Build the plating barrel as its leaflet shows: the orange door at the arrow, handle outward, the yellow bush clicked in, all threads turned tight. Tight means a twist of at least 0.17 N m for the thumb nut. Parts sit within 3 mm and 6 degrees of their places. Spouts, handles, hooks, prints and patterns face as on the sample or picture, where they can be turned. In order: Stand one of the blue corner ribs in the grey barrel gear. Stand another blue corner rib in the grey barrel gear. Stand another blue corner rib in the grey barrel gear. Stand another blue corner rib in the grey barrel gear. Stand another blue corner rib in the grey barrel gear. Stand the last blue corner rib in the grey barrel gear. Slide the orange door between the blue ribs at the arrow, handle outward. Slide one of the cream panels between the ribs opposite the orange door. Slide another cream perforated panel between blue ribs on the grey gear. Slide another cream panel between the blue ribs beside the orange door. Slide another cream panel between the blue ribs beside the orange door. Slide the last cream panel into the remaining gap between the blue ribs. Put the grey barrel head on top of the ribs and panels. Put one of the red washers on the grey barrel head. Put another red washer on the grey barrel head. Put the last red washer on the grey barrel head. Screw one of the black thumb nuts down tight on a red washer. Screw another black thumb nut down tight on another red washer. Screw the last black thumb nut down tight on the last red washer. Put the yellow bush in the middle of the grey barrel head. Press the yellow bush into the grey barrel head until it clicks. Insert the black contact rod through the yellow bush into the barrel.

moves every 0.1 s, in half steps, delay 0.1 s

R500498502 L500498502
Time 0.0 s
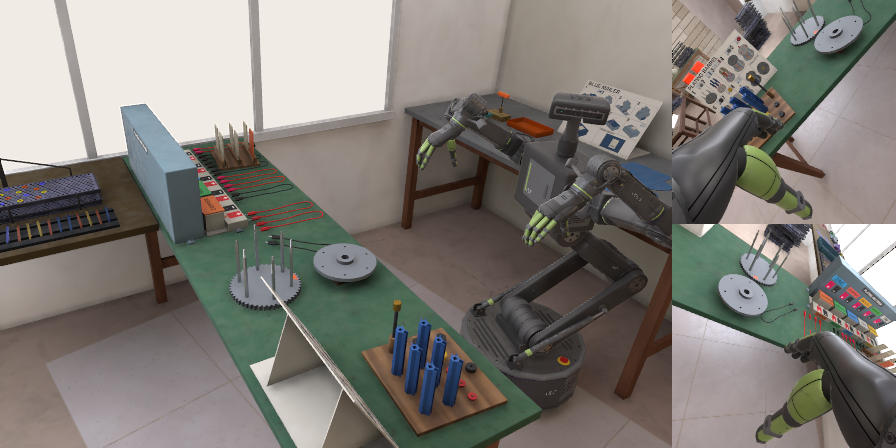C530 R593684672500600500402500478096t515488623i521606624m504606625r487607622l472604602e623665750 L648688564501600500598499522096t515512623i521394624m504394625r487393622l472396602e733682571

R500496502 L500494502
R502488502e500490498 L502486502e500492500
R502478504e500478500 L502476504e500482498
R500468504e500468500 L500468504e500472498
R500460502e500462498 L500460502e500464500
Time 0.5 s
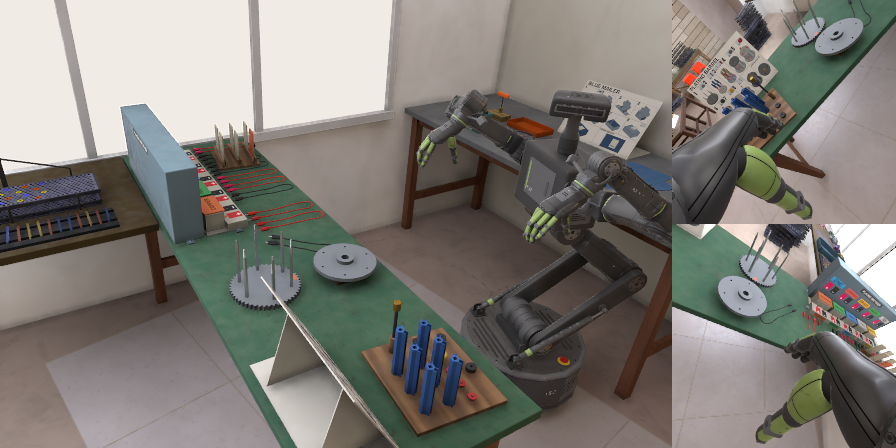C530 R593681672500600500402500478096t515488623i521606624m504606625r487607622l472604602e623662750 L648685564501600500598499522096t515512623i521394624m504394625r487393622l472396602e733679571

R500452502e502456496 L500452502e500454502
R502448502e504454496 L502446502e500450502
R502450504e504454496 L502448504e500454502
R502458502e500460498 L502458504e500462500
R502458502e500460498 L500458502e500462500
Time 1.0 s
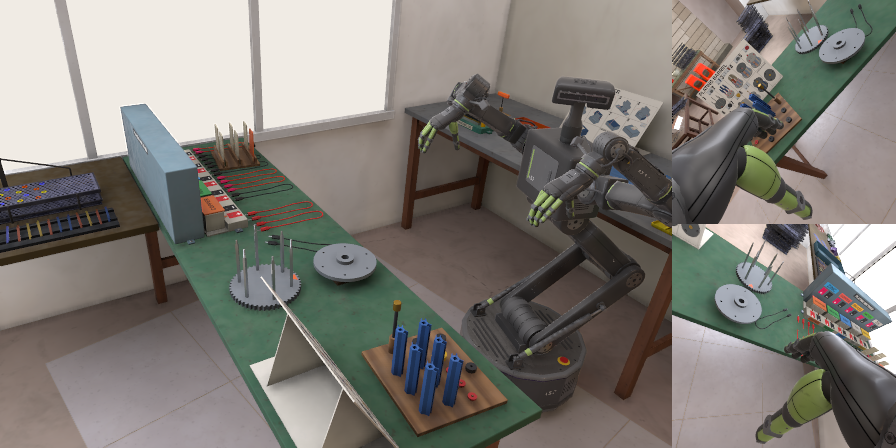C530 R593668672500600500402500478096t515488623i521606624m504606625r487607622l472604602e624651749 L648672564501600500598499522096t515512623i521394624m504394625r487393622l472396602e733667571

R502458502e500460498 L500458502e500462498
R500456504e500458498 L500456504e500462498
R500456504e500458498 L502454504e500460500
R502458504e500458498 L502458502e500462500
R502458502e500458498 L502458502e500462500
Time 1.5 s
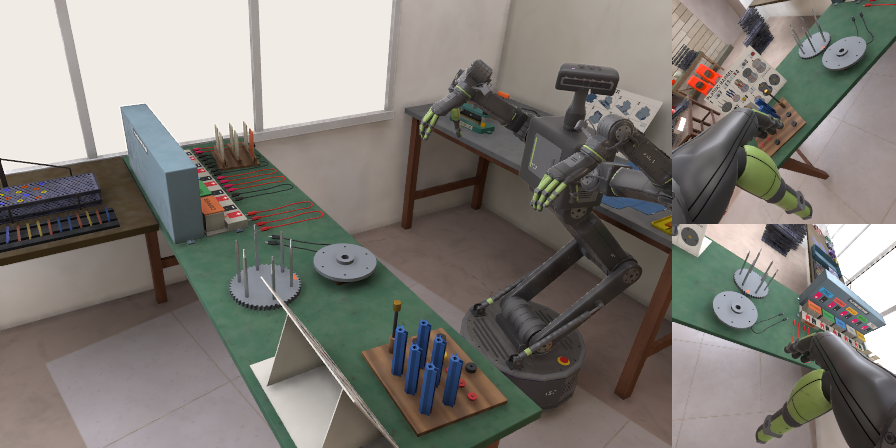C530 R593657672500600500402500478096t515488623i521606624m504606625r487607622l472604602e623640749 L648661564501600500598499522096t515512623i521394624m504394625r487393622l472396602e733656571

R502456502e500458498 L502454502e500460500
R502454502e502456498 L502452504e500458500
R502456504e502458498 L502456504e500458500
R502460504e500462498 L502460504e500464500
R502460504e500462498 L500460504e500464498
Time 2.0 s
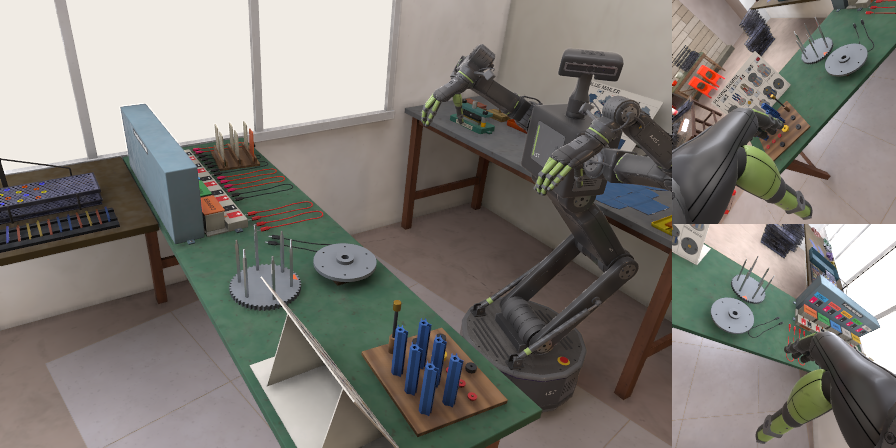C530 R593646672500600500402500478096t515488623i521606624m504606625r487607622l472604602e624628749 L648650564501600500598499522096t515512623i521394624m504394625r487393622l472396602e733644571

R502458502e500460498 L500456502e500462500
R502456502e500458498 L502456502e500460500
R502458504e500458498 L502458504e500462500
R502460504e500460498 L502458504e500464498
R502462504e500462498 L502460504e500464498
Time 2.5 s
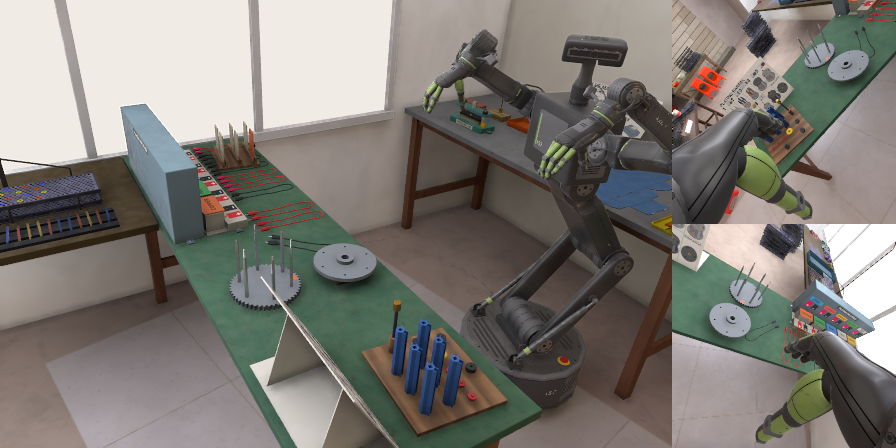C530 R593635672500600500402500478096t515488623i521606624m504606625r487607622l472604602e624617749 L648640564501600500598499522096t515512623i521394624m504394625r487393622l472396602e733633571

R502466504e498464498 L502466504e500468498
R500474504e496470500 L502474504e500476496
R500484502 L502482502
L502492502
hold
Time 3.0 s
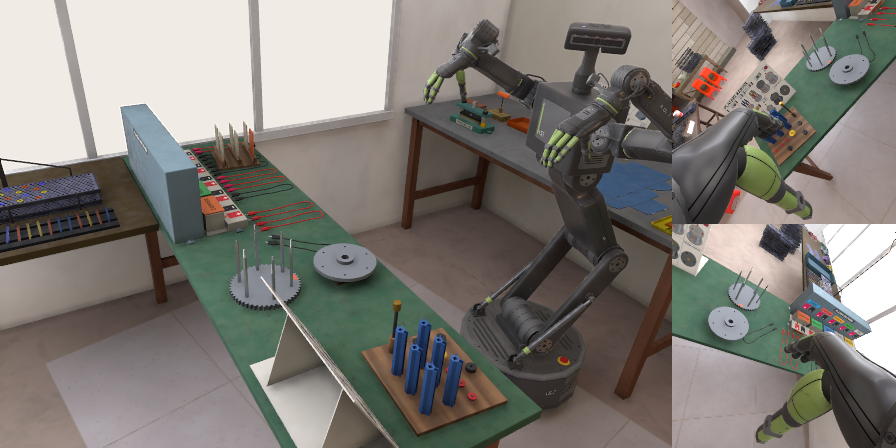C530 R593628672500600500402500478096t515488623i521606624m504606625r487607622l472604602e623609750 L648632564501600500598499522096t515512623i521394624m504394625r487393622l472396602e733626570

hold
hold
hold
hold
B504499501
B509498503
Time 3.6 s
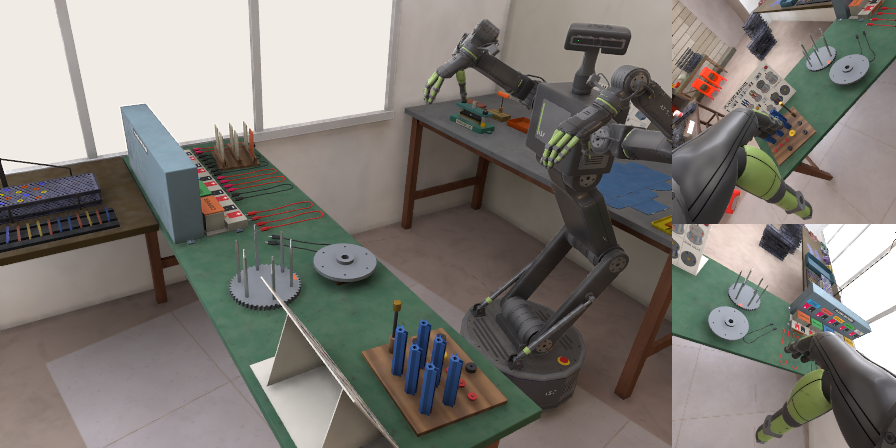C530 R593628671500600500402500478096t515488623i521606624m504606625r487607622l472604602e623609750 L648632564501600500598499522096t515512623i521394624m504394625r487393622l472396602e733626571

R498498504 B514496504
B518494505
B523493507
B528493508
B532491509
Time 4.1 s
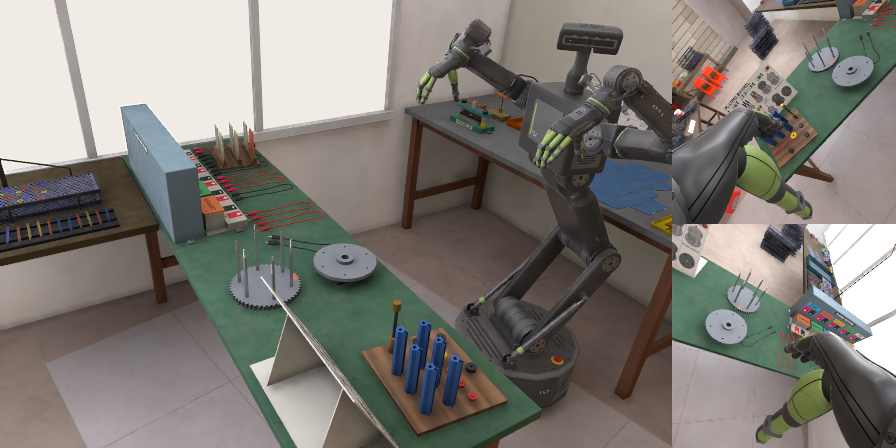C530 R587628670500600500403500477096t515488623i521606624m504606625r487607622l472604602e614609749 L643632564501600500597499523096t515512623i521394624m504394625r487393622l472396602e727626571

B536490511
B540489513
B544488513
B547487513
B550486515
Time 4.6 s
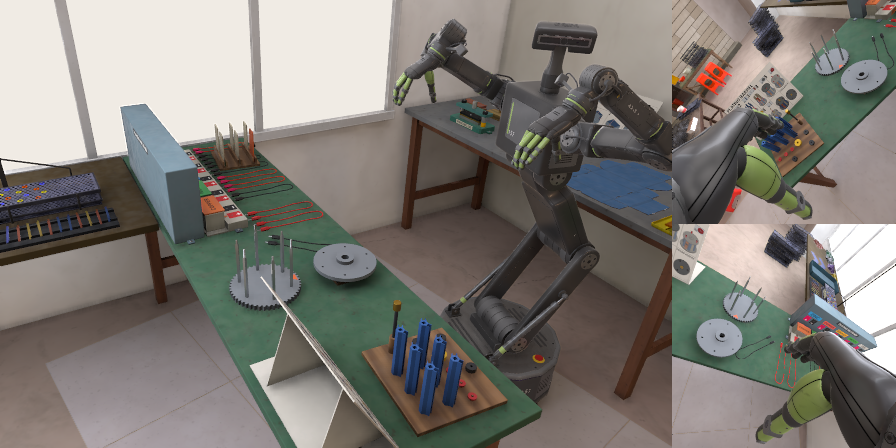C530 R565628665500600500404500472096t515488623i521606624m504606625r487607622l472604602e591609745 L627632561501600500596499528096t515512623i521394624m504394625r487393622l472396602e711626573

B553486516
B556485516
B557485517
B559484518
B560484518
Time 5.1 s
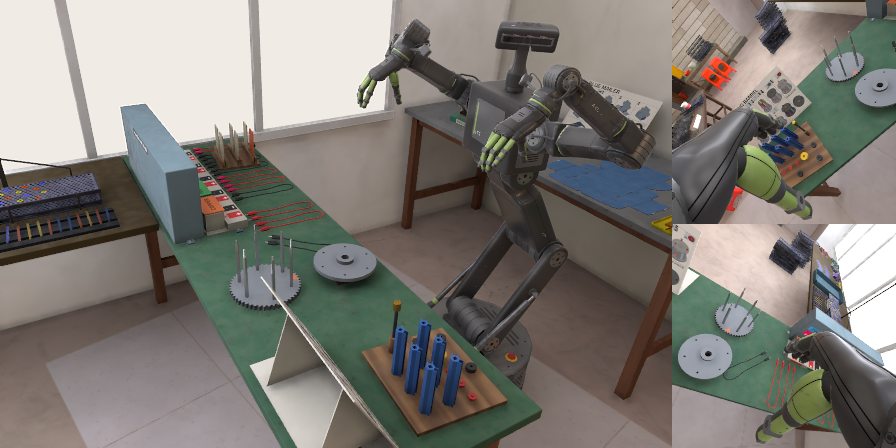C530 R537628657500600500406500466096t515488623i521606624m504606625r487607622l472604602e558609738 L604632557501600500594499534096t515512623i521394624m504394625r487393622l472396602e688626573

B561484518
B561484518
B561483518
B560483518
B559484517
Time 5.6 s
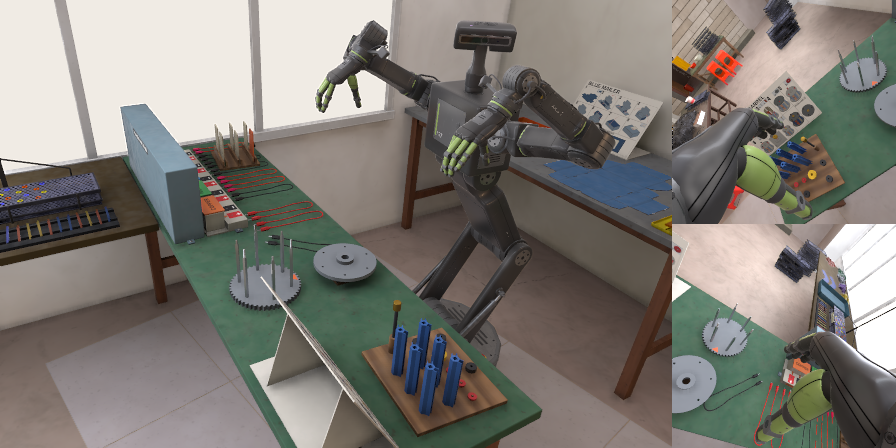C530 R506628645500600500408500460096t515488623i521606624m504606625r487607622l472604602e521609728 L580632550501600500592499540096t515512623i521394624m504394625r487393622l472396602e663626572

B558485517
B557485517
B555485516
B552486515
B549487514
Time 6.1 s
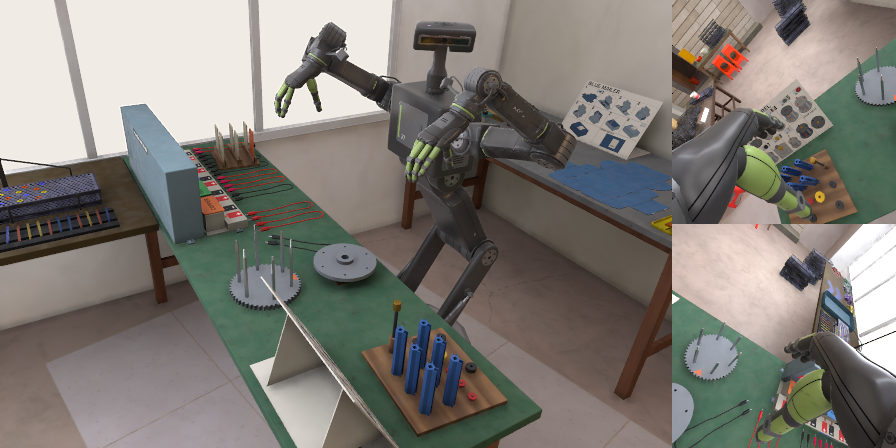C530 R477628632500600500411500454096t515488623i521606624m504606625r487607622l472604602e487609716 L558632542501600500589499546096t515512623i521394624m504394625r487393622l472396602e639626570

B546487514
B543488513
B539489512
B535491510
B530492509
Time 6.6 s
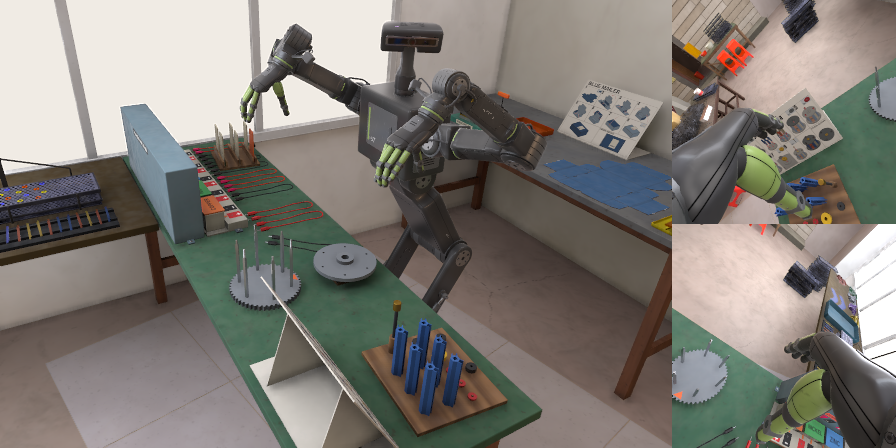C530 R456628621500600500414500450096t515488623i521606624m504606625r487607622l472604602e461609705 L540632535501600500586499550096t515512623i521394624m504394625r487393622l472396602e620626567

B526493508
B521494507
B517495505
B512496503
B507498502
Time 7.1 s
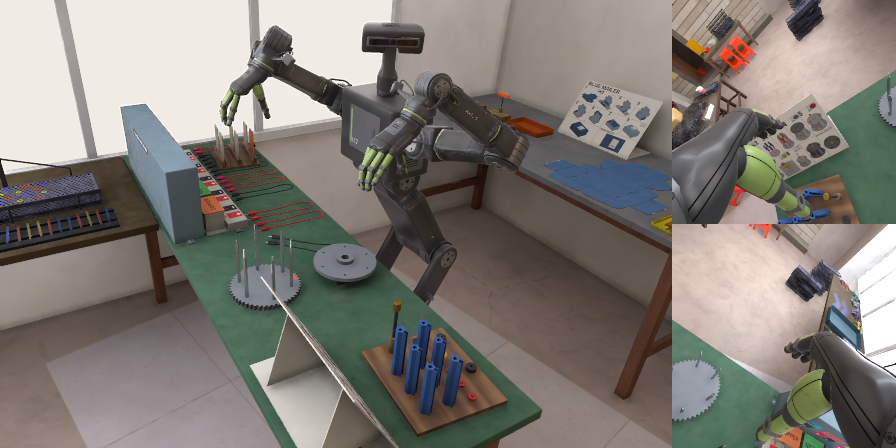C530 R444628614500600500415500447096t515488623i521606624m504606625r487607622l472604602e447608698 L531632531501600500585499553096t515512623i521394624m504394625r487393622l472396602e610626565

hold
hold
hold
hold
R498502502500500498500
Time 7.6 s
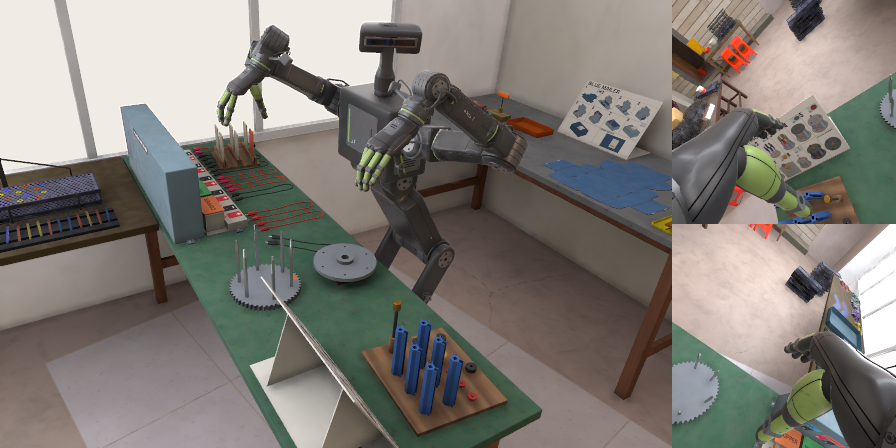C530 R443628614500600500415500447096t515488623i521606624m504606625r487607622l472604602e445608697 L530632530501600500585499553096t515512623i521394624m504394625r487393622l472396602e608626565

R502506502499498494500
R510510501499498490500e500502500
R518512502499498486500e500500502
R524512501498496484500e498502500
R528516499498496480500e496504500
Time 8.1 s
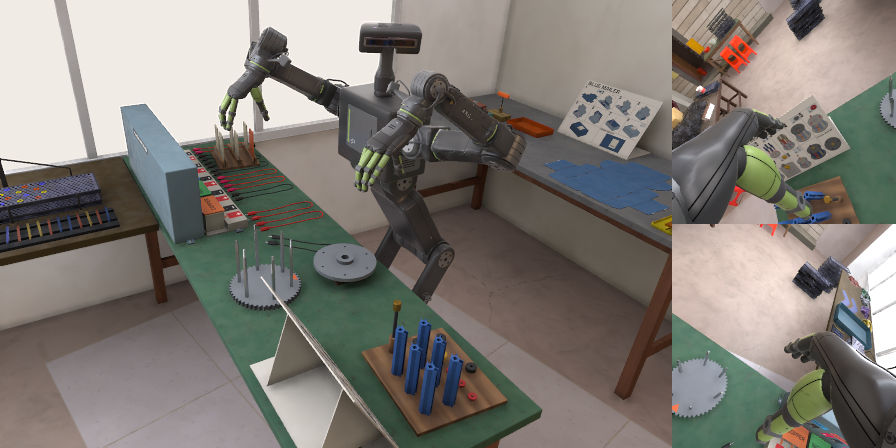C530 R445630613507600499416505446096t515488623i521606624m504606625r487607622l472604602e445609698 L530632530501600500585499553096t515512623i521394624m504394625r487393622l472396602e608626565

R532520499497496476500e496504500
R536520500499496472500e496506502
R540518500499496468500e496506502
R546516499496496464500e494508505
R552516500498498460500e494508505
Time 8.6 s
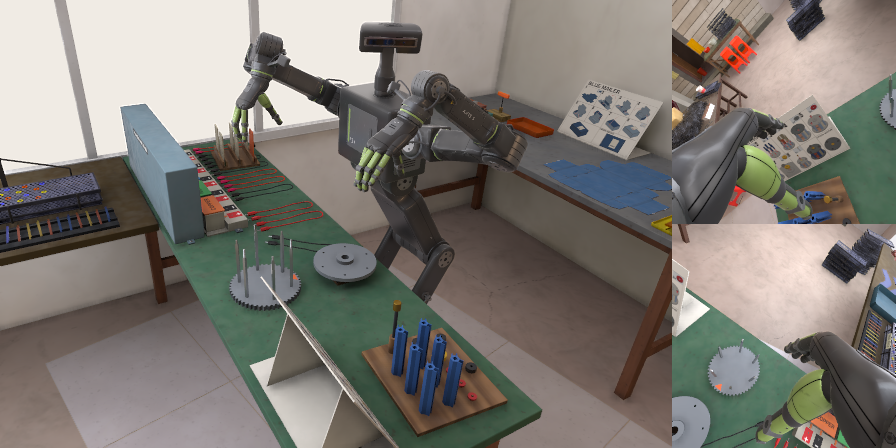C530 R455636612530595499422524442096t515488623i521606624m504606625r487607622l472604602e444610699 L530632530501600500585499553096t515512623i521394624m504394625r487393622l472396602e608626565

R555512502497500456500e494508505
R557506502497500452500e493510507
R559500504498502448500e492512505
R561490504500504446500e492512505
R559482504500506444500e493512507
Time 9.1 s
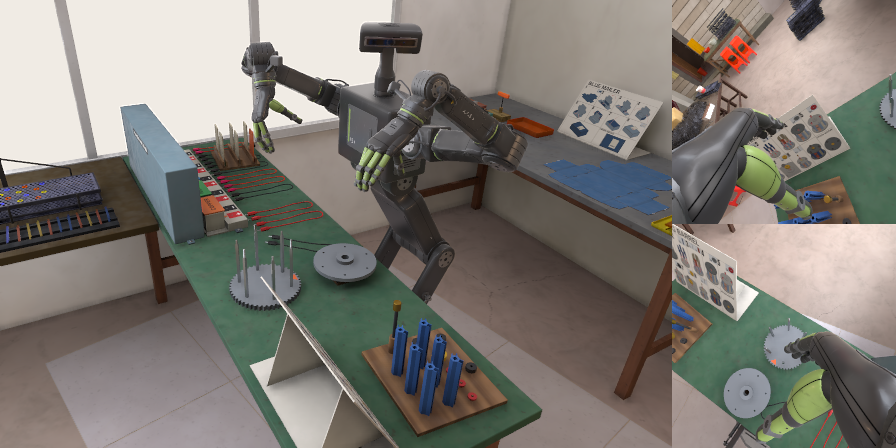C530 R472638612567574498439554442096t515488623i521606624m504606625r487607622l472604602e442613701 L530632530501600500585499553096t515512623i521394624m504394625r487393622l472396602e608626565

R557474502502510439500e493510507
R552464500503512435500e493510507
R544454499505514433500e491514509
R532448497507516431500e491516509
R519442492508518427500e491516509
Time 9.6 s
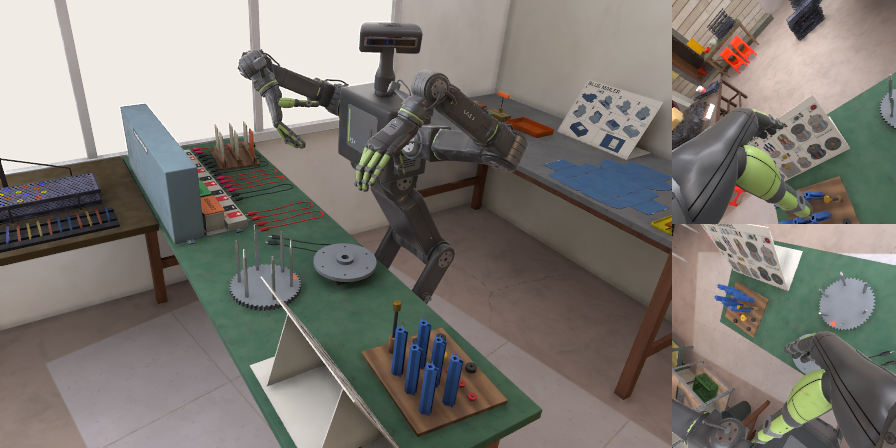C530 R487628611596525490474581448096t515488623i521606624m504606625r487607622l472604602e439616704 L530632530501600500585499553096t515512623i521394624m504394625r487393622l472396602e608626565

R507436489512520424500e491516509
R493432487514522424500e491516511
R476434484516522424500e493514511
R460438480520524421500e493514509
R443440476523526419500e491516513
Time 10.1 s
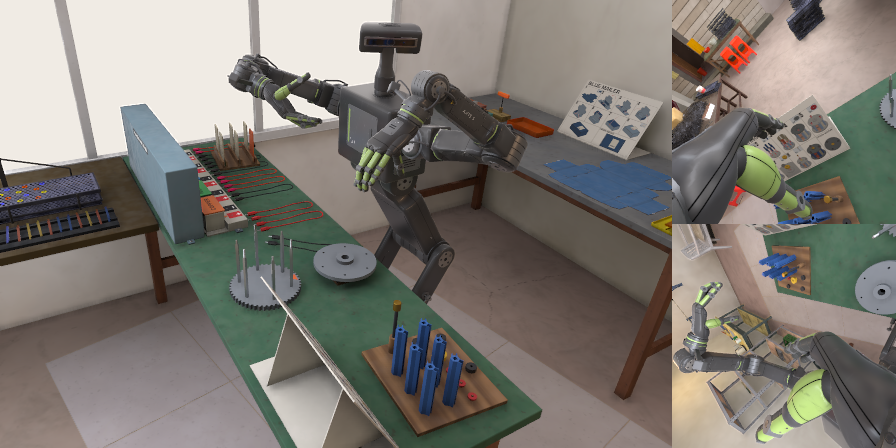C530 R487609606587460470526587459096t515488623i521606624m504606625r487607622l472604602e437620708 L530632530501600500585499553096t515512623i521394624m504394625r487393622l472396602e608626565

R424442470531532412500e492516515
R404444466540536403500e492514523
R400452468548536400500e494508523
R407462478548534402500e497502525
R417474491544530407500e497502525
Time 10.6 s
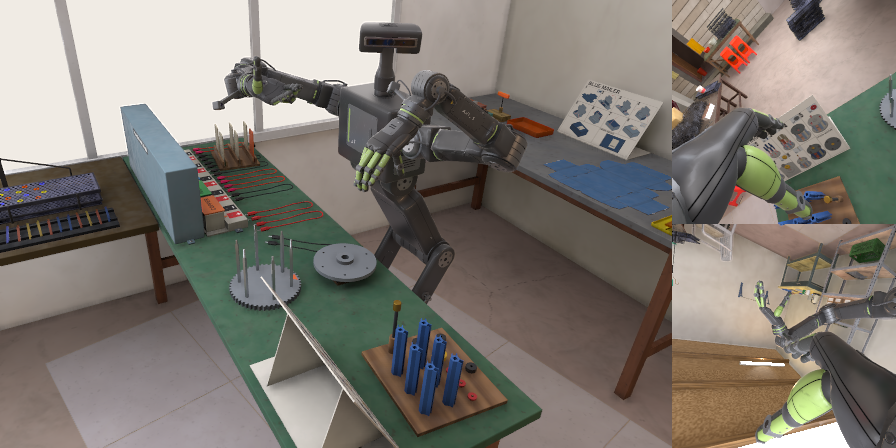C530 R465594595527429436574558467096t515488623i521606624m504606625r487607622l472604602e435623713 L530632530501600500585499553096t515512623i521394624m504394625r487393622l472396602e608626565

R426484502540526407500e498500522
R433496511536524408500e498500522
R440508521532522408500
R449516528528522408500
R459524533527522411500e500502520
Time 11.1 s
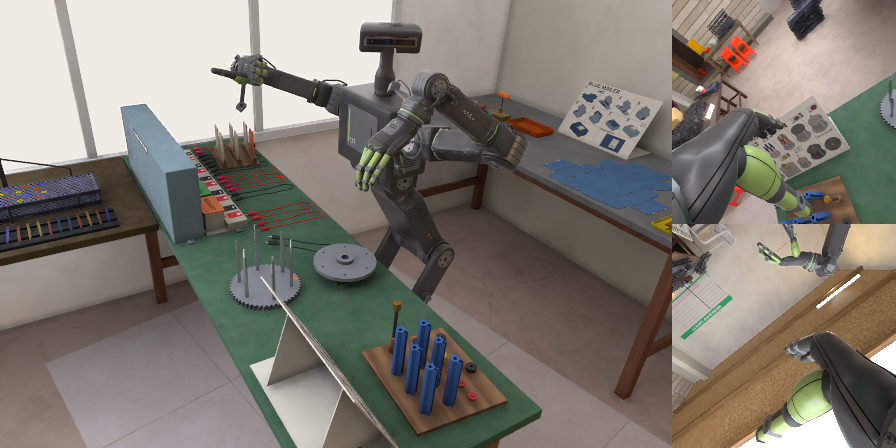C530 R439592594453476415588490454096t515488623i521606624m504606625r487607622l472604602e434623720 L530632530501600500585499553096t515512623i521394624m504394625r487393622l472396602e608626565

R468530538523522413500e502496520
R476530543519522415500
R487532546518522420500
R493536549518524426500
R497536551517524430500
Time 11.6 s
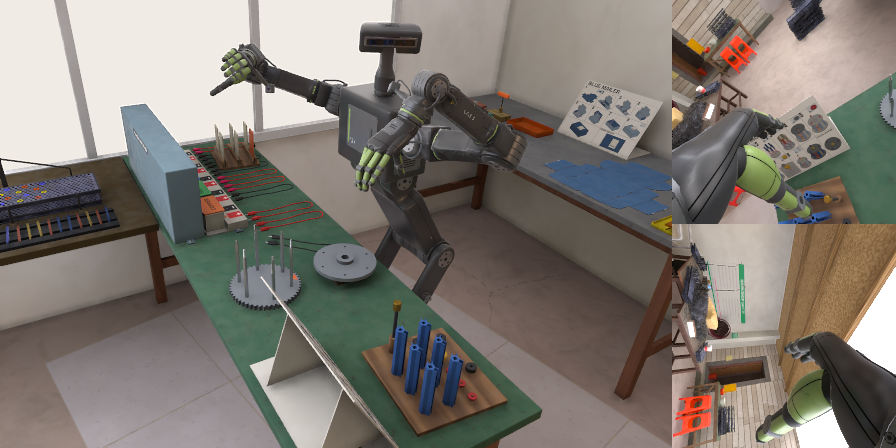C530 R431603604443539428547444432096t515488623i521606624m504606625r487607622l472604602e434623726 L530632530501600500585499553096t515512623i521394624m504394625r487393622l472396602e608626565

R501532550513524434500
R505532550514526440500
R509530549514526444500
R511530547513524448500e501502512
R513530547511522455500e499506510
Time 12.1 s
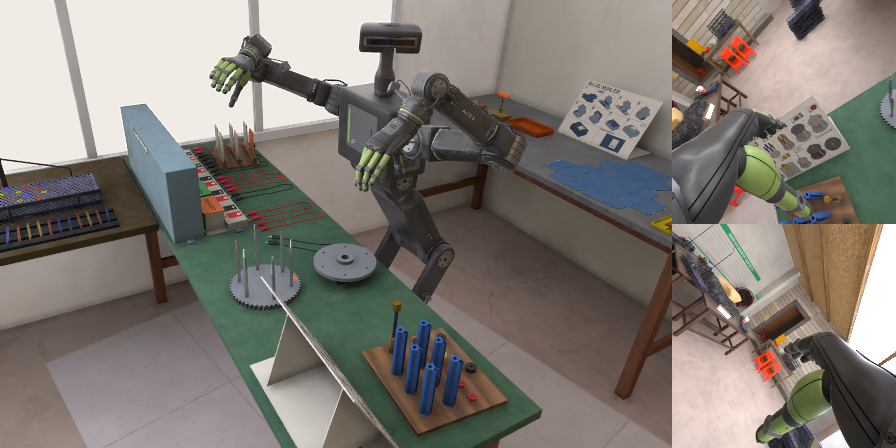C530 R431614616461575446498441419096t515488623i521606624m504606625r487607622l472604602e435623731 L530632530501600500585499553096t515512623i521394624m504394625r487393622l472396602e608626565

R513532545514522458500e499504510
R514530541514520462500
R516530537513516468500
R516524535511514473500
R513520531512512477500
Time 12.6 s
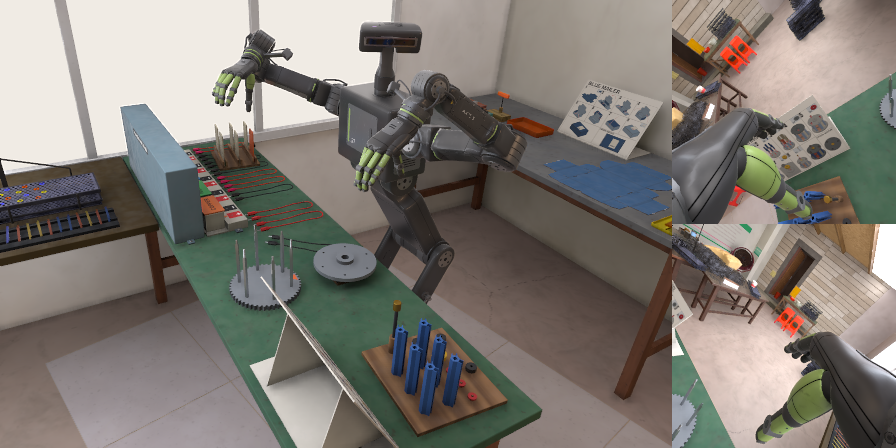C530 R436624629488592463458462418096t515488623i521606624m504606625r487607622l472604602e435624735 L530632530501600500585499553096t515512623i521394624m504394625r487393622l472396602e608626565

R511516525510510483500
R508514519507508487500
R506508515505504491500
R503504510504502496500
hold
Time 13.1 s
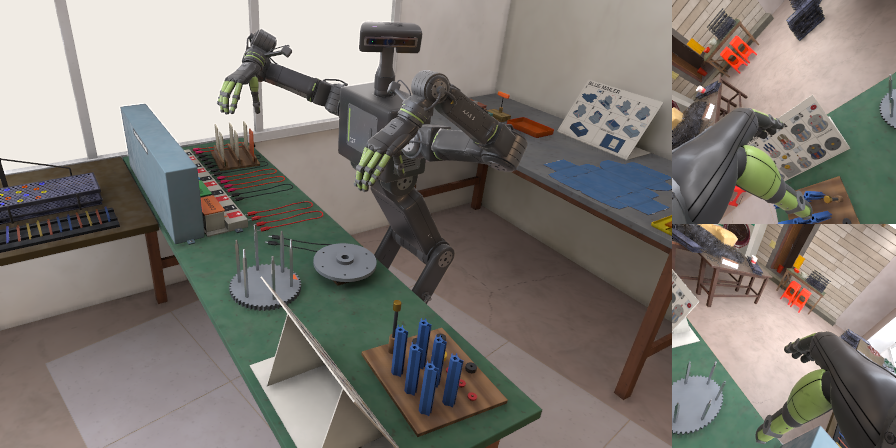C530 R439629635500596471446476419096t515488623i521606624m504606625r487607622l472604602e435624736 L530632530501600500585499553096t515512623i521394624m504394625r487393622l472396602e608626565

hold
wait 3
R501496506
hold
hold
hold
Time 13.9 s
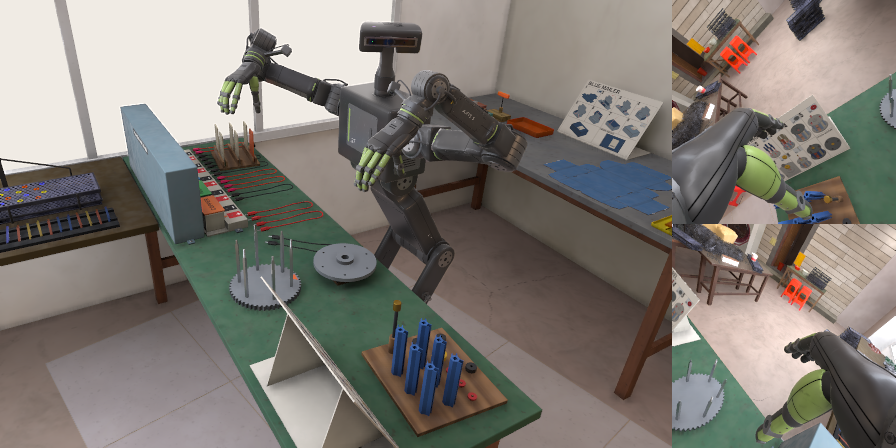C530 R439629635500596472446476419096t515488623i521606624m504606625r487607622l472604602e435623736 L530632530501600500585499553096t515512623i521394624m504394625r487393622l472396602e608626565

hold
Li499500500m500513500r500505501
Li496500500m500539491r500528499l501515506
Li495500500m501556468r501560478l505546502
Li496500500m502544454r502557452l507562477
Lm502521461r505531448l505545454
Lm501505481l503516459
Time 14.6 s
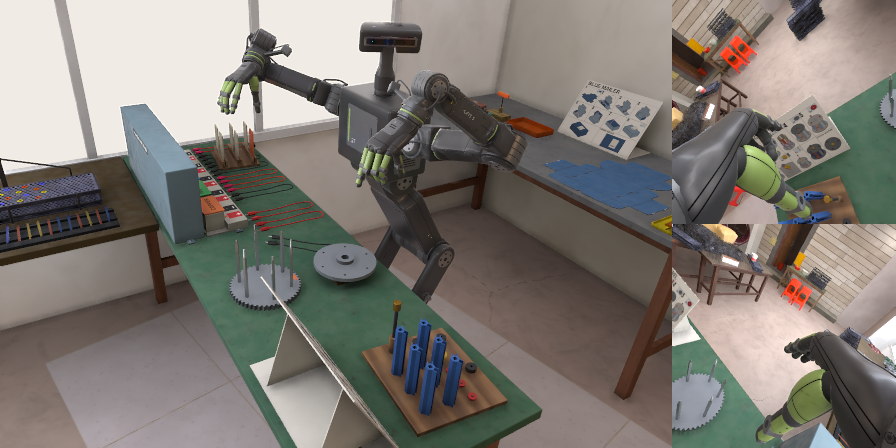C530 R439629635500596472446476419096t515488623i521606624m504606625r487607622l472604602e435623736 L530632530501600500585499553074t515512623i516395624m505452594r489454598l475445602e608626565

Lm500501494l501501482
Ll501499495
R500502504 L500502504t500491501i499514501m500500499l501499497
R501516506 L502514502t500488501i499517501
R501530506498498500500 L504530498t500486501i500514501
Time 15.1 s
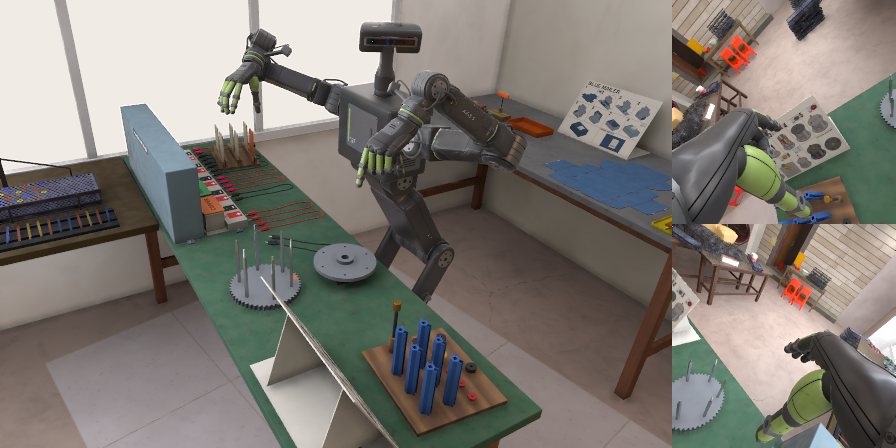C530 R439629635500596472446476419096t515488623i521606624m504606625r487607622l472604602e435624737 L530632531501600500585499553067t515510624i515399625m506457575r490460566l479461561e608626564

R501542508 L507544491500502500500t500488500i500513500
R501552510496496498500 L510552485500504500500t500487500i500513500
R501560510496496500500 L514556478500506500500t500488500i500511500
R501564512496496500500 L515562474500506500500t500488500i500505500
R501566512496494500500 L517564472500506500500t500498500i500503500
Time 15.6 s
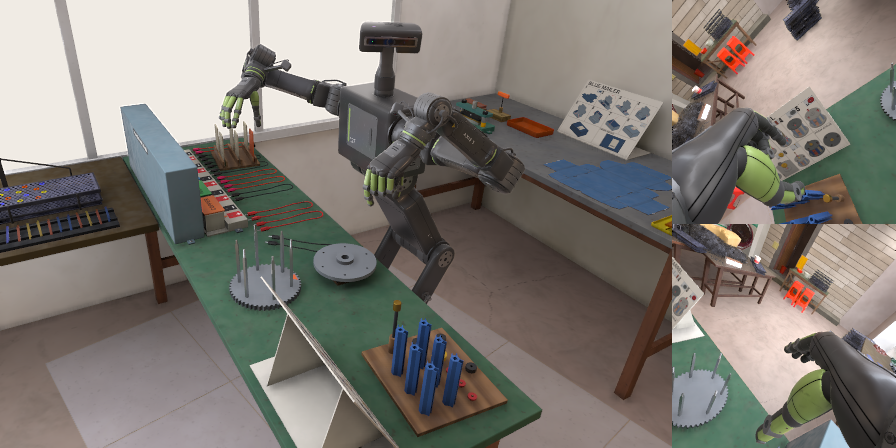C530 R439642637501595470448475419096t515488623i521606624m504606625r487607622l472604602e434632742 L532645527501600500586499551034t515488624i515423625m506457574r490460566l479461560e608641561

R499568512496494498500 L517566474500506500500t501487498i502516497m500500498r500500498l500500498
R499570512496496498500 L517568474498506500500t500497500i500502500m500500501r499500500l500501500
R501570512496496500500 L517570472498506498500t500495499i500504499m500500501e491564507
R501570510496496500500 L517568472500506498500t499503501i499493501r500500501l500500501
R501570510498494500500 L517568474500506500500
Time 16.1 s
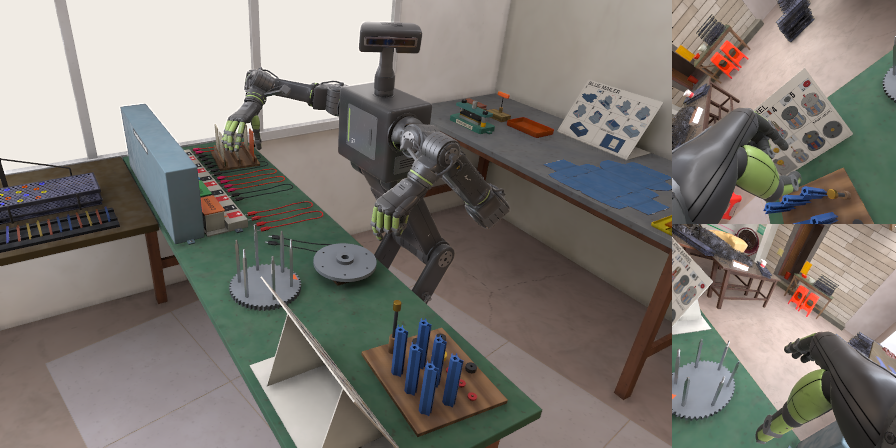C530 R439661639503594466451472417096t515488623i521606624m504606625r487607622l472604602e435643749 L536664518500600500589500545019t516478624i516431625m506457574r490460566l479461560e603665561

R499570510498494500500 L515568472500506500500
R499570510496496500500 L515568472498506498500
R499572512496496500500e512530521 L515568472498506500500
R499572512496496498500e512528519 L515568472500506500500
R499570512496494498500e512528517 L517566472500506500500
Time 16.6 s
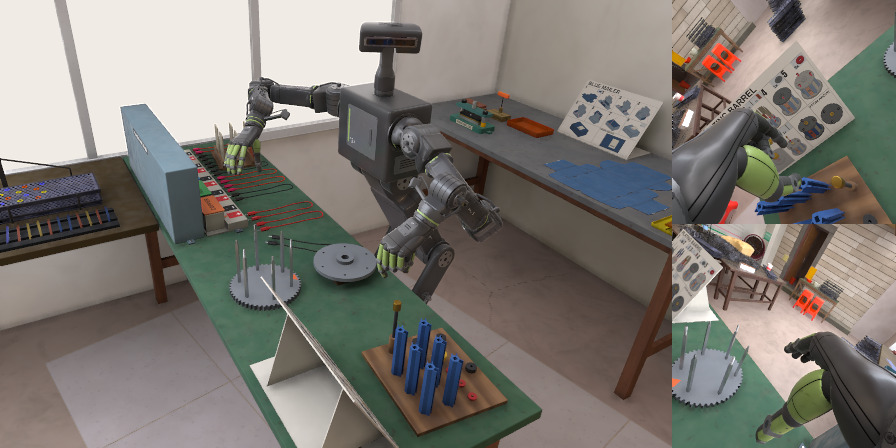C530 R439681641504593464455469416096t515488623i521606624m504606625r487607622l472604602e438653755 L540683510500600500592500540024t515481625i515427625m506457574r490460566l479461560e602677565

R501572512496494500500e512532515 L517568474500506500500
R501566510496496500500e509526513 L515560472498506500500
R499568510496496500500 L513560474498504500500
R497566510496496500500 L512556481498504500500
R499562510498496498500 L509548487
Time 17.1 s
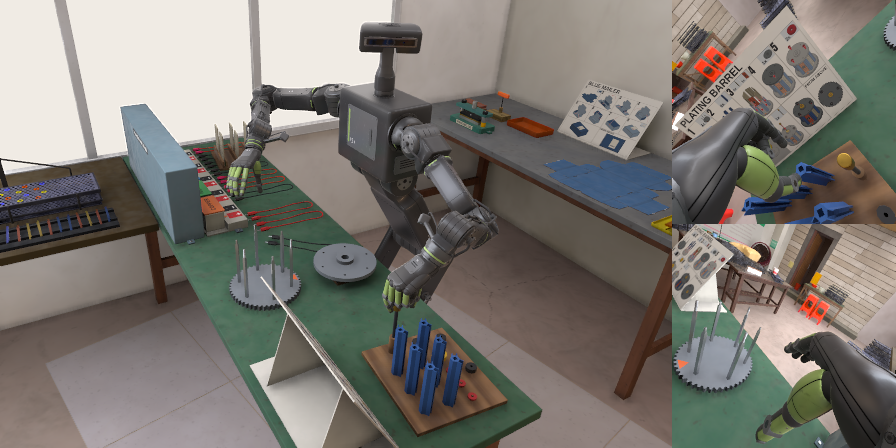C530 R439701643507592461459466415096t515488623i521606624m504606625r487607622l472604602e441660760 L545702502500600500594500535024t515481625i515427625m506457574r490460566l479461560e601683567

R499558510498496498500 L505538491500502500500
R501550508 L504526498
R500540504 L502510502
R500528502
hold
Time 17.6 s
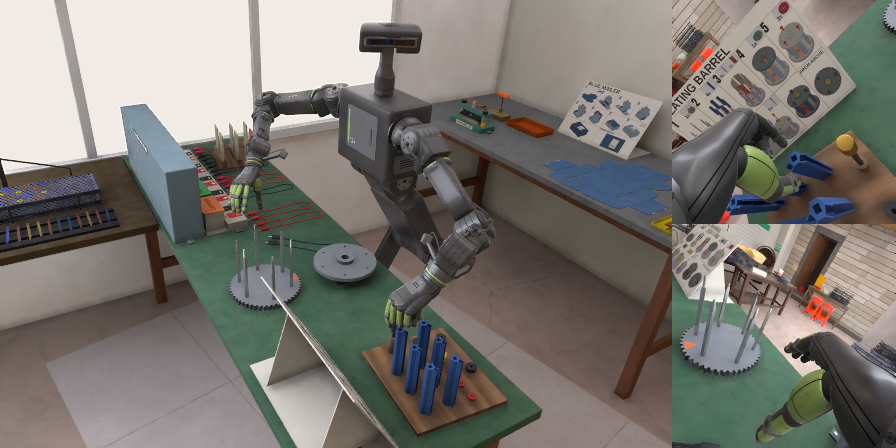C530 R438716644508591459461465415096t515488623i521606624m504606625r487607622l472604602e443667760 L546711499500600500594500533024t515481625i515427625m506457574r490460566l479461560e600686568

hold
hold
hold
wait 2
L500494504
hold
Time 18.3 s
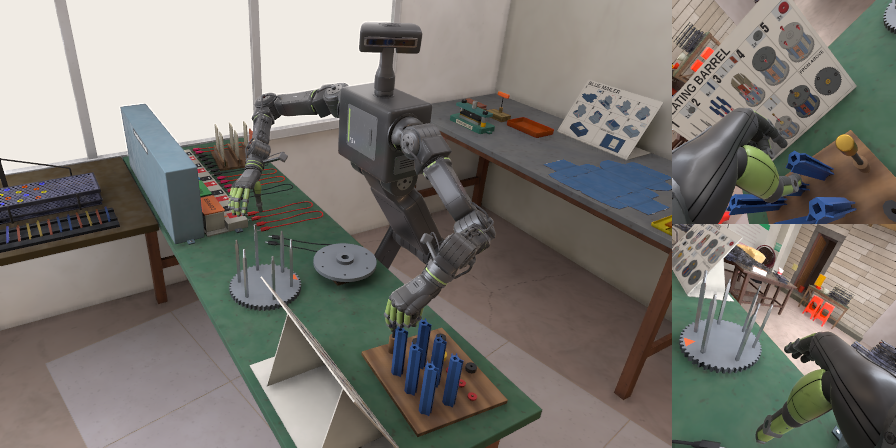C530 R438718644508591459461465415096t515488623i521606624m504606625r487607622l472604602e443668760 L546711500500600500594500533024t515481625i515427625m506457574r490460566l479461560e600686568

hold
hold
L498498504498496500500t500493500i500504500
L498502504498494500500
L498508504500492498500t500493500i500504500
L496514504500492498500t500494500i500504500
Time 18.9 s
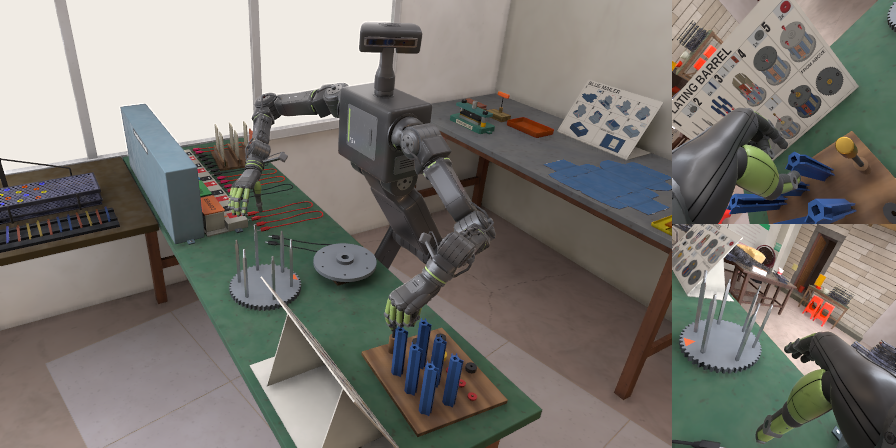C530 R438718644508591459461465415096t515488623i521606624m504606625r487607622l472604602e443668760 L546711500500600500594500535018t515476625i515429625m506457574r490460566l479461560e601687569

L496518502500494500500t500495500i500504500
L498520502500496500500t500495500i500504500
L500516502t500495500i500505500
L502510504t500495500i500505500
L502504504t500497500i500505500
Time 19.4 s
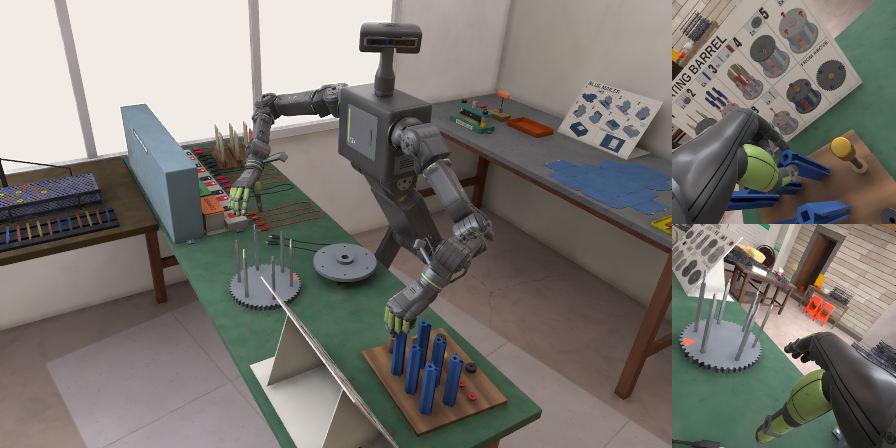C530 R438718644508591459461465415096t515488623i521606624m504606625r487607622l472604602e443668760 L545716500501600500592499540007t515468625i516435625m506457574r490460566l479461560e600689570

Lt500496499i500503499
Lt501491497i501508498m500500497r500500498l500500498
Lt502486495i502512496r500500497l501500497
L500498502t501487495m500500497r500500497
L500490502t501486496i502513496m500500497r500500497l501499497
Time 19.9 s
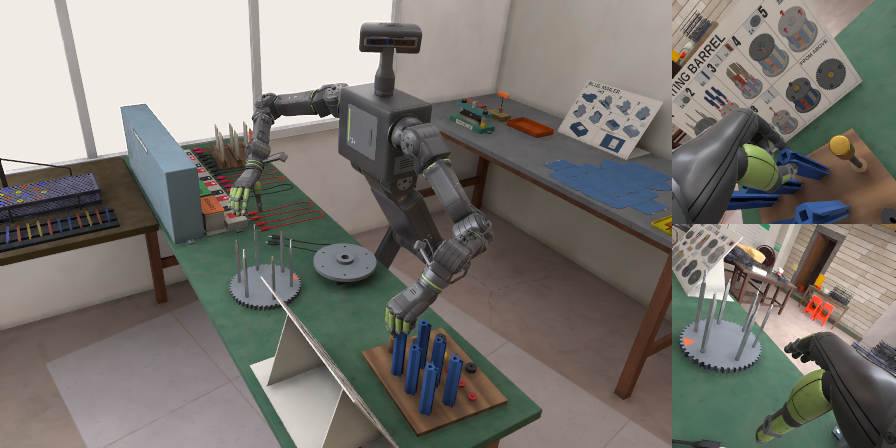C530 R438718644508591459461465415096t515488623i521606624m504606625r487607622l472604602e443668760 L545717500501600499592499540004t515466624i516437625m506457572r490460564l479461558e601690571

L500478504m500500497r500500497
L500466504m500500497r500500497l500500498
L500460504m500500497r500500497l500500498
L498456504
L495454507m500500497r500499497l500499498
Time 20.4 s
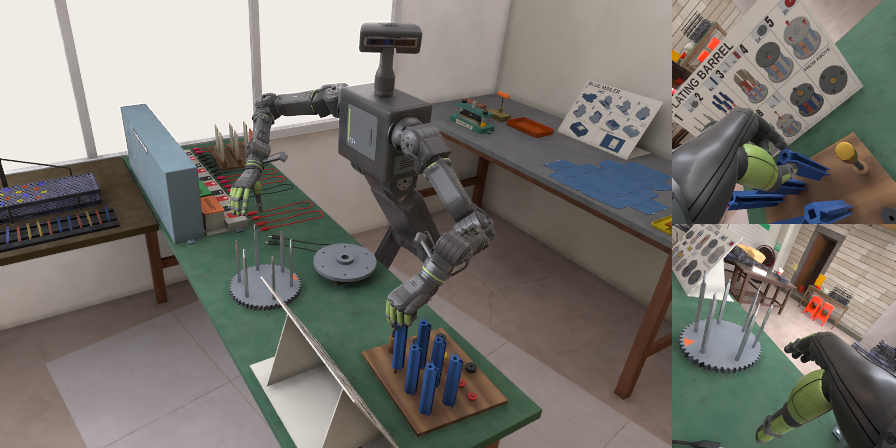C530 R438718644508591459461465415096t515488623i521606624m504606625r487607622l472604602e443668760 L545710500501600500592499540004t515466625i516437625m506456567r490460559l479460554e601687569

L484456516500502500500
L469458529500504500500m500500497l500499498
L449460548500508500500m500499498r499499499
L432462562500510500500
L417462571500512500500
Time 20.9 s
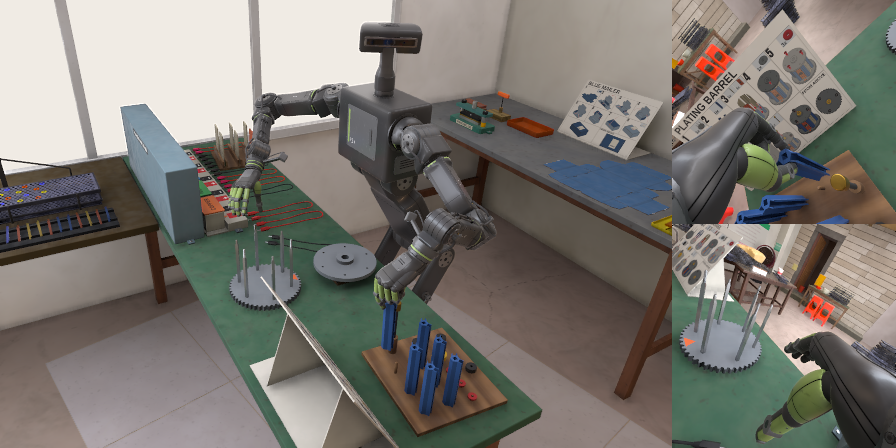C530 R438718644508591459461465415096t515488623i521606624m504606625r487607622l472604602e443668760 L536700507501600500593499536004t515466625i516437625m506456563r490459557l478459551e600684567

L410462578500512502500m500499499r500498499
L406464580500512502500
L406466582500514502500
L406464582500514502500
L406464582502512502500e427498480
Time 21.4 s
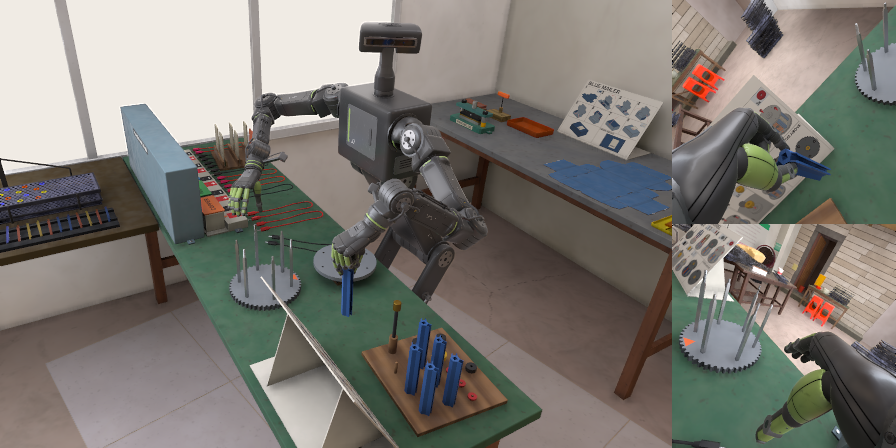C530 R438718644508591459461465415096t515488623i521606624m504606625r487607622l472604602e443668760 L513692526501600499597499526005t515466625i516437625m506455562r490457556l478459551e593681562

L406464580500512502500e410504484
L404466581500514502500
L406466582500514500500
L406466582500512500500
L406468580500512502500
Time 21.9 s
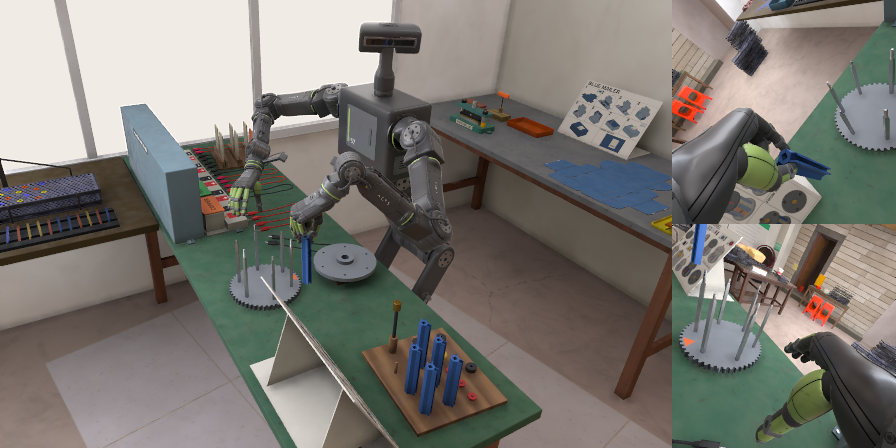C530 R438718644508591459461465415096t515488623i521606624m504606625r487607622l472604602e443668760 L487683547501600499599499514005t515466625i516437625m506455562r490457556l478459551e569681558

L408470580500514502500
L408474580500514502500
L408476580500512502500
L408480580500512500500
L410484580500514500500
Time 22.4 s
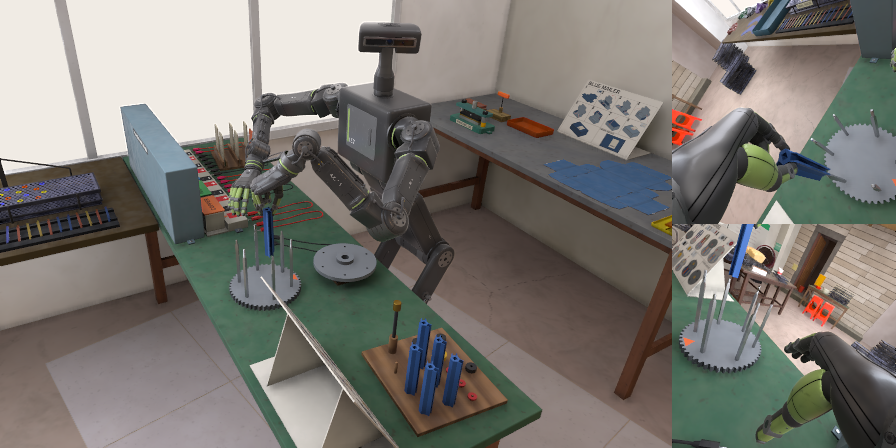C530 R438718644508591459461465415096t515488623i521606624m504606625r487607622l472604602e443668760 L458675571501600499600499500005t515466625i516437625m506455562r490457556l478459551e540677562

L416488575500512502500
L423488567500510502500
L441490551500508502500
L460492537500506502500
L478494520500504502500
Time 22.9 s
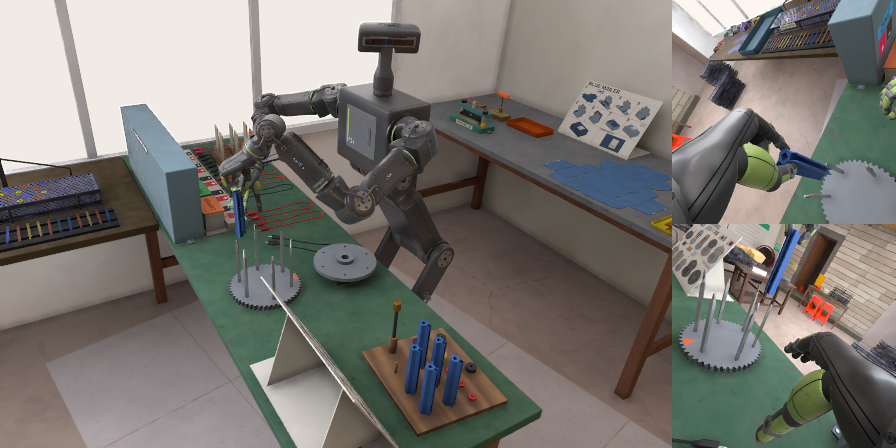C530 R438718644508591459461465415096t515488623i521606624m504606625r487607622l472604602e443668760 L437672588501600499600499491005t515466625i516437625m506455562r490457556l478459551e520671572

L493494509
L500496502
hold
hold
hold
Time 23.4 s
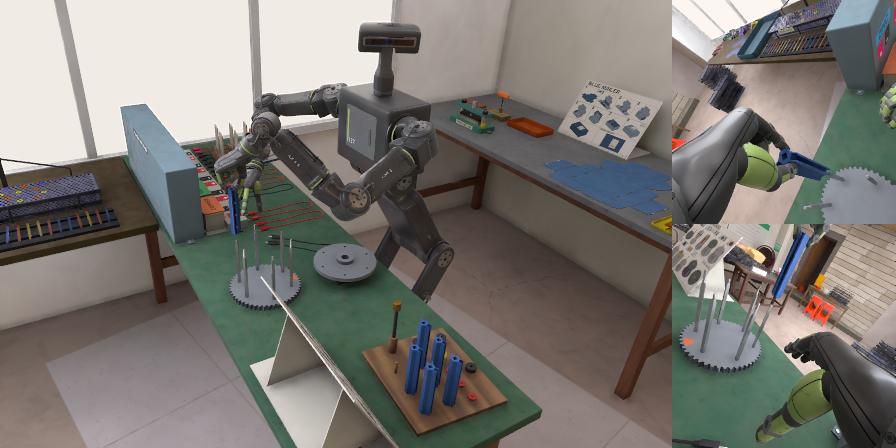C530 R438718644508591459461465415096t515488623i521606624m504606625r487607622l472604602e443668760 L435672590500600499599500489005t515466625i516437625m506455562r490457556l478459551e517670574

hold
L506498497
L506498495
hold
hold
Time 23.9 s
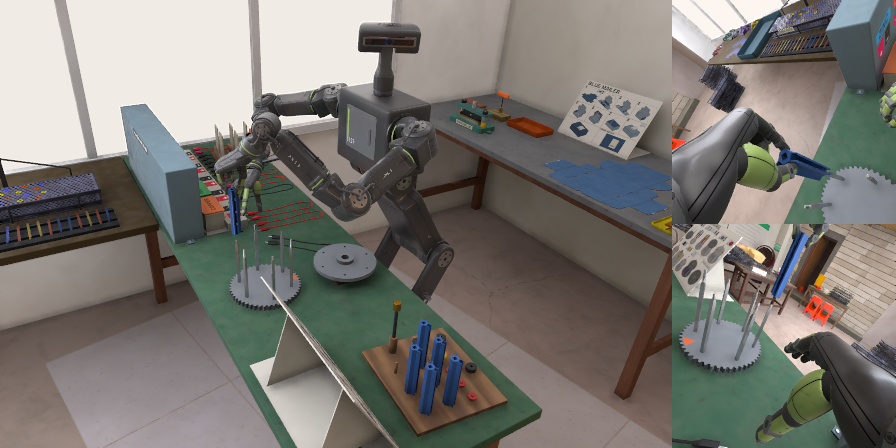C530 R438718644508591459461465415096t515488623i521606624m504606625r487607622l472604602e443668760 L435672590500600499599500489005t515466625i516437625m506455562r490457556l478459551e517670574

L504498500
hold
L504500500
L504502500
L504508500
L504514500
L506522499
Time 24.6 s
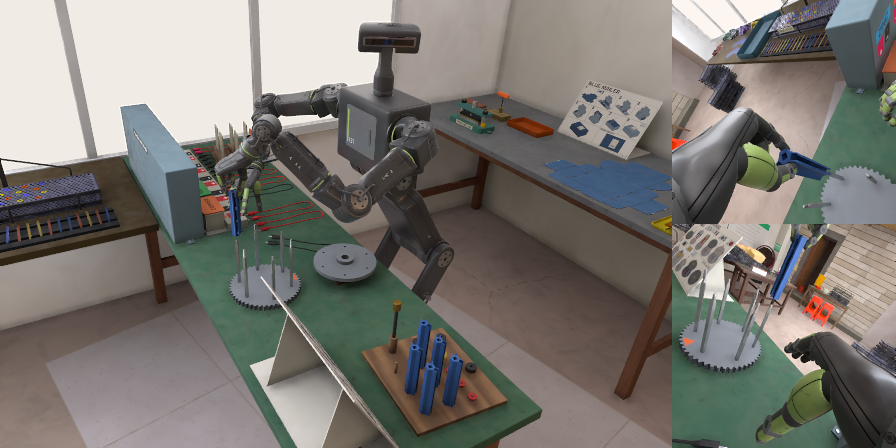C530 R438718644508591459461465415096t515488623i521606624m504606625r487607622l472604602e443668760 L435674590500600499599500489005t515466625i516437625m506455562r490457556l478459551e517671574

L506528499
L506530499
L504534502500500502500
L504542502
L504554500
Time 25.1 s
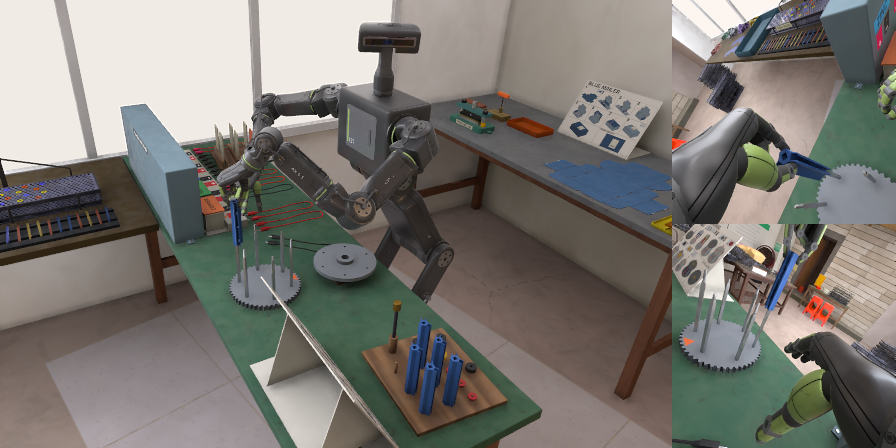C530 R438718644508591459461465415096t515488623i521606624m504606625r487607622l472604602e443668760 L436683590499600499599500489005t515466625i516437625m506455562r490457556l478459551e520676573

L502566498
L502580500
L504586500
L504584500
L502574500
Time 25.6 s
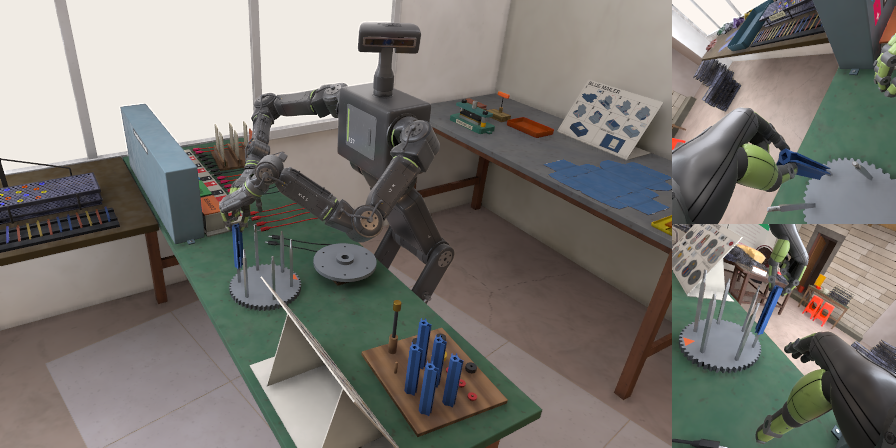C530 R438718644508591459461465415096t515488623i521606624m504606625r487607622l472604602e443668760 L436701590499600499599500489005t515466625i516437625m506455562r490457556l478459551e526687575

L502560500
L504542500
L504524500t502486496
L502510500
hold
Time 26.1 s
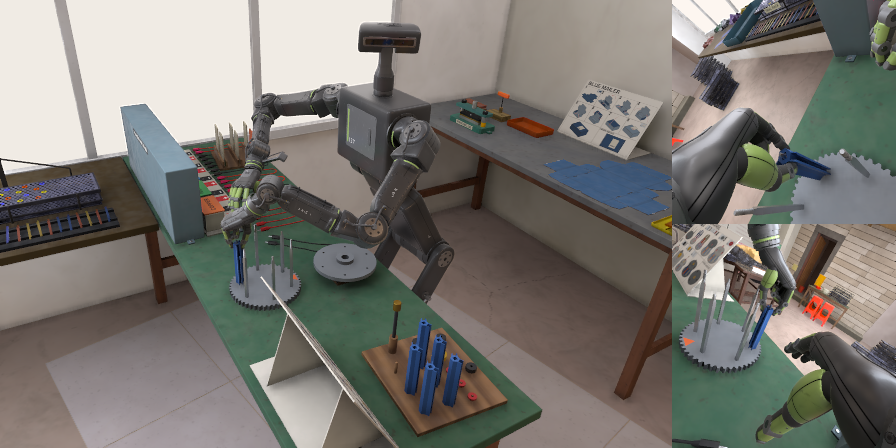C530 R438718644508591459461465415096t515488623i521606624m504606625r487607622l472604602e443668760 L436716590499600499599501489005t515465625i516437625m506455562r490457556l478459551e531693577

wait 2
Lt501493498i501507498
L504502500t500499500i500501500
L504492500t500502500i500498500
L504482500t500504500i500496500
L506470497t500511500i500491500m500500502r500501502l500501502
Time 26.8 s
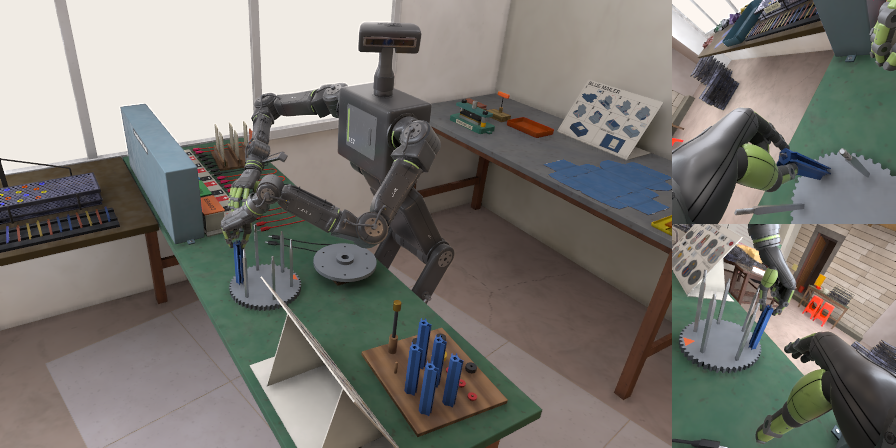C530 R438718644508591459461465415096t515488623i521606624m504606625r487607622l472604602e443668760 L436715590499600499599501489008t515467625i516434626m506455562r490457556l478459551e531693577

L512462495t500517500i500485500m500501506r500502504l500501503
L529464485500502500500i500491500r500503505
L545468471500506500500t500507499m500500506r500501506l501501505
L570476454502508500500m500500505
L586482440502510500500m500501505r500500504l501501504
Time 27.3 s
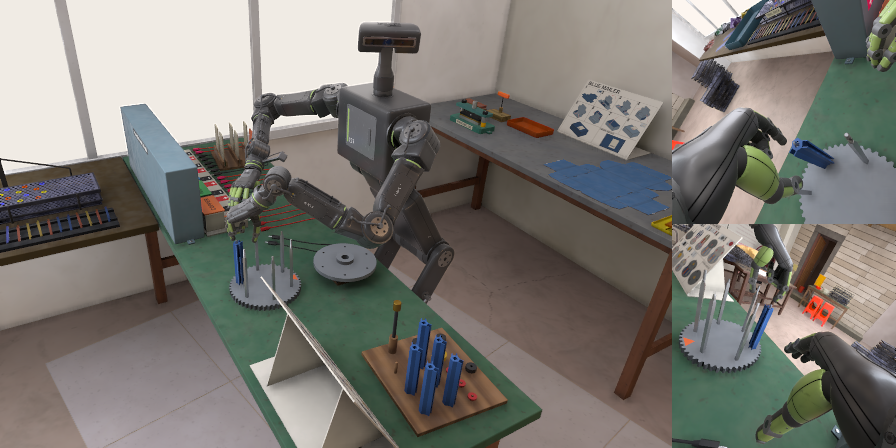C530 R438718645508591459461465415096t515488623i521606624m504606625r487607622l472604602e443668760 L441707587499600499599501487030t515484625i516422626m506455569r490460562l478460555e533691573

L599488431500512500500i499500500l500500502
L605490428500514500500
L609492428500514498500m500500501r500500501l500500501
L607492428502512498500
L607494428502512498500
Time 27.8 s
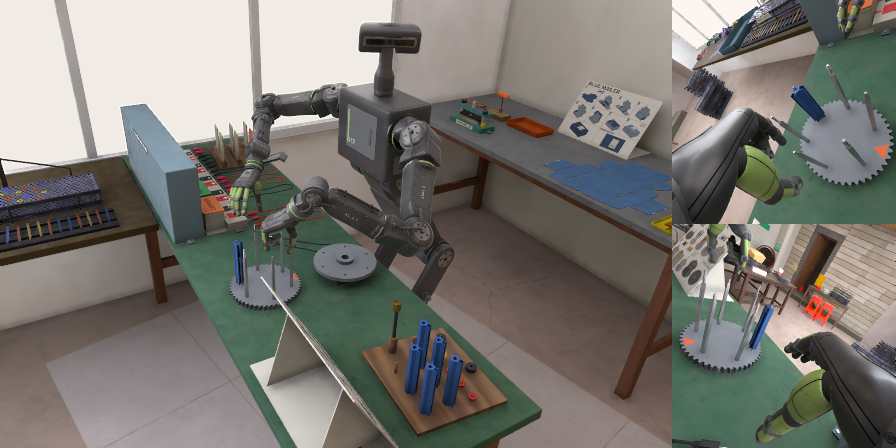C530 R438718644508591459461465415096t515488623i521606624m504606625r487607622l472604602e443668760 L468704569499600499597501476029t515484624i515422626m506456574r490460566l478461559e558689563

L607494428500514500500
L607496430500514500500
L607496430500512498500
L605496428500512498500
L605496428500514498500e567466505
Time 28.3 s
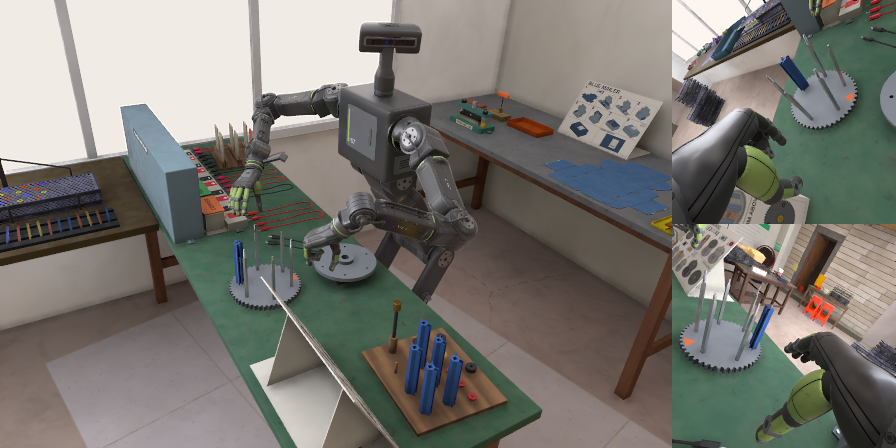C530 R438718644508591459461465415096t515488623i521606624m504606625r487607622l472604602e443668760 L500704547500600500593500464029t515484624i515422626m506456574r490460566l479461560e585681560

L607496430500514498500e555470506
R500500502 L605496430500512500500e549470507
L605498430500512500500
L607500430500514498500
L607502430500514498500
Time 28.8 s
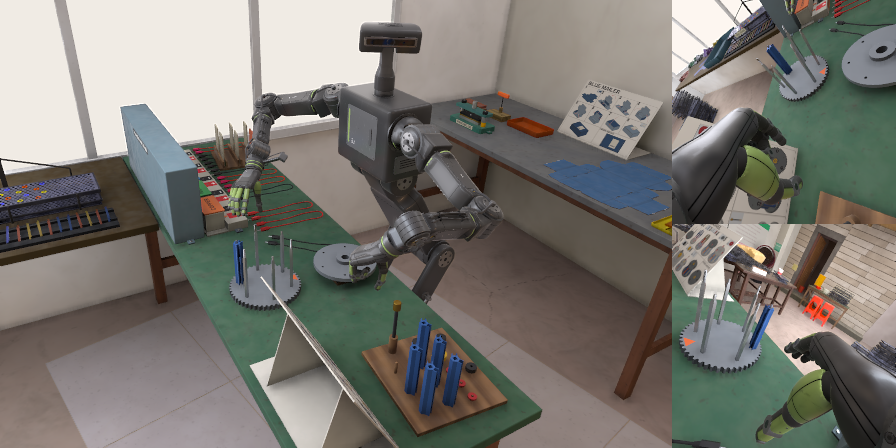C530 R438718644508591459461465415096t515488623i521606624m504606625r487607622l472604602e443668760 L526703529499600500589501454029t515484624i515422626m506456574r490460566l479461560e601672562

L605504430500512498500
L600508435500512498500
L592514440500512496500
L573522454500510496500
L553526468498506498500
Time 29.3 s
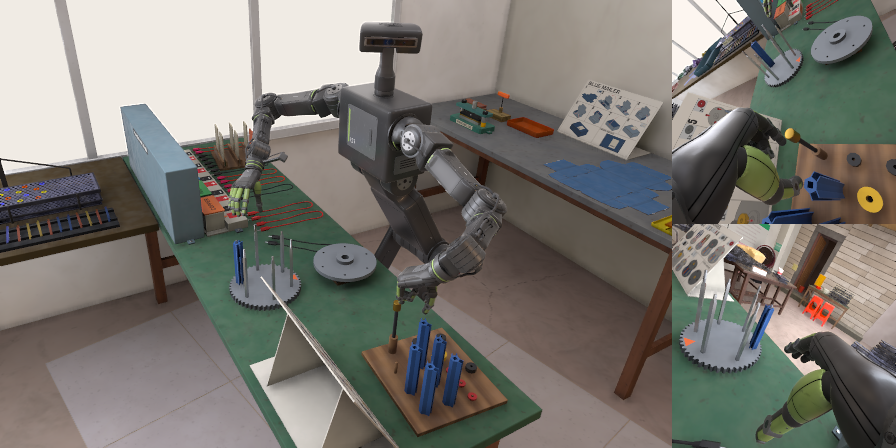C530 R438718644508591459461465415096t515488623i521606624m504606625r487607622l472604602e443668760 L556706509500600501582501443029t515484624i515422626m506456574r490460566l479461560e601666560

L530528483498504498500
L515522494
L504512502
L500502502500500498500
hold
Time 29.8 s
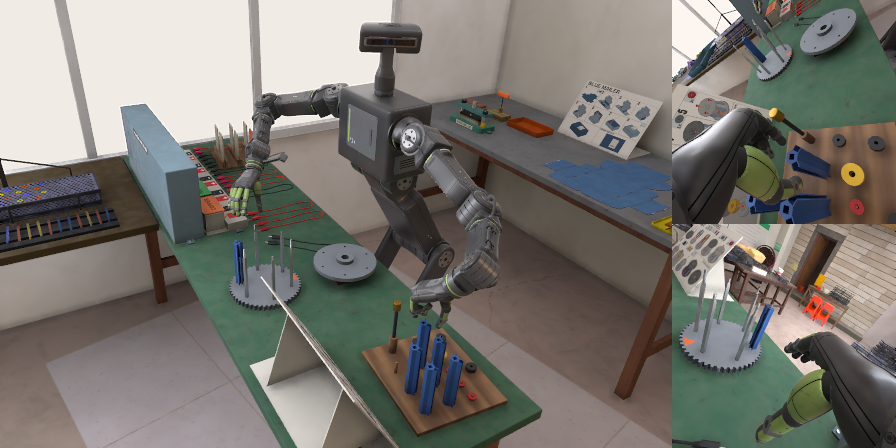C530 R438718644508591459461465415096t515488623i521606624m504606625r487607622l472604602e443668760 L562711505500600500581500441029t515484624i515422626m506456574r490460566l479461560e598667559

hold
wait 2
L500498504
L499496506
hold
hold
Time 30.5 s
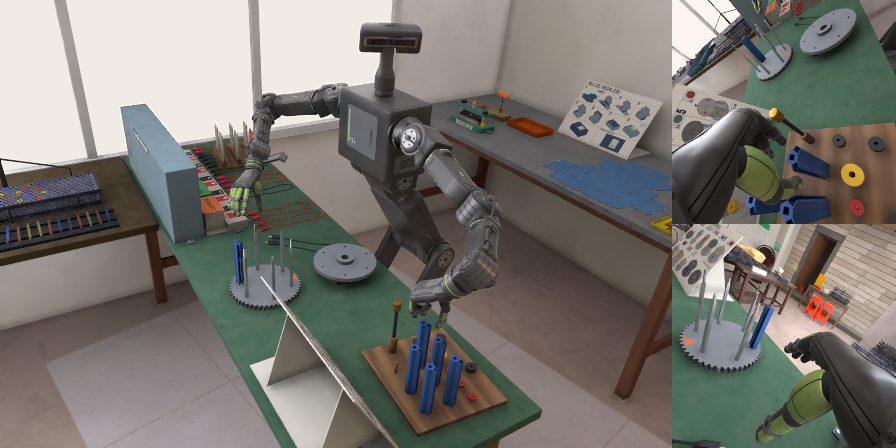C530 R438718644508591459461465415096t515488623i521606624m504606625r487607622l472604602e443668760 L561711506501600500581499441029t515484624i515422626m506456574r490460566l479461560e598667559

hold
L500502504t500495501i500506500
L500506504
L501514506t500495500i500506500
L501518506t500495500i500506500
L500518504t500495500i500506500
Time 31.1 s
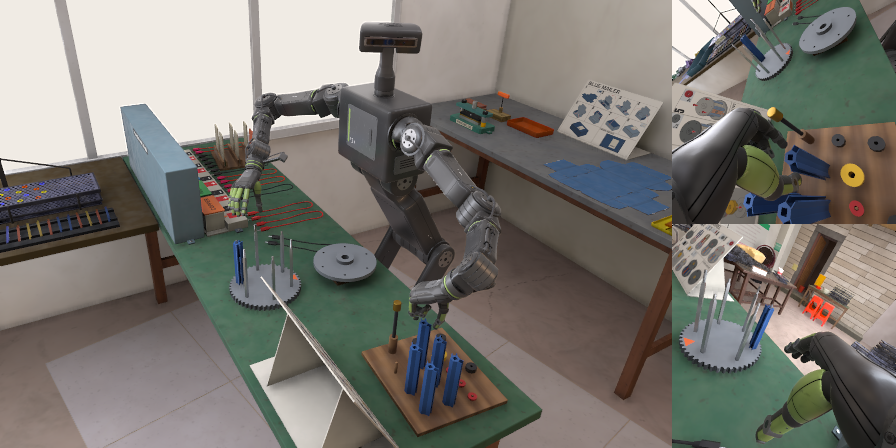C530 R438718644508591459461465415096t515488623i521606624m504606625r487607622l472604602e443668760 L561713506501600500581499441022t515479625i515428626m506456574r490460566l479461560e598668559

L500516502t500495500i500507500
L500510502t500495500i501507500
Lt500494500i501507500
Lt500496499i501505499
Lt500491497i501509497m500500498r500500498l500500498
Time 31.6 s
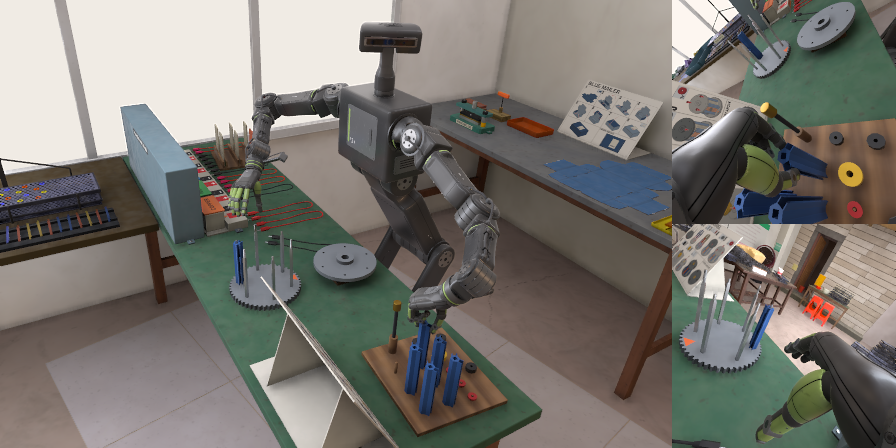C530 R438718644508591459461465415096t515488623i521606624m504606625r487607622l472604602e443668760 L561717506501600500581500441013t515474625i515435627m506456574r490460566l479461560e597669559

Lt501486496i502513495m500500497r500500497l501500497
Lm500500497r500500497
Lm500500497r500500497l501499497
L500488504m500500497r500500497
L500478504m500500497r500500497l500500498
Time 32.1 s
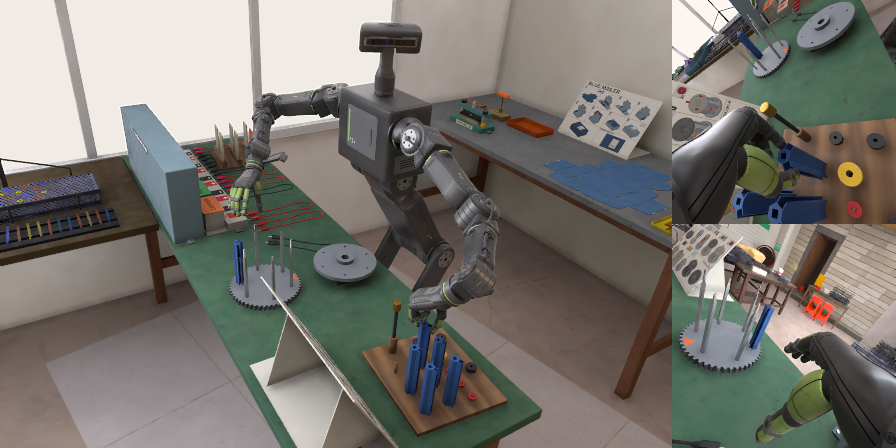C530 R438718644508591459461465415096t515488623i521606624m504606625r487607622l472604602e443668760 L561717506501600500581500441012t515473625i516436625m507456570r490460562l479460556e597669559

L502466504m500500497r500500497l500500498
L500460504
L498456502m500500497r500499497l500499498
L492456503500498500500
L476460505500492500500m500500497l500499498
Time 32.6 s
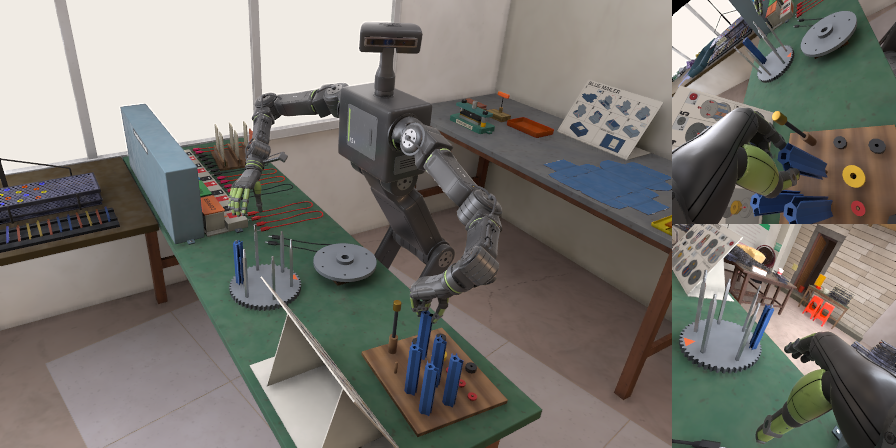C530 R438718644508591459461465415096t515488623i521606624m504606625r487607622l472604602e443668760 L561708506501600500581499441012t515473625i516436625m507456566r490459558l479460553e598666559

L456462505500486500500
L432464507500476500500t502486496m500499498r499499499l500499499
L409466512500468500500e492506499
L393468518500462500500
L386468522498458502500t501487497r500498499
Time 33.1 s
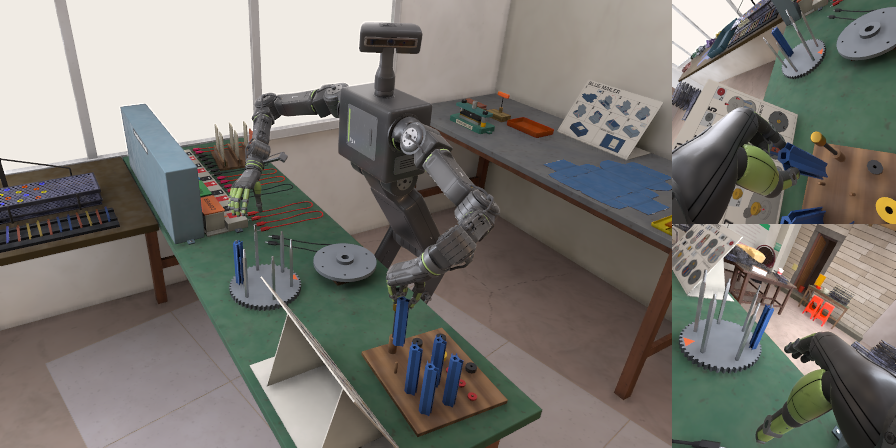C530 R438718644508591459461465415096t515488623i521606624m504606625r487607622l472604602e443668760 L546700507501600500590499456012t516472624i516436625m507455563r490458556l478458551e596666558

L385468531498456502500
L387468538500456502500
L392470544500456502500
L397470549500456502500
L402470559500456502500
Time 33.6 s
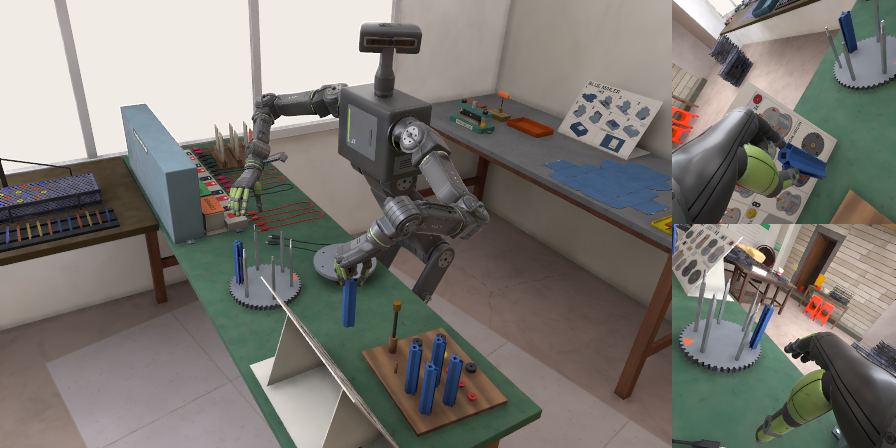C530 R438718644508591459461465415096t515488623i521606624m504606625r487607622l472604602e443668760 L512692516501600500600499499012t516472624i516436625m507455563r490457556l478458551e590670557

L406470564498456500500
L411470572500456500500
L414470578500456502500
L419470585500454502500
L425470591500454502500
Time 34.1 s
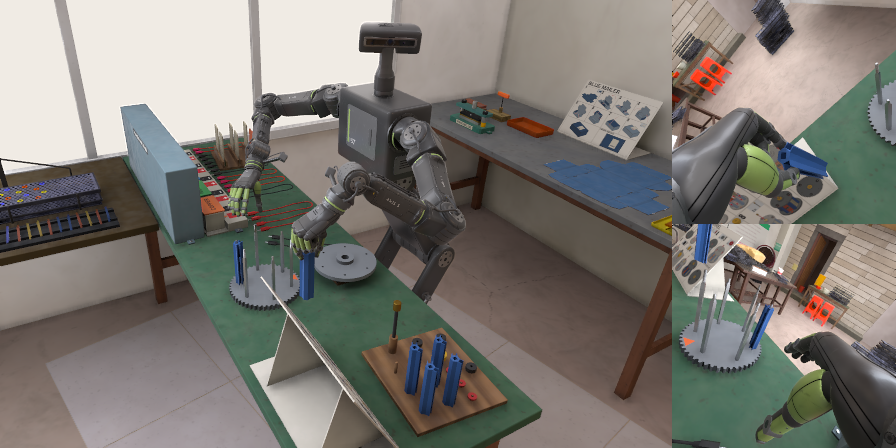C530 R438718644508591459461465415096t515488623i521606624m504606625r487607622l472604602e443668760 L487684534501600499592500538012t516472624i516436625m507455563r490457556l478458551e576673555

L430470596500456500500
L434472602500458500500
L442472601500460500500e395482517
L454472595500462500500e413458511
L468474576500470500500e433452509
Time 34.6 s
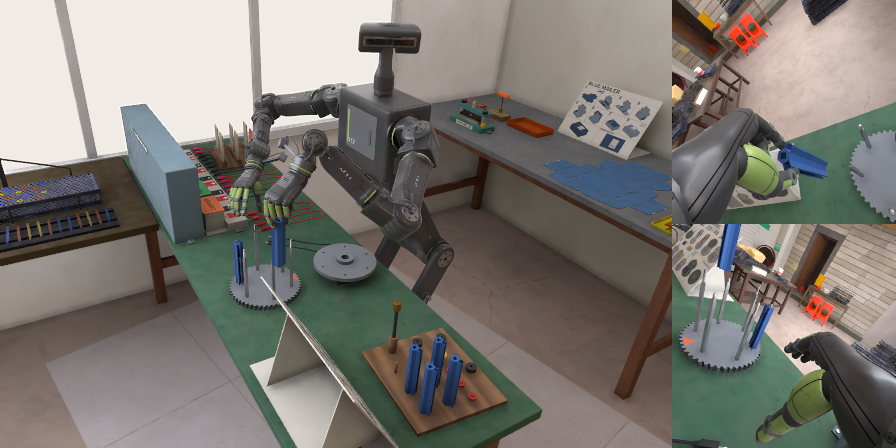C530 R438718644508591459461465415096t515488623i521606624m504606625r487607622l472604602e443668760 L470677558500600499573501569012t516472624i516436625m507455563r490457556l478458551e548673557

L480478554500480500500e447464512
L489482531502488500500e467472508
L496486515e488476499
hold
hold
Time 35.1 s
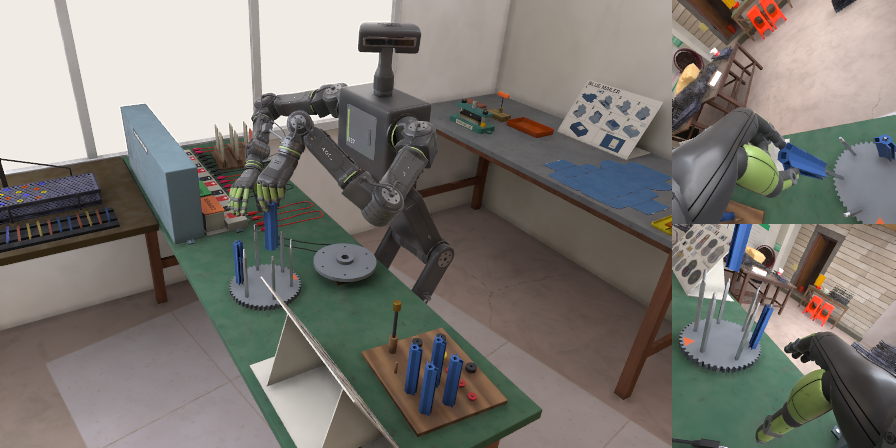C530 R438718644508591459461465415096t515488623i521606624m504606625r487607622l472604602e443668760 L464672571501600499560501580012t516472624i516436625m507455563r490457556l478458551e536663559

hold
hold
L502498502
hold
L502500502
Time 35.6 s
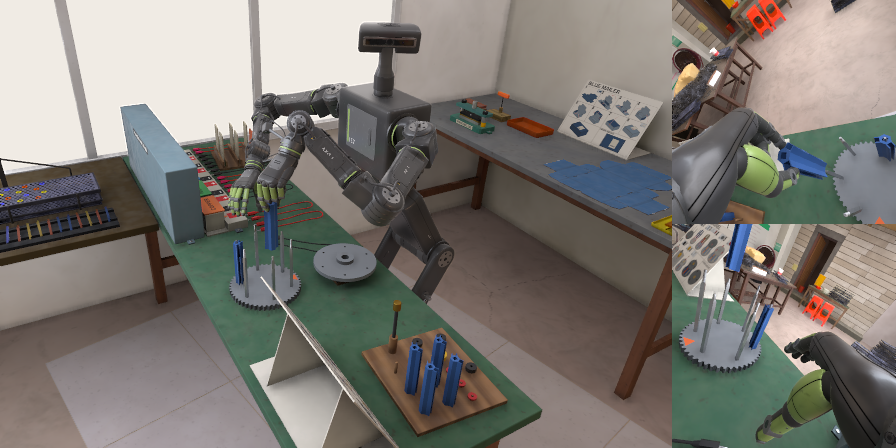C530 R438718644508591459461465415096t515488623i521606624m504606625r487607622l472604602e443668760 L464672571501600499560500580012t516472624i516436625m507455563r490457556l478458551e536663559

L502502500e504494498
L502508500e508492495
L502514500e510496495
L502522502e512500495
L502526500502502500500e515492492
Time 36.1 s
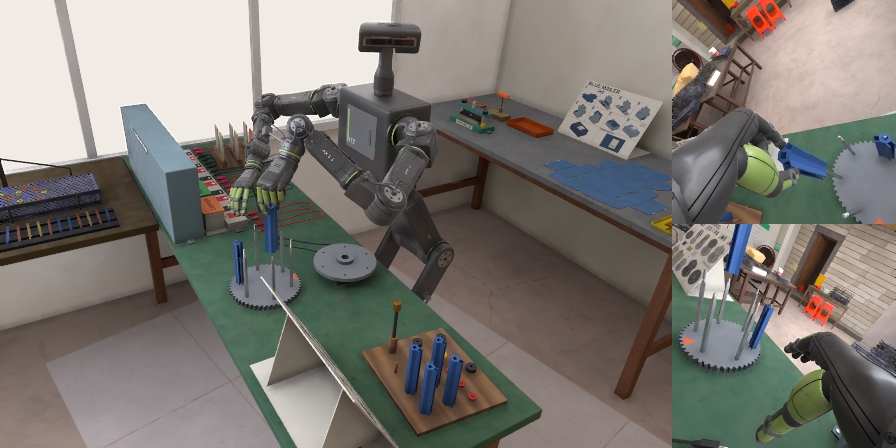C530 R438718644508591459461465415096t515488623i521606624m504606625r487607622l472604602e443668760 L464675571501600499560500580012t516472624i516436625m507455563r490457556l478458551e538662558

L502530500e519490490
L502534500e517492492
L502544500e517502494
L502556500
L502570500
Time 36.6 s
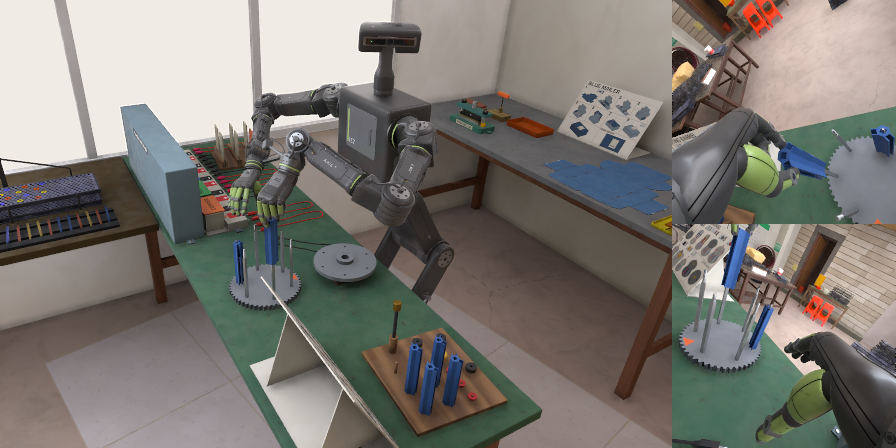C530 R438718644508591459461465415096t515488623i521606624m504606625r487607622l472604602e443668760 L464684571501600500561499580012t516472624i516436625m507455563r490457556l478458551e543661556

L502580502
L502584502
L502584502
L502574502e513528505
L502560502e507520505
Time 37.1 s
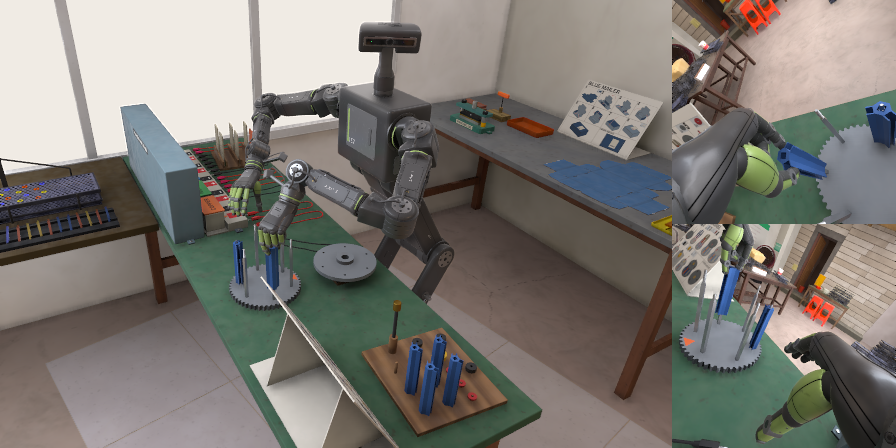C530 R438718644508591459461465415096t515488623i521606624m504606625r487607622l472604602e443668760 L464706571501600500561499579012t516472624i516436625m507455563r490457556l478458551e547671557

L502540502t502487497
L502520500
L502508500
hold
hold
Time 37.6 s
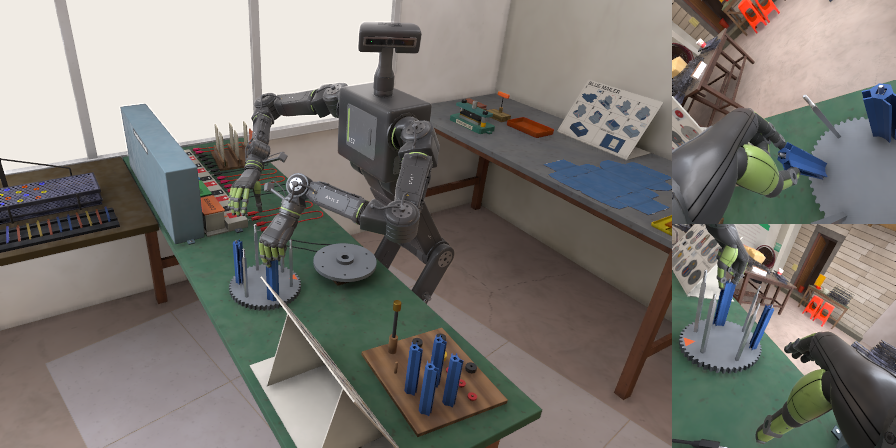C530 R438718644508591459461465415096t515488623i521606624m504606625r487607622l472604602e443668760 L464716571501600500561499579012t516472625i516436625m507455563r490457556l478458551e549675558

Lt501490498i501509498
L502496502500498500500t500497499i500503499
L502488502t500501500i500499500
L502480500t500503500i500497500
L506476495t500505500i500496500
L513476489t499512500i500488500m500501505r500502504l500502504
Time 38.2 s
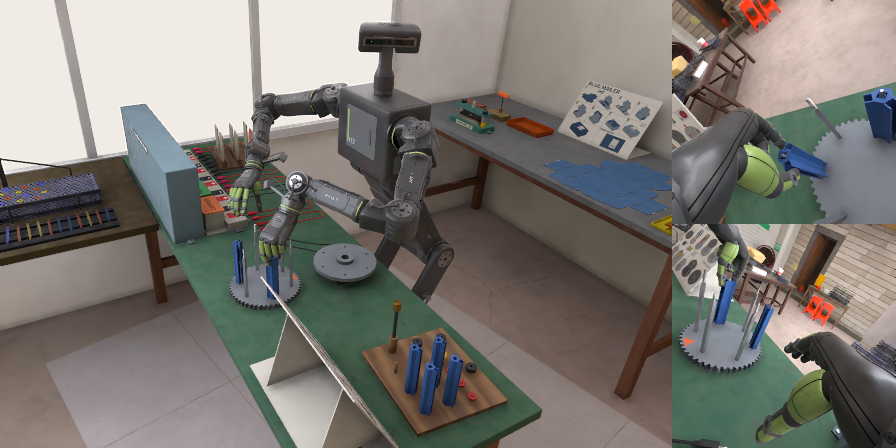C530 R438718644508591459461465415096t515488623i521606624m504606625r487607622l472604602e443668760 L464714571501600500560499580016t516475625i515433625m507455563r490457556l478458551e548674558

L527480475500496500500t499509500i500490500m500501506r500501503l500501503
L542486457500494500500t499505500m500500506r500502506l501502505
L562492439500490500500m500500506r500501504l501500503
L576494423500488500500m500500505r500500504l500500503e584474481
L583494415500488500500r500500502l500500502e597466484
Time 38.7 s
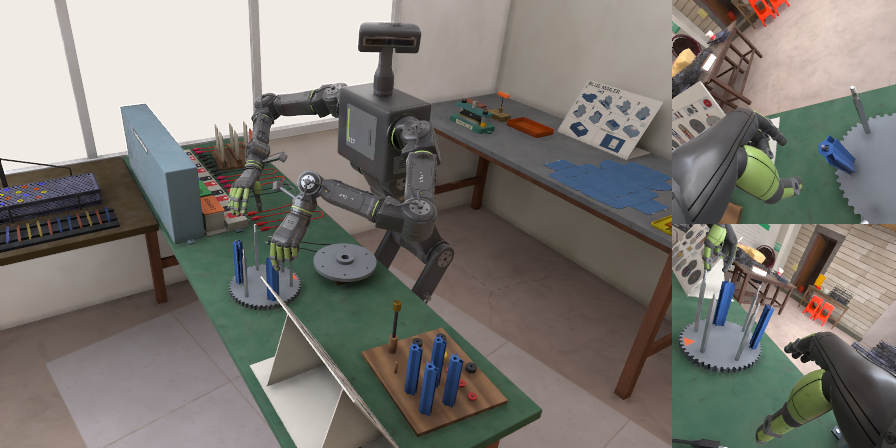C530 R438718644508591459461465415096t515488623i521606624m504606625r487607622l472604602e443668760 L473710562501600500556499583030t515484625i515422625m507456570r490459562l479460556e559671555

L587496410500486500500r500500502
L587498408500486500500m500500501r500500502l500500501
L587496408500486500500r500500502l501500501
L589496410500486500500r500501501
L587496410498486500500r500501501
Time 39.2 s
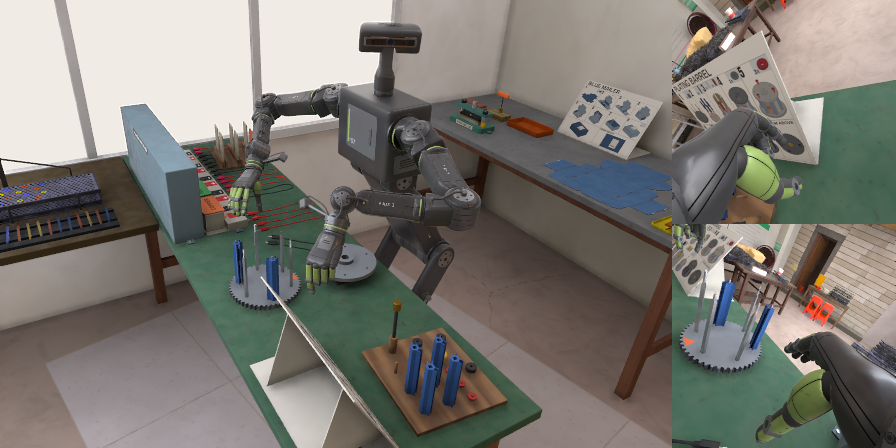C530 R438718644508591459461465415096t515488623i521606624m504606625r487607622l472604602e443668760 L498710535501600501544499590030t515484625i515422625m507456574r490459565l479460559e584662553

L587498410498486500500l500501501
L587498410500486500500
L587498410500486500500
L587496410500486500500
L587498410498484500500
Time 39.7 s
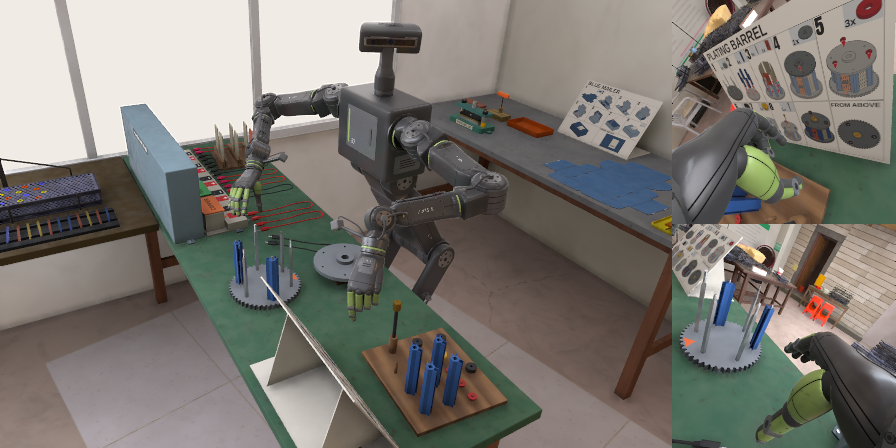C530 R438718644508591459461465415096t515488623i521606624m504606625r487607622l472604602e443668760 L520710512501600501533499594030t515484625i515422625m507456574r490460566l479461560e602652558

L587498410498484500500
L587498410500486500500
L585496412498486500500
L582498417498488500500
L574500426498488500500
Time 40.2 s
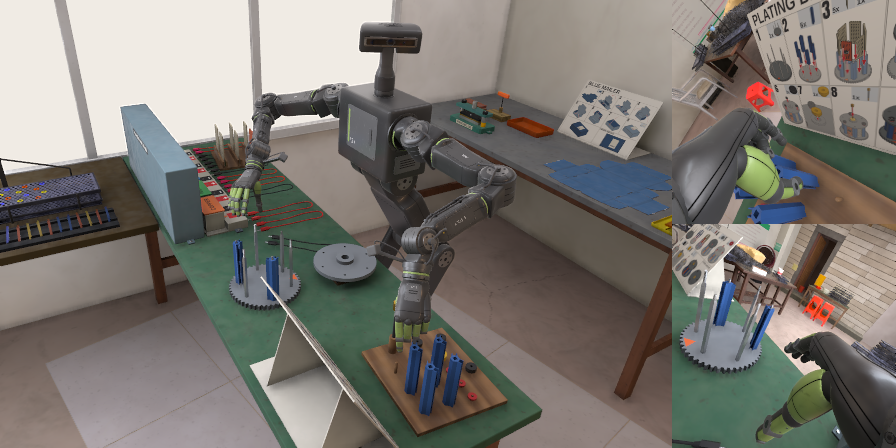C530 R438718644508591459461465415096t515488623i521606624m504606625r487607622l472604602e443668760 L546711485501600501518499598030t515484625i515422625m507456574r490460566l479461560e607648560

L558500441498490500500
L542500457498492500500
L524502477
L511500491
L506498499
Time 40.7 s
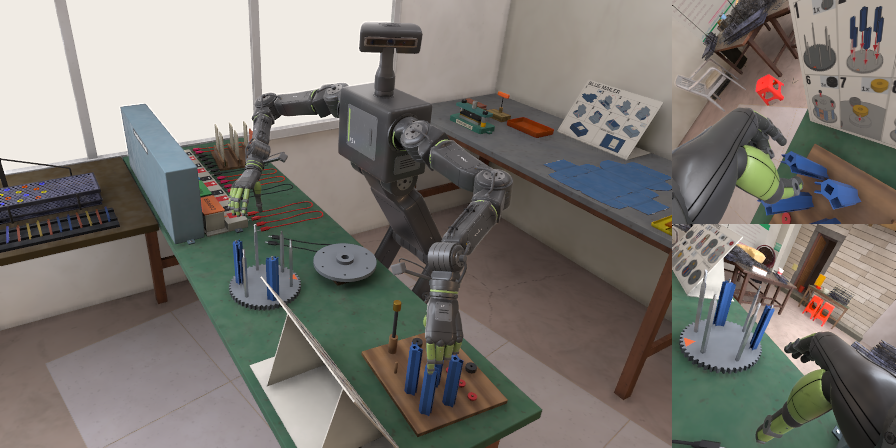C530 R438718644508591459461465415096t515488623i521606624m504606625r487607622l472604602e443668760 L558712472500600501512499599030t515484625i515422625m507456574r490460566l479461560e604651559

hold
hold
hold
L500502502500498500500t500494500i500505500
L500506502
L500514504500498498500i500505500
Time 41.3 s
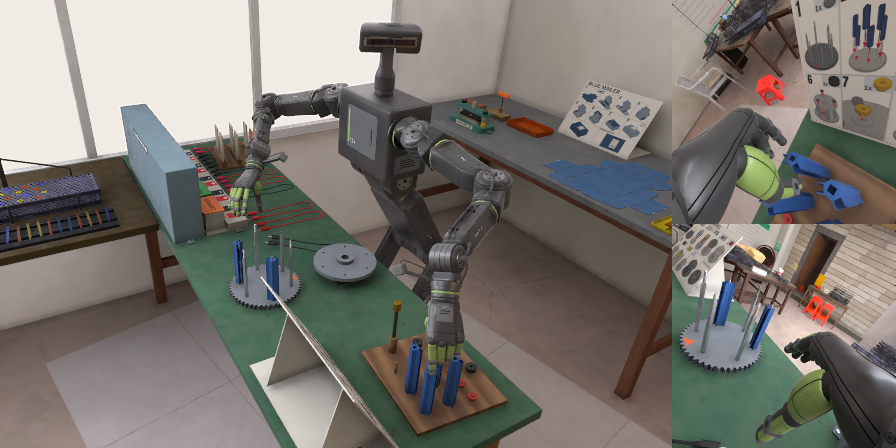C530 R438718644508591459461465415096t515488623i521606624m504606625r487607622l472604602e443668760 L559712471500600500511500599028t515483625i515424625m507456574r490460566l479461560e604651559

L500518504t500495500i500505500
L500518504t500495500i500505500
L502514502t500495500i500505500
L500508502t500495500i500505500
L500502504t500495500i500505500
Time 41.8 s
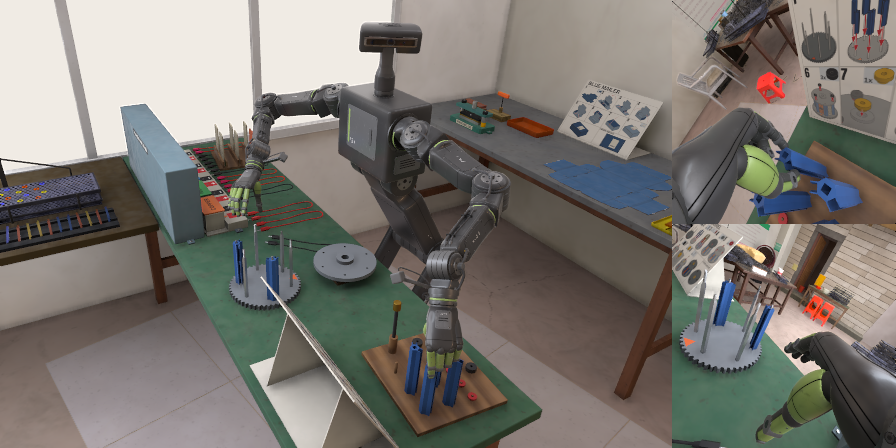C530 R438718644508591459461465415096t515488623i521606624m504606625r487607622l472604602e443668760 L559717471501600500511499599016t515475625i515432625m507456574r490460566l479461560e603652558

Lt500499500i500501500
Lt500495498i500505498r500500499l500499499
Lt501490497i501510497m500500497r500500497l501499498
Lt501486496i502513496l501499497
L500496502m500500497r500500497
L500486502m500500497r500500497l500500498
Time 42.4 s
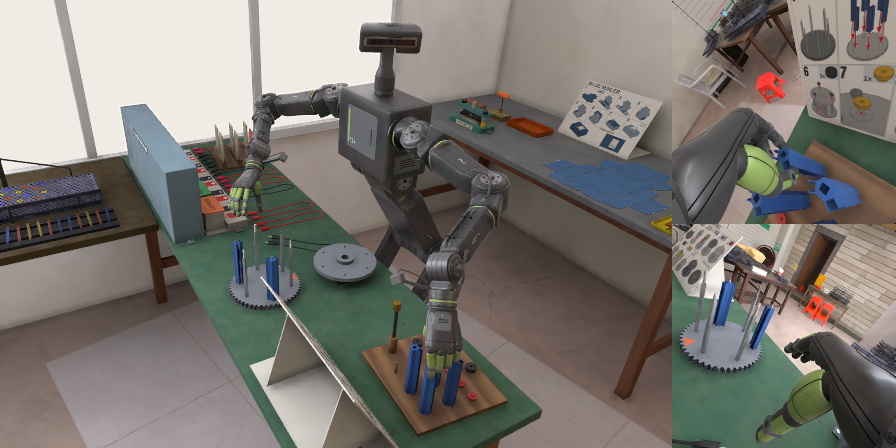C530 R438718644508591459461465415096t515488623i521606624m504606625r487607622l472604602e443668760 L559718472501600500510499599011t515472624i515435625m507456572r490460564l479460557e603653558

L500476502m500500497r500500497l500500498
L502466504m500500497r500500497l500500498
L500460504
L496458504m500500497r500499497l500499498
L491458507500504500500
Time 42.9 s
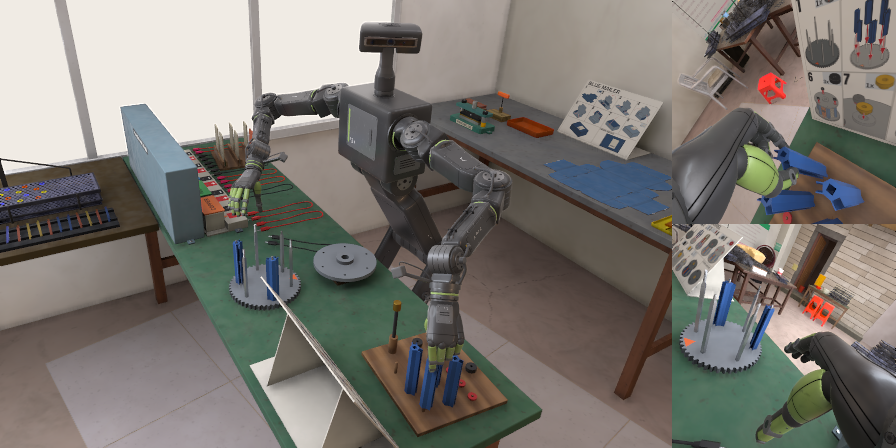C530 R438718644508591459461465415096t515488623i521606624m504606625r487607622l472604602e443668760 L559712472501600500510499599011t515472624i516435625m507456568r490460560l479460554e604651559

L473460513500512500500m500500497r500499498l500499498
L452462523500520500500
L427464536500532500500m500499498r500499499l500499498
L409468548500542500500
L396470557500548502500
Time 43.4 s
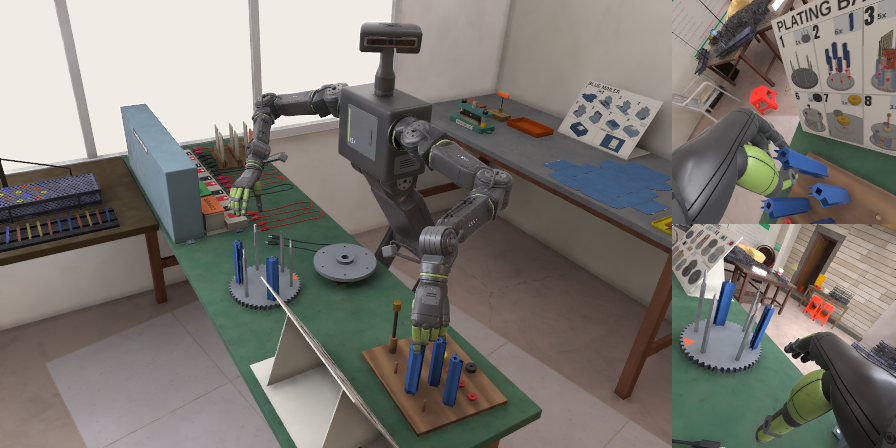C530 R438718644508591459461465415096t515488623i521606624m504606625r487607622l472604602e443668760 L549702476501600500525499597011t515472624i516435625m507456564r490459557l478459552e603650559

L390470564500552502500r499499499e474508487
L393468570500554500500e470504487
L397470573500556500500
L404472579502556500500
L410472580502554500500
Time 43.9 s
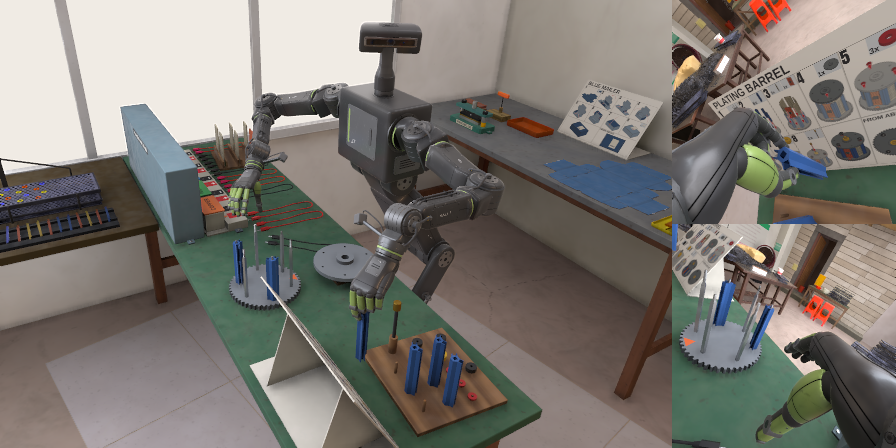C530 R438718644508591459461465415096t515488623i521606624m504606625r487607622l472604602e443668760 L519695493501600500568499573012t515472624i516435625m507455563r490458556l478458551e596652556

L414472584500554502500
L419472587500554502500
L425472591500554500500
L430472594500554500500
L434474600502556500500
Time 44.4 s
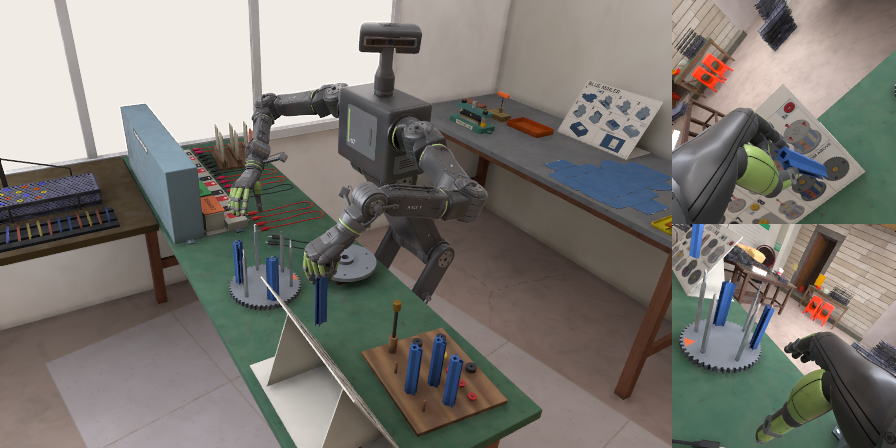C530 R438718644508591459461465415096t515488623i521606624m504606625r487607622l472604602e443668760 L496688515501600499595499530012t515472624i516435625m507455563r490458556l478458551e585656553

L440474601502554500500
L445474604500554502500e447502496
L451474608500554502500e445502498
L458476611500554500500e442504500
L462476615502554500500e440502502
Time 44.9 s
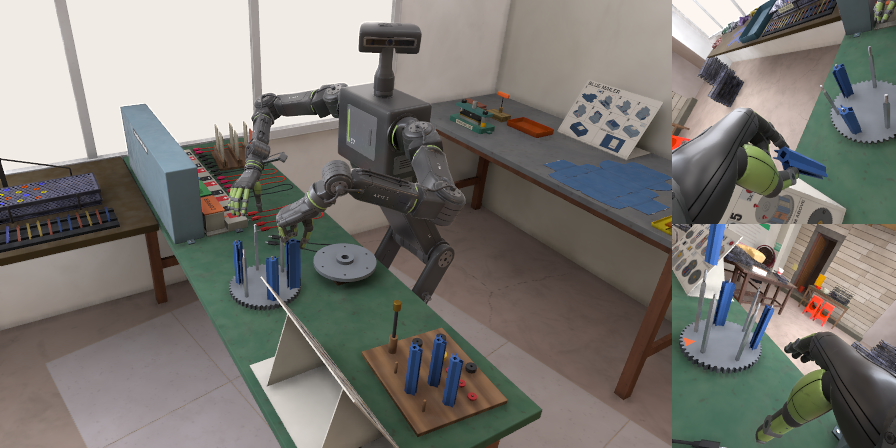C530 R438718644508591459461465415096t515488623i521606624m504606625r487607622l472604602e443668760 L479681542501600499598499478012t515472624i516435625m507455563r490458556l478458551e571657551

L466478618502554500500e434500505
L471480622500554500500e431504509
L477482625500554500500e429500512
L481482627500554500500
L489484622502552500500
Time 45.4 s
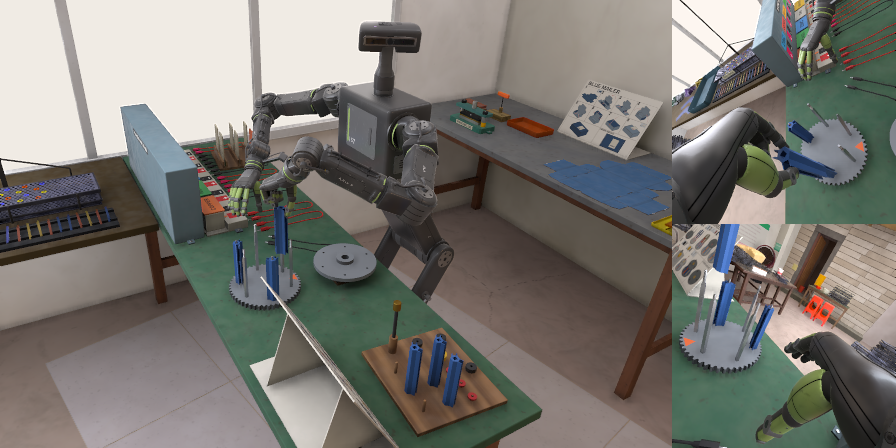C530 R438718644508591459461465415096t515488623i521606624m504606625r487607622l472604602e443668760 L470677571501600499577499437012t515472624i516435625m507455563r490458556l478458551e554658552

L492486613502546500500
L498488591500536500500
L501490566500526500500
L502492538502514500500
L502492518502506500500
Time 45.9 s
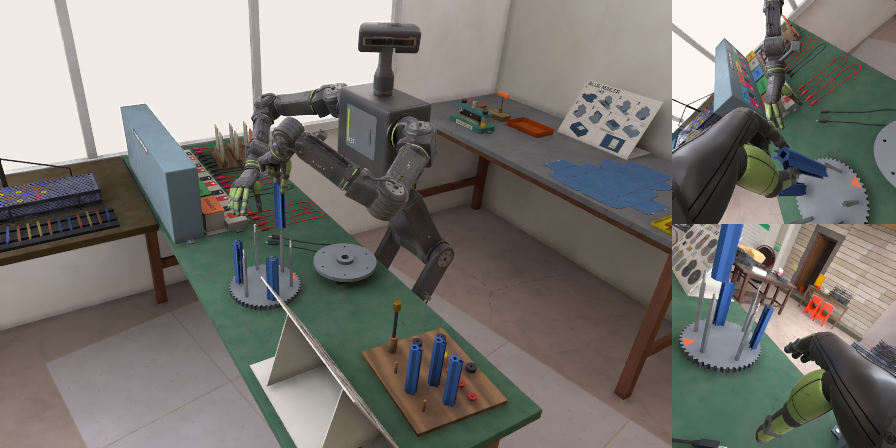C530 R438718644508591459461465415096t515488623i521606624m504606625r487607622l472604602e443668760 L467673601501600498543498410012t515472624i516435625m507455563r490458556l478458551e538658557

hold
hold
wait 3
L504498500
hold
L504498500
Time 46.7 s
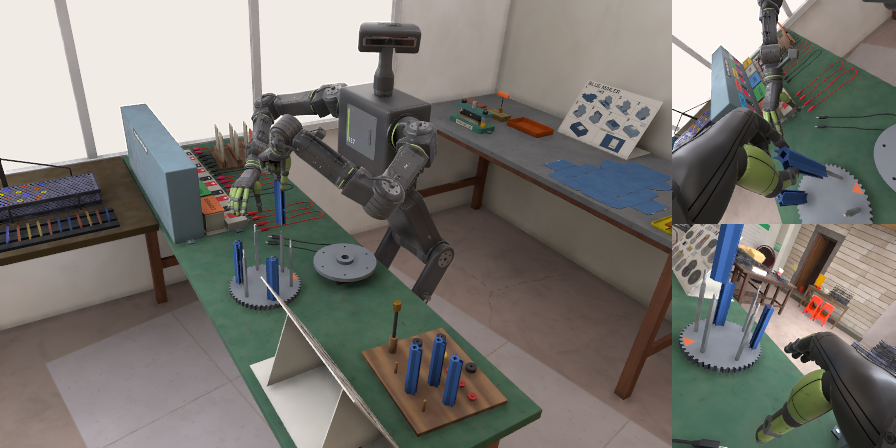C530 R438718644508591459461465415096t515488623i521606624m504606625r487607622l472604602e443668760 L467672603501600499541499409012t515472624i516435625m507455563r490458556l478458551e536658558

hold
hold
L502502500
L502506500500498502500t502488497r500499500
L502514500500496504500
L502520500500496502500
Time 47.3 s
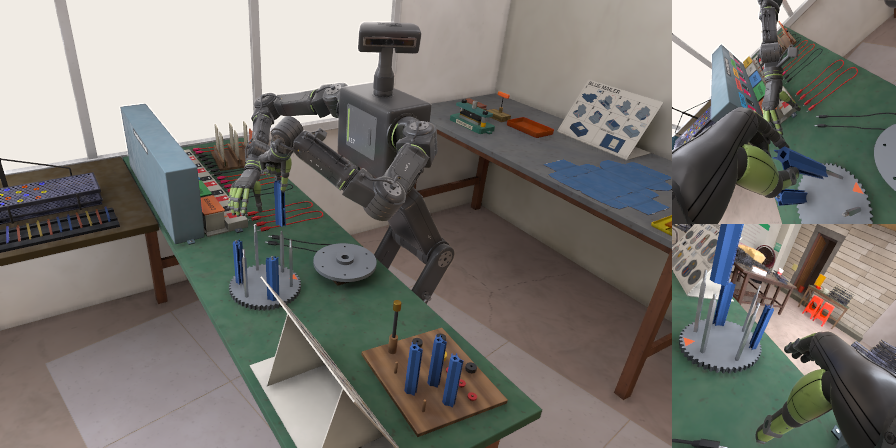C530 R438718644508591459461465415096t515488623i521606624m504606625r487607622l472604602e443668760 L467673603501600499541499409012t515472624i516435625m507455563r490457556l478458551e537658558

L502526500
L502530500
L502534500
L502536502500500502500
L502548502e514518499
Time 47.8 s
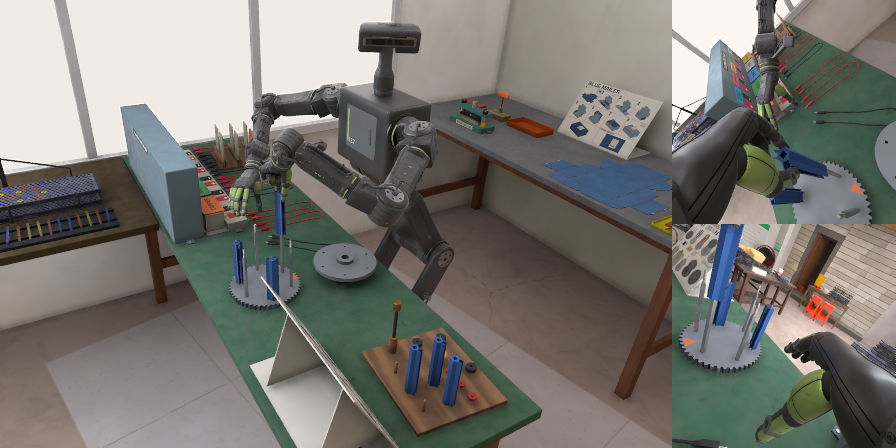C530 R438718644508591459461465415096t515488623i521606624m504606625r487607622l472604602e443668760 L467681603500600499543500410012t516472624i516435625m507455563r490457556l478458551e539663558

L502560500
L502572500
L502582500
L502584500
L504582500
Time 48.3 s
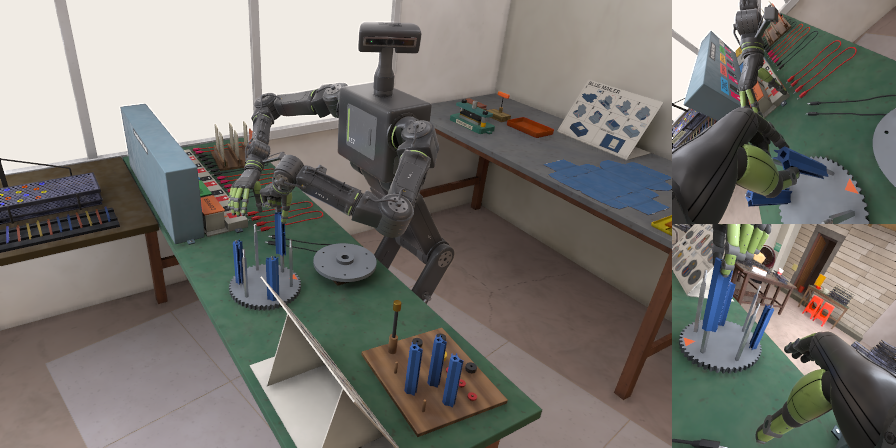C530 R438718644508591459461465415096t515488623i521606624m504606625r487607622l472604602e443668760 L467702603499600500542500409012t516472624i516435625m507455563r490457556l478458551e543671558

L502570500
L502554500
L502532500
L502516500
hold
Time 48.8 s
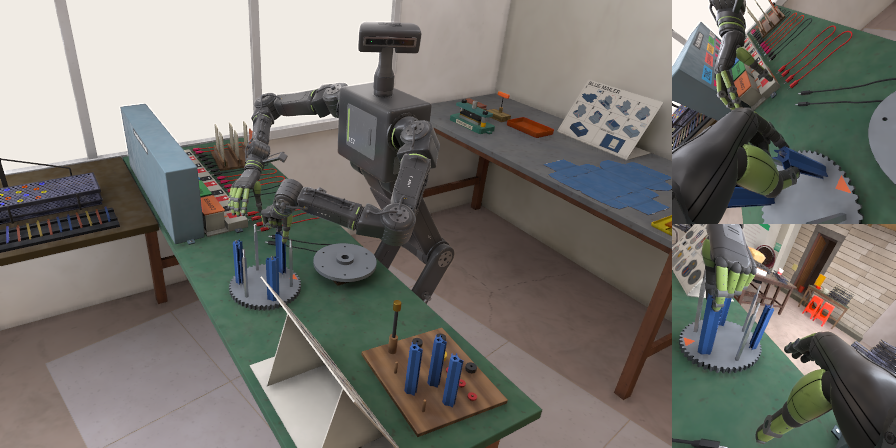C530 R438718644508591459461465415096t515488623i521606624m504606625r487607622l472604602e443668760 L467717603499600500542500409012t516472624i516435625m507455563r490457556l478458551e546678560

hold
Lt501491498i501509498
L502498500t500497499i500503499
L502490500t500501500i500499500
L502478500t500503500i500497500
L502464500t500505500i500496500
L504458498500498500500t500508500i500492500m500501505r500502503l500502504
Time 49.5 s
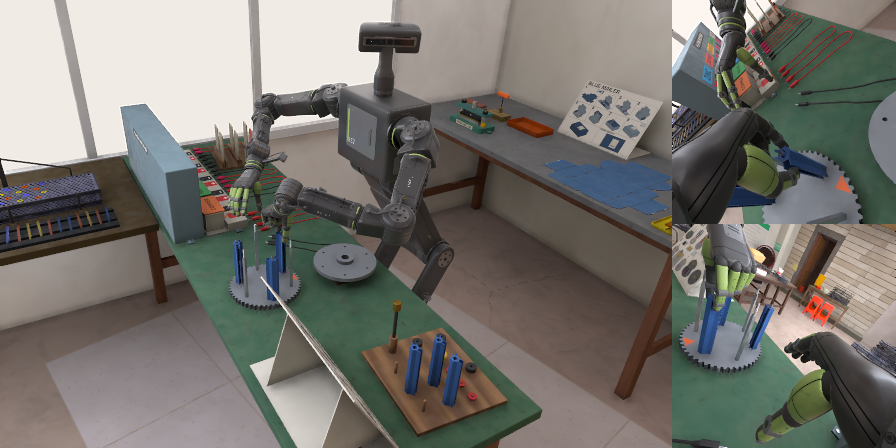C530 R438718644508591459461465415096t515488623i521606624m504606625r487607622l472604602e443668760 L467716603499600500542500409014t516473624i515433625m507455563r490457556l478458551e546678560

L511458491500496500500i500494500m500500506r500501503l500501503
L520460478500492500500t499504500m499500506r500502506l501502506
L535466456500484500500t499501500m499500505r500500504l501501503e546472477
L547474435500476500500m500501505r500500504l500500503e572474474
L561482415500468500500r500500502l500500502e594478478
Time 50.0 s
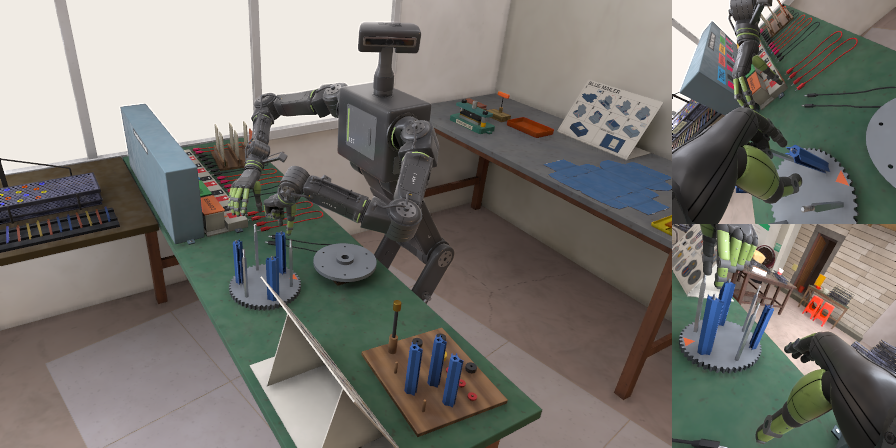C530 R438718644508591459461465415096t515488623i521606624m504606625r487607622l472604602e443668760 L471705598499600499549500413025t515481624i515425625m506456570r490459562l478461556e551672556

L572490404502462500500r500500502e609478484
L575498397502460498500l501500501e612468490
L575502395500460498500r500500501l501500501
L575502397500462500500r500501501
L575504397500462500500l500500501
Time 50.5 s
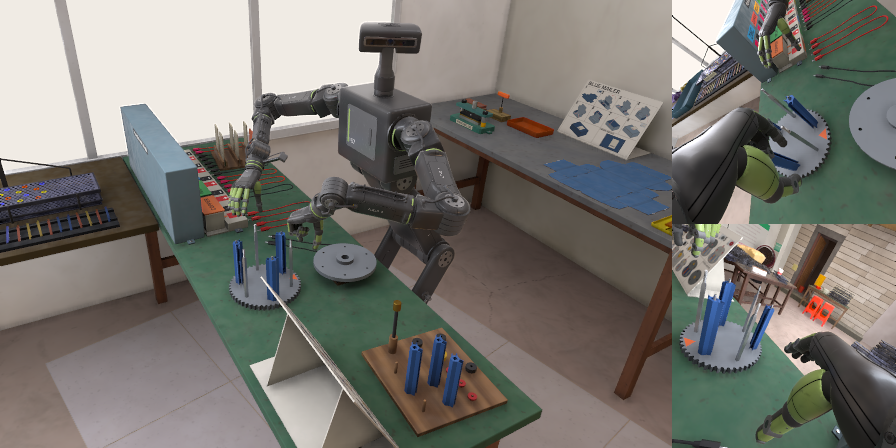C530 R438718644508591459461465415096t515488623i521606624m504606625r487607622l472604602e443668760 L490703572500600500576500435025t515481624i515425625m507456574r490459565l479460558e580664553

L573506396500460500500r500501501
L573508396500460498500
L575508397498460498500
L575508397498460500500
L575508397500460500500
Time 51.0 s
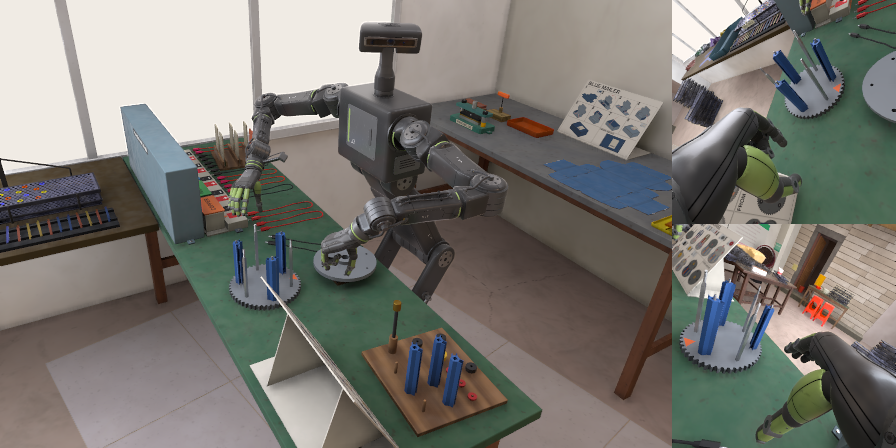C530 R438718644508591459461465415096t515488623i521606624m504606625r487607622l472604602e443668760 L510705543500600500594500467025t515481624i515425625m507456574r490460566l478461559e602652558

L573508398500462500500
L573508398500462498500
L573508398500460498500
L575506397498460500500
L573506398498460500500
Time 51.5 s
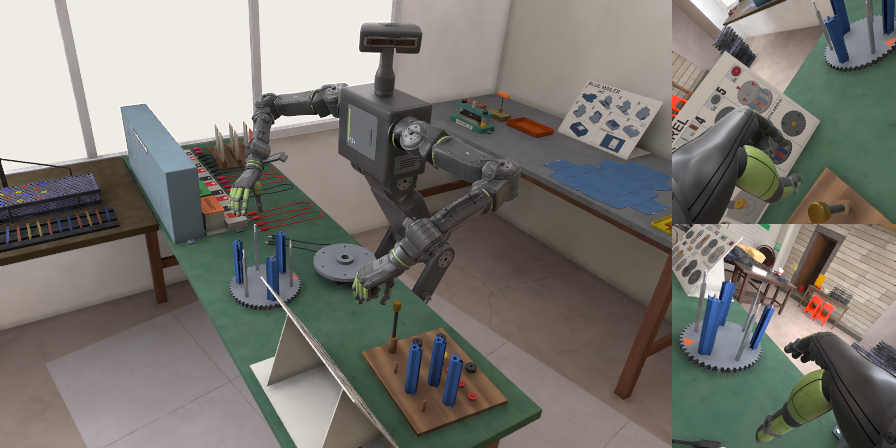C530 R438718644508591459461465415096t515488623i521606624m504606625r487607622l472604602e443668760 L531708515500600501600500504025t515481624i515425625m507456574r490460566l478461559e609645562

L570506404500462498500
L563508413500466498500
L551506432498474500500
L535506452498480500500
L521504474498488498500
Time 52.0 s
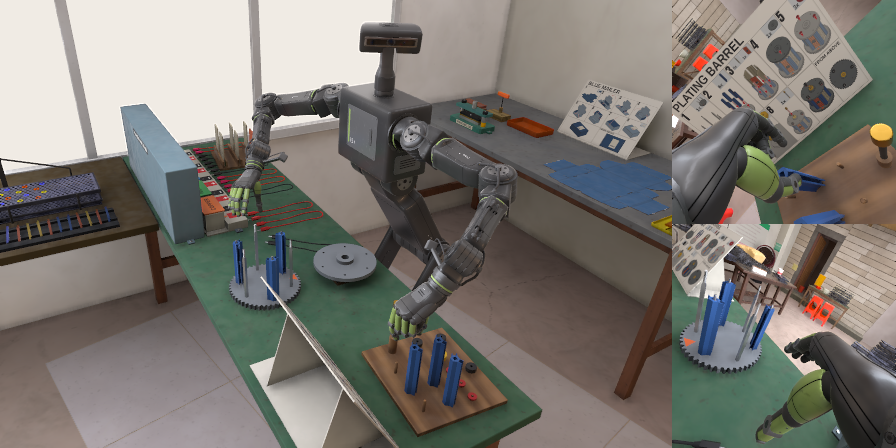C530 R438718644508591459461465415096t515488623i521606624m504606625r487607622l472604602e443668760 L549711489500600501593499536025t515481624i515425625m507456574r490460566l478461559e607648560

L509502489
L504498498500498500500
hold
hold
hold
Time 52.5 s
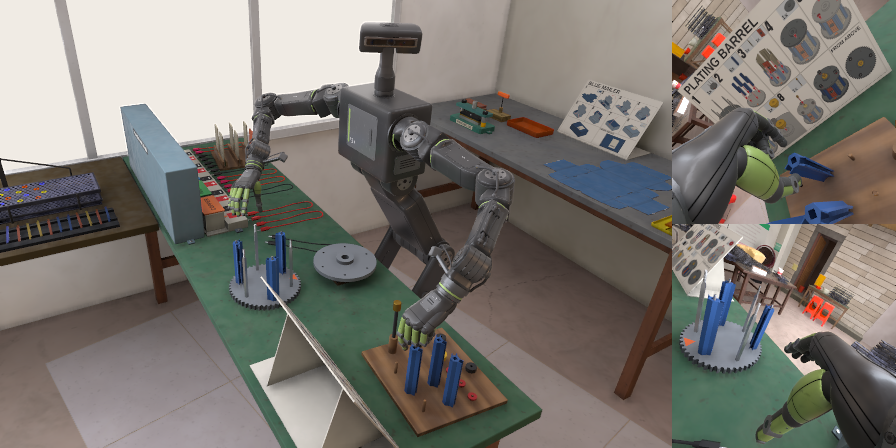C530 R438718644508591459461465415096t515488623i521606624m504606625r487607622l472604602e443668760 L552712485501600501591499542025t515481624i515425625m507456574r490460566l478461559e605650559

hold
L498496504
L499494506
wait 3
L500502502t500495500i500504500
L500510502
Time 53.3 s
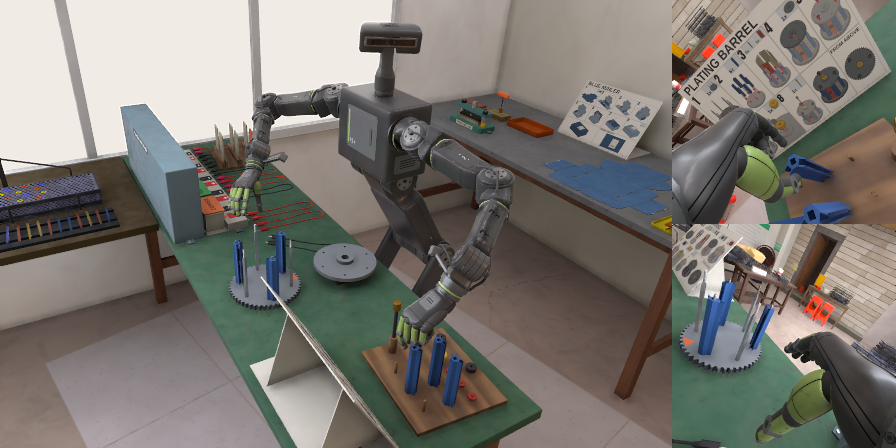C530 R438718644508591459461465415096t515488623i521606624m504606625r487607622l472604602e443668760 L552712485501600501591499542025t515481624i515425625m507456574r490460566l478461559e606650560

L500518504i500504500
L500524504t500496500i500504500
L502520502
L502512502t500496500i500504500
L502504502t500496500i500504500
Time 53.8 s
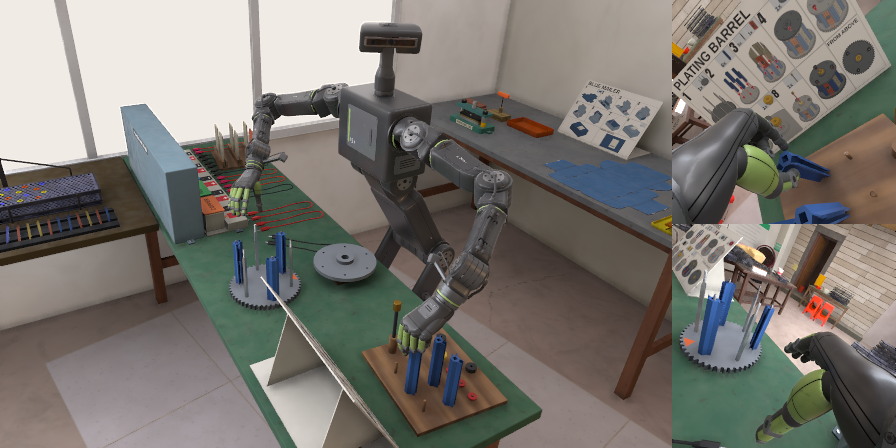C530 R438718644508591459461465415096t515488623i521606624m504606625r487607622l472604602e443668760 L552717485501600501591499542015t515474624i516432625m507456574r490460566l478461559e605652559

Lt500496500i500504500
Lt500496500i500504500
Lt500496500i500504500
Lt500496500i500504500
Lt500499500i500501500
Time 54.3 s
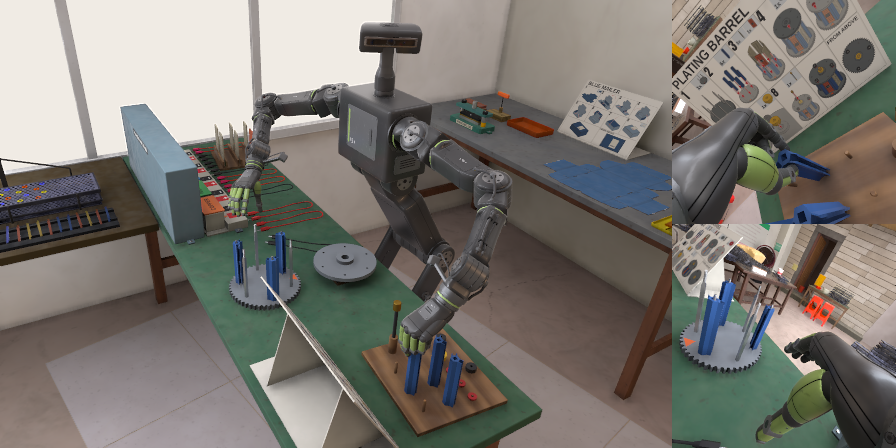C530 R438718644508591459461465415096t515488623i521606624m504606625r487607622l472604602e443668760 L552718485501600501591499542007t515469625i516437626m507456574r490460566l478461559e604652559

L500496504t500495498i500505498m500500499r500500499l501500499
L500488504t500490497i501510497m500500497r500500497l501500497
L500478502t501488496i502512496
L500466502498500500500m500500497r500500497l501500497
L500460504t501488496i502512496m500500497r500500497
L497456506m500500497l500500498
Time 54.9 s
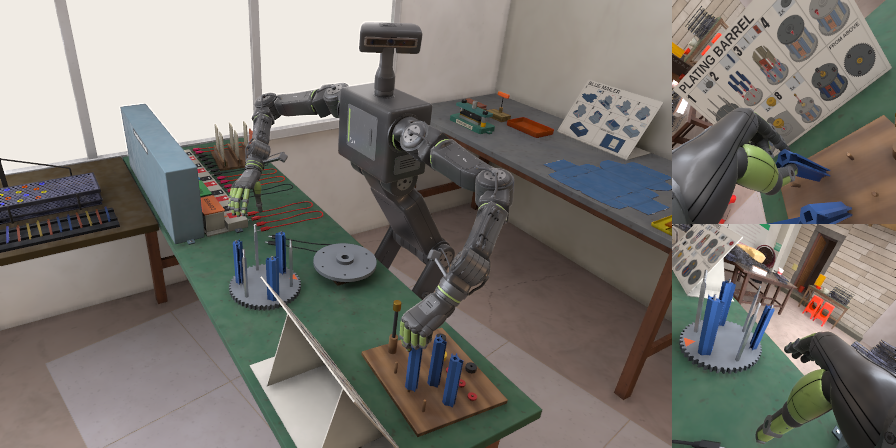C530 R438718644508591459461465415096t515488623i521606624m504606625r487607622l472604602e443668760 L552713485501600500591499542005t515468624i516439625m507456570r490460562l479460556e605651559

L491456511500498500500m500500497r500500497l500500498
L476456523500496500500
L458458537500494500500m500500497r500499497l500499498
L436460555500492500500
L419462571500490500500m500500497l500499498
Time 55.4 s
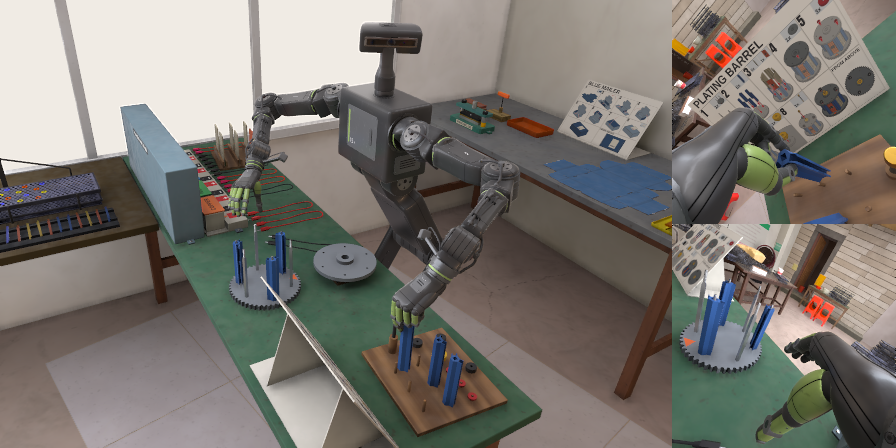C530 R438718644508591459461465415096t515488623i521606624m504606625r487607622l472604602e443668760 L545703491501600500589499545005t515467624i516439625m507456566r490460558l479460553e608646561

L408464580500488500500r500499499
L402464583502486502500
L399464585502486502500m500499499r500499499l500499499
L401466585500486500500
L400466583500486500500e443544472
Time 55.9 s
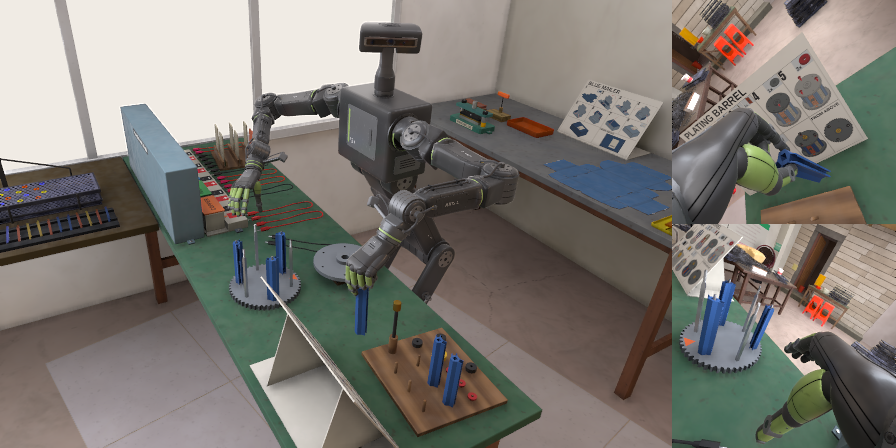C530 R438718644508591459461465415096t515488623i521606624m504606625r487607622l472604602e443668760 L519693512501600500584499555005t515467624i516439625m507455563r490458557l478458551e607647560

L400464583500486500500r499499499
L400462583500486502500
L401466585500486500500
L401466585500486500500
L401466585500486500500
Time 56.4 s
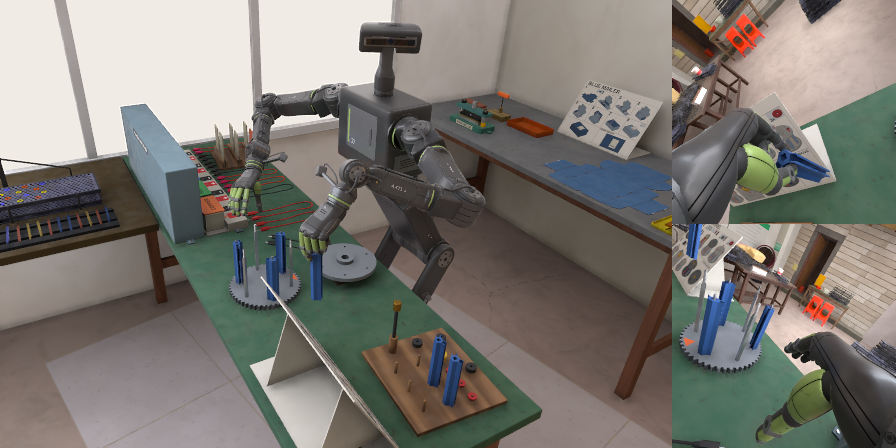C530 R438718644508591459461465415096t515488623i521606624m504606625r487607622l472604602e443668760 L491684534500600500576500565006t515467624i516439625m507455563r490458556l478458551e585659553

L403468585500488500500e367506500
L403468585500488500500
L403468585500486500500
L403472585500486500500
L408476580500488500500
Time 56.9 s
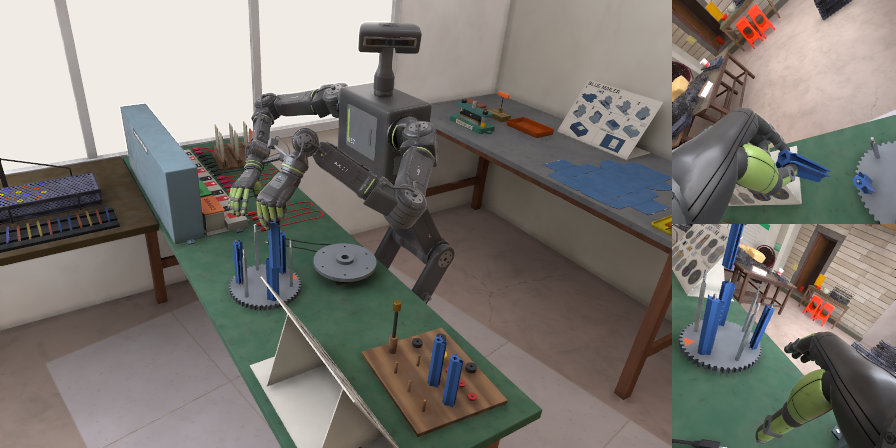C530 R438718644508591459461465415096t515488623i521606624m504606625r487607622l472604602e443668760 L463676556500600499567500575006t515467624i516439625m507455563r490458556l478458551e550661554

L415478571500490500500
L434484557500492500500
L454492543500494502500
L474496523500496502500
L489498509
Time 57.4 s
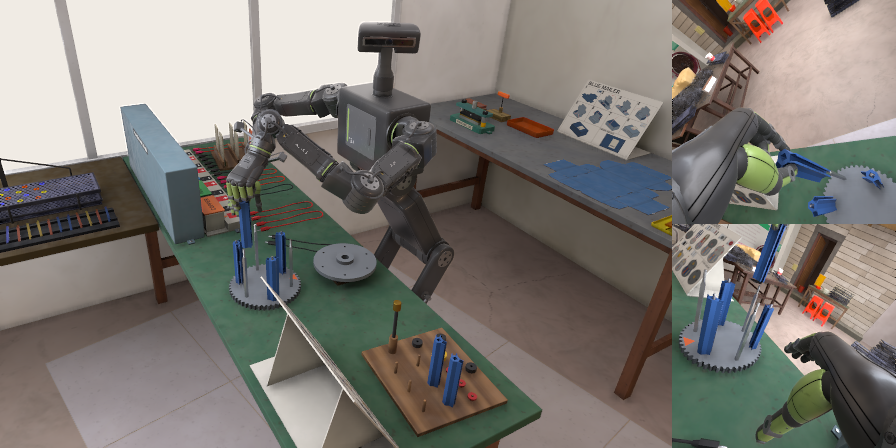C530 R438718645508591459461465415096t515488623i521606624m504606625r487607622l472604602e443668760 L444672572500600499560500580006t515467624i516439625m507455563r490458556l478458551e524658565

hold
hold
hold
hold
hold
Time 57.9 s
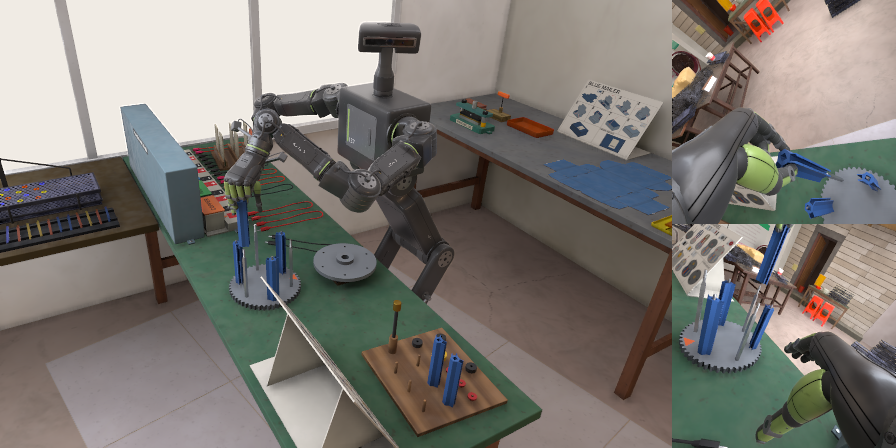C530 R438718644508591459461465415096t515488623i521606624m504606625r487607622l472604602e443668760 L443672572500600499560501580006t515467624i516439625m507455563r490458556l478458551e522657566

hold
L504498500500498500500
L506498497
hold
hold
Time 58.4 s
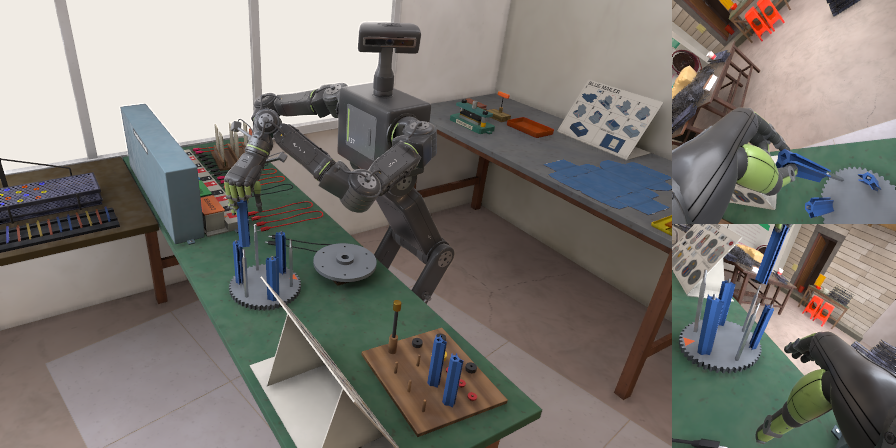C530 R438718644508591459461465415096t515488623i521606624m504606625r487607622l472604602e443668760 L443672572500600499559500581006t515467624i516439625m507455563r490458556l478458551e522657566

hold
L504500500498500502500
L506504499498498502500
L506512499500498502500
L504520500500498502500
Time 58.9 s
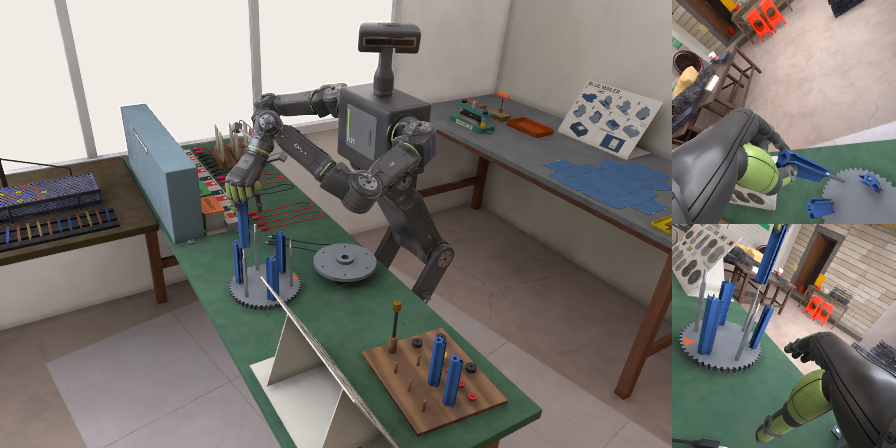C530 R438718644508591459461465415096t515488623i521606624m504606625r487607622l472604602e443668760 L443673572499600498559502581006t515467624i516439625m507455563r490458556l478458551e523658566

L504528500
L502534500e508514497
L502548500e512522497
L504564500e514532499
L504580500
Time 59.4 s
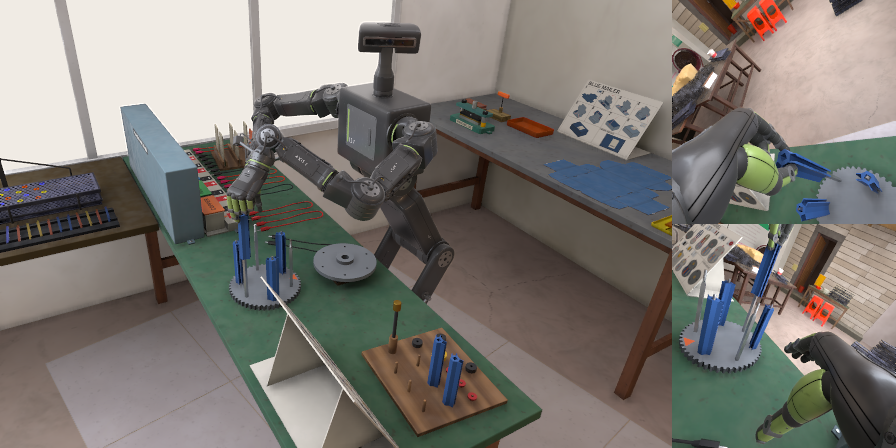C530 R438718644508591459461465415096t515488623i521606624m504606625r487607622l472604602e443668760 L443682572499600499558502581006t515467624i516439625m507455563r490458556l478458551e525663565

L502592500
L502598500
L502594498
L502582498
L502564500e511524505
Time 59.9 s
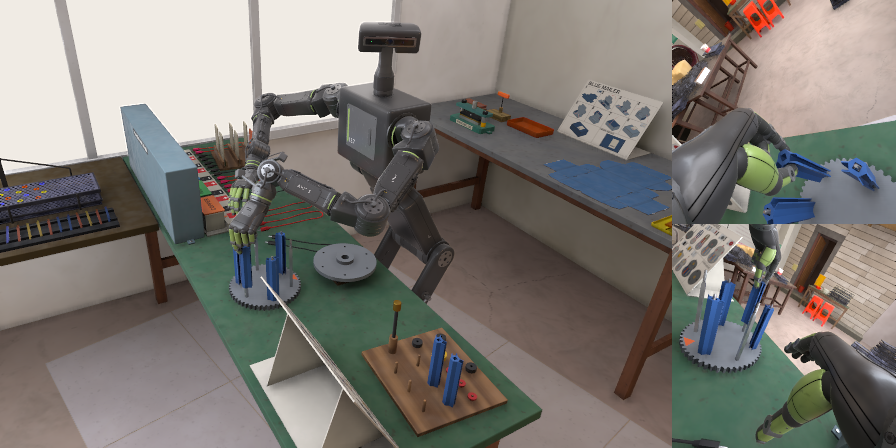C530 R438718644508591459461465415096t515488623i521606624m504606625r487607622l472604602e443668760 L443707572499600499558502581006t515468624i516439625m507455563r490458556l478458551e530675566

L504540500
L504520500
hold
hold
hold
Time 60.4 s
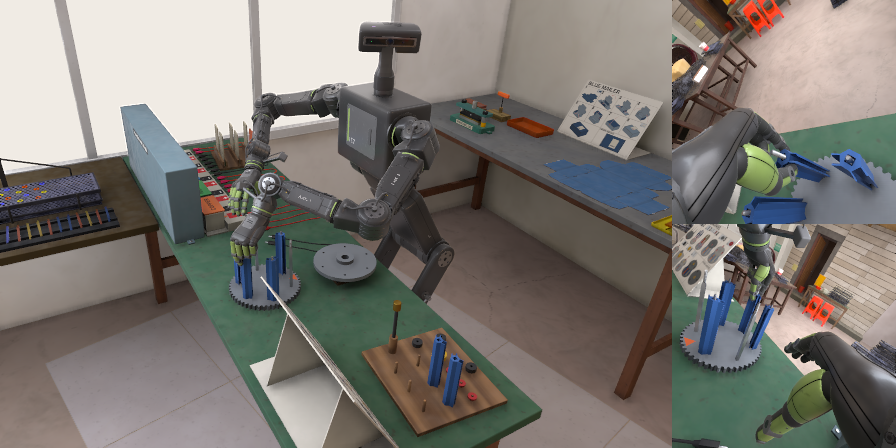C530 R438718645508591459461465415096t515488623i521606624m504606625r487607622l472604602e443668760 L443717572498600499558502581006t515468624i516439625m507455563r490458556l478458551e532679567

Lt501491498i501508498
L502502500t500497499i500503499
L502496500t500501500i500499500
L504488500t500503500i500497500
L506478497t500504500i500495500
L512468495t500510500i500489500m500502503r500500503l500502504
L525466485500502500500i500491500m500502507r500501503l500501503
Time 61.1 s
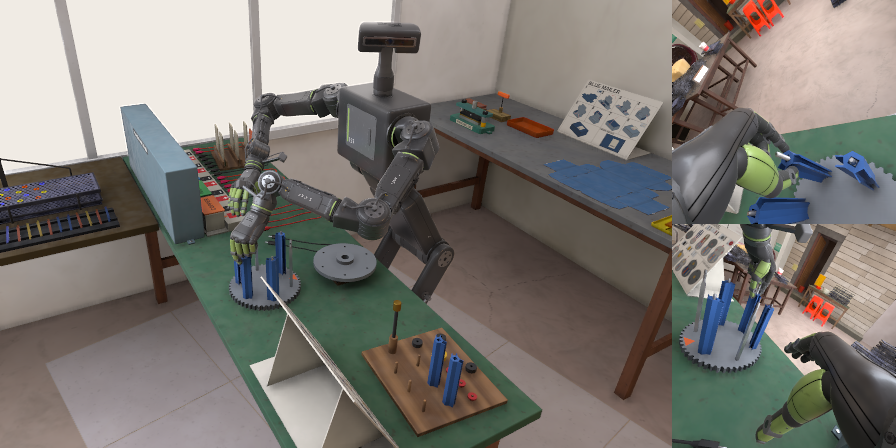C530 R438718644508591459461465415096t515488623i521606624m504606625r487607622l472604602e443668760 L444714571499600499558502581012t515472624i515434625m507455563r490458556l478458551e532678567

L542470475500506500500m499501509r500502507l501502506
L564474459500508500500r500500504l501500503
L583476445502510500500m500499504r500500504l500500503
L598480437502512500500l500500502e610476456
L605486432500514500500r500500502e623470463
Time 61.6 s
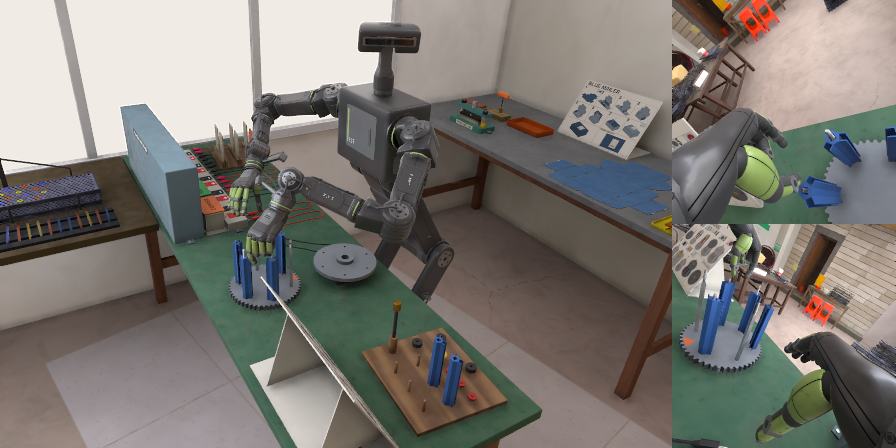C530 R438718644508591459461465415096t515488623i521606624m504606625r487607622l472604602e443668760 L457707563499600499563502578023t515480624i515427625m506457573r490459563l478460557e546675559

L607490430500514500500m500500501r500500502e628468474
L605492432500514500500l501500501e627464486
L605494432500514498500r500501501e626456496
L605494430500512498500r500501501e619442505
L605496430500512500500l500501501
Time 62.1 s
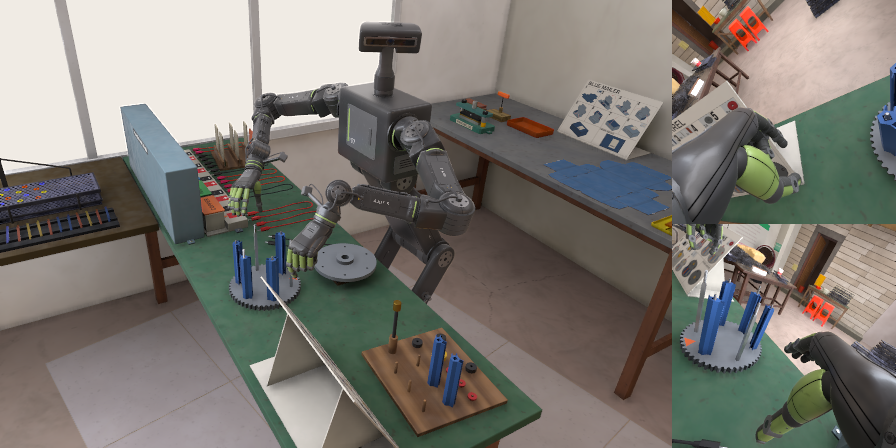C530 R438718644508591459461465415096t515488623i521606624m504606625r487607622l472604602e443668760 L489705543499600500573501568023t515480624i515427625m507456574r490459566l479460559e581665553

L607496432502514500500
L607496432500514500500
L605498432500512500500
L603500433500512498500
L603498433500514498500
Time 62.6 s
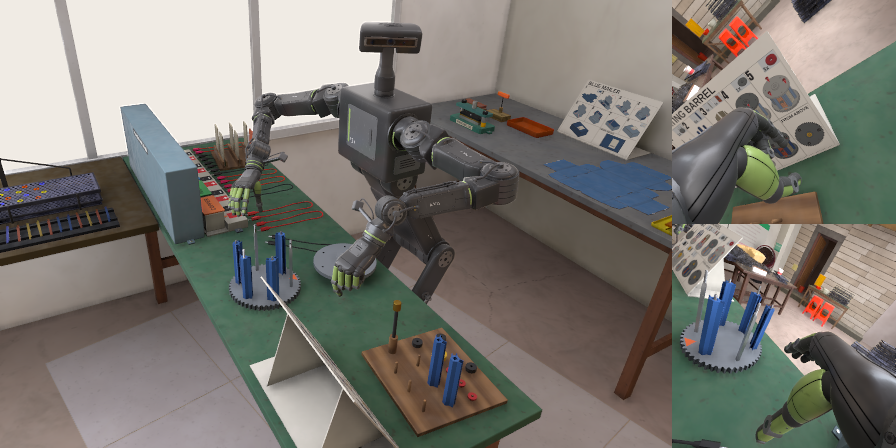C530 R438718644508591459461465415096t515488623i521606624m504606625r487607622l472604602e443668760 L518706524500600501581500559023t515480624i515427625m507456574r490460566l478461560e608647561

L605500432500514500500
L605502432500514500500
L605506432500514500500
L604508435500514500500
L596510439498514500500
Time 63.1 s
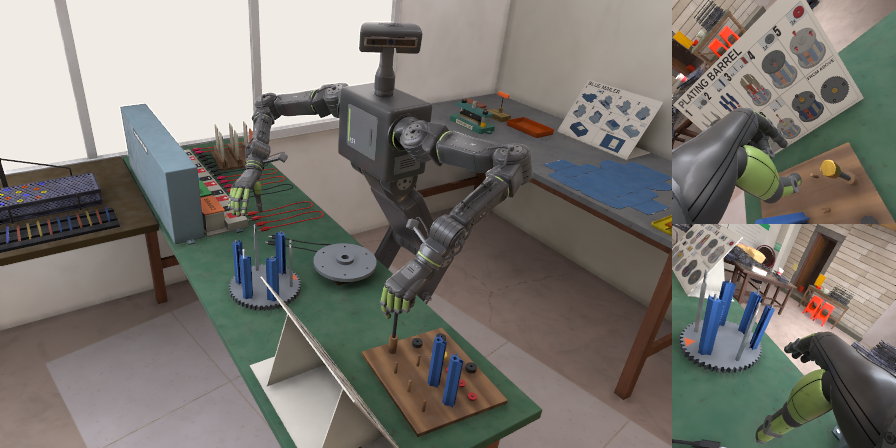C530 R438718644508591459461465415096t515488623i521606624m504606625r487607622l472604602e443668760 L544707507500600501587499550023t515480624i515427625m507456574r490460566l478461560e617637568

L587510444498514500500
L570510456498510498500
L549510471500508498500
L529510485
L513506495
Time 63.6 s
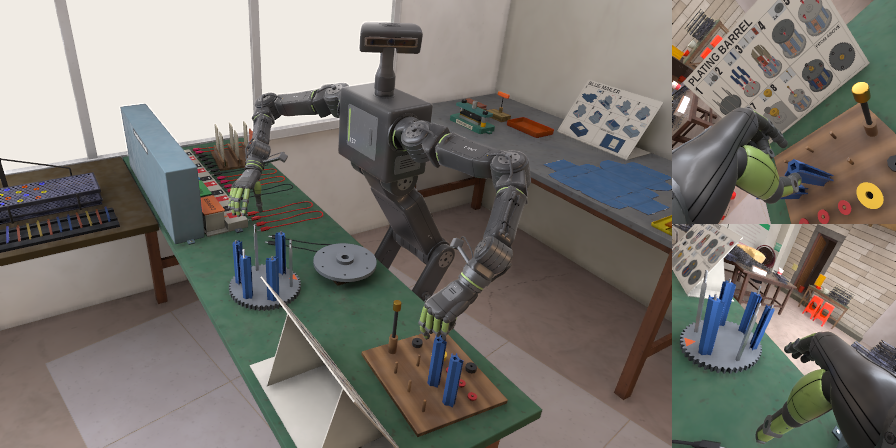C530 R438718644508591459461465415096t515488623i521606624m504606625r487607622l472604602e443668760 L566711492500600501592499540023t515480624i515427625m507456574r490460566l478461560e616641566

L506502499
L502498502
hold
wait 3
L498496504
hold
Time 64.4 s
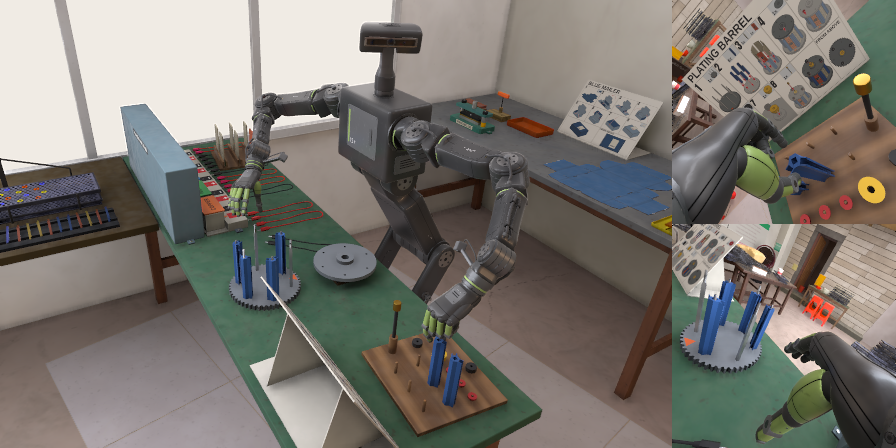C530 R438718644508591459461465415096t515488623i521606624m504606625r487607622l472604602e443668760 L567712492501600501592499540023t515480624i515427625m507456574r490460566l478461560e615642566

L498496504
L500496504
hold
hold
L500502504t500496500i500503500
L500510504
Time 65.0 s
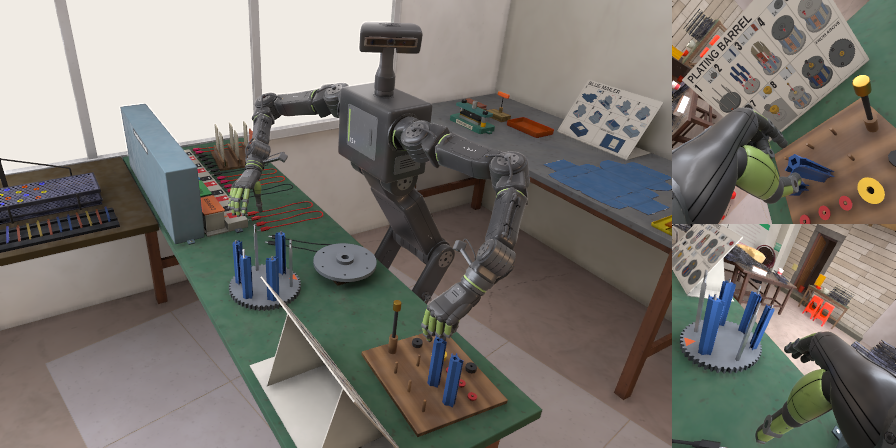C530 R438718644508591459461465415096t515488623i521606624m504606625r487607622l472604602e443668760 L567712492501600501592499540023t515480624i515427625m507456574r490460566l478461560e615642566

L500518504i500503500
L502522502498498500500t500497500i500503500
L502520502i500503500
L500512504500500500500t500497500
L500506502t500497500i500503500
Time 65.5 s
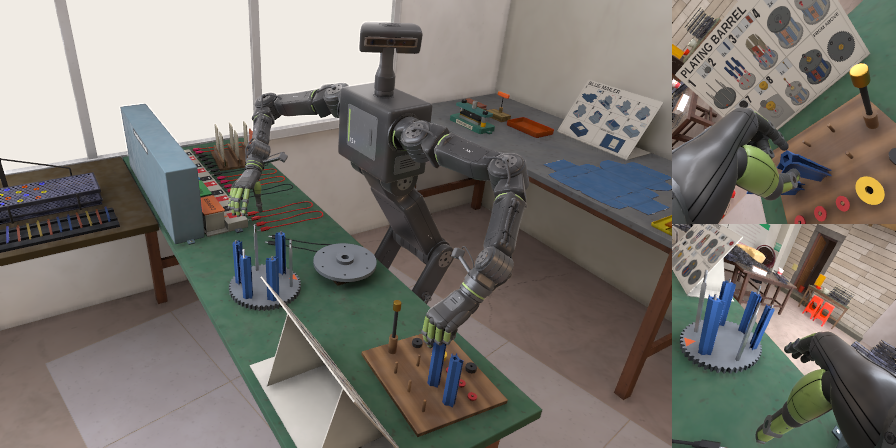C530 R438718644508591459461465415096t515488623i521606624m504606625r487607622l472604602e443668760 L567717492501600500591499541016t515475624i516431625m507456574r490460566l478461560e614643565

L500500502
Lt499497500i499503500
Lt500497500i500503500
Lt500497500i500503500
Lt500497500i500504500
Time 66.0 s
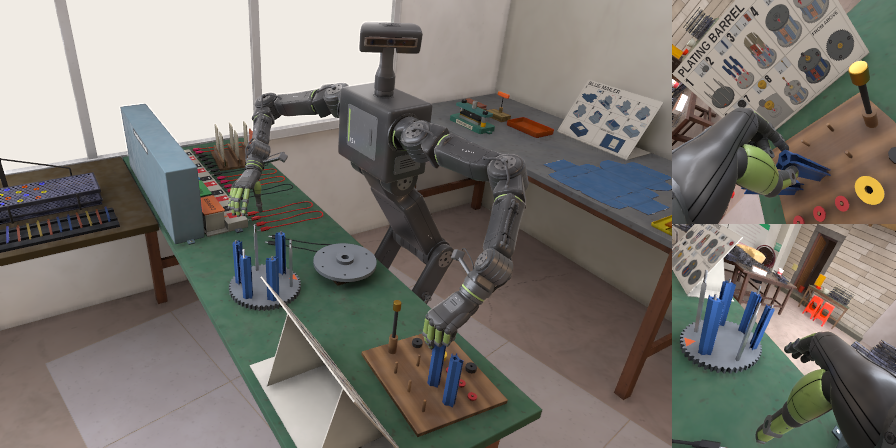C530 R438718644508591459461465415096t515488623i521606624m504606625r487607622l472604602e443668760 L567718492501600501591499541009t515470624i515435625m507456574r490460566l478461560e614643565

Lt500497500
Lt500502500i500502500
Lt500497499i500503499l501500499
Lt501492498i501508498m500500497r500500497l501499498
Lt501487496i502511496l501500497
Lm500500497r500500497l501500497
L500484504t501488497i502511497m500500497r500500497l501500497
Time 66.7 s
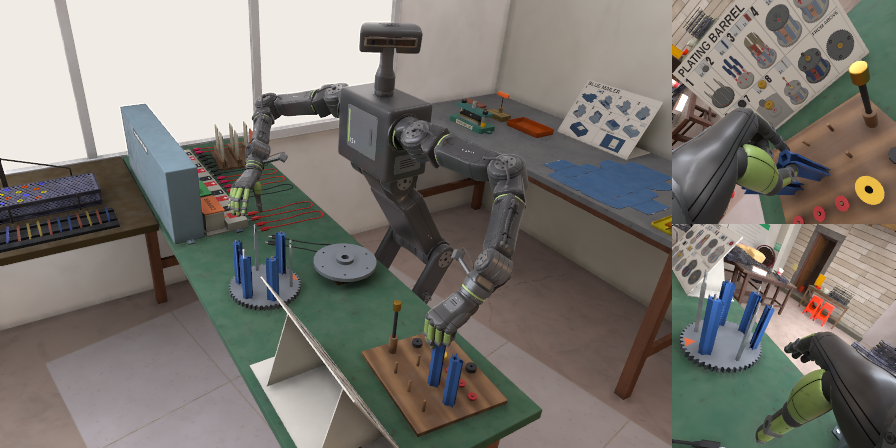C530 R438718644508591459461465415096t515488623i521606624m504606625r487607622l472604602e443668760 L567718492501600501591499541006t515469624i515439625m507456572r490460564l479461558e614643565

L500468504m500500497r500500497
L500452504m500500497r500500497l500500498
L500442504m500500497r500499497l500500498
L500434502
L500430502m500500497r500499497l500499498
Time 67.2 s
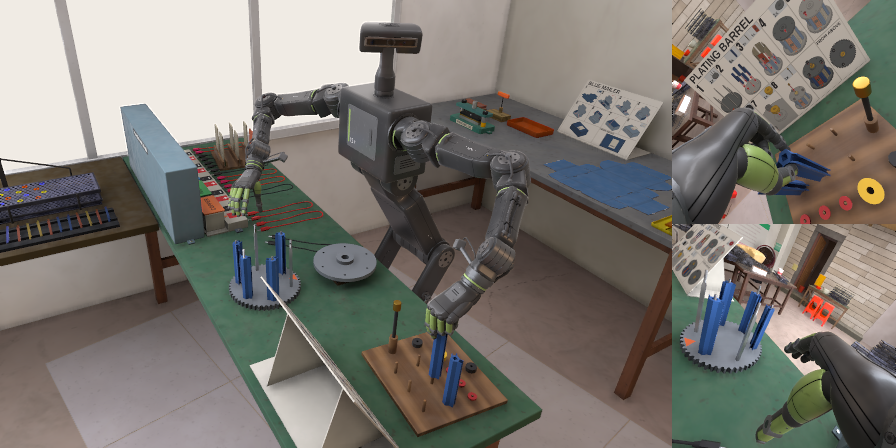C530 R438718644508591459461465415096t515488623i521606624m504606625r487607622l472604602e443668760 L567711492501600501591499541005t515468624i516439625m507456568r490460560l479461554e616641566

L495426509500502500500
L488426517500506500500m500500497r500499498
L471426533500512500500
L455426549500518500500m500499498r500499499l500499499
L437430565500524500500
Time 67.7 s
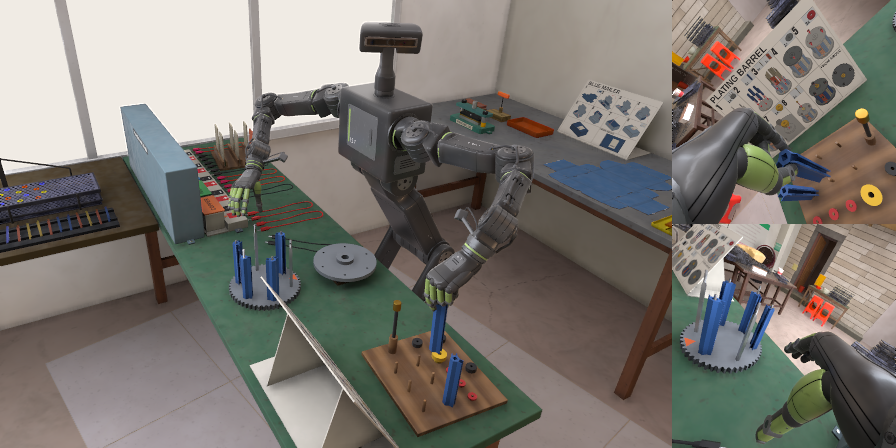C530 R438718644508591459461465415096t515488623i521606624m504606625r487607622l472604602e443668760 L564690495501600500593499536005t515468624i516439625m507456563r490459557l479460552e618638569

L422434579500530500500
L415444588500532500500
L411454590502534502500
L411466590502534502500
L411478588500534500500
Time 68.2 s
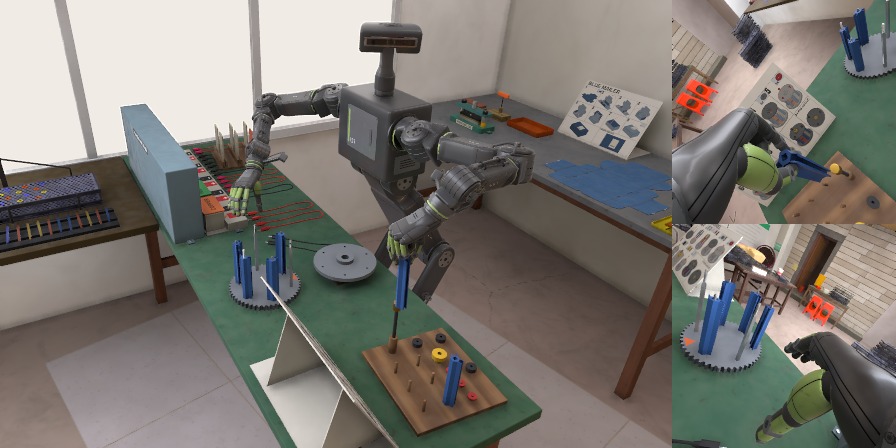C530 R438718644508591459461465415096t515488623i521606624m504606625r487607622l472604602e443668760 L542674515501600500600499509006t515468624i516439625m507455562r490458556l478459551e617638568

L411486588500534500500
L411490590502534502500
L411492592502534502500
L411494592500534500500e423542462
L411496590500534500500
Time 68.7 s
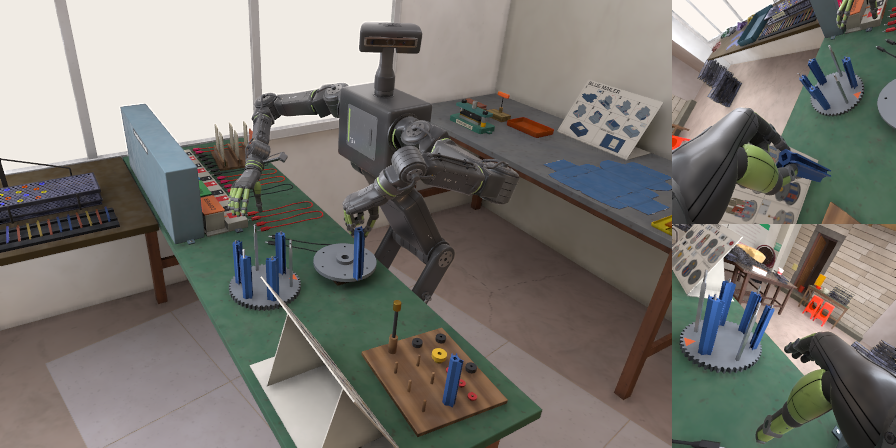C530 R438718644508591459461465415096t515488623i521606624m504606625r487607622l472604602e443668760 L517671539501600500597499477006t515468624i516439625m507455562r490458556l478459551e604648559

L411498590500534500500
L411500590500534500500
L411500590500534502500
L413500590500534502500
L413500590500534500500e386514502
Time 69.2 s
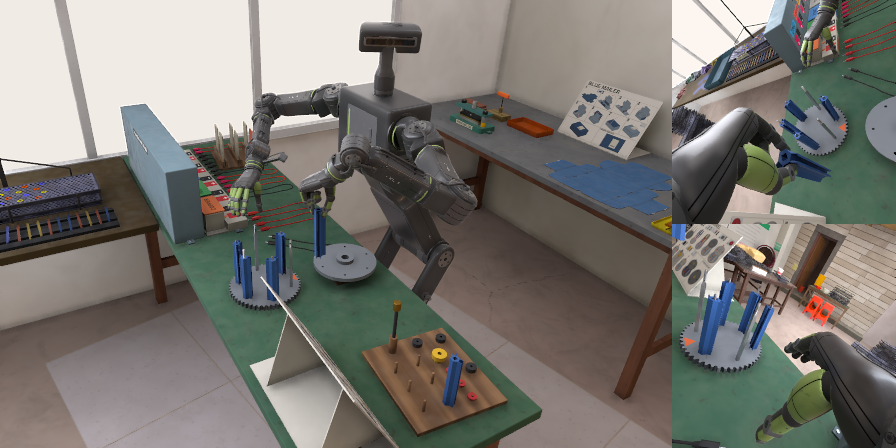C530 R438718644508591459461465415096t515488623i521606624m504606625r487607622l472604602e443668760 L495671560501600499587499450006t515468624i516439625m507455562r490458556l478459551e577658551

L413500590500534500500e382504511
L413500590500534502500
L413500590500534502500
L413500590500534502500
L419500585500532500500
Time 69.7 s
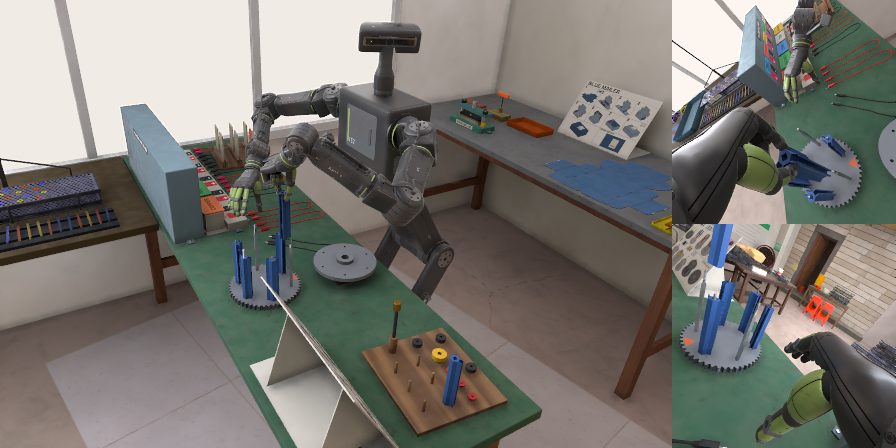C530 R438718644508591459461465415096t515488623i521606624m504606625r487607622l472604602e443668760 L468672586501600499563499423006t515468624i516439625m507455562r490458556l478459551e544660555

L424500579500530500500
L440500563500524502500
L459500545500516502500
L476500525500510502500
L491498511
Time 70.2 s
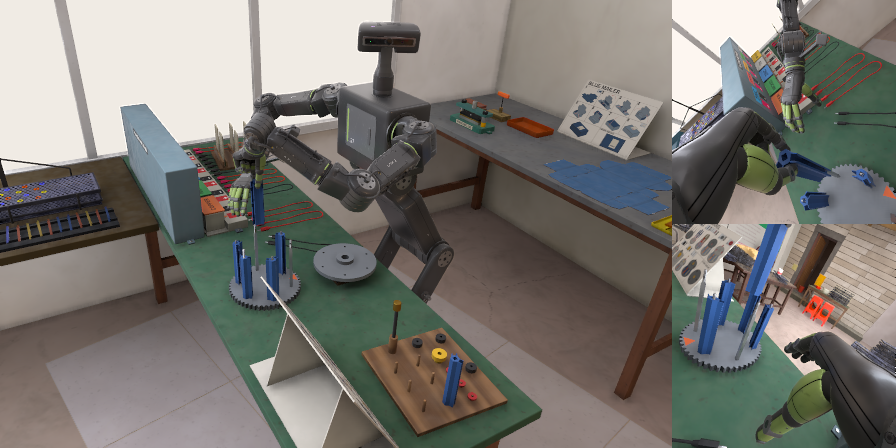C530 R438718645508591459461465415096t515488623i521606624m504606625r487607622l472604602e443668760 L448672605501600499542499409006t515468624i516439625m507455562r490458556l478459551e520657567

L498498504
hold
hold
hold
hold
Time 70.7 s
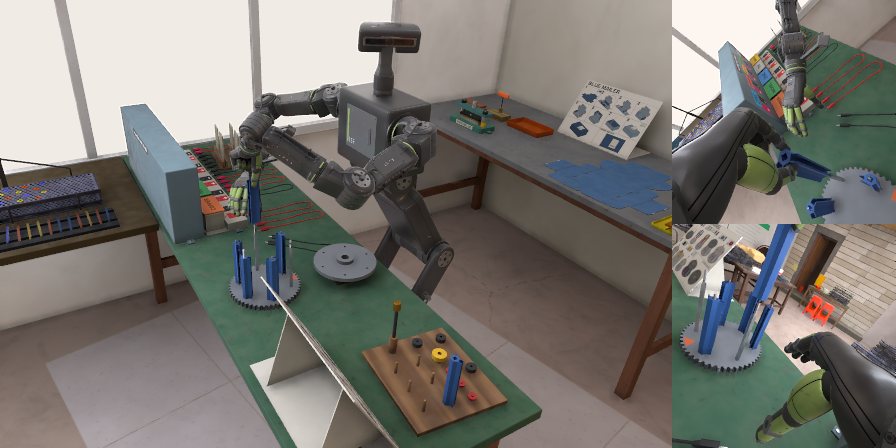C530 R438718644508591459461465415096t515488623i521606624m504606625r487607622l472604602e443668760 L447673607500600499541499409006t515468624i516439625m507455562r490458556l478459551e518657569

L506498497
L508498495
hold
hold
hold
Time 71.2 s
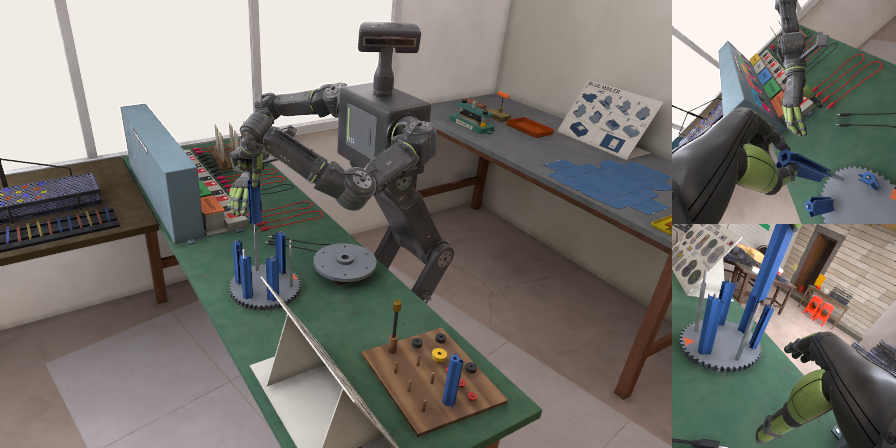C530 R438718644508591459461465415096t515488623i521606624m504606625r487607622l472604602e443668760 L447673606500600499541499409006t515468624i516439625m507455562r490458556l478459551e519657569

L502500500
L500502500502498500500
L502506500
L502508500502498500500
L502514498
L504520498t502489497r499499500l500499500
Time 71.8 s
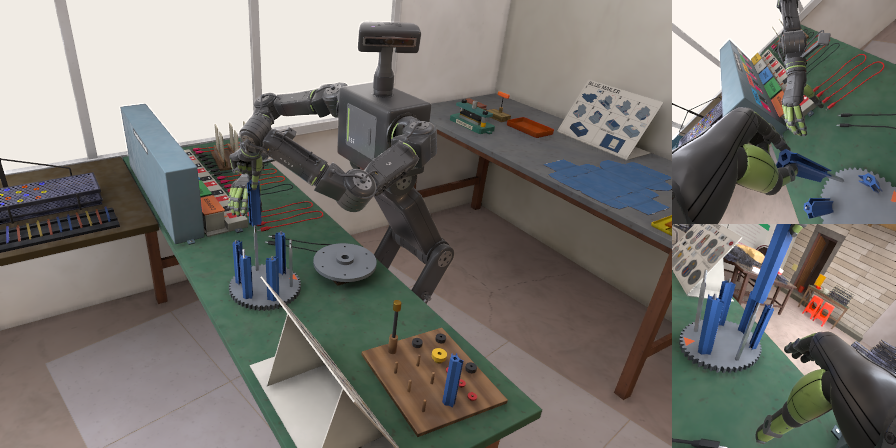C530 R438718644508591459461465415096t515488623i521606624m504606625r487607622l472604602e443668760 L447674606500600500542500409006t515468624i516439625m507455562r490458556l478459551e519658568

L504528500e510512495
L502538500500500502500
L504554500
L504568500
L502580500
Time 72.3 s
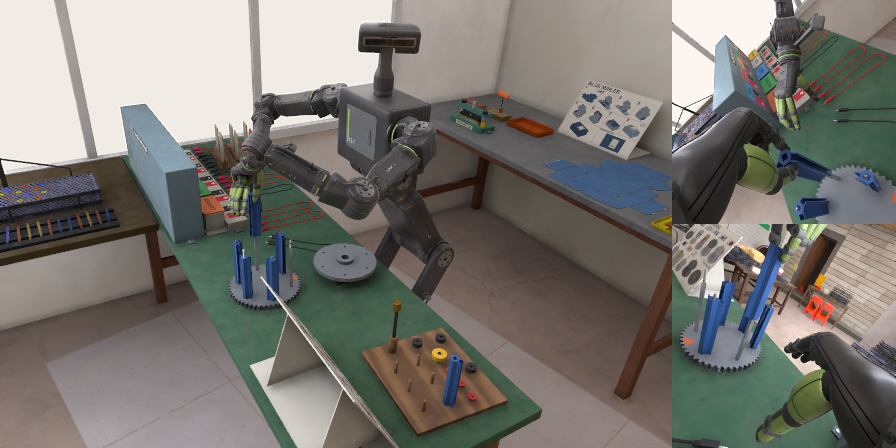C530 R438718644508591459461465415096t515488623i521606624m504606625r487607622l472604602e443668760 L447686606500600500542500409006t516468624i516439625m507455562r490457556l478458551e522664568

L502588500
L504590500
L504586500
L502572500
L502558500
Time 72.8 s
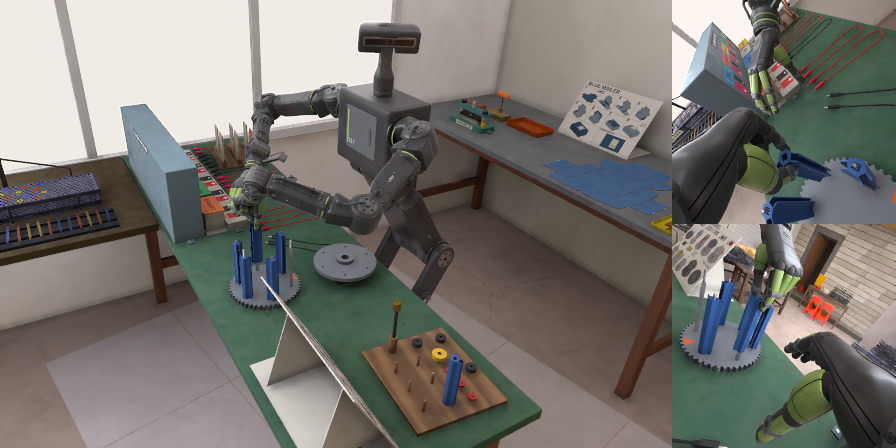C530 R438718644508591459461465415096t515488623i521606624m504606625r487607622l472604602e443668760 L447710606500600501542501409006t516468624i516439625m507455562r490457556l478458551e526676569

L504536500e504512504
L504518500e502502500
hold
hold
hold
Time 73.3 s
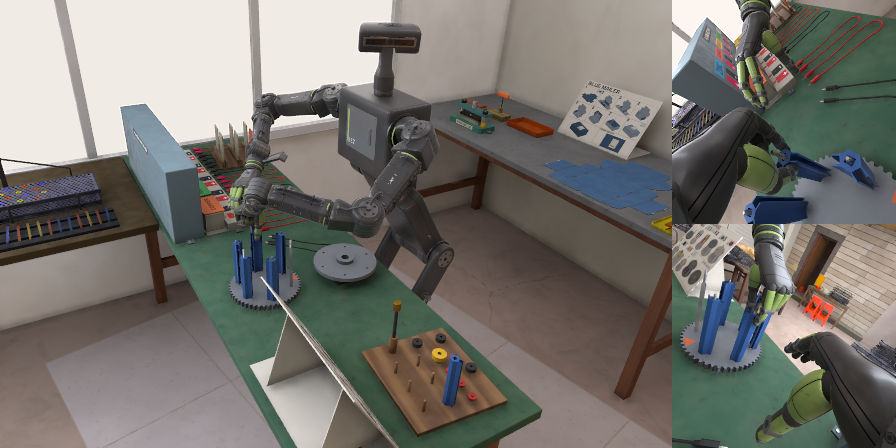C530 R438718644508591459461465415096t515488623i521606624m504606625r487607622l472604602e443668760 L447716606499600501542501409006t516468624i516439625m507455562r490457556l478458551e527679570

Lt501492498i501509497
L502500500t500497499i500503499
L504490500t500501500i500499500
L504476500t500503500i500497500
L502460500t500505500i500495500
L506452499500498500500t500515500i500484500m500501505r500501502l501502502
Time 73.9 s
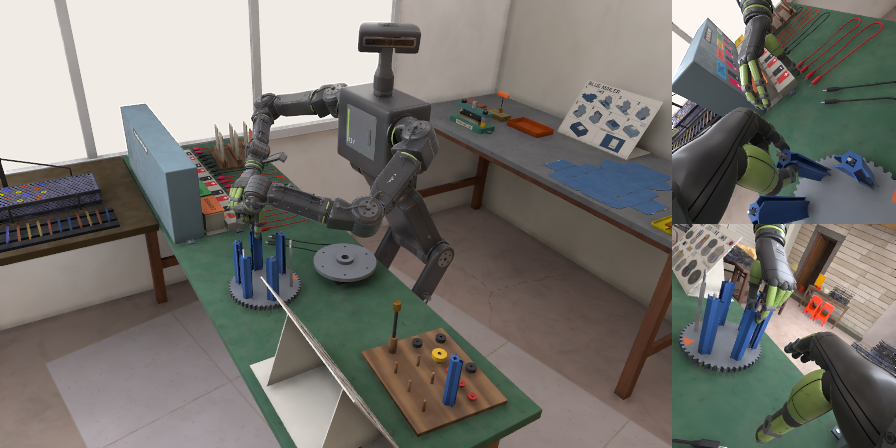C530 R438718644508591459461465415096t515488623i521606624m504606625r487607622l472604602e443668760 L447714606500600501542501409009t516470624i516436625m507455562r490457556l478458551e527678569

L513452493500492500500t500513500i500487500m500502507r500502506l500501503
L522456480500484500500m499501508r500501504l500501504
L536464462500472500500m499500506l500501503
L555474446502458500500i499500500m500500505r500500502l501502504
L573484428502444500500m500500503
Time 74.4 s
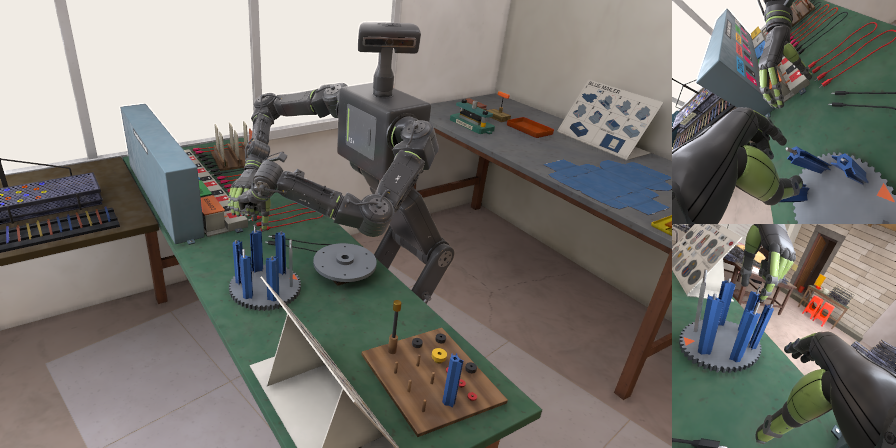C530 R438718645508591459461465415096t515488623i521606624m504606625r487607622l472604602e443668760 L451703602499600500553500415029t515483624i516422625m506457571r490459561l478460555e532674564

L584492417500434500500r500500502l501501503
L587496412500430500500r500500502e633480462
L589498410500428500500r500500502
L589500410500428498500r500500502
L587500412500428498500
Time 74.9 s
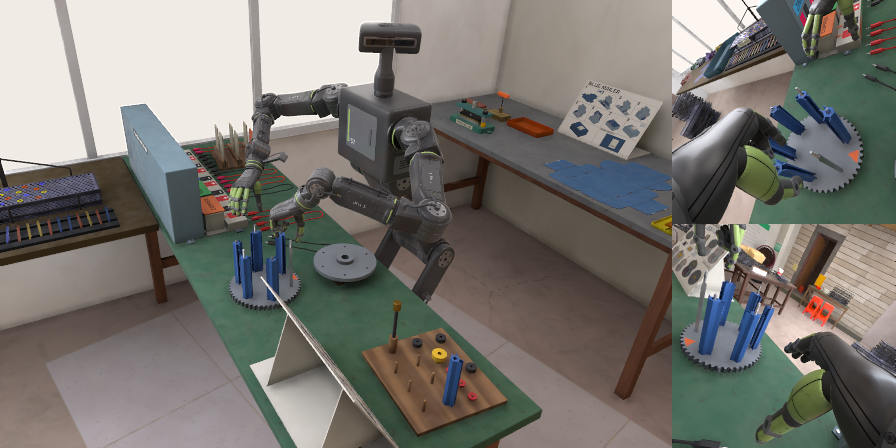C530 R438718644508591459461465415096t515488623i521606624m504606625r487607622l472604602e443668760 L473701580499600500592501461029t516484624i515422625m506457574r490459564l479462559e567671554

L587500412500428500500r500501501
L587502410500428500500
L587502410500428498500
L589502412500428498500
L587502412500426500500
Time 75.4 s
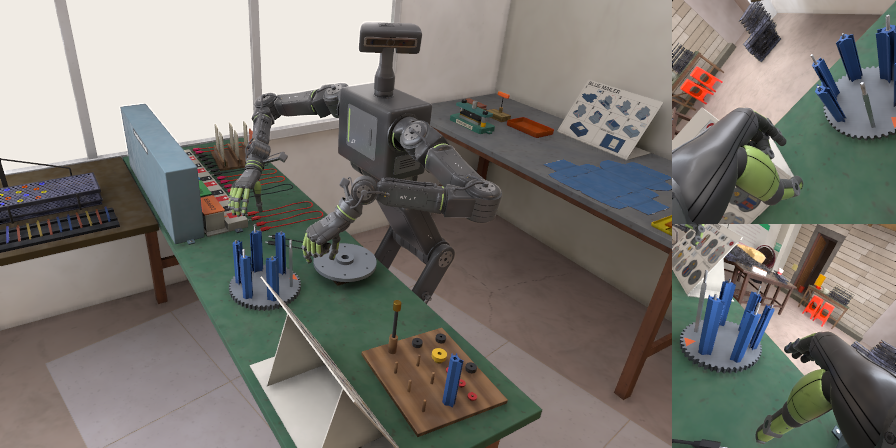C530 R438718644508591459461465415096t515488623i521606624m504606625r487607622l472604602e443668760 L499703553499600500594501534029t516484624i515422625m506457574r490460566l479462559e597657556

L587504410500426500500
L587504410500428500500
L587504410500428498500
L587504412500426498500
L589504412500426500500
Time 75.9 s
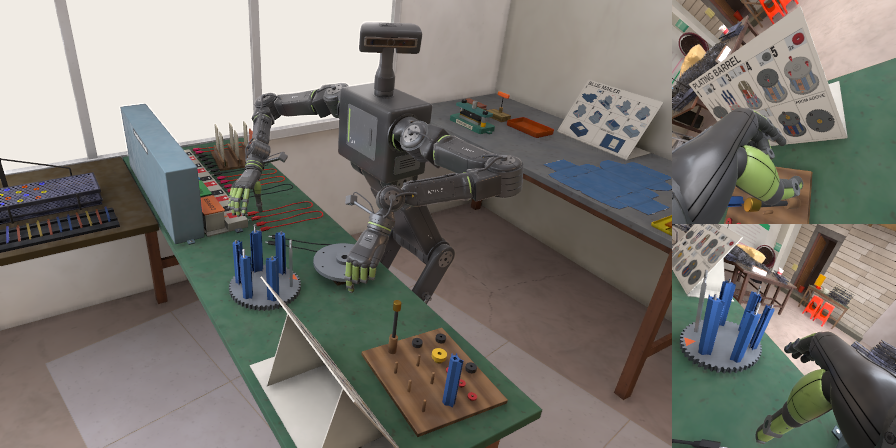C530 R438718644508591459461465415096t515488623i521606624m504606625r487607622l472604602e443668760 L521704531500600500557500582029t516484624i515422625m506457574r490460566l479462559e611643563

L589504412500428500500
L587504412500428500500
L587506412500428498500
L587510412500428498500
L585512412500428500500
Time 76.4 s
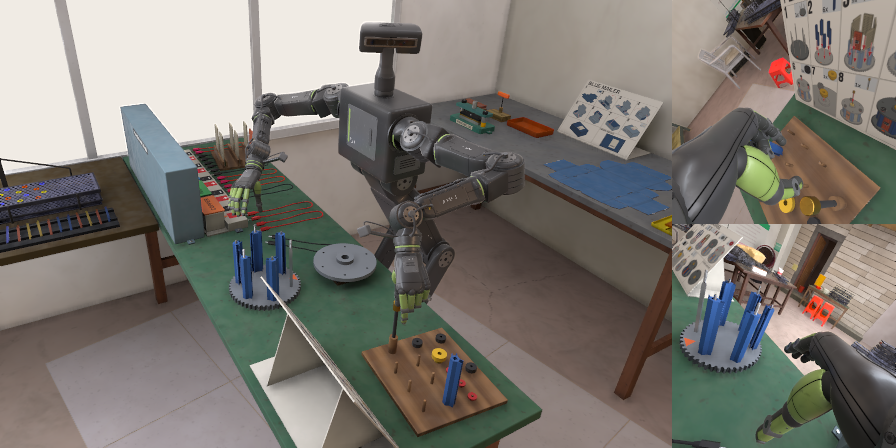C530 R438718644508591459461465415096t515488623i521606624m504606625r487607622l472604602e443668760 L545706506500600500491500600029t516484624i515422625m506457574r490460566l479462559e612641563

L585510412500428500500
L580510417500432500500
L572512426500438500500
L556510444500450500500e449542479
L540510461500464498500
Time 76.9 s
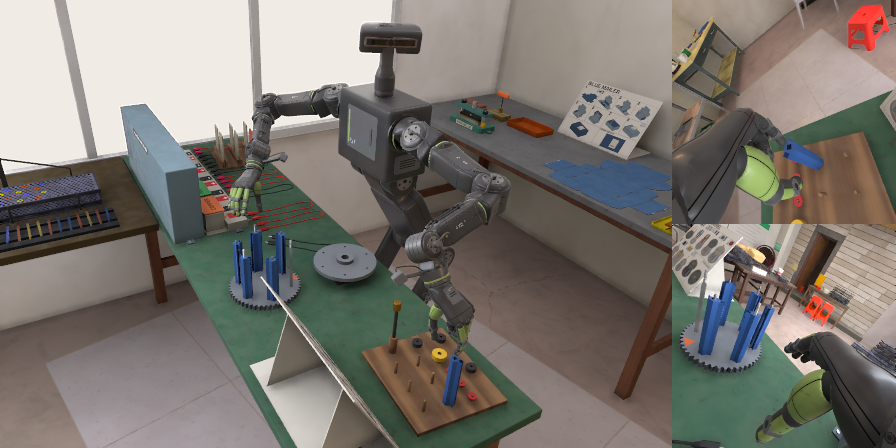C530 R438718644508591459461465415096t515488623i521606624m504606625r487607622l472604602e443668760 L570710480500600501429500571029t516484624i515422625m506457574r490460566l479462559e603653558

L522506478500480498500
L509506493500492500500
hold
hold
L500498502
hold
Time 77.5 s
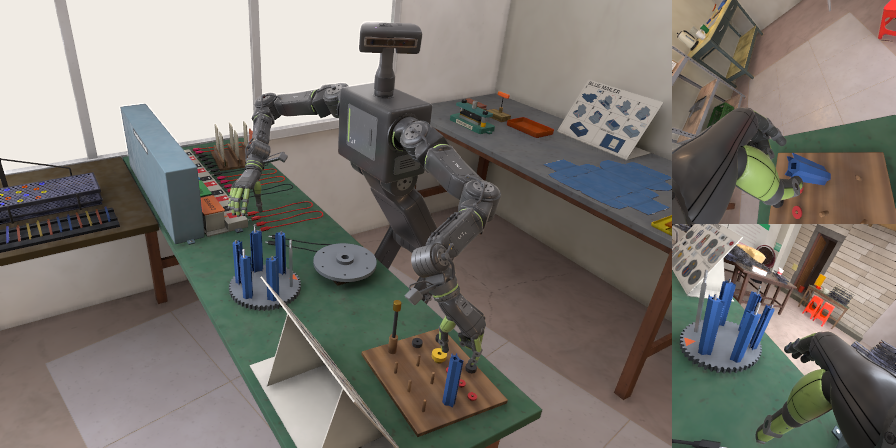C530 R438718644508591459461465415096t515488623i521606624m504606625r487607622l472604602e443668760 L574711476500600500421500561029t516484624i515422625m506457574r490460566l479462559e596657556

Lt499495500i500505500
L498500504
L498506504i500505500
L500514504t500497500i500505500
L502520504t500497500i500505500
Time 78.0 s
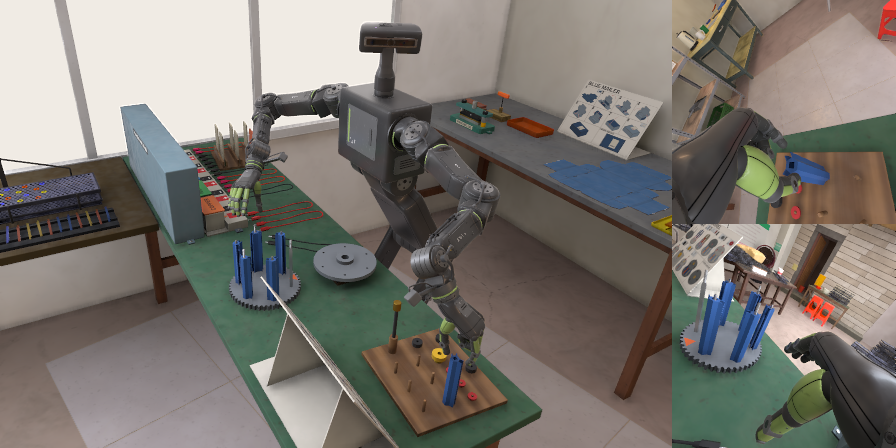C530 R438718644508591459461465415096t515488623i521606624m504606625r487607622l472604602e443668760 L574713475501600500421500561022t515479624i515427625m506457574r490460566l479462559e596658556

L500520504t500497500i500505500
L500516504t500496500i500505500
L500508504i500505500
Lt500496500i500505500
L500498502t500496500i500506500
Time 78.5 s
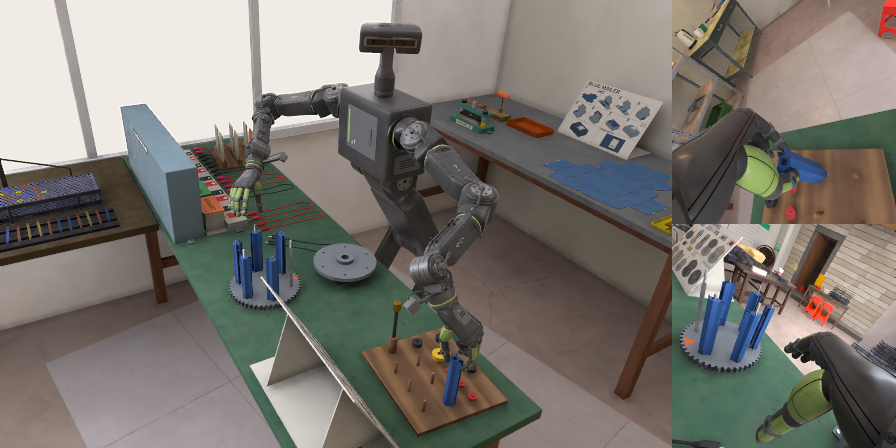C530 R438718644508591459461465415096t515488623i521606624m504606625r487607622l472604602e443668760 L574718476501600501421500561014t515475624i515434626m506457574r490460566l479462559e595659556

Lt500498500i500504499l500499500
Lt501493498i501508497m500500498r500500498l500499499
Lt501488497i502512496m500500497r500500497l501500497
Lt501487497m500500497r500500497l501499497
Lt501486497i502512497m500500497r500500497
L500496504m500500497r500500497l501499498
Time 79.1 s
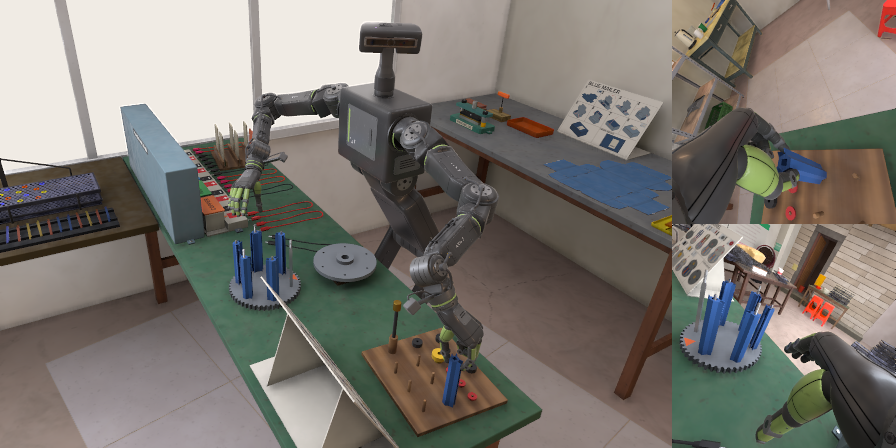C530 R438718644508591459461465415096t515488623i521606624m504606625r487607622l472604602e443668760 L574718476500600501421500561012t515474624i515437625m506456571r490460563l479461557e595659556

L499496506t501487497m500500497l500500498
L499496506m500500497r500500497l500500498
hold
Lm500500497r500499497l500499498
hold
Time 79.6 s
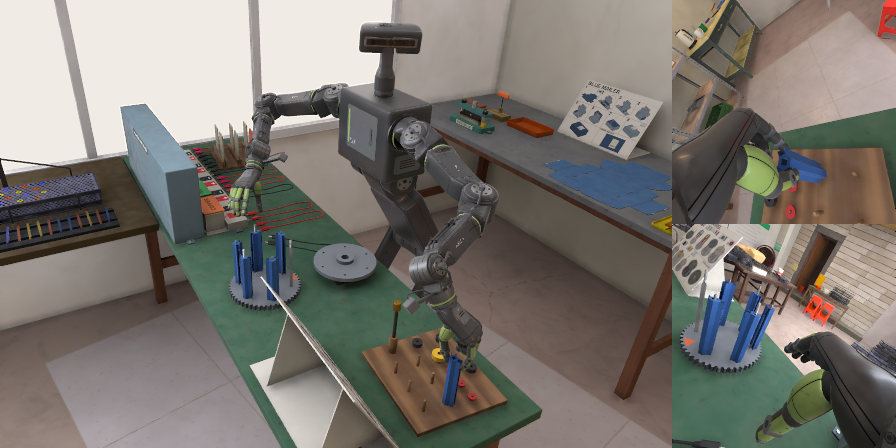C530 R438718644508591459461465415096t515488623i521606624m504606625r487607622l472604602e443668760 L574718476500600500421500561012t515473624i515437626m506456567r490460559l479460554e596659556

L500490502m500500497l500499498
L500478502
L500466504m500499498r500499499l500499499
L500454504
L500446504
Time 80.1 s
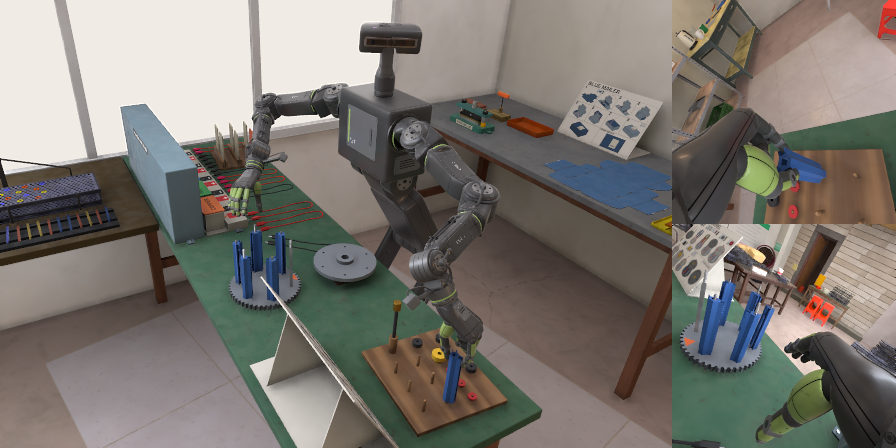C530 R438718644508591459461465415096t515488623i521606624m504606625r487607622l472604602e443668760 L574715476501600500421500561012t515473624i515437626m506456563r490459557l478459551e596658556

L499440506500502500500r500498499
L491438513500510500500
L483436526500520500500
L468436542500536500500
L452434559500552500500
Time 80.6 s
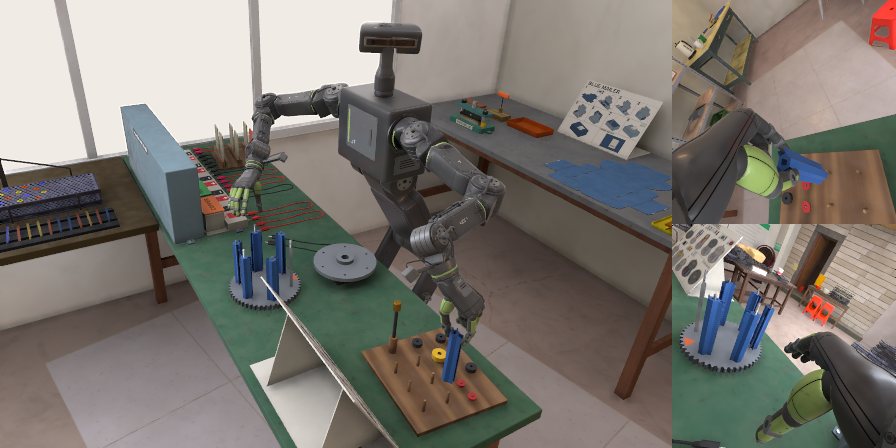C530 R438718644508591459461465415096t515488623i521606624m504606625r487607622l472604602e443668760 L572700478501600500424500565012t515473624i515437626m506455563r490457556l478458551e600653557

L438436575500566500500
L429436584500576500500
L423440589500582500500
L421444591502584502500
L421450591502584502500
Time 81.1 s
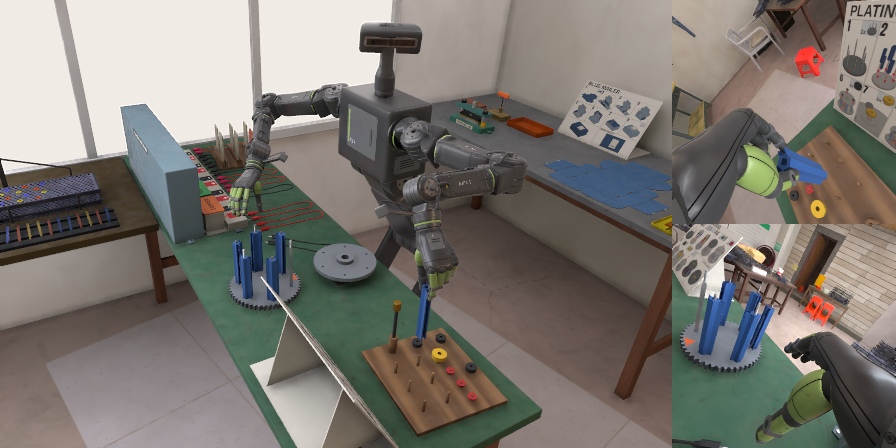C530 R438718644508591459461465415096t515488623i521606624m504606625r487607622l472604602e443668760 L554683498502600500479501598012t515473624i515437626m506455563r490457556l478458551e613640565

L421456591502586502500
L421466591502586502500
L421476591500584502500
L421484591500584502500
L419488591502584502500
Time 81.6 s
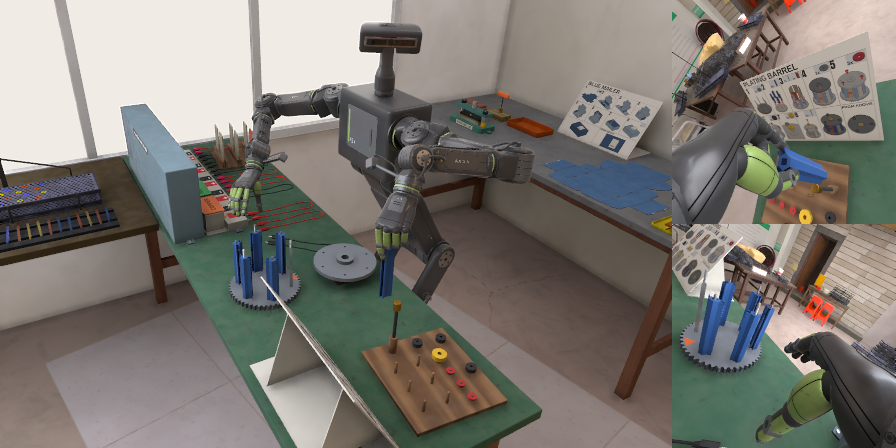C530 R438718644508591459461465415096t515488623i521606624m504606625r487607622l472604602e443668760 L533673522502600500555499584012t515473624i515437626m506455563r490457556l478458551e617637568

L419492591502584502500
L419494591502586502500
L421496589500584502500
L421498589500584502500e415554457
L421498591502584500500e395550459
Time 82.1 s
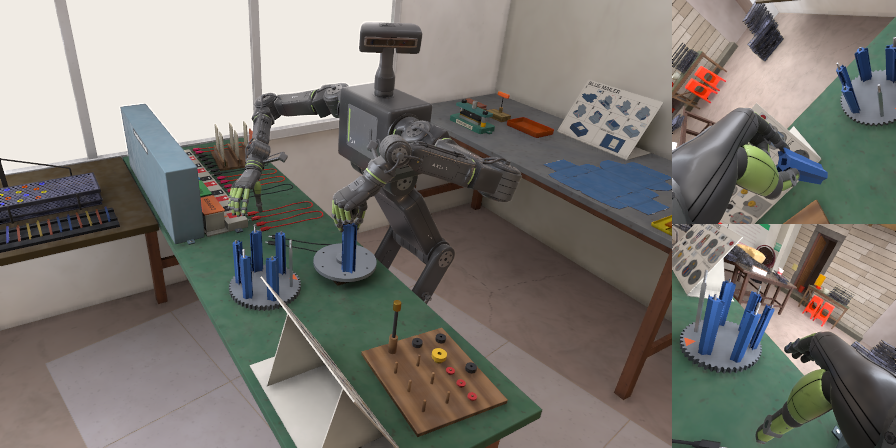C530 R438718644508591459461465415096t515488623i521606624m504606625r487607622l472604602e443668760 L511672546501600499598499520012t515473624i515437626m506455563r490457556l478458551e605647560

L421498591502584500500e382550466
L423498591500584500500e369546476
L423500591500582502500e364538488
L427500588500580502500t502488497e361528501
L432498582500574500500e365516513
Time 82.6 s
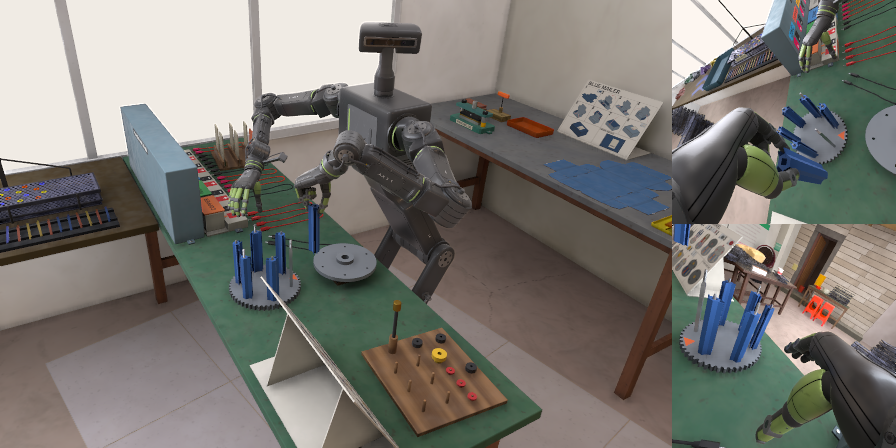C530 R438718644508591460461466415096t515488623i521606624m504606625r487607622l472604602e443668760 L489672570501600499583499444012t515473624i515437626m506455563r490457556l478458551e573659551

L443500570500562500500e385506518
L458500555500548500500
L474500535500532502500
L488498517500516502500
L497498506500506500500
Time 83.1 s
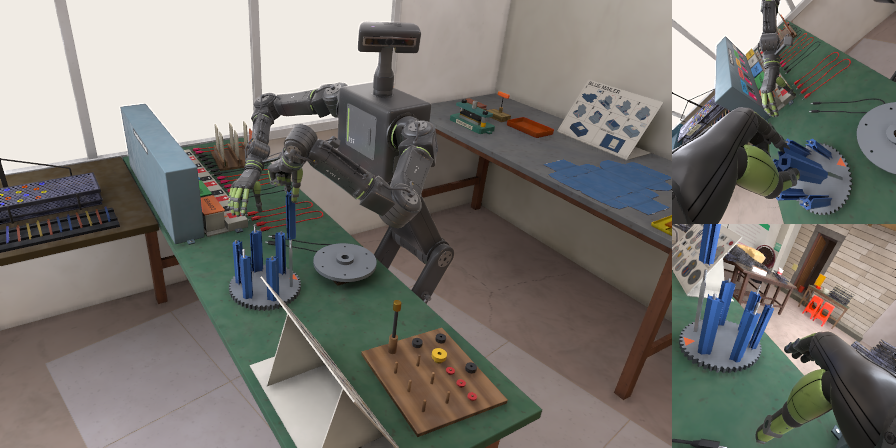C530 R438718644508591459461465415096t515488623i521606624m504606625r487607622l472604602e443668760 L475672586501600499543499410012t515473624i515437626m506455563r490457556l478458551e546661555

L500498502500502500500
hold
hold
hold
hold
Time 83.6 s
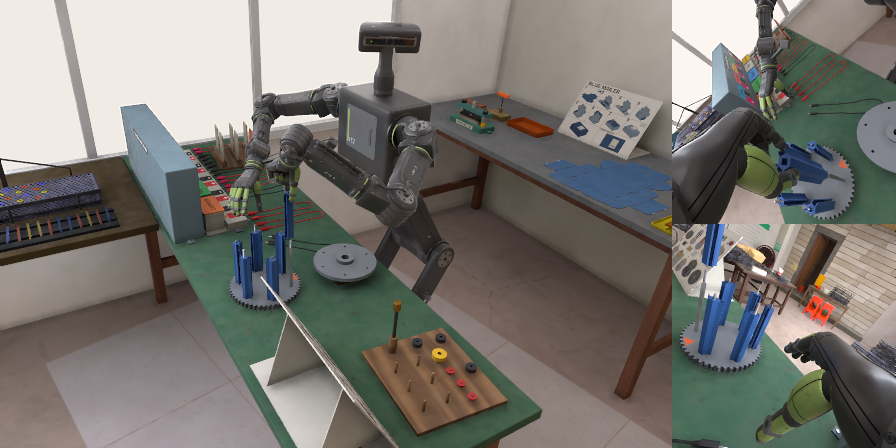C530 R438718644508591459461465415096t515488623i521606624m504606625r487607622l472604602e443668760 L474672587501600499540499408012t515473624i515437626m506455563r490457556l478458551e544661556

L504500500
hold
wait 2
L502500502
L502502502500498502500
L502506502500496502500
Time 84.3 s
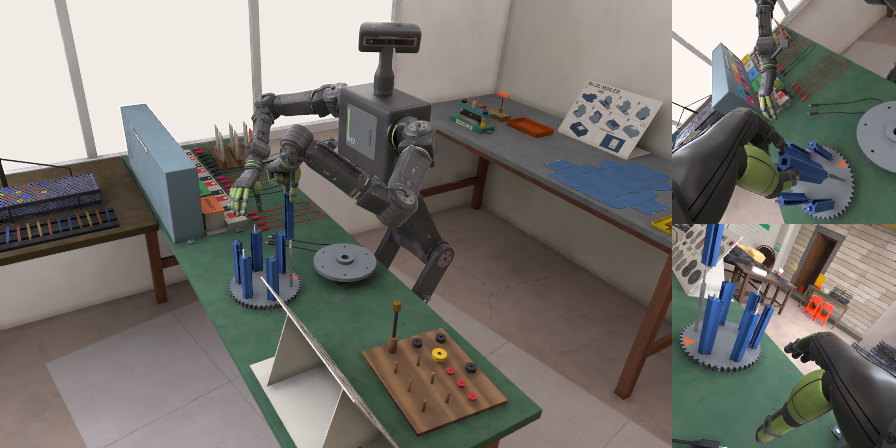C530 R438718644508591459461465415096t515488623i521606624m504606625r487607622l472604602e443668760 L474673587501600499540499408012t515473624i515437626m506455563r490457556l478458551e544662556

L502510502
L502518502500498500500
L502524502
L502532502
L502542502
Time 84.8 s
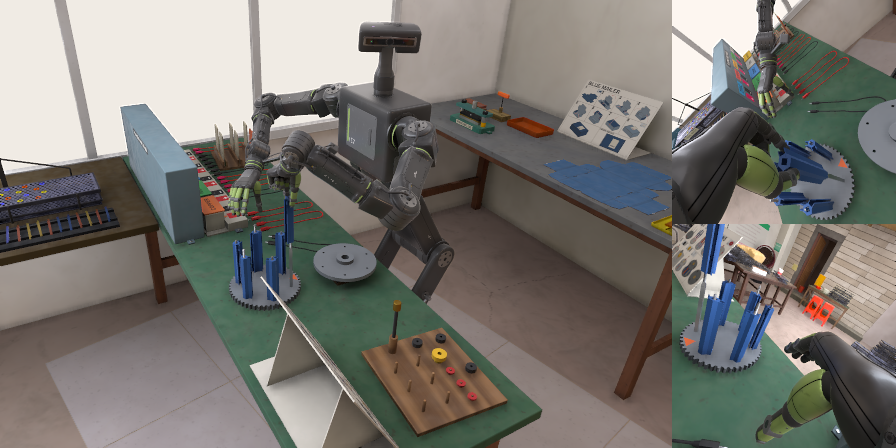C530 R438718644508591459461465415096t515488623i521606624m504606625r487607622l472604602e443668760 L474677587500600499542499409012t515473624i515437626m506455563r490457556l478458551e546664555

L502556500
L502570500
L502580502
L502586502
L504586500
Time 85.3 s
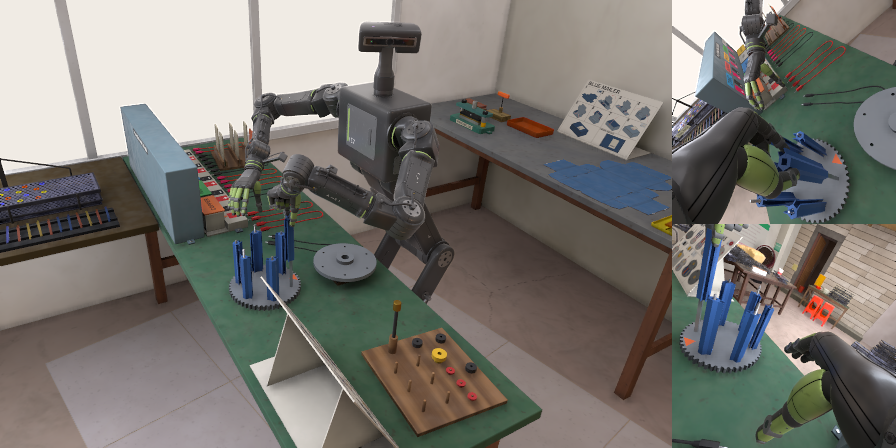C530 R438718644508591459461465415096t515488623i521606624m504606625r487607622l472604602e443668760 L474694587500600499542500409012t516473624i515437626m506455563r490457556l478458551e551672557

L502582500e519528506
L502570500
L502554500
L502532502t500490498i501511497
L502516500t500494499i501507498
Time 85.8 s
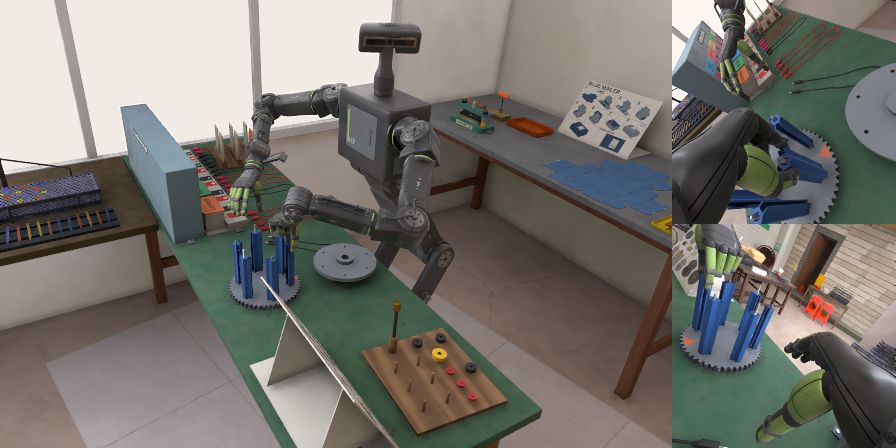C530 R438718644508591459461465415096t515488623i521606624m504606625r487607622l472604602e443668760 L475714587500600500542500409012t516473624i515436626m506455563r490457556l478458551e555680559

L502504500t500495499i501505499m500500501r499501501l501501501
Li501506498m500500502r500501502
Lt500493498i501508498
Lt500491498i501509497
Lt500490498i501511497m500500499r500499499
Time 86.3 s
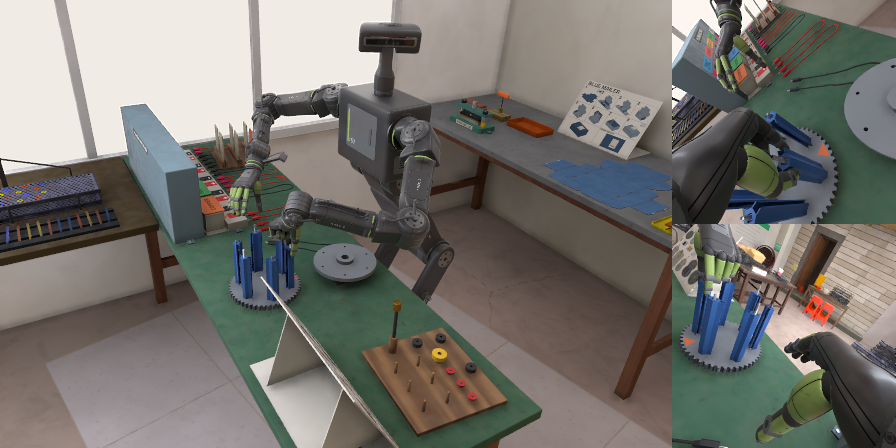C530 R438718644508591459461465415096t515488623i521606624m504606625r487607622l472604602e443668760 L474717587499600499542500409012t516473624i515436625m506455564r490458557l479459552e555681559

Re494486497 Lt500488497i502512496l500499499
Re489474495 Li502513496
R502498500e487468491
Re487468491
R504498500e489474491
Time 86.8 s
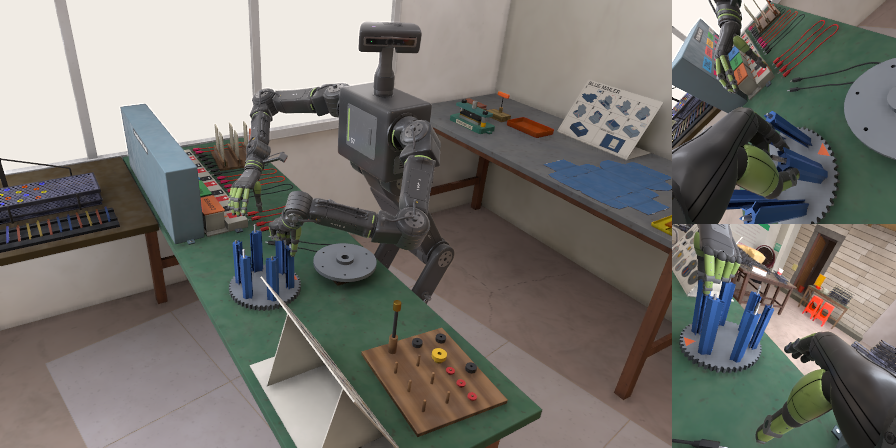C530 R438718644508591459461465415096t515488623i521606624m504606625r487607622l472604602e441664759 L474717587499600499542500409012t516473624i515437625m506455563r490457556l478458551e555680559

Re491478493
hold
hold
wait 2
Ri499500500m500491500r500498500
Ri497500500m500470494r500475500l501490505
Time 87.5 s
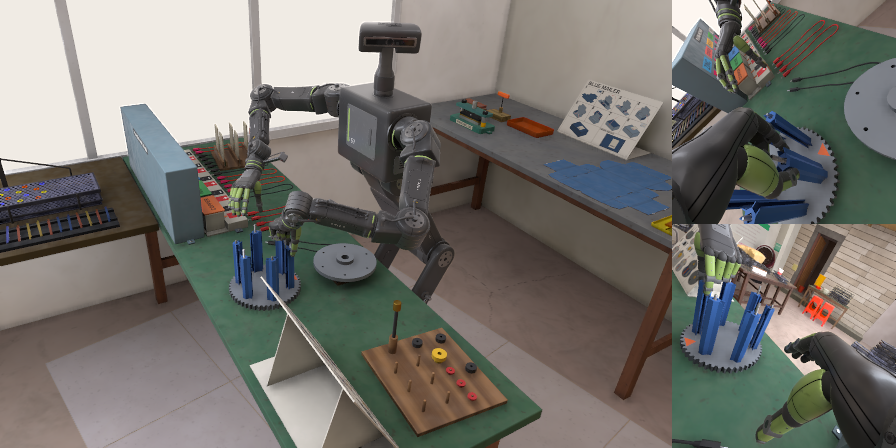C530 R438718644508591459461465415096t515488623i521606624m504606625r487607622l472604602e440659758 L474717587499600499542500409012t515473624i515437625m506455563r490457556l478458551e555681559

Ri495500500m501448474r501445484l504460505
Ri495500500m502451454r502442458l507438483
Rm502472458r502464448l506450456
Rr501489464l503478457
Rr501499485l500499478
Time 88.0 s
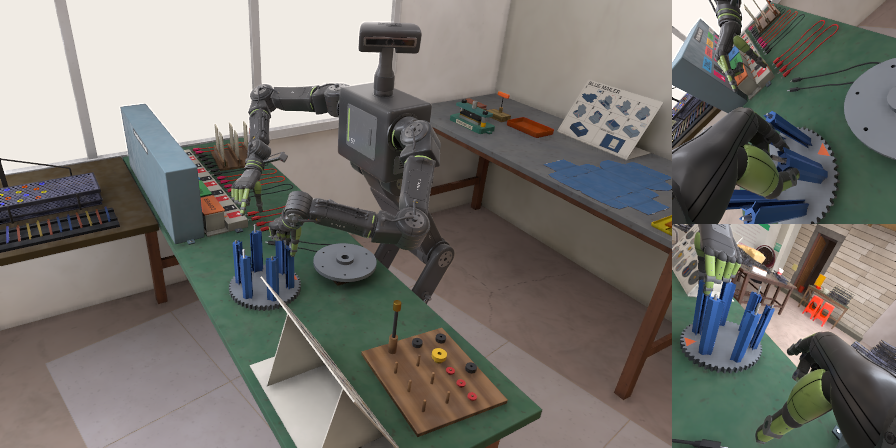C530 R438718644508591459461465415072t515488623i515605624m506544578r489540574l479538575e440659758 L474717587499600499542500409012t515473624i515437625m506455563r490457556l478458551e555681559

Rl500500494
Rl501500498
Rr500500499l501500498
hold
R500498502t500512502i500483502l500501498 Lt500494499i501506499
R499496506 L502500500500498500500t501500500i500501500
R492496517500502500500t500513501i500486501 L502494500t500502500i500498500
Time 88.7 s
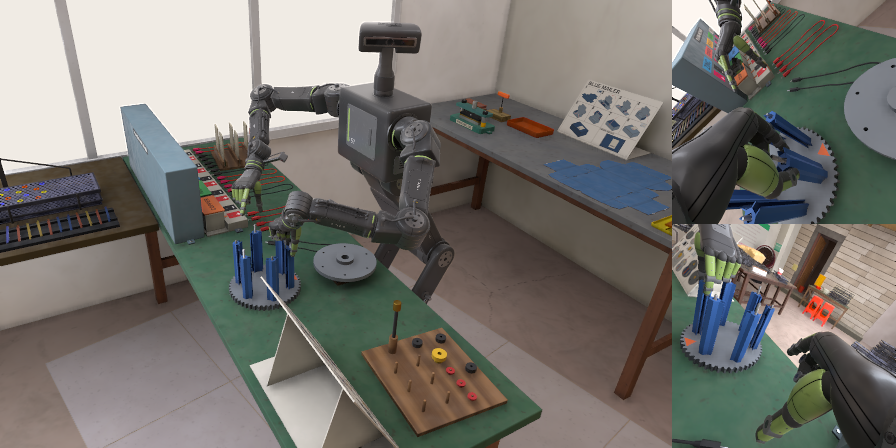C530 R438718644508591459461465415066t515491624i515601625m506544575r490540566l479539561e440659758 L474717587499600499542500409012t515473624i515436625m506455563r490457556l478458551e555681559

R483496532500506500500t500510500i500490500e511482525 L502484502500500500500t500504500i500496500
R470494556502510500500t500508500i500490500 L502470502t499508500i500491500m500500502r500501502l500501501
R458492579504512502500t500509499i500490499 L502460500t500506500i500491500m500500506r500502504l501502505
R452494596506514501500t500509500i500489500 L503456494502496502500t500503500i500494500m500502507l500501503
R449494606508516501500t500509500i500490500 L504456483508490503500i500498500m500501507r500503504l501502503
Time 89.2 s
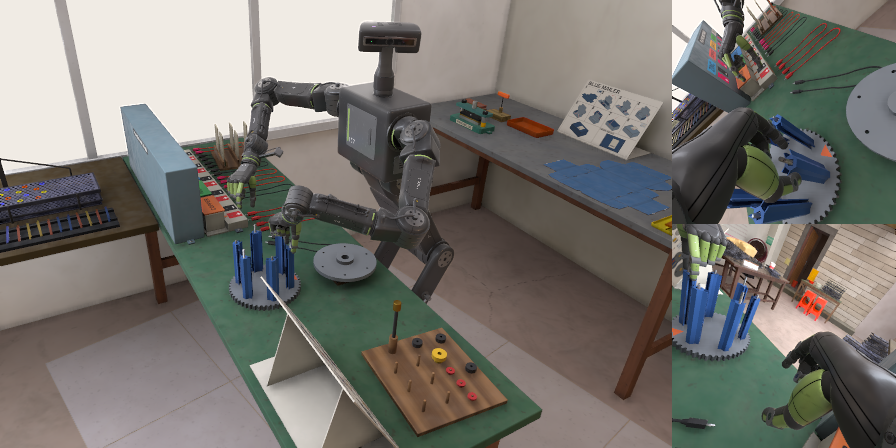C530 R431717656505592460456467417038t515509625i515579625m506544575r490540566l479539560e444654767 L474712587499600499542500409024t515480624i515427626m506456566r490458558l478459553e555679558

R451494608508518501500t500510500i500495500 L509462467513484507500m500500505r500502504l501502503
R455494603506518499500t500510500i500496500 L513472448517476510500
R459494603506518499500t500501499i500495499 L515482432522468514500m500500502l500500502
R463494609508518501500t501511497i502484496m500500498r500500498l500500498 L516492420526462517500r500500502
R466494614510518501500t500502500i500498500m500500499r500501500l500500499 L519500412529458523500l500500501
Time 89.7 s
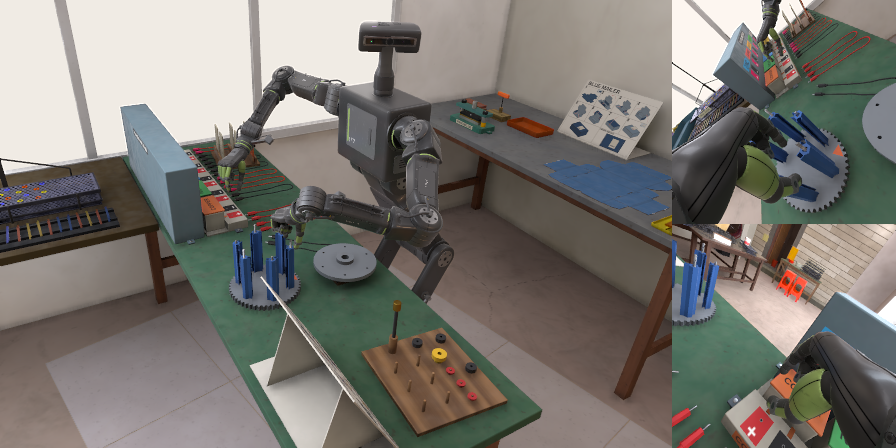C530 R418716682499594465444471423020t515522625i515569626m506543575r490540566l479539560e460648784 L476704579493599510555512418025t515481624i515425626m506456573r491461564l479462557e564677556

R468494616508516499500t500512498i501493498m500500498r500500499l500500498e569512543 L520504409527456527500r500499501l500500501
R470494616508516499500t499499501i499508502m500500501r500500501l500500501 L520508409525456527500r500499501l500500501e571506508
R474494615508518499500 L519512415521458528500
R478492615508518499500 L516512426517462524500
R482494617508518499500 L512512444510470521500
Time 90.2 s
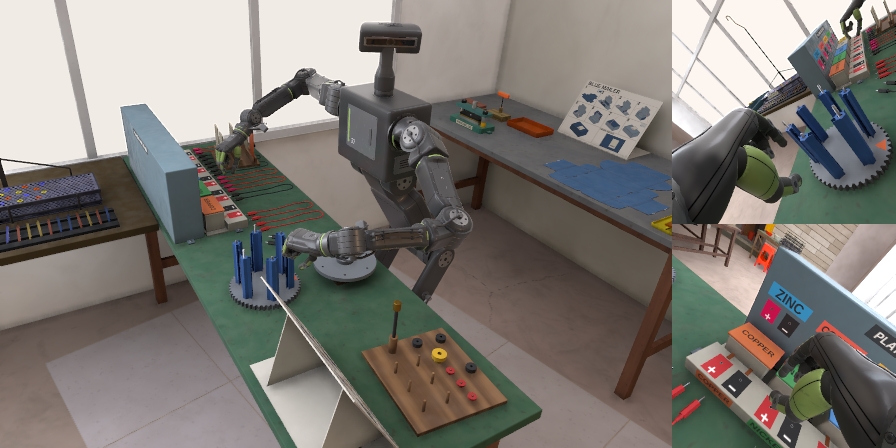C530 R408715717494596473430476432012t515527624i516566625m506543574r490540566l478539559e480652796 L480705553460588525576548456025t515481624i515425626m506457574r491460566l479461559e583679558

R487494618508518499500 L508510463506480515500
R491494620508518499500 L506508481503490508500
R495494619508518499500e549514509 L503504492502496504500
R497494619508518497500e541514506
R503494618508518497500e537510504
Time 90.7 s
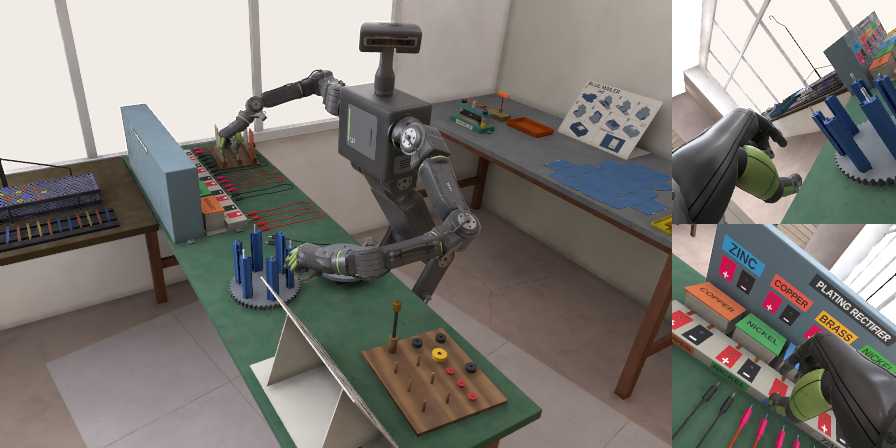C530 R404713749491598480419481444015t515526624i515568626m506544574r490540566l478539560e495655800 L481707544445581523576559472025t515481624i515425626m506457574r491460566l479461559e588683561

R507494620508518497500
R511494620508518497500
R513494621508516497500
R517496621508516497500
R521496620508518497500
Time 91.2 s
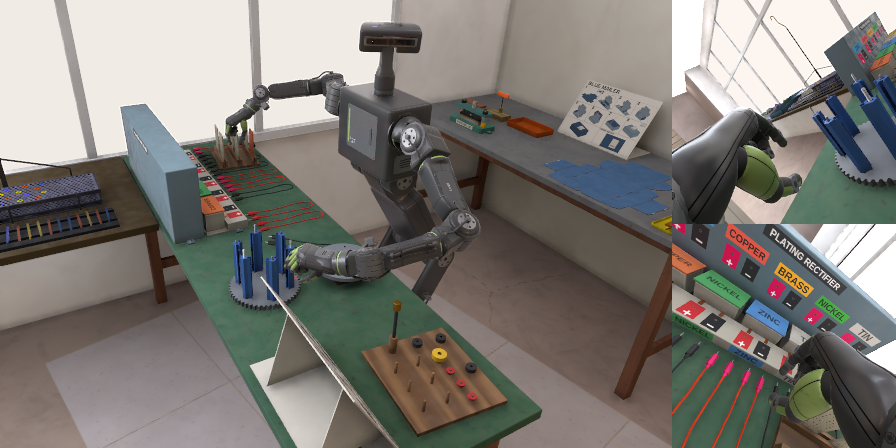C530 R405712782491599488411487457015t515526624i515568626m506544574r490540566l478539560e504657801 L481707544445581523575559472025t515481624i515425626m506457574r491460566l479461559e588683561

R525494618508518497500
R528496612506516495500
R526496596506514497500
R520496572506510497500
R515498551504508498500
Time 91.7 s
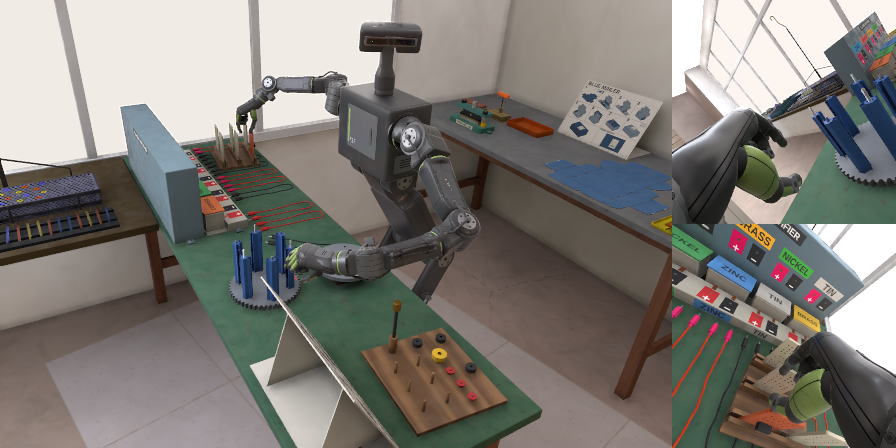C530 R410712811493600494405491469015t515526624i515568626m506544574r490540566l478539560e507658801 L481707544445581523575559472025t515481624i515425626m506457574r491460566l479461559e588683561

R509498527
R503498512502502500500
hold
hold
hold
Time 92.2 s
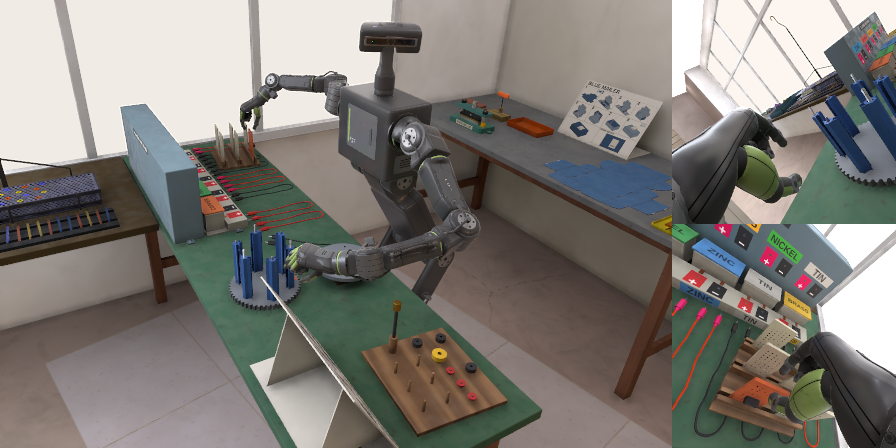C530 R413712821493600496404493474015t515526624i515568626m506544574r490540566l478539560e507658801 L481707544445581523575559472025t515481624i515425626m506457574r491460566l479461559e588683561

hold
hold
R500498496 L500500498
R499498494
L500502498
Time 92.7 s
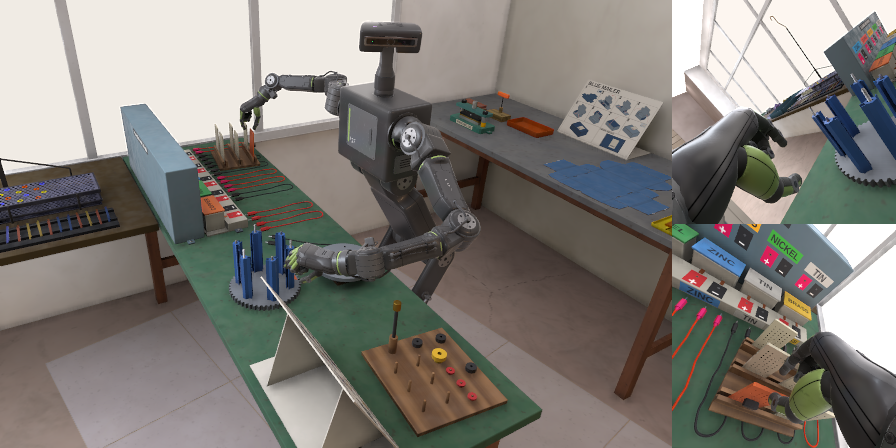C530 R413712821494600496404493474015t515526624i515568626m506544574r490540566l478539560e507658801 L481707544445581523575559472025t515481624i515425626m506457574r491460566l479461559e588683561

hold
hold
hold
R504500500t500505500i500495500
R504504500500498500500
R504510500t500505500i500494500
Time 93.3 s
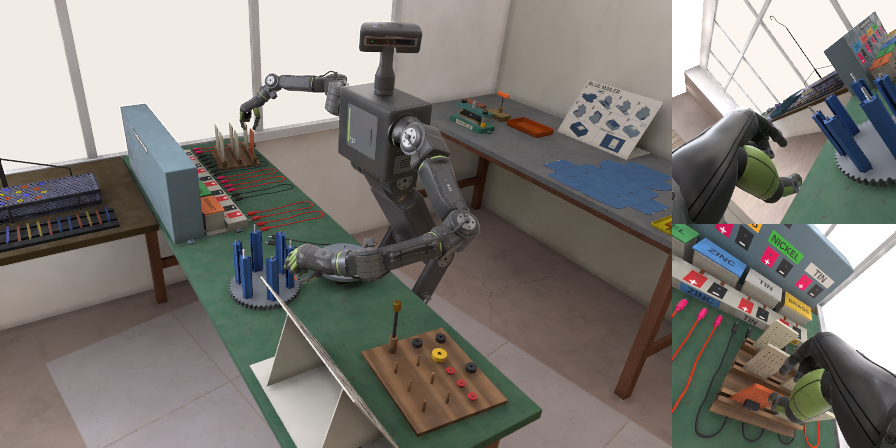C530 R413712821494600497404493474013t515527624i515567626m506543574r490540566l478539560e507658801 L481707544445581523575559472025t515481624i515425626m506457574r491460566l479461559e588683561

R504516500500498500500t500504500i500494500
R504522500t500503500i501494500
R504522500t500504500i501494500
R502516500t500504500i501494500
R500508498t500504500i501494500
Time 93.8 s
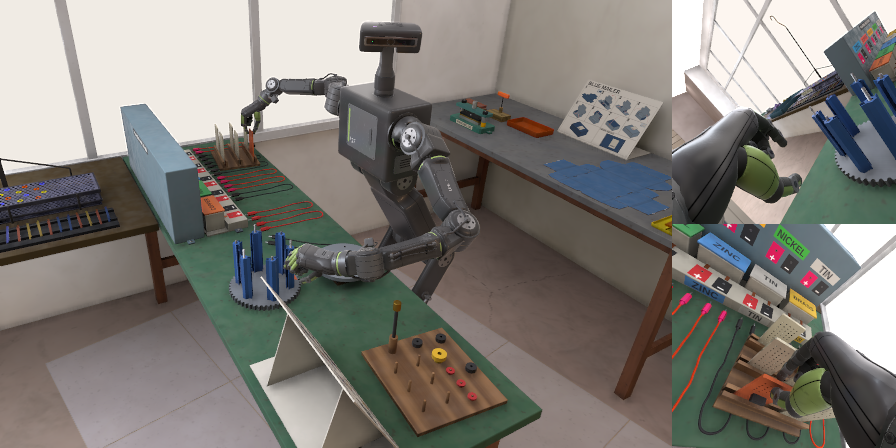C530 R414717821494600496404493472003t515533624i516558626m506543574r490540566l478539560e507660801 L481707544445581523575559472025t515481624i515425626m506457574r491460566l479461559e588683561

R500502498t500504500i501495499
Rt500501500i500497499
Rt501505498i501493497m500500499r500500499l500500499
Rt501510496i501489496m500500497r500500497l501500497
R502496500t501513495i502487495
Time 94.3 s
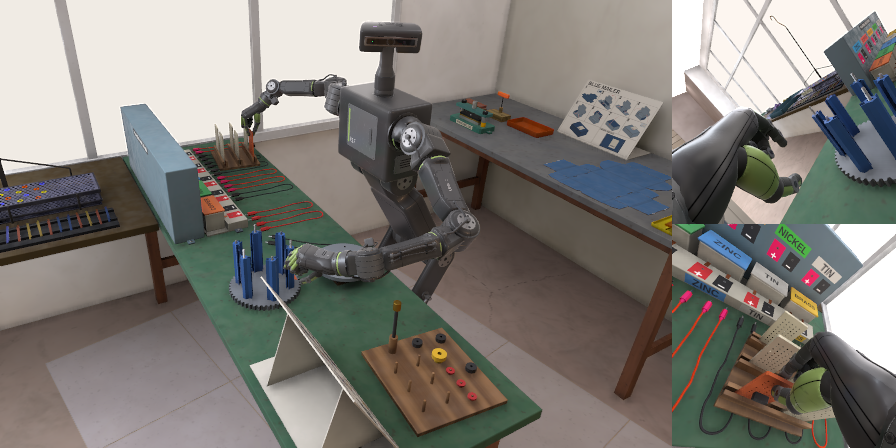C530 R414718821494600496404493472000t515536624i517552625m506544574r490540565l478539559e507661801 L481707544445581523575559472025t515481624i515425626m506457574r491460566l479461559e588683561

R502482498m500500497r500500497l501501497
R500466498m500500497r500500497
R500448500m500500497r500500497l500500498
R502436500m500500497r500500497l500500498
R502430498
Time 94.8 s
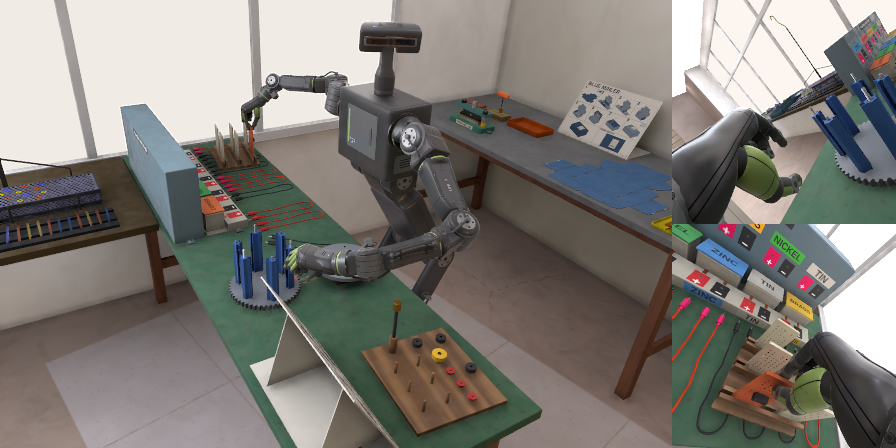C530 R414710821494600496404493472000t515537624i516552625m507544568r490540560l479540555e507658801 L481707544445581523575559472025t515481624i515425626m506457574r491460566l479461559e588683561

R500426498m500500497r500501497l500501498
R497424494
R494424485m500500497l500501498
R488428465m500501498r499501499l500501498
R482432442
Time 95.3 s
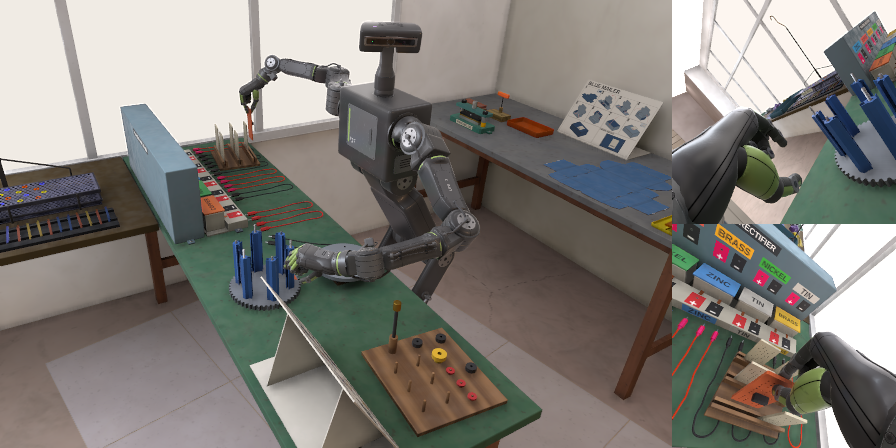C530 R413691819494600496404493473000t515537624i516552625m507544564r490541557l478541552e508650802 L481707544445581523575559472025t515481624i515425626m506457574r491460566l479461559e588683561

R474442412500498500500
R468452391m500501499r500501499
R467464377
R468476371500500498500e478486498
R472484368
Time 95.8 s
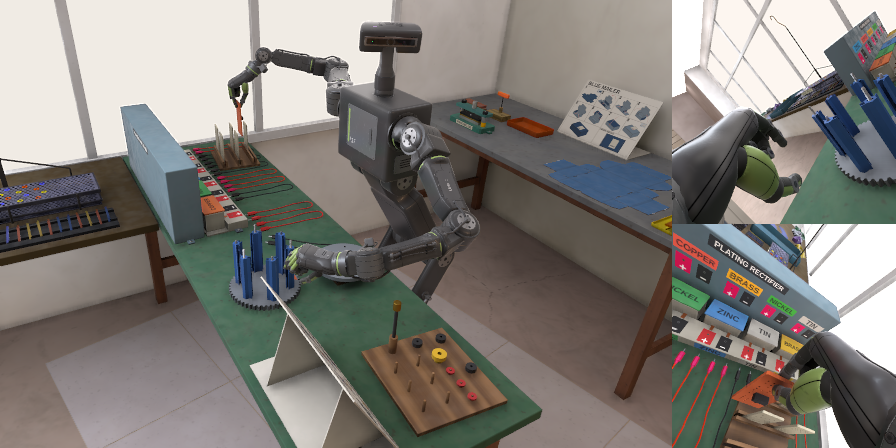C530 R406678792494600497404494472000t515538624i516552625m507545563r490542556l478542551e506643802 L481707544445581523576559472025t515481624i515425626m506457574r491460566l479461559e588683561

R476488370
R482492371
R486494373500498500500
R491494374
R494496374e432512485
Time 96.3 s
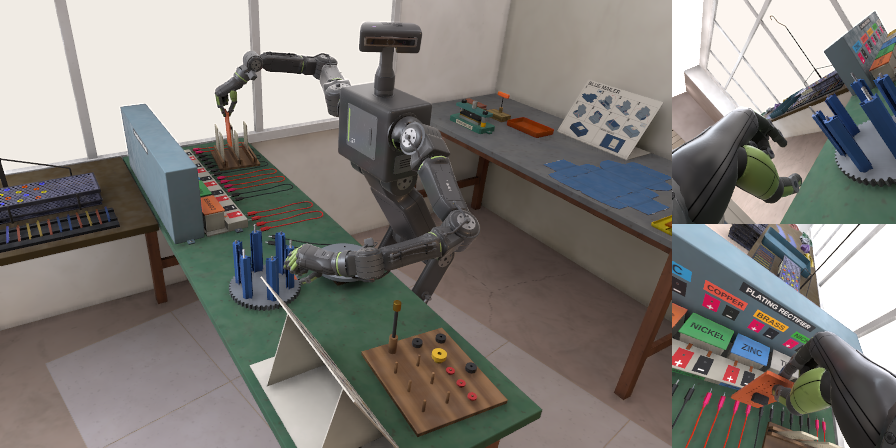C530 R401676757495600498404495471000t515538624i516552625m507546563r490542556l478542551e495640800 L481707544445581523576559472025t515481624i515425626m506457574r491460566l479461559e588683561

R499498375
R501496377498500500500
R507498381
R511498380
R515498382500500498500
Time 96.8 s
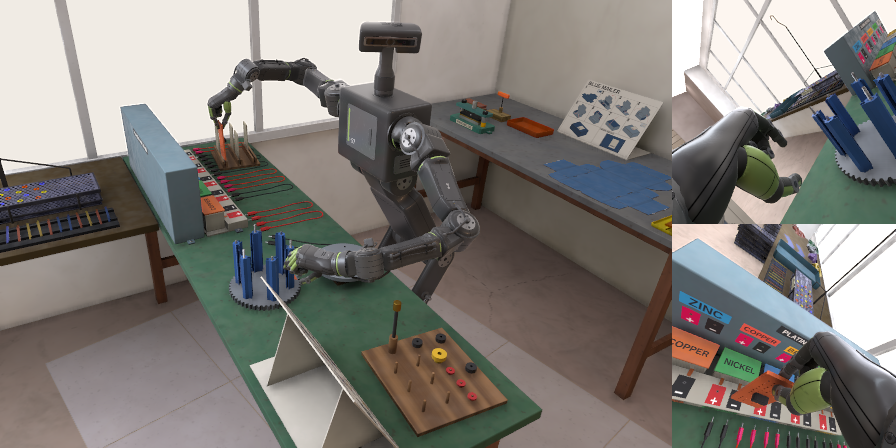C530 R401676726495600498404495471000t515538624i516552625m507546563r490542556l478542551e475643794 L481707544445581523576559472025t515481624i515425626m506457574r491460566l479461559e588683561

R520498383
R526498383
R530496384500498500500
R534496386e420512406
R536498387
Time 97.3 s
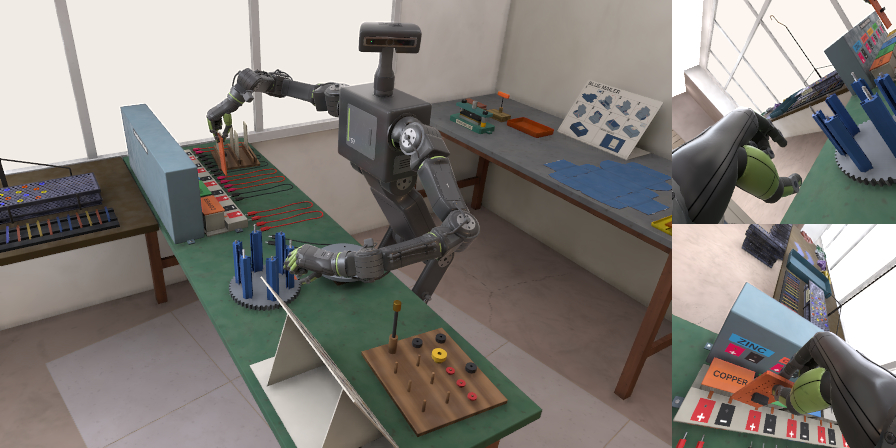C530 R408675691496600498405496470000t515538624i516552625m507546563r490542556l478542551e450650774 L481708543445581523576559472025t515481624i515425626m506457574r491460566l479461559e588683561

R542498387
R546500388
R549498390500498498500t502512496r500501500
R553498392e465492381
R559498391e475470382
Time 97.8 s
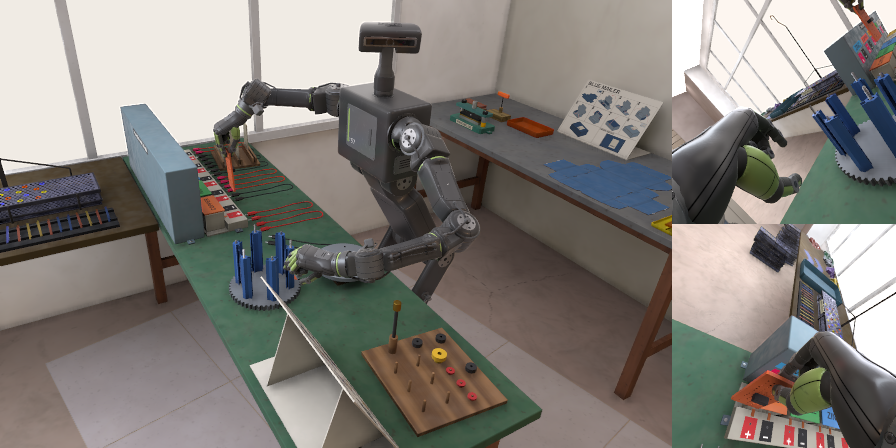C530 R420675660497600499405497470000t515537624i516552625m507546563r490543556l478542551e434652744 L481708543445581523576559472025t515481624i515425626m506457574r491460566l479461559e588683561

R563498393e486448385 Le498502500
R567498394498500498500e498434390
R571498396498498498500e510434388
R575498397e522446383
R578498399e533456380
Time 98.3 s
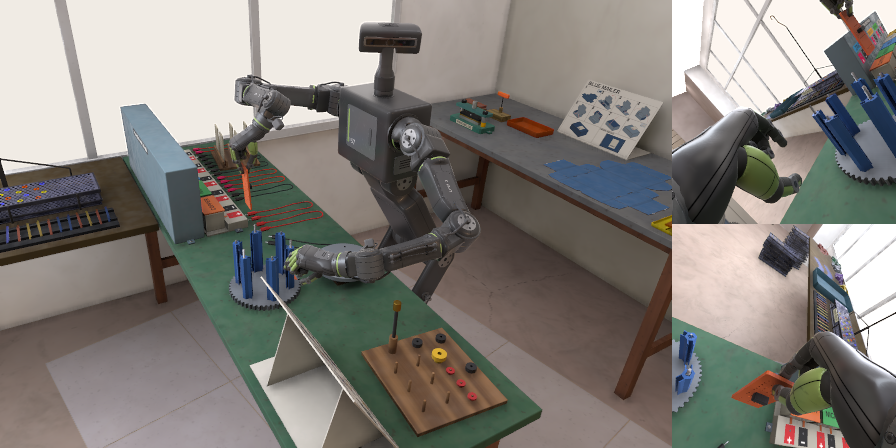C530 R439675630497600499405496469000t515537624i516552625m507546563r490543556l478542551e432639712 L481708543445581523576559472025t515481624i515425626m506457574r491460566l479461559e588683562

R584498400500500498500e546452382
R586498402e556460385
R585500408e563480391
R582502417
R567502434
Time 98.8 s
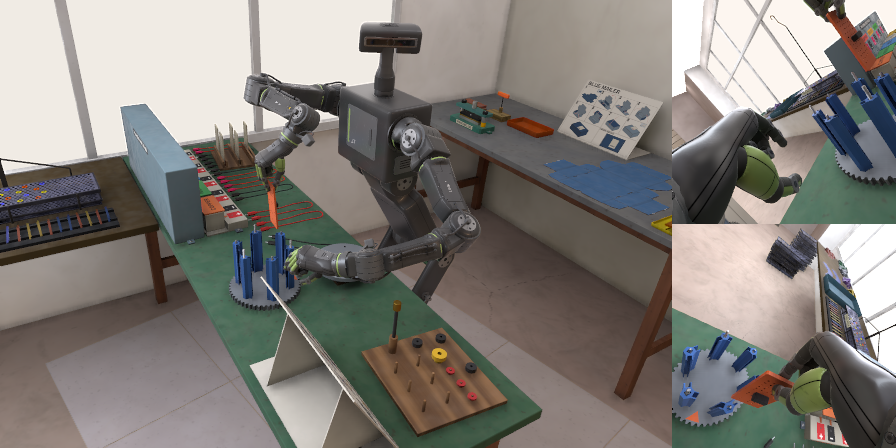C530 R459676605497600499405497470000t515537624i516552625m507546563r490543556l478542551e445628681 L481708543445581523575559472025t515481624i515425626m506457574r491460566l479461559e588683562

R549502454500498498500
R530504477
R513504493 L498496504
R504500500498500500500
hold
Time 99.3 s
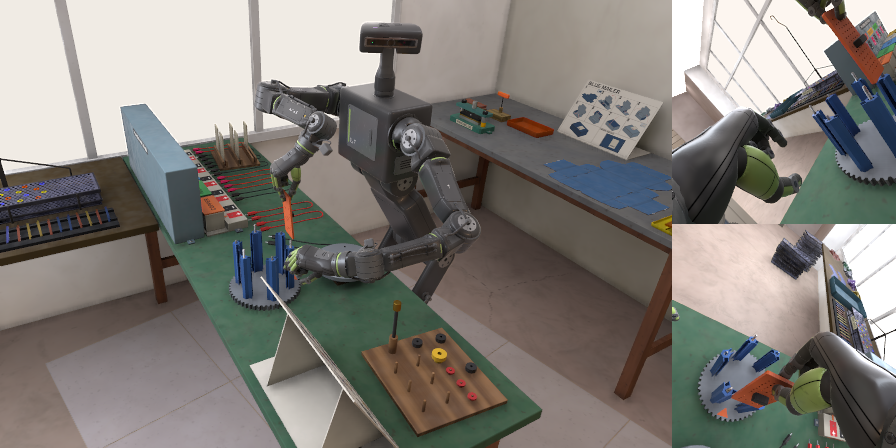C530 R471677594498600500405498469000t515537624i516552625m507546563r490543556l478542551e455630668 L481707543445581523575559472025t515481624i515425626m506457574r491460566l479461559e588683561

hold
hold
hold
R501498506
R501498508
R501498508
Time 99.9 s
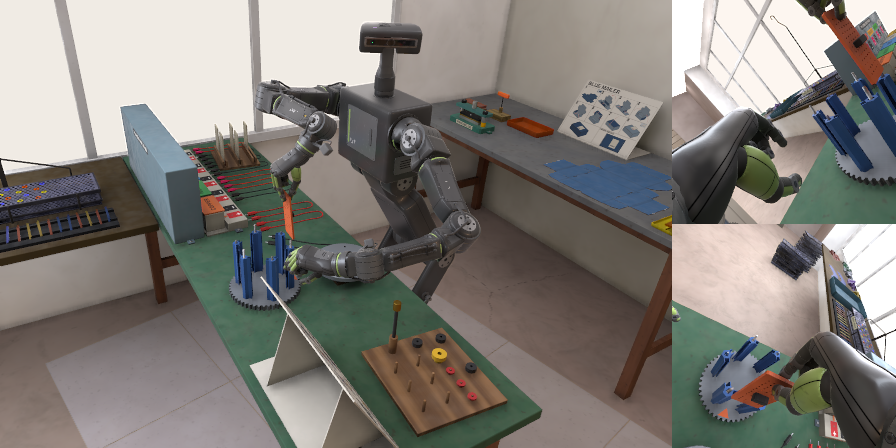C530 R471677594497600499405497469000t515537624i516552625m507546563r490543556l478542551e455630668 L481708543445580523575559472025t515481624i515425626m506457574r491460566l479461559e588683561

hold
hold
R500500504498500502500
R499504506494502503500
R497508508490502503500
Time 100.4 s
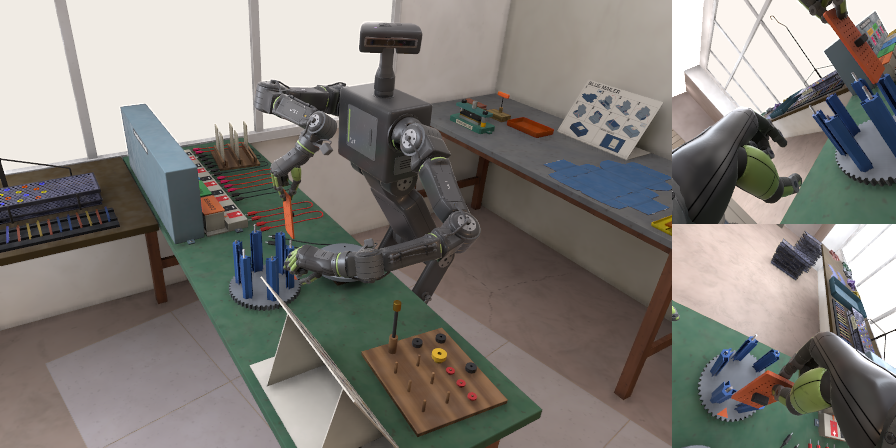C530 R471677594497600499405497469000t515537624i517552625m507546563r490543556l478542551e454630668 L481707543445581523575559472025t515481624i515425626m506457574r491460566l479461559e588683561

R497510508488502505500
R499510510490502505500
R499510510494502503500
R499508508
R499506508498500500500
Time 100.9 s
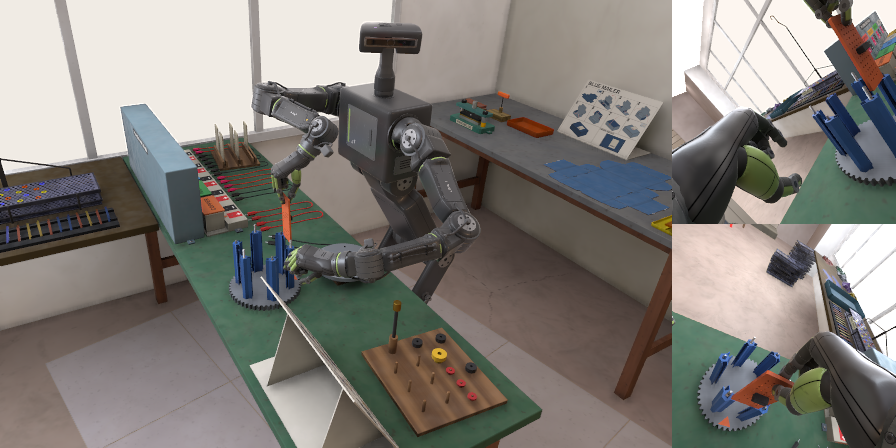C530 R470681595494599491405491471000t515537624i517552625m507546563r490543556l478542551e452632670 L481707543445581523575559472025t515481624i515425626m506457574r491460566l479461559e588683561

R499506506
R498506504
R500506502502500502500
R502504500504500502500
R504502500
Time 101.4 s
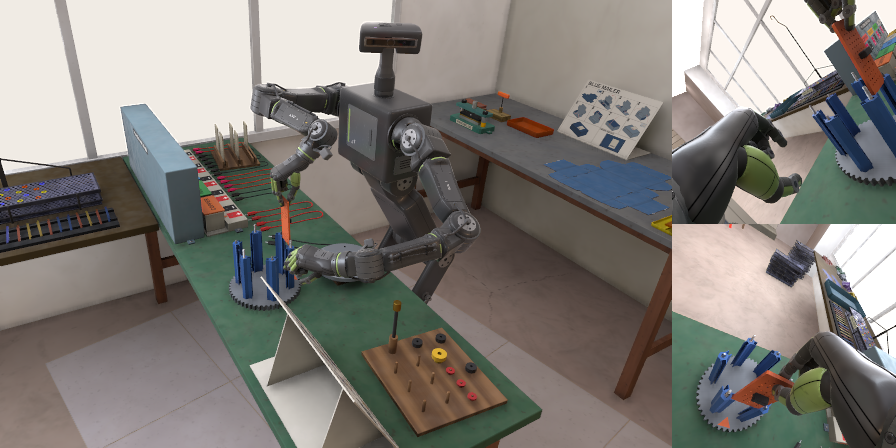C530 R470683596493599491405491471000t515537624i516552625m507546563r490543556l478542551e452633671 L481707543445581523575559472025t515481624i515425626m506457574r491460566l479461559e588683561

R504502500
R502500502500500502500
hold
hold
hold
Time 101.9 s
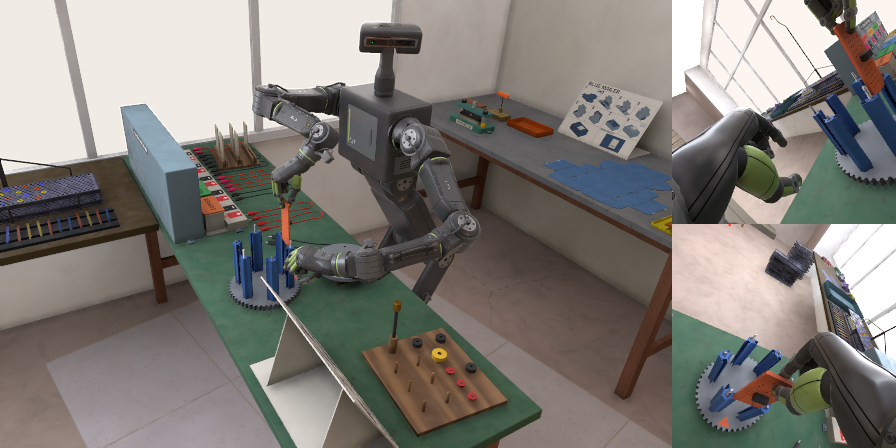C530 R470684595492599492405490471000t515537624i516552625m507546563r490543556l478542551e453633669 L481708543445581523575559472025t515481624i515425626m506457574r491460566l479461559e588683561

R500502502e506494495
R502510500502500500500e507502491
R504524498504500500500e509514487
R504542498504500502500e510526483
R502564498504500502500e504558485
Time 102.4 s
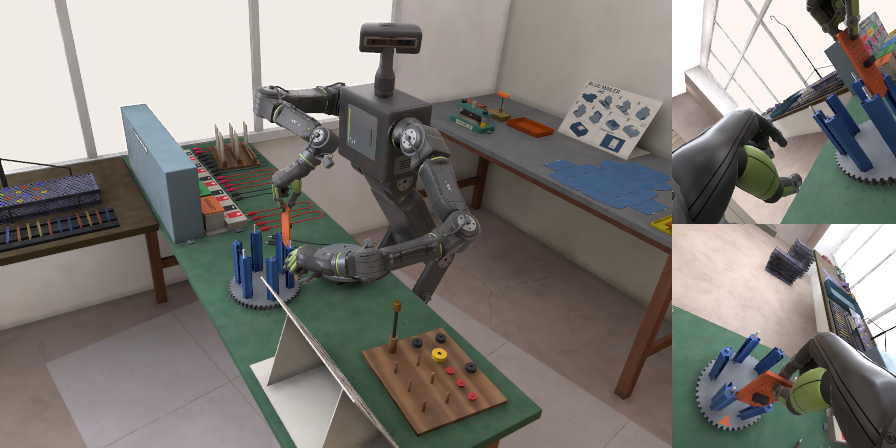C530 R470688595492599494405490471000t515537624i516552625m507546563r490543556l478542551e453634668 L481708543445581523575559472025t515481624i515425626m506457574r491460566l479461559e588683561

R500578500e499590490
R500586502e502604496
R500584502e506592499
R500574504e508572501
R502558504e510562501
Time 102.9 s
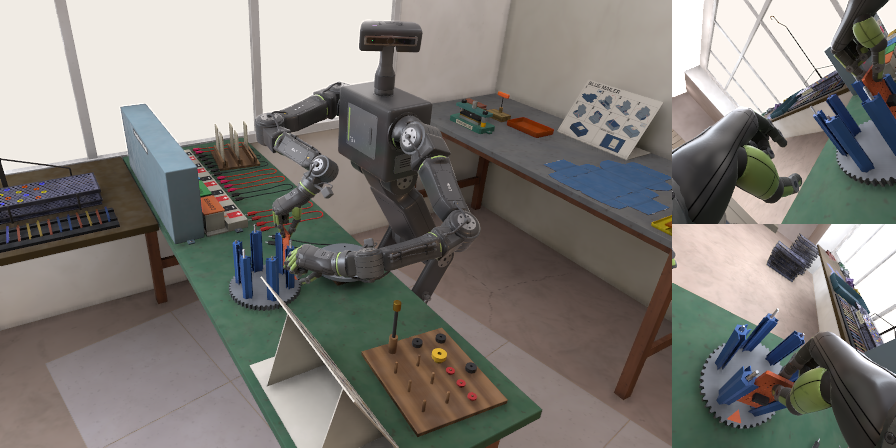C530 R470710594492600496405491471000t515537624i516552625m507546563r490543556l478542551e454655667 L481708543445581523576559472025t515481624i515425626m506457574r491460566l479461559e588682562

R502530502e508540501
R500514504t503512496e506526501
R500504504
hold
R500498502
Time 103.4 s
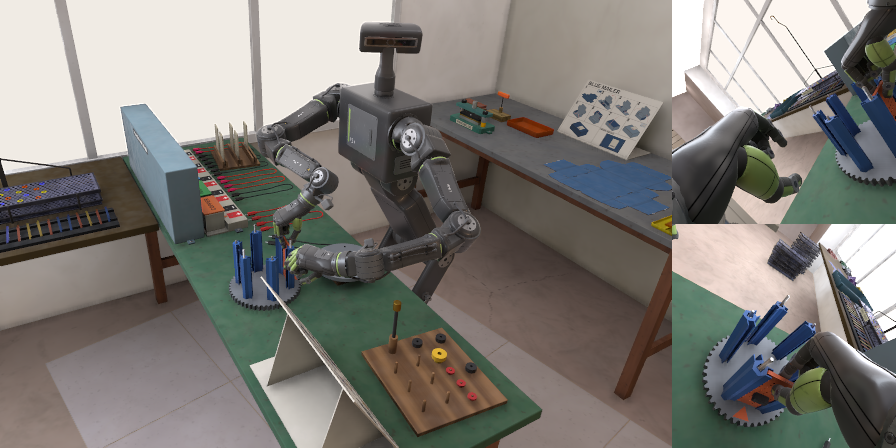C530 R471717594491600496405490470000t516537624i517552625m507546563r490543556l478542551e455665668 L481707543445580523575559472025t515481624i515425626m506457574r491460566l479461559e588683562

hold
Rt502509497i502491497
Rt501503499i501497499
R500496504t500499500i500501500
R500488504t500497500i499503500
R500480502t500495500i499505500
R500470502t500487500i498516499m500498504r500498503l500498504
R499466506t500490500i499513499m500499504r500497504l500499503
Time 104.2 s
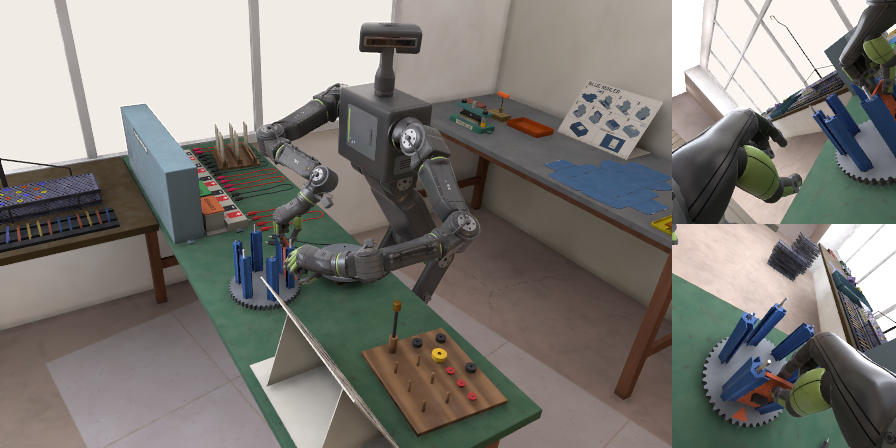C530 R470715594491600496405490470001t515534624i516555626m507546563r490543556l478542551e455664668 L481708543445581523575559472025t515481624i515425626m506457574r491460566l479461559e588683562

R491464513t500495500i499509500m500500505r500500505l501498505
R480462520m500500503r500499503l500500503
R460464537m500498505r500500502l500500503
R441464555i500499500m500498504r500500502l500500502e453478553
R426466574m500499504r500501503e442474577
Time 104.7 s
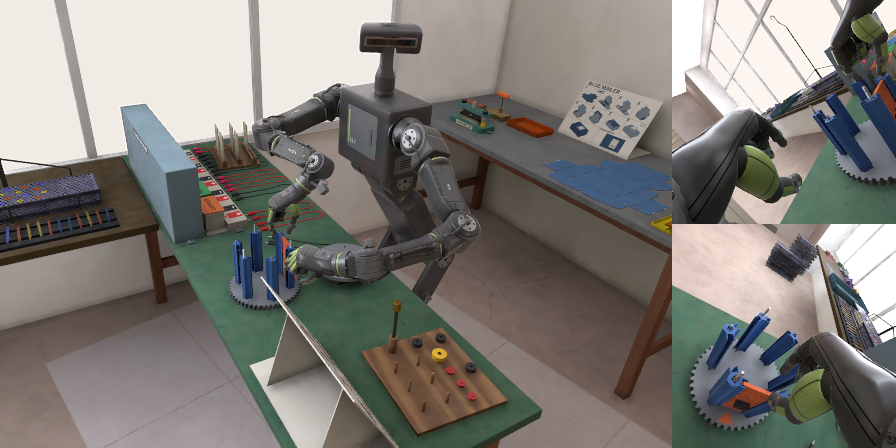C530 R466706598491600496405490470016t515525624i515569626m507543569r490541562l478540557e450660672 L481708543445580523575559472025t515481624i515425626m506457574r491460566l479461559e588683562

R415466588r500500502l501500501e442478593
R410466594m500501502r500500502l501500501e445484608
R412468596500502500500e454478614
R416468598r500499501l500499501
R420468599r500499501
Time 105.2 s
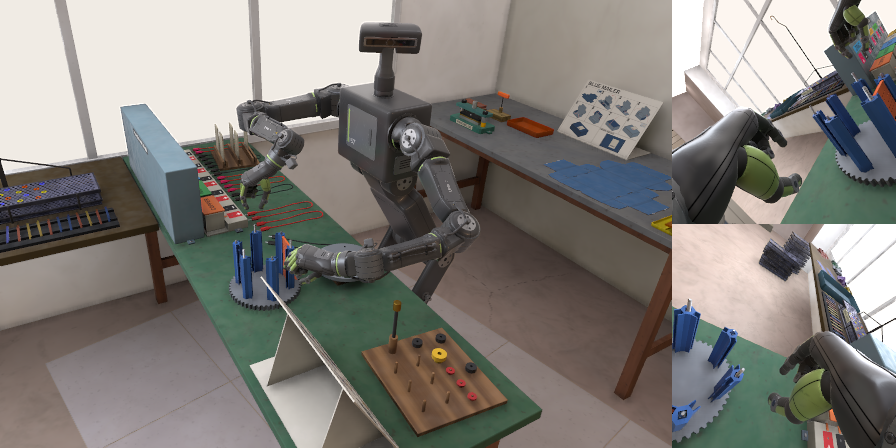C530 R442697620492600495405491471015t515525624i515569626m507543574r490541565l479540559e434654699 L481707543445580523575559472025t515481624i515425626m506457574r491460566l479461559e588683562

R424470601500500500500
R429472602e497486621
R433474604e507480620
R437478603498500500500
R439484605
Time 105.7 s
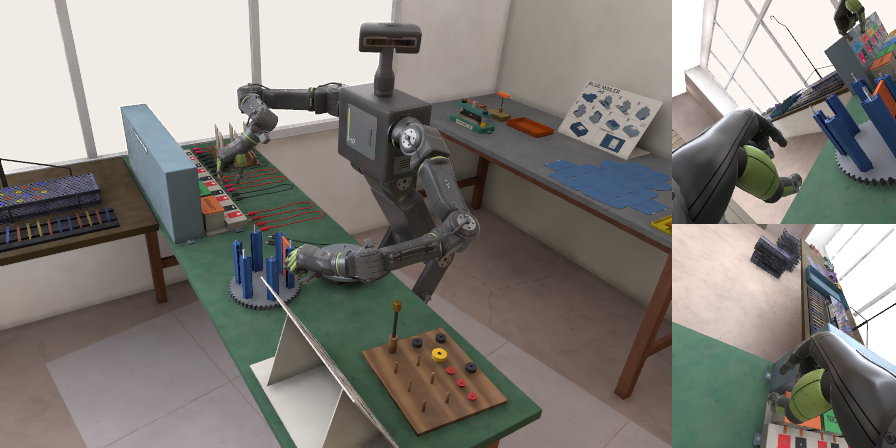C530 R421690647492600495405491471015t515525624i515568626m507543574r490540566l478539559e431650733 L481707543445580523575559472025t515481624i515425626m506457574r491460566l479461559e588683562

R443488609
R447494608
R451502610500502500500
R456508611
R460512611
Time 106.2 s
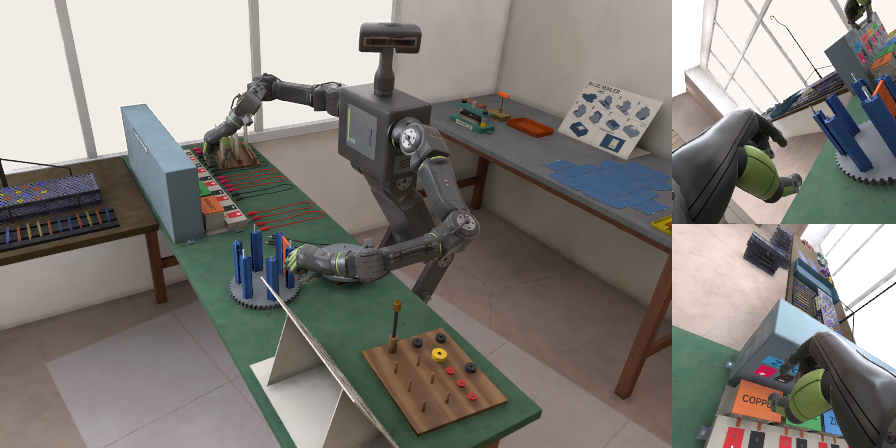C530 R406688676493600494405491472015t515525624i515568626m507543574r490540566l478539559e442650763 L481707543445581523575559472025t515481624i515425626m506457574r491460566l479461559e588683562

R464514613
R468514614
R472514614
R476516615498500500500
R480516617
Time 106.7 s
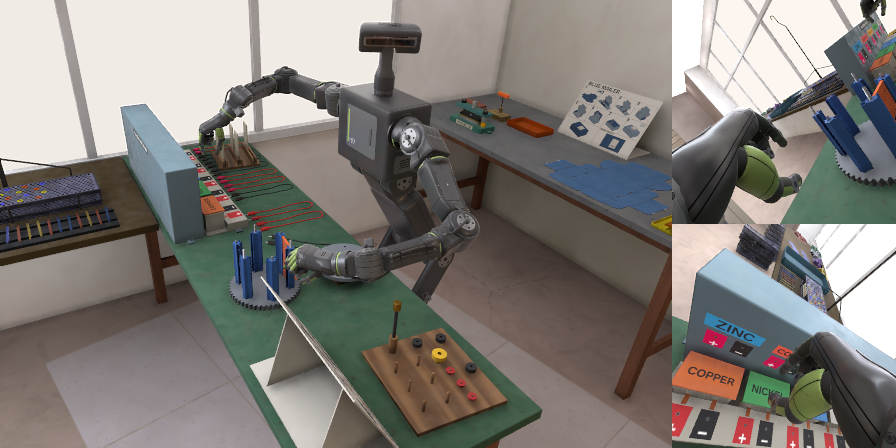C530 R396692703493600494404491472015t515525624i515568626m507543574r490540566l478539559e460648784 L481707543445581523575559472025t515481624i515425626m506457574r491460566l479461559e588683561

R485516618e567490541
R489516618e564492535
R493518619500502500500e562494530
R497516621e555492522
R499518621e550496519
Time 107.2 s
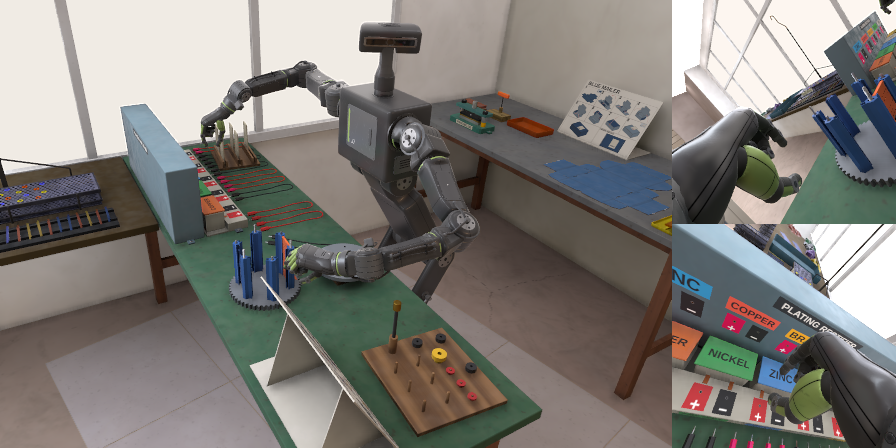C530 R391697735493599492404491472015t515525624i515568626m507543574r490540566l478539559e478645795 L481707544445581523576559472025t515481624i515425626m506457574r491460566l479461559e588683561

R503518622
R509516624498500502500
R514516627
R516516627
R520518627
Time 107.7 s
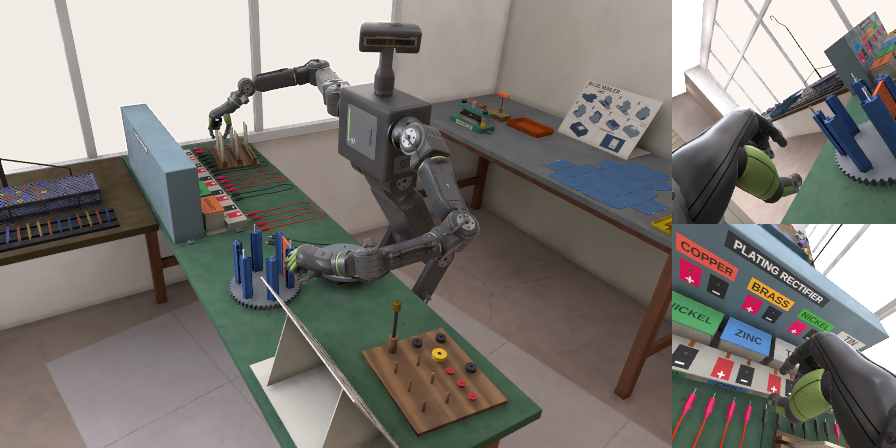C530 R391703772492599491404490473015t515525624i515568626m507543574r490540566l478539559e491645800 L481707544445581523575559472025t515481624i515425626m506457574r491460566l479461559e588683561

R524518626
R525516620
R526514610500500500500
R524514588
R517512563
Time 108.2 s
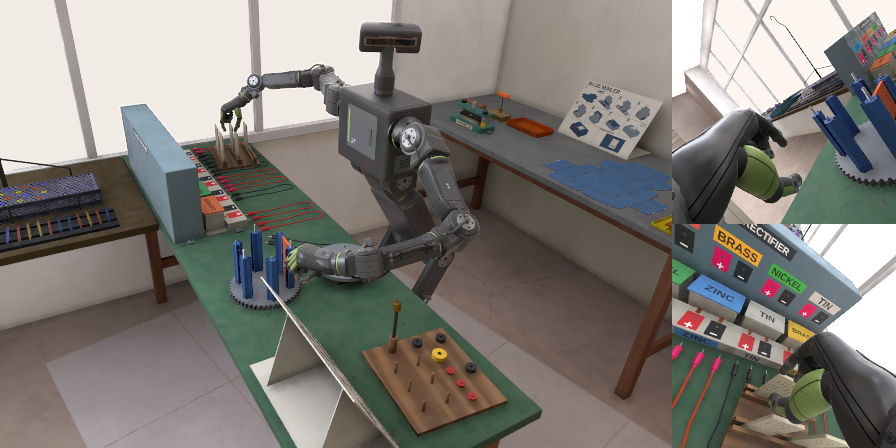C530 R396707803492599490404490473015t515525624i515568626m507543574r490540566l478539559e494651800 L481707544445581523575559472025t515481624i515425626m506457574r491460566l479461559e588683561

R510510535
R506506515
R502502504
hold
hold
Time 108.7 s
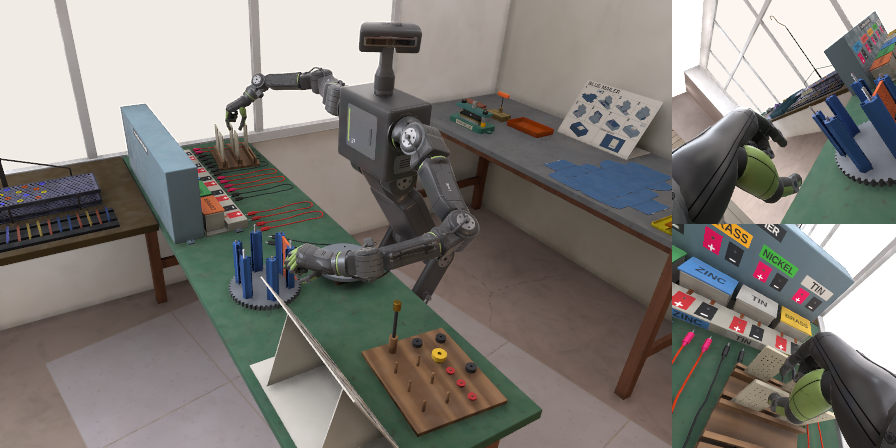C530 R399711815492599490404490473015t515525624i515568626m507543574r490540566l478539559e493653800 L481707544445581523576559472025t515481624i515425626m506457574r491460566l479461559e588683561

hold
hold
hold
R502496496
hold
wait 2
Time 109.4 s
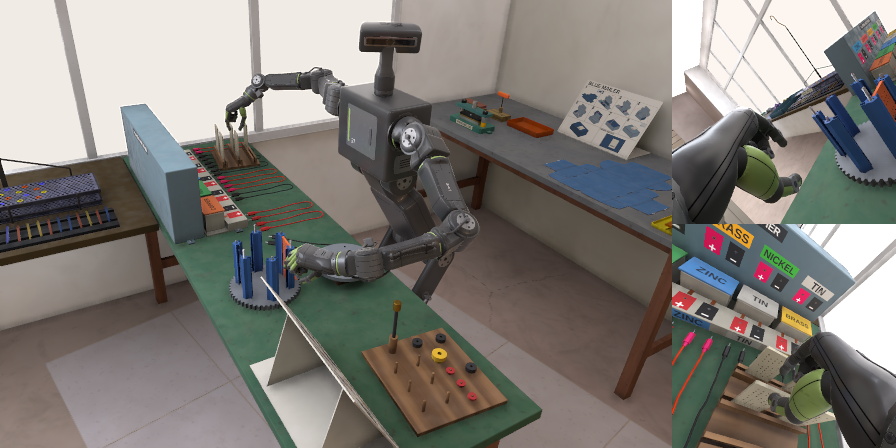C530 R399710815492599490404490473015t515525624i515568626m507543574r490540566l478539559e493653800 L481707544445581523576559472025t515481624i515425626m506457574r491460566l479461559e588683561

R502502498t499504500i500495500
R502508498
R502516500i500494500
R502522500500502500500t500503501i500494500
R502524500t501503501i501494500
R500518498t501504500i501494500
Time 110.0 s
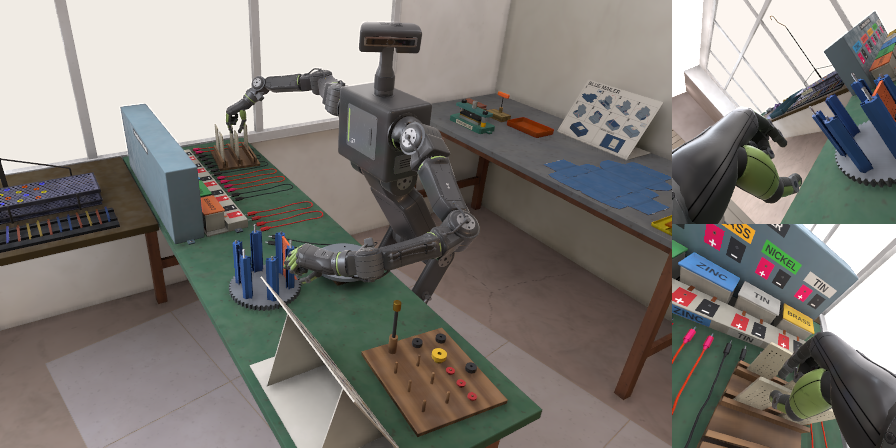C530 R399714815492599490404490474008t515529624i515562626m507543574r490540566l478539559e493654800 L481707544445581523576559472025t515481624i515425626m506457574r491460566l479461559e588683561

R500510498t500506500i501494500
Rt500506500i501494500
Rt500505500i501494500
R502498500t500506499i500496499
Rt500505498i500494498
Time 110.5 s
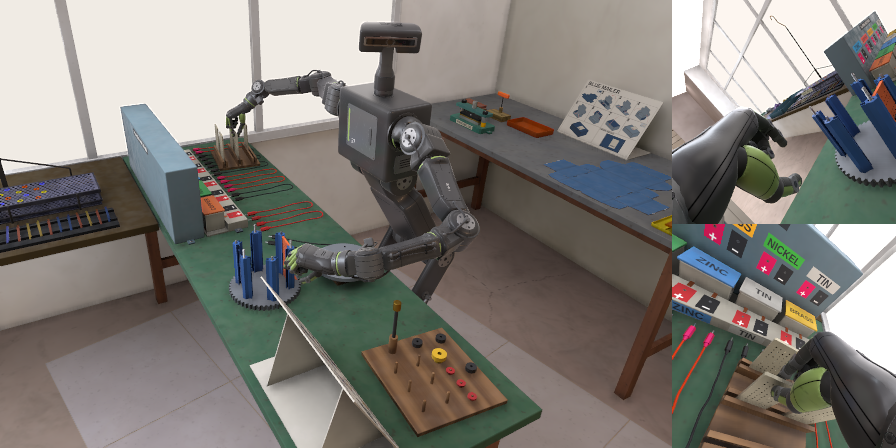C530 R398717815492599490404490474000t515536625i517554626m507543574r490540566l478539559e492655800 L481707544445581523576559472025t515481624i515425626m506457574r491460566l479461559e588683561

Rt501510497i501491497m500500498r500500498l500501498
R502496498t501515494i502488495m500500497r500500497l501500497
R502488498t502516494m500500497r500500497l501501497
R502478500t502515495m500500497r500500497l501501498
R502466500i502491496m500500497r500500497l501500498
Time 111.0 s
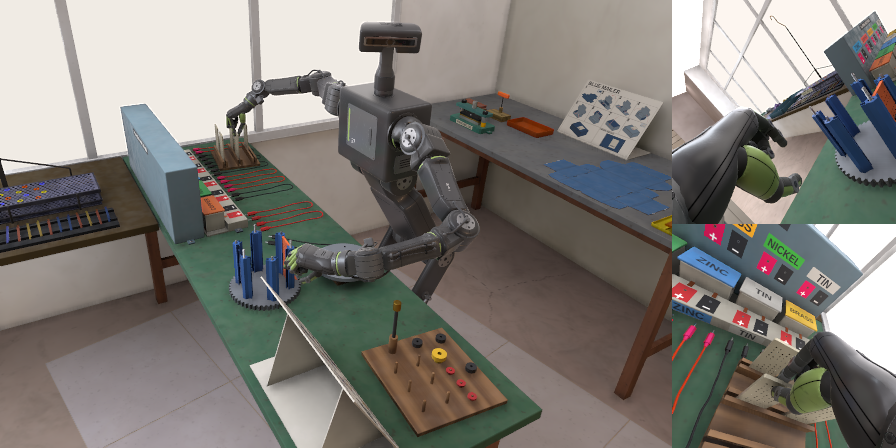C530 R399717815492599491404490474000t515535625i517550625m507543571r490540563l479539557e492655800 L481707544445581523576559472025t515481624i515425626m506457574r491460566l479461559e588683561

R502460498m500500497r500500497l500500498
R499460490
R498464480m500500497r500500497l500500498
R496468460
R491470437m500500497r500501498l500501498
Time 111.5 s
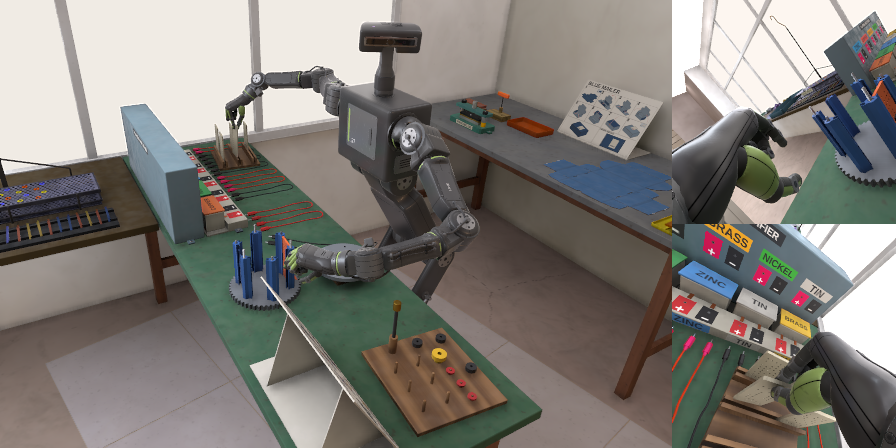C530 R398708813492599490404490474000t515535625i518549625m507543568r490540560l479540554e494652800 L481707544445581523576559472025t515481624i515425626m506457574r491460566l479461559e588683561

R486472411
R486476391500498500500e506480501
R487478379m500501499r499501499l500501499e502482500
R489476375
R491478374
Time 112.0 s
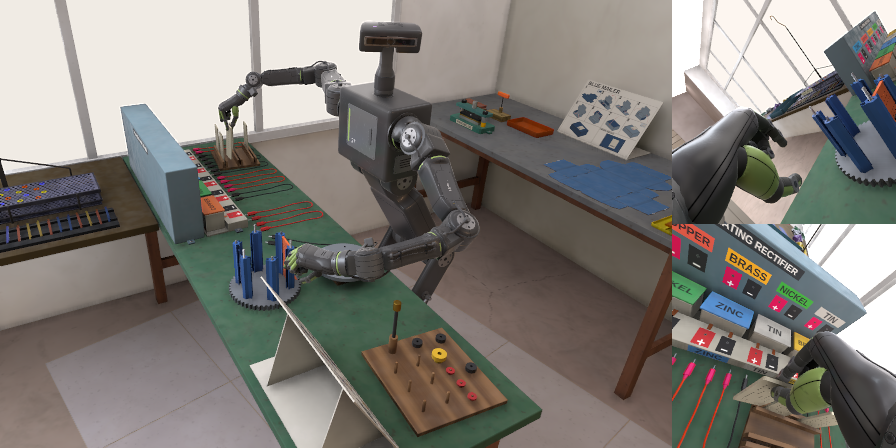C530 R395701788493599491404491473000t515535625i518549625m507544564r490541557l478541552e496646801 L481707544445581523576559472025t515481624i515425626m506457574r491460566l479461559e588683562

R493480374t503516495i501492497m500501499r500502499
R494478374
R497480378 L502498500
R499480377e455510489
R501480377498498500500
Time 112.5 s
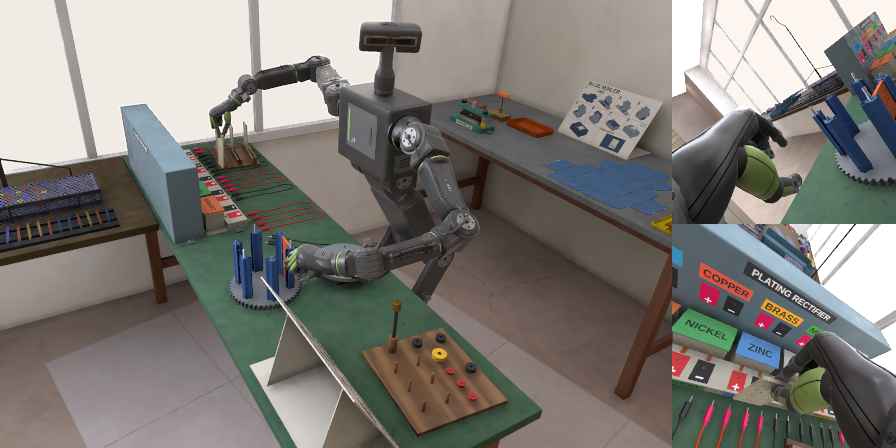C530 R394697757493599491404491473000t515535625i518549625m507545563r490543556l478542551e489641799 L481707544445581523576559472025t515481624i515425626m506457574r491460566l479461559e588683562

R505478379
R507480379
R509480378500500500500
R511480380
R513478380
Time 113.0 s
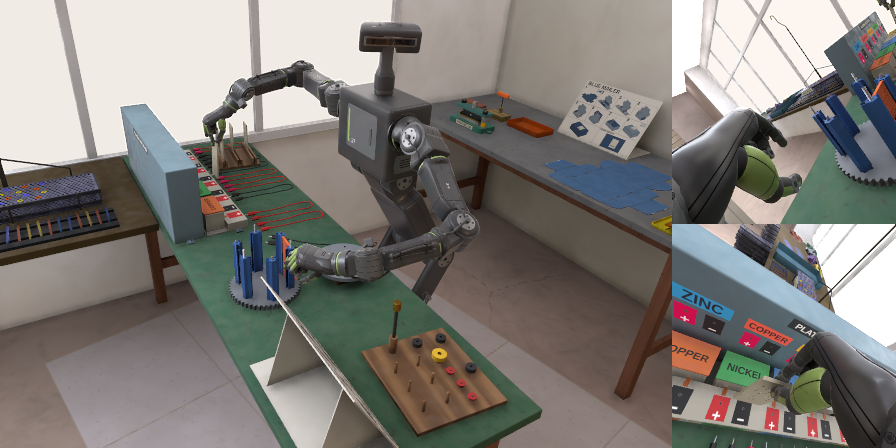C530 R395692724493599491404490472000t515535625i518549625m507545563r490543556l478542551e471645792 L481707544445581523576559472025t515481624i515425626m506457574r491460566l479461559e588683562

R517480379
R519480381500498500500
R521480381e419510418
R523480381t504516495i500492497
R526480383
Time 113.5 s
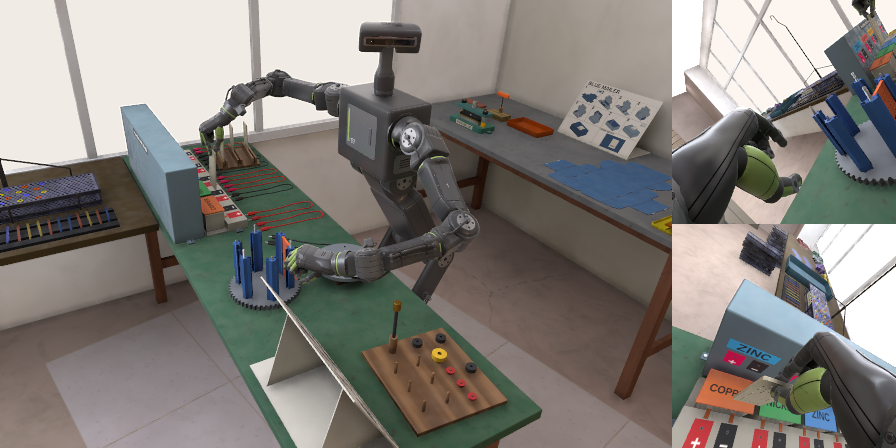C530 R400686687493599491405491471000t515535625i518550625m507545563r490543556l478542551e449650773 L481707543445581523576559472025t515481624i515425626m506457574r491460566l479461559e588683562

R528482384
R530482384
R532482384e457494380
R536484384500498500500e467488383
R538486385
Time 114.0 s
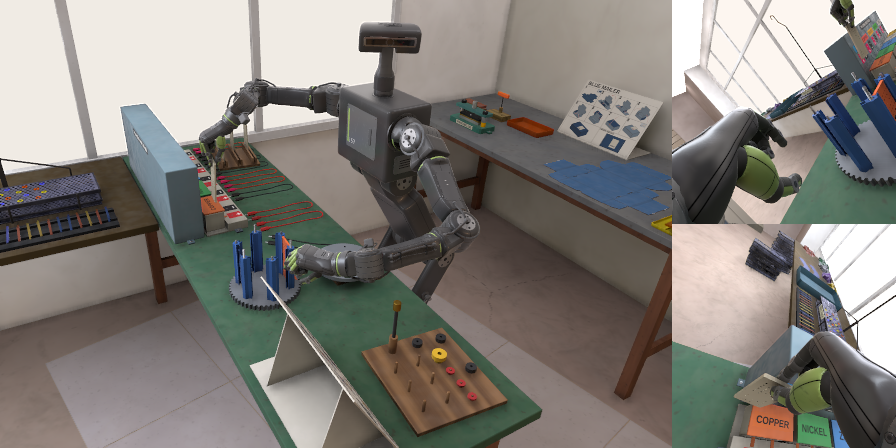C530 R408681655493599492405491471000t516535625i517550625m507545563r490543556l478542551e433651743 L481707543445581523576559472025t515481624i515425626m506457574r491460566l479461559e588683562

R538486387
R540484387
R544486387e509486378
R546488386e519484381 Le496498498
R548488388e530484384
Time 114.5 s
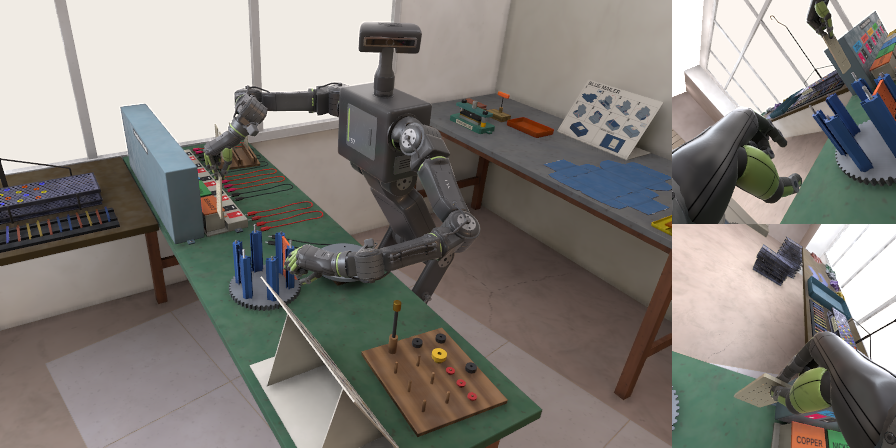C530 R419678623492599493405491471000t516535625i517550625m507545563r490543556l478542551e432648709 L481707543445581523576559472025t515481624i515425626m506457574r491460566l479461559e588683562

R551490390498498500500e540490383
R553490390e550490386
R549492396t502517494i501492497e556488399
R546500409e559480411
R539500429e553474430
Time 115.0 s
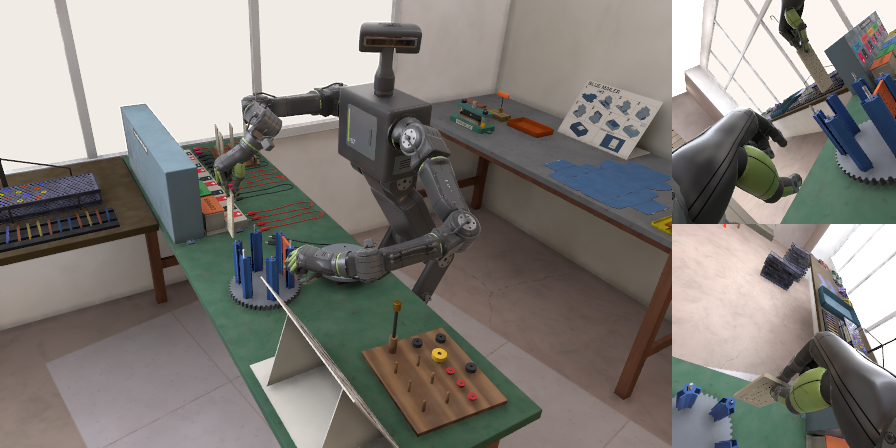C530 R433676592492599492405490470000t516536625i517550625m507545563r490543556l478542551e444644679 L481708543445581523576559472025t515481624i515425626m506457574r491460566l479461559e588683561

R529500451e543476449
R515504474e527484471
R507504491e514490484
hold
hold
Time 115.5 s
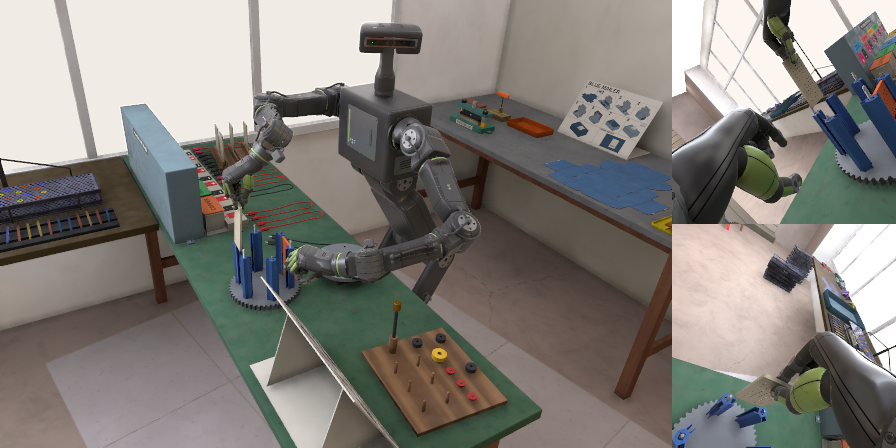C530 R440677579492599492405490470000t515536625i517550625m507545563r490543556l478542551e453638668 L481708543445581523576559472025t515481624i515425626m506457574r491460566l479461559e588683561

hold
hold
hold
hold
hold
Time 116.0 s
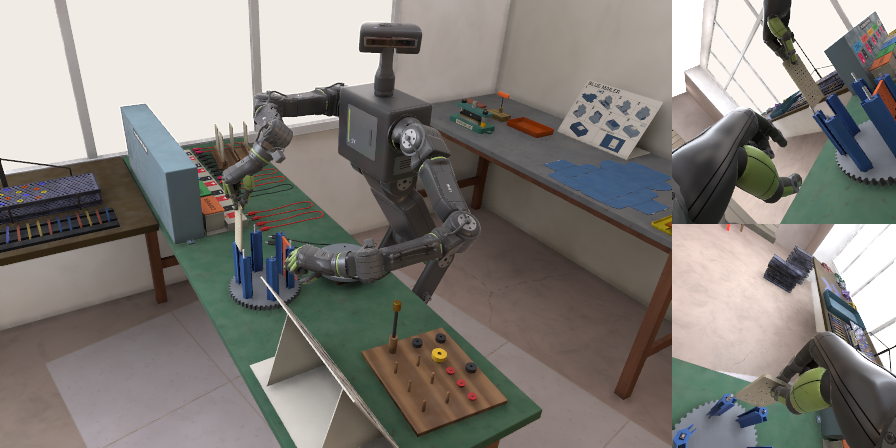C530 R440677579492599492405490470000t515536625i517550625m507545563r490543556l478542551e453638668 L481707543445580523575559472025t515481624i515425626m506457574r491460566l479461559e588683561

R501498508
hold
hold
hold
R499498506500498496500
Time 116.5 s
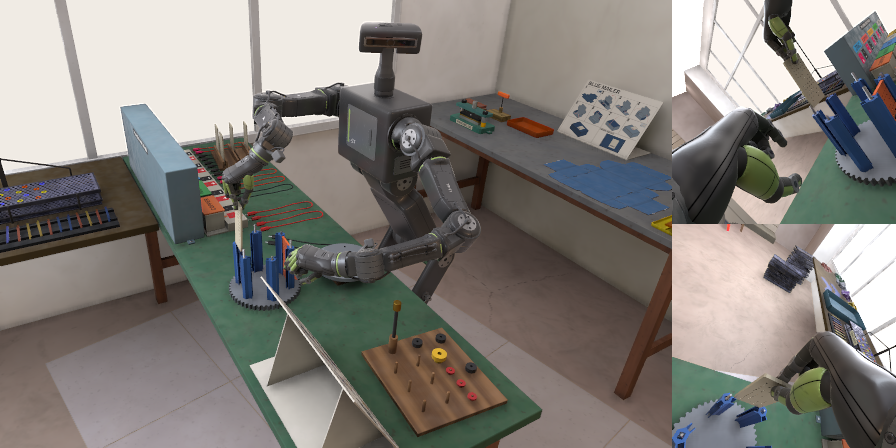C530 R439677580492599492405490470000t515536625i517550625m507545563r490543556l478542551e452638669 L481707543445581523575559472025t515481624i515425626m506457574r491460566l479461559e588683561

R497502506497498494500
R493506509495498492500
R493508511493500491500
R493508513495500492500
R497508510
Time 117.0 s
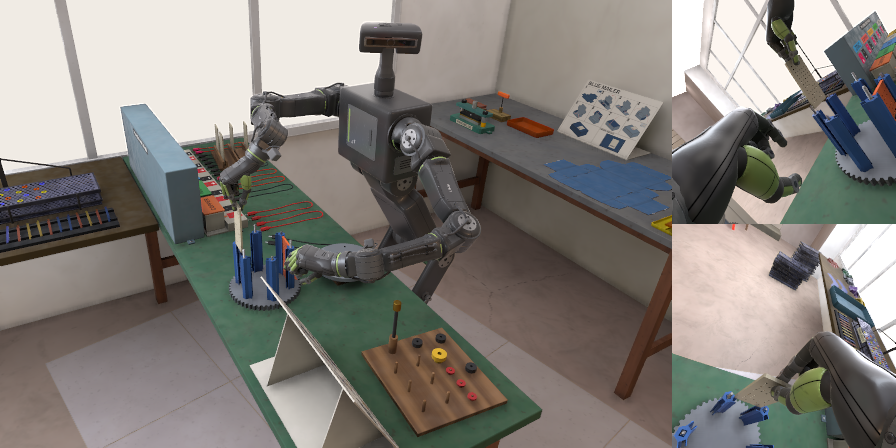C530 R438679581497599489405494469000t515536625i517550625m507545563r490543556l478542551e450640671 L481707543445581523575559472025t515481624i515425626m506457574r491460566l479461559e588683561

R499506508500500498500
R501506506
R500506502502500500500
R502506500502500502500
R504504500502500502500
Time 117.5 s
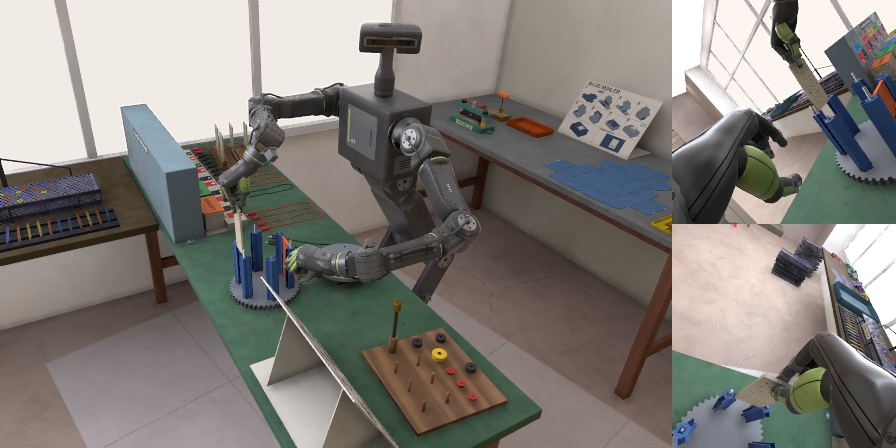C530 R438682582500599489405496469000t515536625i517550625m507545563r490543556l478542551e449642672 L481707543445580523575559472025t515481624i515425626m506457574r491460566l479461559e588683561

R502502500502500502500
R502500502
hold
hold
hold
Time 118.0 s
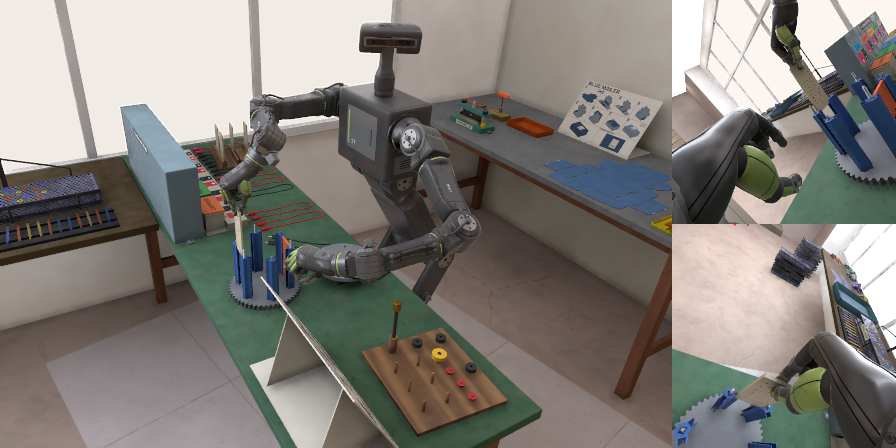C530 R438683581499600490405496469000t515536625i517550625m507545563r490543556l478542551e450642671 L481707543445581523575559472025t515481624i515425626m506457574r491460566l479461559e588683561

R500502502
R502508500502500502500
R504524498504500502500
R504542498506500501500
R504564498
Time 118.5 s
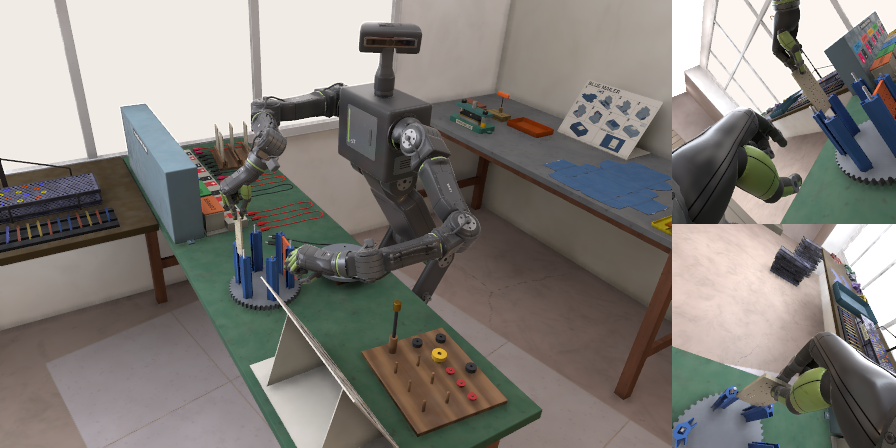C530 R438687580498600492405496469000t515536625i517550625m507545563r490543556l478542551e451643670 L481707543445581523575559472025t515481624i515425626m506457574r491460566l479461559e588683561

R502578500502500502500e509538491
R502586502e509538491
R502584504
R502572504
R500554504
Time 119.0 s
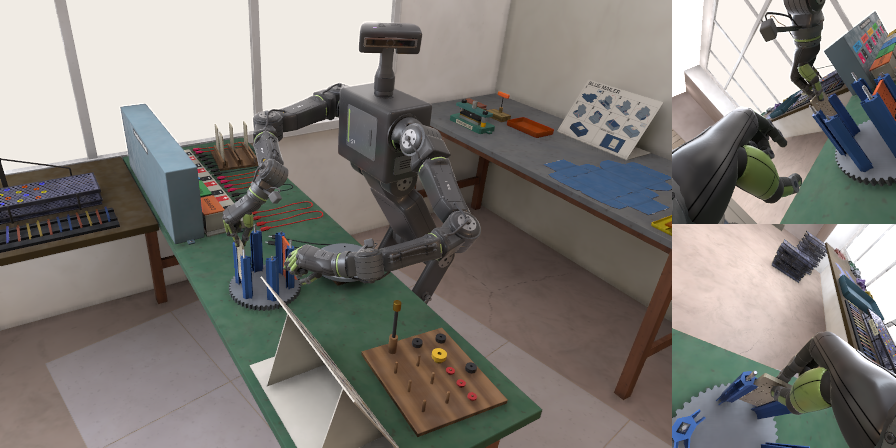C530 R439709580497600494405495469000t515536625i517550625m507545563r490543556l478542551e452654668 L481708543445581523576559472025t515481624i515425626m506457574r491460566l479461559e588683561

R500532504e510534495
R500514504e508528497
R500504504
hold
hold
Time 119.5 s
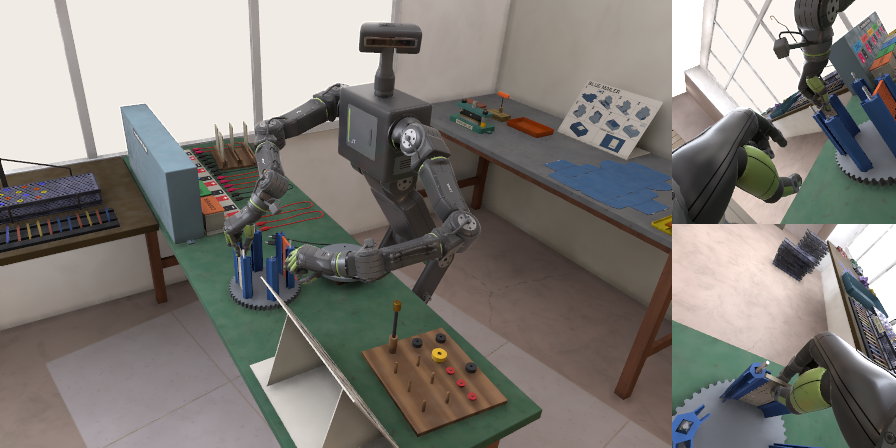C530 R439716580497600494405495469000t515536625i517550625m507545563r490543556l478542551e454661668 L481707543445581523575559472025t515481624i515425626m506457574r491460566l479461559e588683561

Rt501509498i500496499
R500498504t499500500i500501500
R500490504t500498500i500502501
R500482504t500496500i499504501
R500472504t500491499i498513501m500499503r500499502l500499501
R499466508t500485499i497524500m500499507r500497503l500499503
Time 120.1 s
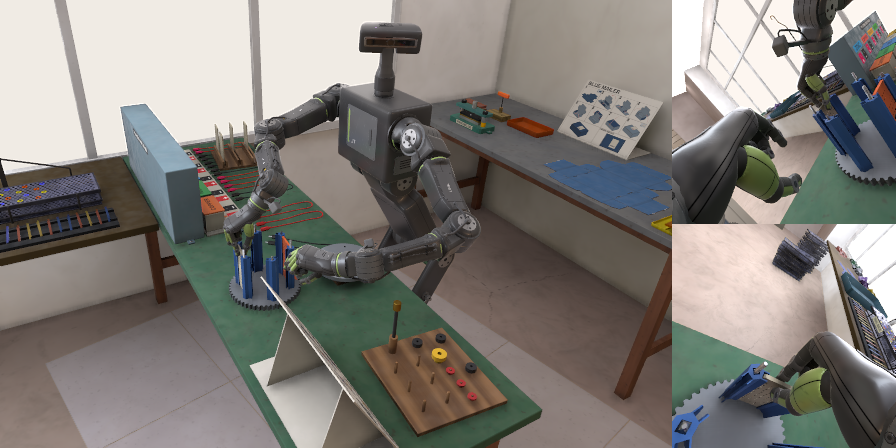C530 R438714580497600494405495469001t515533625i517552626m507545563r490543556l478542551e453660668 L481708543445581523575559472025t515481624i515425626m506457574r491460566l479461559e588683561

R495464525t500492500i498516500m500497505r500499505l500499503
R486462542t500499500i500506499m500499506r500499503l501498505
R477462565t500504500i501498499m499500505r500500502l500500503
R469462586502500500500r500500502l500501503e449480570
R463462605i500499500r500500502l500500502e445480590
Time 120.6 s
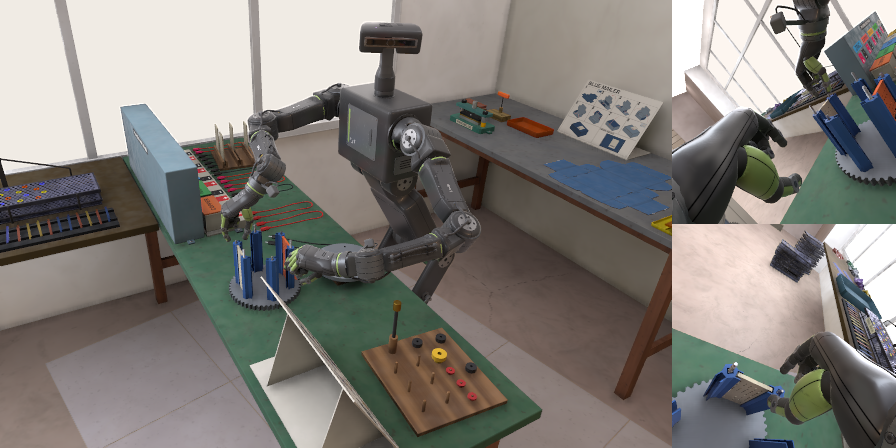C530 R436706586497600494405495469018t515523625i515570626m507543570r490541561l478539556e446656676 L481707543445580523575559472025t515481624i515425626m506457574r491460566l479461559e588683561

R462462617502502502500m500501502r500500502l500500502e449478602
R463462621r500500502e457478605
R463462621r500500502l501500501
R463462621502500500500r500500502
R463464621504500502500
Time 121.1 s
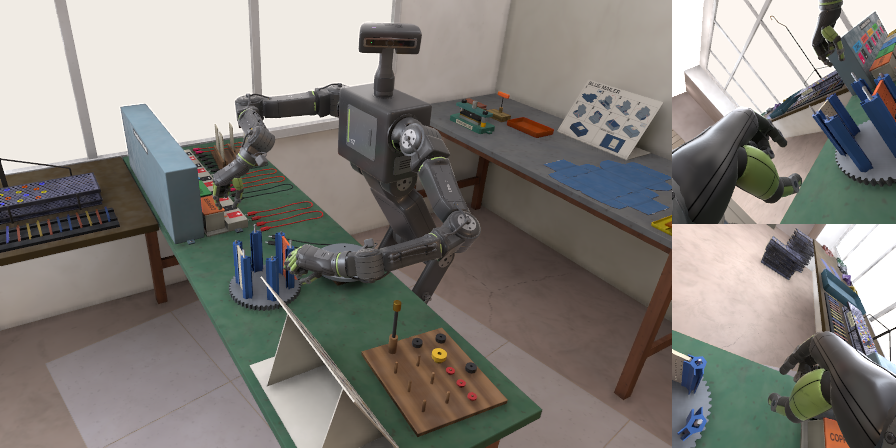C530 R426696615496600495405494470016t515525624i515569626m506544574r490541564l478540559e433651704 L481708543445580523575559472025t515481624i515425626m506457574r491460566l479461559e588683561

R465468620r500499501l500499500e494480613
R467470620e504482616
R467474620502502500500e515488617
R467480620502502502500e524490612
R469488622
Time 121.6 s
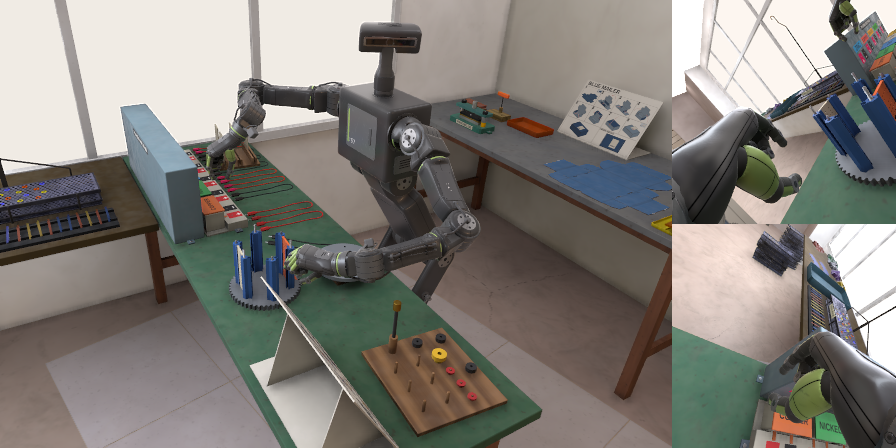C530 R414687650495600497405494470016t515525624i515569626m506544574r490540566l478539559e432647737 L481707543445580523575559472025t515481624i515425626m506457574r491460566l479461559e588683561

R471496622502500502500
R473504622
R473510620
R473514622502502502500
R473514622
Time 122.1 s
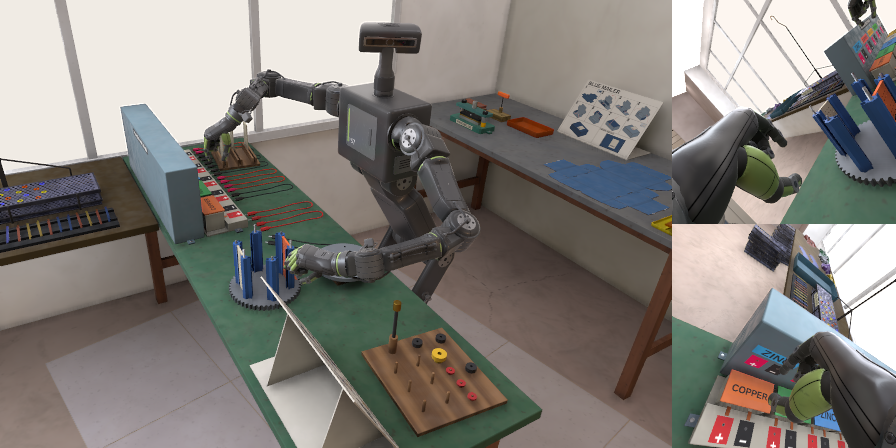C530 R406687680494600498405494470016t515525624i515569626m506544574r490540566l478539559e445648768 L481707543445580523575559472025t515481624i515425626m506457574r491460566l479461559e588683561

R475516621
R477518621502502502500
R477518621
R477518621
R479518621502500502500e569496541
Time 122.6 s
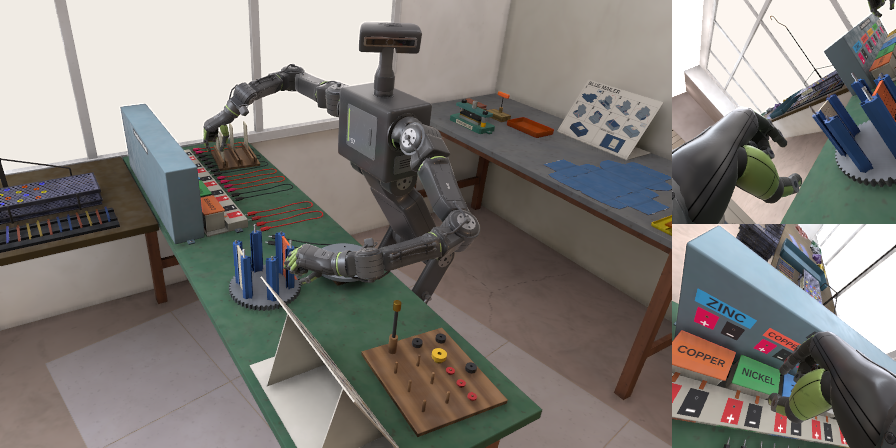C530 R398693716493600499404493471016t515525624i515569626m506544574r490540566l478539559e466647789 L481707544445581523575559472025t515481624i515425626m506457574r491460566l479461559e588683561

R481520621e564498531
R483520621e557496524
R483518623502502502500e548496519
R483518623
R485518622502500502500
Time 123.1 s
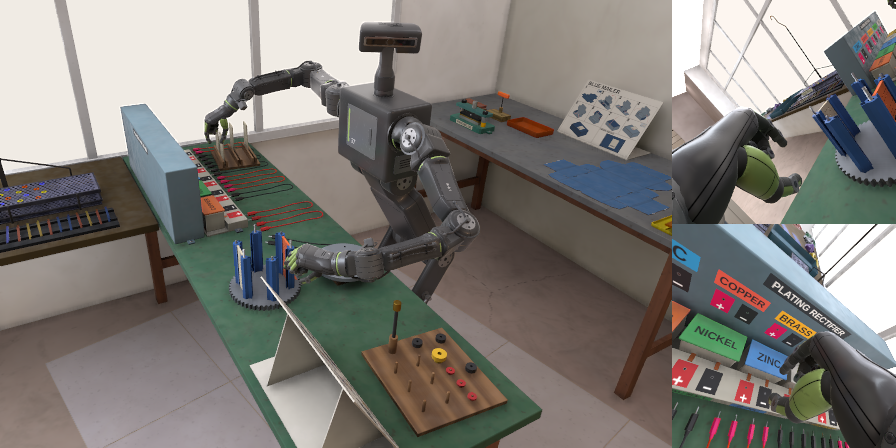C530 R391698749492600500404492472016t515525624i515569626m506544574r490540566l478539559e483646797 L481707544445581523575559472025t515481624i515425626m506457574r491460566l479461559e588683561

R487520622502500502500
R487520622
R487518624502502502500e506514503
R487518622e496518500
R490518612504500502500e485518494
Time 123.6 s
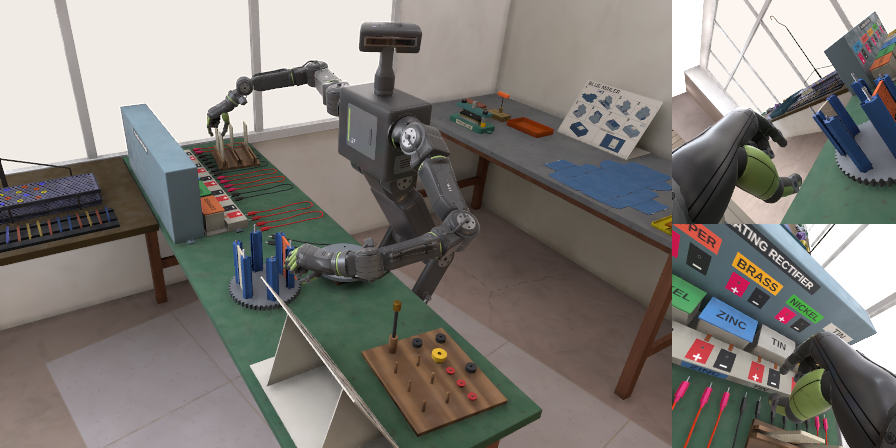C530 R387704779491600501404492472016t515525624i515569626m506544574r490540566l478539559e488646799 L481707544445581523575559472025t515481624i515425626m506457574r491460566l479461559e588683561

R491516602
R495514581502500502500
R496514557502500502500
R499510532
R500506514
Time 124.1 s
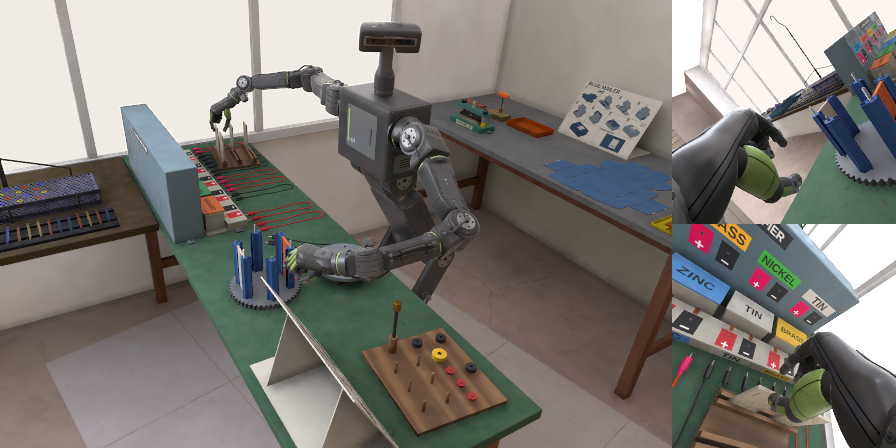C530 R384709807490599502404491472016t515525624i515569626m506544574r490540566l478539559e483650797 L481707544445581523576559472025t515481624i515425626m506457574r491460566l479461559e588683561

R503502506
hold
R502498500
hold
Rt500505500i500494500
R502502498
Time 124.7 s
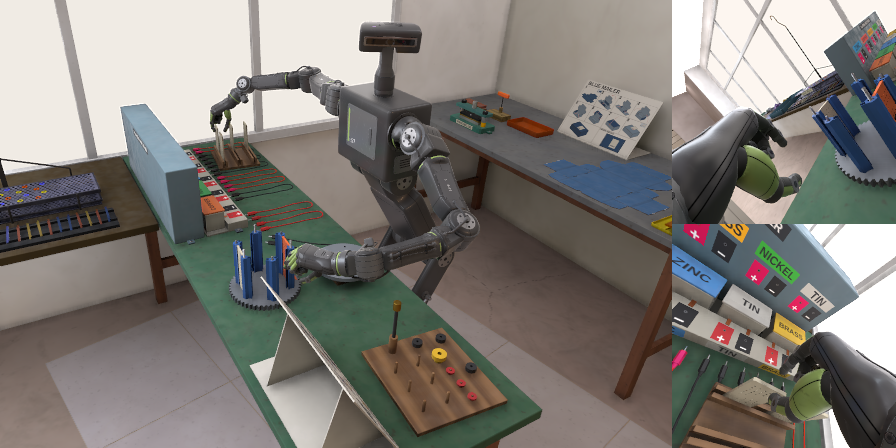C530 R383711809489599503404491472016t515526624i515569626m506544574r490540566l478539559e482651797 L481707544445581523576559472025t515481624i515425626m506457574r491460566l479461559e588683561

R504508498t500505500i500493500
R504516500t500504500i501493500
R502522500t500504500i501493500
R502522500t500504500i501493500
R502518500t500504500i501493500
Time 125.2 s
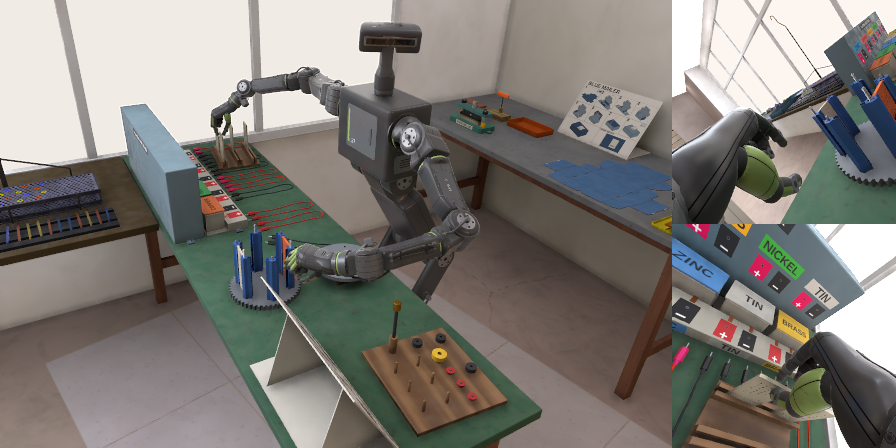C530 R383714809489599503404491472004t515533624i516559626m506544575r490540566l478539559e481651796 L481707544445581523576559472025t515481624i515425626m506457574r491460566l479461559e588683561

R502510498t500505500i501494499
R502504498t500505500i500496499
Rt500503499i500496499
Rt501507497i501491497m500500498r500501499l501500499
Rt502511496i503485495m500500497r500500497l501500497
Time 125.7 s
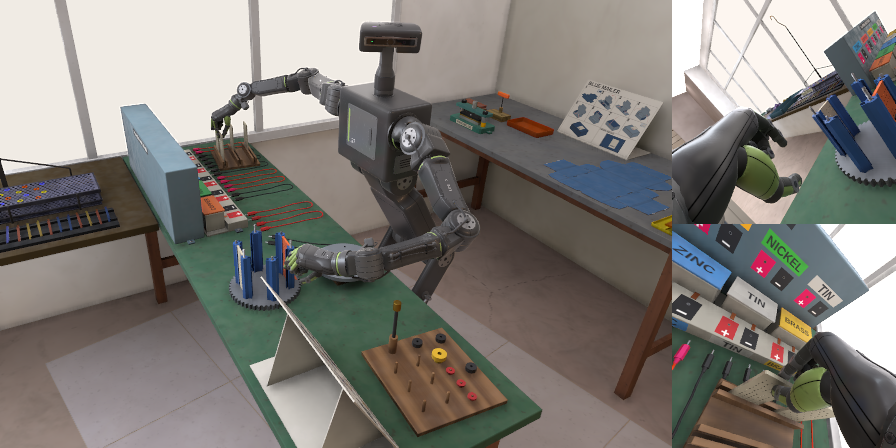C530 R383717809489599503404490472000t515537625i516554626m506544575r490540566l478539559e481652796 L481707544445581523576559472025t515481624i515425626m506457574r491460566l479461559e588683561

Rt502512495i503486494m500500497
R502498498t501513496i502486495m500500497r500500497l501500497
R502488498m500500497r500500497
R502476500t501513496m500500497r500500497l500500498
R502466500m500500497r500500497l500500498
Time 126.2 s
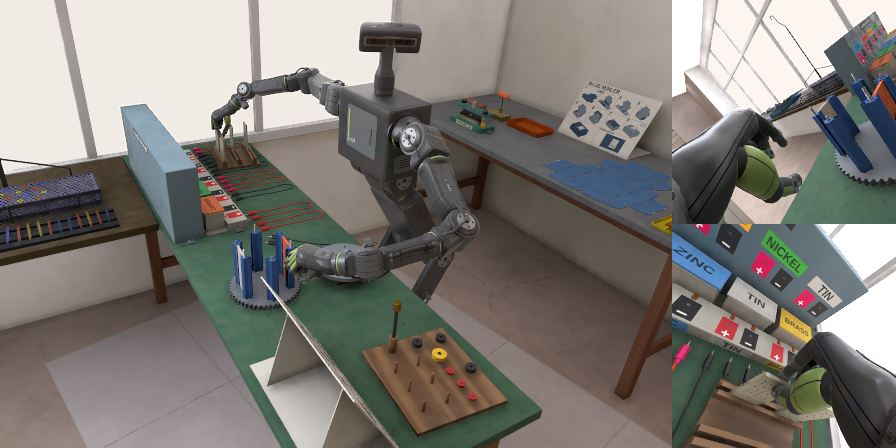C530 R383716809490599503404491472000t515536624i517551625m506544569r490540561l479539555e481652796 L481707544445581523576559472025t515481624i515425626m506457574r491460566l479461559e588683561

R502460498
R503458492m500500497r500501497l500501498
R502460482500498500500
R504466459500494500500t502514495i502488495m500500497
R505470435500492500500r499501499l500501499
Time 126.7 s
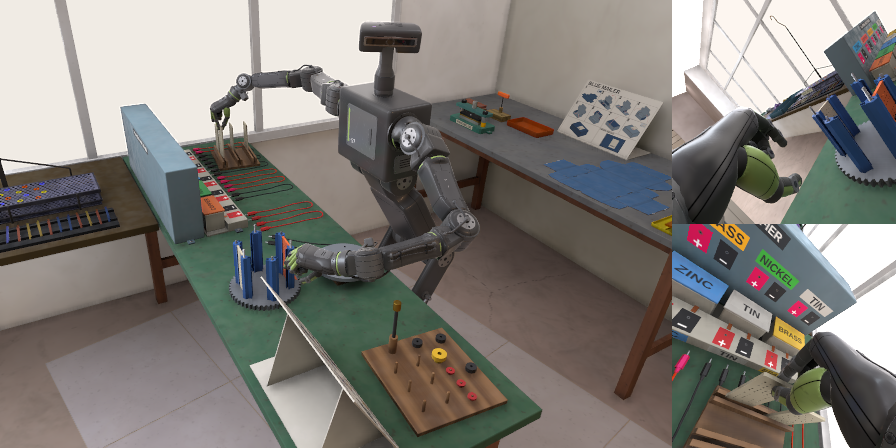C530 R384707806490599503405491471000t515536624i517551625m506544565r491541557l479540552e483650797 L481707544445581523576559472025t515481624i515425626m506457574r491460566l479461559e588683561

R508472409500488500500
R510474388500486500500t503515495i502489496m500501499r499501499l500501499
R511476376500486500500e508494503
R515478374498484500500
R517478374498484500500r500502499
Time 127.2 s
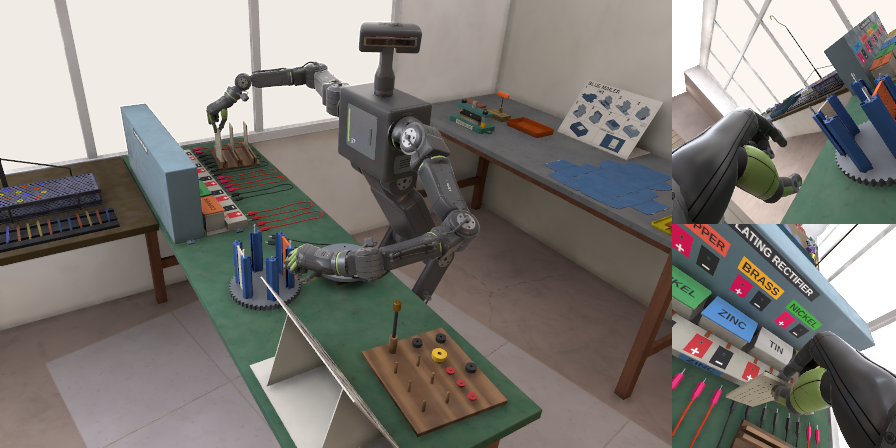C530 R386700779489599502409491460000t515537624i517551626m506545563r490542556l478541551e487647799 L481707544445581523576559472025t515481624i515425626m506457574r491460566l479461559e588683561

R517480374500484500500
R519480373500484500500
R519480373498484500500
R521482375498484500500
R523482375500484498500
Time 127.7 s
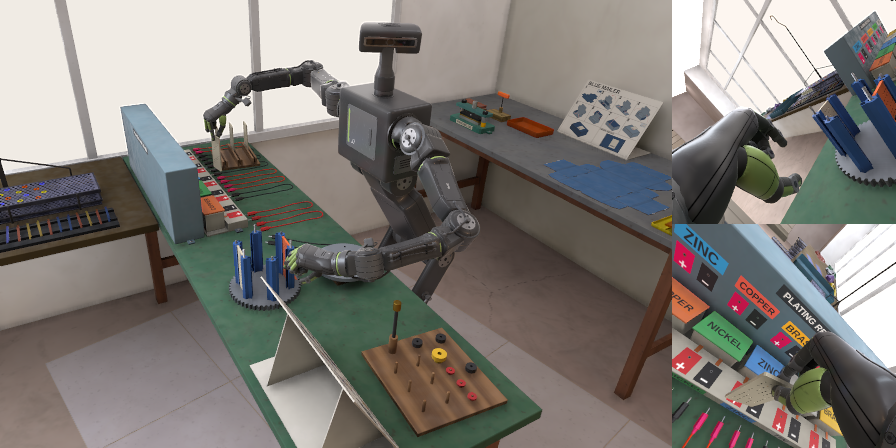C530 R391695744489599500416491447000t515537624i517551626m506545563r490543556l478541551e483645797 L481707544445581523576559472025t515481624i515425626m506457574r491460566l479461559e588683561

R525480377500484500500
R525480377498484500500
R527482378498484500500
R529482378500484500500
R531480380500484500500
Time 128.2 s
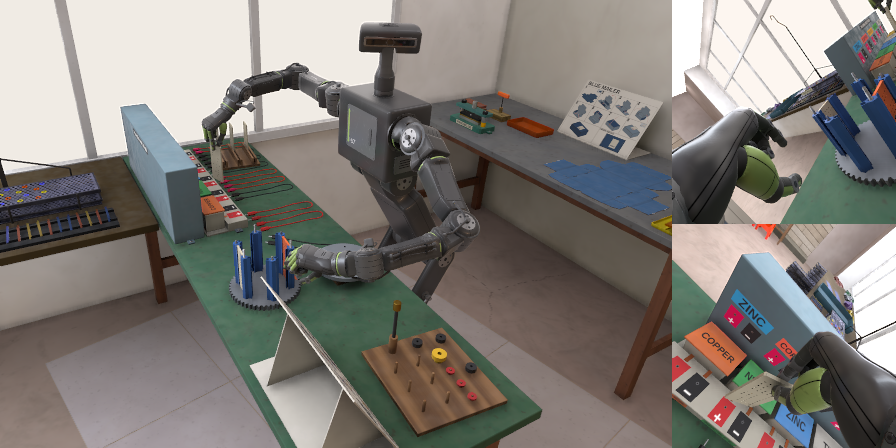C530 R398691710489599499425491435000t515537624i517551626m506545563r490543556l478541551e468647790 L481707543445581523576559472025t515481624i515425626m506457574r491460566l479461559e588683561

R533480380498484500500e430500445 Le500498500
R533482380498484500500
R533480380500484500500
R538482381500484500500
R538480381498484500500
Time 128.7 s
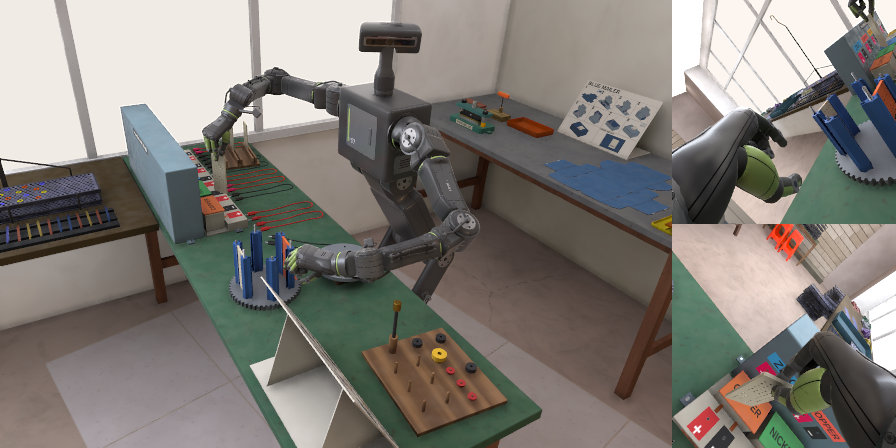C530 R407686677490599497435491424000t515537624i517551626m506545563r490543556l478541551e449647774 L481707543445581523576559472025t515481624i515425626m506457574r491460566l479461559e588683561

R540480383498484500500e443492403
R542482383500484500500e449484401
R542482383500484500500e456486392
R544482385500484500500
R546480384498484500500
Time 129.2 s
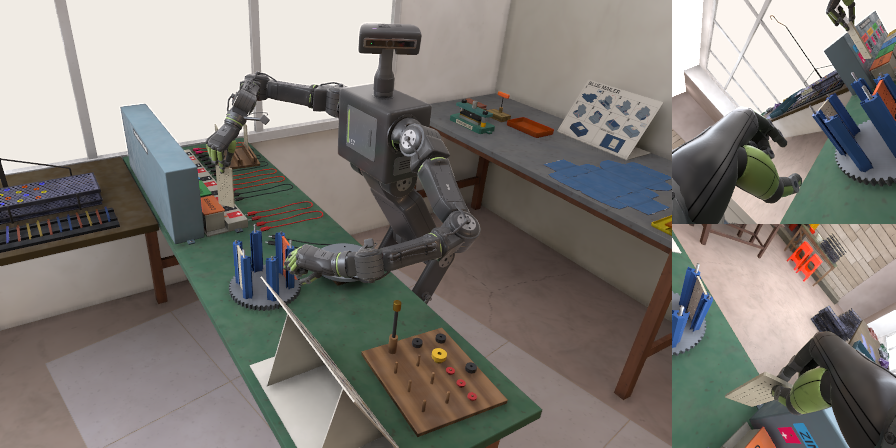C530 R419682644490599496447492415000t515537624i517551626m506545563r490543556l478541551e434645747 L481708543445581523576559472025t515481624i515425626m506457574r491460566l479461559e588683561

R546480386498484500500
R548482386498484500500
R550482386498484500500e500486387
R550482388498484502500e510482386
R550482388498484502500e520484385
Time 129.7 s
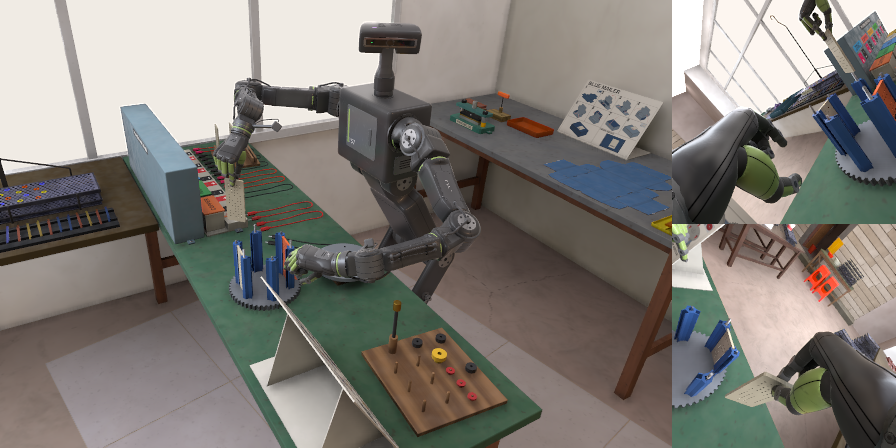C530 R431677615491599495459492409000t515537624i517551626m506545563r490543556l478541551e431642716 L481707543445581523576559472025t515481624i515425626m506457574r491460566l479461559e588683561

R555486390500484500500
R555480390498484500500
R553484396498484500500
R550488404498486500500
R540492423498490500500
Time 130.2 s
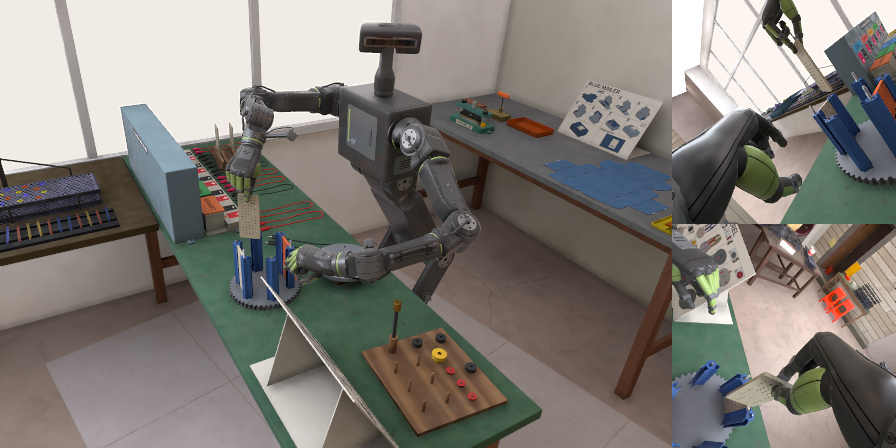C530 R446674584491599494474492404000t515537624i517551626m506545563r490543556l478541551e440639686 L481707543445581523575559472025t515481624i515425626m506457574r491460566l479461559e588682561

R530498446498492500500e538488444
R519506470498494500500e525482469
R509512487e513494487
R504518500e504506496
R500520504498500500500
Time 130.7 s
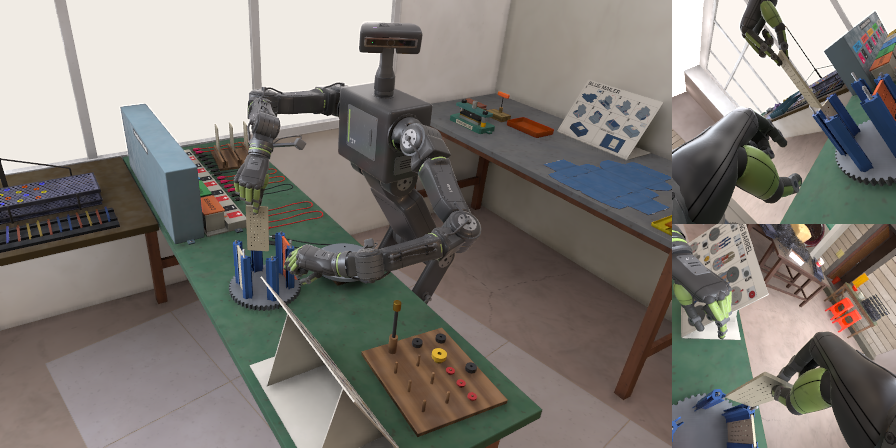C530 R453675570492599493481492402000t515537624i517551626m506545563r490543556l478541551e448637673 L481707543445581523575559472025t515481624i515425626m506457574r491460566l479461559e588682561

R500512504
hold
hold
R498498502500502498500t504514495
R494502503499504494500
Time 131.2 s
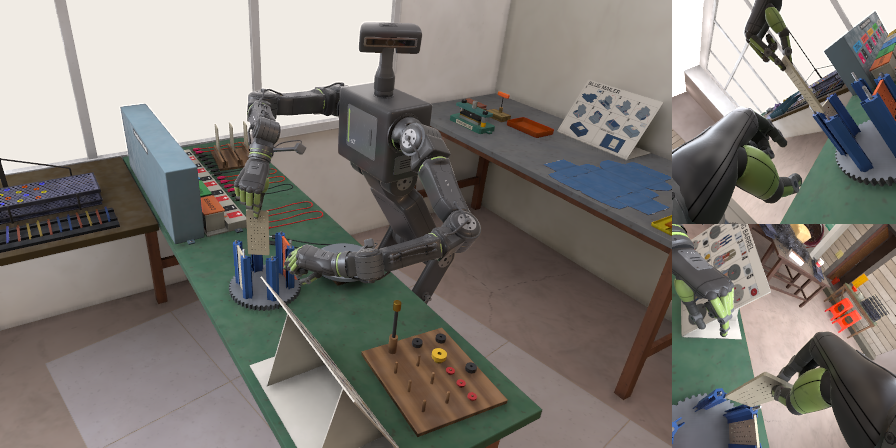C530 R453678570492599492481491402000t515537624i517551626m506545563r490543556l478541551e448638674 L481707543445581523575559472025t515481624i515425626m506457574r491460566l479461559e588682561

R490506503499504490500
R486508503499504490500
R488510503499504492500
R492508503
R496506504
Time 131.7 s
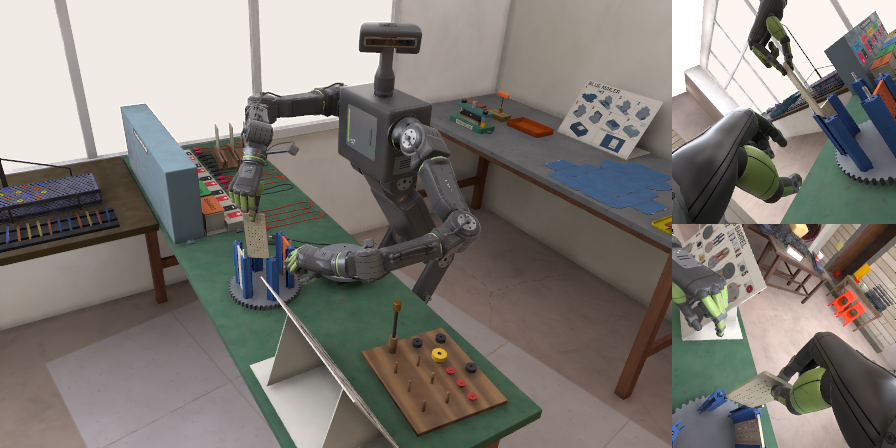C530 R451680569499600492476492403000t516537624i517551626m506545563r490543556l478541551e448641674 L481708543445581523576559472025t515481624i515425626m506457574r491460566l479461559e588682561

R498506504
R500506504
R504506504500500502500
R506504503500500504500
R506502501
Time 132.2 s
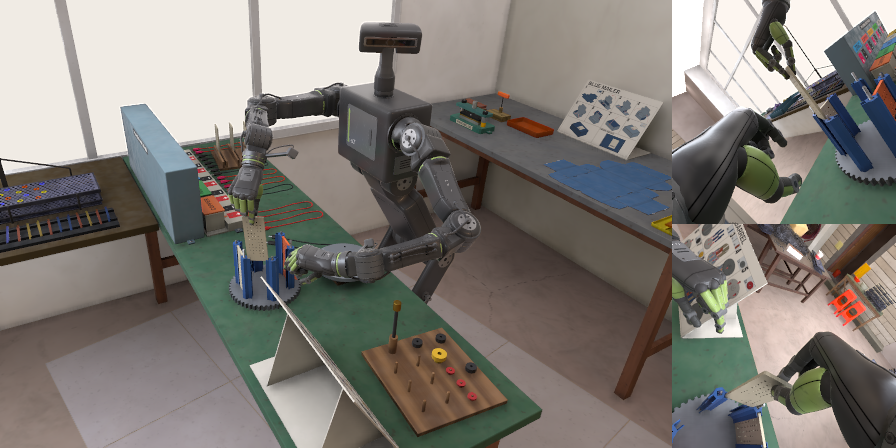C530 R451683569498600492476492403000t516537624i517551626m506545563r490543556l478541551e447642674 L481707543445581523575559472025t515481624i515425626m506457574r491460566l479461559e588682561

hold
hold
hold
R503502506498500502500
R505510506498498504500
R508524503500496504500
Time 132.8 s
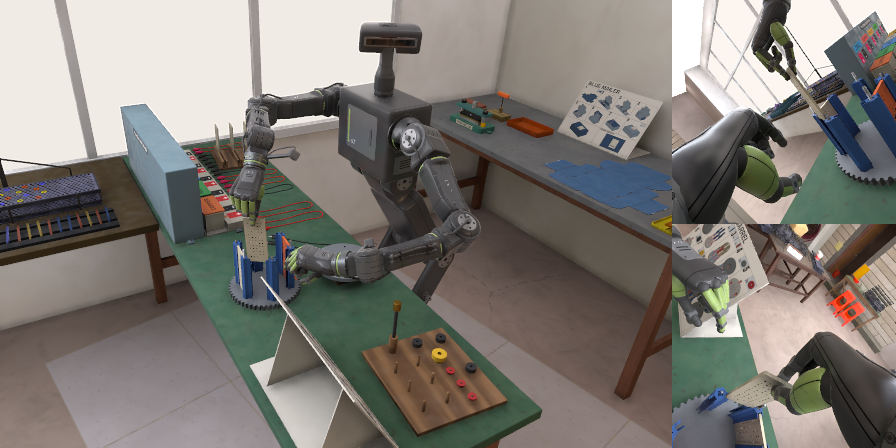C530 R451684569496600492477491403000t516537624i517551626m506545563r490543556l478541551e447643674 L481707543445581523575559472025t515481624i515425626m506457574r491460566l479461559e588682561

R508540503500496504500
R506562503498496504500
R504580504e502540498
R502586504e506542495
R502584504
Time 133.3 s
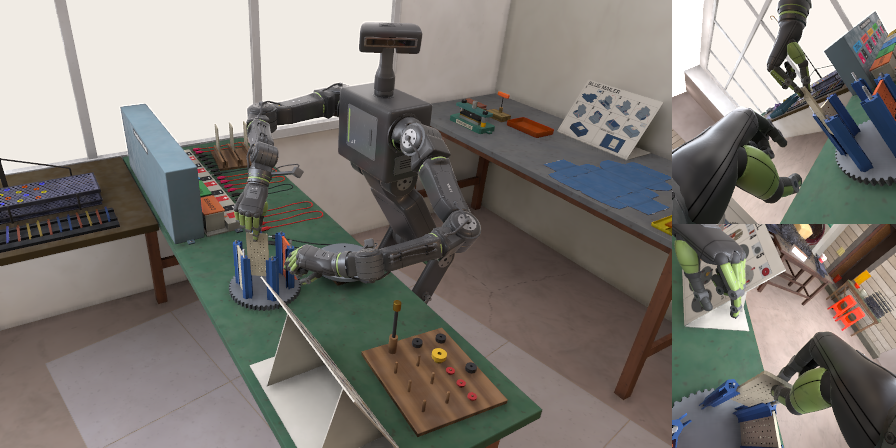C530 R452698569493599492480490402000t516537624i517551626m506545563r490543556l478541551e447650674 L481708543445580523575559472025t515481624i515425626m506457574r491460566l479461559e588683561

R502572504e510552497
R500556504e512554495
R500532502
R500514504
R500502504
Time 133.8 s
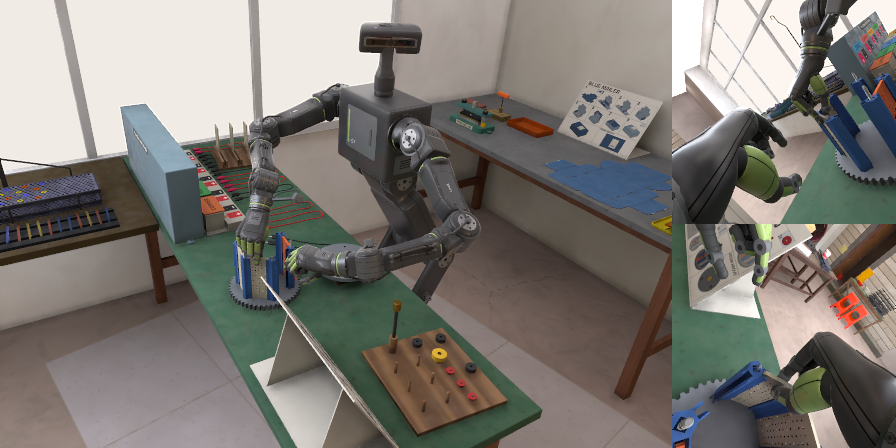C530 R452716569494599492480490402000t516537624i517551626m506545563r490543556l478541551e449662674 L481708543445581523575559472025t515481624i515425626m506457574r491460566l479461559e588682561

R500500504500500502500
hold
hold
Rt501507498i501494498
R500498504t499500500i500501500
R500488504t500498500i500502501
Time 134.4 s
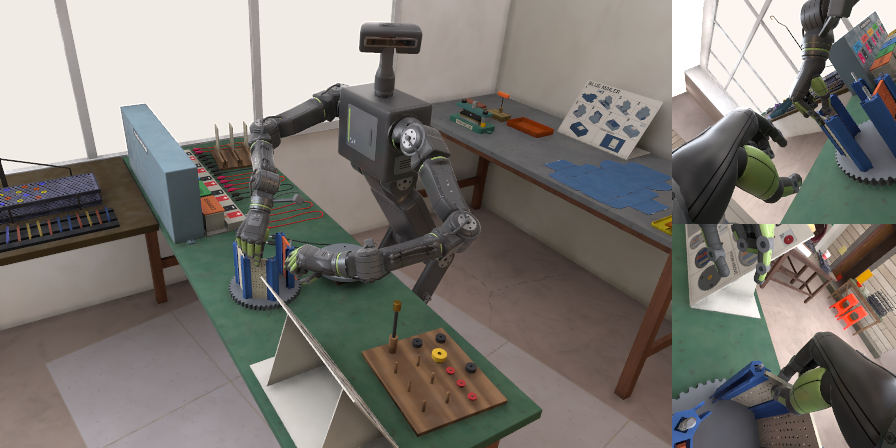C530 R452716569493599491480490402000t516536624i517551626m506545563r490543556l478541551e449662673 L481707543445581523575559472025t515481624i515425626m506457574r491460566l479461559e588682561

R498474504t500496500i499504501
R498460504t501491500i498517501m500499503r500499502l500499501
R497452510t500487500i498517499m500499507r500496503l501497503
R489450525500502500500t500494500i499512499m500498505r500499505l501498505
R478450541500504500500m500498504r500499504
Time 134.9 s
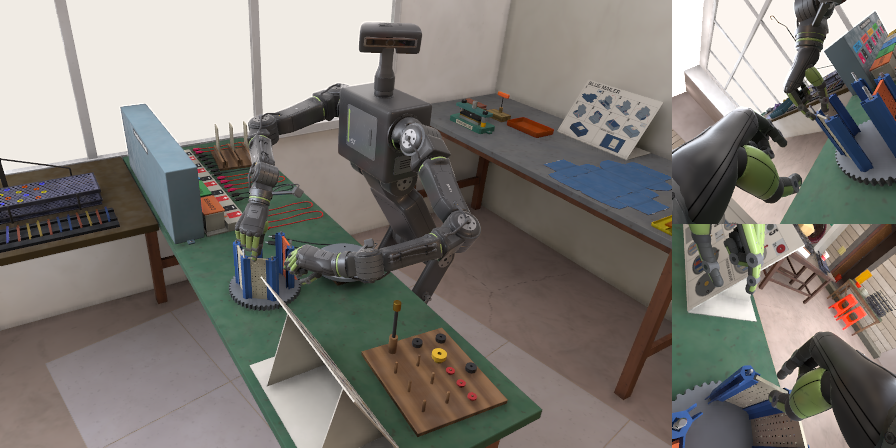C530 R452710569493599491480490402009t516529625i516561627m506544565r490542557l478541551e448659675 L481708543445581523575559472025t515481624i515425626m506457574r491460566l479461559e588682561

R463452564500508502500m500499504r500500506l500500502
R449458588500512504500i500499500l500500502e456468573
R441462605500512504500i500499500r500500504
R438464615502512502500m500501502l501500502
R440466617502514502500
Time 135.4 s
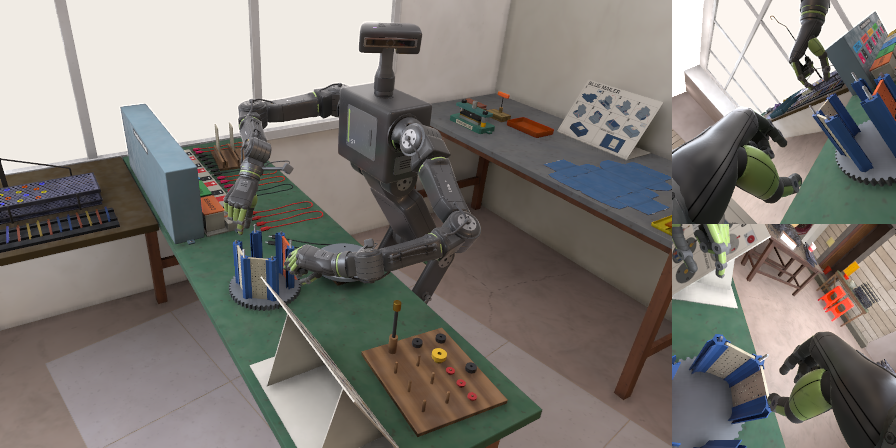C530 R440698588489599492473489404016t516525624i515569626m506542572r490540565l478539557e437651692 L481708543445580523575559472025t515481624i515425626m506457574r491460566l479461559e588683561

R442468617502514504500l500500502e477480603
R444468619502514504500e483480606
R447470620502514504500l500500501e494482609
R449472620502514504500e502488608
R451474620502514502500e509490606
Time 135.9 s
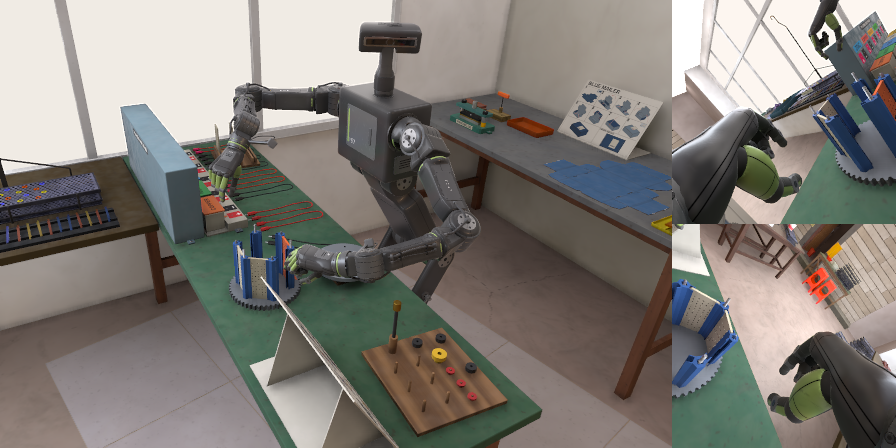C530 R424689620485599495461489409016t516525624i515568626m506543574r490540566l478539559e430647722 L481707543445580523575559472025t515481624i515425626m506457574r491460566l479461559e588682561

R455474620502514502500e517488603 Le498502500
R456478619502514504500e525492598
R461482621504514504500e533496599
R463482621502514504500
R467494620502514504500
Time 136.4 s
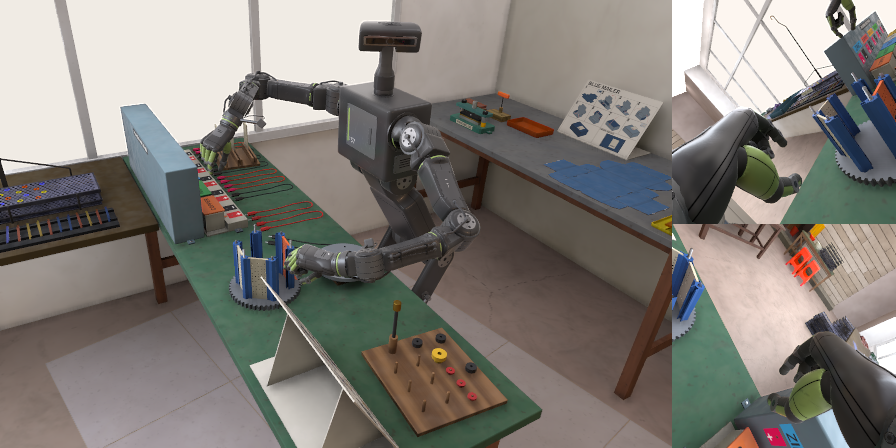C530 R410683652482598498449489415016t516525624i515568626m506543574r490540566l478539559e436644751 L481707543445580523575559472025t515481624i515425626m506457574r491460566l479461559e588682561

R467498620502514504500
R469508622504514502500
R473512622504514502500
R477514621502514504500
R479514621502514504500
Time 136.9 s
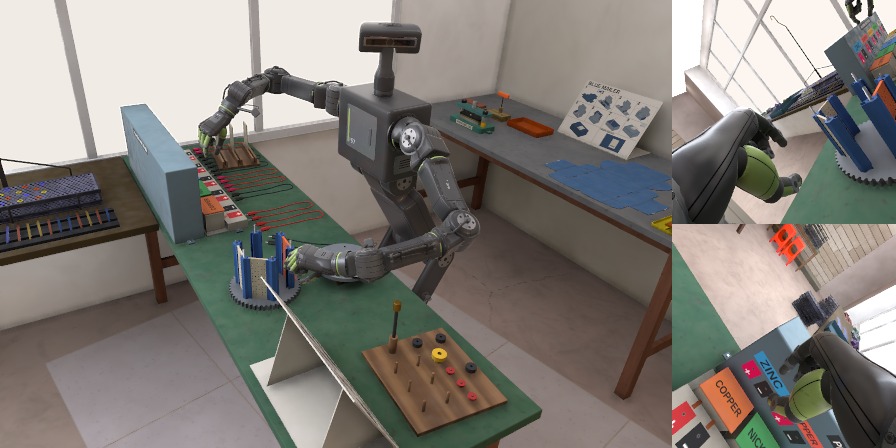C530 R402683682480598502439489421016t516525624i515568626m506543574r490540566l478539559e451646775 L481707543445581523575559472025t515481624i515425626m506457574r491460566l479461559e588683561

R483514623502514504500
R485516622502514504500
R487518622504514504500
R489518622504514502500e570504537 Le498502500
R491518624502516502500e568506533
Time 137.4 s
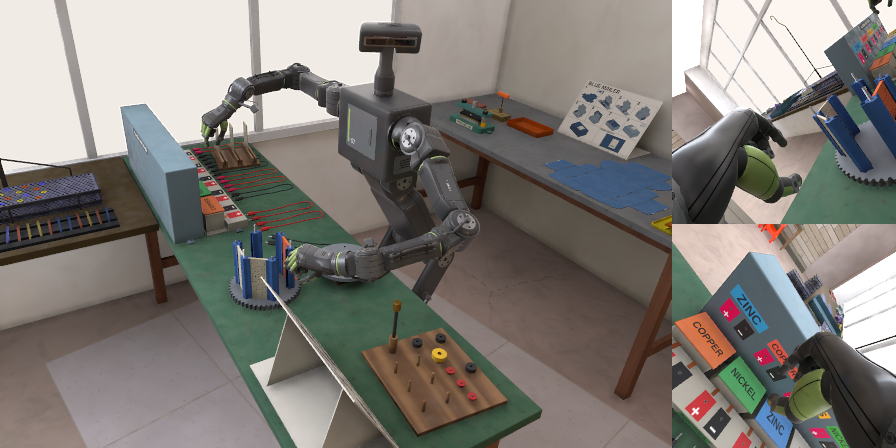C530 R396688715477597507430488430016t516525624i515568626m506543574r490540566l478539559e471647792 L481707544445581523575559472025t515481624i515425626m506457574r491460566l479461559e588683561

R493518623502516504500e567502527
R497520625504514504500e565500523
R501518625504514502500e558500520
R503518624504514502500e554500514
R505518624502514504500e549502509
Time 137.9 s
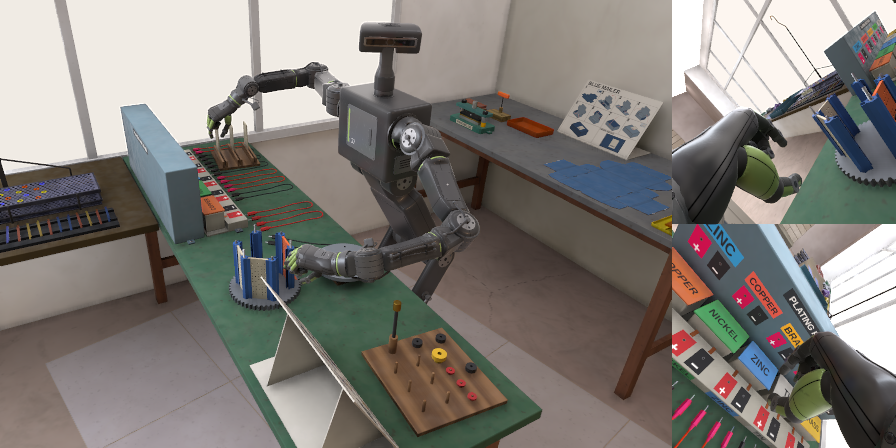C530 R393694753476596513420489441016t516525624i515568626m506543574r490540566l478539559e489648799 L481707544445581523575559472025t515481624i515425626m506457574r491460566l479461559e588683561

R507518624502514504500e543504507
R509518626504514502500e539506506
R513518625504514502500e535506504
R515518625504514504500e530510503
R518518627504514504500e524516501
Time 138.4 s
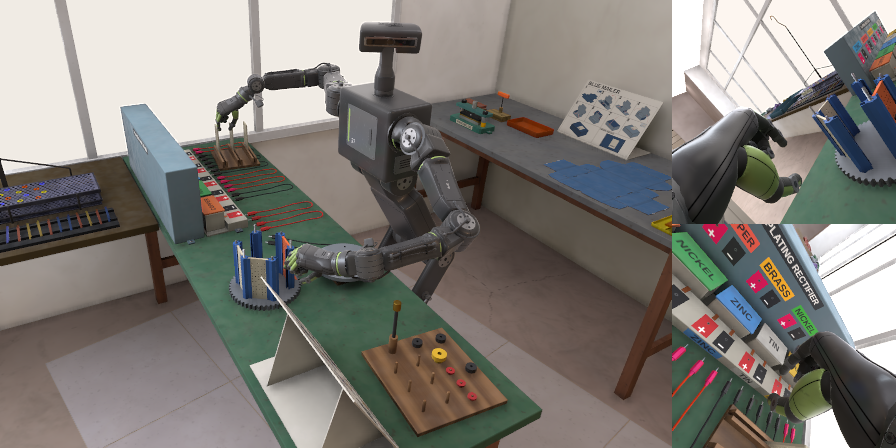C530 R395700787476595519414488451016t516525624i515568626m506543574r490540566l478539559e500649801 L481707544445581523576559472025t515481624i515425626m506457574r491460566l479461559e588683561

R520518627504514502500e512520501
R522518626504514502500e506522499
R526518626504514502500e502528498
R527518620506514501500
R526518610506512501500
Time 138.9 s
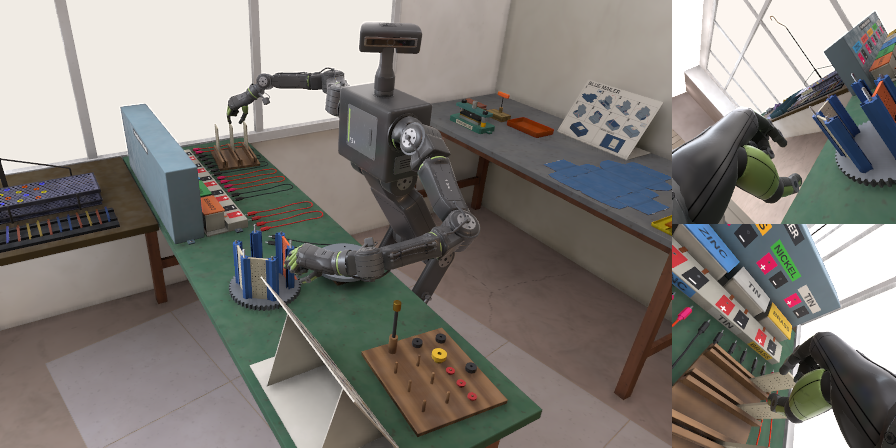C530 R399706822477594524408487463016t516525624i515568626m506543574r490540566l478539559e504655801 L481707544445581523575559472025t515481624i515425626m506457574r491460566l479461559e588683561

R522514588504510502500
R517512563502508500500
R510508535502504500500
R504506516
hold
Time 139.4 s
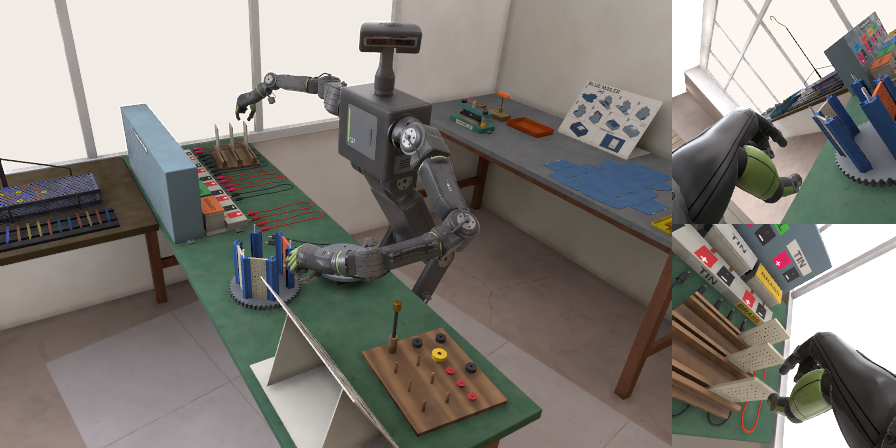C530 R404710844478593528406487470016t516525624i515568626m506543574r490540566l478539559e500660800 L481707544445581523575559472025t515481624i515425626m506457574r491460566l479461559e588683561

R502498500
hold
hold
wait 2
R500498496
R501498494
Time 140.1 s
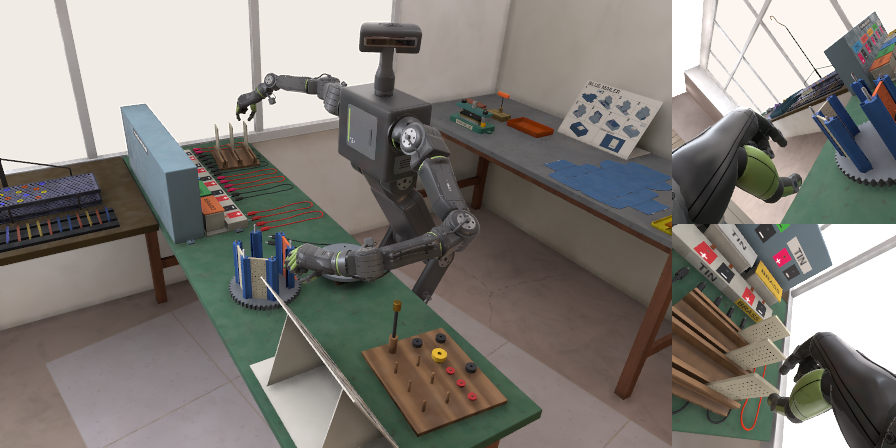C530 R404711845478593529406487470016t516525624i515568626m506543574r490540566l478539559e499660800 L481707544445581523575559472025t515481624i515425626m506457574r491460566l479461559e588683561

hold
hold
hold
R500502498500502500500t499505500i500494500
R500508498
R502516496t500505500i500494500
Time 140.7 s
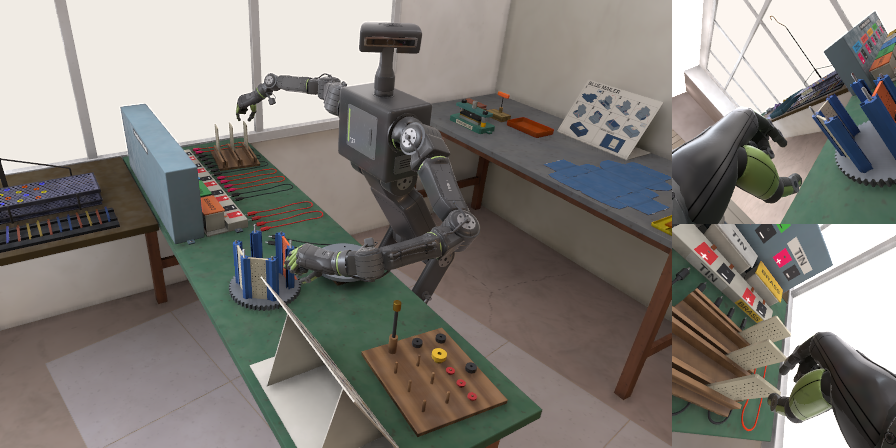C530 R404711844479593529405487470014t515526624i515567626m506543574r490540566l478539559e500660800 L481707544445581523575559472025t515481624i515425626m506457574r491460566l479461559e588683561

R502522496t500505500i500493500
R502524498t500504500i501494500
R502520500t500505500i501493500
R502510500t500505500i501493500
R502504498t500505500i501494499
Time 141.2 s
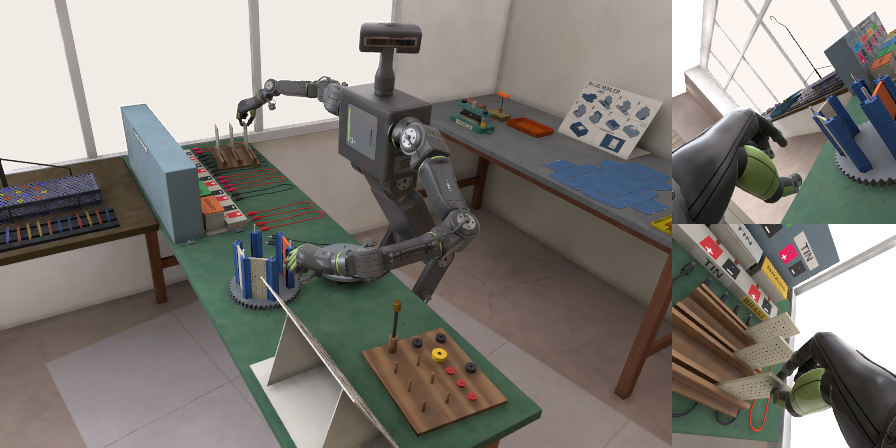C530 R404717844479593529405487471001t515534625i516557626m506543574r490540566l478539559e500663800 L481707544445581523575559472025t515481624i515425626m506457574r491460566l479461559e588683561

Rt500505500
Rt501504498i501495498
Rt501508497i501490497m500500498r500500498l501501498
R500498500t501512495i502485494m500500497r500500497
Rm500500497r500500497l501500497
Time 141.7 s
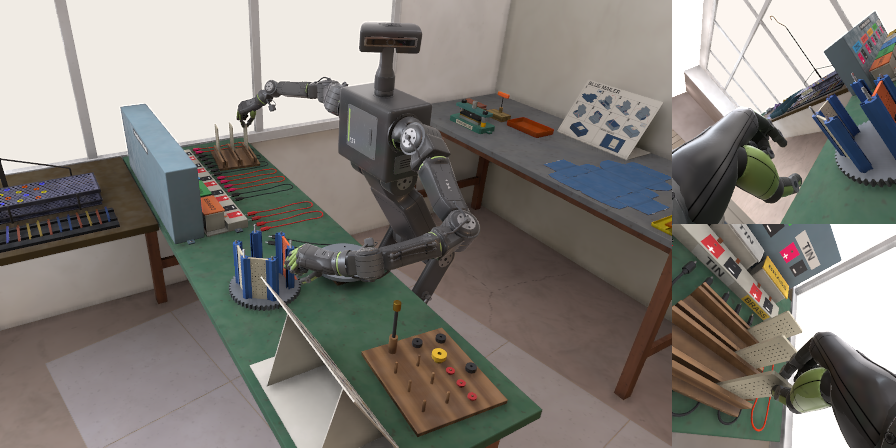C530 R405718844479593529405487471000t515537624i517553626m506543573r490540566l479539559e500663800 L481707544445581523575559472025t515481624i515425626m506457574r491460566l479461559e588683561

R500496498t502513496m500500497r500500497l500500498
R500486498i502487495m500500497r500500497l500500498
R502474498m500500497r500500497l500501498
R502464498
R502460498m500500497r500501497l500501498
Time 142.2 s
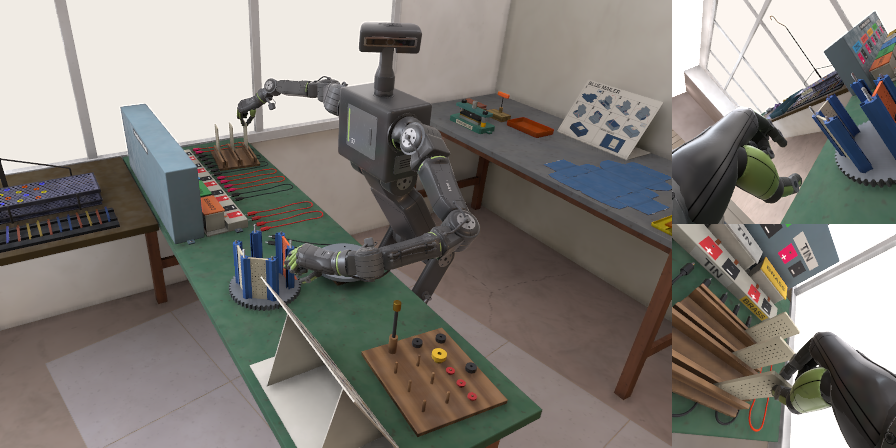C530 R404715844479593529405487471000t515537624i516552626m506543568r490540561l479540555e500662800 L481707544445581523576559472025t515481624i515425626m506457574r491460566l479461559e588683561

R499460490
R496462478500498500500m500500497r500501497l500501498
R491466455500494500500
R485470431500492500500
R480474406500488500500m500501499r500501499l500500499
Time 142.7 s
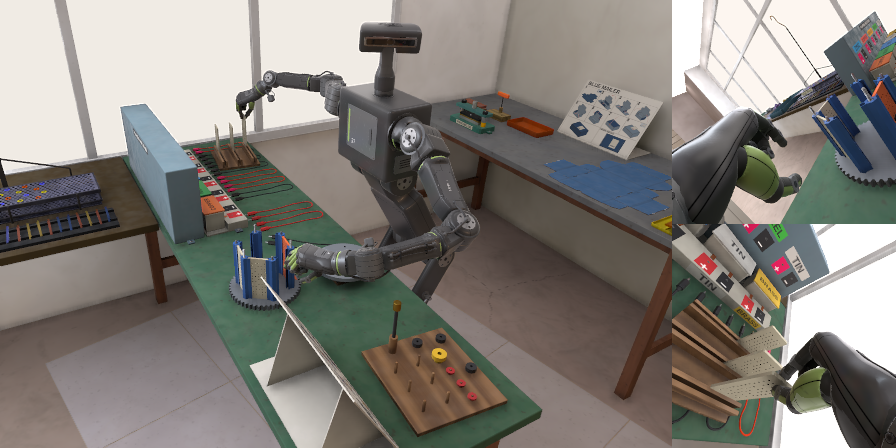C530 R403706839478593529406488469000t515537624i516552626m506544564r490542557l478541552e503657801 L481707544445581523576559472025t515481624i515425626m506457574r491460566l479461559e588683561

R479476384500486500500
R480478371500484502500
R482480369500484500500
R484480369500484500500
R486480371500484500500
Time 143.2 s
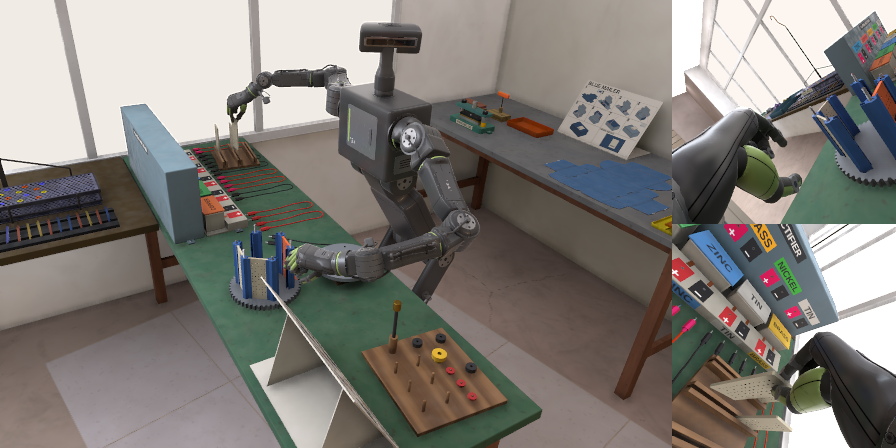C530 R398700808475593526411488457000t515537624i516552626m506544563r490542556l478541551e506650802 L481707544445581523576559472025t515481624i515425626m506457574r491460566l479461559e588683561

R490480372498484500500
R492480372498484500500e476494499
R496480374498484500500e470502497
R500482373500484500500e463502496
R505482375500484500500
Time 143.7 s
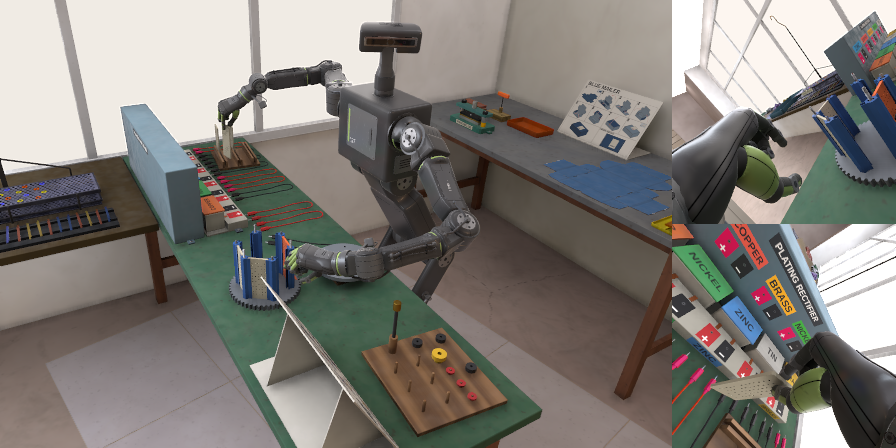C530 R396696777471593523417488445000t515537624i516552626m506544563r490542556l478541551e500646801 L481707544445581523576559472025t515481624i515425626m506457574r491460566l479461559e588683561

R507480375498484500500
R509482376498484500500
R513482378500484500500
R517482379500484498500
R519482379500484500500
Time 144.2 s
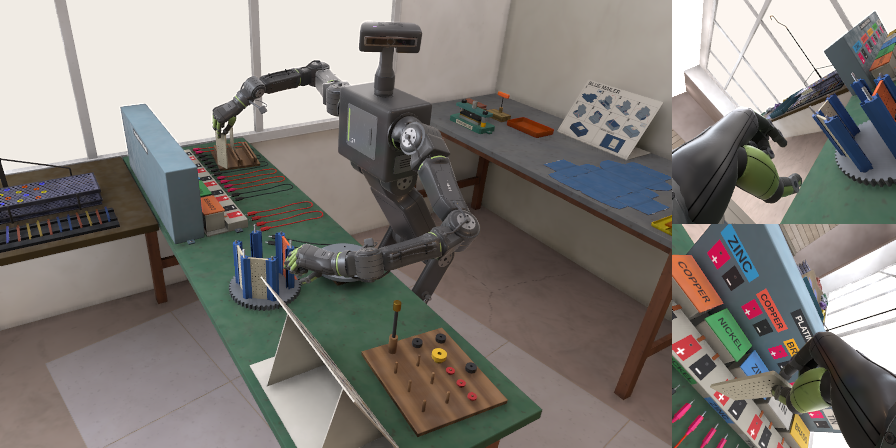C530 R398691742468593518426488434000t515537624i516552626m506544563r490542556l478541551e487646799 L481707544445581523576559472025t515481624i515425626m506457574r491460566l479461559e588683561

R523482379498484500500
R527480378498484500500
R529480380500484500500
R532482382500484500500
R536482384500484500500
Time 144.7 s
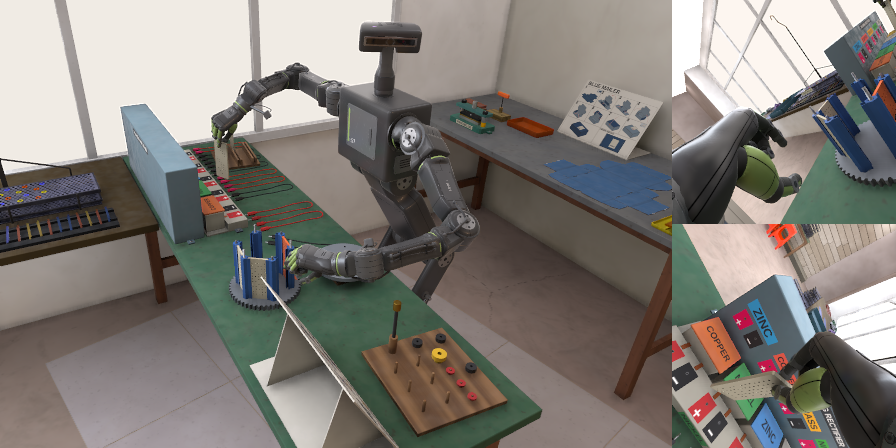C530 R404686709466593513437488423000t515537624i516552626m506544563r490542556l478541551e466647789 L481707543445581523576559472025t515481624i515425626m506457574r491460566l479461559e588683561

R540480383500484500500e418496426 Le500502500
R542480385500484500500e421490418
R546480386498484500500e428488409
R550482386498484500500
R550482388500484500500
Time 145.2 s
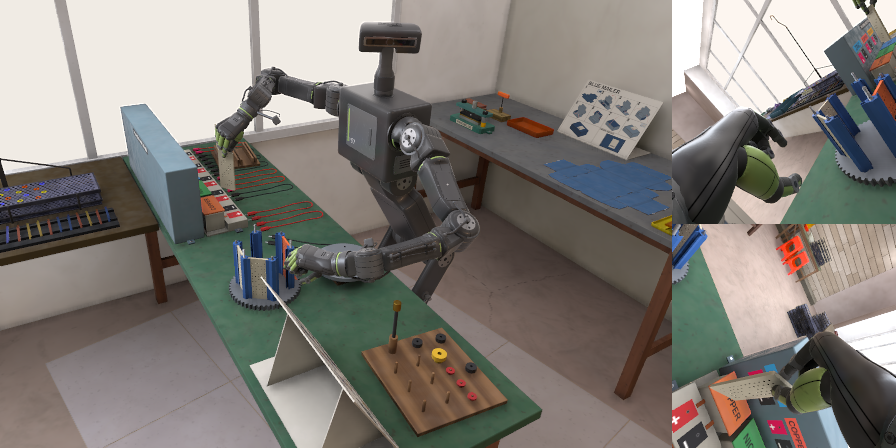C530 R414681676464593509449488415000t515537624i516552626m506544563r490542556l478541551e444646767 L481707543445581523576559472025t515481624i515425626m506457574r491460566l479461559e588683561

R554480388500484500500
R558482387500482500500t502514495i502487495m500501499r499501499e459484382
R560482389498484500500e471482378
R565482390498484500500e481486377
R567482392498484500500e491482380
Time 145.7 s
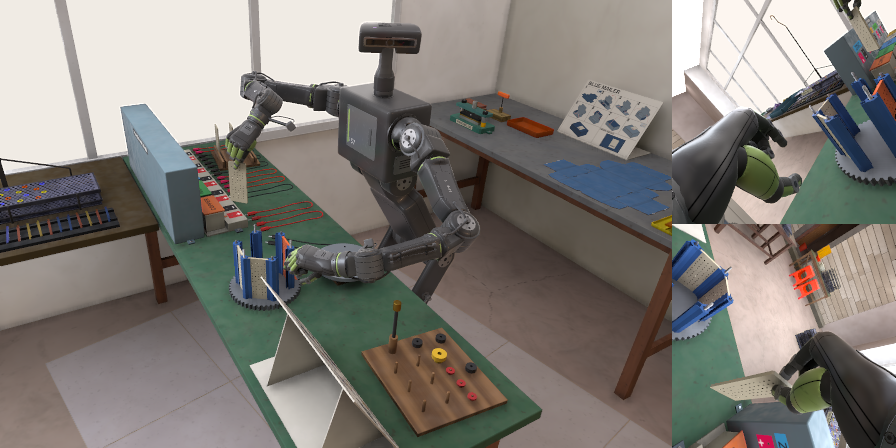C530 R431677641463593503464489407000t515537624i516552626m506545563r490543556l478541551e432642736 L481708543445581523576559472025t515481624i515425626m506457574r491460566l479461559e588683561

R569484392498484500500
R570486398500484500500
R566488406500484500500
R556492426498488500500
R543496447498492500500
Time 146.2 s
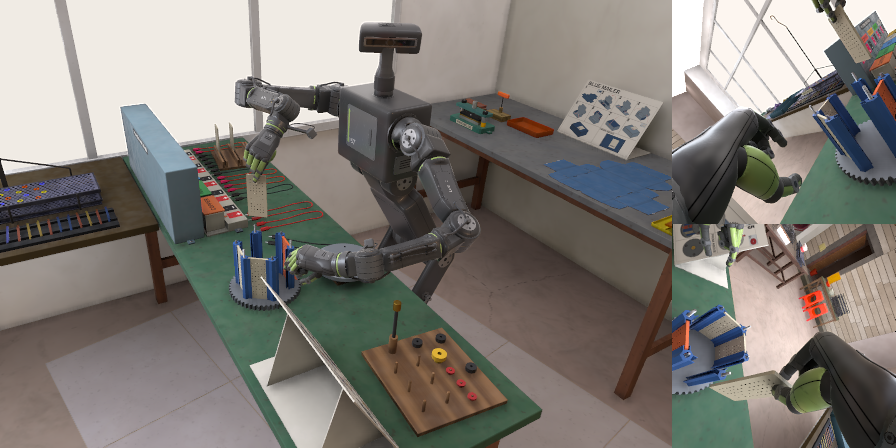C530 R450673612463593498478489403000t515538624i516552626m506545562r490543556l478541551e433638704 L481708543445581523576559472025t515481624i515425626m506457574r491460566l479461559e588683561

R527506471498494500500
R513514489
R504520498
R500522502e500508498
R502514504
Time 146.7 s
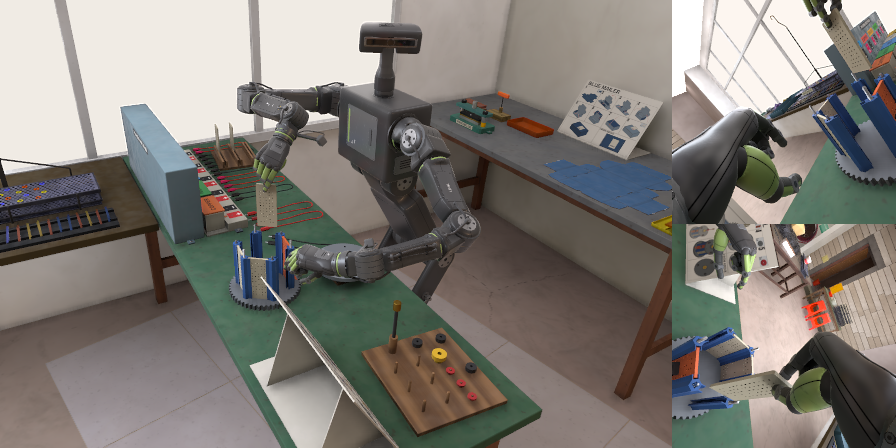C530 R456676603463593496482488402000t515538624i516552626m506545562r490543556l478541551e436640694 L481707543445581523576559472025t515481624i515425626m506457574r491460566l479461559e588683561

hold
hold
hold
hold
hold
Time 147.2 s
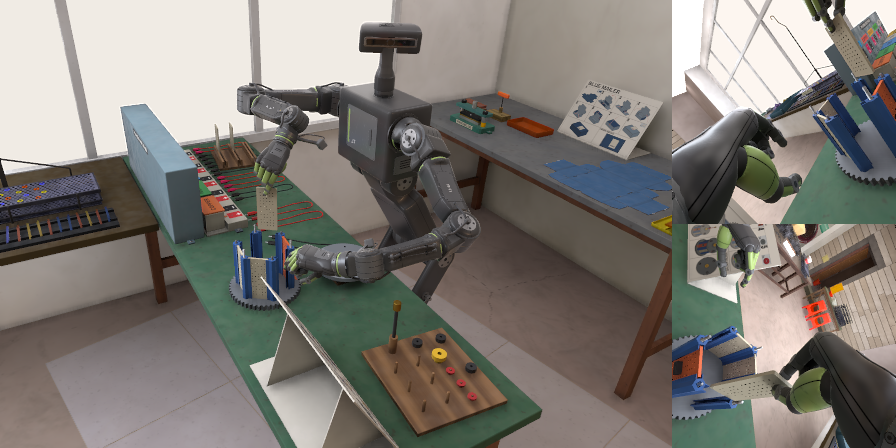C530 R457678603463593496482488402000t515538624i516552626m506545562r490543556l478541551e436640695 L481707543445580523575559472025t515481624i515425626m506457574r491460566l479461559e588683561

R499498506
hold
hold
hold
R502500504500500502500
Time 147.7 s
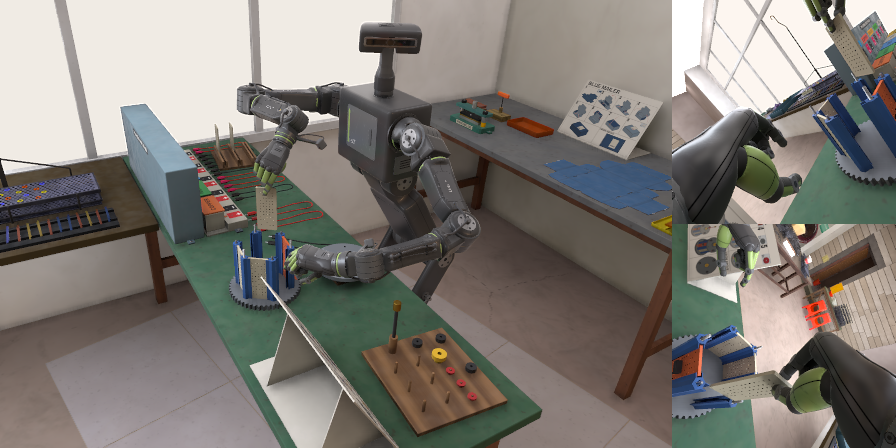C530 R456678604463593495482488402000t515538624i516552626m506545562r490543556l478541551e436640695 L481707543445581523575559472025t515481624i515425626m506457574r491460566l479461559e588683561

R504502504501500506500
R508506503499500508500
R510510503499500508500
R510510503
R508508503500500502500
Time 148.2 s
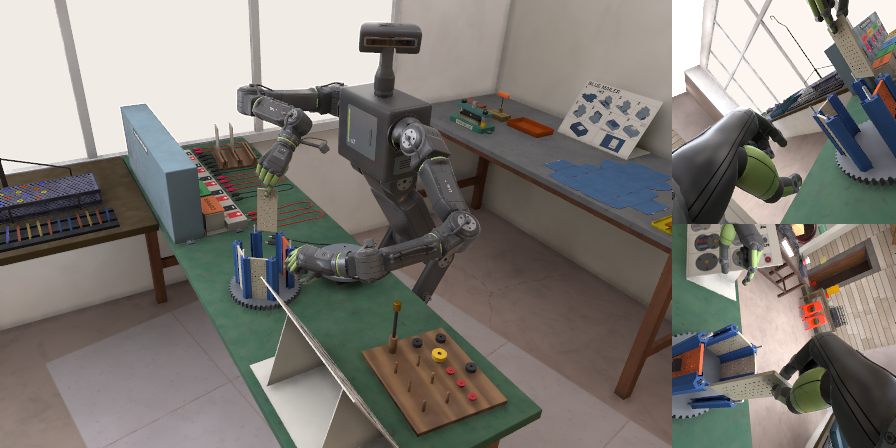C530 R457679604459591495483487402000t515538624i516552626m506545562r490543556l478541551e436641693 L481707543445581523575559472025t515481624i515425626m506457574r491460566l479461559e588683561

R506508503
R504508502
R500506502500500498500
R496506504500500496500
R496504504
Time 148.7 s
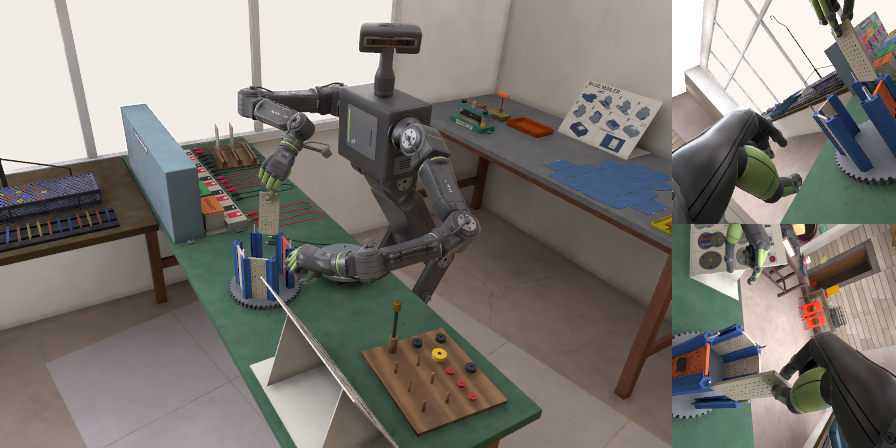C530 R459682604458590496483487402000t515538624i516552626m506545562r490543556l478541551e437642692 L481707543445581523575559472025t515481624i515425626m506457574r491460566l479461559e588683561

R496500504498500498500
hold
hold
R502498502
hold
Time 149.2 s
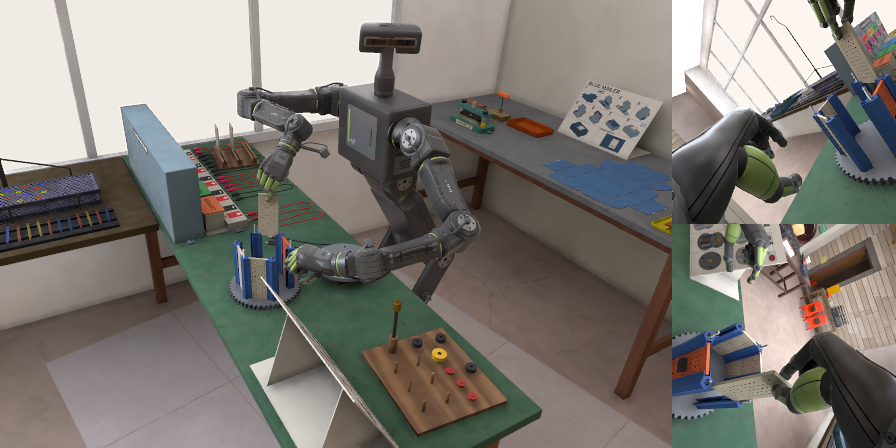C530 R458683604459591495483487402000t515538624i516552626m506545562r490543556l478541551e436643694 L481707543445581523575559472025t515481624i515425626m506457574r491460566l479461559e588683561

hold
hold
R498502504500500498500
R496510504
R494524505500500496500
R494542503500500496500
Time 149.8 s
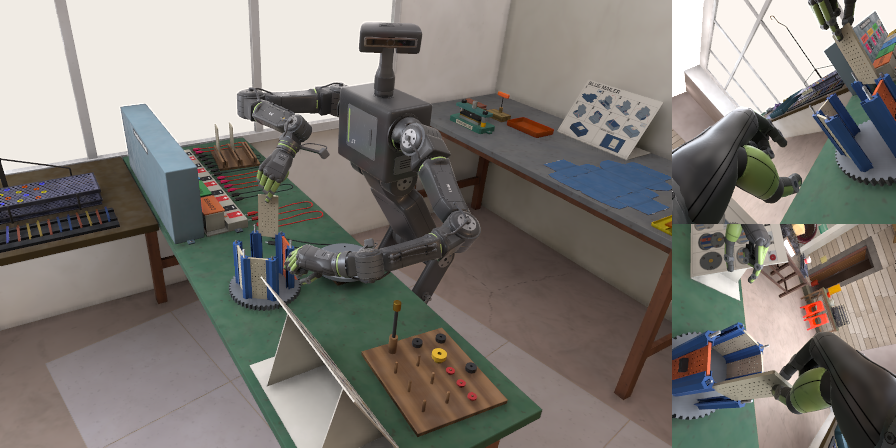C530 R458685604460592495483487402000t515538624i516552626m506545562r490543556l478541551e436644694 L481707543445581523575559472025t515481624i515425626m506457574r491460566l479461559e588683561

R494564503500500496500
R496578504e500546504
R498586504e502544502
R500586504498500500500
R502572504
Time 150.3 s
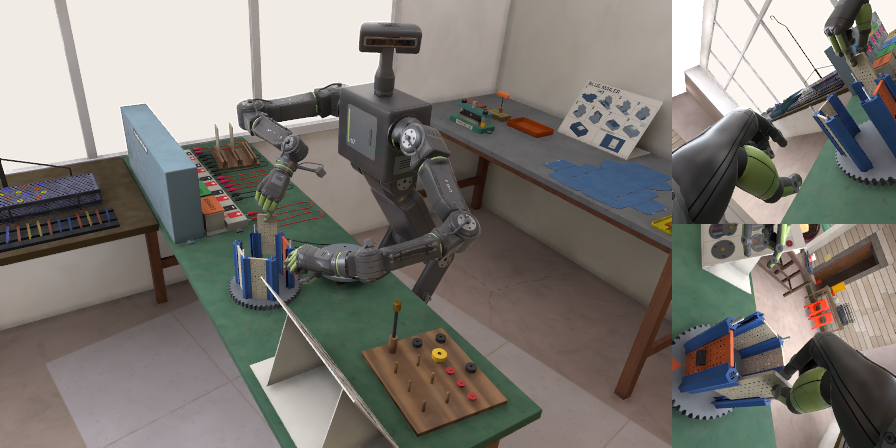C530 R456703604463593495482488402000t515538624i516552626m506545562r490543556l478541551e436655695 L481707543445581523575559472025t515481624i515425626m506457574r491460566l479461559e588683561

R500554504t503513495
R500534502
R500516502
R500504502
hold
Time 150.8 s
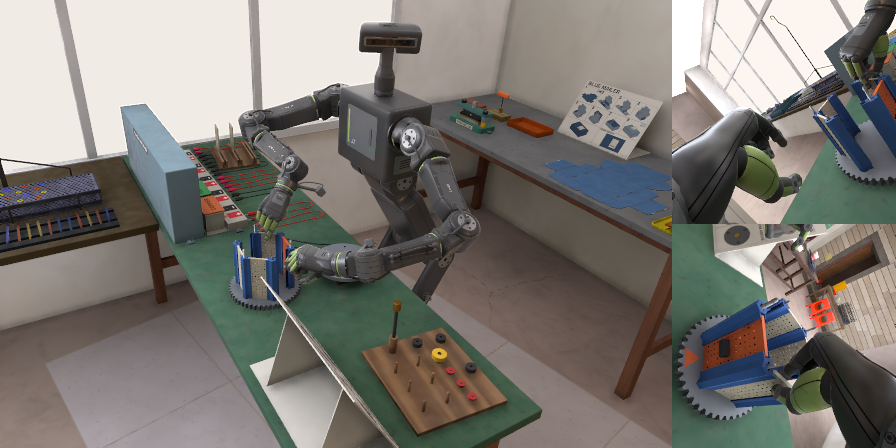C530 R456716604462592494482487402000t515538624i516552626m506545562r490543556l478541551e437664696 L481707543445581523575559472025t515481624i515425626m506457574r491460566l479461559e588683561

hold
Rt501507498i501493498
R500496504t500499500i500499500
R500486504t500498500i500502500
R500472502t500496500i499504500
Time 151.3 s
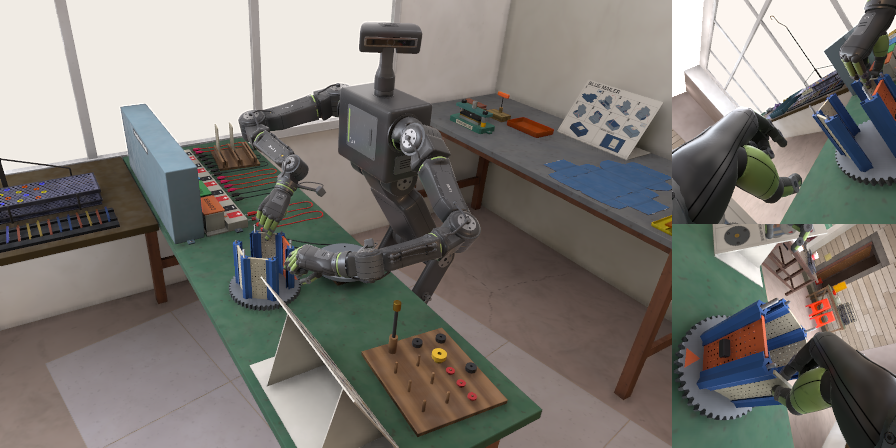C530 R456716604463593494483487402000t515537624i516553626m506545562r490543556l478541551e437663696 L481707543445581523575559472025t515481624i515425626m506457574r491460566l479461559e588683561

R498458504t500491500i498514500m500499503r500499502l500500501e496474498
R497452508t500486499i498524499m500498507r501496503l501497503e494464501
R486452520500502500500t500492500i498517499m500499507r500499505l501498505e491468513
R473456533500506500500t500498500i500505499m500500503r500499504l501499503e486474534
R456466555500510500500i500497500m500500502r500501505l500500502e482478556
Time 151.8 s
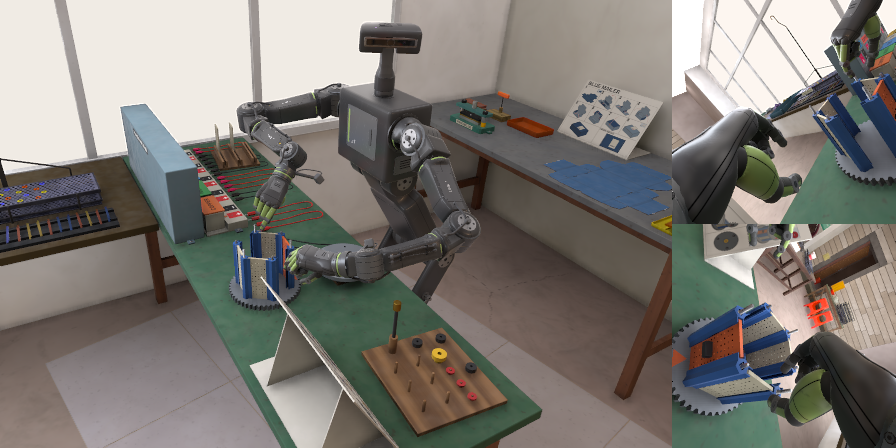C530 R454705606462592495481487403020t515523624i514573626m506544569r490541560l478539555e435657697 L481708543445580523575559472025t515481624i515425626m506457574r491460566l479461559e588683561

R442474575500512500500t500502500m500500502l500500502
R429484592500512500500i500498500r500501503
R424490601500514500500m500500502r500500502l501500502
R425496605500516500500m500500502e500486609
R427498604502516502500m500500502r500499501l500500502
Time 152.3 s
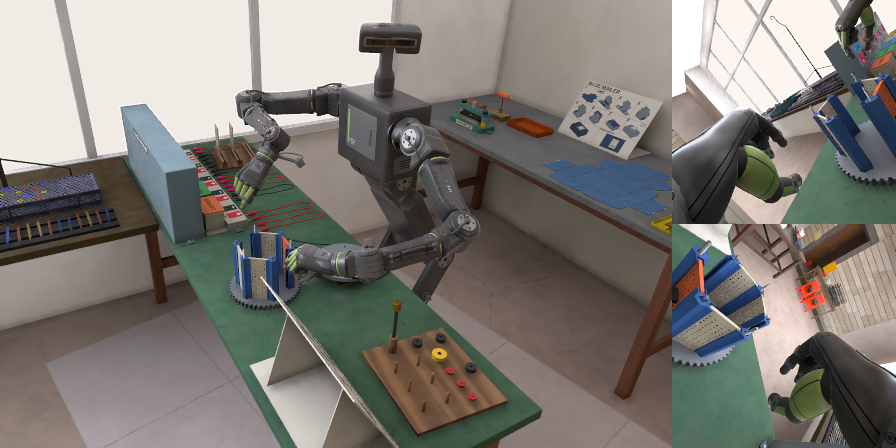C530 R436701629462593499470486406016t515525624i515569626m506543572r490541565l479539558e431653721 L481707543445581523575559472025t515481624i515425626m506457574r491460566l479461559e588683561

R431498606502516502500m500500502r500499501
R435502608500516500500l500500501
R437502607500516500500
R439502609502516502500
R442502611502516502500e544486592
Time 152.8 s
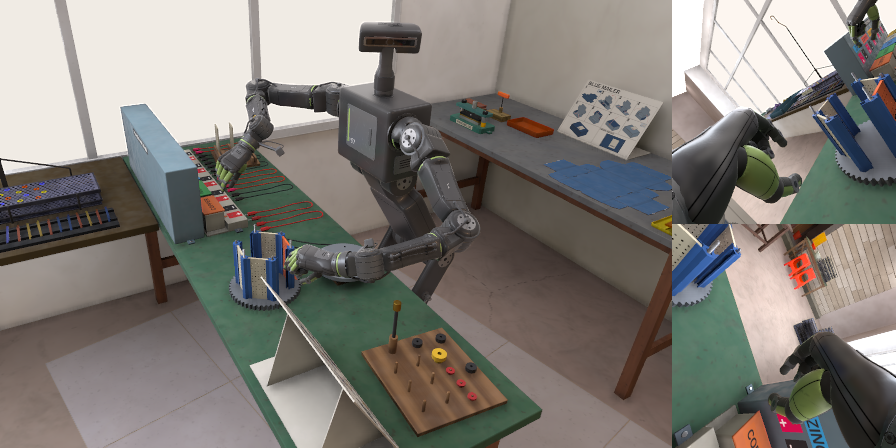C530 R418701654462592504457487411016t515525624i515569626m507543574r490540566l478539559e436652751 L481707543445580523575559472025t515481624i515425626m506457574r491460566l479461559e588683561

R445504610500514500500
R449502610500514500500
R452502612500516502500
R456504613502516502500
R460504613502516500500
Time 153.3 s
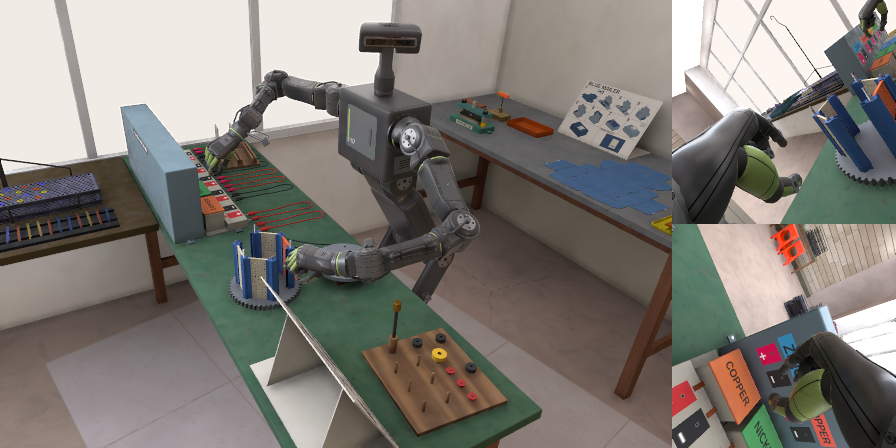C530 R402702688462592511444487418016t515525624i515569626m507543574r490540566l478539559e450650775 L481707543445581523575559472025t515481624i515425626m506457574r491460566l479461559e588683561

R462502613500516500500
R464502614500516502500
R470504616500516502500
R472504616500516500500
R474504617502516500500
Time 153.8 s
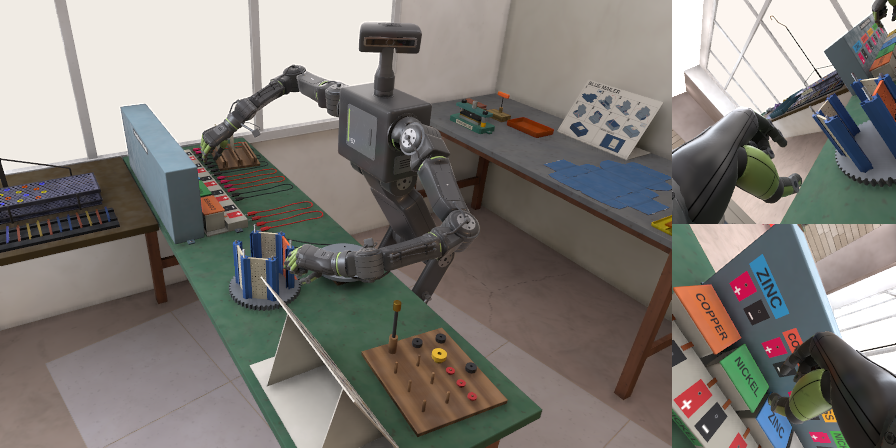C530 R392704719464592516432486428016t515525624i515569626m507543574r490540566l478539559e467648789 L481707543445581523576559472025t515481624i515425626m506457574r491460566l479461559e588683561

R479502619502516500500e551498527
R483502619500516502500e549500525
R485502618500516502500e546498519
R487502620502514500500
R491504622502514500500
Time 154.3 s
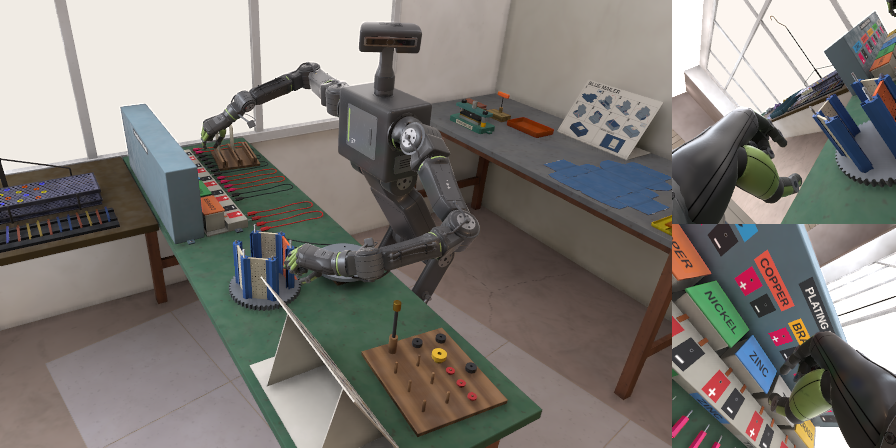C530 R385705751467592522422487438016t515525624i515569626m507543574r490540566l478539559e481647796 L481707544445581523575559472025t515481624i515425626m506457574r491460566l479461559e588683561

R495502621502516502500
R499502623500516502500e531494509
R501504623500516500500e527500507
R503504624502516500500e517502504
R506504626502516500500e519506504
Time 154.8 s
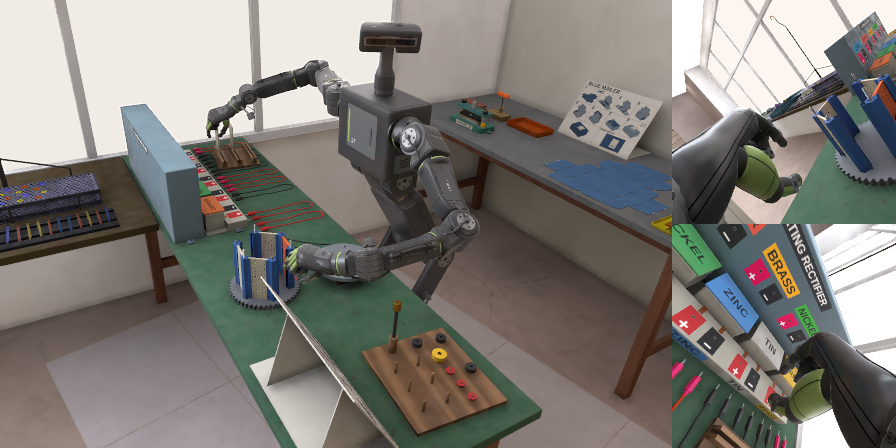C530 R384707785471592527414487450016t515525624i515569626m507543574r490540566l478539559e489645799 L481707544445581523575559472025t515481624i515425626m506457574r491460566l479461559e588683561

R509502626502516502500
R513502625502516502500
R516504627502514500500
R519504621502514500500
R518504607502512502500
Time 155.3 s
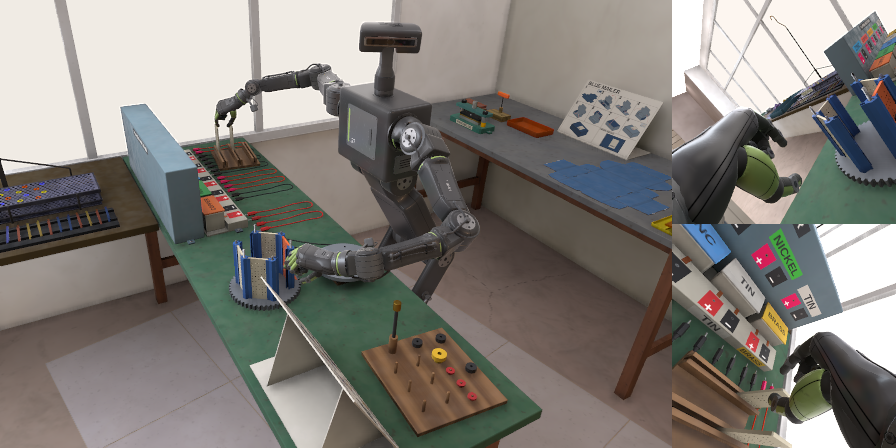C530 R386709820474591531408487463016t515525624i515569626m507543574r490540566l478539559e492649800 L481707544445581523575559472025t515481624i515425626m506457574r491460566l479461559e588683561

R515506585502510500500
R513506561500508500500
R508504535
R506504515502502500500
R502500504
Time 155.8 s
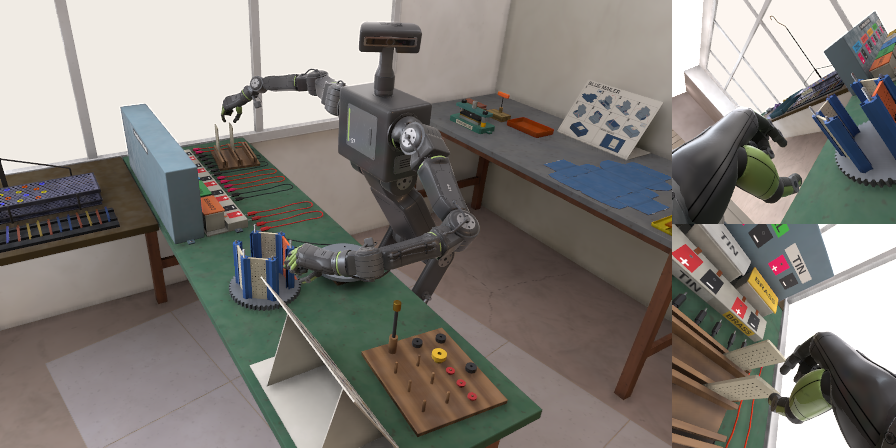C530 R389710838476591533406486469016t515525624i515569626m507543574r490540566l478539559e489654799 L481707544445581523576559472025t515481624i515425626m506457574r491460566l479461559e588683561

hold
hold
hold
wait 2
R504498496
hold
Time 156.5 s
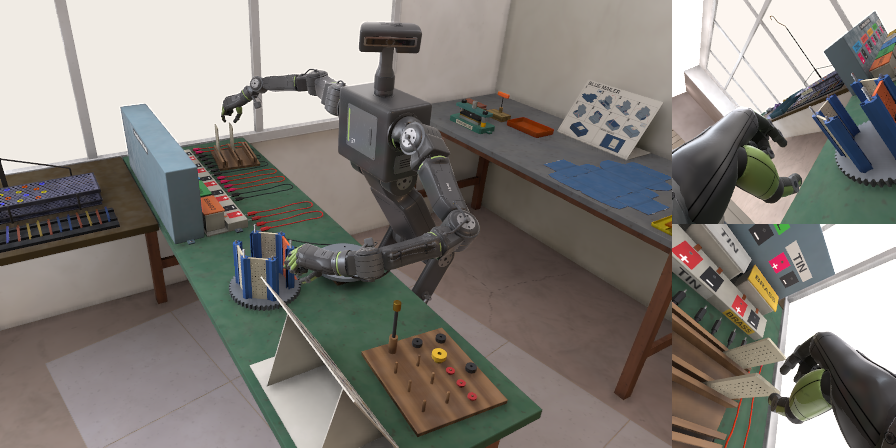C530 R389711838477591534406487469016t515525624i515569625m507543574r490540566l478539559e489654799 L481707544445581523576559472025t515481624i515425626m506457574r491460566l479461559e588683561

hold
R502496498
hold
Rt500502500i500496500
R500500498t500504500i500494500
R502506498i500494500
R502514498t500504500i501494500
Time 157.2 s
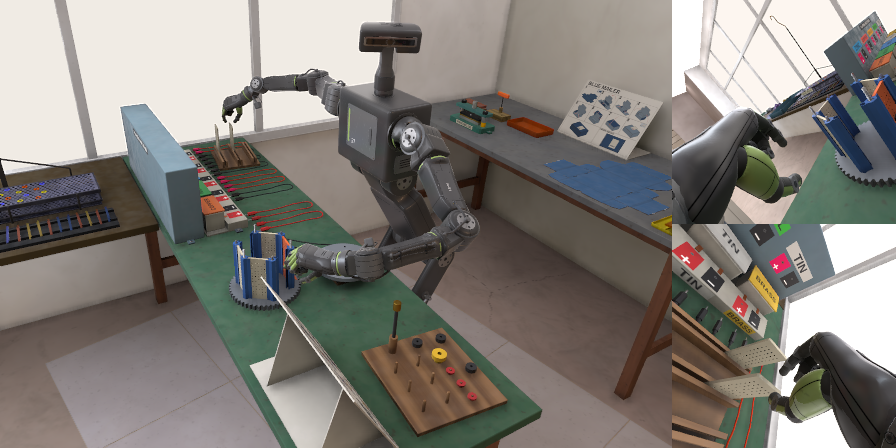C530 R390711838477591534406487470013t515527624i515566626m507543574r490540566l478539559e489654799 L481707544445581523576559472025t515481624i515425626m506457574r491460566l479461559e588683561

R502522500500502500500t500503500i501494500
R500522500t500503500i501494500
R502518500t500503500i501494500
R502512498t500504500i501494500
R502504498t500504500i501494499
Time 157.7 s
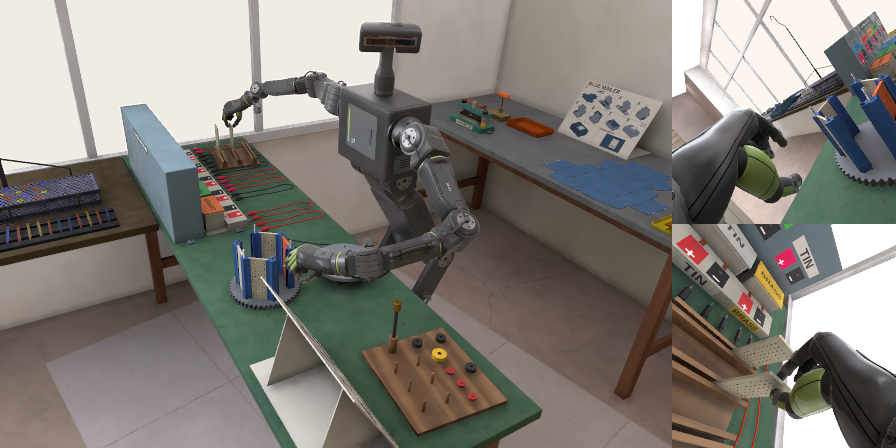C530 R390717838477591534405487470003t515532624i516557626m507543574r490540566l478539559e488656798 L481707544445581523576559472025t515481624i515425626m506457574r491460566l479461559e588683561

Rt500504500
Rt500502500i500498500
Rt500504499i500496499
Rt500508497i501490496m500500497r500500497l501500498
Rt501512496i502487495
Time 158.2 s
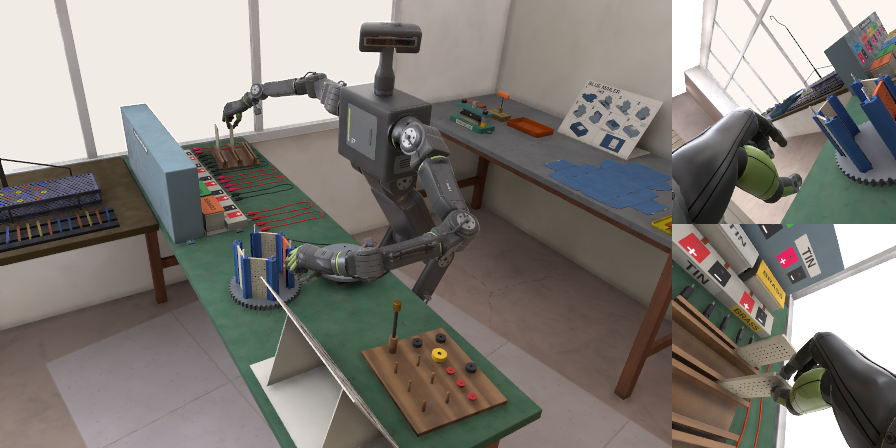C530 R390717838477591534405487470000t515535624i517553626m507543574r490540566l478539559e488657798 L481707544445581523576559472025t515481624i515425626m506457574r491460566l479461559e588683561

R502488500i502488495m500500497r500500497l501500497
R502478500t501512496i502488495m500500497r500500497
R502468498m500500497r500500497l501500498
R502460498m500500497r500500497l500500498
R501458494500498500500
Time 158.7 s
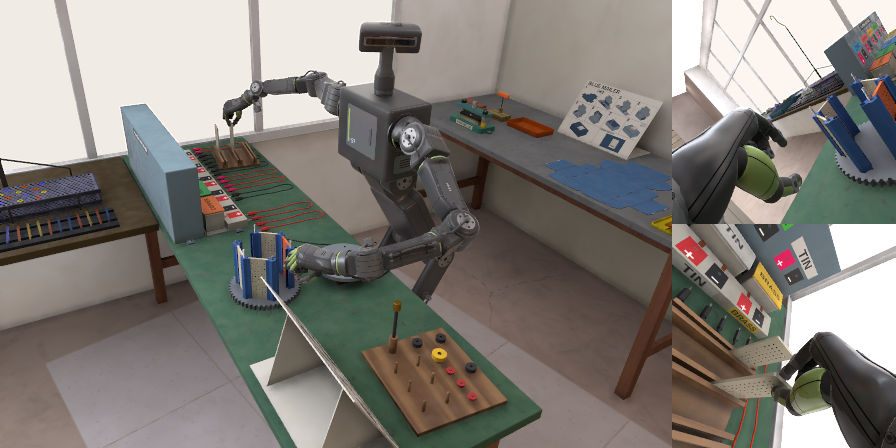C530 R389714838477591534405487470000t515536624i517551625m507544569r490540561l479539556e489655799 L481707544445581523576559472025t515481624i515425626m506457574r491460566l479461559e588683561

R500460484500496500500m500500497r500500497l500500498
R496466460500492502500
R491470437500488502500m500500497r500501498l500501498
R488472411500482500500
R488474387500476500500
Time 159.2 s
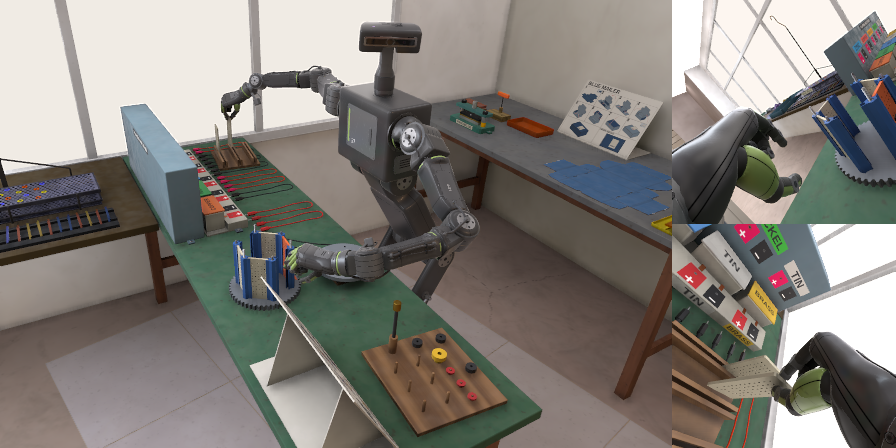C530 R388705830474591533407486465000t515536624i517551625m507544565r491540558l479540553e492651800 L481707544445581523576559472025t515481624i515425626m506457574r491460566l479461559e588683561

R489476375500474500500m500501499r499501499l500501499
R490478370500474500500
R492480370500472500500
R496480370500472500500r500502499l500501499
R498480371498472500500
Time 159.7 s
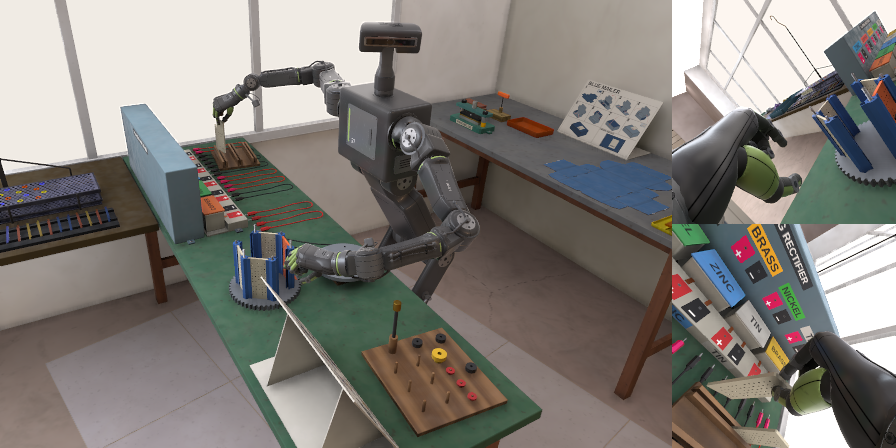C530 R386699797468591526418487444000t515536624i517551625m507545563r490541557l478541551e494646800 L481707544445581523576559472025t515481624i515425626m506457574r491460566l479461559e588683561

R500480371498472500500
R504480373500472500500e475502495
R507480375500472500500e471506493
R509480376498472500500e467506491
R511480376498472498500
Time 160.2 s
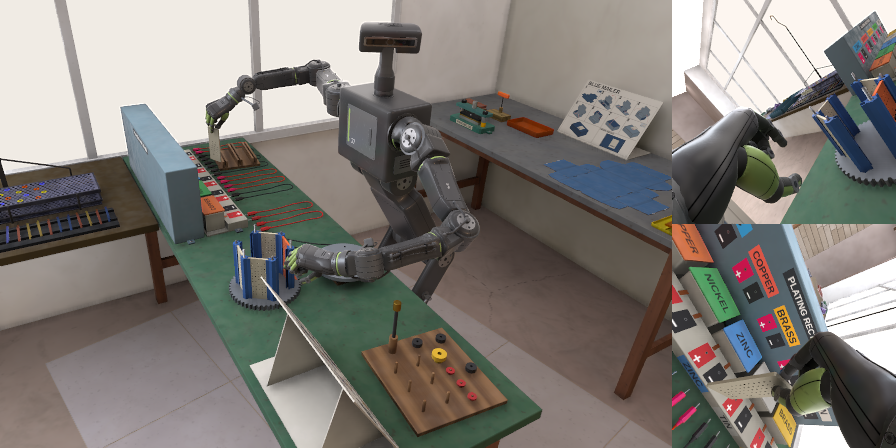C530 R386695765462591518434487426000t515536624i517551625m507545563r490543556l478542551e489645799 L481707544445581523576559472025t515481624i515425626m506457574r491460566l479461559e588683561

R515480378500472498500
R519482379500472500500
R521482379498472500500
R523480381498472500500
R526480383500472500500
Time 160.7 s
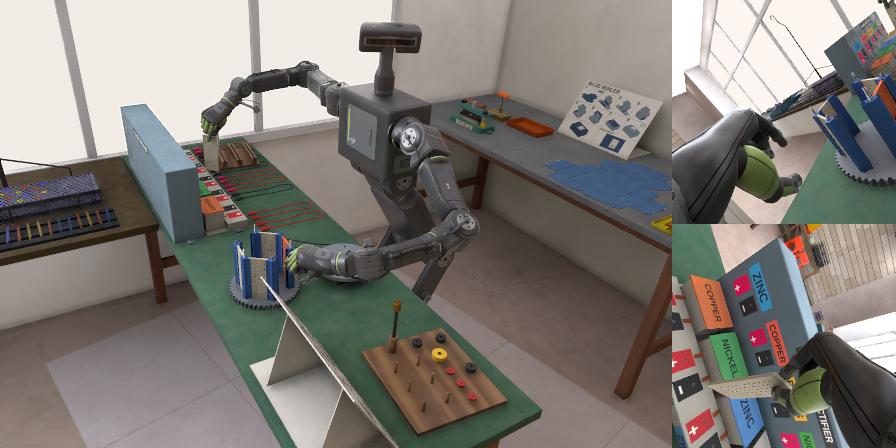C530 R390689727459591506458487410000t515536624i517551625m507545563r490543556l478542551e477646795 L481707544445581523576559472025t515481624i515425626m506457574r491460566l479461559e588683561

R530480382500472500500
R532480384500472500500
R534482386500472500500
R538480385498472500500
R540480385498472500500e438500444 Le500500500
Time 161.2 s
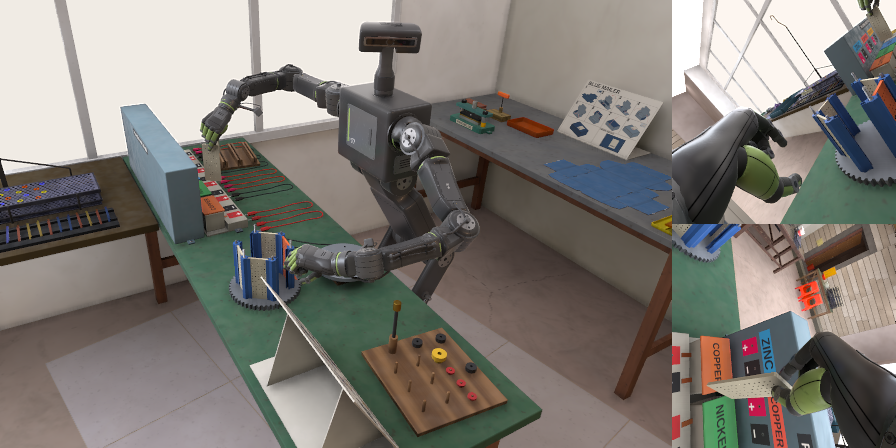C530 R398685695459591496483488402000t515536624i517551625m507545563r490543556l478542551e461647785 L481707543445581523576559472025t515481624i515425626m506457574r491460566l479461559e588683561

R542480387500472500500e437496438
R544480389500472500500e438498432
R549482390498474500500e442500424
R551480390498474500500e447496419
R553478392498472500500e450492413
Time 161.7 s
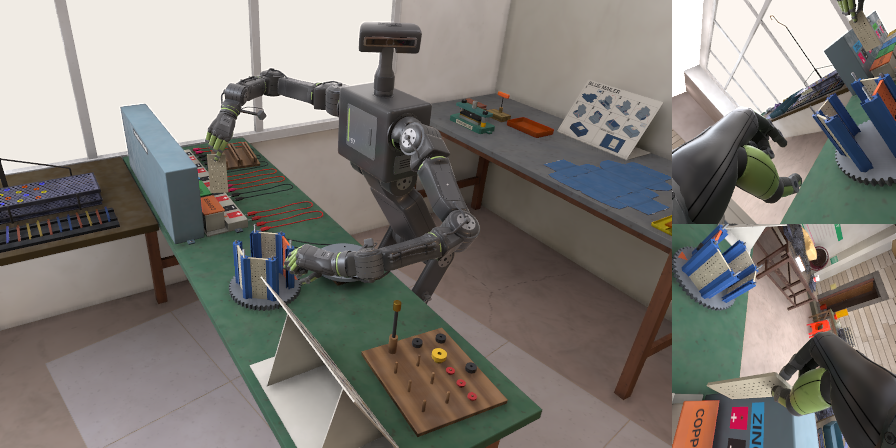C530 R410680663462591486508488401000t515536624i517551625m507545563r490543556l478542551e444647767 L481707543445581523576559472025t515481624i515425626m506457574r491460566l479461559e588683561

R555480392500472500500e454494408
R559482393500472500500e461490404
R561482395498472500500t502513496i502489496
R565484394498472500500
R567482396498472500500
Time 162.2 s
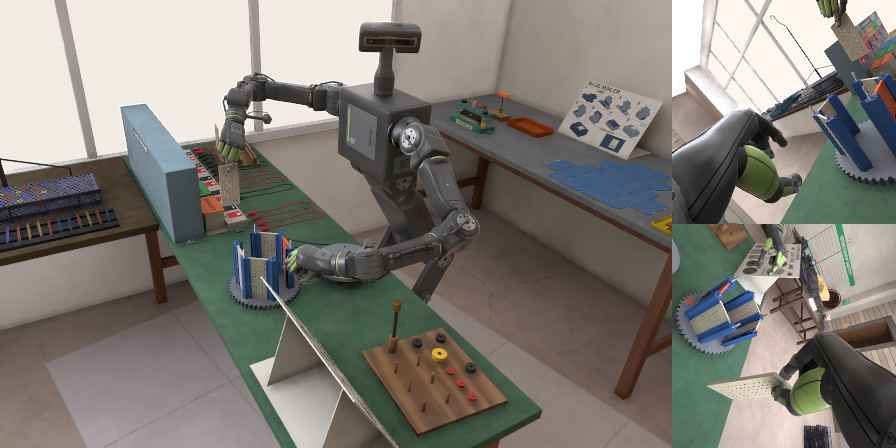C530 R426675633467591476534488407000t515536624i517551625m507545563r490543556l478542551e433645741 L481708543445581523576559472025t515481624i515425626m506457574r491460566l479461559e588683562

R570486398498472500500e490494392
R571488398498472500500e498492392
R573490398498472500500e508492387
R576494399498474500500
R578498403500474500500
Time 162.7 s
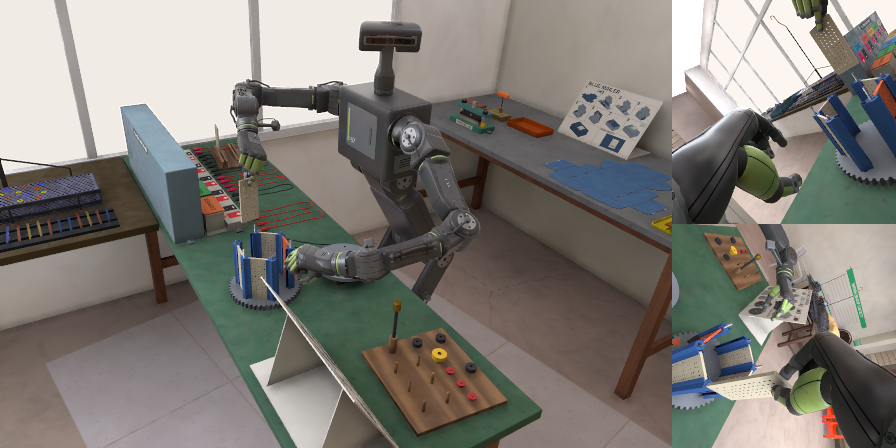C530 R446672603474591468558488419000t515537624i517552626m507545563r490543556l478542551e431643711 L481707543445581523575559472025t515481624i515425626m506457574r491460566l479461559e588683562

R577496409498474500500
R568504422498478500500
R556508438498482500500
R538510460498488500500
R522512482498494500500
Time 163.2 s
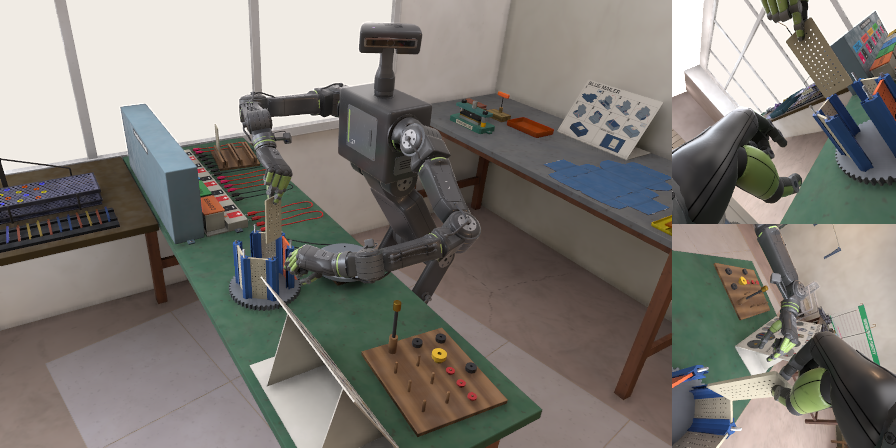C530 R466674579482591463574488434000t515537624i517552626m507545563r490543556l478542551e440645685 L481708543445581523576559472025t515481624i515425626m506457574r491460566l479461559e588683561

R510516495e507504487
R504516502
R500508504
R500504504
hold
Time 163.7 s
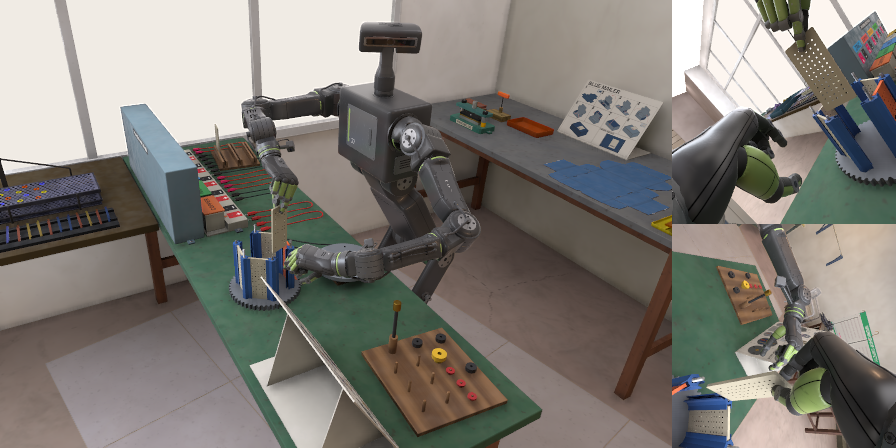C530 R469678576483591462576488436000t515537624i517552626m507545563r490543556l478542551e442647682 L481707543445581523575559472025t515481624i515425626m506457574r491460566l479461559e588683561

hold
hold
hold
hold
R499496508
hold
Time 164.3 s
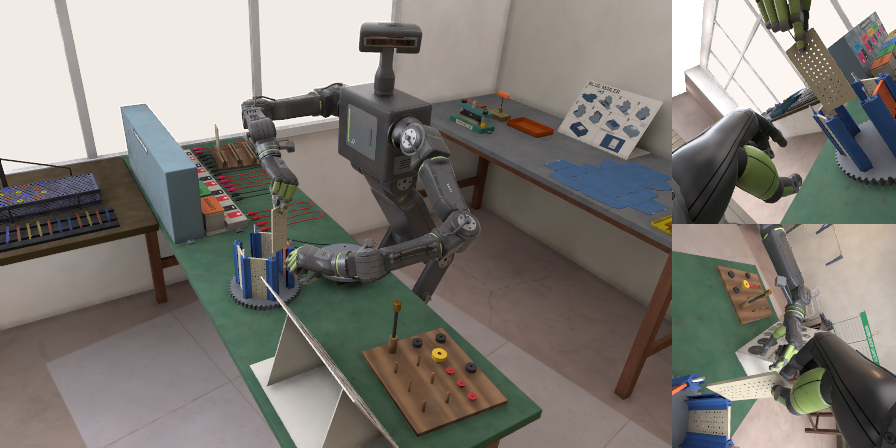C530 R469678576483591462576488436000t515537624i517552626m507545563r490543556l478542551e442647682 L481707543445581523575559472025t515481624i515425626m506457574r491460566l479461559e588683561

hold
hold
R504500504498498502500
R507504505496498502500
R507508509492500503500
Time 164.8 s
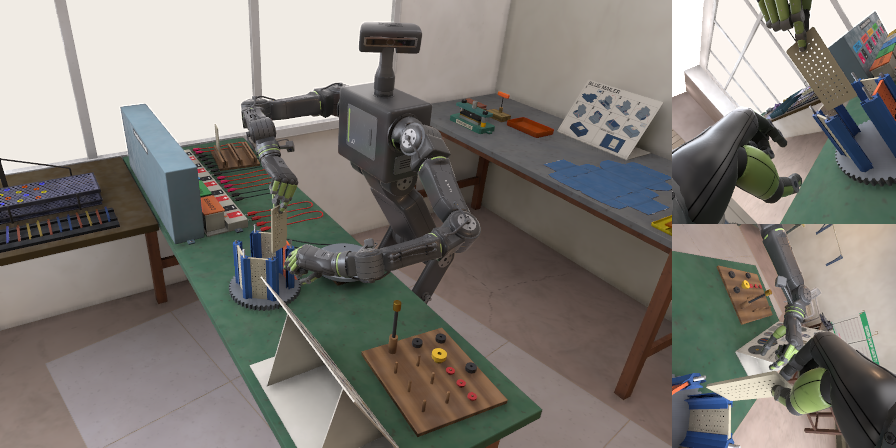C530 R469678577483591462576488436000t515537624i517552626m507545563r490543556l478542551e441647682 L481707543445581523575559472025t515481624i515425626m506457574r491460566l479461559e588683561

R507510511490500503500
R507510511494500503500
R507510509
R505508508
R503508506
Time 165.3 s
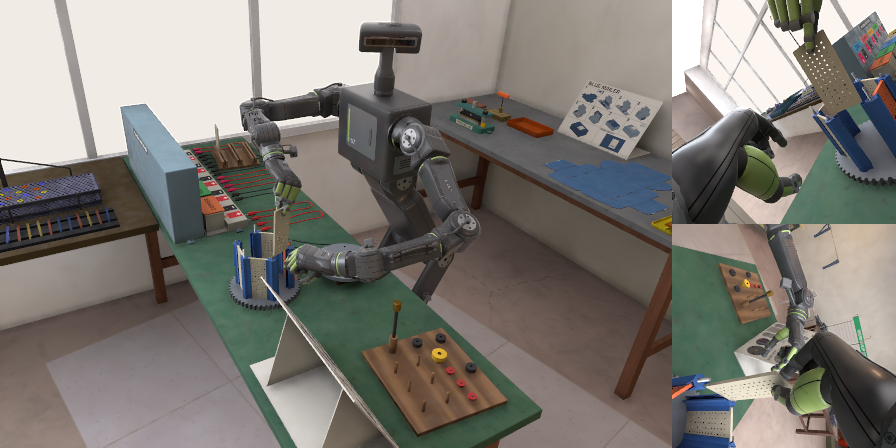C530 R471681578480588457577486437000t515537624i517552626m507545563r490543556l478542551e440650685 L481707543445581523575559472025t515481624i515425626m506457574r491460566l479461559e588683561

R500506502500500498500
R500504500502500498500
R500502500
R498502500502500500500
hold
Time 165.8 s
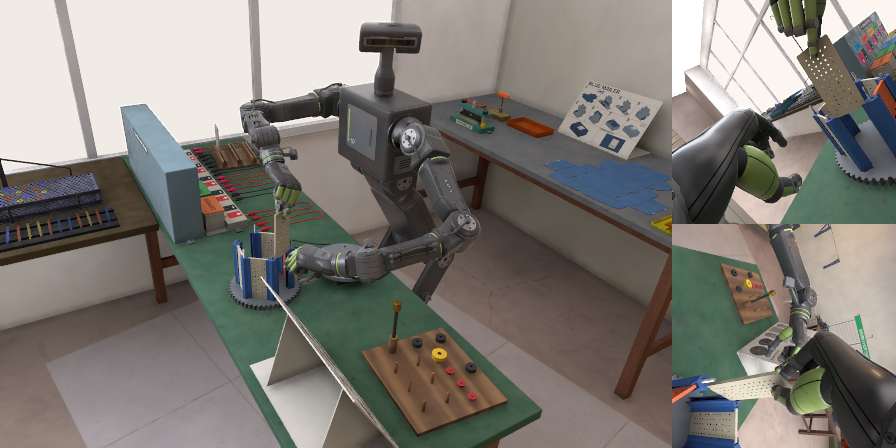C530 R471683578481589458576486437000t515537624i517552626m507545563r490543556l478542551e440651685 L481707543445581523575559472025t515481624i515425626m506457574r491460566l479461559e588683561

hold
hold
R500502502500500498500
R500510500502500498500
R498524498504500498500
R496542498504500498500
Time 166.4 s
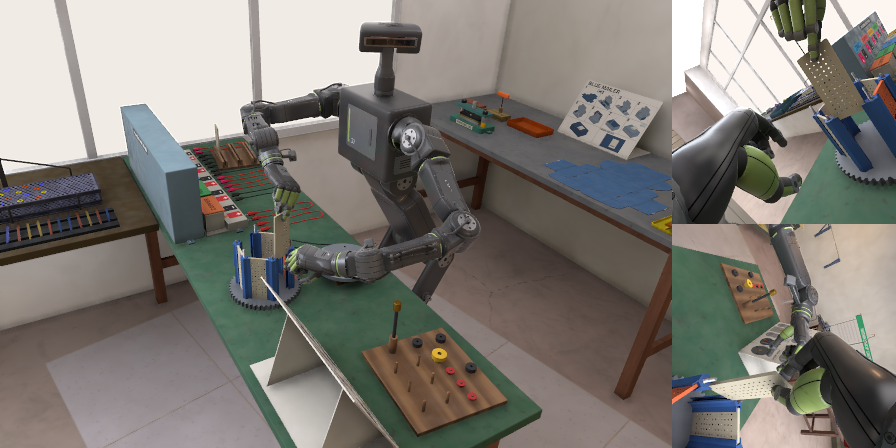C530 R470684578482589459576486437000t515537624i517552626m507545563r490543556l478542551e441652684 L481707543445580523575559472025t515481624i515425626m506457574r491460566l479461559e588683561

R498562498
R498578500502500500500e508538497
R500584502e510540495
R500584504e512546495
R500574504e512544499
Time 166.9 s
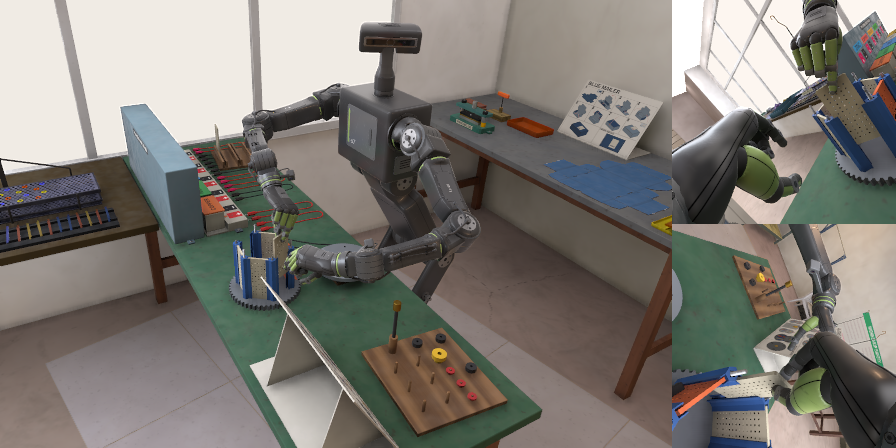C530 R469700577483591462576487437000t515537624i517552626m507545563r490543556l478542551e442661683 L481708543445581523575559472025t515481624i515425626m506457574r491460566l479461559e588683561

R500554504e510534499
R500532504e508520495
R500516502
R502504502
hold
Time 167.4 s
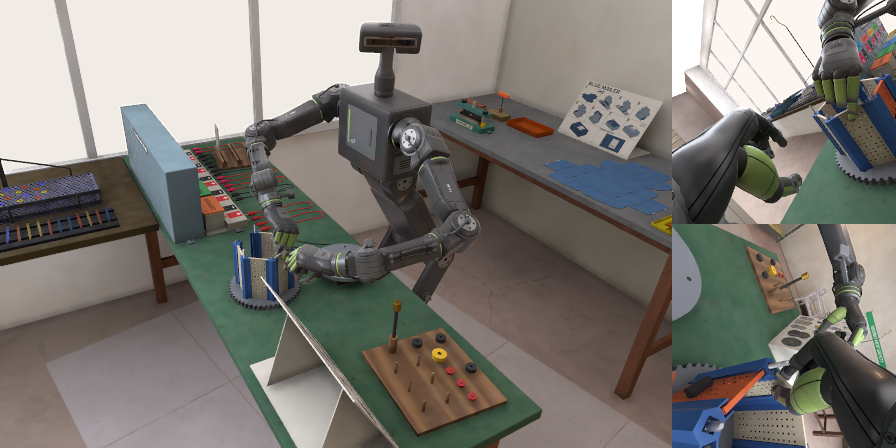C530 R469716577483591462576487437000t515537624i517552626m507545563r490543556l478542551e444669683 L481707543445581523575559472025t515481624i515425626m506457574r491460566l479461559e588683561

hold
Rt502508497i502490496
R500496504t500503499i500497499
R500490504t500499500i500501500
R500480504t500497500i499503500
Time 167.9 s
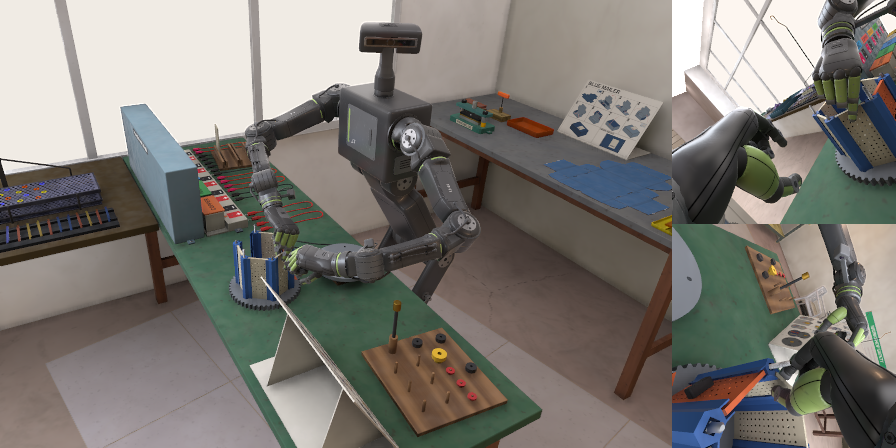C530 R469716577483591462576487437000t515536624i517552626m507545563r490543556l478542551e444669683 L481708543445581523575559472025t515481624i515425626m506457574r491460566l479461559e588683561

R498470504t500495500i499505500
R497464508500502500500t500487500i498517499m500501503r500498504l501498504
R488464523500506500500t500491500i499515499m500499504r500499503l500499503
R476466543500510500500t500496500i499510500m500499508r500498506l501498506
R461466567498516500500i500502500m500500505r500500504l500499503e465472564
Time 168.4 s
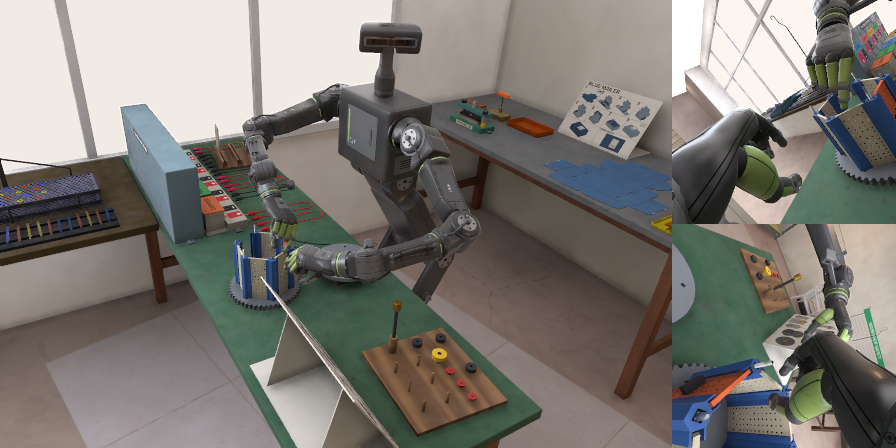C530 R467709580482591462574487434016t515525624i515568625m507544566r490542559l478540554e442665686 L481707543445580523575559472025t515481624i515425626m506457574r491460566l479461559e588683561

R449468586498522500500m500501504r500500504l500500503e461470587
R440472601500524500500i500499500m500500502r500500502l500500502e465474602
R439476607500526500500m499500502r500500502
R440482611500528502500m499500502r500500502l501500501
R440488611500528502500l501500501
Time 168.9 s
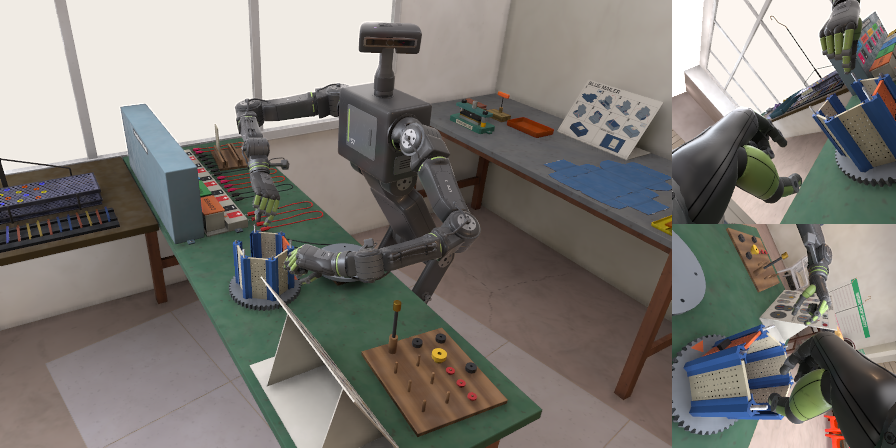C530 R451701605474590466558486420016t515525624i515569625m506544572r490541564l478539558e432658710 L481707543445580523575559472025t515481624i515425626m506457574r491460566l479461559e588683561

R440494613500528500500m500500502r500499501
R442496613500528500500r500499501e512492613
R444498613500528502500l500500501e520486612
R446500612500528502500
R446502614500528500500
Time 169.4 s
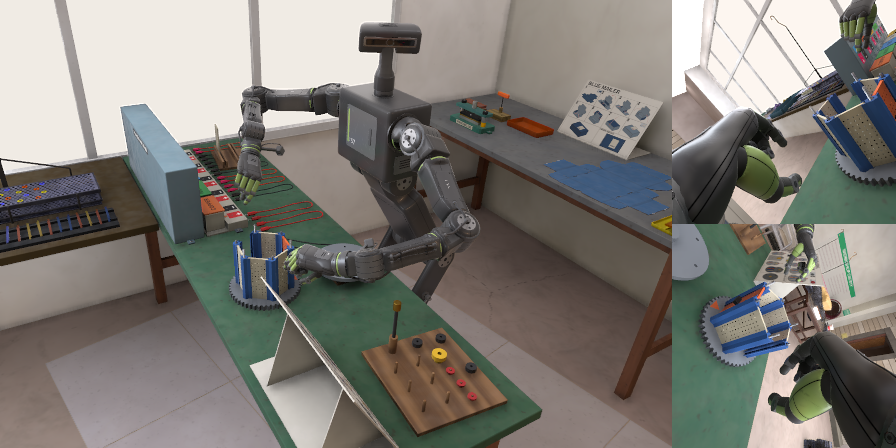C530 R434700635464589473535486407016t515525624i515569625m506544574r490540566l479539559e434656743 L481707543445580523575559472025t515481624i515425626m506457574r491460566l479461559e588683561

R446502614500528502500
R448502614502528502500
R452504616502528500500
R452504616500528502500
R454504616500528502500
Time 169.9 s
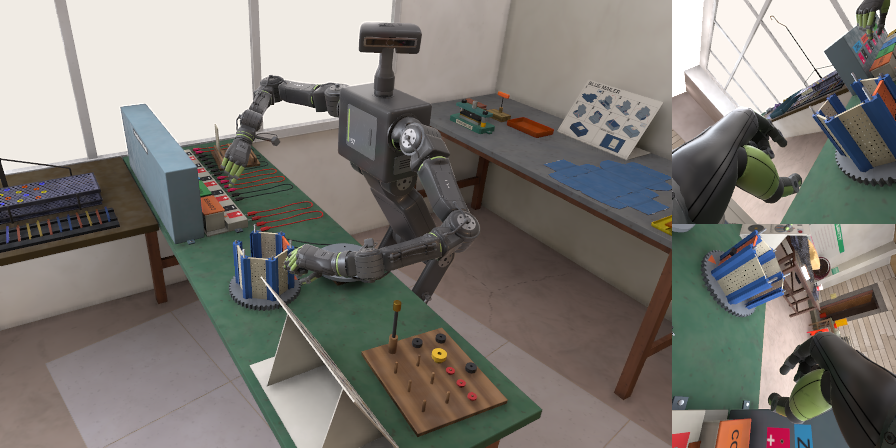C530 R420701663459589483512486402016t515525624i515569625m506544574r490540566l479539560e447654770 L481707543445581523575559472025t515481624i515425626m506457574r491460566l479461559e588683561

R454502616500528502500
R456504617500530502500
R458504617500530502500
R460504617502528500500
R460502617502528500500
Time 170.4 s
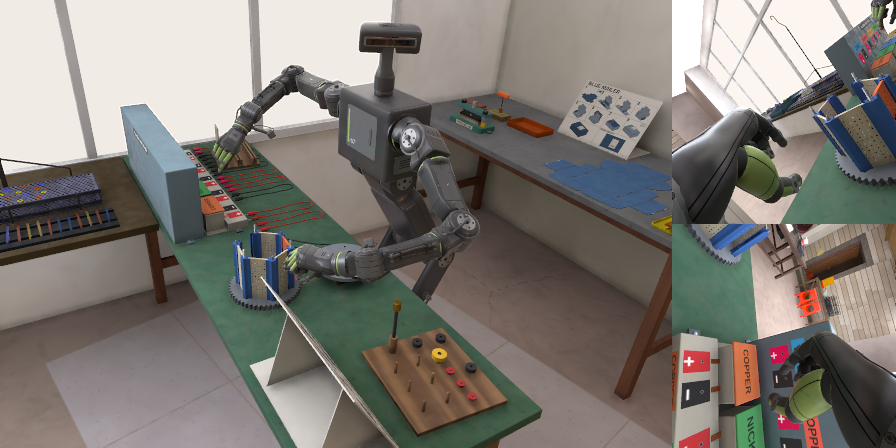C530 R407703695454589494485486402016t515525624i515569625m506544574r490540566l479539560e466648788 L481707543445581523575559472025t515481624i515425626m506457574r491460566l479461559e588683561

R460504619500528502500e558488532
R464504618500528502500e555488524
R467502620500528502500e548486519
R469504620502528502500e540486514
R467502620502528502500e533488511
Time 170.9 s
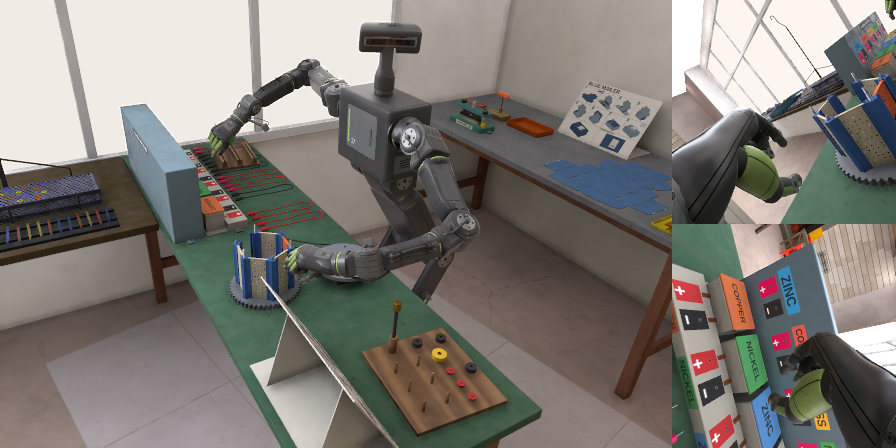C530 R395705731453588508457486411016t515525624i515569625m506544574r490540566l479539560e481643796 L481707544445581523575559472025t515481624i515425626m506457574r491460566l479461559e588683561

R469504620502528502500e529492509
R471504622502528502500
R473502622500530502500
R475504623500530500500
R475502623502528502500
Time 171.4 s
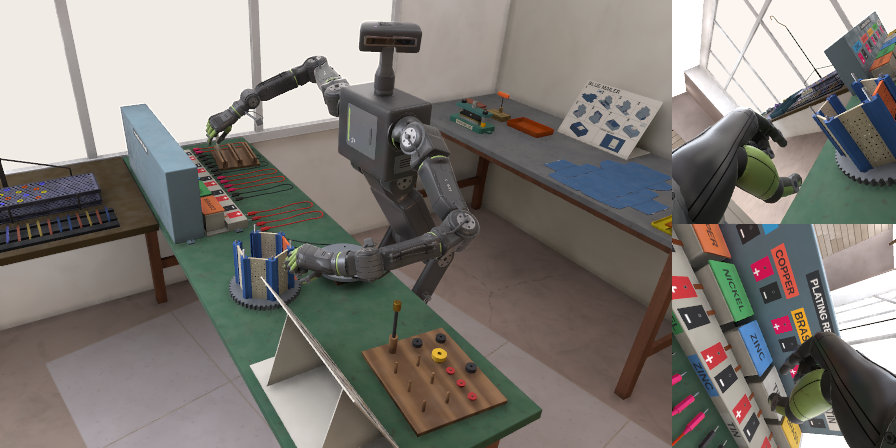C530 R387706761456588520437486424016t515525624i515569625m506544574r490540566l479539560e488641799 L481707544445581523575559472025t515481624i515425626m506457574r491460566l479461559e588683561

R475502623502528502500
R477502625502528502500e496516500
R479502625502528502500e492518499
R481504625502528502500e486518498
R483502625502528502500e479522496
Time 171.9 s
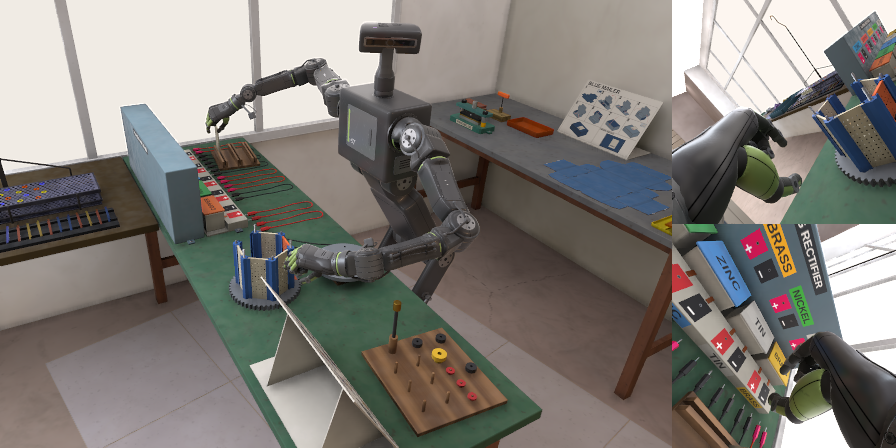C530 R380708799463587532418486445016t515525624i515569625m506544574r490540566l479539560e488643799 L481707544445581523576559472025t515481624i515425626m506457574r491460566l479461559e588683561

R485502618502526500500
R487506608502524500500
R489506586502520502500
R493504563502516502500
R498502536
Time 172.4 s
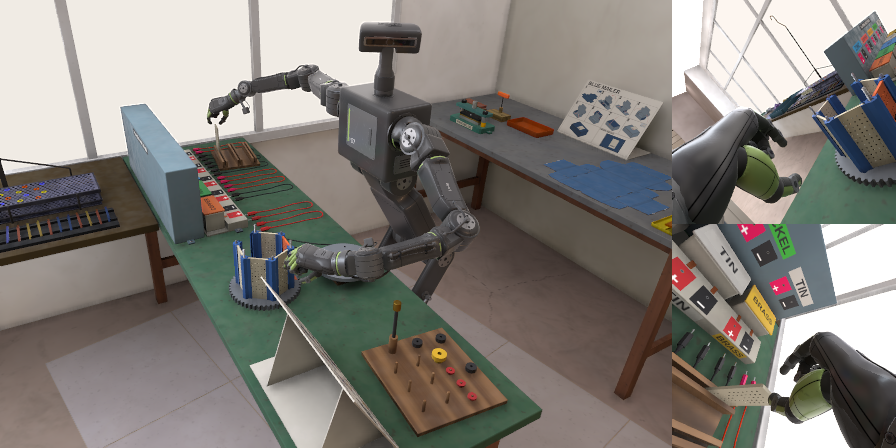C530 R376709828470587540408486464016t515525624i515569625m506544574r490540566l479539560e481649796 L481707544445581523576559472025t515481624i515425626m506457574r491460566l479461559e588683561

R502502516502504500500
R500500504
hold
hold
hold
hold
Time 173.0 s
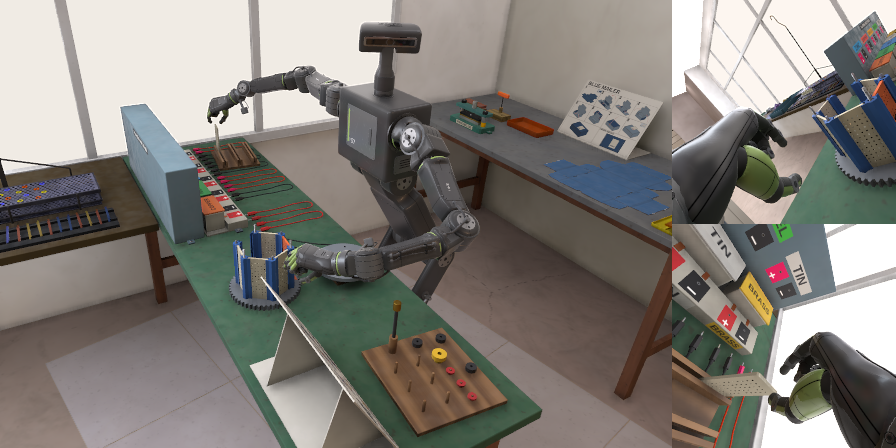C530 R375710832472586542407486466016t515525624i515569625m506544574r490540566l479539560e478650795 L481707544445581523576559472025t515481624i515425626m506457574r491460566l479461559e588683561

hold
R504496496
hold
R504498496
hold
hold
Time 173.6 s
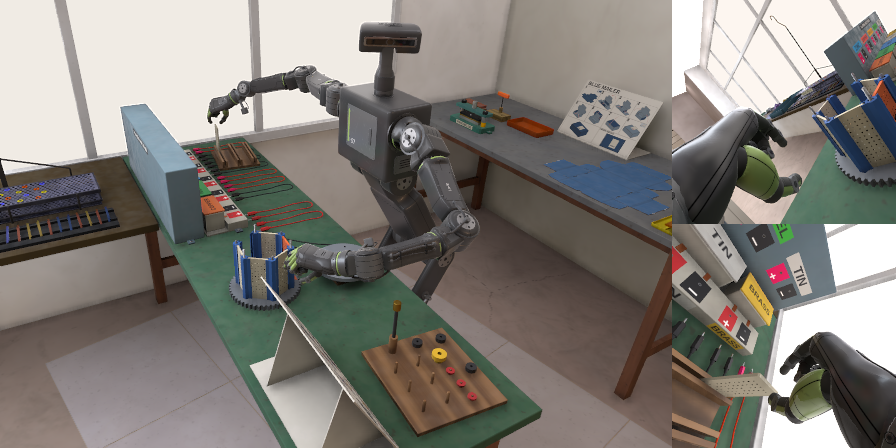C530 R375710831472586542407486466016t515525624i515569625m506544574r490540566l479539560e479650795 L481707544445581523576559472025t515481624i515425626m506457574r491460566l479461559e588683561

R502502500t500501500i500498500
R502510500500502500500t500504500i500496500
R500520500i500495500
R500526500t500504500i500495500
R502522500t500503500i500495500
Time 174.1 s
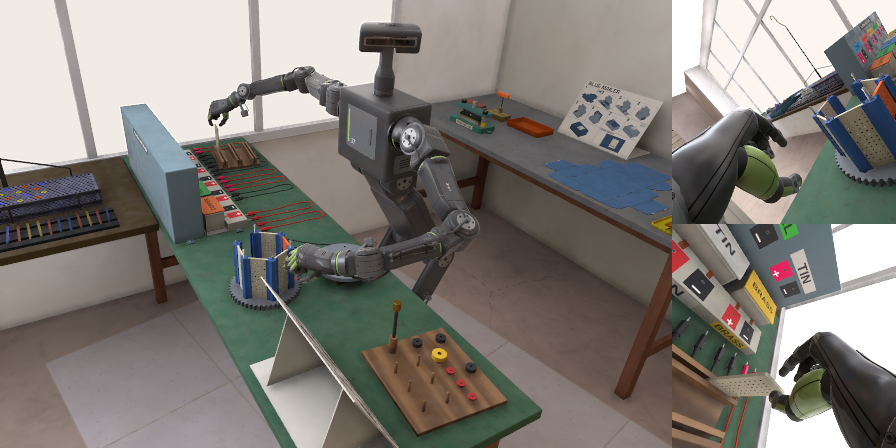C530 R375714831472586542407486467010t515529624i515565625m506544574r490540566l479539560e477650795 L481707544445581523576559472025t515481624i515425626m506457574r491460566l479461559e588683561

R502514498t500503500i500495500
R502506498t500503500i501495500
Rt500503500i501495500
Rt500504500i501495500
Ri500495500
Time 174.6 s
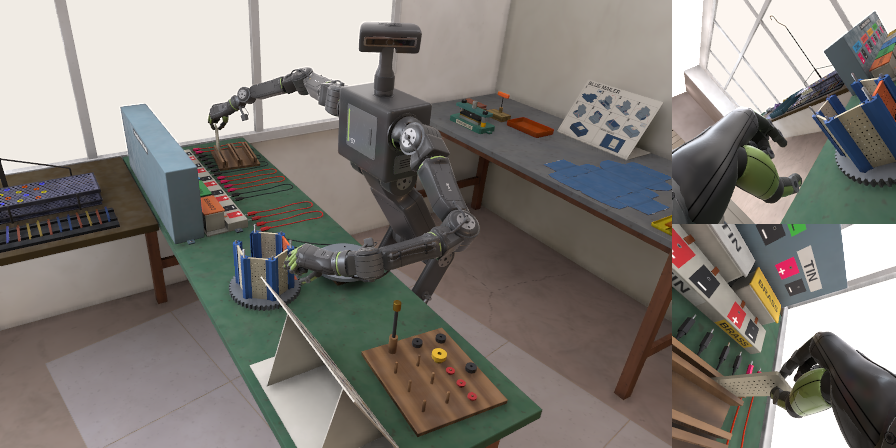C530 R375717831472586542407486467002t515534624i516557626m506544574r490540566l479539560e476652794 L481707544445581523576559472025t515481624i515425626m506457574r491460566l479461559e588683561

Rt499504500i500495500
Rt499504500
R502496500t500501500
R502488500t501505498i501493497m500500499r500500499l500500499
R502476500t501510496i502488495m500500497r500500497l500500497
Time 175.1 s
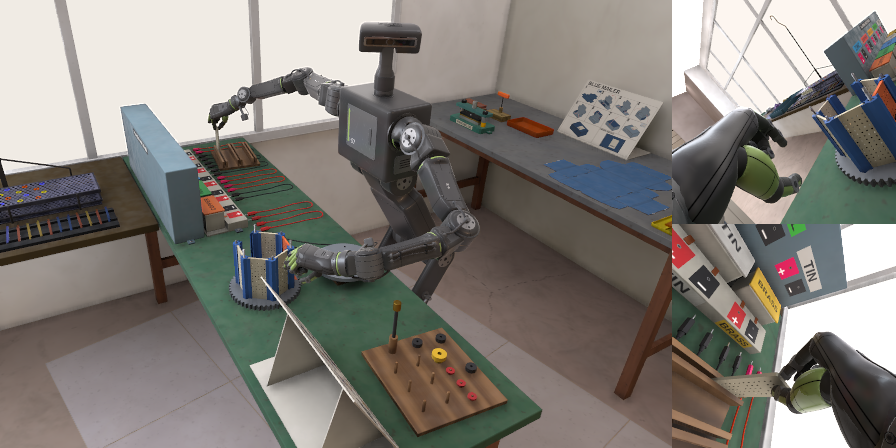C530 R375716831472586542407486467000t515536625i516553626m506544574r490540566l479539560e476652794 L481707544445581523576559472025t515481624i515425626m506457574r491460566l479461559e588683561

R504466500t501513495i502487494l501500497
R504462498i502488496m500500497r500500497
R503462492t502512496m500500497r500500497l501501498
R504464479500496500500i502488495m500500497r500500497l500500498
R506466459500490500500m500500497r500500497l500500498
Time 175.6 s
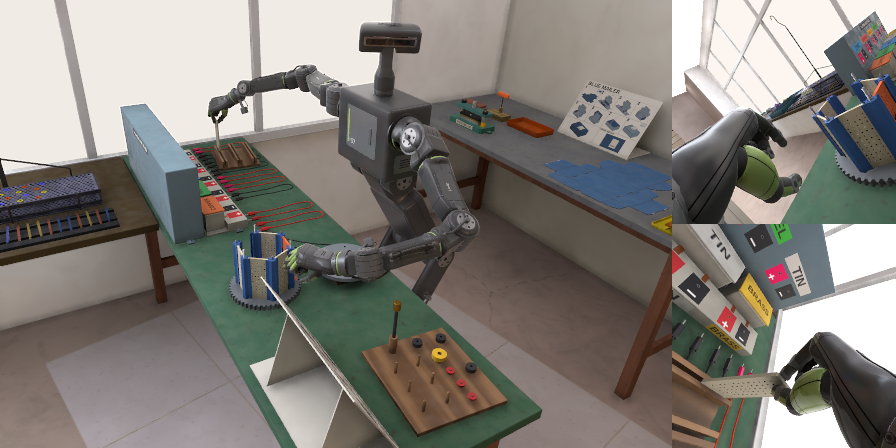C530 R375708830472586542407486467000t515537624i517552626m506544570r490540562l479540556e479649796 L481707544445581523576559472025t515481624i515425626m506457574r491460566l479461559e588683561

R508470439500484502500m500500497r500500497l500500498
R513474412500478500500
R515476394500474500500m500500497r500501498l500501498
R518476383498472500500
R519478377498470500500m500500497r500501498l500501498
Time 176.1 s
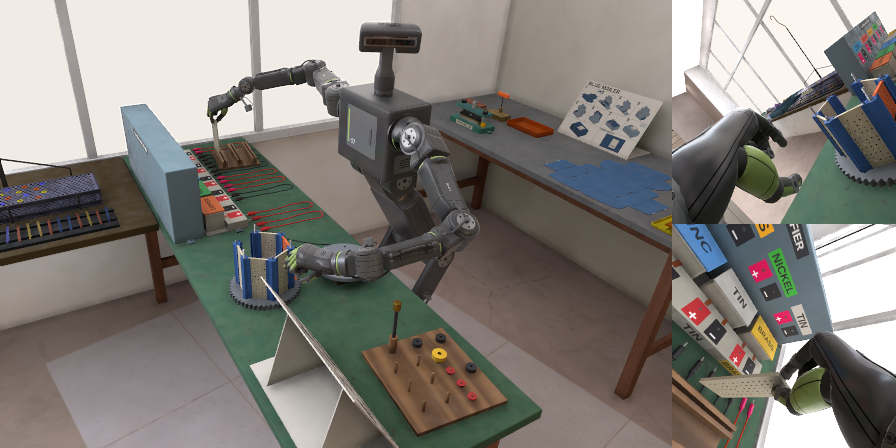C530 R378702808465586536415486450000t515537624i517552625m506544565r490540558l479541553e487644798 L481707544445581523576559472025t515481624i515425626m506457574r491460566l479461559e588683561

R519480377500468500500
R519480377500468500500
R521480377498468500500m500501499r499502499
R523482379498468500500
R523482381500468500500
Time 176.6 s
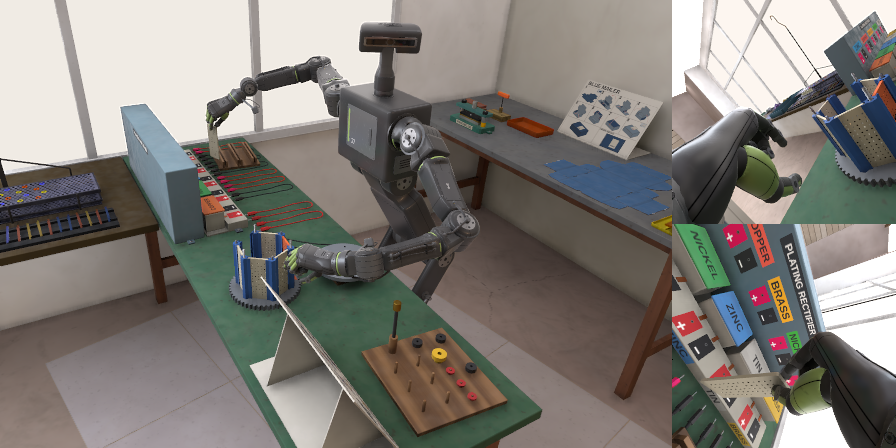C530 R383697775455586524433486427000t515537624i517552625m506545563r490542556l478541551e491641799 L481707544445581523576559472025t515481624i515425626m506457574r491460566l479461559e588683561

R523482379500468500500
R525480381498470500500e481510496
R527480380498470500500
R527482380498468500500
R528482382500468498500
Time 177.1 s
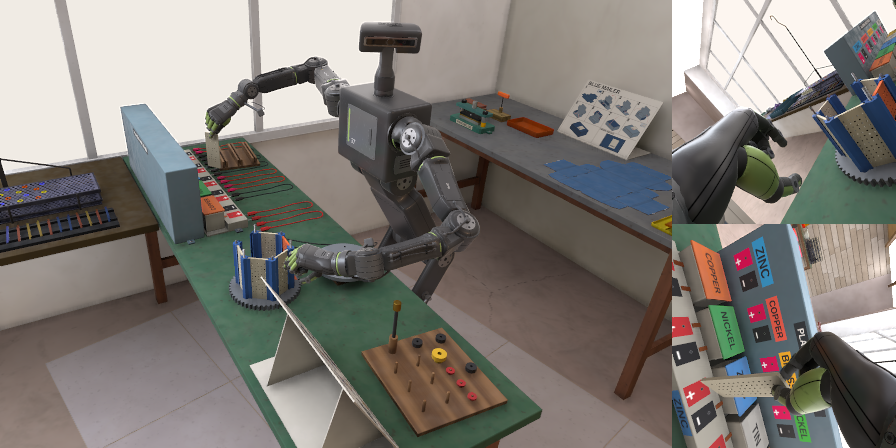C530 R389692745450586512454485412000t515537624i517552625m506545562r490543556l478541551e487642799 L481707544445581523576559472025t515481624i515425626m506457574r491460566l479461559e588683561

R530480382500470500500
R532482384500470500500
R532482384500468500500
R532482384498468500500
R534482386498468500500
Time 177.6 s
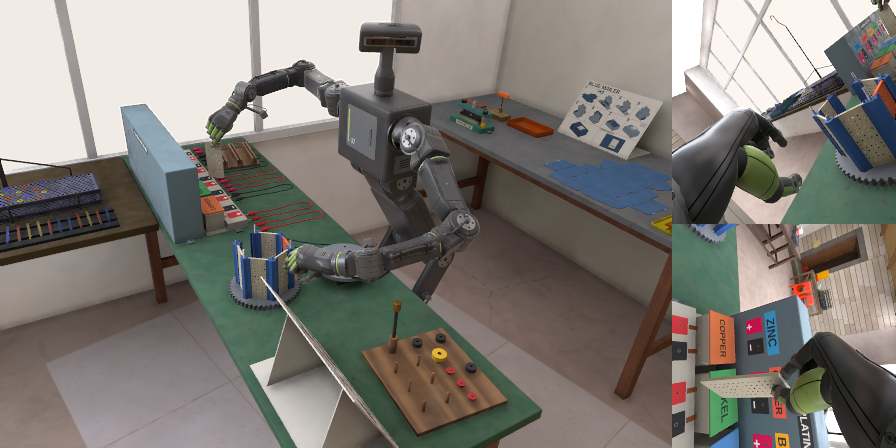C530 R398687709449586496485486402000t515537624i517552625m506545562r490543556l478541551e475644794 L481707543445581523576559472025t515481624i515425626m506457574r491460566l479461559e588683561

R536480386500470500500
R536480386500470500500
R538480385498468500500
R538480387498468500500e429508437
R538480387498470500500e432504429
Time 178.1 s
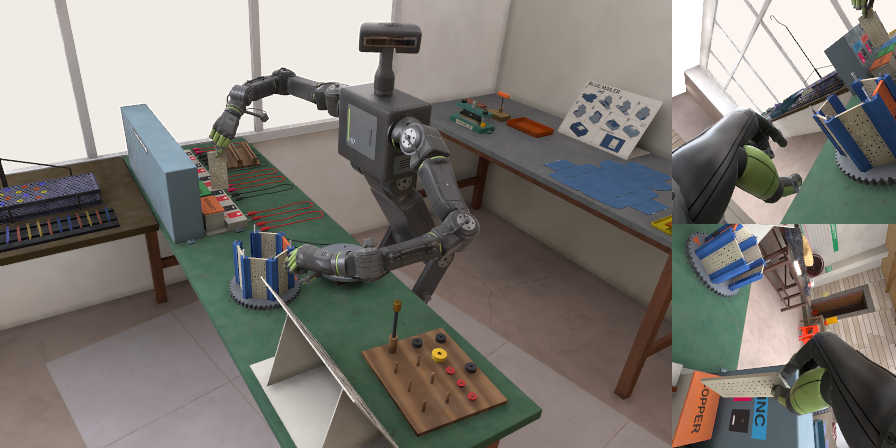C530 R409683676453586481514486402000t515537624i517552625m506545562r490543556l478541551e456649781 L481707543445581523576559472025t515481624i515425626m506457574r491460566l479461559e588683561

R540480387498470500500e433504417
R542482387500468500500e436506408
R542482389500468500500e444504407
R544480389498470500500e451504403
R544482389498470500500e459502398
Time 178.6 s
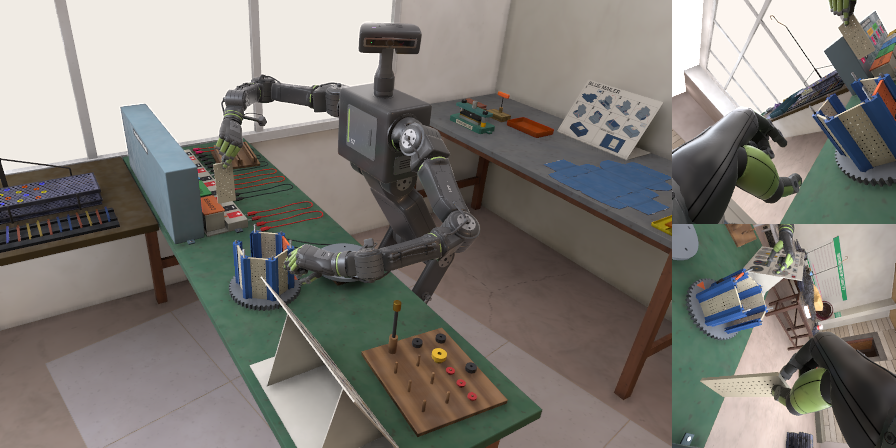C530 R419679648459586469540486409000t515537624i517552625m506545562r490543556l478541551e439651758 L481708543445581523576559472025t515481624i515425626m506457574r491460566l479461559e588683561

R547484390500468500500e464500389
R547482390498468500500e474496388
R547486392498470500500e484502385
R545480397498472500500
R542494407500474500500
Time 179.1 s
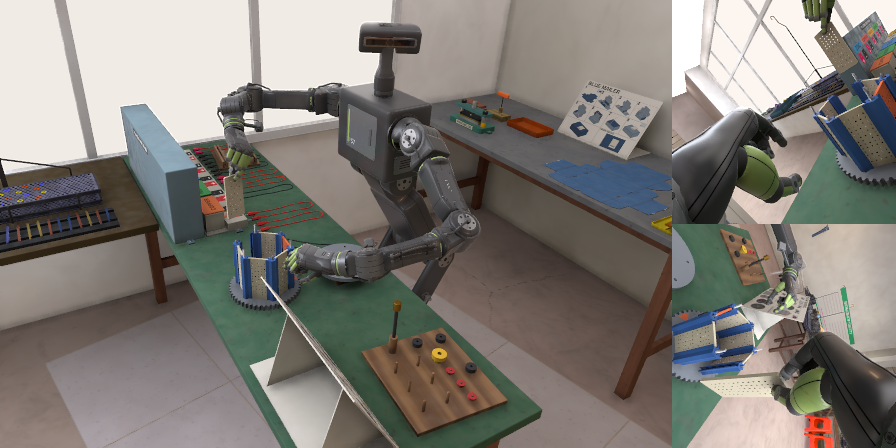C530 R433674613471586458566486426000t515537624i517552625m506545562r490543556l478541551e431650727 L481707543445581523575559472025t515481624i515425626m506457574r491460566l479461559e588683561

R534494426498480500500
R527498449498484500500
R515506472498490500500
R507514489
R502516498
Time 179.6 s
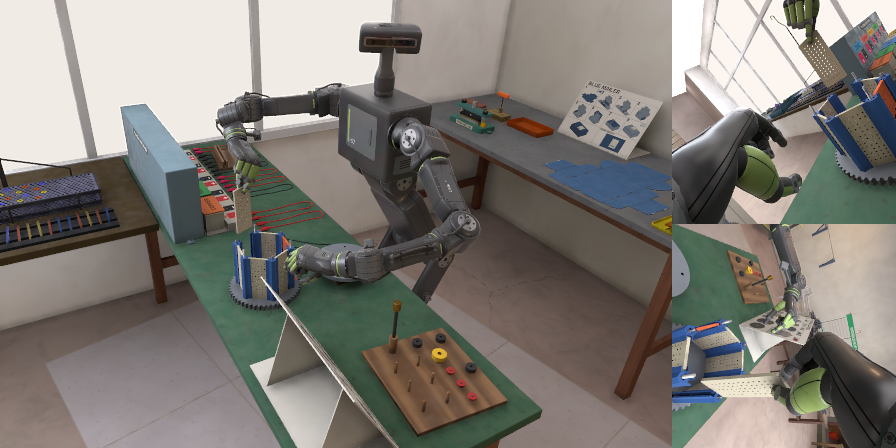C530 R441674597478586454577486438000t515537624i517552625m506545562r490543556l478541551e432652707 L481708543445580523575559472025t515481624i515425626m506457574r491460566l479461559e588683561

R502516502t503513496i502489496
hold
hold
hold
R500498504
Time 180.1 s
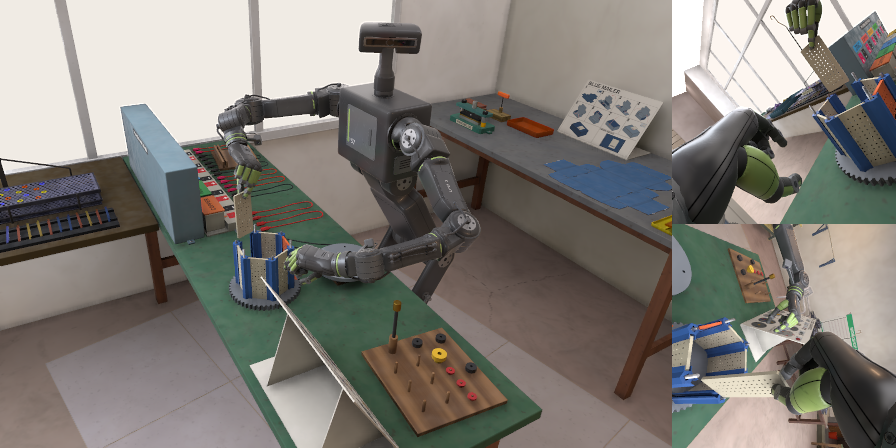C530 R441678597478586454577486438000t516538624i517553626m506545562r490543556l478541551e432654706 L481707543445581523575559472025t515481624i515425626m506457574r491460566l479461559e588683561

hold
R499498506
R499498508
hold
hold
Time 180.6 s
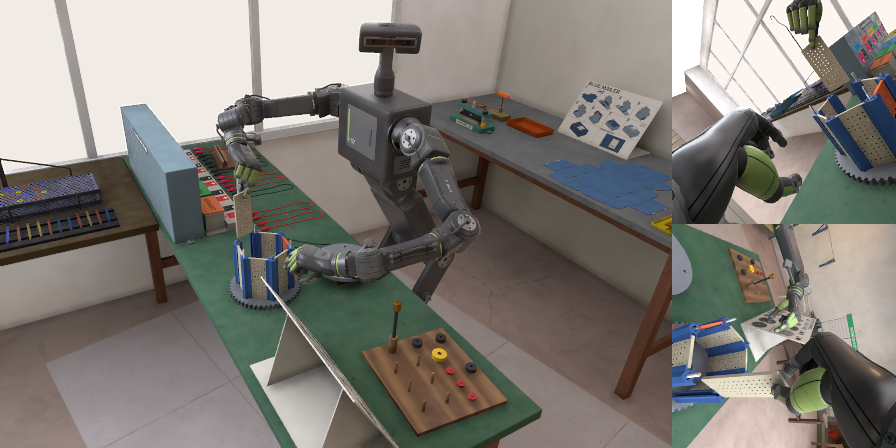C530 R441678597478586453577486438000t516538624i517553626m506545562r490543556l478541551e432654707 L481707543445581523575559472025t515481624i515425626m506457574r491460566l479461559e588683561

hold
R500498504498498502500
R503500508496496504500
R505502510495492507500
R507504511491490507500e499510510
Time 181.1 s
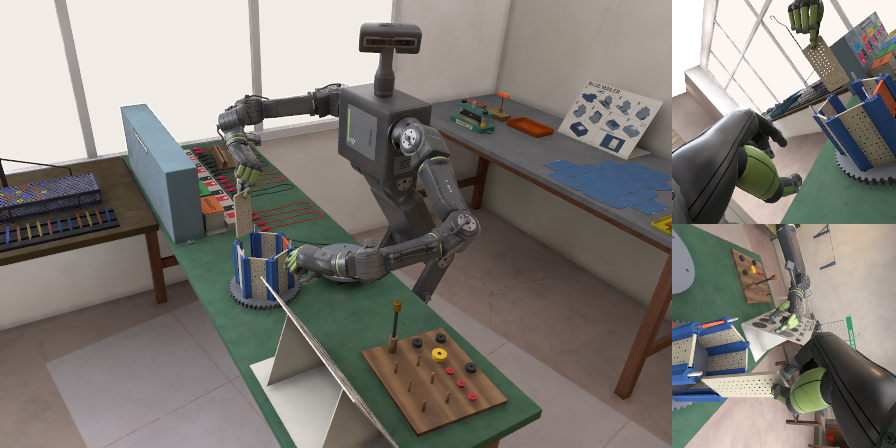C530 R441678598478585452578486439000t516538624i517553626m506545562r490543556l478541551e432655708 L481707543445580523575559472025t515481624i515425626m506457574r491460566l479461559e588683561

R507506511491492507500e499510512
R507508511494494505500e499508510
R507506509496496502500
R505508508t501511496i502487495
R503506506
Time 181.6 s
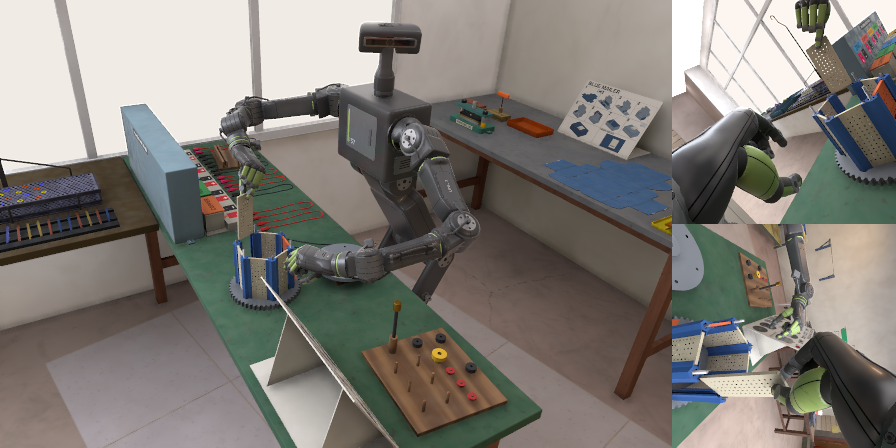C530 R443680599477581446582486445000t516538624i517553626m506545562r490543556l478541551e432657711 L481708543445581523576559472025t515481624i515425626m506457574r491460566l479461559e588683561

R503506506
R500506504502500498500
R498506500504500498500
hold
R500500500
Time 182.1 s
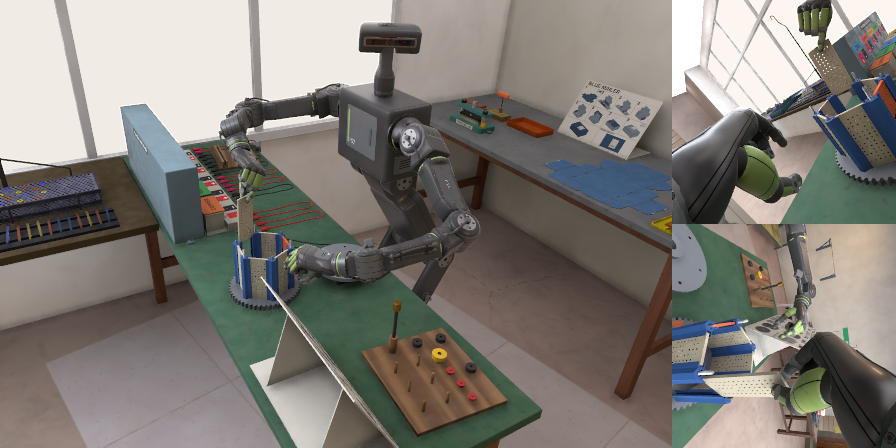C530 R443683599478582447582486445000t516538624i516552626m506545562r490543556l478541551e432658711 L481707543445581523575559472025t515481624i515425626m506457574r491460566l479461559e588683561

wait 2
R500498504
hold
R500498502
R500502500502500500500
R500510500504500498500
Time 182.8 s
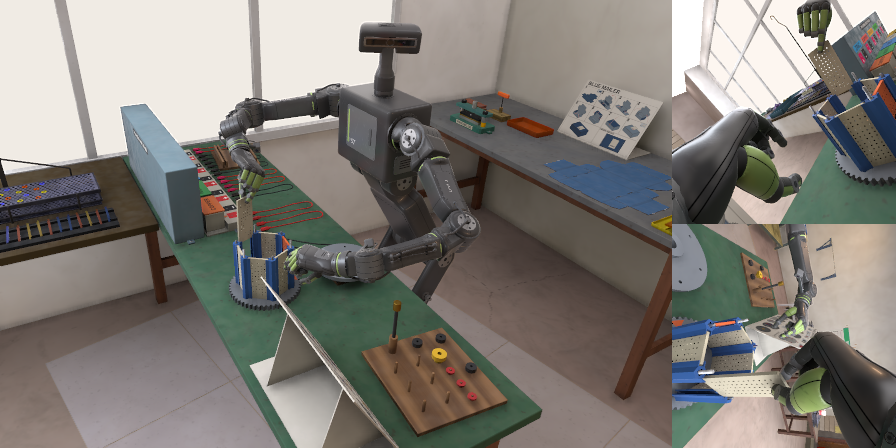C530 R442683599478582447582486445000t516538624i516552626m506545562r490543556l478541551e432658711 L481707543445581523575559472025t515481624i515425626m506457574r491460566l479461559e588683561

R498524498504500498500
R496542498504502498500
R498562498
R500578500
R500586502500500500500e510542497
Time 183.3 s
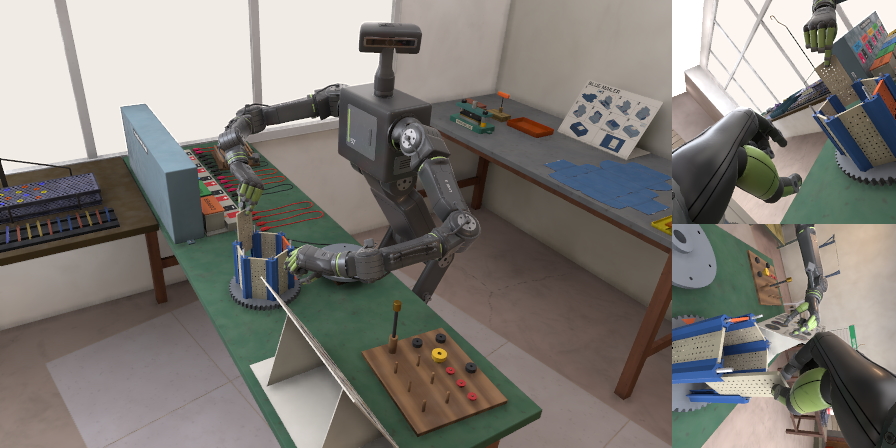C530 R442695598479584450582487444000t516538624i516552626m506545562r490543556l478541551e433663709 L481707543445581523576559472025t515481624i515425626m506457574r491460566l479461559e588683561

R500584504e510536497
R500572504500500500500e512536497
R500554502
R500534502
R500516504
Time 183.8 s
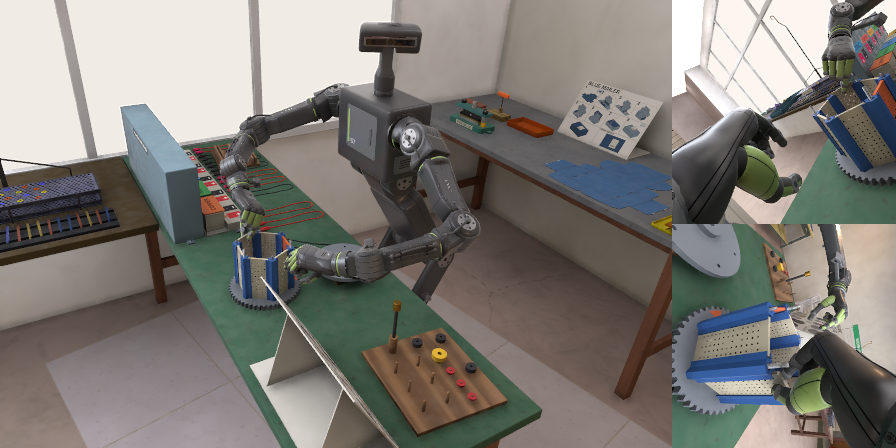C530 R442715598480584450582487444000t516538624i516552626m506545562r490543556l478541551e436673709 L481707543445581523575559472025t515481624i515425626m506457574r491460566l479461559e588683561

R500504504
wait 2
Rt501506498i501494498
R500496502t501500500i500499500
R500484502t500498500i500502500
R502470502t500496500i500504500
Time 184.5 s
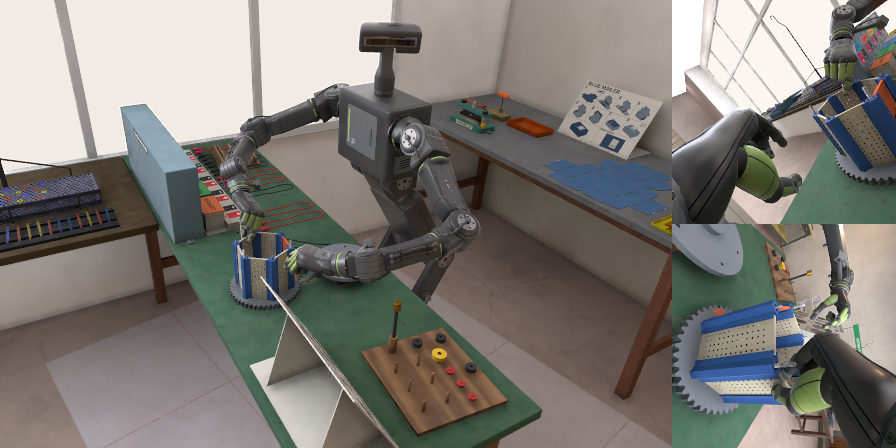C530 R442716598479584450582487444000t516537624i516554626m506545562r490543556l478541551e436674709 L481707543445581523575559472025t515481624i515425626m506457574r491460566l479461559e588683561

R504456504500500500500t500489500i499514499m500500502r500499502l500499502
R513450507502498498500t500478500i499525499m500497504r500497503l501497503
R531450509506496497500t500469500i499532499m500499505r500498506l501498505
R549454511512492497500i499525500m500499508r500499504
R574466514515488494500e494464481
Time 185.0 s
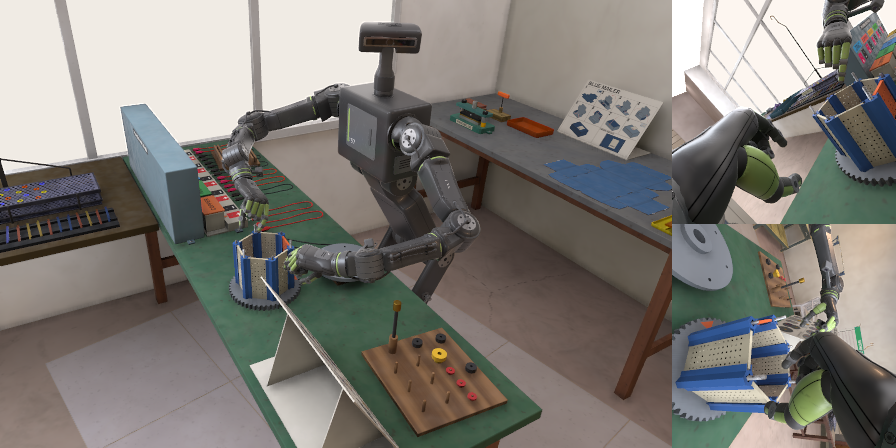C530 R446704599481586453583488445040t516509625i515584625m506544567r490540561l479539555e435669709 L481707543445581523575559472025t515481624i515425626m506457574r491460566l479461559e588683561

R594482516519486494500m500500505r500500502l500500502
R609504519523486493500r500500502
R615522520525484491500m500500502r500500502l500500502
R617540522525484491500r500500502e515504450
R617548522525484493500r500500502l501500502e518506446
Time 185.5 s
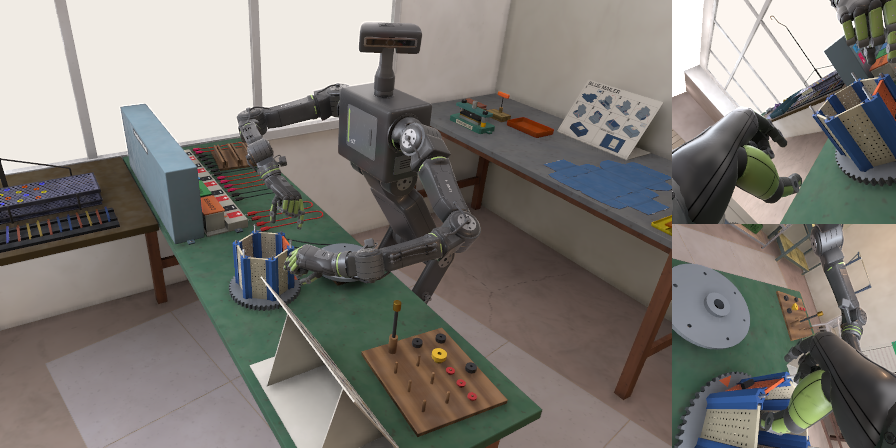C530 R474705604492595470589493455052t515501624i515592625m506543574r490540564l478539558e435663701 L481707543445581523575559472025t515481624i515425626m506457574r491460566l479461559e588683561

R617554522526484495500r500500502e526514439
R617558522526484495500e531522436
R609560520524486495500e537526436
R596560518522488498500
R576556514516490498500
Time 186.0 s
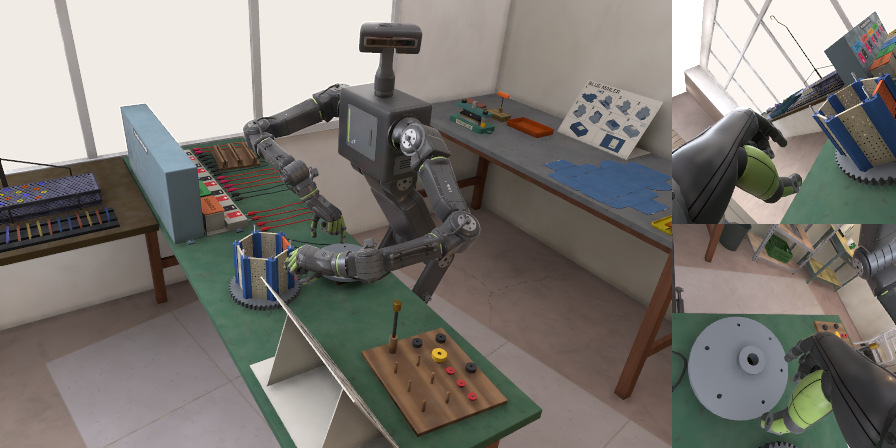C530 R504722611498600493594500467052t515501624i515592625m506543574r490540566l479539560e442667686 L481707543445581523575559472025t515481624i515425626m506457574r491460566l479461559e588683561

R555552510512492497500
R531542507
R515532506502498500500
R504516504
R502504504500500500500
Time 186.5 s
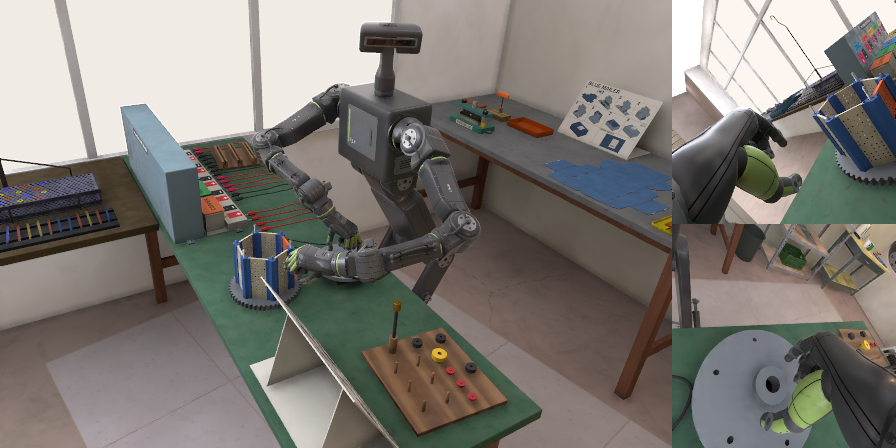C530 R515733613499600501596501471052t515501624i515592625m506543574r490540566l479539560e450675679 L481707543445581523576559472025t515481624i515425626m506457574r491460566l479461559e588683561

R500498502
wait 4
R500496502
hold
hold
hold
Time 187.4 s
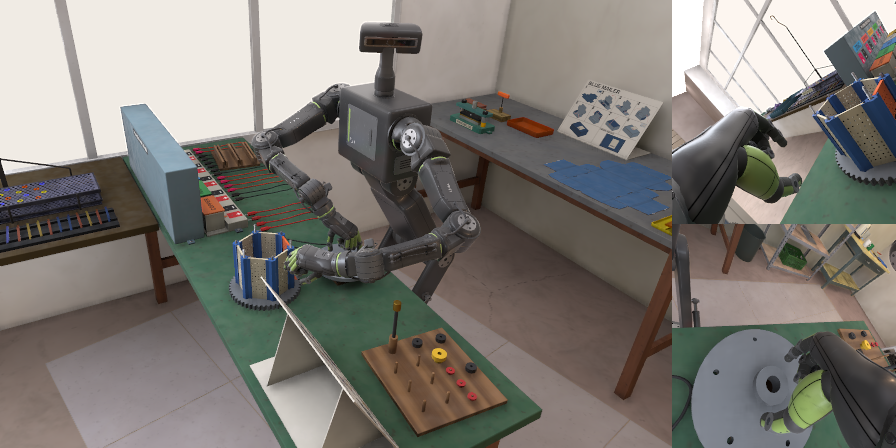C530 R515734613499600501596501471052t515501624i515592625m506543574r490540566l479539560e450675678 L481707543445581523575559472025t515481624i515425626m506457574r491460566l479461559e588683561

Ri501501500
Rt500497500i503504500m499501511
Rt500492501i505509500m499515535
Rt500489500i506509500m499537547
Rt500491499i506508499m501557536
Rm501546515
Rm501527501
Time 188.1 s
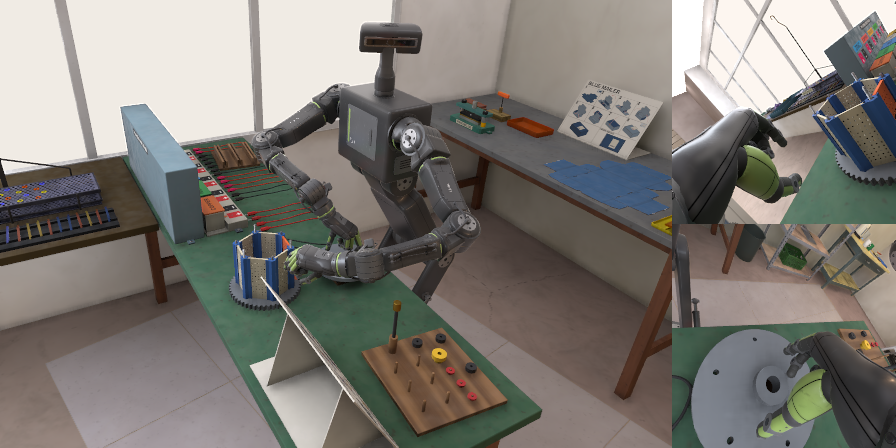C530 R515734613499600501596501471079t515492624i521603625m505568619r490540566l479539560e450675678 L481707543445581523575559472025t515481624i515425626m506457574r491460566l479461559e588683561

hold
hold
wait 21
Rt500509501i500487501m500489500
Rm500488500
Rt500508501i500495500m500489500
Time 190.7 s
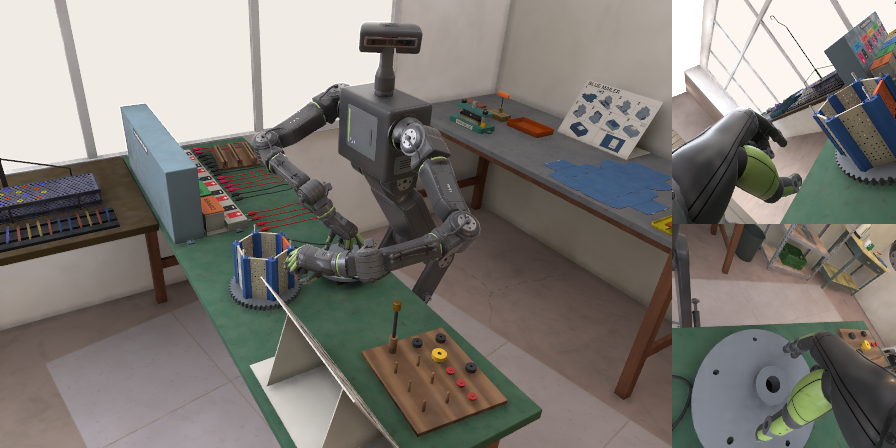C530 R515734613499600501596501471096t515491624i524601625m506603625r490540566l479539560e450675678 L481707543445581523575559472025t515481624i515425626m506457574r491460566l479461559e588683561

Rt499506500i500498500
Rt500509501i500496500m500497500r500500499l500500499
R502500502t500503500i500498500m500499500r500501500
R502504502r500500501
R502510504r500500501
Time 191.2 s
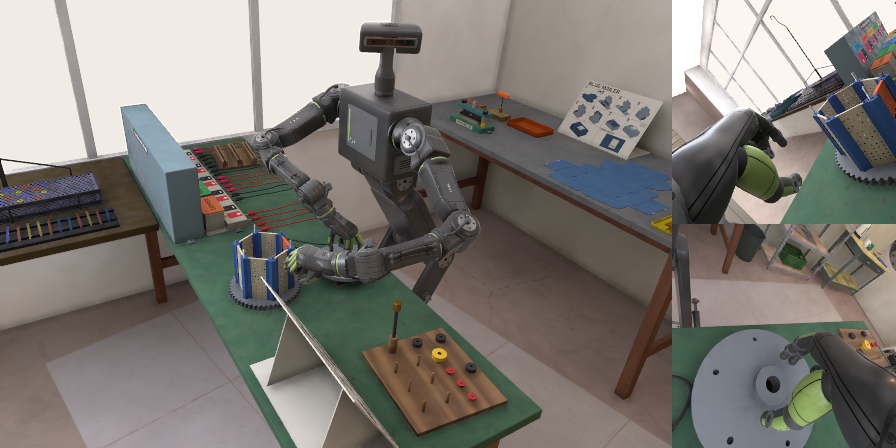C530 R515734612499600501596501471073t515503625i523591626m506592625r490540566l479539559e450675678 L481707543445581523575559472025t515481624i515425626m506457574r491460566l479461559e588683561

R502516504
R500520502l500500501
R500518502
R502512502
hold
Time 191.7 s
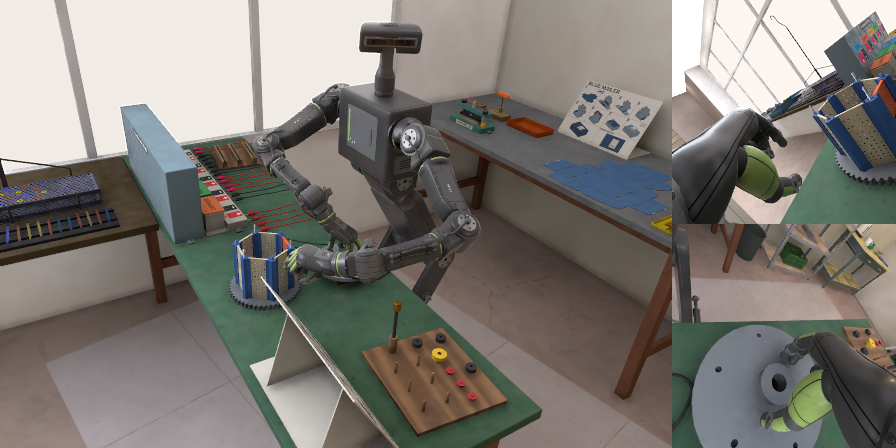C530 R515739613499600501596501471075t515502624i524592626m506592625r490540567l479539560e451678679 L481707543445581523575559472025t515481624i515425626m506457574r491460566l479461559e588683561

R500500502m500501500
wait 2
Rt500505500i500496500m500495500
R500500504
Ri500496500m500495500
Rt500504500i500496500m500495501
Rt500504500i500496500m500495501
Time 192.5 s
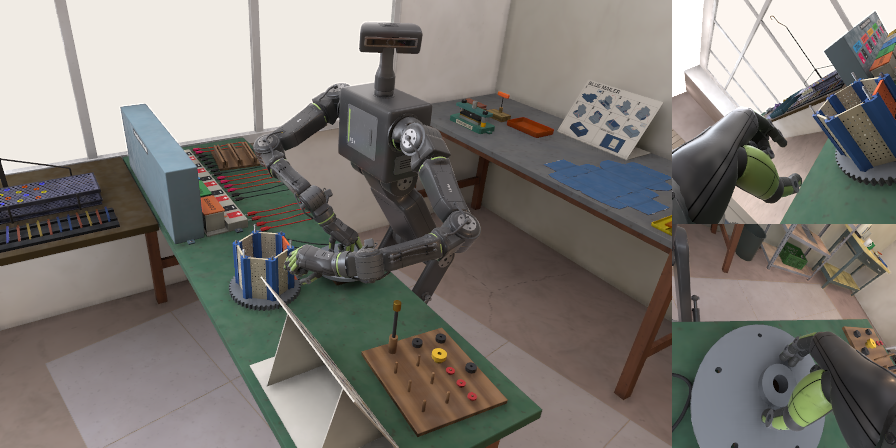C530 R515739613499600501596501471067t515506624i524589626m506588625r490540567l478539560e451678679 L481707543445580523575559472025t515481624i515425626m506457574r491460566l479461559e588683561

Rt500504500i500496500m500495500
Rt500504500i500496500m500495500
Rt500499500i500496500m500495500
Ri500495500m500495500
Ri500495500m500495500
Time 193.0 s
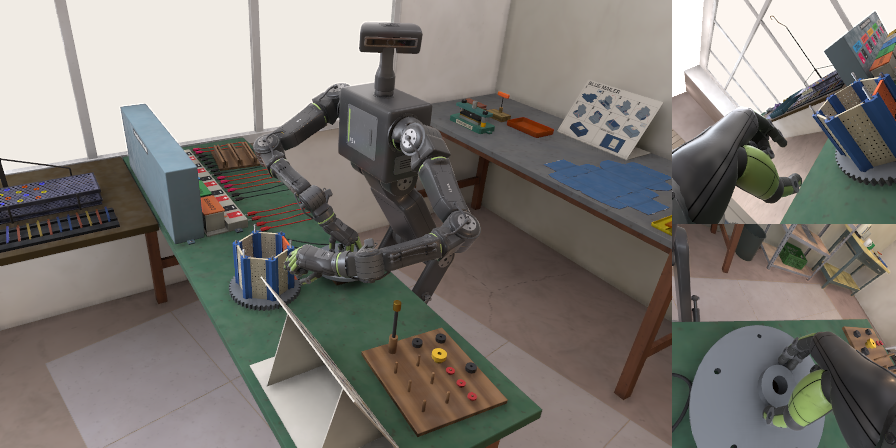C530 R515739613499600501596501471058t515509624i523583626m506582625r490540567l478539560e451678679 L481707543445581523575559472025t515481624i515425626m506457574r491460566l479461559e588683561

Ri500495500m500495500
Ri500495500m500495500
Ri500495500m500495500
Ri500494500m500495500
Ri500494500m501500500
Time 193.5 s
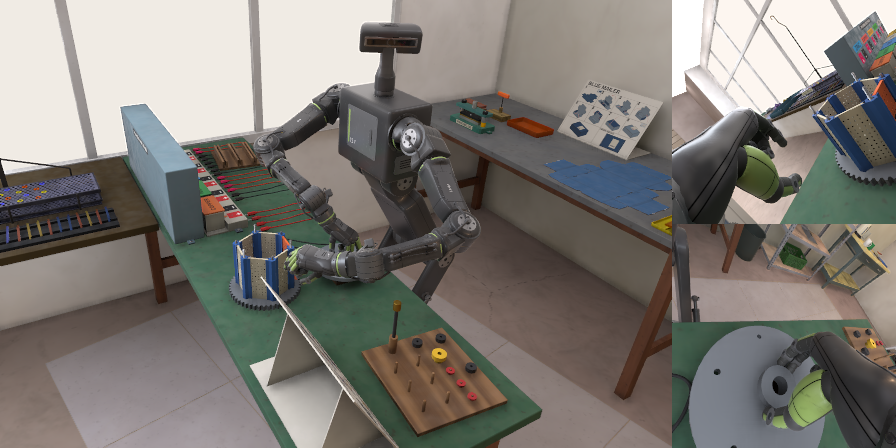C530 R516739613499600501596501471053t515508624i524577626m506575625r490540567l478539560e451678679 L481707543445580523575559472025t515481624i515425626m506457574r491460566l479461559e588683561

Ri500494500m500501500
Ri500494500
Rt500502500i500498500m500499500
Rt500516499i499492498m500493498r500500498l500501499
Rt501531495i498485496m500486495r500500497l501500497
Rt503542490i498479494m499481493r500500497l501500497
Rr500500497l501501497
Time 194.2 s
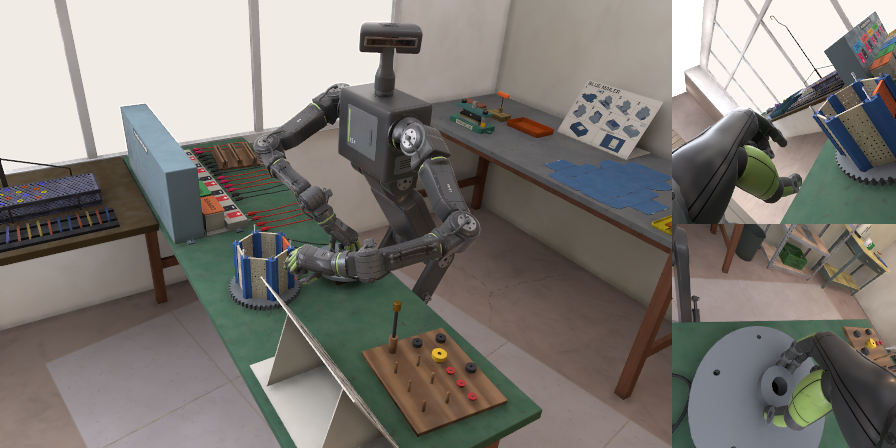C530 R515739613499600501596501471047t515510624i524572626m506572625r490540564l479539558e451678679 L481707543445581523575559472025t515481624i515425626m506457574r491460566l479461559e588683561

R500492502t503542489i497477493m499480493r500500497l501501497e498490496
R500482502m500480493r500500497e495484494
R502468502r500500497l500500498e495480494
R502460504t503539490i498479494m500482494r500500497l500500498
R500452502t503540490l500500498
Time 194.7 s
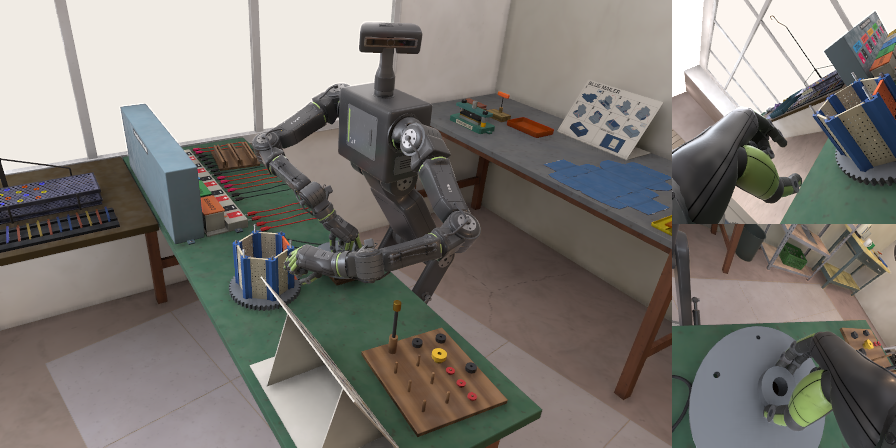C530 R515735613499600501596501471046t515511625i524571625m506572625r490540560l479540554e450676678 L481707543445581523575559472025t515481624i515425626m506457574r491460566l479461559e588683561

R500452502t503542489i497478494m500480493r500501498l500501498
R500450504r500501498
R500450502i497478493l500501499
R500448502
R500448502500502500500r499501499l500501499
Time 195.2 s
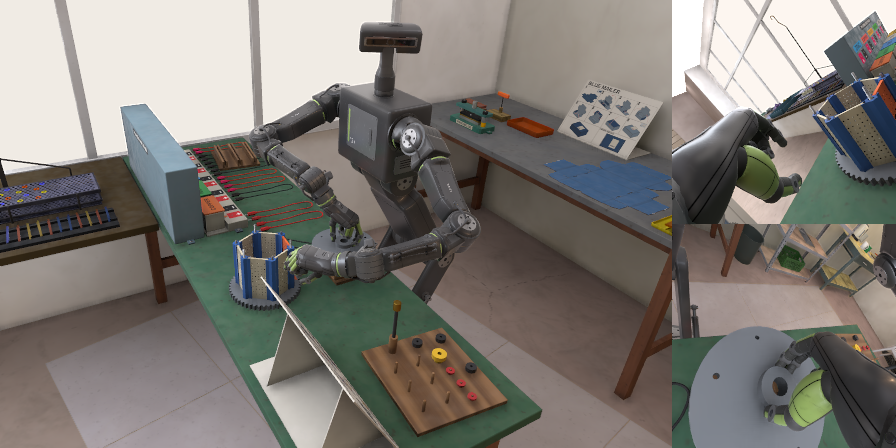C530 R515724613499600501596501471046t515511625i524571626m507572625r490541557l479541552e448670678 L481707543445581523575559472025t515481624i515425626m506457574r491460566l479461559e588683561

R492448503e492466497
R482448502500504500500
R466450500500508500500t505542488r500502499
R451450497500512500500
R435452493500516500500
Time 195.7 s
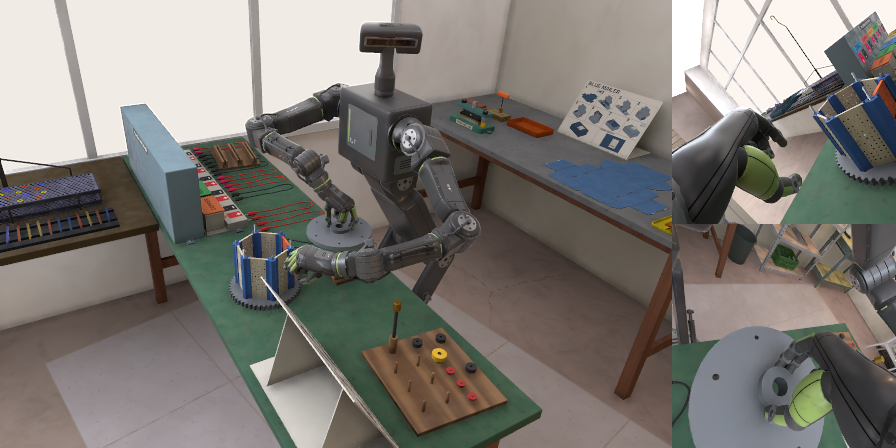C530 R510709612499600501594501467046t514511624i525571626m507572625r490543556l478542551e445662679 L481707543445580523575559472025t515481624i515425626m506457574r491460566l479461559e588683561

R424454488500520500500
R420460484500520500500
R419464480500520500500e488478517
R419472477500520500500e491480513
R421482474500522500500t506542489e495488509
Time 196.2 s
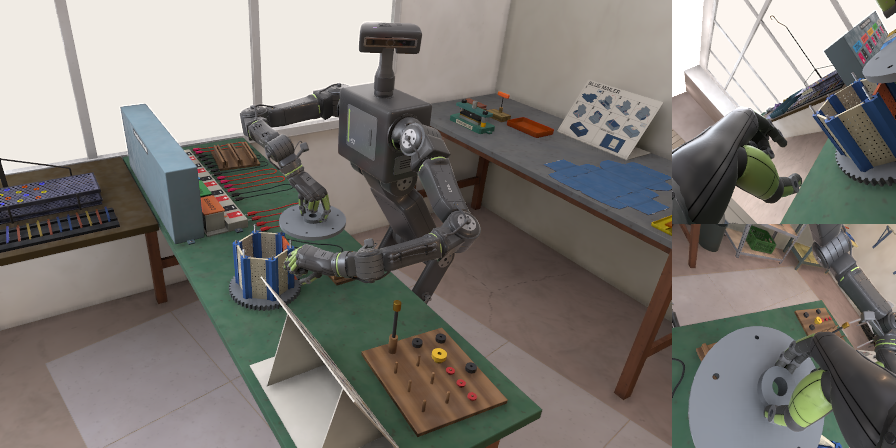C530 R489699607500600501587501450046t515511624i525571626m507572625r490543556l478542551e440656686 L481708543445581523575559472025t515481624i515425626m506457574r491460566l479461559e588683561

R422488470500522502500e500492500
R422492466500522502500e505496489
R425496462498520500500e508498483
R429500459498520500500e512498477
R435500461500520502500e515494472
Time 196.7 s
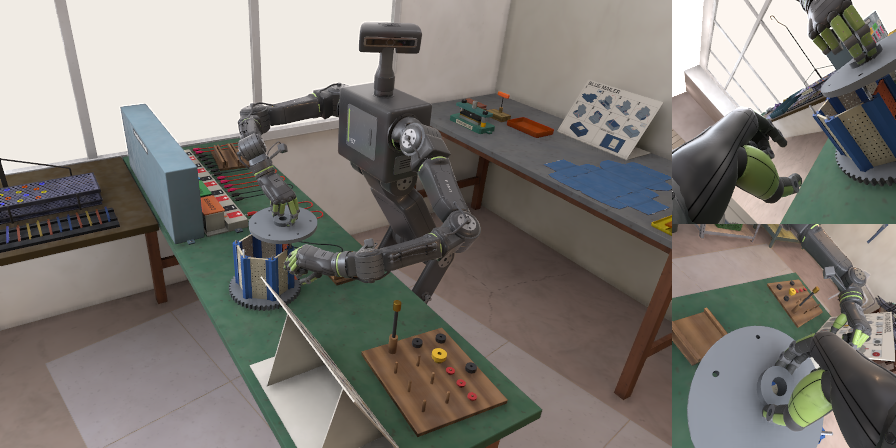C530 R468697596500600501575500434046t517510625i525571626m507571625r490543556l478542551e440654686 L481708543445581523576559472025t515481624i515425626m506457574r491460566l479461559e588683561

R444500464500516502500
R459500472498512502500
R472500481498510500500
R483500490
R492500497500502502500
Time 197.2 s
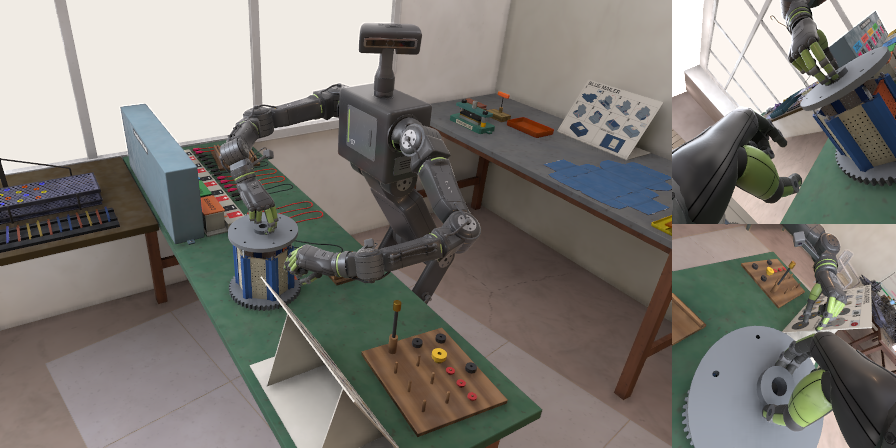C530 R456698588500600501566501425046t517510625i525571626m507571625r490543556l478542551e444654679 L481707543445581523575559472025t515481624i515425626m506457574r491460566l479461559e588683561

hold
hold
hold
hold
R502496502498504500500
R504496502498506500500
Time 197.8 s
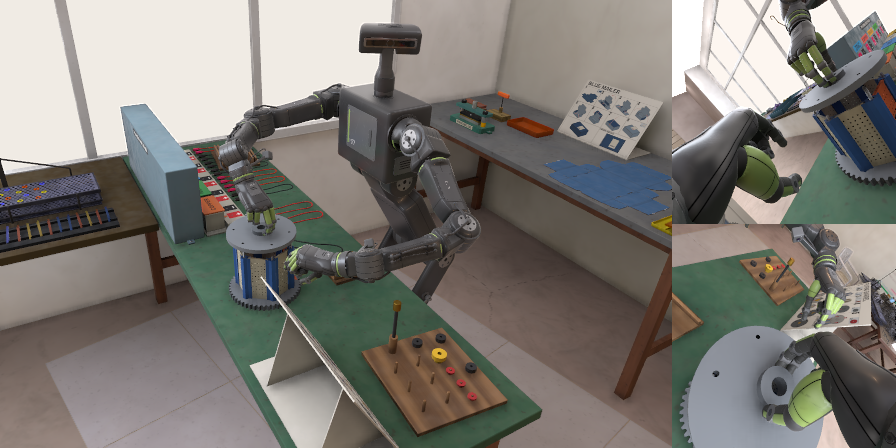C530 R455699587499600501565501424046t517510625i525571626m507571625r490543556l478542551e444654678 L481707543445581523575559472025t515481624i515425626m506457574r491460566l479461559e588683561

R506500501498506500500
R506502499498506500500
R504502502
R502502502498502502500
R500506504
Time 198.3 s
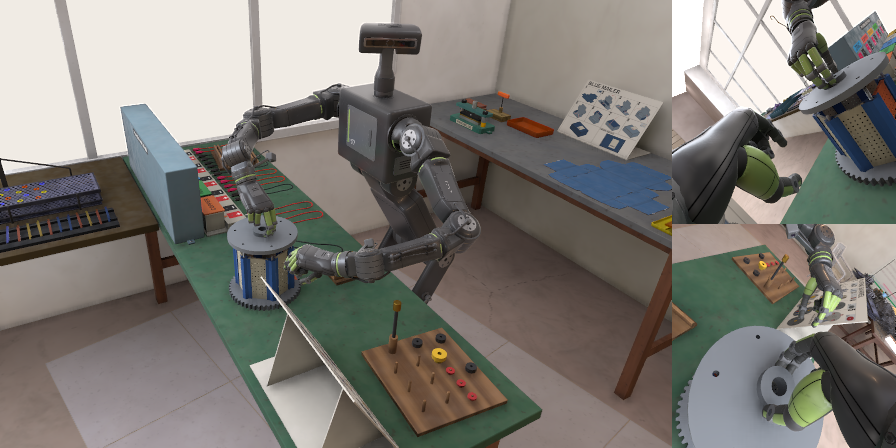C530 R456699586499600500561500421046t517510625i525571626m507571625r490543556l478542551e444654679 L481707543445581523575559472025t515481624i515425626m506457574r491460566l479461559e588683561

R500506504500502500500
R500506504
R502506502500500500500
R500504504t503542488
R500500504
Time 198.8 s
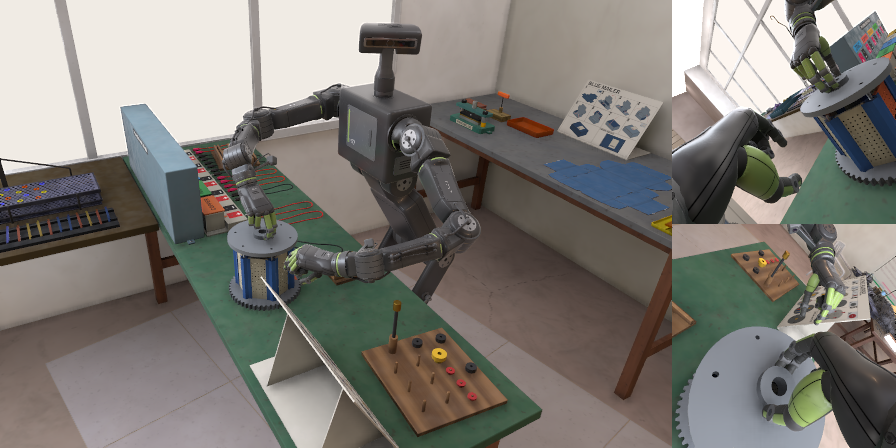C530 R456702586499600499561500421046t517510625i525571626m507571625r490543556l478542551e444656679 L481707543445581523575559472025t515481624i515425626m506457574r491460566l479461559e588683561

R500498504
hold
hold
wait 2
R500500502
R500504502
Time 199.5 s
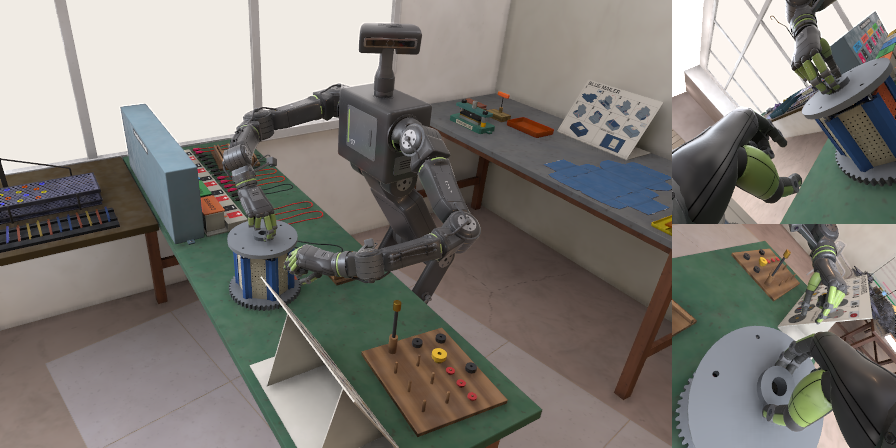C530 R456703586499600500561501421046t517510624i525571626m507571625r490543556l478542551e444656680 L481707543445581523575559472025t515481624i515425626m506457574r491460566l479461559e588683561

R500506504
R500508504
R500510504
R500510504
R502508504
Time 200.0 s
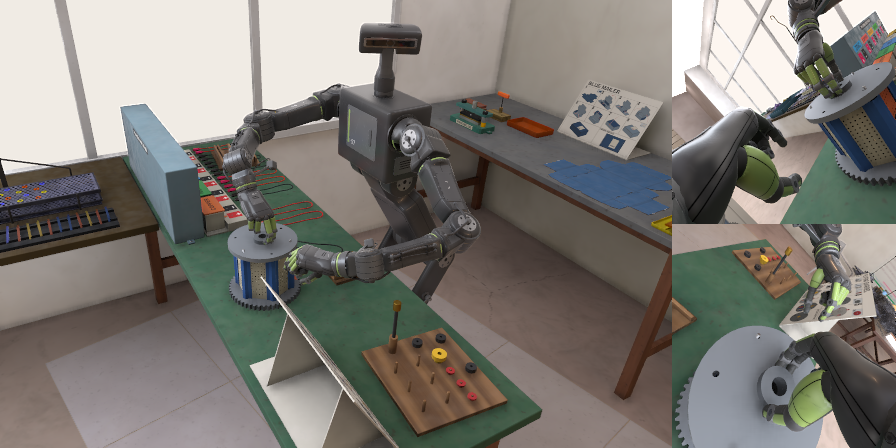C530 R456706586499600500561500421046t517510624i525571626m507571625r490543556l478542551e444658679 L481708543445581523576559472025t515481624i515425626m506457574r491460566l479461559e588683561

R502504504
R502502504
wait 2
Lt500501500i500499500
Lt500508501i501491501m499499511
Lt500519502i504481502m498485535
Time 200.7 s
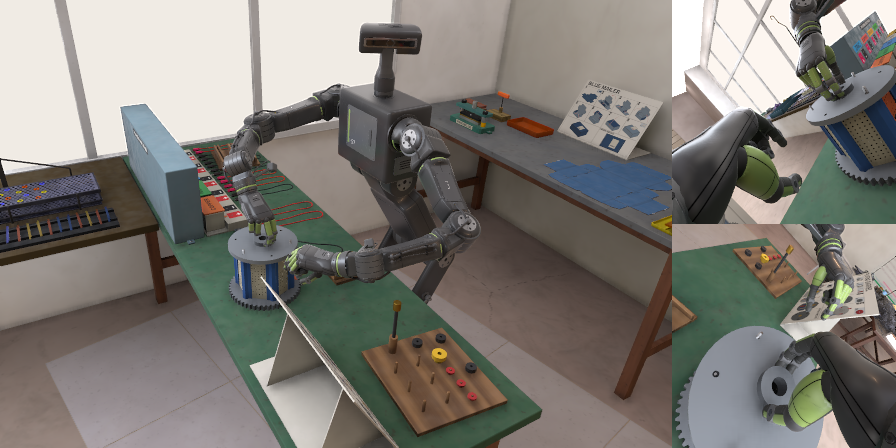C530 R456707586499600499561500421046t516510624i525571626m507571625r490543556l478542551e444659680 L481707543445581523575559472026t515481624i515424626m506457575r491460566l479461559e588683561

Lt500526499i507475499m499463546
Lt500522497i506481497m500443535
Lt500513497i505490497m502458516
Lm501473502
Lm501489499
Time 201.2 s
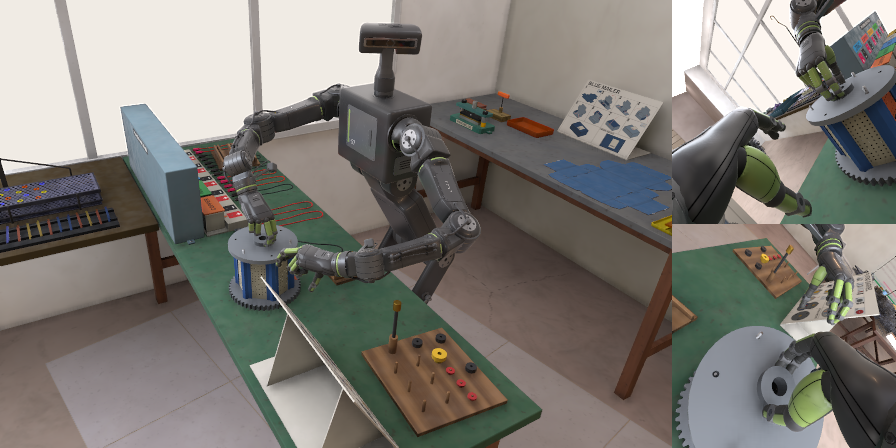C530 R456707586499600499561500421046t516510624i525571626m507571625r490543556l478542551e444659680 L481707543445581523575559472096t515511623i523399626m506402626r491460566l479461559e588683561

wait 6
Rt502542488
hold
hold
hold
L502496500
L501494494500498500500
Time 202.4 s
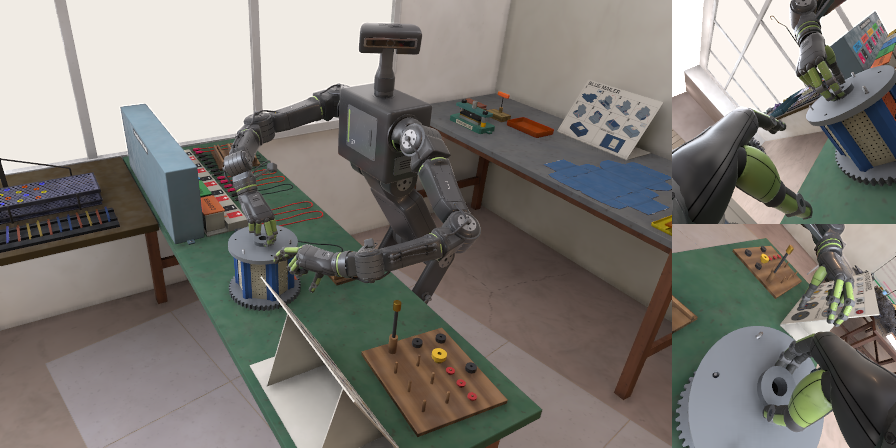C530 R456707586499600499561500421046t516510624i525571626m507571625r490543556l478542551e444659680 L481707543445581523575559472096t515512623i524398626m506394625r491460566l479461559e588683561

L503492492
L502494496
hold
hold
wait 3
L501496506
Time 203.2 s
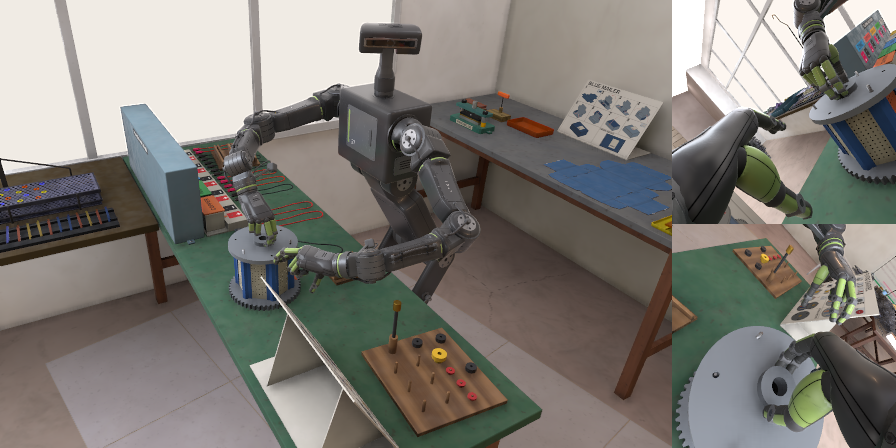C530 R456707586499600499561500421046t516510624i525571626m507571625r490543556l478542551e444659680 L481707541445581523576559473096t515512623i524398626m506394625r491460566l479461559e588683561

hold
hold
L502496504
hold
hold
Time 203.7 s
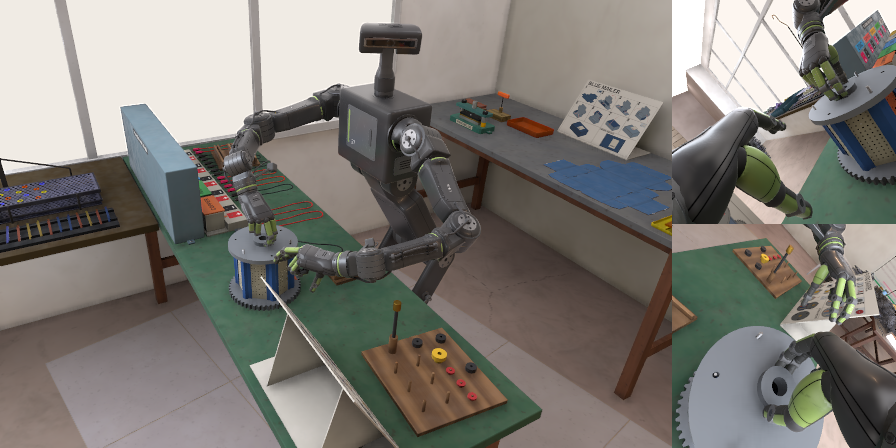C530 R456707586499600499561500421046t516510624i525571626m507571625r490543556l478542551e444659680 L481707542445581523576559473096t515512623i524398626m506394625r491460566l479461559e588683561

L500496502e498494498
L500494500498500498500e498490496
L504490496496500496500e497484492
L507486491493500493500e499478490
L512478483491500489500e499468486
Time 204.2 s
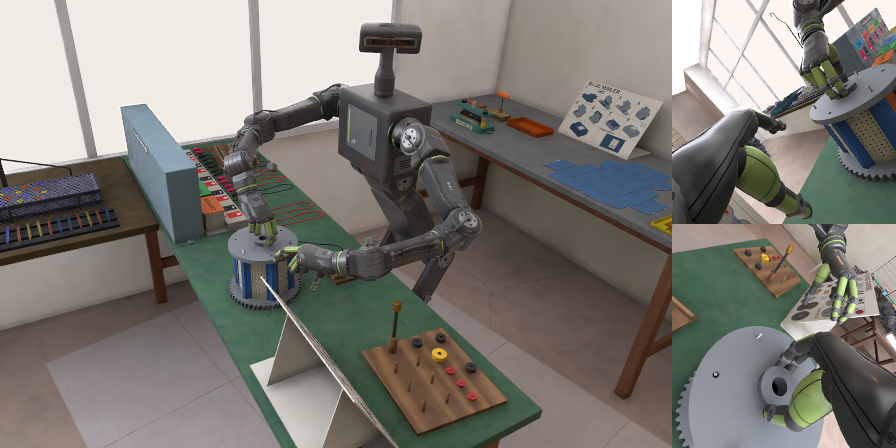C530 R456707586499600499561500421046t516510624i525571626m507571625r490543556l478542551e444659680 L482706541447582521577557471096t515512623i524398626m506394625r491460566l479461559e588680560

L518476476488500485500e500460484
L525472467486496481500e504448481
L534466458484492480500e510444485
L545462449484488480500e519442490
L558462441486484477500e523440493
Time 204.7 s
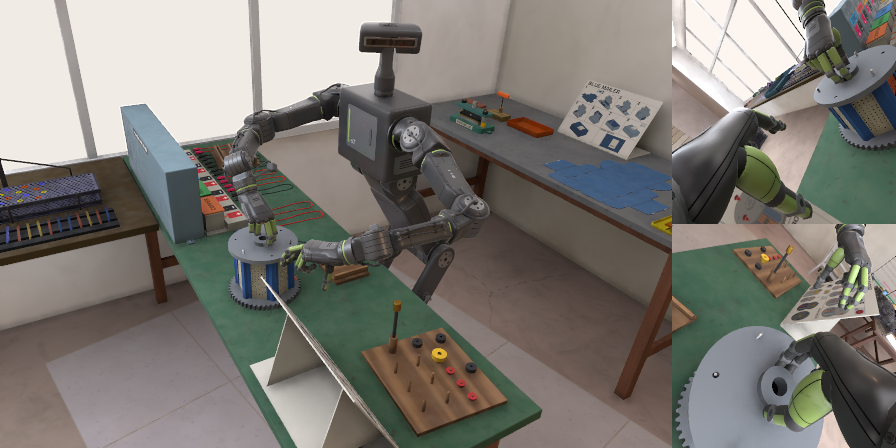C530 R456707586499600499561500421046t516510624i525571626m507571625r490543556l478542551e444659680 L489699530460591508586540469096t515512623i524398626m506394625r491460566l479461559e591668556

L574458436485480475500e530438499
L589456430486476477500e539442506
L603458431487470477500e547446511
Rt504542488 L616462433492466479500e551454521
L624466438494462483500e555460526
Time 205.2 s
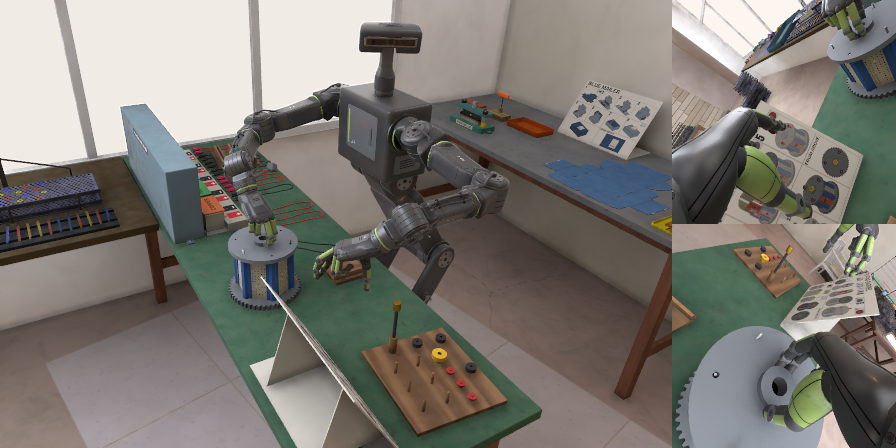C530 R456707586499600499561500421046t516510624i525571626m507571625r490543556l478542551e444659680 L510690513480598492597519484096t515512623i524398626m506394625r491460566l479461559e601651557

Re505502493 L631474446498460484500e558474532
Re503500494 L634484457501460488500e556488534
L633494468503460492500e556498536
L627506480507462493500e552504537
L616514490510464495500e544512535
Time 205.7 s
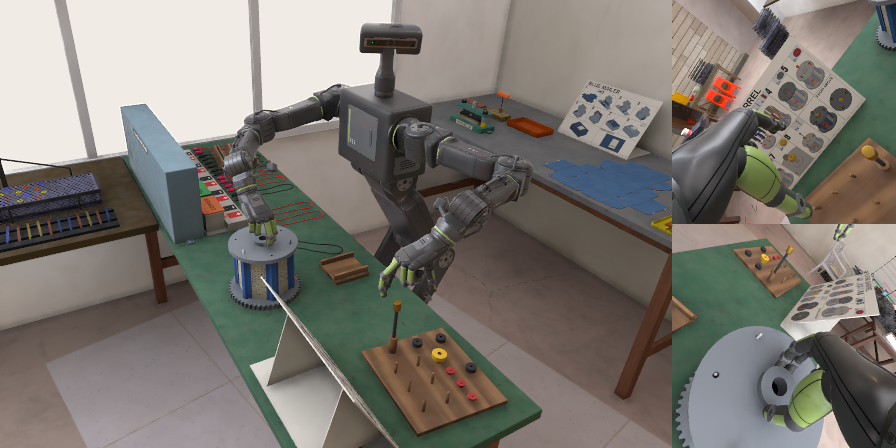C530 R456707586499600499561500421046t516510624i525571626m507571625r490543556l478542551e444659680 L550685498498599488597505524096t515512623i524398626m506394625r491460566l479461559e617645567

L602520497510468499500e540516532
Re504500496 L589524505510472499500e531522531
L571524508510476501500e525520527
L553524510508482501500e518520522
L539518510506486501500e511518513
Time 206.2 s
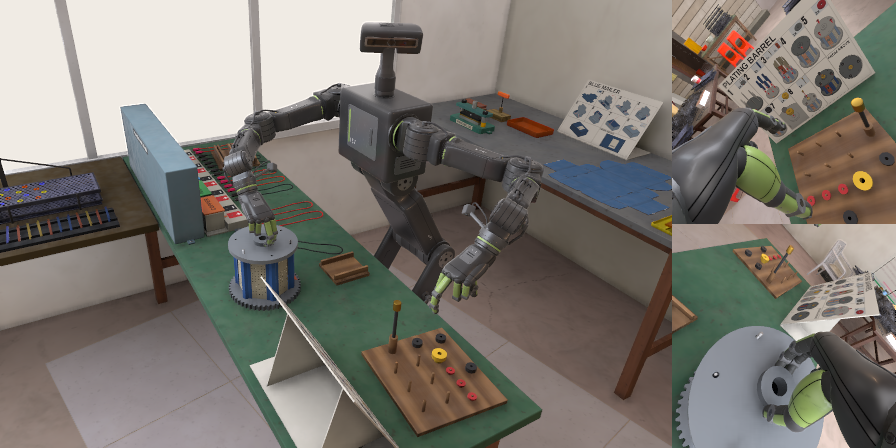C530 R456707586499600499561500421046t516510624i525571625m507571625r490543556l478542551e444659680 L575692498500600497587501550096t515512623i524398626m506394625r491460566l479461559e628649577

L525512507504492500500e507508509
L513506507502496500500e502502502
Le500502500
hold
hold
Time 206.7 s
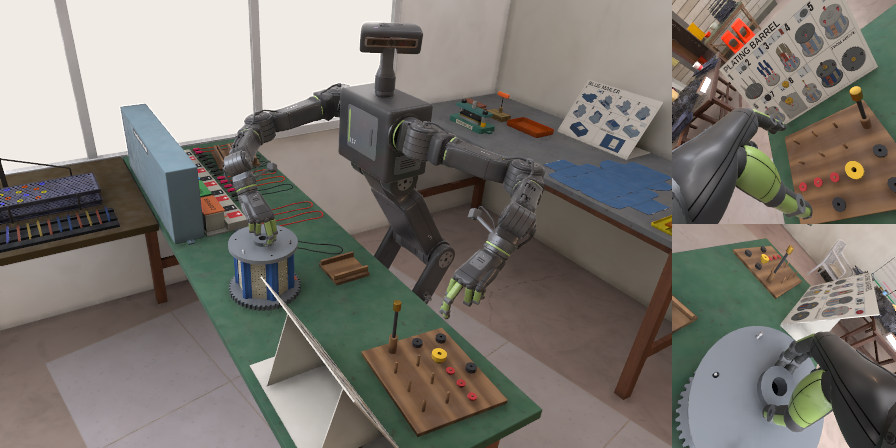C530 R456707586499600499561500421046t516510624i525571625m507571625r490543556l478542551e444659679 L579695499500600500584500554096t515512623i524398626m506394625r491460566l479461559e630652580

hold
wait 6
Rt503538492i496480494m499482493 L500510504500498500500t500496501i500499500m500503500
Rt501518498i498491498m500492497 L500524504t500483501i500509499m500513500
Rt500499500i500501500m500501500 L500538504500496500500t500483501
Rt500498500i501503500m500503500 L500546504500494500500t500487500i500509499m500512500
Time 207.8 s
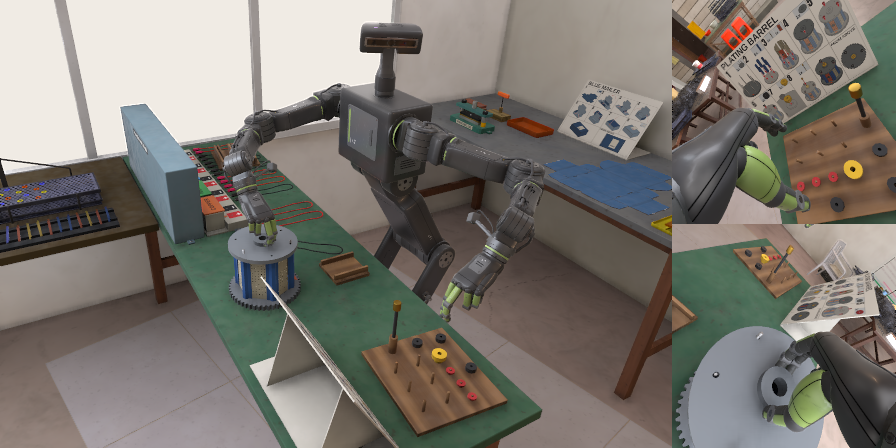C530 R456707586499600499561500421047t516509624i524571626m507572625r490543556l478542551e444659679 L579699500500600500583500555082t515501624i524405626m506402625r491460566l479461559e630652580

Rt500496499i501504500m500504500 L502554504500492498500t500487500i500512500m500512500
R500498502t500492499i500515500m500514500r500499502l500499501 L502558504500492498500t500487500i500514500m500512500
R500496502t500491500i500521499m500516500r500498506l501498505 L500562504500492500500t500493500i500512500m500512500
R500492502t499498501i499520499m500511500r500498504l500498504 L500562504500492500500t500496500i500505500m500505500
R500484504t499503501i499507500r500497504l501498504 L500562504500492500500t500498500i500503500m500505500
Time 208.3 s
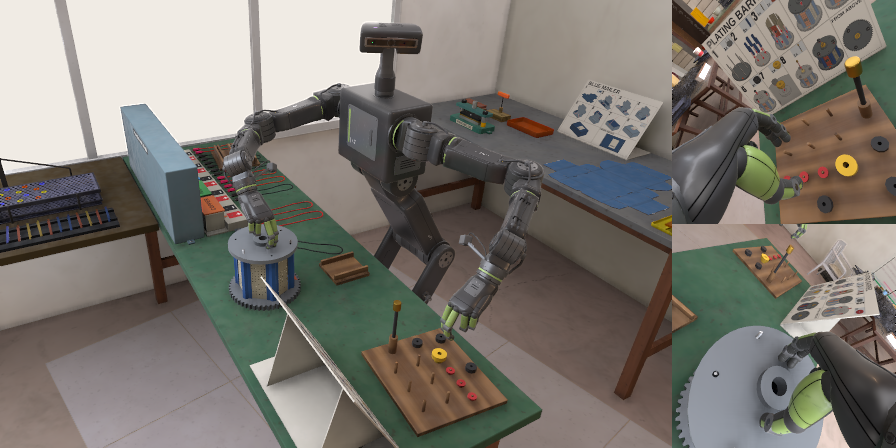C530 R456707586499600500561501421074t516499624i525590625m507588625r490542559l478540554e444659679 L579715500501600501579499561047t515484624i524422625m506421625r491460566l479461559e630653580

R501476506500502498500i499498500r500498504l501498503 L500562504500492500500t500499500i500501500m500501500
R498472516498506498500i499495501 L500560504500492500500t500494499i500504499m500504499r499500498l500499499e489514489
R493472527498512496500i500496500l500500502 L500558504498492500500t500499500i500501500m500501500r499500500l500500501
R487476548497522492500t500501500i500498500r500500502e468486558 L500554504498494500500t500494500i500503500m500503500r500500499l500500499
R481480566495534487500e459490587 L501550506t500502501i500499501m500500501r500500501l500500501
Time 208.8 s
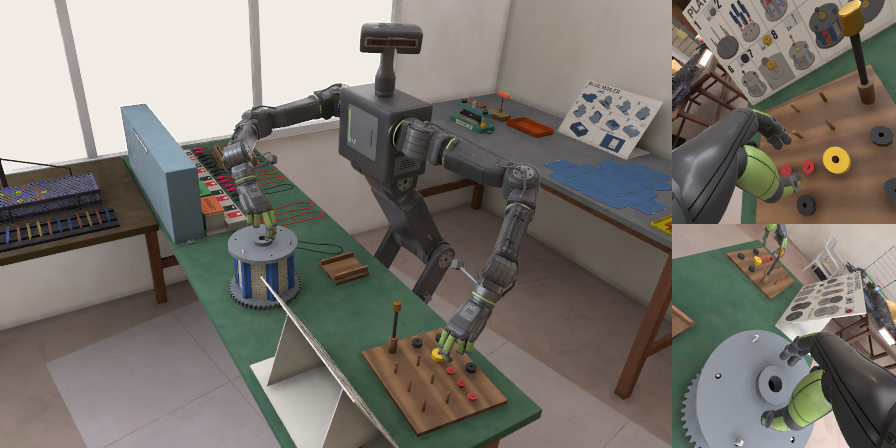C530 R455702589500600499557499418071t515503625i524590626m507589625r490539564l479538558e441656684 L579731500500600501575499566040t515480624i524426625m506424625r490460565l478461559e628655578

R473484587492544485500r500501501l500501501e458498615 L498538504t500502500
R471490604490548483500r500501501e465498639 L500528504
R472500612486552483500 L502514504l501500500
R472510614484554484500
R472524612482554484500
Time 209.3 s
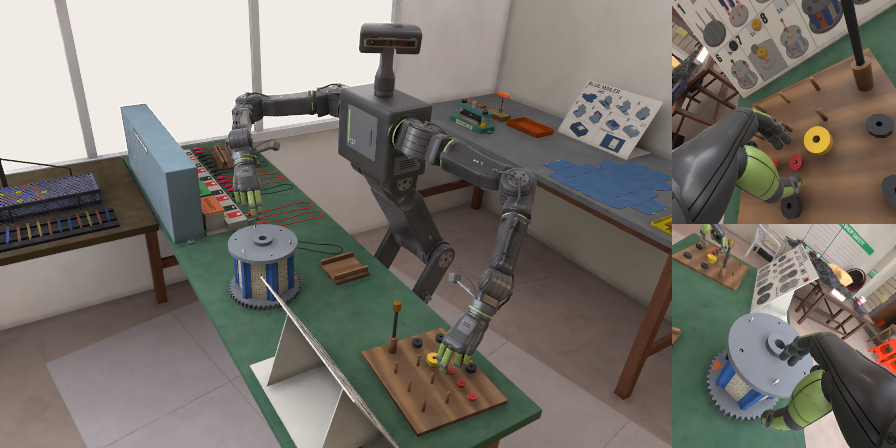C530 R447700615511598485513484402070t515504625i524589625m507589625r490540566l478539559e431655717 L580742501501600501574499567042t515481624i524425626m506425626r490460566l479461559e626657576

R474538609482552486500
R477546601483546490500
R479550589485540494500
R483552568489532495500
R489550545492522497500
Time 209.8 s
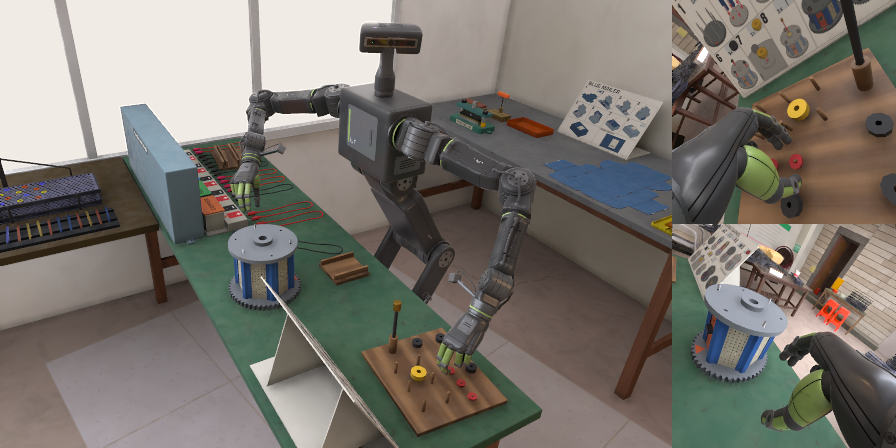C530 R440710639511593466471470409070t515504625i524589625m507589625r490540566l478539559e438663753 L580742501501600501574499567042t515482624i524425626m506425626r490460566l479461559e626658575

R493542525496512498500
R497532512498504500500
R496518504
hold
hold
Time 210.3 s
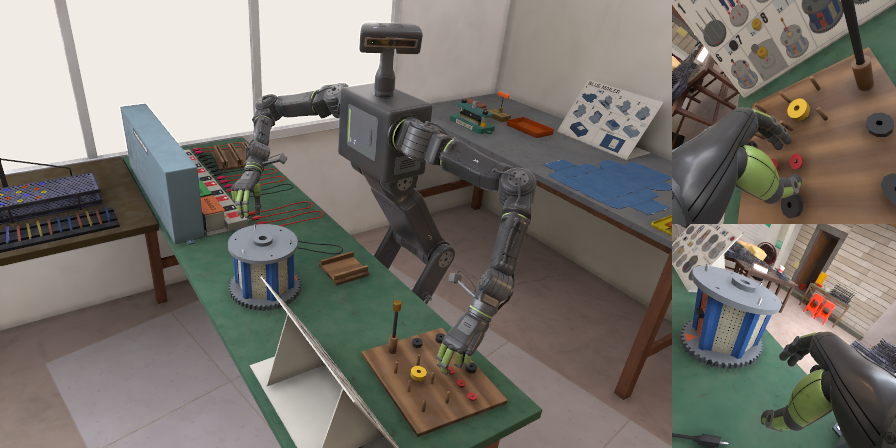C530 R438720645508592461461467414070t515504625i524589625m507589625r490540566l478539559e443670760 L580742501501600501574499567042t515482624i524425626m506425626r490460566l479461559e626658575

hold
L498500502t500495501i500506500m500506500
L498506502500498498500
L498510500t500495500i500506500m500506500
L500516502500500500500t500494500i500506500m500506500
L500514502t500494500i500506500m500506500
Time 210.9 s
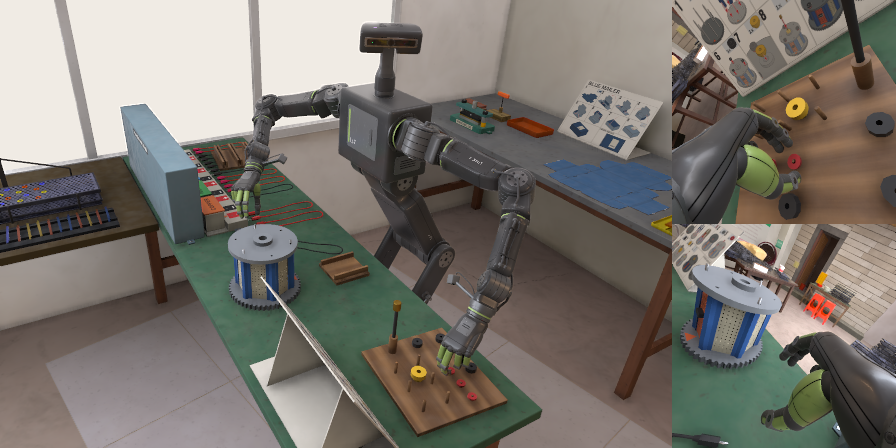C530 R438720645508592461461467414070t515504625i524589625m507589625r490540566l478539559e443670760 L579743501502600501574498568031t515477625i524431626m506430626r490460566l479461559e625657574

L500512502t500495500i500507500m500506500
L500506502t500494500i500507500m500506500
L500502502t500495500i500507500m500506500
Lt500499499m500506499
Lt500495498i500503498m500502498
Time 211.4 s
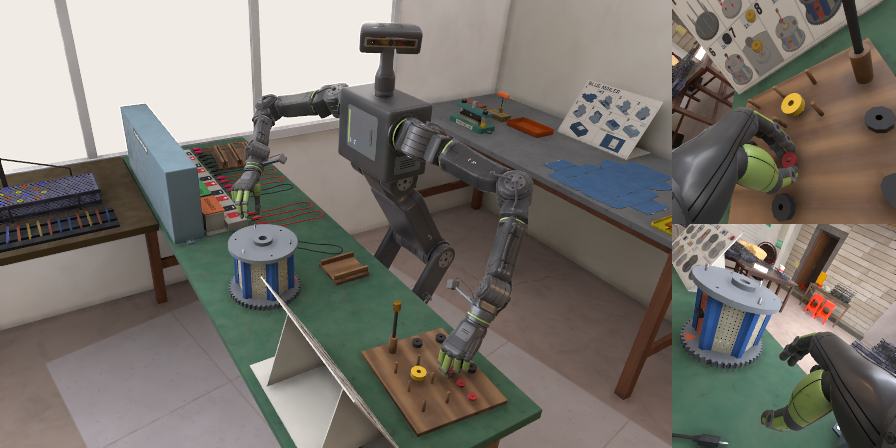C530 R438720645508592461461467414070t515504625i524589625m507589625r490540566l478539559e443670760 L579747500501600501574499567015t515470625i524440626m506439626r490460566l479461559e624659574

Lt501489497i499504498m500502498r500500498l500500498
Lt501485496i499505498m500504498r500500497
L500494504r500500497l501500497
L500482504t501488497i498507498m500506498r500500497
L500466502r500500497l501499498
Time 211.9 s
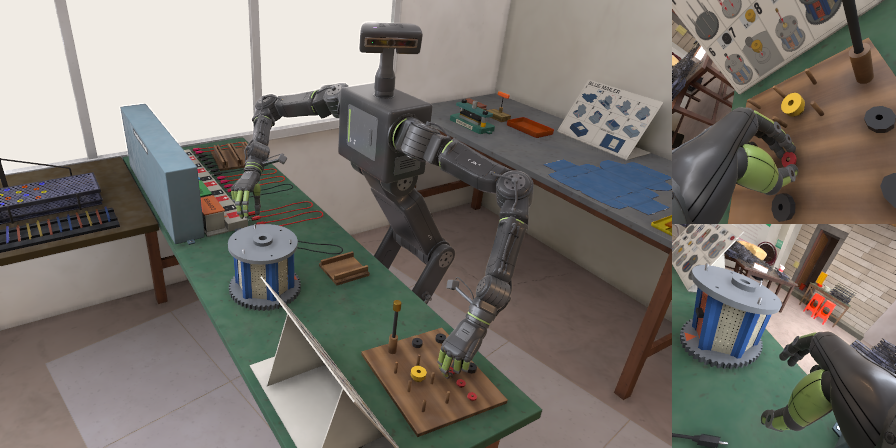C530 R438720645508592461461467414070t515504625i524589625m507589625r490540566l478539559e443670760 L580747500501600501574499567013t515468624i524441626m507439625r490460564l479461558e624659574

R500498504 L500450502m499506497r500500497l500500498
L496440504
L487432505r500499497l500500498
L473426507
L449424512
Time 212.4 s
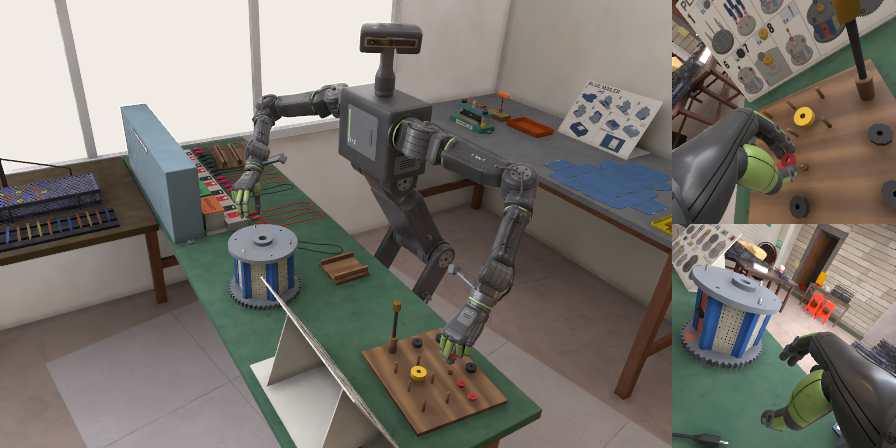C530 R438720645508592461461467414070t515504625i524589625m507589625r490540566l478539559e443669760 L578734501501600501574499567013t515469625i523441626m506440625r490460559l479461554e627654577

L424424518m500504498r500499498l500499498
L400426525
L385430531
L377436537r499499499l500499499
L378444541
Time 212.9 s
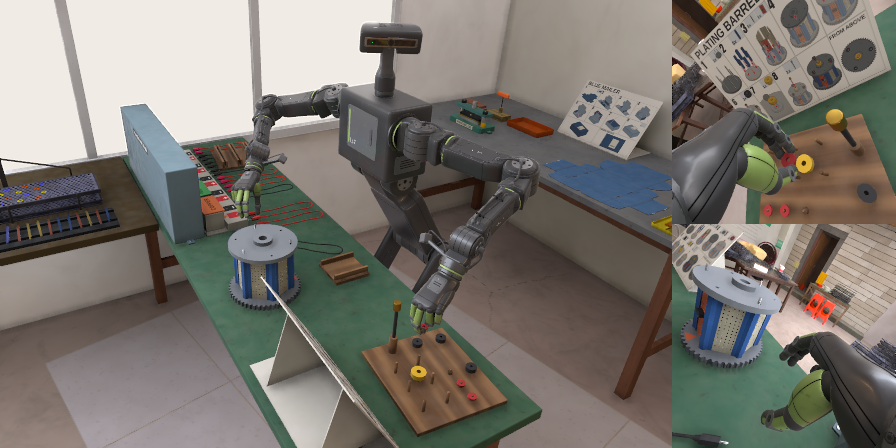C530 R438720645508592461461467414070t515504625i524589625m507589625r490540566l478539559e443669760 L556714506501600500574499567013t515469624i523441626m506440625r490459557l478459551e625649574

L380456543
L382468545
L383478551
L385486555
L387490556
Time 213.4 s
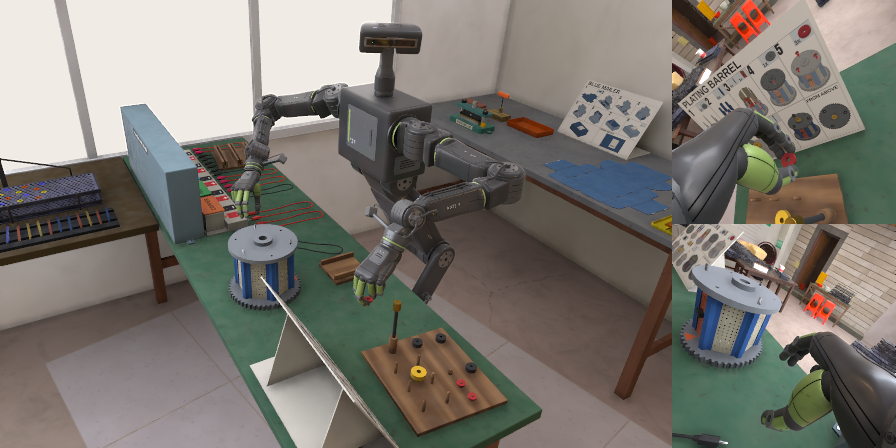C530 R438720645508592461461467414070t515504625i524589625m507589625r490540566l478539559e443670760 L523704517501600500574499567013t515469624i523441626m506440625r490458556l478458551e611648563

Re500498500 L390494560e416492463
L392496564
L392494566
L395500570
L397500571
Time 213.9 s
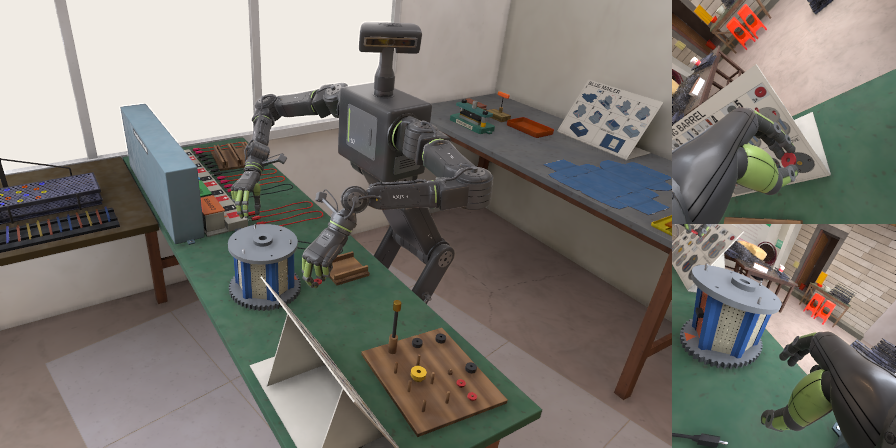C530 R438720645508592461461467414070t515504625i524589625m507589625r490540566l478539559e443669760 L493703532502600500574499567013t515469624i523441626m506440625r490458556l478458551e587647553

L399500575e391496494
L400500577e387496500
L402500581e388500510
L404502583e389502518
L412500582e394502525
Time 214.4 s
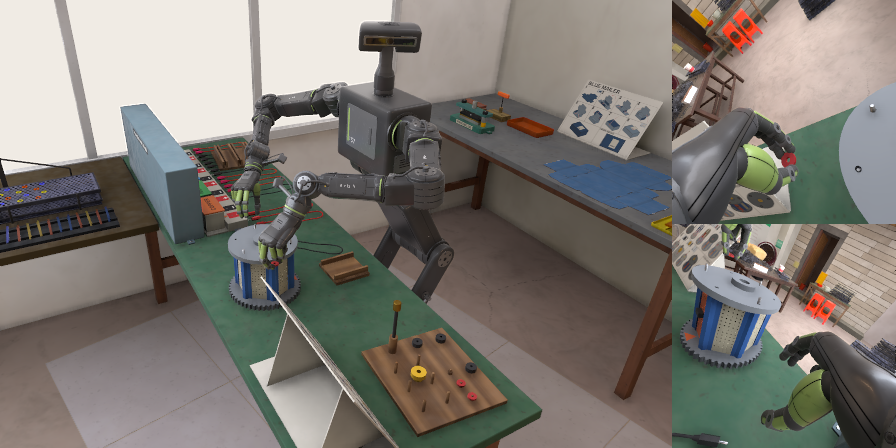C530 R438720645508592461461467414070t515504625i524589625m507589625r490540566l478539559e444669760 L467703550502600500574499567013t515469624i523441626m506440625r490458556l478458551e557646551

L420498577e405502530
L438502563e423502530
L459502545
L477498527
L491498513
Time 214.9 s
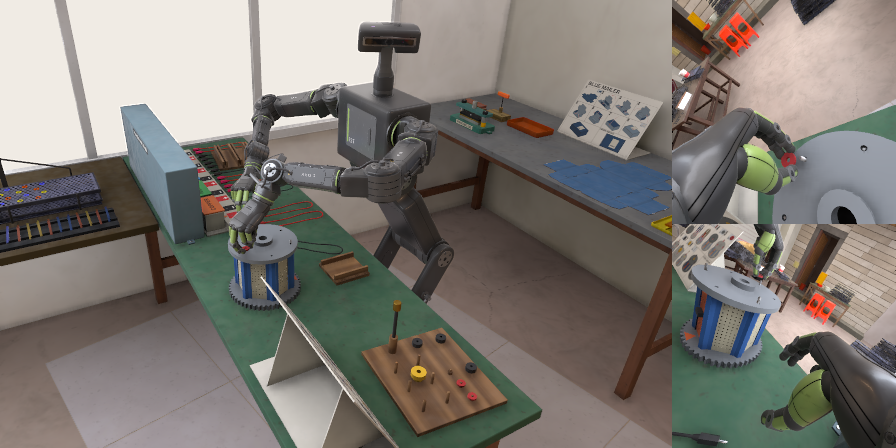C530 R437720645508592461461467414070t515504625i524589625m507589625r490540566l478539559e444669760 L445704569502600500574499567013t515469624i523441626m506440625r490458556l478458551e534647558

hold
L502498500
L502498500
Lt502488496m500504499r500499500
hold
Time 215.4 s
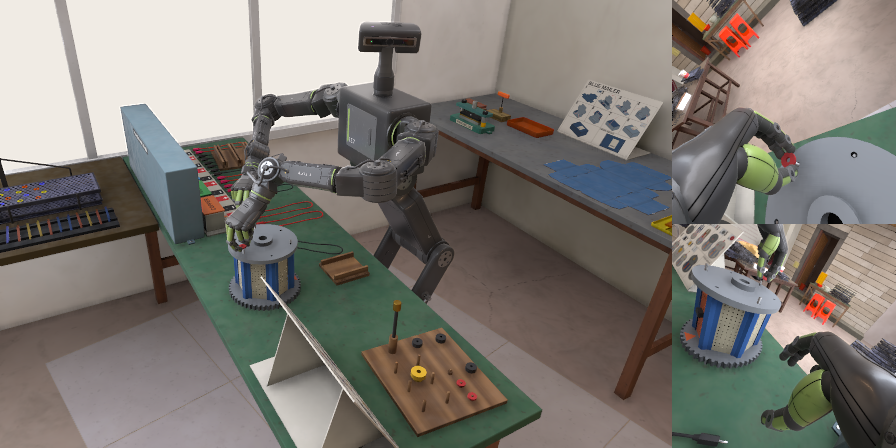C530 R438720645508592461461467414070t515504625i524589625m507589625r490540566l478539559e444669760 L443704571501600500574499567013t515469624i523441626m506440625r490458556l478458551e532647559

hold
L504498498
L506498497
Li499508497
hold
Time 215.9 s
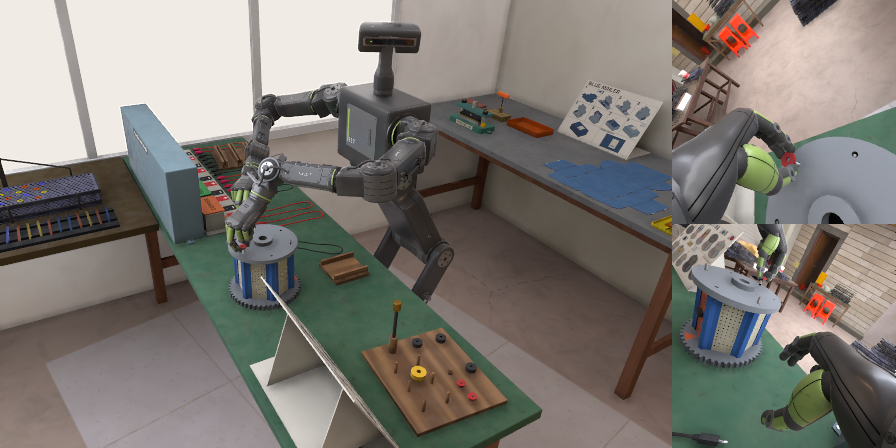C530 R438720645508592461461467414070t515504625i524589625m507589625r490540566l478539559e444669760 L443704571501600500574499567013t515468624i524441626m506439625r490457556l478458551e533647559

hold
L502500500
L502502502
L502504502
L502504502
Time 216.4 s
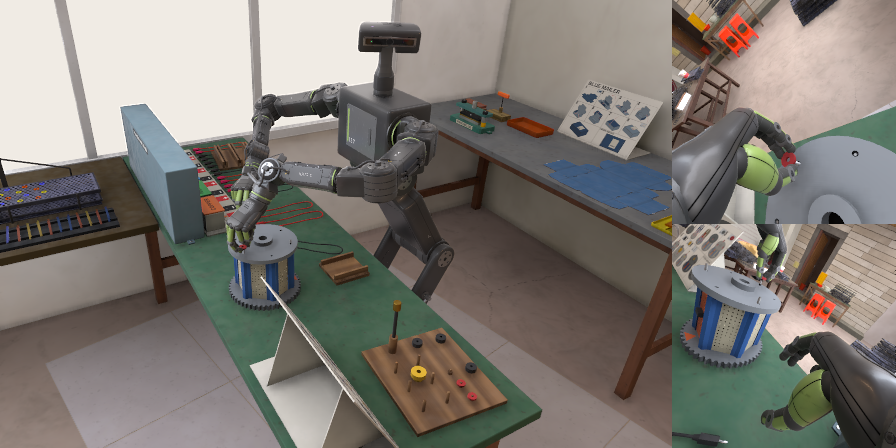C530 R438720645508592461461467414070t515504625i524589625m507589625r490540566l478539559e444669760 L443705571501600500574499567013t515468624i524441626m506440625r490457556l478458551e533647559

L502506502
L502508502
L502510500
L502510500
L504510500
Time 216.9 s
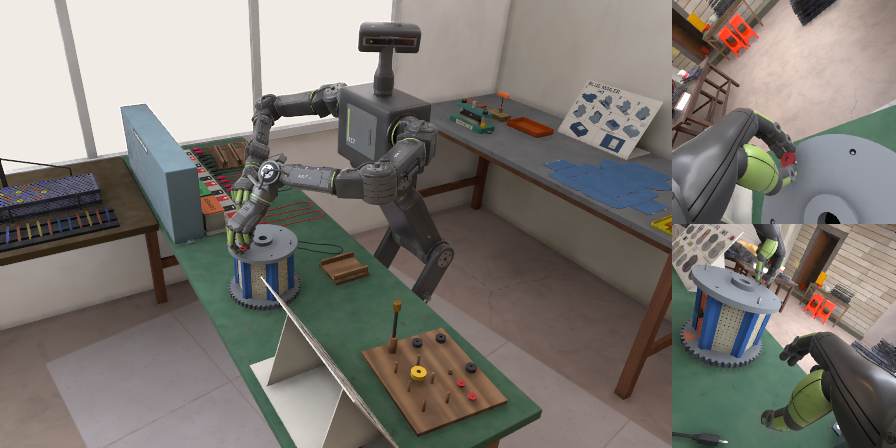C530 R438720645508592461461467414070t515504625i524589625m507589625r490540566l478539559e444669760 L443707571501600500574499567013t515468624i524441625m506440625r490457556l478458551e533648559

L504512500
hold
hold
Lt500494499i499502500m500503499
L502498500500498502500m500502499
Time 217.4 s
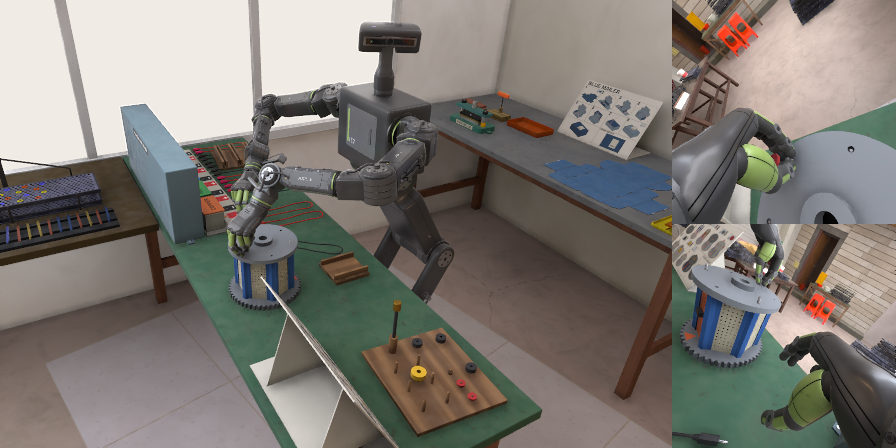C530 R438720645508592461461467414070t515504625i524589625m507589625r490540566l478539559e443669760 L443709572501600500574499567001t516462622i523448623m506443624r490457556l478458551e533649559

Lt500495499
Lt501494498i500502499m500502499
Lm500502500
Lt500499500i501498500m500498501r500501502l500501501
Lt500506501i501491501m501492502r500501504l501502506
Lt500511502i501487502m501488502r501503507l501502505
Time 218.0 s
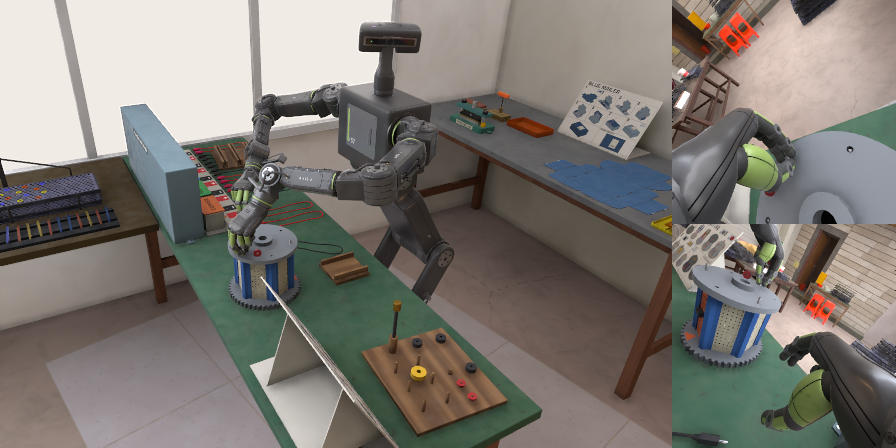C530 R438720645508592461461467414070t515504625i524589625m507589625r490540566l478539559e444669760 L444709572501600500574500568000t515461622i523447624m506446623r490458556l478459551e533650559

Lt500511501i500489501r500502507
L502498500t500508501i500493501m500494501l500500502
Lt500505501i500496501r500500502
L502494500t500503501i500497501m500497501r500500502l500500502
L502490500m500498500
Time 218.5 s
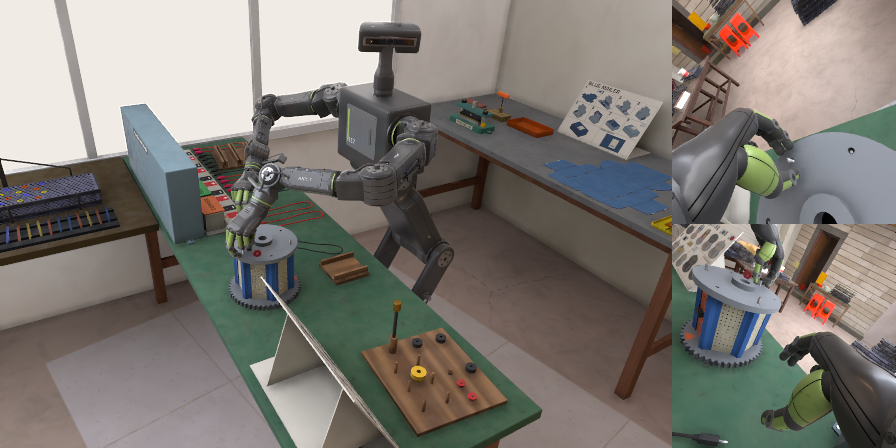C530 R438720645508592461461467414070t515504625i524589625m507589625r490540566l478539559e444669760 L443709572501600500574500568025t515474624i523434626m506434625r490460565l478461557e533649559

L502482500t500499500i500499500m500500499l501500502
L504476500i500501500m500501500
L507476493m500501500
L511480487
L516486478t500499500
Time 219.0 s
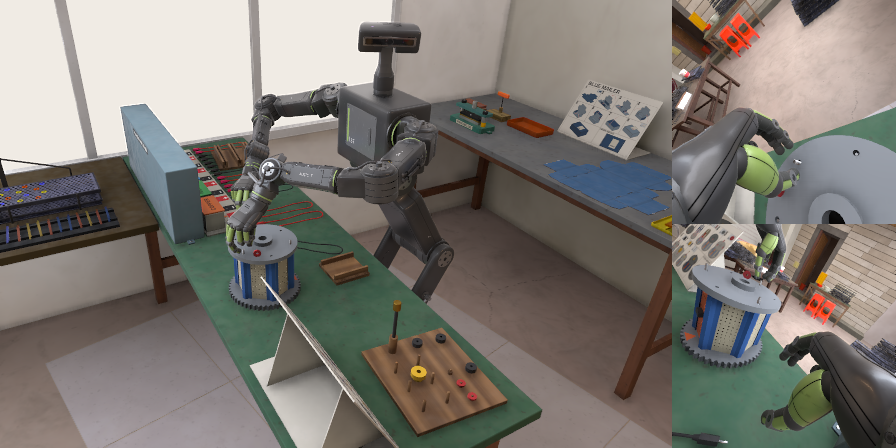C530 R438720645508592461461467414070t515504625i524589625m507589625r490540566l478539559e444669760 L444704570501600500573500568025t515473625i523433626m506433625r490460566l479461559e534648558

L519492472
L521496470e519492492
L521500470
L518504476
L514508484
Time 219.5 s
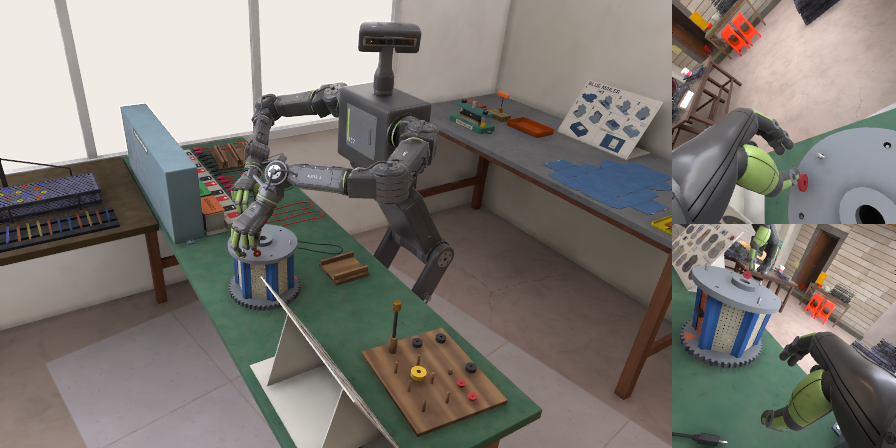C530 R438720645508592461461467414070t515504625i524589625m507589625r490540566l478539559e444669760 L449703563501600500573499568024t515473625i523433626m506433625r490460566l479461559e540646556

L507510493
L504514502
L503510508
L503504512
L503500512
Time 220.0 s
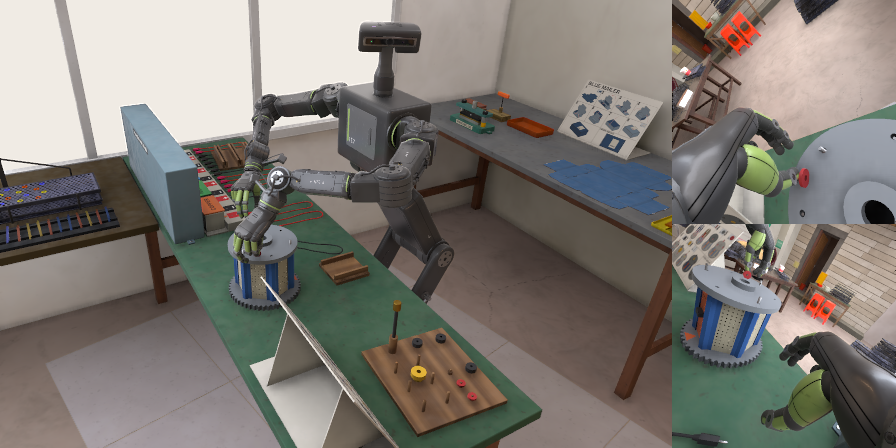C530 R438720645508592461461467414070t515504625i524589625m507589625r490540566l478539559e444669760 L450706562501600500574500568024t515473625i523433626m506433625r490460566l479461559e541648555

L503498510
L501492510
L501486508
L503480506
L504478504
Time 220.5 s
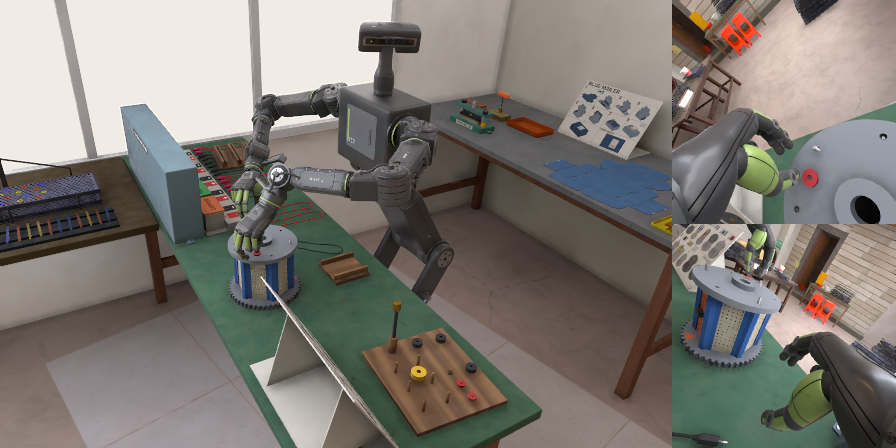C530 R438720645508592461461467414070t515504625i524589625m507589625r490540566l478539559e444669760 L450705565501600500574500568024t515473625i523433626m506433625r490460566l479461559e541648555

L502480502500500498500
L502486500
hold
L502496500
hold
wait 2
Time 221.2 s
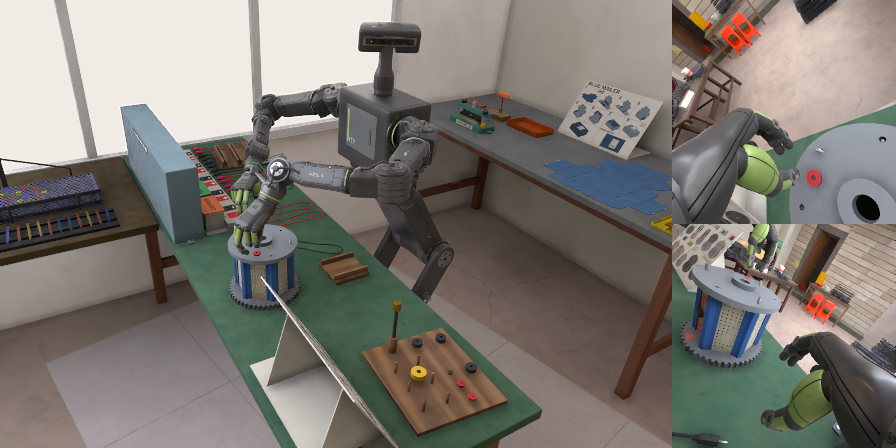C530 R438720645508592461461467414070t515504625i524589625m507589625r490540566l478539559e444669760 L450702565501600500574499568024t515473625i523433626m506433625r490460566l479461559e541646555

Lt499504501i500495501m499504498
Lt499516502i498482502m499516486
Lt500529500i497469500m499521469
Lt500533498i493469497m500518461
Lt501524497i494480496m501506467
hold
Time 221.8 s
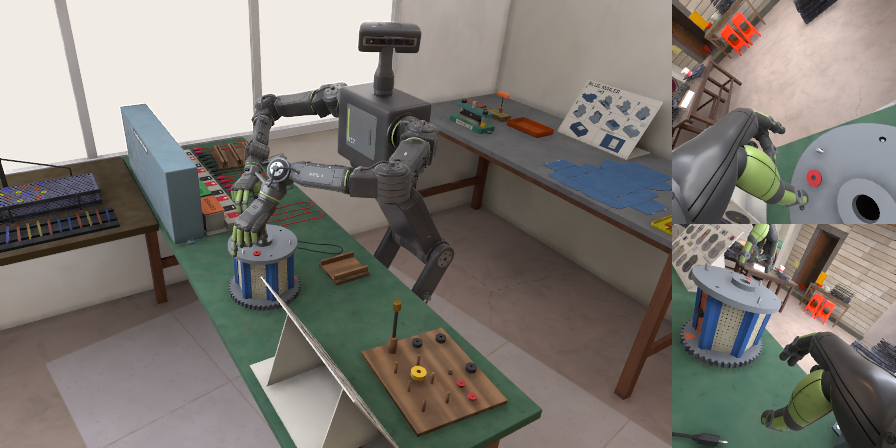C530 R438720645508592461461467414070t515504625i524589625m507589625r490540566l478539559e444669760 L450702565501600500573499568061t515505625i518399625m505457587r490460566l479461559e541646555

Lt500504499i498498499m500500493
Lm500500497
Lt499494501i499503501
L504502504t500489501i500512501
L507506509t500487501i500512501
L514510519t500489497i500510496
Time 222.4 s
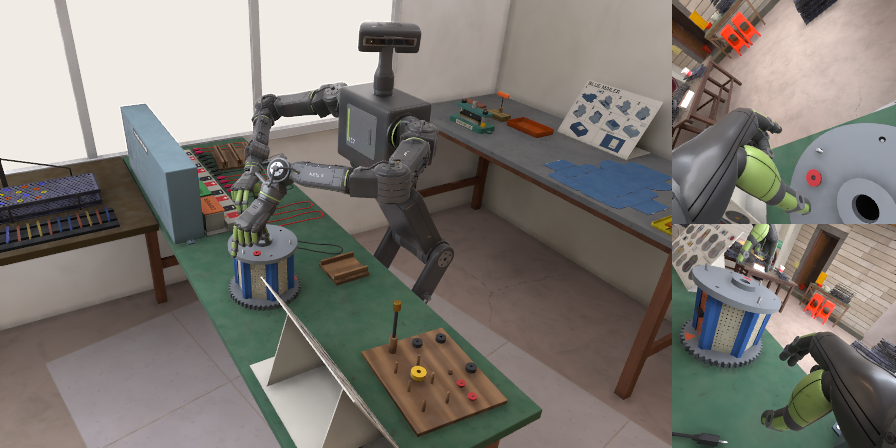C530 R438720645508592461461467414070t515504625i524589625m507589625r490540566l478539559e444669760 L450702565501600500573499568066t515508624i515399625m506456574r490460566l479461559e541646555

L519512526t500489491i500510488
L517514524500502502500t501487483i501512483
L512512517i501510487
L507506509t501489491i501510494
Lt499499499i499499500
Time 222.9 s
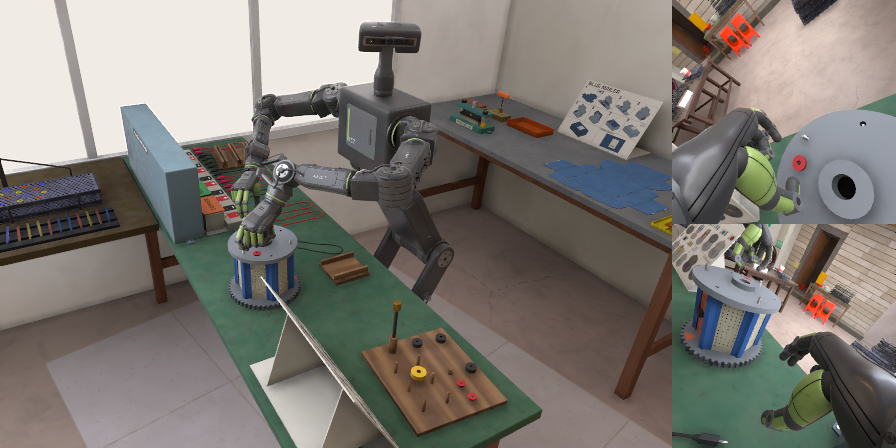C530 R438720645508592461461467414070t515504625i524589625m507589625r490540566l478539559e444669760 L453706570501600500574500567031t516485610i516423609m506456574r490460566l479461559e542648555

Lt500500499i501503499
Lt500496499i500503499
Lt501498499
Lt500496500i500502500
Lt500501500
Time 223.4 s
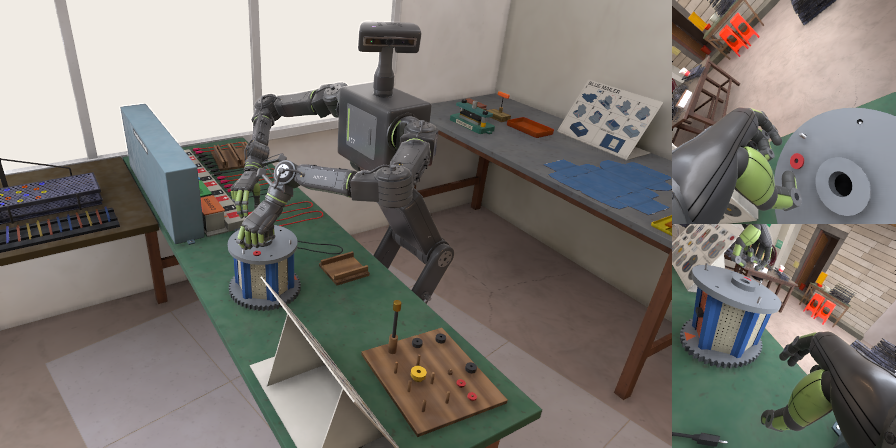C530 R438720645508592461461467414070t515504625i524589625m507589625r490540566l478539559e444669760 L453706571501600500574499567022t516480607i517429608m506456574r490460566l479461559e542648555

Lt500498499i501503499m500500499r500499498l500500499
Lt500498500i500501500m500500501r500499500l500500501
Lt500498499i500502499m501500500r500500499l500501500
L502500500t500499500i499499500m500500501r500500501l500500501
L502504502
L502512502i500498501
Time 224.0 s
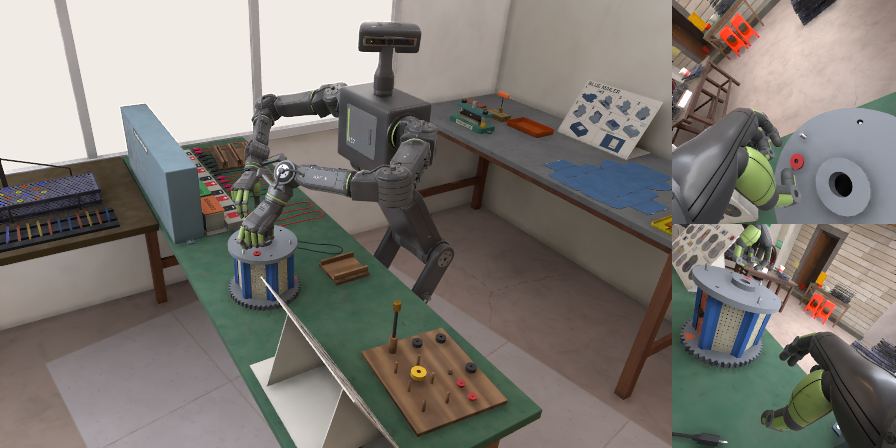C530 R438720645508592461461467414070t515504625i524589625m507589625r490540566l478539559e444669760 L453706571501600500574500567018t516477606i517431607m506457574r490460566l478461560e542648555

L502518502e492500503
L502522500e494506503
L502520500e494510503
L502516502
L502514502
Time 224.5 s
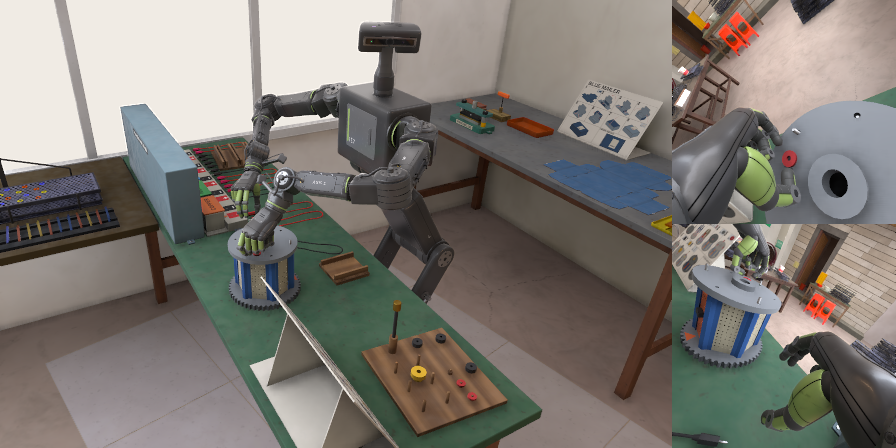C530 R438720645508592461461467414070t515504625i524589625m507589625r490540566l478539559e444669760 L453712571501600500574499567019t516477606i517429608m506456575r490460566l478461560e541650555

L502508500
L502504500
hold
hold
Lt501495500i500505500
L504502500500498498500
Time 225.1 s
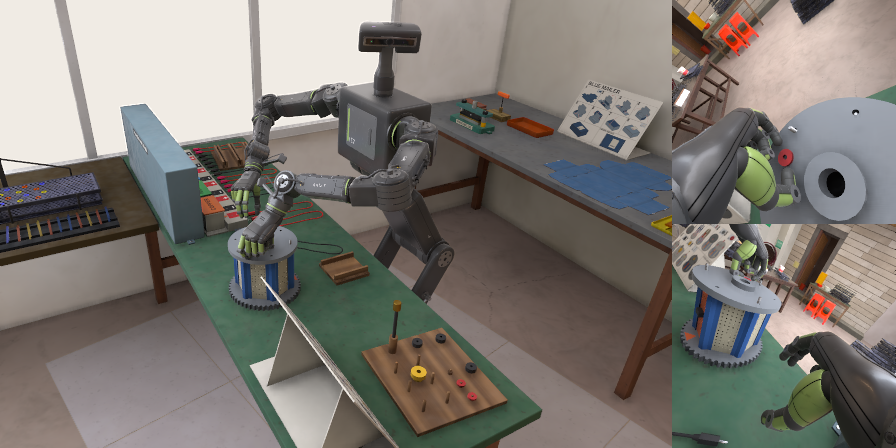C530 R438720645508592461461467414070t515504625i524589625m507589625r490540566l478539559e444669760 L453713571500600500574500567019t516477606i517430607m506456575r490460566l478461560e541651555

hold
L504502502500500500500i500498500
L504502504500502500500t500499500
Lt500498500i500498501
Lt500498500
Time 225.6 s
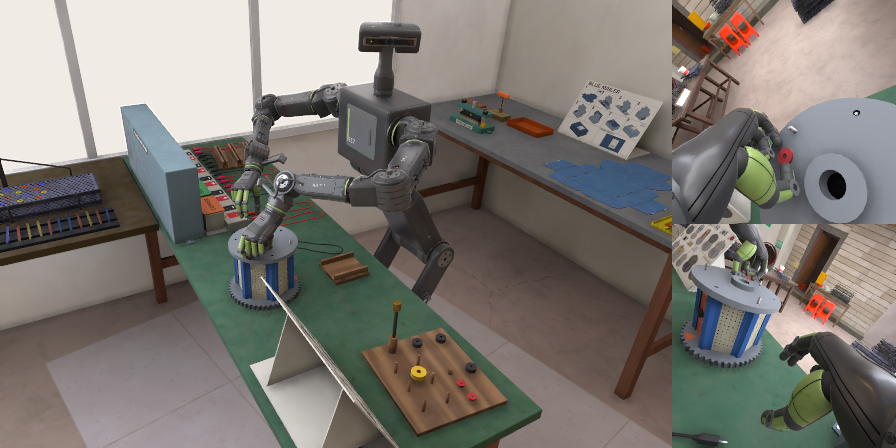C530 R438720645508592461461467414070t515504625i524589625m507589625r490540566l478539559e444669760 L453713571501600500574500567012t517471606i517432607m506457575r490460566l478461560e541651555

Lt500497500
hold
hold
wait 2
Lt500503500i500501500m500500499
Lt500500499i500503499m500500497r500500497l501500498
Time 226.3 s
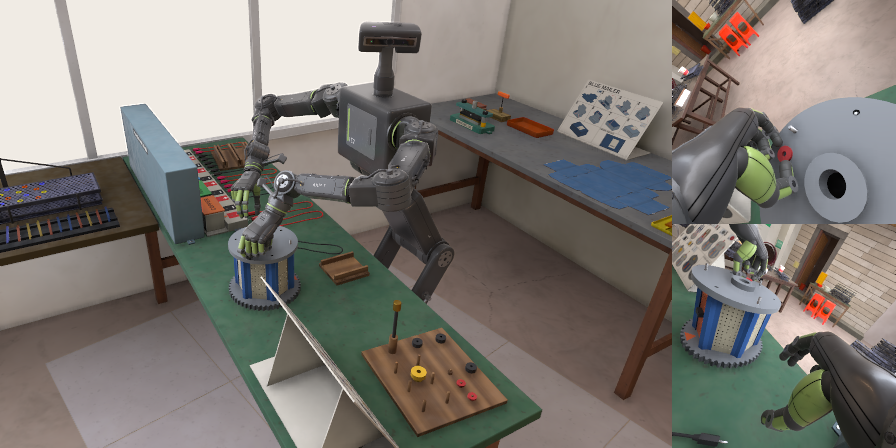C530 R438720645508592461461467414070t515504625i524589625m507589625r490540566l478539559e444669760 L453713571501600500574500567009t517468606i517431607m506457575r490460566l478461560e541651555

Ll501500497
Li500503500m500500497r500500497
Lm500500497r500500497l501500497
Lt500499500m500500497r500500497
Li500503500m500500497r500500497l500500498
Lm500500497r500500497l500500498
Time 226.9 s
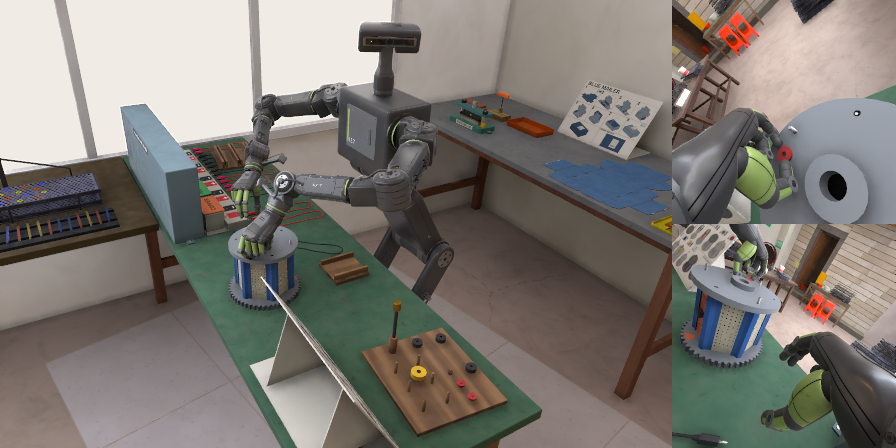C530 R438720645508592461461467414070t515504625i524589625m507589625r490540566l478539559e444669760 L453714571501600500574500567008t517468605i517433607m506456569r490460562l479461556e541651555

Lm500500497l500499498
Lt500499500m500500497r500499498
Lm500499498l500499499
Ll500499499
Li500503500r499499499
hold
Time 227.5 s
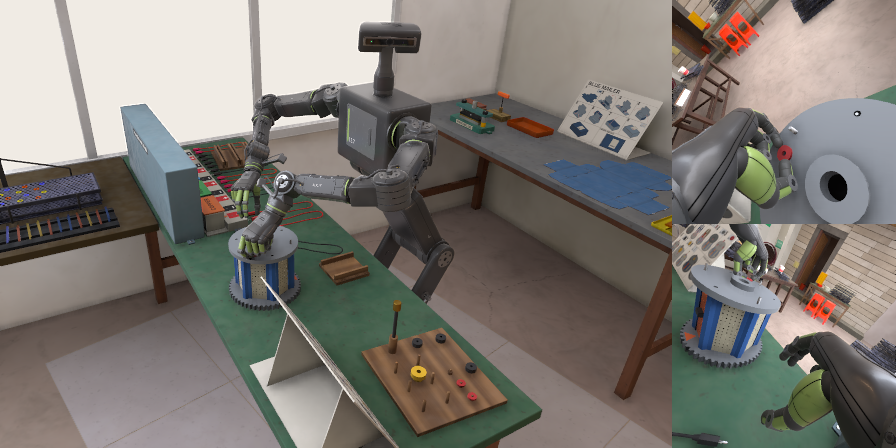C530 R438720645508592461461467414070t515504625i524589625m507589625r490540566l478539559e444669760 L453713571501600500574500567007t517466605i517433607m506455564r490459558l479459553e541651555

Lr500499499
Lt500499500
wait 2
Li500503499
hold
L504500502
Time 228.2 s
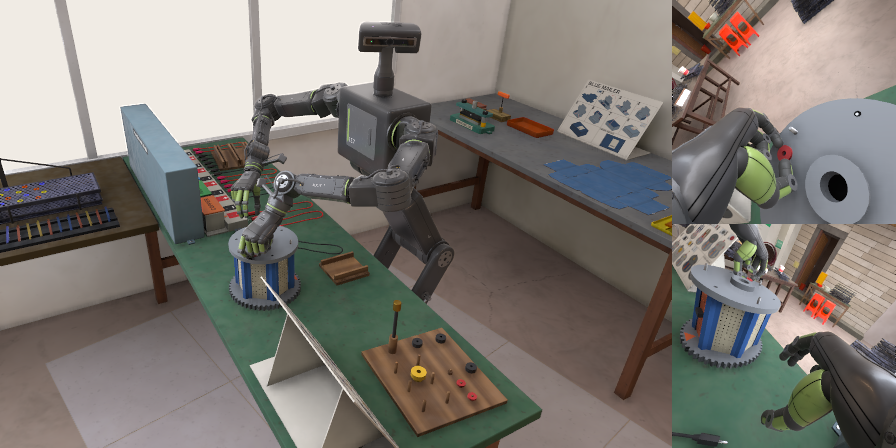C530 R438720645508592461461467414070t515504625i524589625m507589625r490540566l478539559e444669760 L453713571501600500574500567006t517466605i517434607m506455564r490458557l478459552e541651555

L502496500
L502490500
L502486500i500502500
L502482500t500498499
L502480502i500502500
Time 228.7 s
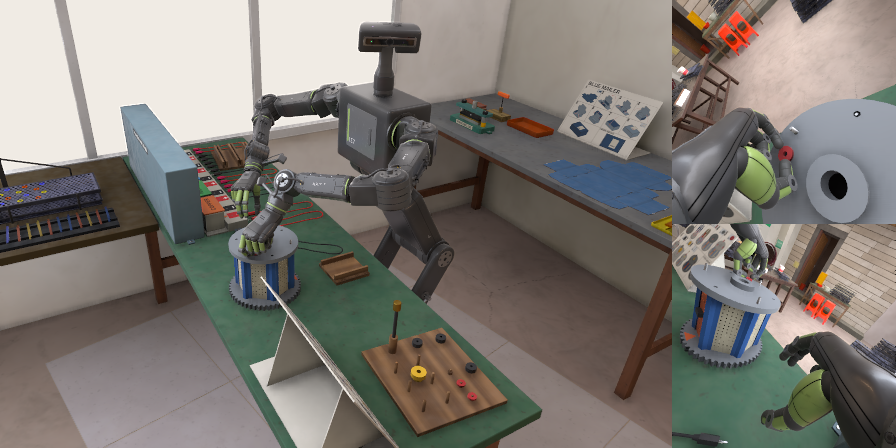C530 R438720645508592461461467414070t515504625i524589625m507589625r490540566l478539559e444669760 L453712571501600500574499567006t517466606i518435607m506455564r490458557l478459552e541650555

L502480502
L502482500t500499500i500501500m500500501r500500501l500500501
L502486500m500500502r500500502
L502490500t501499500m500501502l500501502
Lm500501502r500500502
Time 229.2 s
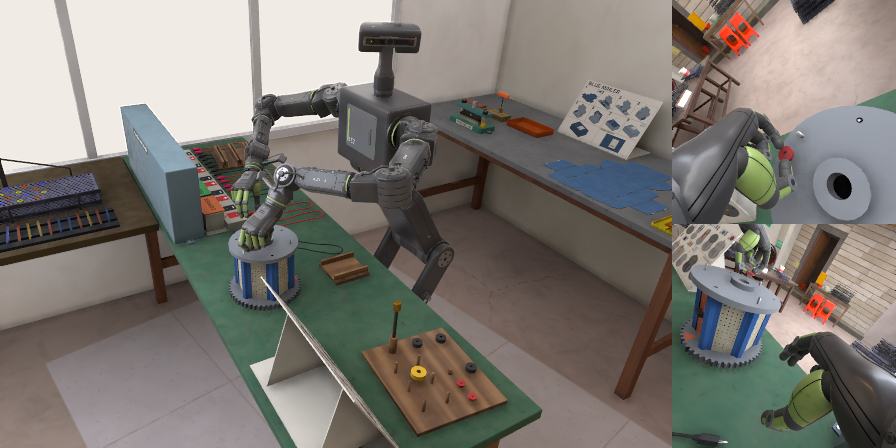C530 R438720645508592461461467414070t515504625i524589625m507589625r490540566l478539559e444669760 L453708571501600500574499567006t517466606i518435607m506455565r490458558l478459553e541649555

hold
Lm500500501
hold
hold
L498492500500500502500
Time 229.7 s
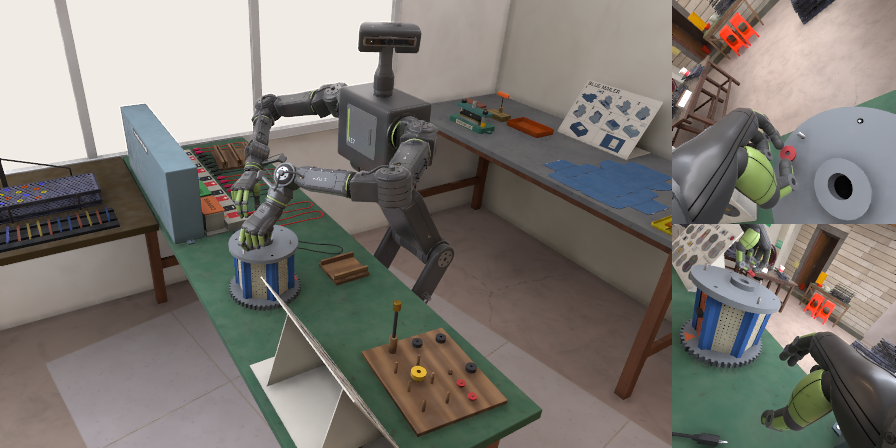C530 R438720645508592461461467414070t515504625i524589625m507589625r490540566l478539559e444669760 L453708571501600500574499567005t518466606i518435607m506456567r490458560l478460554e541649555

L494488501503500506500
L484486502507500513500
L474488501512500521500
L474496499513500523500
L478504498510502521500
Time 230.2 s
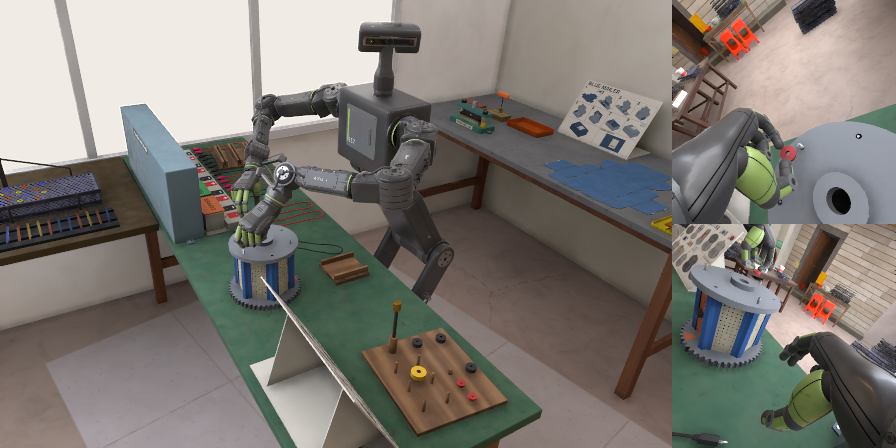C530 R438720645508592461461467414070t515504625i524589625m507589625r490540566l478539559e444669760 L449705571492600505574503567005t518466606i518435607m506456568r490458560l478460554e543650555

L486510500506502515500
L494512501i500501500
L500508502
Lt499499499
hold
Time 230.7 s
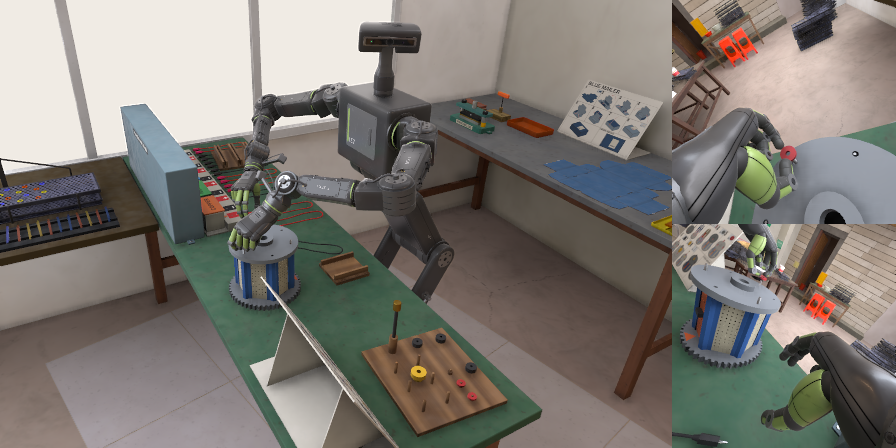C530 R438720645508592461461467414070t515504625i524589625m507589625r490540566l478539559e444669760 L445708571481598510574507567005t518466606i518436608m506456568r490458560l478460554e544653554

hold
L502498500504500500500t500499500
L502498500510500501500
L502498500516500500500i500502499e508496497
L504500500520500502500
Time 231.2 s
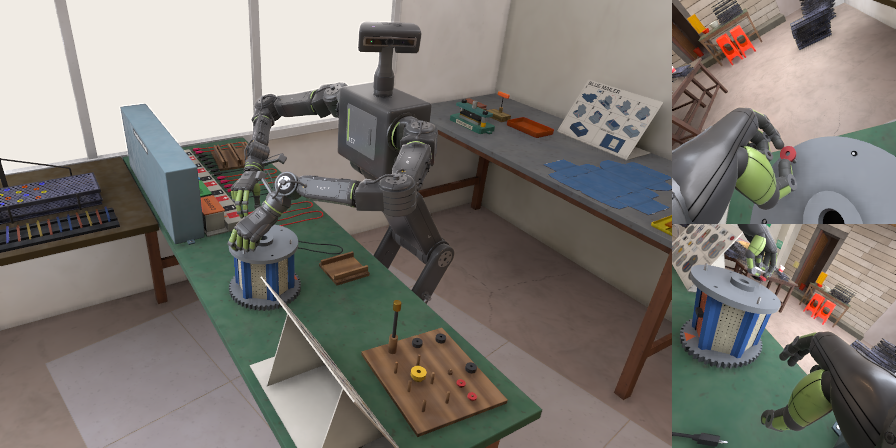C530 R438720645508592461461467414070t515504625i524589625m507589625r490540566l478539559e444669760 L445708571481597513574505567005t517466606i518435608m506456568r490458560l478460554e545654554

L504500500520498502500
L504504500518498500500
L502504500512500501500
L502506500
L502506502502500500500
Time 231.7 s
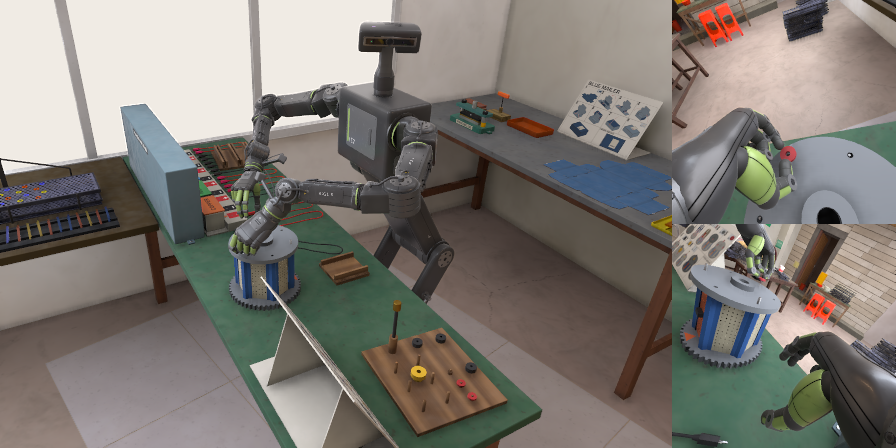C530 R438720645508592461461467414070t515504625i524589625m507589625r490540566l478539559e444669760 L445709572480594529573495568005t517466606i518436607m506456568r490458560l478460554e547654554

L502506502
hold
L502502502
hold
hold
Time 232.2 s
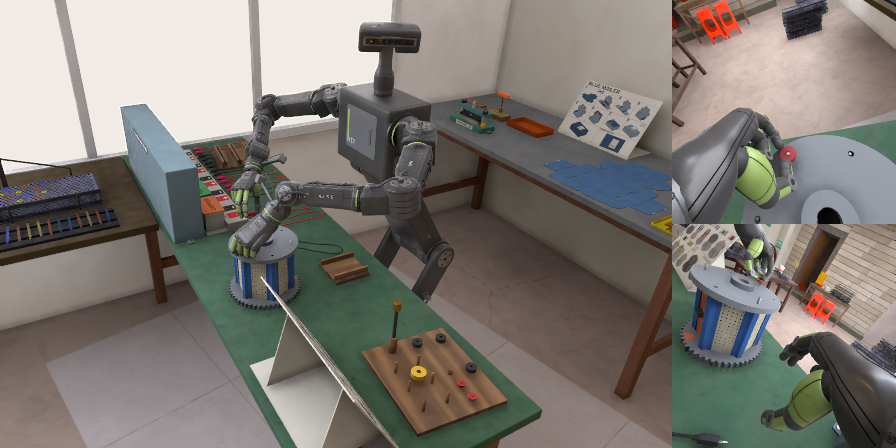C530 R438720645508592461461467414070t515504625i524589625m507589625r490540566l478539559e444669760 L445711572480593530573494568005t517466606i518436607m506456568r490458560l478460554e547655554

hold
L502500500
L502504500
L502506502
L502504502
hold
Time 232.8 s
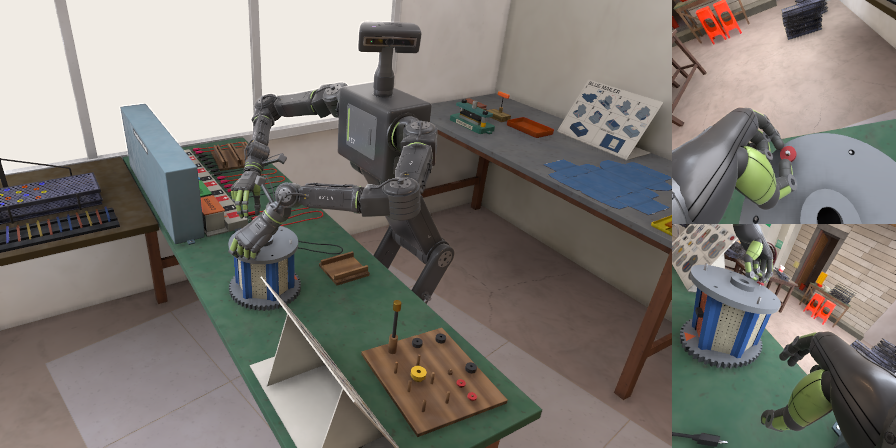C530 R438720645508592461461467414070t515504625i524589625m507589625r490540566l478539559e444669760 L445712572480593530573494568005t517466606i518436607m506456568r490458560l478460554e547656554

hold
hold
Li500501500
L502496500t500499500i500501500
L502490500t500502500i500498500
L502480500t500505501i500495500
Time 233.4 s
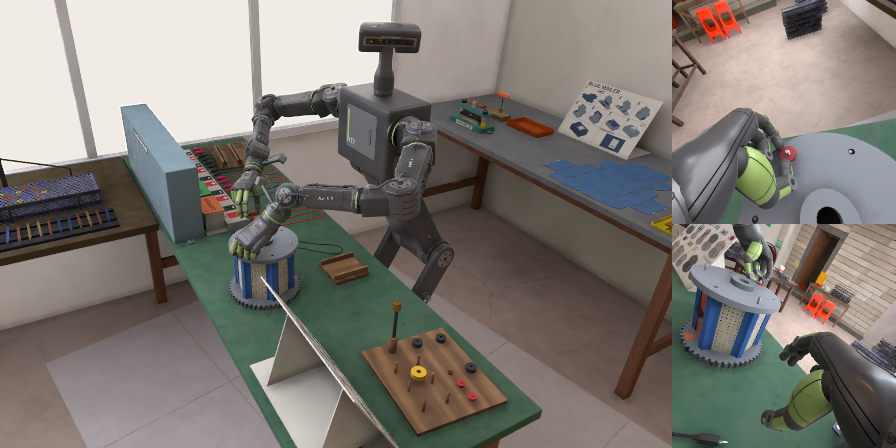C530 R438720645508592461461467414070t515504625i524589625m507589625r490540566l478539559e444669760 L445712572481593530574494568005t517466606i518436608m506456568r490458560l478460554e547656554

L504474500t499513500i499489500m500500502r500501501l500500501
L510472497t499511500m500500504r500500502l500500502
L523474487498498500500t499509501m500500505r500500502
L540480476498496498500t499505500m500500504r500500502l500500502
L562484463498494496500t500503500r500500502e553484488
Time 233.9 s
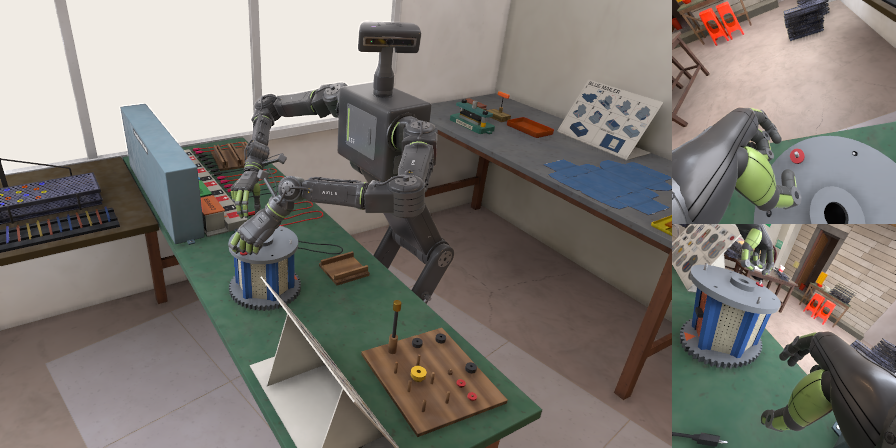C530 R438720645508592461461467414070t515504625i524589625m507589625r490540566l478539559e444669760 L448706570480594529573494568024t516480607i517425608m506456572r490458562l478460556e550654553

L581486449496492496500l500500502e577480486
L594488440494490497500m500500501r500500502
L604494437493490495500l501500501
L606488434493490495500r500501502l501501501
L606494434495490494500
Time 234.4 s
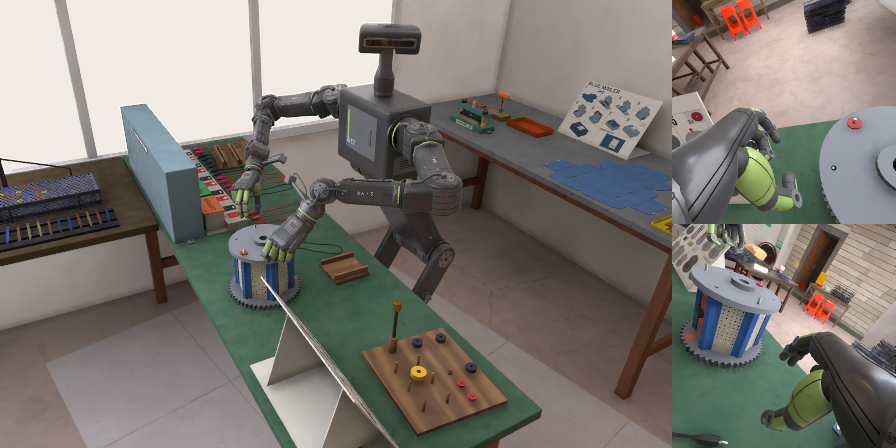C530 R438720645508592461461467414070t515504625i524589625m507589625r490540566l478539559e443670760 L472703554482596522566495575026t516482607i517425608m506456574r490459565l478460559e571650550

L604494435495490494500
L604494435495490494500
L606494434493490493500
L606494434493490493500
L604496435495490494500
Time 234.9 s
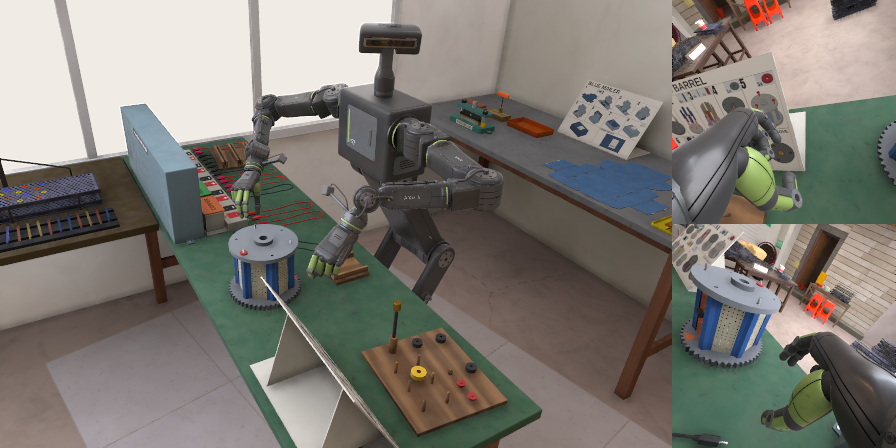C530 R438720645508592461461467414070t515504625i524589625m507589625r490540566l478539559e443670760 L501702536485598516559496581026t516482607i517425608m506456574r490460566l479461559e598649556

L604498435495488494500
L604498435493488495500
L606502434493490493500
L606506434495490492500
L604512435495490494500e539498528
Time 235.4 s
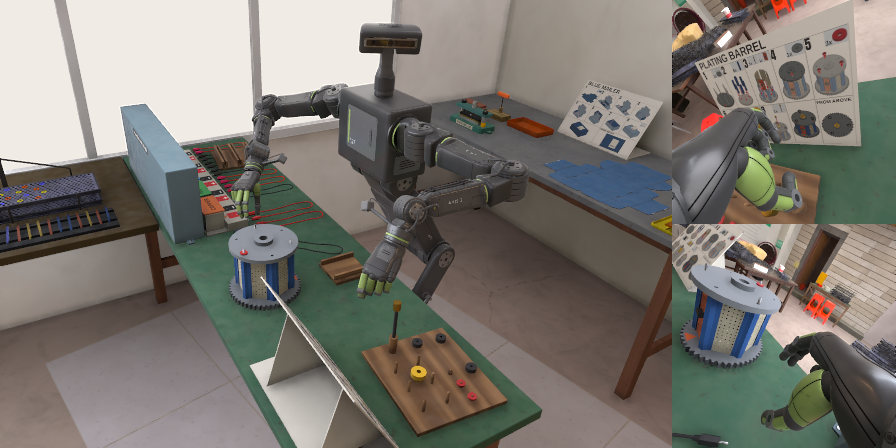C530 R438720645508592461461467414070t515504625i524589625m507589625r490540566l478539559e443670760 L527703519488599510551497586026t516482607i517425608m506456574r490460566l479461559e616647566

L604522435495488494500e533502525
L604534435495488492500e526502517
L604546437495490492500
L604556437495490492500
L604564437495488492500
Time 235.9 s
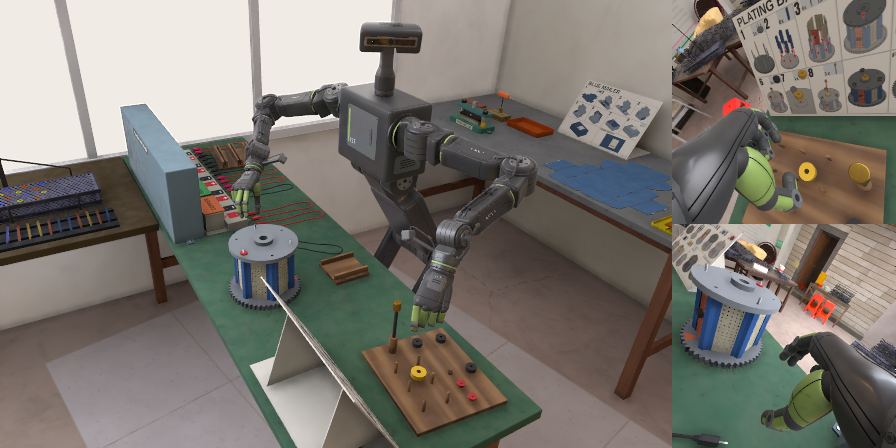C530 R438720645508592461461467414070t515504625i524589625m507589625r490540566l478539559e443669760 L556711501493600506542497591026t516482607i517425608m506456574r490460566l479461559e623647572

L602566437493488493500
L594568442495490494500
L583568449495492494500
L560564459496494496500
L541558473498494496500
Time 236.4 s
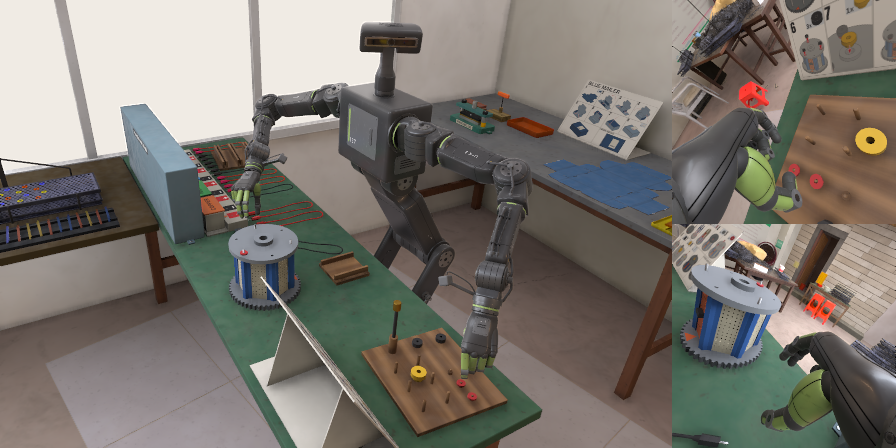C530 R438720645508592461461467414070t515504625i524589625m507589625r490540566l478539559e443669760 L583730484499600502533498594026t516482607i517425608m506456574r490460566l479461559e619648568

L523546486
L510536495
L502518500
hold
hold
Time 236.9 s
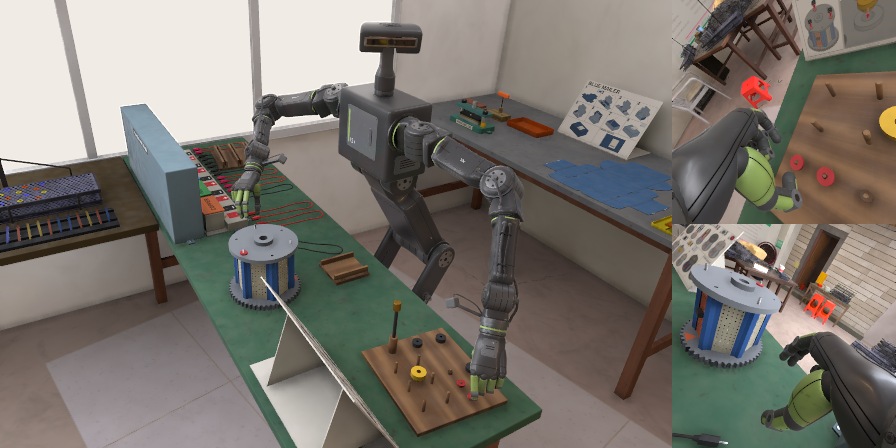C530 R438720645508592461461467414070t515504625i524589625m507589625r490540566l478539559e443669760 L589742480501600501530499595026t516482607i517425608m506456574r490460566l479461559e611650563

hold
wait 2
L499496506
L497496506
hold
L500494504498500500500
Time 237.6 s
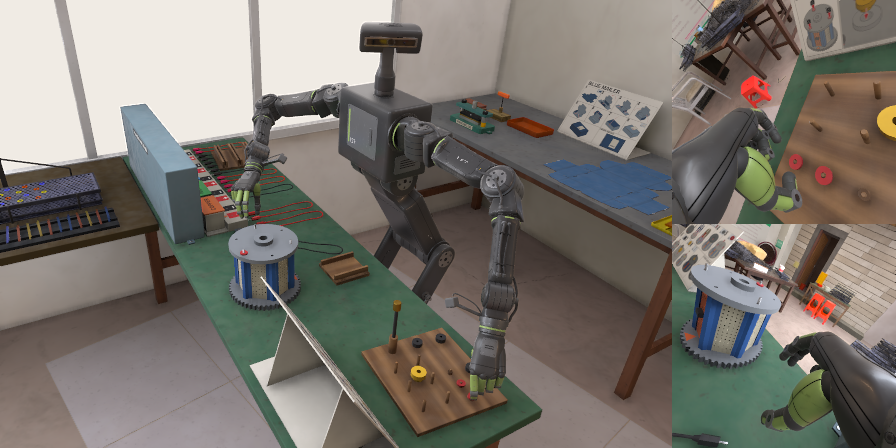C530 R438720645508592461461467414070t515504625i524589625m507589625r490540566l478539559e443669760 L589742480501600501530499595026t516482607i517425608m506456574r490460566l479461559e611650563

hold
L500496502
Li500499501
Lt501503506i500495508m500500508
Lt503513515i502484516m499492529
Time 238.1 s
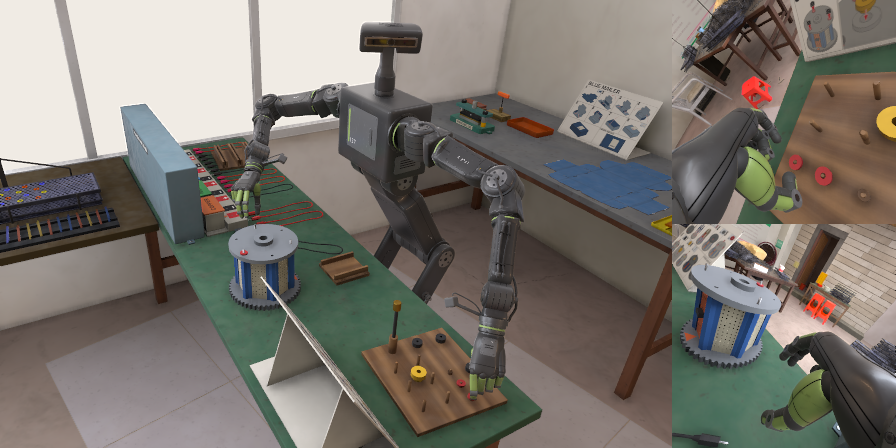C530 R438720645508592461461467414070t515504625i524589625m507589625r490540566l478539559e443669760 L589742480501600501530499595026t516482607i517425608m506456574r490460566l479461559e611650563

Lt500523516i502475514m499465545
Lt499525509i506479507m500443539
Lt499517501i506489500m501449519
Lt498508499i504496499m501473502
Lm501489499
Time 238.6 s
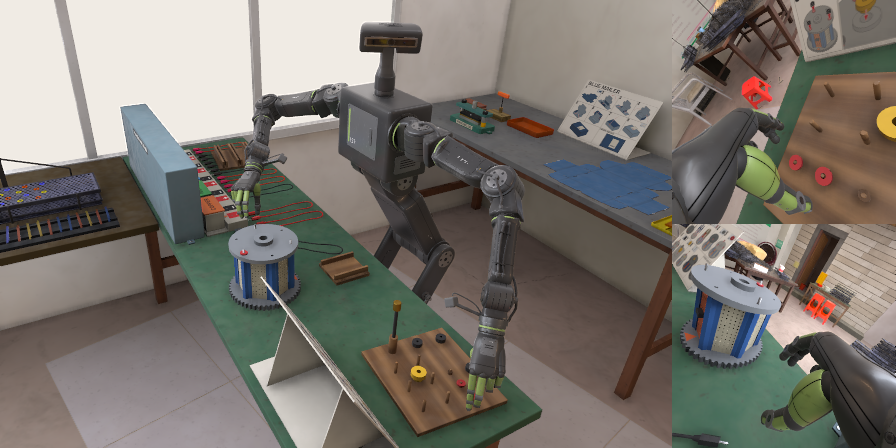C530 R438720645508592461461467414070t515504625i524589625m507589625r490540566l478539559e443669760 L589742480501600501530499595094t517509624i522396625m505405626r490460566l479461559e611650563

hold
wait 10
Lt500495501i500503501m500503500
Lt500484501i500517501m500513500
Lt500485501m500513500
Lt500488500i500512500m500513500
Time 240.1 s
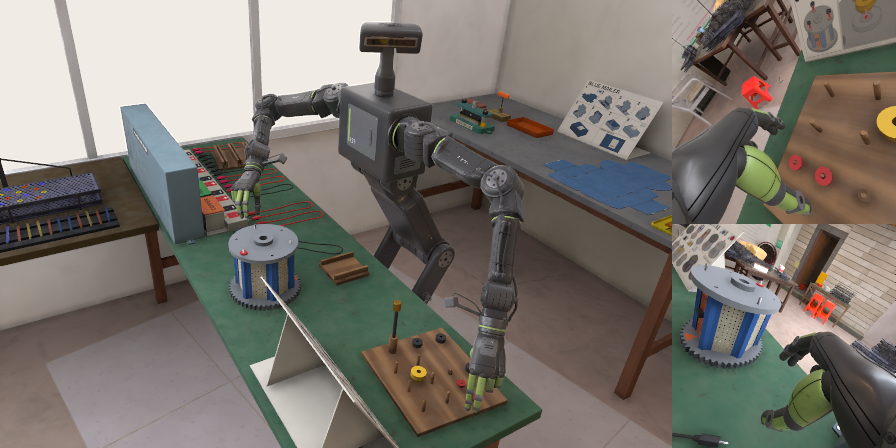C530 R438720645508592461461467414070t515504625i524589625m507589625r490540566l478539559e443669760 L589742480501600501530499595096t515509624i523396625m506396625r490460566l479461559e611650563

Lt500488500i501512500m500513500
Lt500486500i501513500m500512500
Lt500494500i500511500m500512500
Lt500496500m500505500
Lt500497500i500502500m500505500
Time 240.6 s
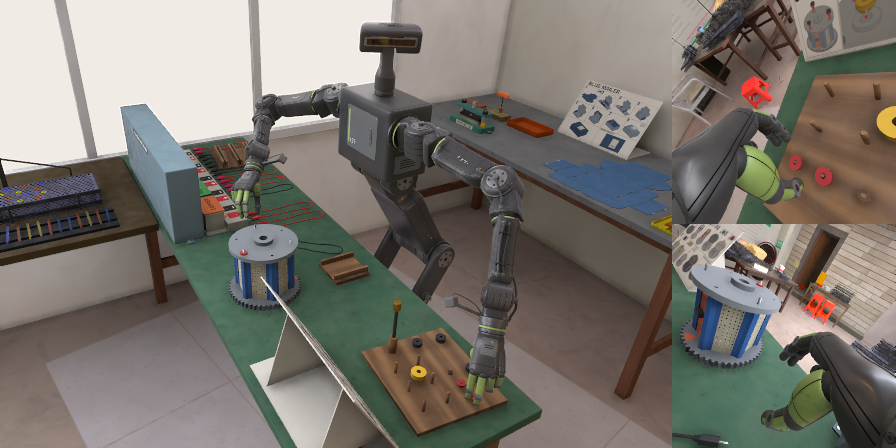C530 R438720645508592461461467414070t515504625i524589625m507589625r490540566l478539559e443669760 L589742480501600501530499595051t515486624i524422625m506418625r490460566l479461559e611650563

hold
Lt500499500i500501500m500501500
Lt500494499i500503499m500503499r500500499l500500499
Lt500499500i500499500m500500501r499500500l500500501
Ll500500501
L500500504m500499500r500500501
L500504504
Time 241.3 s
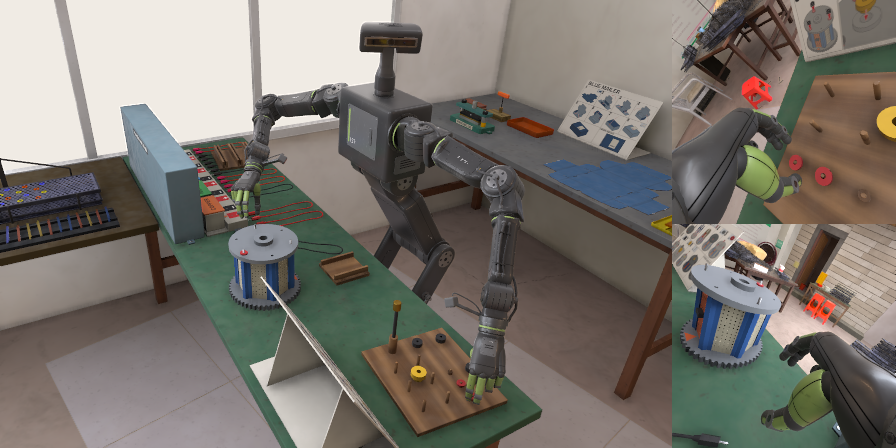C530 R438720645508592461461467414070t515504625i524589625m507589625r490540566l478539559e443669760 L589742480501600501530499595041t515481624i524425625m506425626r490460566l478461560e611650563

L500510502
L500516502
L498516502
L500512502
hold
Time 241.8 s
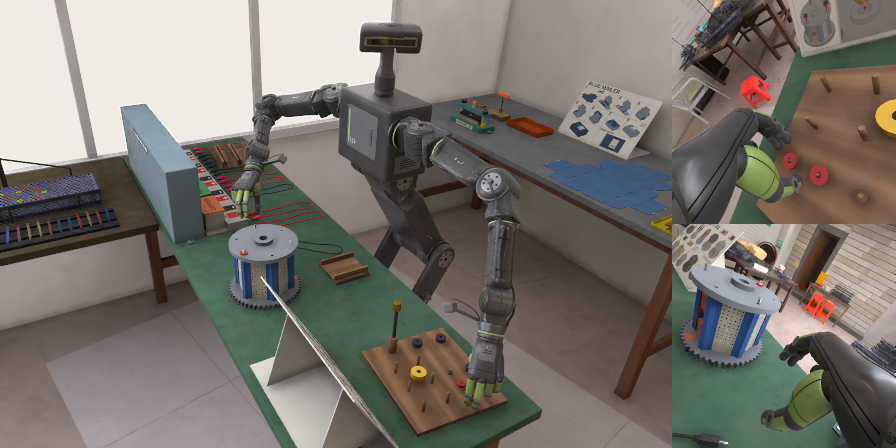C530 R438720645508592461461467414070t515504625i524589625m507589625r490540566l478539559e443669760 L589746480501600501530499595042t515481624i524424625m506425625r490460566l479461560e608651561

hold
L500496504
hold
Lt500495500i500505500m500504500
hold
Lt500495500i500505500m500504500
Lt500496500i500505500m500504500
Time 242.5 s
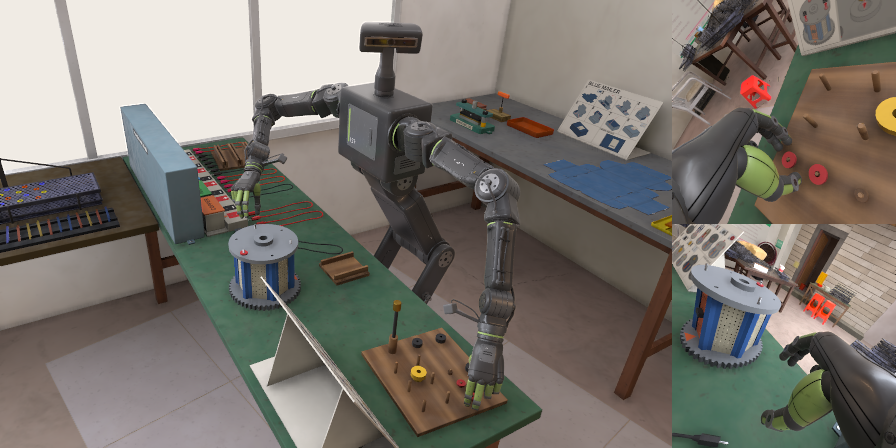C530 R438720645508592461461467414070t515504625i524589625m507589625r490540566l478539559e443669760 L589747480501600501530499595035t515478624i524428625m506428625r490460566l479461560e608652561

Lt500496500i500505500m500504500
Lt500496500i500505500m500504500
Lt500496500i500505500m500504500
Lt499495500i500505500m500504500
Lt499495500i500505500m500504500
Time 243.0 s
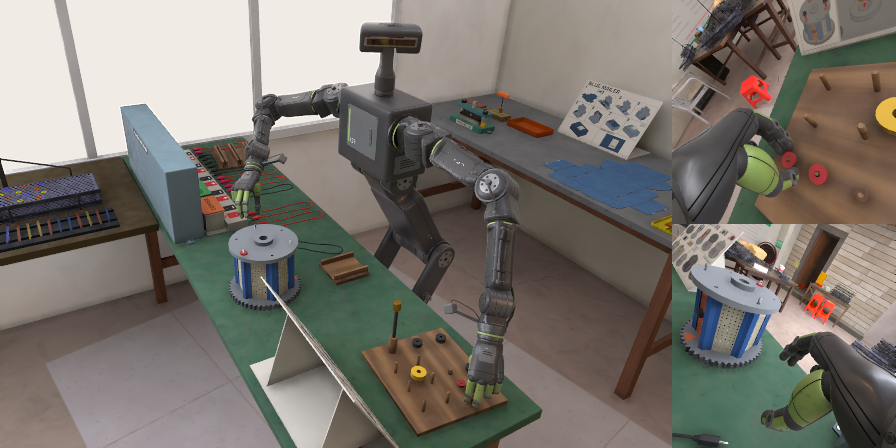C530 R438720645508592461461467414070t515504625i524589625m507589625r490540566l478539559e443669760 L589747480501600501530499595022t516472625i524436625m506434625r490460566l479461560e608652561

Lt500496500i500505500m500504500
Lt500500499i500501500m500504501
Lt501497499i499501499m500500499
L500498504t501491498i499503499m500501499r500500498l500500498
Lt501487497i499505499m500503498r500500497l501500497
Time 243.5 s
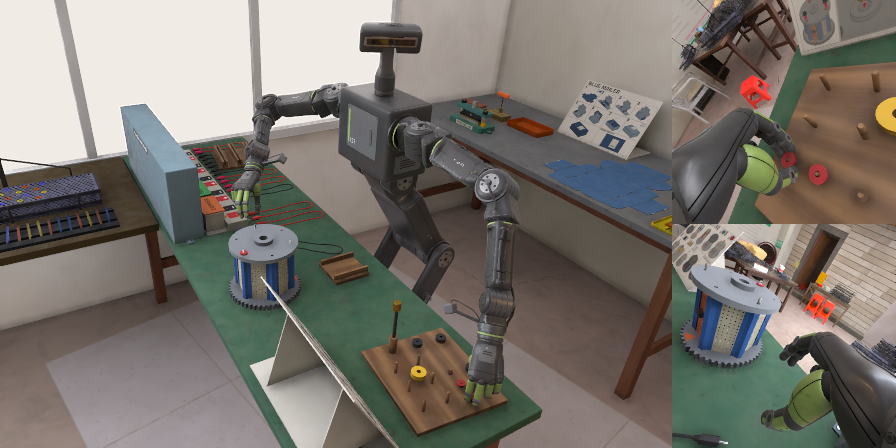C530 R438720645508592461461467414070t515504625i524589625m507589625r490540566l478539559e443669760 L589747480501600501530499595016t515470624i524439625m506438626r490460566l479461560e608652561

Li499506498m500505498r500500497
L500494502t501489497i499507498r500500497l501499497
L500484502r500500497
L498470502i499506498r500500497l500500498
L491458507r500500497l500500498
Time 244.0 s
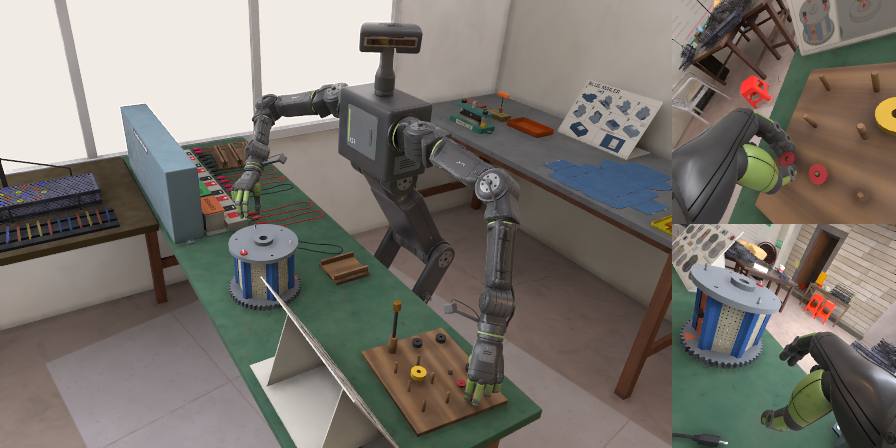C530 R438720645508592461461467414070t515504625i524589625m507589625r490540566l478539559e443669760 L589746480501600501530499595014t515468624i524440625m506438625r490460562l479460556e608651561

L481448514
L462440522502500500500r500499497l500499498
Re500500502 L441438532e526478517
L416436543e520482514
L401436553r499499498l500499498
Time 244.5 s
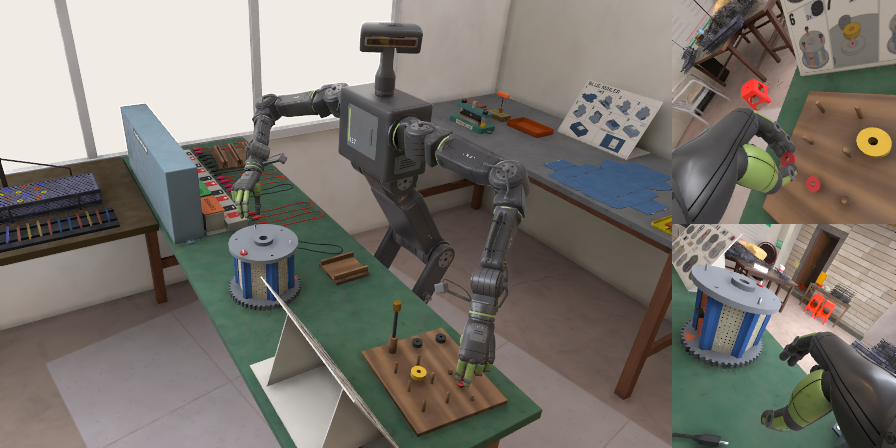C530 R438720645508592461461467414070t515504625i524589625m507589625r490540566l478539559e443669760 L582734483500600501530499595014t515468624i524440625m506438625r490459558l479460553e617647567

L392434558498500500500
L392438564
L393444568
L393450570
L395460572
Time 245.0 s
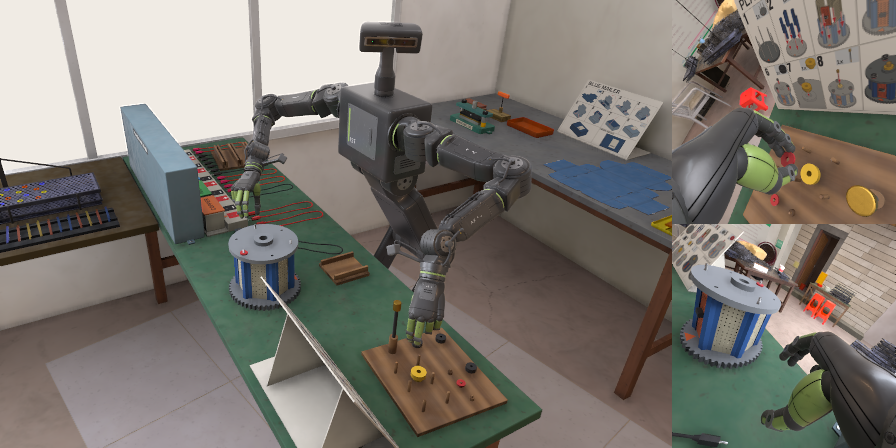C530 R438720645508592461461467414070t515504625i524589625m507589625r490540566l478539559e443669760 L551716500501600500530499595014t515468624i524440625m506438625r490458556l478458551e618646567

L397468573
L399476575
L402480579
L404484581
L406486582
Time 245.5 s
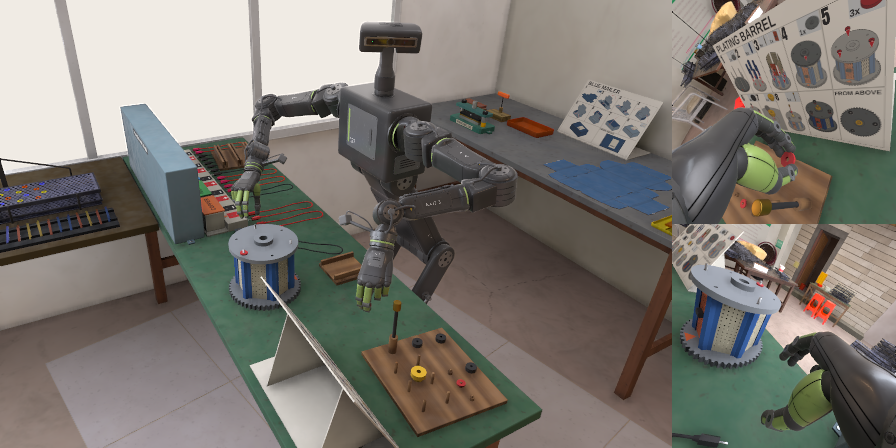C530 R438720645508592461461467414070t515504625i524589625m507589625r490540566l478539559e443669760 L523708519501600500530499595014t515468624i524440625m506438625r490458556l478458551e605648559

L408488584e414510469
L411490586e407508474
L411490588e395508479
L413492590e390508486
L415490592e385504494
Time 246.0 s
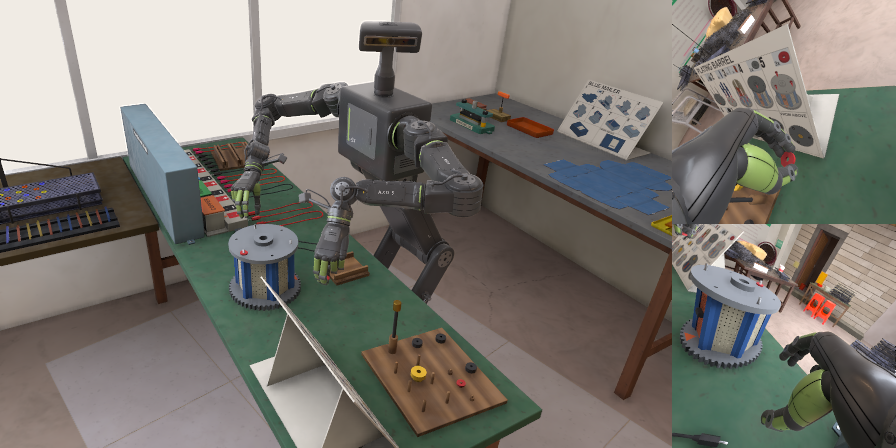C530 R438720645508592461461467414070t515504625i524589625m507589625r490540566l478539559e444669760 L498706541501600500530500595014t515468624i524440625m506438625r490458556l478458551e581651552

L419490593e384496502
L422492595e381498513
L422492597e380506523
L422492601e381506533
L427494602e384502543
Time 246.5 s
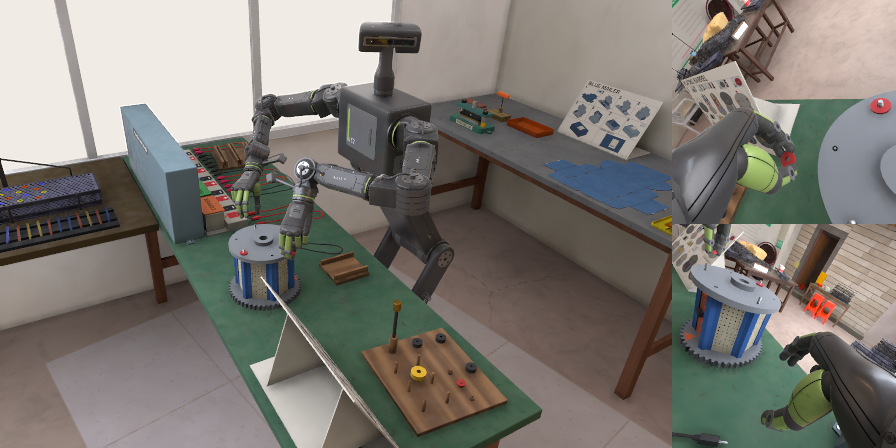C530 R438720645508592461461467414070t515504625i524589625m507589625r490540566l478539559e444669760 L475704566501600500530500595014t515468624i524440625m506438625r490458556l478458551e550652553

L429494604e387492552
L431494604e394482560
Re500500498 L436494601e401462567
L444498593e417460567
L458500573e436484559
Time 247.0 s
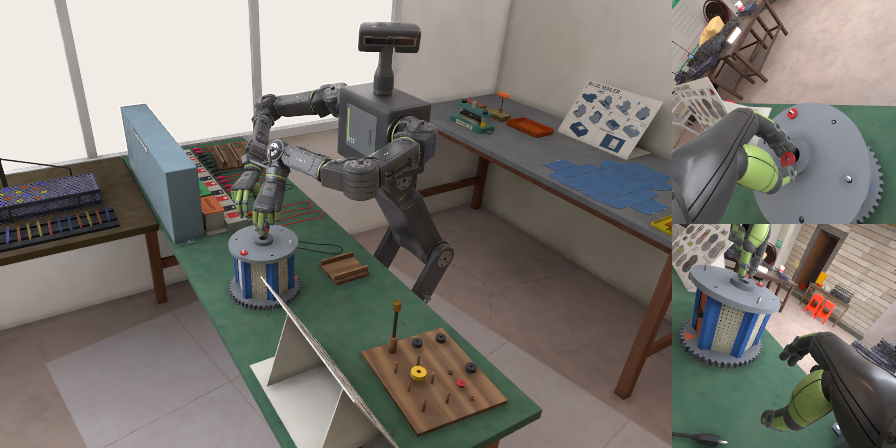C530 R438720645508592461461467414070t515504625i524589625m507589625r490540566l478539559e444669760 L456703591501600500530500595014t515468624i524440625m506438625r490458556l478458551e520648567

L472502553e458500543
L485504530
L495502511
R504498498 L500500502
hold
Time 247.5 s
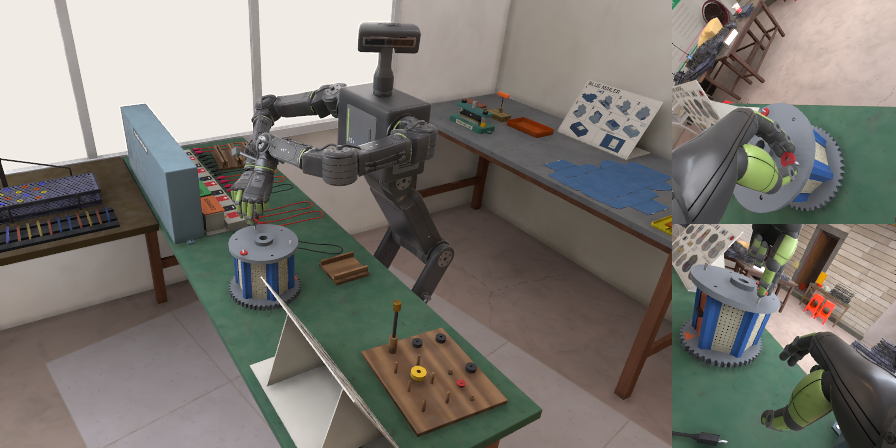C530 R437720645508592461461467414070t515504625i524589625m507589625r490540566l478539559e444670760 L447704606501600499530500595014t515468624i524440625m506438625r490458556l478458551e509646577

hold
hold
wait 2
L506498497
L506498495
hold
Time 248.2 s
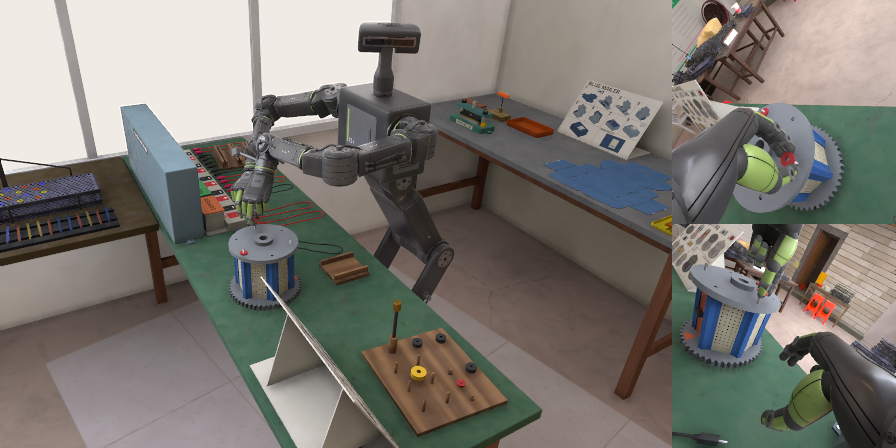C530 R437720645508592461461467414070t515504625i524589625m507589625r490540566l478539559e444670760 L447704606501600500531500595014t515468624i524440625m506438625r490458556l478458551e509646577

hold
L504498500
L504500500
L504502500
L502504502
L502506502
L502506502
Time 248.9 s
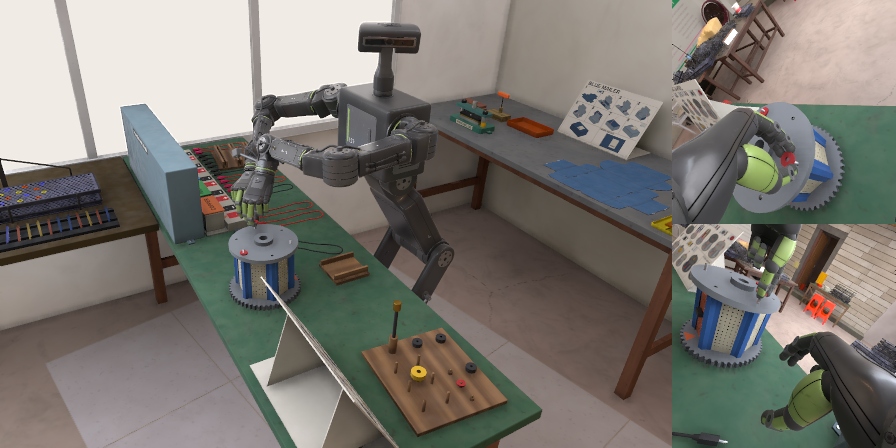C530 R438720645508592461461467414070t515504625i524589625m507589625r490540566l478539559e444670760 L447705606501600500530500595014t515468624i524440625m506438625r490458556l478458551e509646577

L504506500
L504506500
L504504500
L502502500
L502502500
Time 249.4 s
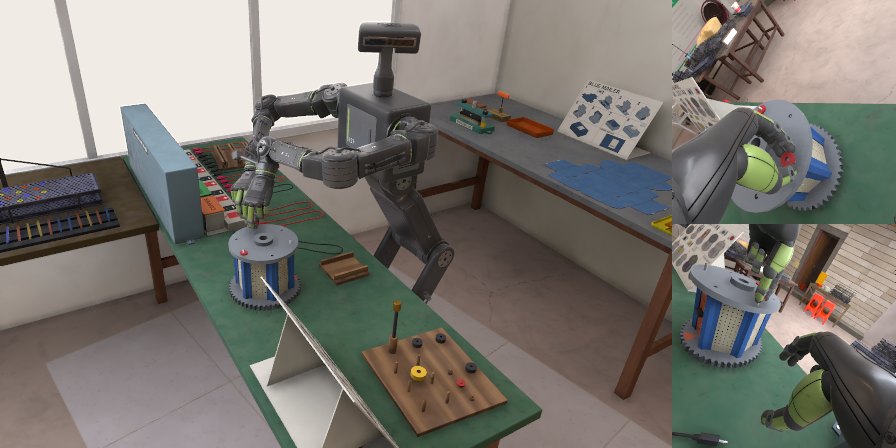C530 R438720645508592461461467414070t515504625i524589625m507589625r490540566l478539559e444670760 L447707606501600500530500595014t515468624i524440625m506438625r490458556l478458551e509648577

L502500500498500500500
hold
hold
L504500498
L504502498
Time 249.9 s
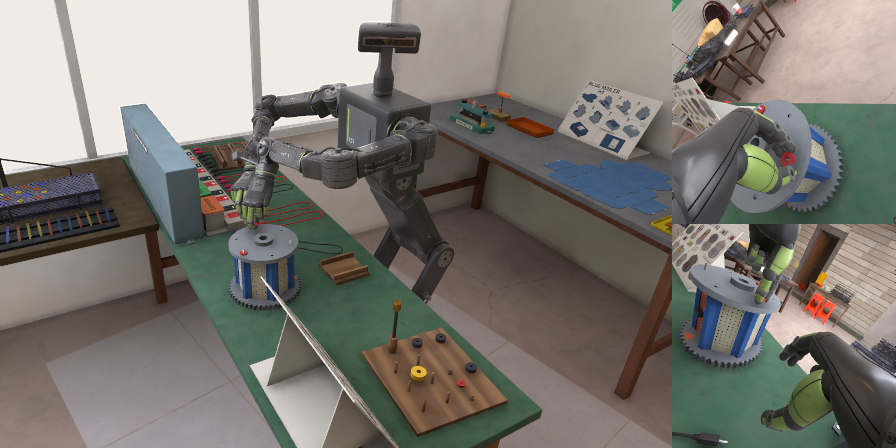C530 R438720645508592461461467414070t515504625i524589625m507589625r490540566l478539559e444670760 L447707606501600499531501595014t515468624i524440625m506438625r490458556l478458551e509648578

L504504500
L502504500
hold
hold
L504498500t500492498i499503499r500499500
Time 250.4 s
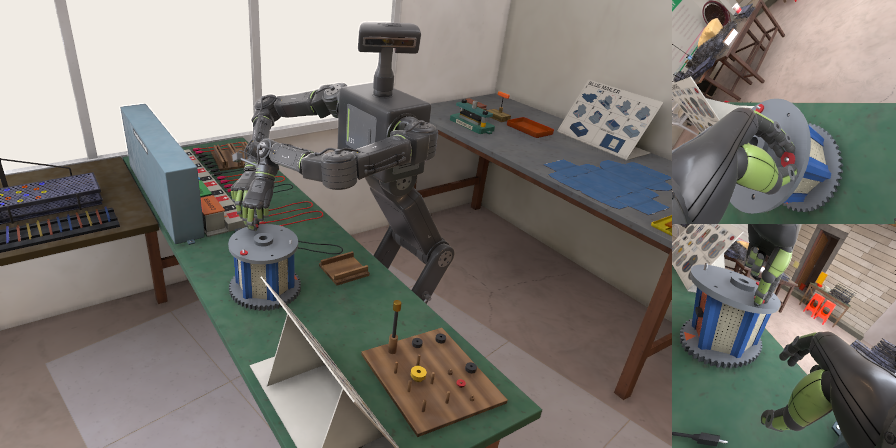C530 R438720645508592461461467414070t515504625i524589625m507589625r490540566l478539559e444670760 L447708606501600499530501595013t515468624i524440625m506438625r490458556l478458551e509649578

Lt500497500i500501500m500501500
L504494500t500501500i500499500m500499500r500501500
L502490500t500503500i500497500m500497500r500501500
L502482498t500505500i500495500m500495500
L504476496t501514500i500485500m500486500r500500503l500501504
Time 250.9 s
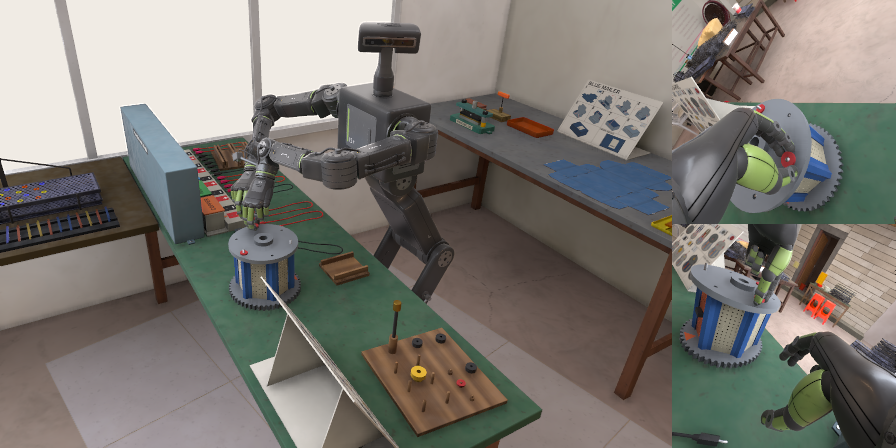C530 R438720645508592461461467414070t515504625i524589625m507589625r490540566l478539559e444670760 L447707606501600499530501595017t514470625i524438625m506436625r490459556l478458551e509648578

L508478483t501511500i500488500m500490500r500501504l500501503
L512482466500498500500r500501507l501502505
L522486439l500500503
L529492416500498502500r500500502l500500503e555490448
L537498397500496502500r500500502l500500502e564490445
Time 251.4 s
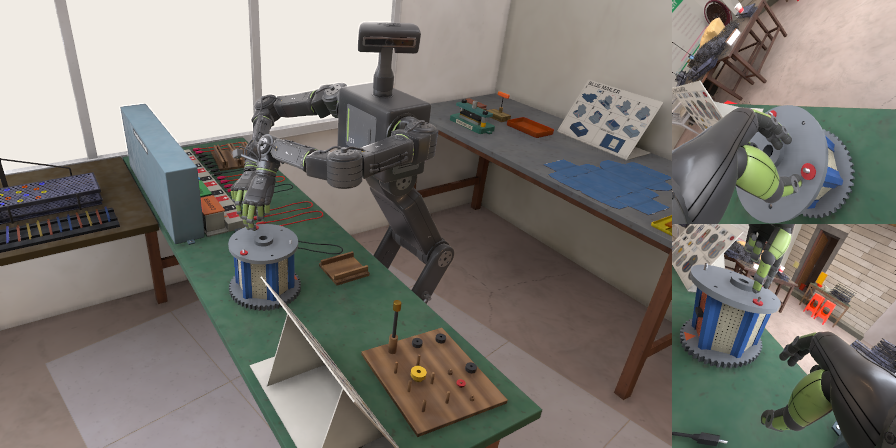C530 R437720645508592461461467414070t515504625i524589625m507589625r490540566l478539559e444670760 L449703599501600499530501596042t515482625i524425625m507424625r490460563l478460556e514646572

L544502387500494500500r500500502e574498444
L552506384r500500502l501500501e581504447
L556510385500496500500r500500502l501500501e585500453
L560516389500494500500
L563518393500494500500l500501501
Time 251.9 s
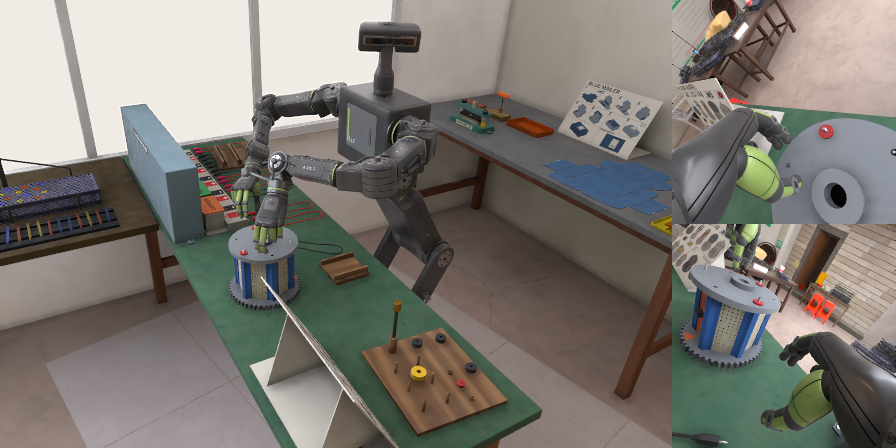C530 R438720645508592461461467414070t515504625i524589625m507589625r490540566l478539559e444669760 L461704569501600499526501597042t515482625i524425625m507424625r490460565l479460558e535645558

L564520399500496500500
L568524402500496500500e582508479
L573526408500494500500e581504485
L575524411500494500500e579506489
L579526415500496500500e580512495
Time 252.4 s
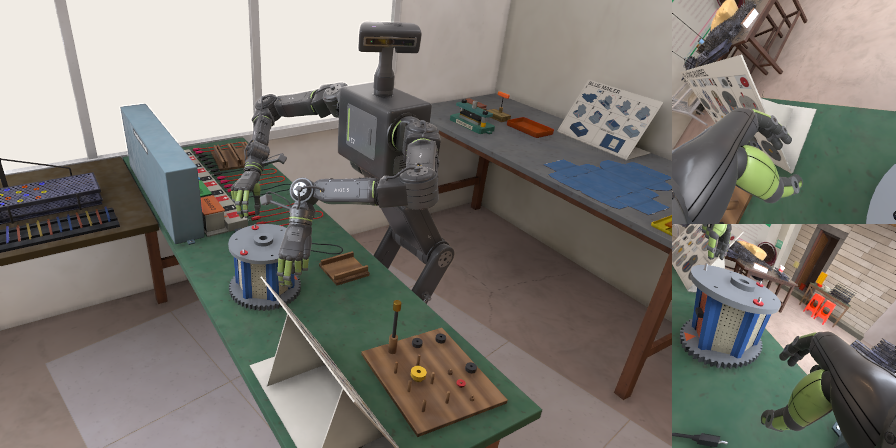C530 R438720645508592461461467414070t515504625i524589625m507589625r490540566l478539559e444669760 L480711542501600500521500598042t515482625i524425625m507424625r490460566l478461559e559647551

L584526419498496500500e580512499
L586526424498494500500e573506502
L589526428500494500500
L593526432500494500500
L596526437
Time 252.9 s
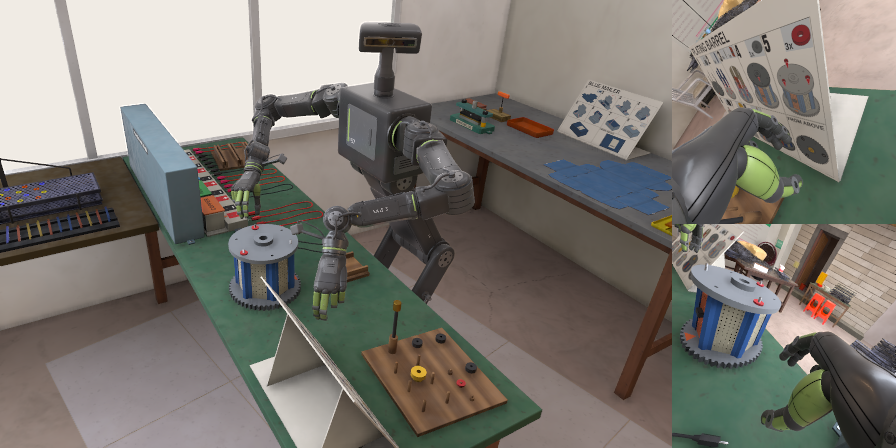C530 R438720645508592461461467414070t515504625i524589625m507589625r490540566l478539559e444670760 L502719520501600501517499599042t515482625i524425625m507424625r490460566l478461559e581649551

L600528443500496500500
L605526445500494500500
L607526448498494500500
L610526454498494500500
L614526460
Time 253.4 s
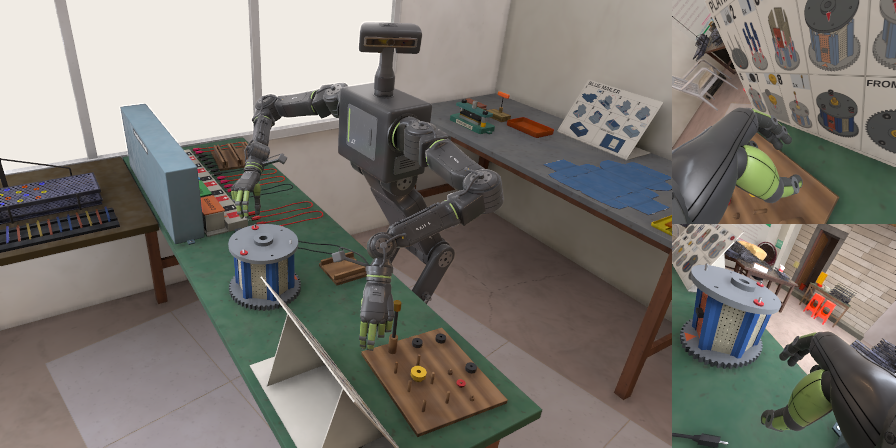C530 R438720645508592461461467414070t515504625i524589625m507589625r490540566l478539559e444670760 L530727504501600501512499599042t515482625i524425625m507424625r490460566l478461559e599650557

L617526461500496500500
L621526467500494500500
L622524471500494502500
L618524475
Re500500500 L609522482498496500500e530498521
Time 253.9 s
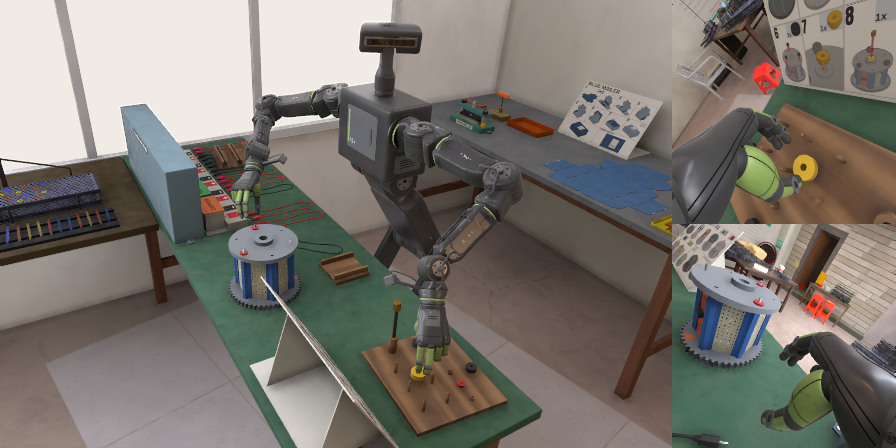C530 R438720645508592461461467414070t515504625i524589625m507589625r490540566l478539559e443670760 L562735494500600501507499600042t515482625i524425625m507424625r490460566l478461559e613649564

L589520488e522502516
L564518493500496500500
L540516498
L518510498
L504504502
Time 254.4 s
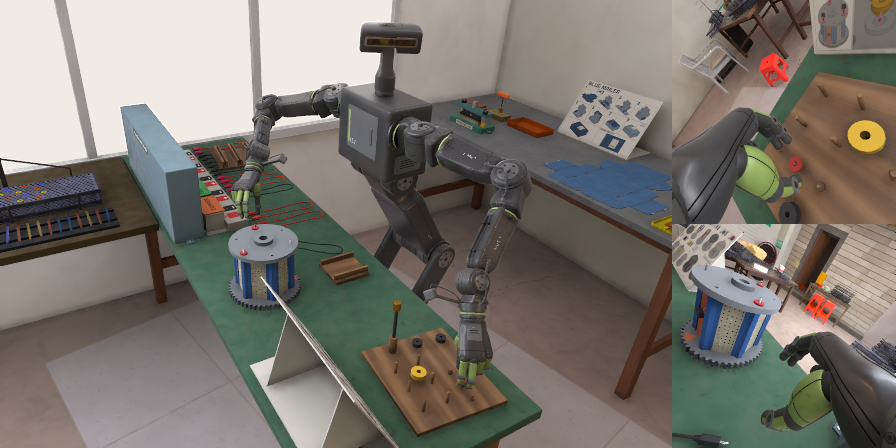C530 R438720645508592461461467414070t515504625i524589625m507589625r490540566l478539559e444670760 L584741490500600501505499600042t515482625i524425625m507424625r490460566l478461559e618648567

hold
hold
hold
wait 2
L498496504
L496496504
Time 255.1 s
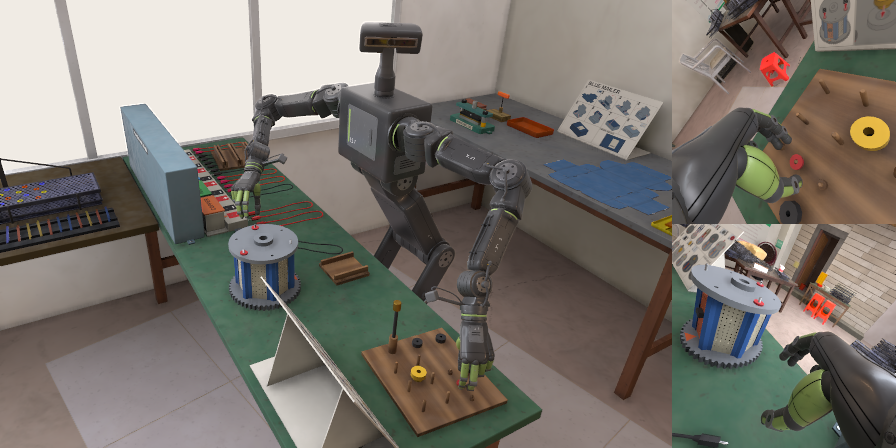C530 R438720645508592461461467414070t515504625i524589625m507589625r490540566l478539559e443670760 L584742490500600501504499600042t515482625i524425625m507424625r490460566l478461559e617648567

hold
hold
hold
L500504502t500494500i500505500m500504500
L500512502
L502518502t500494500i500505500m500504500
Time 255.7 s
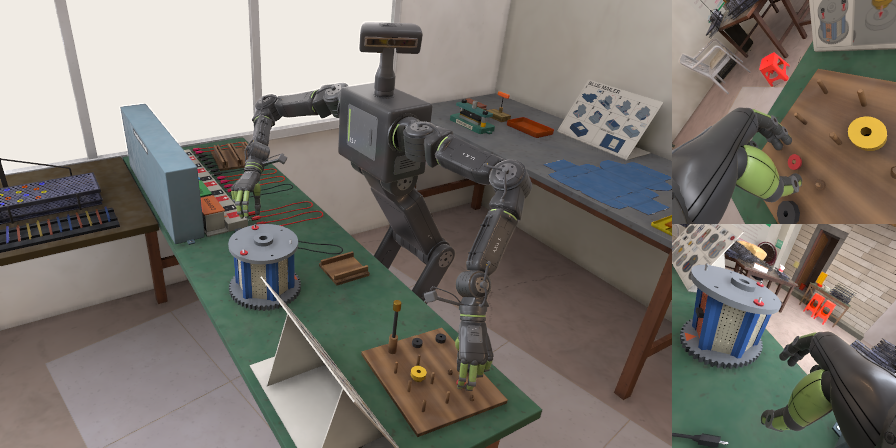C530 R438720645508592461461467414070t515504625i524589625m507589625r490540566l478539559e444670760 L584743491500600501505499600037t515479625i524428625m506426625r490460566l478461559e617648567

L502520502t500495500i500505500m500504500
L500514502t500495500i500505500m500504500
Lt500495500i500505500m500504500
L500498502t500495500i500506500m500504501
Lt500495500i500506500m500504501
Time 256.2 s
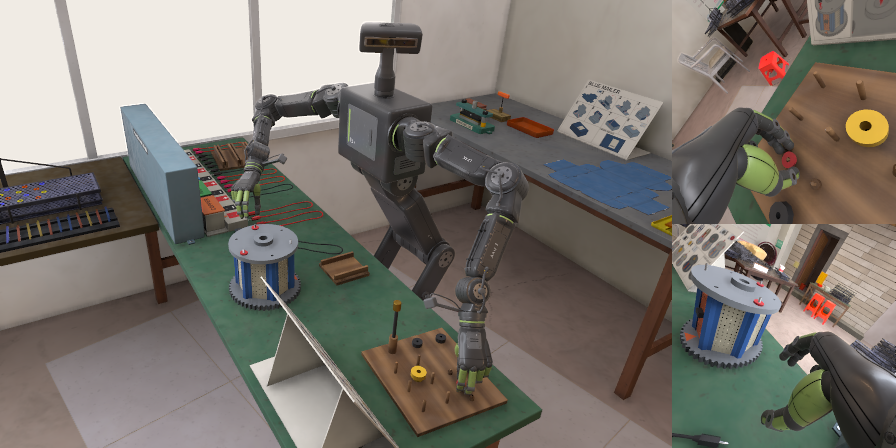C530 R438720645508592461461467414070t515504625i524589625m507589625r490540566l478539559e444670760 L584747490500600501504499600022t515471625i524435626m506433625r490460566l478461559e615649565

Lt500495500i500506500m500505500
Lt500500499i500502500m500506500
L500498502i499500499m500506499
Lt500496499i499503499m500501499
Lt500490498i499505499m500501499r500500499l501500499
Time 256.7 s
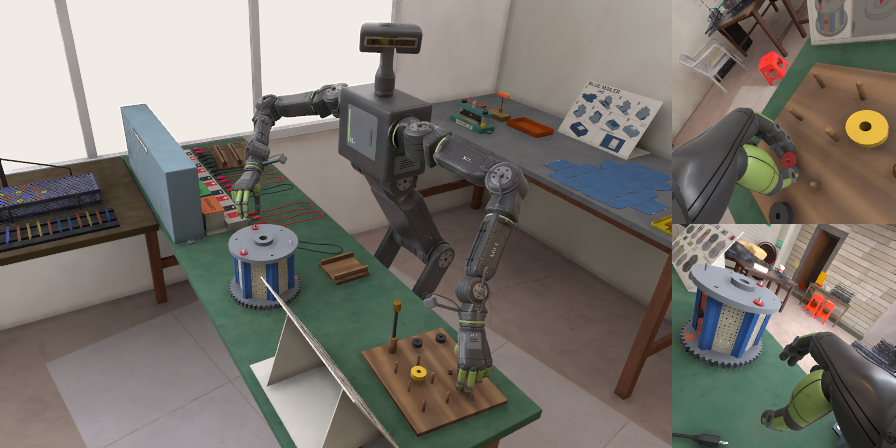C530 R438720645508592461461467414070t515504625i524589625m507589625r490540566l478539559e444670760 L584747490500600501504499600016t515471624i524439625m506440626r490460566l478461559e614649565

Lt501487497i499506499m500502499r500500497l501500497
L500492504
L500484504i499506498m500504498r500500497l501500497
L494474503t501490498r500500497
L484464504498502500500i499507498r500500497l501499498
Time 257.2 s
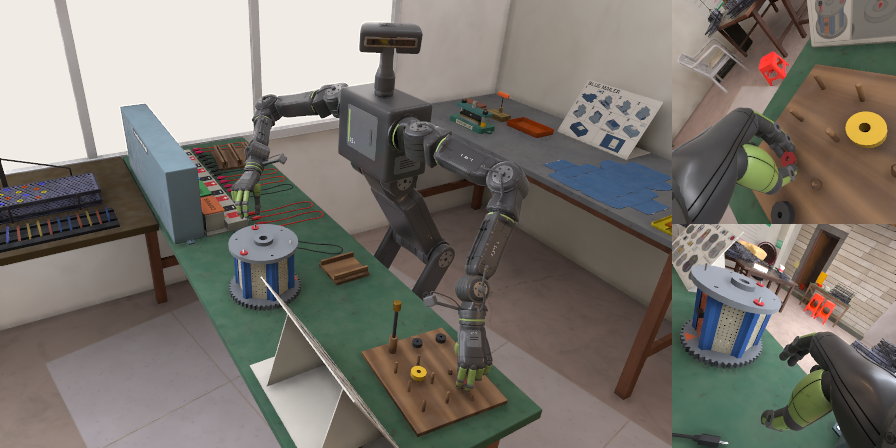C530 R438720645508592461461467414070t515504625i524589625m507589625r490540566l478539559e444670760 L584745491500600501504499600013t515468624i524440626m507438625r490460563l479461556e615649566

L463460508r500500497l500500498
L437458513500502500500r500500497l500500498
L412458520500504500500t502489497l500500498
L390460528500506500500r500499498l500499498
L379462535500506500500t502488497
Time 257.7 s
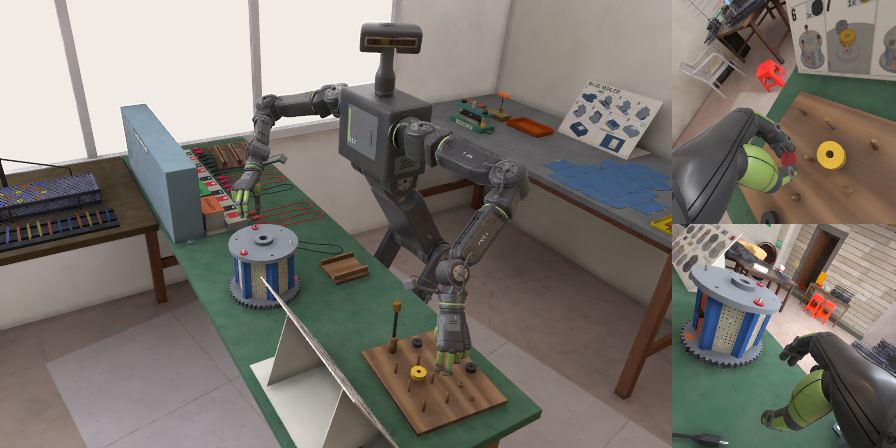C530 R438720645508592461461467414070t515504625i524589625m507589625r490540566l478539559e444670760 L568735493500600500507500600013t515468625i524440626m507439625r490460559l479460553e616648566

L376464542500506500500r500499498l500499499
L381464549500506500500t502487496i498507497m499505498r499499499l500499499
L385464555500506500500
L392466558500506500500r500498499l500499499
L396466563502506500500i499508498e445500474
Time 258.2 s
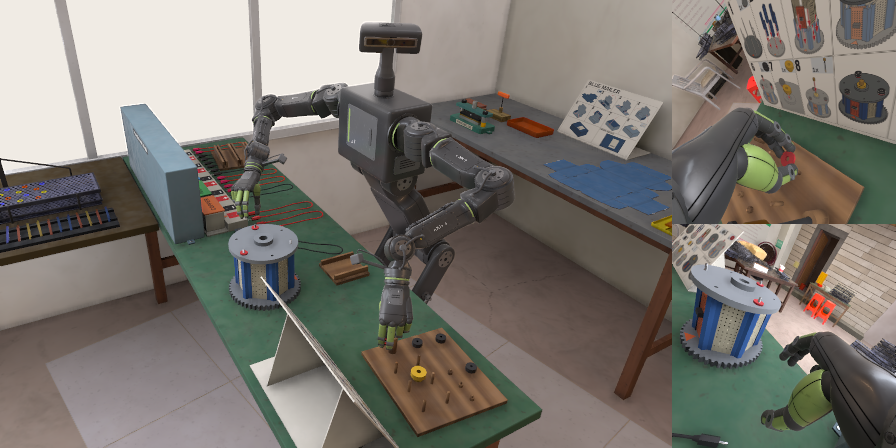C530 R438720645508592461461467414070t515504625i524589625m507589625r490540566l478539559e444670760 L535726505501600500513500599013t515467625i524440626m506438625r490459557l478459551e606650560

L401466569502508500500e441496474
L405466575500508500500e439492476
L412466582500506500500e438498483
L417466585500506500500e436498483
L421468591500506500500e430496485
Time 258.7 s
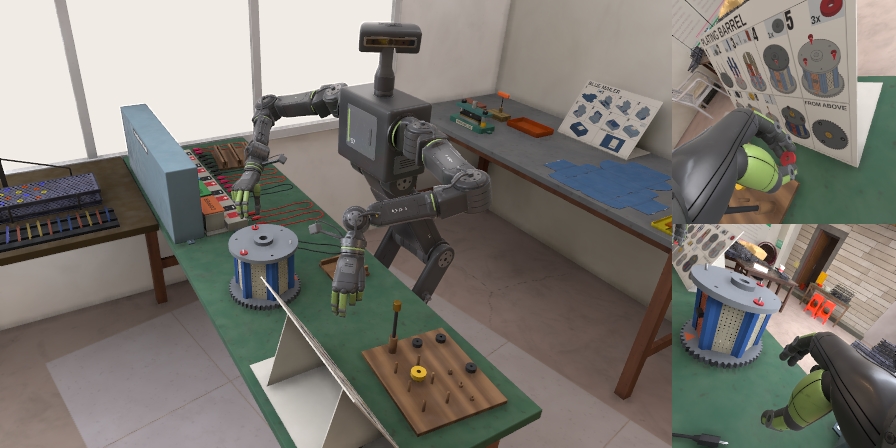C530 R438720645508592461461467414070t515504625i524589625m507589625r490540566l478539559e444670760 L509717524501600500519500598012t515467624i525440626m506438625r490457556l478458550e590649553

L424466597500506500500e424494488
L429468602500506500500e419492491
L435470608500506500500e415490497
L442470613502506500500e414492501
L446470616502506500500e406490508
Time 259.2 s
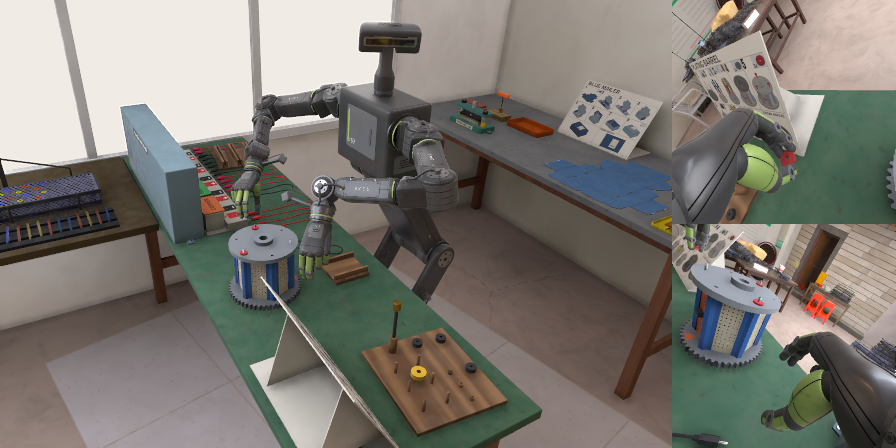C530 R438720645508592461461467414070t515504625i524589625m507589625r490540566l478539559e444670760 L490710548501600499524500597012t515467624i525440626m506438625r490457556l478458550e569647550

L452476618500506500500e401494515
L458480617500506500500e404494520
L467486602502506500500e410496528
L477492581
L488496554500502500500
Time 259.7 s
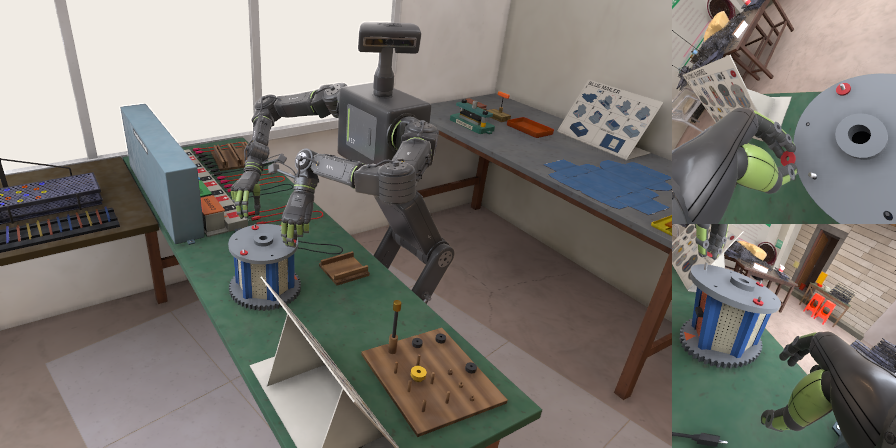C530 R438720645508592461461467414070t515504625i524589625m507589625r490540566l478539559e444670760 L477704578501600500529500596012t515467624i525440626m506438625r490457556l478458550e544645554

L495500529500502500500
L501502510i497509497
L502500502
hold
hold
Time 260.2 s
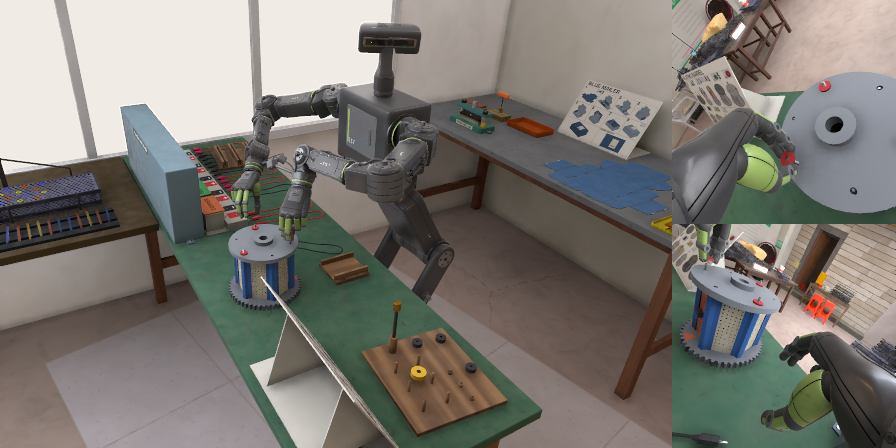C530 R438720645508592461461467414070t515504625i524589625m507589625r490540566l478539559e444670760 L475704586501600500530500595013t515467625i524440626m506438625r490457556l478458550e537646557

hold
hold
L504500498
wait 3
L502500502
L502502502
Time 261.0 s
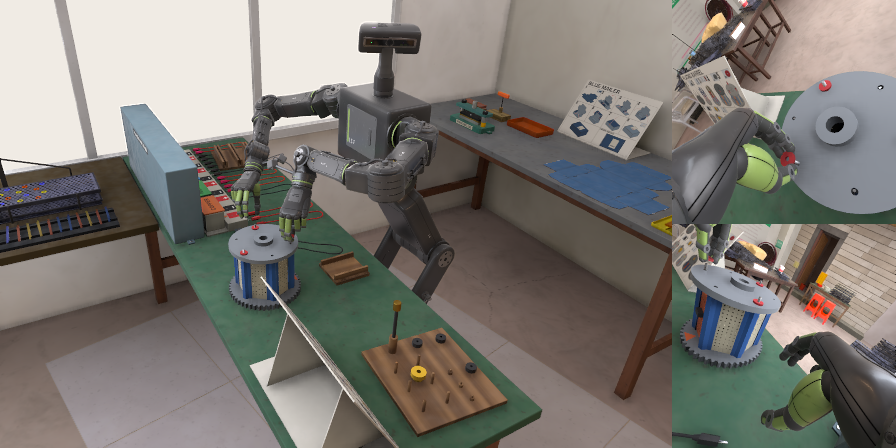C530 R438720645508592461461467414070t515504625i524589625m507589625r490540566l478539559e444670760 L475704586501600500530500595013t515467625i524440626m506438625r490457556l478458550e537646557

L502504502
L502504502500500502500
L502504502
L502506502
L502506502
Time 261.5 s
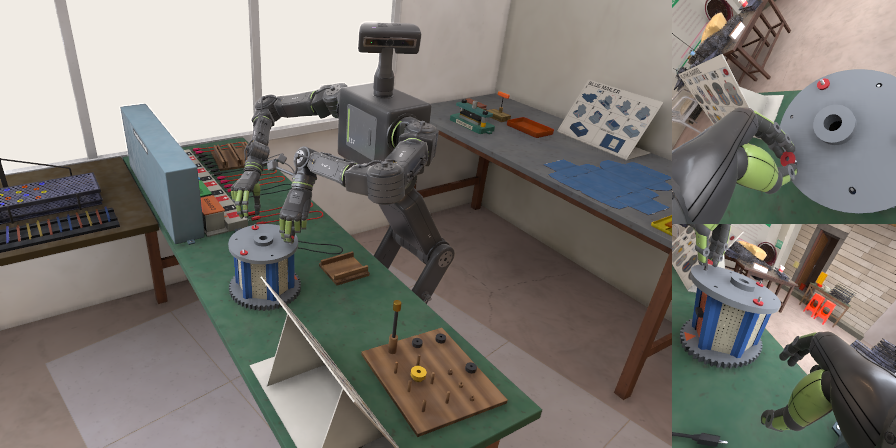C530 R438720645508592461461467414070t515504625i524589625m507589625r490540566l478539559e444670760 L475706586500600500530500595013t515467625i524440626m506438625r490457556l478458550e537647557

L502504500
L502502500
L502502500
hold
hold
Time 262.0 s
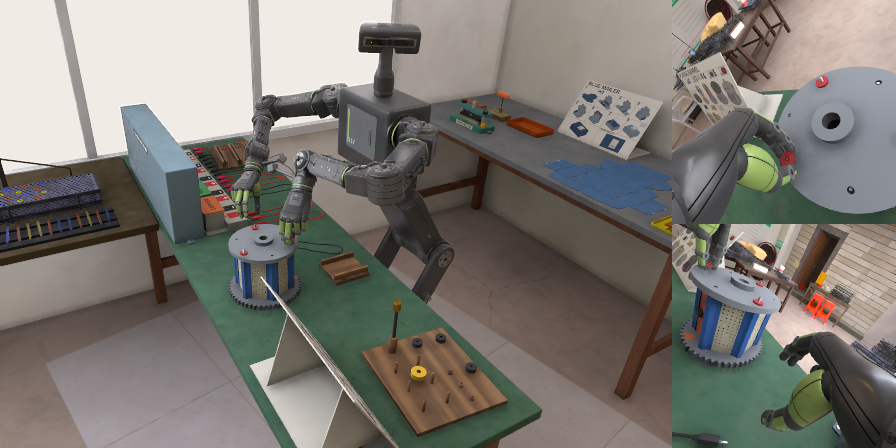C530 R438720645508592461461467414070t515504625i524589625m507589625r490540566l478539559e444670760 L475707586500600500530500595013t515467625i524440626m506438625r490457556l478458550e537648557

hold
L502500502
L502502502
L502502500
L502502500
hold
Lt501489497i499509497
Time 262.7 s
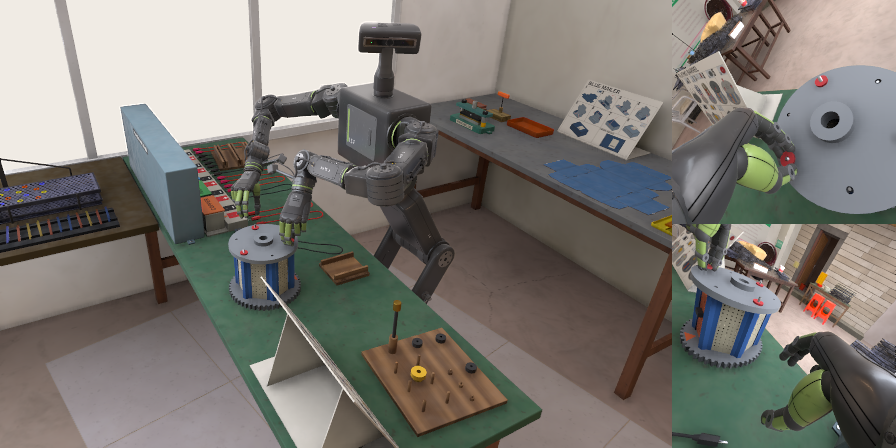C530 R438720645508592461461467414070t515504625i524589625m507589625r490540566l478539559e444670760 L475708586500600500530500595013t515467625i524440626m506438625r490457556l478458550e537649557

hold
hold
Lt501494498i499504498m500502499
Lt501500500i499500500m500499500
Lt501502500i499497500m500498500
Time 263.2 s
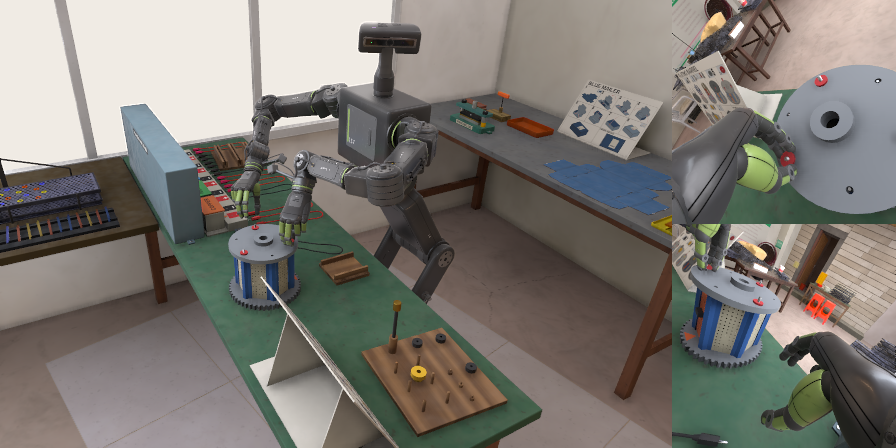C530 R438720645508592461461467414070t515504625i524589625m507589625r490540566l478539559e444670760 L475708586500600500530500595013t514468625i524441626m506438625r490457556l478458550e537649557

L502496500t501504500i500495500m500496500
L502488500t500509500i500488500m500490500r500501502l500501501
L502478500t500516499i500481499m500483500r500503503l501502505
L504472500t500513500i500486500m500488500r500502506l500501504
L505470493i500494500r500501504l501502504
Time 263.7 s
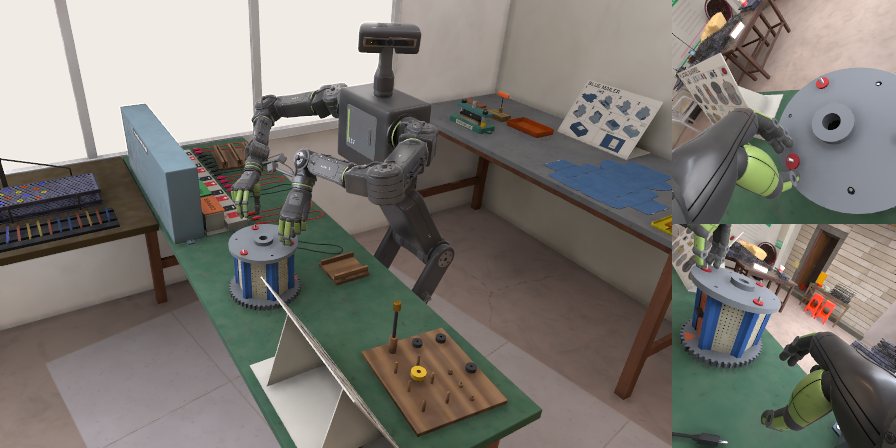C530 R438720645508592461461467414070t515504625i524589625m507589625r490540566l478539559e444670760 L475706586500600500530500595036t515478625i524427626m506427625r490459558l478460552e537648557

L512474479500498500500l500501504e517482494
L520480460500494500500r500500502l500501504e533484488
L531488432500490500500e558490480
L545492411500488500500r500500502
L558492399500486500500r500500502l501500501
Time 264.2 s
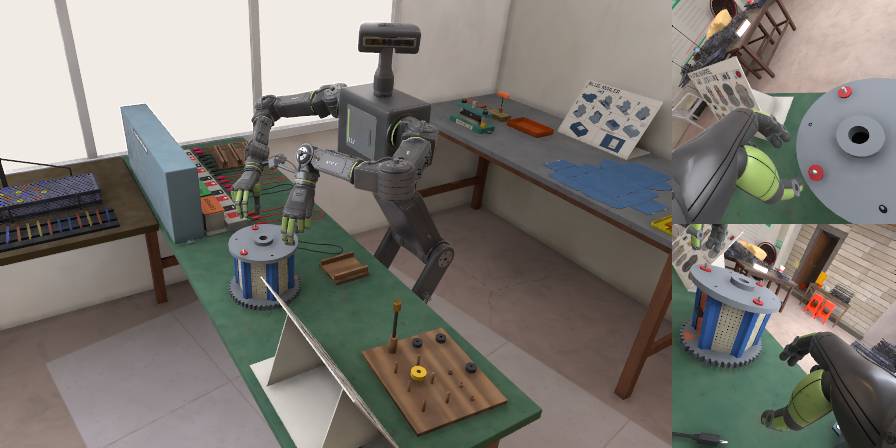C530 R438720645508592461461467414070t515504625i524589625m507589625r490540566l478539559e444670760 L479701577501600500526500596050t515486625i524421626m506421625r490460563l478461559e545644554

L567494396500484500500r500500502
L574496400500484500500e600500491
L579498407498484500500e600500497
L585498414498484500500e597502506
L590500424500484500500
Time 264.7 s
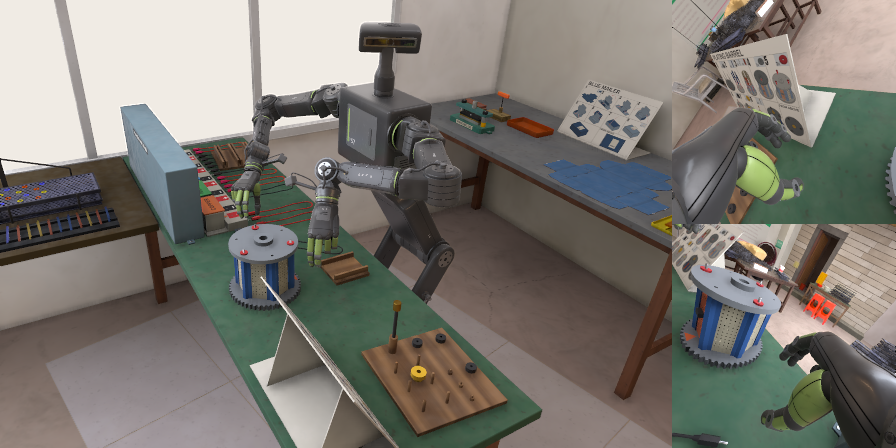C530 R438720645508592461461467414070t515504625i524589625m507589625r490540566l478539559e444670760 L497700550500600500512500599050t515486625i524421626m506421625r490460565l479461560e573644551

L595500433500482500500
L602502439498482500500
L607504446498484500500
L612506456500484500500
L617510465500484498500
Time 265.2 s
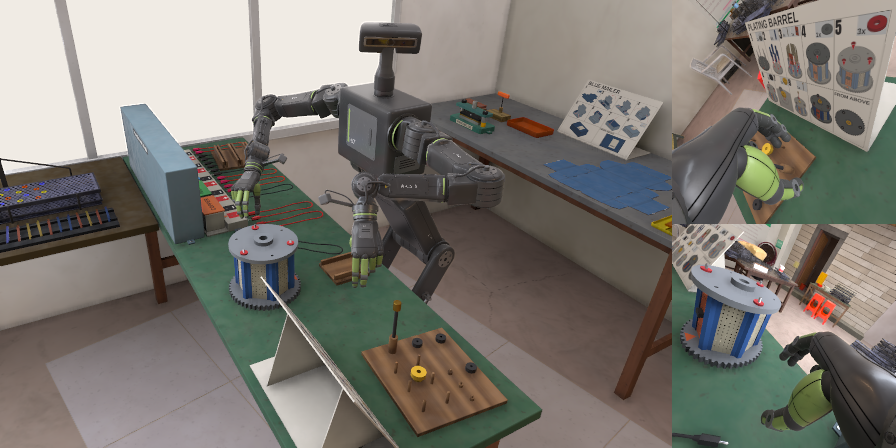C530 R438720645508592461461467414070t515504625i524589625m507589625r490540566l478539559e444670760 L521701533500600500498500600050t515486625i524421626m506421625r490460565l479461560e600647557

L620516471500484498500
L614526480500484500500
L603538489500486500500e569508559
L578548496498490500500e545508543
L550558499498494500500
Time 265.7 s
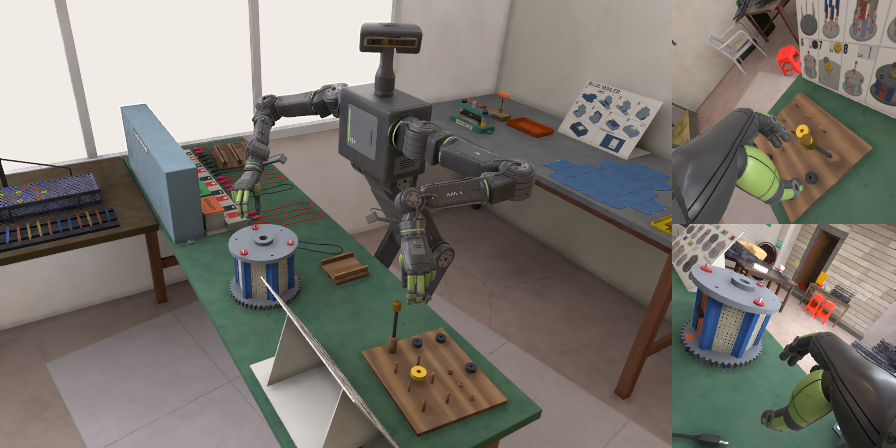C530 R438720645508592461461467414070t515504625i524589625m507589625r490540566l478539559e443670760 L555707525500600501482499598050t515486625i524421626m506421625r490460565l479461560e623649572

L526566501
L510568501500498500500
L502568502
L500568502
L500564502
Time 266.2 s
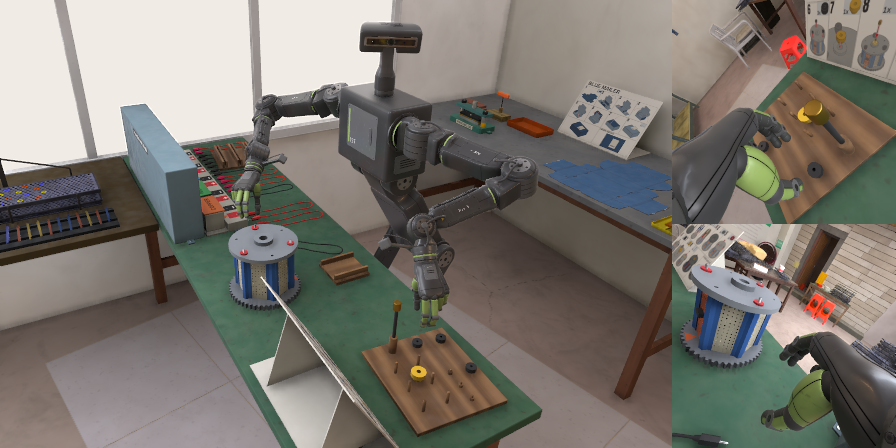C530 R438720645508592461461467414070t515504625i524589625m507589625r490540566l478539559e444670760 L562726525500600501479499598050t515486625i524421626m506421625r490460565l479461560e625649574

L500558502
L500548502
L500536502
L500518504
hold
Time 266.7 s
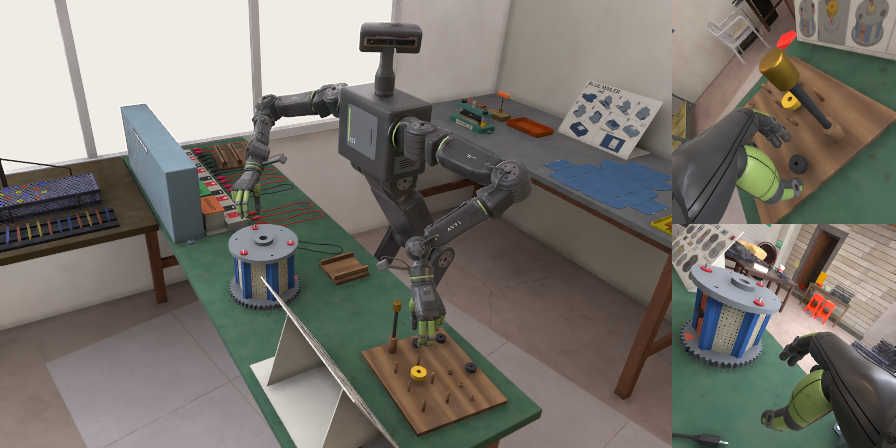C530 R438720645508592461461467414070t515504625i524589625m507589625r490540566l478539559e444670760 L562741525500600501479499598050t515486625i524421626m506421625r490460565l479461560e618649568

hold
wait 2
L498496502
hold
L498496504
hold
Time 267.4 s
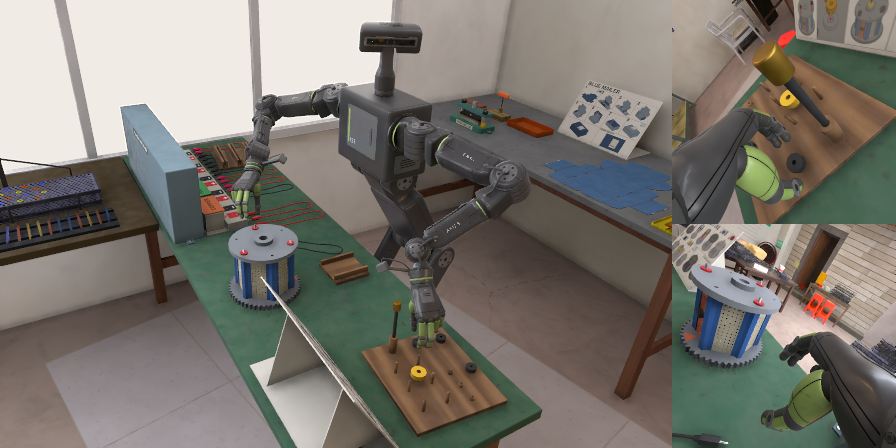C530 R438720645508592461461467414070t515504625i524589625m507589625r490540566l478539559e444670760 L562742525500600501479499598050t515486625i524421626m506421625r490460565l479461560e617649567

L500496502
hold
L502500502t500495500i500505500m501505500
L502504502
L500512502t500495500i500506500m500505500
L500520502t500495500i500506500m500505500
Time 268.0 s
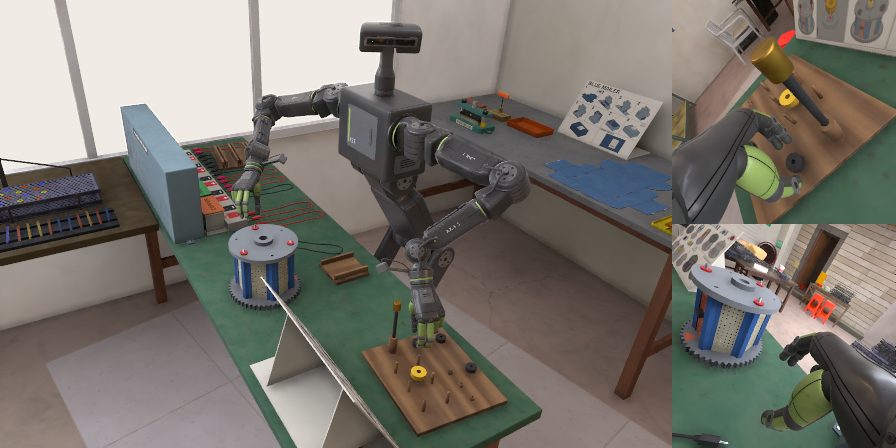C530 R438720645508592461461467414070t515504625i524589625m507589625r490540566l478539559e444670760 L562742525500600501479499598043t515483625i524425626m507425625r490460565l479461560e617649567

L502520504t500495500i500506500m500505500
L502514502t500495500i500506500m500505500
L500506502t500495500i500506500m500505500
Lt500494500i500506500m500505500
Lt500494500i500507500m500505500
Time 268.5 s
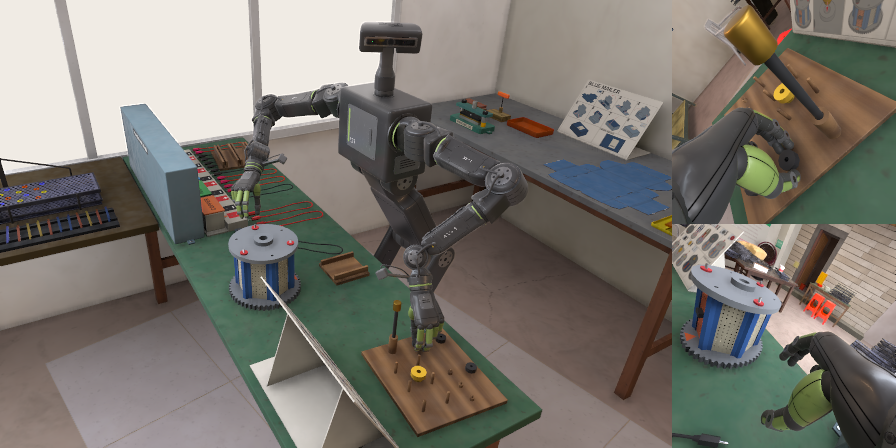C530 R438720645508592461461467414070t515504625i524589625m507589625r490540566l478539559e444670760 L562747525500600501479499598026t515475625i524435626m506433625r490460565l479461560e614650565

L500498502t500499499i500502499m500505500
Lm500505500
Lt501493499i499505499m500501500
Lt501488498i499507499m500501499r500500499l500499498
R502496502500502500500t500488500i500512500m500513500 L500490504t501488498r500500497l501500497
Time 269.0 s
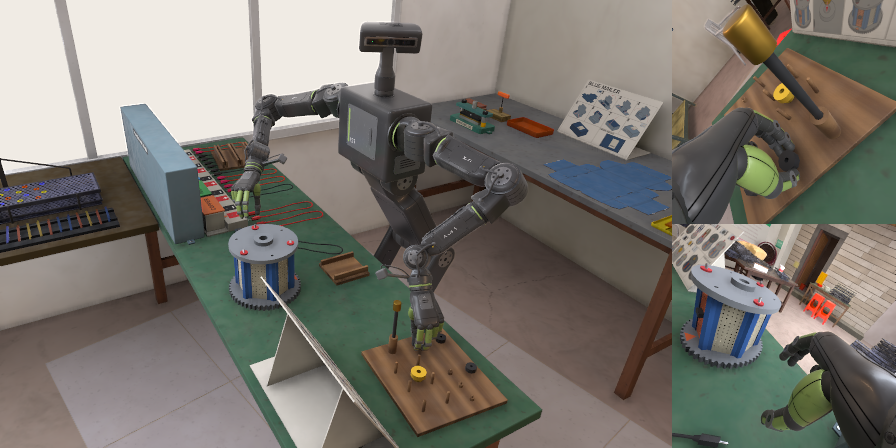C530 R438720645508592461461467414070t515504625i524589625m507589625r490540566l478539559e444670760 L562747525500600501479499598021t515474625i524437626m506437626r490460565l479461560e614650565

R502492498498502502500t500484498i500516499m500517500 L500478502t501488497i499507498m500503498l501500497
R509488489494504505500t500487498 L500464502r500500497l501500497
R518486476489508509500i500505499 L502454502r500500497
R528486459484512516500 L500446502m499504498l500500498
R538484444476518523500 L500440502t502488497r499500497l500500498
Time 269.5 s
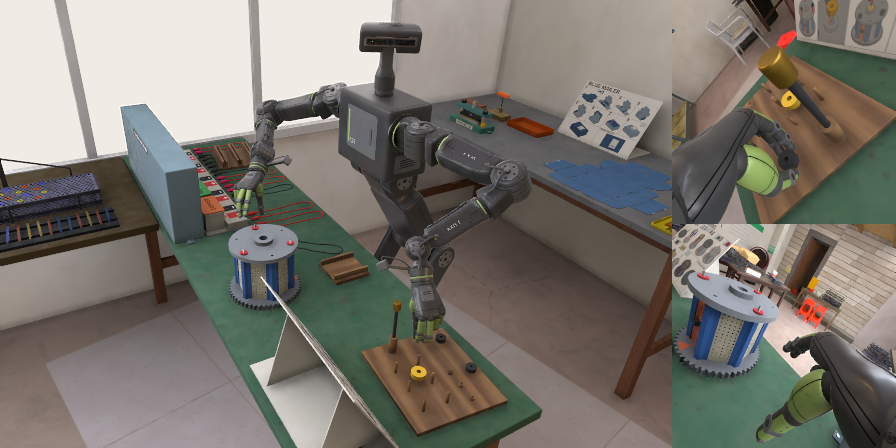C530 R440718640502590456459460418096t515488623i524606624m507606626r490540566l478539559e445674759 L562739525500600501479499598020t514472625i524437626m507437625r491460561l480461555e618649568

R551484432471524527500e548624441 L495438507i498508498l500500498
R558486425469528531500e570636422 L489436511m500504499r500499497l500499498
R564492425470530535500e595638411 L474436521t502487497i498509498r500499498
R571498430470532535500e619626407 L455440533t502486496i499510497l500499499
R576506436470532535500e627600412 L433444547t502485496m500505498r500499499l500499499
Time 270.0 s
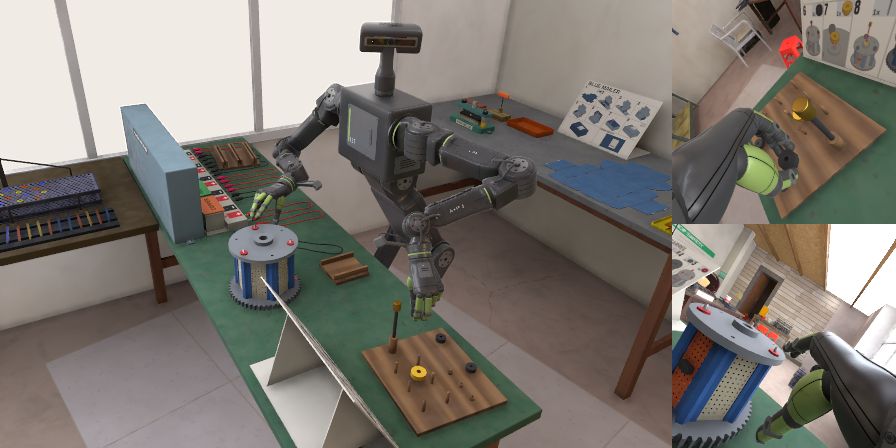C530 R453714622471573439457433440096t515488623i524606624m507606625r490540566l478539559e460707742 L559724527500600501479499598020t514472625i524437626m506437625r490460557l479460552e623648572

R574510444473530533500e620570417 L418450561
R565514453479524528500e595544427 L407458568r500498499l500499499
R551516466484518524500e564524443 L401466573
R534518480488512517500 L399472573
R517520490493506509500 L399476573
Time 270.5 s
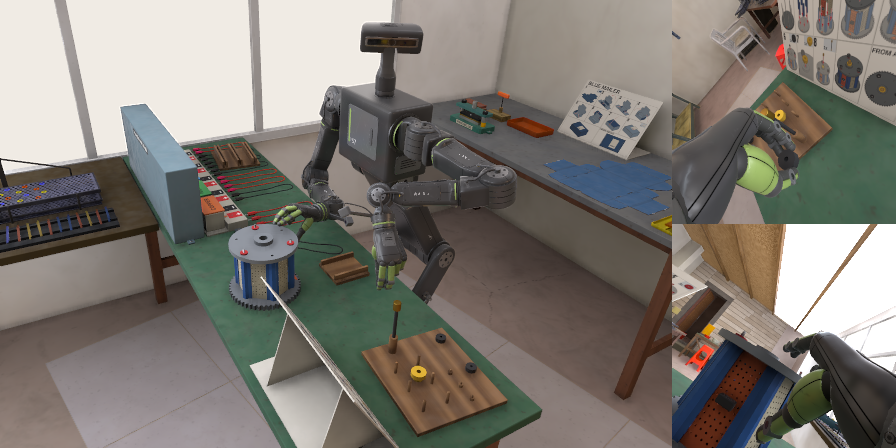C530 R470717607439547436467412467096t515488623i524606624m507606625r490540566l478539559e488724722 L537712543500600500479500598019t514472624i525438626m506437625r490458556l478458551e606649560

R506522497 L401478573
R500522502 L401480573e362492473
R500522502500500500500 L401482573e358484489
R500520502 L401482575e361466501
R502520502 L403484575e359444519
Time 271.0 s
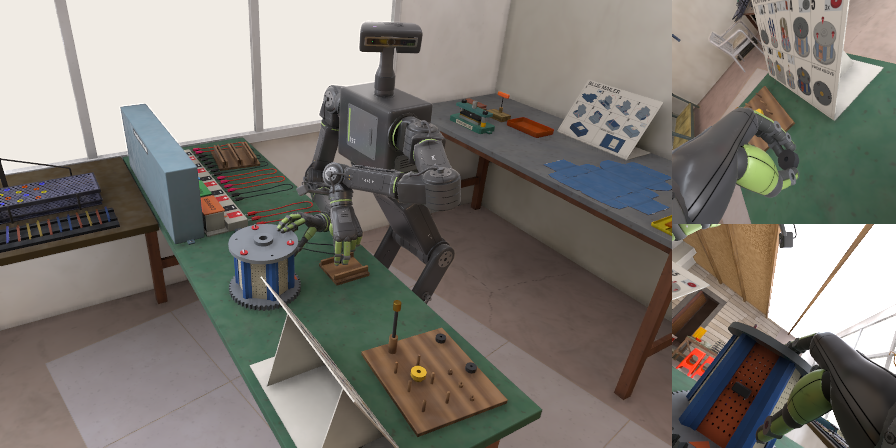C530 R472722606435542436469409471096t515488623i524607624m507607625r490540566l478539559e491724719 L510706561500600500478500598019t514472624i525438626m506437625r490457556l478458551e570646550

R500516502502500500500 L401484573e365428535
R500514502i500494502m499494501 L405484571e375428550
Ri500492503m499493501 L415486566e395456552
Ri500490504m499491502 L429490554e419478547
Ri500489504m499489502 L446494542e440480541
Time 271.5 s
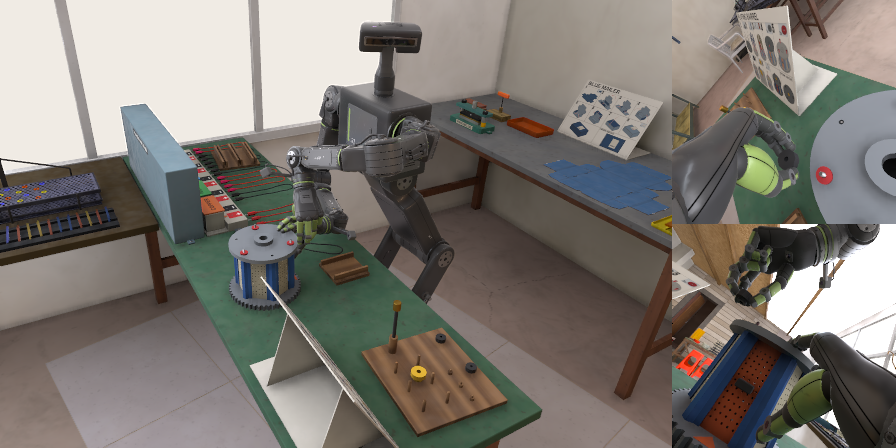C530 R472724606435541436470409472096t515488623i524612622m506612624r490540566l478539559e491724719 L484703580501600499478501598019t514472624i525438626m506437625r490457556l478458551e534631560

Ri499488505m499488503 L467496528e463478530
Ri499487505m500488503 L483498514t503486496r499499500e482490516
Ri500486505m500487503 L492498505
Ri500486505 L498498502
Ri500486505m500487502 L500498502500502500500
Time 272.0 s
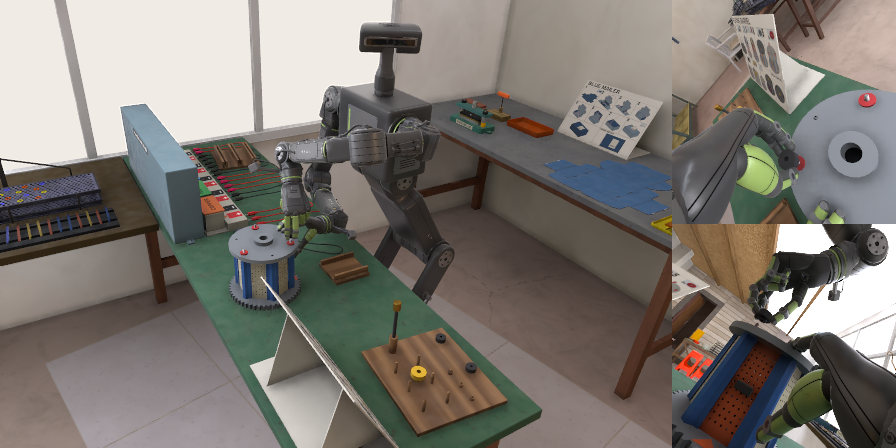C530 R472723606434540436470408473096t515488623i524609623m506610625r490540566l478539559e491725719 L475702586501600500478501598019t515472624i525438626m506437625r490457556l478458551e525628567

Ri500485505m500487502
Rm500486502
Ri500485504 Li497510496
hold
Ri499485504m499486501 L502500500
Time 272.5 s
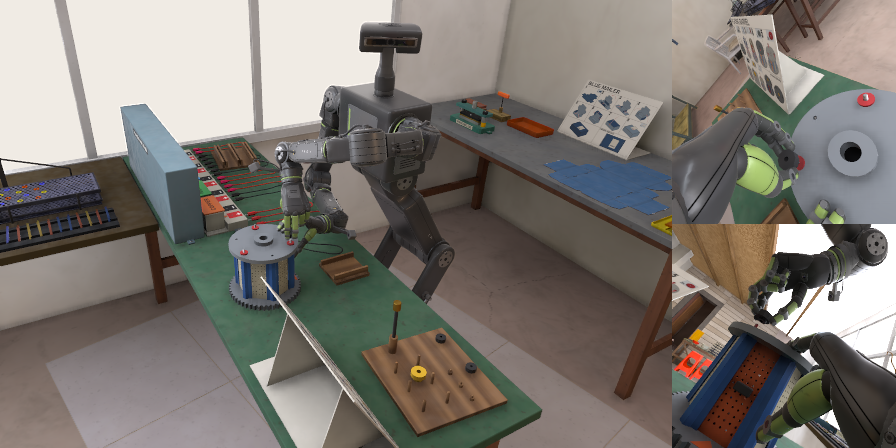C530 R472723606434540436470408473096t515488623i524608624m506608625r490540566l478539559e491725719 L475702586501600500479501598019t515472624i525438626m506437625r490457556l478458551e525628567

hold
Ri499484504m499485501
Ri500484505
hold
Rm500485502
Ri500483505 L502498502500500502500
Rm500485502 L502500500498500502500
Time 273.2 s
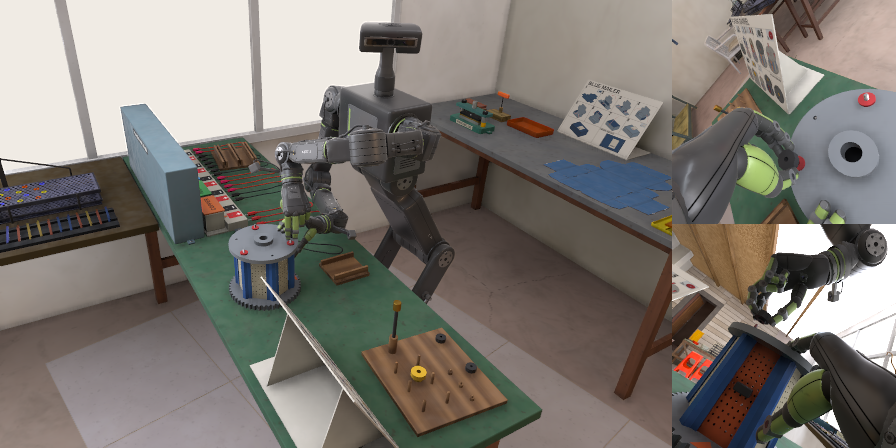C530 R472723606434540436471408473096t515488623i524607624m506607625r490540566l478539559e491725719 L475703586501600500479500598020t515472624i524438626m506437625r490457556l478458551e525628567

L502504500498500502500
Rm500486501 L502506500498500502500
L502508500
L500508500500502502500
L500510500500514500500
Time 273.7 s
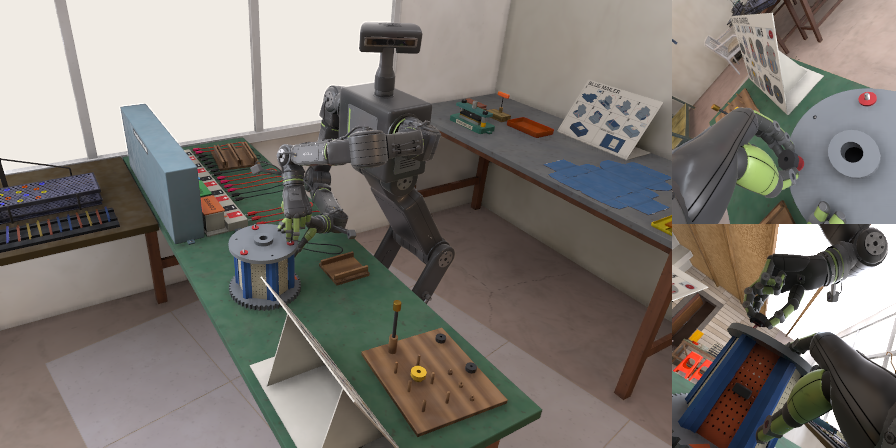C530 R472723606434540436471408474096t515488623i524606624m506606625r490540566l478539559e491725718 L476704585499600499479501598020t515472624i524438626m506437625r490457556l478458551e525629566

L502508500500530500500
L502506502500552500500
Ri499485504 L500502502500572500500e546490475
L500500502500582500500
Rm499487501 L500500502500580500500e567490469
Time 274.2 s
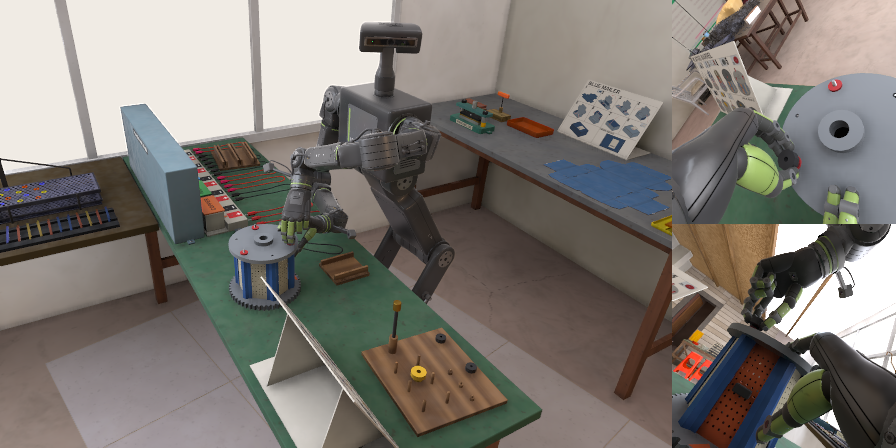C530 R472723606434540436471408474096t515488623i524605624m506606625r490540566l478539559e491725718 L476706585498600500524500597019t516472624i524437626m506438625r490457556l478458551e531628562

L500500502500560500500
L500500502500540500500t500486496i499510497
L500500502500520500500
hold
Rm500488501
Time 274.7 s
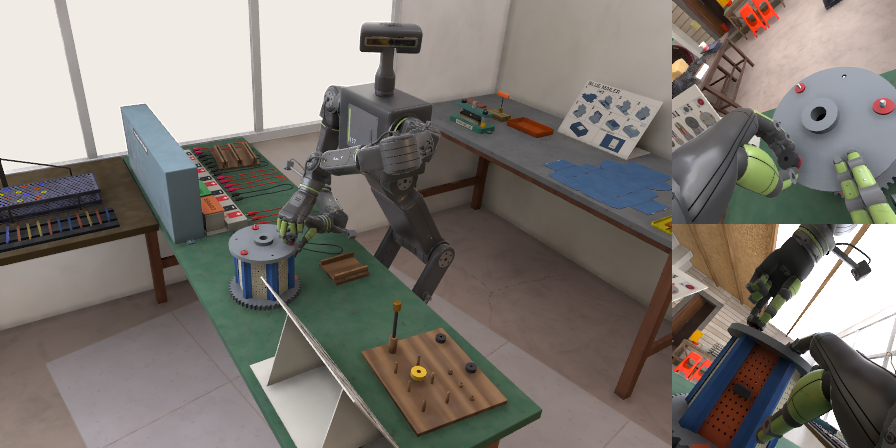C530 R472723606434539436471408474096t515488623i523605624m506606625r490540566l478539559e491725719 L476706586499600501561500579019t515472624i524437626m506437625r490457556l478458551e543627557

hold
Lt501489498i498508498m500503499
Ri500486504 Lt500496499i499503499m500501499
Lt500501500i500499500m500499500
Rm500488501 Lt500503500i500497500m500497500
L498500500t500505500i500495500m500495500
L495498494500500498500t500509499i500489499m500490500r500502503l500501504
L493494489498500496500t500505500i500492500m500493501r500501503l500501503
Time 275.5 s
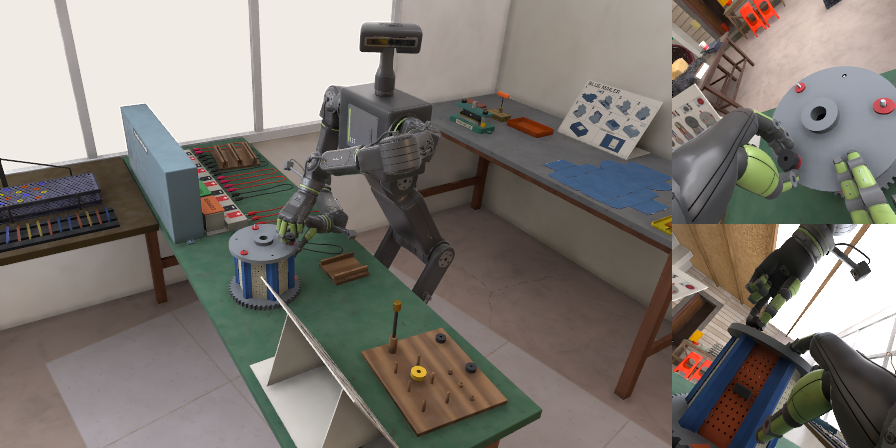C530 R472723606434539436471408474096t515488623i524605624m506606625r490540566l478539559e491725719 L476707585499600501561500579029t515476624i524432626m506433625r490457556l478458551e543628557

L498494480498500496500i500496500r500502506l501502506
L503498474r500501503l501501503
Rm501489502 L499500468t500498500r500500502l500500503
L491498469t500496500r500500502l500500502
Ri500486504m500489501 L477498474t501493500
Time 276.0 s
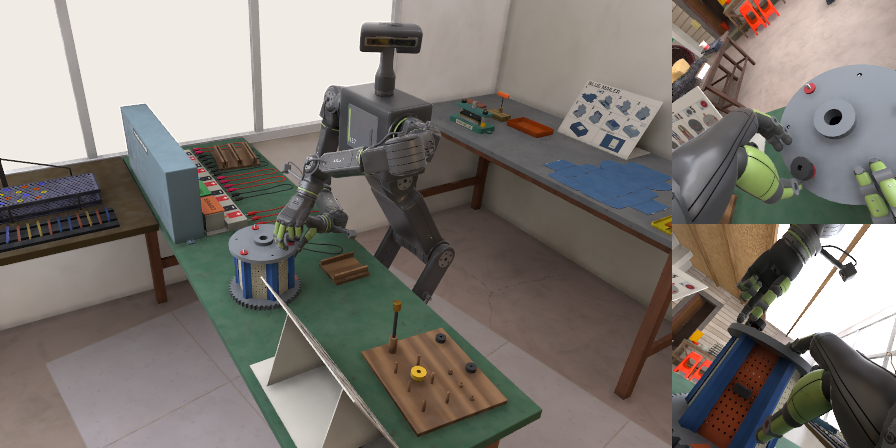C530 R472723606434540436471408473096t515488623i524605624m506606625r490540566l478539559e491725718 L476706580501600500561499579043t514485625i524426626m506427626r490459562l478460557e546628556

L466500486r500500502e483496506
L462500504t503493499r500500502l501500501
L466498522t505495499
Ri500487504 L482498534t506499500
L498500538t505503501r500501501
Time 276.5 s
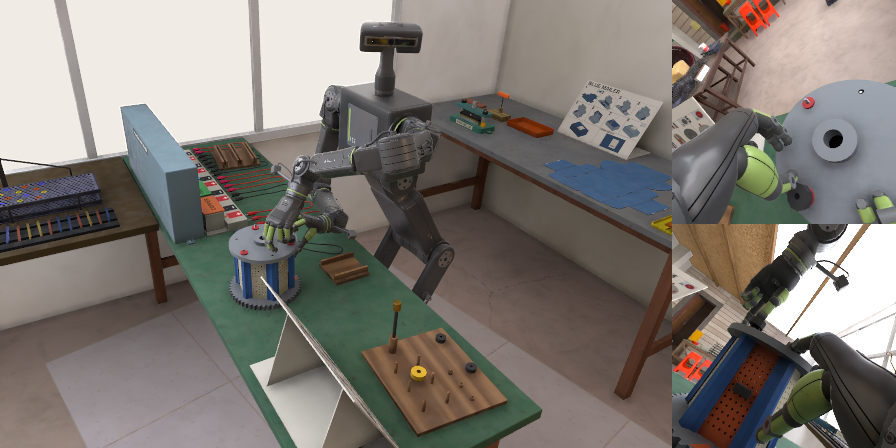C530 R472723606434540436470408474096t515488623i524606624m506606625r490540566l478539559e491724719 L468706577501600500561499579033t513474624i524426626m506427626r490459565l479461559e542627558

L514500535t503505501
L525500525t500507501
L531500511t498508501
Ri499486504 L532500497t496507501
L526500483t493506500e531496489
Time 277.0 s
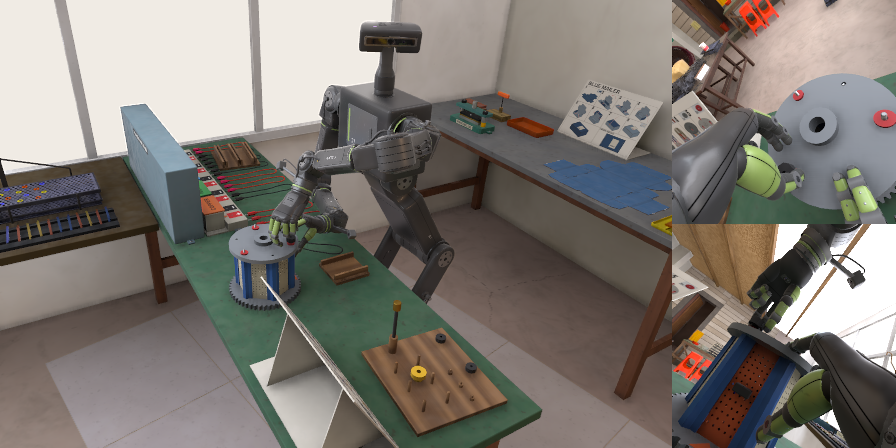C530 R472723606434540436471408474096t515488623i524606624m507606625r490540566l478539559e491724719 L472706584501600500561499579036t521477624i524426626m506427626r490460566l479461559e541627558

L519500472t492502500e529496491
L505500467t493498499
L491500469
L477500476t498495499
L468498485t500494500
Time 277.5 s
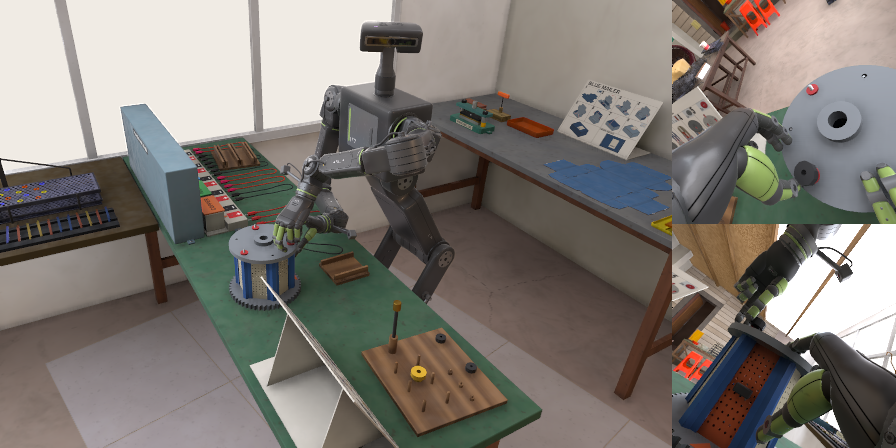C530 R472723606434540436471408473096t515488623i523606624m506606625r490540566l478539559e491724718 L475706578501600500561499579043t512485624i524426626m506427626r490460566l479461559e547627556

L464498504t502494500
Ri500485504 L468498522t505494500
L482500534t507498500
L498500538t507502501e475494513
L516500535t505505501e491490507
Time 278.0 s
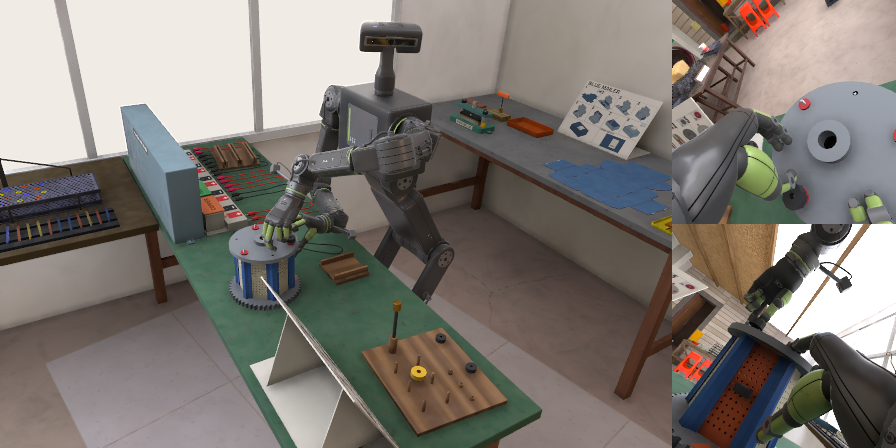C530 R472723606434539436471408474096t515488623i524606624m506607625r490540566l478539559e491724719 L468706580501600500561499579031t514473623i524426626m506427626r490460566l479461559e541628558

L527502527t502508502
L534502512t499509502
L534500498t497509501
L529500485t494506500
Rm499487501 L521502474t492502500
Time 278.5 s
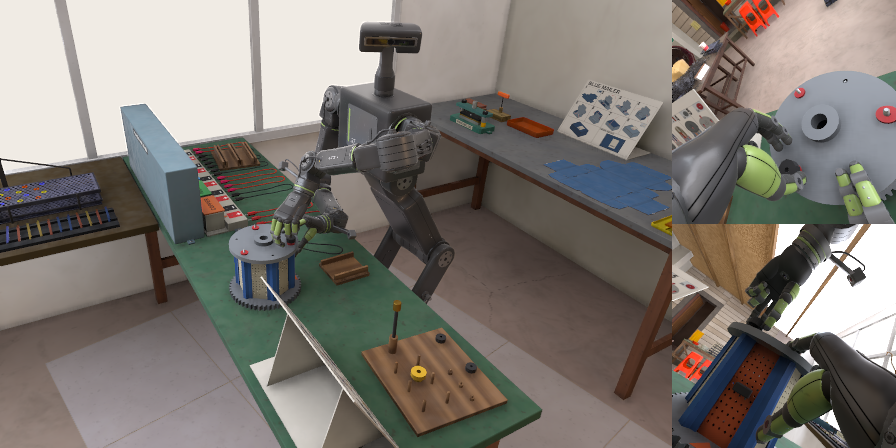C530 R472723606434540436471408473096t515488623i524606624m507607625r490540566l478539559e491725719 L474706584501600500561499579041t521483625i524426626m506427626r490460566l479461559e542627558

L507502467t492498500
L493500469t494496499
L477500476t497494499
L468500487t500493499
Ri500484504m500487501 L466498504t502493500
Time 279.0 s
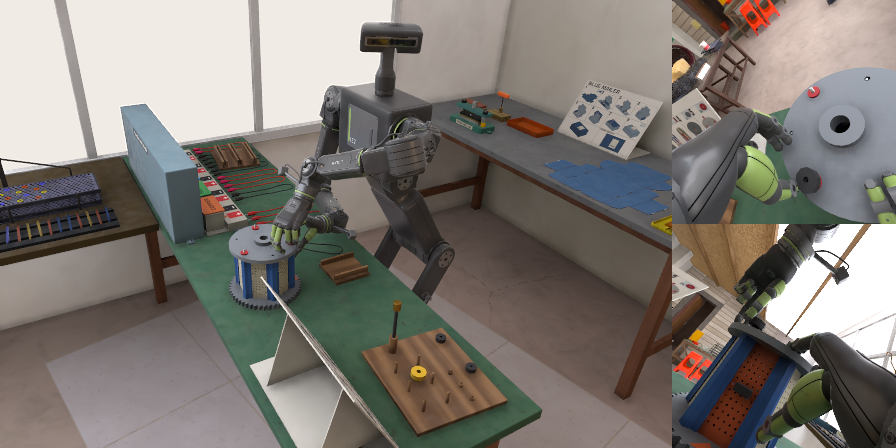C530 R472723606434540436471408473096t515488623i524606624m506607625r490540566l478539559e491725719 L474707577501600500561499579043t511485624i524426626m506427626r490460566l479461559e546628556

L468498520t505494500e467490514
L482500534t506498500
L498500540t506501501
L516500537t505504501
L527502525t502507501
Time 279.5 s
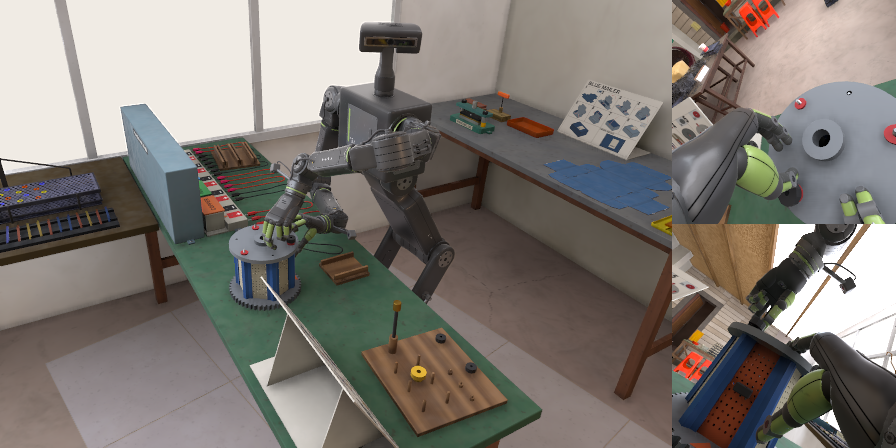C530 R472723606434539436471408474096t515488623i524606624m506607625r490540566l478539559e491725719 L468706582501600500561500579031t516473623i524426626m506427626r490460566l479461559e539627559

L534502512t499509501
L536500500t497509501
Ri499483504 L531500485t494507501
Rm500486502 L521502472t492503500
L507502467t493498500
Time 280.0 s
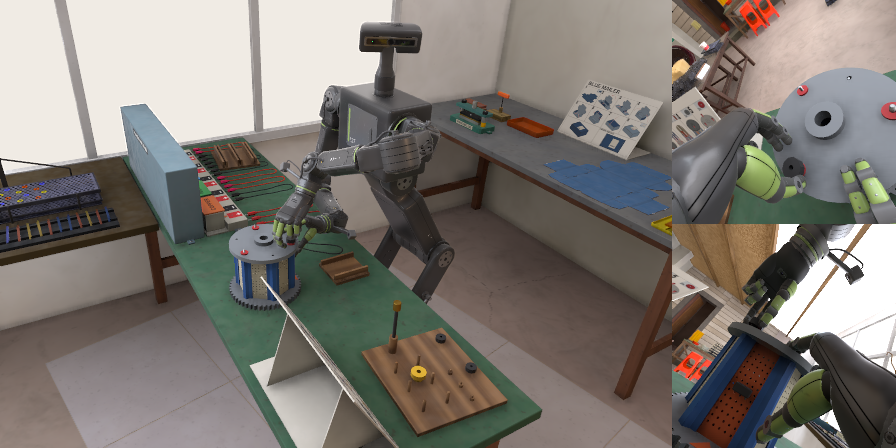C530 R472723606434540436471408473096t515488623i524606624m507607625r490540566l478539559e491725719 L475707582501600500561499579044t519486625i524426626m506427626r490460566l479461559e543627557

L493500469t494495499
L479500476t497493499e496498502
L474500485t500492499e488496505
L499498492t502493500
Rm500485501 L528498501t504494500
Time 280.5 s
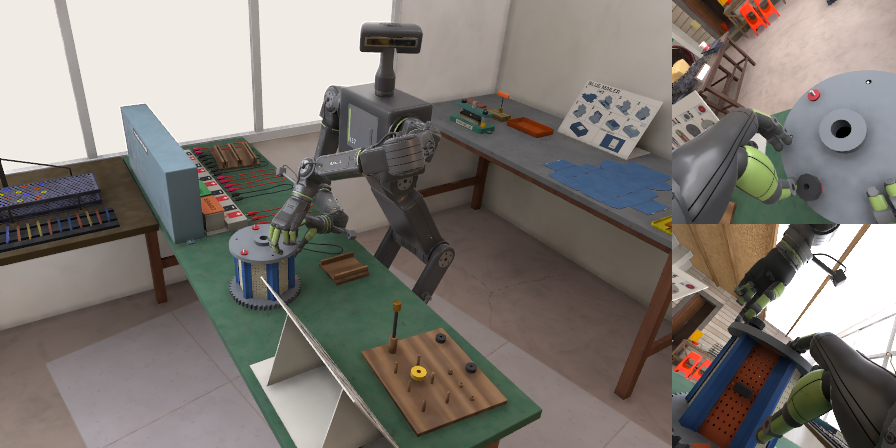C530 R472723606434539436471408474096t515488623i524606624m506607625r490540566l478539559e491725719 L472707576501600500561499579041t510483624i524426626m506427626r490460566l479461559e546628556

L536498518t503498500
L526498539t502501500
L505498550
L487500548e456492517
L485500530
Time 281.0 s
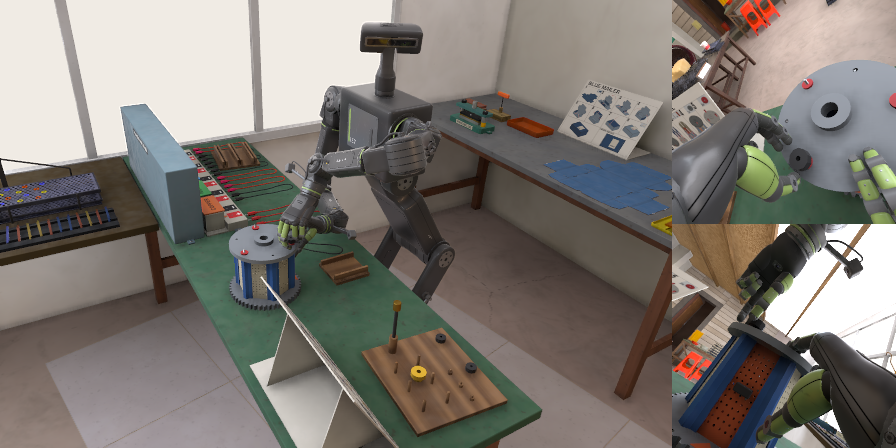C530 R472723606434539436471408474096t515488623i524606624m506607625r490540566l478539559e491725719 L478707582501600500561500579037t514479624i524426626m506427626r490460566l479461559e546628556

L493498511
Rm499485502
hold
L500498500
L495498494
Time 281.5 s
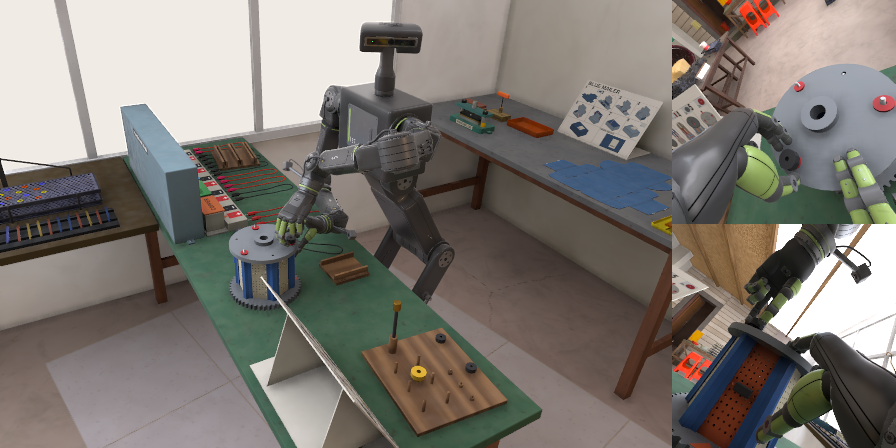C530 R472723606434539436471408473096t515488623i524606624m506607625r490540566l478539559e491725719 L476707586501600500561499579037t514479624i524426626m506427626r490460566l479461559e542627558

L493500489
L498500480
L503500472t501500500
Ri499483504 L500498466
L490498467
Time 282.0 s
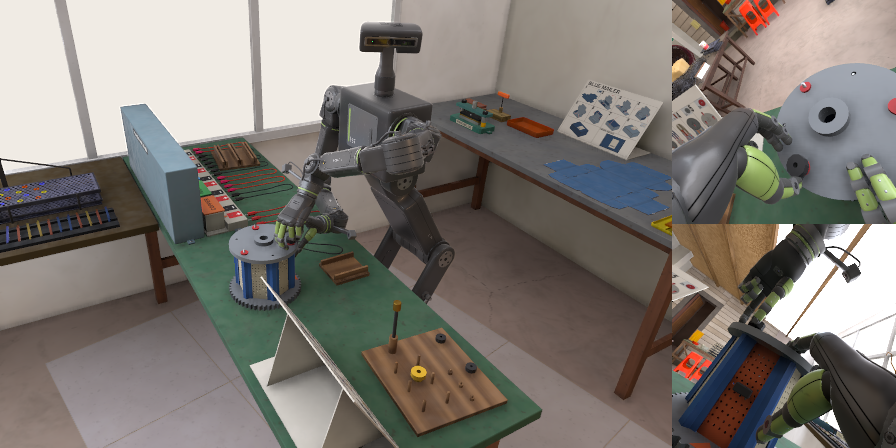C530 R472723606434539436471408473096t515488623i524606624m506607625r490540566l478539559e491725718 L476707581501600500561499579043t515484625i524426626m506427626r490460566l479461559e545627557

L475498475t501493500
Ri500484504 L466498486t502492500
Ri500485504 L462498504t503491500
Rm501484501 L462498520t506488500e460496516
L466498536t511488500e454492521
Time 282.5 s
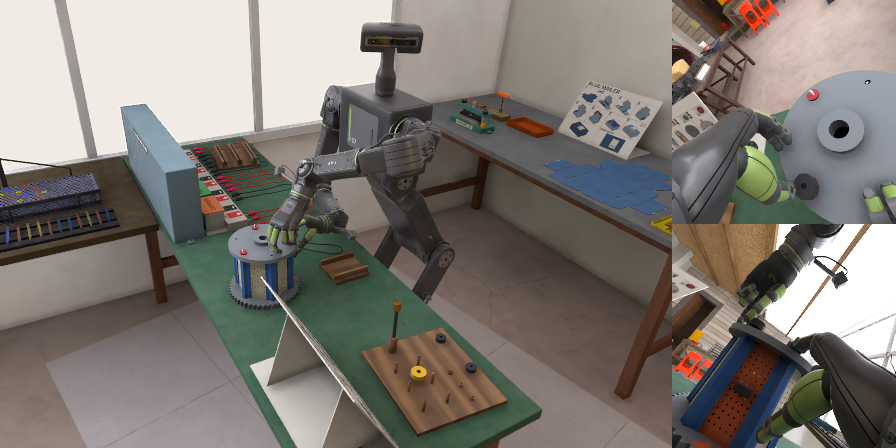C530 R472723606434540436471408473096t515488623i523606624m506607625r490540566l478539559e491725718 L471707576502600500561499579044t507486624i524426626m506427626r490460566l479461559e544628557

Ri501485504 L475498547t516489500
L498498553t520492500
Ri503485504 L521498550t521498501
Rm504484502 L538498534t521506502
L542496520502498502500t524514504
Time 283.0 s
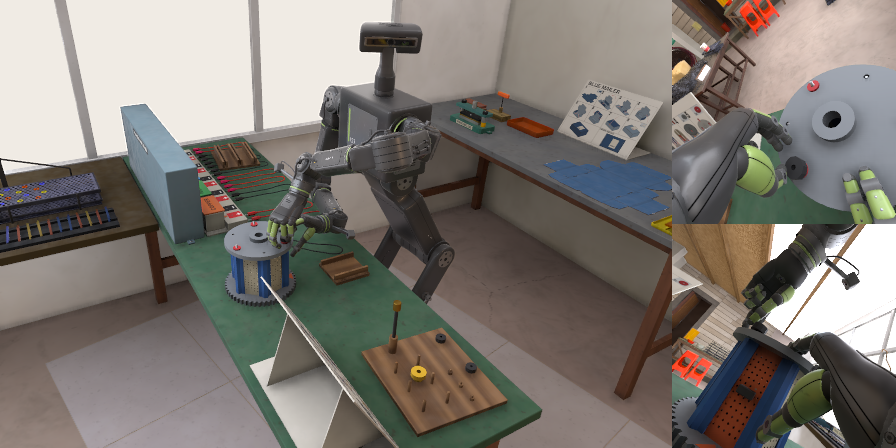C530 R471723607433539437470408475096t515488623i521606624m503606625r490540566l478539559e491725719 L470707583502600499561500579021t504463620i524426626m506427626r490460566l479461559e539627559

Ri504485504m505484502 L527496507500480502500t522511502e498494502
Ri503485503 L510500499500458500500t502507501
Ri503485503m504484502 L500502498500434498500t491504501
L500502498500420498500t488502501e433508533
L500500500500428500500t492500500
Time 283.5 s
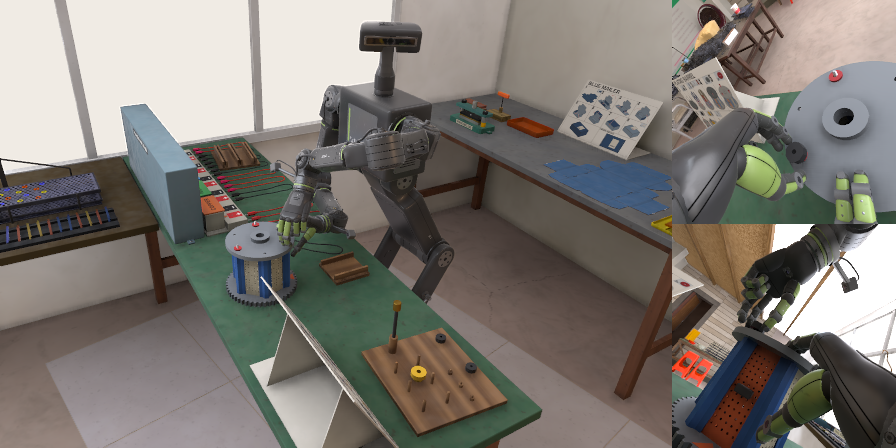C530 R471723607433539436470408475096t515488623i524605624m506606625r490540566l478539559e491724719 L476707586501600500528500596038t520480625i524426626m506427626r490460566l479461559e535627561

L502498500500448500500
L504498498500472500500
L502500498
Rm503485503
Ri501486504
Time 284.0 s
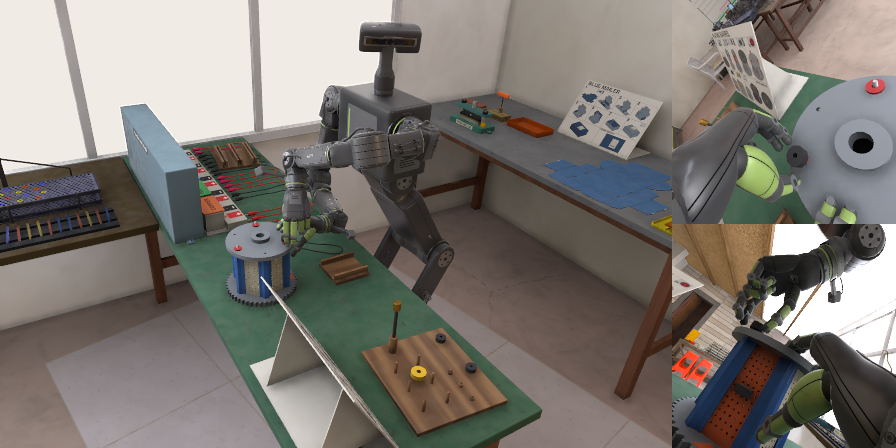C530 R471723607433539436470408475096t515488623i525605624m507606625r490540566l478539559e491725719 L476707586501600500495500600038t515479625i524426626m506427626r490460566l479461559e527629565

Ri500486504
hold
Rm502484502 L502500498
L502500496
hold
hold
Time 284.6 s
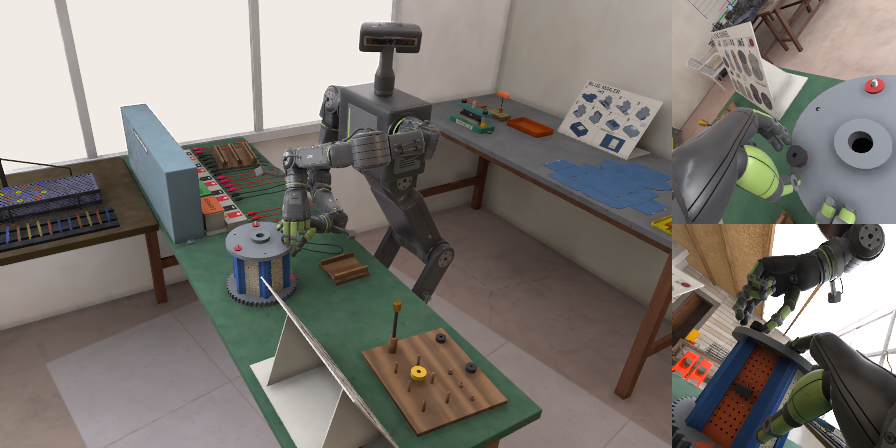C530 R472723607433539436470408475096t515488623i525606624m507607626r490540566l478539559e491725719 L476707586501600500496500600038t515479625i524426626m506427626r490460566l479461559e527629565

hold
Ri499485503 L502496498
Rm501484501 L502490498
L502482500
L502476500
Rm502485502 L496474500
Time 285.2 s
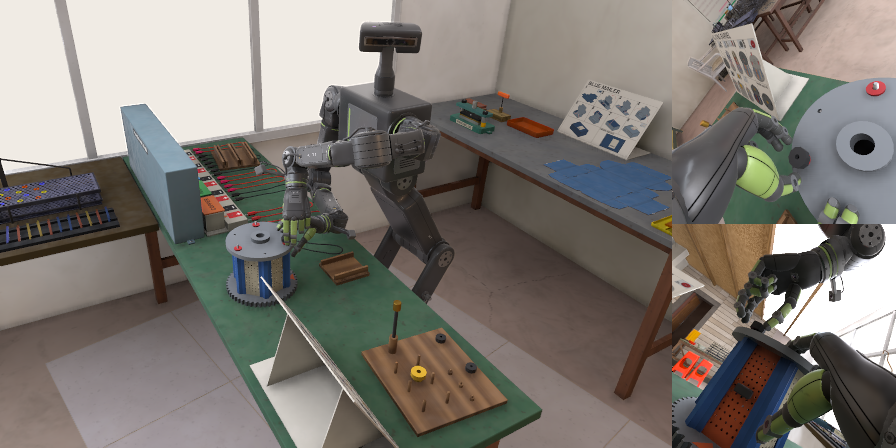C530 R472723607433539436470408475096t515488623i524605624m506606625r490540566l478539559e491725719 L476705585501600500496500600038t515479625i524426626m506427626r490460566l479461559e527628565

L492478501
L488488501
L488500501
L490510501
L494518499
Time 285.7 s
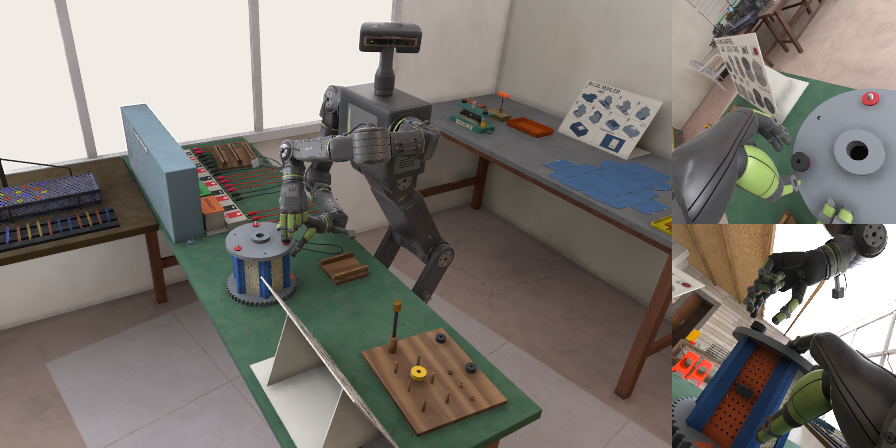C530 R472723607434539436470408475096t515488623i524606624m506606625r490540566l478539559e491725719 L474701586501600500496500600038t515479625i524426626m506427626r490460566l479461559e527627566

Rm503485502 L498522498
L500520500e490508505
L502516500e492504505
L502508500
L502504498
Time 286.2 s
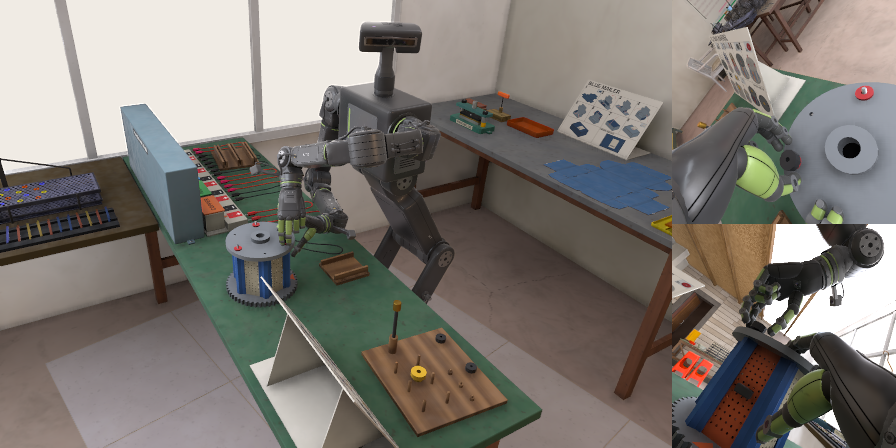C530 R472723607433539436470408475096t515488623i524606624m506606625r490540566l478539559e491725719 L472706586501600499496501600038t515479625i524426626m506427626r490460566l479461559e524629566

hold
hold
hold
L502498500t500495500i499506500m500506500
L502496500
Lt500495500i500506500m500506500
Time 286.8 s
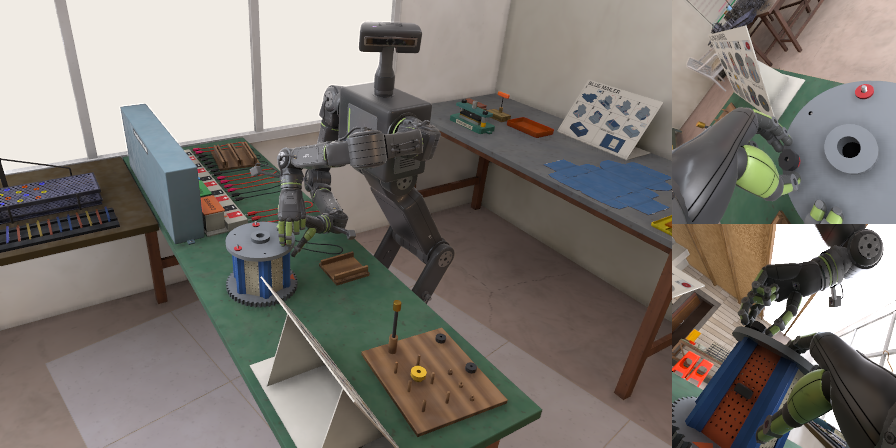C530 R472723607434539436470408475096t515488623i524606624m506606625r490540566l478539559e491725719 L473707586501600500496500600032t515477625i524429626m506430626r490460566l479461559e524629566

L500496500t500495500i500506500m500506500
Rm503486503 Lt500495500i500506500m500506500
L502498498500504500500t500500499i500506500m500506500
L502498498500518500500t500498499i500502499m500502499
L502500500500534500500t500493498i500503499m500503498r500500499l500500499
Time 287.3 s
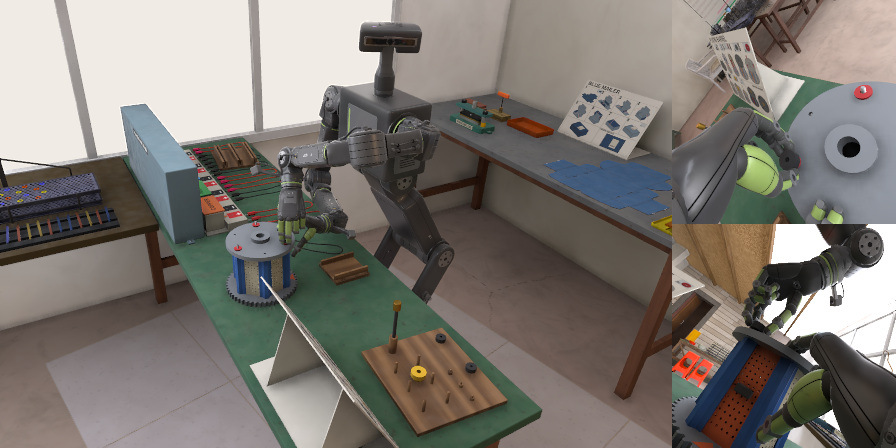C530 R472723607434539436470408475096t515488623i524606624m506607626r490540566l478539559e491725719 L472706586501600499499501600022t515474625i524437626m506437626r490460566l479461559e525629566

L502500500500558500500t500491498r500500497l500500497
Rm503485502 L502498500500576500500e555486472
L502498500500586500500t500493499r500500497l501500498
L502498500502592500500i499503499r500500497l501499498
L502498500502592500500l500499498e585500467
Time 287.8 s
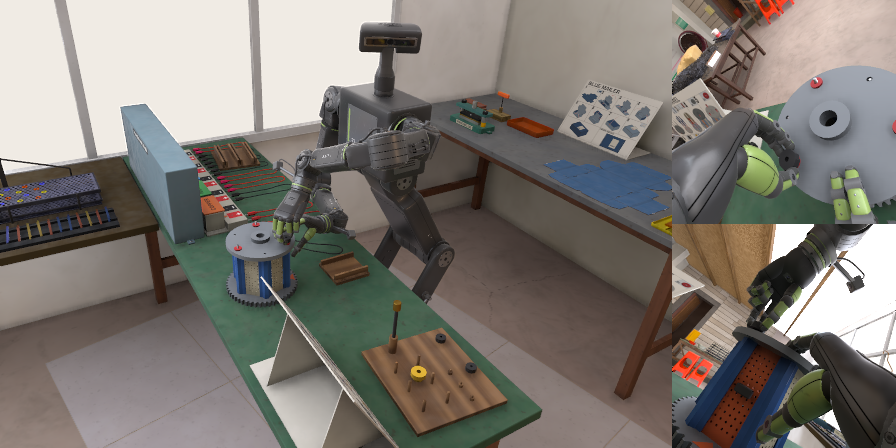C530 R472723607433539436470408475096t515488623i524606624m506607626r490540566l478539559e491725719 L473707586501600499559500581021t516472624i524437626m506436626r490460562l479460556e536627560

L502498500500592500500
L502498500500592500500t499494499m500504499r500499498l500500499e582520473
Rm502485501 L502498500502590500500
L502500498502580500500
L502500500502568500500
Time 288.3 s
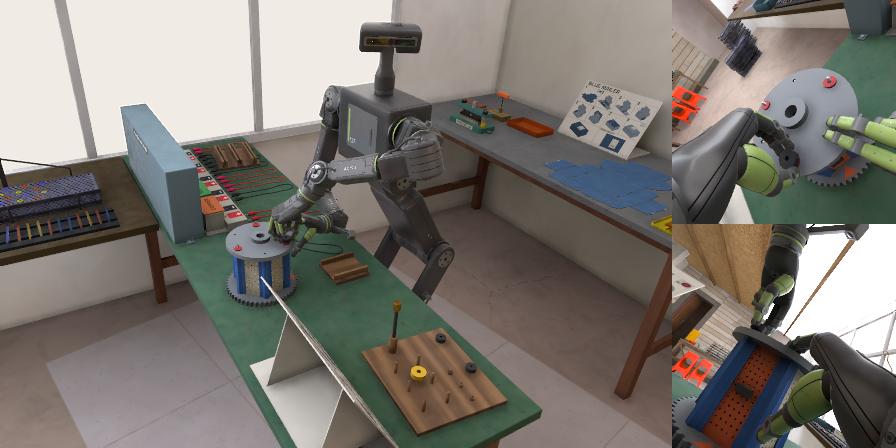C530 R472723607433539436470408475096t515488623i524606624m506606625r490540566l478539559e491725719 L473707587502600499599498516021t516472625i524436626m506436626r490459560l478460554e557630553

L502498500502560500500
L500498498502556502500e510516495
L500498500502552502500
L502498500500550500500
L502498500500544500500t496494498r500499499
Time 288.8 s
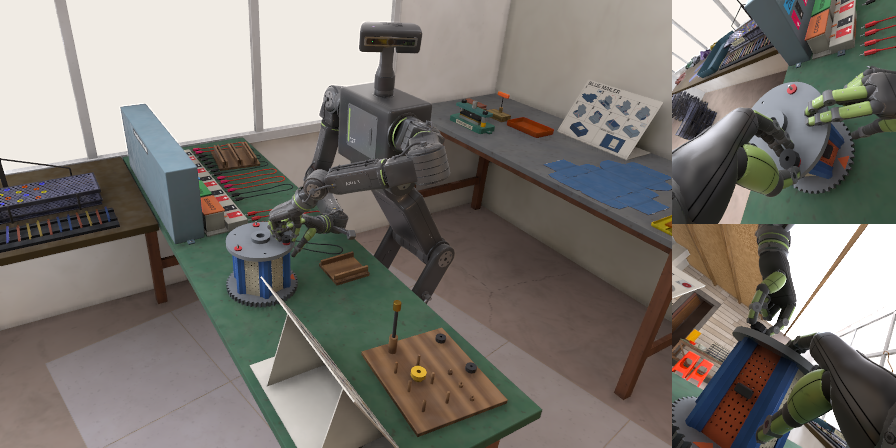C530 R472723606434539436470408475096t515488623i524606624m506606625r490540566l478539559e491725719 L473707586501600500590499457021t517472625i524436626m506437626r490459559l478460554e561632552

L500498502500532500500
Rm503485502 L500498502500518500500
L502498502500508500500
L502498500
hold
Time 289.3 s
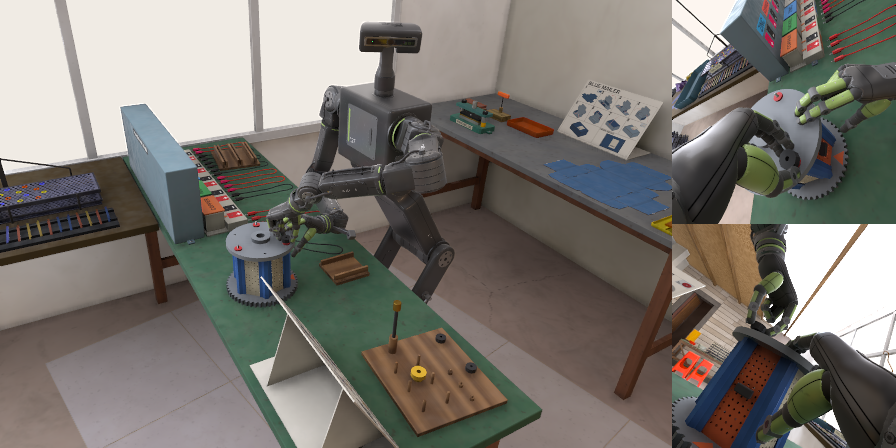C530 R472723606434539436470408475096t515488623i524606624m506606625r490540566l478539559e491725719 L473707586501600500580499439021t517472624i524436626m506437626r490458559l478460554e559637552

hold
Rm502486503 L502500502500508500500t495492498i500505498
L502502502500516500500t496485496i499509498m500507497
L504504500500526500500t497477492i498512496m500510495l500499499
L504506500500536500500r500499498l500499498
Rm502485502 L504506500500544498500m500511495
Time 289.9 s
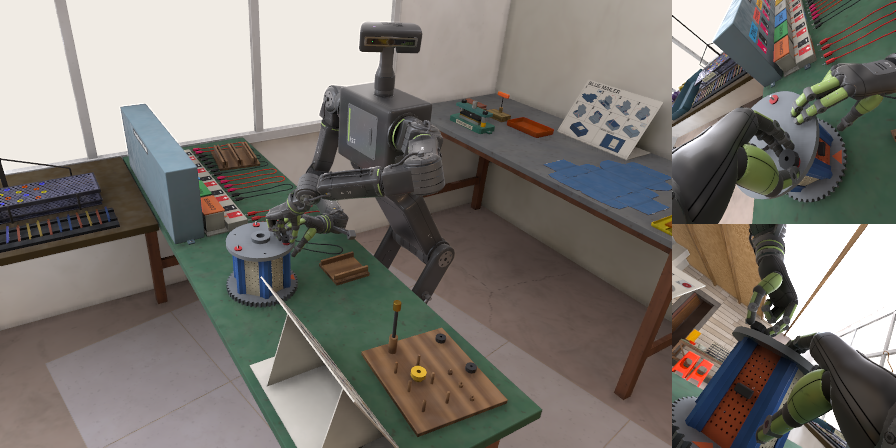C530 R472723606434539436470408475096t515488623i524606624m506607625r490540566l478539559e491725719 L473707586500600500572500431019t517471624i524437626m506437625r490458559l478459554e558639552

L504506500500548498500l500499498
L504508502500550500500t496479493i499512496r499499499e466514506
L504508502500550500500e461510508
L504506502500546498500e461506510
L504506502500542498500
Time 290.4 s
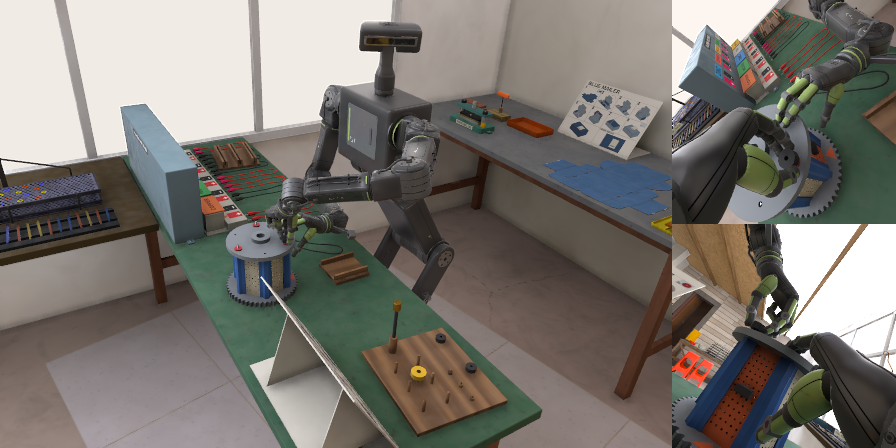C530 R472723606434539436470408475096t515488623i524606624m506607625r490540566l478539559e491724719 L472707586500600500537500407019t517471624i524437625m506438625r490457556l478458551e550643553

L506506501500532498500m500509496
L506506501500522498500
L506506499500512498500
hold
L506506501
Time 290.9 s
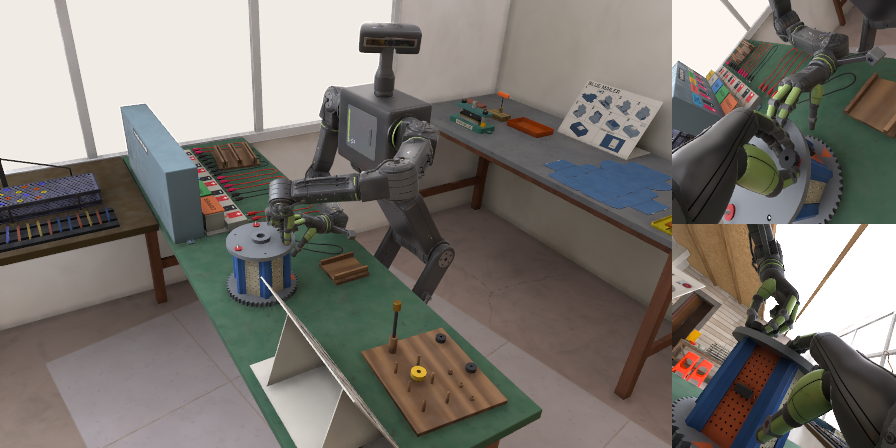C530 R472723606434539436470408475096t515488623i524606624m506606625r490540566l478539559e491725719 L472707586500600500514500401018t517471624i524437625m506439624r489457556l478458551e544644554

Lt495478492m500507497
L506506501498504498500
L506506499498510498500
L506506499500518500500
L508506499500530500500
Ri500486504m502485501 L508506497500542498500t494478492
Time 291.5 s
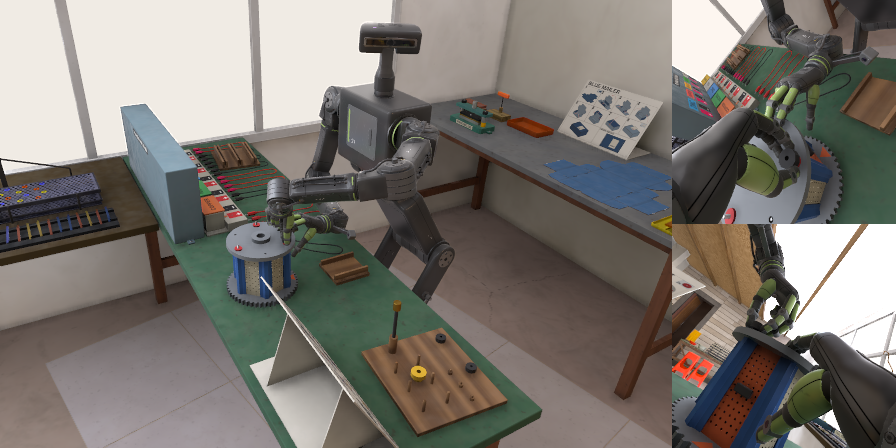C530 R472723606434539436471408475096t515488623i524606624m506606625r490540566l478539559e491725719 L472707586500600500508500400018t517471624i524437625m506439624r489457556l478458551e543644555

L508506497500548498500e460502516
L508506497498552498500e460500518
L506506497498556498500e456498523
L506506497498554498500
Rm501486502 L506506497498552498500
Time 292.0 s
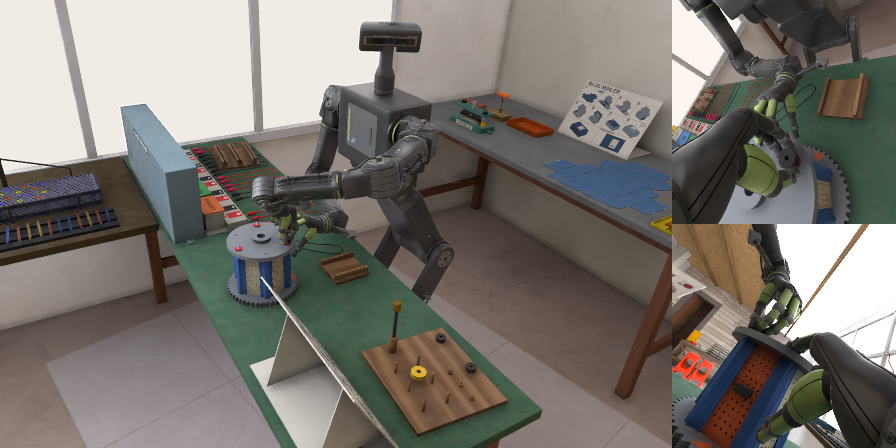C530 R472723606434539436471408474096t515488623i525606624m507606625r490540566l478539559e491724719 L473707586500600500465500406018t517471624i524436625m505439624r489457556l478458551e532645559

Ri499485503 L508506497500548498500t491478492i498514496m501506498
L508504495500536498500
Ri498486503 L506504495498524498500
L506506495498514500500t488479492
hold
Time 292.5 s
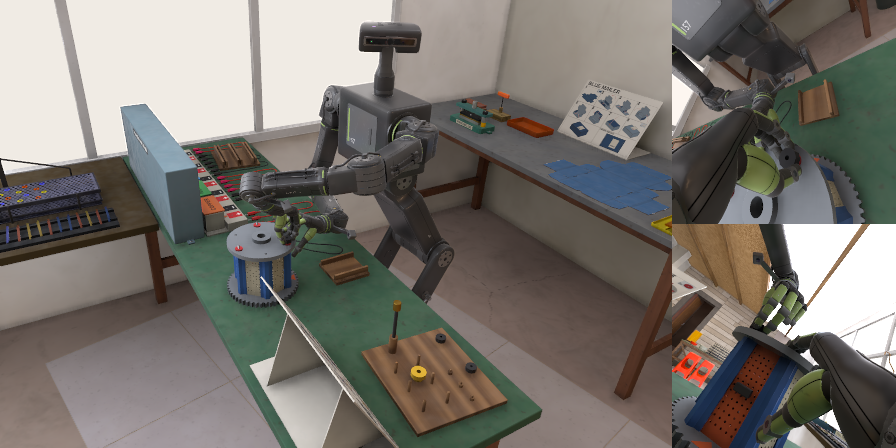C530 R472723606434539436471408474096t515488623i525606624m507606625r490540566l478539559e491725719 L473707586501600500436501423017t520470624i524436626m505440624r489457556l478458551e525645563

L508504495
hold
Rm501486503 L508506495498504498500
L508506495498510498500m501504498
L507504493498518498500
L509504491498532498500e485492512
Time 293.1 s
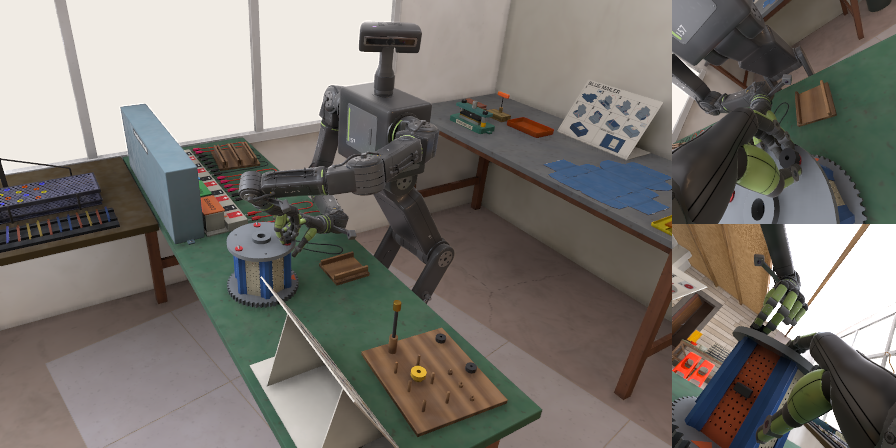C530 R472723606434539436471408474096t515488623i524606624m507607625r490540566l478539559e491725719 L473707586500600500432500426017t520470624i524436626m505441624r489457556l478458551e524645564

L509506491498544500500
L507504491498548500500
L505504491498548498500
Rm500486502 L505506491498538498500
L505504491498526498500
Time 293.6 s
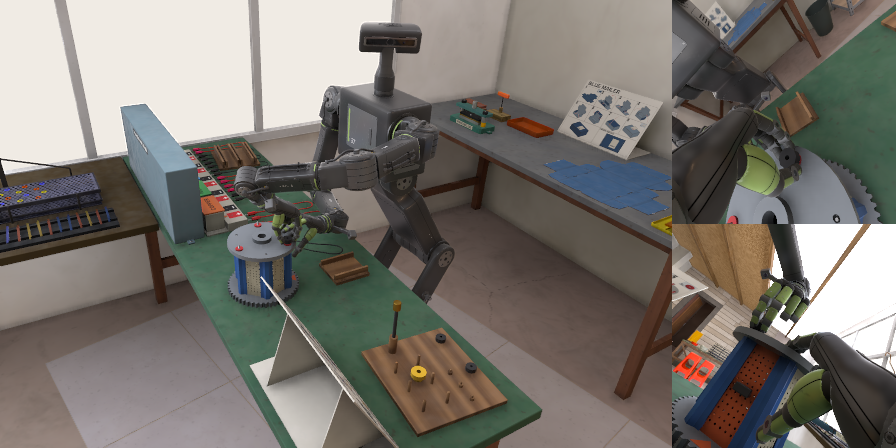C530 R473723606434539436471408474096t515488623i525606624m507607625r490540566l478539559e491725719 L473707586500600500411500455016t521470624i524436626m505441624r489457556l478458551e520644567

Ri497486504 L507504489498516498500
hold
Rm499486502
L505504491
Lt494485496i499511497m501502500
L505504491498502500500t496495499i500504499m500501500
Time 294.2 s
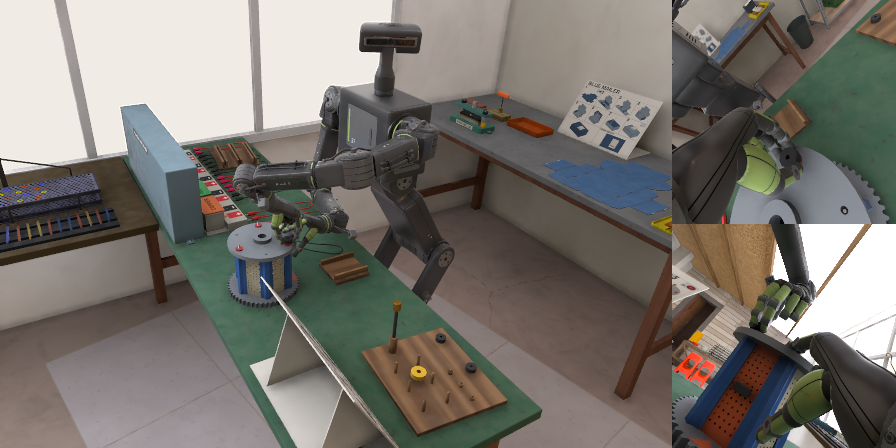C530 R473723606434539436471408473096t515488623i524606624m507606625r490540566l478539559e491725718 L473707586501600500406501465016t523470624i524436626m505442624r489457556l478458551e518644568

Ri497485503 Lt499501500i500499500m500499500
Lt498503500i499497500m500495500
L505502489t498505500i499495500m500493500
L505492489t494516500i500484499m501479501r500502503l501502502
L505482491t493514500i500487499m501474502r500501503l500501503
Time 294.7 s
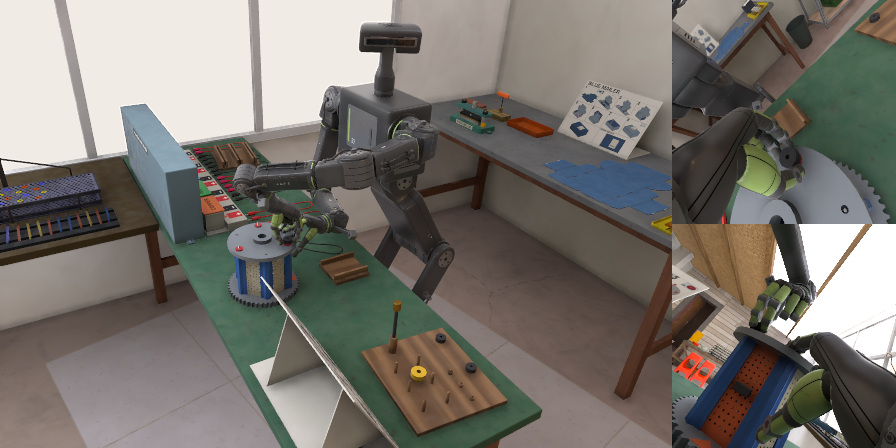C530 R473723606434539435471408473096t515488623i523606624m507606625r490540566l478539559e491725719 L473707586500600500406500466024t523475624i524431626m504440623r489457556l478458551e518644568

L503474494t494508500i500492499m502480501r500502506l500501504e506482497
L504472498500496500500t496502500i500499500m501495501r500501504l500501503e506478497
L511474493500486500500m501503501l501502504
Ri499486504 L523482486500474500500r500500502l501501504
L537488474500458500500r500500502l501501503
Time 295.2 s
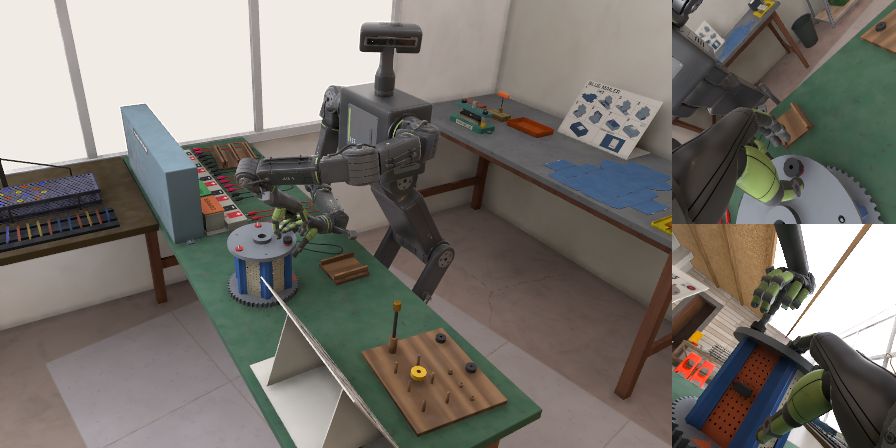C530 R473723606434539436472408474096t515488623i523606624m506606625r490540566l478539559e491725718 L475702584501600500408501461051t516486624i524420625m506419625r490459562l478461556e521640567

L552492464500444500500r500500502l501500502
L564496455500430500500r500500502e601500447
Ri499485503 L571498450500420500500e617500449
Rm500486501 L575498448500418500500e628502458
L575500448500418498500e636504471
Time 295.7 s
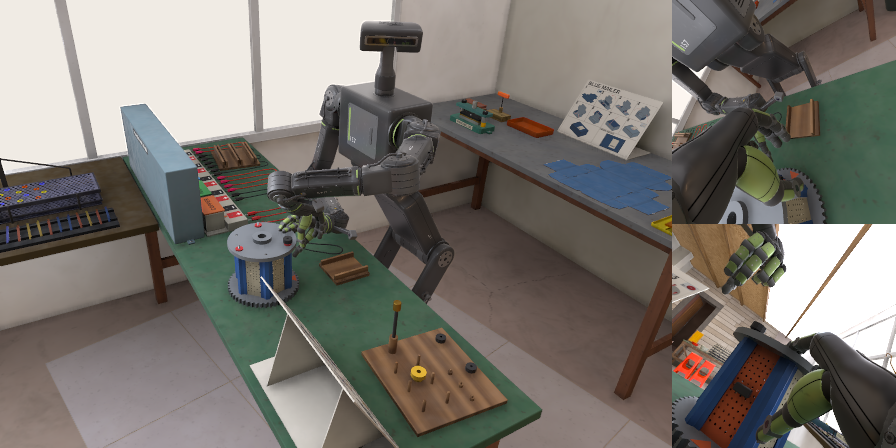C530 R473723606434539436472408474096t515488623i523605624m506606625r490540566l478539559e491724719 L492700572500600499450500414050t516486624i524421625m506421625r490459566l479461560e544640554

L575500450500416498500e637510483
Ri500486504 L573498450500416500500e642510497
L575500448500416500500e638512509
Rm500486502 L575502448500416500500
L573502448500418500500
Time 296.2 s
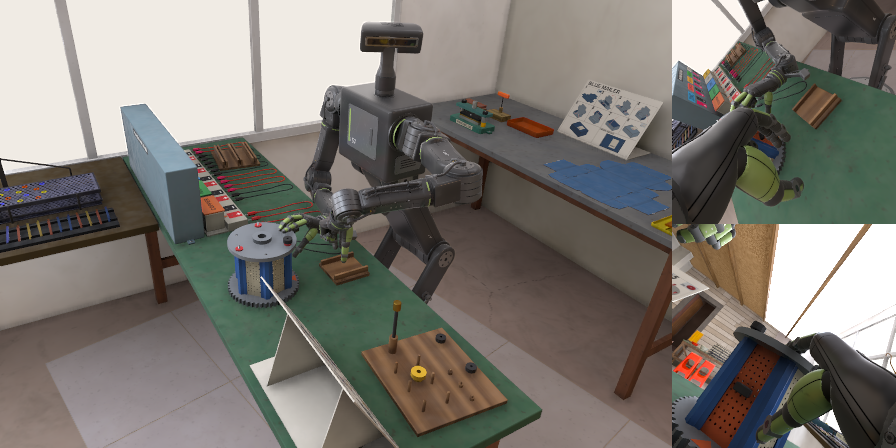C530 R473723606434539436471408474096t515488623i524606624m506606625r490540566l478539559e491725719 L511700560501600500519499402050t516486624i524421625m506421625r490459566l479461560e582643552

L573502448500418500500
L573502448500416500500
Rm500486503 L575504448500416500500
L573506448500418500500
L573506448500418500500e579526566
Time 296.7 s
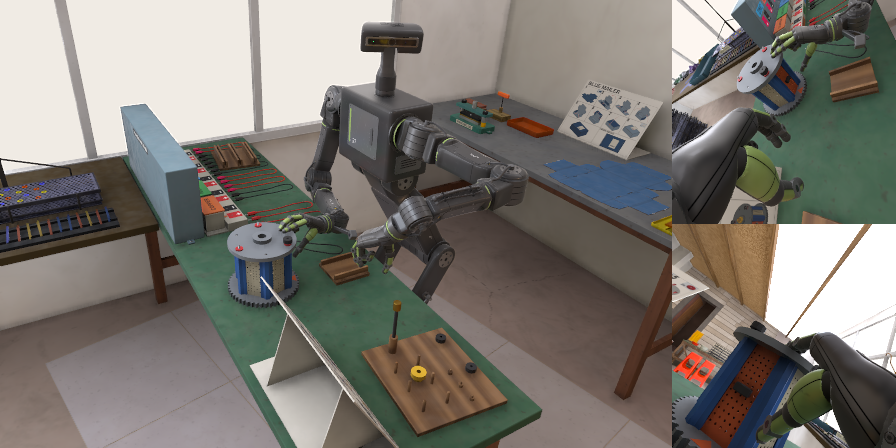C530 R473723606434539436471408473096t515488623i524606624m506607625r490540566l478539559e491725719 L534702544500600500587500451050t516486624i524421625m506421625r490459566l479461560e614650565

L573508448500416498500e570526567
L573512448500416498500e559516564
L571518448500416500500e549504559
L571524448500416500500e542502556
L571534448500418500500e531498545
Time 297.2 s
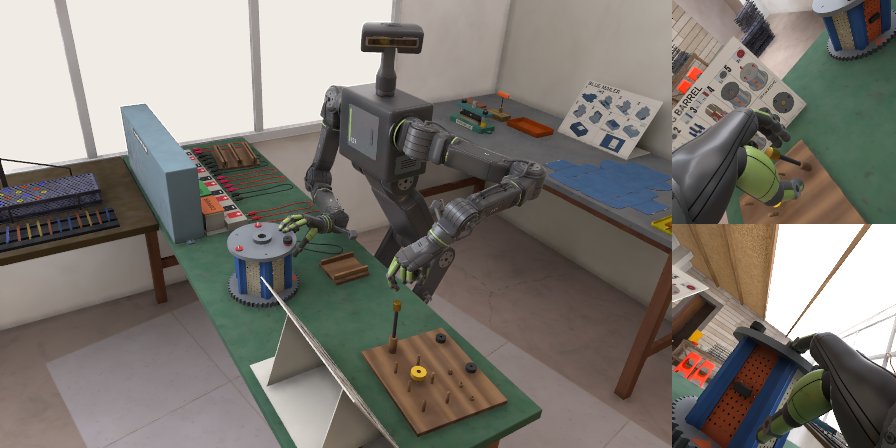C530 R473723606434539436471408473096t515488623i524606624m506606626r490540566l478539559e491725719 L554705530500600500596500528050t516486624i524421625m506421625r490459566l479461560e632654583

Rm500486501 L571544448500418500500e522496534
L571552446500416498500e514496523
L571558446500416498500e505498508
L571562448500416500500e498510498
L571562448500416500500e493524493
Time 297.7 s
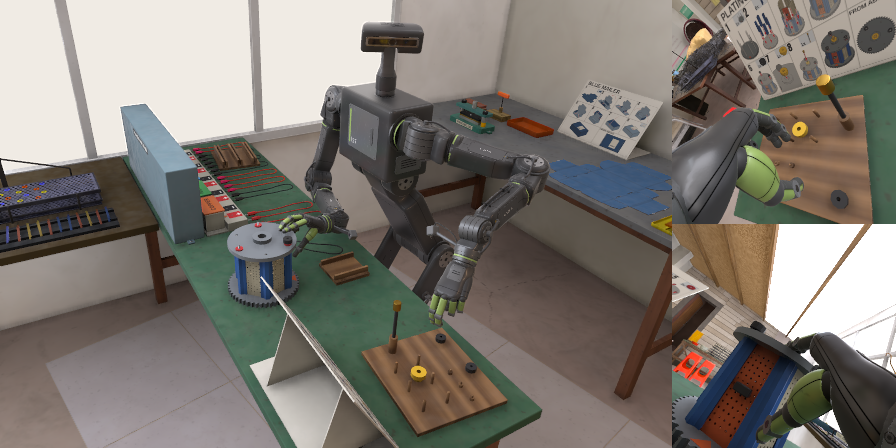C530 R473723606434539436471408473096t515488623i524606624m506606625r490540566l478539559e491725719 L575719516500600501548499588050t516486624i524421625m506421625r490459566l479461560e637654591

L567562451500422498500e484528480
L560562455500430498500e479528474
L544558463500444498500
L531550473500458498500
L517542486500476498500
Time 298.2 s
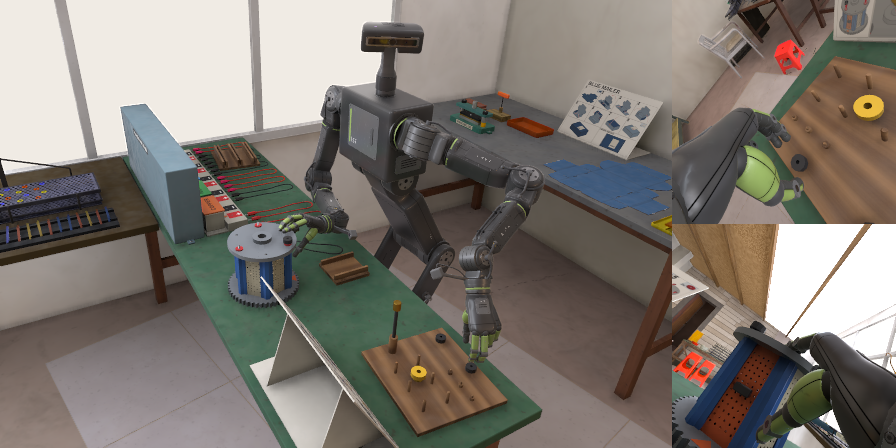C530 R473723606434539436471408473096t515488623i524606624m506606625r490540566l478539559e491725719 L590734505499600501491499600050t516486624i524421625m506421625r490459566l479461560e634660586

L505532493500488498500
L500516498
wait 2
Rm500487502
hold
L496498500
L492498503
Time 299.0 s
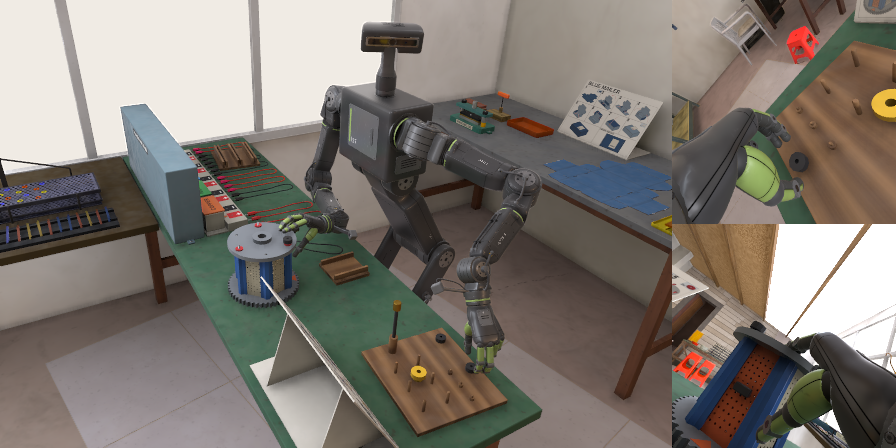C530 R473723606434539436471408473096t515488623i524606624m506606625r490540566l478539559e491725719 L593741503500600501479500598050t516486624i524421625m506421625r490459566l479461560e631661583

hold
hold
L496504498t499498500i500502500m500503500
L496508498t499495500i500505500m500505500
L496516500m500505500
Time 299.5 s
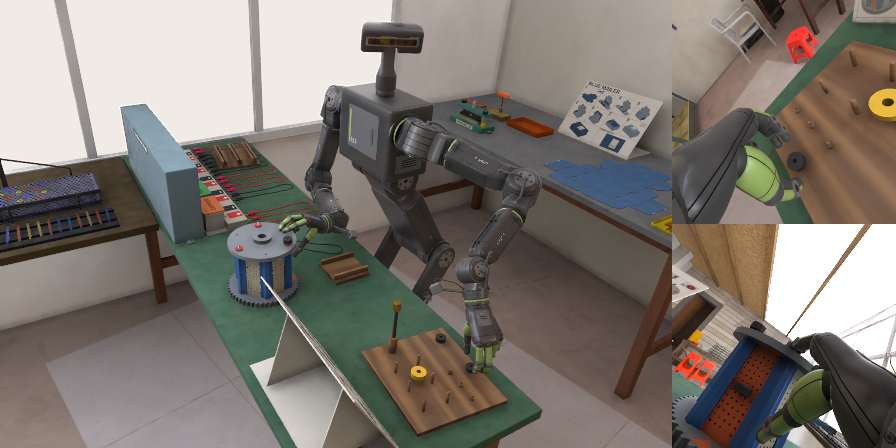C530 R473723606434539436471408473096t515488623i524606624m506607625r490540566l478539559e491725719 L593742503500600501479499598048t515485624i524422625m506423625r490459566l479461560e631661582

L496522500t500496500i500505500m500505500
L496518500t500497500i500504500m500505500
Rm500486502 L496512500t500497500i500504500m500505500e498508500
Lt500497500i500504500m500505500
Lt500497500i500504500m500505500
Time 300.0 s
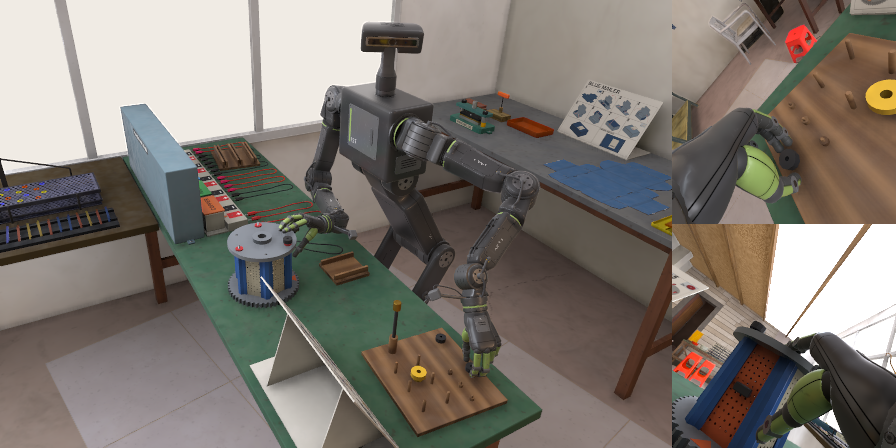C530 R473723606434539436471408474096t515488623i524606624m506607625r490540566l478539559e491725719 L593747504500600501479499598034t515479624i524429625m506431625r490459566l479461560e629662581

Lt500497500i500504500m500505500
Lt500496500i500504500m500505500
Lt500502500i500504500m500505500
Ri499485503 Li500504500m500506500
Li500504500m500500499
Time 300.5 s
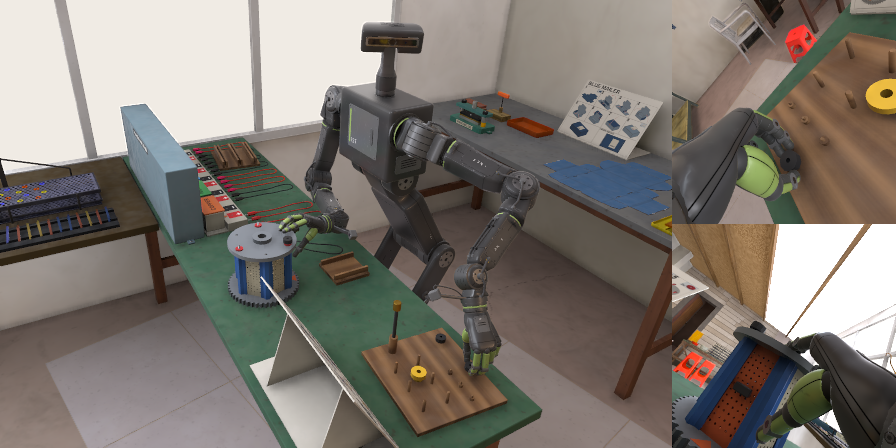C530 R473723606434539436471408473096t515488623i524606624m506606625r490540566l478539559e491725719 L593746504500600501479500598025t515476624i524435625m506437626r490459566l479461560e629663581

Li500504500
Li500505500m500498500
Li500505500
Li500505500
Lt500495500i499501500m500501500
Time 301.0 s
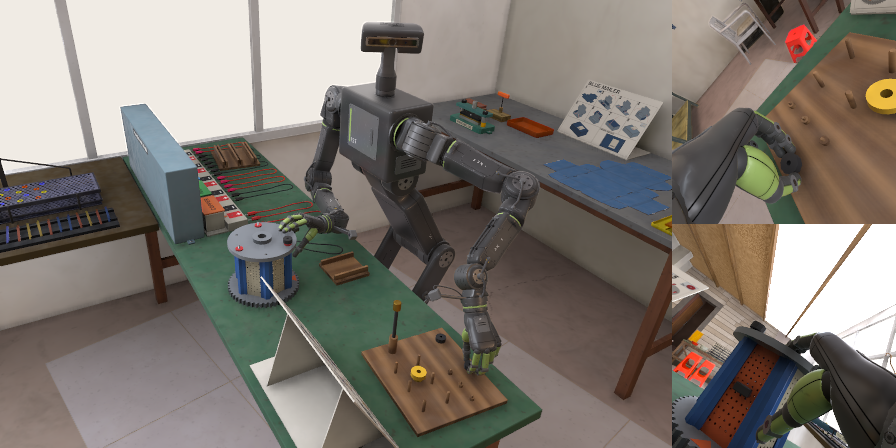C530 R473723606434539436471408473096t515488623i524606624m506607625r490540566l478539559e491725719 L593746504500600501479500598025t515480624i524442626m506438625r490459566l479461560e629663581

Lt501490499i499501499m500503499r500500498l500500498
L498500500t501492499r500500497
Lt501493499i499505498m500503499l501500497
Lt501493499i499507498m500504499r500500497
Lt501491499i499507498r500500497l501499497
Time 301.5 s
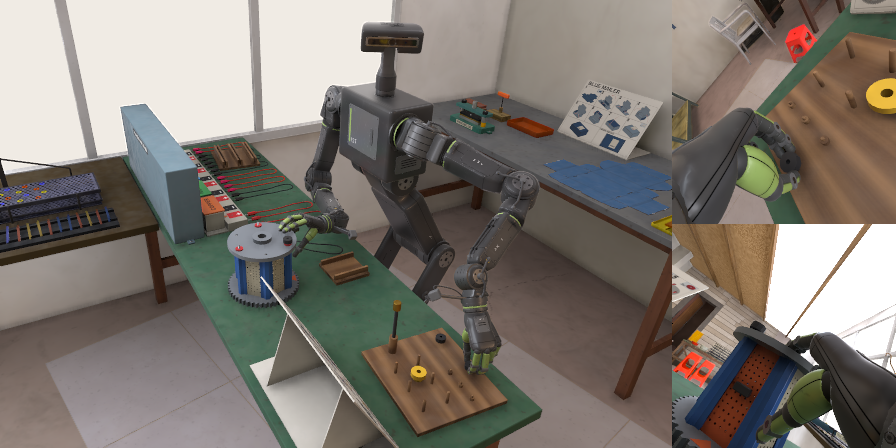C530 R473723606434539436471408473096t515488623i524606624m507607625r490540566l478539559e491725719 L593747504500600501479499598021t515477624i524441625m507440625r490459563l479461557e629663581

L496486498
L496468500t501490498r500499497l500500498
Rm499486503 L496452500l500500498
L494440501
Rm499486502 L482432502r500499497l500499498
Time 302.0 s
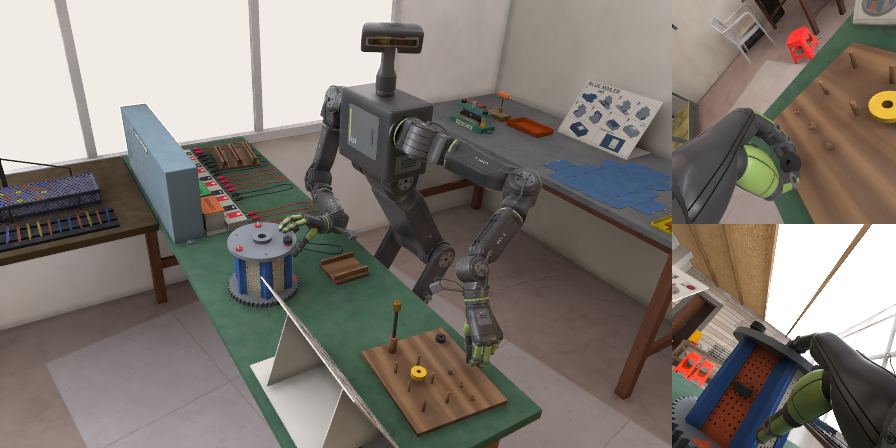C530 R473723606434539436471408474096t515488623i524606624m506607625r490540566l478539559e491725719 L593741503500600501479500598020t515476624i524442626m507440625r490459559l479460554e631661583

Ri499486504 L468426505
Rm500486502 L443424510t501489498i499507498m499504498e495496492
L417422513t501488498m499505498r500499499l500499499e484496478
L393422519t502486497i498508497e467486457
L378426525e454480445
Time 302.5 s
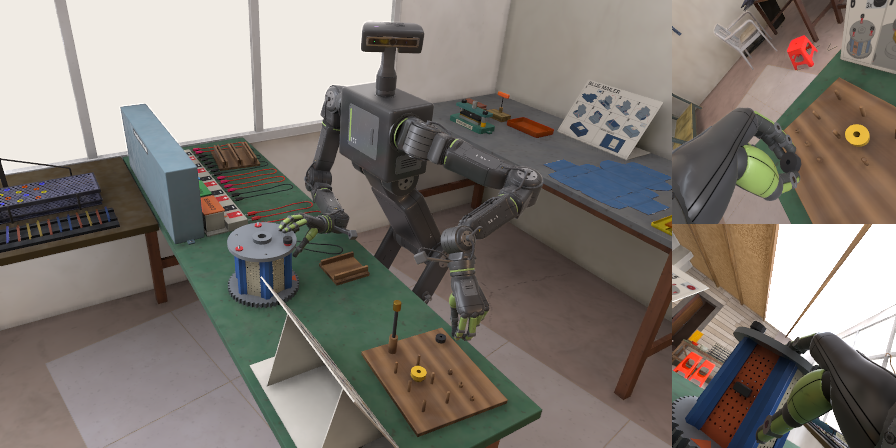C530 R473723606434539436471408473096t515488623i524606624m506607626r490540566l478539559e491724719 L581721505500600500479500598020t515476624i524442626m506440625r490458556l478459552e631659582

Rm500486501 L372434530e445478440
L373440532
L375454536
L375464538
L376478543
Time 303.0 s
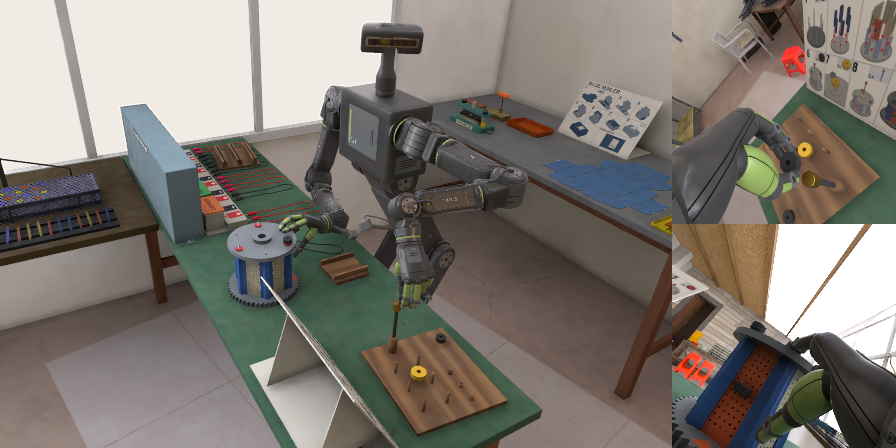C530 R473723606434539436471408473096t515488623i524606624m506606625r490540566l478539559e491725719 L545703514501600500478500598020t515476624i524442625m506440625r490457556l478459551e614652565

L378486545
L380492547e391458461
L383494551e386462470
L385496553e387468480
L385500557e384478488
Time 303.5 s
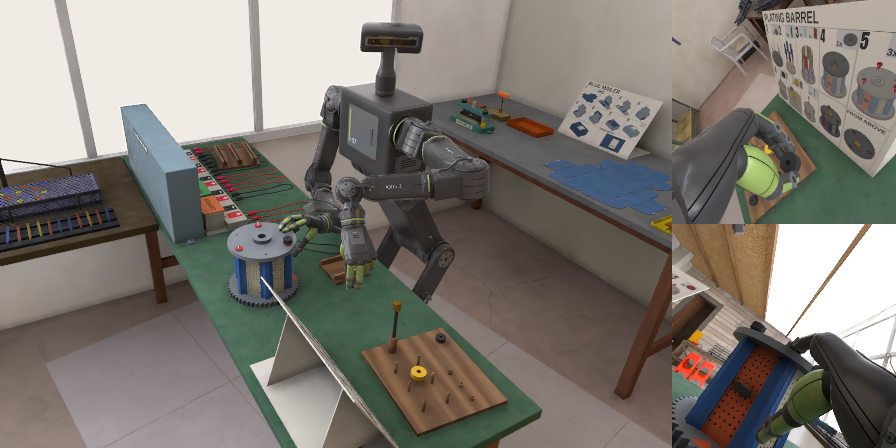C530 R473723606434539436471408473096t515488623i524606624m506606625r490540566l478539559e491725719 L513700527501600500478500598020t515476624i524442625m506440625r490457556l478459551e586641553

L386500561e381478499
L388500562
L390502566
L393502570
L395502572e391500534
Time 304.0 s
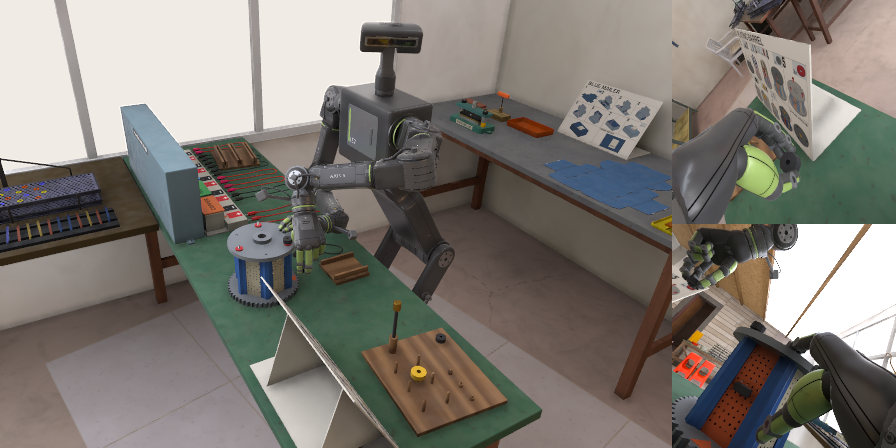C530 R473723606434539436471408474096t515488623i524606624m506606625r490540566l478539559e491725719 L483701543501600500478500598020t515476624i524442625m506440625r490457556l478459551e553636553

L395502574e392500544
L396500578e393504554
L398502581e396506563
L404502581
L414502576
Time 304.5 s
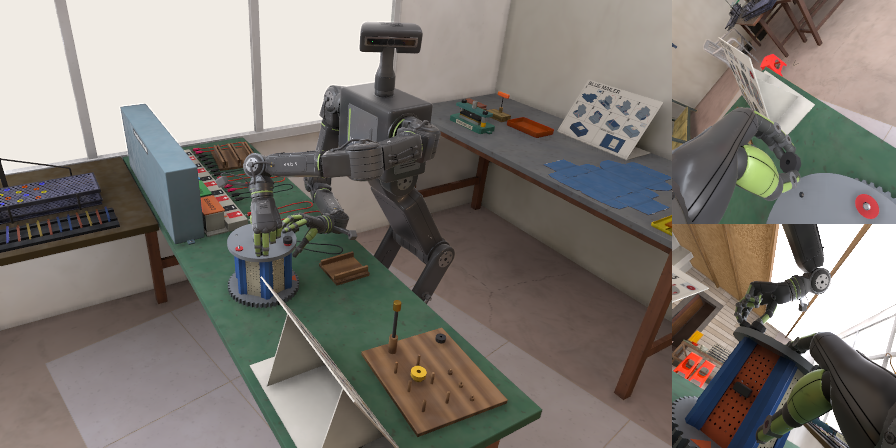C530 R473723606434539436471408474096t515488623i524606624m506606625r490540566l478539559e491725719 L455702563501600500478501598020t515476624i524442625m506440625r490457556l478459551e523637566

L430502562
L449500548
L469502529t501488498i499507498m500504499
Rm500487502 L485500514t501491498i499506498m500503499
L494500505
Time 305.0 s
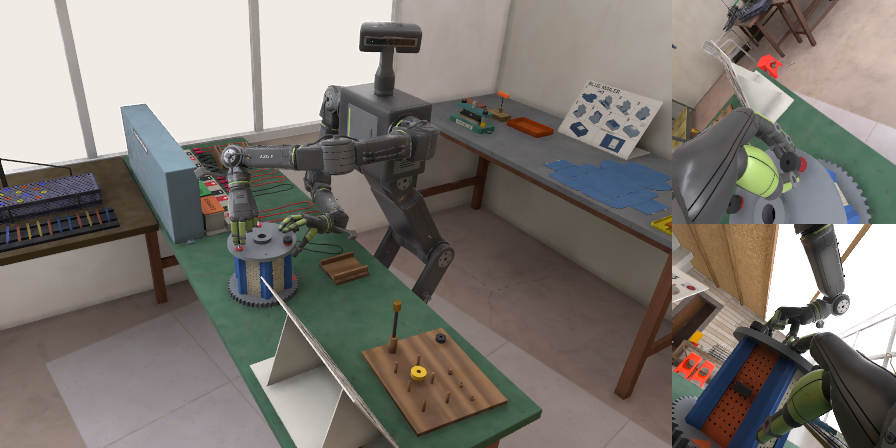C530 R473723606434539436471408474096t515488623i524606624m506606625r490540566l478539559e491725719 L440702576501600499478501598020t515476624i524441626m506440625r490457556l478459551e506640581

hold
hold
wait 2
L502498500
L504498500
hold
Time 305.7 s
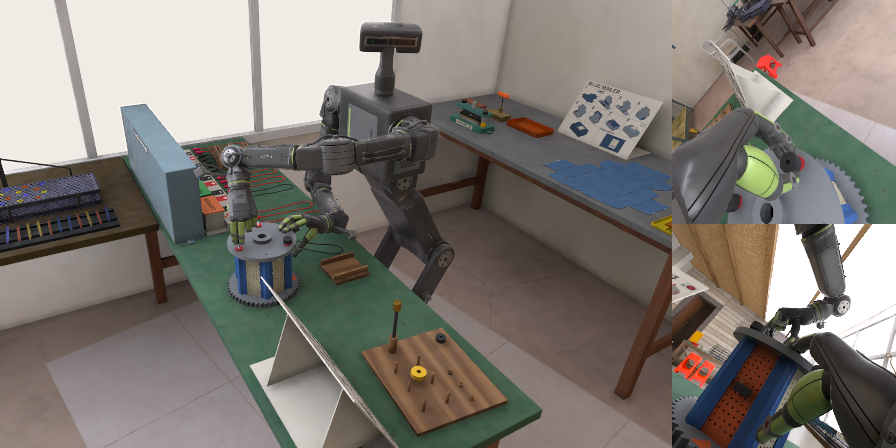C530 R473723606434539436471408474096t515488623i524606624m506607625r490540566l478539559e491725719 L439702576501600499478501598020t515476624i524442625m506440625r490457556l478459551e506641581

Rm500486502
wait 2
L502500498
L502500496
L501502494500500498500
L501502494
L502504498
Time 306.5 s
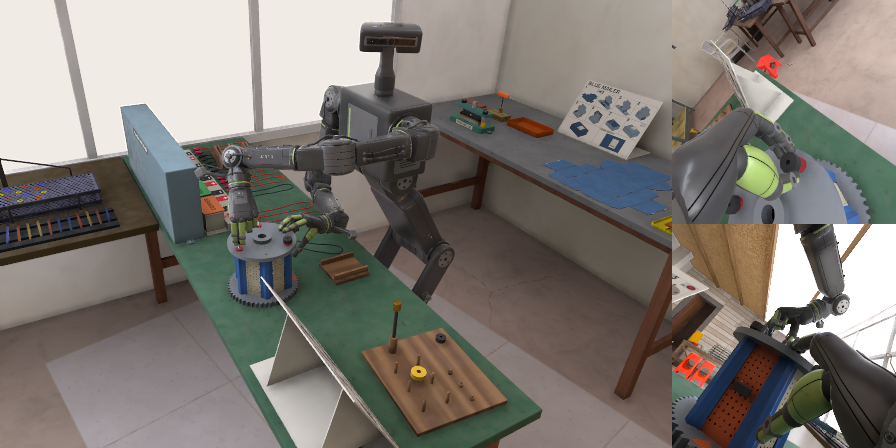C530 R473723606434539436471408474096t515488623i524606624m507606625r490540566l478539559e491725719 L440703575501600499478501598020t515476624i524442625m506440625r490457556l478459551e506641581

L502506500498502500500
Rm499486502 L500508500498504500500
L500510500500508500500
L500510500500522498500e511490489
L500508500500540498500e524486475
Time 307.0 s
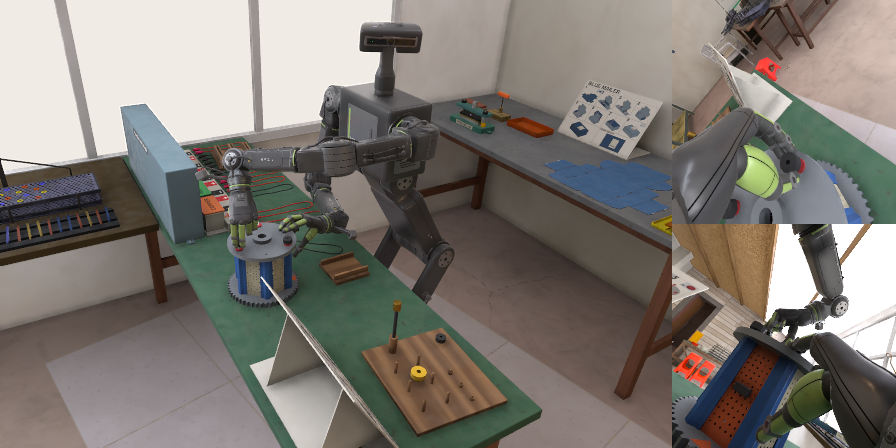C530 R473723606434539436471408474096t515488623i524606624m506606625r490540566l478539559e491725719 L440704575501600498481502598020t515476624i524442625m506440625r490457556l478459551e507642580

L498502500500560500500t501489498e538486460
L498502500500572500500t500488498i498507498
L498502500500574500500t500487497i498508498m500503499
L498502500500570500500t500486496i498508497m500504498
L500502500500554500500t500486497e537492470
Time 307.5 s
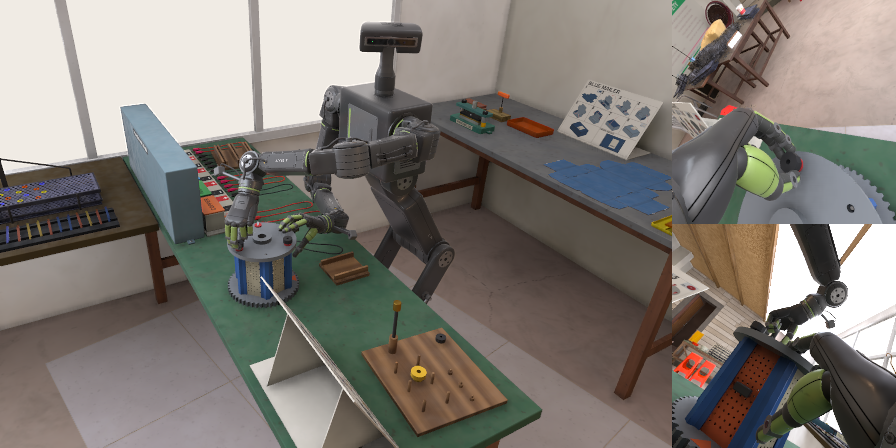C530 R473723606434539436471408473096t515488623i524606624m506607625r490540566l478539559e491725719 L440706575502600498529502596020t515476624i524441626m506441625r490457556l478459551e516638571

L500502500500536500500
L500502500500518500500t500487497i499509497
hold
hold
L500500498t500490498i498506498m500503499
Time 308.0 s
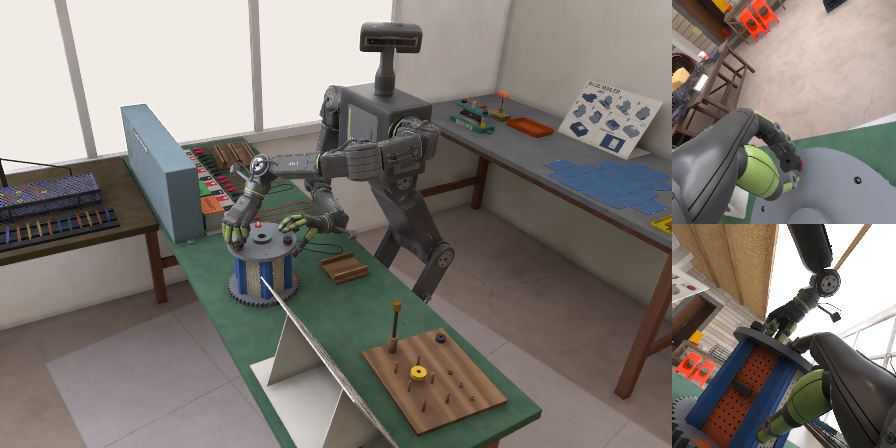C530 R473723606434539436471408473096t515488623i524606624m506607625r490540566l478539559e491725719 L439706576501600497561501579020t515476624i524441626m506441625r490457556l478459551e522637566

L500494498t500497500i499502500m500501500
L500486500t500501500i500499500m500499500
L500480500t500503500i500497500m500497500
Rm500486502 L500474500t500505499i500496499m500495499
L502476504502500500500t500507500i500486499m500488500r500500503l500500503
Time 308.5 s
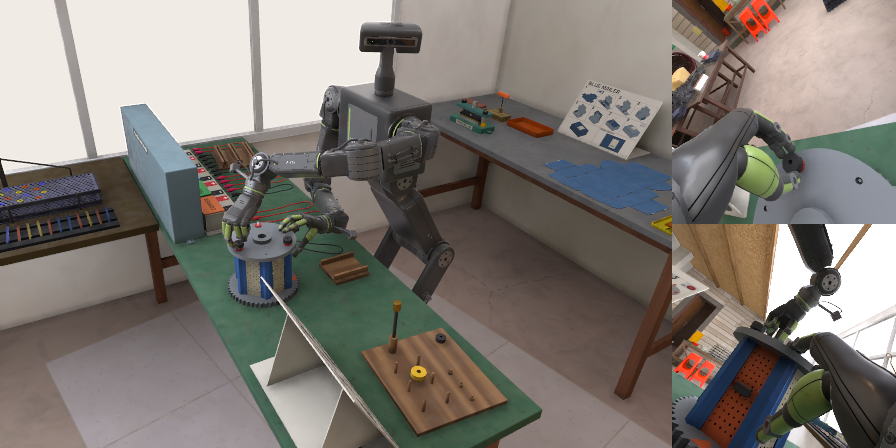C530 R473723606434539436471408474096t515488623i524606624m506607625r490540566l478539559e491725719 L439705576501600498561501579023t515478625i524440626m506439625r490457556l478459551e523636566

Lt500502500i500488500r500501504l500501503
Rm500486503 L501498506502500500500t500498500r500502507l501502506
L500510504t500497500
L502518504m500499500r500500503l500500503
Rm500486502 L500520502r500500502l500500502
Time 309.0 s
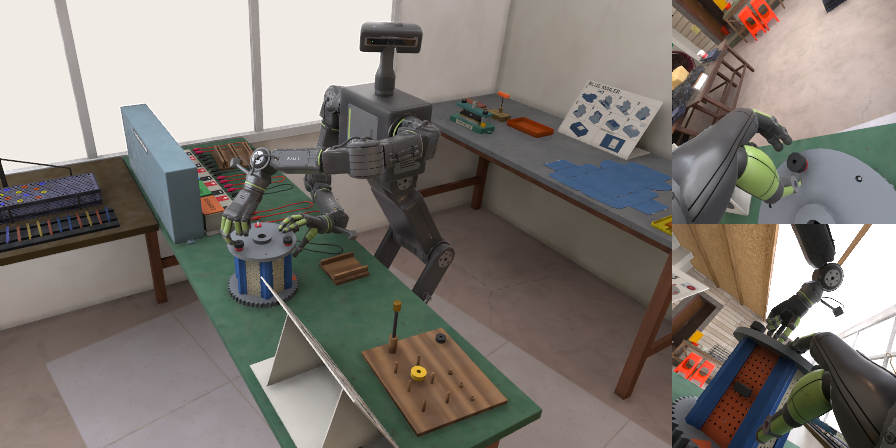C530 R473723606434539436471408474096t515488623i524606624m506607626r490540566l478539559e491725719 L440702576501600499561500579039t515481624i524426626m506427625r490459563l479461557e523636566

L500518500r500500502
L500512500
L500508500r500501501l501500501
Rm500486501 Lr500501501
hold
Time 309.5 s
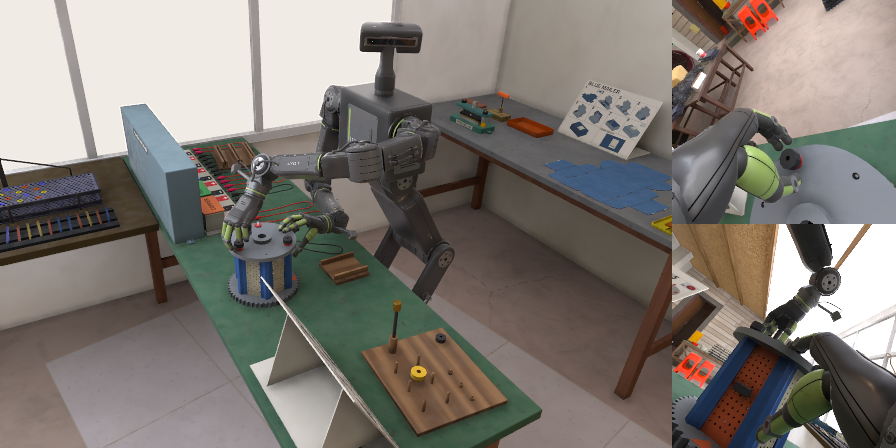C530 R473723606434539436471408474096t515488623i524606624m506607626r490540566l478539559e491725719 L440706576501600499561500579039t515480624i524426626m506427625r490459565l479461559e523638565

hold
hold
hold
L498498502
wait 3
L494500497
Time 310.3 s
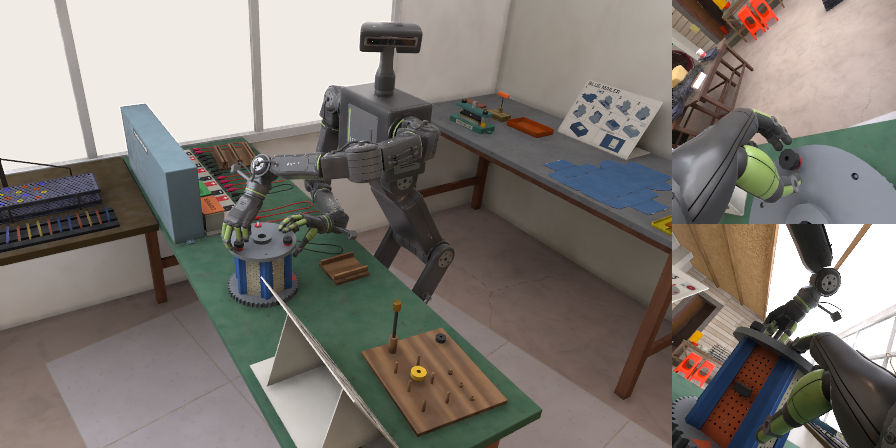C530 R473723606434539436471408474096t515488623i524606624m506606625r490540566l478539559e491725719 L440706576501600499561500579039t515480624i524426626m506427625r490460566l479461560e523638566

L491498489
L498498478
L505498469e515494490
L500500466t499498500
L490500467t499495500
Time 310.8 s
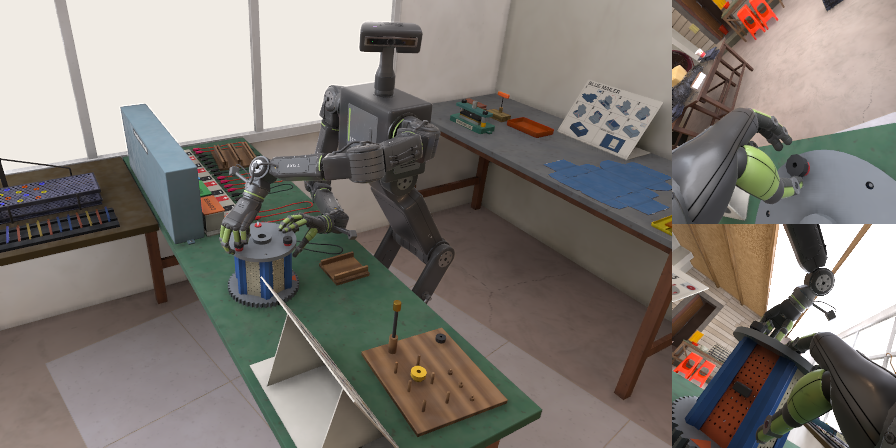C530 R473723606434539436471408474096t515488623i524606624m507606625r490540566l478539559e491725719 L439706573501600499561500579042t516484625i524426626m506427625r490460566l479461560e524638565

L477500474
L466500484t502492499
L462500502t504492499
L466500522t505493500
L482500534t506497500
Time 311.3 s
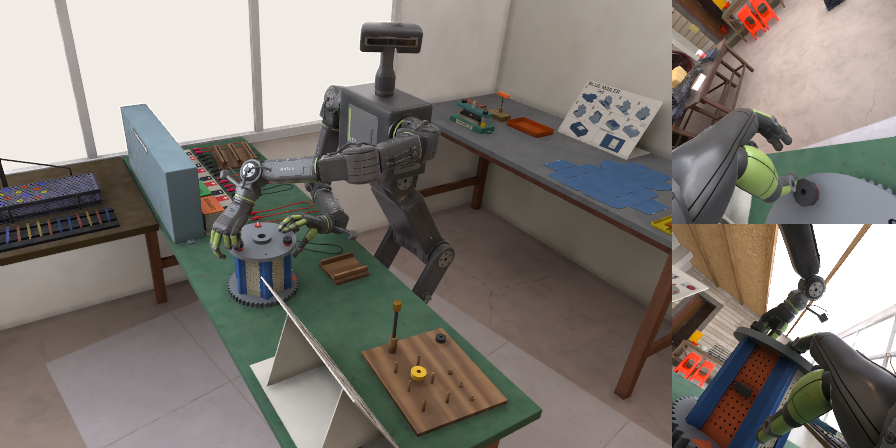C530 R473723606434539436471408474096t515488623i523606624m506606625r490540566l478539559e491725719 L434706567501600499561500579036t511478624i524426626m506427625r490460566l479461560e521639567

L498500538t505502501
L514502535t504505501
L525502525t501508501e511490493
L531502511t498509501e521490486
L534500498502500500500t496509501e524496481
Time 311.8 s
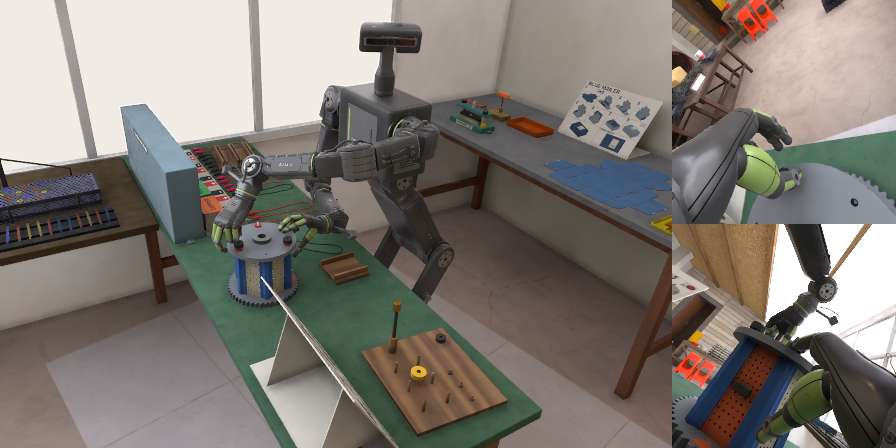C530 R473723606434539436471408474096t515488623i524606624m507606625r490540566l478539559e491725719 L434706575501600499561500579032t520473624i524426626m506427625r490460566l479461560e519639568

L528500483t494508501e526496481
L519500470t493504500
L505500467t494501500
L491500469t495497500
L477500476t497495500
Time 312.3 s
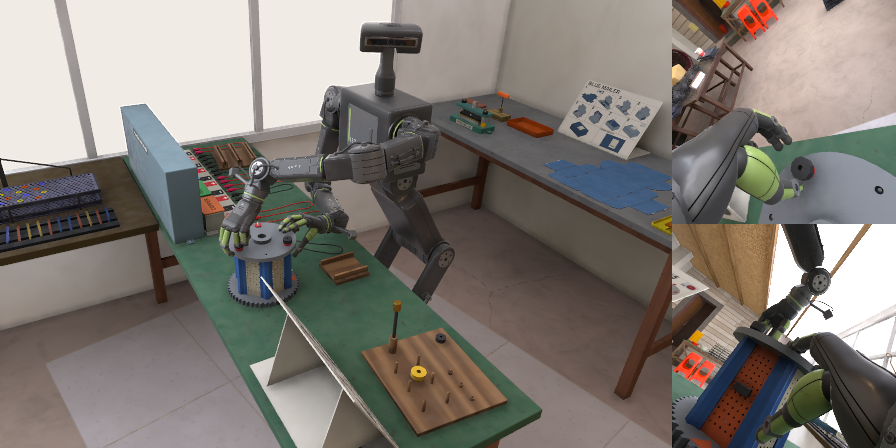C530 R473723606434539436471408473096t515488623i524606624m506606625r490540566l478539559e491725719 L439706571501600500561500579045t515486625i524426626m506427625r490460566l479461560e524638565

L468500485t499493500
L466498504t502492500
L468500522t505492500
Rm500486502 L480500534t507496500
L496500541t508501500
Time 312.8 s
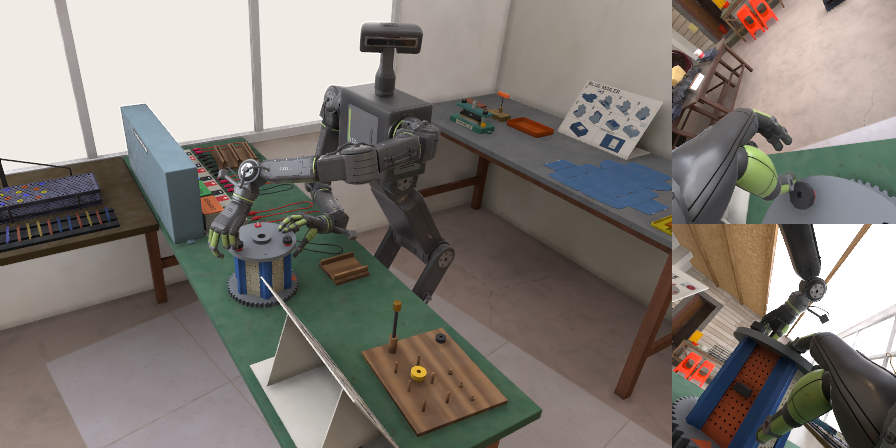C530 R473723606434539436471408474096t515488623i523606624m506606625r490540566l478539559e491725719 L433706568501600500561500579035t509476624i524426626m506427625r490460566l479461560e520640568

L514502539t506505500e498490502
L525502529t504509501
L534502514t499512502
L534502498t496512502
L528502483t494509501
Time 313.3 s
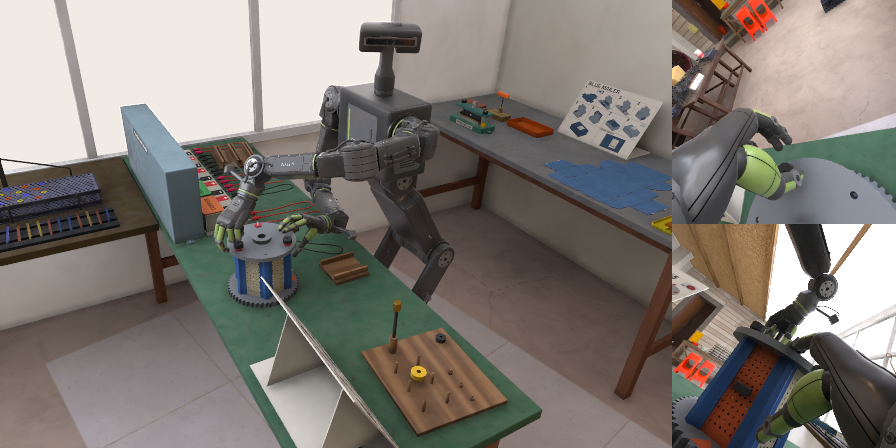C530 R473723606434539436471408474096t515488623i524606624m507607625r490540566l478539559e491725719 L436706575500600500561500579036t522478624i524426626m506427625r490460566l479461560e520638567

L519500472t493505500
L507500469t493501500
L493500471t495497499
L477500476t497495499
L468498487t499494499
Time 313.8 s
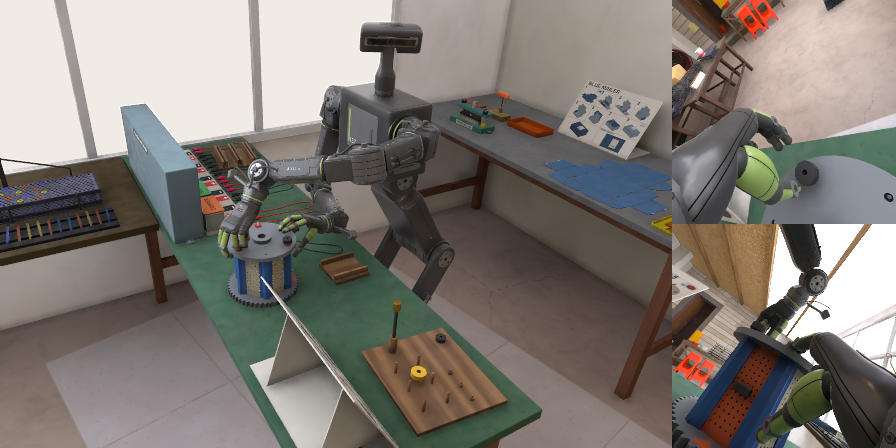C530 R473723606434539436471408473096t515488623i524606624m506607625r490540566l478539559e491725719 L438707568501600500561500579044t512486624i524426626m506427625r490460566l479461560e524639564

L466498506t502494500
L468498522t504494500
L482500534t507496501e478494518
L497502543t508500501
L512502541t507506502
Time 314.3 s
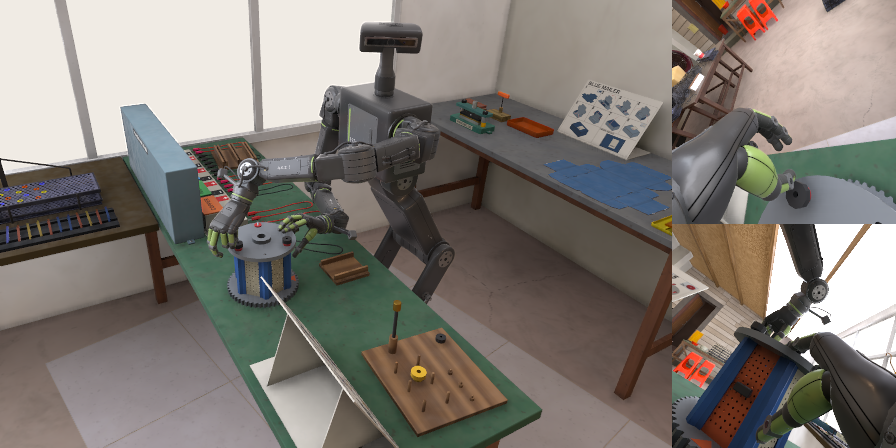C530 R473723606434539436471408474096t515488623i523606624m506607625r490540566l478539559e491725719 L432706570501600500561500579030t512471623i524426626m506427625r490460566l479461560e519639568

L526504531t505511502
L534502514t500514502
L536502498t496513501
L530502483t494509501
L519500474t493504500
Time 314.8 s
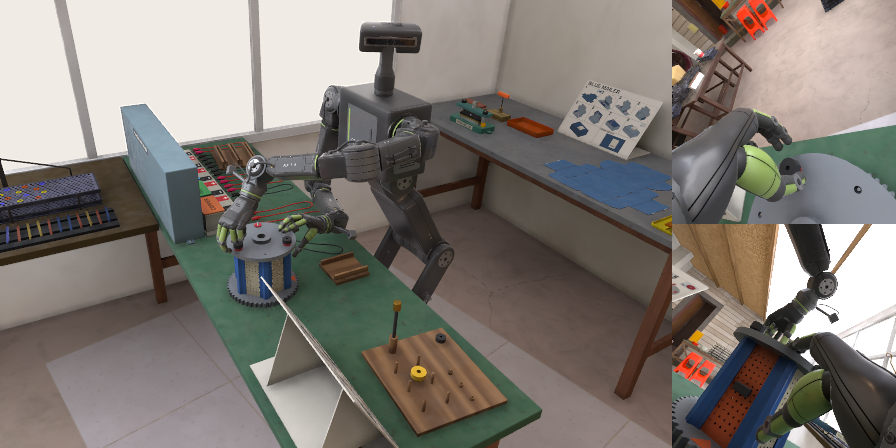C530 R473723606434539436471408473096t515488623i524606624m507607625r490540566l478539559e491725719 L438707575501600500561500579042t520483625i524426626m506427625r490460566l479461560e521638567

L505500469t494501500
L497500474t495497499
L510498497t499495500
L522498522t501494500
L510498539e491492507
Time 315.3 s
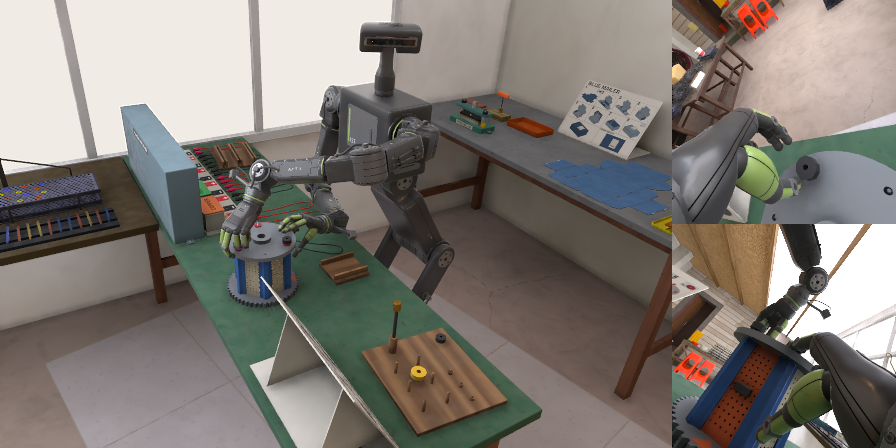C530 R473723606434539436471408474096t515488623i524606624m506607625r490540566l478539559e491725719 L441707570501600500561499579041t514483625i524426626m506427625r490460566l479461560e525639564

L491498543e474492519
L487498532
hold
hold
L500500500
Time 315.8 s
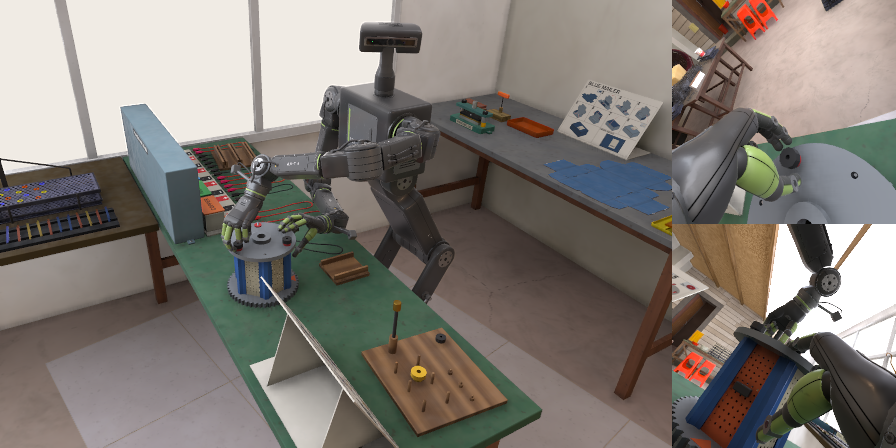C530 R473723606434539436471408473096t515488623i524606624m506607625r490540566l478539559e491725719 L440707577501600500561500579038t514480625i524426626m506427625r490460566l479461560e523637566

hold
L496500498
L489500493
Rm500485501 L490498485
L499498474
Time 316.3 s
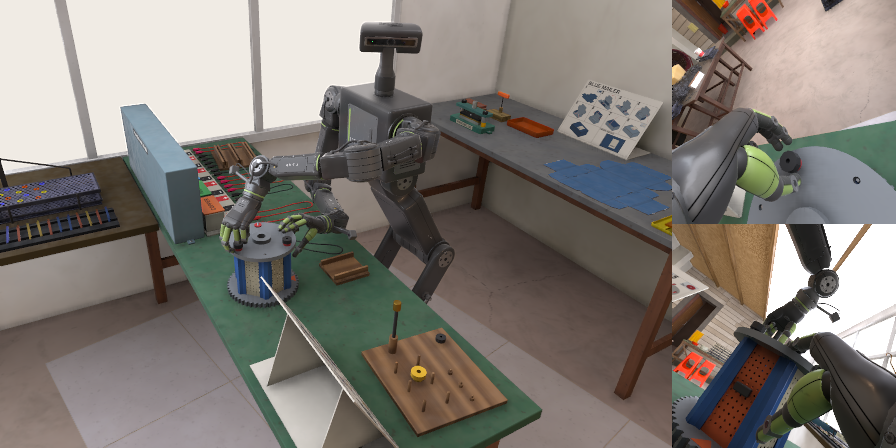C530 R473723606434539436471408473096t515488623i524606624m506607625r490540566l478539559e491725719 L439707576501600500561500579038t514480625i524426626m506427625r490460566l479461560e522638566

L503498468
L496500466498500500500
L485500469t500494499
Rm499485502 L473498477t502492499
L465498494t504491499
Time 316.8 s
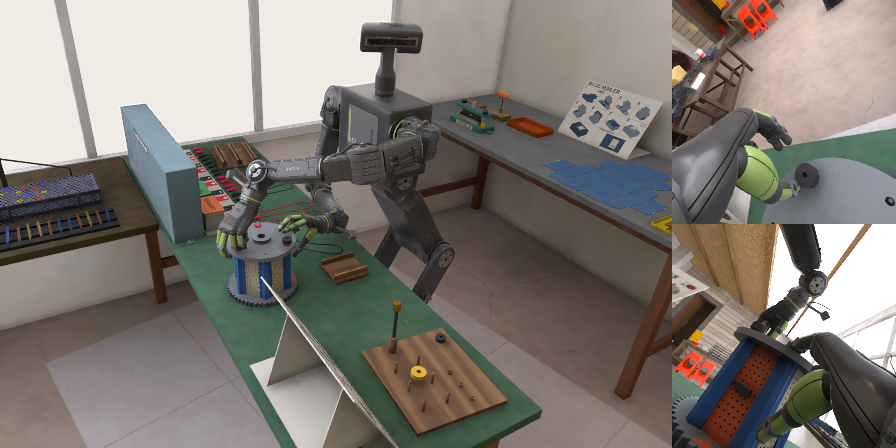C530 R473723606434539436471408473096t515488623i524606624m506606625r490540566l478539559e491725719 L437707568501600499561500579043t511484625i524426626m506427625r490460566l479461560e523639565

L463500514t505493499
L467500532t505496500
Rm500485502 L477500545t505500500e471496525
L495498547t504503501
Rm500485502 L520496540t500504501
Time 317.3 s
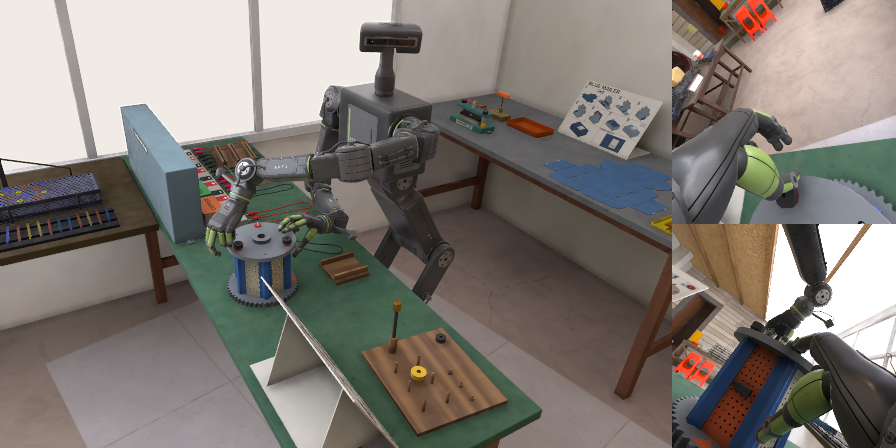C530 R473723606434539436471408473096t515488623i523606624m506606625r490540566l478539559e491725719 L430707572501600499561500579033t516475624i524426626m506427625r490460566l479461560e517640570

L539498526t498504501
Rm500485502 L549498505
L542500496500488500500
L520500496500466500500t499501500
L502500500502440498500e459500535
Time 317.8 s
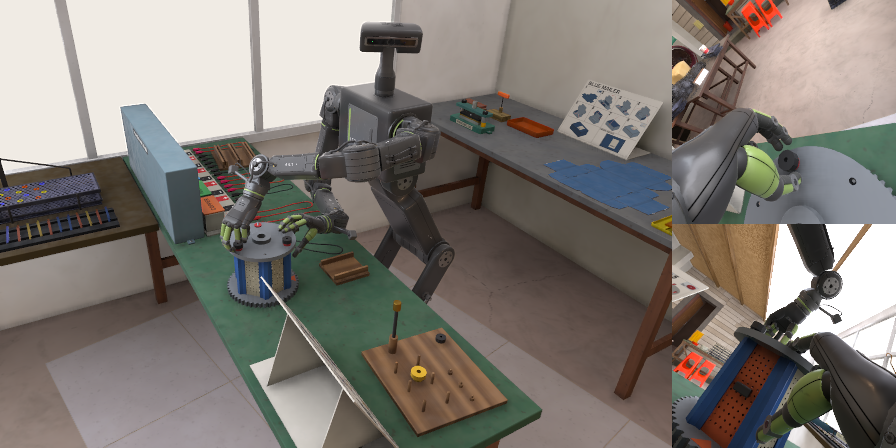C530 R473723606434539436471408473096t515488623i524606624m506606625r490540566l478539559e491725719 L439707577500600499558501581037t516479625i524426626m506427625r490460566l479461560e521638567

L496500502502416498500
L498498502500400500500
Ri500485503 L500500504498394500500
L500500502498400498500e436528581
L500500502500412498500
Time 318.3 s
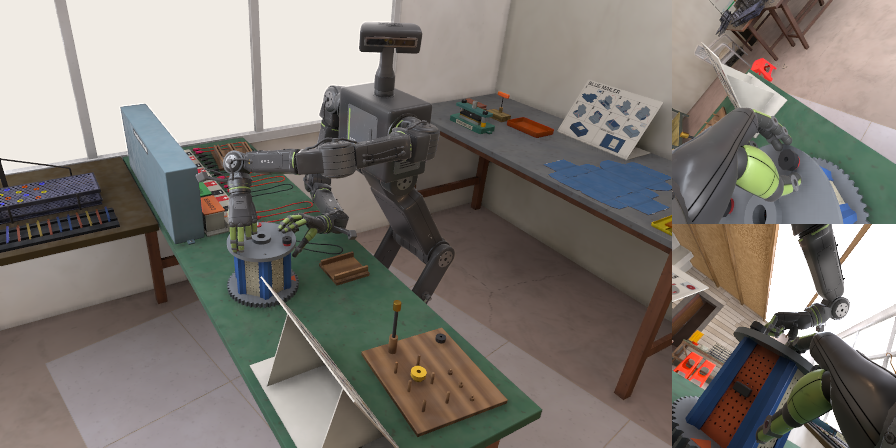C530 R473723606434539436471408473096t515488623i524606624m506606625r490540566l478539559e491725719 L439707576500600499483501599038t515480625i524426626m506427625r490460566l479461560e506642581

L500498500500428500500
Ri499486504m499485503 L502498500500454500500
L502498500500478500500
Ri498485504
hold
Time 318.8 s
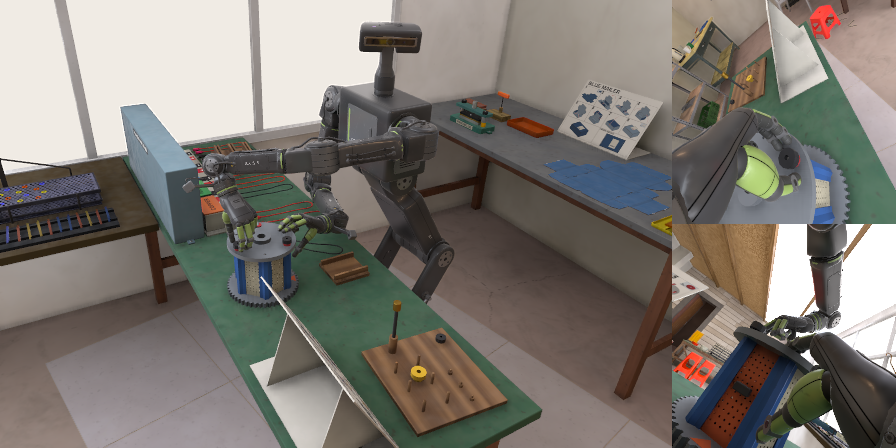C530 R473723606434539436471408474096t515488623i524606624m507607626r490540566l478539559e491725719 L439706577501600499433501574038t515480625i524426626m506427625r490460566l479461560e497648596

L500500498498500500500
hold
Rm500484502 L502498500500500500500
L502498500
hold
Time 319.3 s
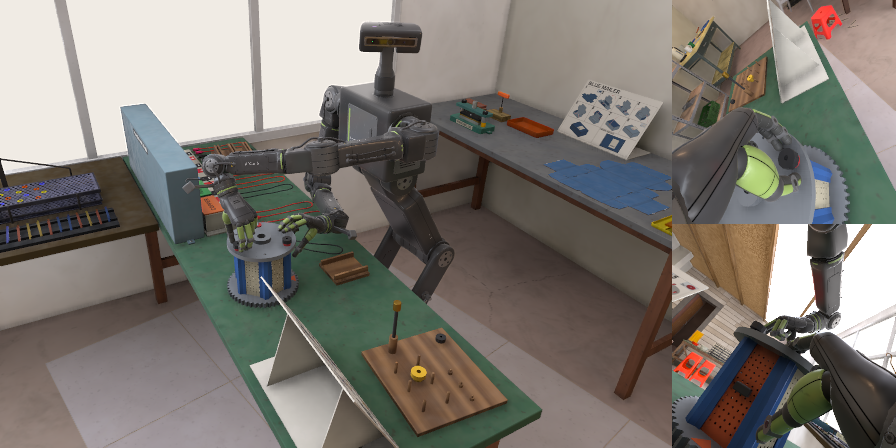C530 R473723606434539436471408473096t515488623i524606624m506607626r490540566l478539559e491725719 L439707577501600499433501574038t515480625i524426626m506427625r490460566l479461560e496648596

Rm499484501 Lt500494500i500506500m500505500
L500498500
L500496500t500495500i500506500m500505500
Lt500495500i500506500m500505500
L502496500t500495500i500506500m500505500
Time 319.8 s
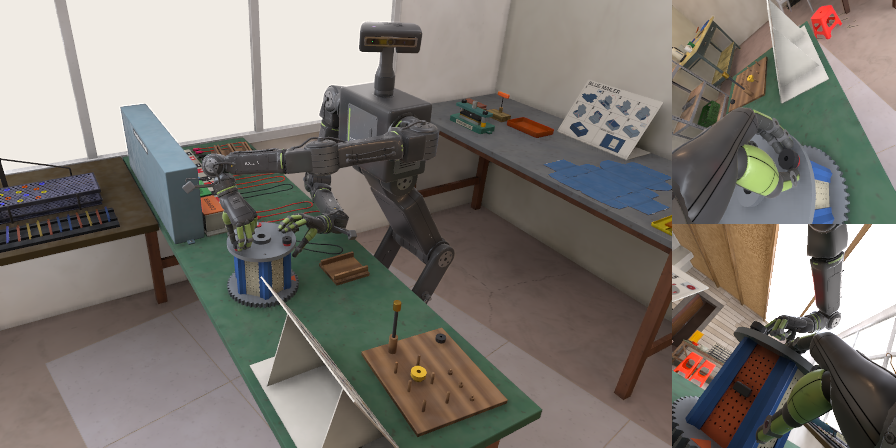C530 R473723606434539436471408473096t515488623i524606624m506606625r490540566l478539559e491725719 L439706577501600499433501574026t515474625i524433626m506432625r490460566l479461560e496648596

Lt500495500i500506500m500505500
L502496500500504500500t500498499i499502499m500501499
L500498502500516500500t500493498i499503499m500502499r500499498l500500498
Rm500485502 L500498502500534500500r500500497
L502496500500554500500i499505499m500503499r500500497l500500497
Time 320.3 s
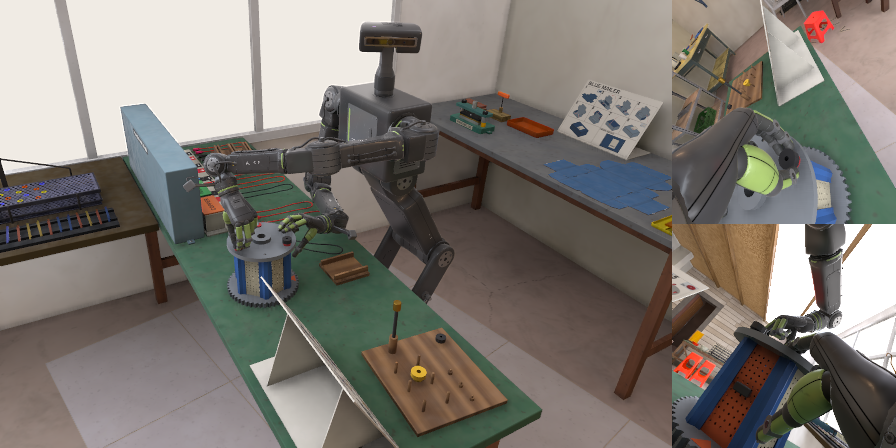C530 R473723606434539436471408473096t515488623i524606624m506606625r490540566l478539559e491725719 L439706577501600499437501577021t516472625i524436626m506435625r490460566l479461559e497648594

L502496500500572500500r500500497
L500498500500582500500r500500497l500500498
L500496500502586500500l500499498
L502496500502588500500i500504499r500499498l500499498e556476438
L500498500500586502500
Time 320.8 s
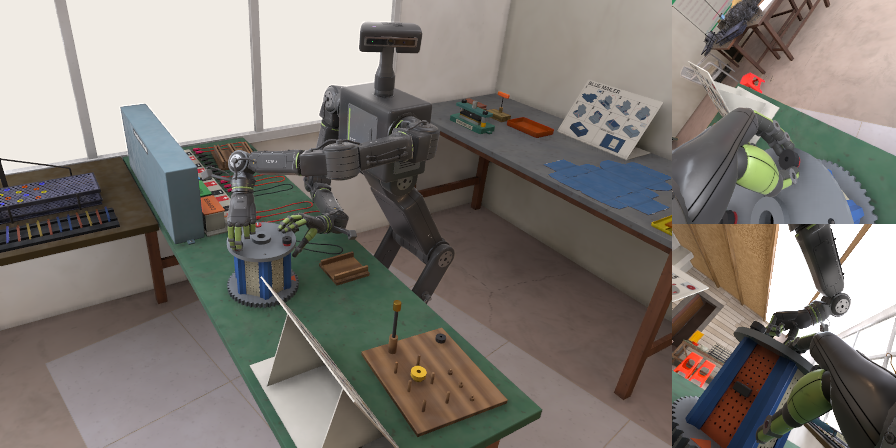C530 R473723606434539436471408473096t515488623i524606624m506607625r490540566l478539559e491725719 L439707577501600499507500600021t516472625i524436626m506435625r490460561l478460555e509642578

L500498502500578502500
L500496502500570500500e548488461
L500496500500562500500
L500498500500554500500
L500498500502548500500t497493499r499499499l500500499
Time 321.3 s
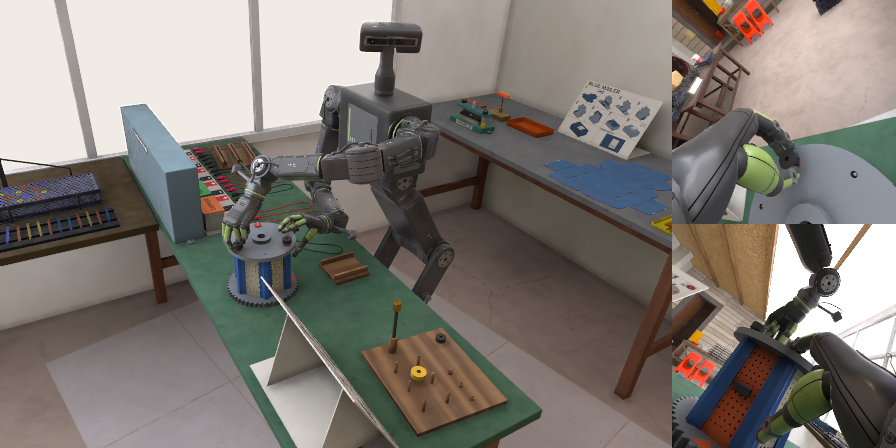C530 R473723606434539436471408473096t515488623i524606624m506606625r490540566l478539559e491724719 L439707577501600499568500573021t517472625i524437626m506436625r490459560l478460554e523639565

L500498502502542500500
L500498502500530500500
L500498500500518500500
L500498500500510500500
Lt496493498e502494500
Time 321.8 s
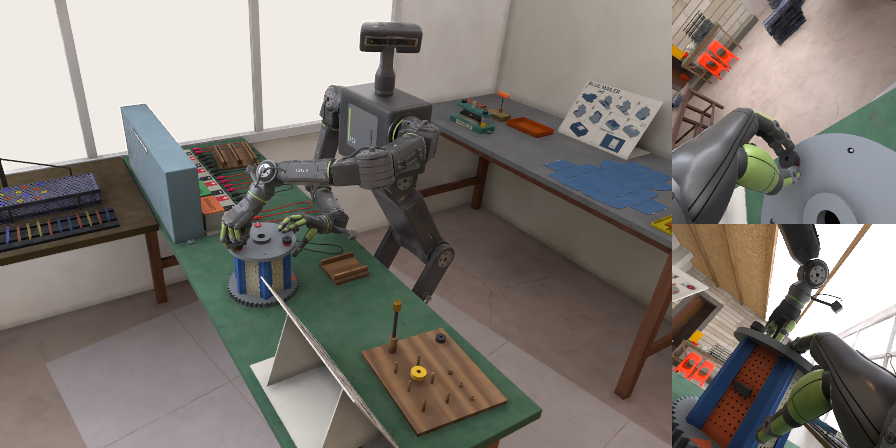C530 R473723606434539436471408473096t515488623i524606624m506606625r490540566l478539559e491724719 L439707577501600499586499551020t517472625i524437626m506436625r490458559l478460553e529640561

hold
hold
L500498500500506500500t495491497i499505498
L500500500500514500500t496484494i499508497m500506498
L500504500500526500500t497476491i498512496m500509496r500500499
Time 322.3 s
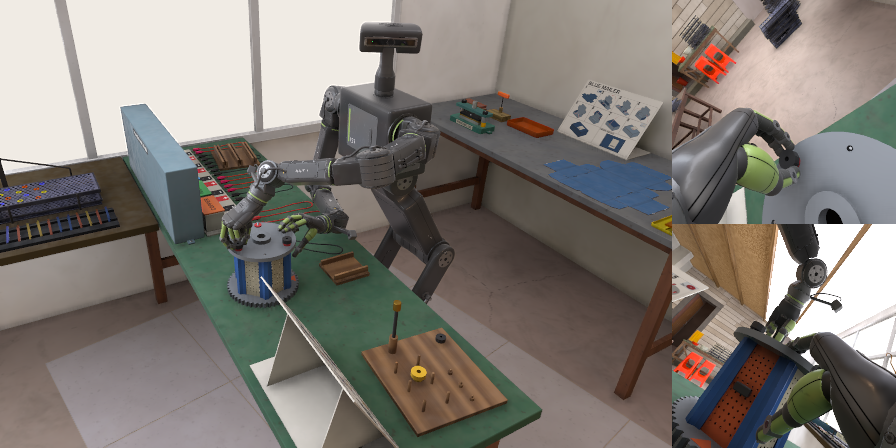C530 R473723606434539436471408473096t515488623i524606624m506606625r490540566l478539559e491725719 L439707577501600499588499547020t517471625i524437625m506436625r490458559l478460553e530639561

L500504500500536500500r500499498l500499499
L500506500500544500500t498477492l500499498
L500506500500548500500r500499498e513504493
L500506500500548500500
L500506500500548500500
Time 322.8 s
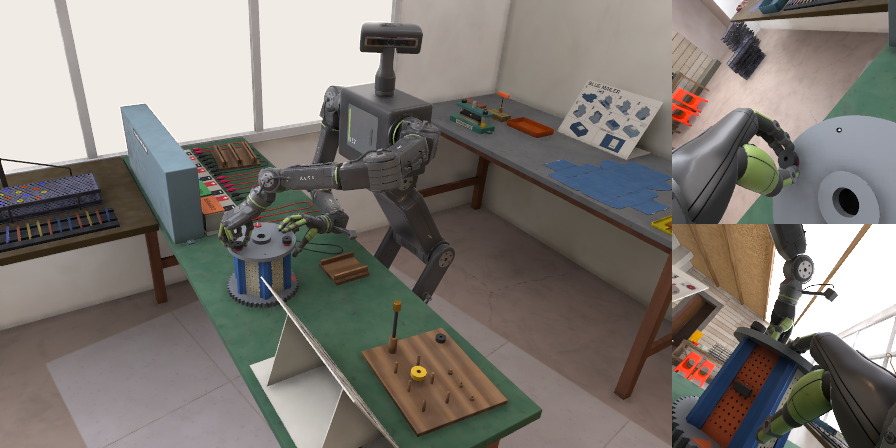C530 R473723606434539436471408473096t515488623i524606624m506607625r490540566l478539559e491725719 L439707577501600499599499517018t516471624i524438625m506437624r490457557l478459552e534640559

Ri500485504 L500506500500546500500
L500506500500542500500
L498506500500532500500
L498506500502522498500
Lt496477492m499508498
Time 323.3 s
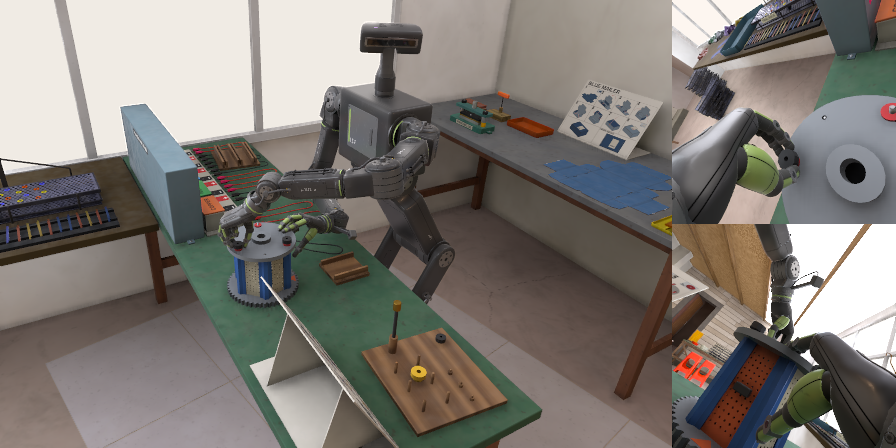C530 R473723606434539436471408474096t515488623i524606624m506606625r490540566l478539559e491725719 L439707577500600499598500479018t517471624i524437625m506437624r490457556l478459551e535645558

L498506502500504500500
hold
hold
Ri499485503 L500506502500508498500t494477492
L500506502500516498500
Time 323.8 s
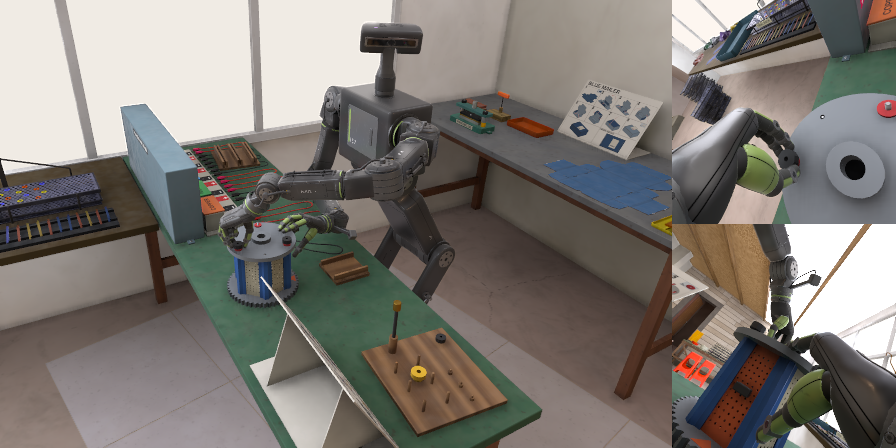C530 R473723606434539436471408474096t515488623i524606624m506606625r490540566l478539559e491725719 L439707577500600500597500475018t518471624i524437625m505437625r490457556l478459551e535646558

L500506502500528498500
L500506502500538498500e487516505
Re500496504 L500506502500546500500
L500506502500550500500
L500506502500548498500t493478492m501508497
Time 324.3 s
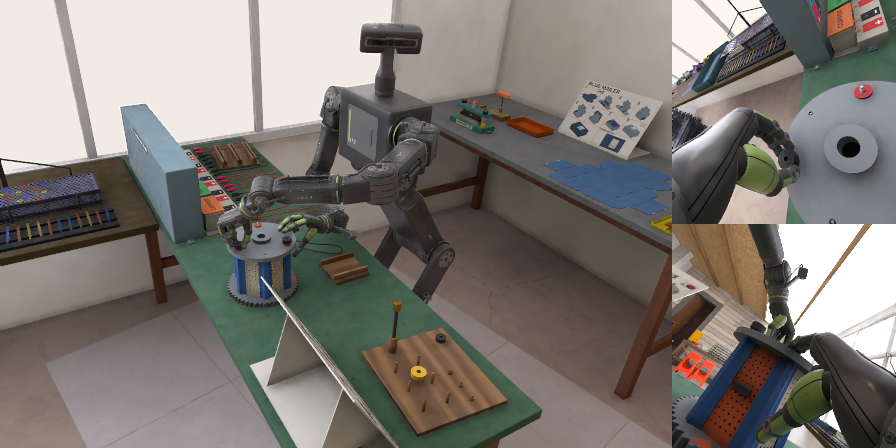C530 R473723606434539436471408473096t515488623i524606624m506606625r490540566l478539559e491725719 L439707577500600499584500446018t517470624i524437625m505437625r490457556l478459551e533649559

L500506504500544498500
L500506504500534498500
L500506504500524500500
Ri499486504 L500506504500514500500t491477492m500507497
hold
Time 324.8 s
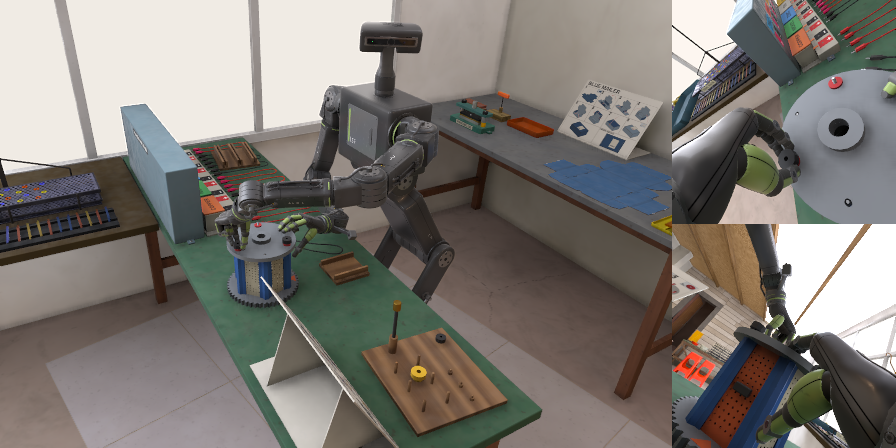C530 R473723606434539436471408474096t515488623i524606624m506606625r490540566l478539559e491725718 L439707577500600499566500425018t518470624i524437625m506437625r490457556l478459551e527653563

hold
hold
L500506502500510498500
L500506502500520498500
L500506502500534498500
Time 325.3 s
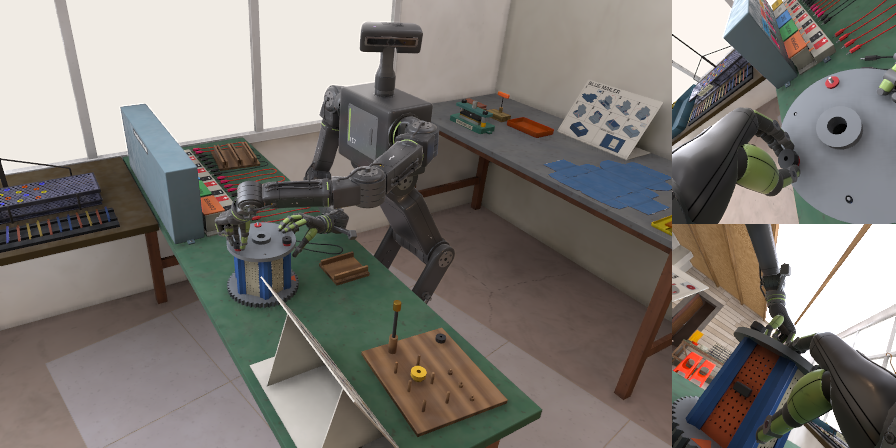C530 R473723606434539436471408473096t515488623i524606624m506606625r490540566l478539559e491725719 L439707577500600499561500421018t518470624i524437625m506437625r490457556l478459551e526653563

L500506500500548498500
L498506500500552498500
L500508502500550498500t491478491i499513496
L502506504500540498500
Rm499485501 L504506504498528498500
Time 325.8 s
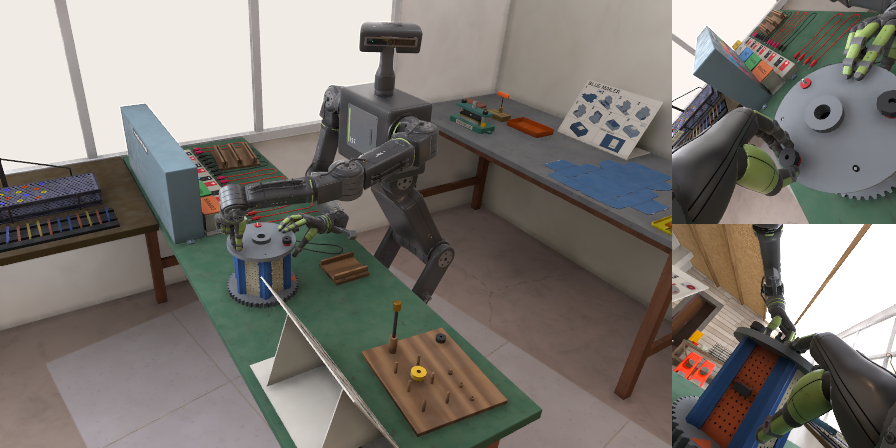C530 R473723606434539436471408473096t515488623i524606624m506606625r490540566l478539559e491725719 L438707576500600499530500404018t516470624i524435626m506438624r490457556l478459551e512654574

L504506504498516498500
hold
hold
Lt494484495i499510497m500504499
L504504502t497494498i500504499m500501499
Rm500485502 Lt500501500i500499500m500499500
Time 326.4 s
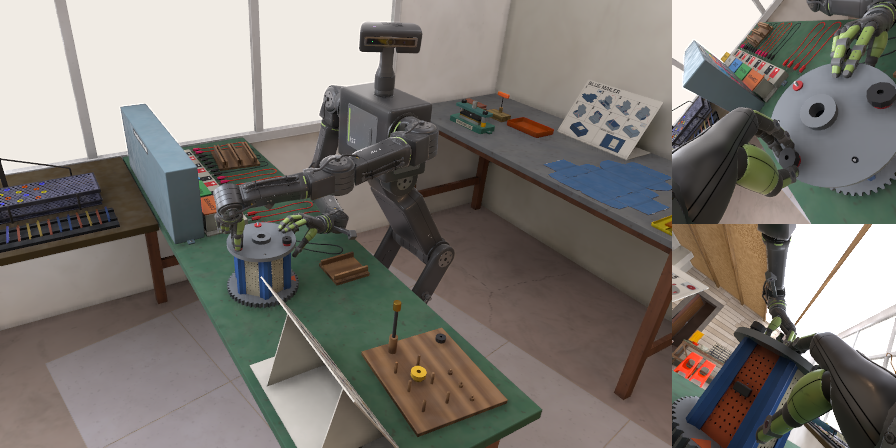C530 R473723606434539436471408473096t515488623i524606624m506606625r490540566l478539559e491725719 L438707576500600499518499402018t516470624i524435626m506438624r490457556l478459551e507654580

L504502502t499503500i500497500m500497500
L504494504t499505500i500495500m500495500
L504482504t499515500i500485499m501483501r500502503l500501501
L504472502t499513500i499488500m501483501r500503504l501502505
L506472499500498500500t499508500i499493500m501490501r500502506l501501504
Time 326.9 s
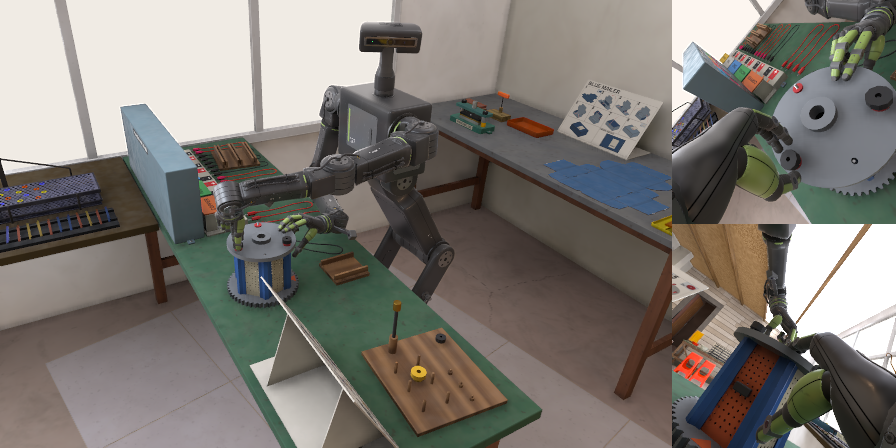C530 R473723606434539436471408473096t515488623i524606624m506606625r490540566l478539559e491725719 L439705576501600499517499402041t516481624i525424626m506426625r490458558l478459552e507653580

L519480494500488500500m500498500
L539488486500478500500i500501500m500501500r500501503l500500502e582498421
Ri498485503 L558498480500466500500r500500502e605498410
L570504476502458500500r500500502l500500502e616498417
L584510473502452500500r500500502
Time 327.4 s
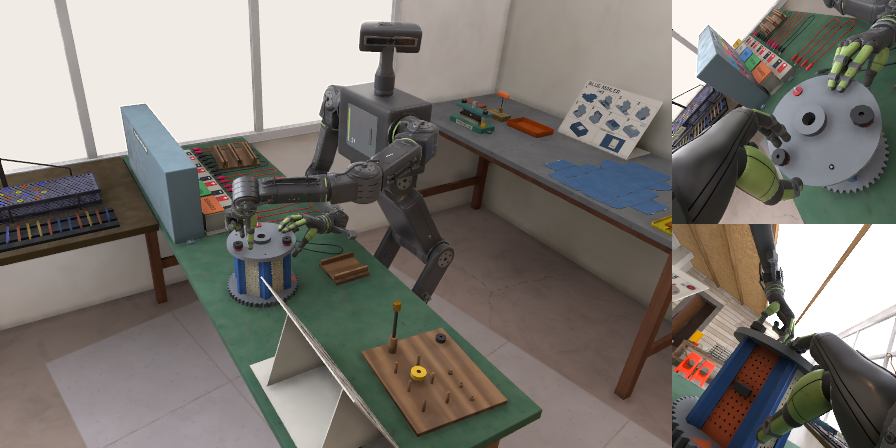C530 R473723606434539436471408473096t515488623i523606624m506607625r490540566l478539559e491724719 L449702573501600498537498407050t515485624i524421626m506421625r490460564l478460557e523651565

L599512469500442500500r500500502l500500502
L611518466500434500500
L619524463502430500500
L621528461502428500500l501501501
L621530461500426500500
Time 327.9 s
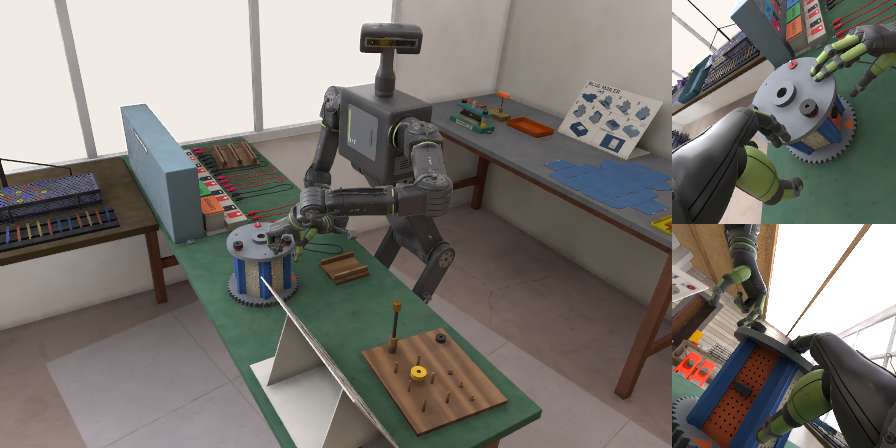C530 R473723606434539436471408473096t515488623i523606624m506606625r490540566l478539559e491725719 L474706565501600499578499438050t515485624i524421626m506421625r490460566l478460559e565651551

Ri500486504 L619532461500426500500
L619534461502428500500
L621536461502428500500
L620536459500426500500
Rm500484503 L618538459500426498500
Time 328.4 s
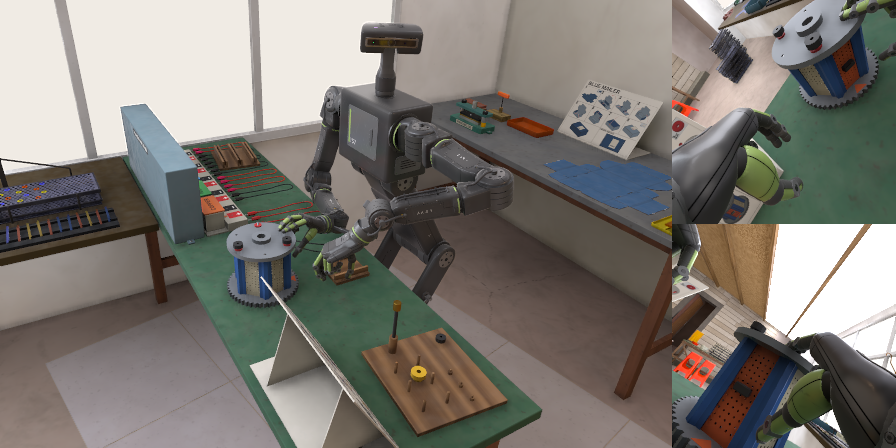C530 R473723606434539436471408473096t515488623i524606624m506607625r490540566l478539559e491725719 L508716554500600500600500502050t515485624i524421626m506421625r490460566l479461560e604650559

L616538457500426498500
Re502498502 L616538457500426498500e573492559
Rm500484502 L618538457500428500500e565500559
Re502498502 L616538455500428500500e554504557
Re502500504 L618538455500426498500e544510552
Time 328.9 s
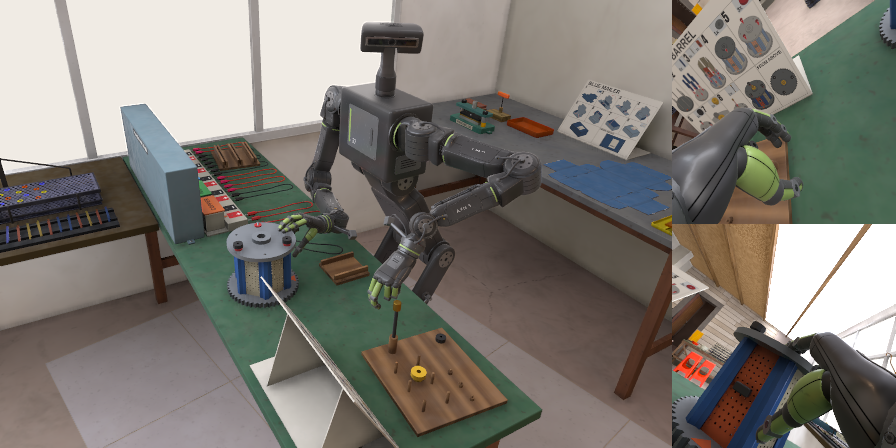C530 R473723606434539436471408473096t515488623i524606624m506607626r490540566l478539559e491725719 L540726544500600501576500565050t515485624i524421626m506421625r490460566l479461560e627646576

Rm500484501e500500502 L614536458500428498500e537516546
L608534460500432500500
L593532466500440500500
L572530474500454498500
L548528481500468498500
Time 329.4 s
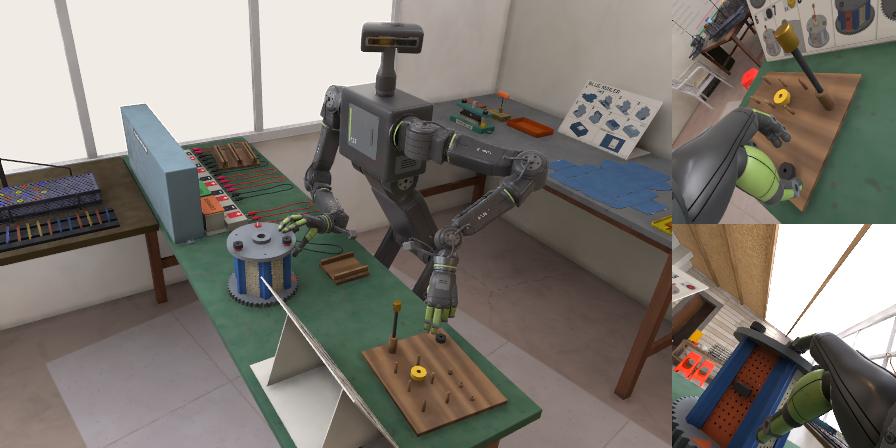C530 R473723606434539436471408473096t515488623i524606624m506606625r490540566l478539559e491724719 L571736533499600501521499598050t515485624i524421626m506421625r490460566l479461560e636650588

L525522489500482498500
L508514495500492498500
Rm500485501
L498500500
hold
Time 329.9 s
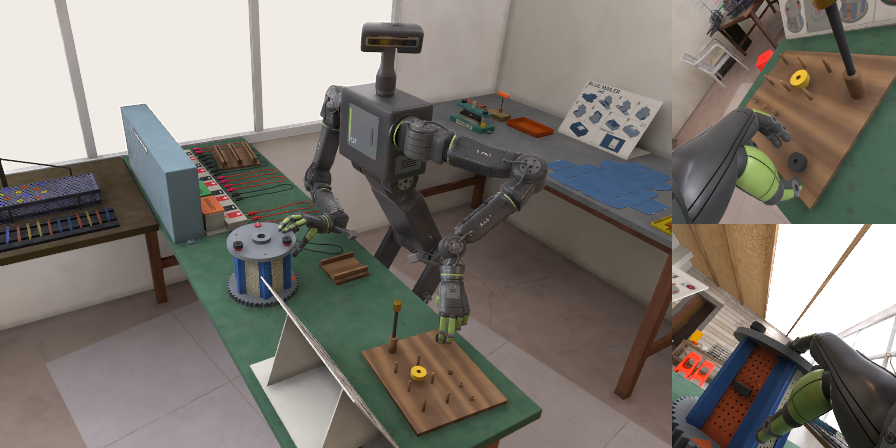C530 R473723606434539436471408473096t515488623i524606624m506606625r490540566l478539559e491724719 L579741530500600501505499600050t515485624i524421626m506421625r490460566l479461560e636652588

hold
L496498500
hold
L494498501
L492498499
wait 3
L498504500t500495500i500505500m500505500
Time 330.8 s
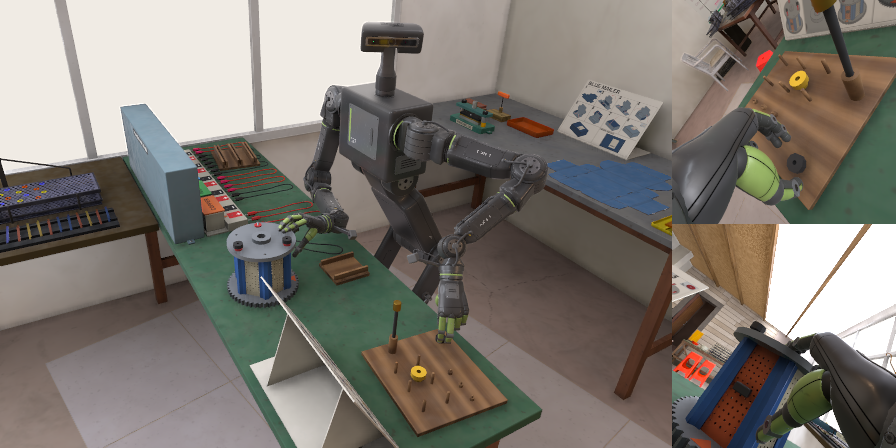C530 R473723606434539436471408473096t515488623i524606624m506606625r490540566l478539559e491724719 L578741530500600501505499600050t515485624i524421626m506421625r490460566l479461560e635652587

L498510500
L498518500t500495500i500506500m500505500
L498522500t500496500i500506500m500505500e495512494
L496518500t500496500i500506500m500505500e498510496
L496512500t500496500i500506500m500505500e498510498
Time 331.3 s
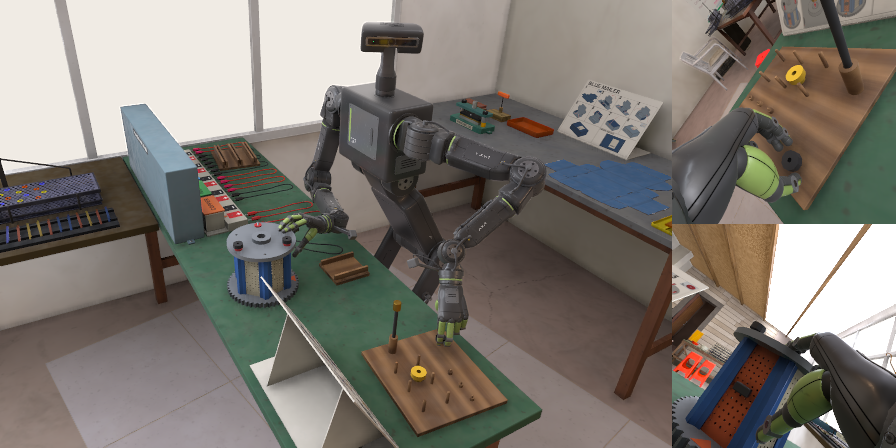C530 R473723606434539436471408473096t515488623i524606624m506606625r490540566l478539559e491724719 L578746530500600501505499600035t515479624i524429626m506428625r490460566l479461560e635654586

Lt500496500i500506500m500505500e500504500
Lt500496500i500506500m500505500
Lt500496500i500507500m500505500
Lt500496500i500507500m500505500
Lt500501500i500501499m500505500
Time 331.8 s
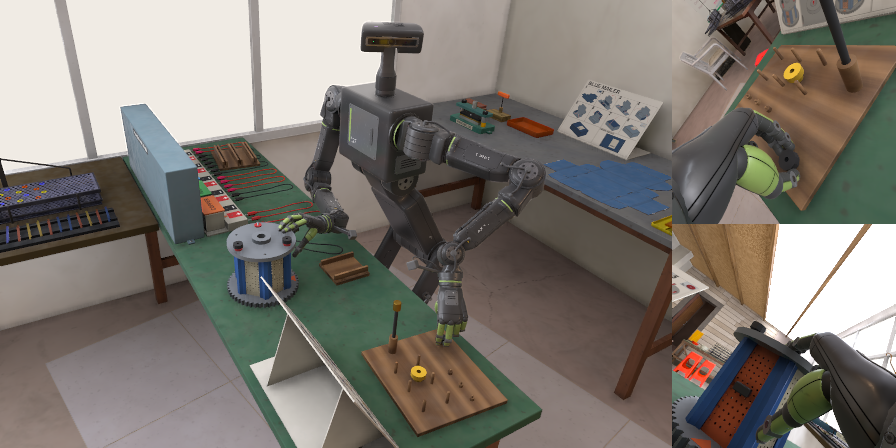C530 R473723606434539436471408473096t515488623i524606624m506606625r490540566l478539559e491724719 L578747530500600501505499600023t515475624i524437626m506435625r490460566l479461560e634655586

Rm500486501 Lm500502500
Lt501492498i499505498m500501499l500500499
Lt501486497i499508498m500502498r500500497l500500498
L498492500t501489498i499507499m500502499l501500497
L496478500t501489498i499507499m500504499r500500497
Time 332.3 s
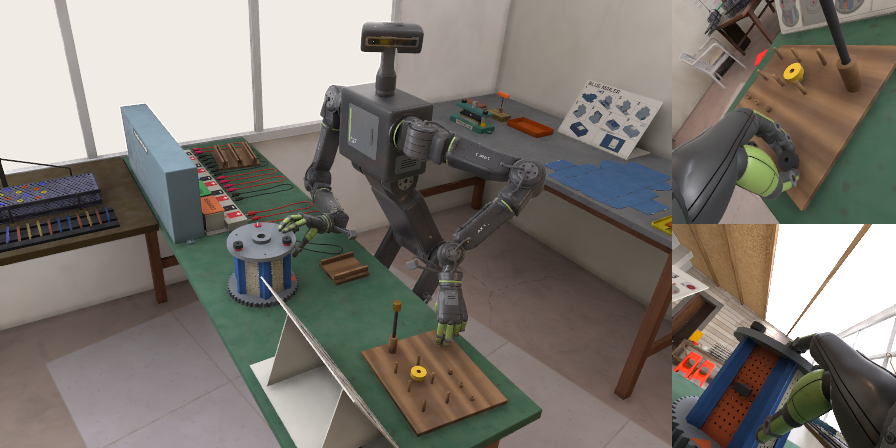C530 R473723606434539436471408473096t515488623i524606624m506606625r490540566l478539559e491724719 L578747530500600501505499600020t515474624i524439625m506438625r490460565l479461559e634655586

Rm499486502 L496462500r500500497l501499497
L498450500i498508498r500500497
L498440500t502489498m500504498r500500497l500500498
Rm500485502 L494434501r500500497l500500498
L486432501t503488497l500500498
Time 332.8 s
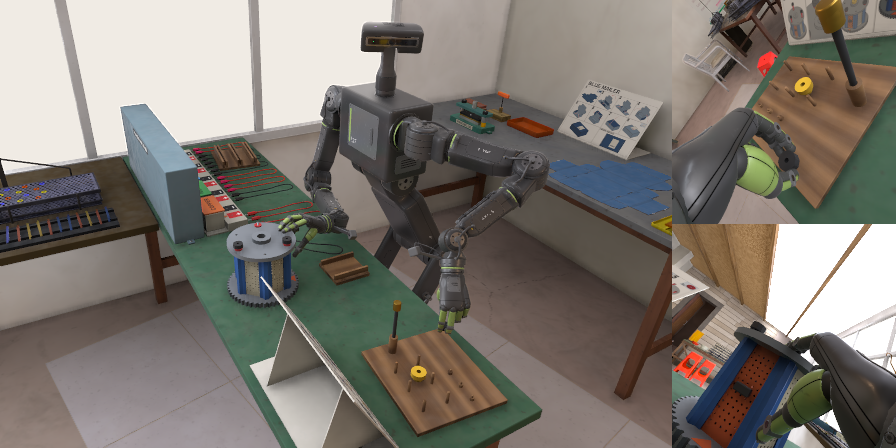C530 R473723606434539436471408473096t515488623i524606624m506607625r490540566l478539559e491724719 L578734530500600501505499600020t514474625i524440626m507438625r490460560l479461554e637651590

L474430501500502500500r500499498l500499498
L452430499r500499498
L424432500500502500500t502488497i498508497m499504498l500499499e478504462
L398436503500504500500t502487497i498509497m499505498r500499499l500499499e461508440
L382442507502506500500e441508422
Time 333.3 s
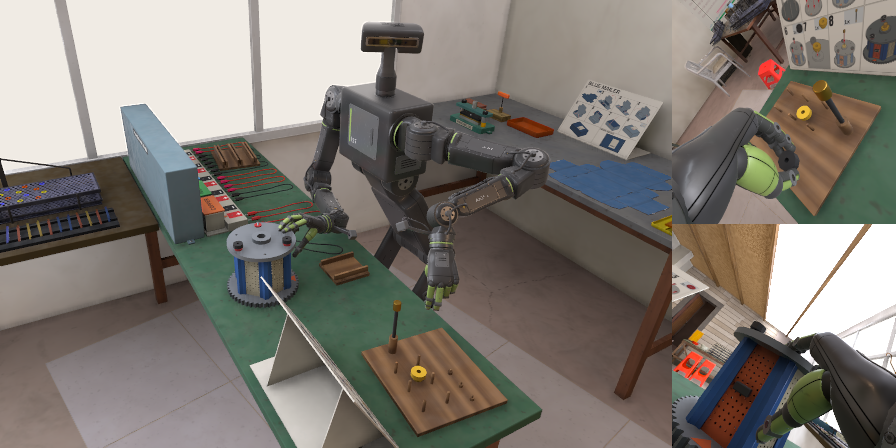C530 R473723606434539436471408473096t515488623i524606624m506607625r490540566l478539559e491724719 L566716530500600500507500600020t515474624i524440626m506438625r490460557l478459552e636648588

L375452511502506500500t502486497r500498499l500499499
L373462520500506500500
L378472525500506500500
L380478529500506500500r499499499
L385484534500506500500
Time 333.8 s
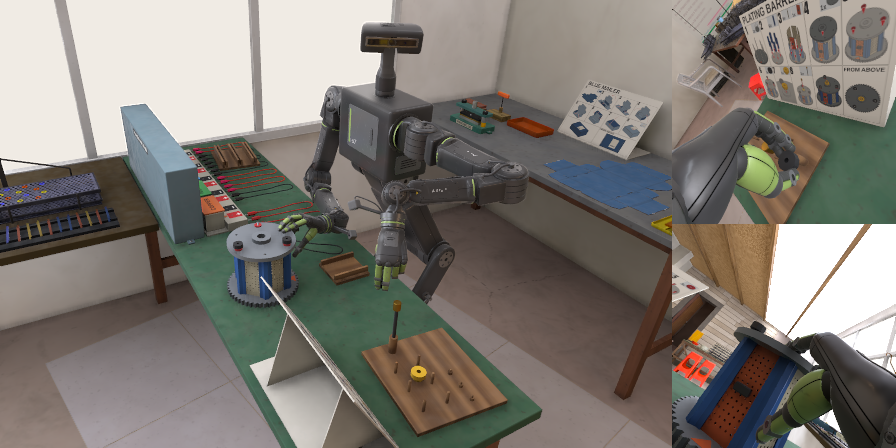C530 R473723606434539436471408473096t515488623i524606624m506607625r490540566l478539559e491725719 L536706534500600501512499599019t514473625i524440626m506438625r490458556l478458551e615649566

L388488540500506500500
L392490546500504500500e387490460
Re502494502 L395492550500504500500e386488468
L397494555500506500500e387492480
L402494563500506500500e390496488
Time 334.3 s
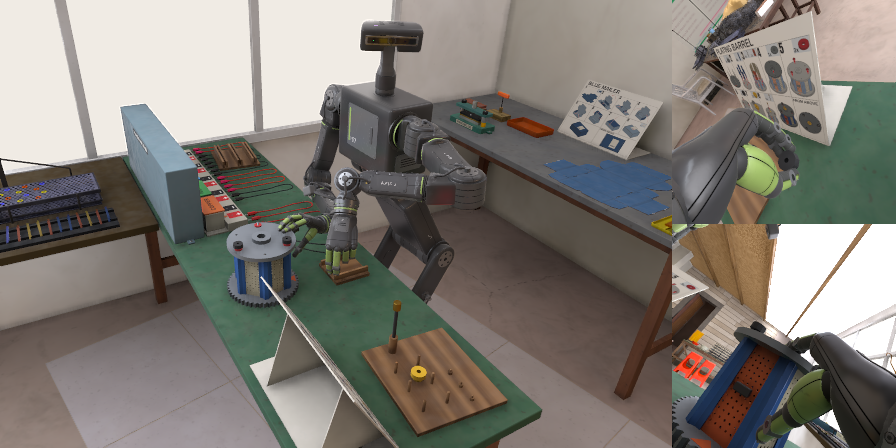C530 R473723606434539436471408473096t515488623i524606624m506606625r490540566l478539559e491724719 L504702546501600501517499599019t514473625i524440626m506438625r490457556l478458551e585646552

L407494568500506500500e387494498
L409494572500506500500e390492506
L414496578500506500500
L416496583500506502500i498510497m500504499
L421496589500506502500
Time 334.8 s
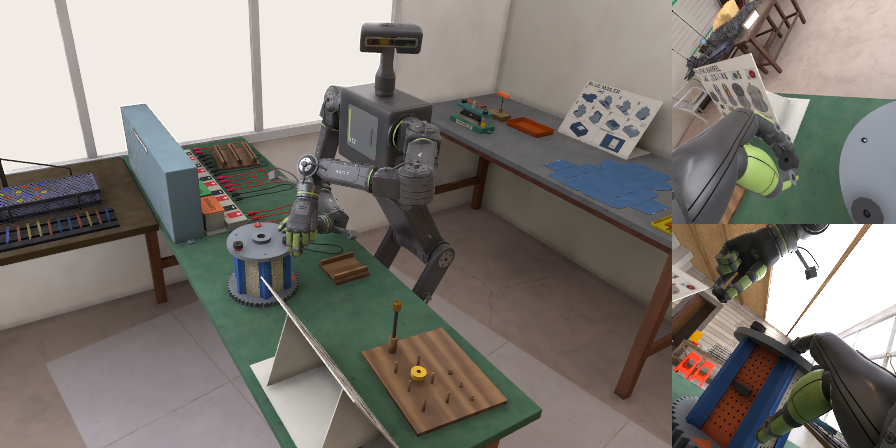C530 R473723606434539436471408474096t515488623i524606624m506606625r490540566l478539559e491725719 L479701565501600500522500597019t514473625i524440626m506438625r490457556l478458551e554645552

L423498593500506500500e396498539
L428500598500506500500e398498547
L431500604500506500500e402490557
L437502605500506500500e405482567
L443502603500506500500e415484569
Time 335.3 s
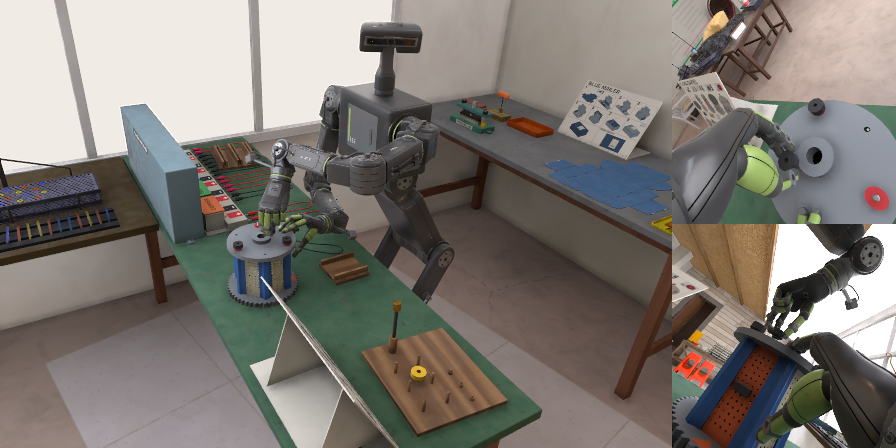C530 R473723606434539436471408474096t515488623i524606624m506607625r490540566l478539559e491724718 L460701588501600500527500596019t514473625i524440626m506438625r490457556l478458551e525645563

L453500590500504502500e432480564
L469504570e451484552
L481500544500502502500e470490535
L490502521
Ri498485503 L497502508
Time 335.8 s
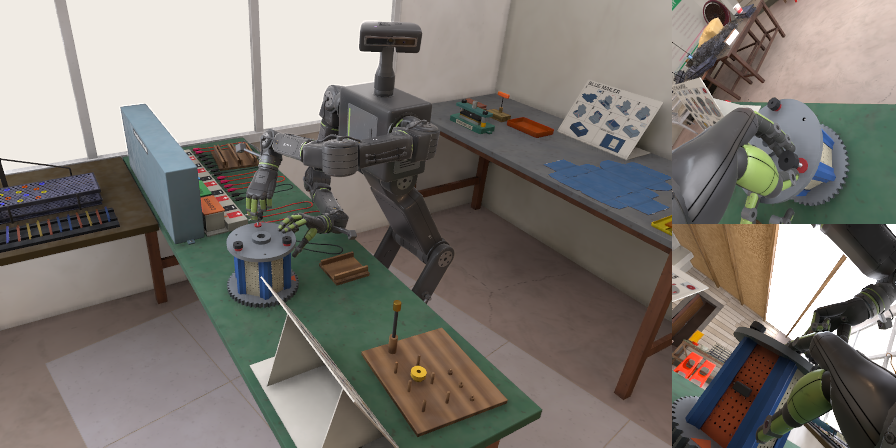C530 R473723606434539436471408473096t515488623i524606624m507607625r490540566l478539559e491724718 L449702609500600499530501595019t514473625i524440626m506438625r490457556l478458551e508640578

hold
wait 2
L500498500
hold
L504498500
hold
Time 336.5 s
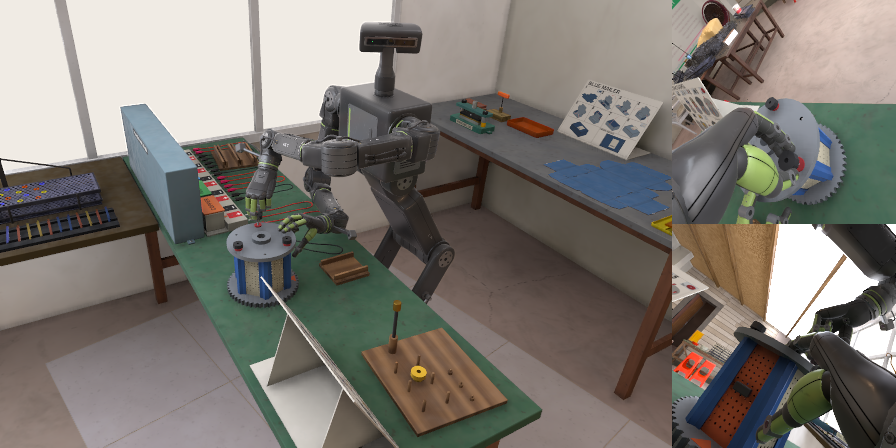C530 R473723606434539436471408473096t515488623i523606624m506607625r490540566l478539559e491725718 L449702610500600500530500595019t514473625i524440626m506438625r490457556l478458551e508641579

hold
Li498511496
Ri499486504
hold
L500500500
L500500498498500502500
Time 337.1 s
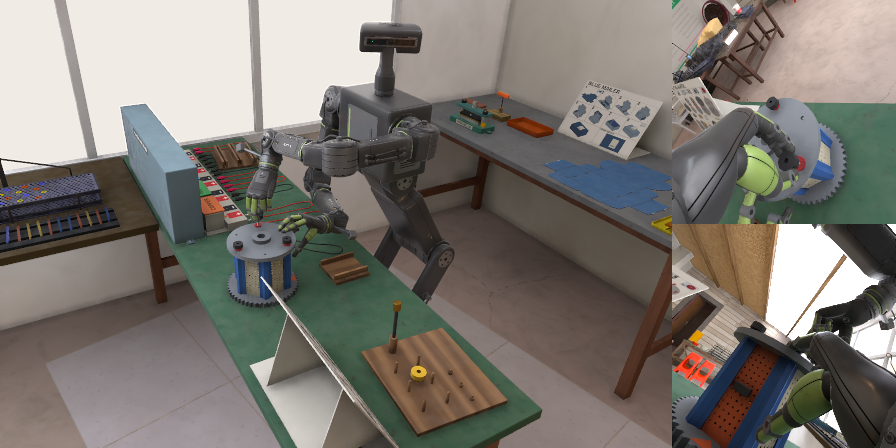C530 R473723606434539436471408473096t515488623i524606624m506607625r490540566l478539559e491725718 L449702610500600500530501595019t514474625i524440626m506438625r490457556l478458551e508641579

L500502498498500504500
Rm500485501 L500506498498500504500
L500508500
L500510500500502502500
L500510500500514500500
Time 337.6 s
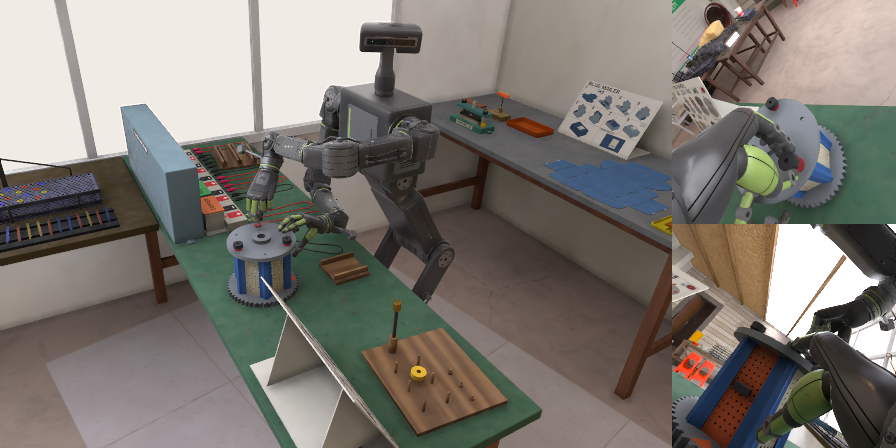C530 R473723606434539436471408473096t515488623i524606624m506606625r490540566l478539559e491725718 L449704609497600498530502595019t514474625i524441626m506438625r490457556l478458551e508641579

L502508500500530500500
L502504500500552500500
L500502500500572500500e545486455
L502502500500580500500
L502500502500580500500
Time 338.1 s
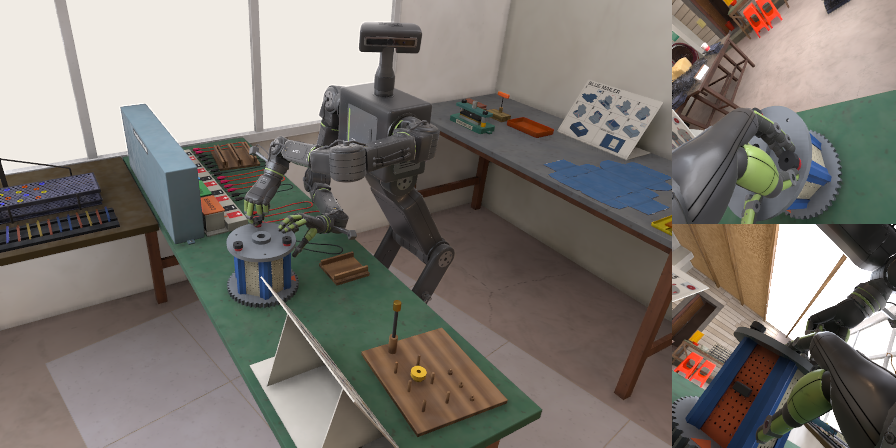C530 R473723606434539436471408473096t515488623i524606624m507606625r490540566l478539559e491724718 L449706610497600500563502578019t515474625i524440626m506438625r490457556l478458551e514641572

Rm499485502 L502500502500564500500e548494463
L502500500500542502500
L502500500500522500500
hold
hold
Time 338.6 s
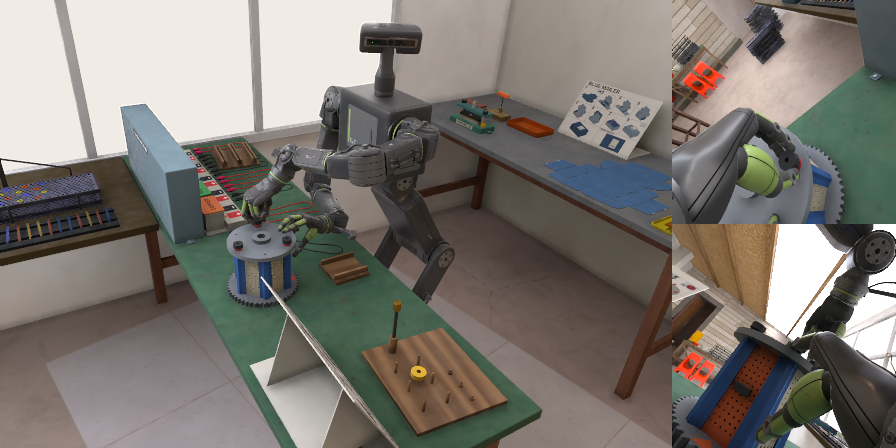C530 R473723606434539436471408473096t515488623i524606624m506607625r490540566l478539559e491725719 L449706610497600501592502539019t515473625i524440626m506438625r490457556l478458551e525640564

Lt501489497i499509497m500503499
Ri500485503 Lt500496499i500503499m500501500
Lt500501500i500499500m500499500
L500500500t500503500i499497500m500497500
L494500497498500496500t500505500i499496500m500495500
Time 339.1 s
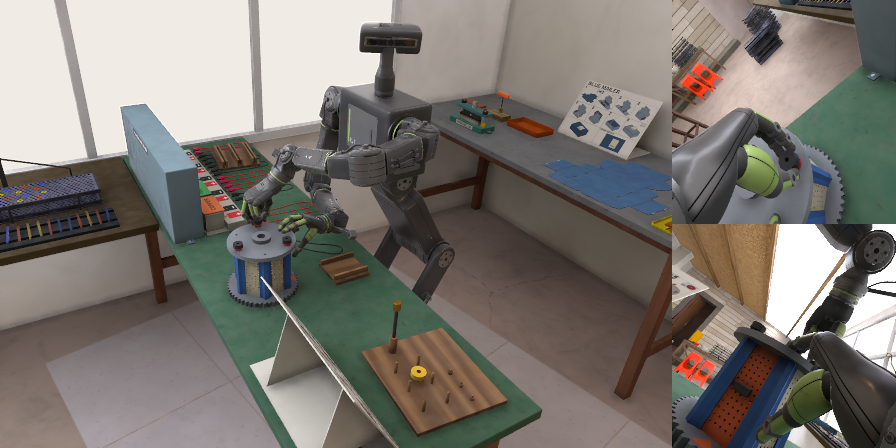C530 R473723606434539436471408473096t515488623i524606624m506607625r490540566l478539559e491725718 L449706610497600501593502538021t515474625i525439626m506437626r490457556l478458551e525640564

Rm500484502 L489498493495500492500t500510500i500486499m500490500r500501502l500501501
L488498483t500508500i500488499r500502506l501502505
L487498473i500493499r500501505l500502504
Ri499486504 L485498471t499500500i500499500r500501503l501501506
L478498478t500497500i500501500r500502504l501501504
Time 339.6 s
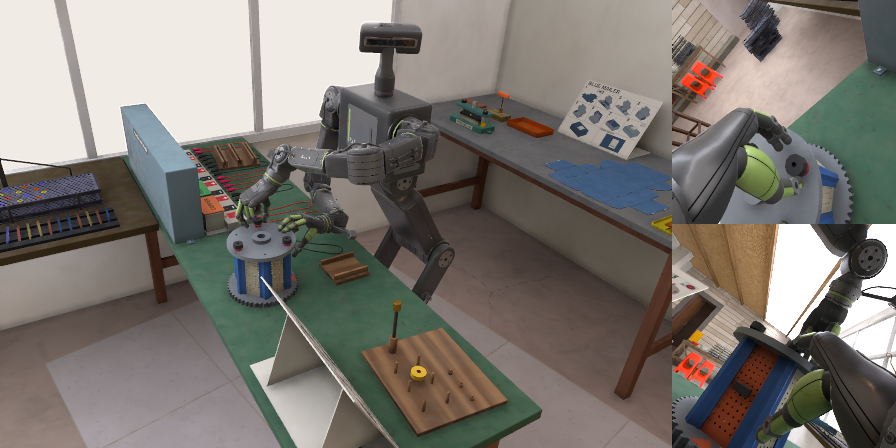C530 R473723606434539436471408473096t515488623i524606624m507606625r490540566l478539559e491725718 L447706606501600499593499538044t515485625i524425625m506427626r490459560l478460555e524639564

L469500491l501501504
L464500504t500493499i500501500l500500502
L470498521r500500502l500500501e472498521
L482498536t505494499e474494521
L500500540t507498500r500499501
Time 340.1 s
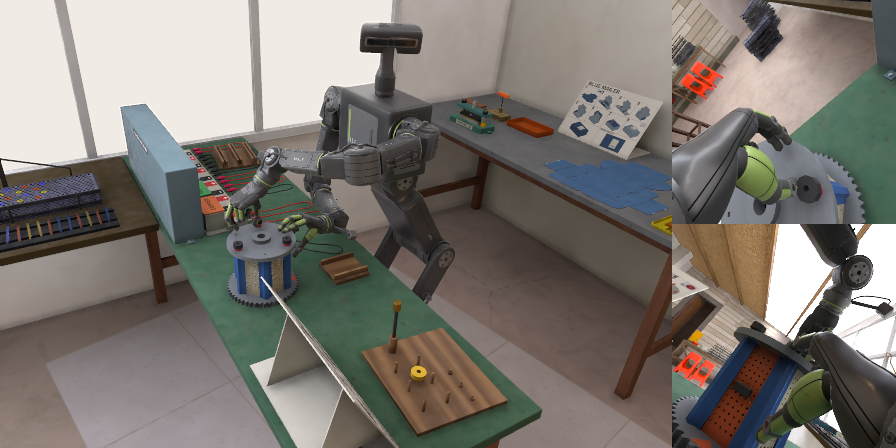C530 R473723606434539436471408474096t515488623i524606624m506606625r490540566l478539559e491725719 L440706604501600499593499538039t510481624i524426625m506426626r490461565l478461559e521640567

Ri499486503 L518502536t507503501r500499501
L531502527t505507502
L536502512t502511502
L534502494t498511502
L528500481t497510501
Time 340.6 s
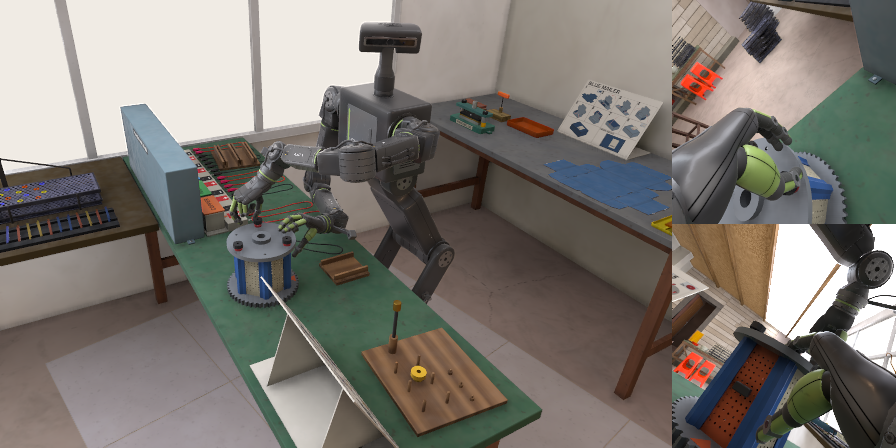C530 R473723606434539436471408474096t515488623i524606624m507606625r490540566l478539559e491725718 L442706611501600499593500538033t520475623i524427625m506426626r490460566l478461560e519639568

L517500472t494507501
Rm499485503 L503500470t494503500
L487500473t495500500
L478500480t499495499e500496500
L469498493t500493499e487494509
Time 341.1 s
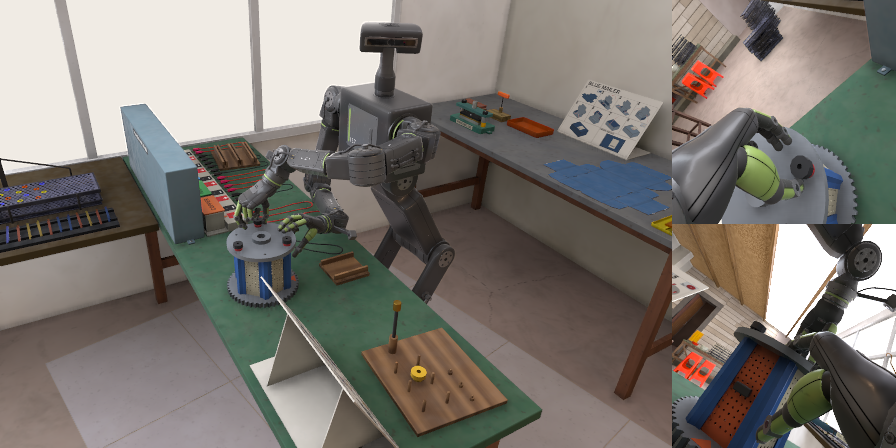C530 R473723606434539436471408473096t515488623i524606624m506607626r490540566l478539559e491725718 L446706605501600499593499538046t515487625i524427625m506426626r490460566l478461560e524640564

Rm499484502 L466498506t501492499
L470498521t503492500
L482500534t505493500
Rm500484501 L500500540t507498500
L516500537
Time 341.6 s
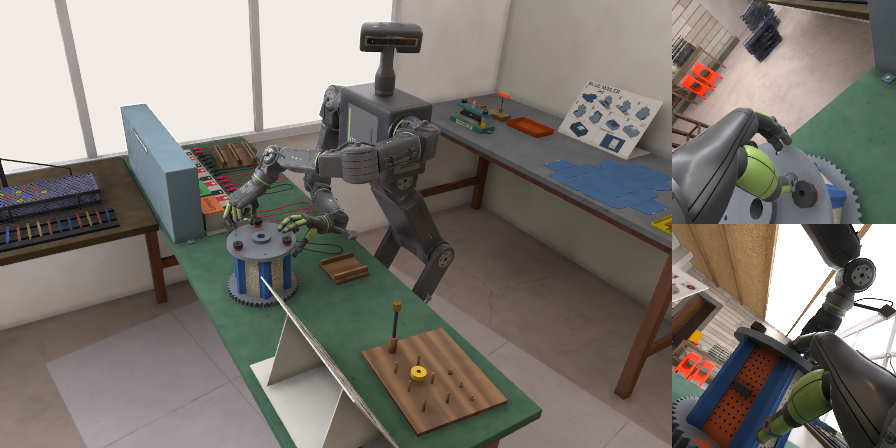C530 R473723606434539436471408474096t515488623i523606624m506607626r490540566l478539559e491724718 L439706606501600499593500538034t511475624i524427625m506426626r490460566l478461560e519639568

L529502525t505507501
L535502510t502509502
L536502494t498511502
L530500481t496510501
L517500472t493508501e521494486
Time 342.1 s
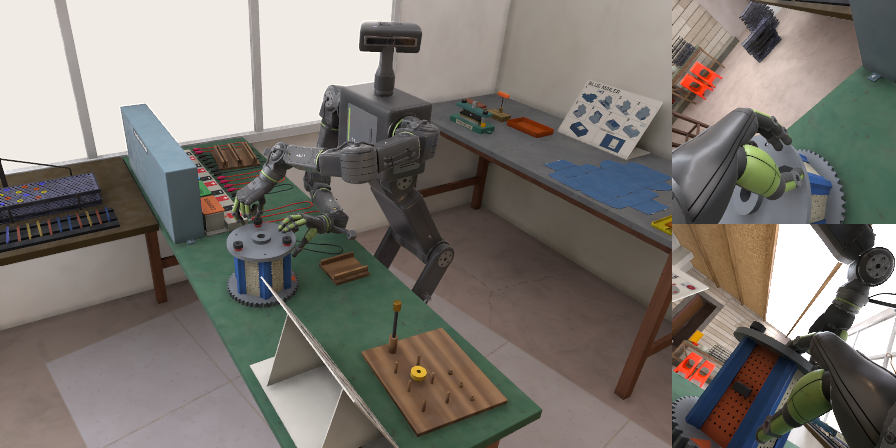C530 R473723606434539436471408473096t515488623i524606624m506606625r490540566l478539559e491724718 L445706611501600500593500538036t522477624i524427625m506426626r490460566l479461560e521640567

L503500468t493503500e521494486
L487500471t494500500e508498495
L478500478t495497499
L469498491t497495499
L466500506t499494499
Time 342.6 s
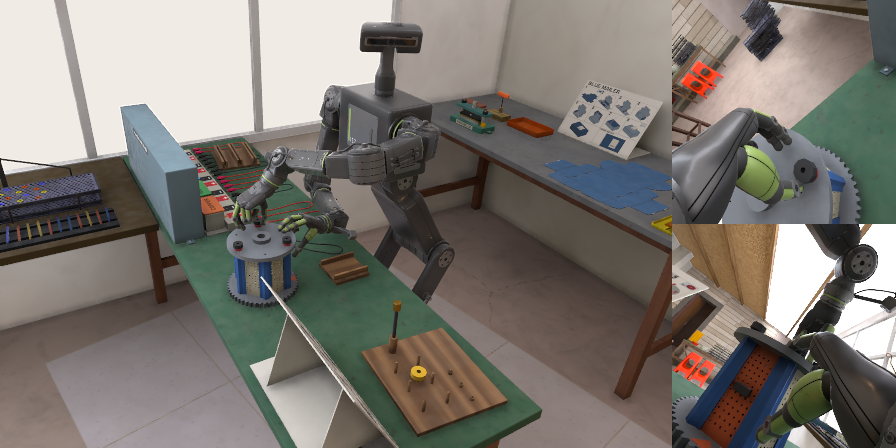C530 R473723606434539436471408473096t515488623i523606624m506606625r490540566l478539559e491724718 L445706604501600499593499538046t513487625i524427625m506426626r490460566l478461560e524639565

Rm500485502 L472500521t501493500
L482500534t504493500
L500500538t507496501
L518500536t508501501
L531500527t507506501
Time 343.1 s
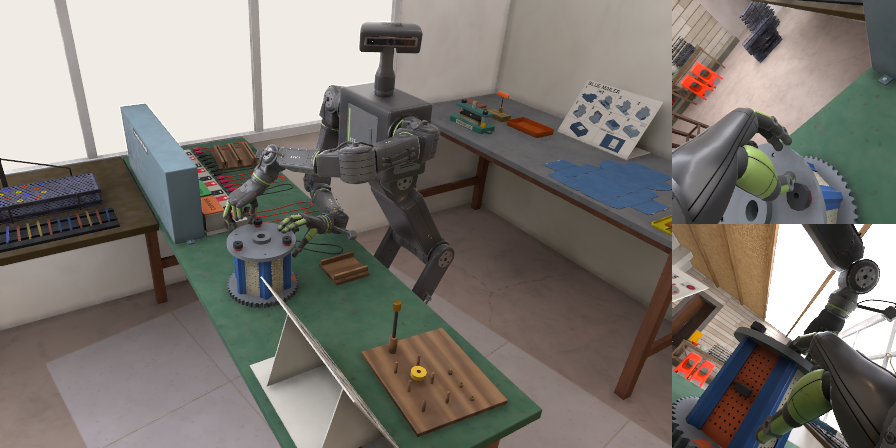C530 R473723606434539436471408474096t515488623i524606624m506606625r490540566l478539559e491724718 L439706607501600499593500538031t510473623i524427625m506426626r490460566l478461560e519640568

L536502514t505511502
L536504494t500513502e519494486
Rm500485501 L530502481t497512501
L517500472t494509500
L504502465t493505500
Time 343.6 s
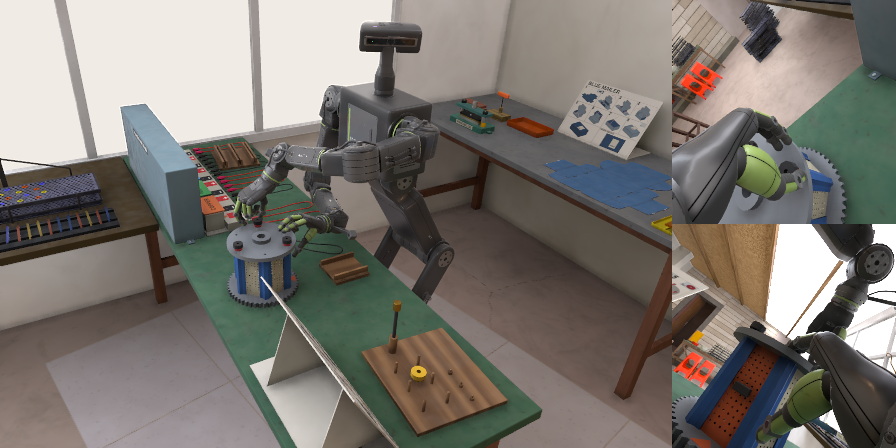C530 R473723606434539436471408473096t515488623i524606624m507606625r490540566l478539559e491724718 L446706610501600500593500538040t522482625i524427625m506426626r490460566l479461560e522639566

L491502471t493501500
L478500478t494497500
L469498491t497495500
L470498501t500494500
L495498494t503493500
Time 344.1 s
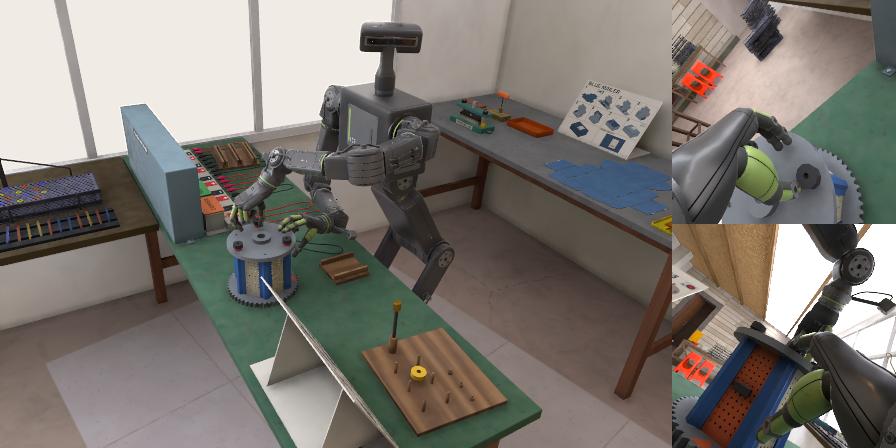C530 R473723606434539436471408473096t515488623i524606624m507606625r490540566l478539559e491724718 L444707603501600499593499538046t512487625i524427625m506426626r490460566l479461560e523640565

Rm499485502 L525498487t505493500
Rm499485502 L540498498t504495500e526490483
L542498520t501498500
L528498539
L509498547t500501500
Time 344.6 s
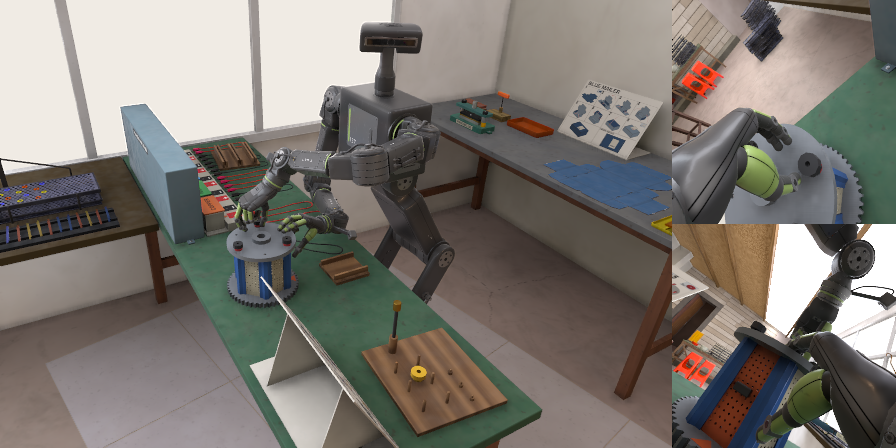C530 R473723606434539436471408474096t515488623i523606624m506607625r490540566l478539559e491725718 L448707603501600499593500538037t515479625i524427625m506426626r490460566l479461560e526639563

L502500534
hold
hold
hold
L492500497
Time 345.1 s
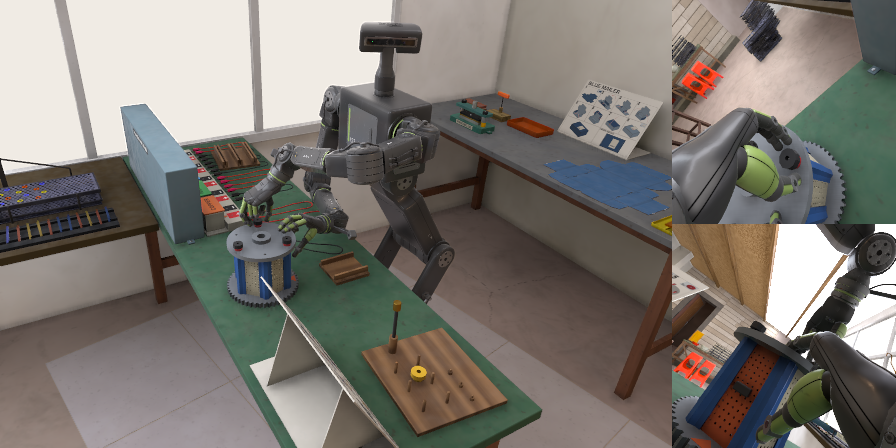C530 R473723606434539436471408473096t515488623i524606624m506607625r490540566l478539559e491725718 L450707610501600499593500538038t515480625i524427625m506426626r490460566l479461560e523639565

L483500494
L484500484
L489500473
L483500470500500500500
Rm500484503 L475500475t499495499
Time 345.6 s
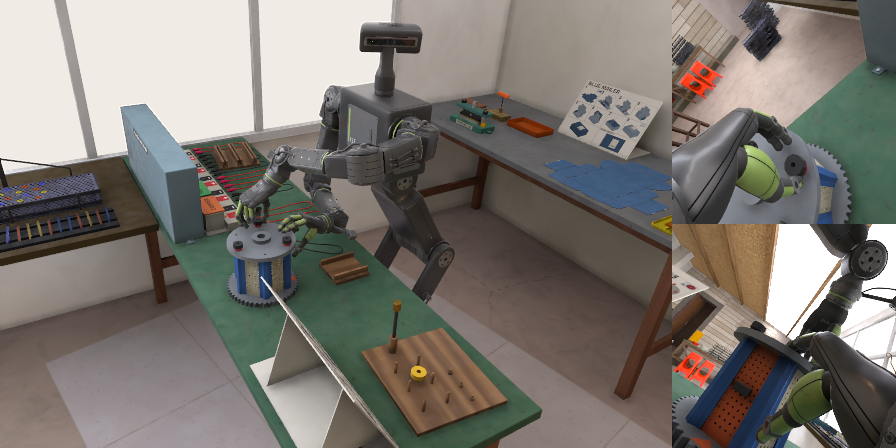C530 R473723606434539436471408473096t515488623i524606624m506607625r490540566l478539559e491725718 L447707607501600500593499538042t516484625i524427625m506426626r490460566l479461560e524639565

L467498489t500492499e487496509
L464498506t501492499
Rm500484502 L470498521t503493500
L480500536t505495500
L495500545t505499500
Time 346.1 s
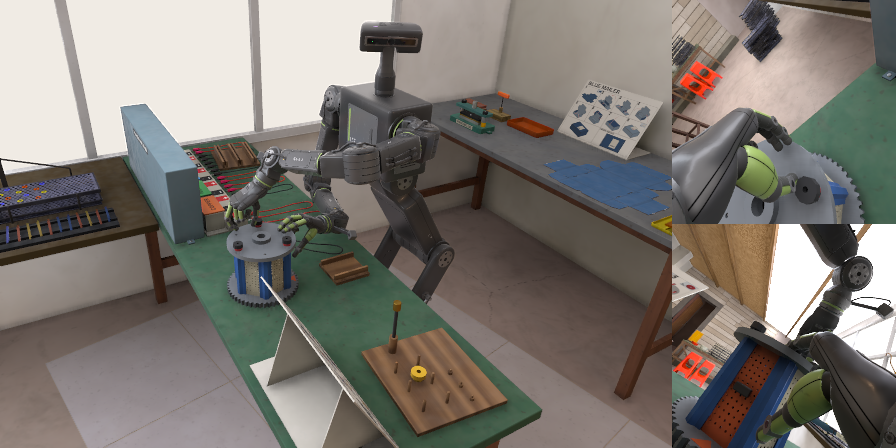C530 R473723606434539436471408474096t515488623i524606624m506607626r490540566l478539559e491724718 L439707604501600500593499538035t511477624i524427625m506426626r490460566l479461560e520640567

L509500547t505503500
L528498533t502504501
Rm500484501 L544498513t499504501e513490491
L547498491
L542498475500496500500
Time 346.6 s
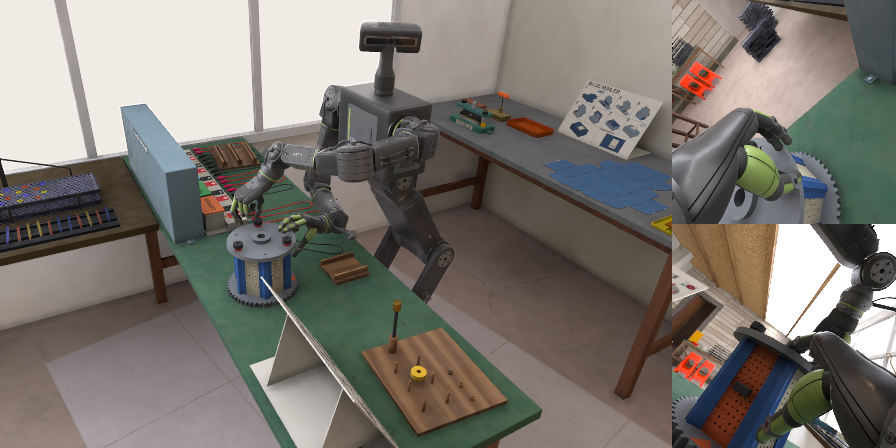C530 R473723606434539436471408474096t515488623i524606624m507607626r490540566l478539559e491724718 L444707613501600499593499538037t517478624i524427625m506426626r490460566l479461560e518639569

L524500479500478500500
L507500493500456500500
L498500502500430498500e450502542
L496500502500408498500
L498498502500398500500
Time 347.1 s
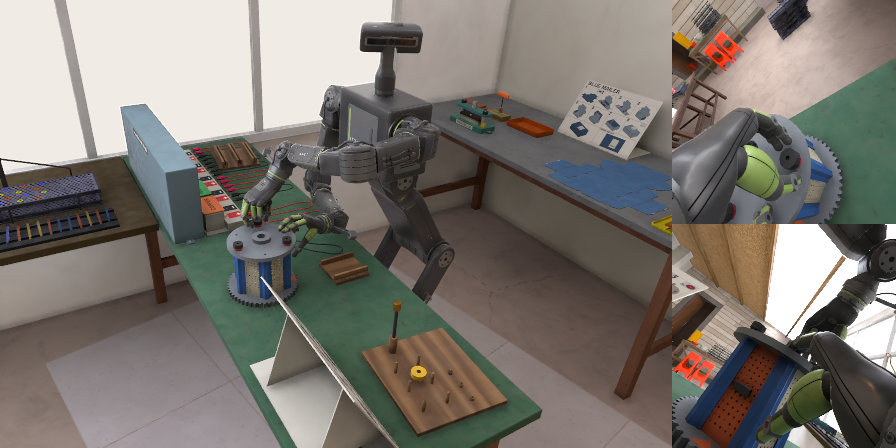C530 R473723606434539436471408474096t515488623i524606624m506606625r490540566l478539559e491725718 L449707610501600500576499565038t515479625i524427625m506426626r490460566l479461560e517639570

L500498502500396500500e439520567
L500500502500398498500e445502570
L500500502500400498500e451484572
Rm499485502 L500498502498404498500
L500496500498412500500
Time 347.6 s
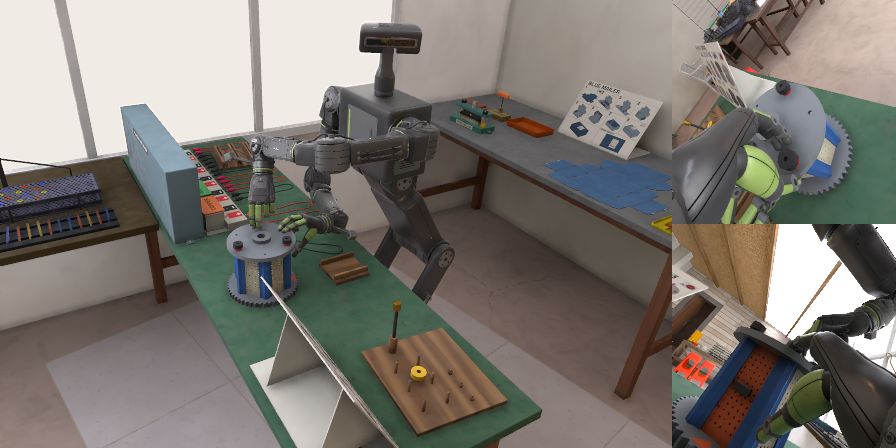C530 R473723606434539436471408474096t515488623i524606624m507607625r490540566l478539559e491725718 L449707610501600500491500600038t515479625i524427625m506426626r490460566l479461560e502641587

L502502500500442500500
L500500500500474500500
Rm499484502 L500498500500492500500
L502498500500498500500
hold
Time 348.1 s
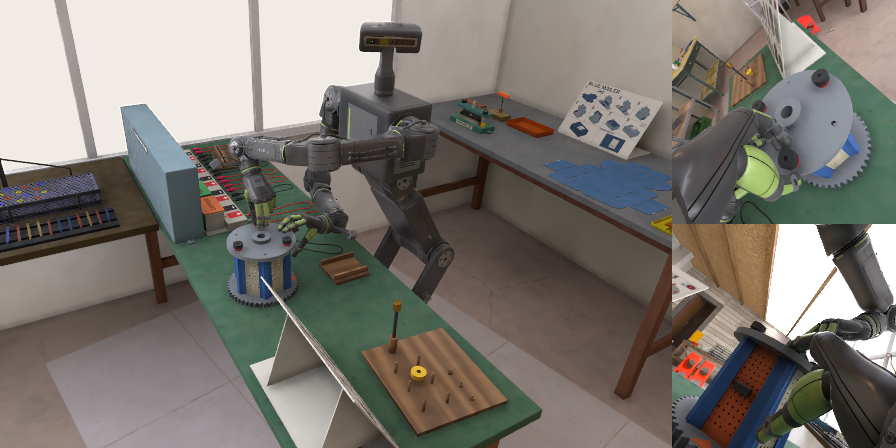C530 R473723606434539436471408473096t515488623i524606624m506607625r490540566l478539559e491724718 L449707610501600499447501585038t515479625i524427625m506426626r490460566l479461560e498645594

hold
Lt500494500i500505500m500506500
L500498500
L500496498t500494500i500505500m500506500
Lt499495500i500505500m500506500
L502496500t499495500i500505500m500506500
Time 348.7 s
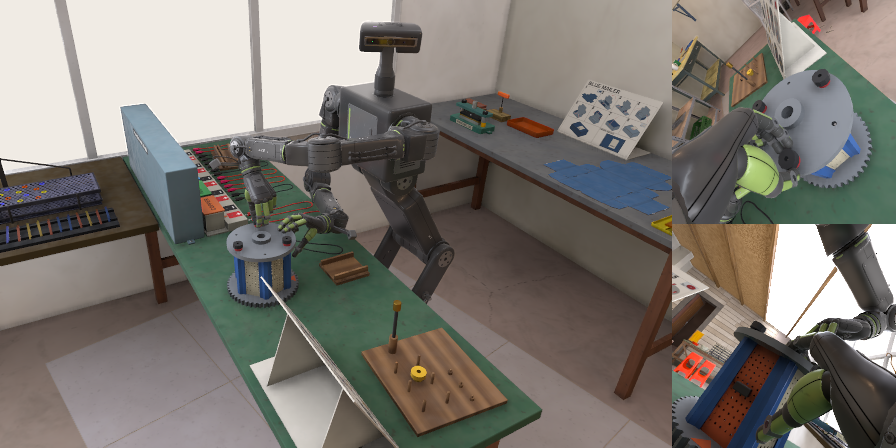C530 R473723606434539436471408473096t515488623i524606624m506607625r490540566l478539559e491724718 L449706610501600499447501585027t516474625i524432625m506432626r490460566l479461560e498645594

L502496500500502500500t500500499i500505500m500506500
L502498500500514500500m500501499e504482496
L500498500500532502500t500492498i499502499m500502498r500500499l500500499
L500498502500554502500t500489498m500502498r500500497l501500497
L500498500500572500500t500491499i499502499m500503499
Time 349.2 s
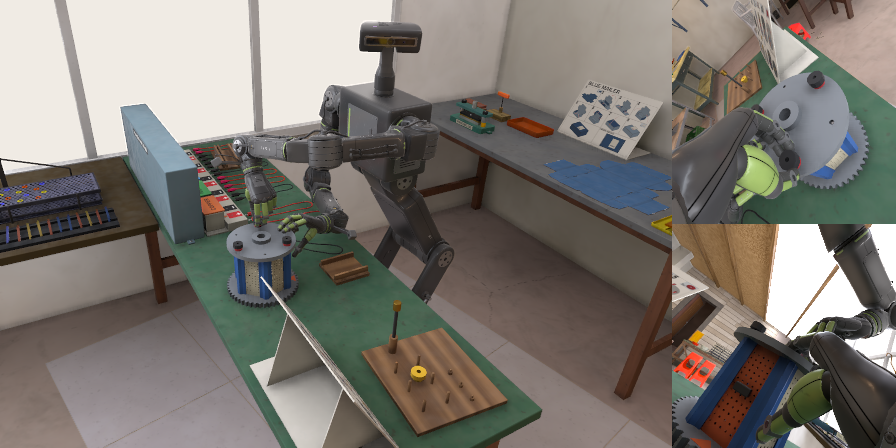C530 R473723606434539436471408473096t515488623i524606624m506607625r490540566l478539559e491724718 L449706610501600499457501590022t515473624i524436626m506436625r490460566l478461559e499642592

L500498498500582500500i500504499m500504499r500500497l501500497e530468459
L502498498500588500500r500500497
L502498500500590500500l500499498
L500498500500590500500e547478447
L500498500500590500500r500499498l500499499
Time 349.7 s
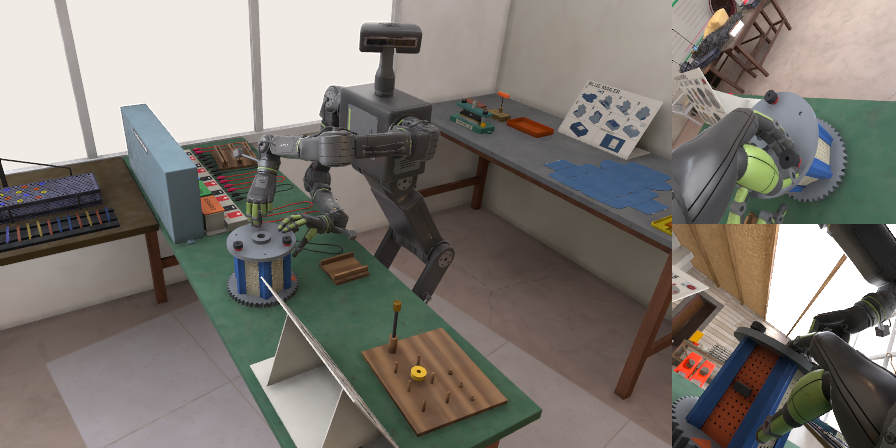C530 R473723606434539436471408473096t515488623i524606624m506607625r490540566l478539559e491725718 L449706610501600499524500597021t516471625i524435625m506436626r490460562l479461556e507635581

L500498500500590500500
L500498500500588500500e560492445
L500498500500588500500
L500498500502582500500
L500498500502574500500e545498469
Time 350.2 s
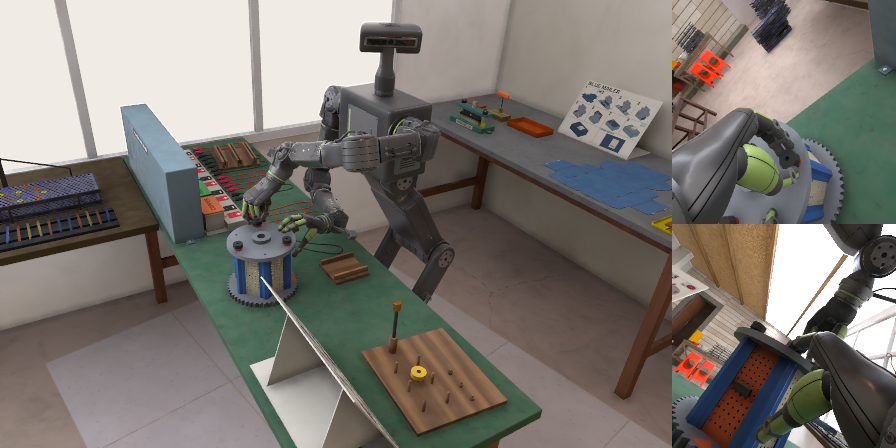C530 R473723606434539436471408473096t515488623i524606624m506607625r490540566l478539559e491725718 L449707610501600499592499538020t516471625i524435625m506436626r490459560l479460554e522633567

L500498500502564500500
L500498500500556500500
Rm500483502 L500498500500550500500e515494492
L500498500502544500500
L500498500502534500500t498494498r500499499l500500499
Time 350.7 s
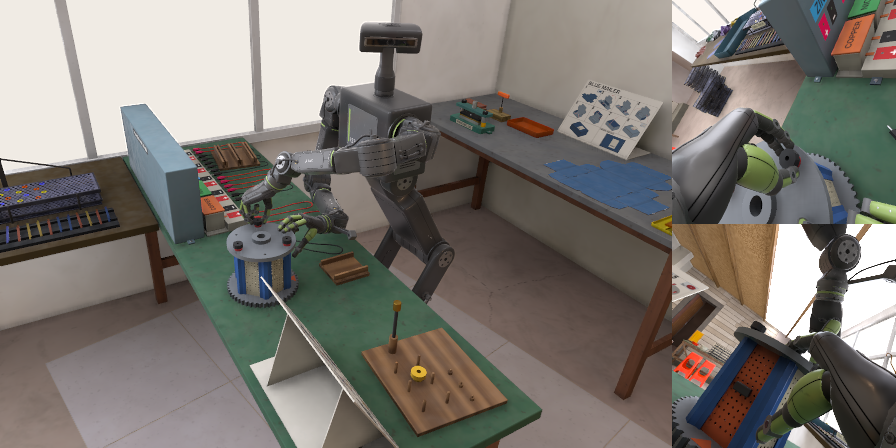C530 R473723606434539436471408473096t515488623i524606624m506607625r490540566l478539559e491725719 L450707610501600499598499480020t516471625i524435626m506436626r490459560l479460554e530632562

L500498500500522500500
L500498500500510500500
L500498500500504500500
hold
hold
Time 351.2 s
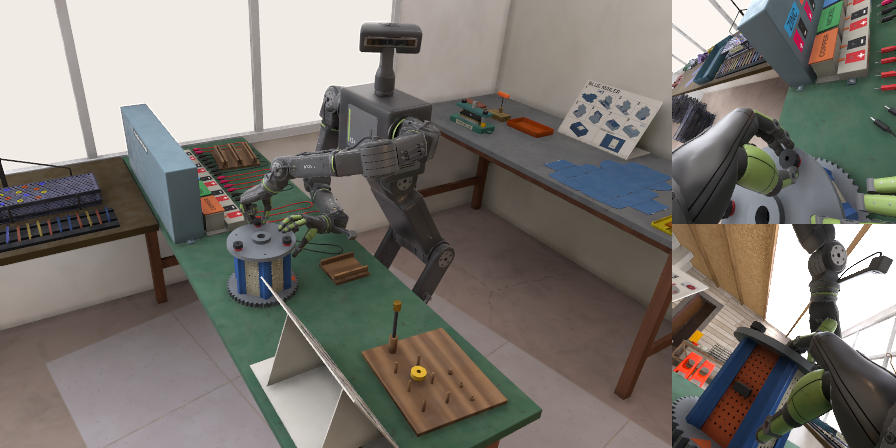C530 R473723606434539436471408473096t515488623i524606624m506607625r490540566l478539559e491725718 L450707610501600500593499463021t515471624i524435626m506436626r490458559l478460553e531633561

L500500500500506500500t499491498i499505499m500505498e500496500
L500500502500514500500t500484496i498509498m500508497
L500502502500526500500t501477492i498512496m500512495l500499499
L502506502500536500500t501477492i498512496r500499498
Ri500485504 L502506502500542500500t502476492i498512496l500499498
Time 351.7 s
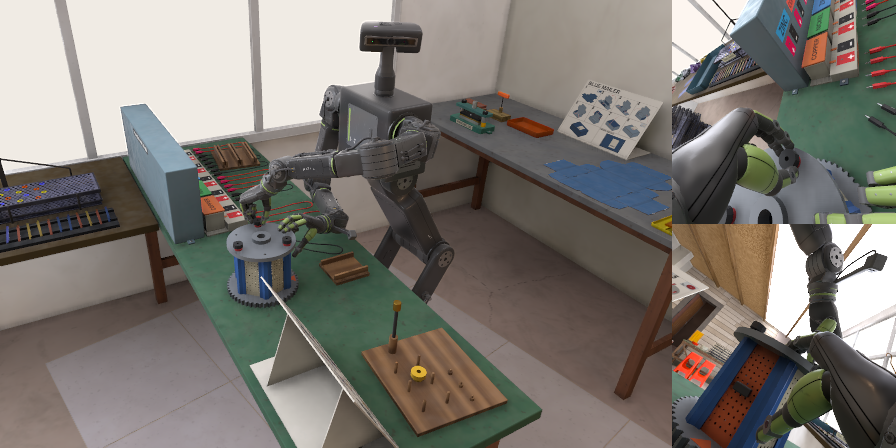C530 R473723606434539436471408473096t515488623i524606624m506606625r490540566l478539559e491724718 L449707610501600500590499455019t515471625i524436626m506436626r490458559l478460553e531634561

L502506502500546500500
L502508502500548500500t502477492r499499499
L502508502500548498500
L502508502500546498500
L502506502500542498500e477522513
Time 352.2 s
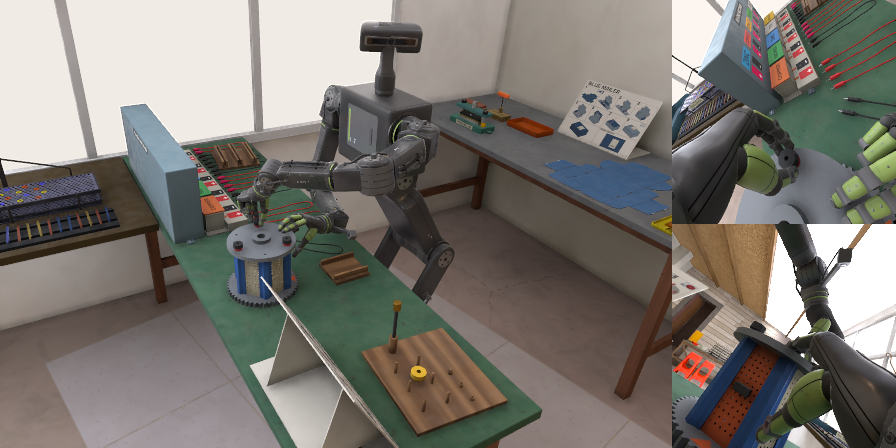C530 R473723606434539436471408474096t515488623i524606624m506606625r490540566l478539559e491724718 L449707610500600500561500421018t515470624i524436625m506437625r490457556l478458551e529645561

L502506502500532498500
L502508502500522500500
hold
Ri499486503
hold
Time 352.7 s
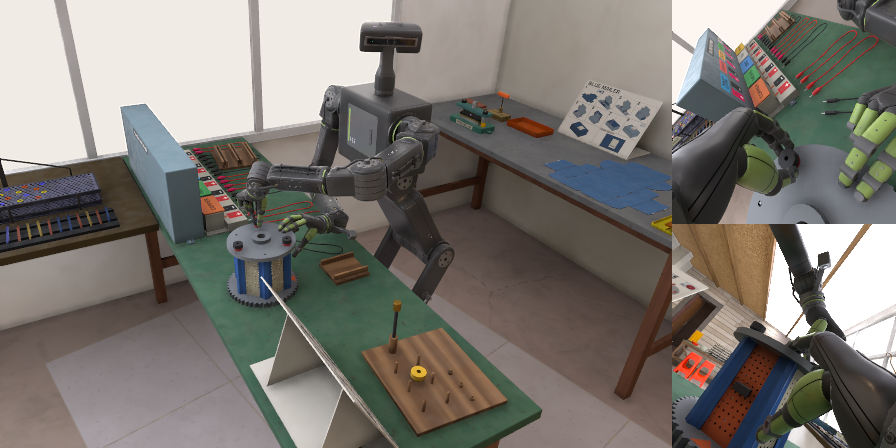C530 R473723606434539436471408474096t515488623i524606624m506606625r490540566l478539559e491724718 L449707610499600500539500408018t515470624i524436625m506437625r489457556l478458551e526648563

hold
L502506502498508498500
L502506502498516498500
L502506502500526498500
L504506502500536498500
L504506502500544498500e470504523
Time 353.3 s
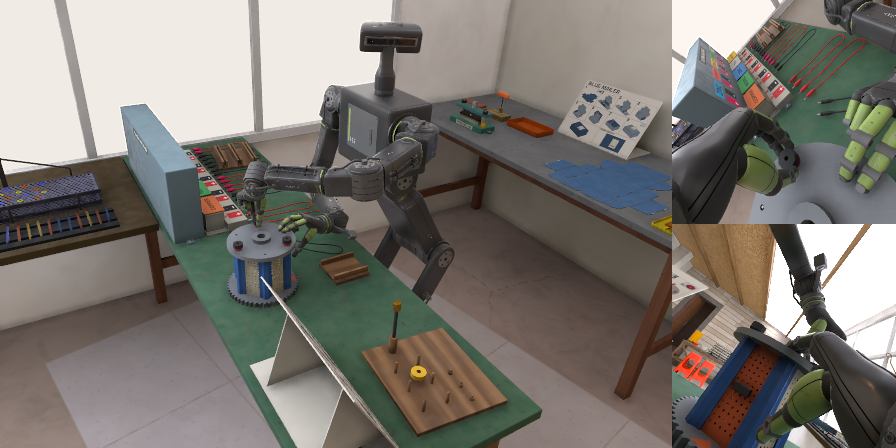C530 R473723606434539436471408474096t515488623i524606624m506606625r490540566l478539559e491724718 L449707610500600500532500405018t515470624i524436625m506437625r489457556l478458551e524650564

Re504502504 L504506502498546498500
Rm500484502 L504506502498548498500
L504506502498548498500
L504506502500546498500
L504506502500542498500
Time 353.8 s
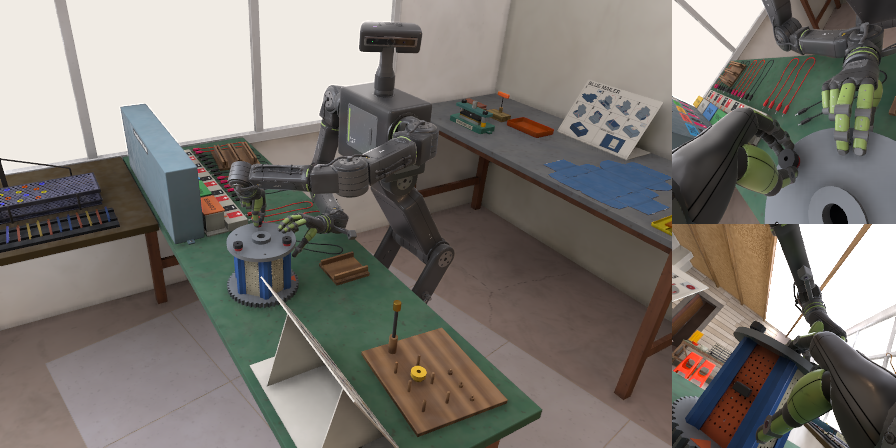C530 R473723606434539436471408474096t515488623i524606624m507606625r490540566l478539559e491725719 L449707610500600500487500401018t514470624i524436625m506437625r489457556l478458551e514650572

L504506502498532498500
Ri498486504m499484501 L504506502498520498500
L504506500498510498500
hold
hold
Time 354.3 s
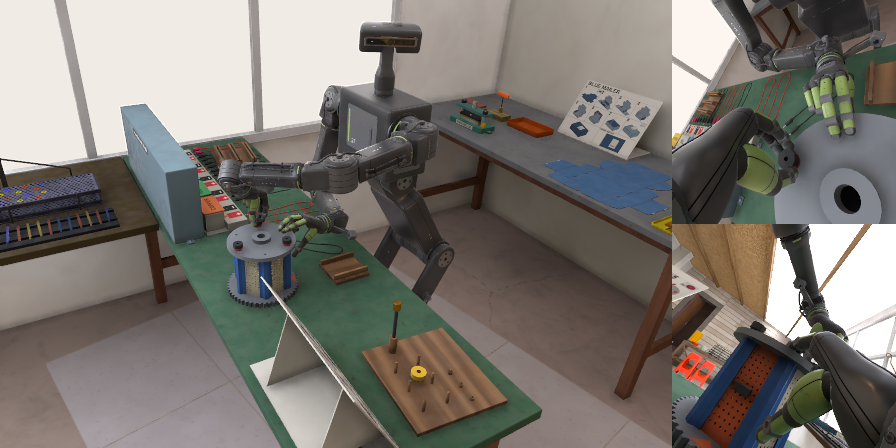C530 R473723606434539436471408474096t515488623i524606624m506606625r490540566l478539559e491725719 L449707610500600500463500407018t514470624i524436625m506437625r489457556l478458551e509651578

L504506500498508498500
L504506500498518498500
L504506498498532498500
Rm500484502 L504506498498544498500t504477492r500500499
Ri500485504 L504506498498550498500
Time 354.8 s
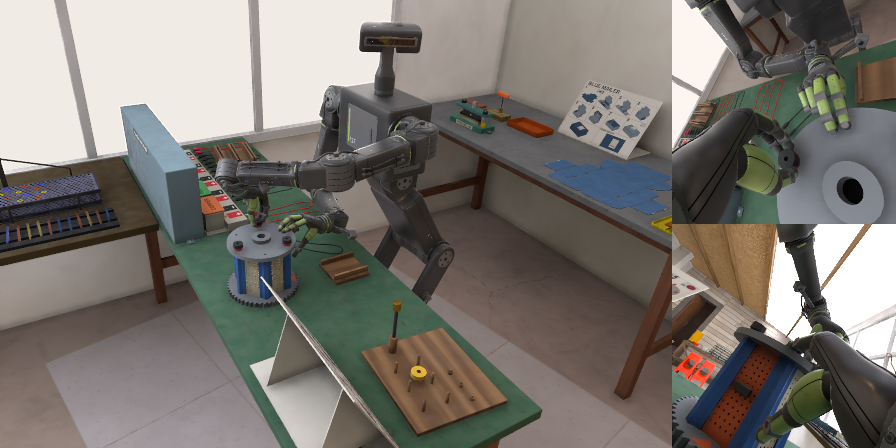C530 R473723606434539436471408473096t515488623i523606624m506606625r490540566l478539559e491725719 L449707610500600500454500411018t514470624i524436625m506437625r489457556l478458551e506651581

L504506498498552498500
L504506498498552498500
Ri499485503 L504506496498548498500e478494543
Re500500504 L506506495498538500500
L506506495498524500500t500477492i498512496
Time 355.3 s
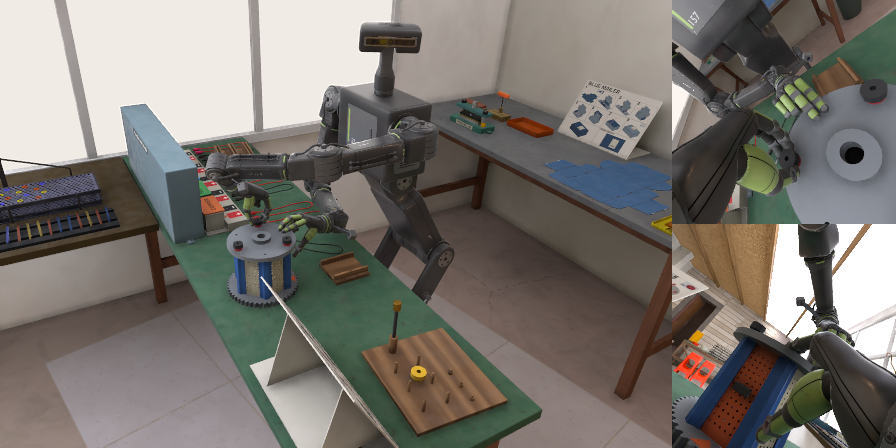C530 R473723606434539435471408473096t515488623i524606624m507606625r490540566l478539559e491725719 L449707610500600500417500444018t517470624i524436625m506438625r490457556l478458551e498651593

L504506496498512498500
Ri498486503
Rm499485501
hold
Lt499482494i499509497m500507497
Rm498485502 Lt499494498i500503499m500503499
Lt500501500i500499500m500499500
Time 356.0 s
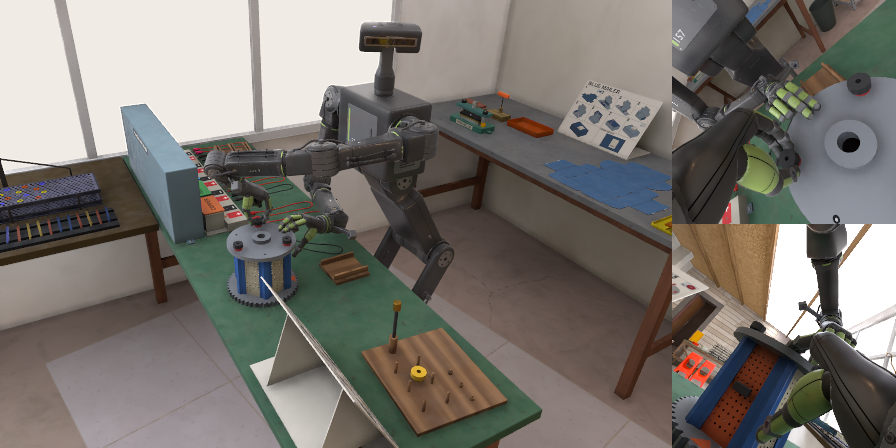C530 R473723606434539436471408473096t515488623i524606624m506606625r490540566l478539559e491724718 L449707610500600500411500454019t517471624i524436625m506438625r490457556l478458551e497650596

Lt500503500i500497500m500497500
Lt500504500i500495500m500495500
Lt499508500i500491500m501488500r500502504l501502502
Lt498507500i500493500m501488500r500501503l501502505
Rm500484502 L502500500498502500500t498504500m501494500r500502506l500501504
Lm500500501r500500504l500500502
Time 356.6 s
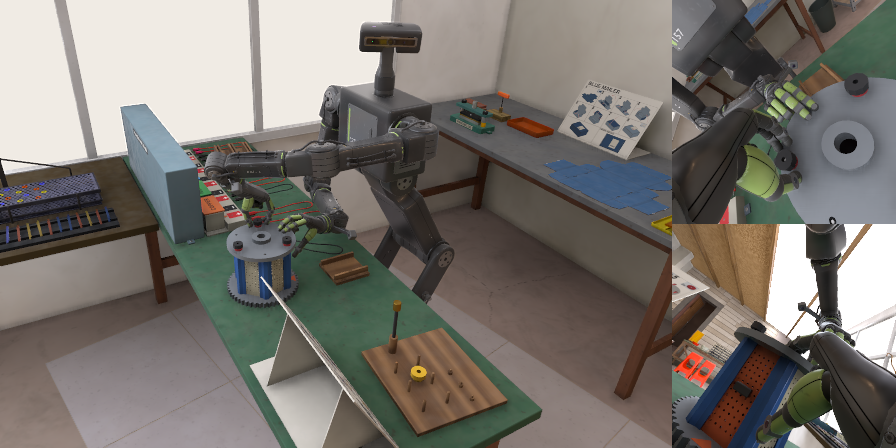C530 R473723606434539436471408473096t515488623i523606624m506607625r490540566l478539559e491724718 L449708609501600500411500454034t517478624i524428625m506429625r490458558l478460552e497650596

Lr500500504l500500502
Lr500500502
Lt500499500m500501500r500500502l501500502
Lr500500502
L500498500500496500500l500500502
L500498500500486500500r500501501l500500502
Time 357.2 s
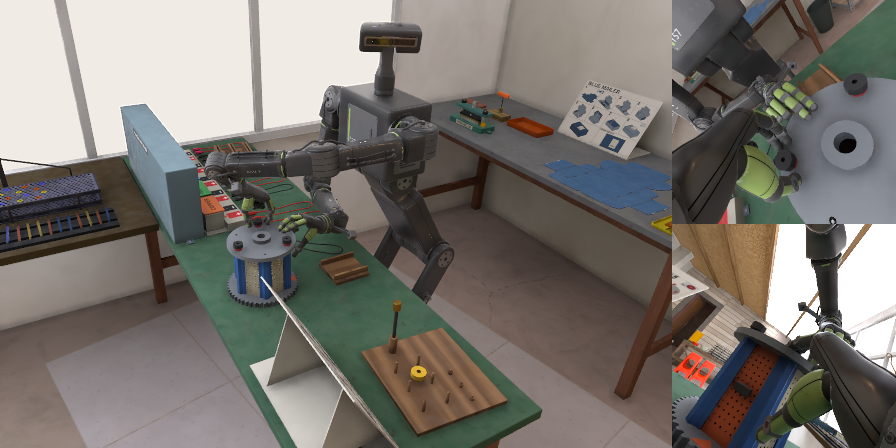C530 R473723606434539436471408473096t515488623i523606624m506607625r490540566l478539559e491724718 L449708609500600499411500454038t515480624i524426625m506427626r490459565l479460558e497650596

L502498500500470500500r500501501
L502498500500446500500
L500498500500426500500
L500498500500414500500
L502498500500406500500e563502415
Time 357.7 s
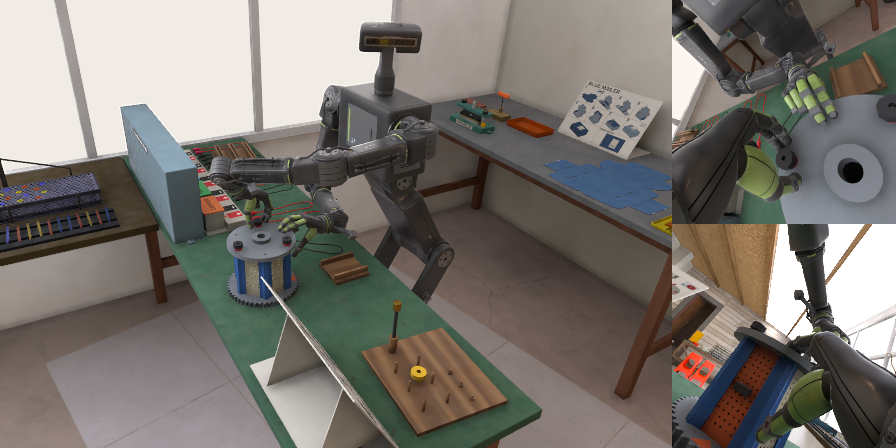C530 R473723606434539436471408473096t515488623i524606624m506607625r490540566l478539559e491724718 L449708609501600499441499419038t515480624i524426625m506427626r490460566l478460560e502651587

L502496500500402500500
L500496502500402502500e574492424
Ri500486504 L500498502500404502500
L500496502500404502500e570476444
L500498502500410502500
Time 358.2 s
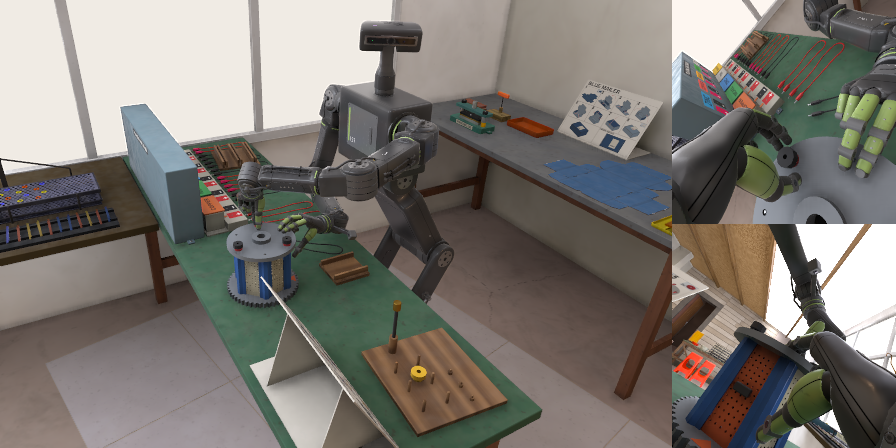C530 R473723606434539436471408474096t515488623i524606624m506606625r490540566l478539559e491724719 L449708609501600498527498404038t515480624i524426625m506427626r490460566l478460560e521650566

Rm500484502 L500498502502416502500e542444475
L500496502502426500500
L500496502502436500500
L498498502500444500500e503436510
L500498502500446500500
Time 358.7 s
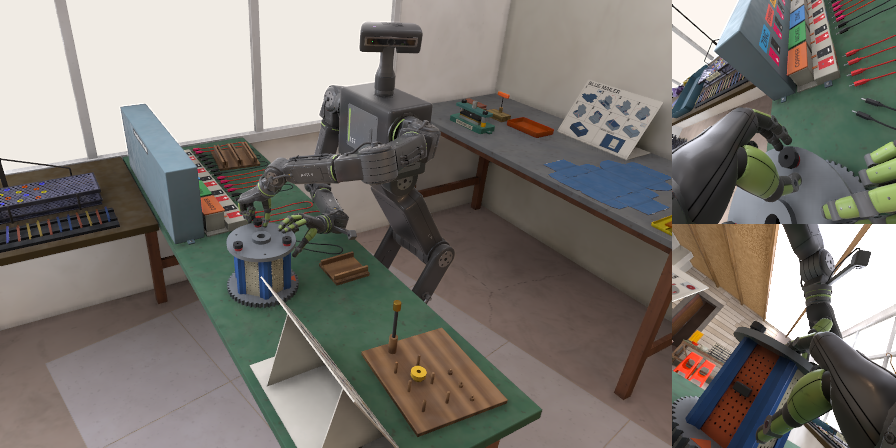C530 R473723606434539436471408474096t515488623i524606624m506607625r490540566l478539559e491724719 L450707610501600500583499444038t515480624i524426625m506427626r490460566l478460560e531636561

L500500502500444498500e495468511
L500500502500444498500e498512498
L498498500500444500500e497536492
L498498498500452502500
L498498500500464502500
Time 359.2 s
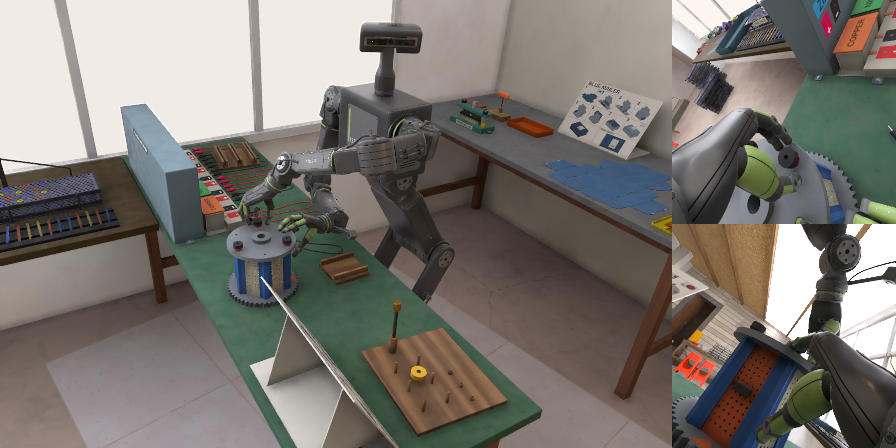C530 R473723606434539436471408473096t515488623i524606624m506606625r490540566l478539559e491725719 L450707610501600500600499491038t515480624i524426625m506427626r490460566l478460560e530632562

L498498502500480500500
hold
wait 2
Ri499485503 Lt500495500i500504500m500506499
L500498500500498500500
L498496502t500495500i500504500m500505500
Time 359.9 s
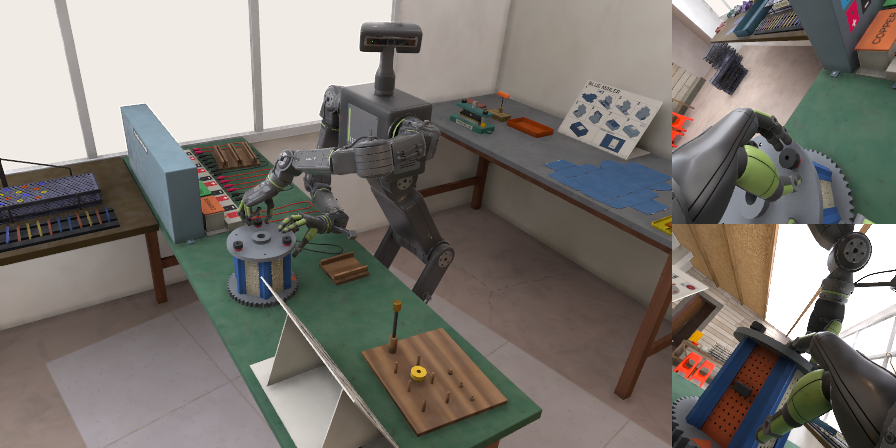C530 R473723606434539436471408474096t515488623i524606624m506606625r490540566l478539559e491724719 L450707610501600500600499504038t515479624i524426625m506427626r490460566l478460560e528634563

Lt500496500i500504500m500504500
L500498502498502500500t500496500i500504500m500504500
L500500500498504500500t500496500i500504500m500505500
Ri499486504 L500502500500514500500t499501500i500504500m500505500
L500504500502524500500i500504500m500499500
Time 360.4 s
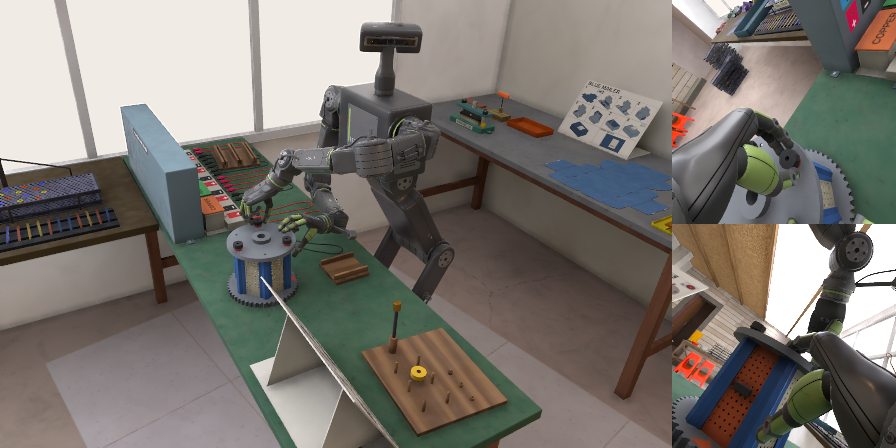C530 R473723606434539436471408474096t515488623i524606624m506606625r490540566l478539559e491724718 L449707610501600499600499503023t516473625i524434625m506436625r490460566l478460560e528633563

L500506500500538498500i500502500
L502508502500548498500t501490498i499503499m500504498r500500499l501500499
L502506502500554500500t502481495i498507498m500510497r500500497l501500498
Rm500484501 L502504500502556500500t502476492i498511496m499512495l501500497
L500502502502554500500r500500497
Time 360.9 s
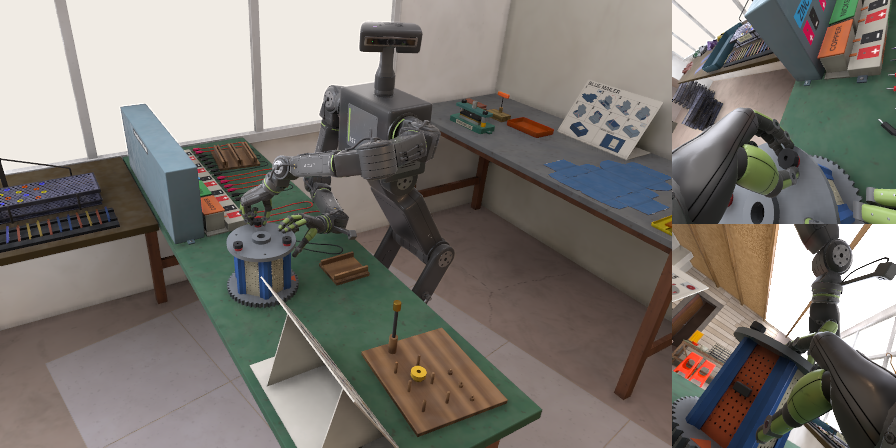C530 R473723606434539436471408474096t515488623i524606624m506606625r490540566l478539559e491724719 L449708610501600499594499467020t516471624i524435625m506437625r490460565l479460559e531634561

L500502502500550500500t499479493m500511496r500500497l501500498
L500502504500538500500t498479493m501510497r500500497l500500498
L502502504500526500500t497479493r500500497l500500498
L502502504
Lt496479493r500499497l500499498
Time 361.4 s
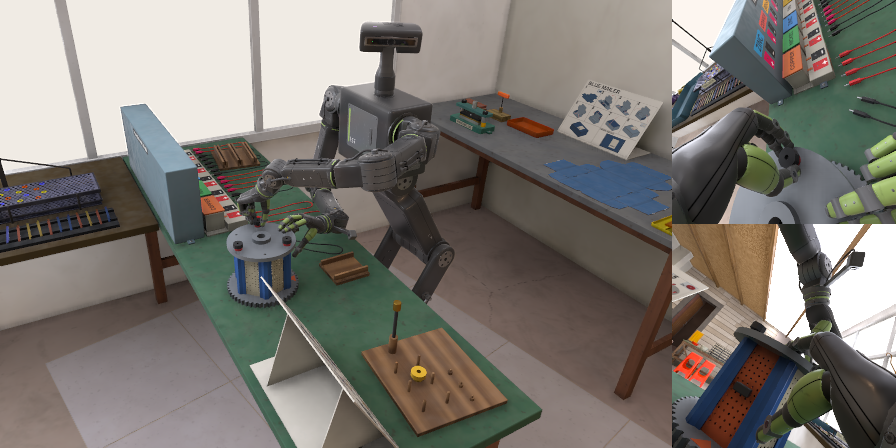C530 R473723606434539436471408474096t515488623i524606624m506606625r490540566l478539559e491724719 L449708610500600499576499435018t519470624i524436625m506438625r490460561l479460555e531641560

L502502504500502498500
hold
Lt495479493r500499498l500499498
Rm500485502
L502502504502508500500t494479493r500499499
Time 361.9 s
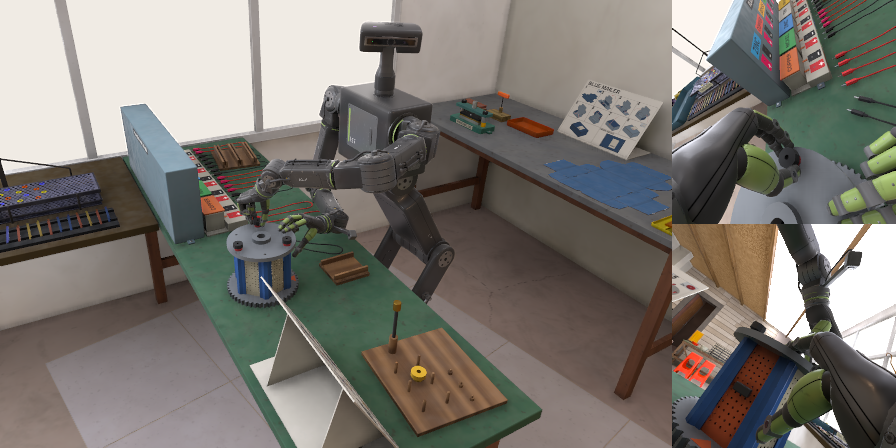C530 R473723606434539436471408474096t515488623i524606624m506606625r490540566l478539559e491724719 L449708610500600499574499433018t518471624i524436625m506438625r490459557l478459552e531642560

L504502504502518500500e494508503
L504502504500530498500i499510497r499498499
L504502504498540498500
L506500501500548498500
L508500503500552498500
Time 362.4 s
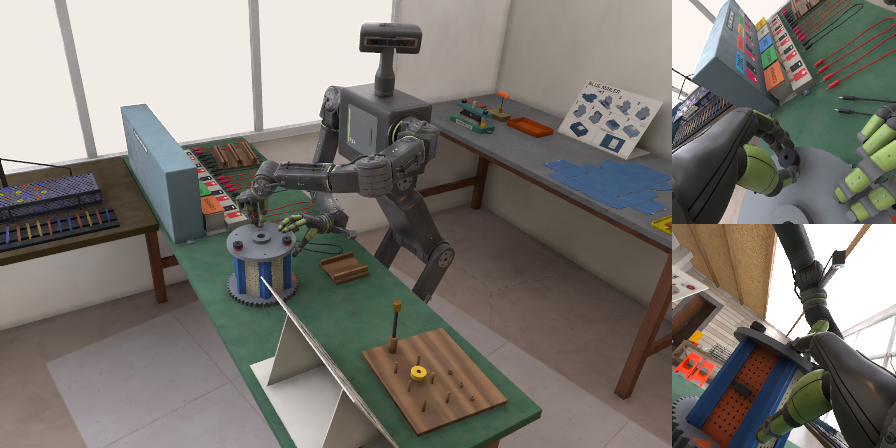C530 R473723606434539436471408474096t515488623i524606624m507607625r490540566l478539559e491725719 L449708610500600499559499419019t517470624i524436625m506438625r490457556l478458551e529645561

Rm499484502 L506502503500554498500t494479493m500511495
L506502501500554498500
L506500501500554498500e463508528
L506502501500556498500
L506502501500556498500t492480492
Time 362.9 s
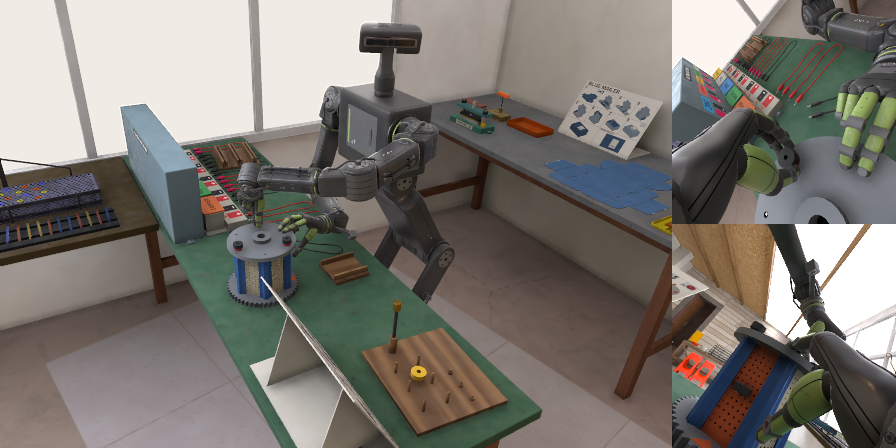C530 R473723606434539436471408474096t515488623i524606624m506607625r490540566l478539559e491725719 L449708610500600500516500401018t518470624i524436625m506437625r490457556l478458551e521651566

L506502501498554498500
L506502501498552498500
L506500499500548498500t490479492
L508500499500536498500e471496529
L508500499498524498500
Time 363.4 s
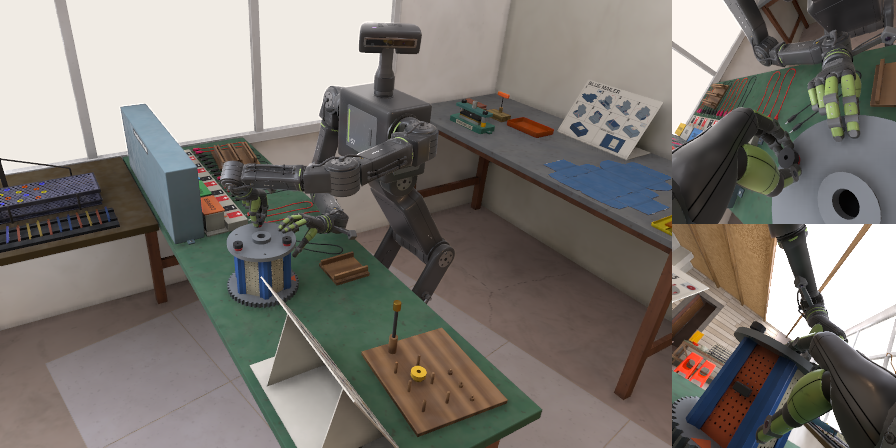C530 R473723606434539435471408473096t515488623i524606624m506606625r490540566l478539559e491725719 L449708610500600500470500405018t520470624i524436625m506438625r490457556l478458551e510653576

L508500499498514498500
hold
hold
Lt493489497i500505499m500505498
Ri498486503 L506502497t501500500i500501500m500501500
Lt500502500i500498500m500498500
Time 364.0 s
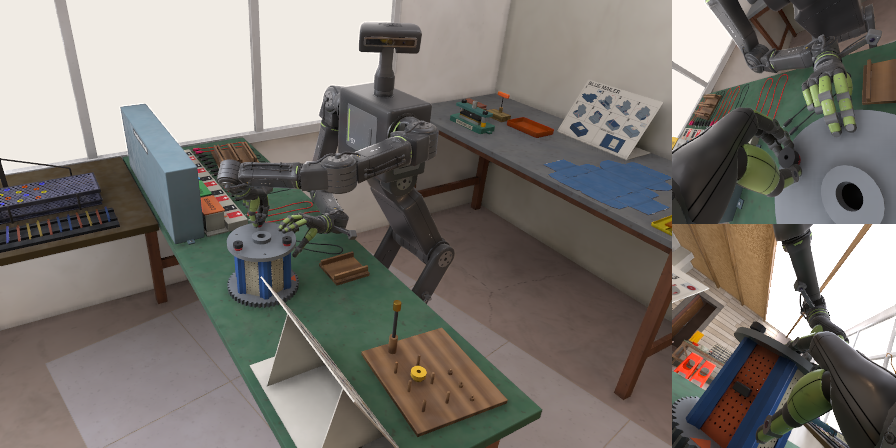C530 R473723606434539435472408473096t515488623i524606624m506606625r490540566l478539559e491725719 L449708610500600500461500408019t521471624i524435625m506439625r490457556l478458551e508652578

Lt498504500i500496500m500495500
Lt496510500i500489500m500486500r500501502l500501501
Lt495519500i500483500m501477500r501504503l501503503
Lt496514500i500487500r500501505l500501504
Lm501492500r500501504l501501503
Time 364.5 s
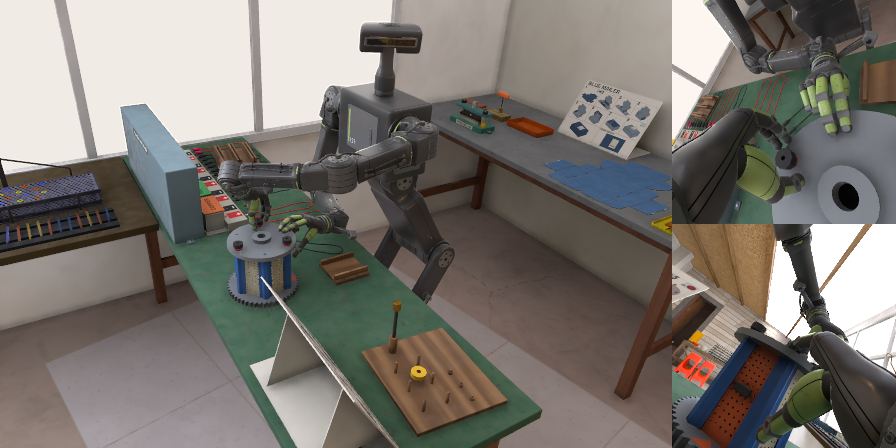C530 R473723606434539436472408473096t515488623i523606624m506606625r490540566l478539559e491725719 L450708610500600499460500409043t518482624i524424625m506424625r490459557l478460552e508652579

Rm500485502 Lt498502500r500499505
R496516502 Lm500502500l500499503
R496508502 Lt499500500r500499503l500500503
R496498502 Lr500500502l500500503
R496486502
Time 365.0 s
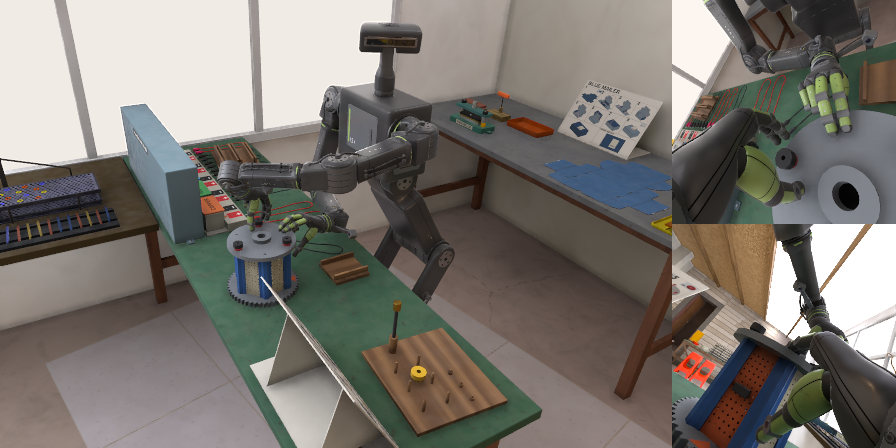C530 R473722606434540436471408473096t515488623i523603625m506604626r490540566l478539559e491725719 L450708610501600499459500409058t515490624i524417625m507416625r490459564l478460558e508652579

R496474504m500490501 Lr500501501l501500501
R493464509504498496500i500492502m500494500 L502496502r500501501
R483456514505494491500i500499501m500501500
R467454526510488485500i501510498m500511499
R448454538516482480500i501512497m500512499e441478549
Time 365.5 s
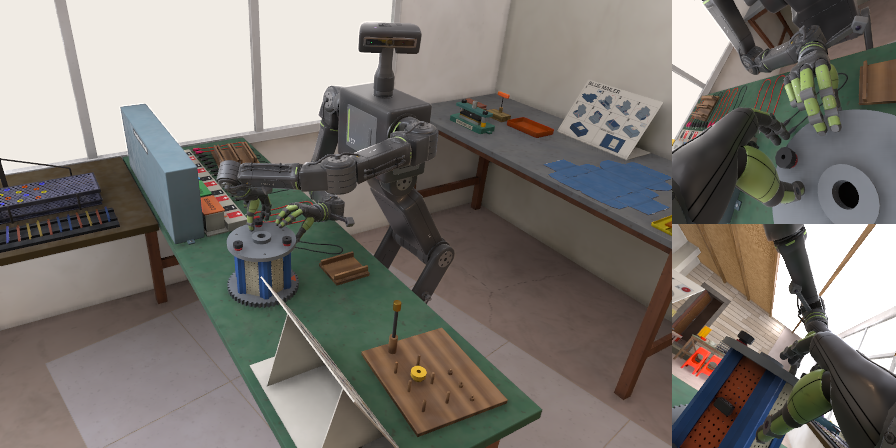C530 R471715607437545436468411469090t515488623i523593628m506593627r490540566l478539559e490725721 L449708610501600499459500409058t515490624i524417625m507417625r490460566l479461559e508652578

R437460549520476476500i501510497m500509498e410462560
R434468555523472471500m500504499e385438569
R432478562525472469500e369410576 Li500498500
R419488571529476467500m497502500e372384586
R404500581530480465500m491502500e390364596 L520508496498508502500m502500500
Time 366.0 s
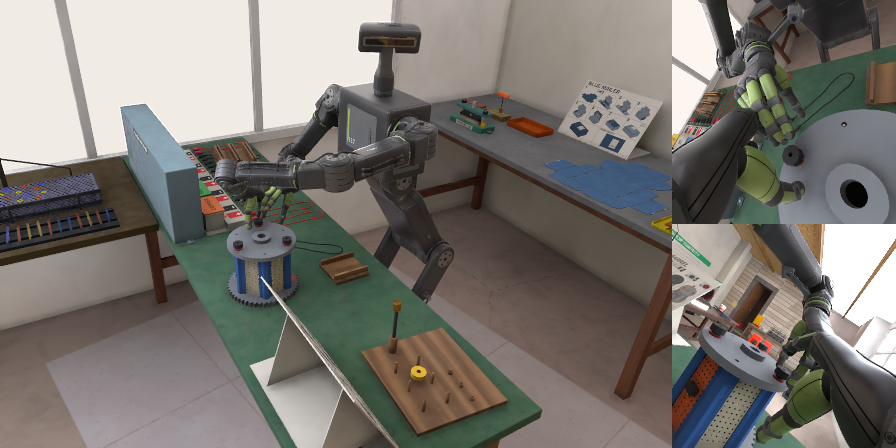C530 R459708619466569436462427443096t515488623i525605624m514605625r490539565l478539559e466712737 L447707610501600500462500407058t515490624i522418625m504417625r490460566l479461559e507651580

R504498498498502502500t500503501i496497501m484498501e504504496 L504498500500500500500i503499500m502497500
R516498478489516507500i495497501m479495501r500501502e539550468 L507496491i506500501m502498500
R516500484i497497501m483494501e528534483 Li505500501
Ri498499500m492496500r500500501e506506499 Li504501500m500499500
Ri498500500 Li504502500
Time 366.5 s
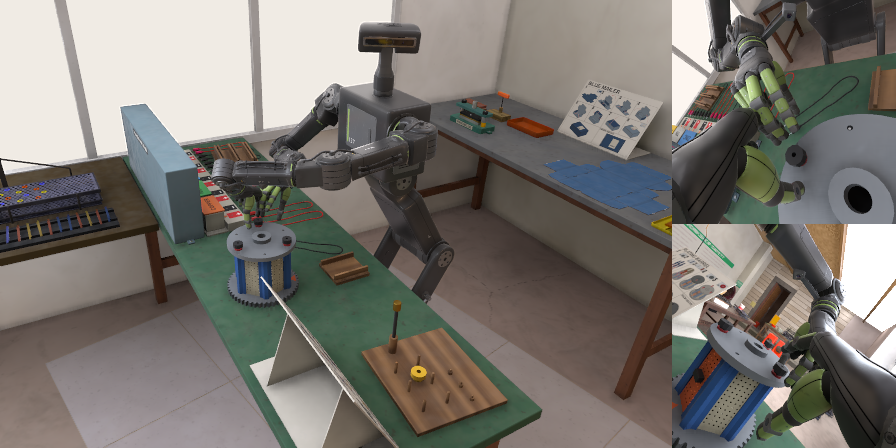C530 R459707622473574438467433433096t515490624i526603625m507602625r490540567l478539559e458705741 L446707611506600498467500406059t515490624i523415626m507417625r490460566l479461559e505651583

hold
Rm493499500r499500499 L502494498i502502500
L500486496503504508500
Rm493499500r500500499 L496478496503504510500
L491470495503504510500
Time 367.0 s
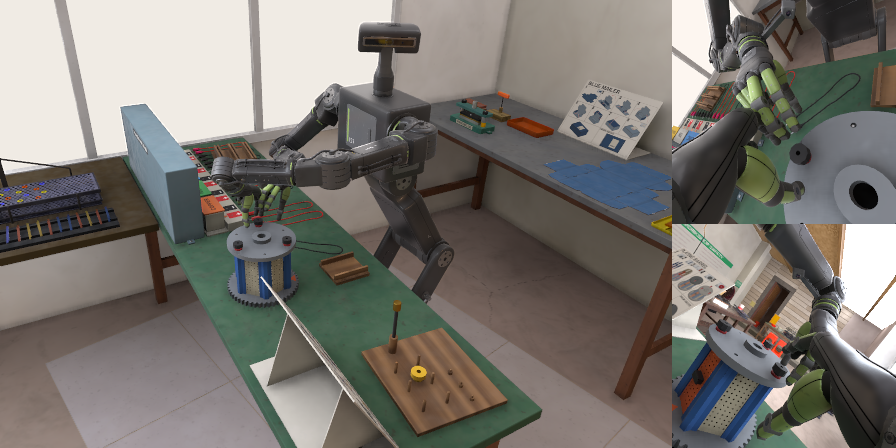C530 R458706622474574438466433434096t515491624i524603625m505604624r490540566l478539559e458705741 L445706612503600498466499406058t515490624i525417625m506416625r490460566l479461559e505651583

Rm495496501 L489464495505504508500
Rm496494502 L489462493505502508500i501500500
L496462484503498506500
Rm497495501 L505462469502492504500i500500501
R498504500m498497501 L514470446502482502500i500499500
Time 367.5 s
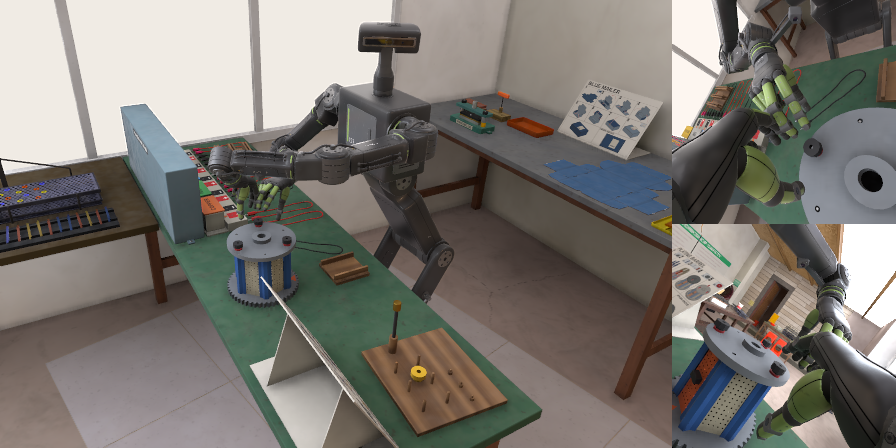C530 R457707623474574438465433434096t515491624i524603625m502603625r490540566l478539559e458705741 L441697609498600499468499405058t515490624i525417625m506416625r490460566l479461559e504647583

Rm499496501 L521480419502474500500i500501500e537490456
R494506503500504496500m501499500 L529492396502466500500e552494444
R493510509501500494500m505502499 L536504384502458500500i499500500e562506437
R478516524509494489500m505503499e501480514 L541514379502452500500e570510438
R463524544516490482500e457438551 L545522380502452500500e572512444
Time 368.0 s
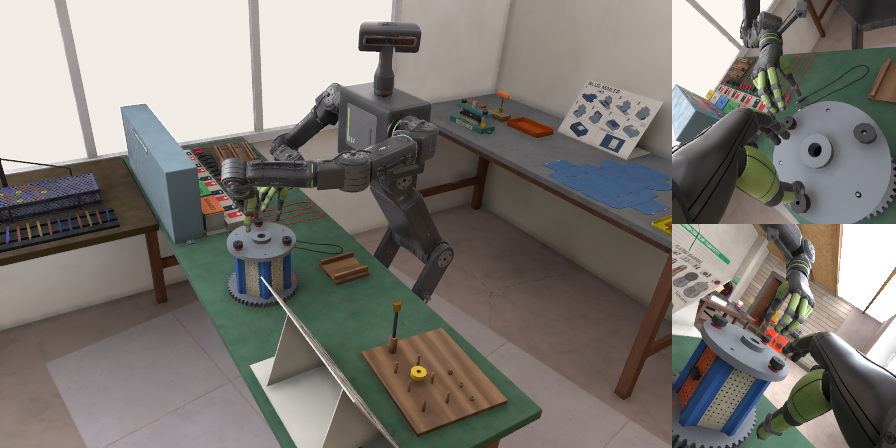C530 R456708624475575439463434434096t515491624i524603625m503600626r490540566l478539559e458704743 L447695587498600500494500400058t515490624i524417626m506416625r490460566l479461559e517646570

R447528564521486474500 L550524384502452500500e573514450
R434526576525486467500 L552522388500450500500e576512456
R437530571523488467500 L557528393500450500500e578512461
R450530558519490474500 L564528399502452500500
R468524538512494483500 L568528400502452500500
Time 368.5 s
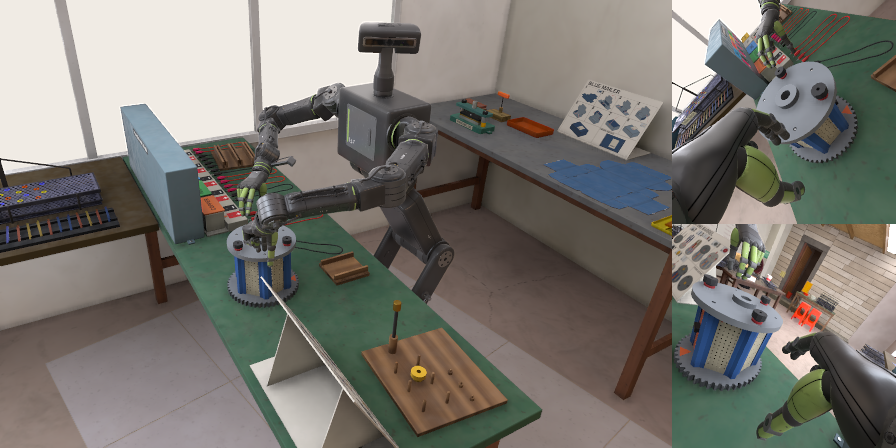C530 R442717640501589454458458419096t515491624i524603625m506603625r490540566l478539559e447680759 L461702556498600500540501408058t515490624i524417626m506416625r490460566l479461559e538649556

R484520520505498491500 L572532404500452500500
R497512508504500496500 L577532409500450500500
L581532415500450498500e579506487
R502500502500500500500 L586532420500452500500e580500491
L588532424500452500500
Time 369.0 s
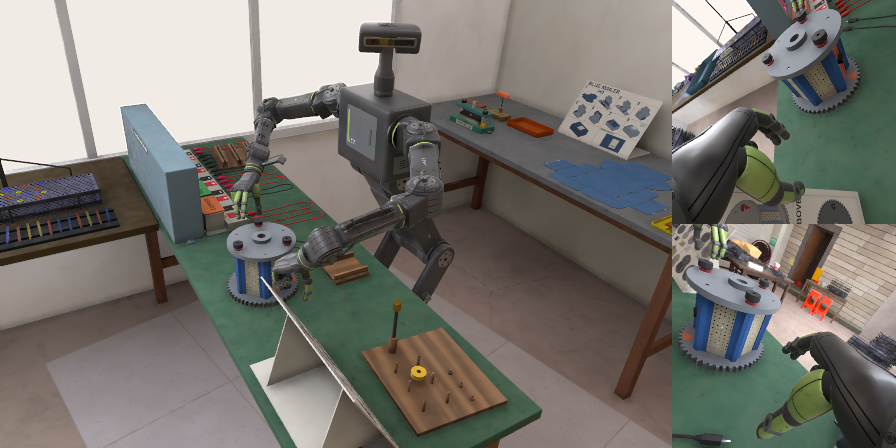C530 R437721646510591460457467416096t515491624i524603625m506603625r490540566l478539559e446673762 L481712530499600501577502436058t515490624i524417626m506416625r490460566l479461559e561653551

L595536427502450500500
L597538431502452500500
L604540437500452500500
L606540442500450498500
L611540448500450498500
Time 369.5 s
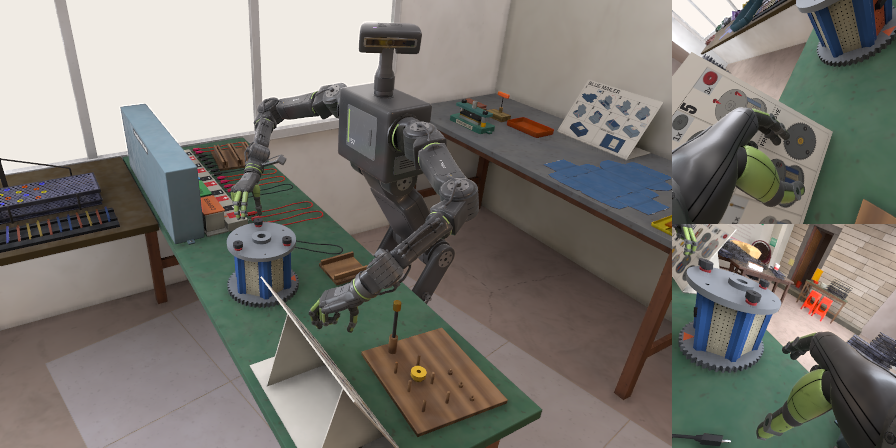C530 R437722645510591459457467416096t515491624i524603625m506603625r490540566l478539559e446673762 L510723509498600501598502482058t515490624i524417626m506416625r490460566l479461559e583655552

L615542451500452500500
R500498502 L618540455500452500500
L618540459502454500500
L607538468502460500500
L592536476500466498500
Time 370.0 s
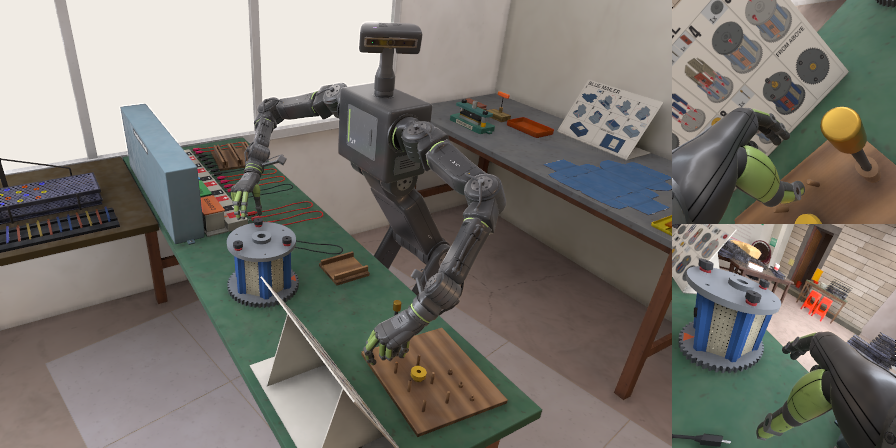C530 R437721645510591459457467416096t515491624i524603625m506603625r490540566l478539559e445673761 L542735497498600502596501527058t515490624i524417626m506416625r490460566l479461559e600654557

L567530485500474498500
L543526491500484500500
L524518497498492500500
L510510501
hold
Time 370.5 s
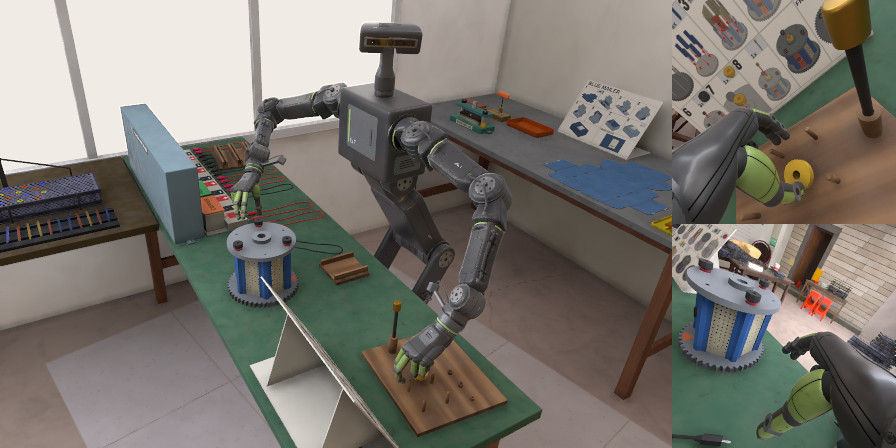C530 R437722645510591459457467416096t515491624i524603625m506603625r490540566l478539559e445673761 L555743493498600502590501544059t515491624i524417626m506416625r490460566l479461559e603654559

hold
L498498502500500500500t500499500
hold
hold
hold
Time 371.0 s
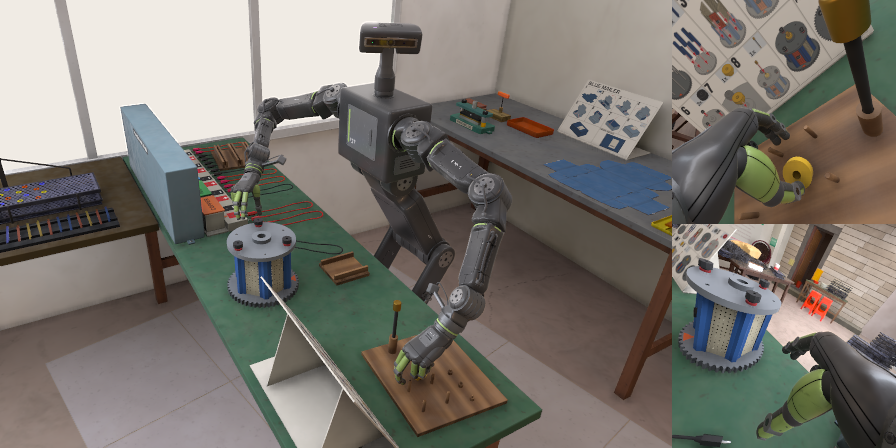C530 R437722645510591459457467416096t515491624i524603625m506603625r490540566l478539559e445673761 L556744493498600502590501544058t515490624i524417626m506416625r490460566l479461559e603654559

L502496504
R502500504 L503494506
hold
hold
hold
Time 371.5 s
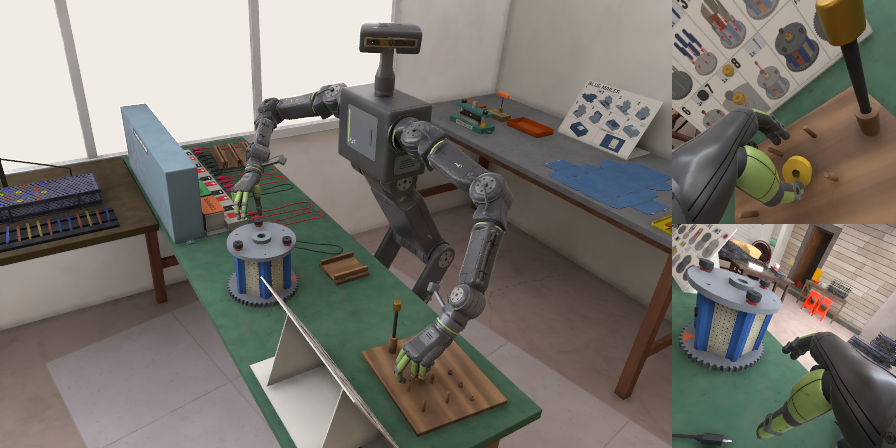C530 R438722646510591459457467416096t515491624i524603625m506603625r490540566l478539559e446673762 L556743494498600502590501544058t515490624i524417626m506416625r490460566l479461559e604654559

hold
hold
R502498502
hold
L500494504
L500490504
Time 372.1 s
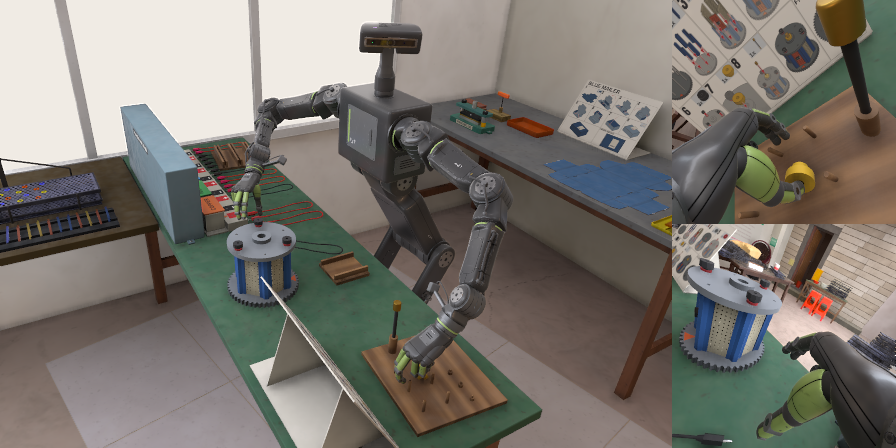C530 R438722645510591459457467416096t515491624i524603625m506603625r490540566l478539559e446673762 L556743494498600502590501544058t515490624i524417626m506416625r490460566l479461559e604654559

L500486502
L496486502
L494488503
L494492501
L492494499
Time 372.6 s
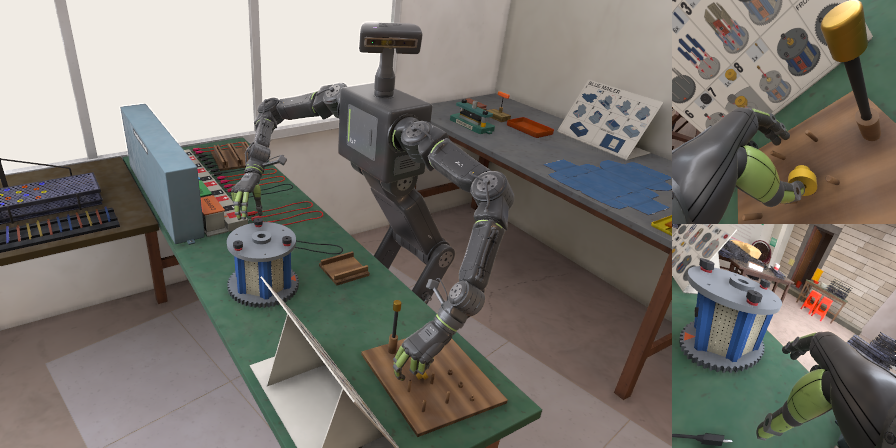C530 R438722645510591459457467416096t515491624i524603625m506603625r490540566l478539559e446673762 L555741494498600502590501544058t515490624i524417626m506416625r490460566l479461559e605653559

L492494499
L492494501
L490494501
L490494501
L492494499
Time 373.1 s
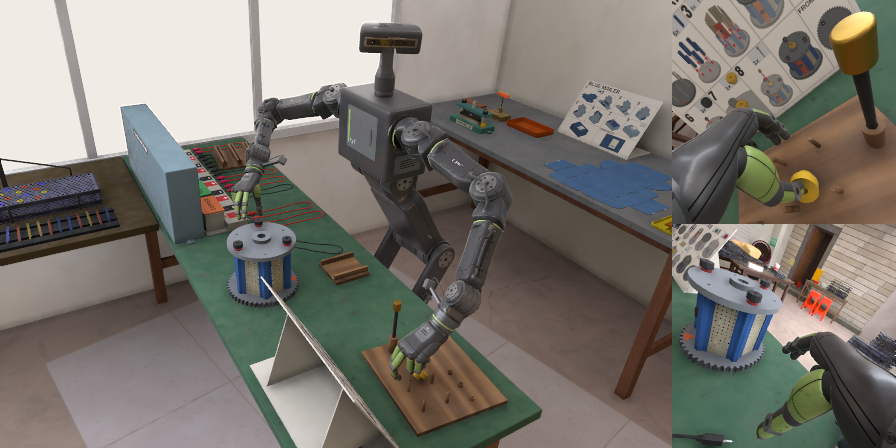C530 R438722645510591459457467416096t515491624i524603625m506603625r490540566l478539559e446673762 L552740493498600502590501544058t515490624i524417626m506416625r490460566l479461559e604654559

L492494499
L492494501
L492494501
L496494502
L507494507500498498500
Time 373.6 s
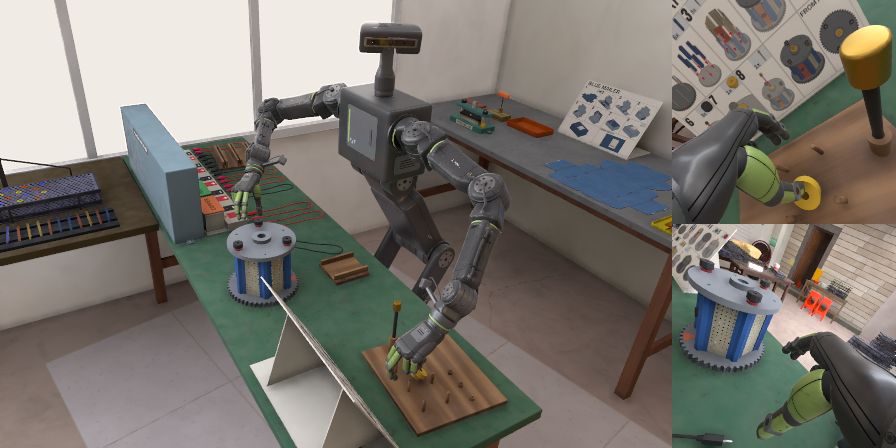C530 R438722645510591459457467416096t515491624i524603625m506603625r490540566l478539559e446673762 L550739492498600502590501544058t515490624i524417626m506416625r490460566l479461559e602654558

L517496512
L524496516498498496500
L524496518
L520496514500498498500
L513496511500498498500
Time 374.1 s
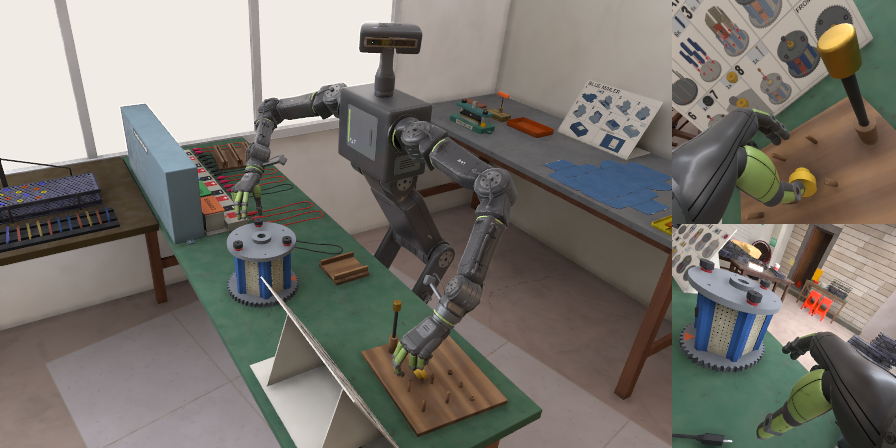C530 R438722645510591459457467416096t515491624i524603625m506603625r490540566l478539559e446673762 L555739495500600501589499545058t515490624i524417626m506416625r490460566l479461559e606651560

L507496505
hold
hold
L500500500
L500504496
L497508494
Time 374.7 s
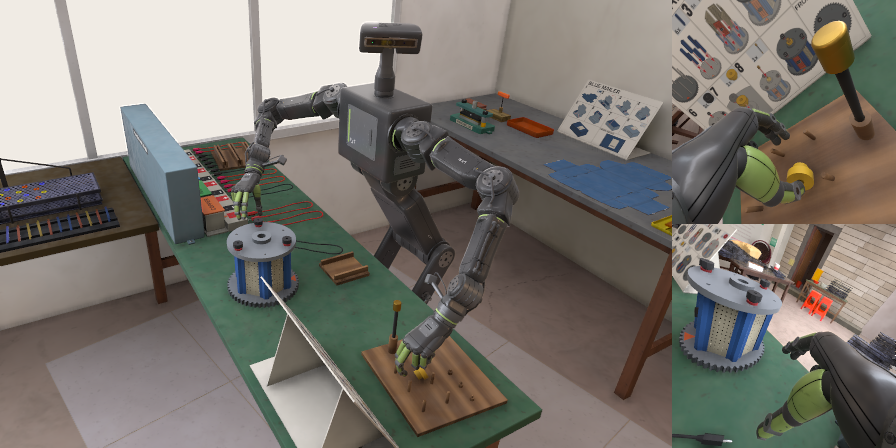C530 R438722645510591459457467416096t515491624i524603625m506603625r490540566l478539559e446673761 L556739496501600501589499546058t515490624i524417626m506416625r490460566l479461559e608651561

L497508492
L495504494
L492500497
L490496499
L492494499
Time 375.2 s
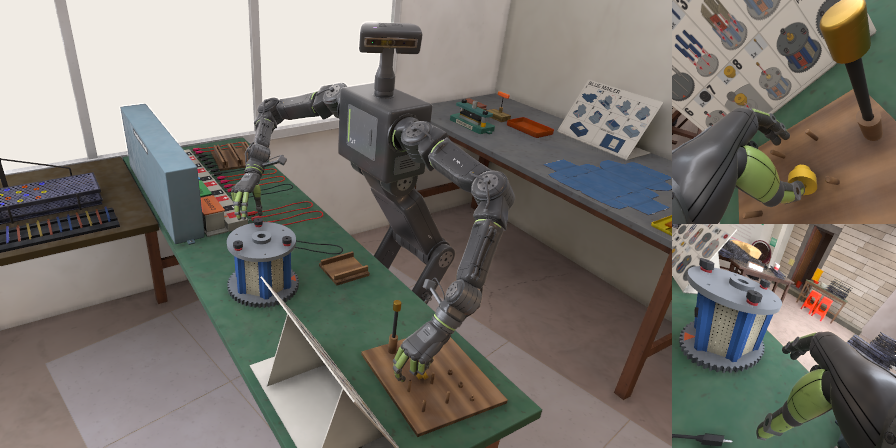C530 R438722645510591459457467416096t515491624i524603625m506603625r490540566l478539559e446673761 L555741494501600501589499546058t515490624i524417626m506416625r490460566l479461559e605653559

L490494499
L490494499
L490494499
L490494499
L490496501
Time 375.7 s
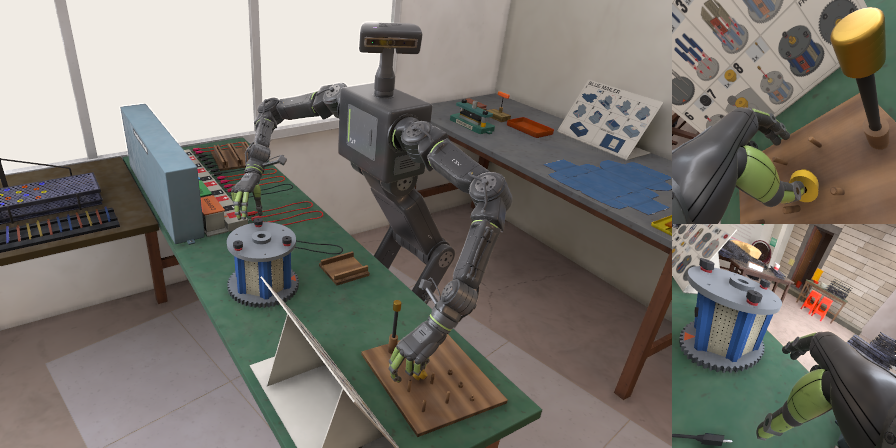C530 R438722645510591459457467416096t515491624i524603625m506603625r490540566l478539559e446673762 L552741493501600501589499546058t515490624i524417626m506416625r490460566l479461559e603654559

L490496501
L490496499
L492496499
L494498501
L494498501
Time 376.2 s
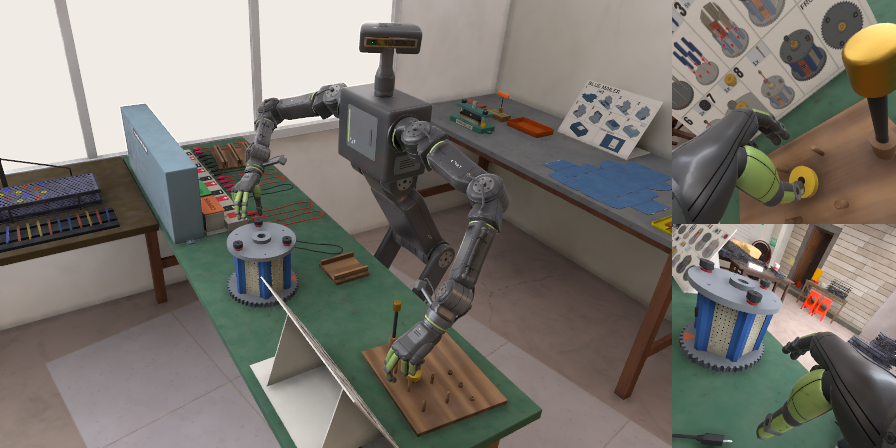C530 R438722645510591459457467416096t515491624i524603625m506603625r490540566l478539559e446673762 L549740492501600501589499546058t515490624i524417626m506416625r490460566l479461559e602654558

hold
hold
hold
L505496506
L511496507
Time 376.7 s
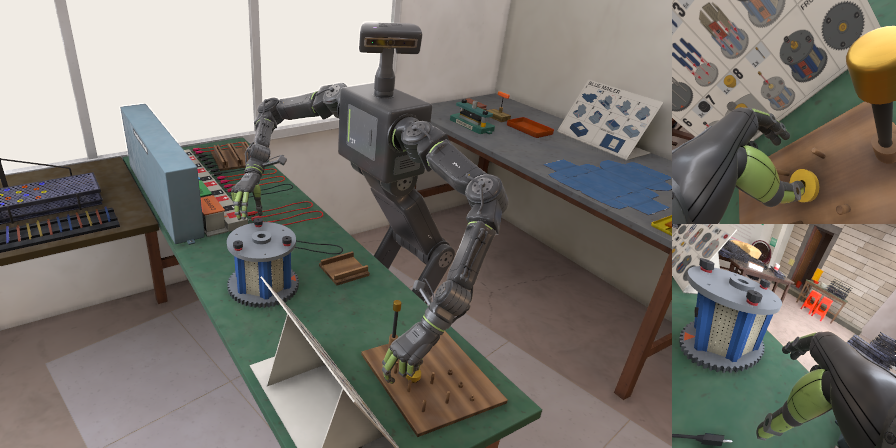C530 R438722645510591459457467416096t515491624i524603625m506603625r490540566l478539559e446673762 L549741492501600501589499546058t515490624i524417626m506416625r490460566l479461559e601655558

L517494510
L522494514
L524494516
L522494514
L517496512
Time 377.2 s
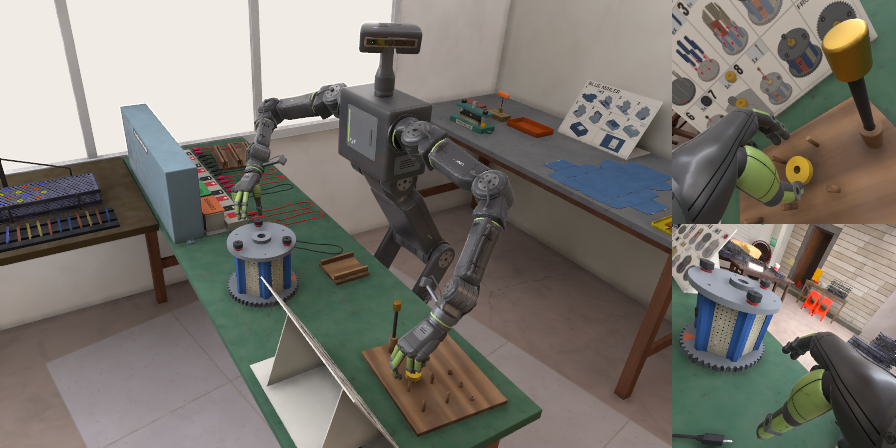C530 R438722645510591459457467416096t515491624i524603625m506603625r490540566l478539559e446673762 L553740494501600501589499546058t515490624i524417626m506416625r490460566l479461559e605653559

L511498509
hold
L502496502
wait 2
L500502504t500495500i500505500m500505500
L502510504
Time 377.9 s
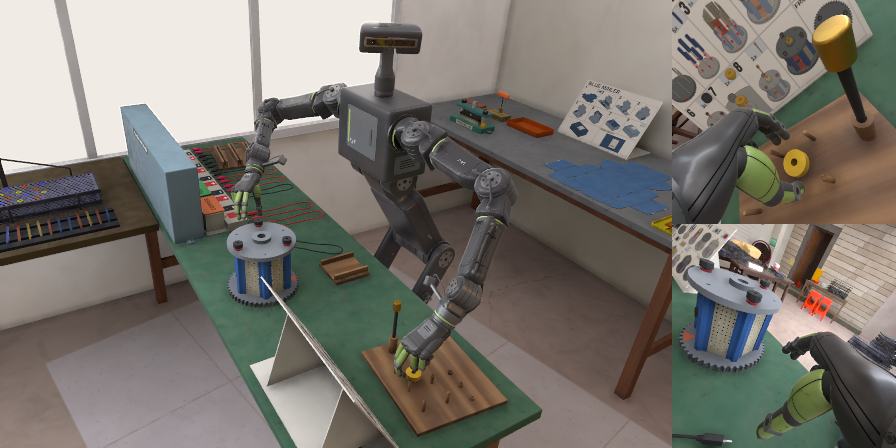C530 R438722645510591459457467416096t515491624i524603625m506603625r490540566l478539559e446673761 L556740495501600501589499546058t515490624i524417626m506416625r490460566l479461559e607651560

L502516502t500495500i500505500m500505500
L500518502t500496500i500505500m500505500
L500512502t500496500i500506500m500505500
L500504502t500496500i500506500m500505500
Lt500496500i500506500m500505500
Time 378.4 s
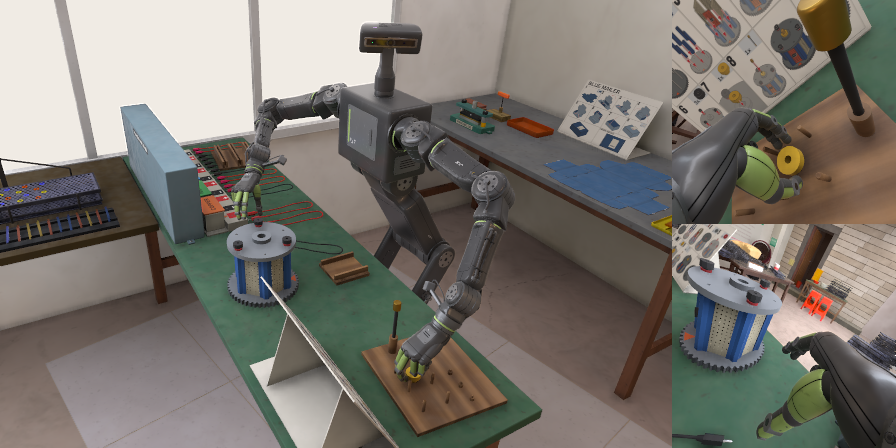C530 R438722645510591459457467416096t515491624i524603625m506603625r490540566l478539559e446673762 L556744495501600501589499546043t515483624i524425626m506425625r490460566l479461559e605653559

Lt500496500i500506500m500505500
Lt500496500i500506500m500505500
Lt500496500i500506500m500505500
Lt500501500i500501500m500505500
Lt500498500i500503499m500501500
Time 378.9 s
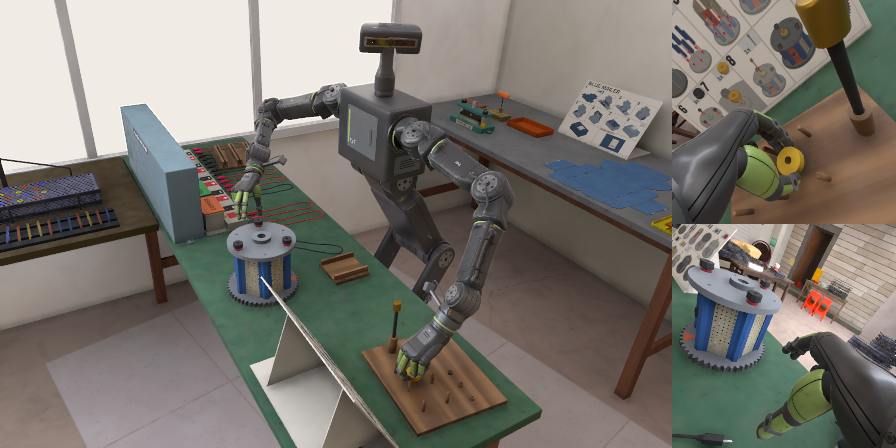C530 R438722645510591459457467416096t515491624i524603625m506603625r490540566l478539559e446673762 L556744495501600501589499546032t515479625i524433626m506432625r490460566l479461559e605653559

Lt501489498i499506498m500502499r500500499
L500488504t501481496i499509498m500505498r500500497l500500497
L500476504t502480495i499510497m500507497
L500464502t502480495i499511497m500508497r500500497
L496460504i498512497r500500497l501499498
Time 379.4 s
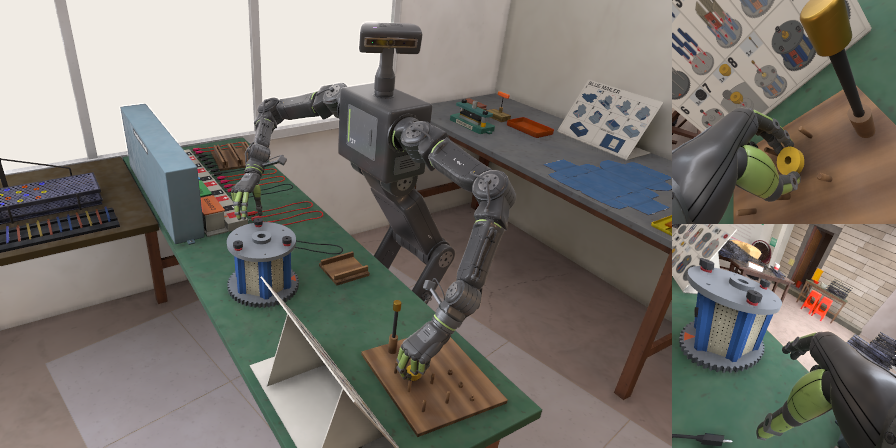C530 R438722645510591459457467416096t515491624i524603625m506603625r490540566l478539559e446673762 L556743495501600501589499546029t515478624i524434626m506433625r490460564l479460557e606652560

L485456510m499509497r500500497l501499498
L470454517500502502500t502480495r500500497l501499498
L447456532500504500500i498512496r500500497l500500498
L424458544500504500500t503479495i498513496l500500498
L407460554500506500500r500499498l500500498
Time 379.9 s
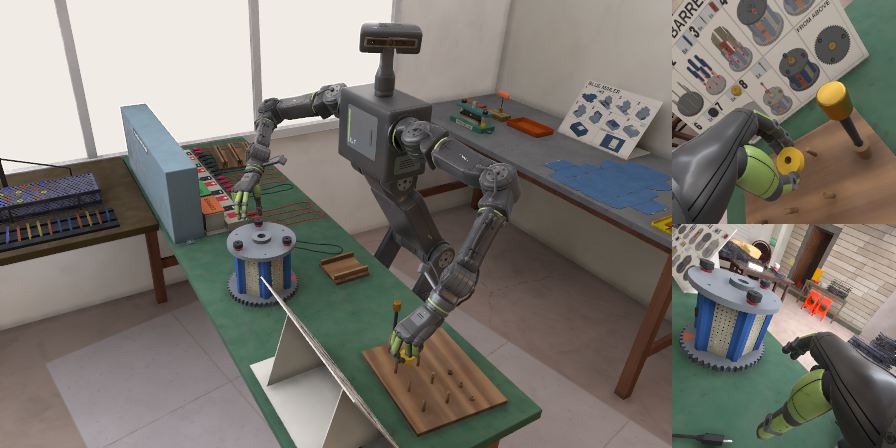C530 R438722645510591459457467416096t515491624i524603625m506603625r490540566l478539559e446673762 L551733498501600501589499545029t515478624i524434626m506434625r490460560l479459554e610648562

L398460563500506500500
L395462570500506500500
R500498502 L397462573500506502500t503478494r499499499l500499499
L402462577500506502500
L404464579500506500500
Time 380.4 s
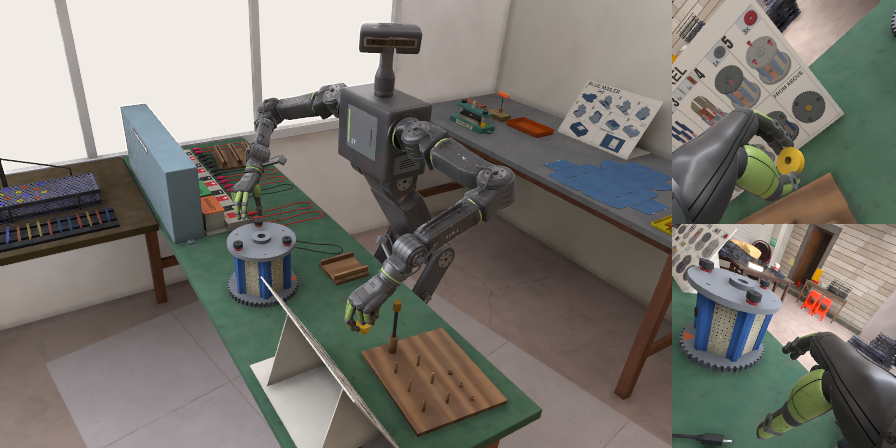C530 R438722645510591459457467416096t515491624i524603625m506603625r490540566l478539559e446673761 L524723513501600500592499540029t515478624i524434626m506434625r490459557l479459552e606650560

L404464581500506500500r500499499
L406462584502506500500e445512478
L411464588502508500500
L415464588500508500500
L417466591500506500500
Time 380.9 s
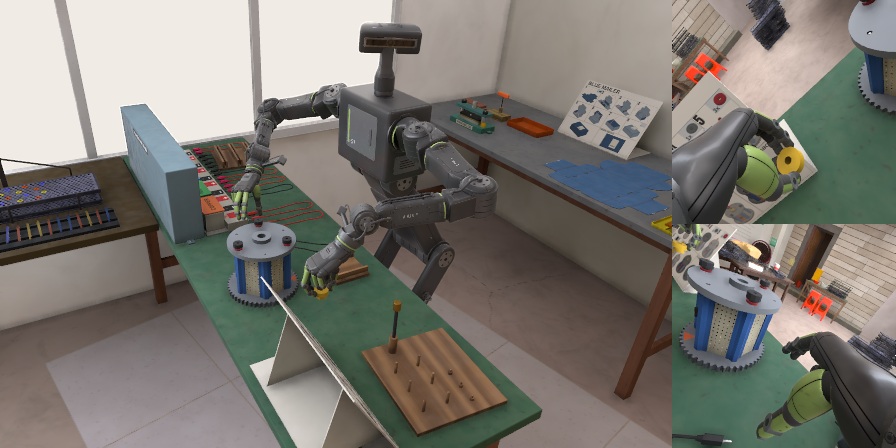C530 R438722645510591459457467416096t515491624i524603625m506603625r490540566l478539559e446673761 L495712537501600501594499533028t515478624i524434626m506434625r490458556l478458551e593654554

L420464595500506502500
L422466599500506502500
L424470601500506500500e407504494
L427472602500508500500
L431474604500508500500
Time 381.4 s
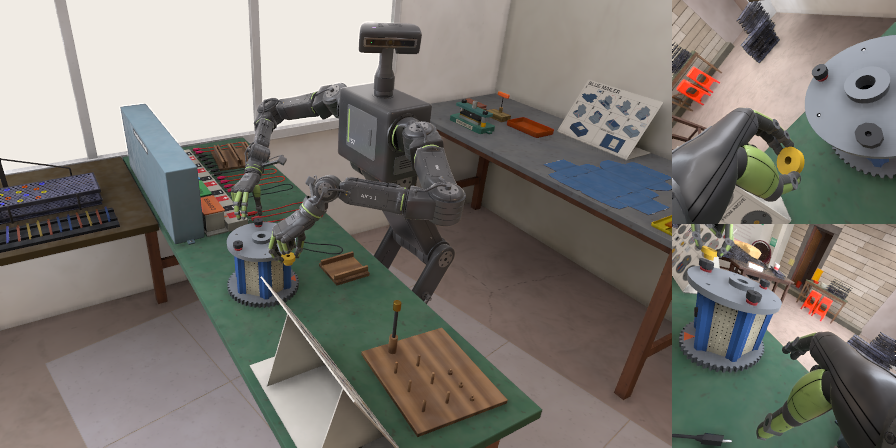C530 R438722645510591459457467416096t515491624i524603625m506603625r490540566l478539559e446673761 L473703562500600500596500528028t515478624i524434626m506434625r490458556l478458551e571657551

L438480599500506500500
L446484592500506500500
L460492575
L472498555500502502500e449502515
L485500532500502502500e471496509
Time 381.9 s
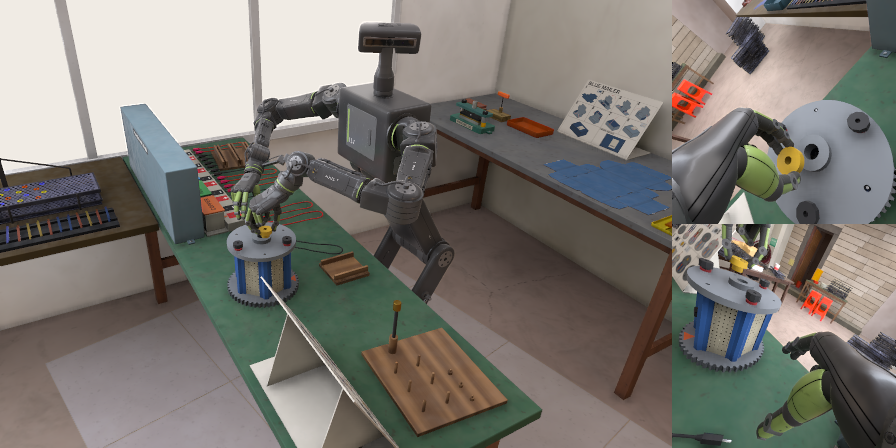C530 R437722646510591459457467416096t515491624i524603625m506603625r490540566l478539559e446673762 L456699587501600500598499522028t515478624i524434626m506434625r490458556l478458551e547659554

L494500515
hold
hold
hold
hold
hold
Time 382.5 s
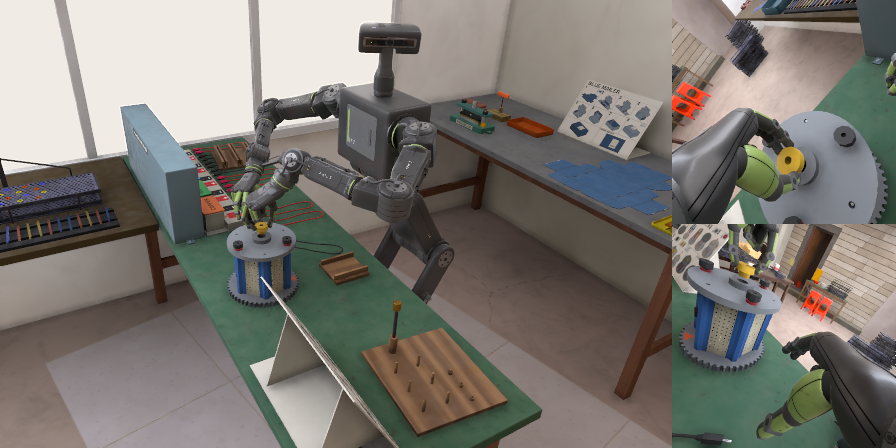C530 R438722646510591459457467416096t515491624i524603625m506603625r490540566l478539559e446673762 L454700591500600500598500521028t515478624i524434626m506434625r490458556l478458551e543658555

L504500500
hold
L504500500
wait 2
L500498500501500494500
L498500498502500486500
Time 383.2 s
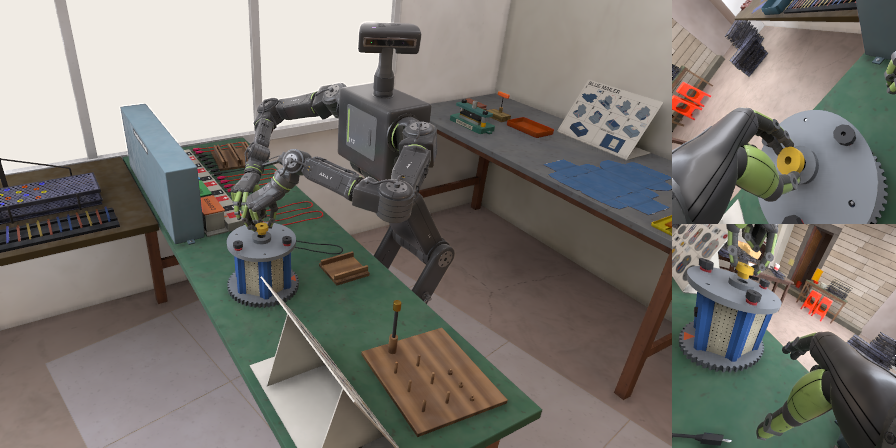C530 R438722646510591459457467416096t515491624i524603625m506603625r490540566l478539559e446673762 L454700591500600500598500521028t515478624i524434626m506434625r490458556l478458551e543658555

L496502498504500479500
L496504498505500475500t502478494r500499500
L496504498506500477500
L496504498504500481500
L498504500501500490500
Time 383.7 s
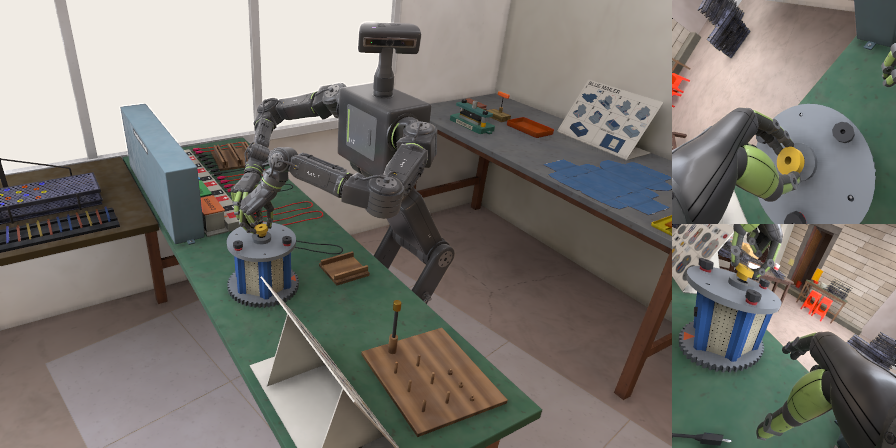C530 R437722646510591459457467416096t515491624i524603625m506603625r490540566l478539559e446673762 L453701591517599504596483521028t515478624i524434626m506434625r490457556l478458551e536656558

L500504500500500496500
L500504498
L498502498500500502500
L500500500499500508500
L504498502498500516500
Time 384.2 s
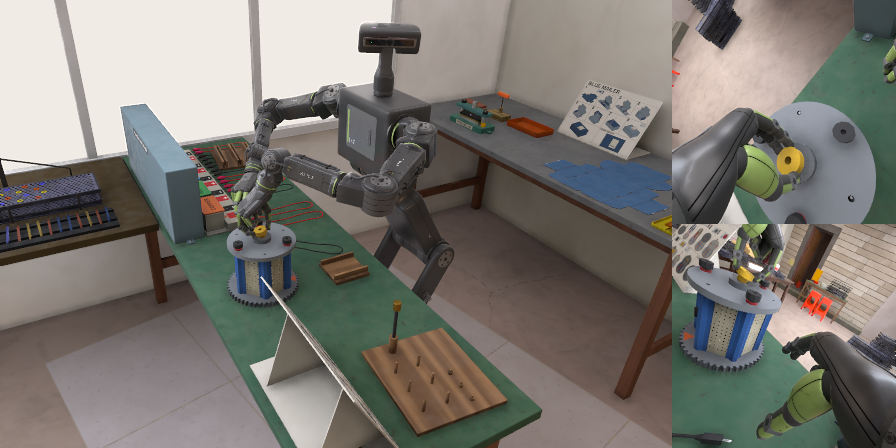C530 R438722646510591459457467416096t515491624i524603625m506603625r490540566l478539559e446673762 L452703590524597505595476521028t515478624i524434626m506434625r490457556l478458551e533657559

L510498501496500523500
L514498500495500525500
L512502501496500523500
L508506503498500516500
L504506502
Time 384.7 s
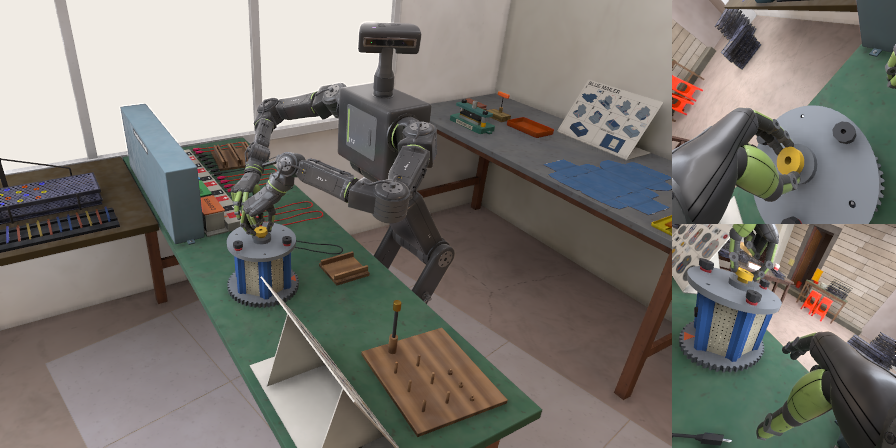C530 R438722646510591459457467416096t515491624i524603625m506603625r490540566l478539559e446673762 L453703591505600501598495521028t515478624i524434626m506434625r490457556l478458551e542660556

L504506502
L502504502
hold
hold
Lt502484497i498510498m500506498
L502498500t500495499i499503499m500502499
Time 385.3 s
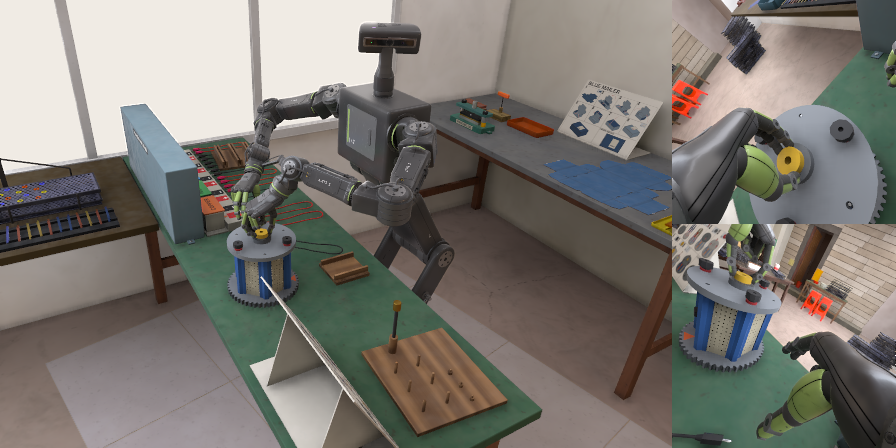C530 R437722646510591459457467416096t515491624i524603625m506603625r490540566l478539559e446673762 L454705591502600501598498521028t515478624i524434626m506434625r490457556l478458551e543661556

Lt500501500i500499500m500499500
L502496500t500503500i500497500m500497500
L502490500t500505500i500495500m500495500
L502484500t500510500i500486499m500487500r500502503l500500503
L504480500t500506500i500489499m500490500r500503504l500501503
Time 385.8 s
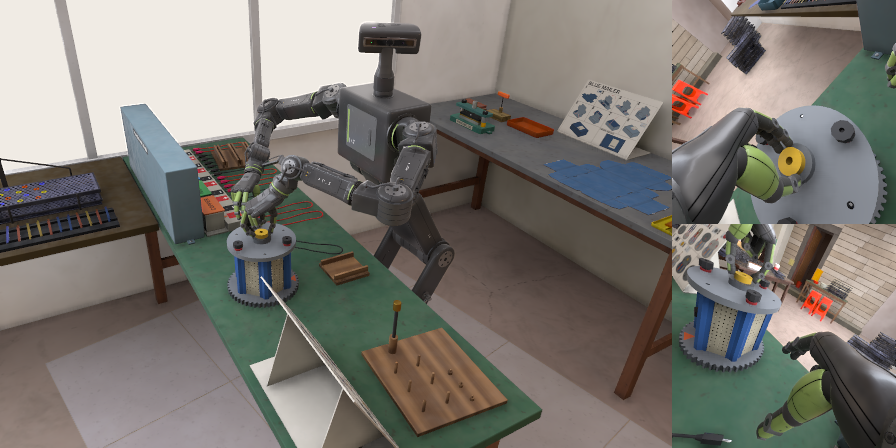C530 R438722646510591459457467416096t515491624i524603625m506603625r490540566l478539559e446673762 L453704591502600501598498521038t515482624i524429626m506429625r490457556l478458551e543661556

L504478500498502502500t500502500i500494500r500502506l501502506
L504482500l500501503
L504488498498502500500i500501500m501500500l500500503
L502492498r500500502l500500502
Lr500500502
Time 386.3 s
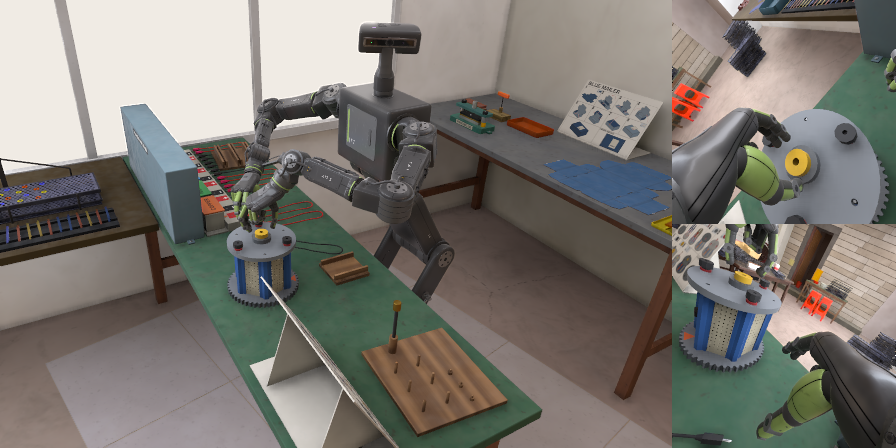C530 R438722646510591459457467416096t515491624i524603625m506603625r490540566l478539559e446673762 L454700591501600500598499519051t514486624i524421625m506421625r490460563l478460557e543659555

Lr500500502
Lr500500502l500500501
Lt501499500i500499500
Lt516494501i501489500m500496501r500500502
Lt542471493i502468495m500479502r500501516l501501506
Lt552449477i502454485m499457497r496475548l497493530
Lt535434460i502452474m498441482r493423546l486457544
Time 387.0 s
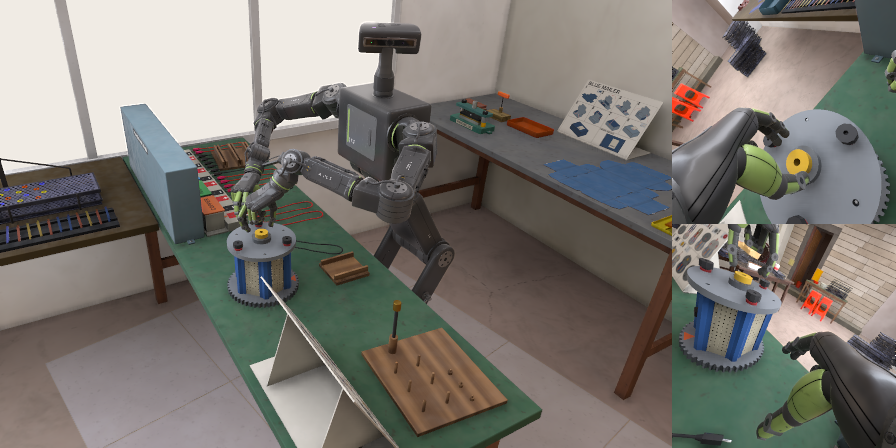C530 R438722646510591459457467416096t515491624i524603625m506603625r490540566l478539559e446673762 L454700590501600500598499520053t535478625i525406625m507413627r490461571l479461561e543659555

Lt502438456m498456481r493403514l478425522
Lt485459471m499477485r497428486l485431497
Lt490484488m499490491l495469489
Lt498501502i496510510m499502501r500490492l500491493
Lt497515511i490538525m499538518r500518511l501505503
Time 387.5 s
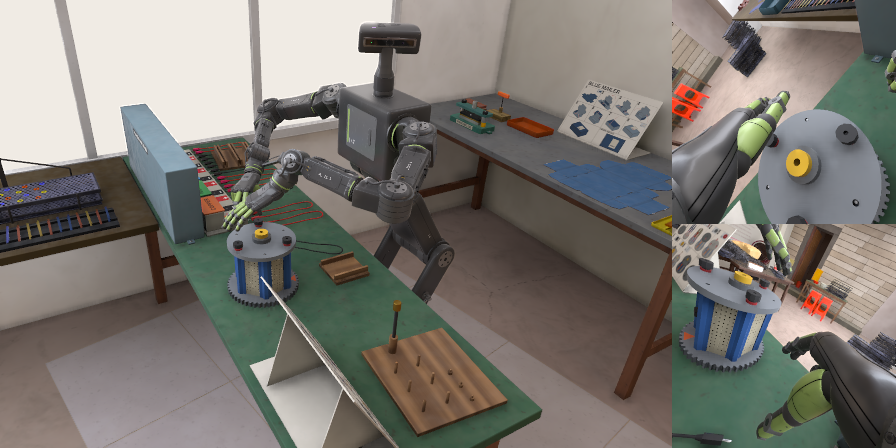C530 R438722646510591459457467416096t515491624i524603625m506603625r490540566l478539559e446673762 L454700590501600500598499520028t561398575i527359599m505352607r483361604l459385593e543659555

Lt487528514i491570527m500587506r504571513l507536512
Lt475539507i496578513m502592469r507596479l515570493
Lt467542495i499551501m503558450r506571452l516565465
Lt477527493i500521497r503527455l504535461
Lt487514496i500505499r501503480l504507477
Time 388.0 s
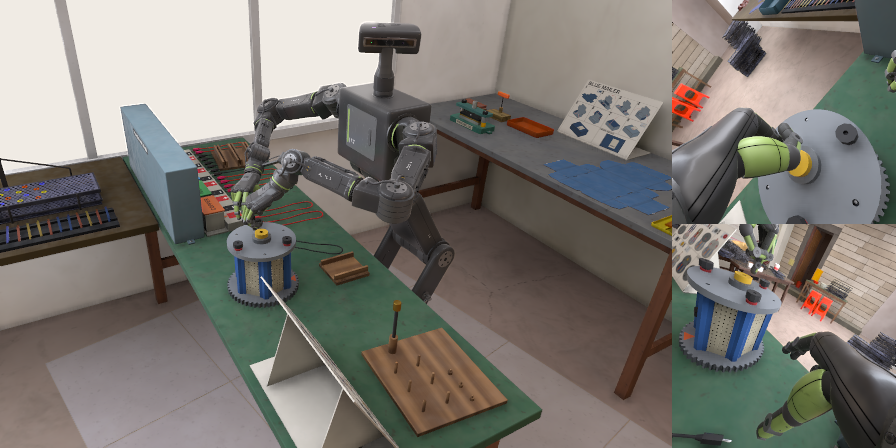C530 R438722646510591459457467416096t515491624i524603625m506603625r490540566l478539559e446673762 L454700591501600500598499520000t536440587i517443627m506453588r489457588l472455586e543659555

Lt494503497i500503499m500501497r500500493l503500494
Lt498502499i500503499l502500495
L502500500t498503498i501504499
L502502500t499502498
L504504502500502502500
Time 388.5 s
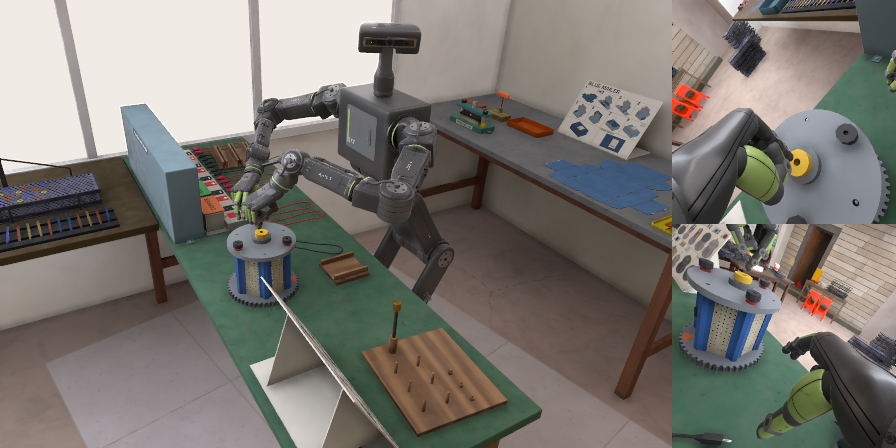C530 R438722646510591459457467416096t515491624i524603625m506603625r490540566l478539559e446673762 L454700590501600500598499520000t522455582i517450625m506456575r490460567l478462560e543659555

L504506502
L502506500
hold
hold
hold
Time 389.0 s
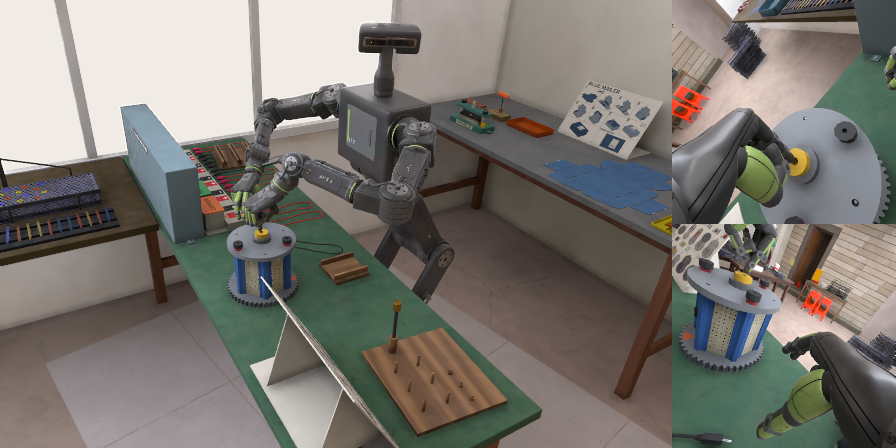C530 R438722646510591459457467416096t515491624i524603625m506603625r490540566l478539559e446673762 L454701590500600500598500519000t521456580i518452625m506456575r490460566l478462560e544660555

L504502502
L504508502
L502512500500502500500e500500500
L502516500
L504522500i499499500
L504530500
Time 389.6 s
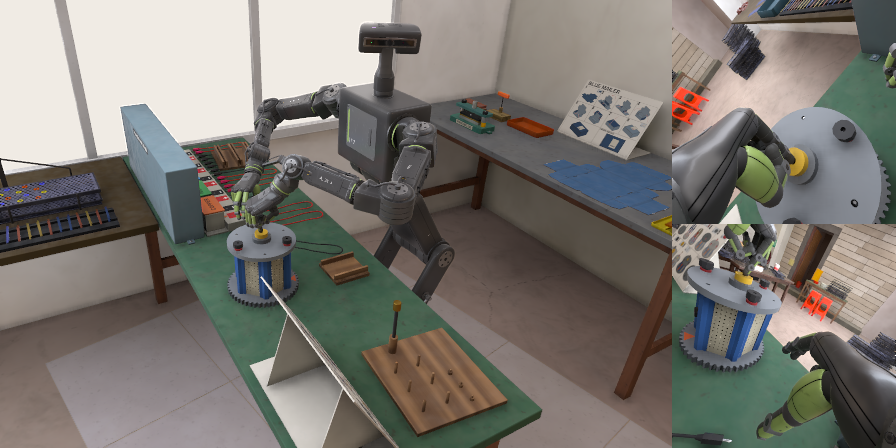C530 R438722646510591459457467416096t515491624i524603625m506603625r490540566l478539559e446673762 L453703591500600500598500518000t521456580i518454624m506456575r490460566l478462560e544660555

L504532500
L506538501500502496500i499493503
L508542501i498491504
L508546501i498489504
Li498489504
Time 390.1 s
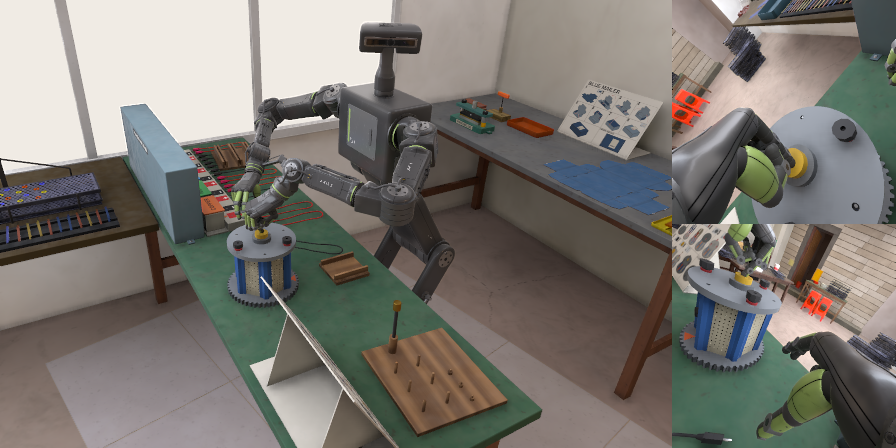C530 R438722646510591459457467416096t515491624i524603625m506603625r490540566l478539559e445673761 L453705590498600499599502517000t521456580i519461621m506456575r490460566l478462560e544661555

L510544503i498489504
L508540503i498488504
L508532503i498487504
L508518503i497486505
L508504501
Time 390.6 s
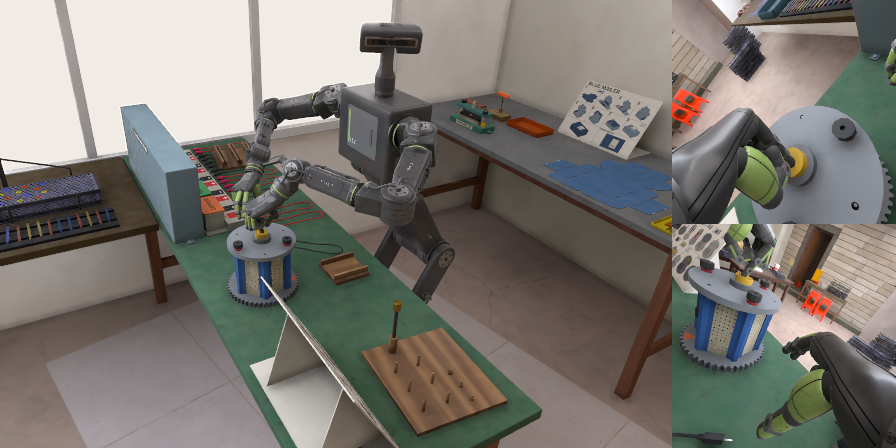C530 R438722646510591459457467416096t515491624i524603625m506603625r490540566l478539559e445673761 L453705590499600500599501517000t521457581i518459622m506456575r490460566l478462560e544661555

L506488501i497487504
L504476500i497485504
L502472500i497486504
L500476500i498488503
L502486502i501504499
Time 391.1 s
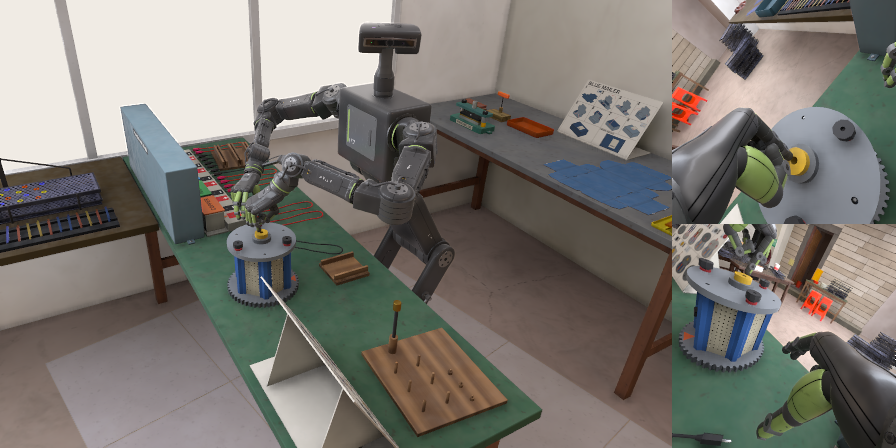C530 R437722646510591459457467416096t515491624i524603625m506603625r490540566l478539559e446673761 L454701591501600500599499517000t521456580i516445627m506456575r490460566l478462560e544659555

Li502510498
Li501510497
hold
hold
Lt500500508i499489503m500500504
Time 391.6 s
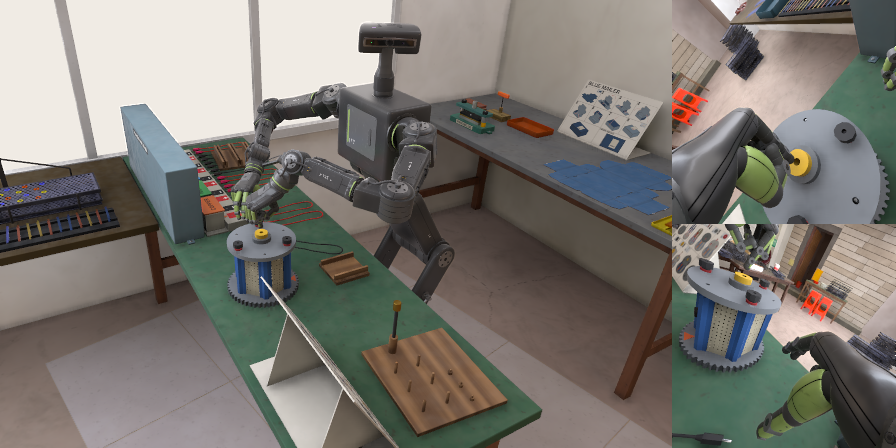C530 R438722646510591459457467416096t515491624i524603625m506603625r490540566l478539559e446673762 L454700591501600499599499517000t521456580i517454624m506456575r490460566l478462560e544659555

Lt498508529i498472505m499497521
Lt496532543i503453503m498475542
Lt495549533i505453499m499451542l501499500
Lt496546513i505471497m501444526
Li505483496m502465507
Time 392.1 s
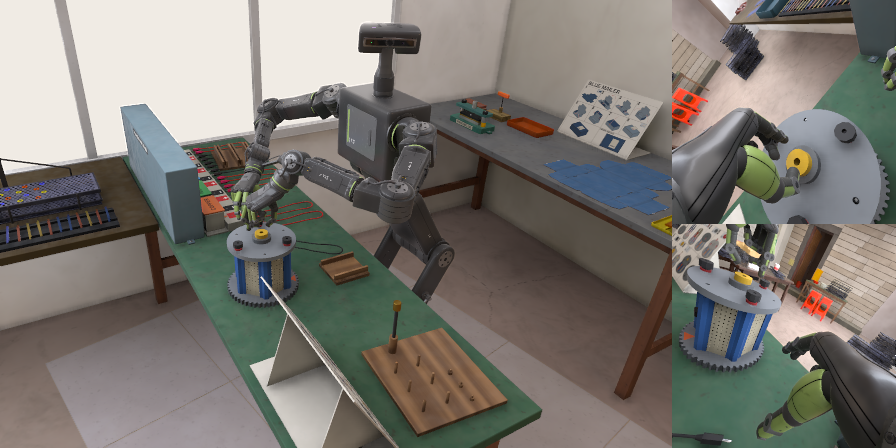C530 R438722646510591459457467416096t515491624i524603625m506603625r490540566l478539559e446673762 L454700591501600499599499517028t518474619i518419629m504443610r490460566l478462560e544659555

Lt499511497m501482500
Lt500504499
hold
hold
L504500498t500487501i500508501m500509500
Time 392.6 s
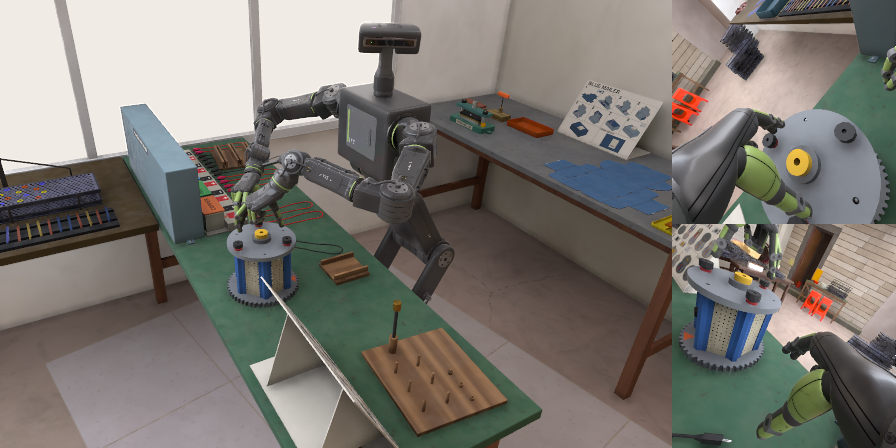C530 R438722646510591459457467416096t515491624i524603625m506603625r490540566l478539559e446673762 L454700591501600499599499517096t515512623i524394624m506394625r490460566l479461560e544659555

L509500493t500488501i500512501m500512500
L524502483t500486500i500513500m500512500
L539502472t500488500i500511500m500512500e547492485
L560502455t500486500i500512500m500512500
L576502442500498500500t500486500i500513500m500512500
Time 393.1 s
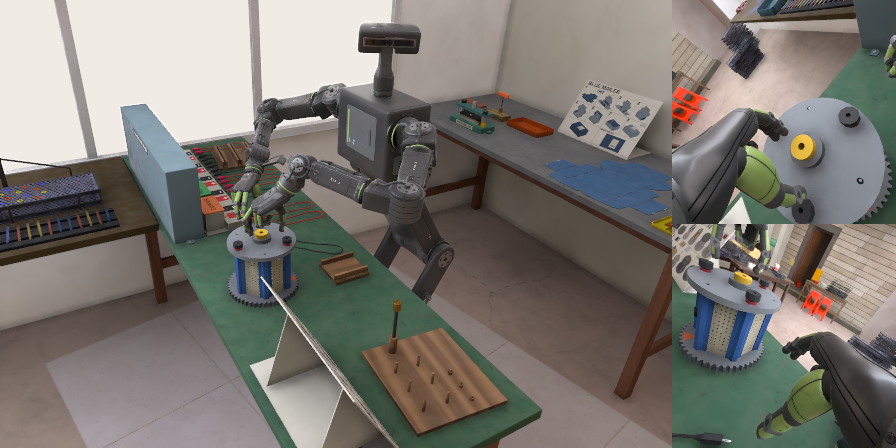C530 R437722646510591459457467416096t515491624i524603625m506603625r490540566l478539559e446673762 L460701586501600499599499517067t515493624i524412625m506411625r490460566l479461560e549658553

L589504432t500490500i500512500m500512500
L597504427t500497500i500505500m500505500
L599504425t500498500i500504500m500505500
L597504425500498500500m500502500
L597504425t501489498i499507499m500506498r500499498l500500498
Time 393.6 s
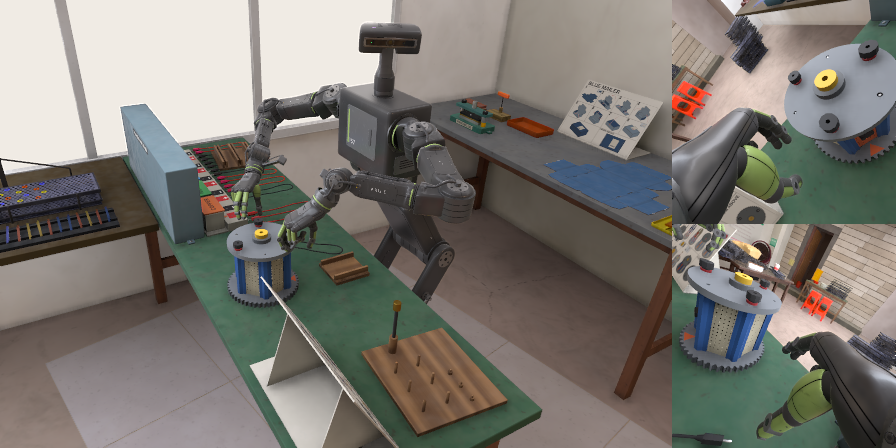C530 R438722646510591459457467416096t515491624i524603625m506603625r490540566l478539559e446673762 L485702567500600500598500518042t515482624i524425625m506424625r490460566l479461560e580655552

L597504425t500496500i500503500m500502500r500500499l501500500
L596502423t500502500i500499500
L596502423500498500500t499505501r500500501l500500501
L597504425
L597504425
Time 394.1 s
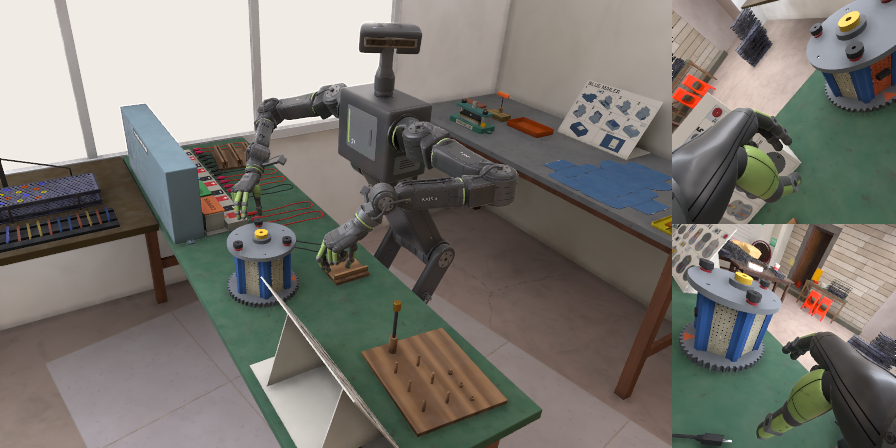C530 R438722645510591459457467416096t515491624i524603625m506603625r490540566l478539559e446673761 L511704546500600500598500520038t515480624i524427625m506426625r490460566l479461559e607648561

L597504425e552484535
L595504427500498500500
L589502432
L582504439
L563502453
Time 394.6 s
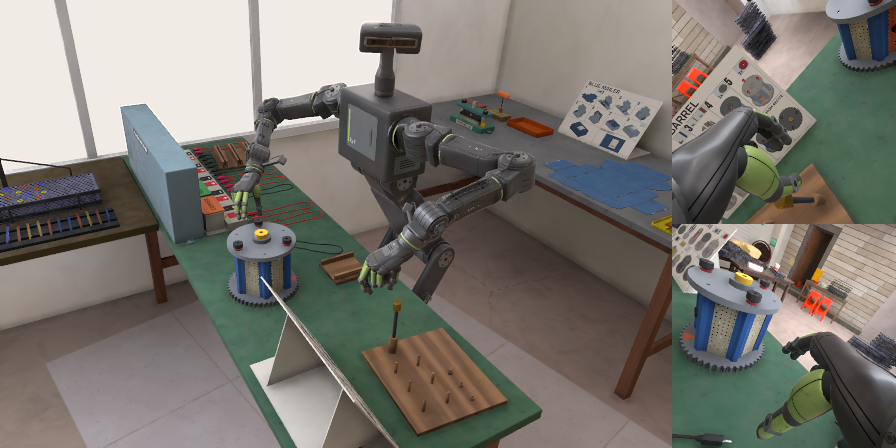C530 R438722645510591459457467416096t515491624i524603625m506603625r490540566l478539559e445673761 L534705528500600501598500521039t515480624i524426625m506426625r490460566l478461560e621643570

L545502467
L524500483
L511498493
L504498500
hold
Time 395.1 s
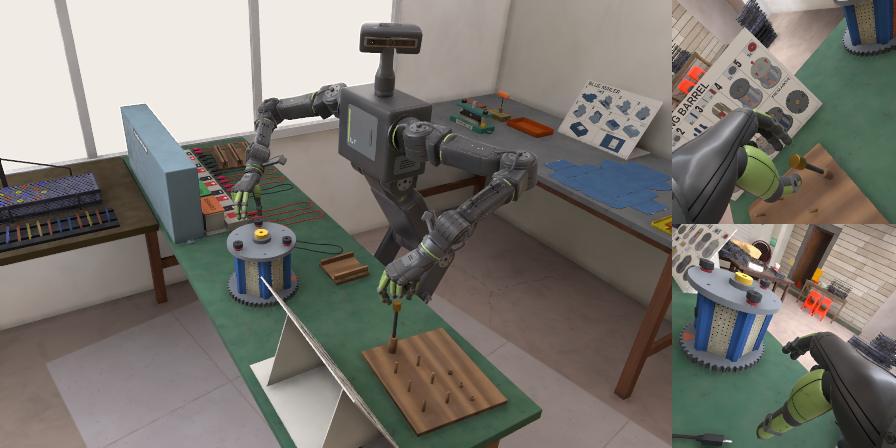C530 R438722645510591459457467416096t515491624i524603625m506603625r490540566l478539559e446673761 L545706519500600501598500521039t515480624i524426625m506426625r490460566l478461560e623643572

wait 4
L498496504
hold
hold
L500498504
hold
Lt500494500i500504500m500505500
L500502504
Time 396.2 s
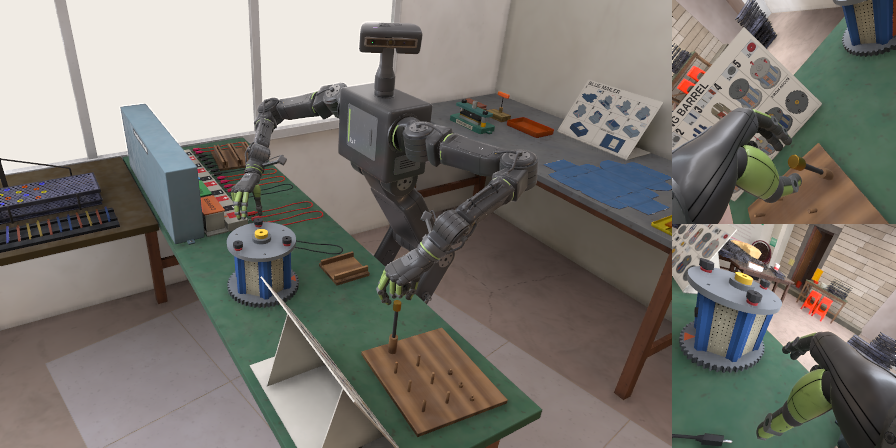C530 R438722645510591459457467416096t515491624i524603625m506603625r490540566l478539559e445673761 L545706519500600501598500521039t515480624i524426625m506426625r490460566l478461560e623643572

L500508504t500495500i500504500m500505500
L500516504t500495500i500504500m500505500
L500520502500498498500t500496500i500504500m500505500
L500518502t500496500i500504500m500505500
L500512502t500496500i500504500m500505500
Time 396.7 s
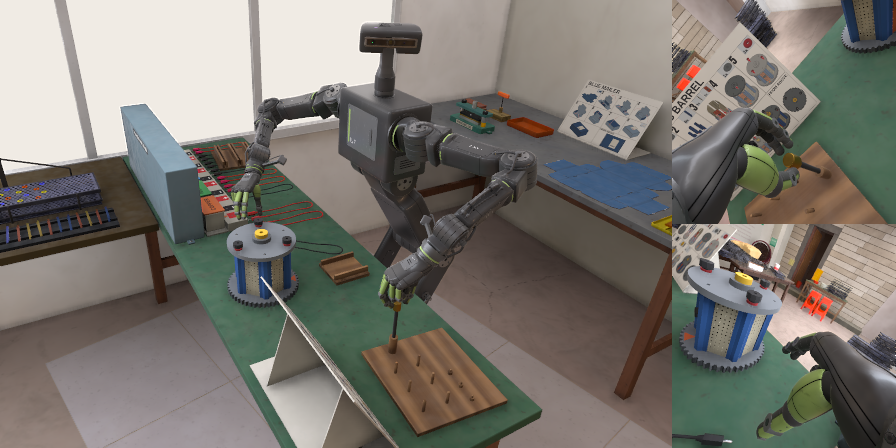C530 R438722645510591459457467416096t515491624i524603625m506603625r490540566l478539559e445673761 L545710520501600501598499521023t515472624i524433625m506435625r490460566l478461560e622643572

L500504504t500496500i500504500m500505500
L500500504t500496500i500505500m500505500
Lt500501500i500505500m501500500
Li500505500
Lt500494499i500501500m500503499
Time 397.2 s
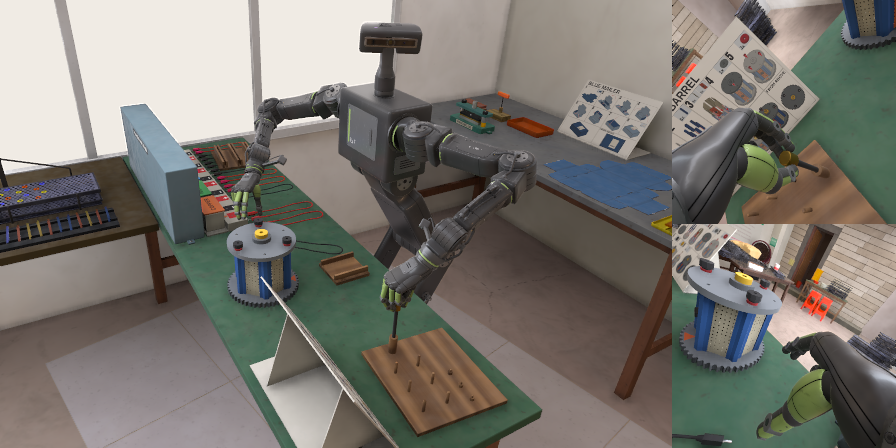C530 R438722645510591459457467416096t515491624i524603625m506603625r490540566l478539559e445673761 L545712520501600501598499522015t515469625i524439626m506440626r490460566l478461560e622643571

Lt501488497i499501499m499505498r500500498l501500498
L500494502t501491498i499500499m500504499r500500497
L500484502t501492498i499503499r500500497l501500497
L500472502t500491498m500505498r500500497
L500460504i499505498m499506497r500500497l501500498
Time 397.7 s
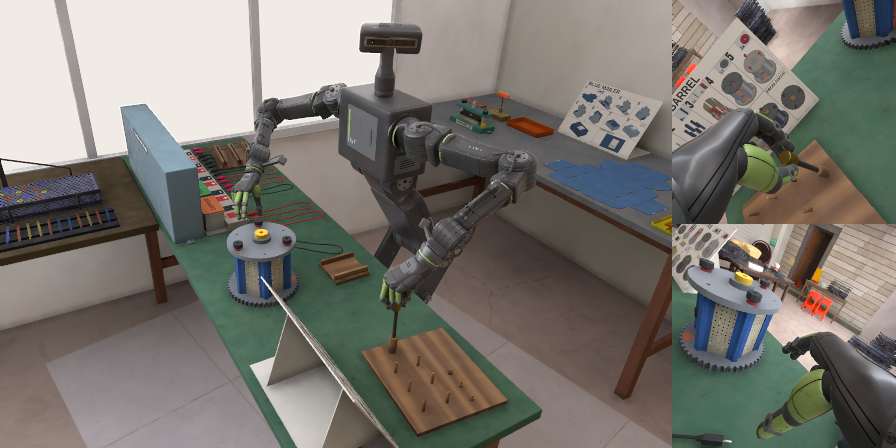C530 R438722645510591459457467416096t515491624i524603625m506603625r490540566l478539559e445673761 L545711520501600501598499522013t515468624i523439625m507440626r490460564l479461557e622643571

L500450504t500490497r500500497l500500498
L500446504t501489496r500500497l500500498
L498446504t501488496i500505498m500506497l500500498
L489450511t501487496m500507497r500499497l500499498
L474452523l500499498
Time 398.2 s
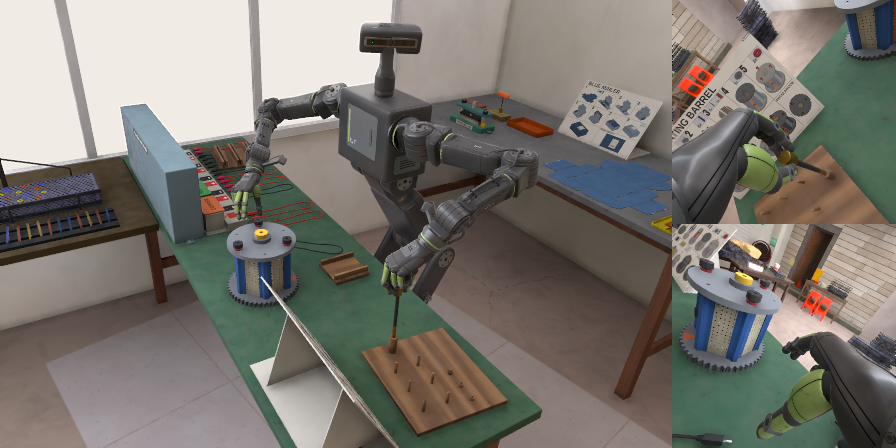C530 R438722645510591459457467416096t515491624i524603625m506603625r490540566l478539559e446673761 L545699520501600501598499522012t515467624i523439625m506440625r490460559l479461554e623642573

L454452539
L436454555r500499499l500499499
L419456569e475514476
L408458576
L402458579r499499499l500499499
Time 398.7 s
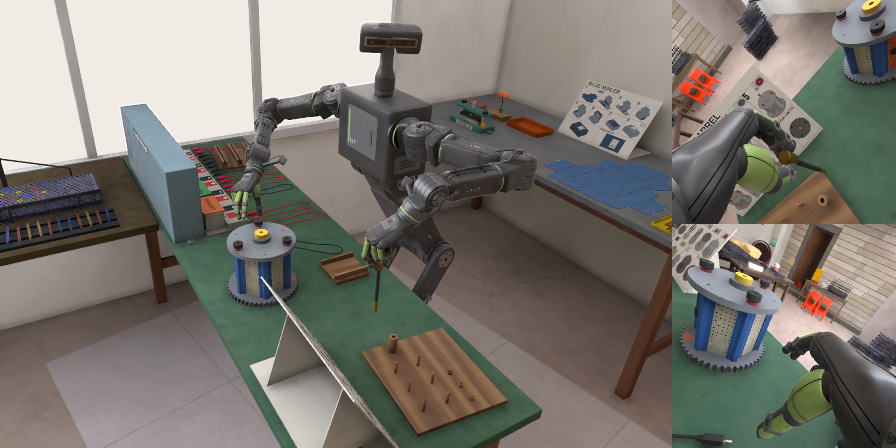C530 R438722645510591459457467416096t515491624i524603625m506603625r490540566l478539559e446673761 L531687531501600500598499522012t515467624i524439625m506440625r490459557l478459552e620643570

L400460583500500502500
L400460583
L402460583
L402458583
L402460583e377504461
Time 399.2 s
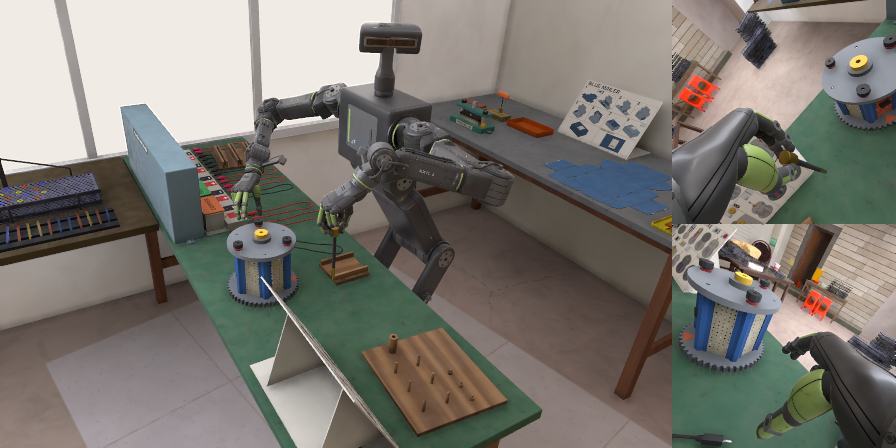C530 R438722645510591459457467416096t515491624i524603625m506603625r490540566l478539559e446673761 L503677552501600500598499521012t515467624i524439625m506440625r490458556l478458551e600648557

L400462583
L402464583
L402468583
L404472581
L410478578
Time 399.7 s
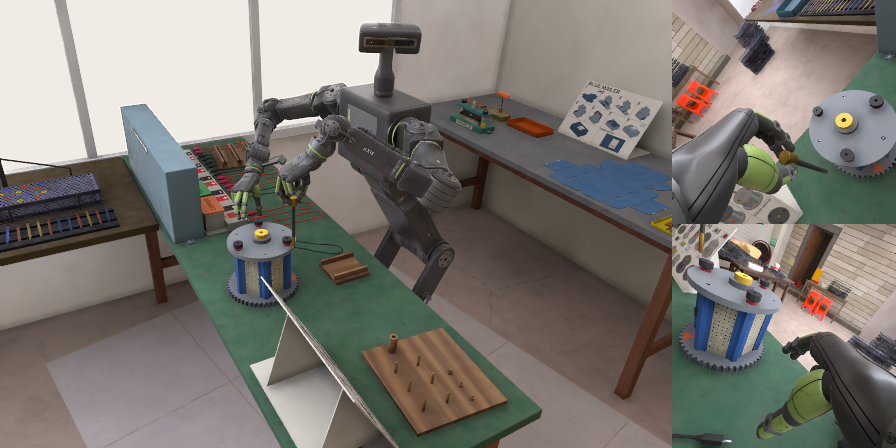C530 R438722645510591459457467416096t515491624i524603625m506603625r490540566l478539559e446673761 L476667573501600499598499522012t515467624i524440625m506440625r490458556l478458551e565647550

L417484571
L436490557e422484524
L454494541
L476496523
L491498509
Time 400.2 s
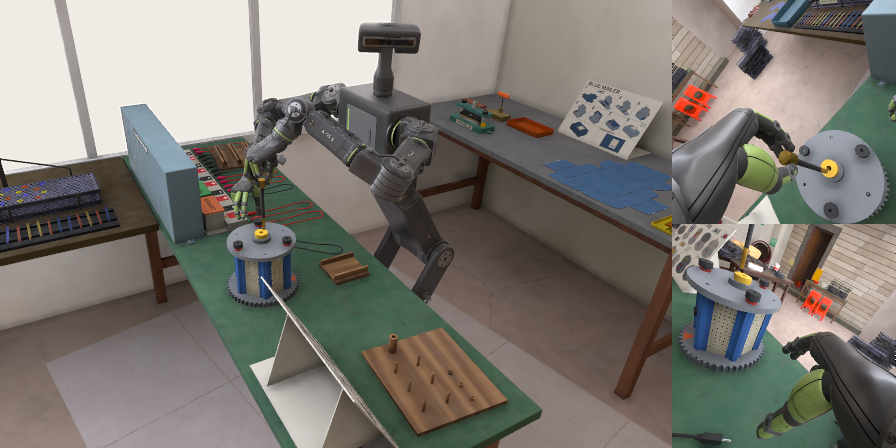C530 R437722646510591459457467416096t515491624i524603625m506603625r490540566l478539559e446673762 L456664589501600499598499522012t515467624i524439625m506440625r490458556l478458551e539643556

hold
hold
hold
L502496502
hold
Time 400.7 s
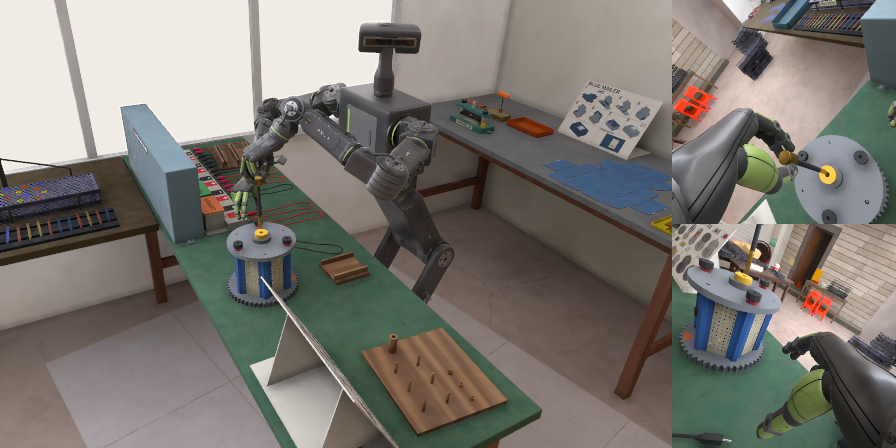C530 R438722646510591459457467416096t515491624i524603625m506603625r490540566l478539559e446673762 L453664591500600499598500522012t515467624i524439625m506440625r490458556l478458551e537643557

L502498502
L504502500500500498500
L504506500
L504508500
L504510500
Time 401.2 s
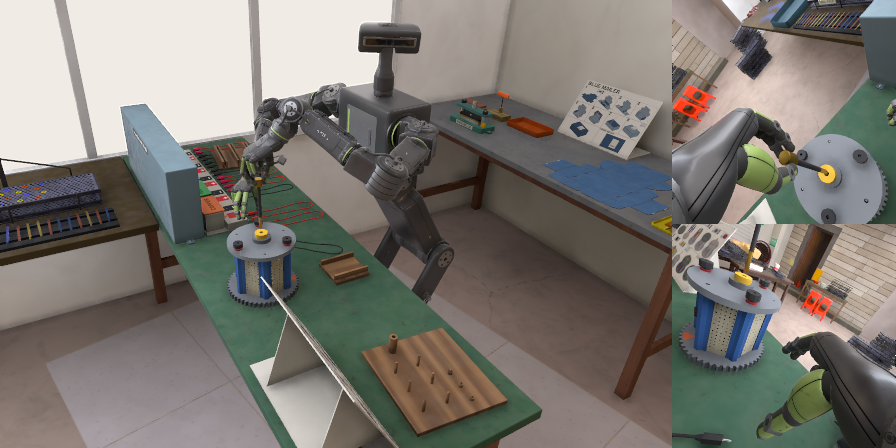C530 R438722646510591459457467416096t515491624i524603625m506603625r490540566l478539559e446673762 L453665591501600499598499522012t515467624i524439625m506440625r490458556l478458551e537644557

L504510502
L502510502
L502510500
L502508500
L502504500
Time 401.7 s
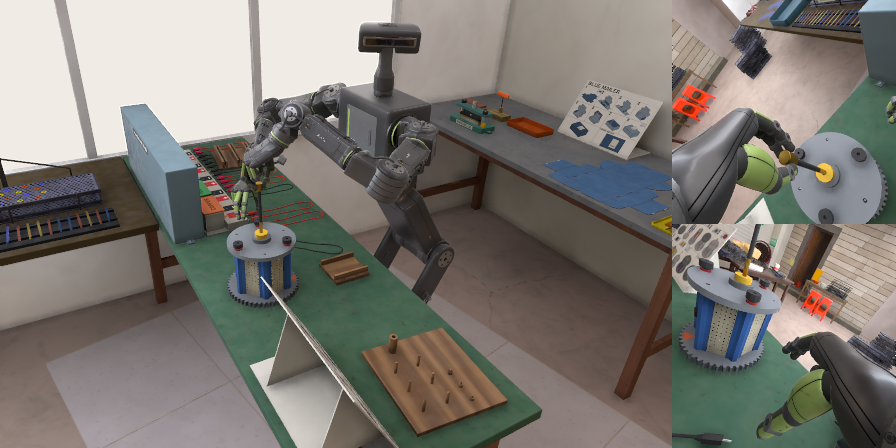C530 R438722646510591459457467416096t515491624i524603625m506603625r490540566l478539559e446673762 L454668591501600499598499522012t515467624i524439625m506440625r490458556l478458551e538645557

hold
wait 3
L504498500
L506498499t500488497i498506499r500499500
hold
L504496500
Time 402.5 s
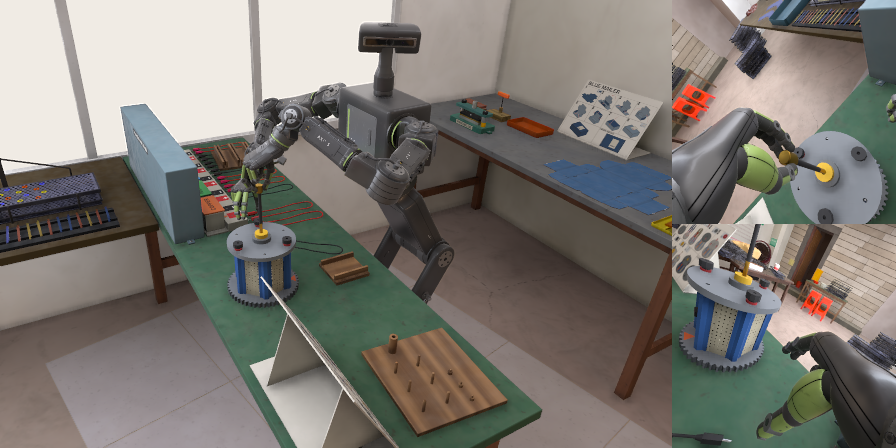C530 R438722646510591459457467416096t515491624i524603625m506603625r490540566l478539559e446673762 L454669591501600499598499522012t515467624i524439625m506440625r490458556l478458551e538646556

hold
hold
L502502500
L502508500
L504520500
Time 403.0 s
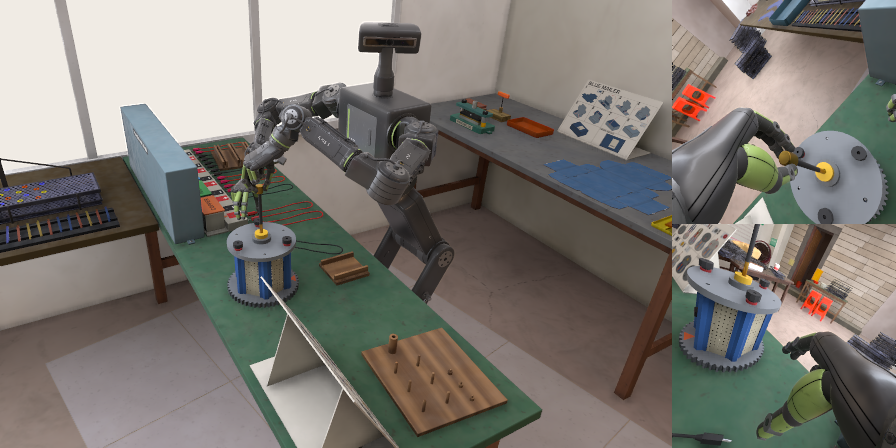C530 R438722646510591459457467416096t515491624i524603625m506603625r490540566l478539559e446673762 L454670591501600499598499522012t515467625i523440625m506440625r490457556l478458551e538646556

L504532502
L502548502
L502558500
L502566500
L502570502
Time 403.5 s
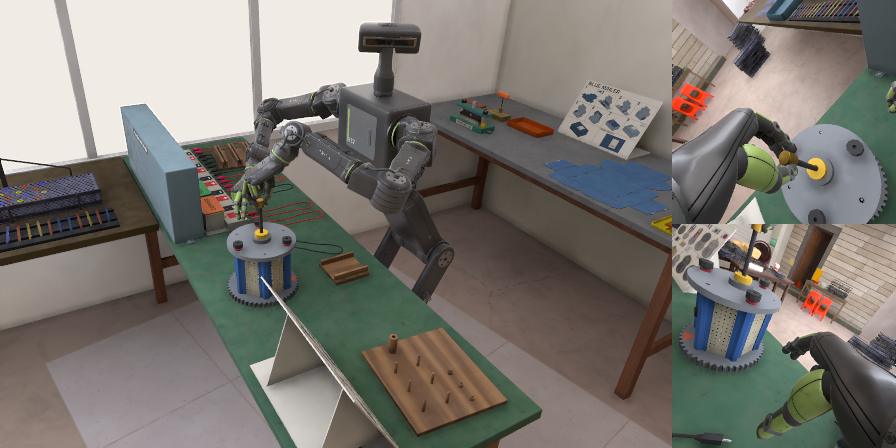C530 R438722646510591459457467416096t515491624i524603625m506603625r490540566l478539559e446673762 L454682591501600499598499521012t515467625i523440625m506440625r490457556l478458551e540652556

L502568500e510528499
L502560500
L504548502
L504536502
L502522500
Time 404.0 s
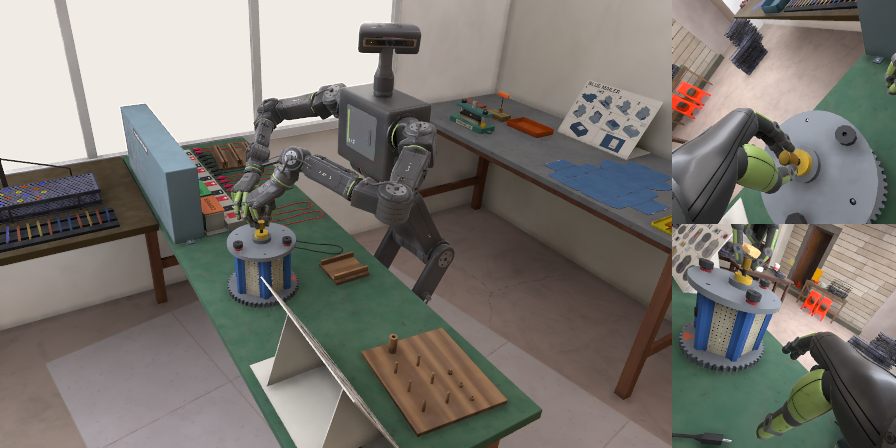C530 R438722646510591459457467416096t515491624i524603625m506603625r490540566l478539559e446673762 L454699591501600500598499521012t515467625i523440625m506440625r490457556l478458551e543660556

L502510500
L502502500
hold
hold
Lt500490497i500504499m500506498
L502496502t500497499i500501499m500502499
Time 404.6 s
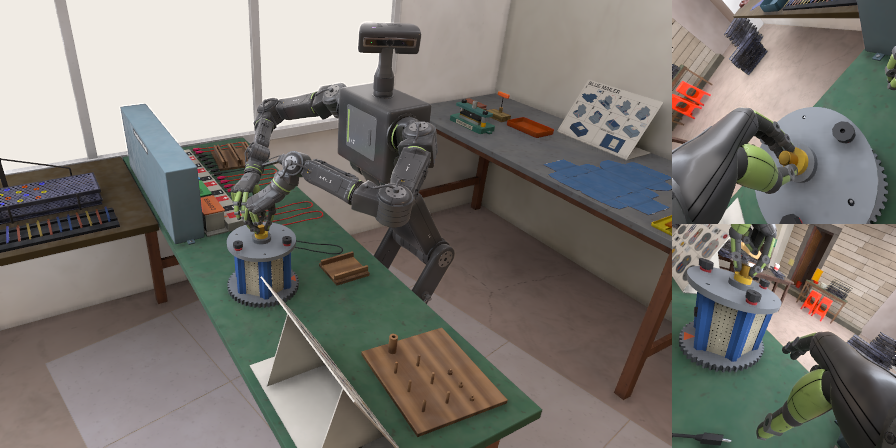C530 R438722646510591459457467416096t515491624i524603625m506603625r490540566l478539559e446673762 L454702591501600499598499521012t515467625i523440625m506440625r490457556l478458551e543662556

L502484502t500501500i500499500m500499500
L502472502t500503500i499497500m500497500
L504460502t500505500i499495500m500495500
L509452507t500516500i500484500m500484500r500502503l501502503
L520448518t500521500i501479500m500478500r500502506l500501503
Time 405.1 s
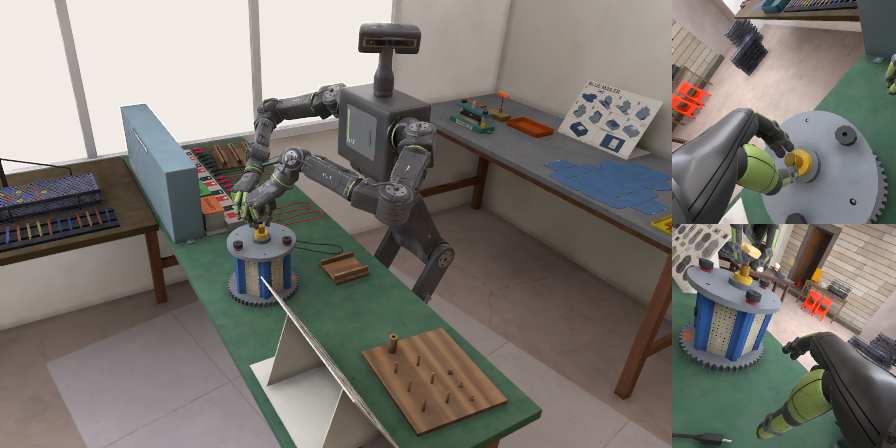C530 R438722646510591459457467416096t515491624i524603625m506603625r490540566l478539559e446673762 L454698591501600499598499521017t515470625i523437625m506438626r490457556l478458551e542660556

L531446527t500516500r500502506l501502505
L537448530r500500502l500501503
L535452530i500498500m500498500r500500502
L527460523r500500502l500500502e496474500
L516468514
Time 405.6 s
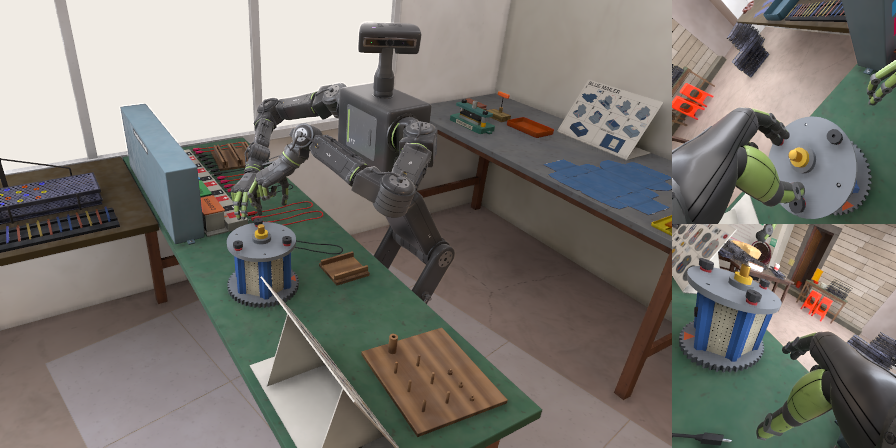C530 R438722646510591459457467416096t515491624i524603625m506603625r490540566l478539559e446673762 L461683598501600499598499521060t514491625i524416625m506415626r490459562l478460556e542654555

L507482505r500500502l501500502
Lt501499500r500500502l501500502
hold
hold
hold
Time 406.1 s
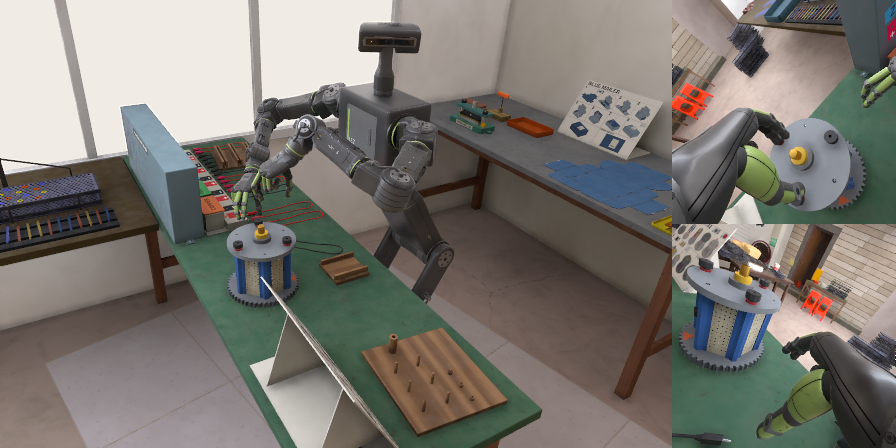C530 R437722646510591459457467416096t515491624i524603625m506603625r490540566l478539559e446673761 L463679600501600499598499521060t515491625i524416625m506415626r490460566l479461559e542651555

hold
hold
hold
hold
hold
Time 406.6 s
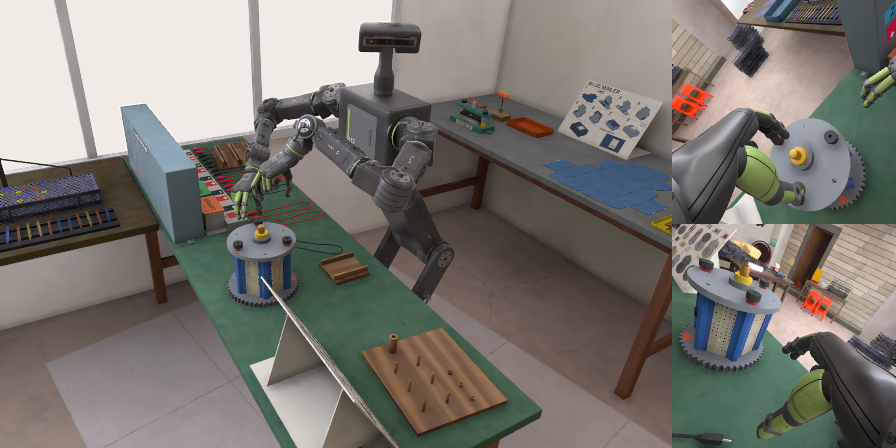C530 R438722646510591459457467416096t515491624i524603625m506603625r490540566l478539559e446673762 L463679600501600499598499521060t515491625i524416625m506415626r490459566l479461559e542651555

hold
hold
hold
hold
hold
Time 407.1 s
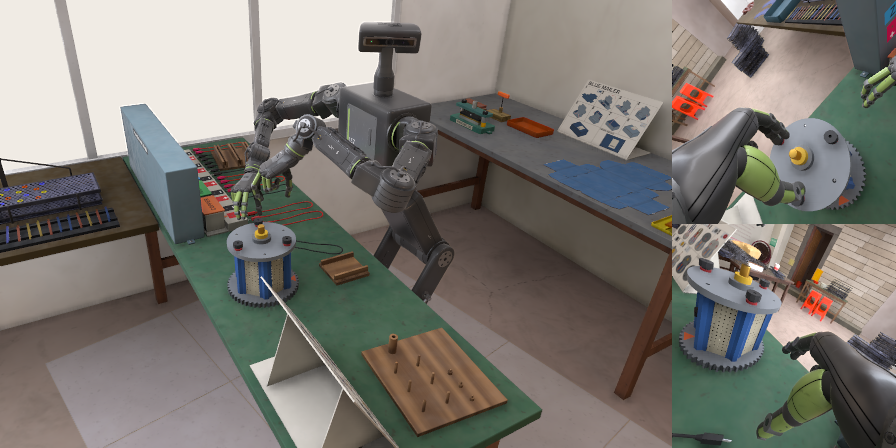C530 R438722646510591459457467416096t515491624i524603625m506603625r490540566l478539559e446673762 L463679600501600499598499521060t515491625i524416625m506415626r490459566l479461559e542651555

done
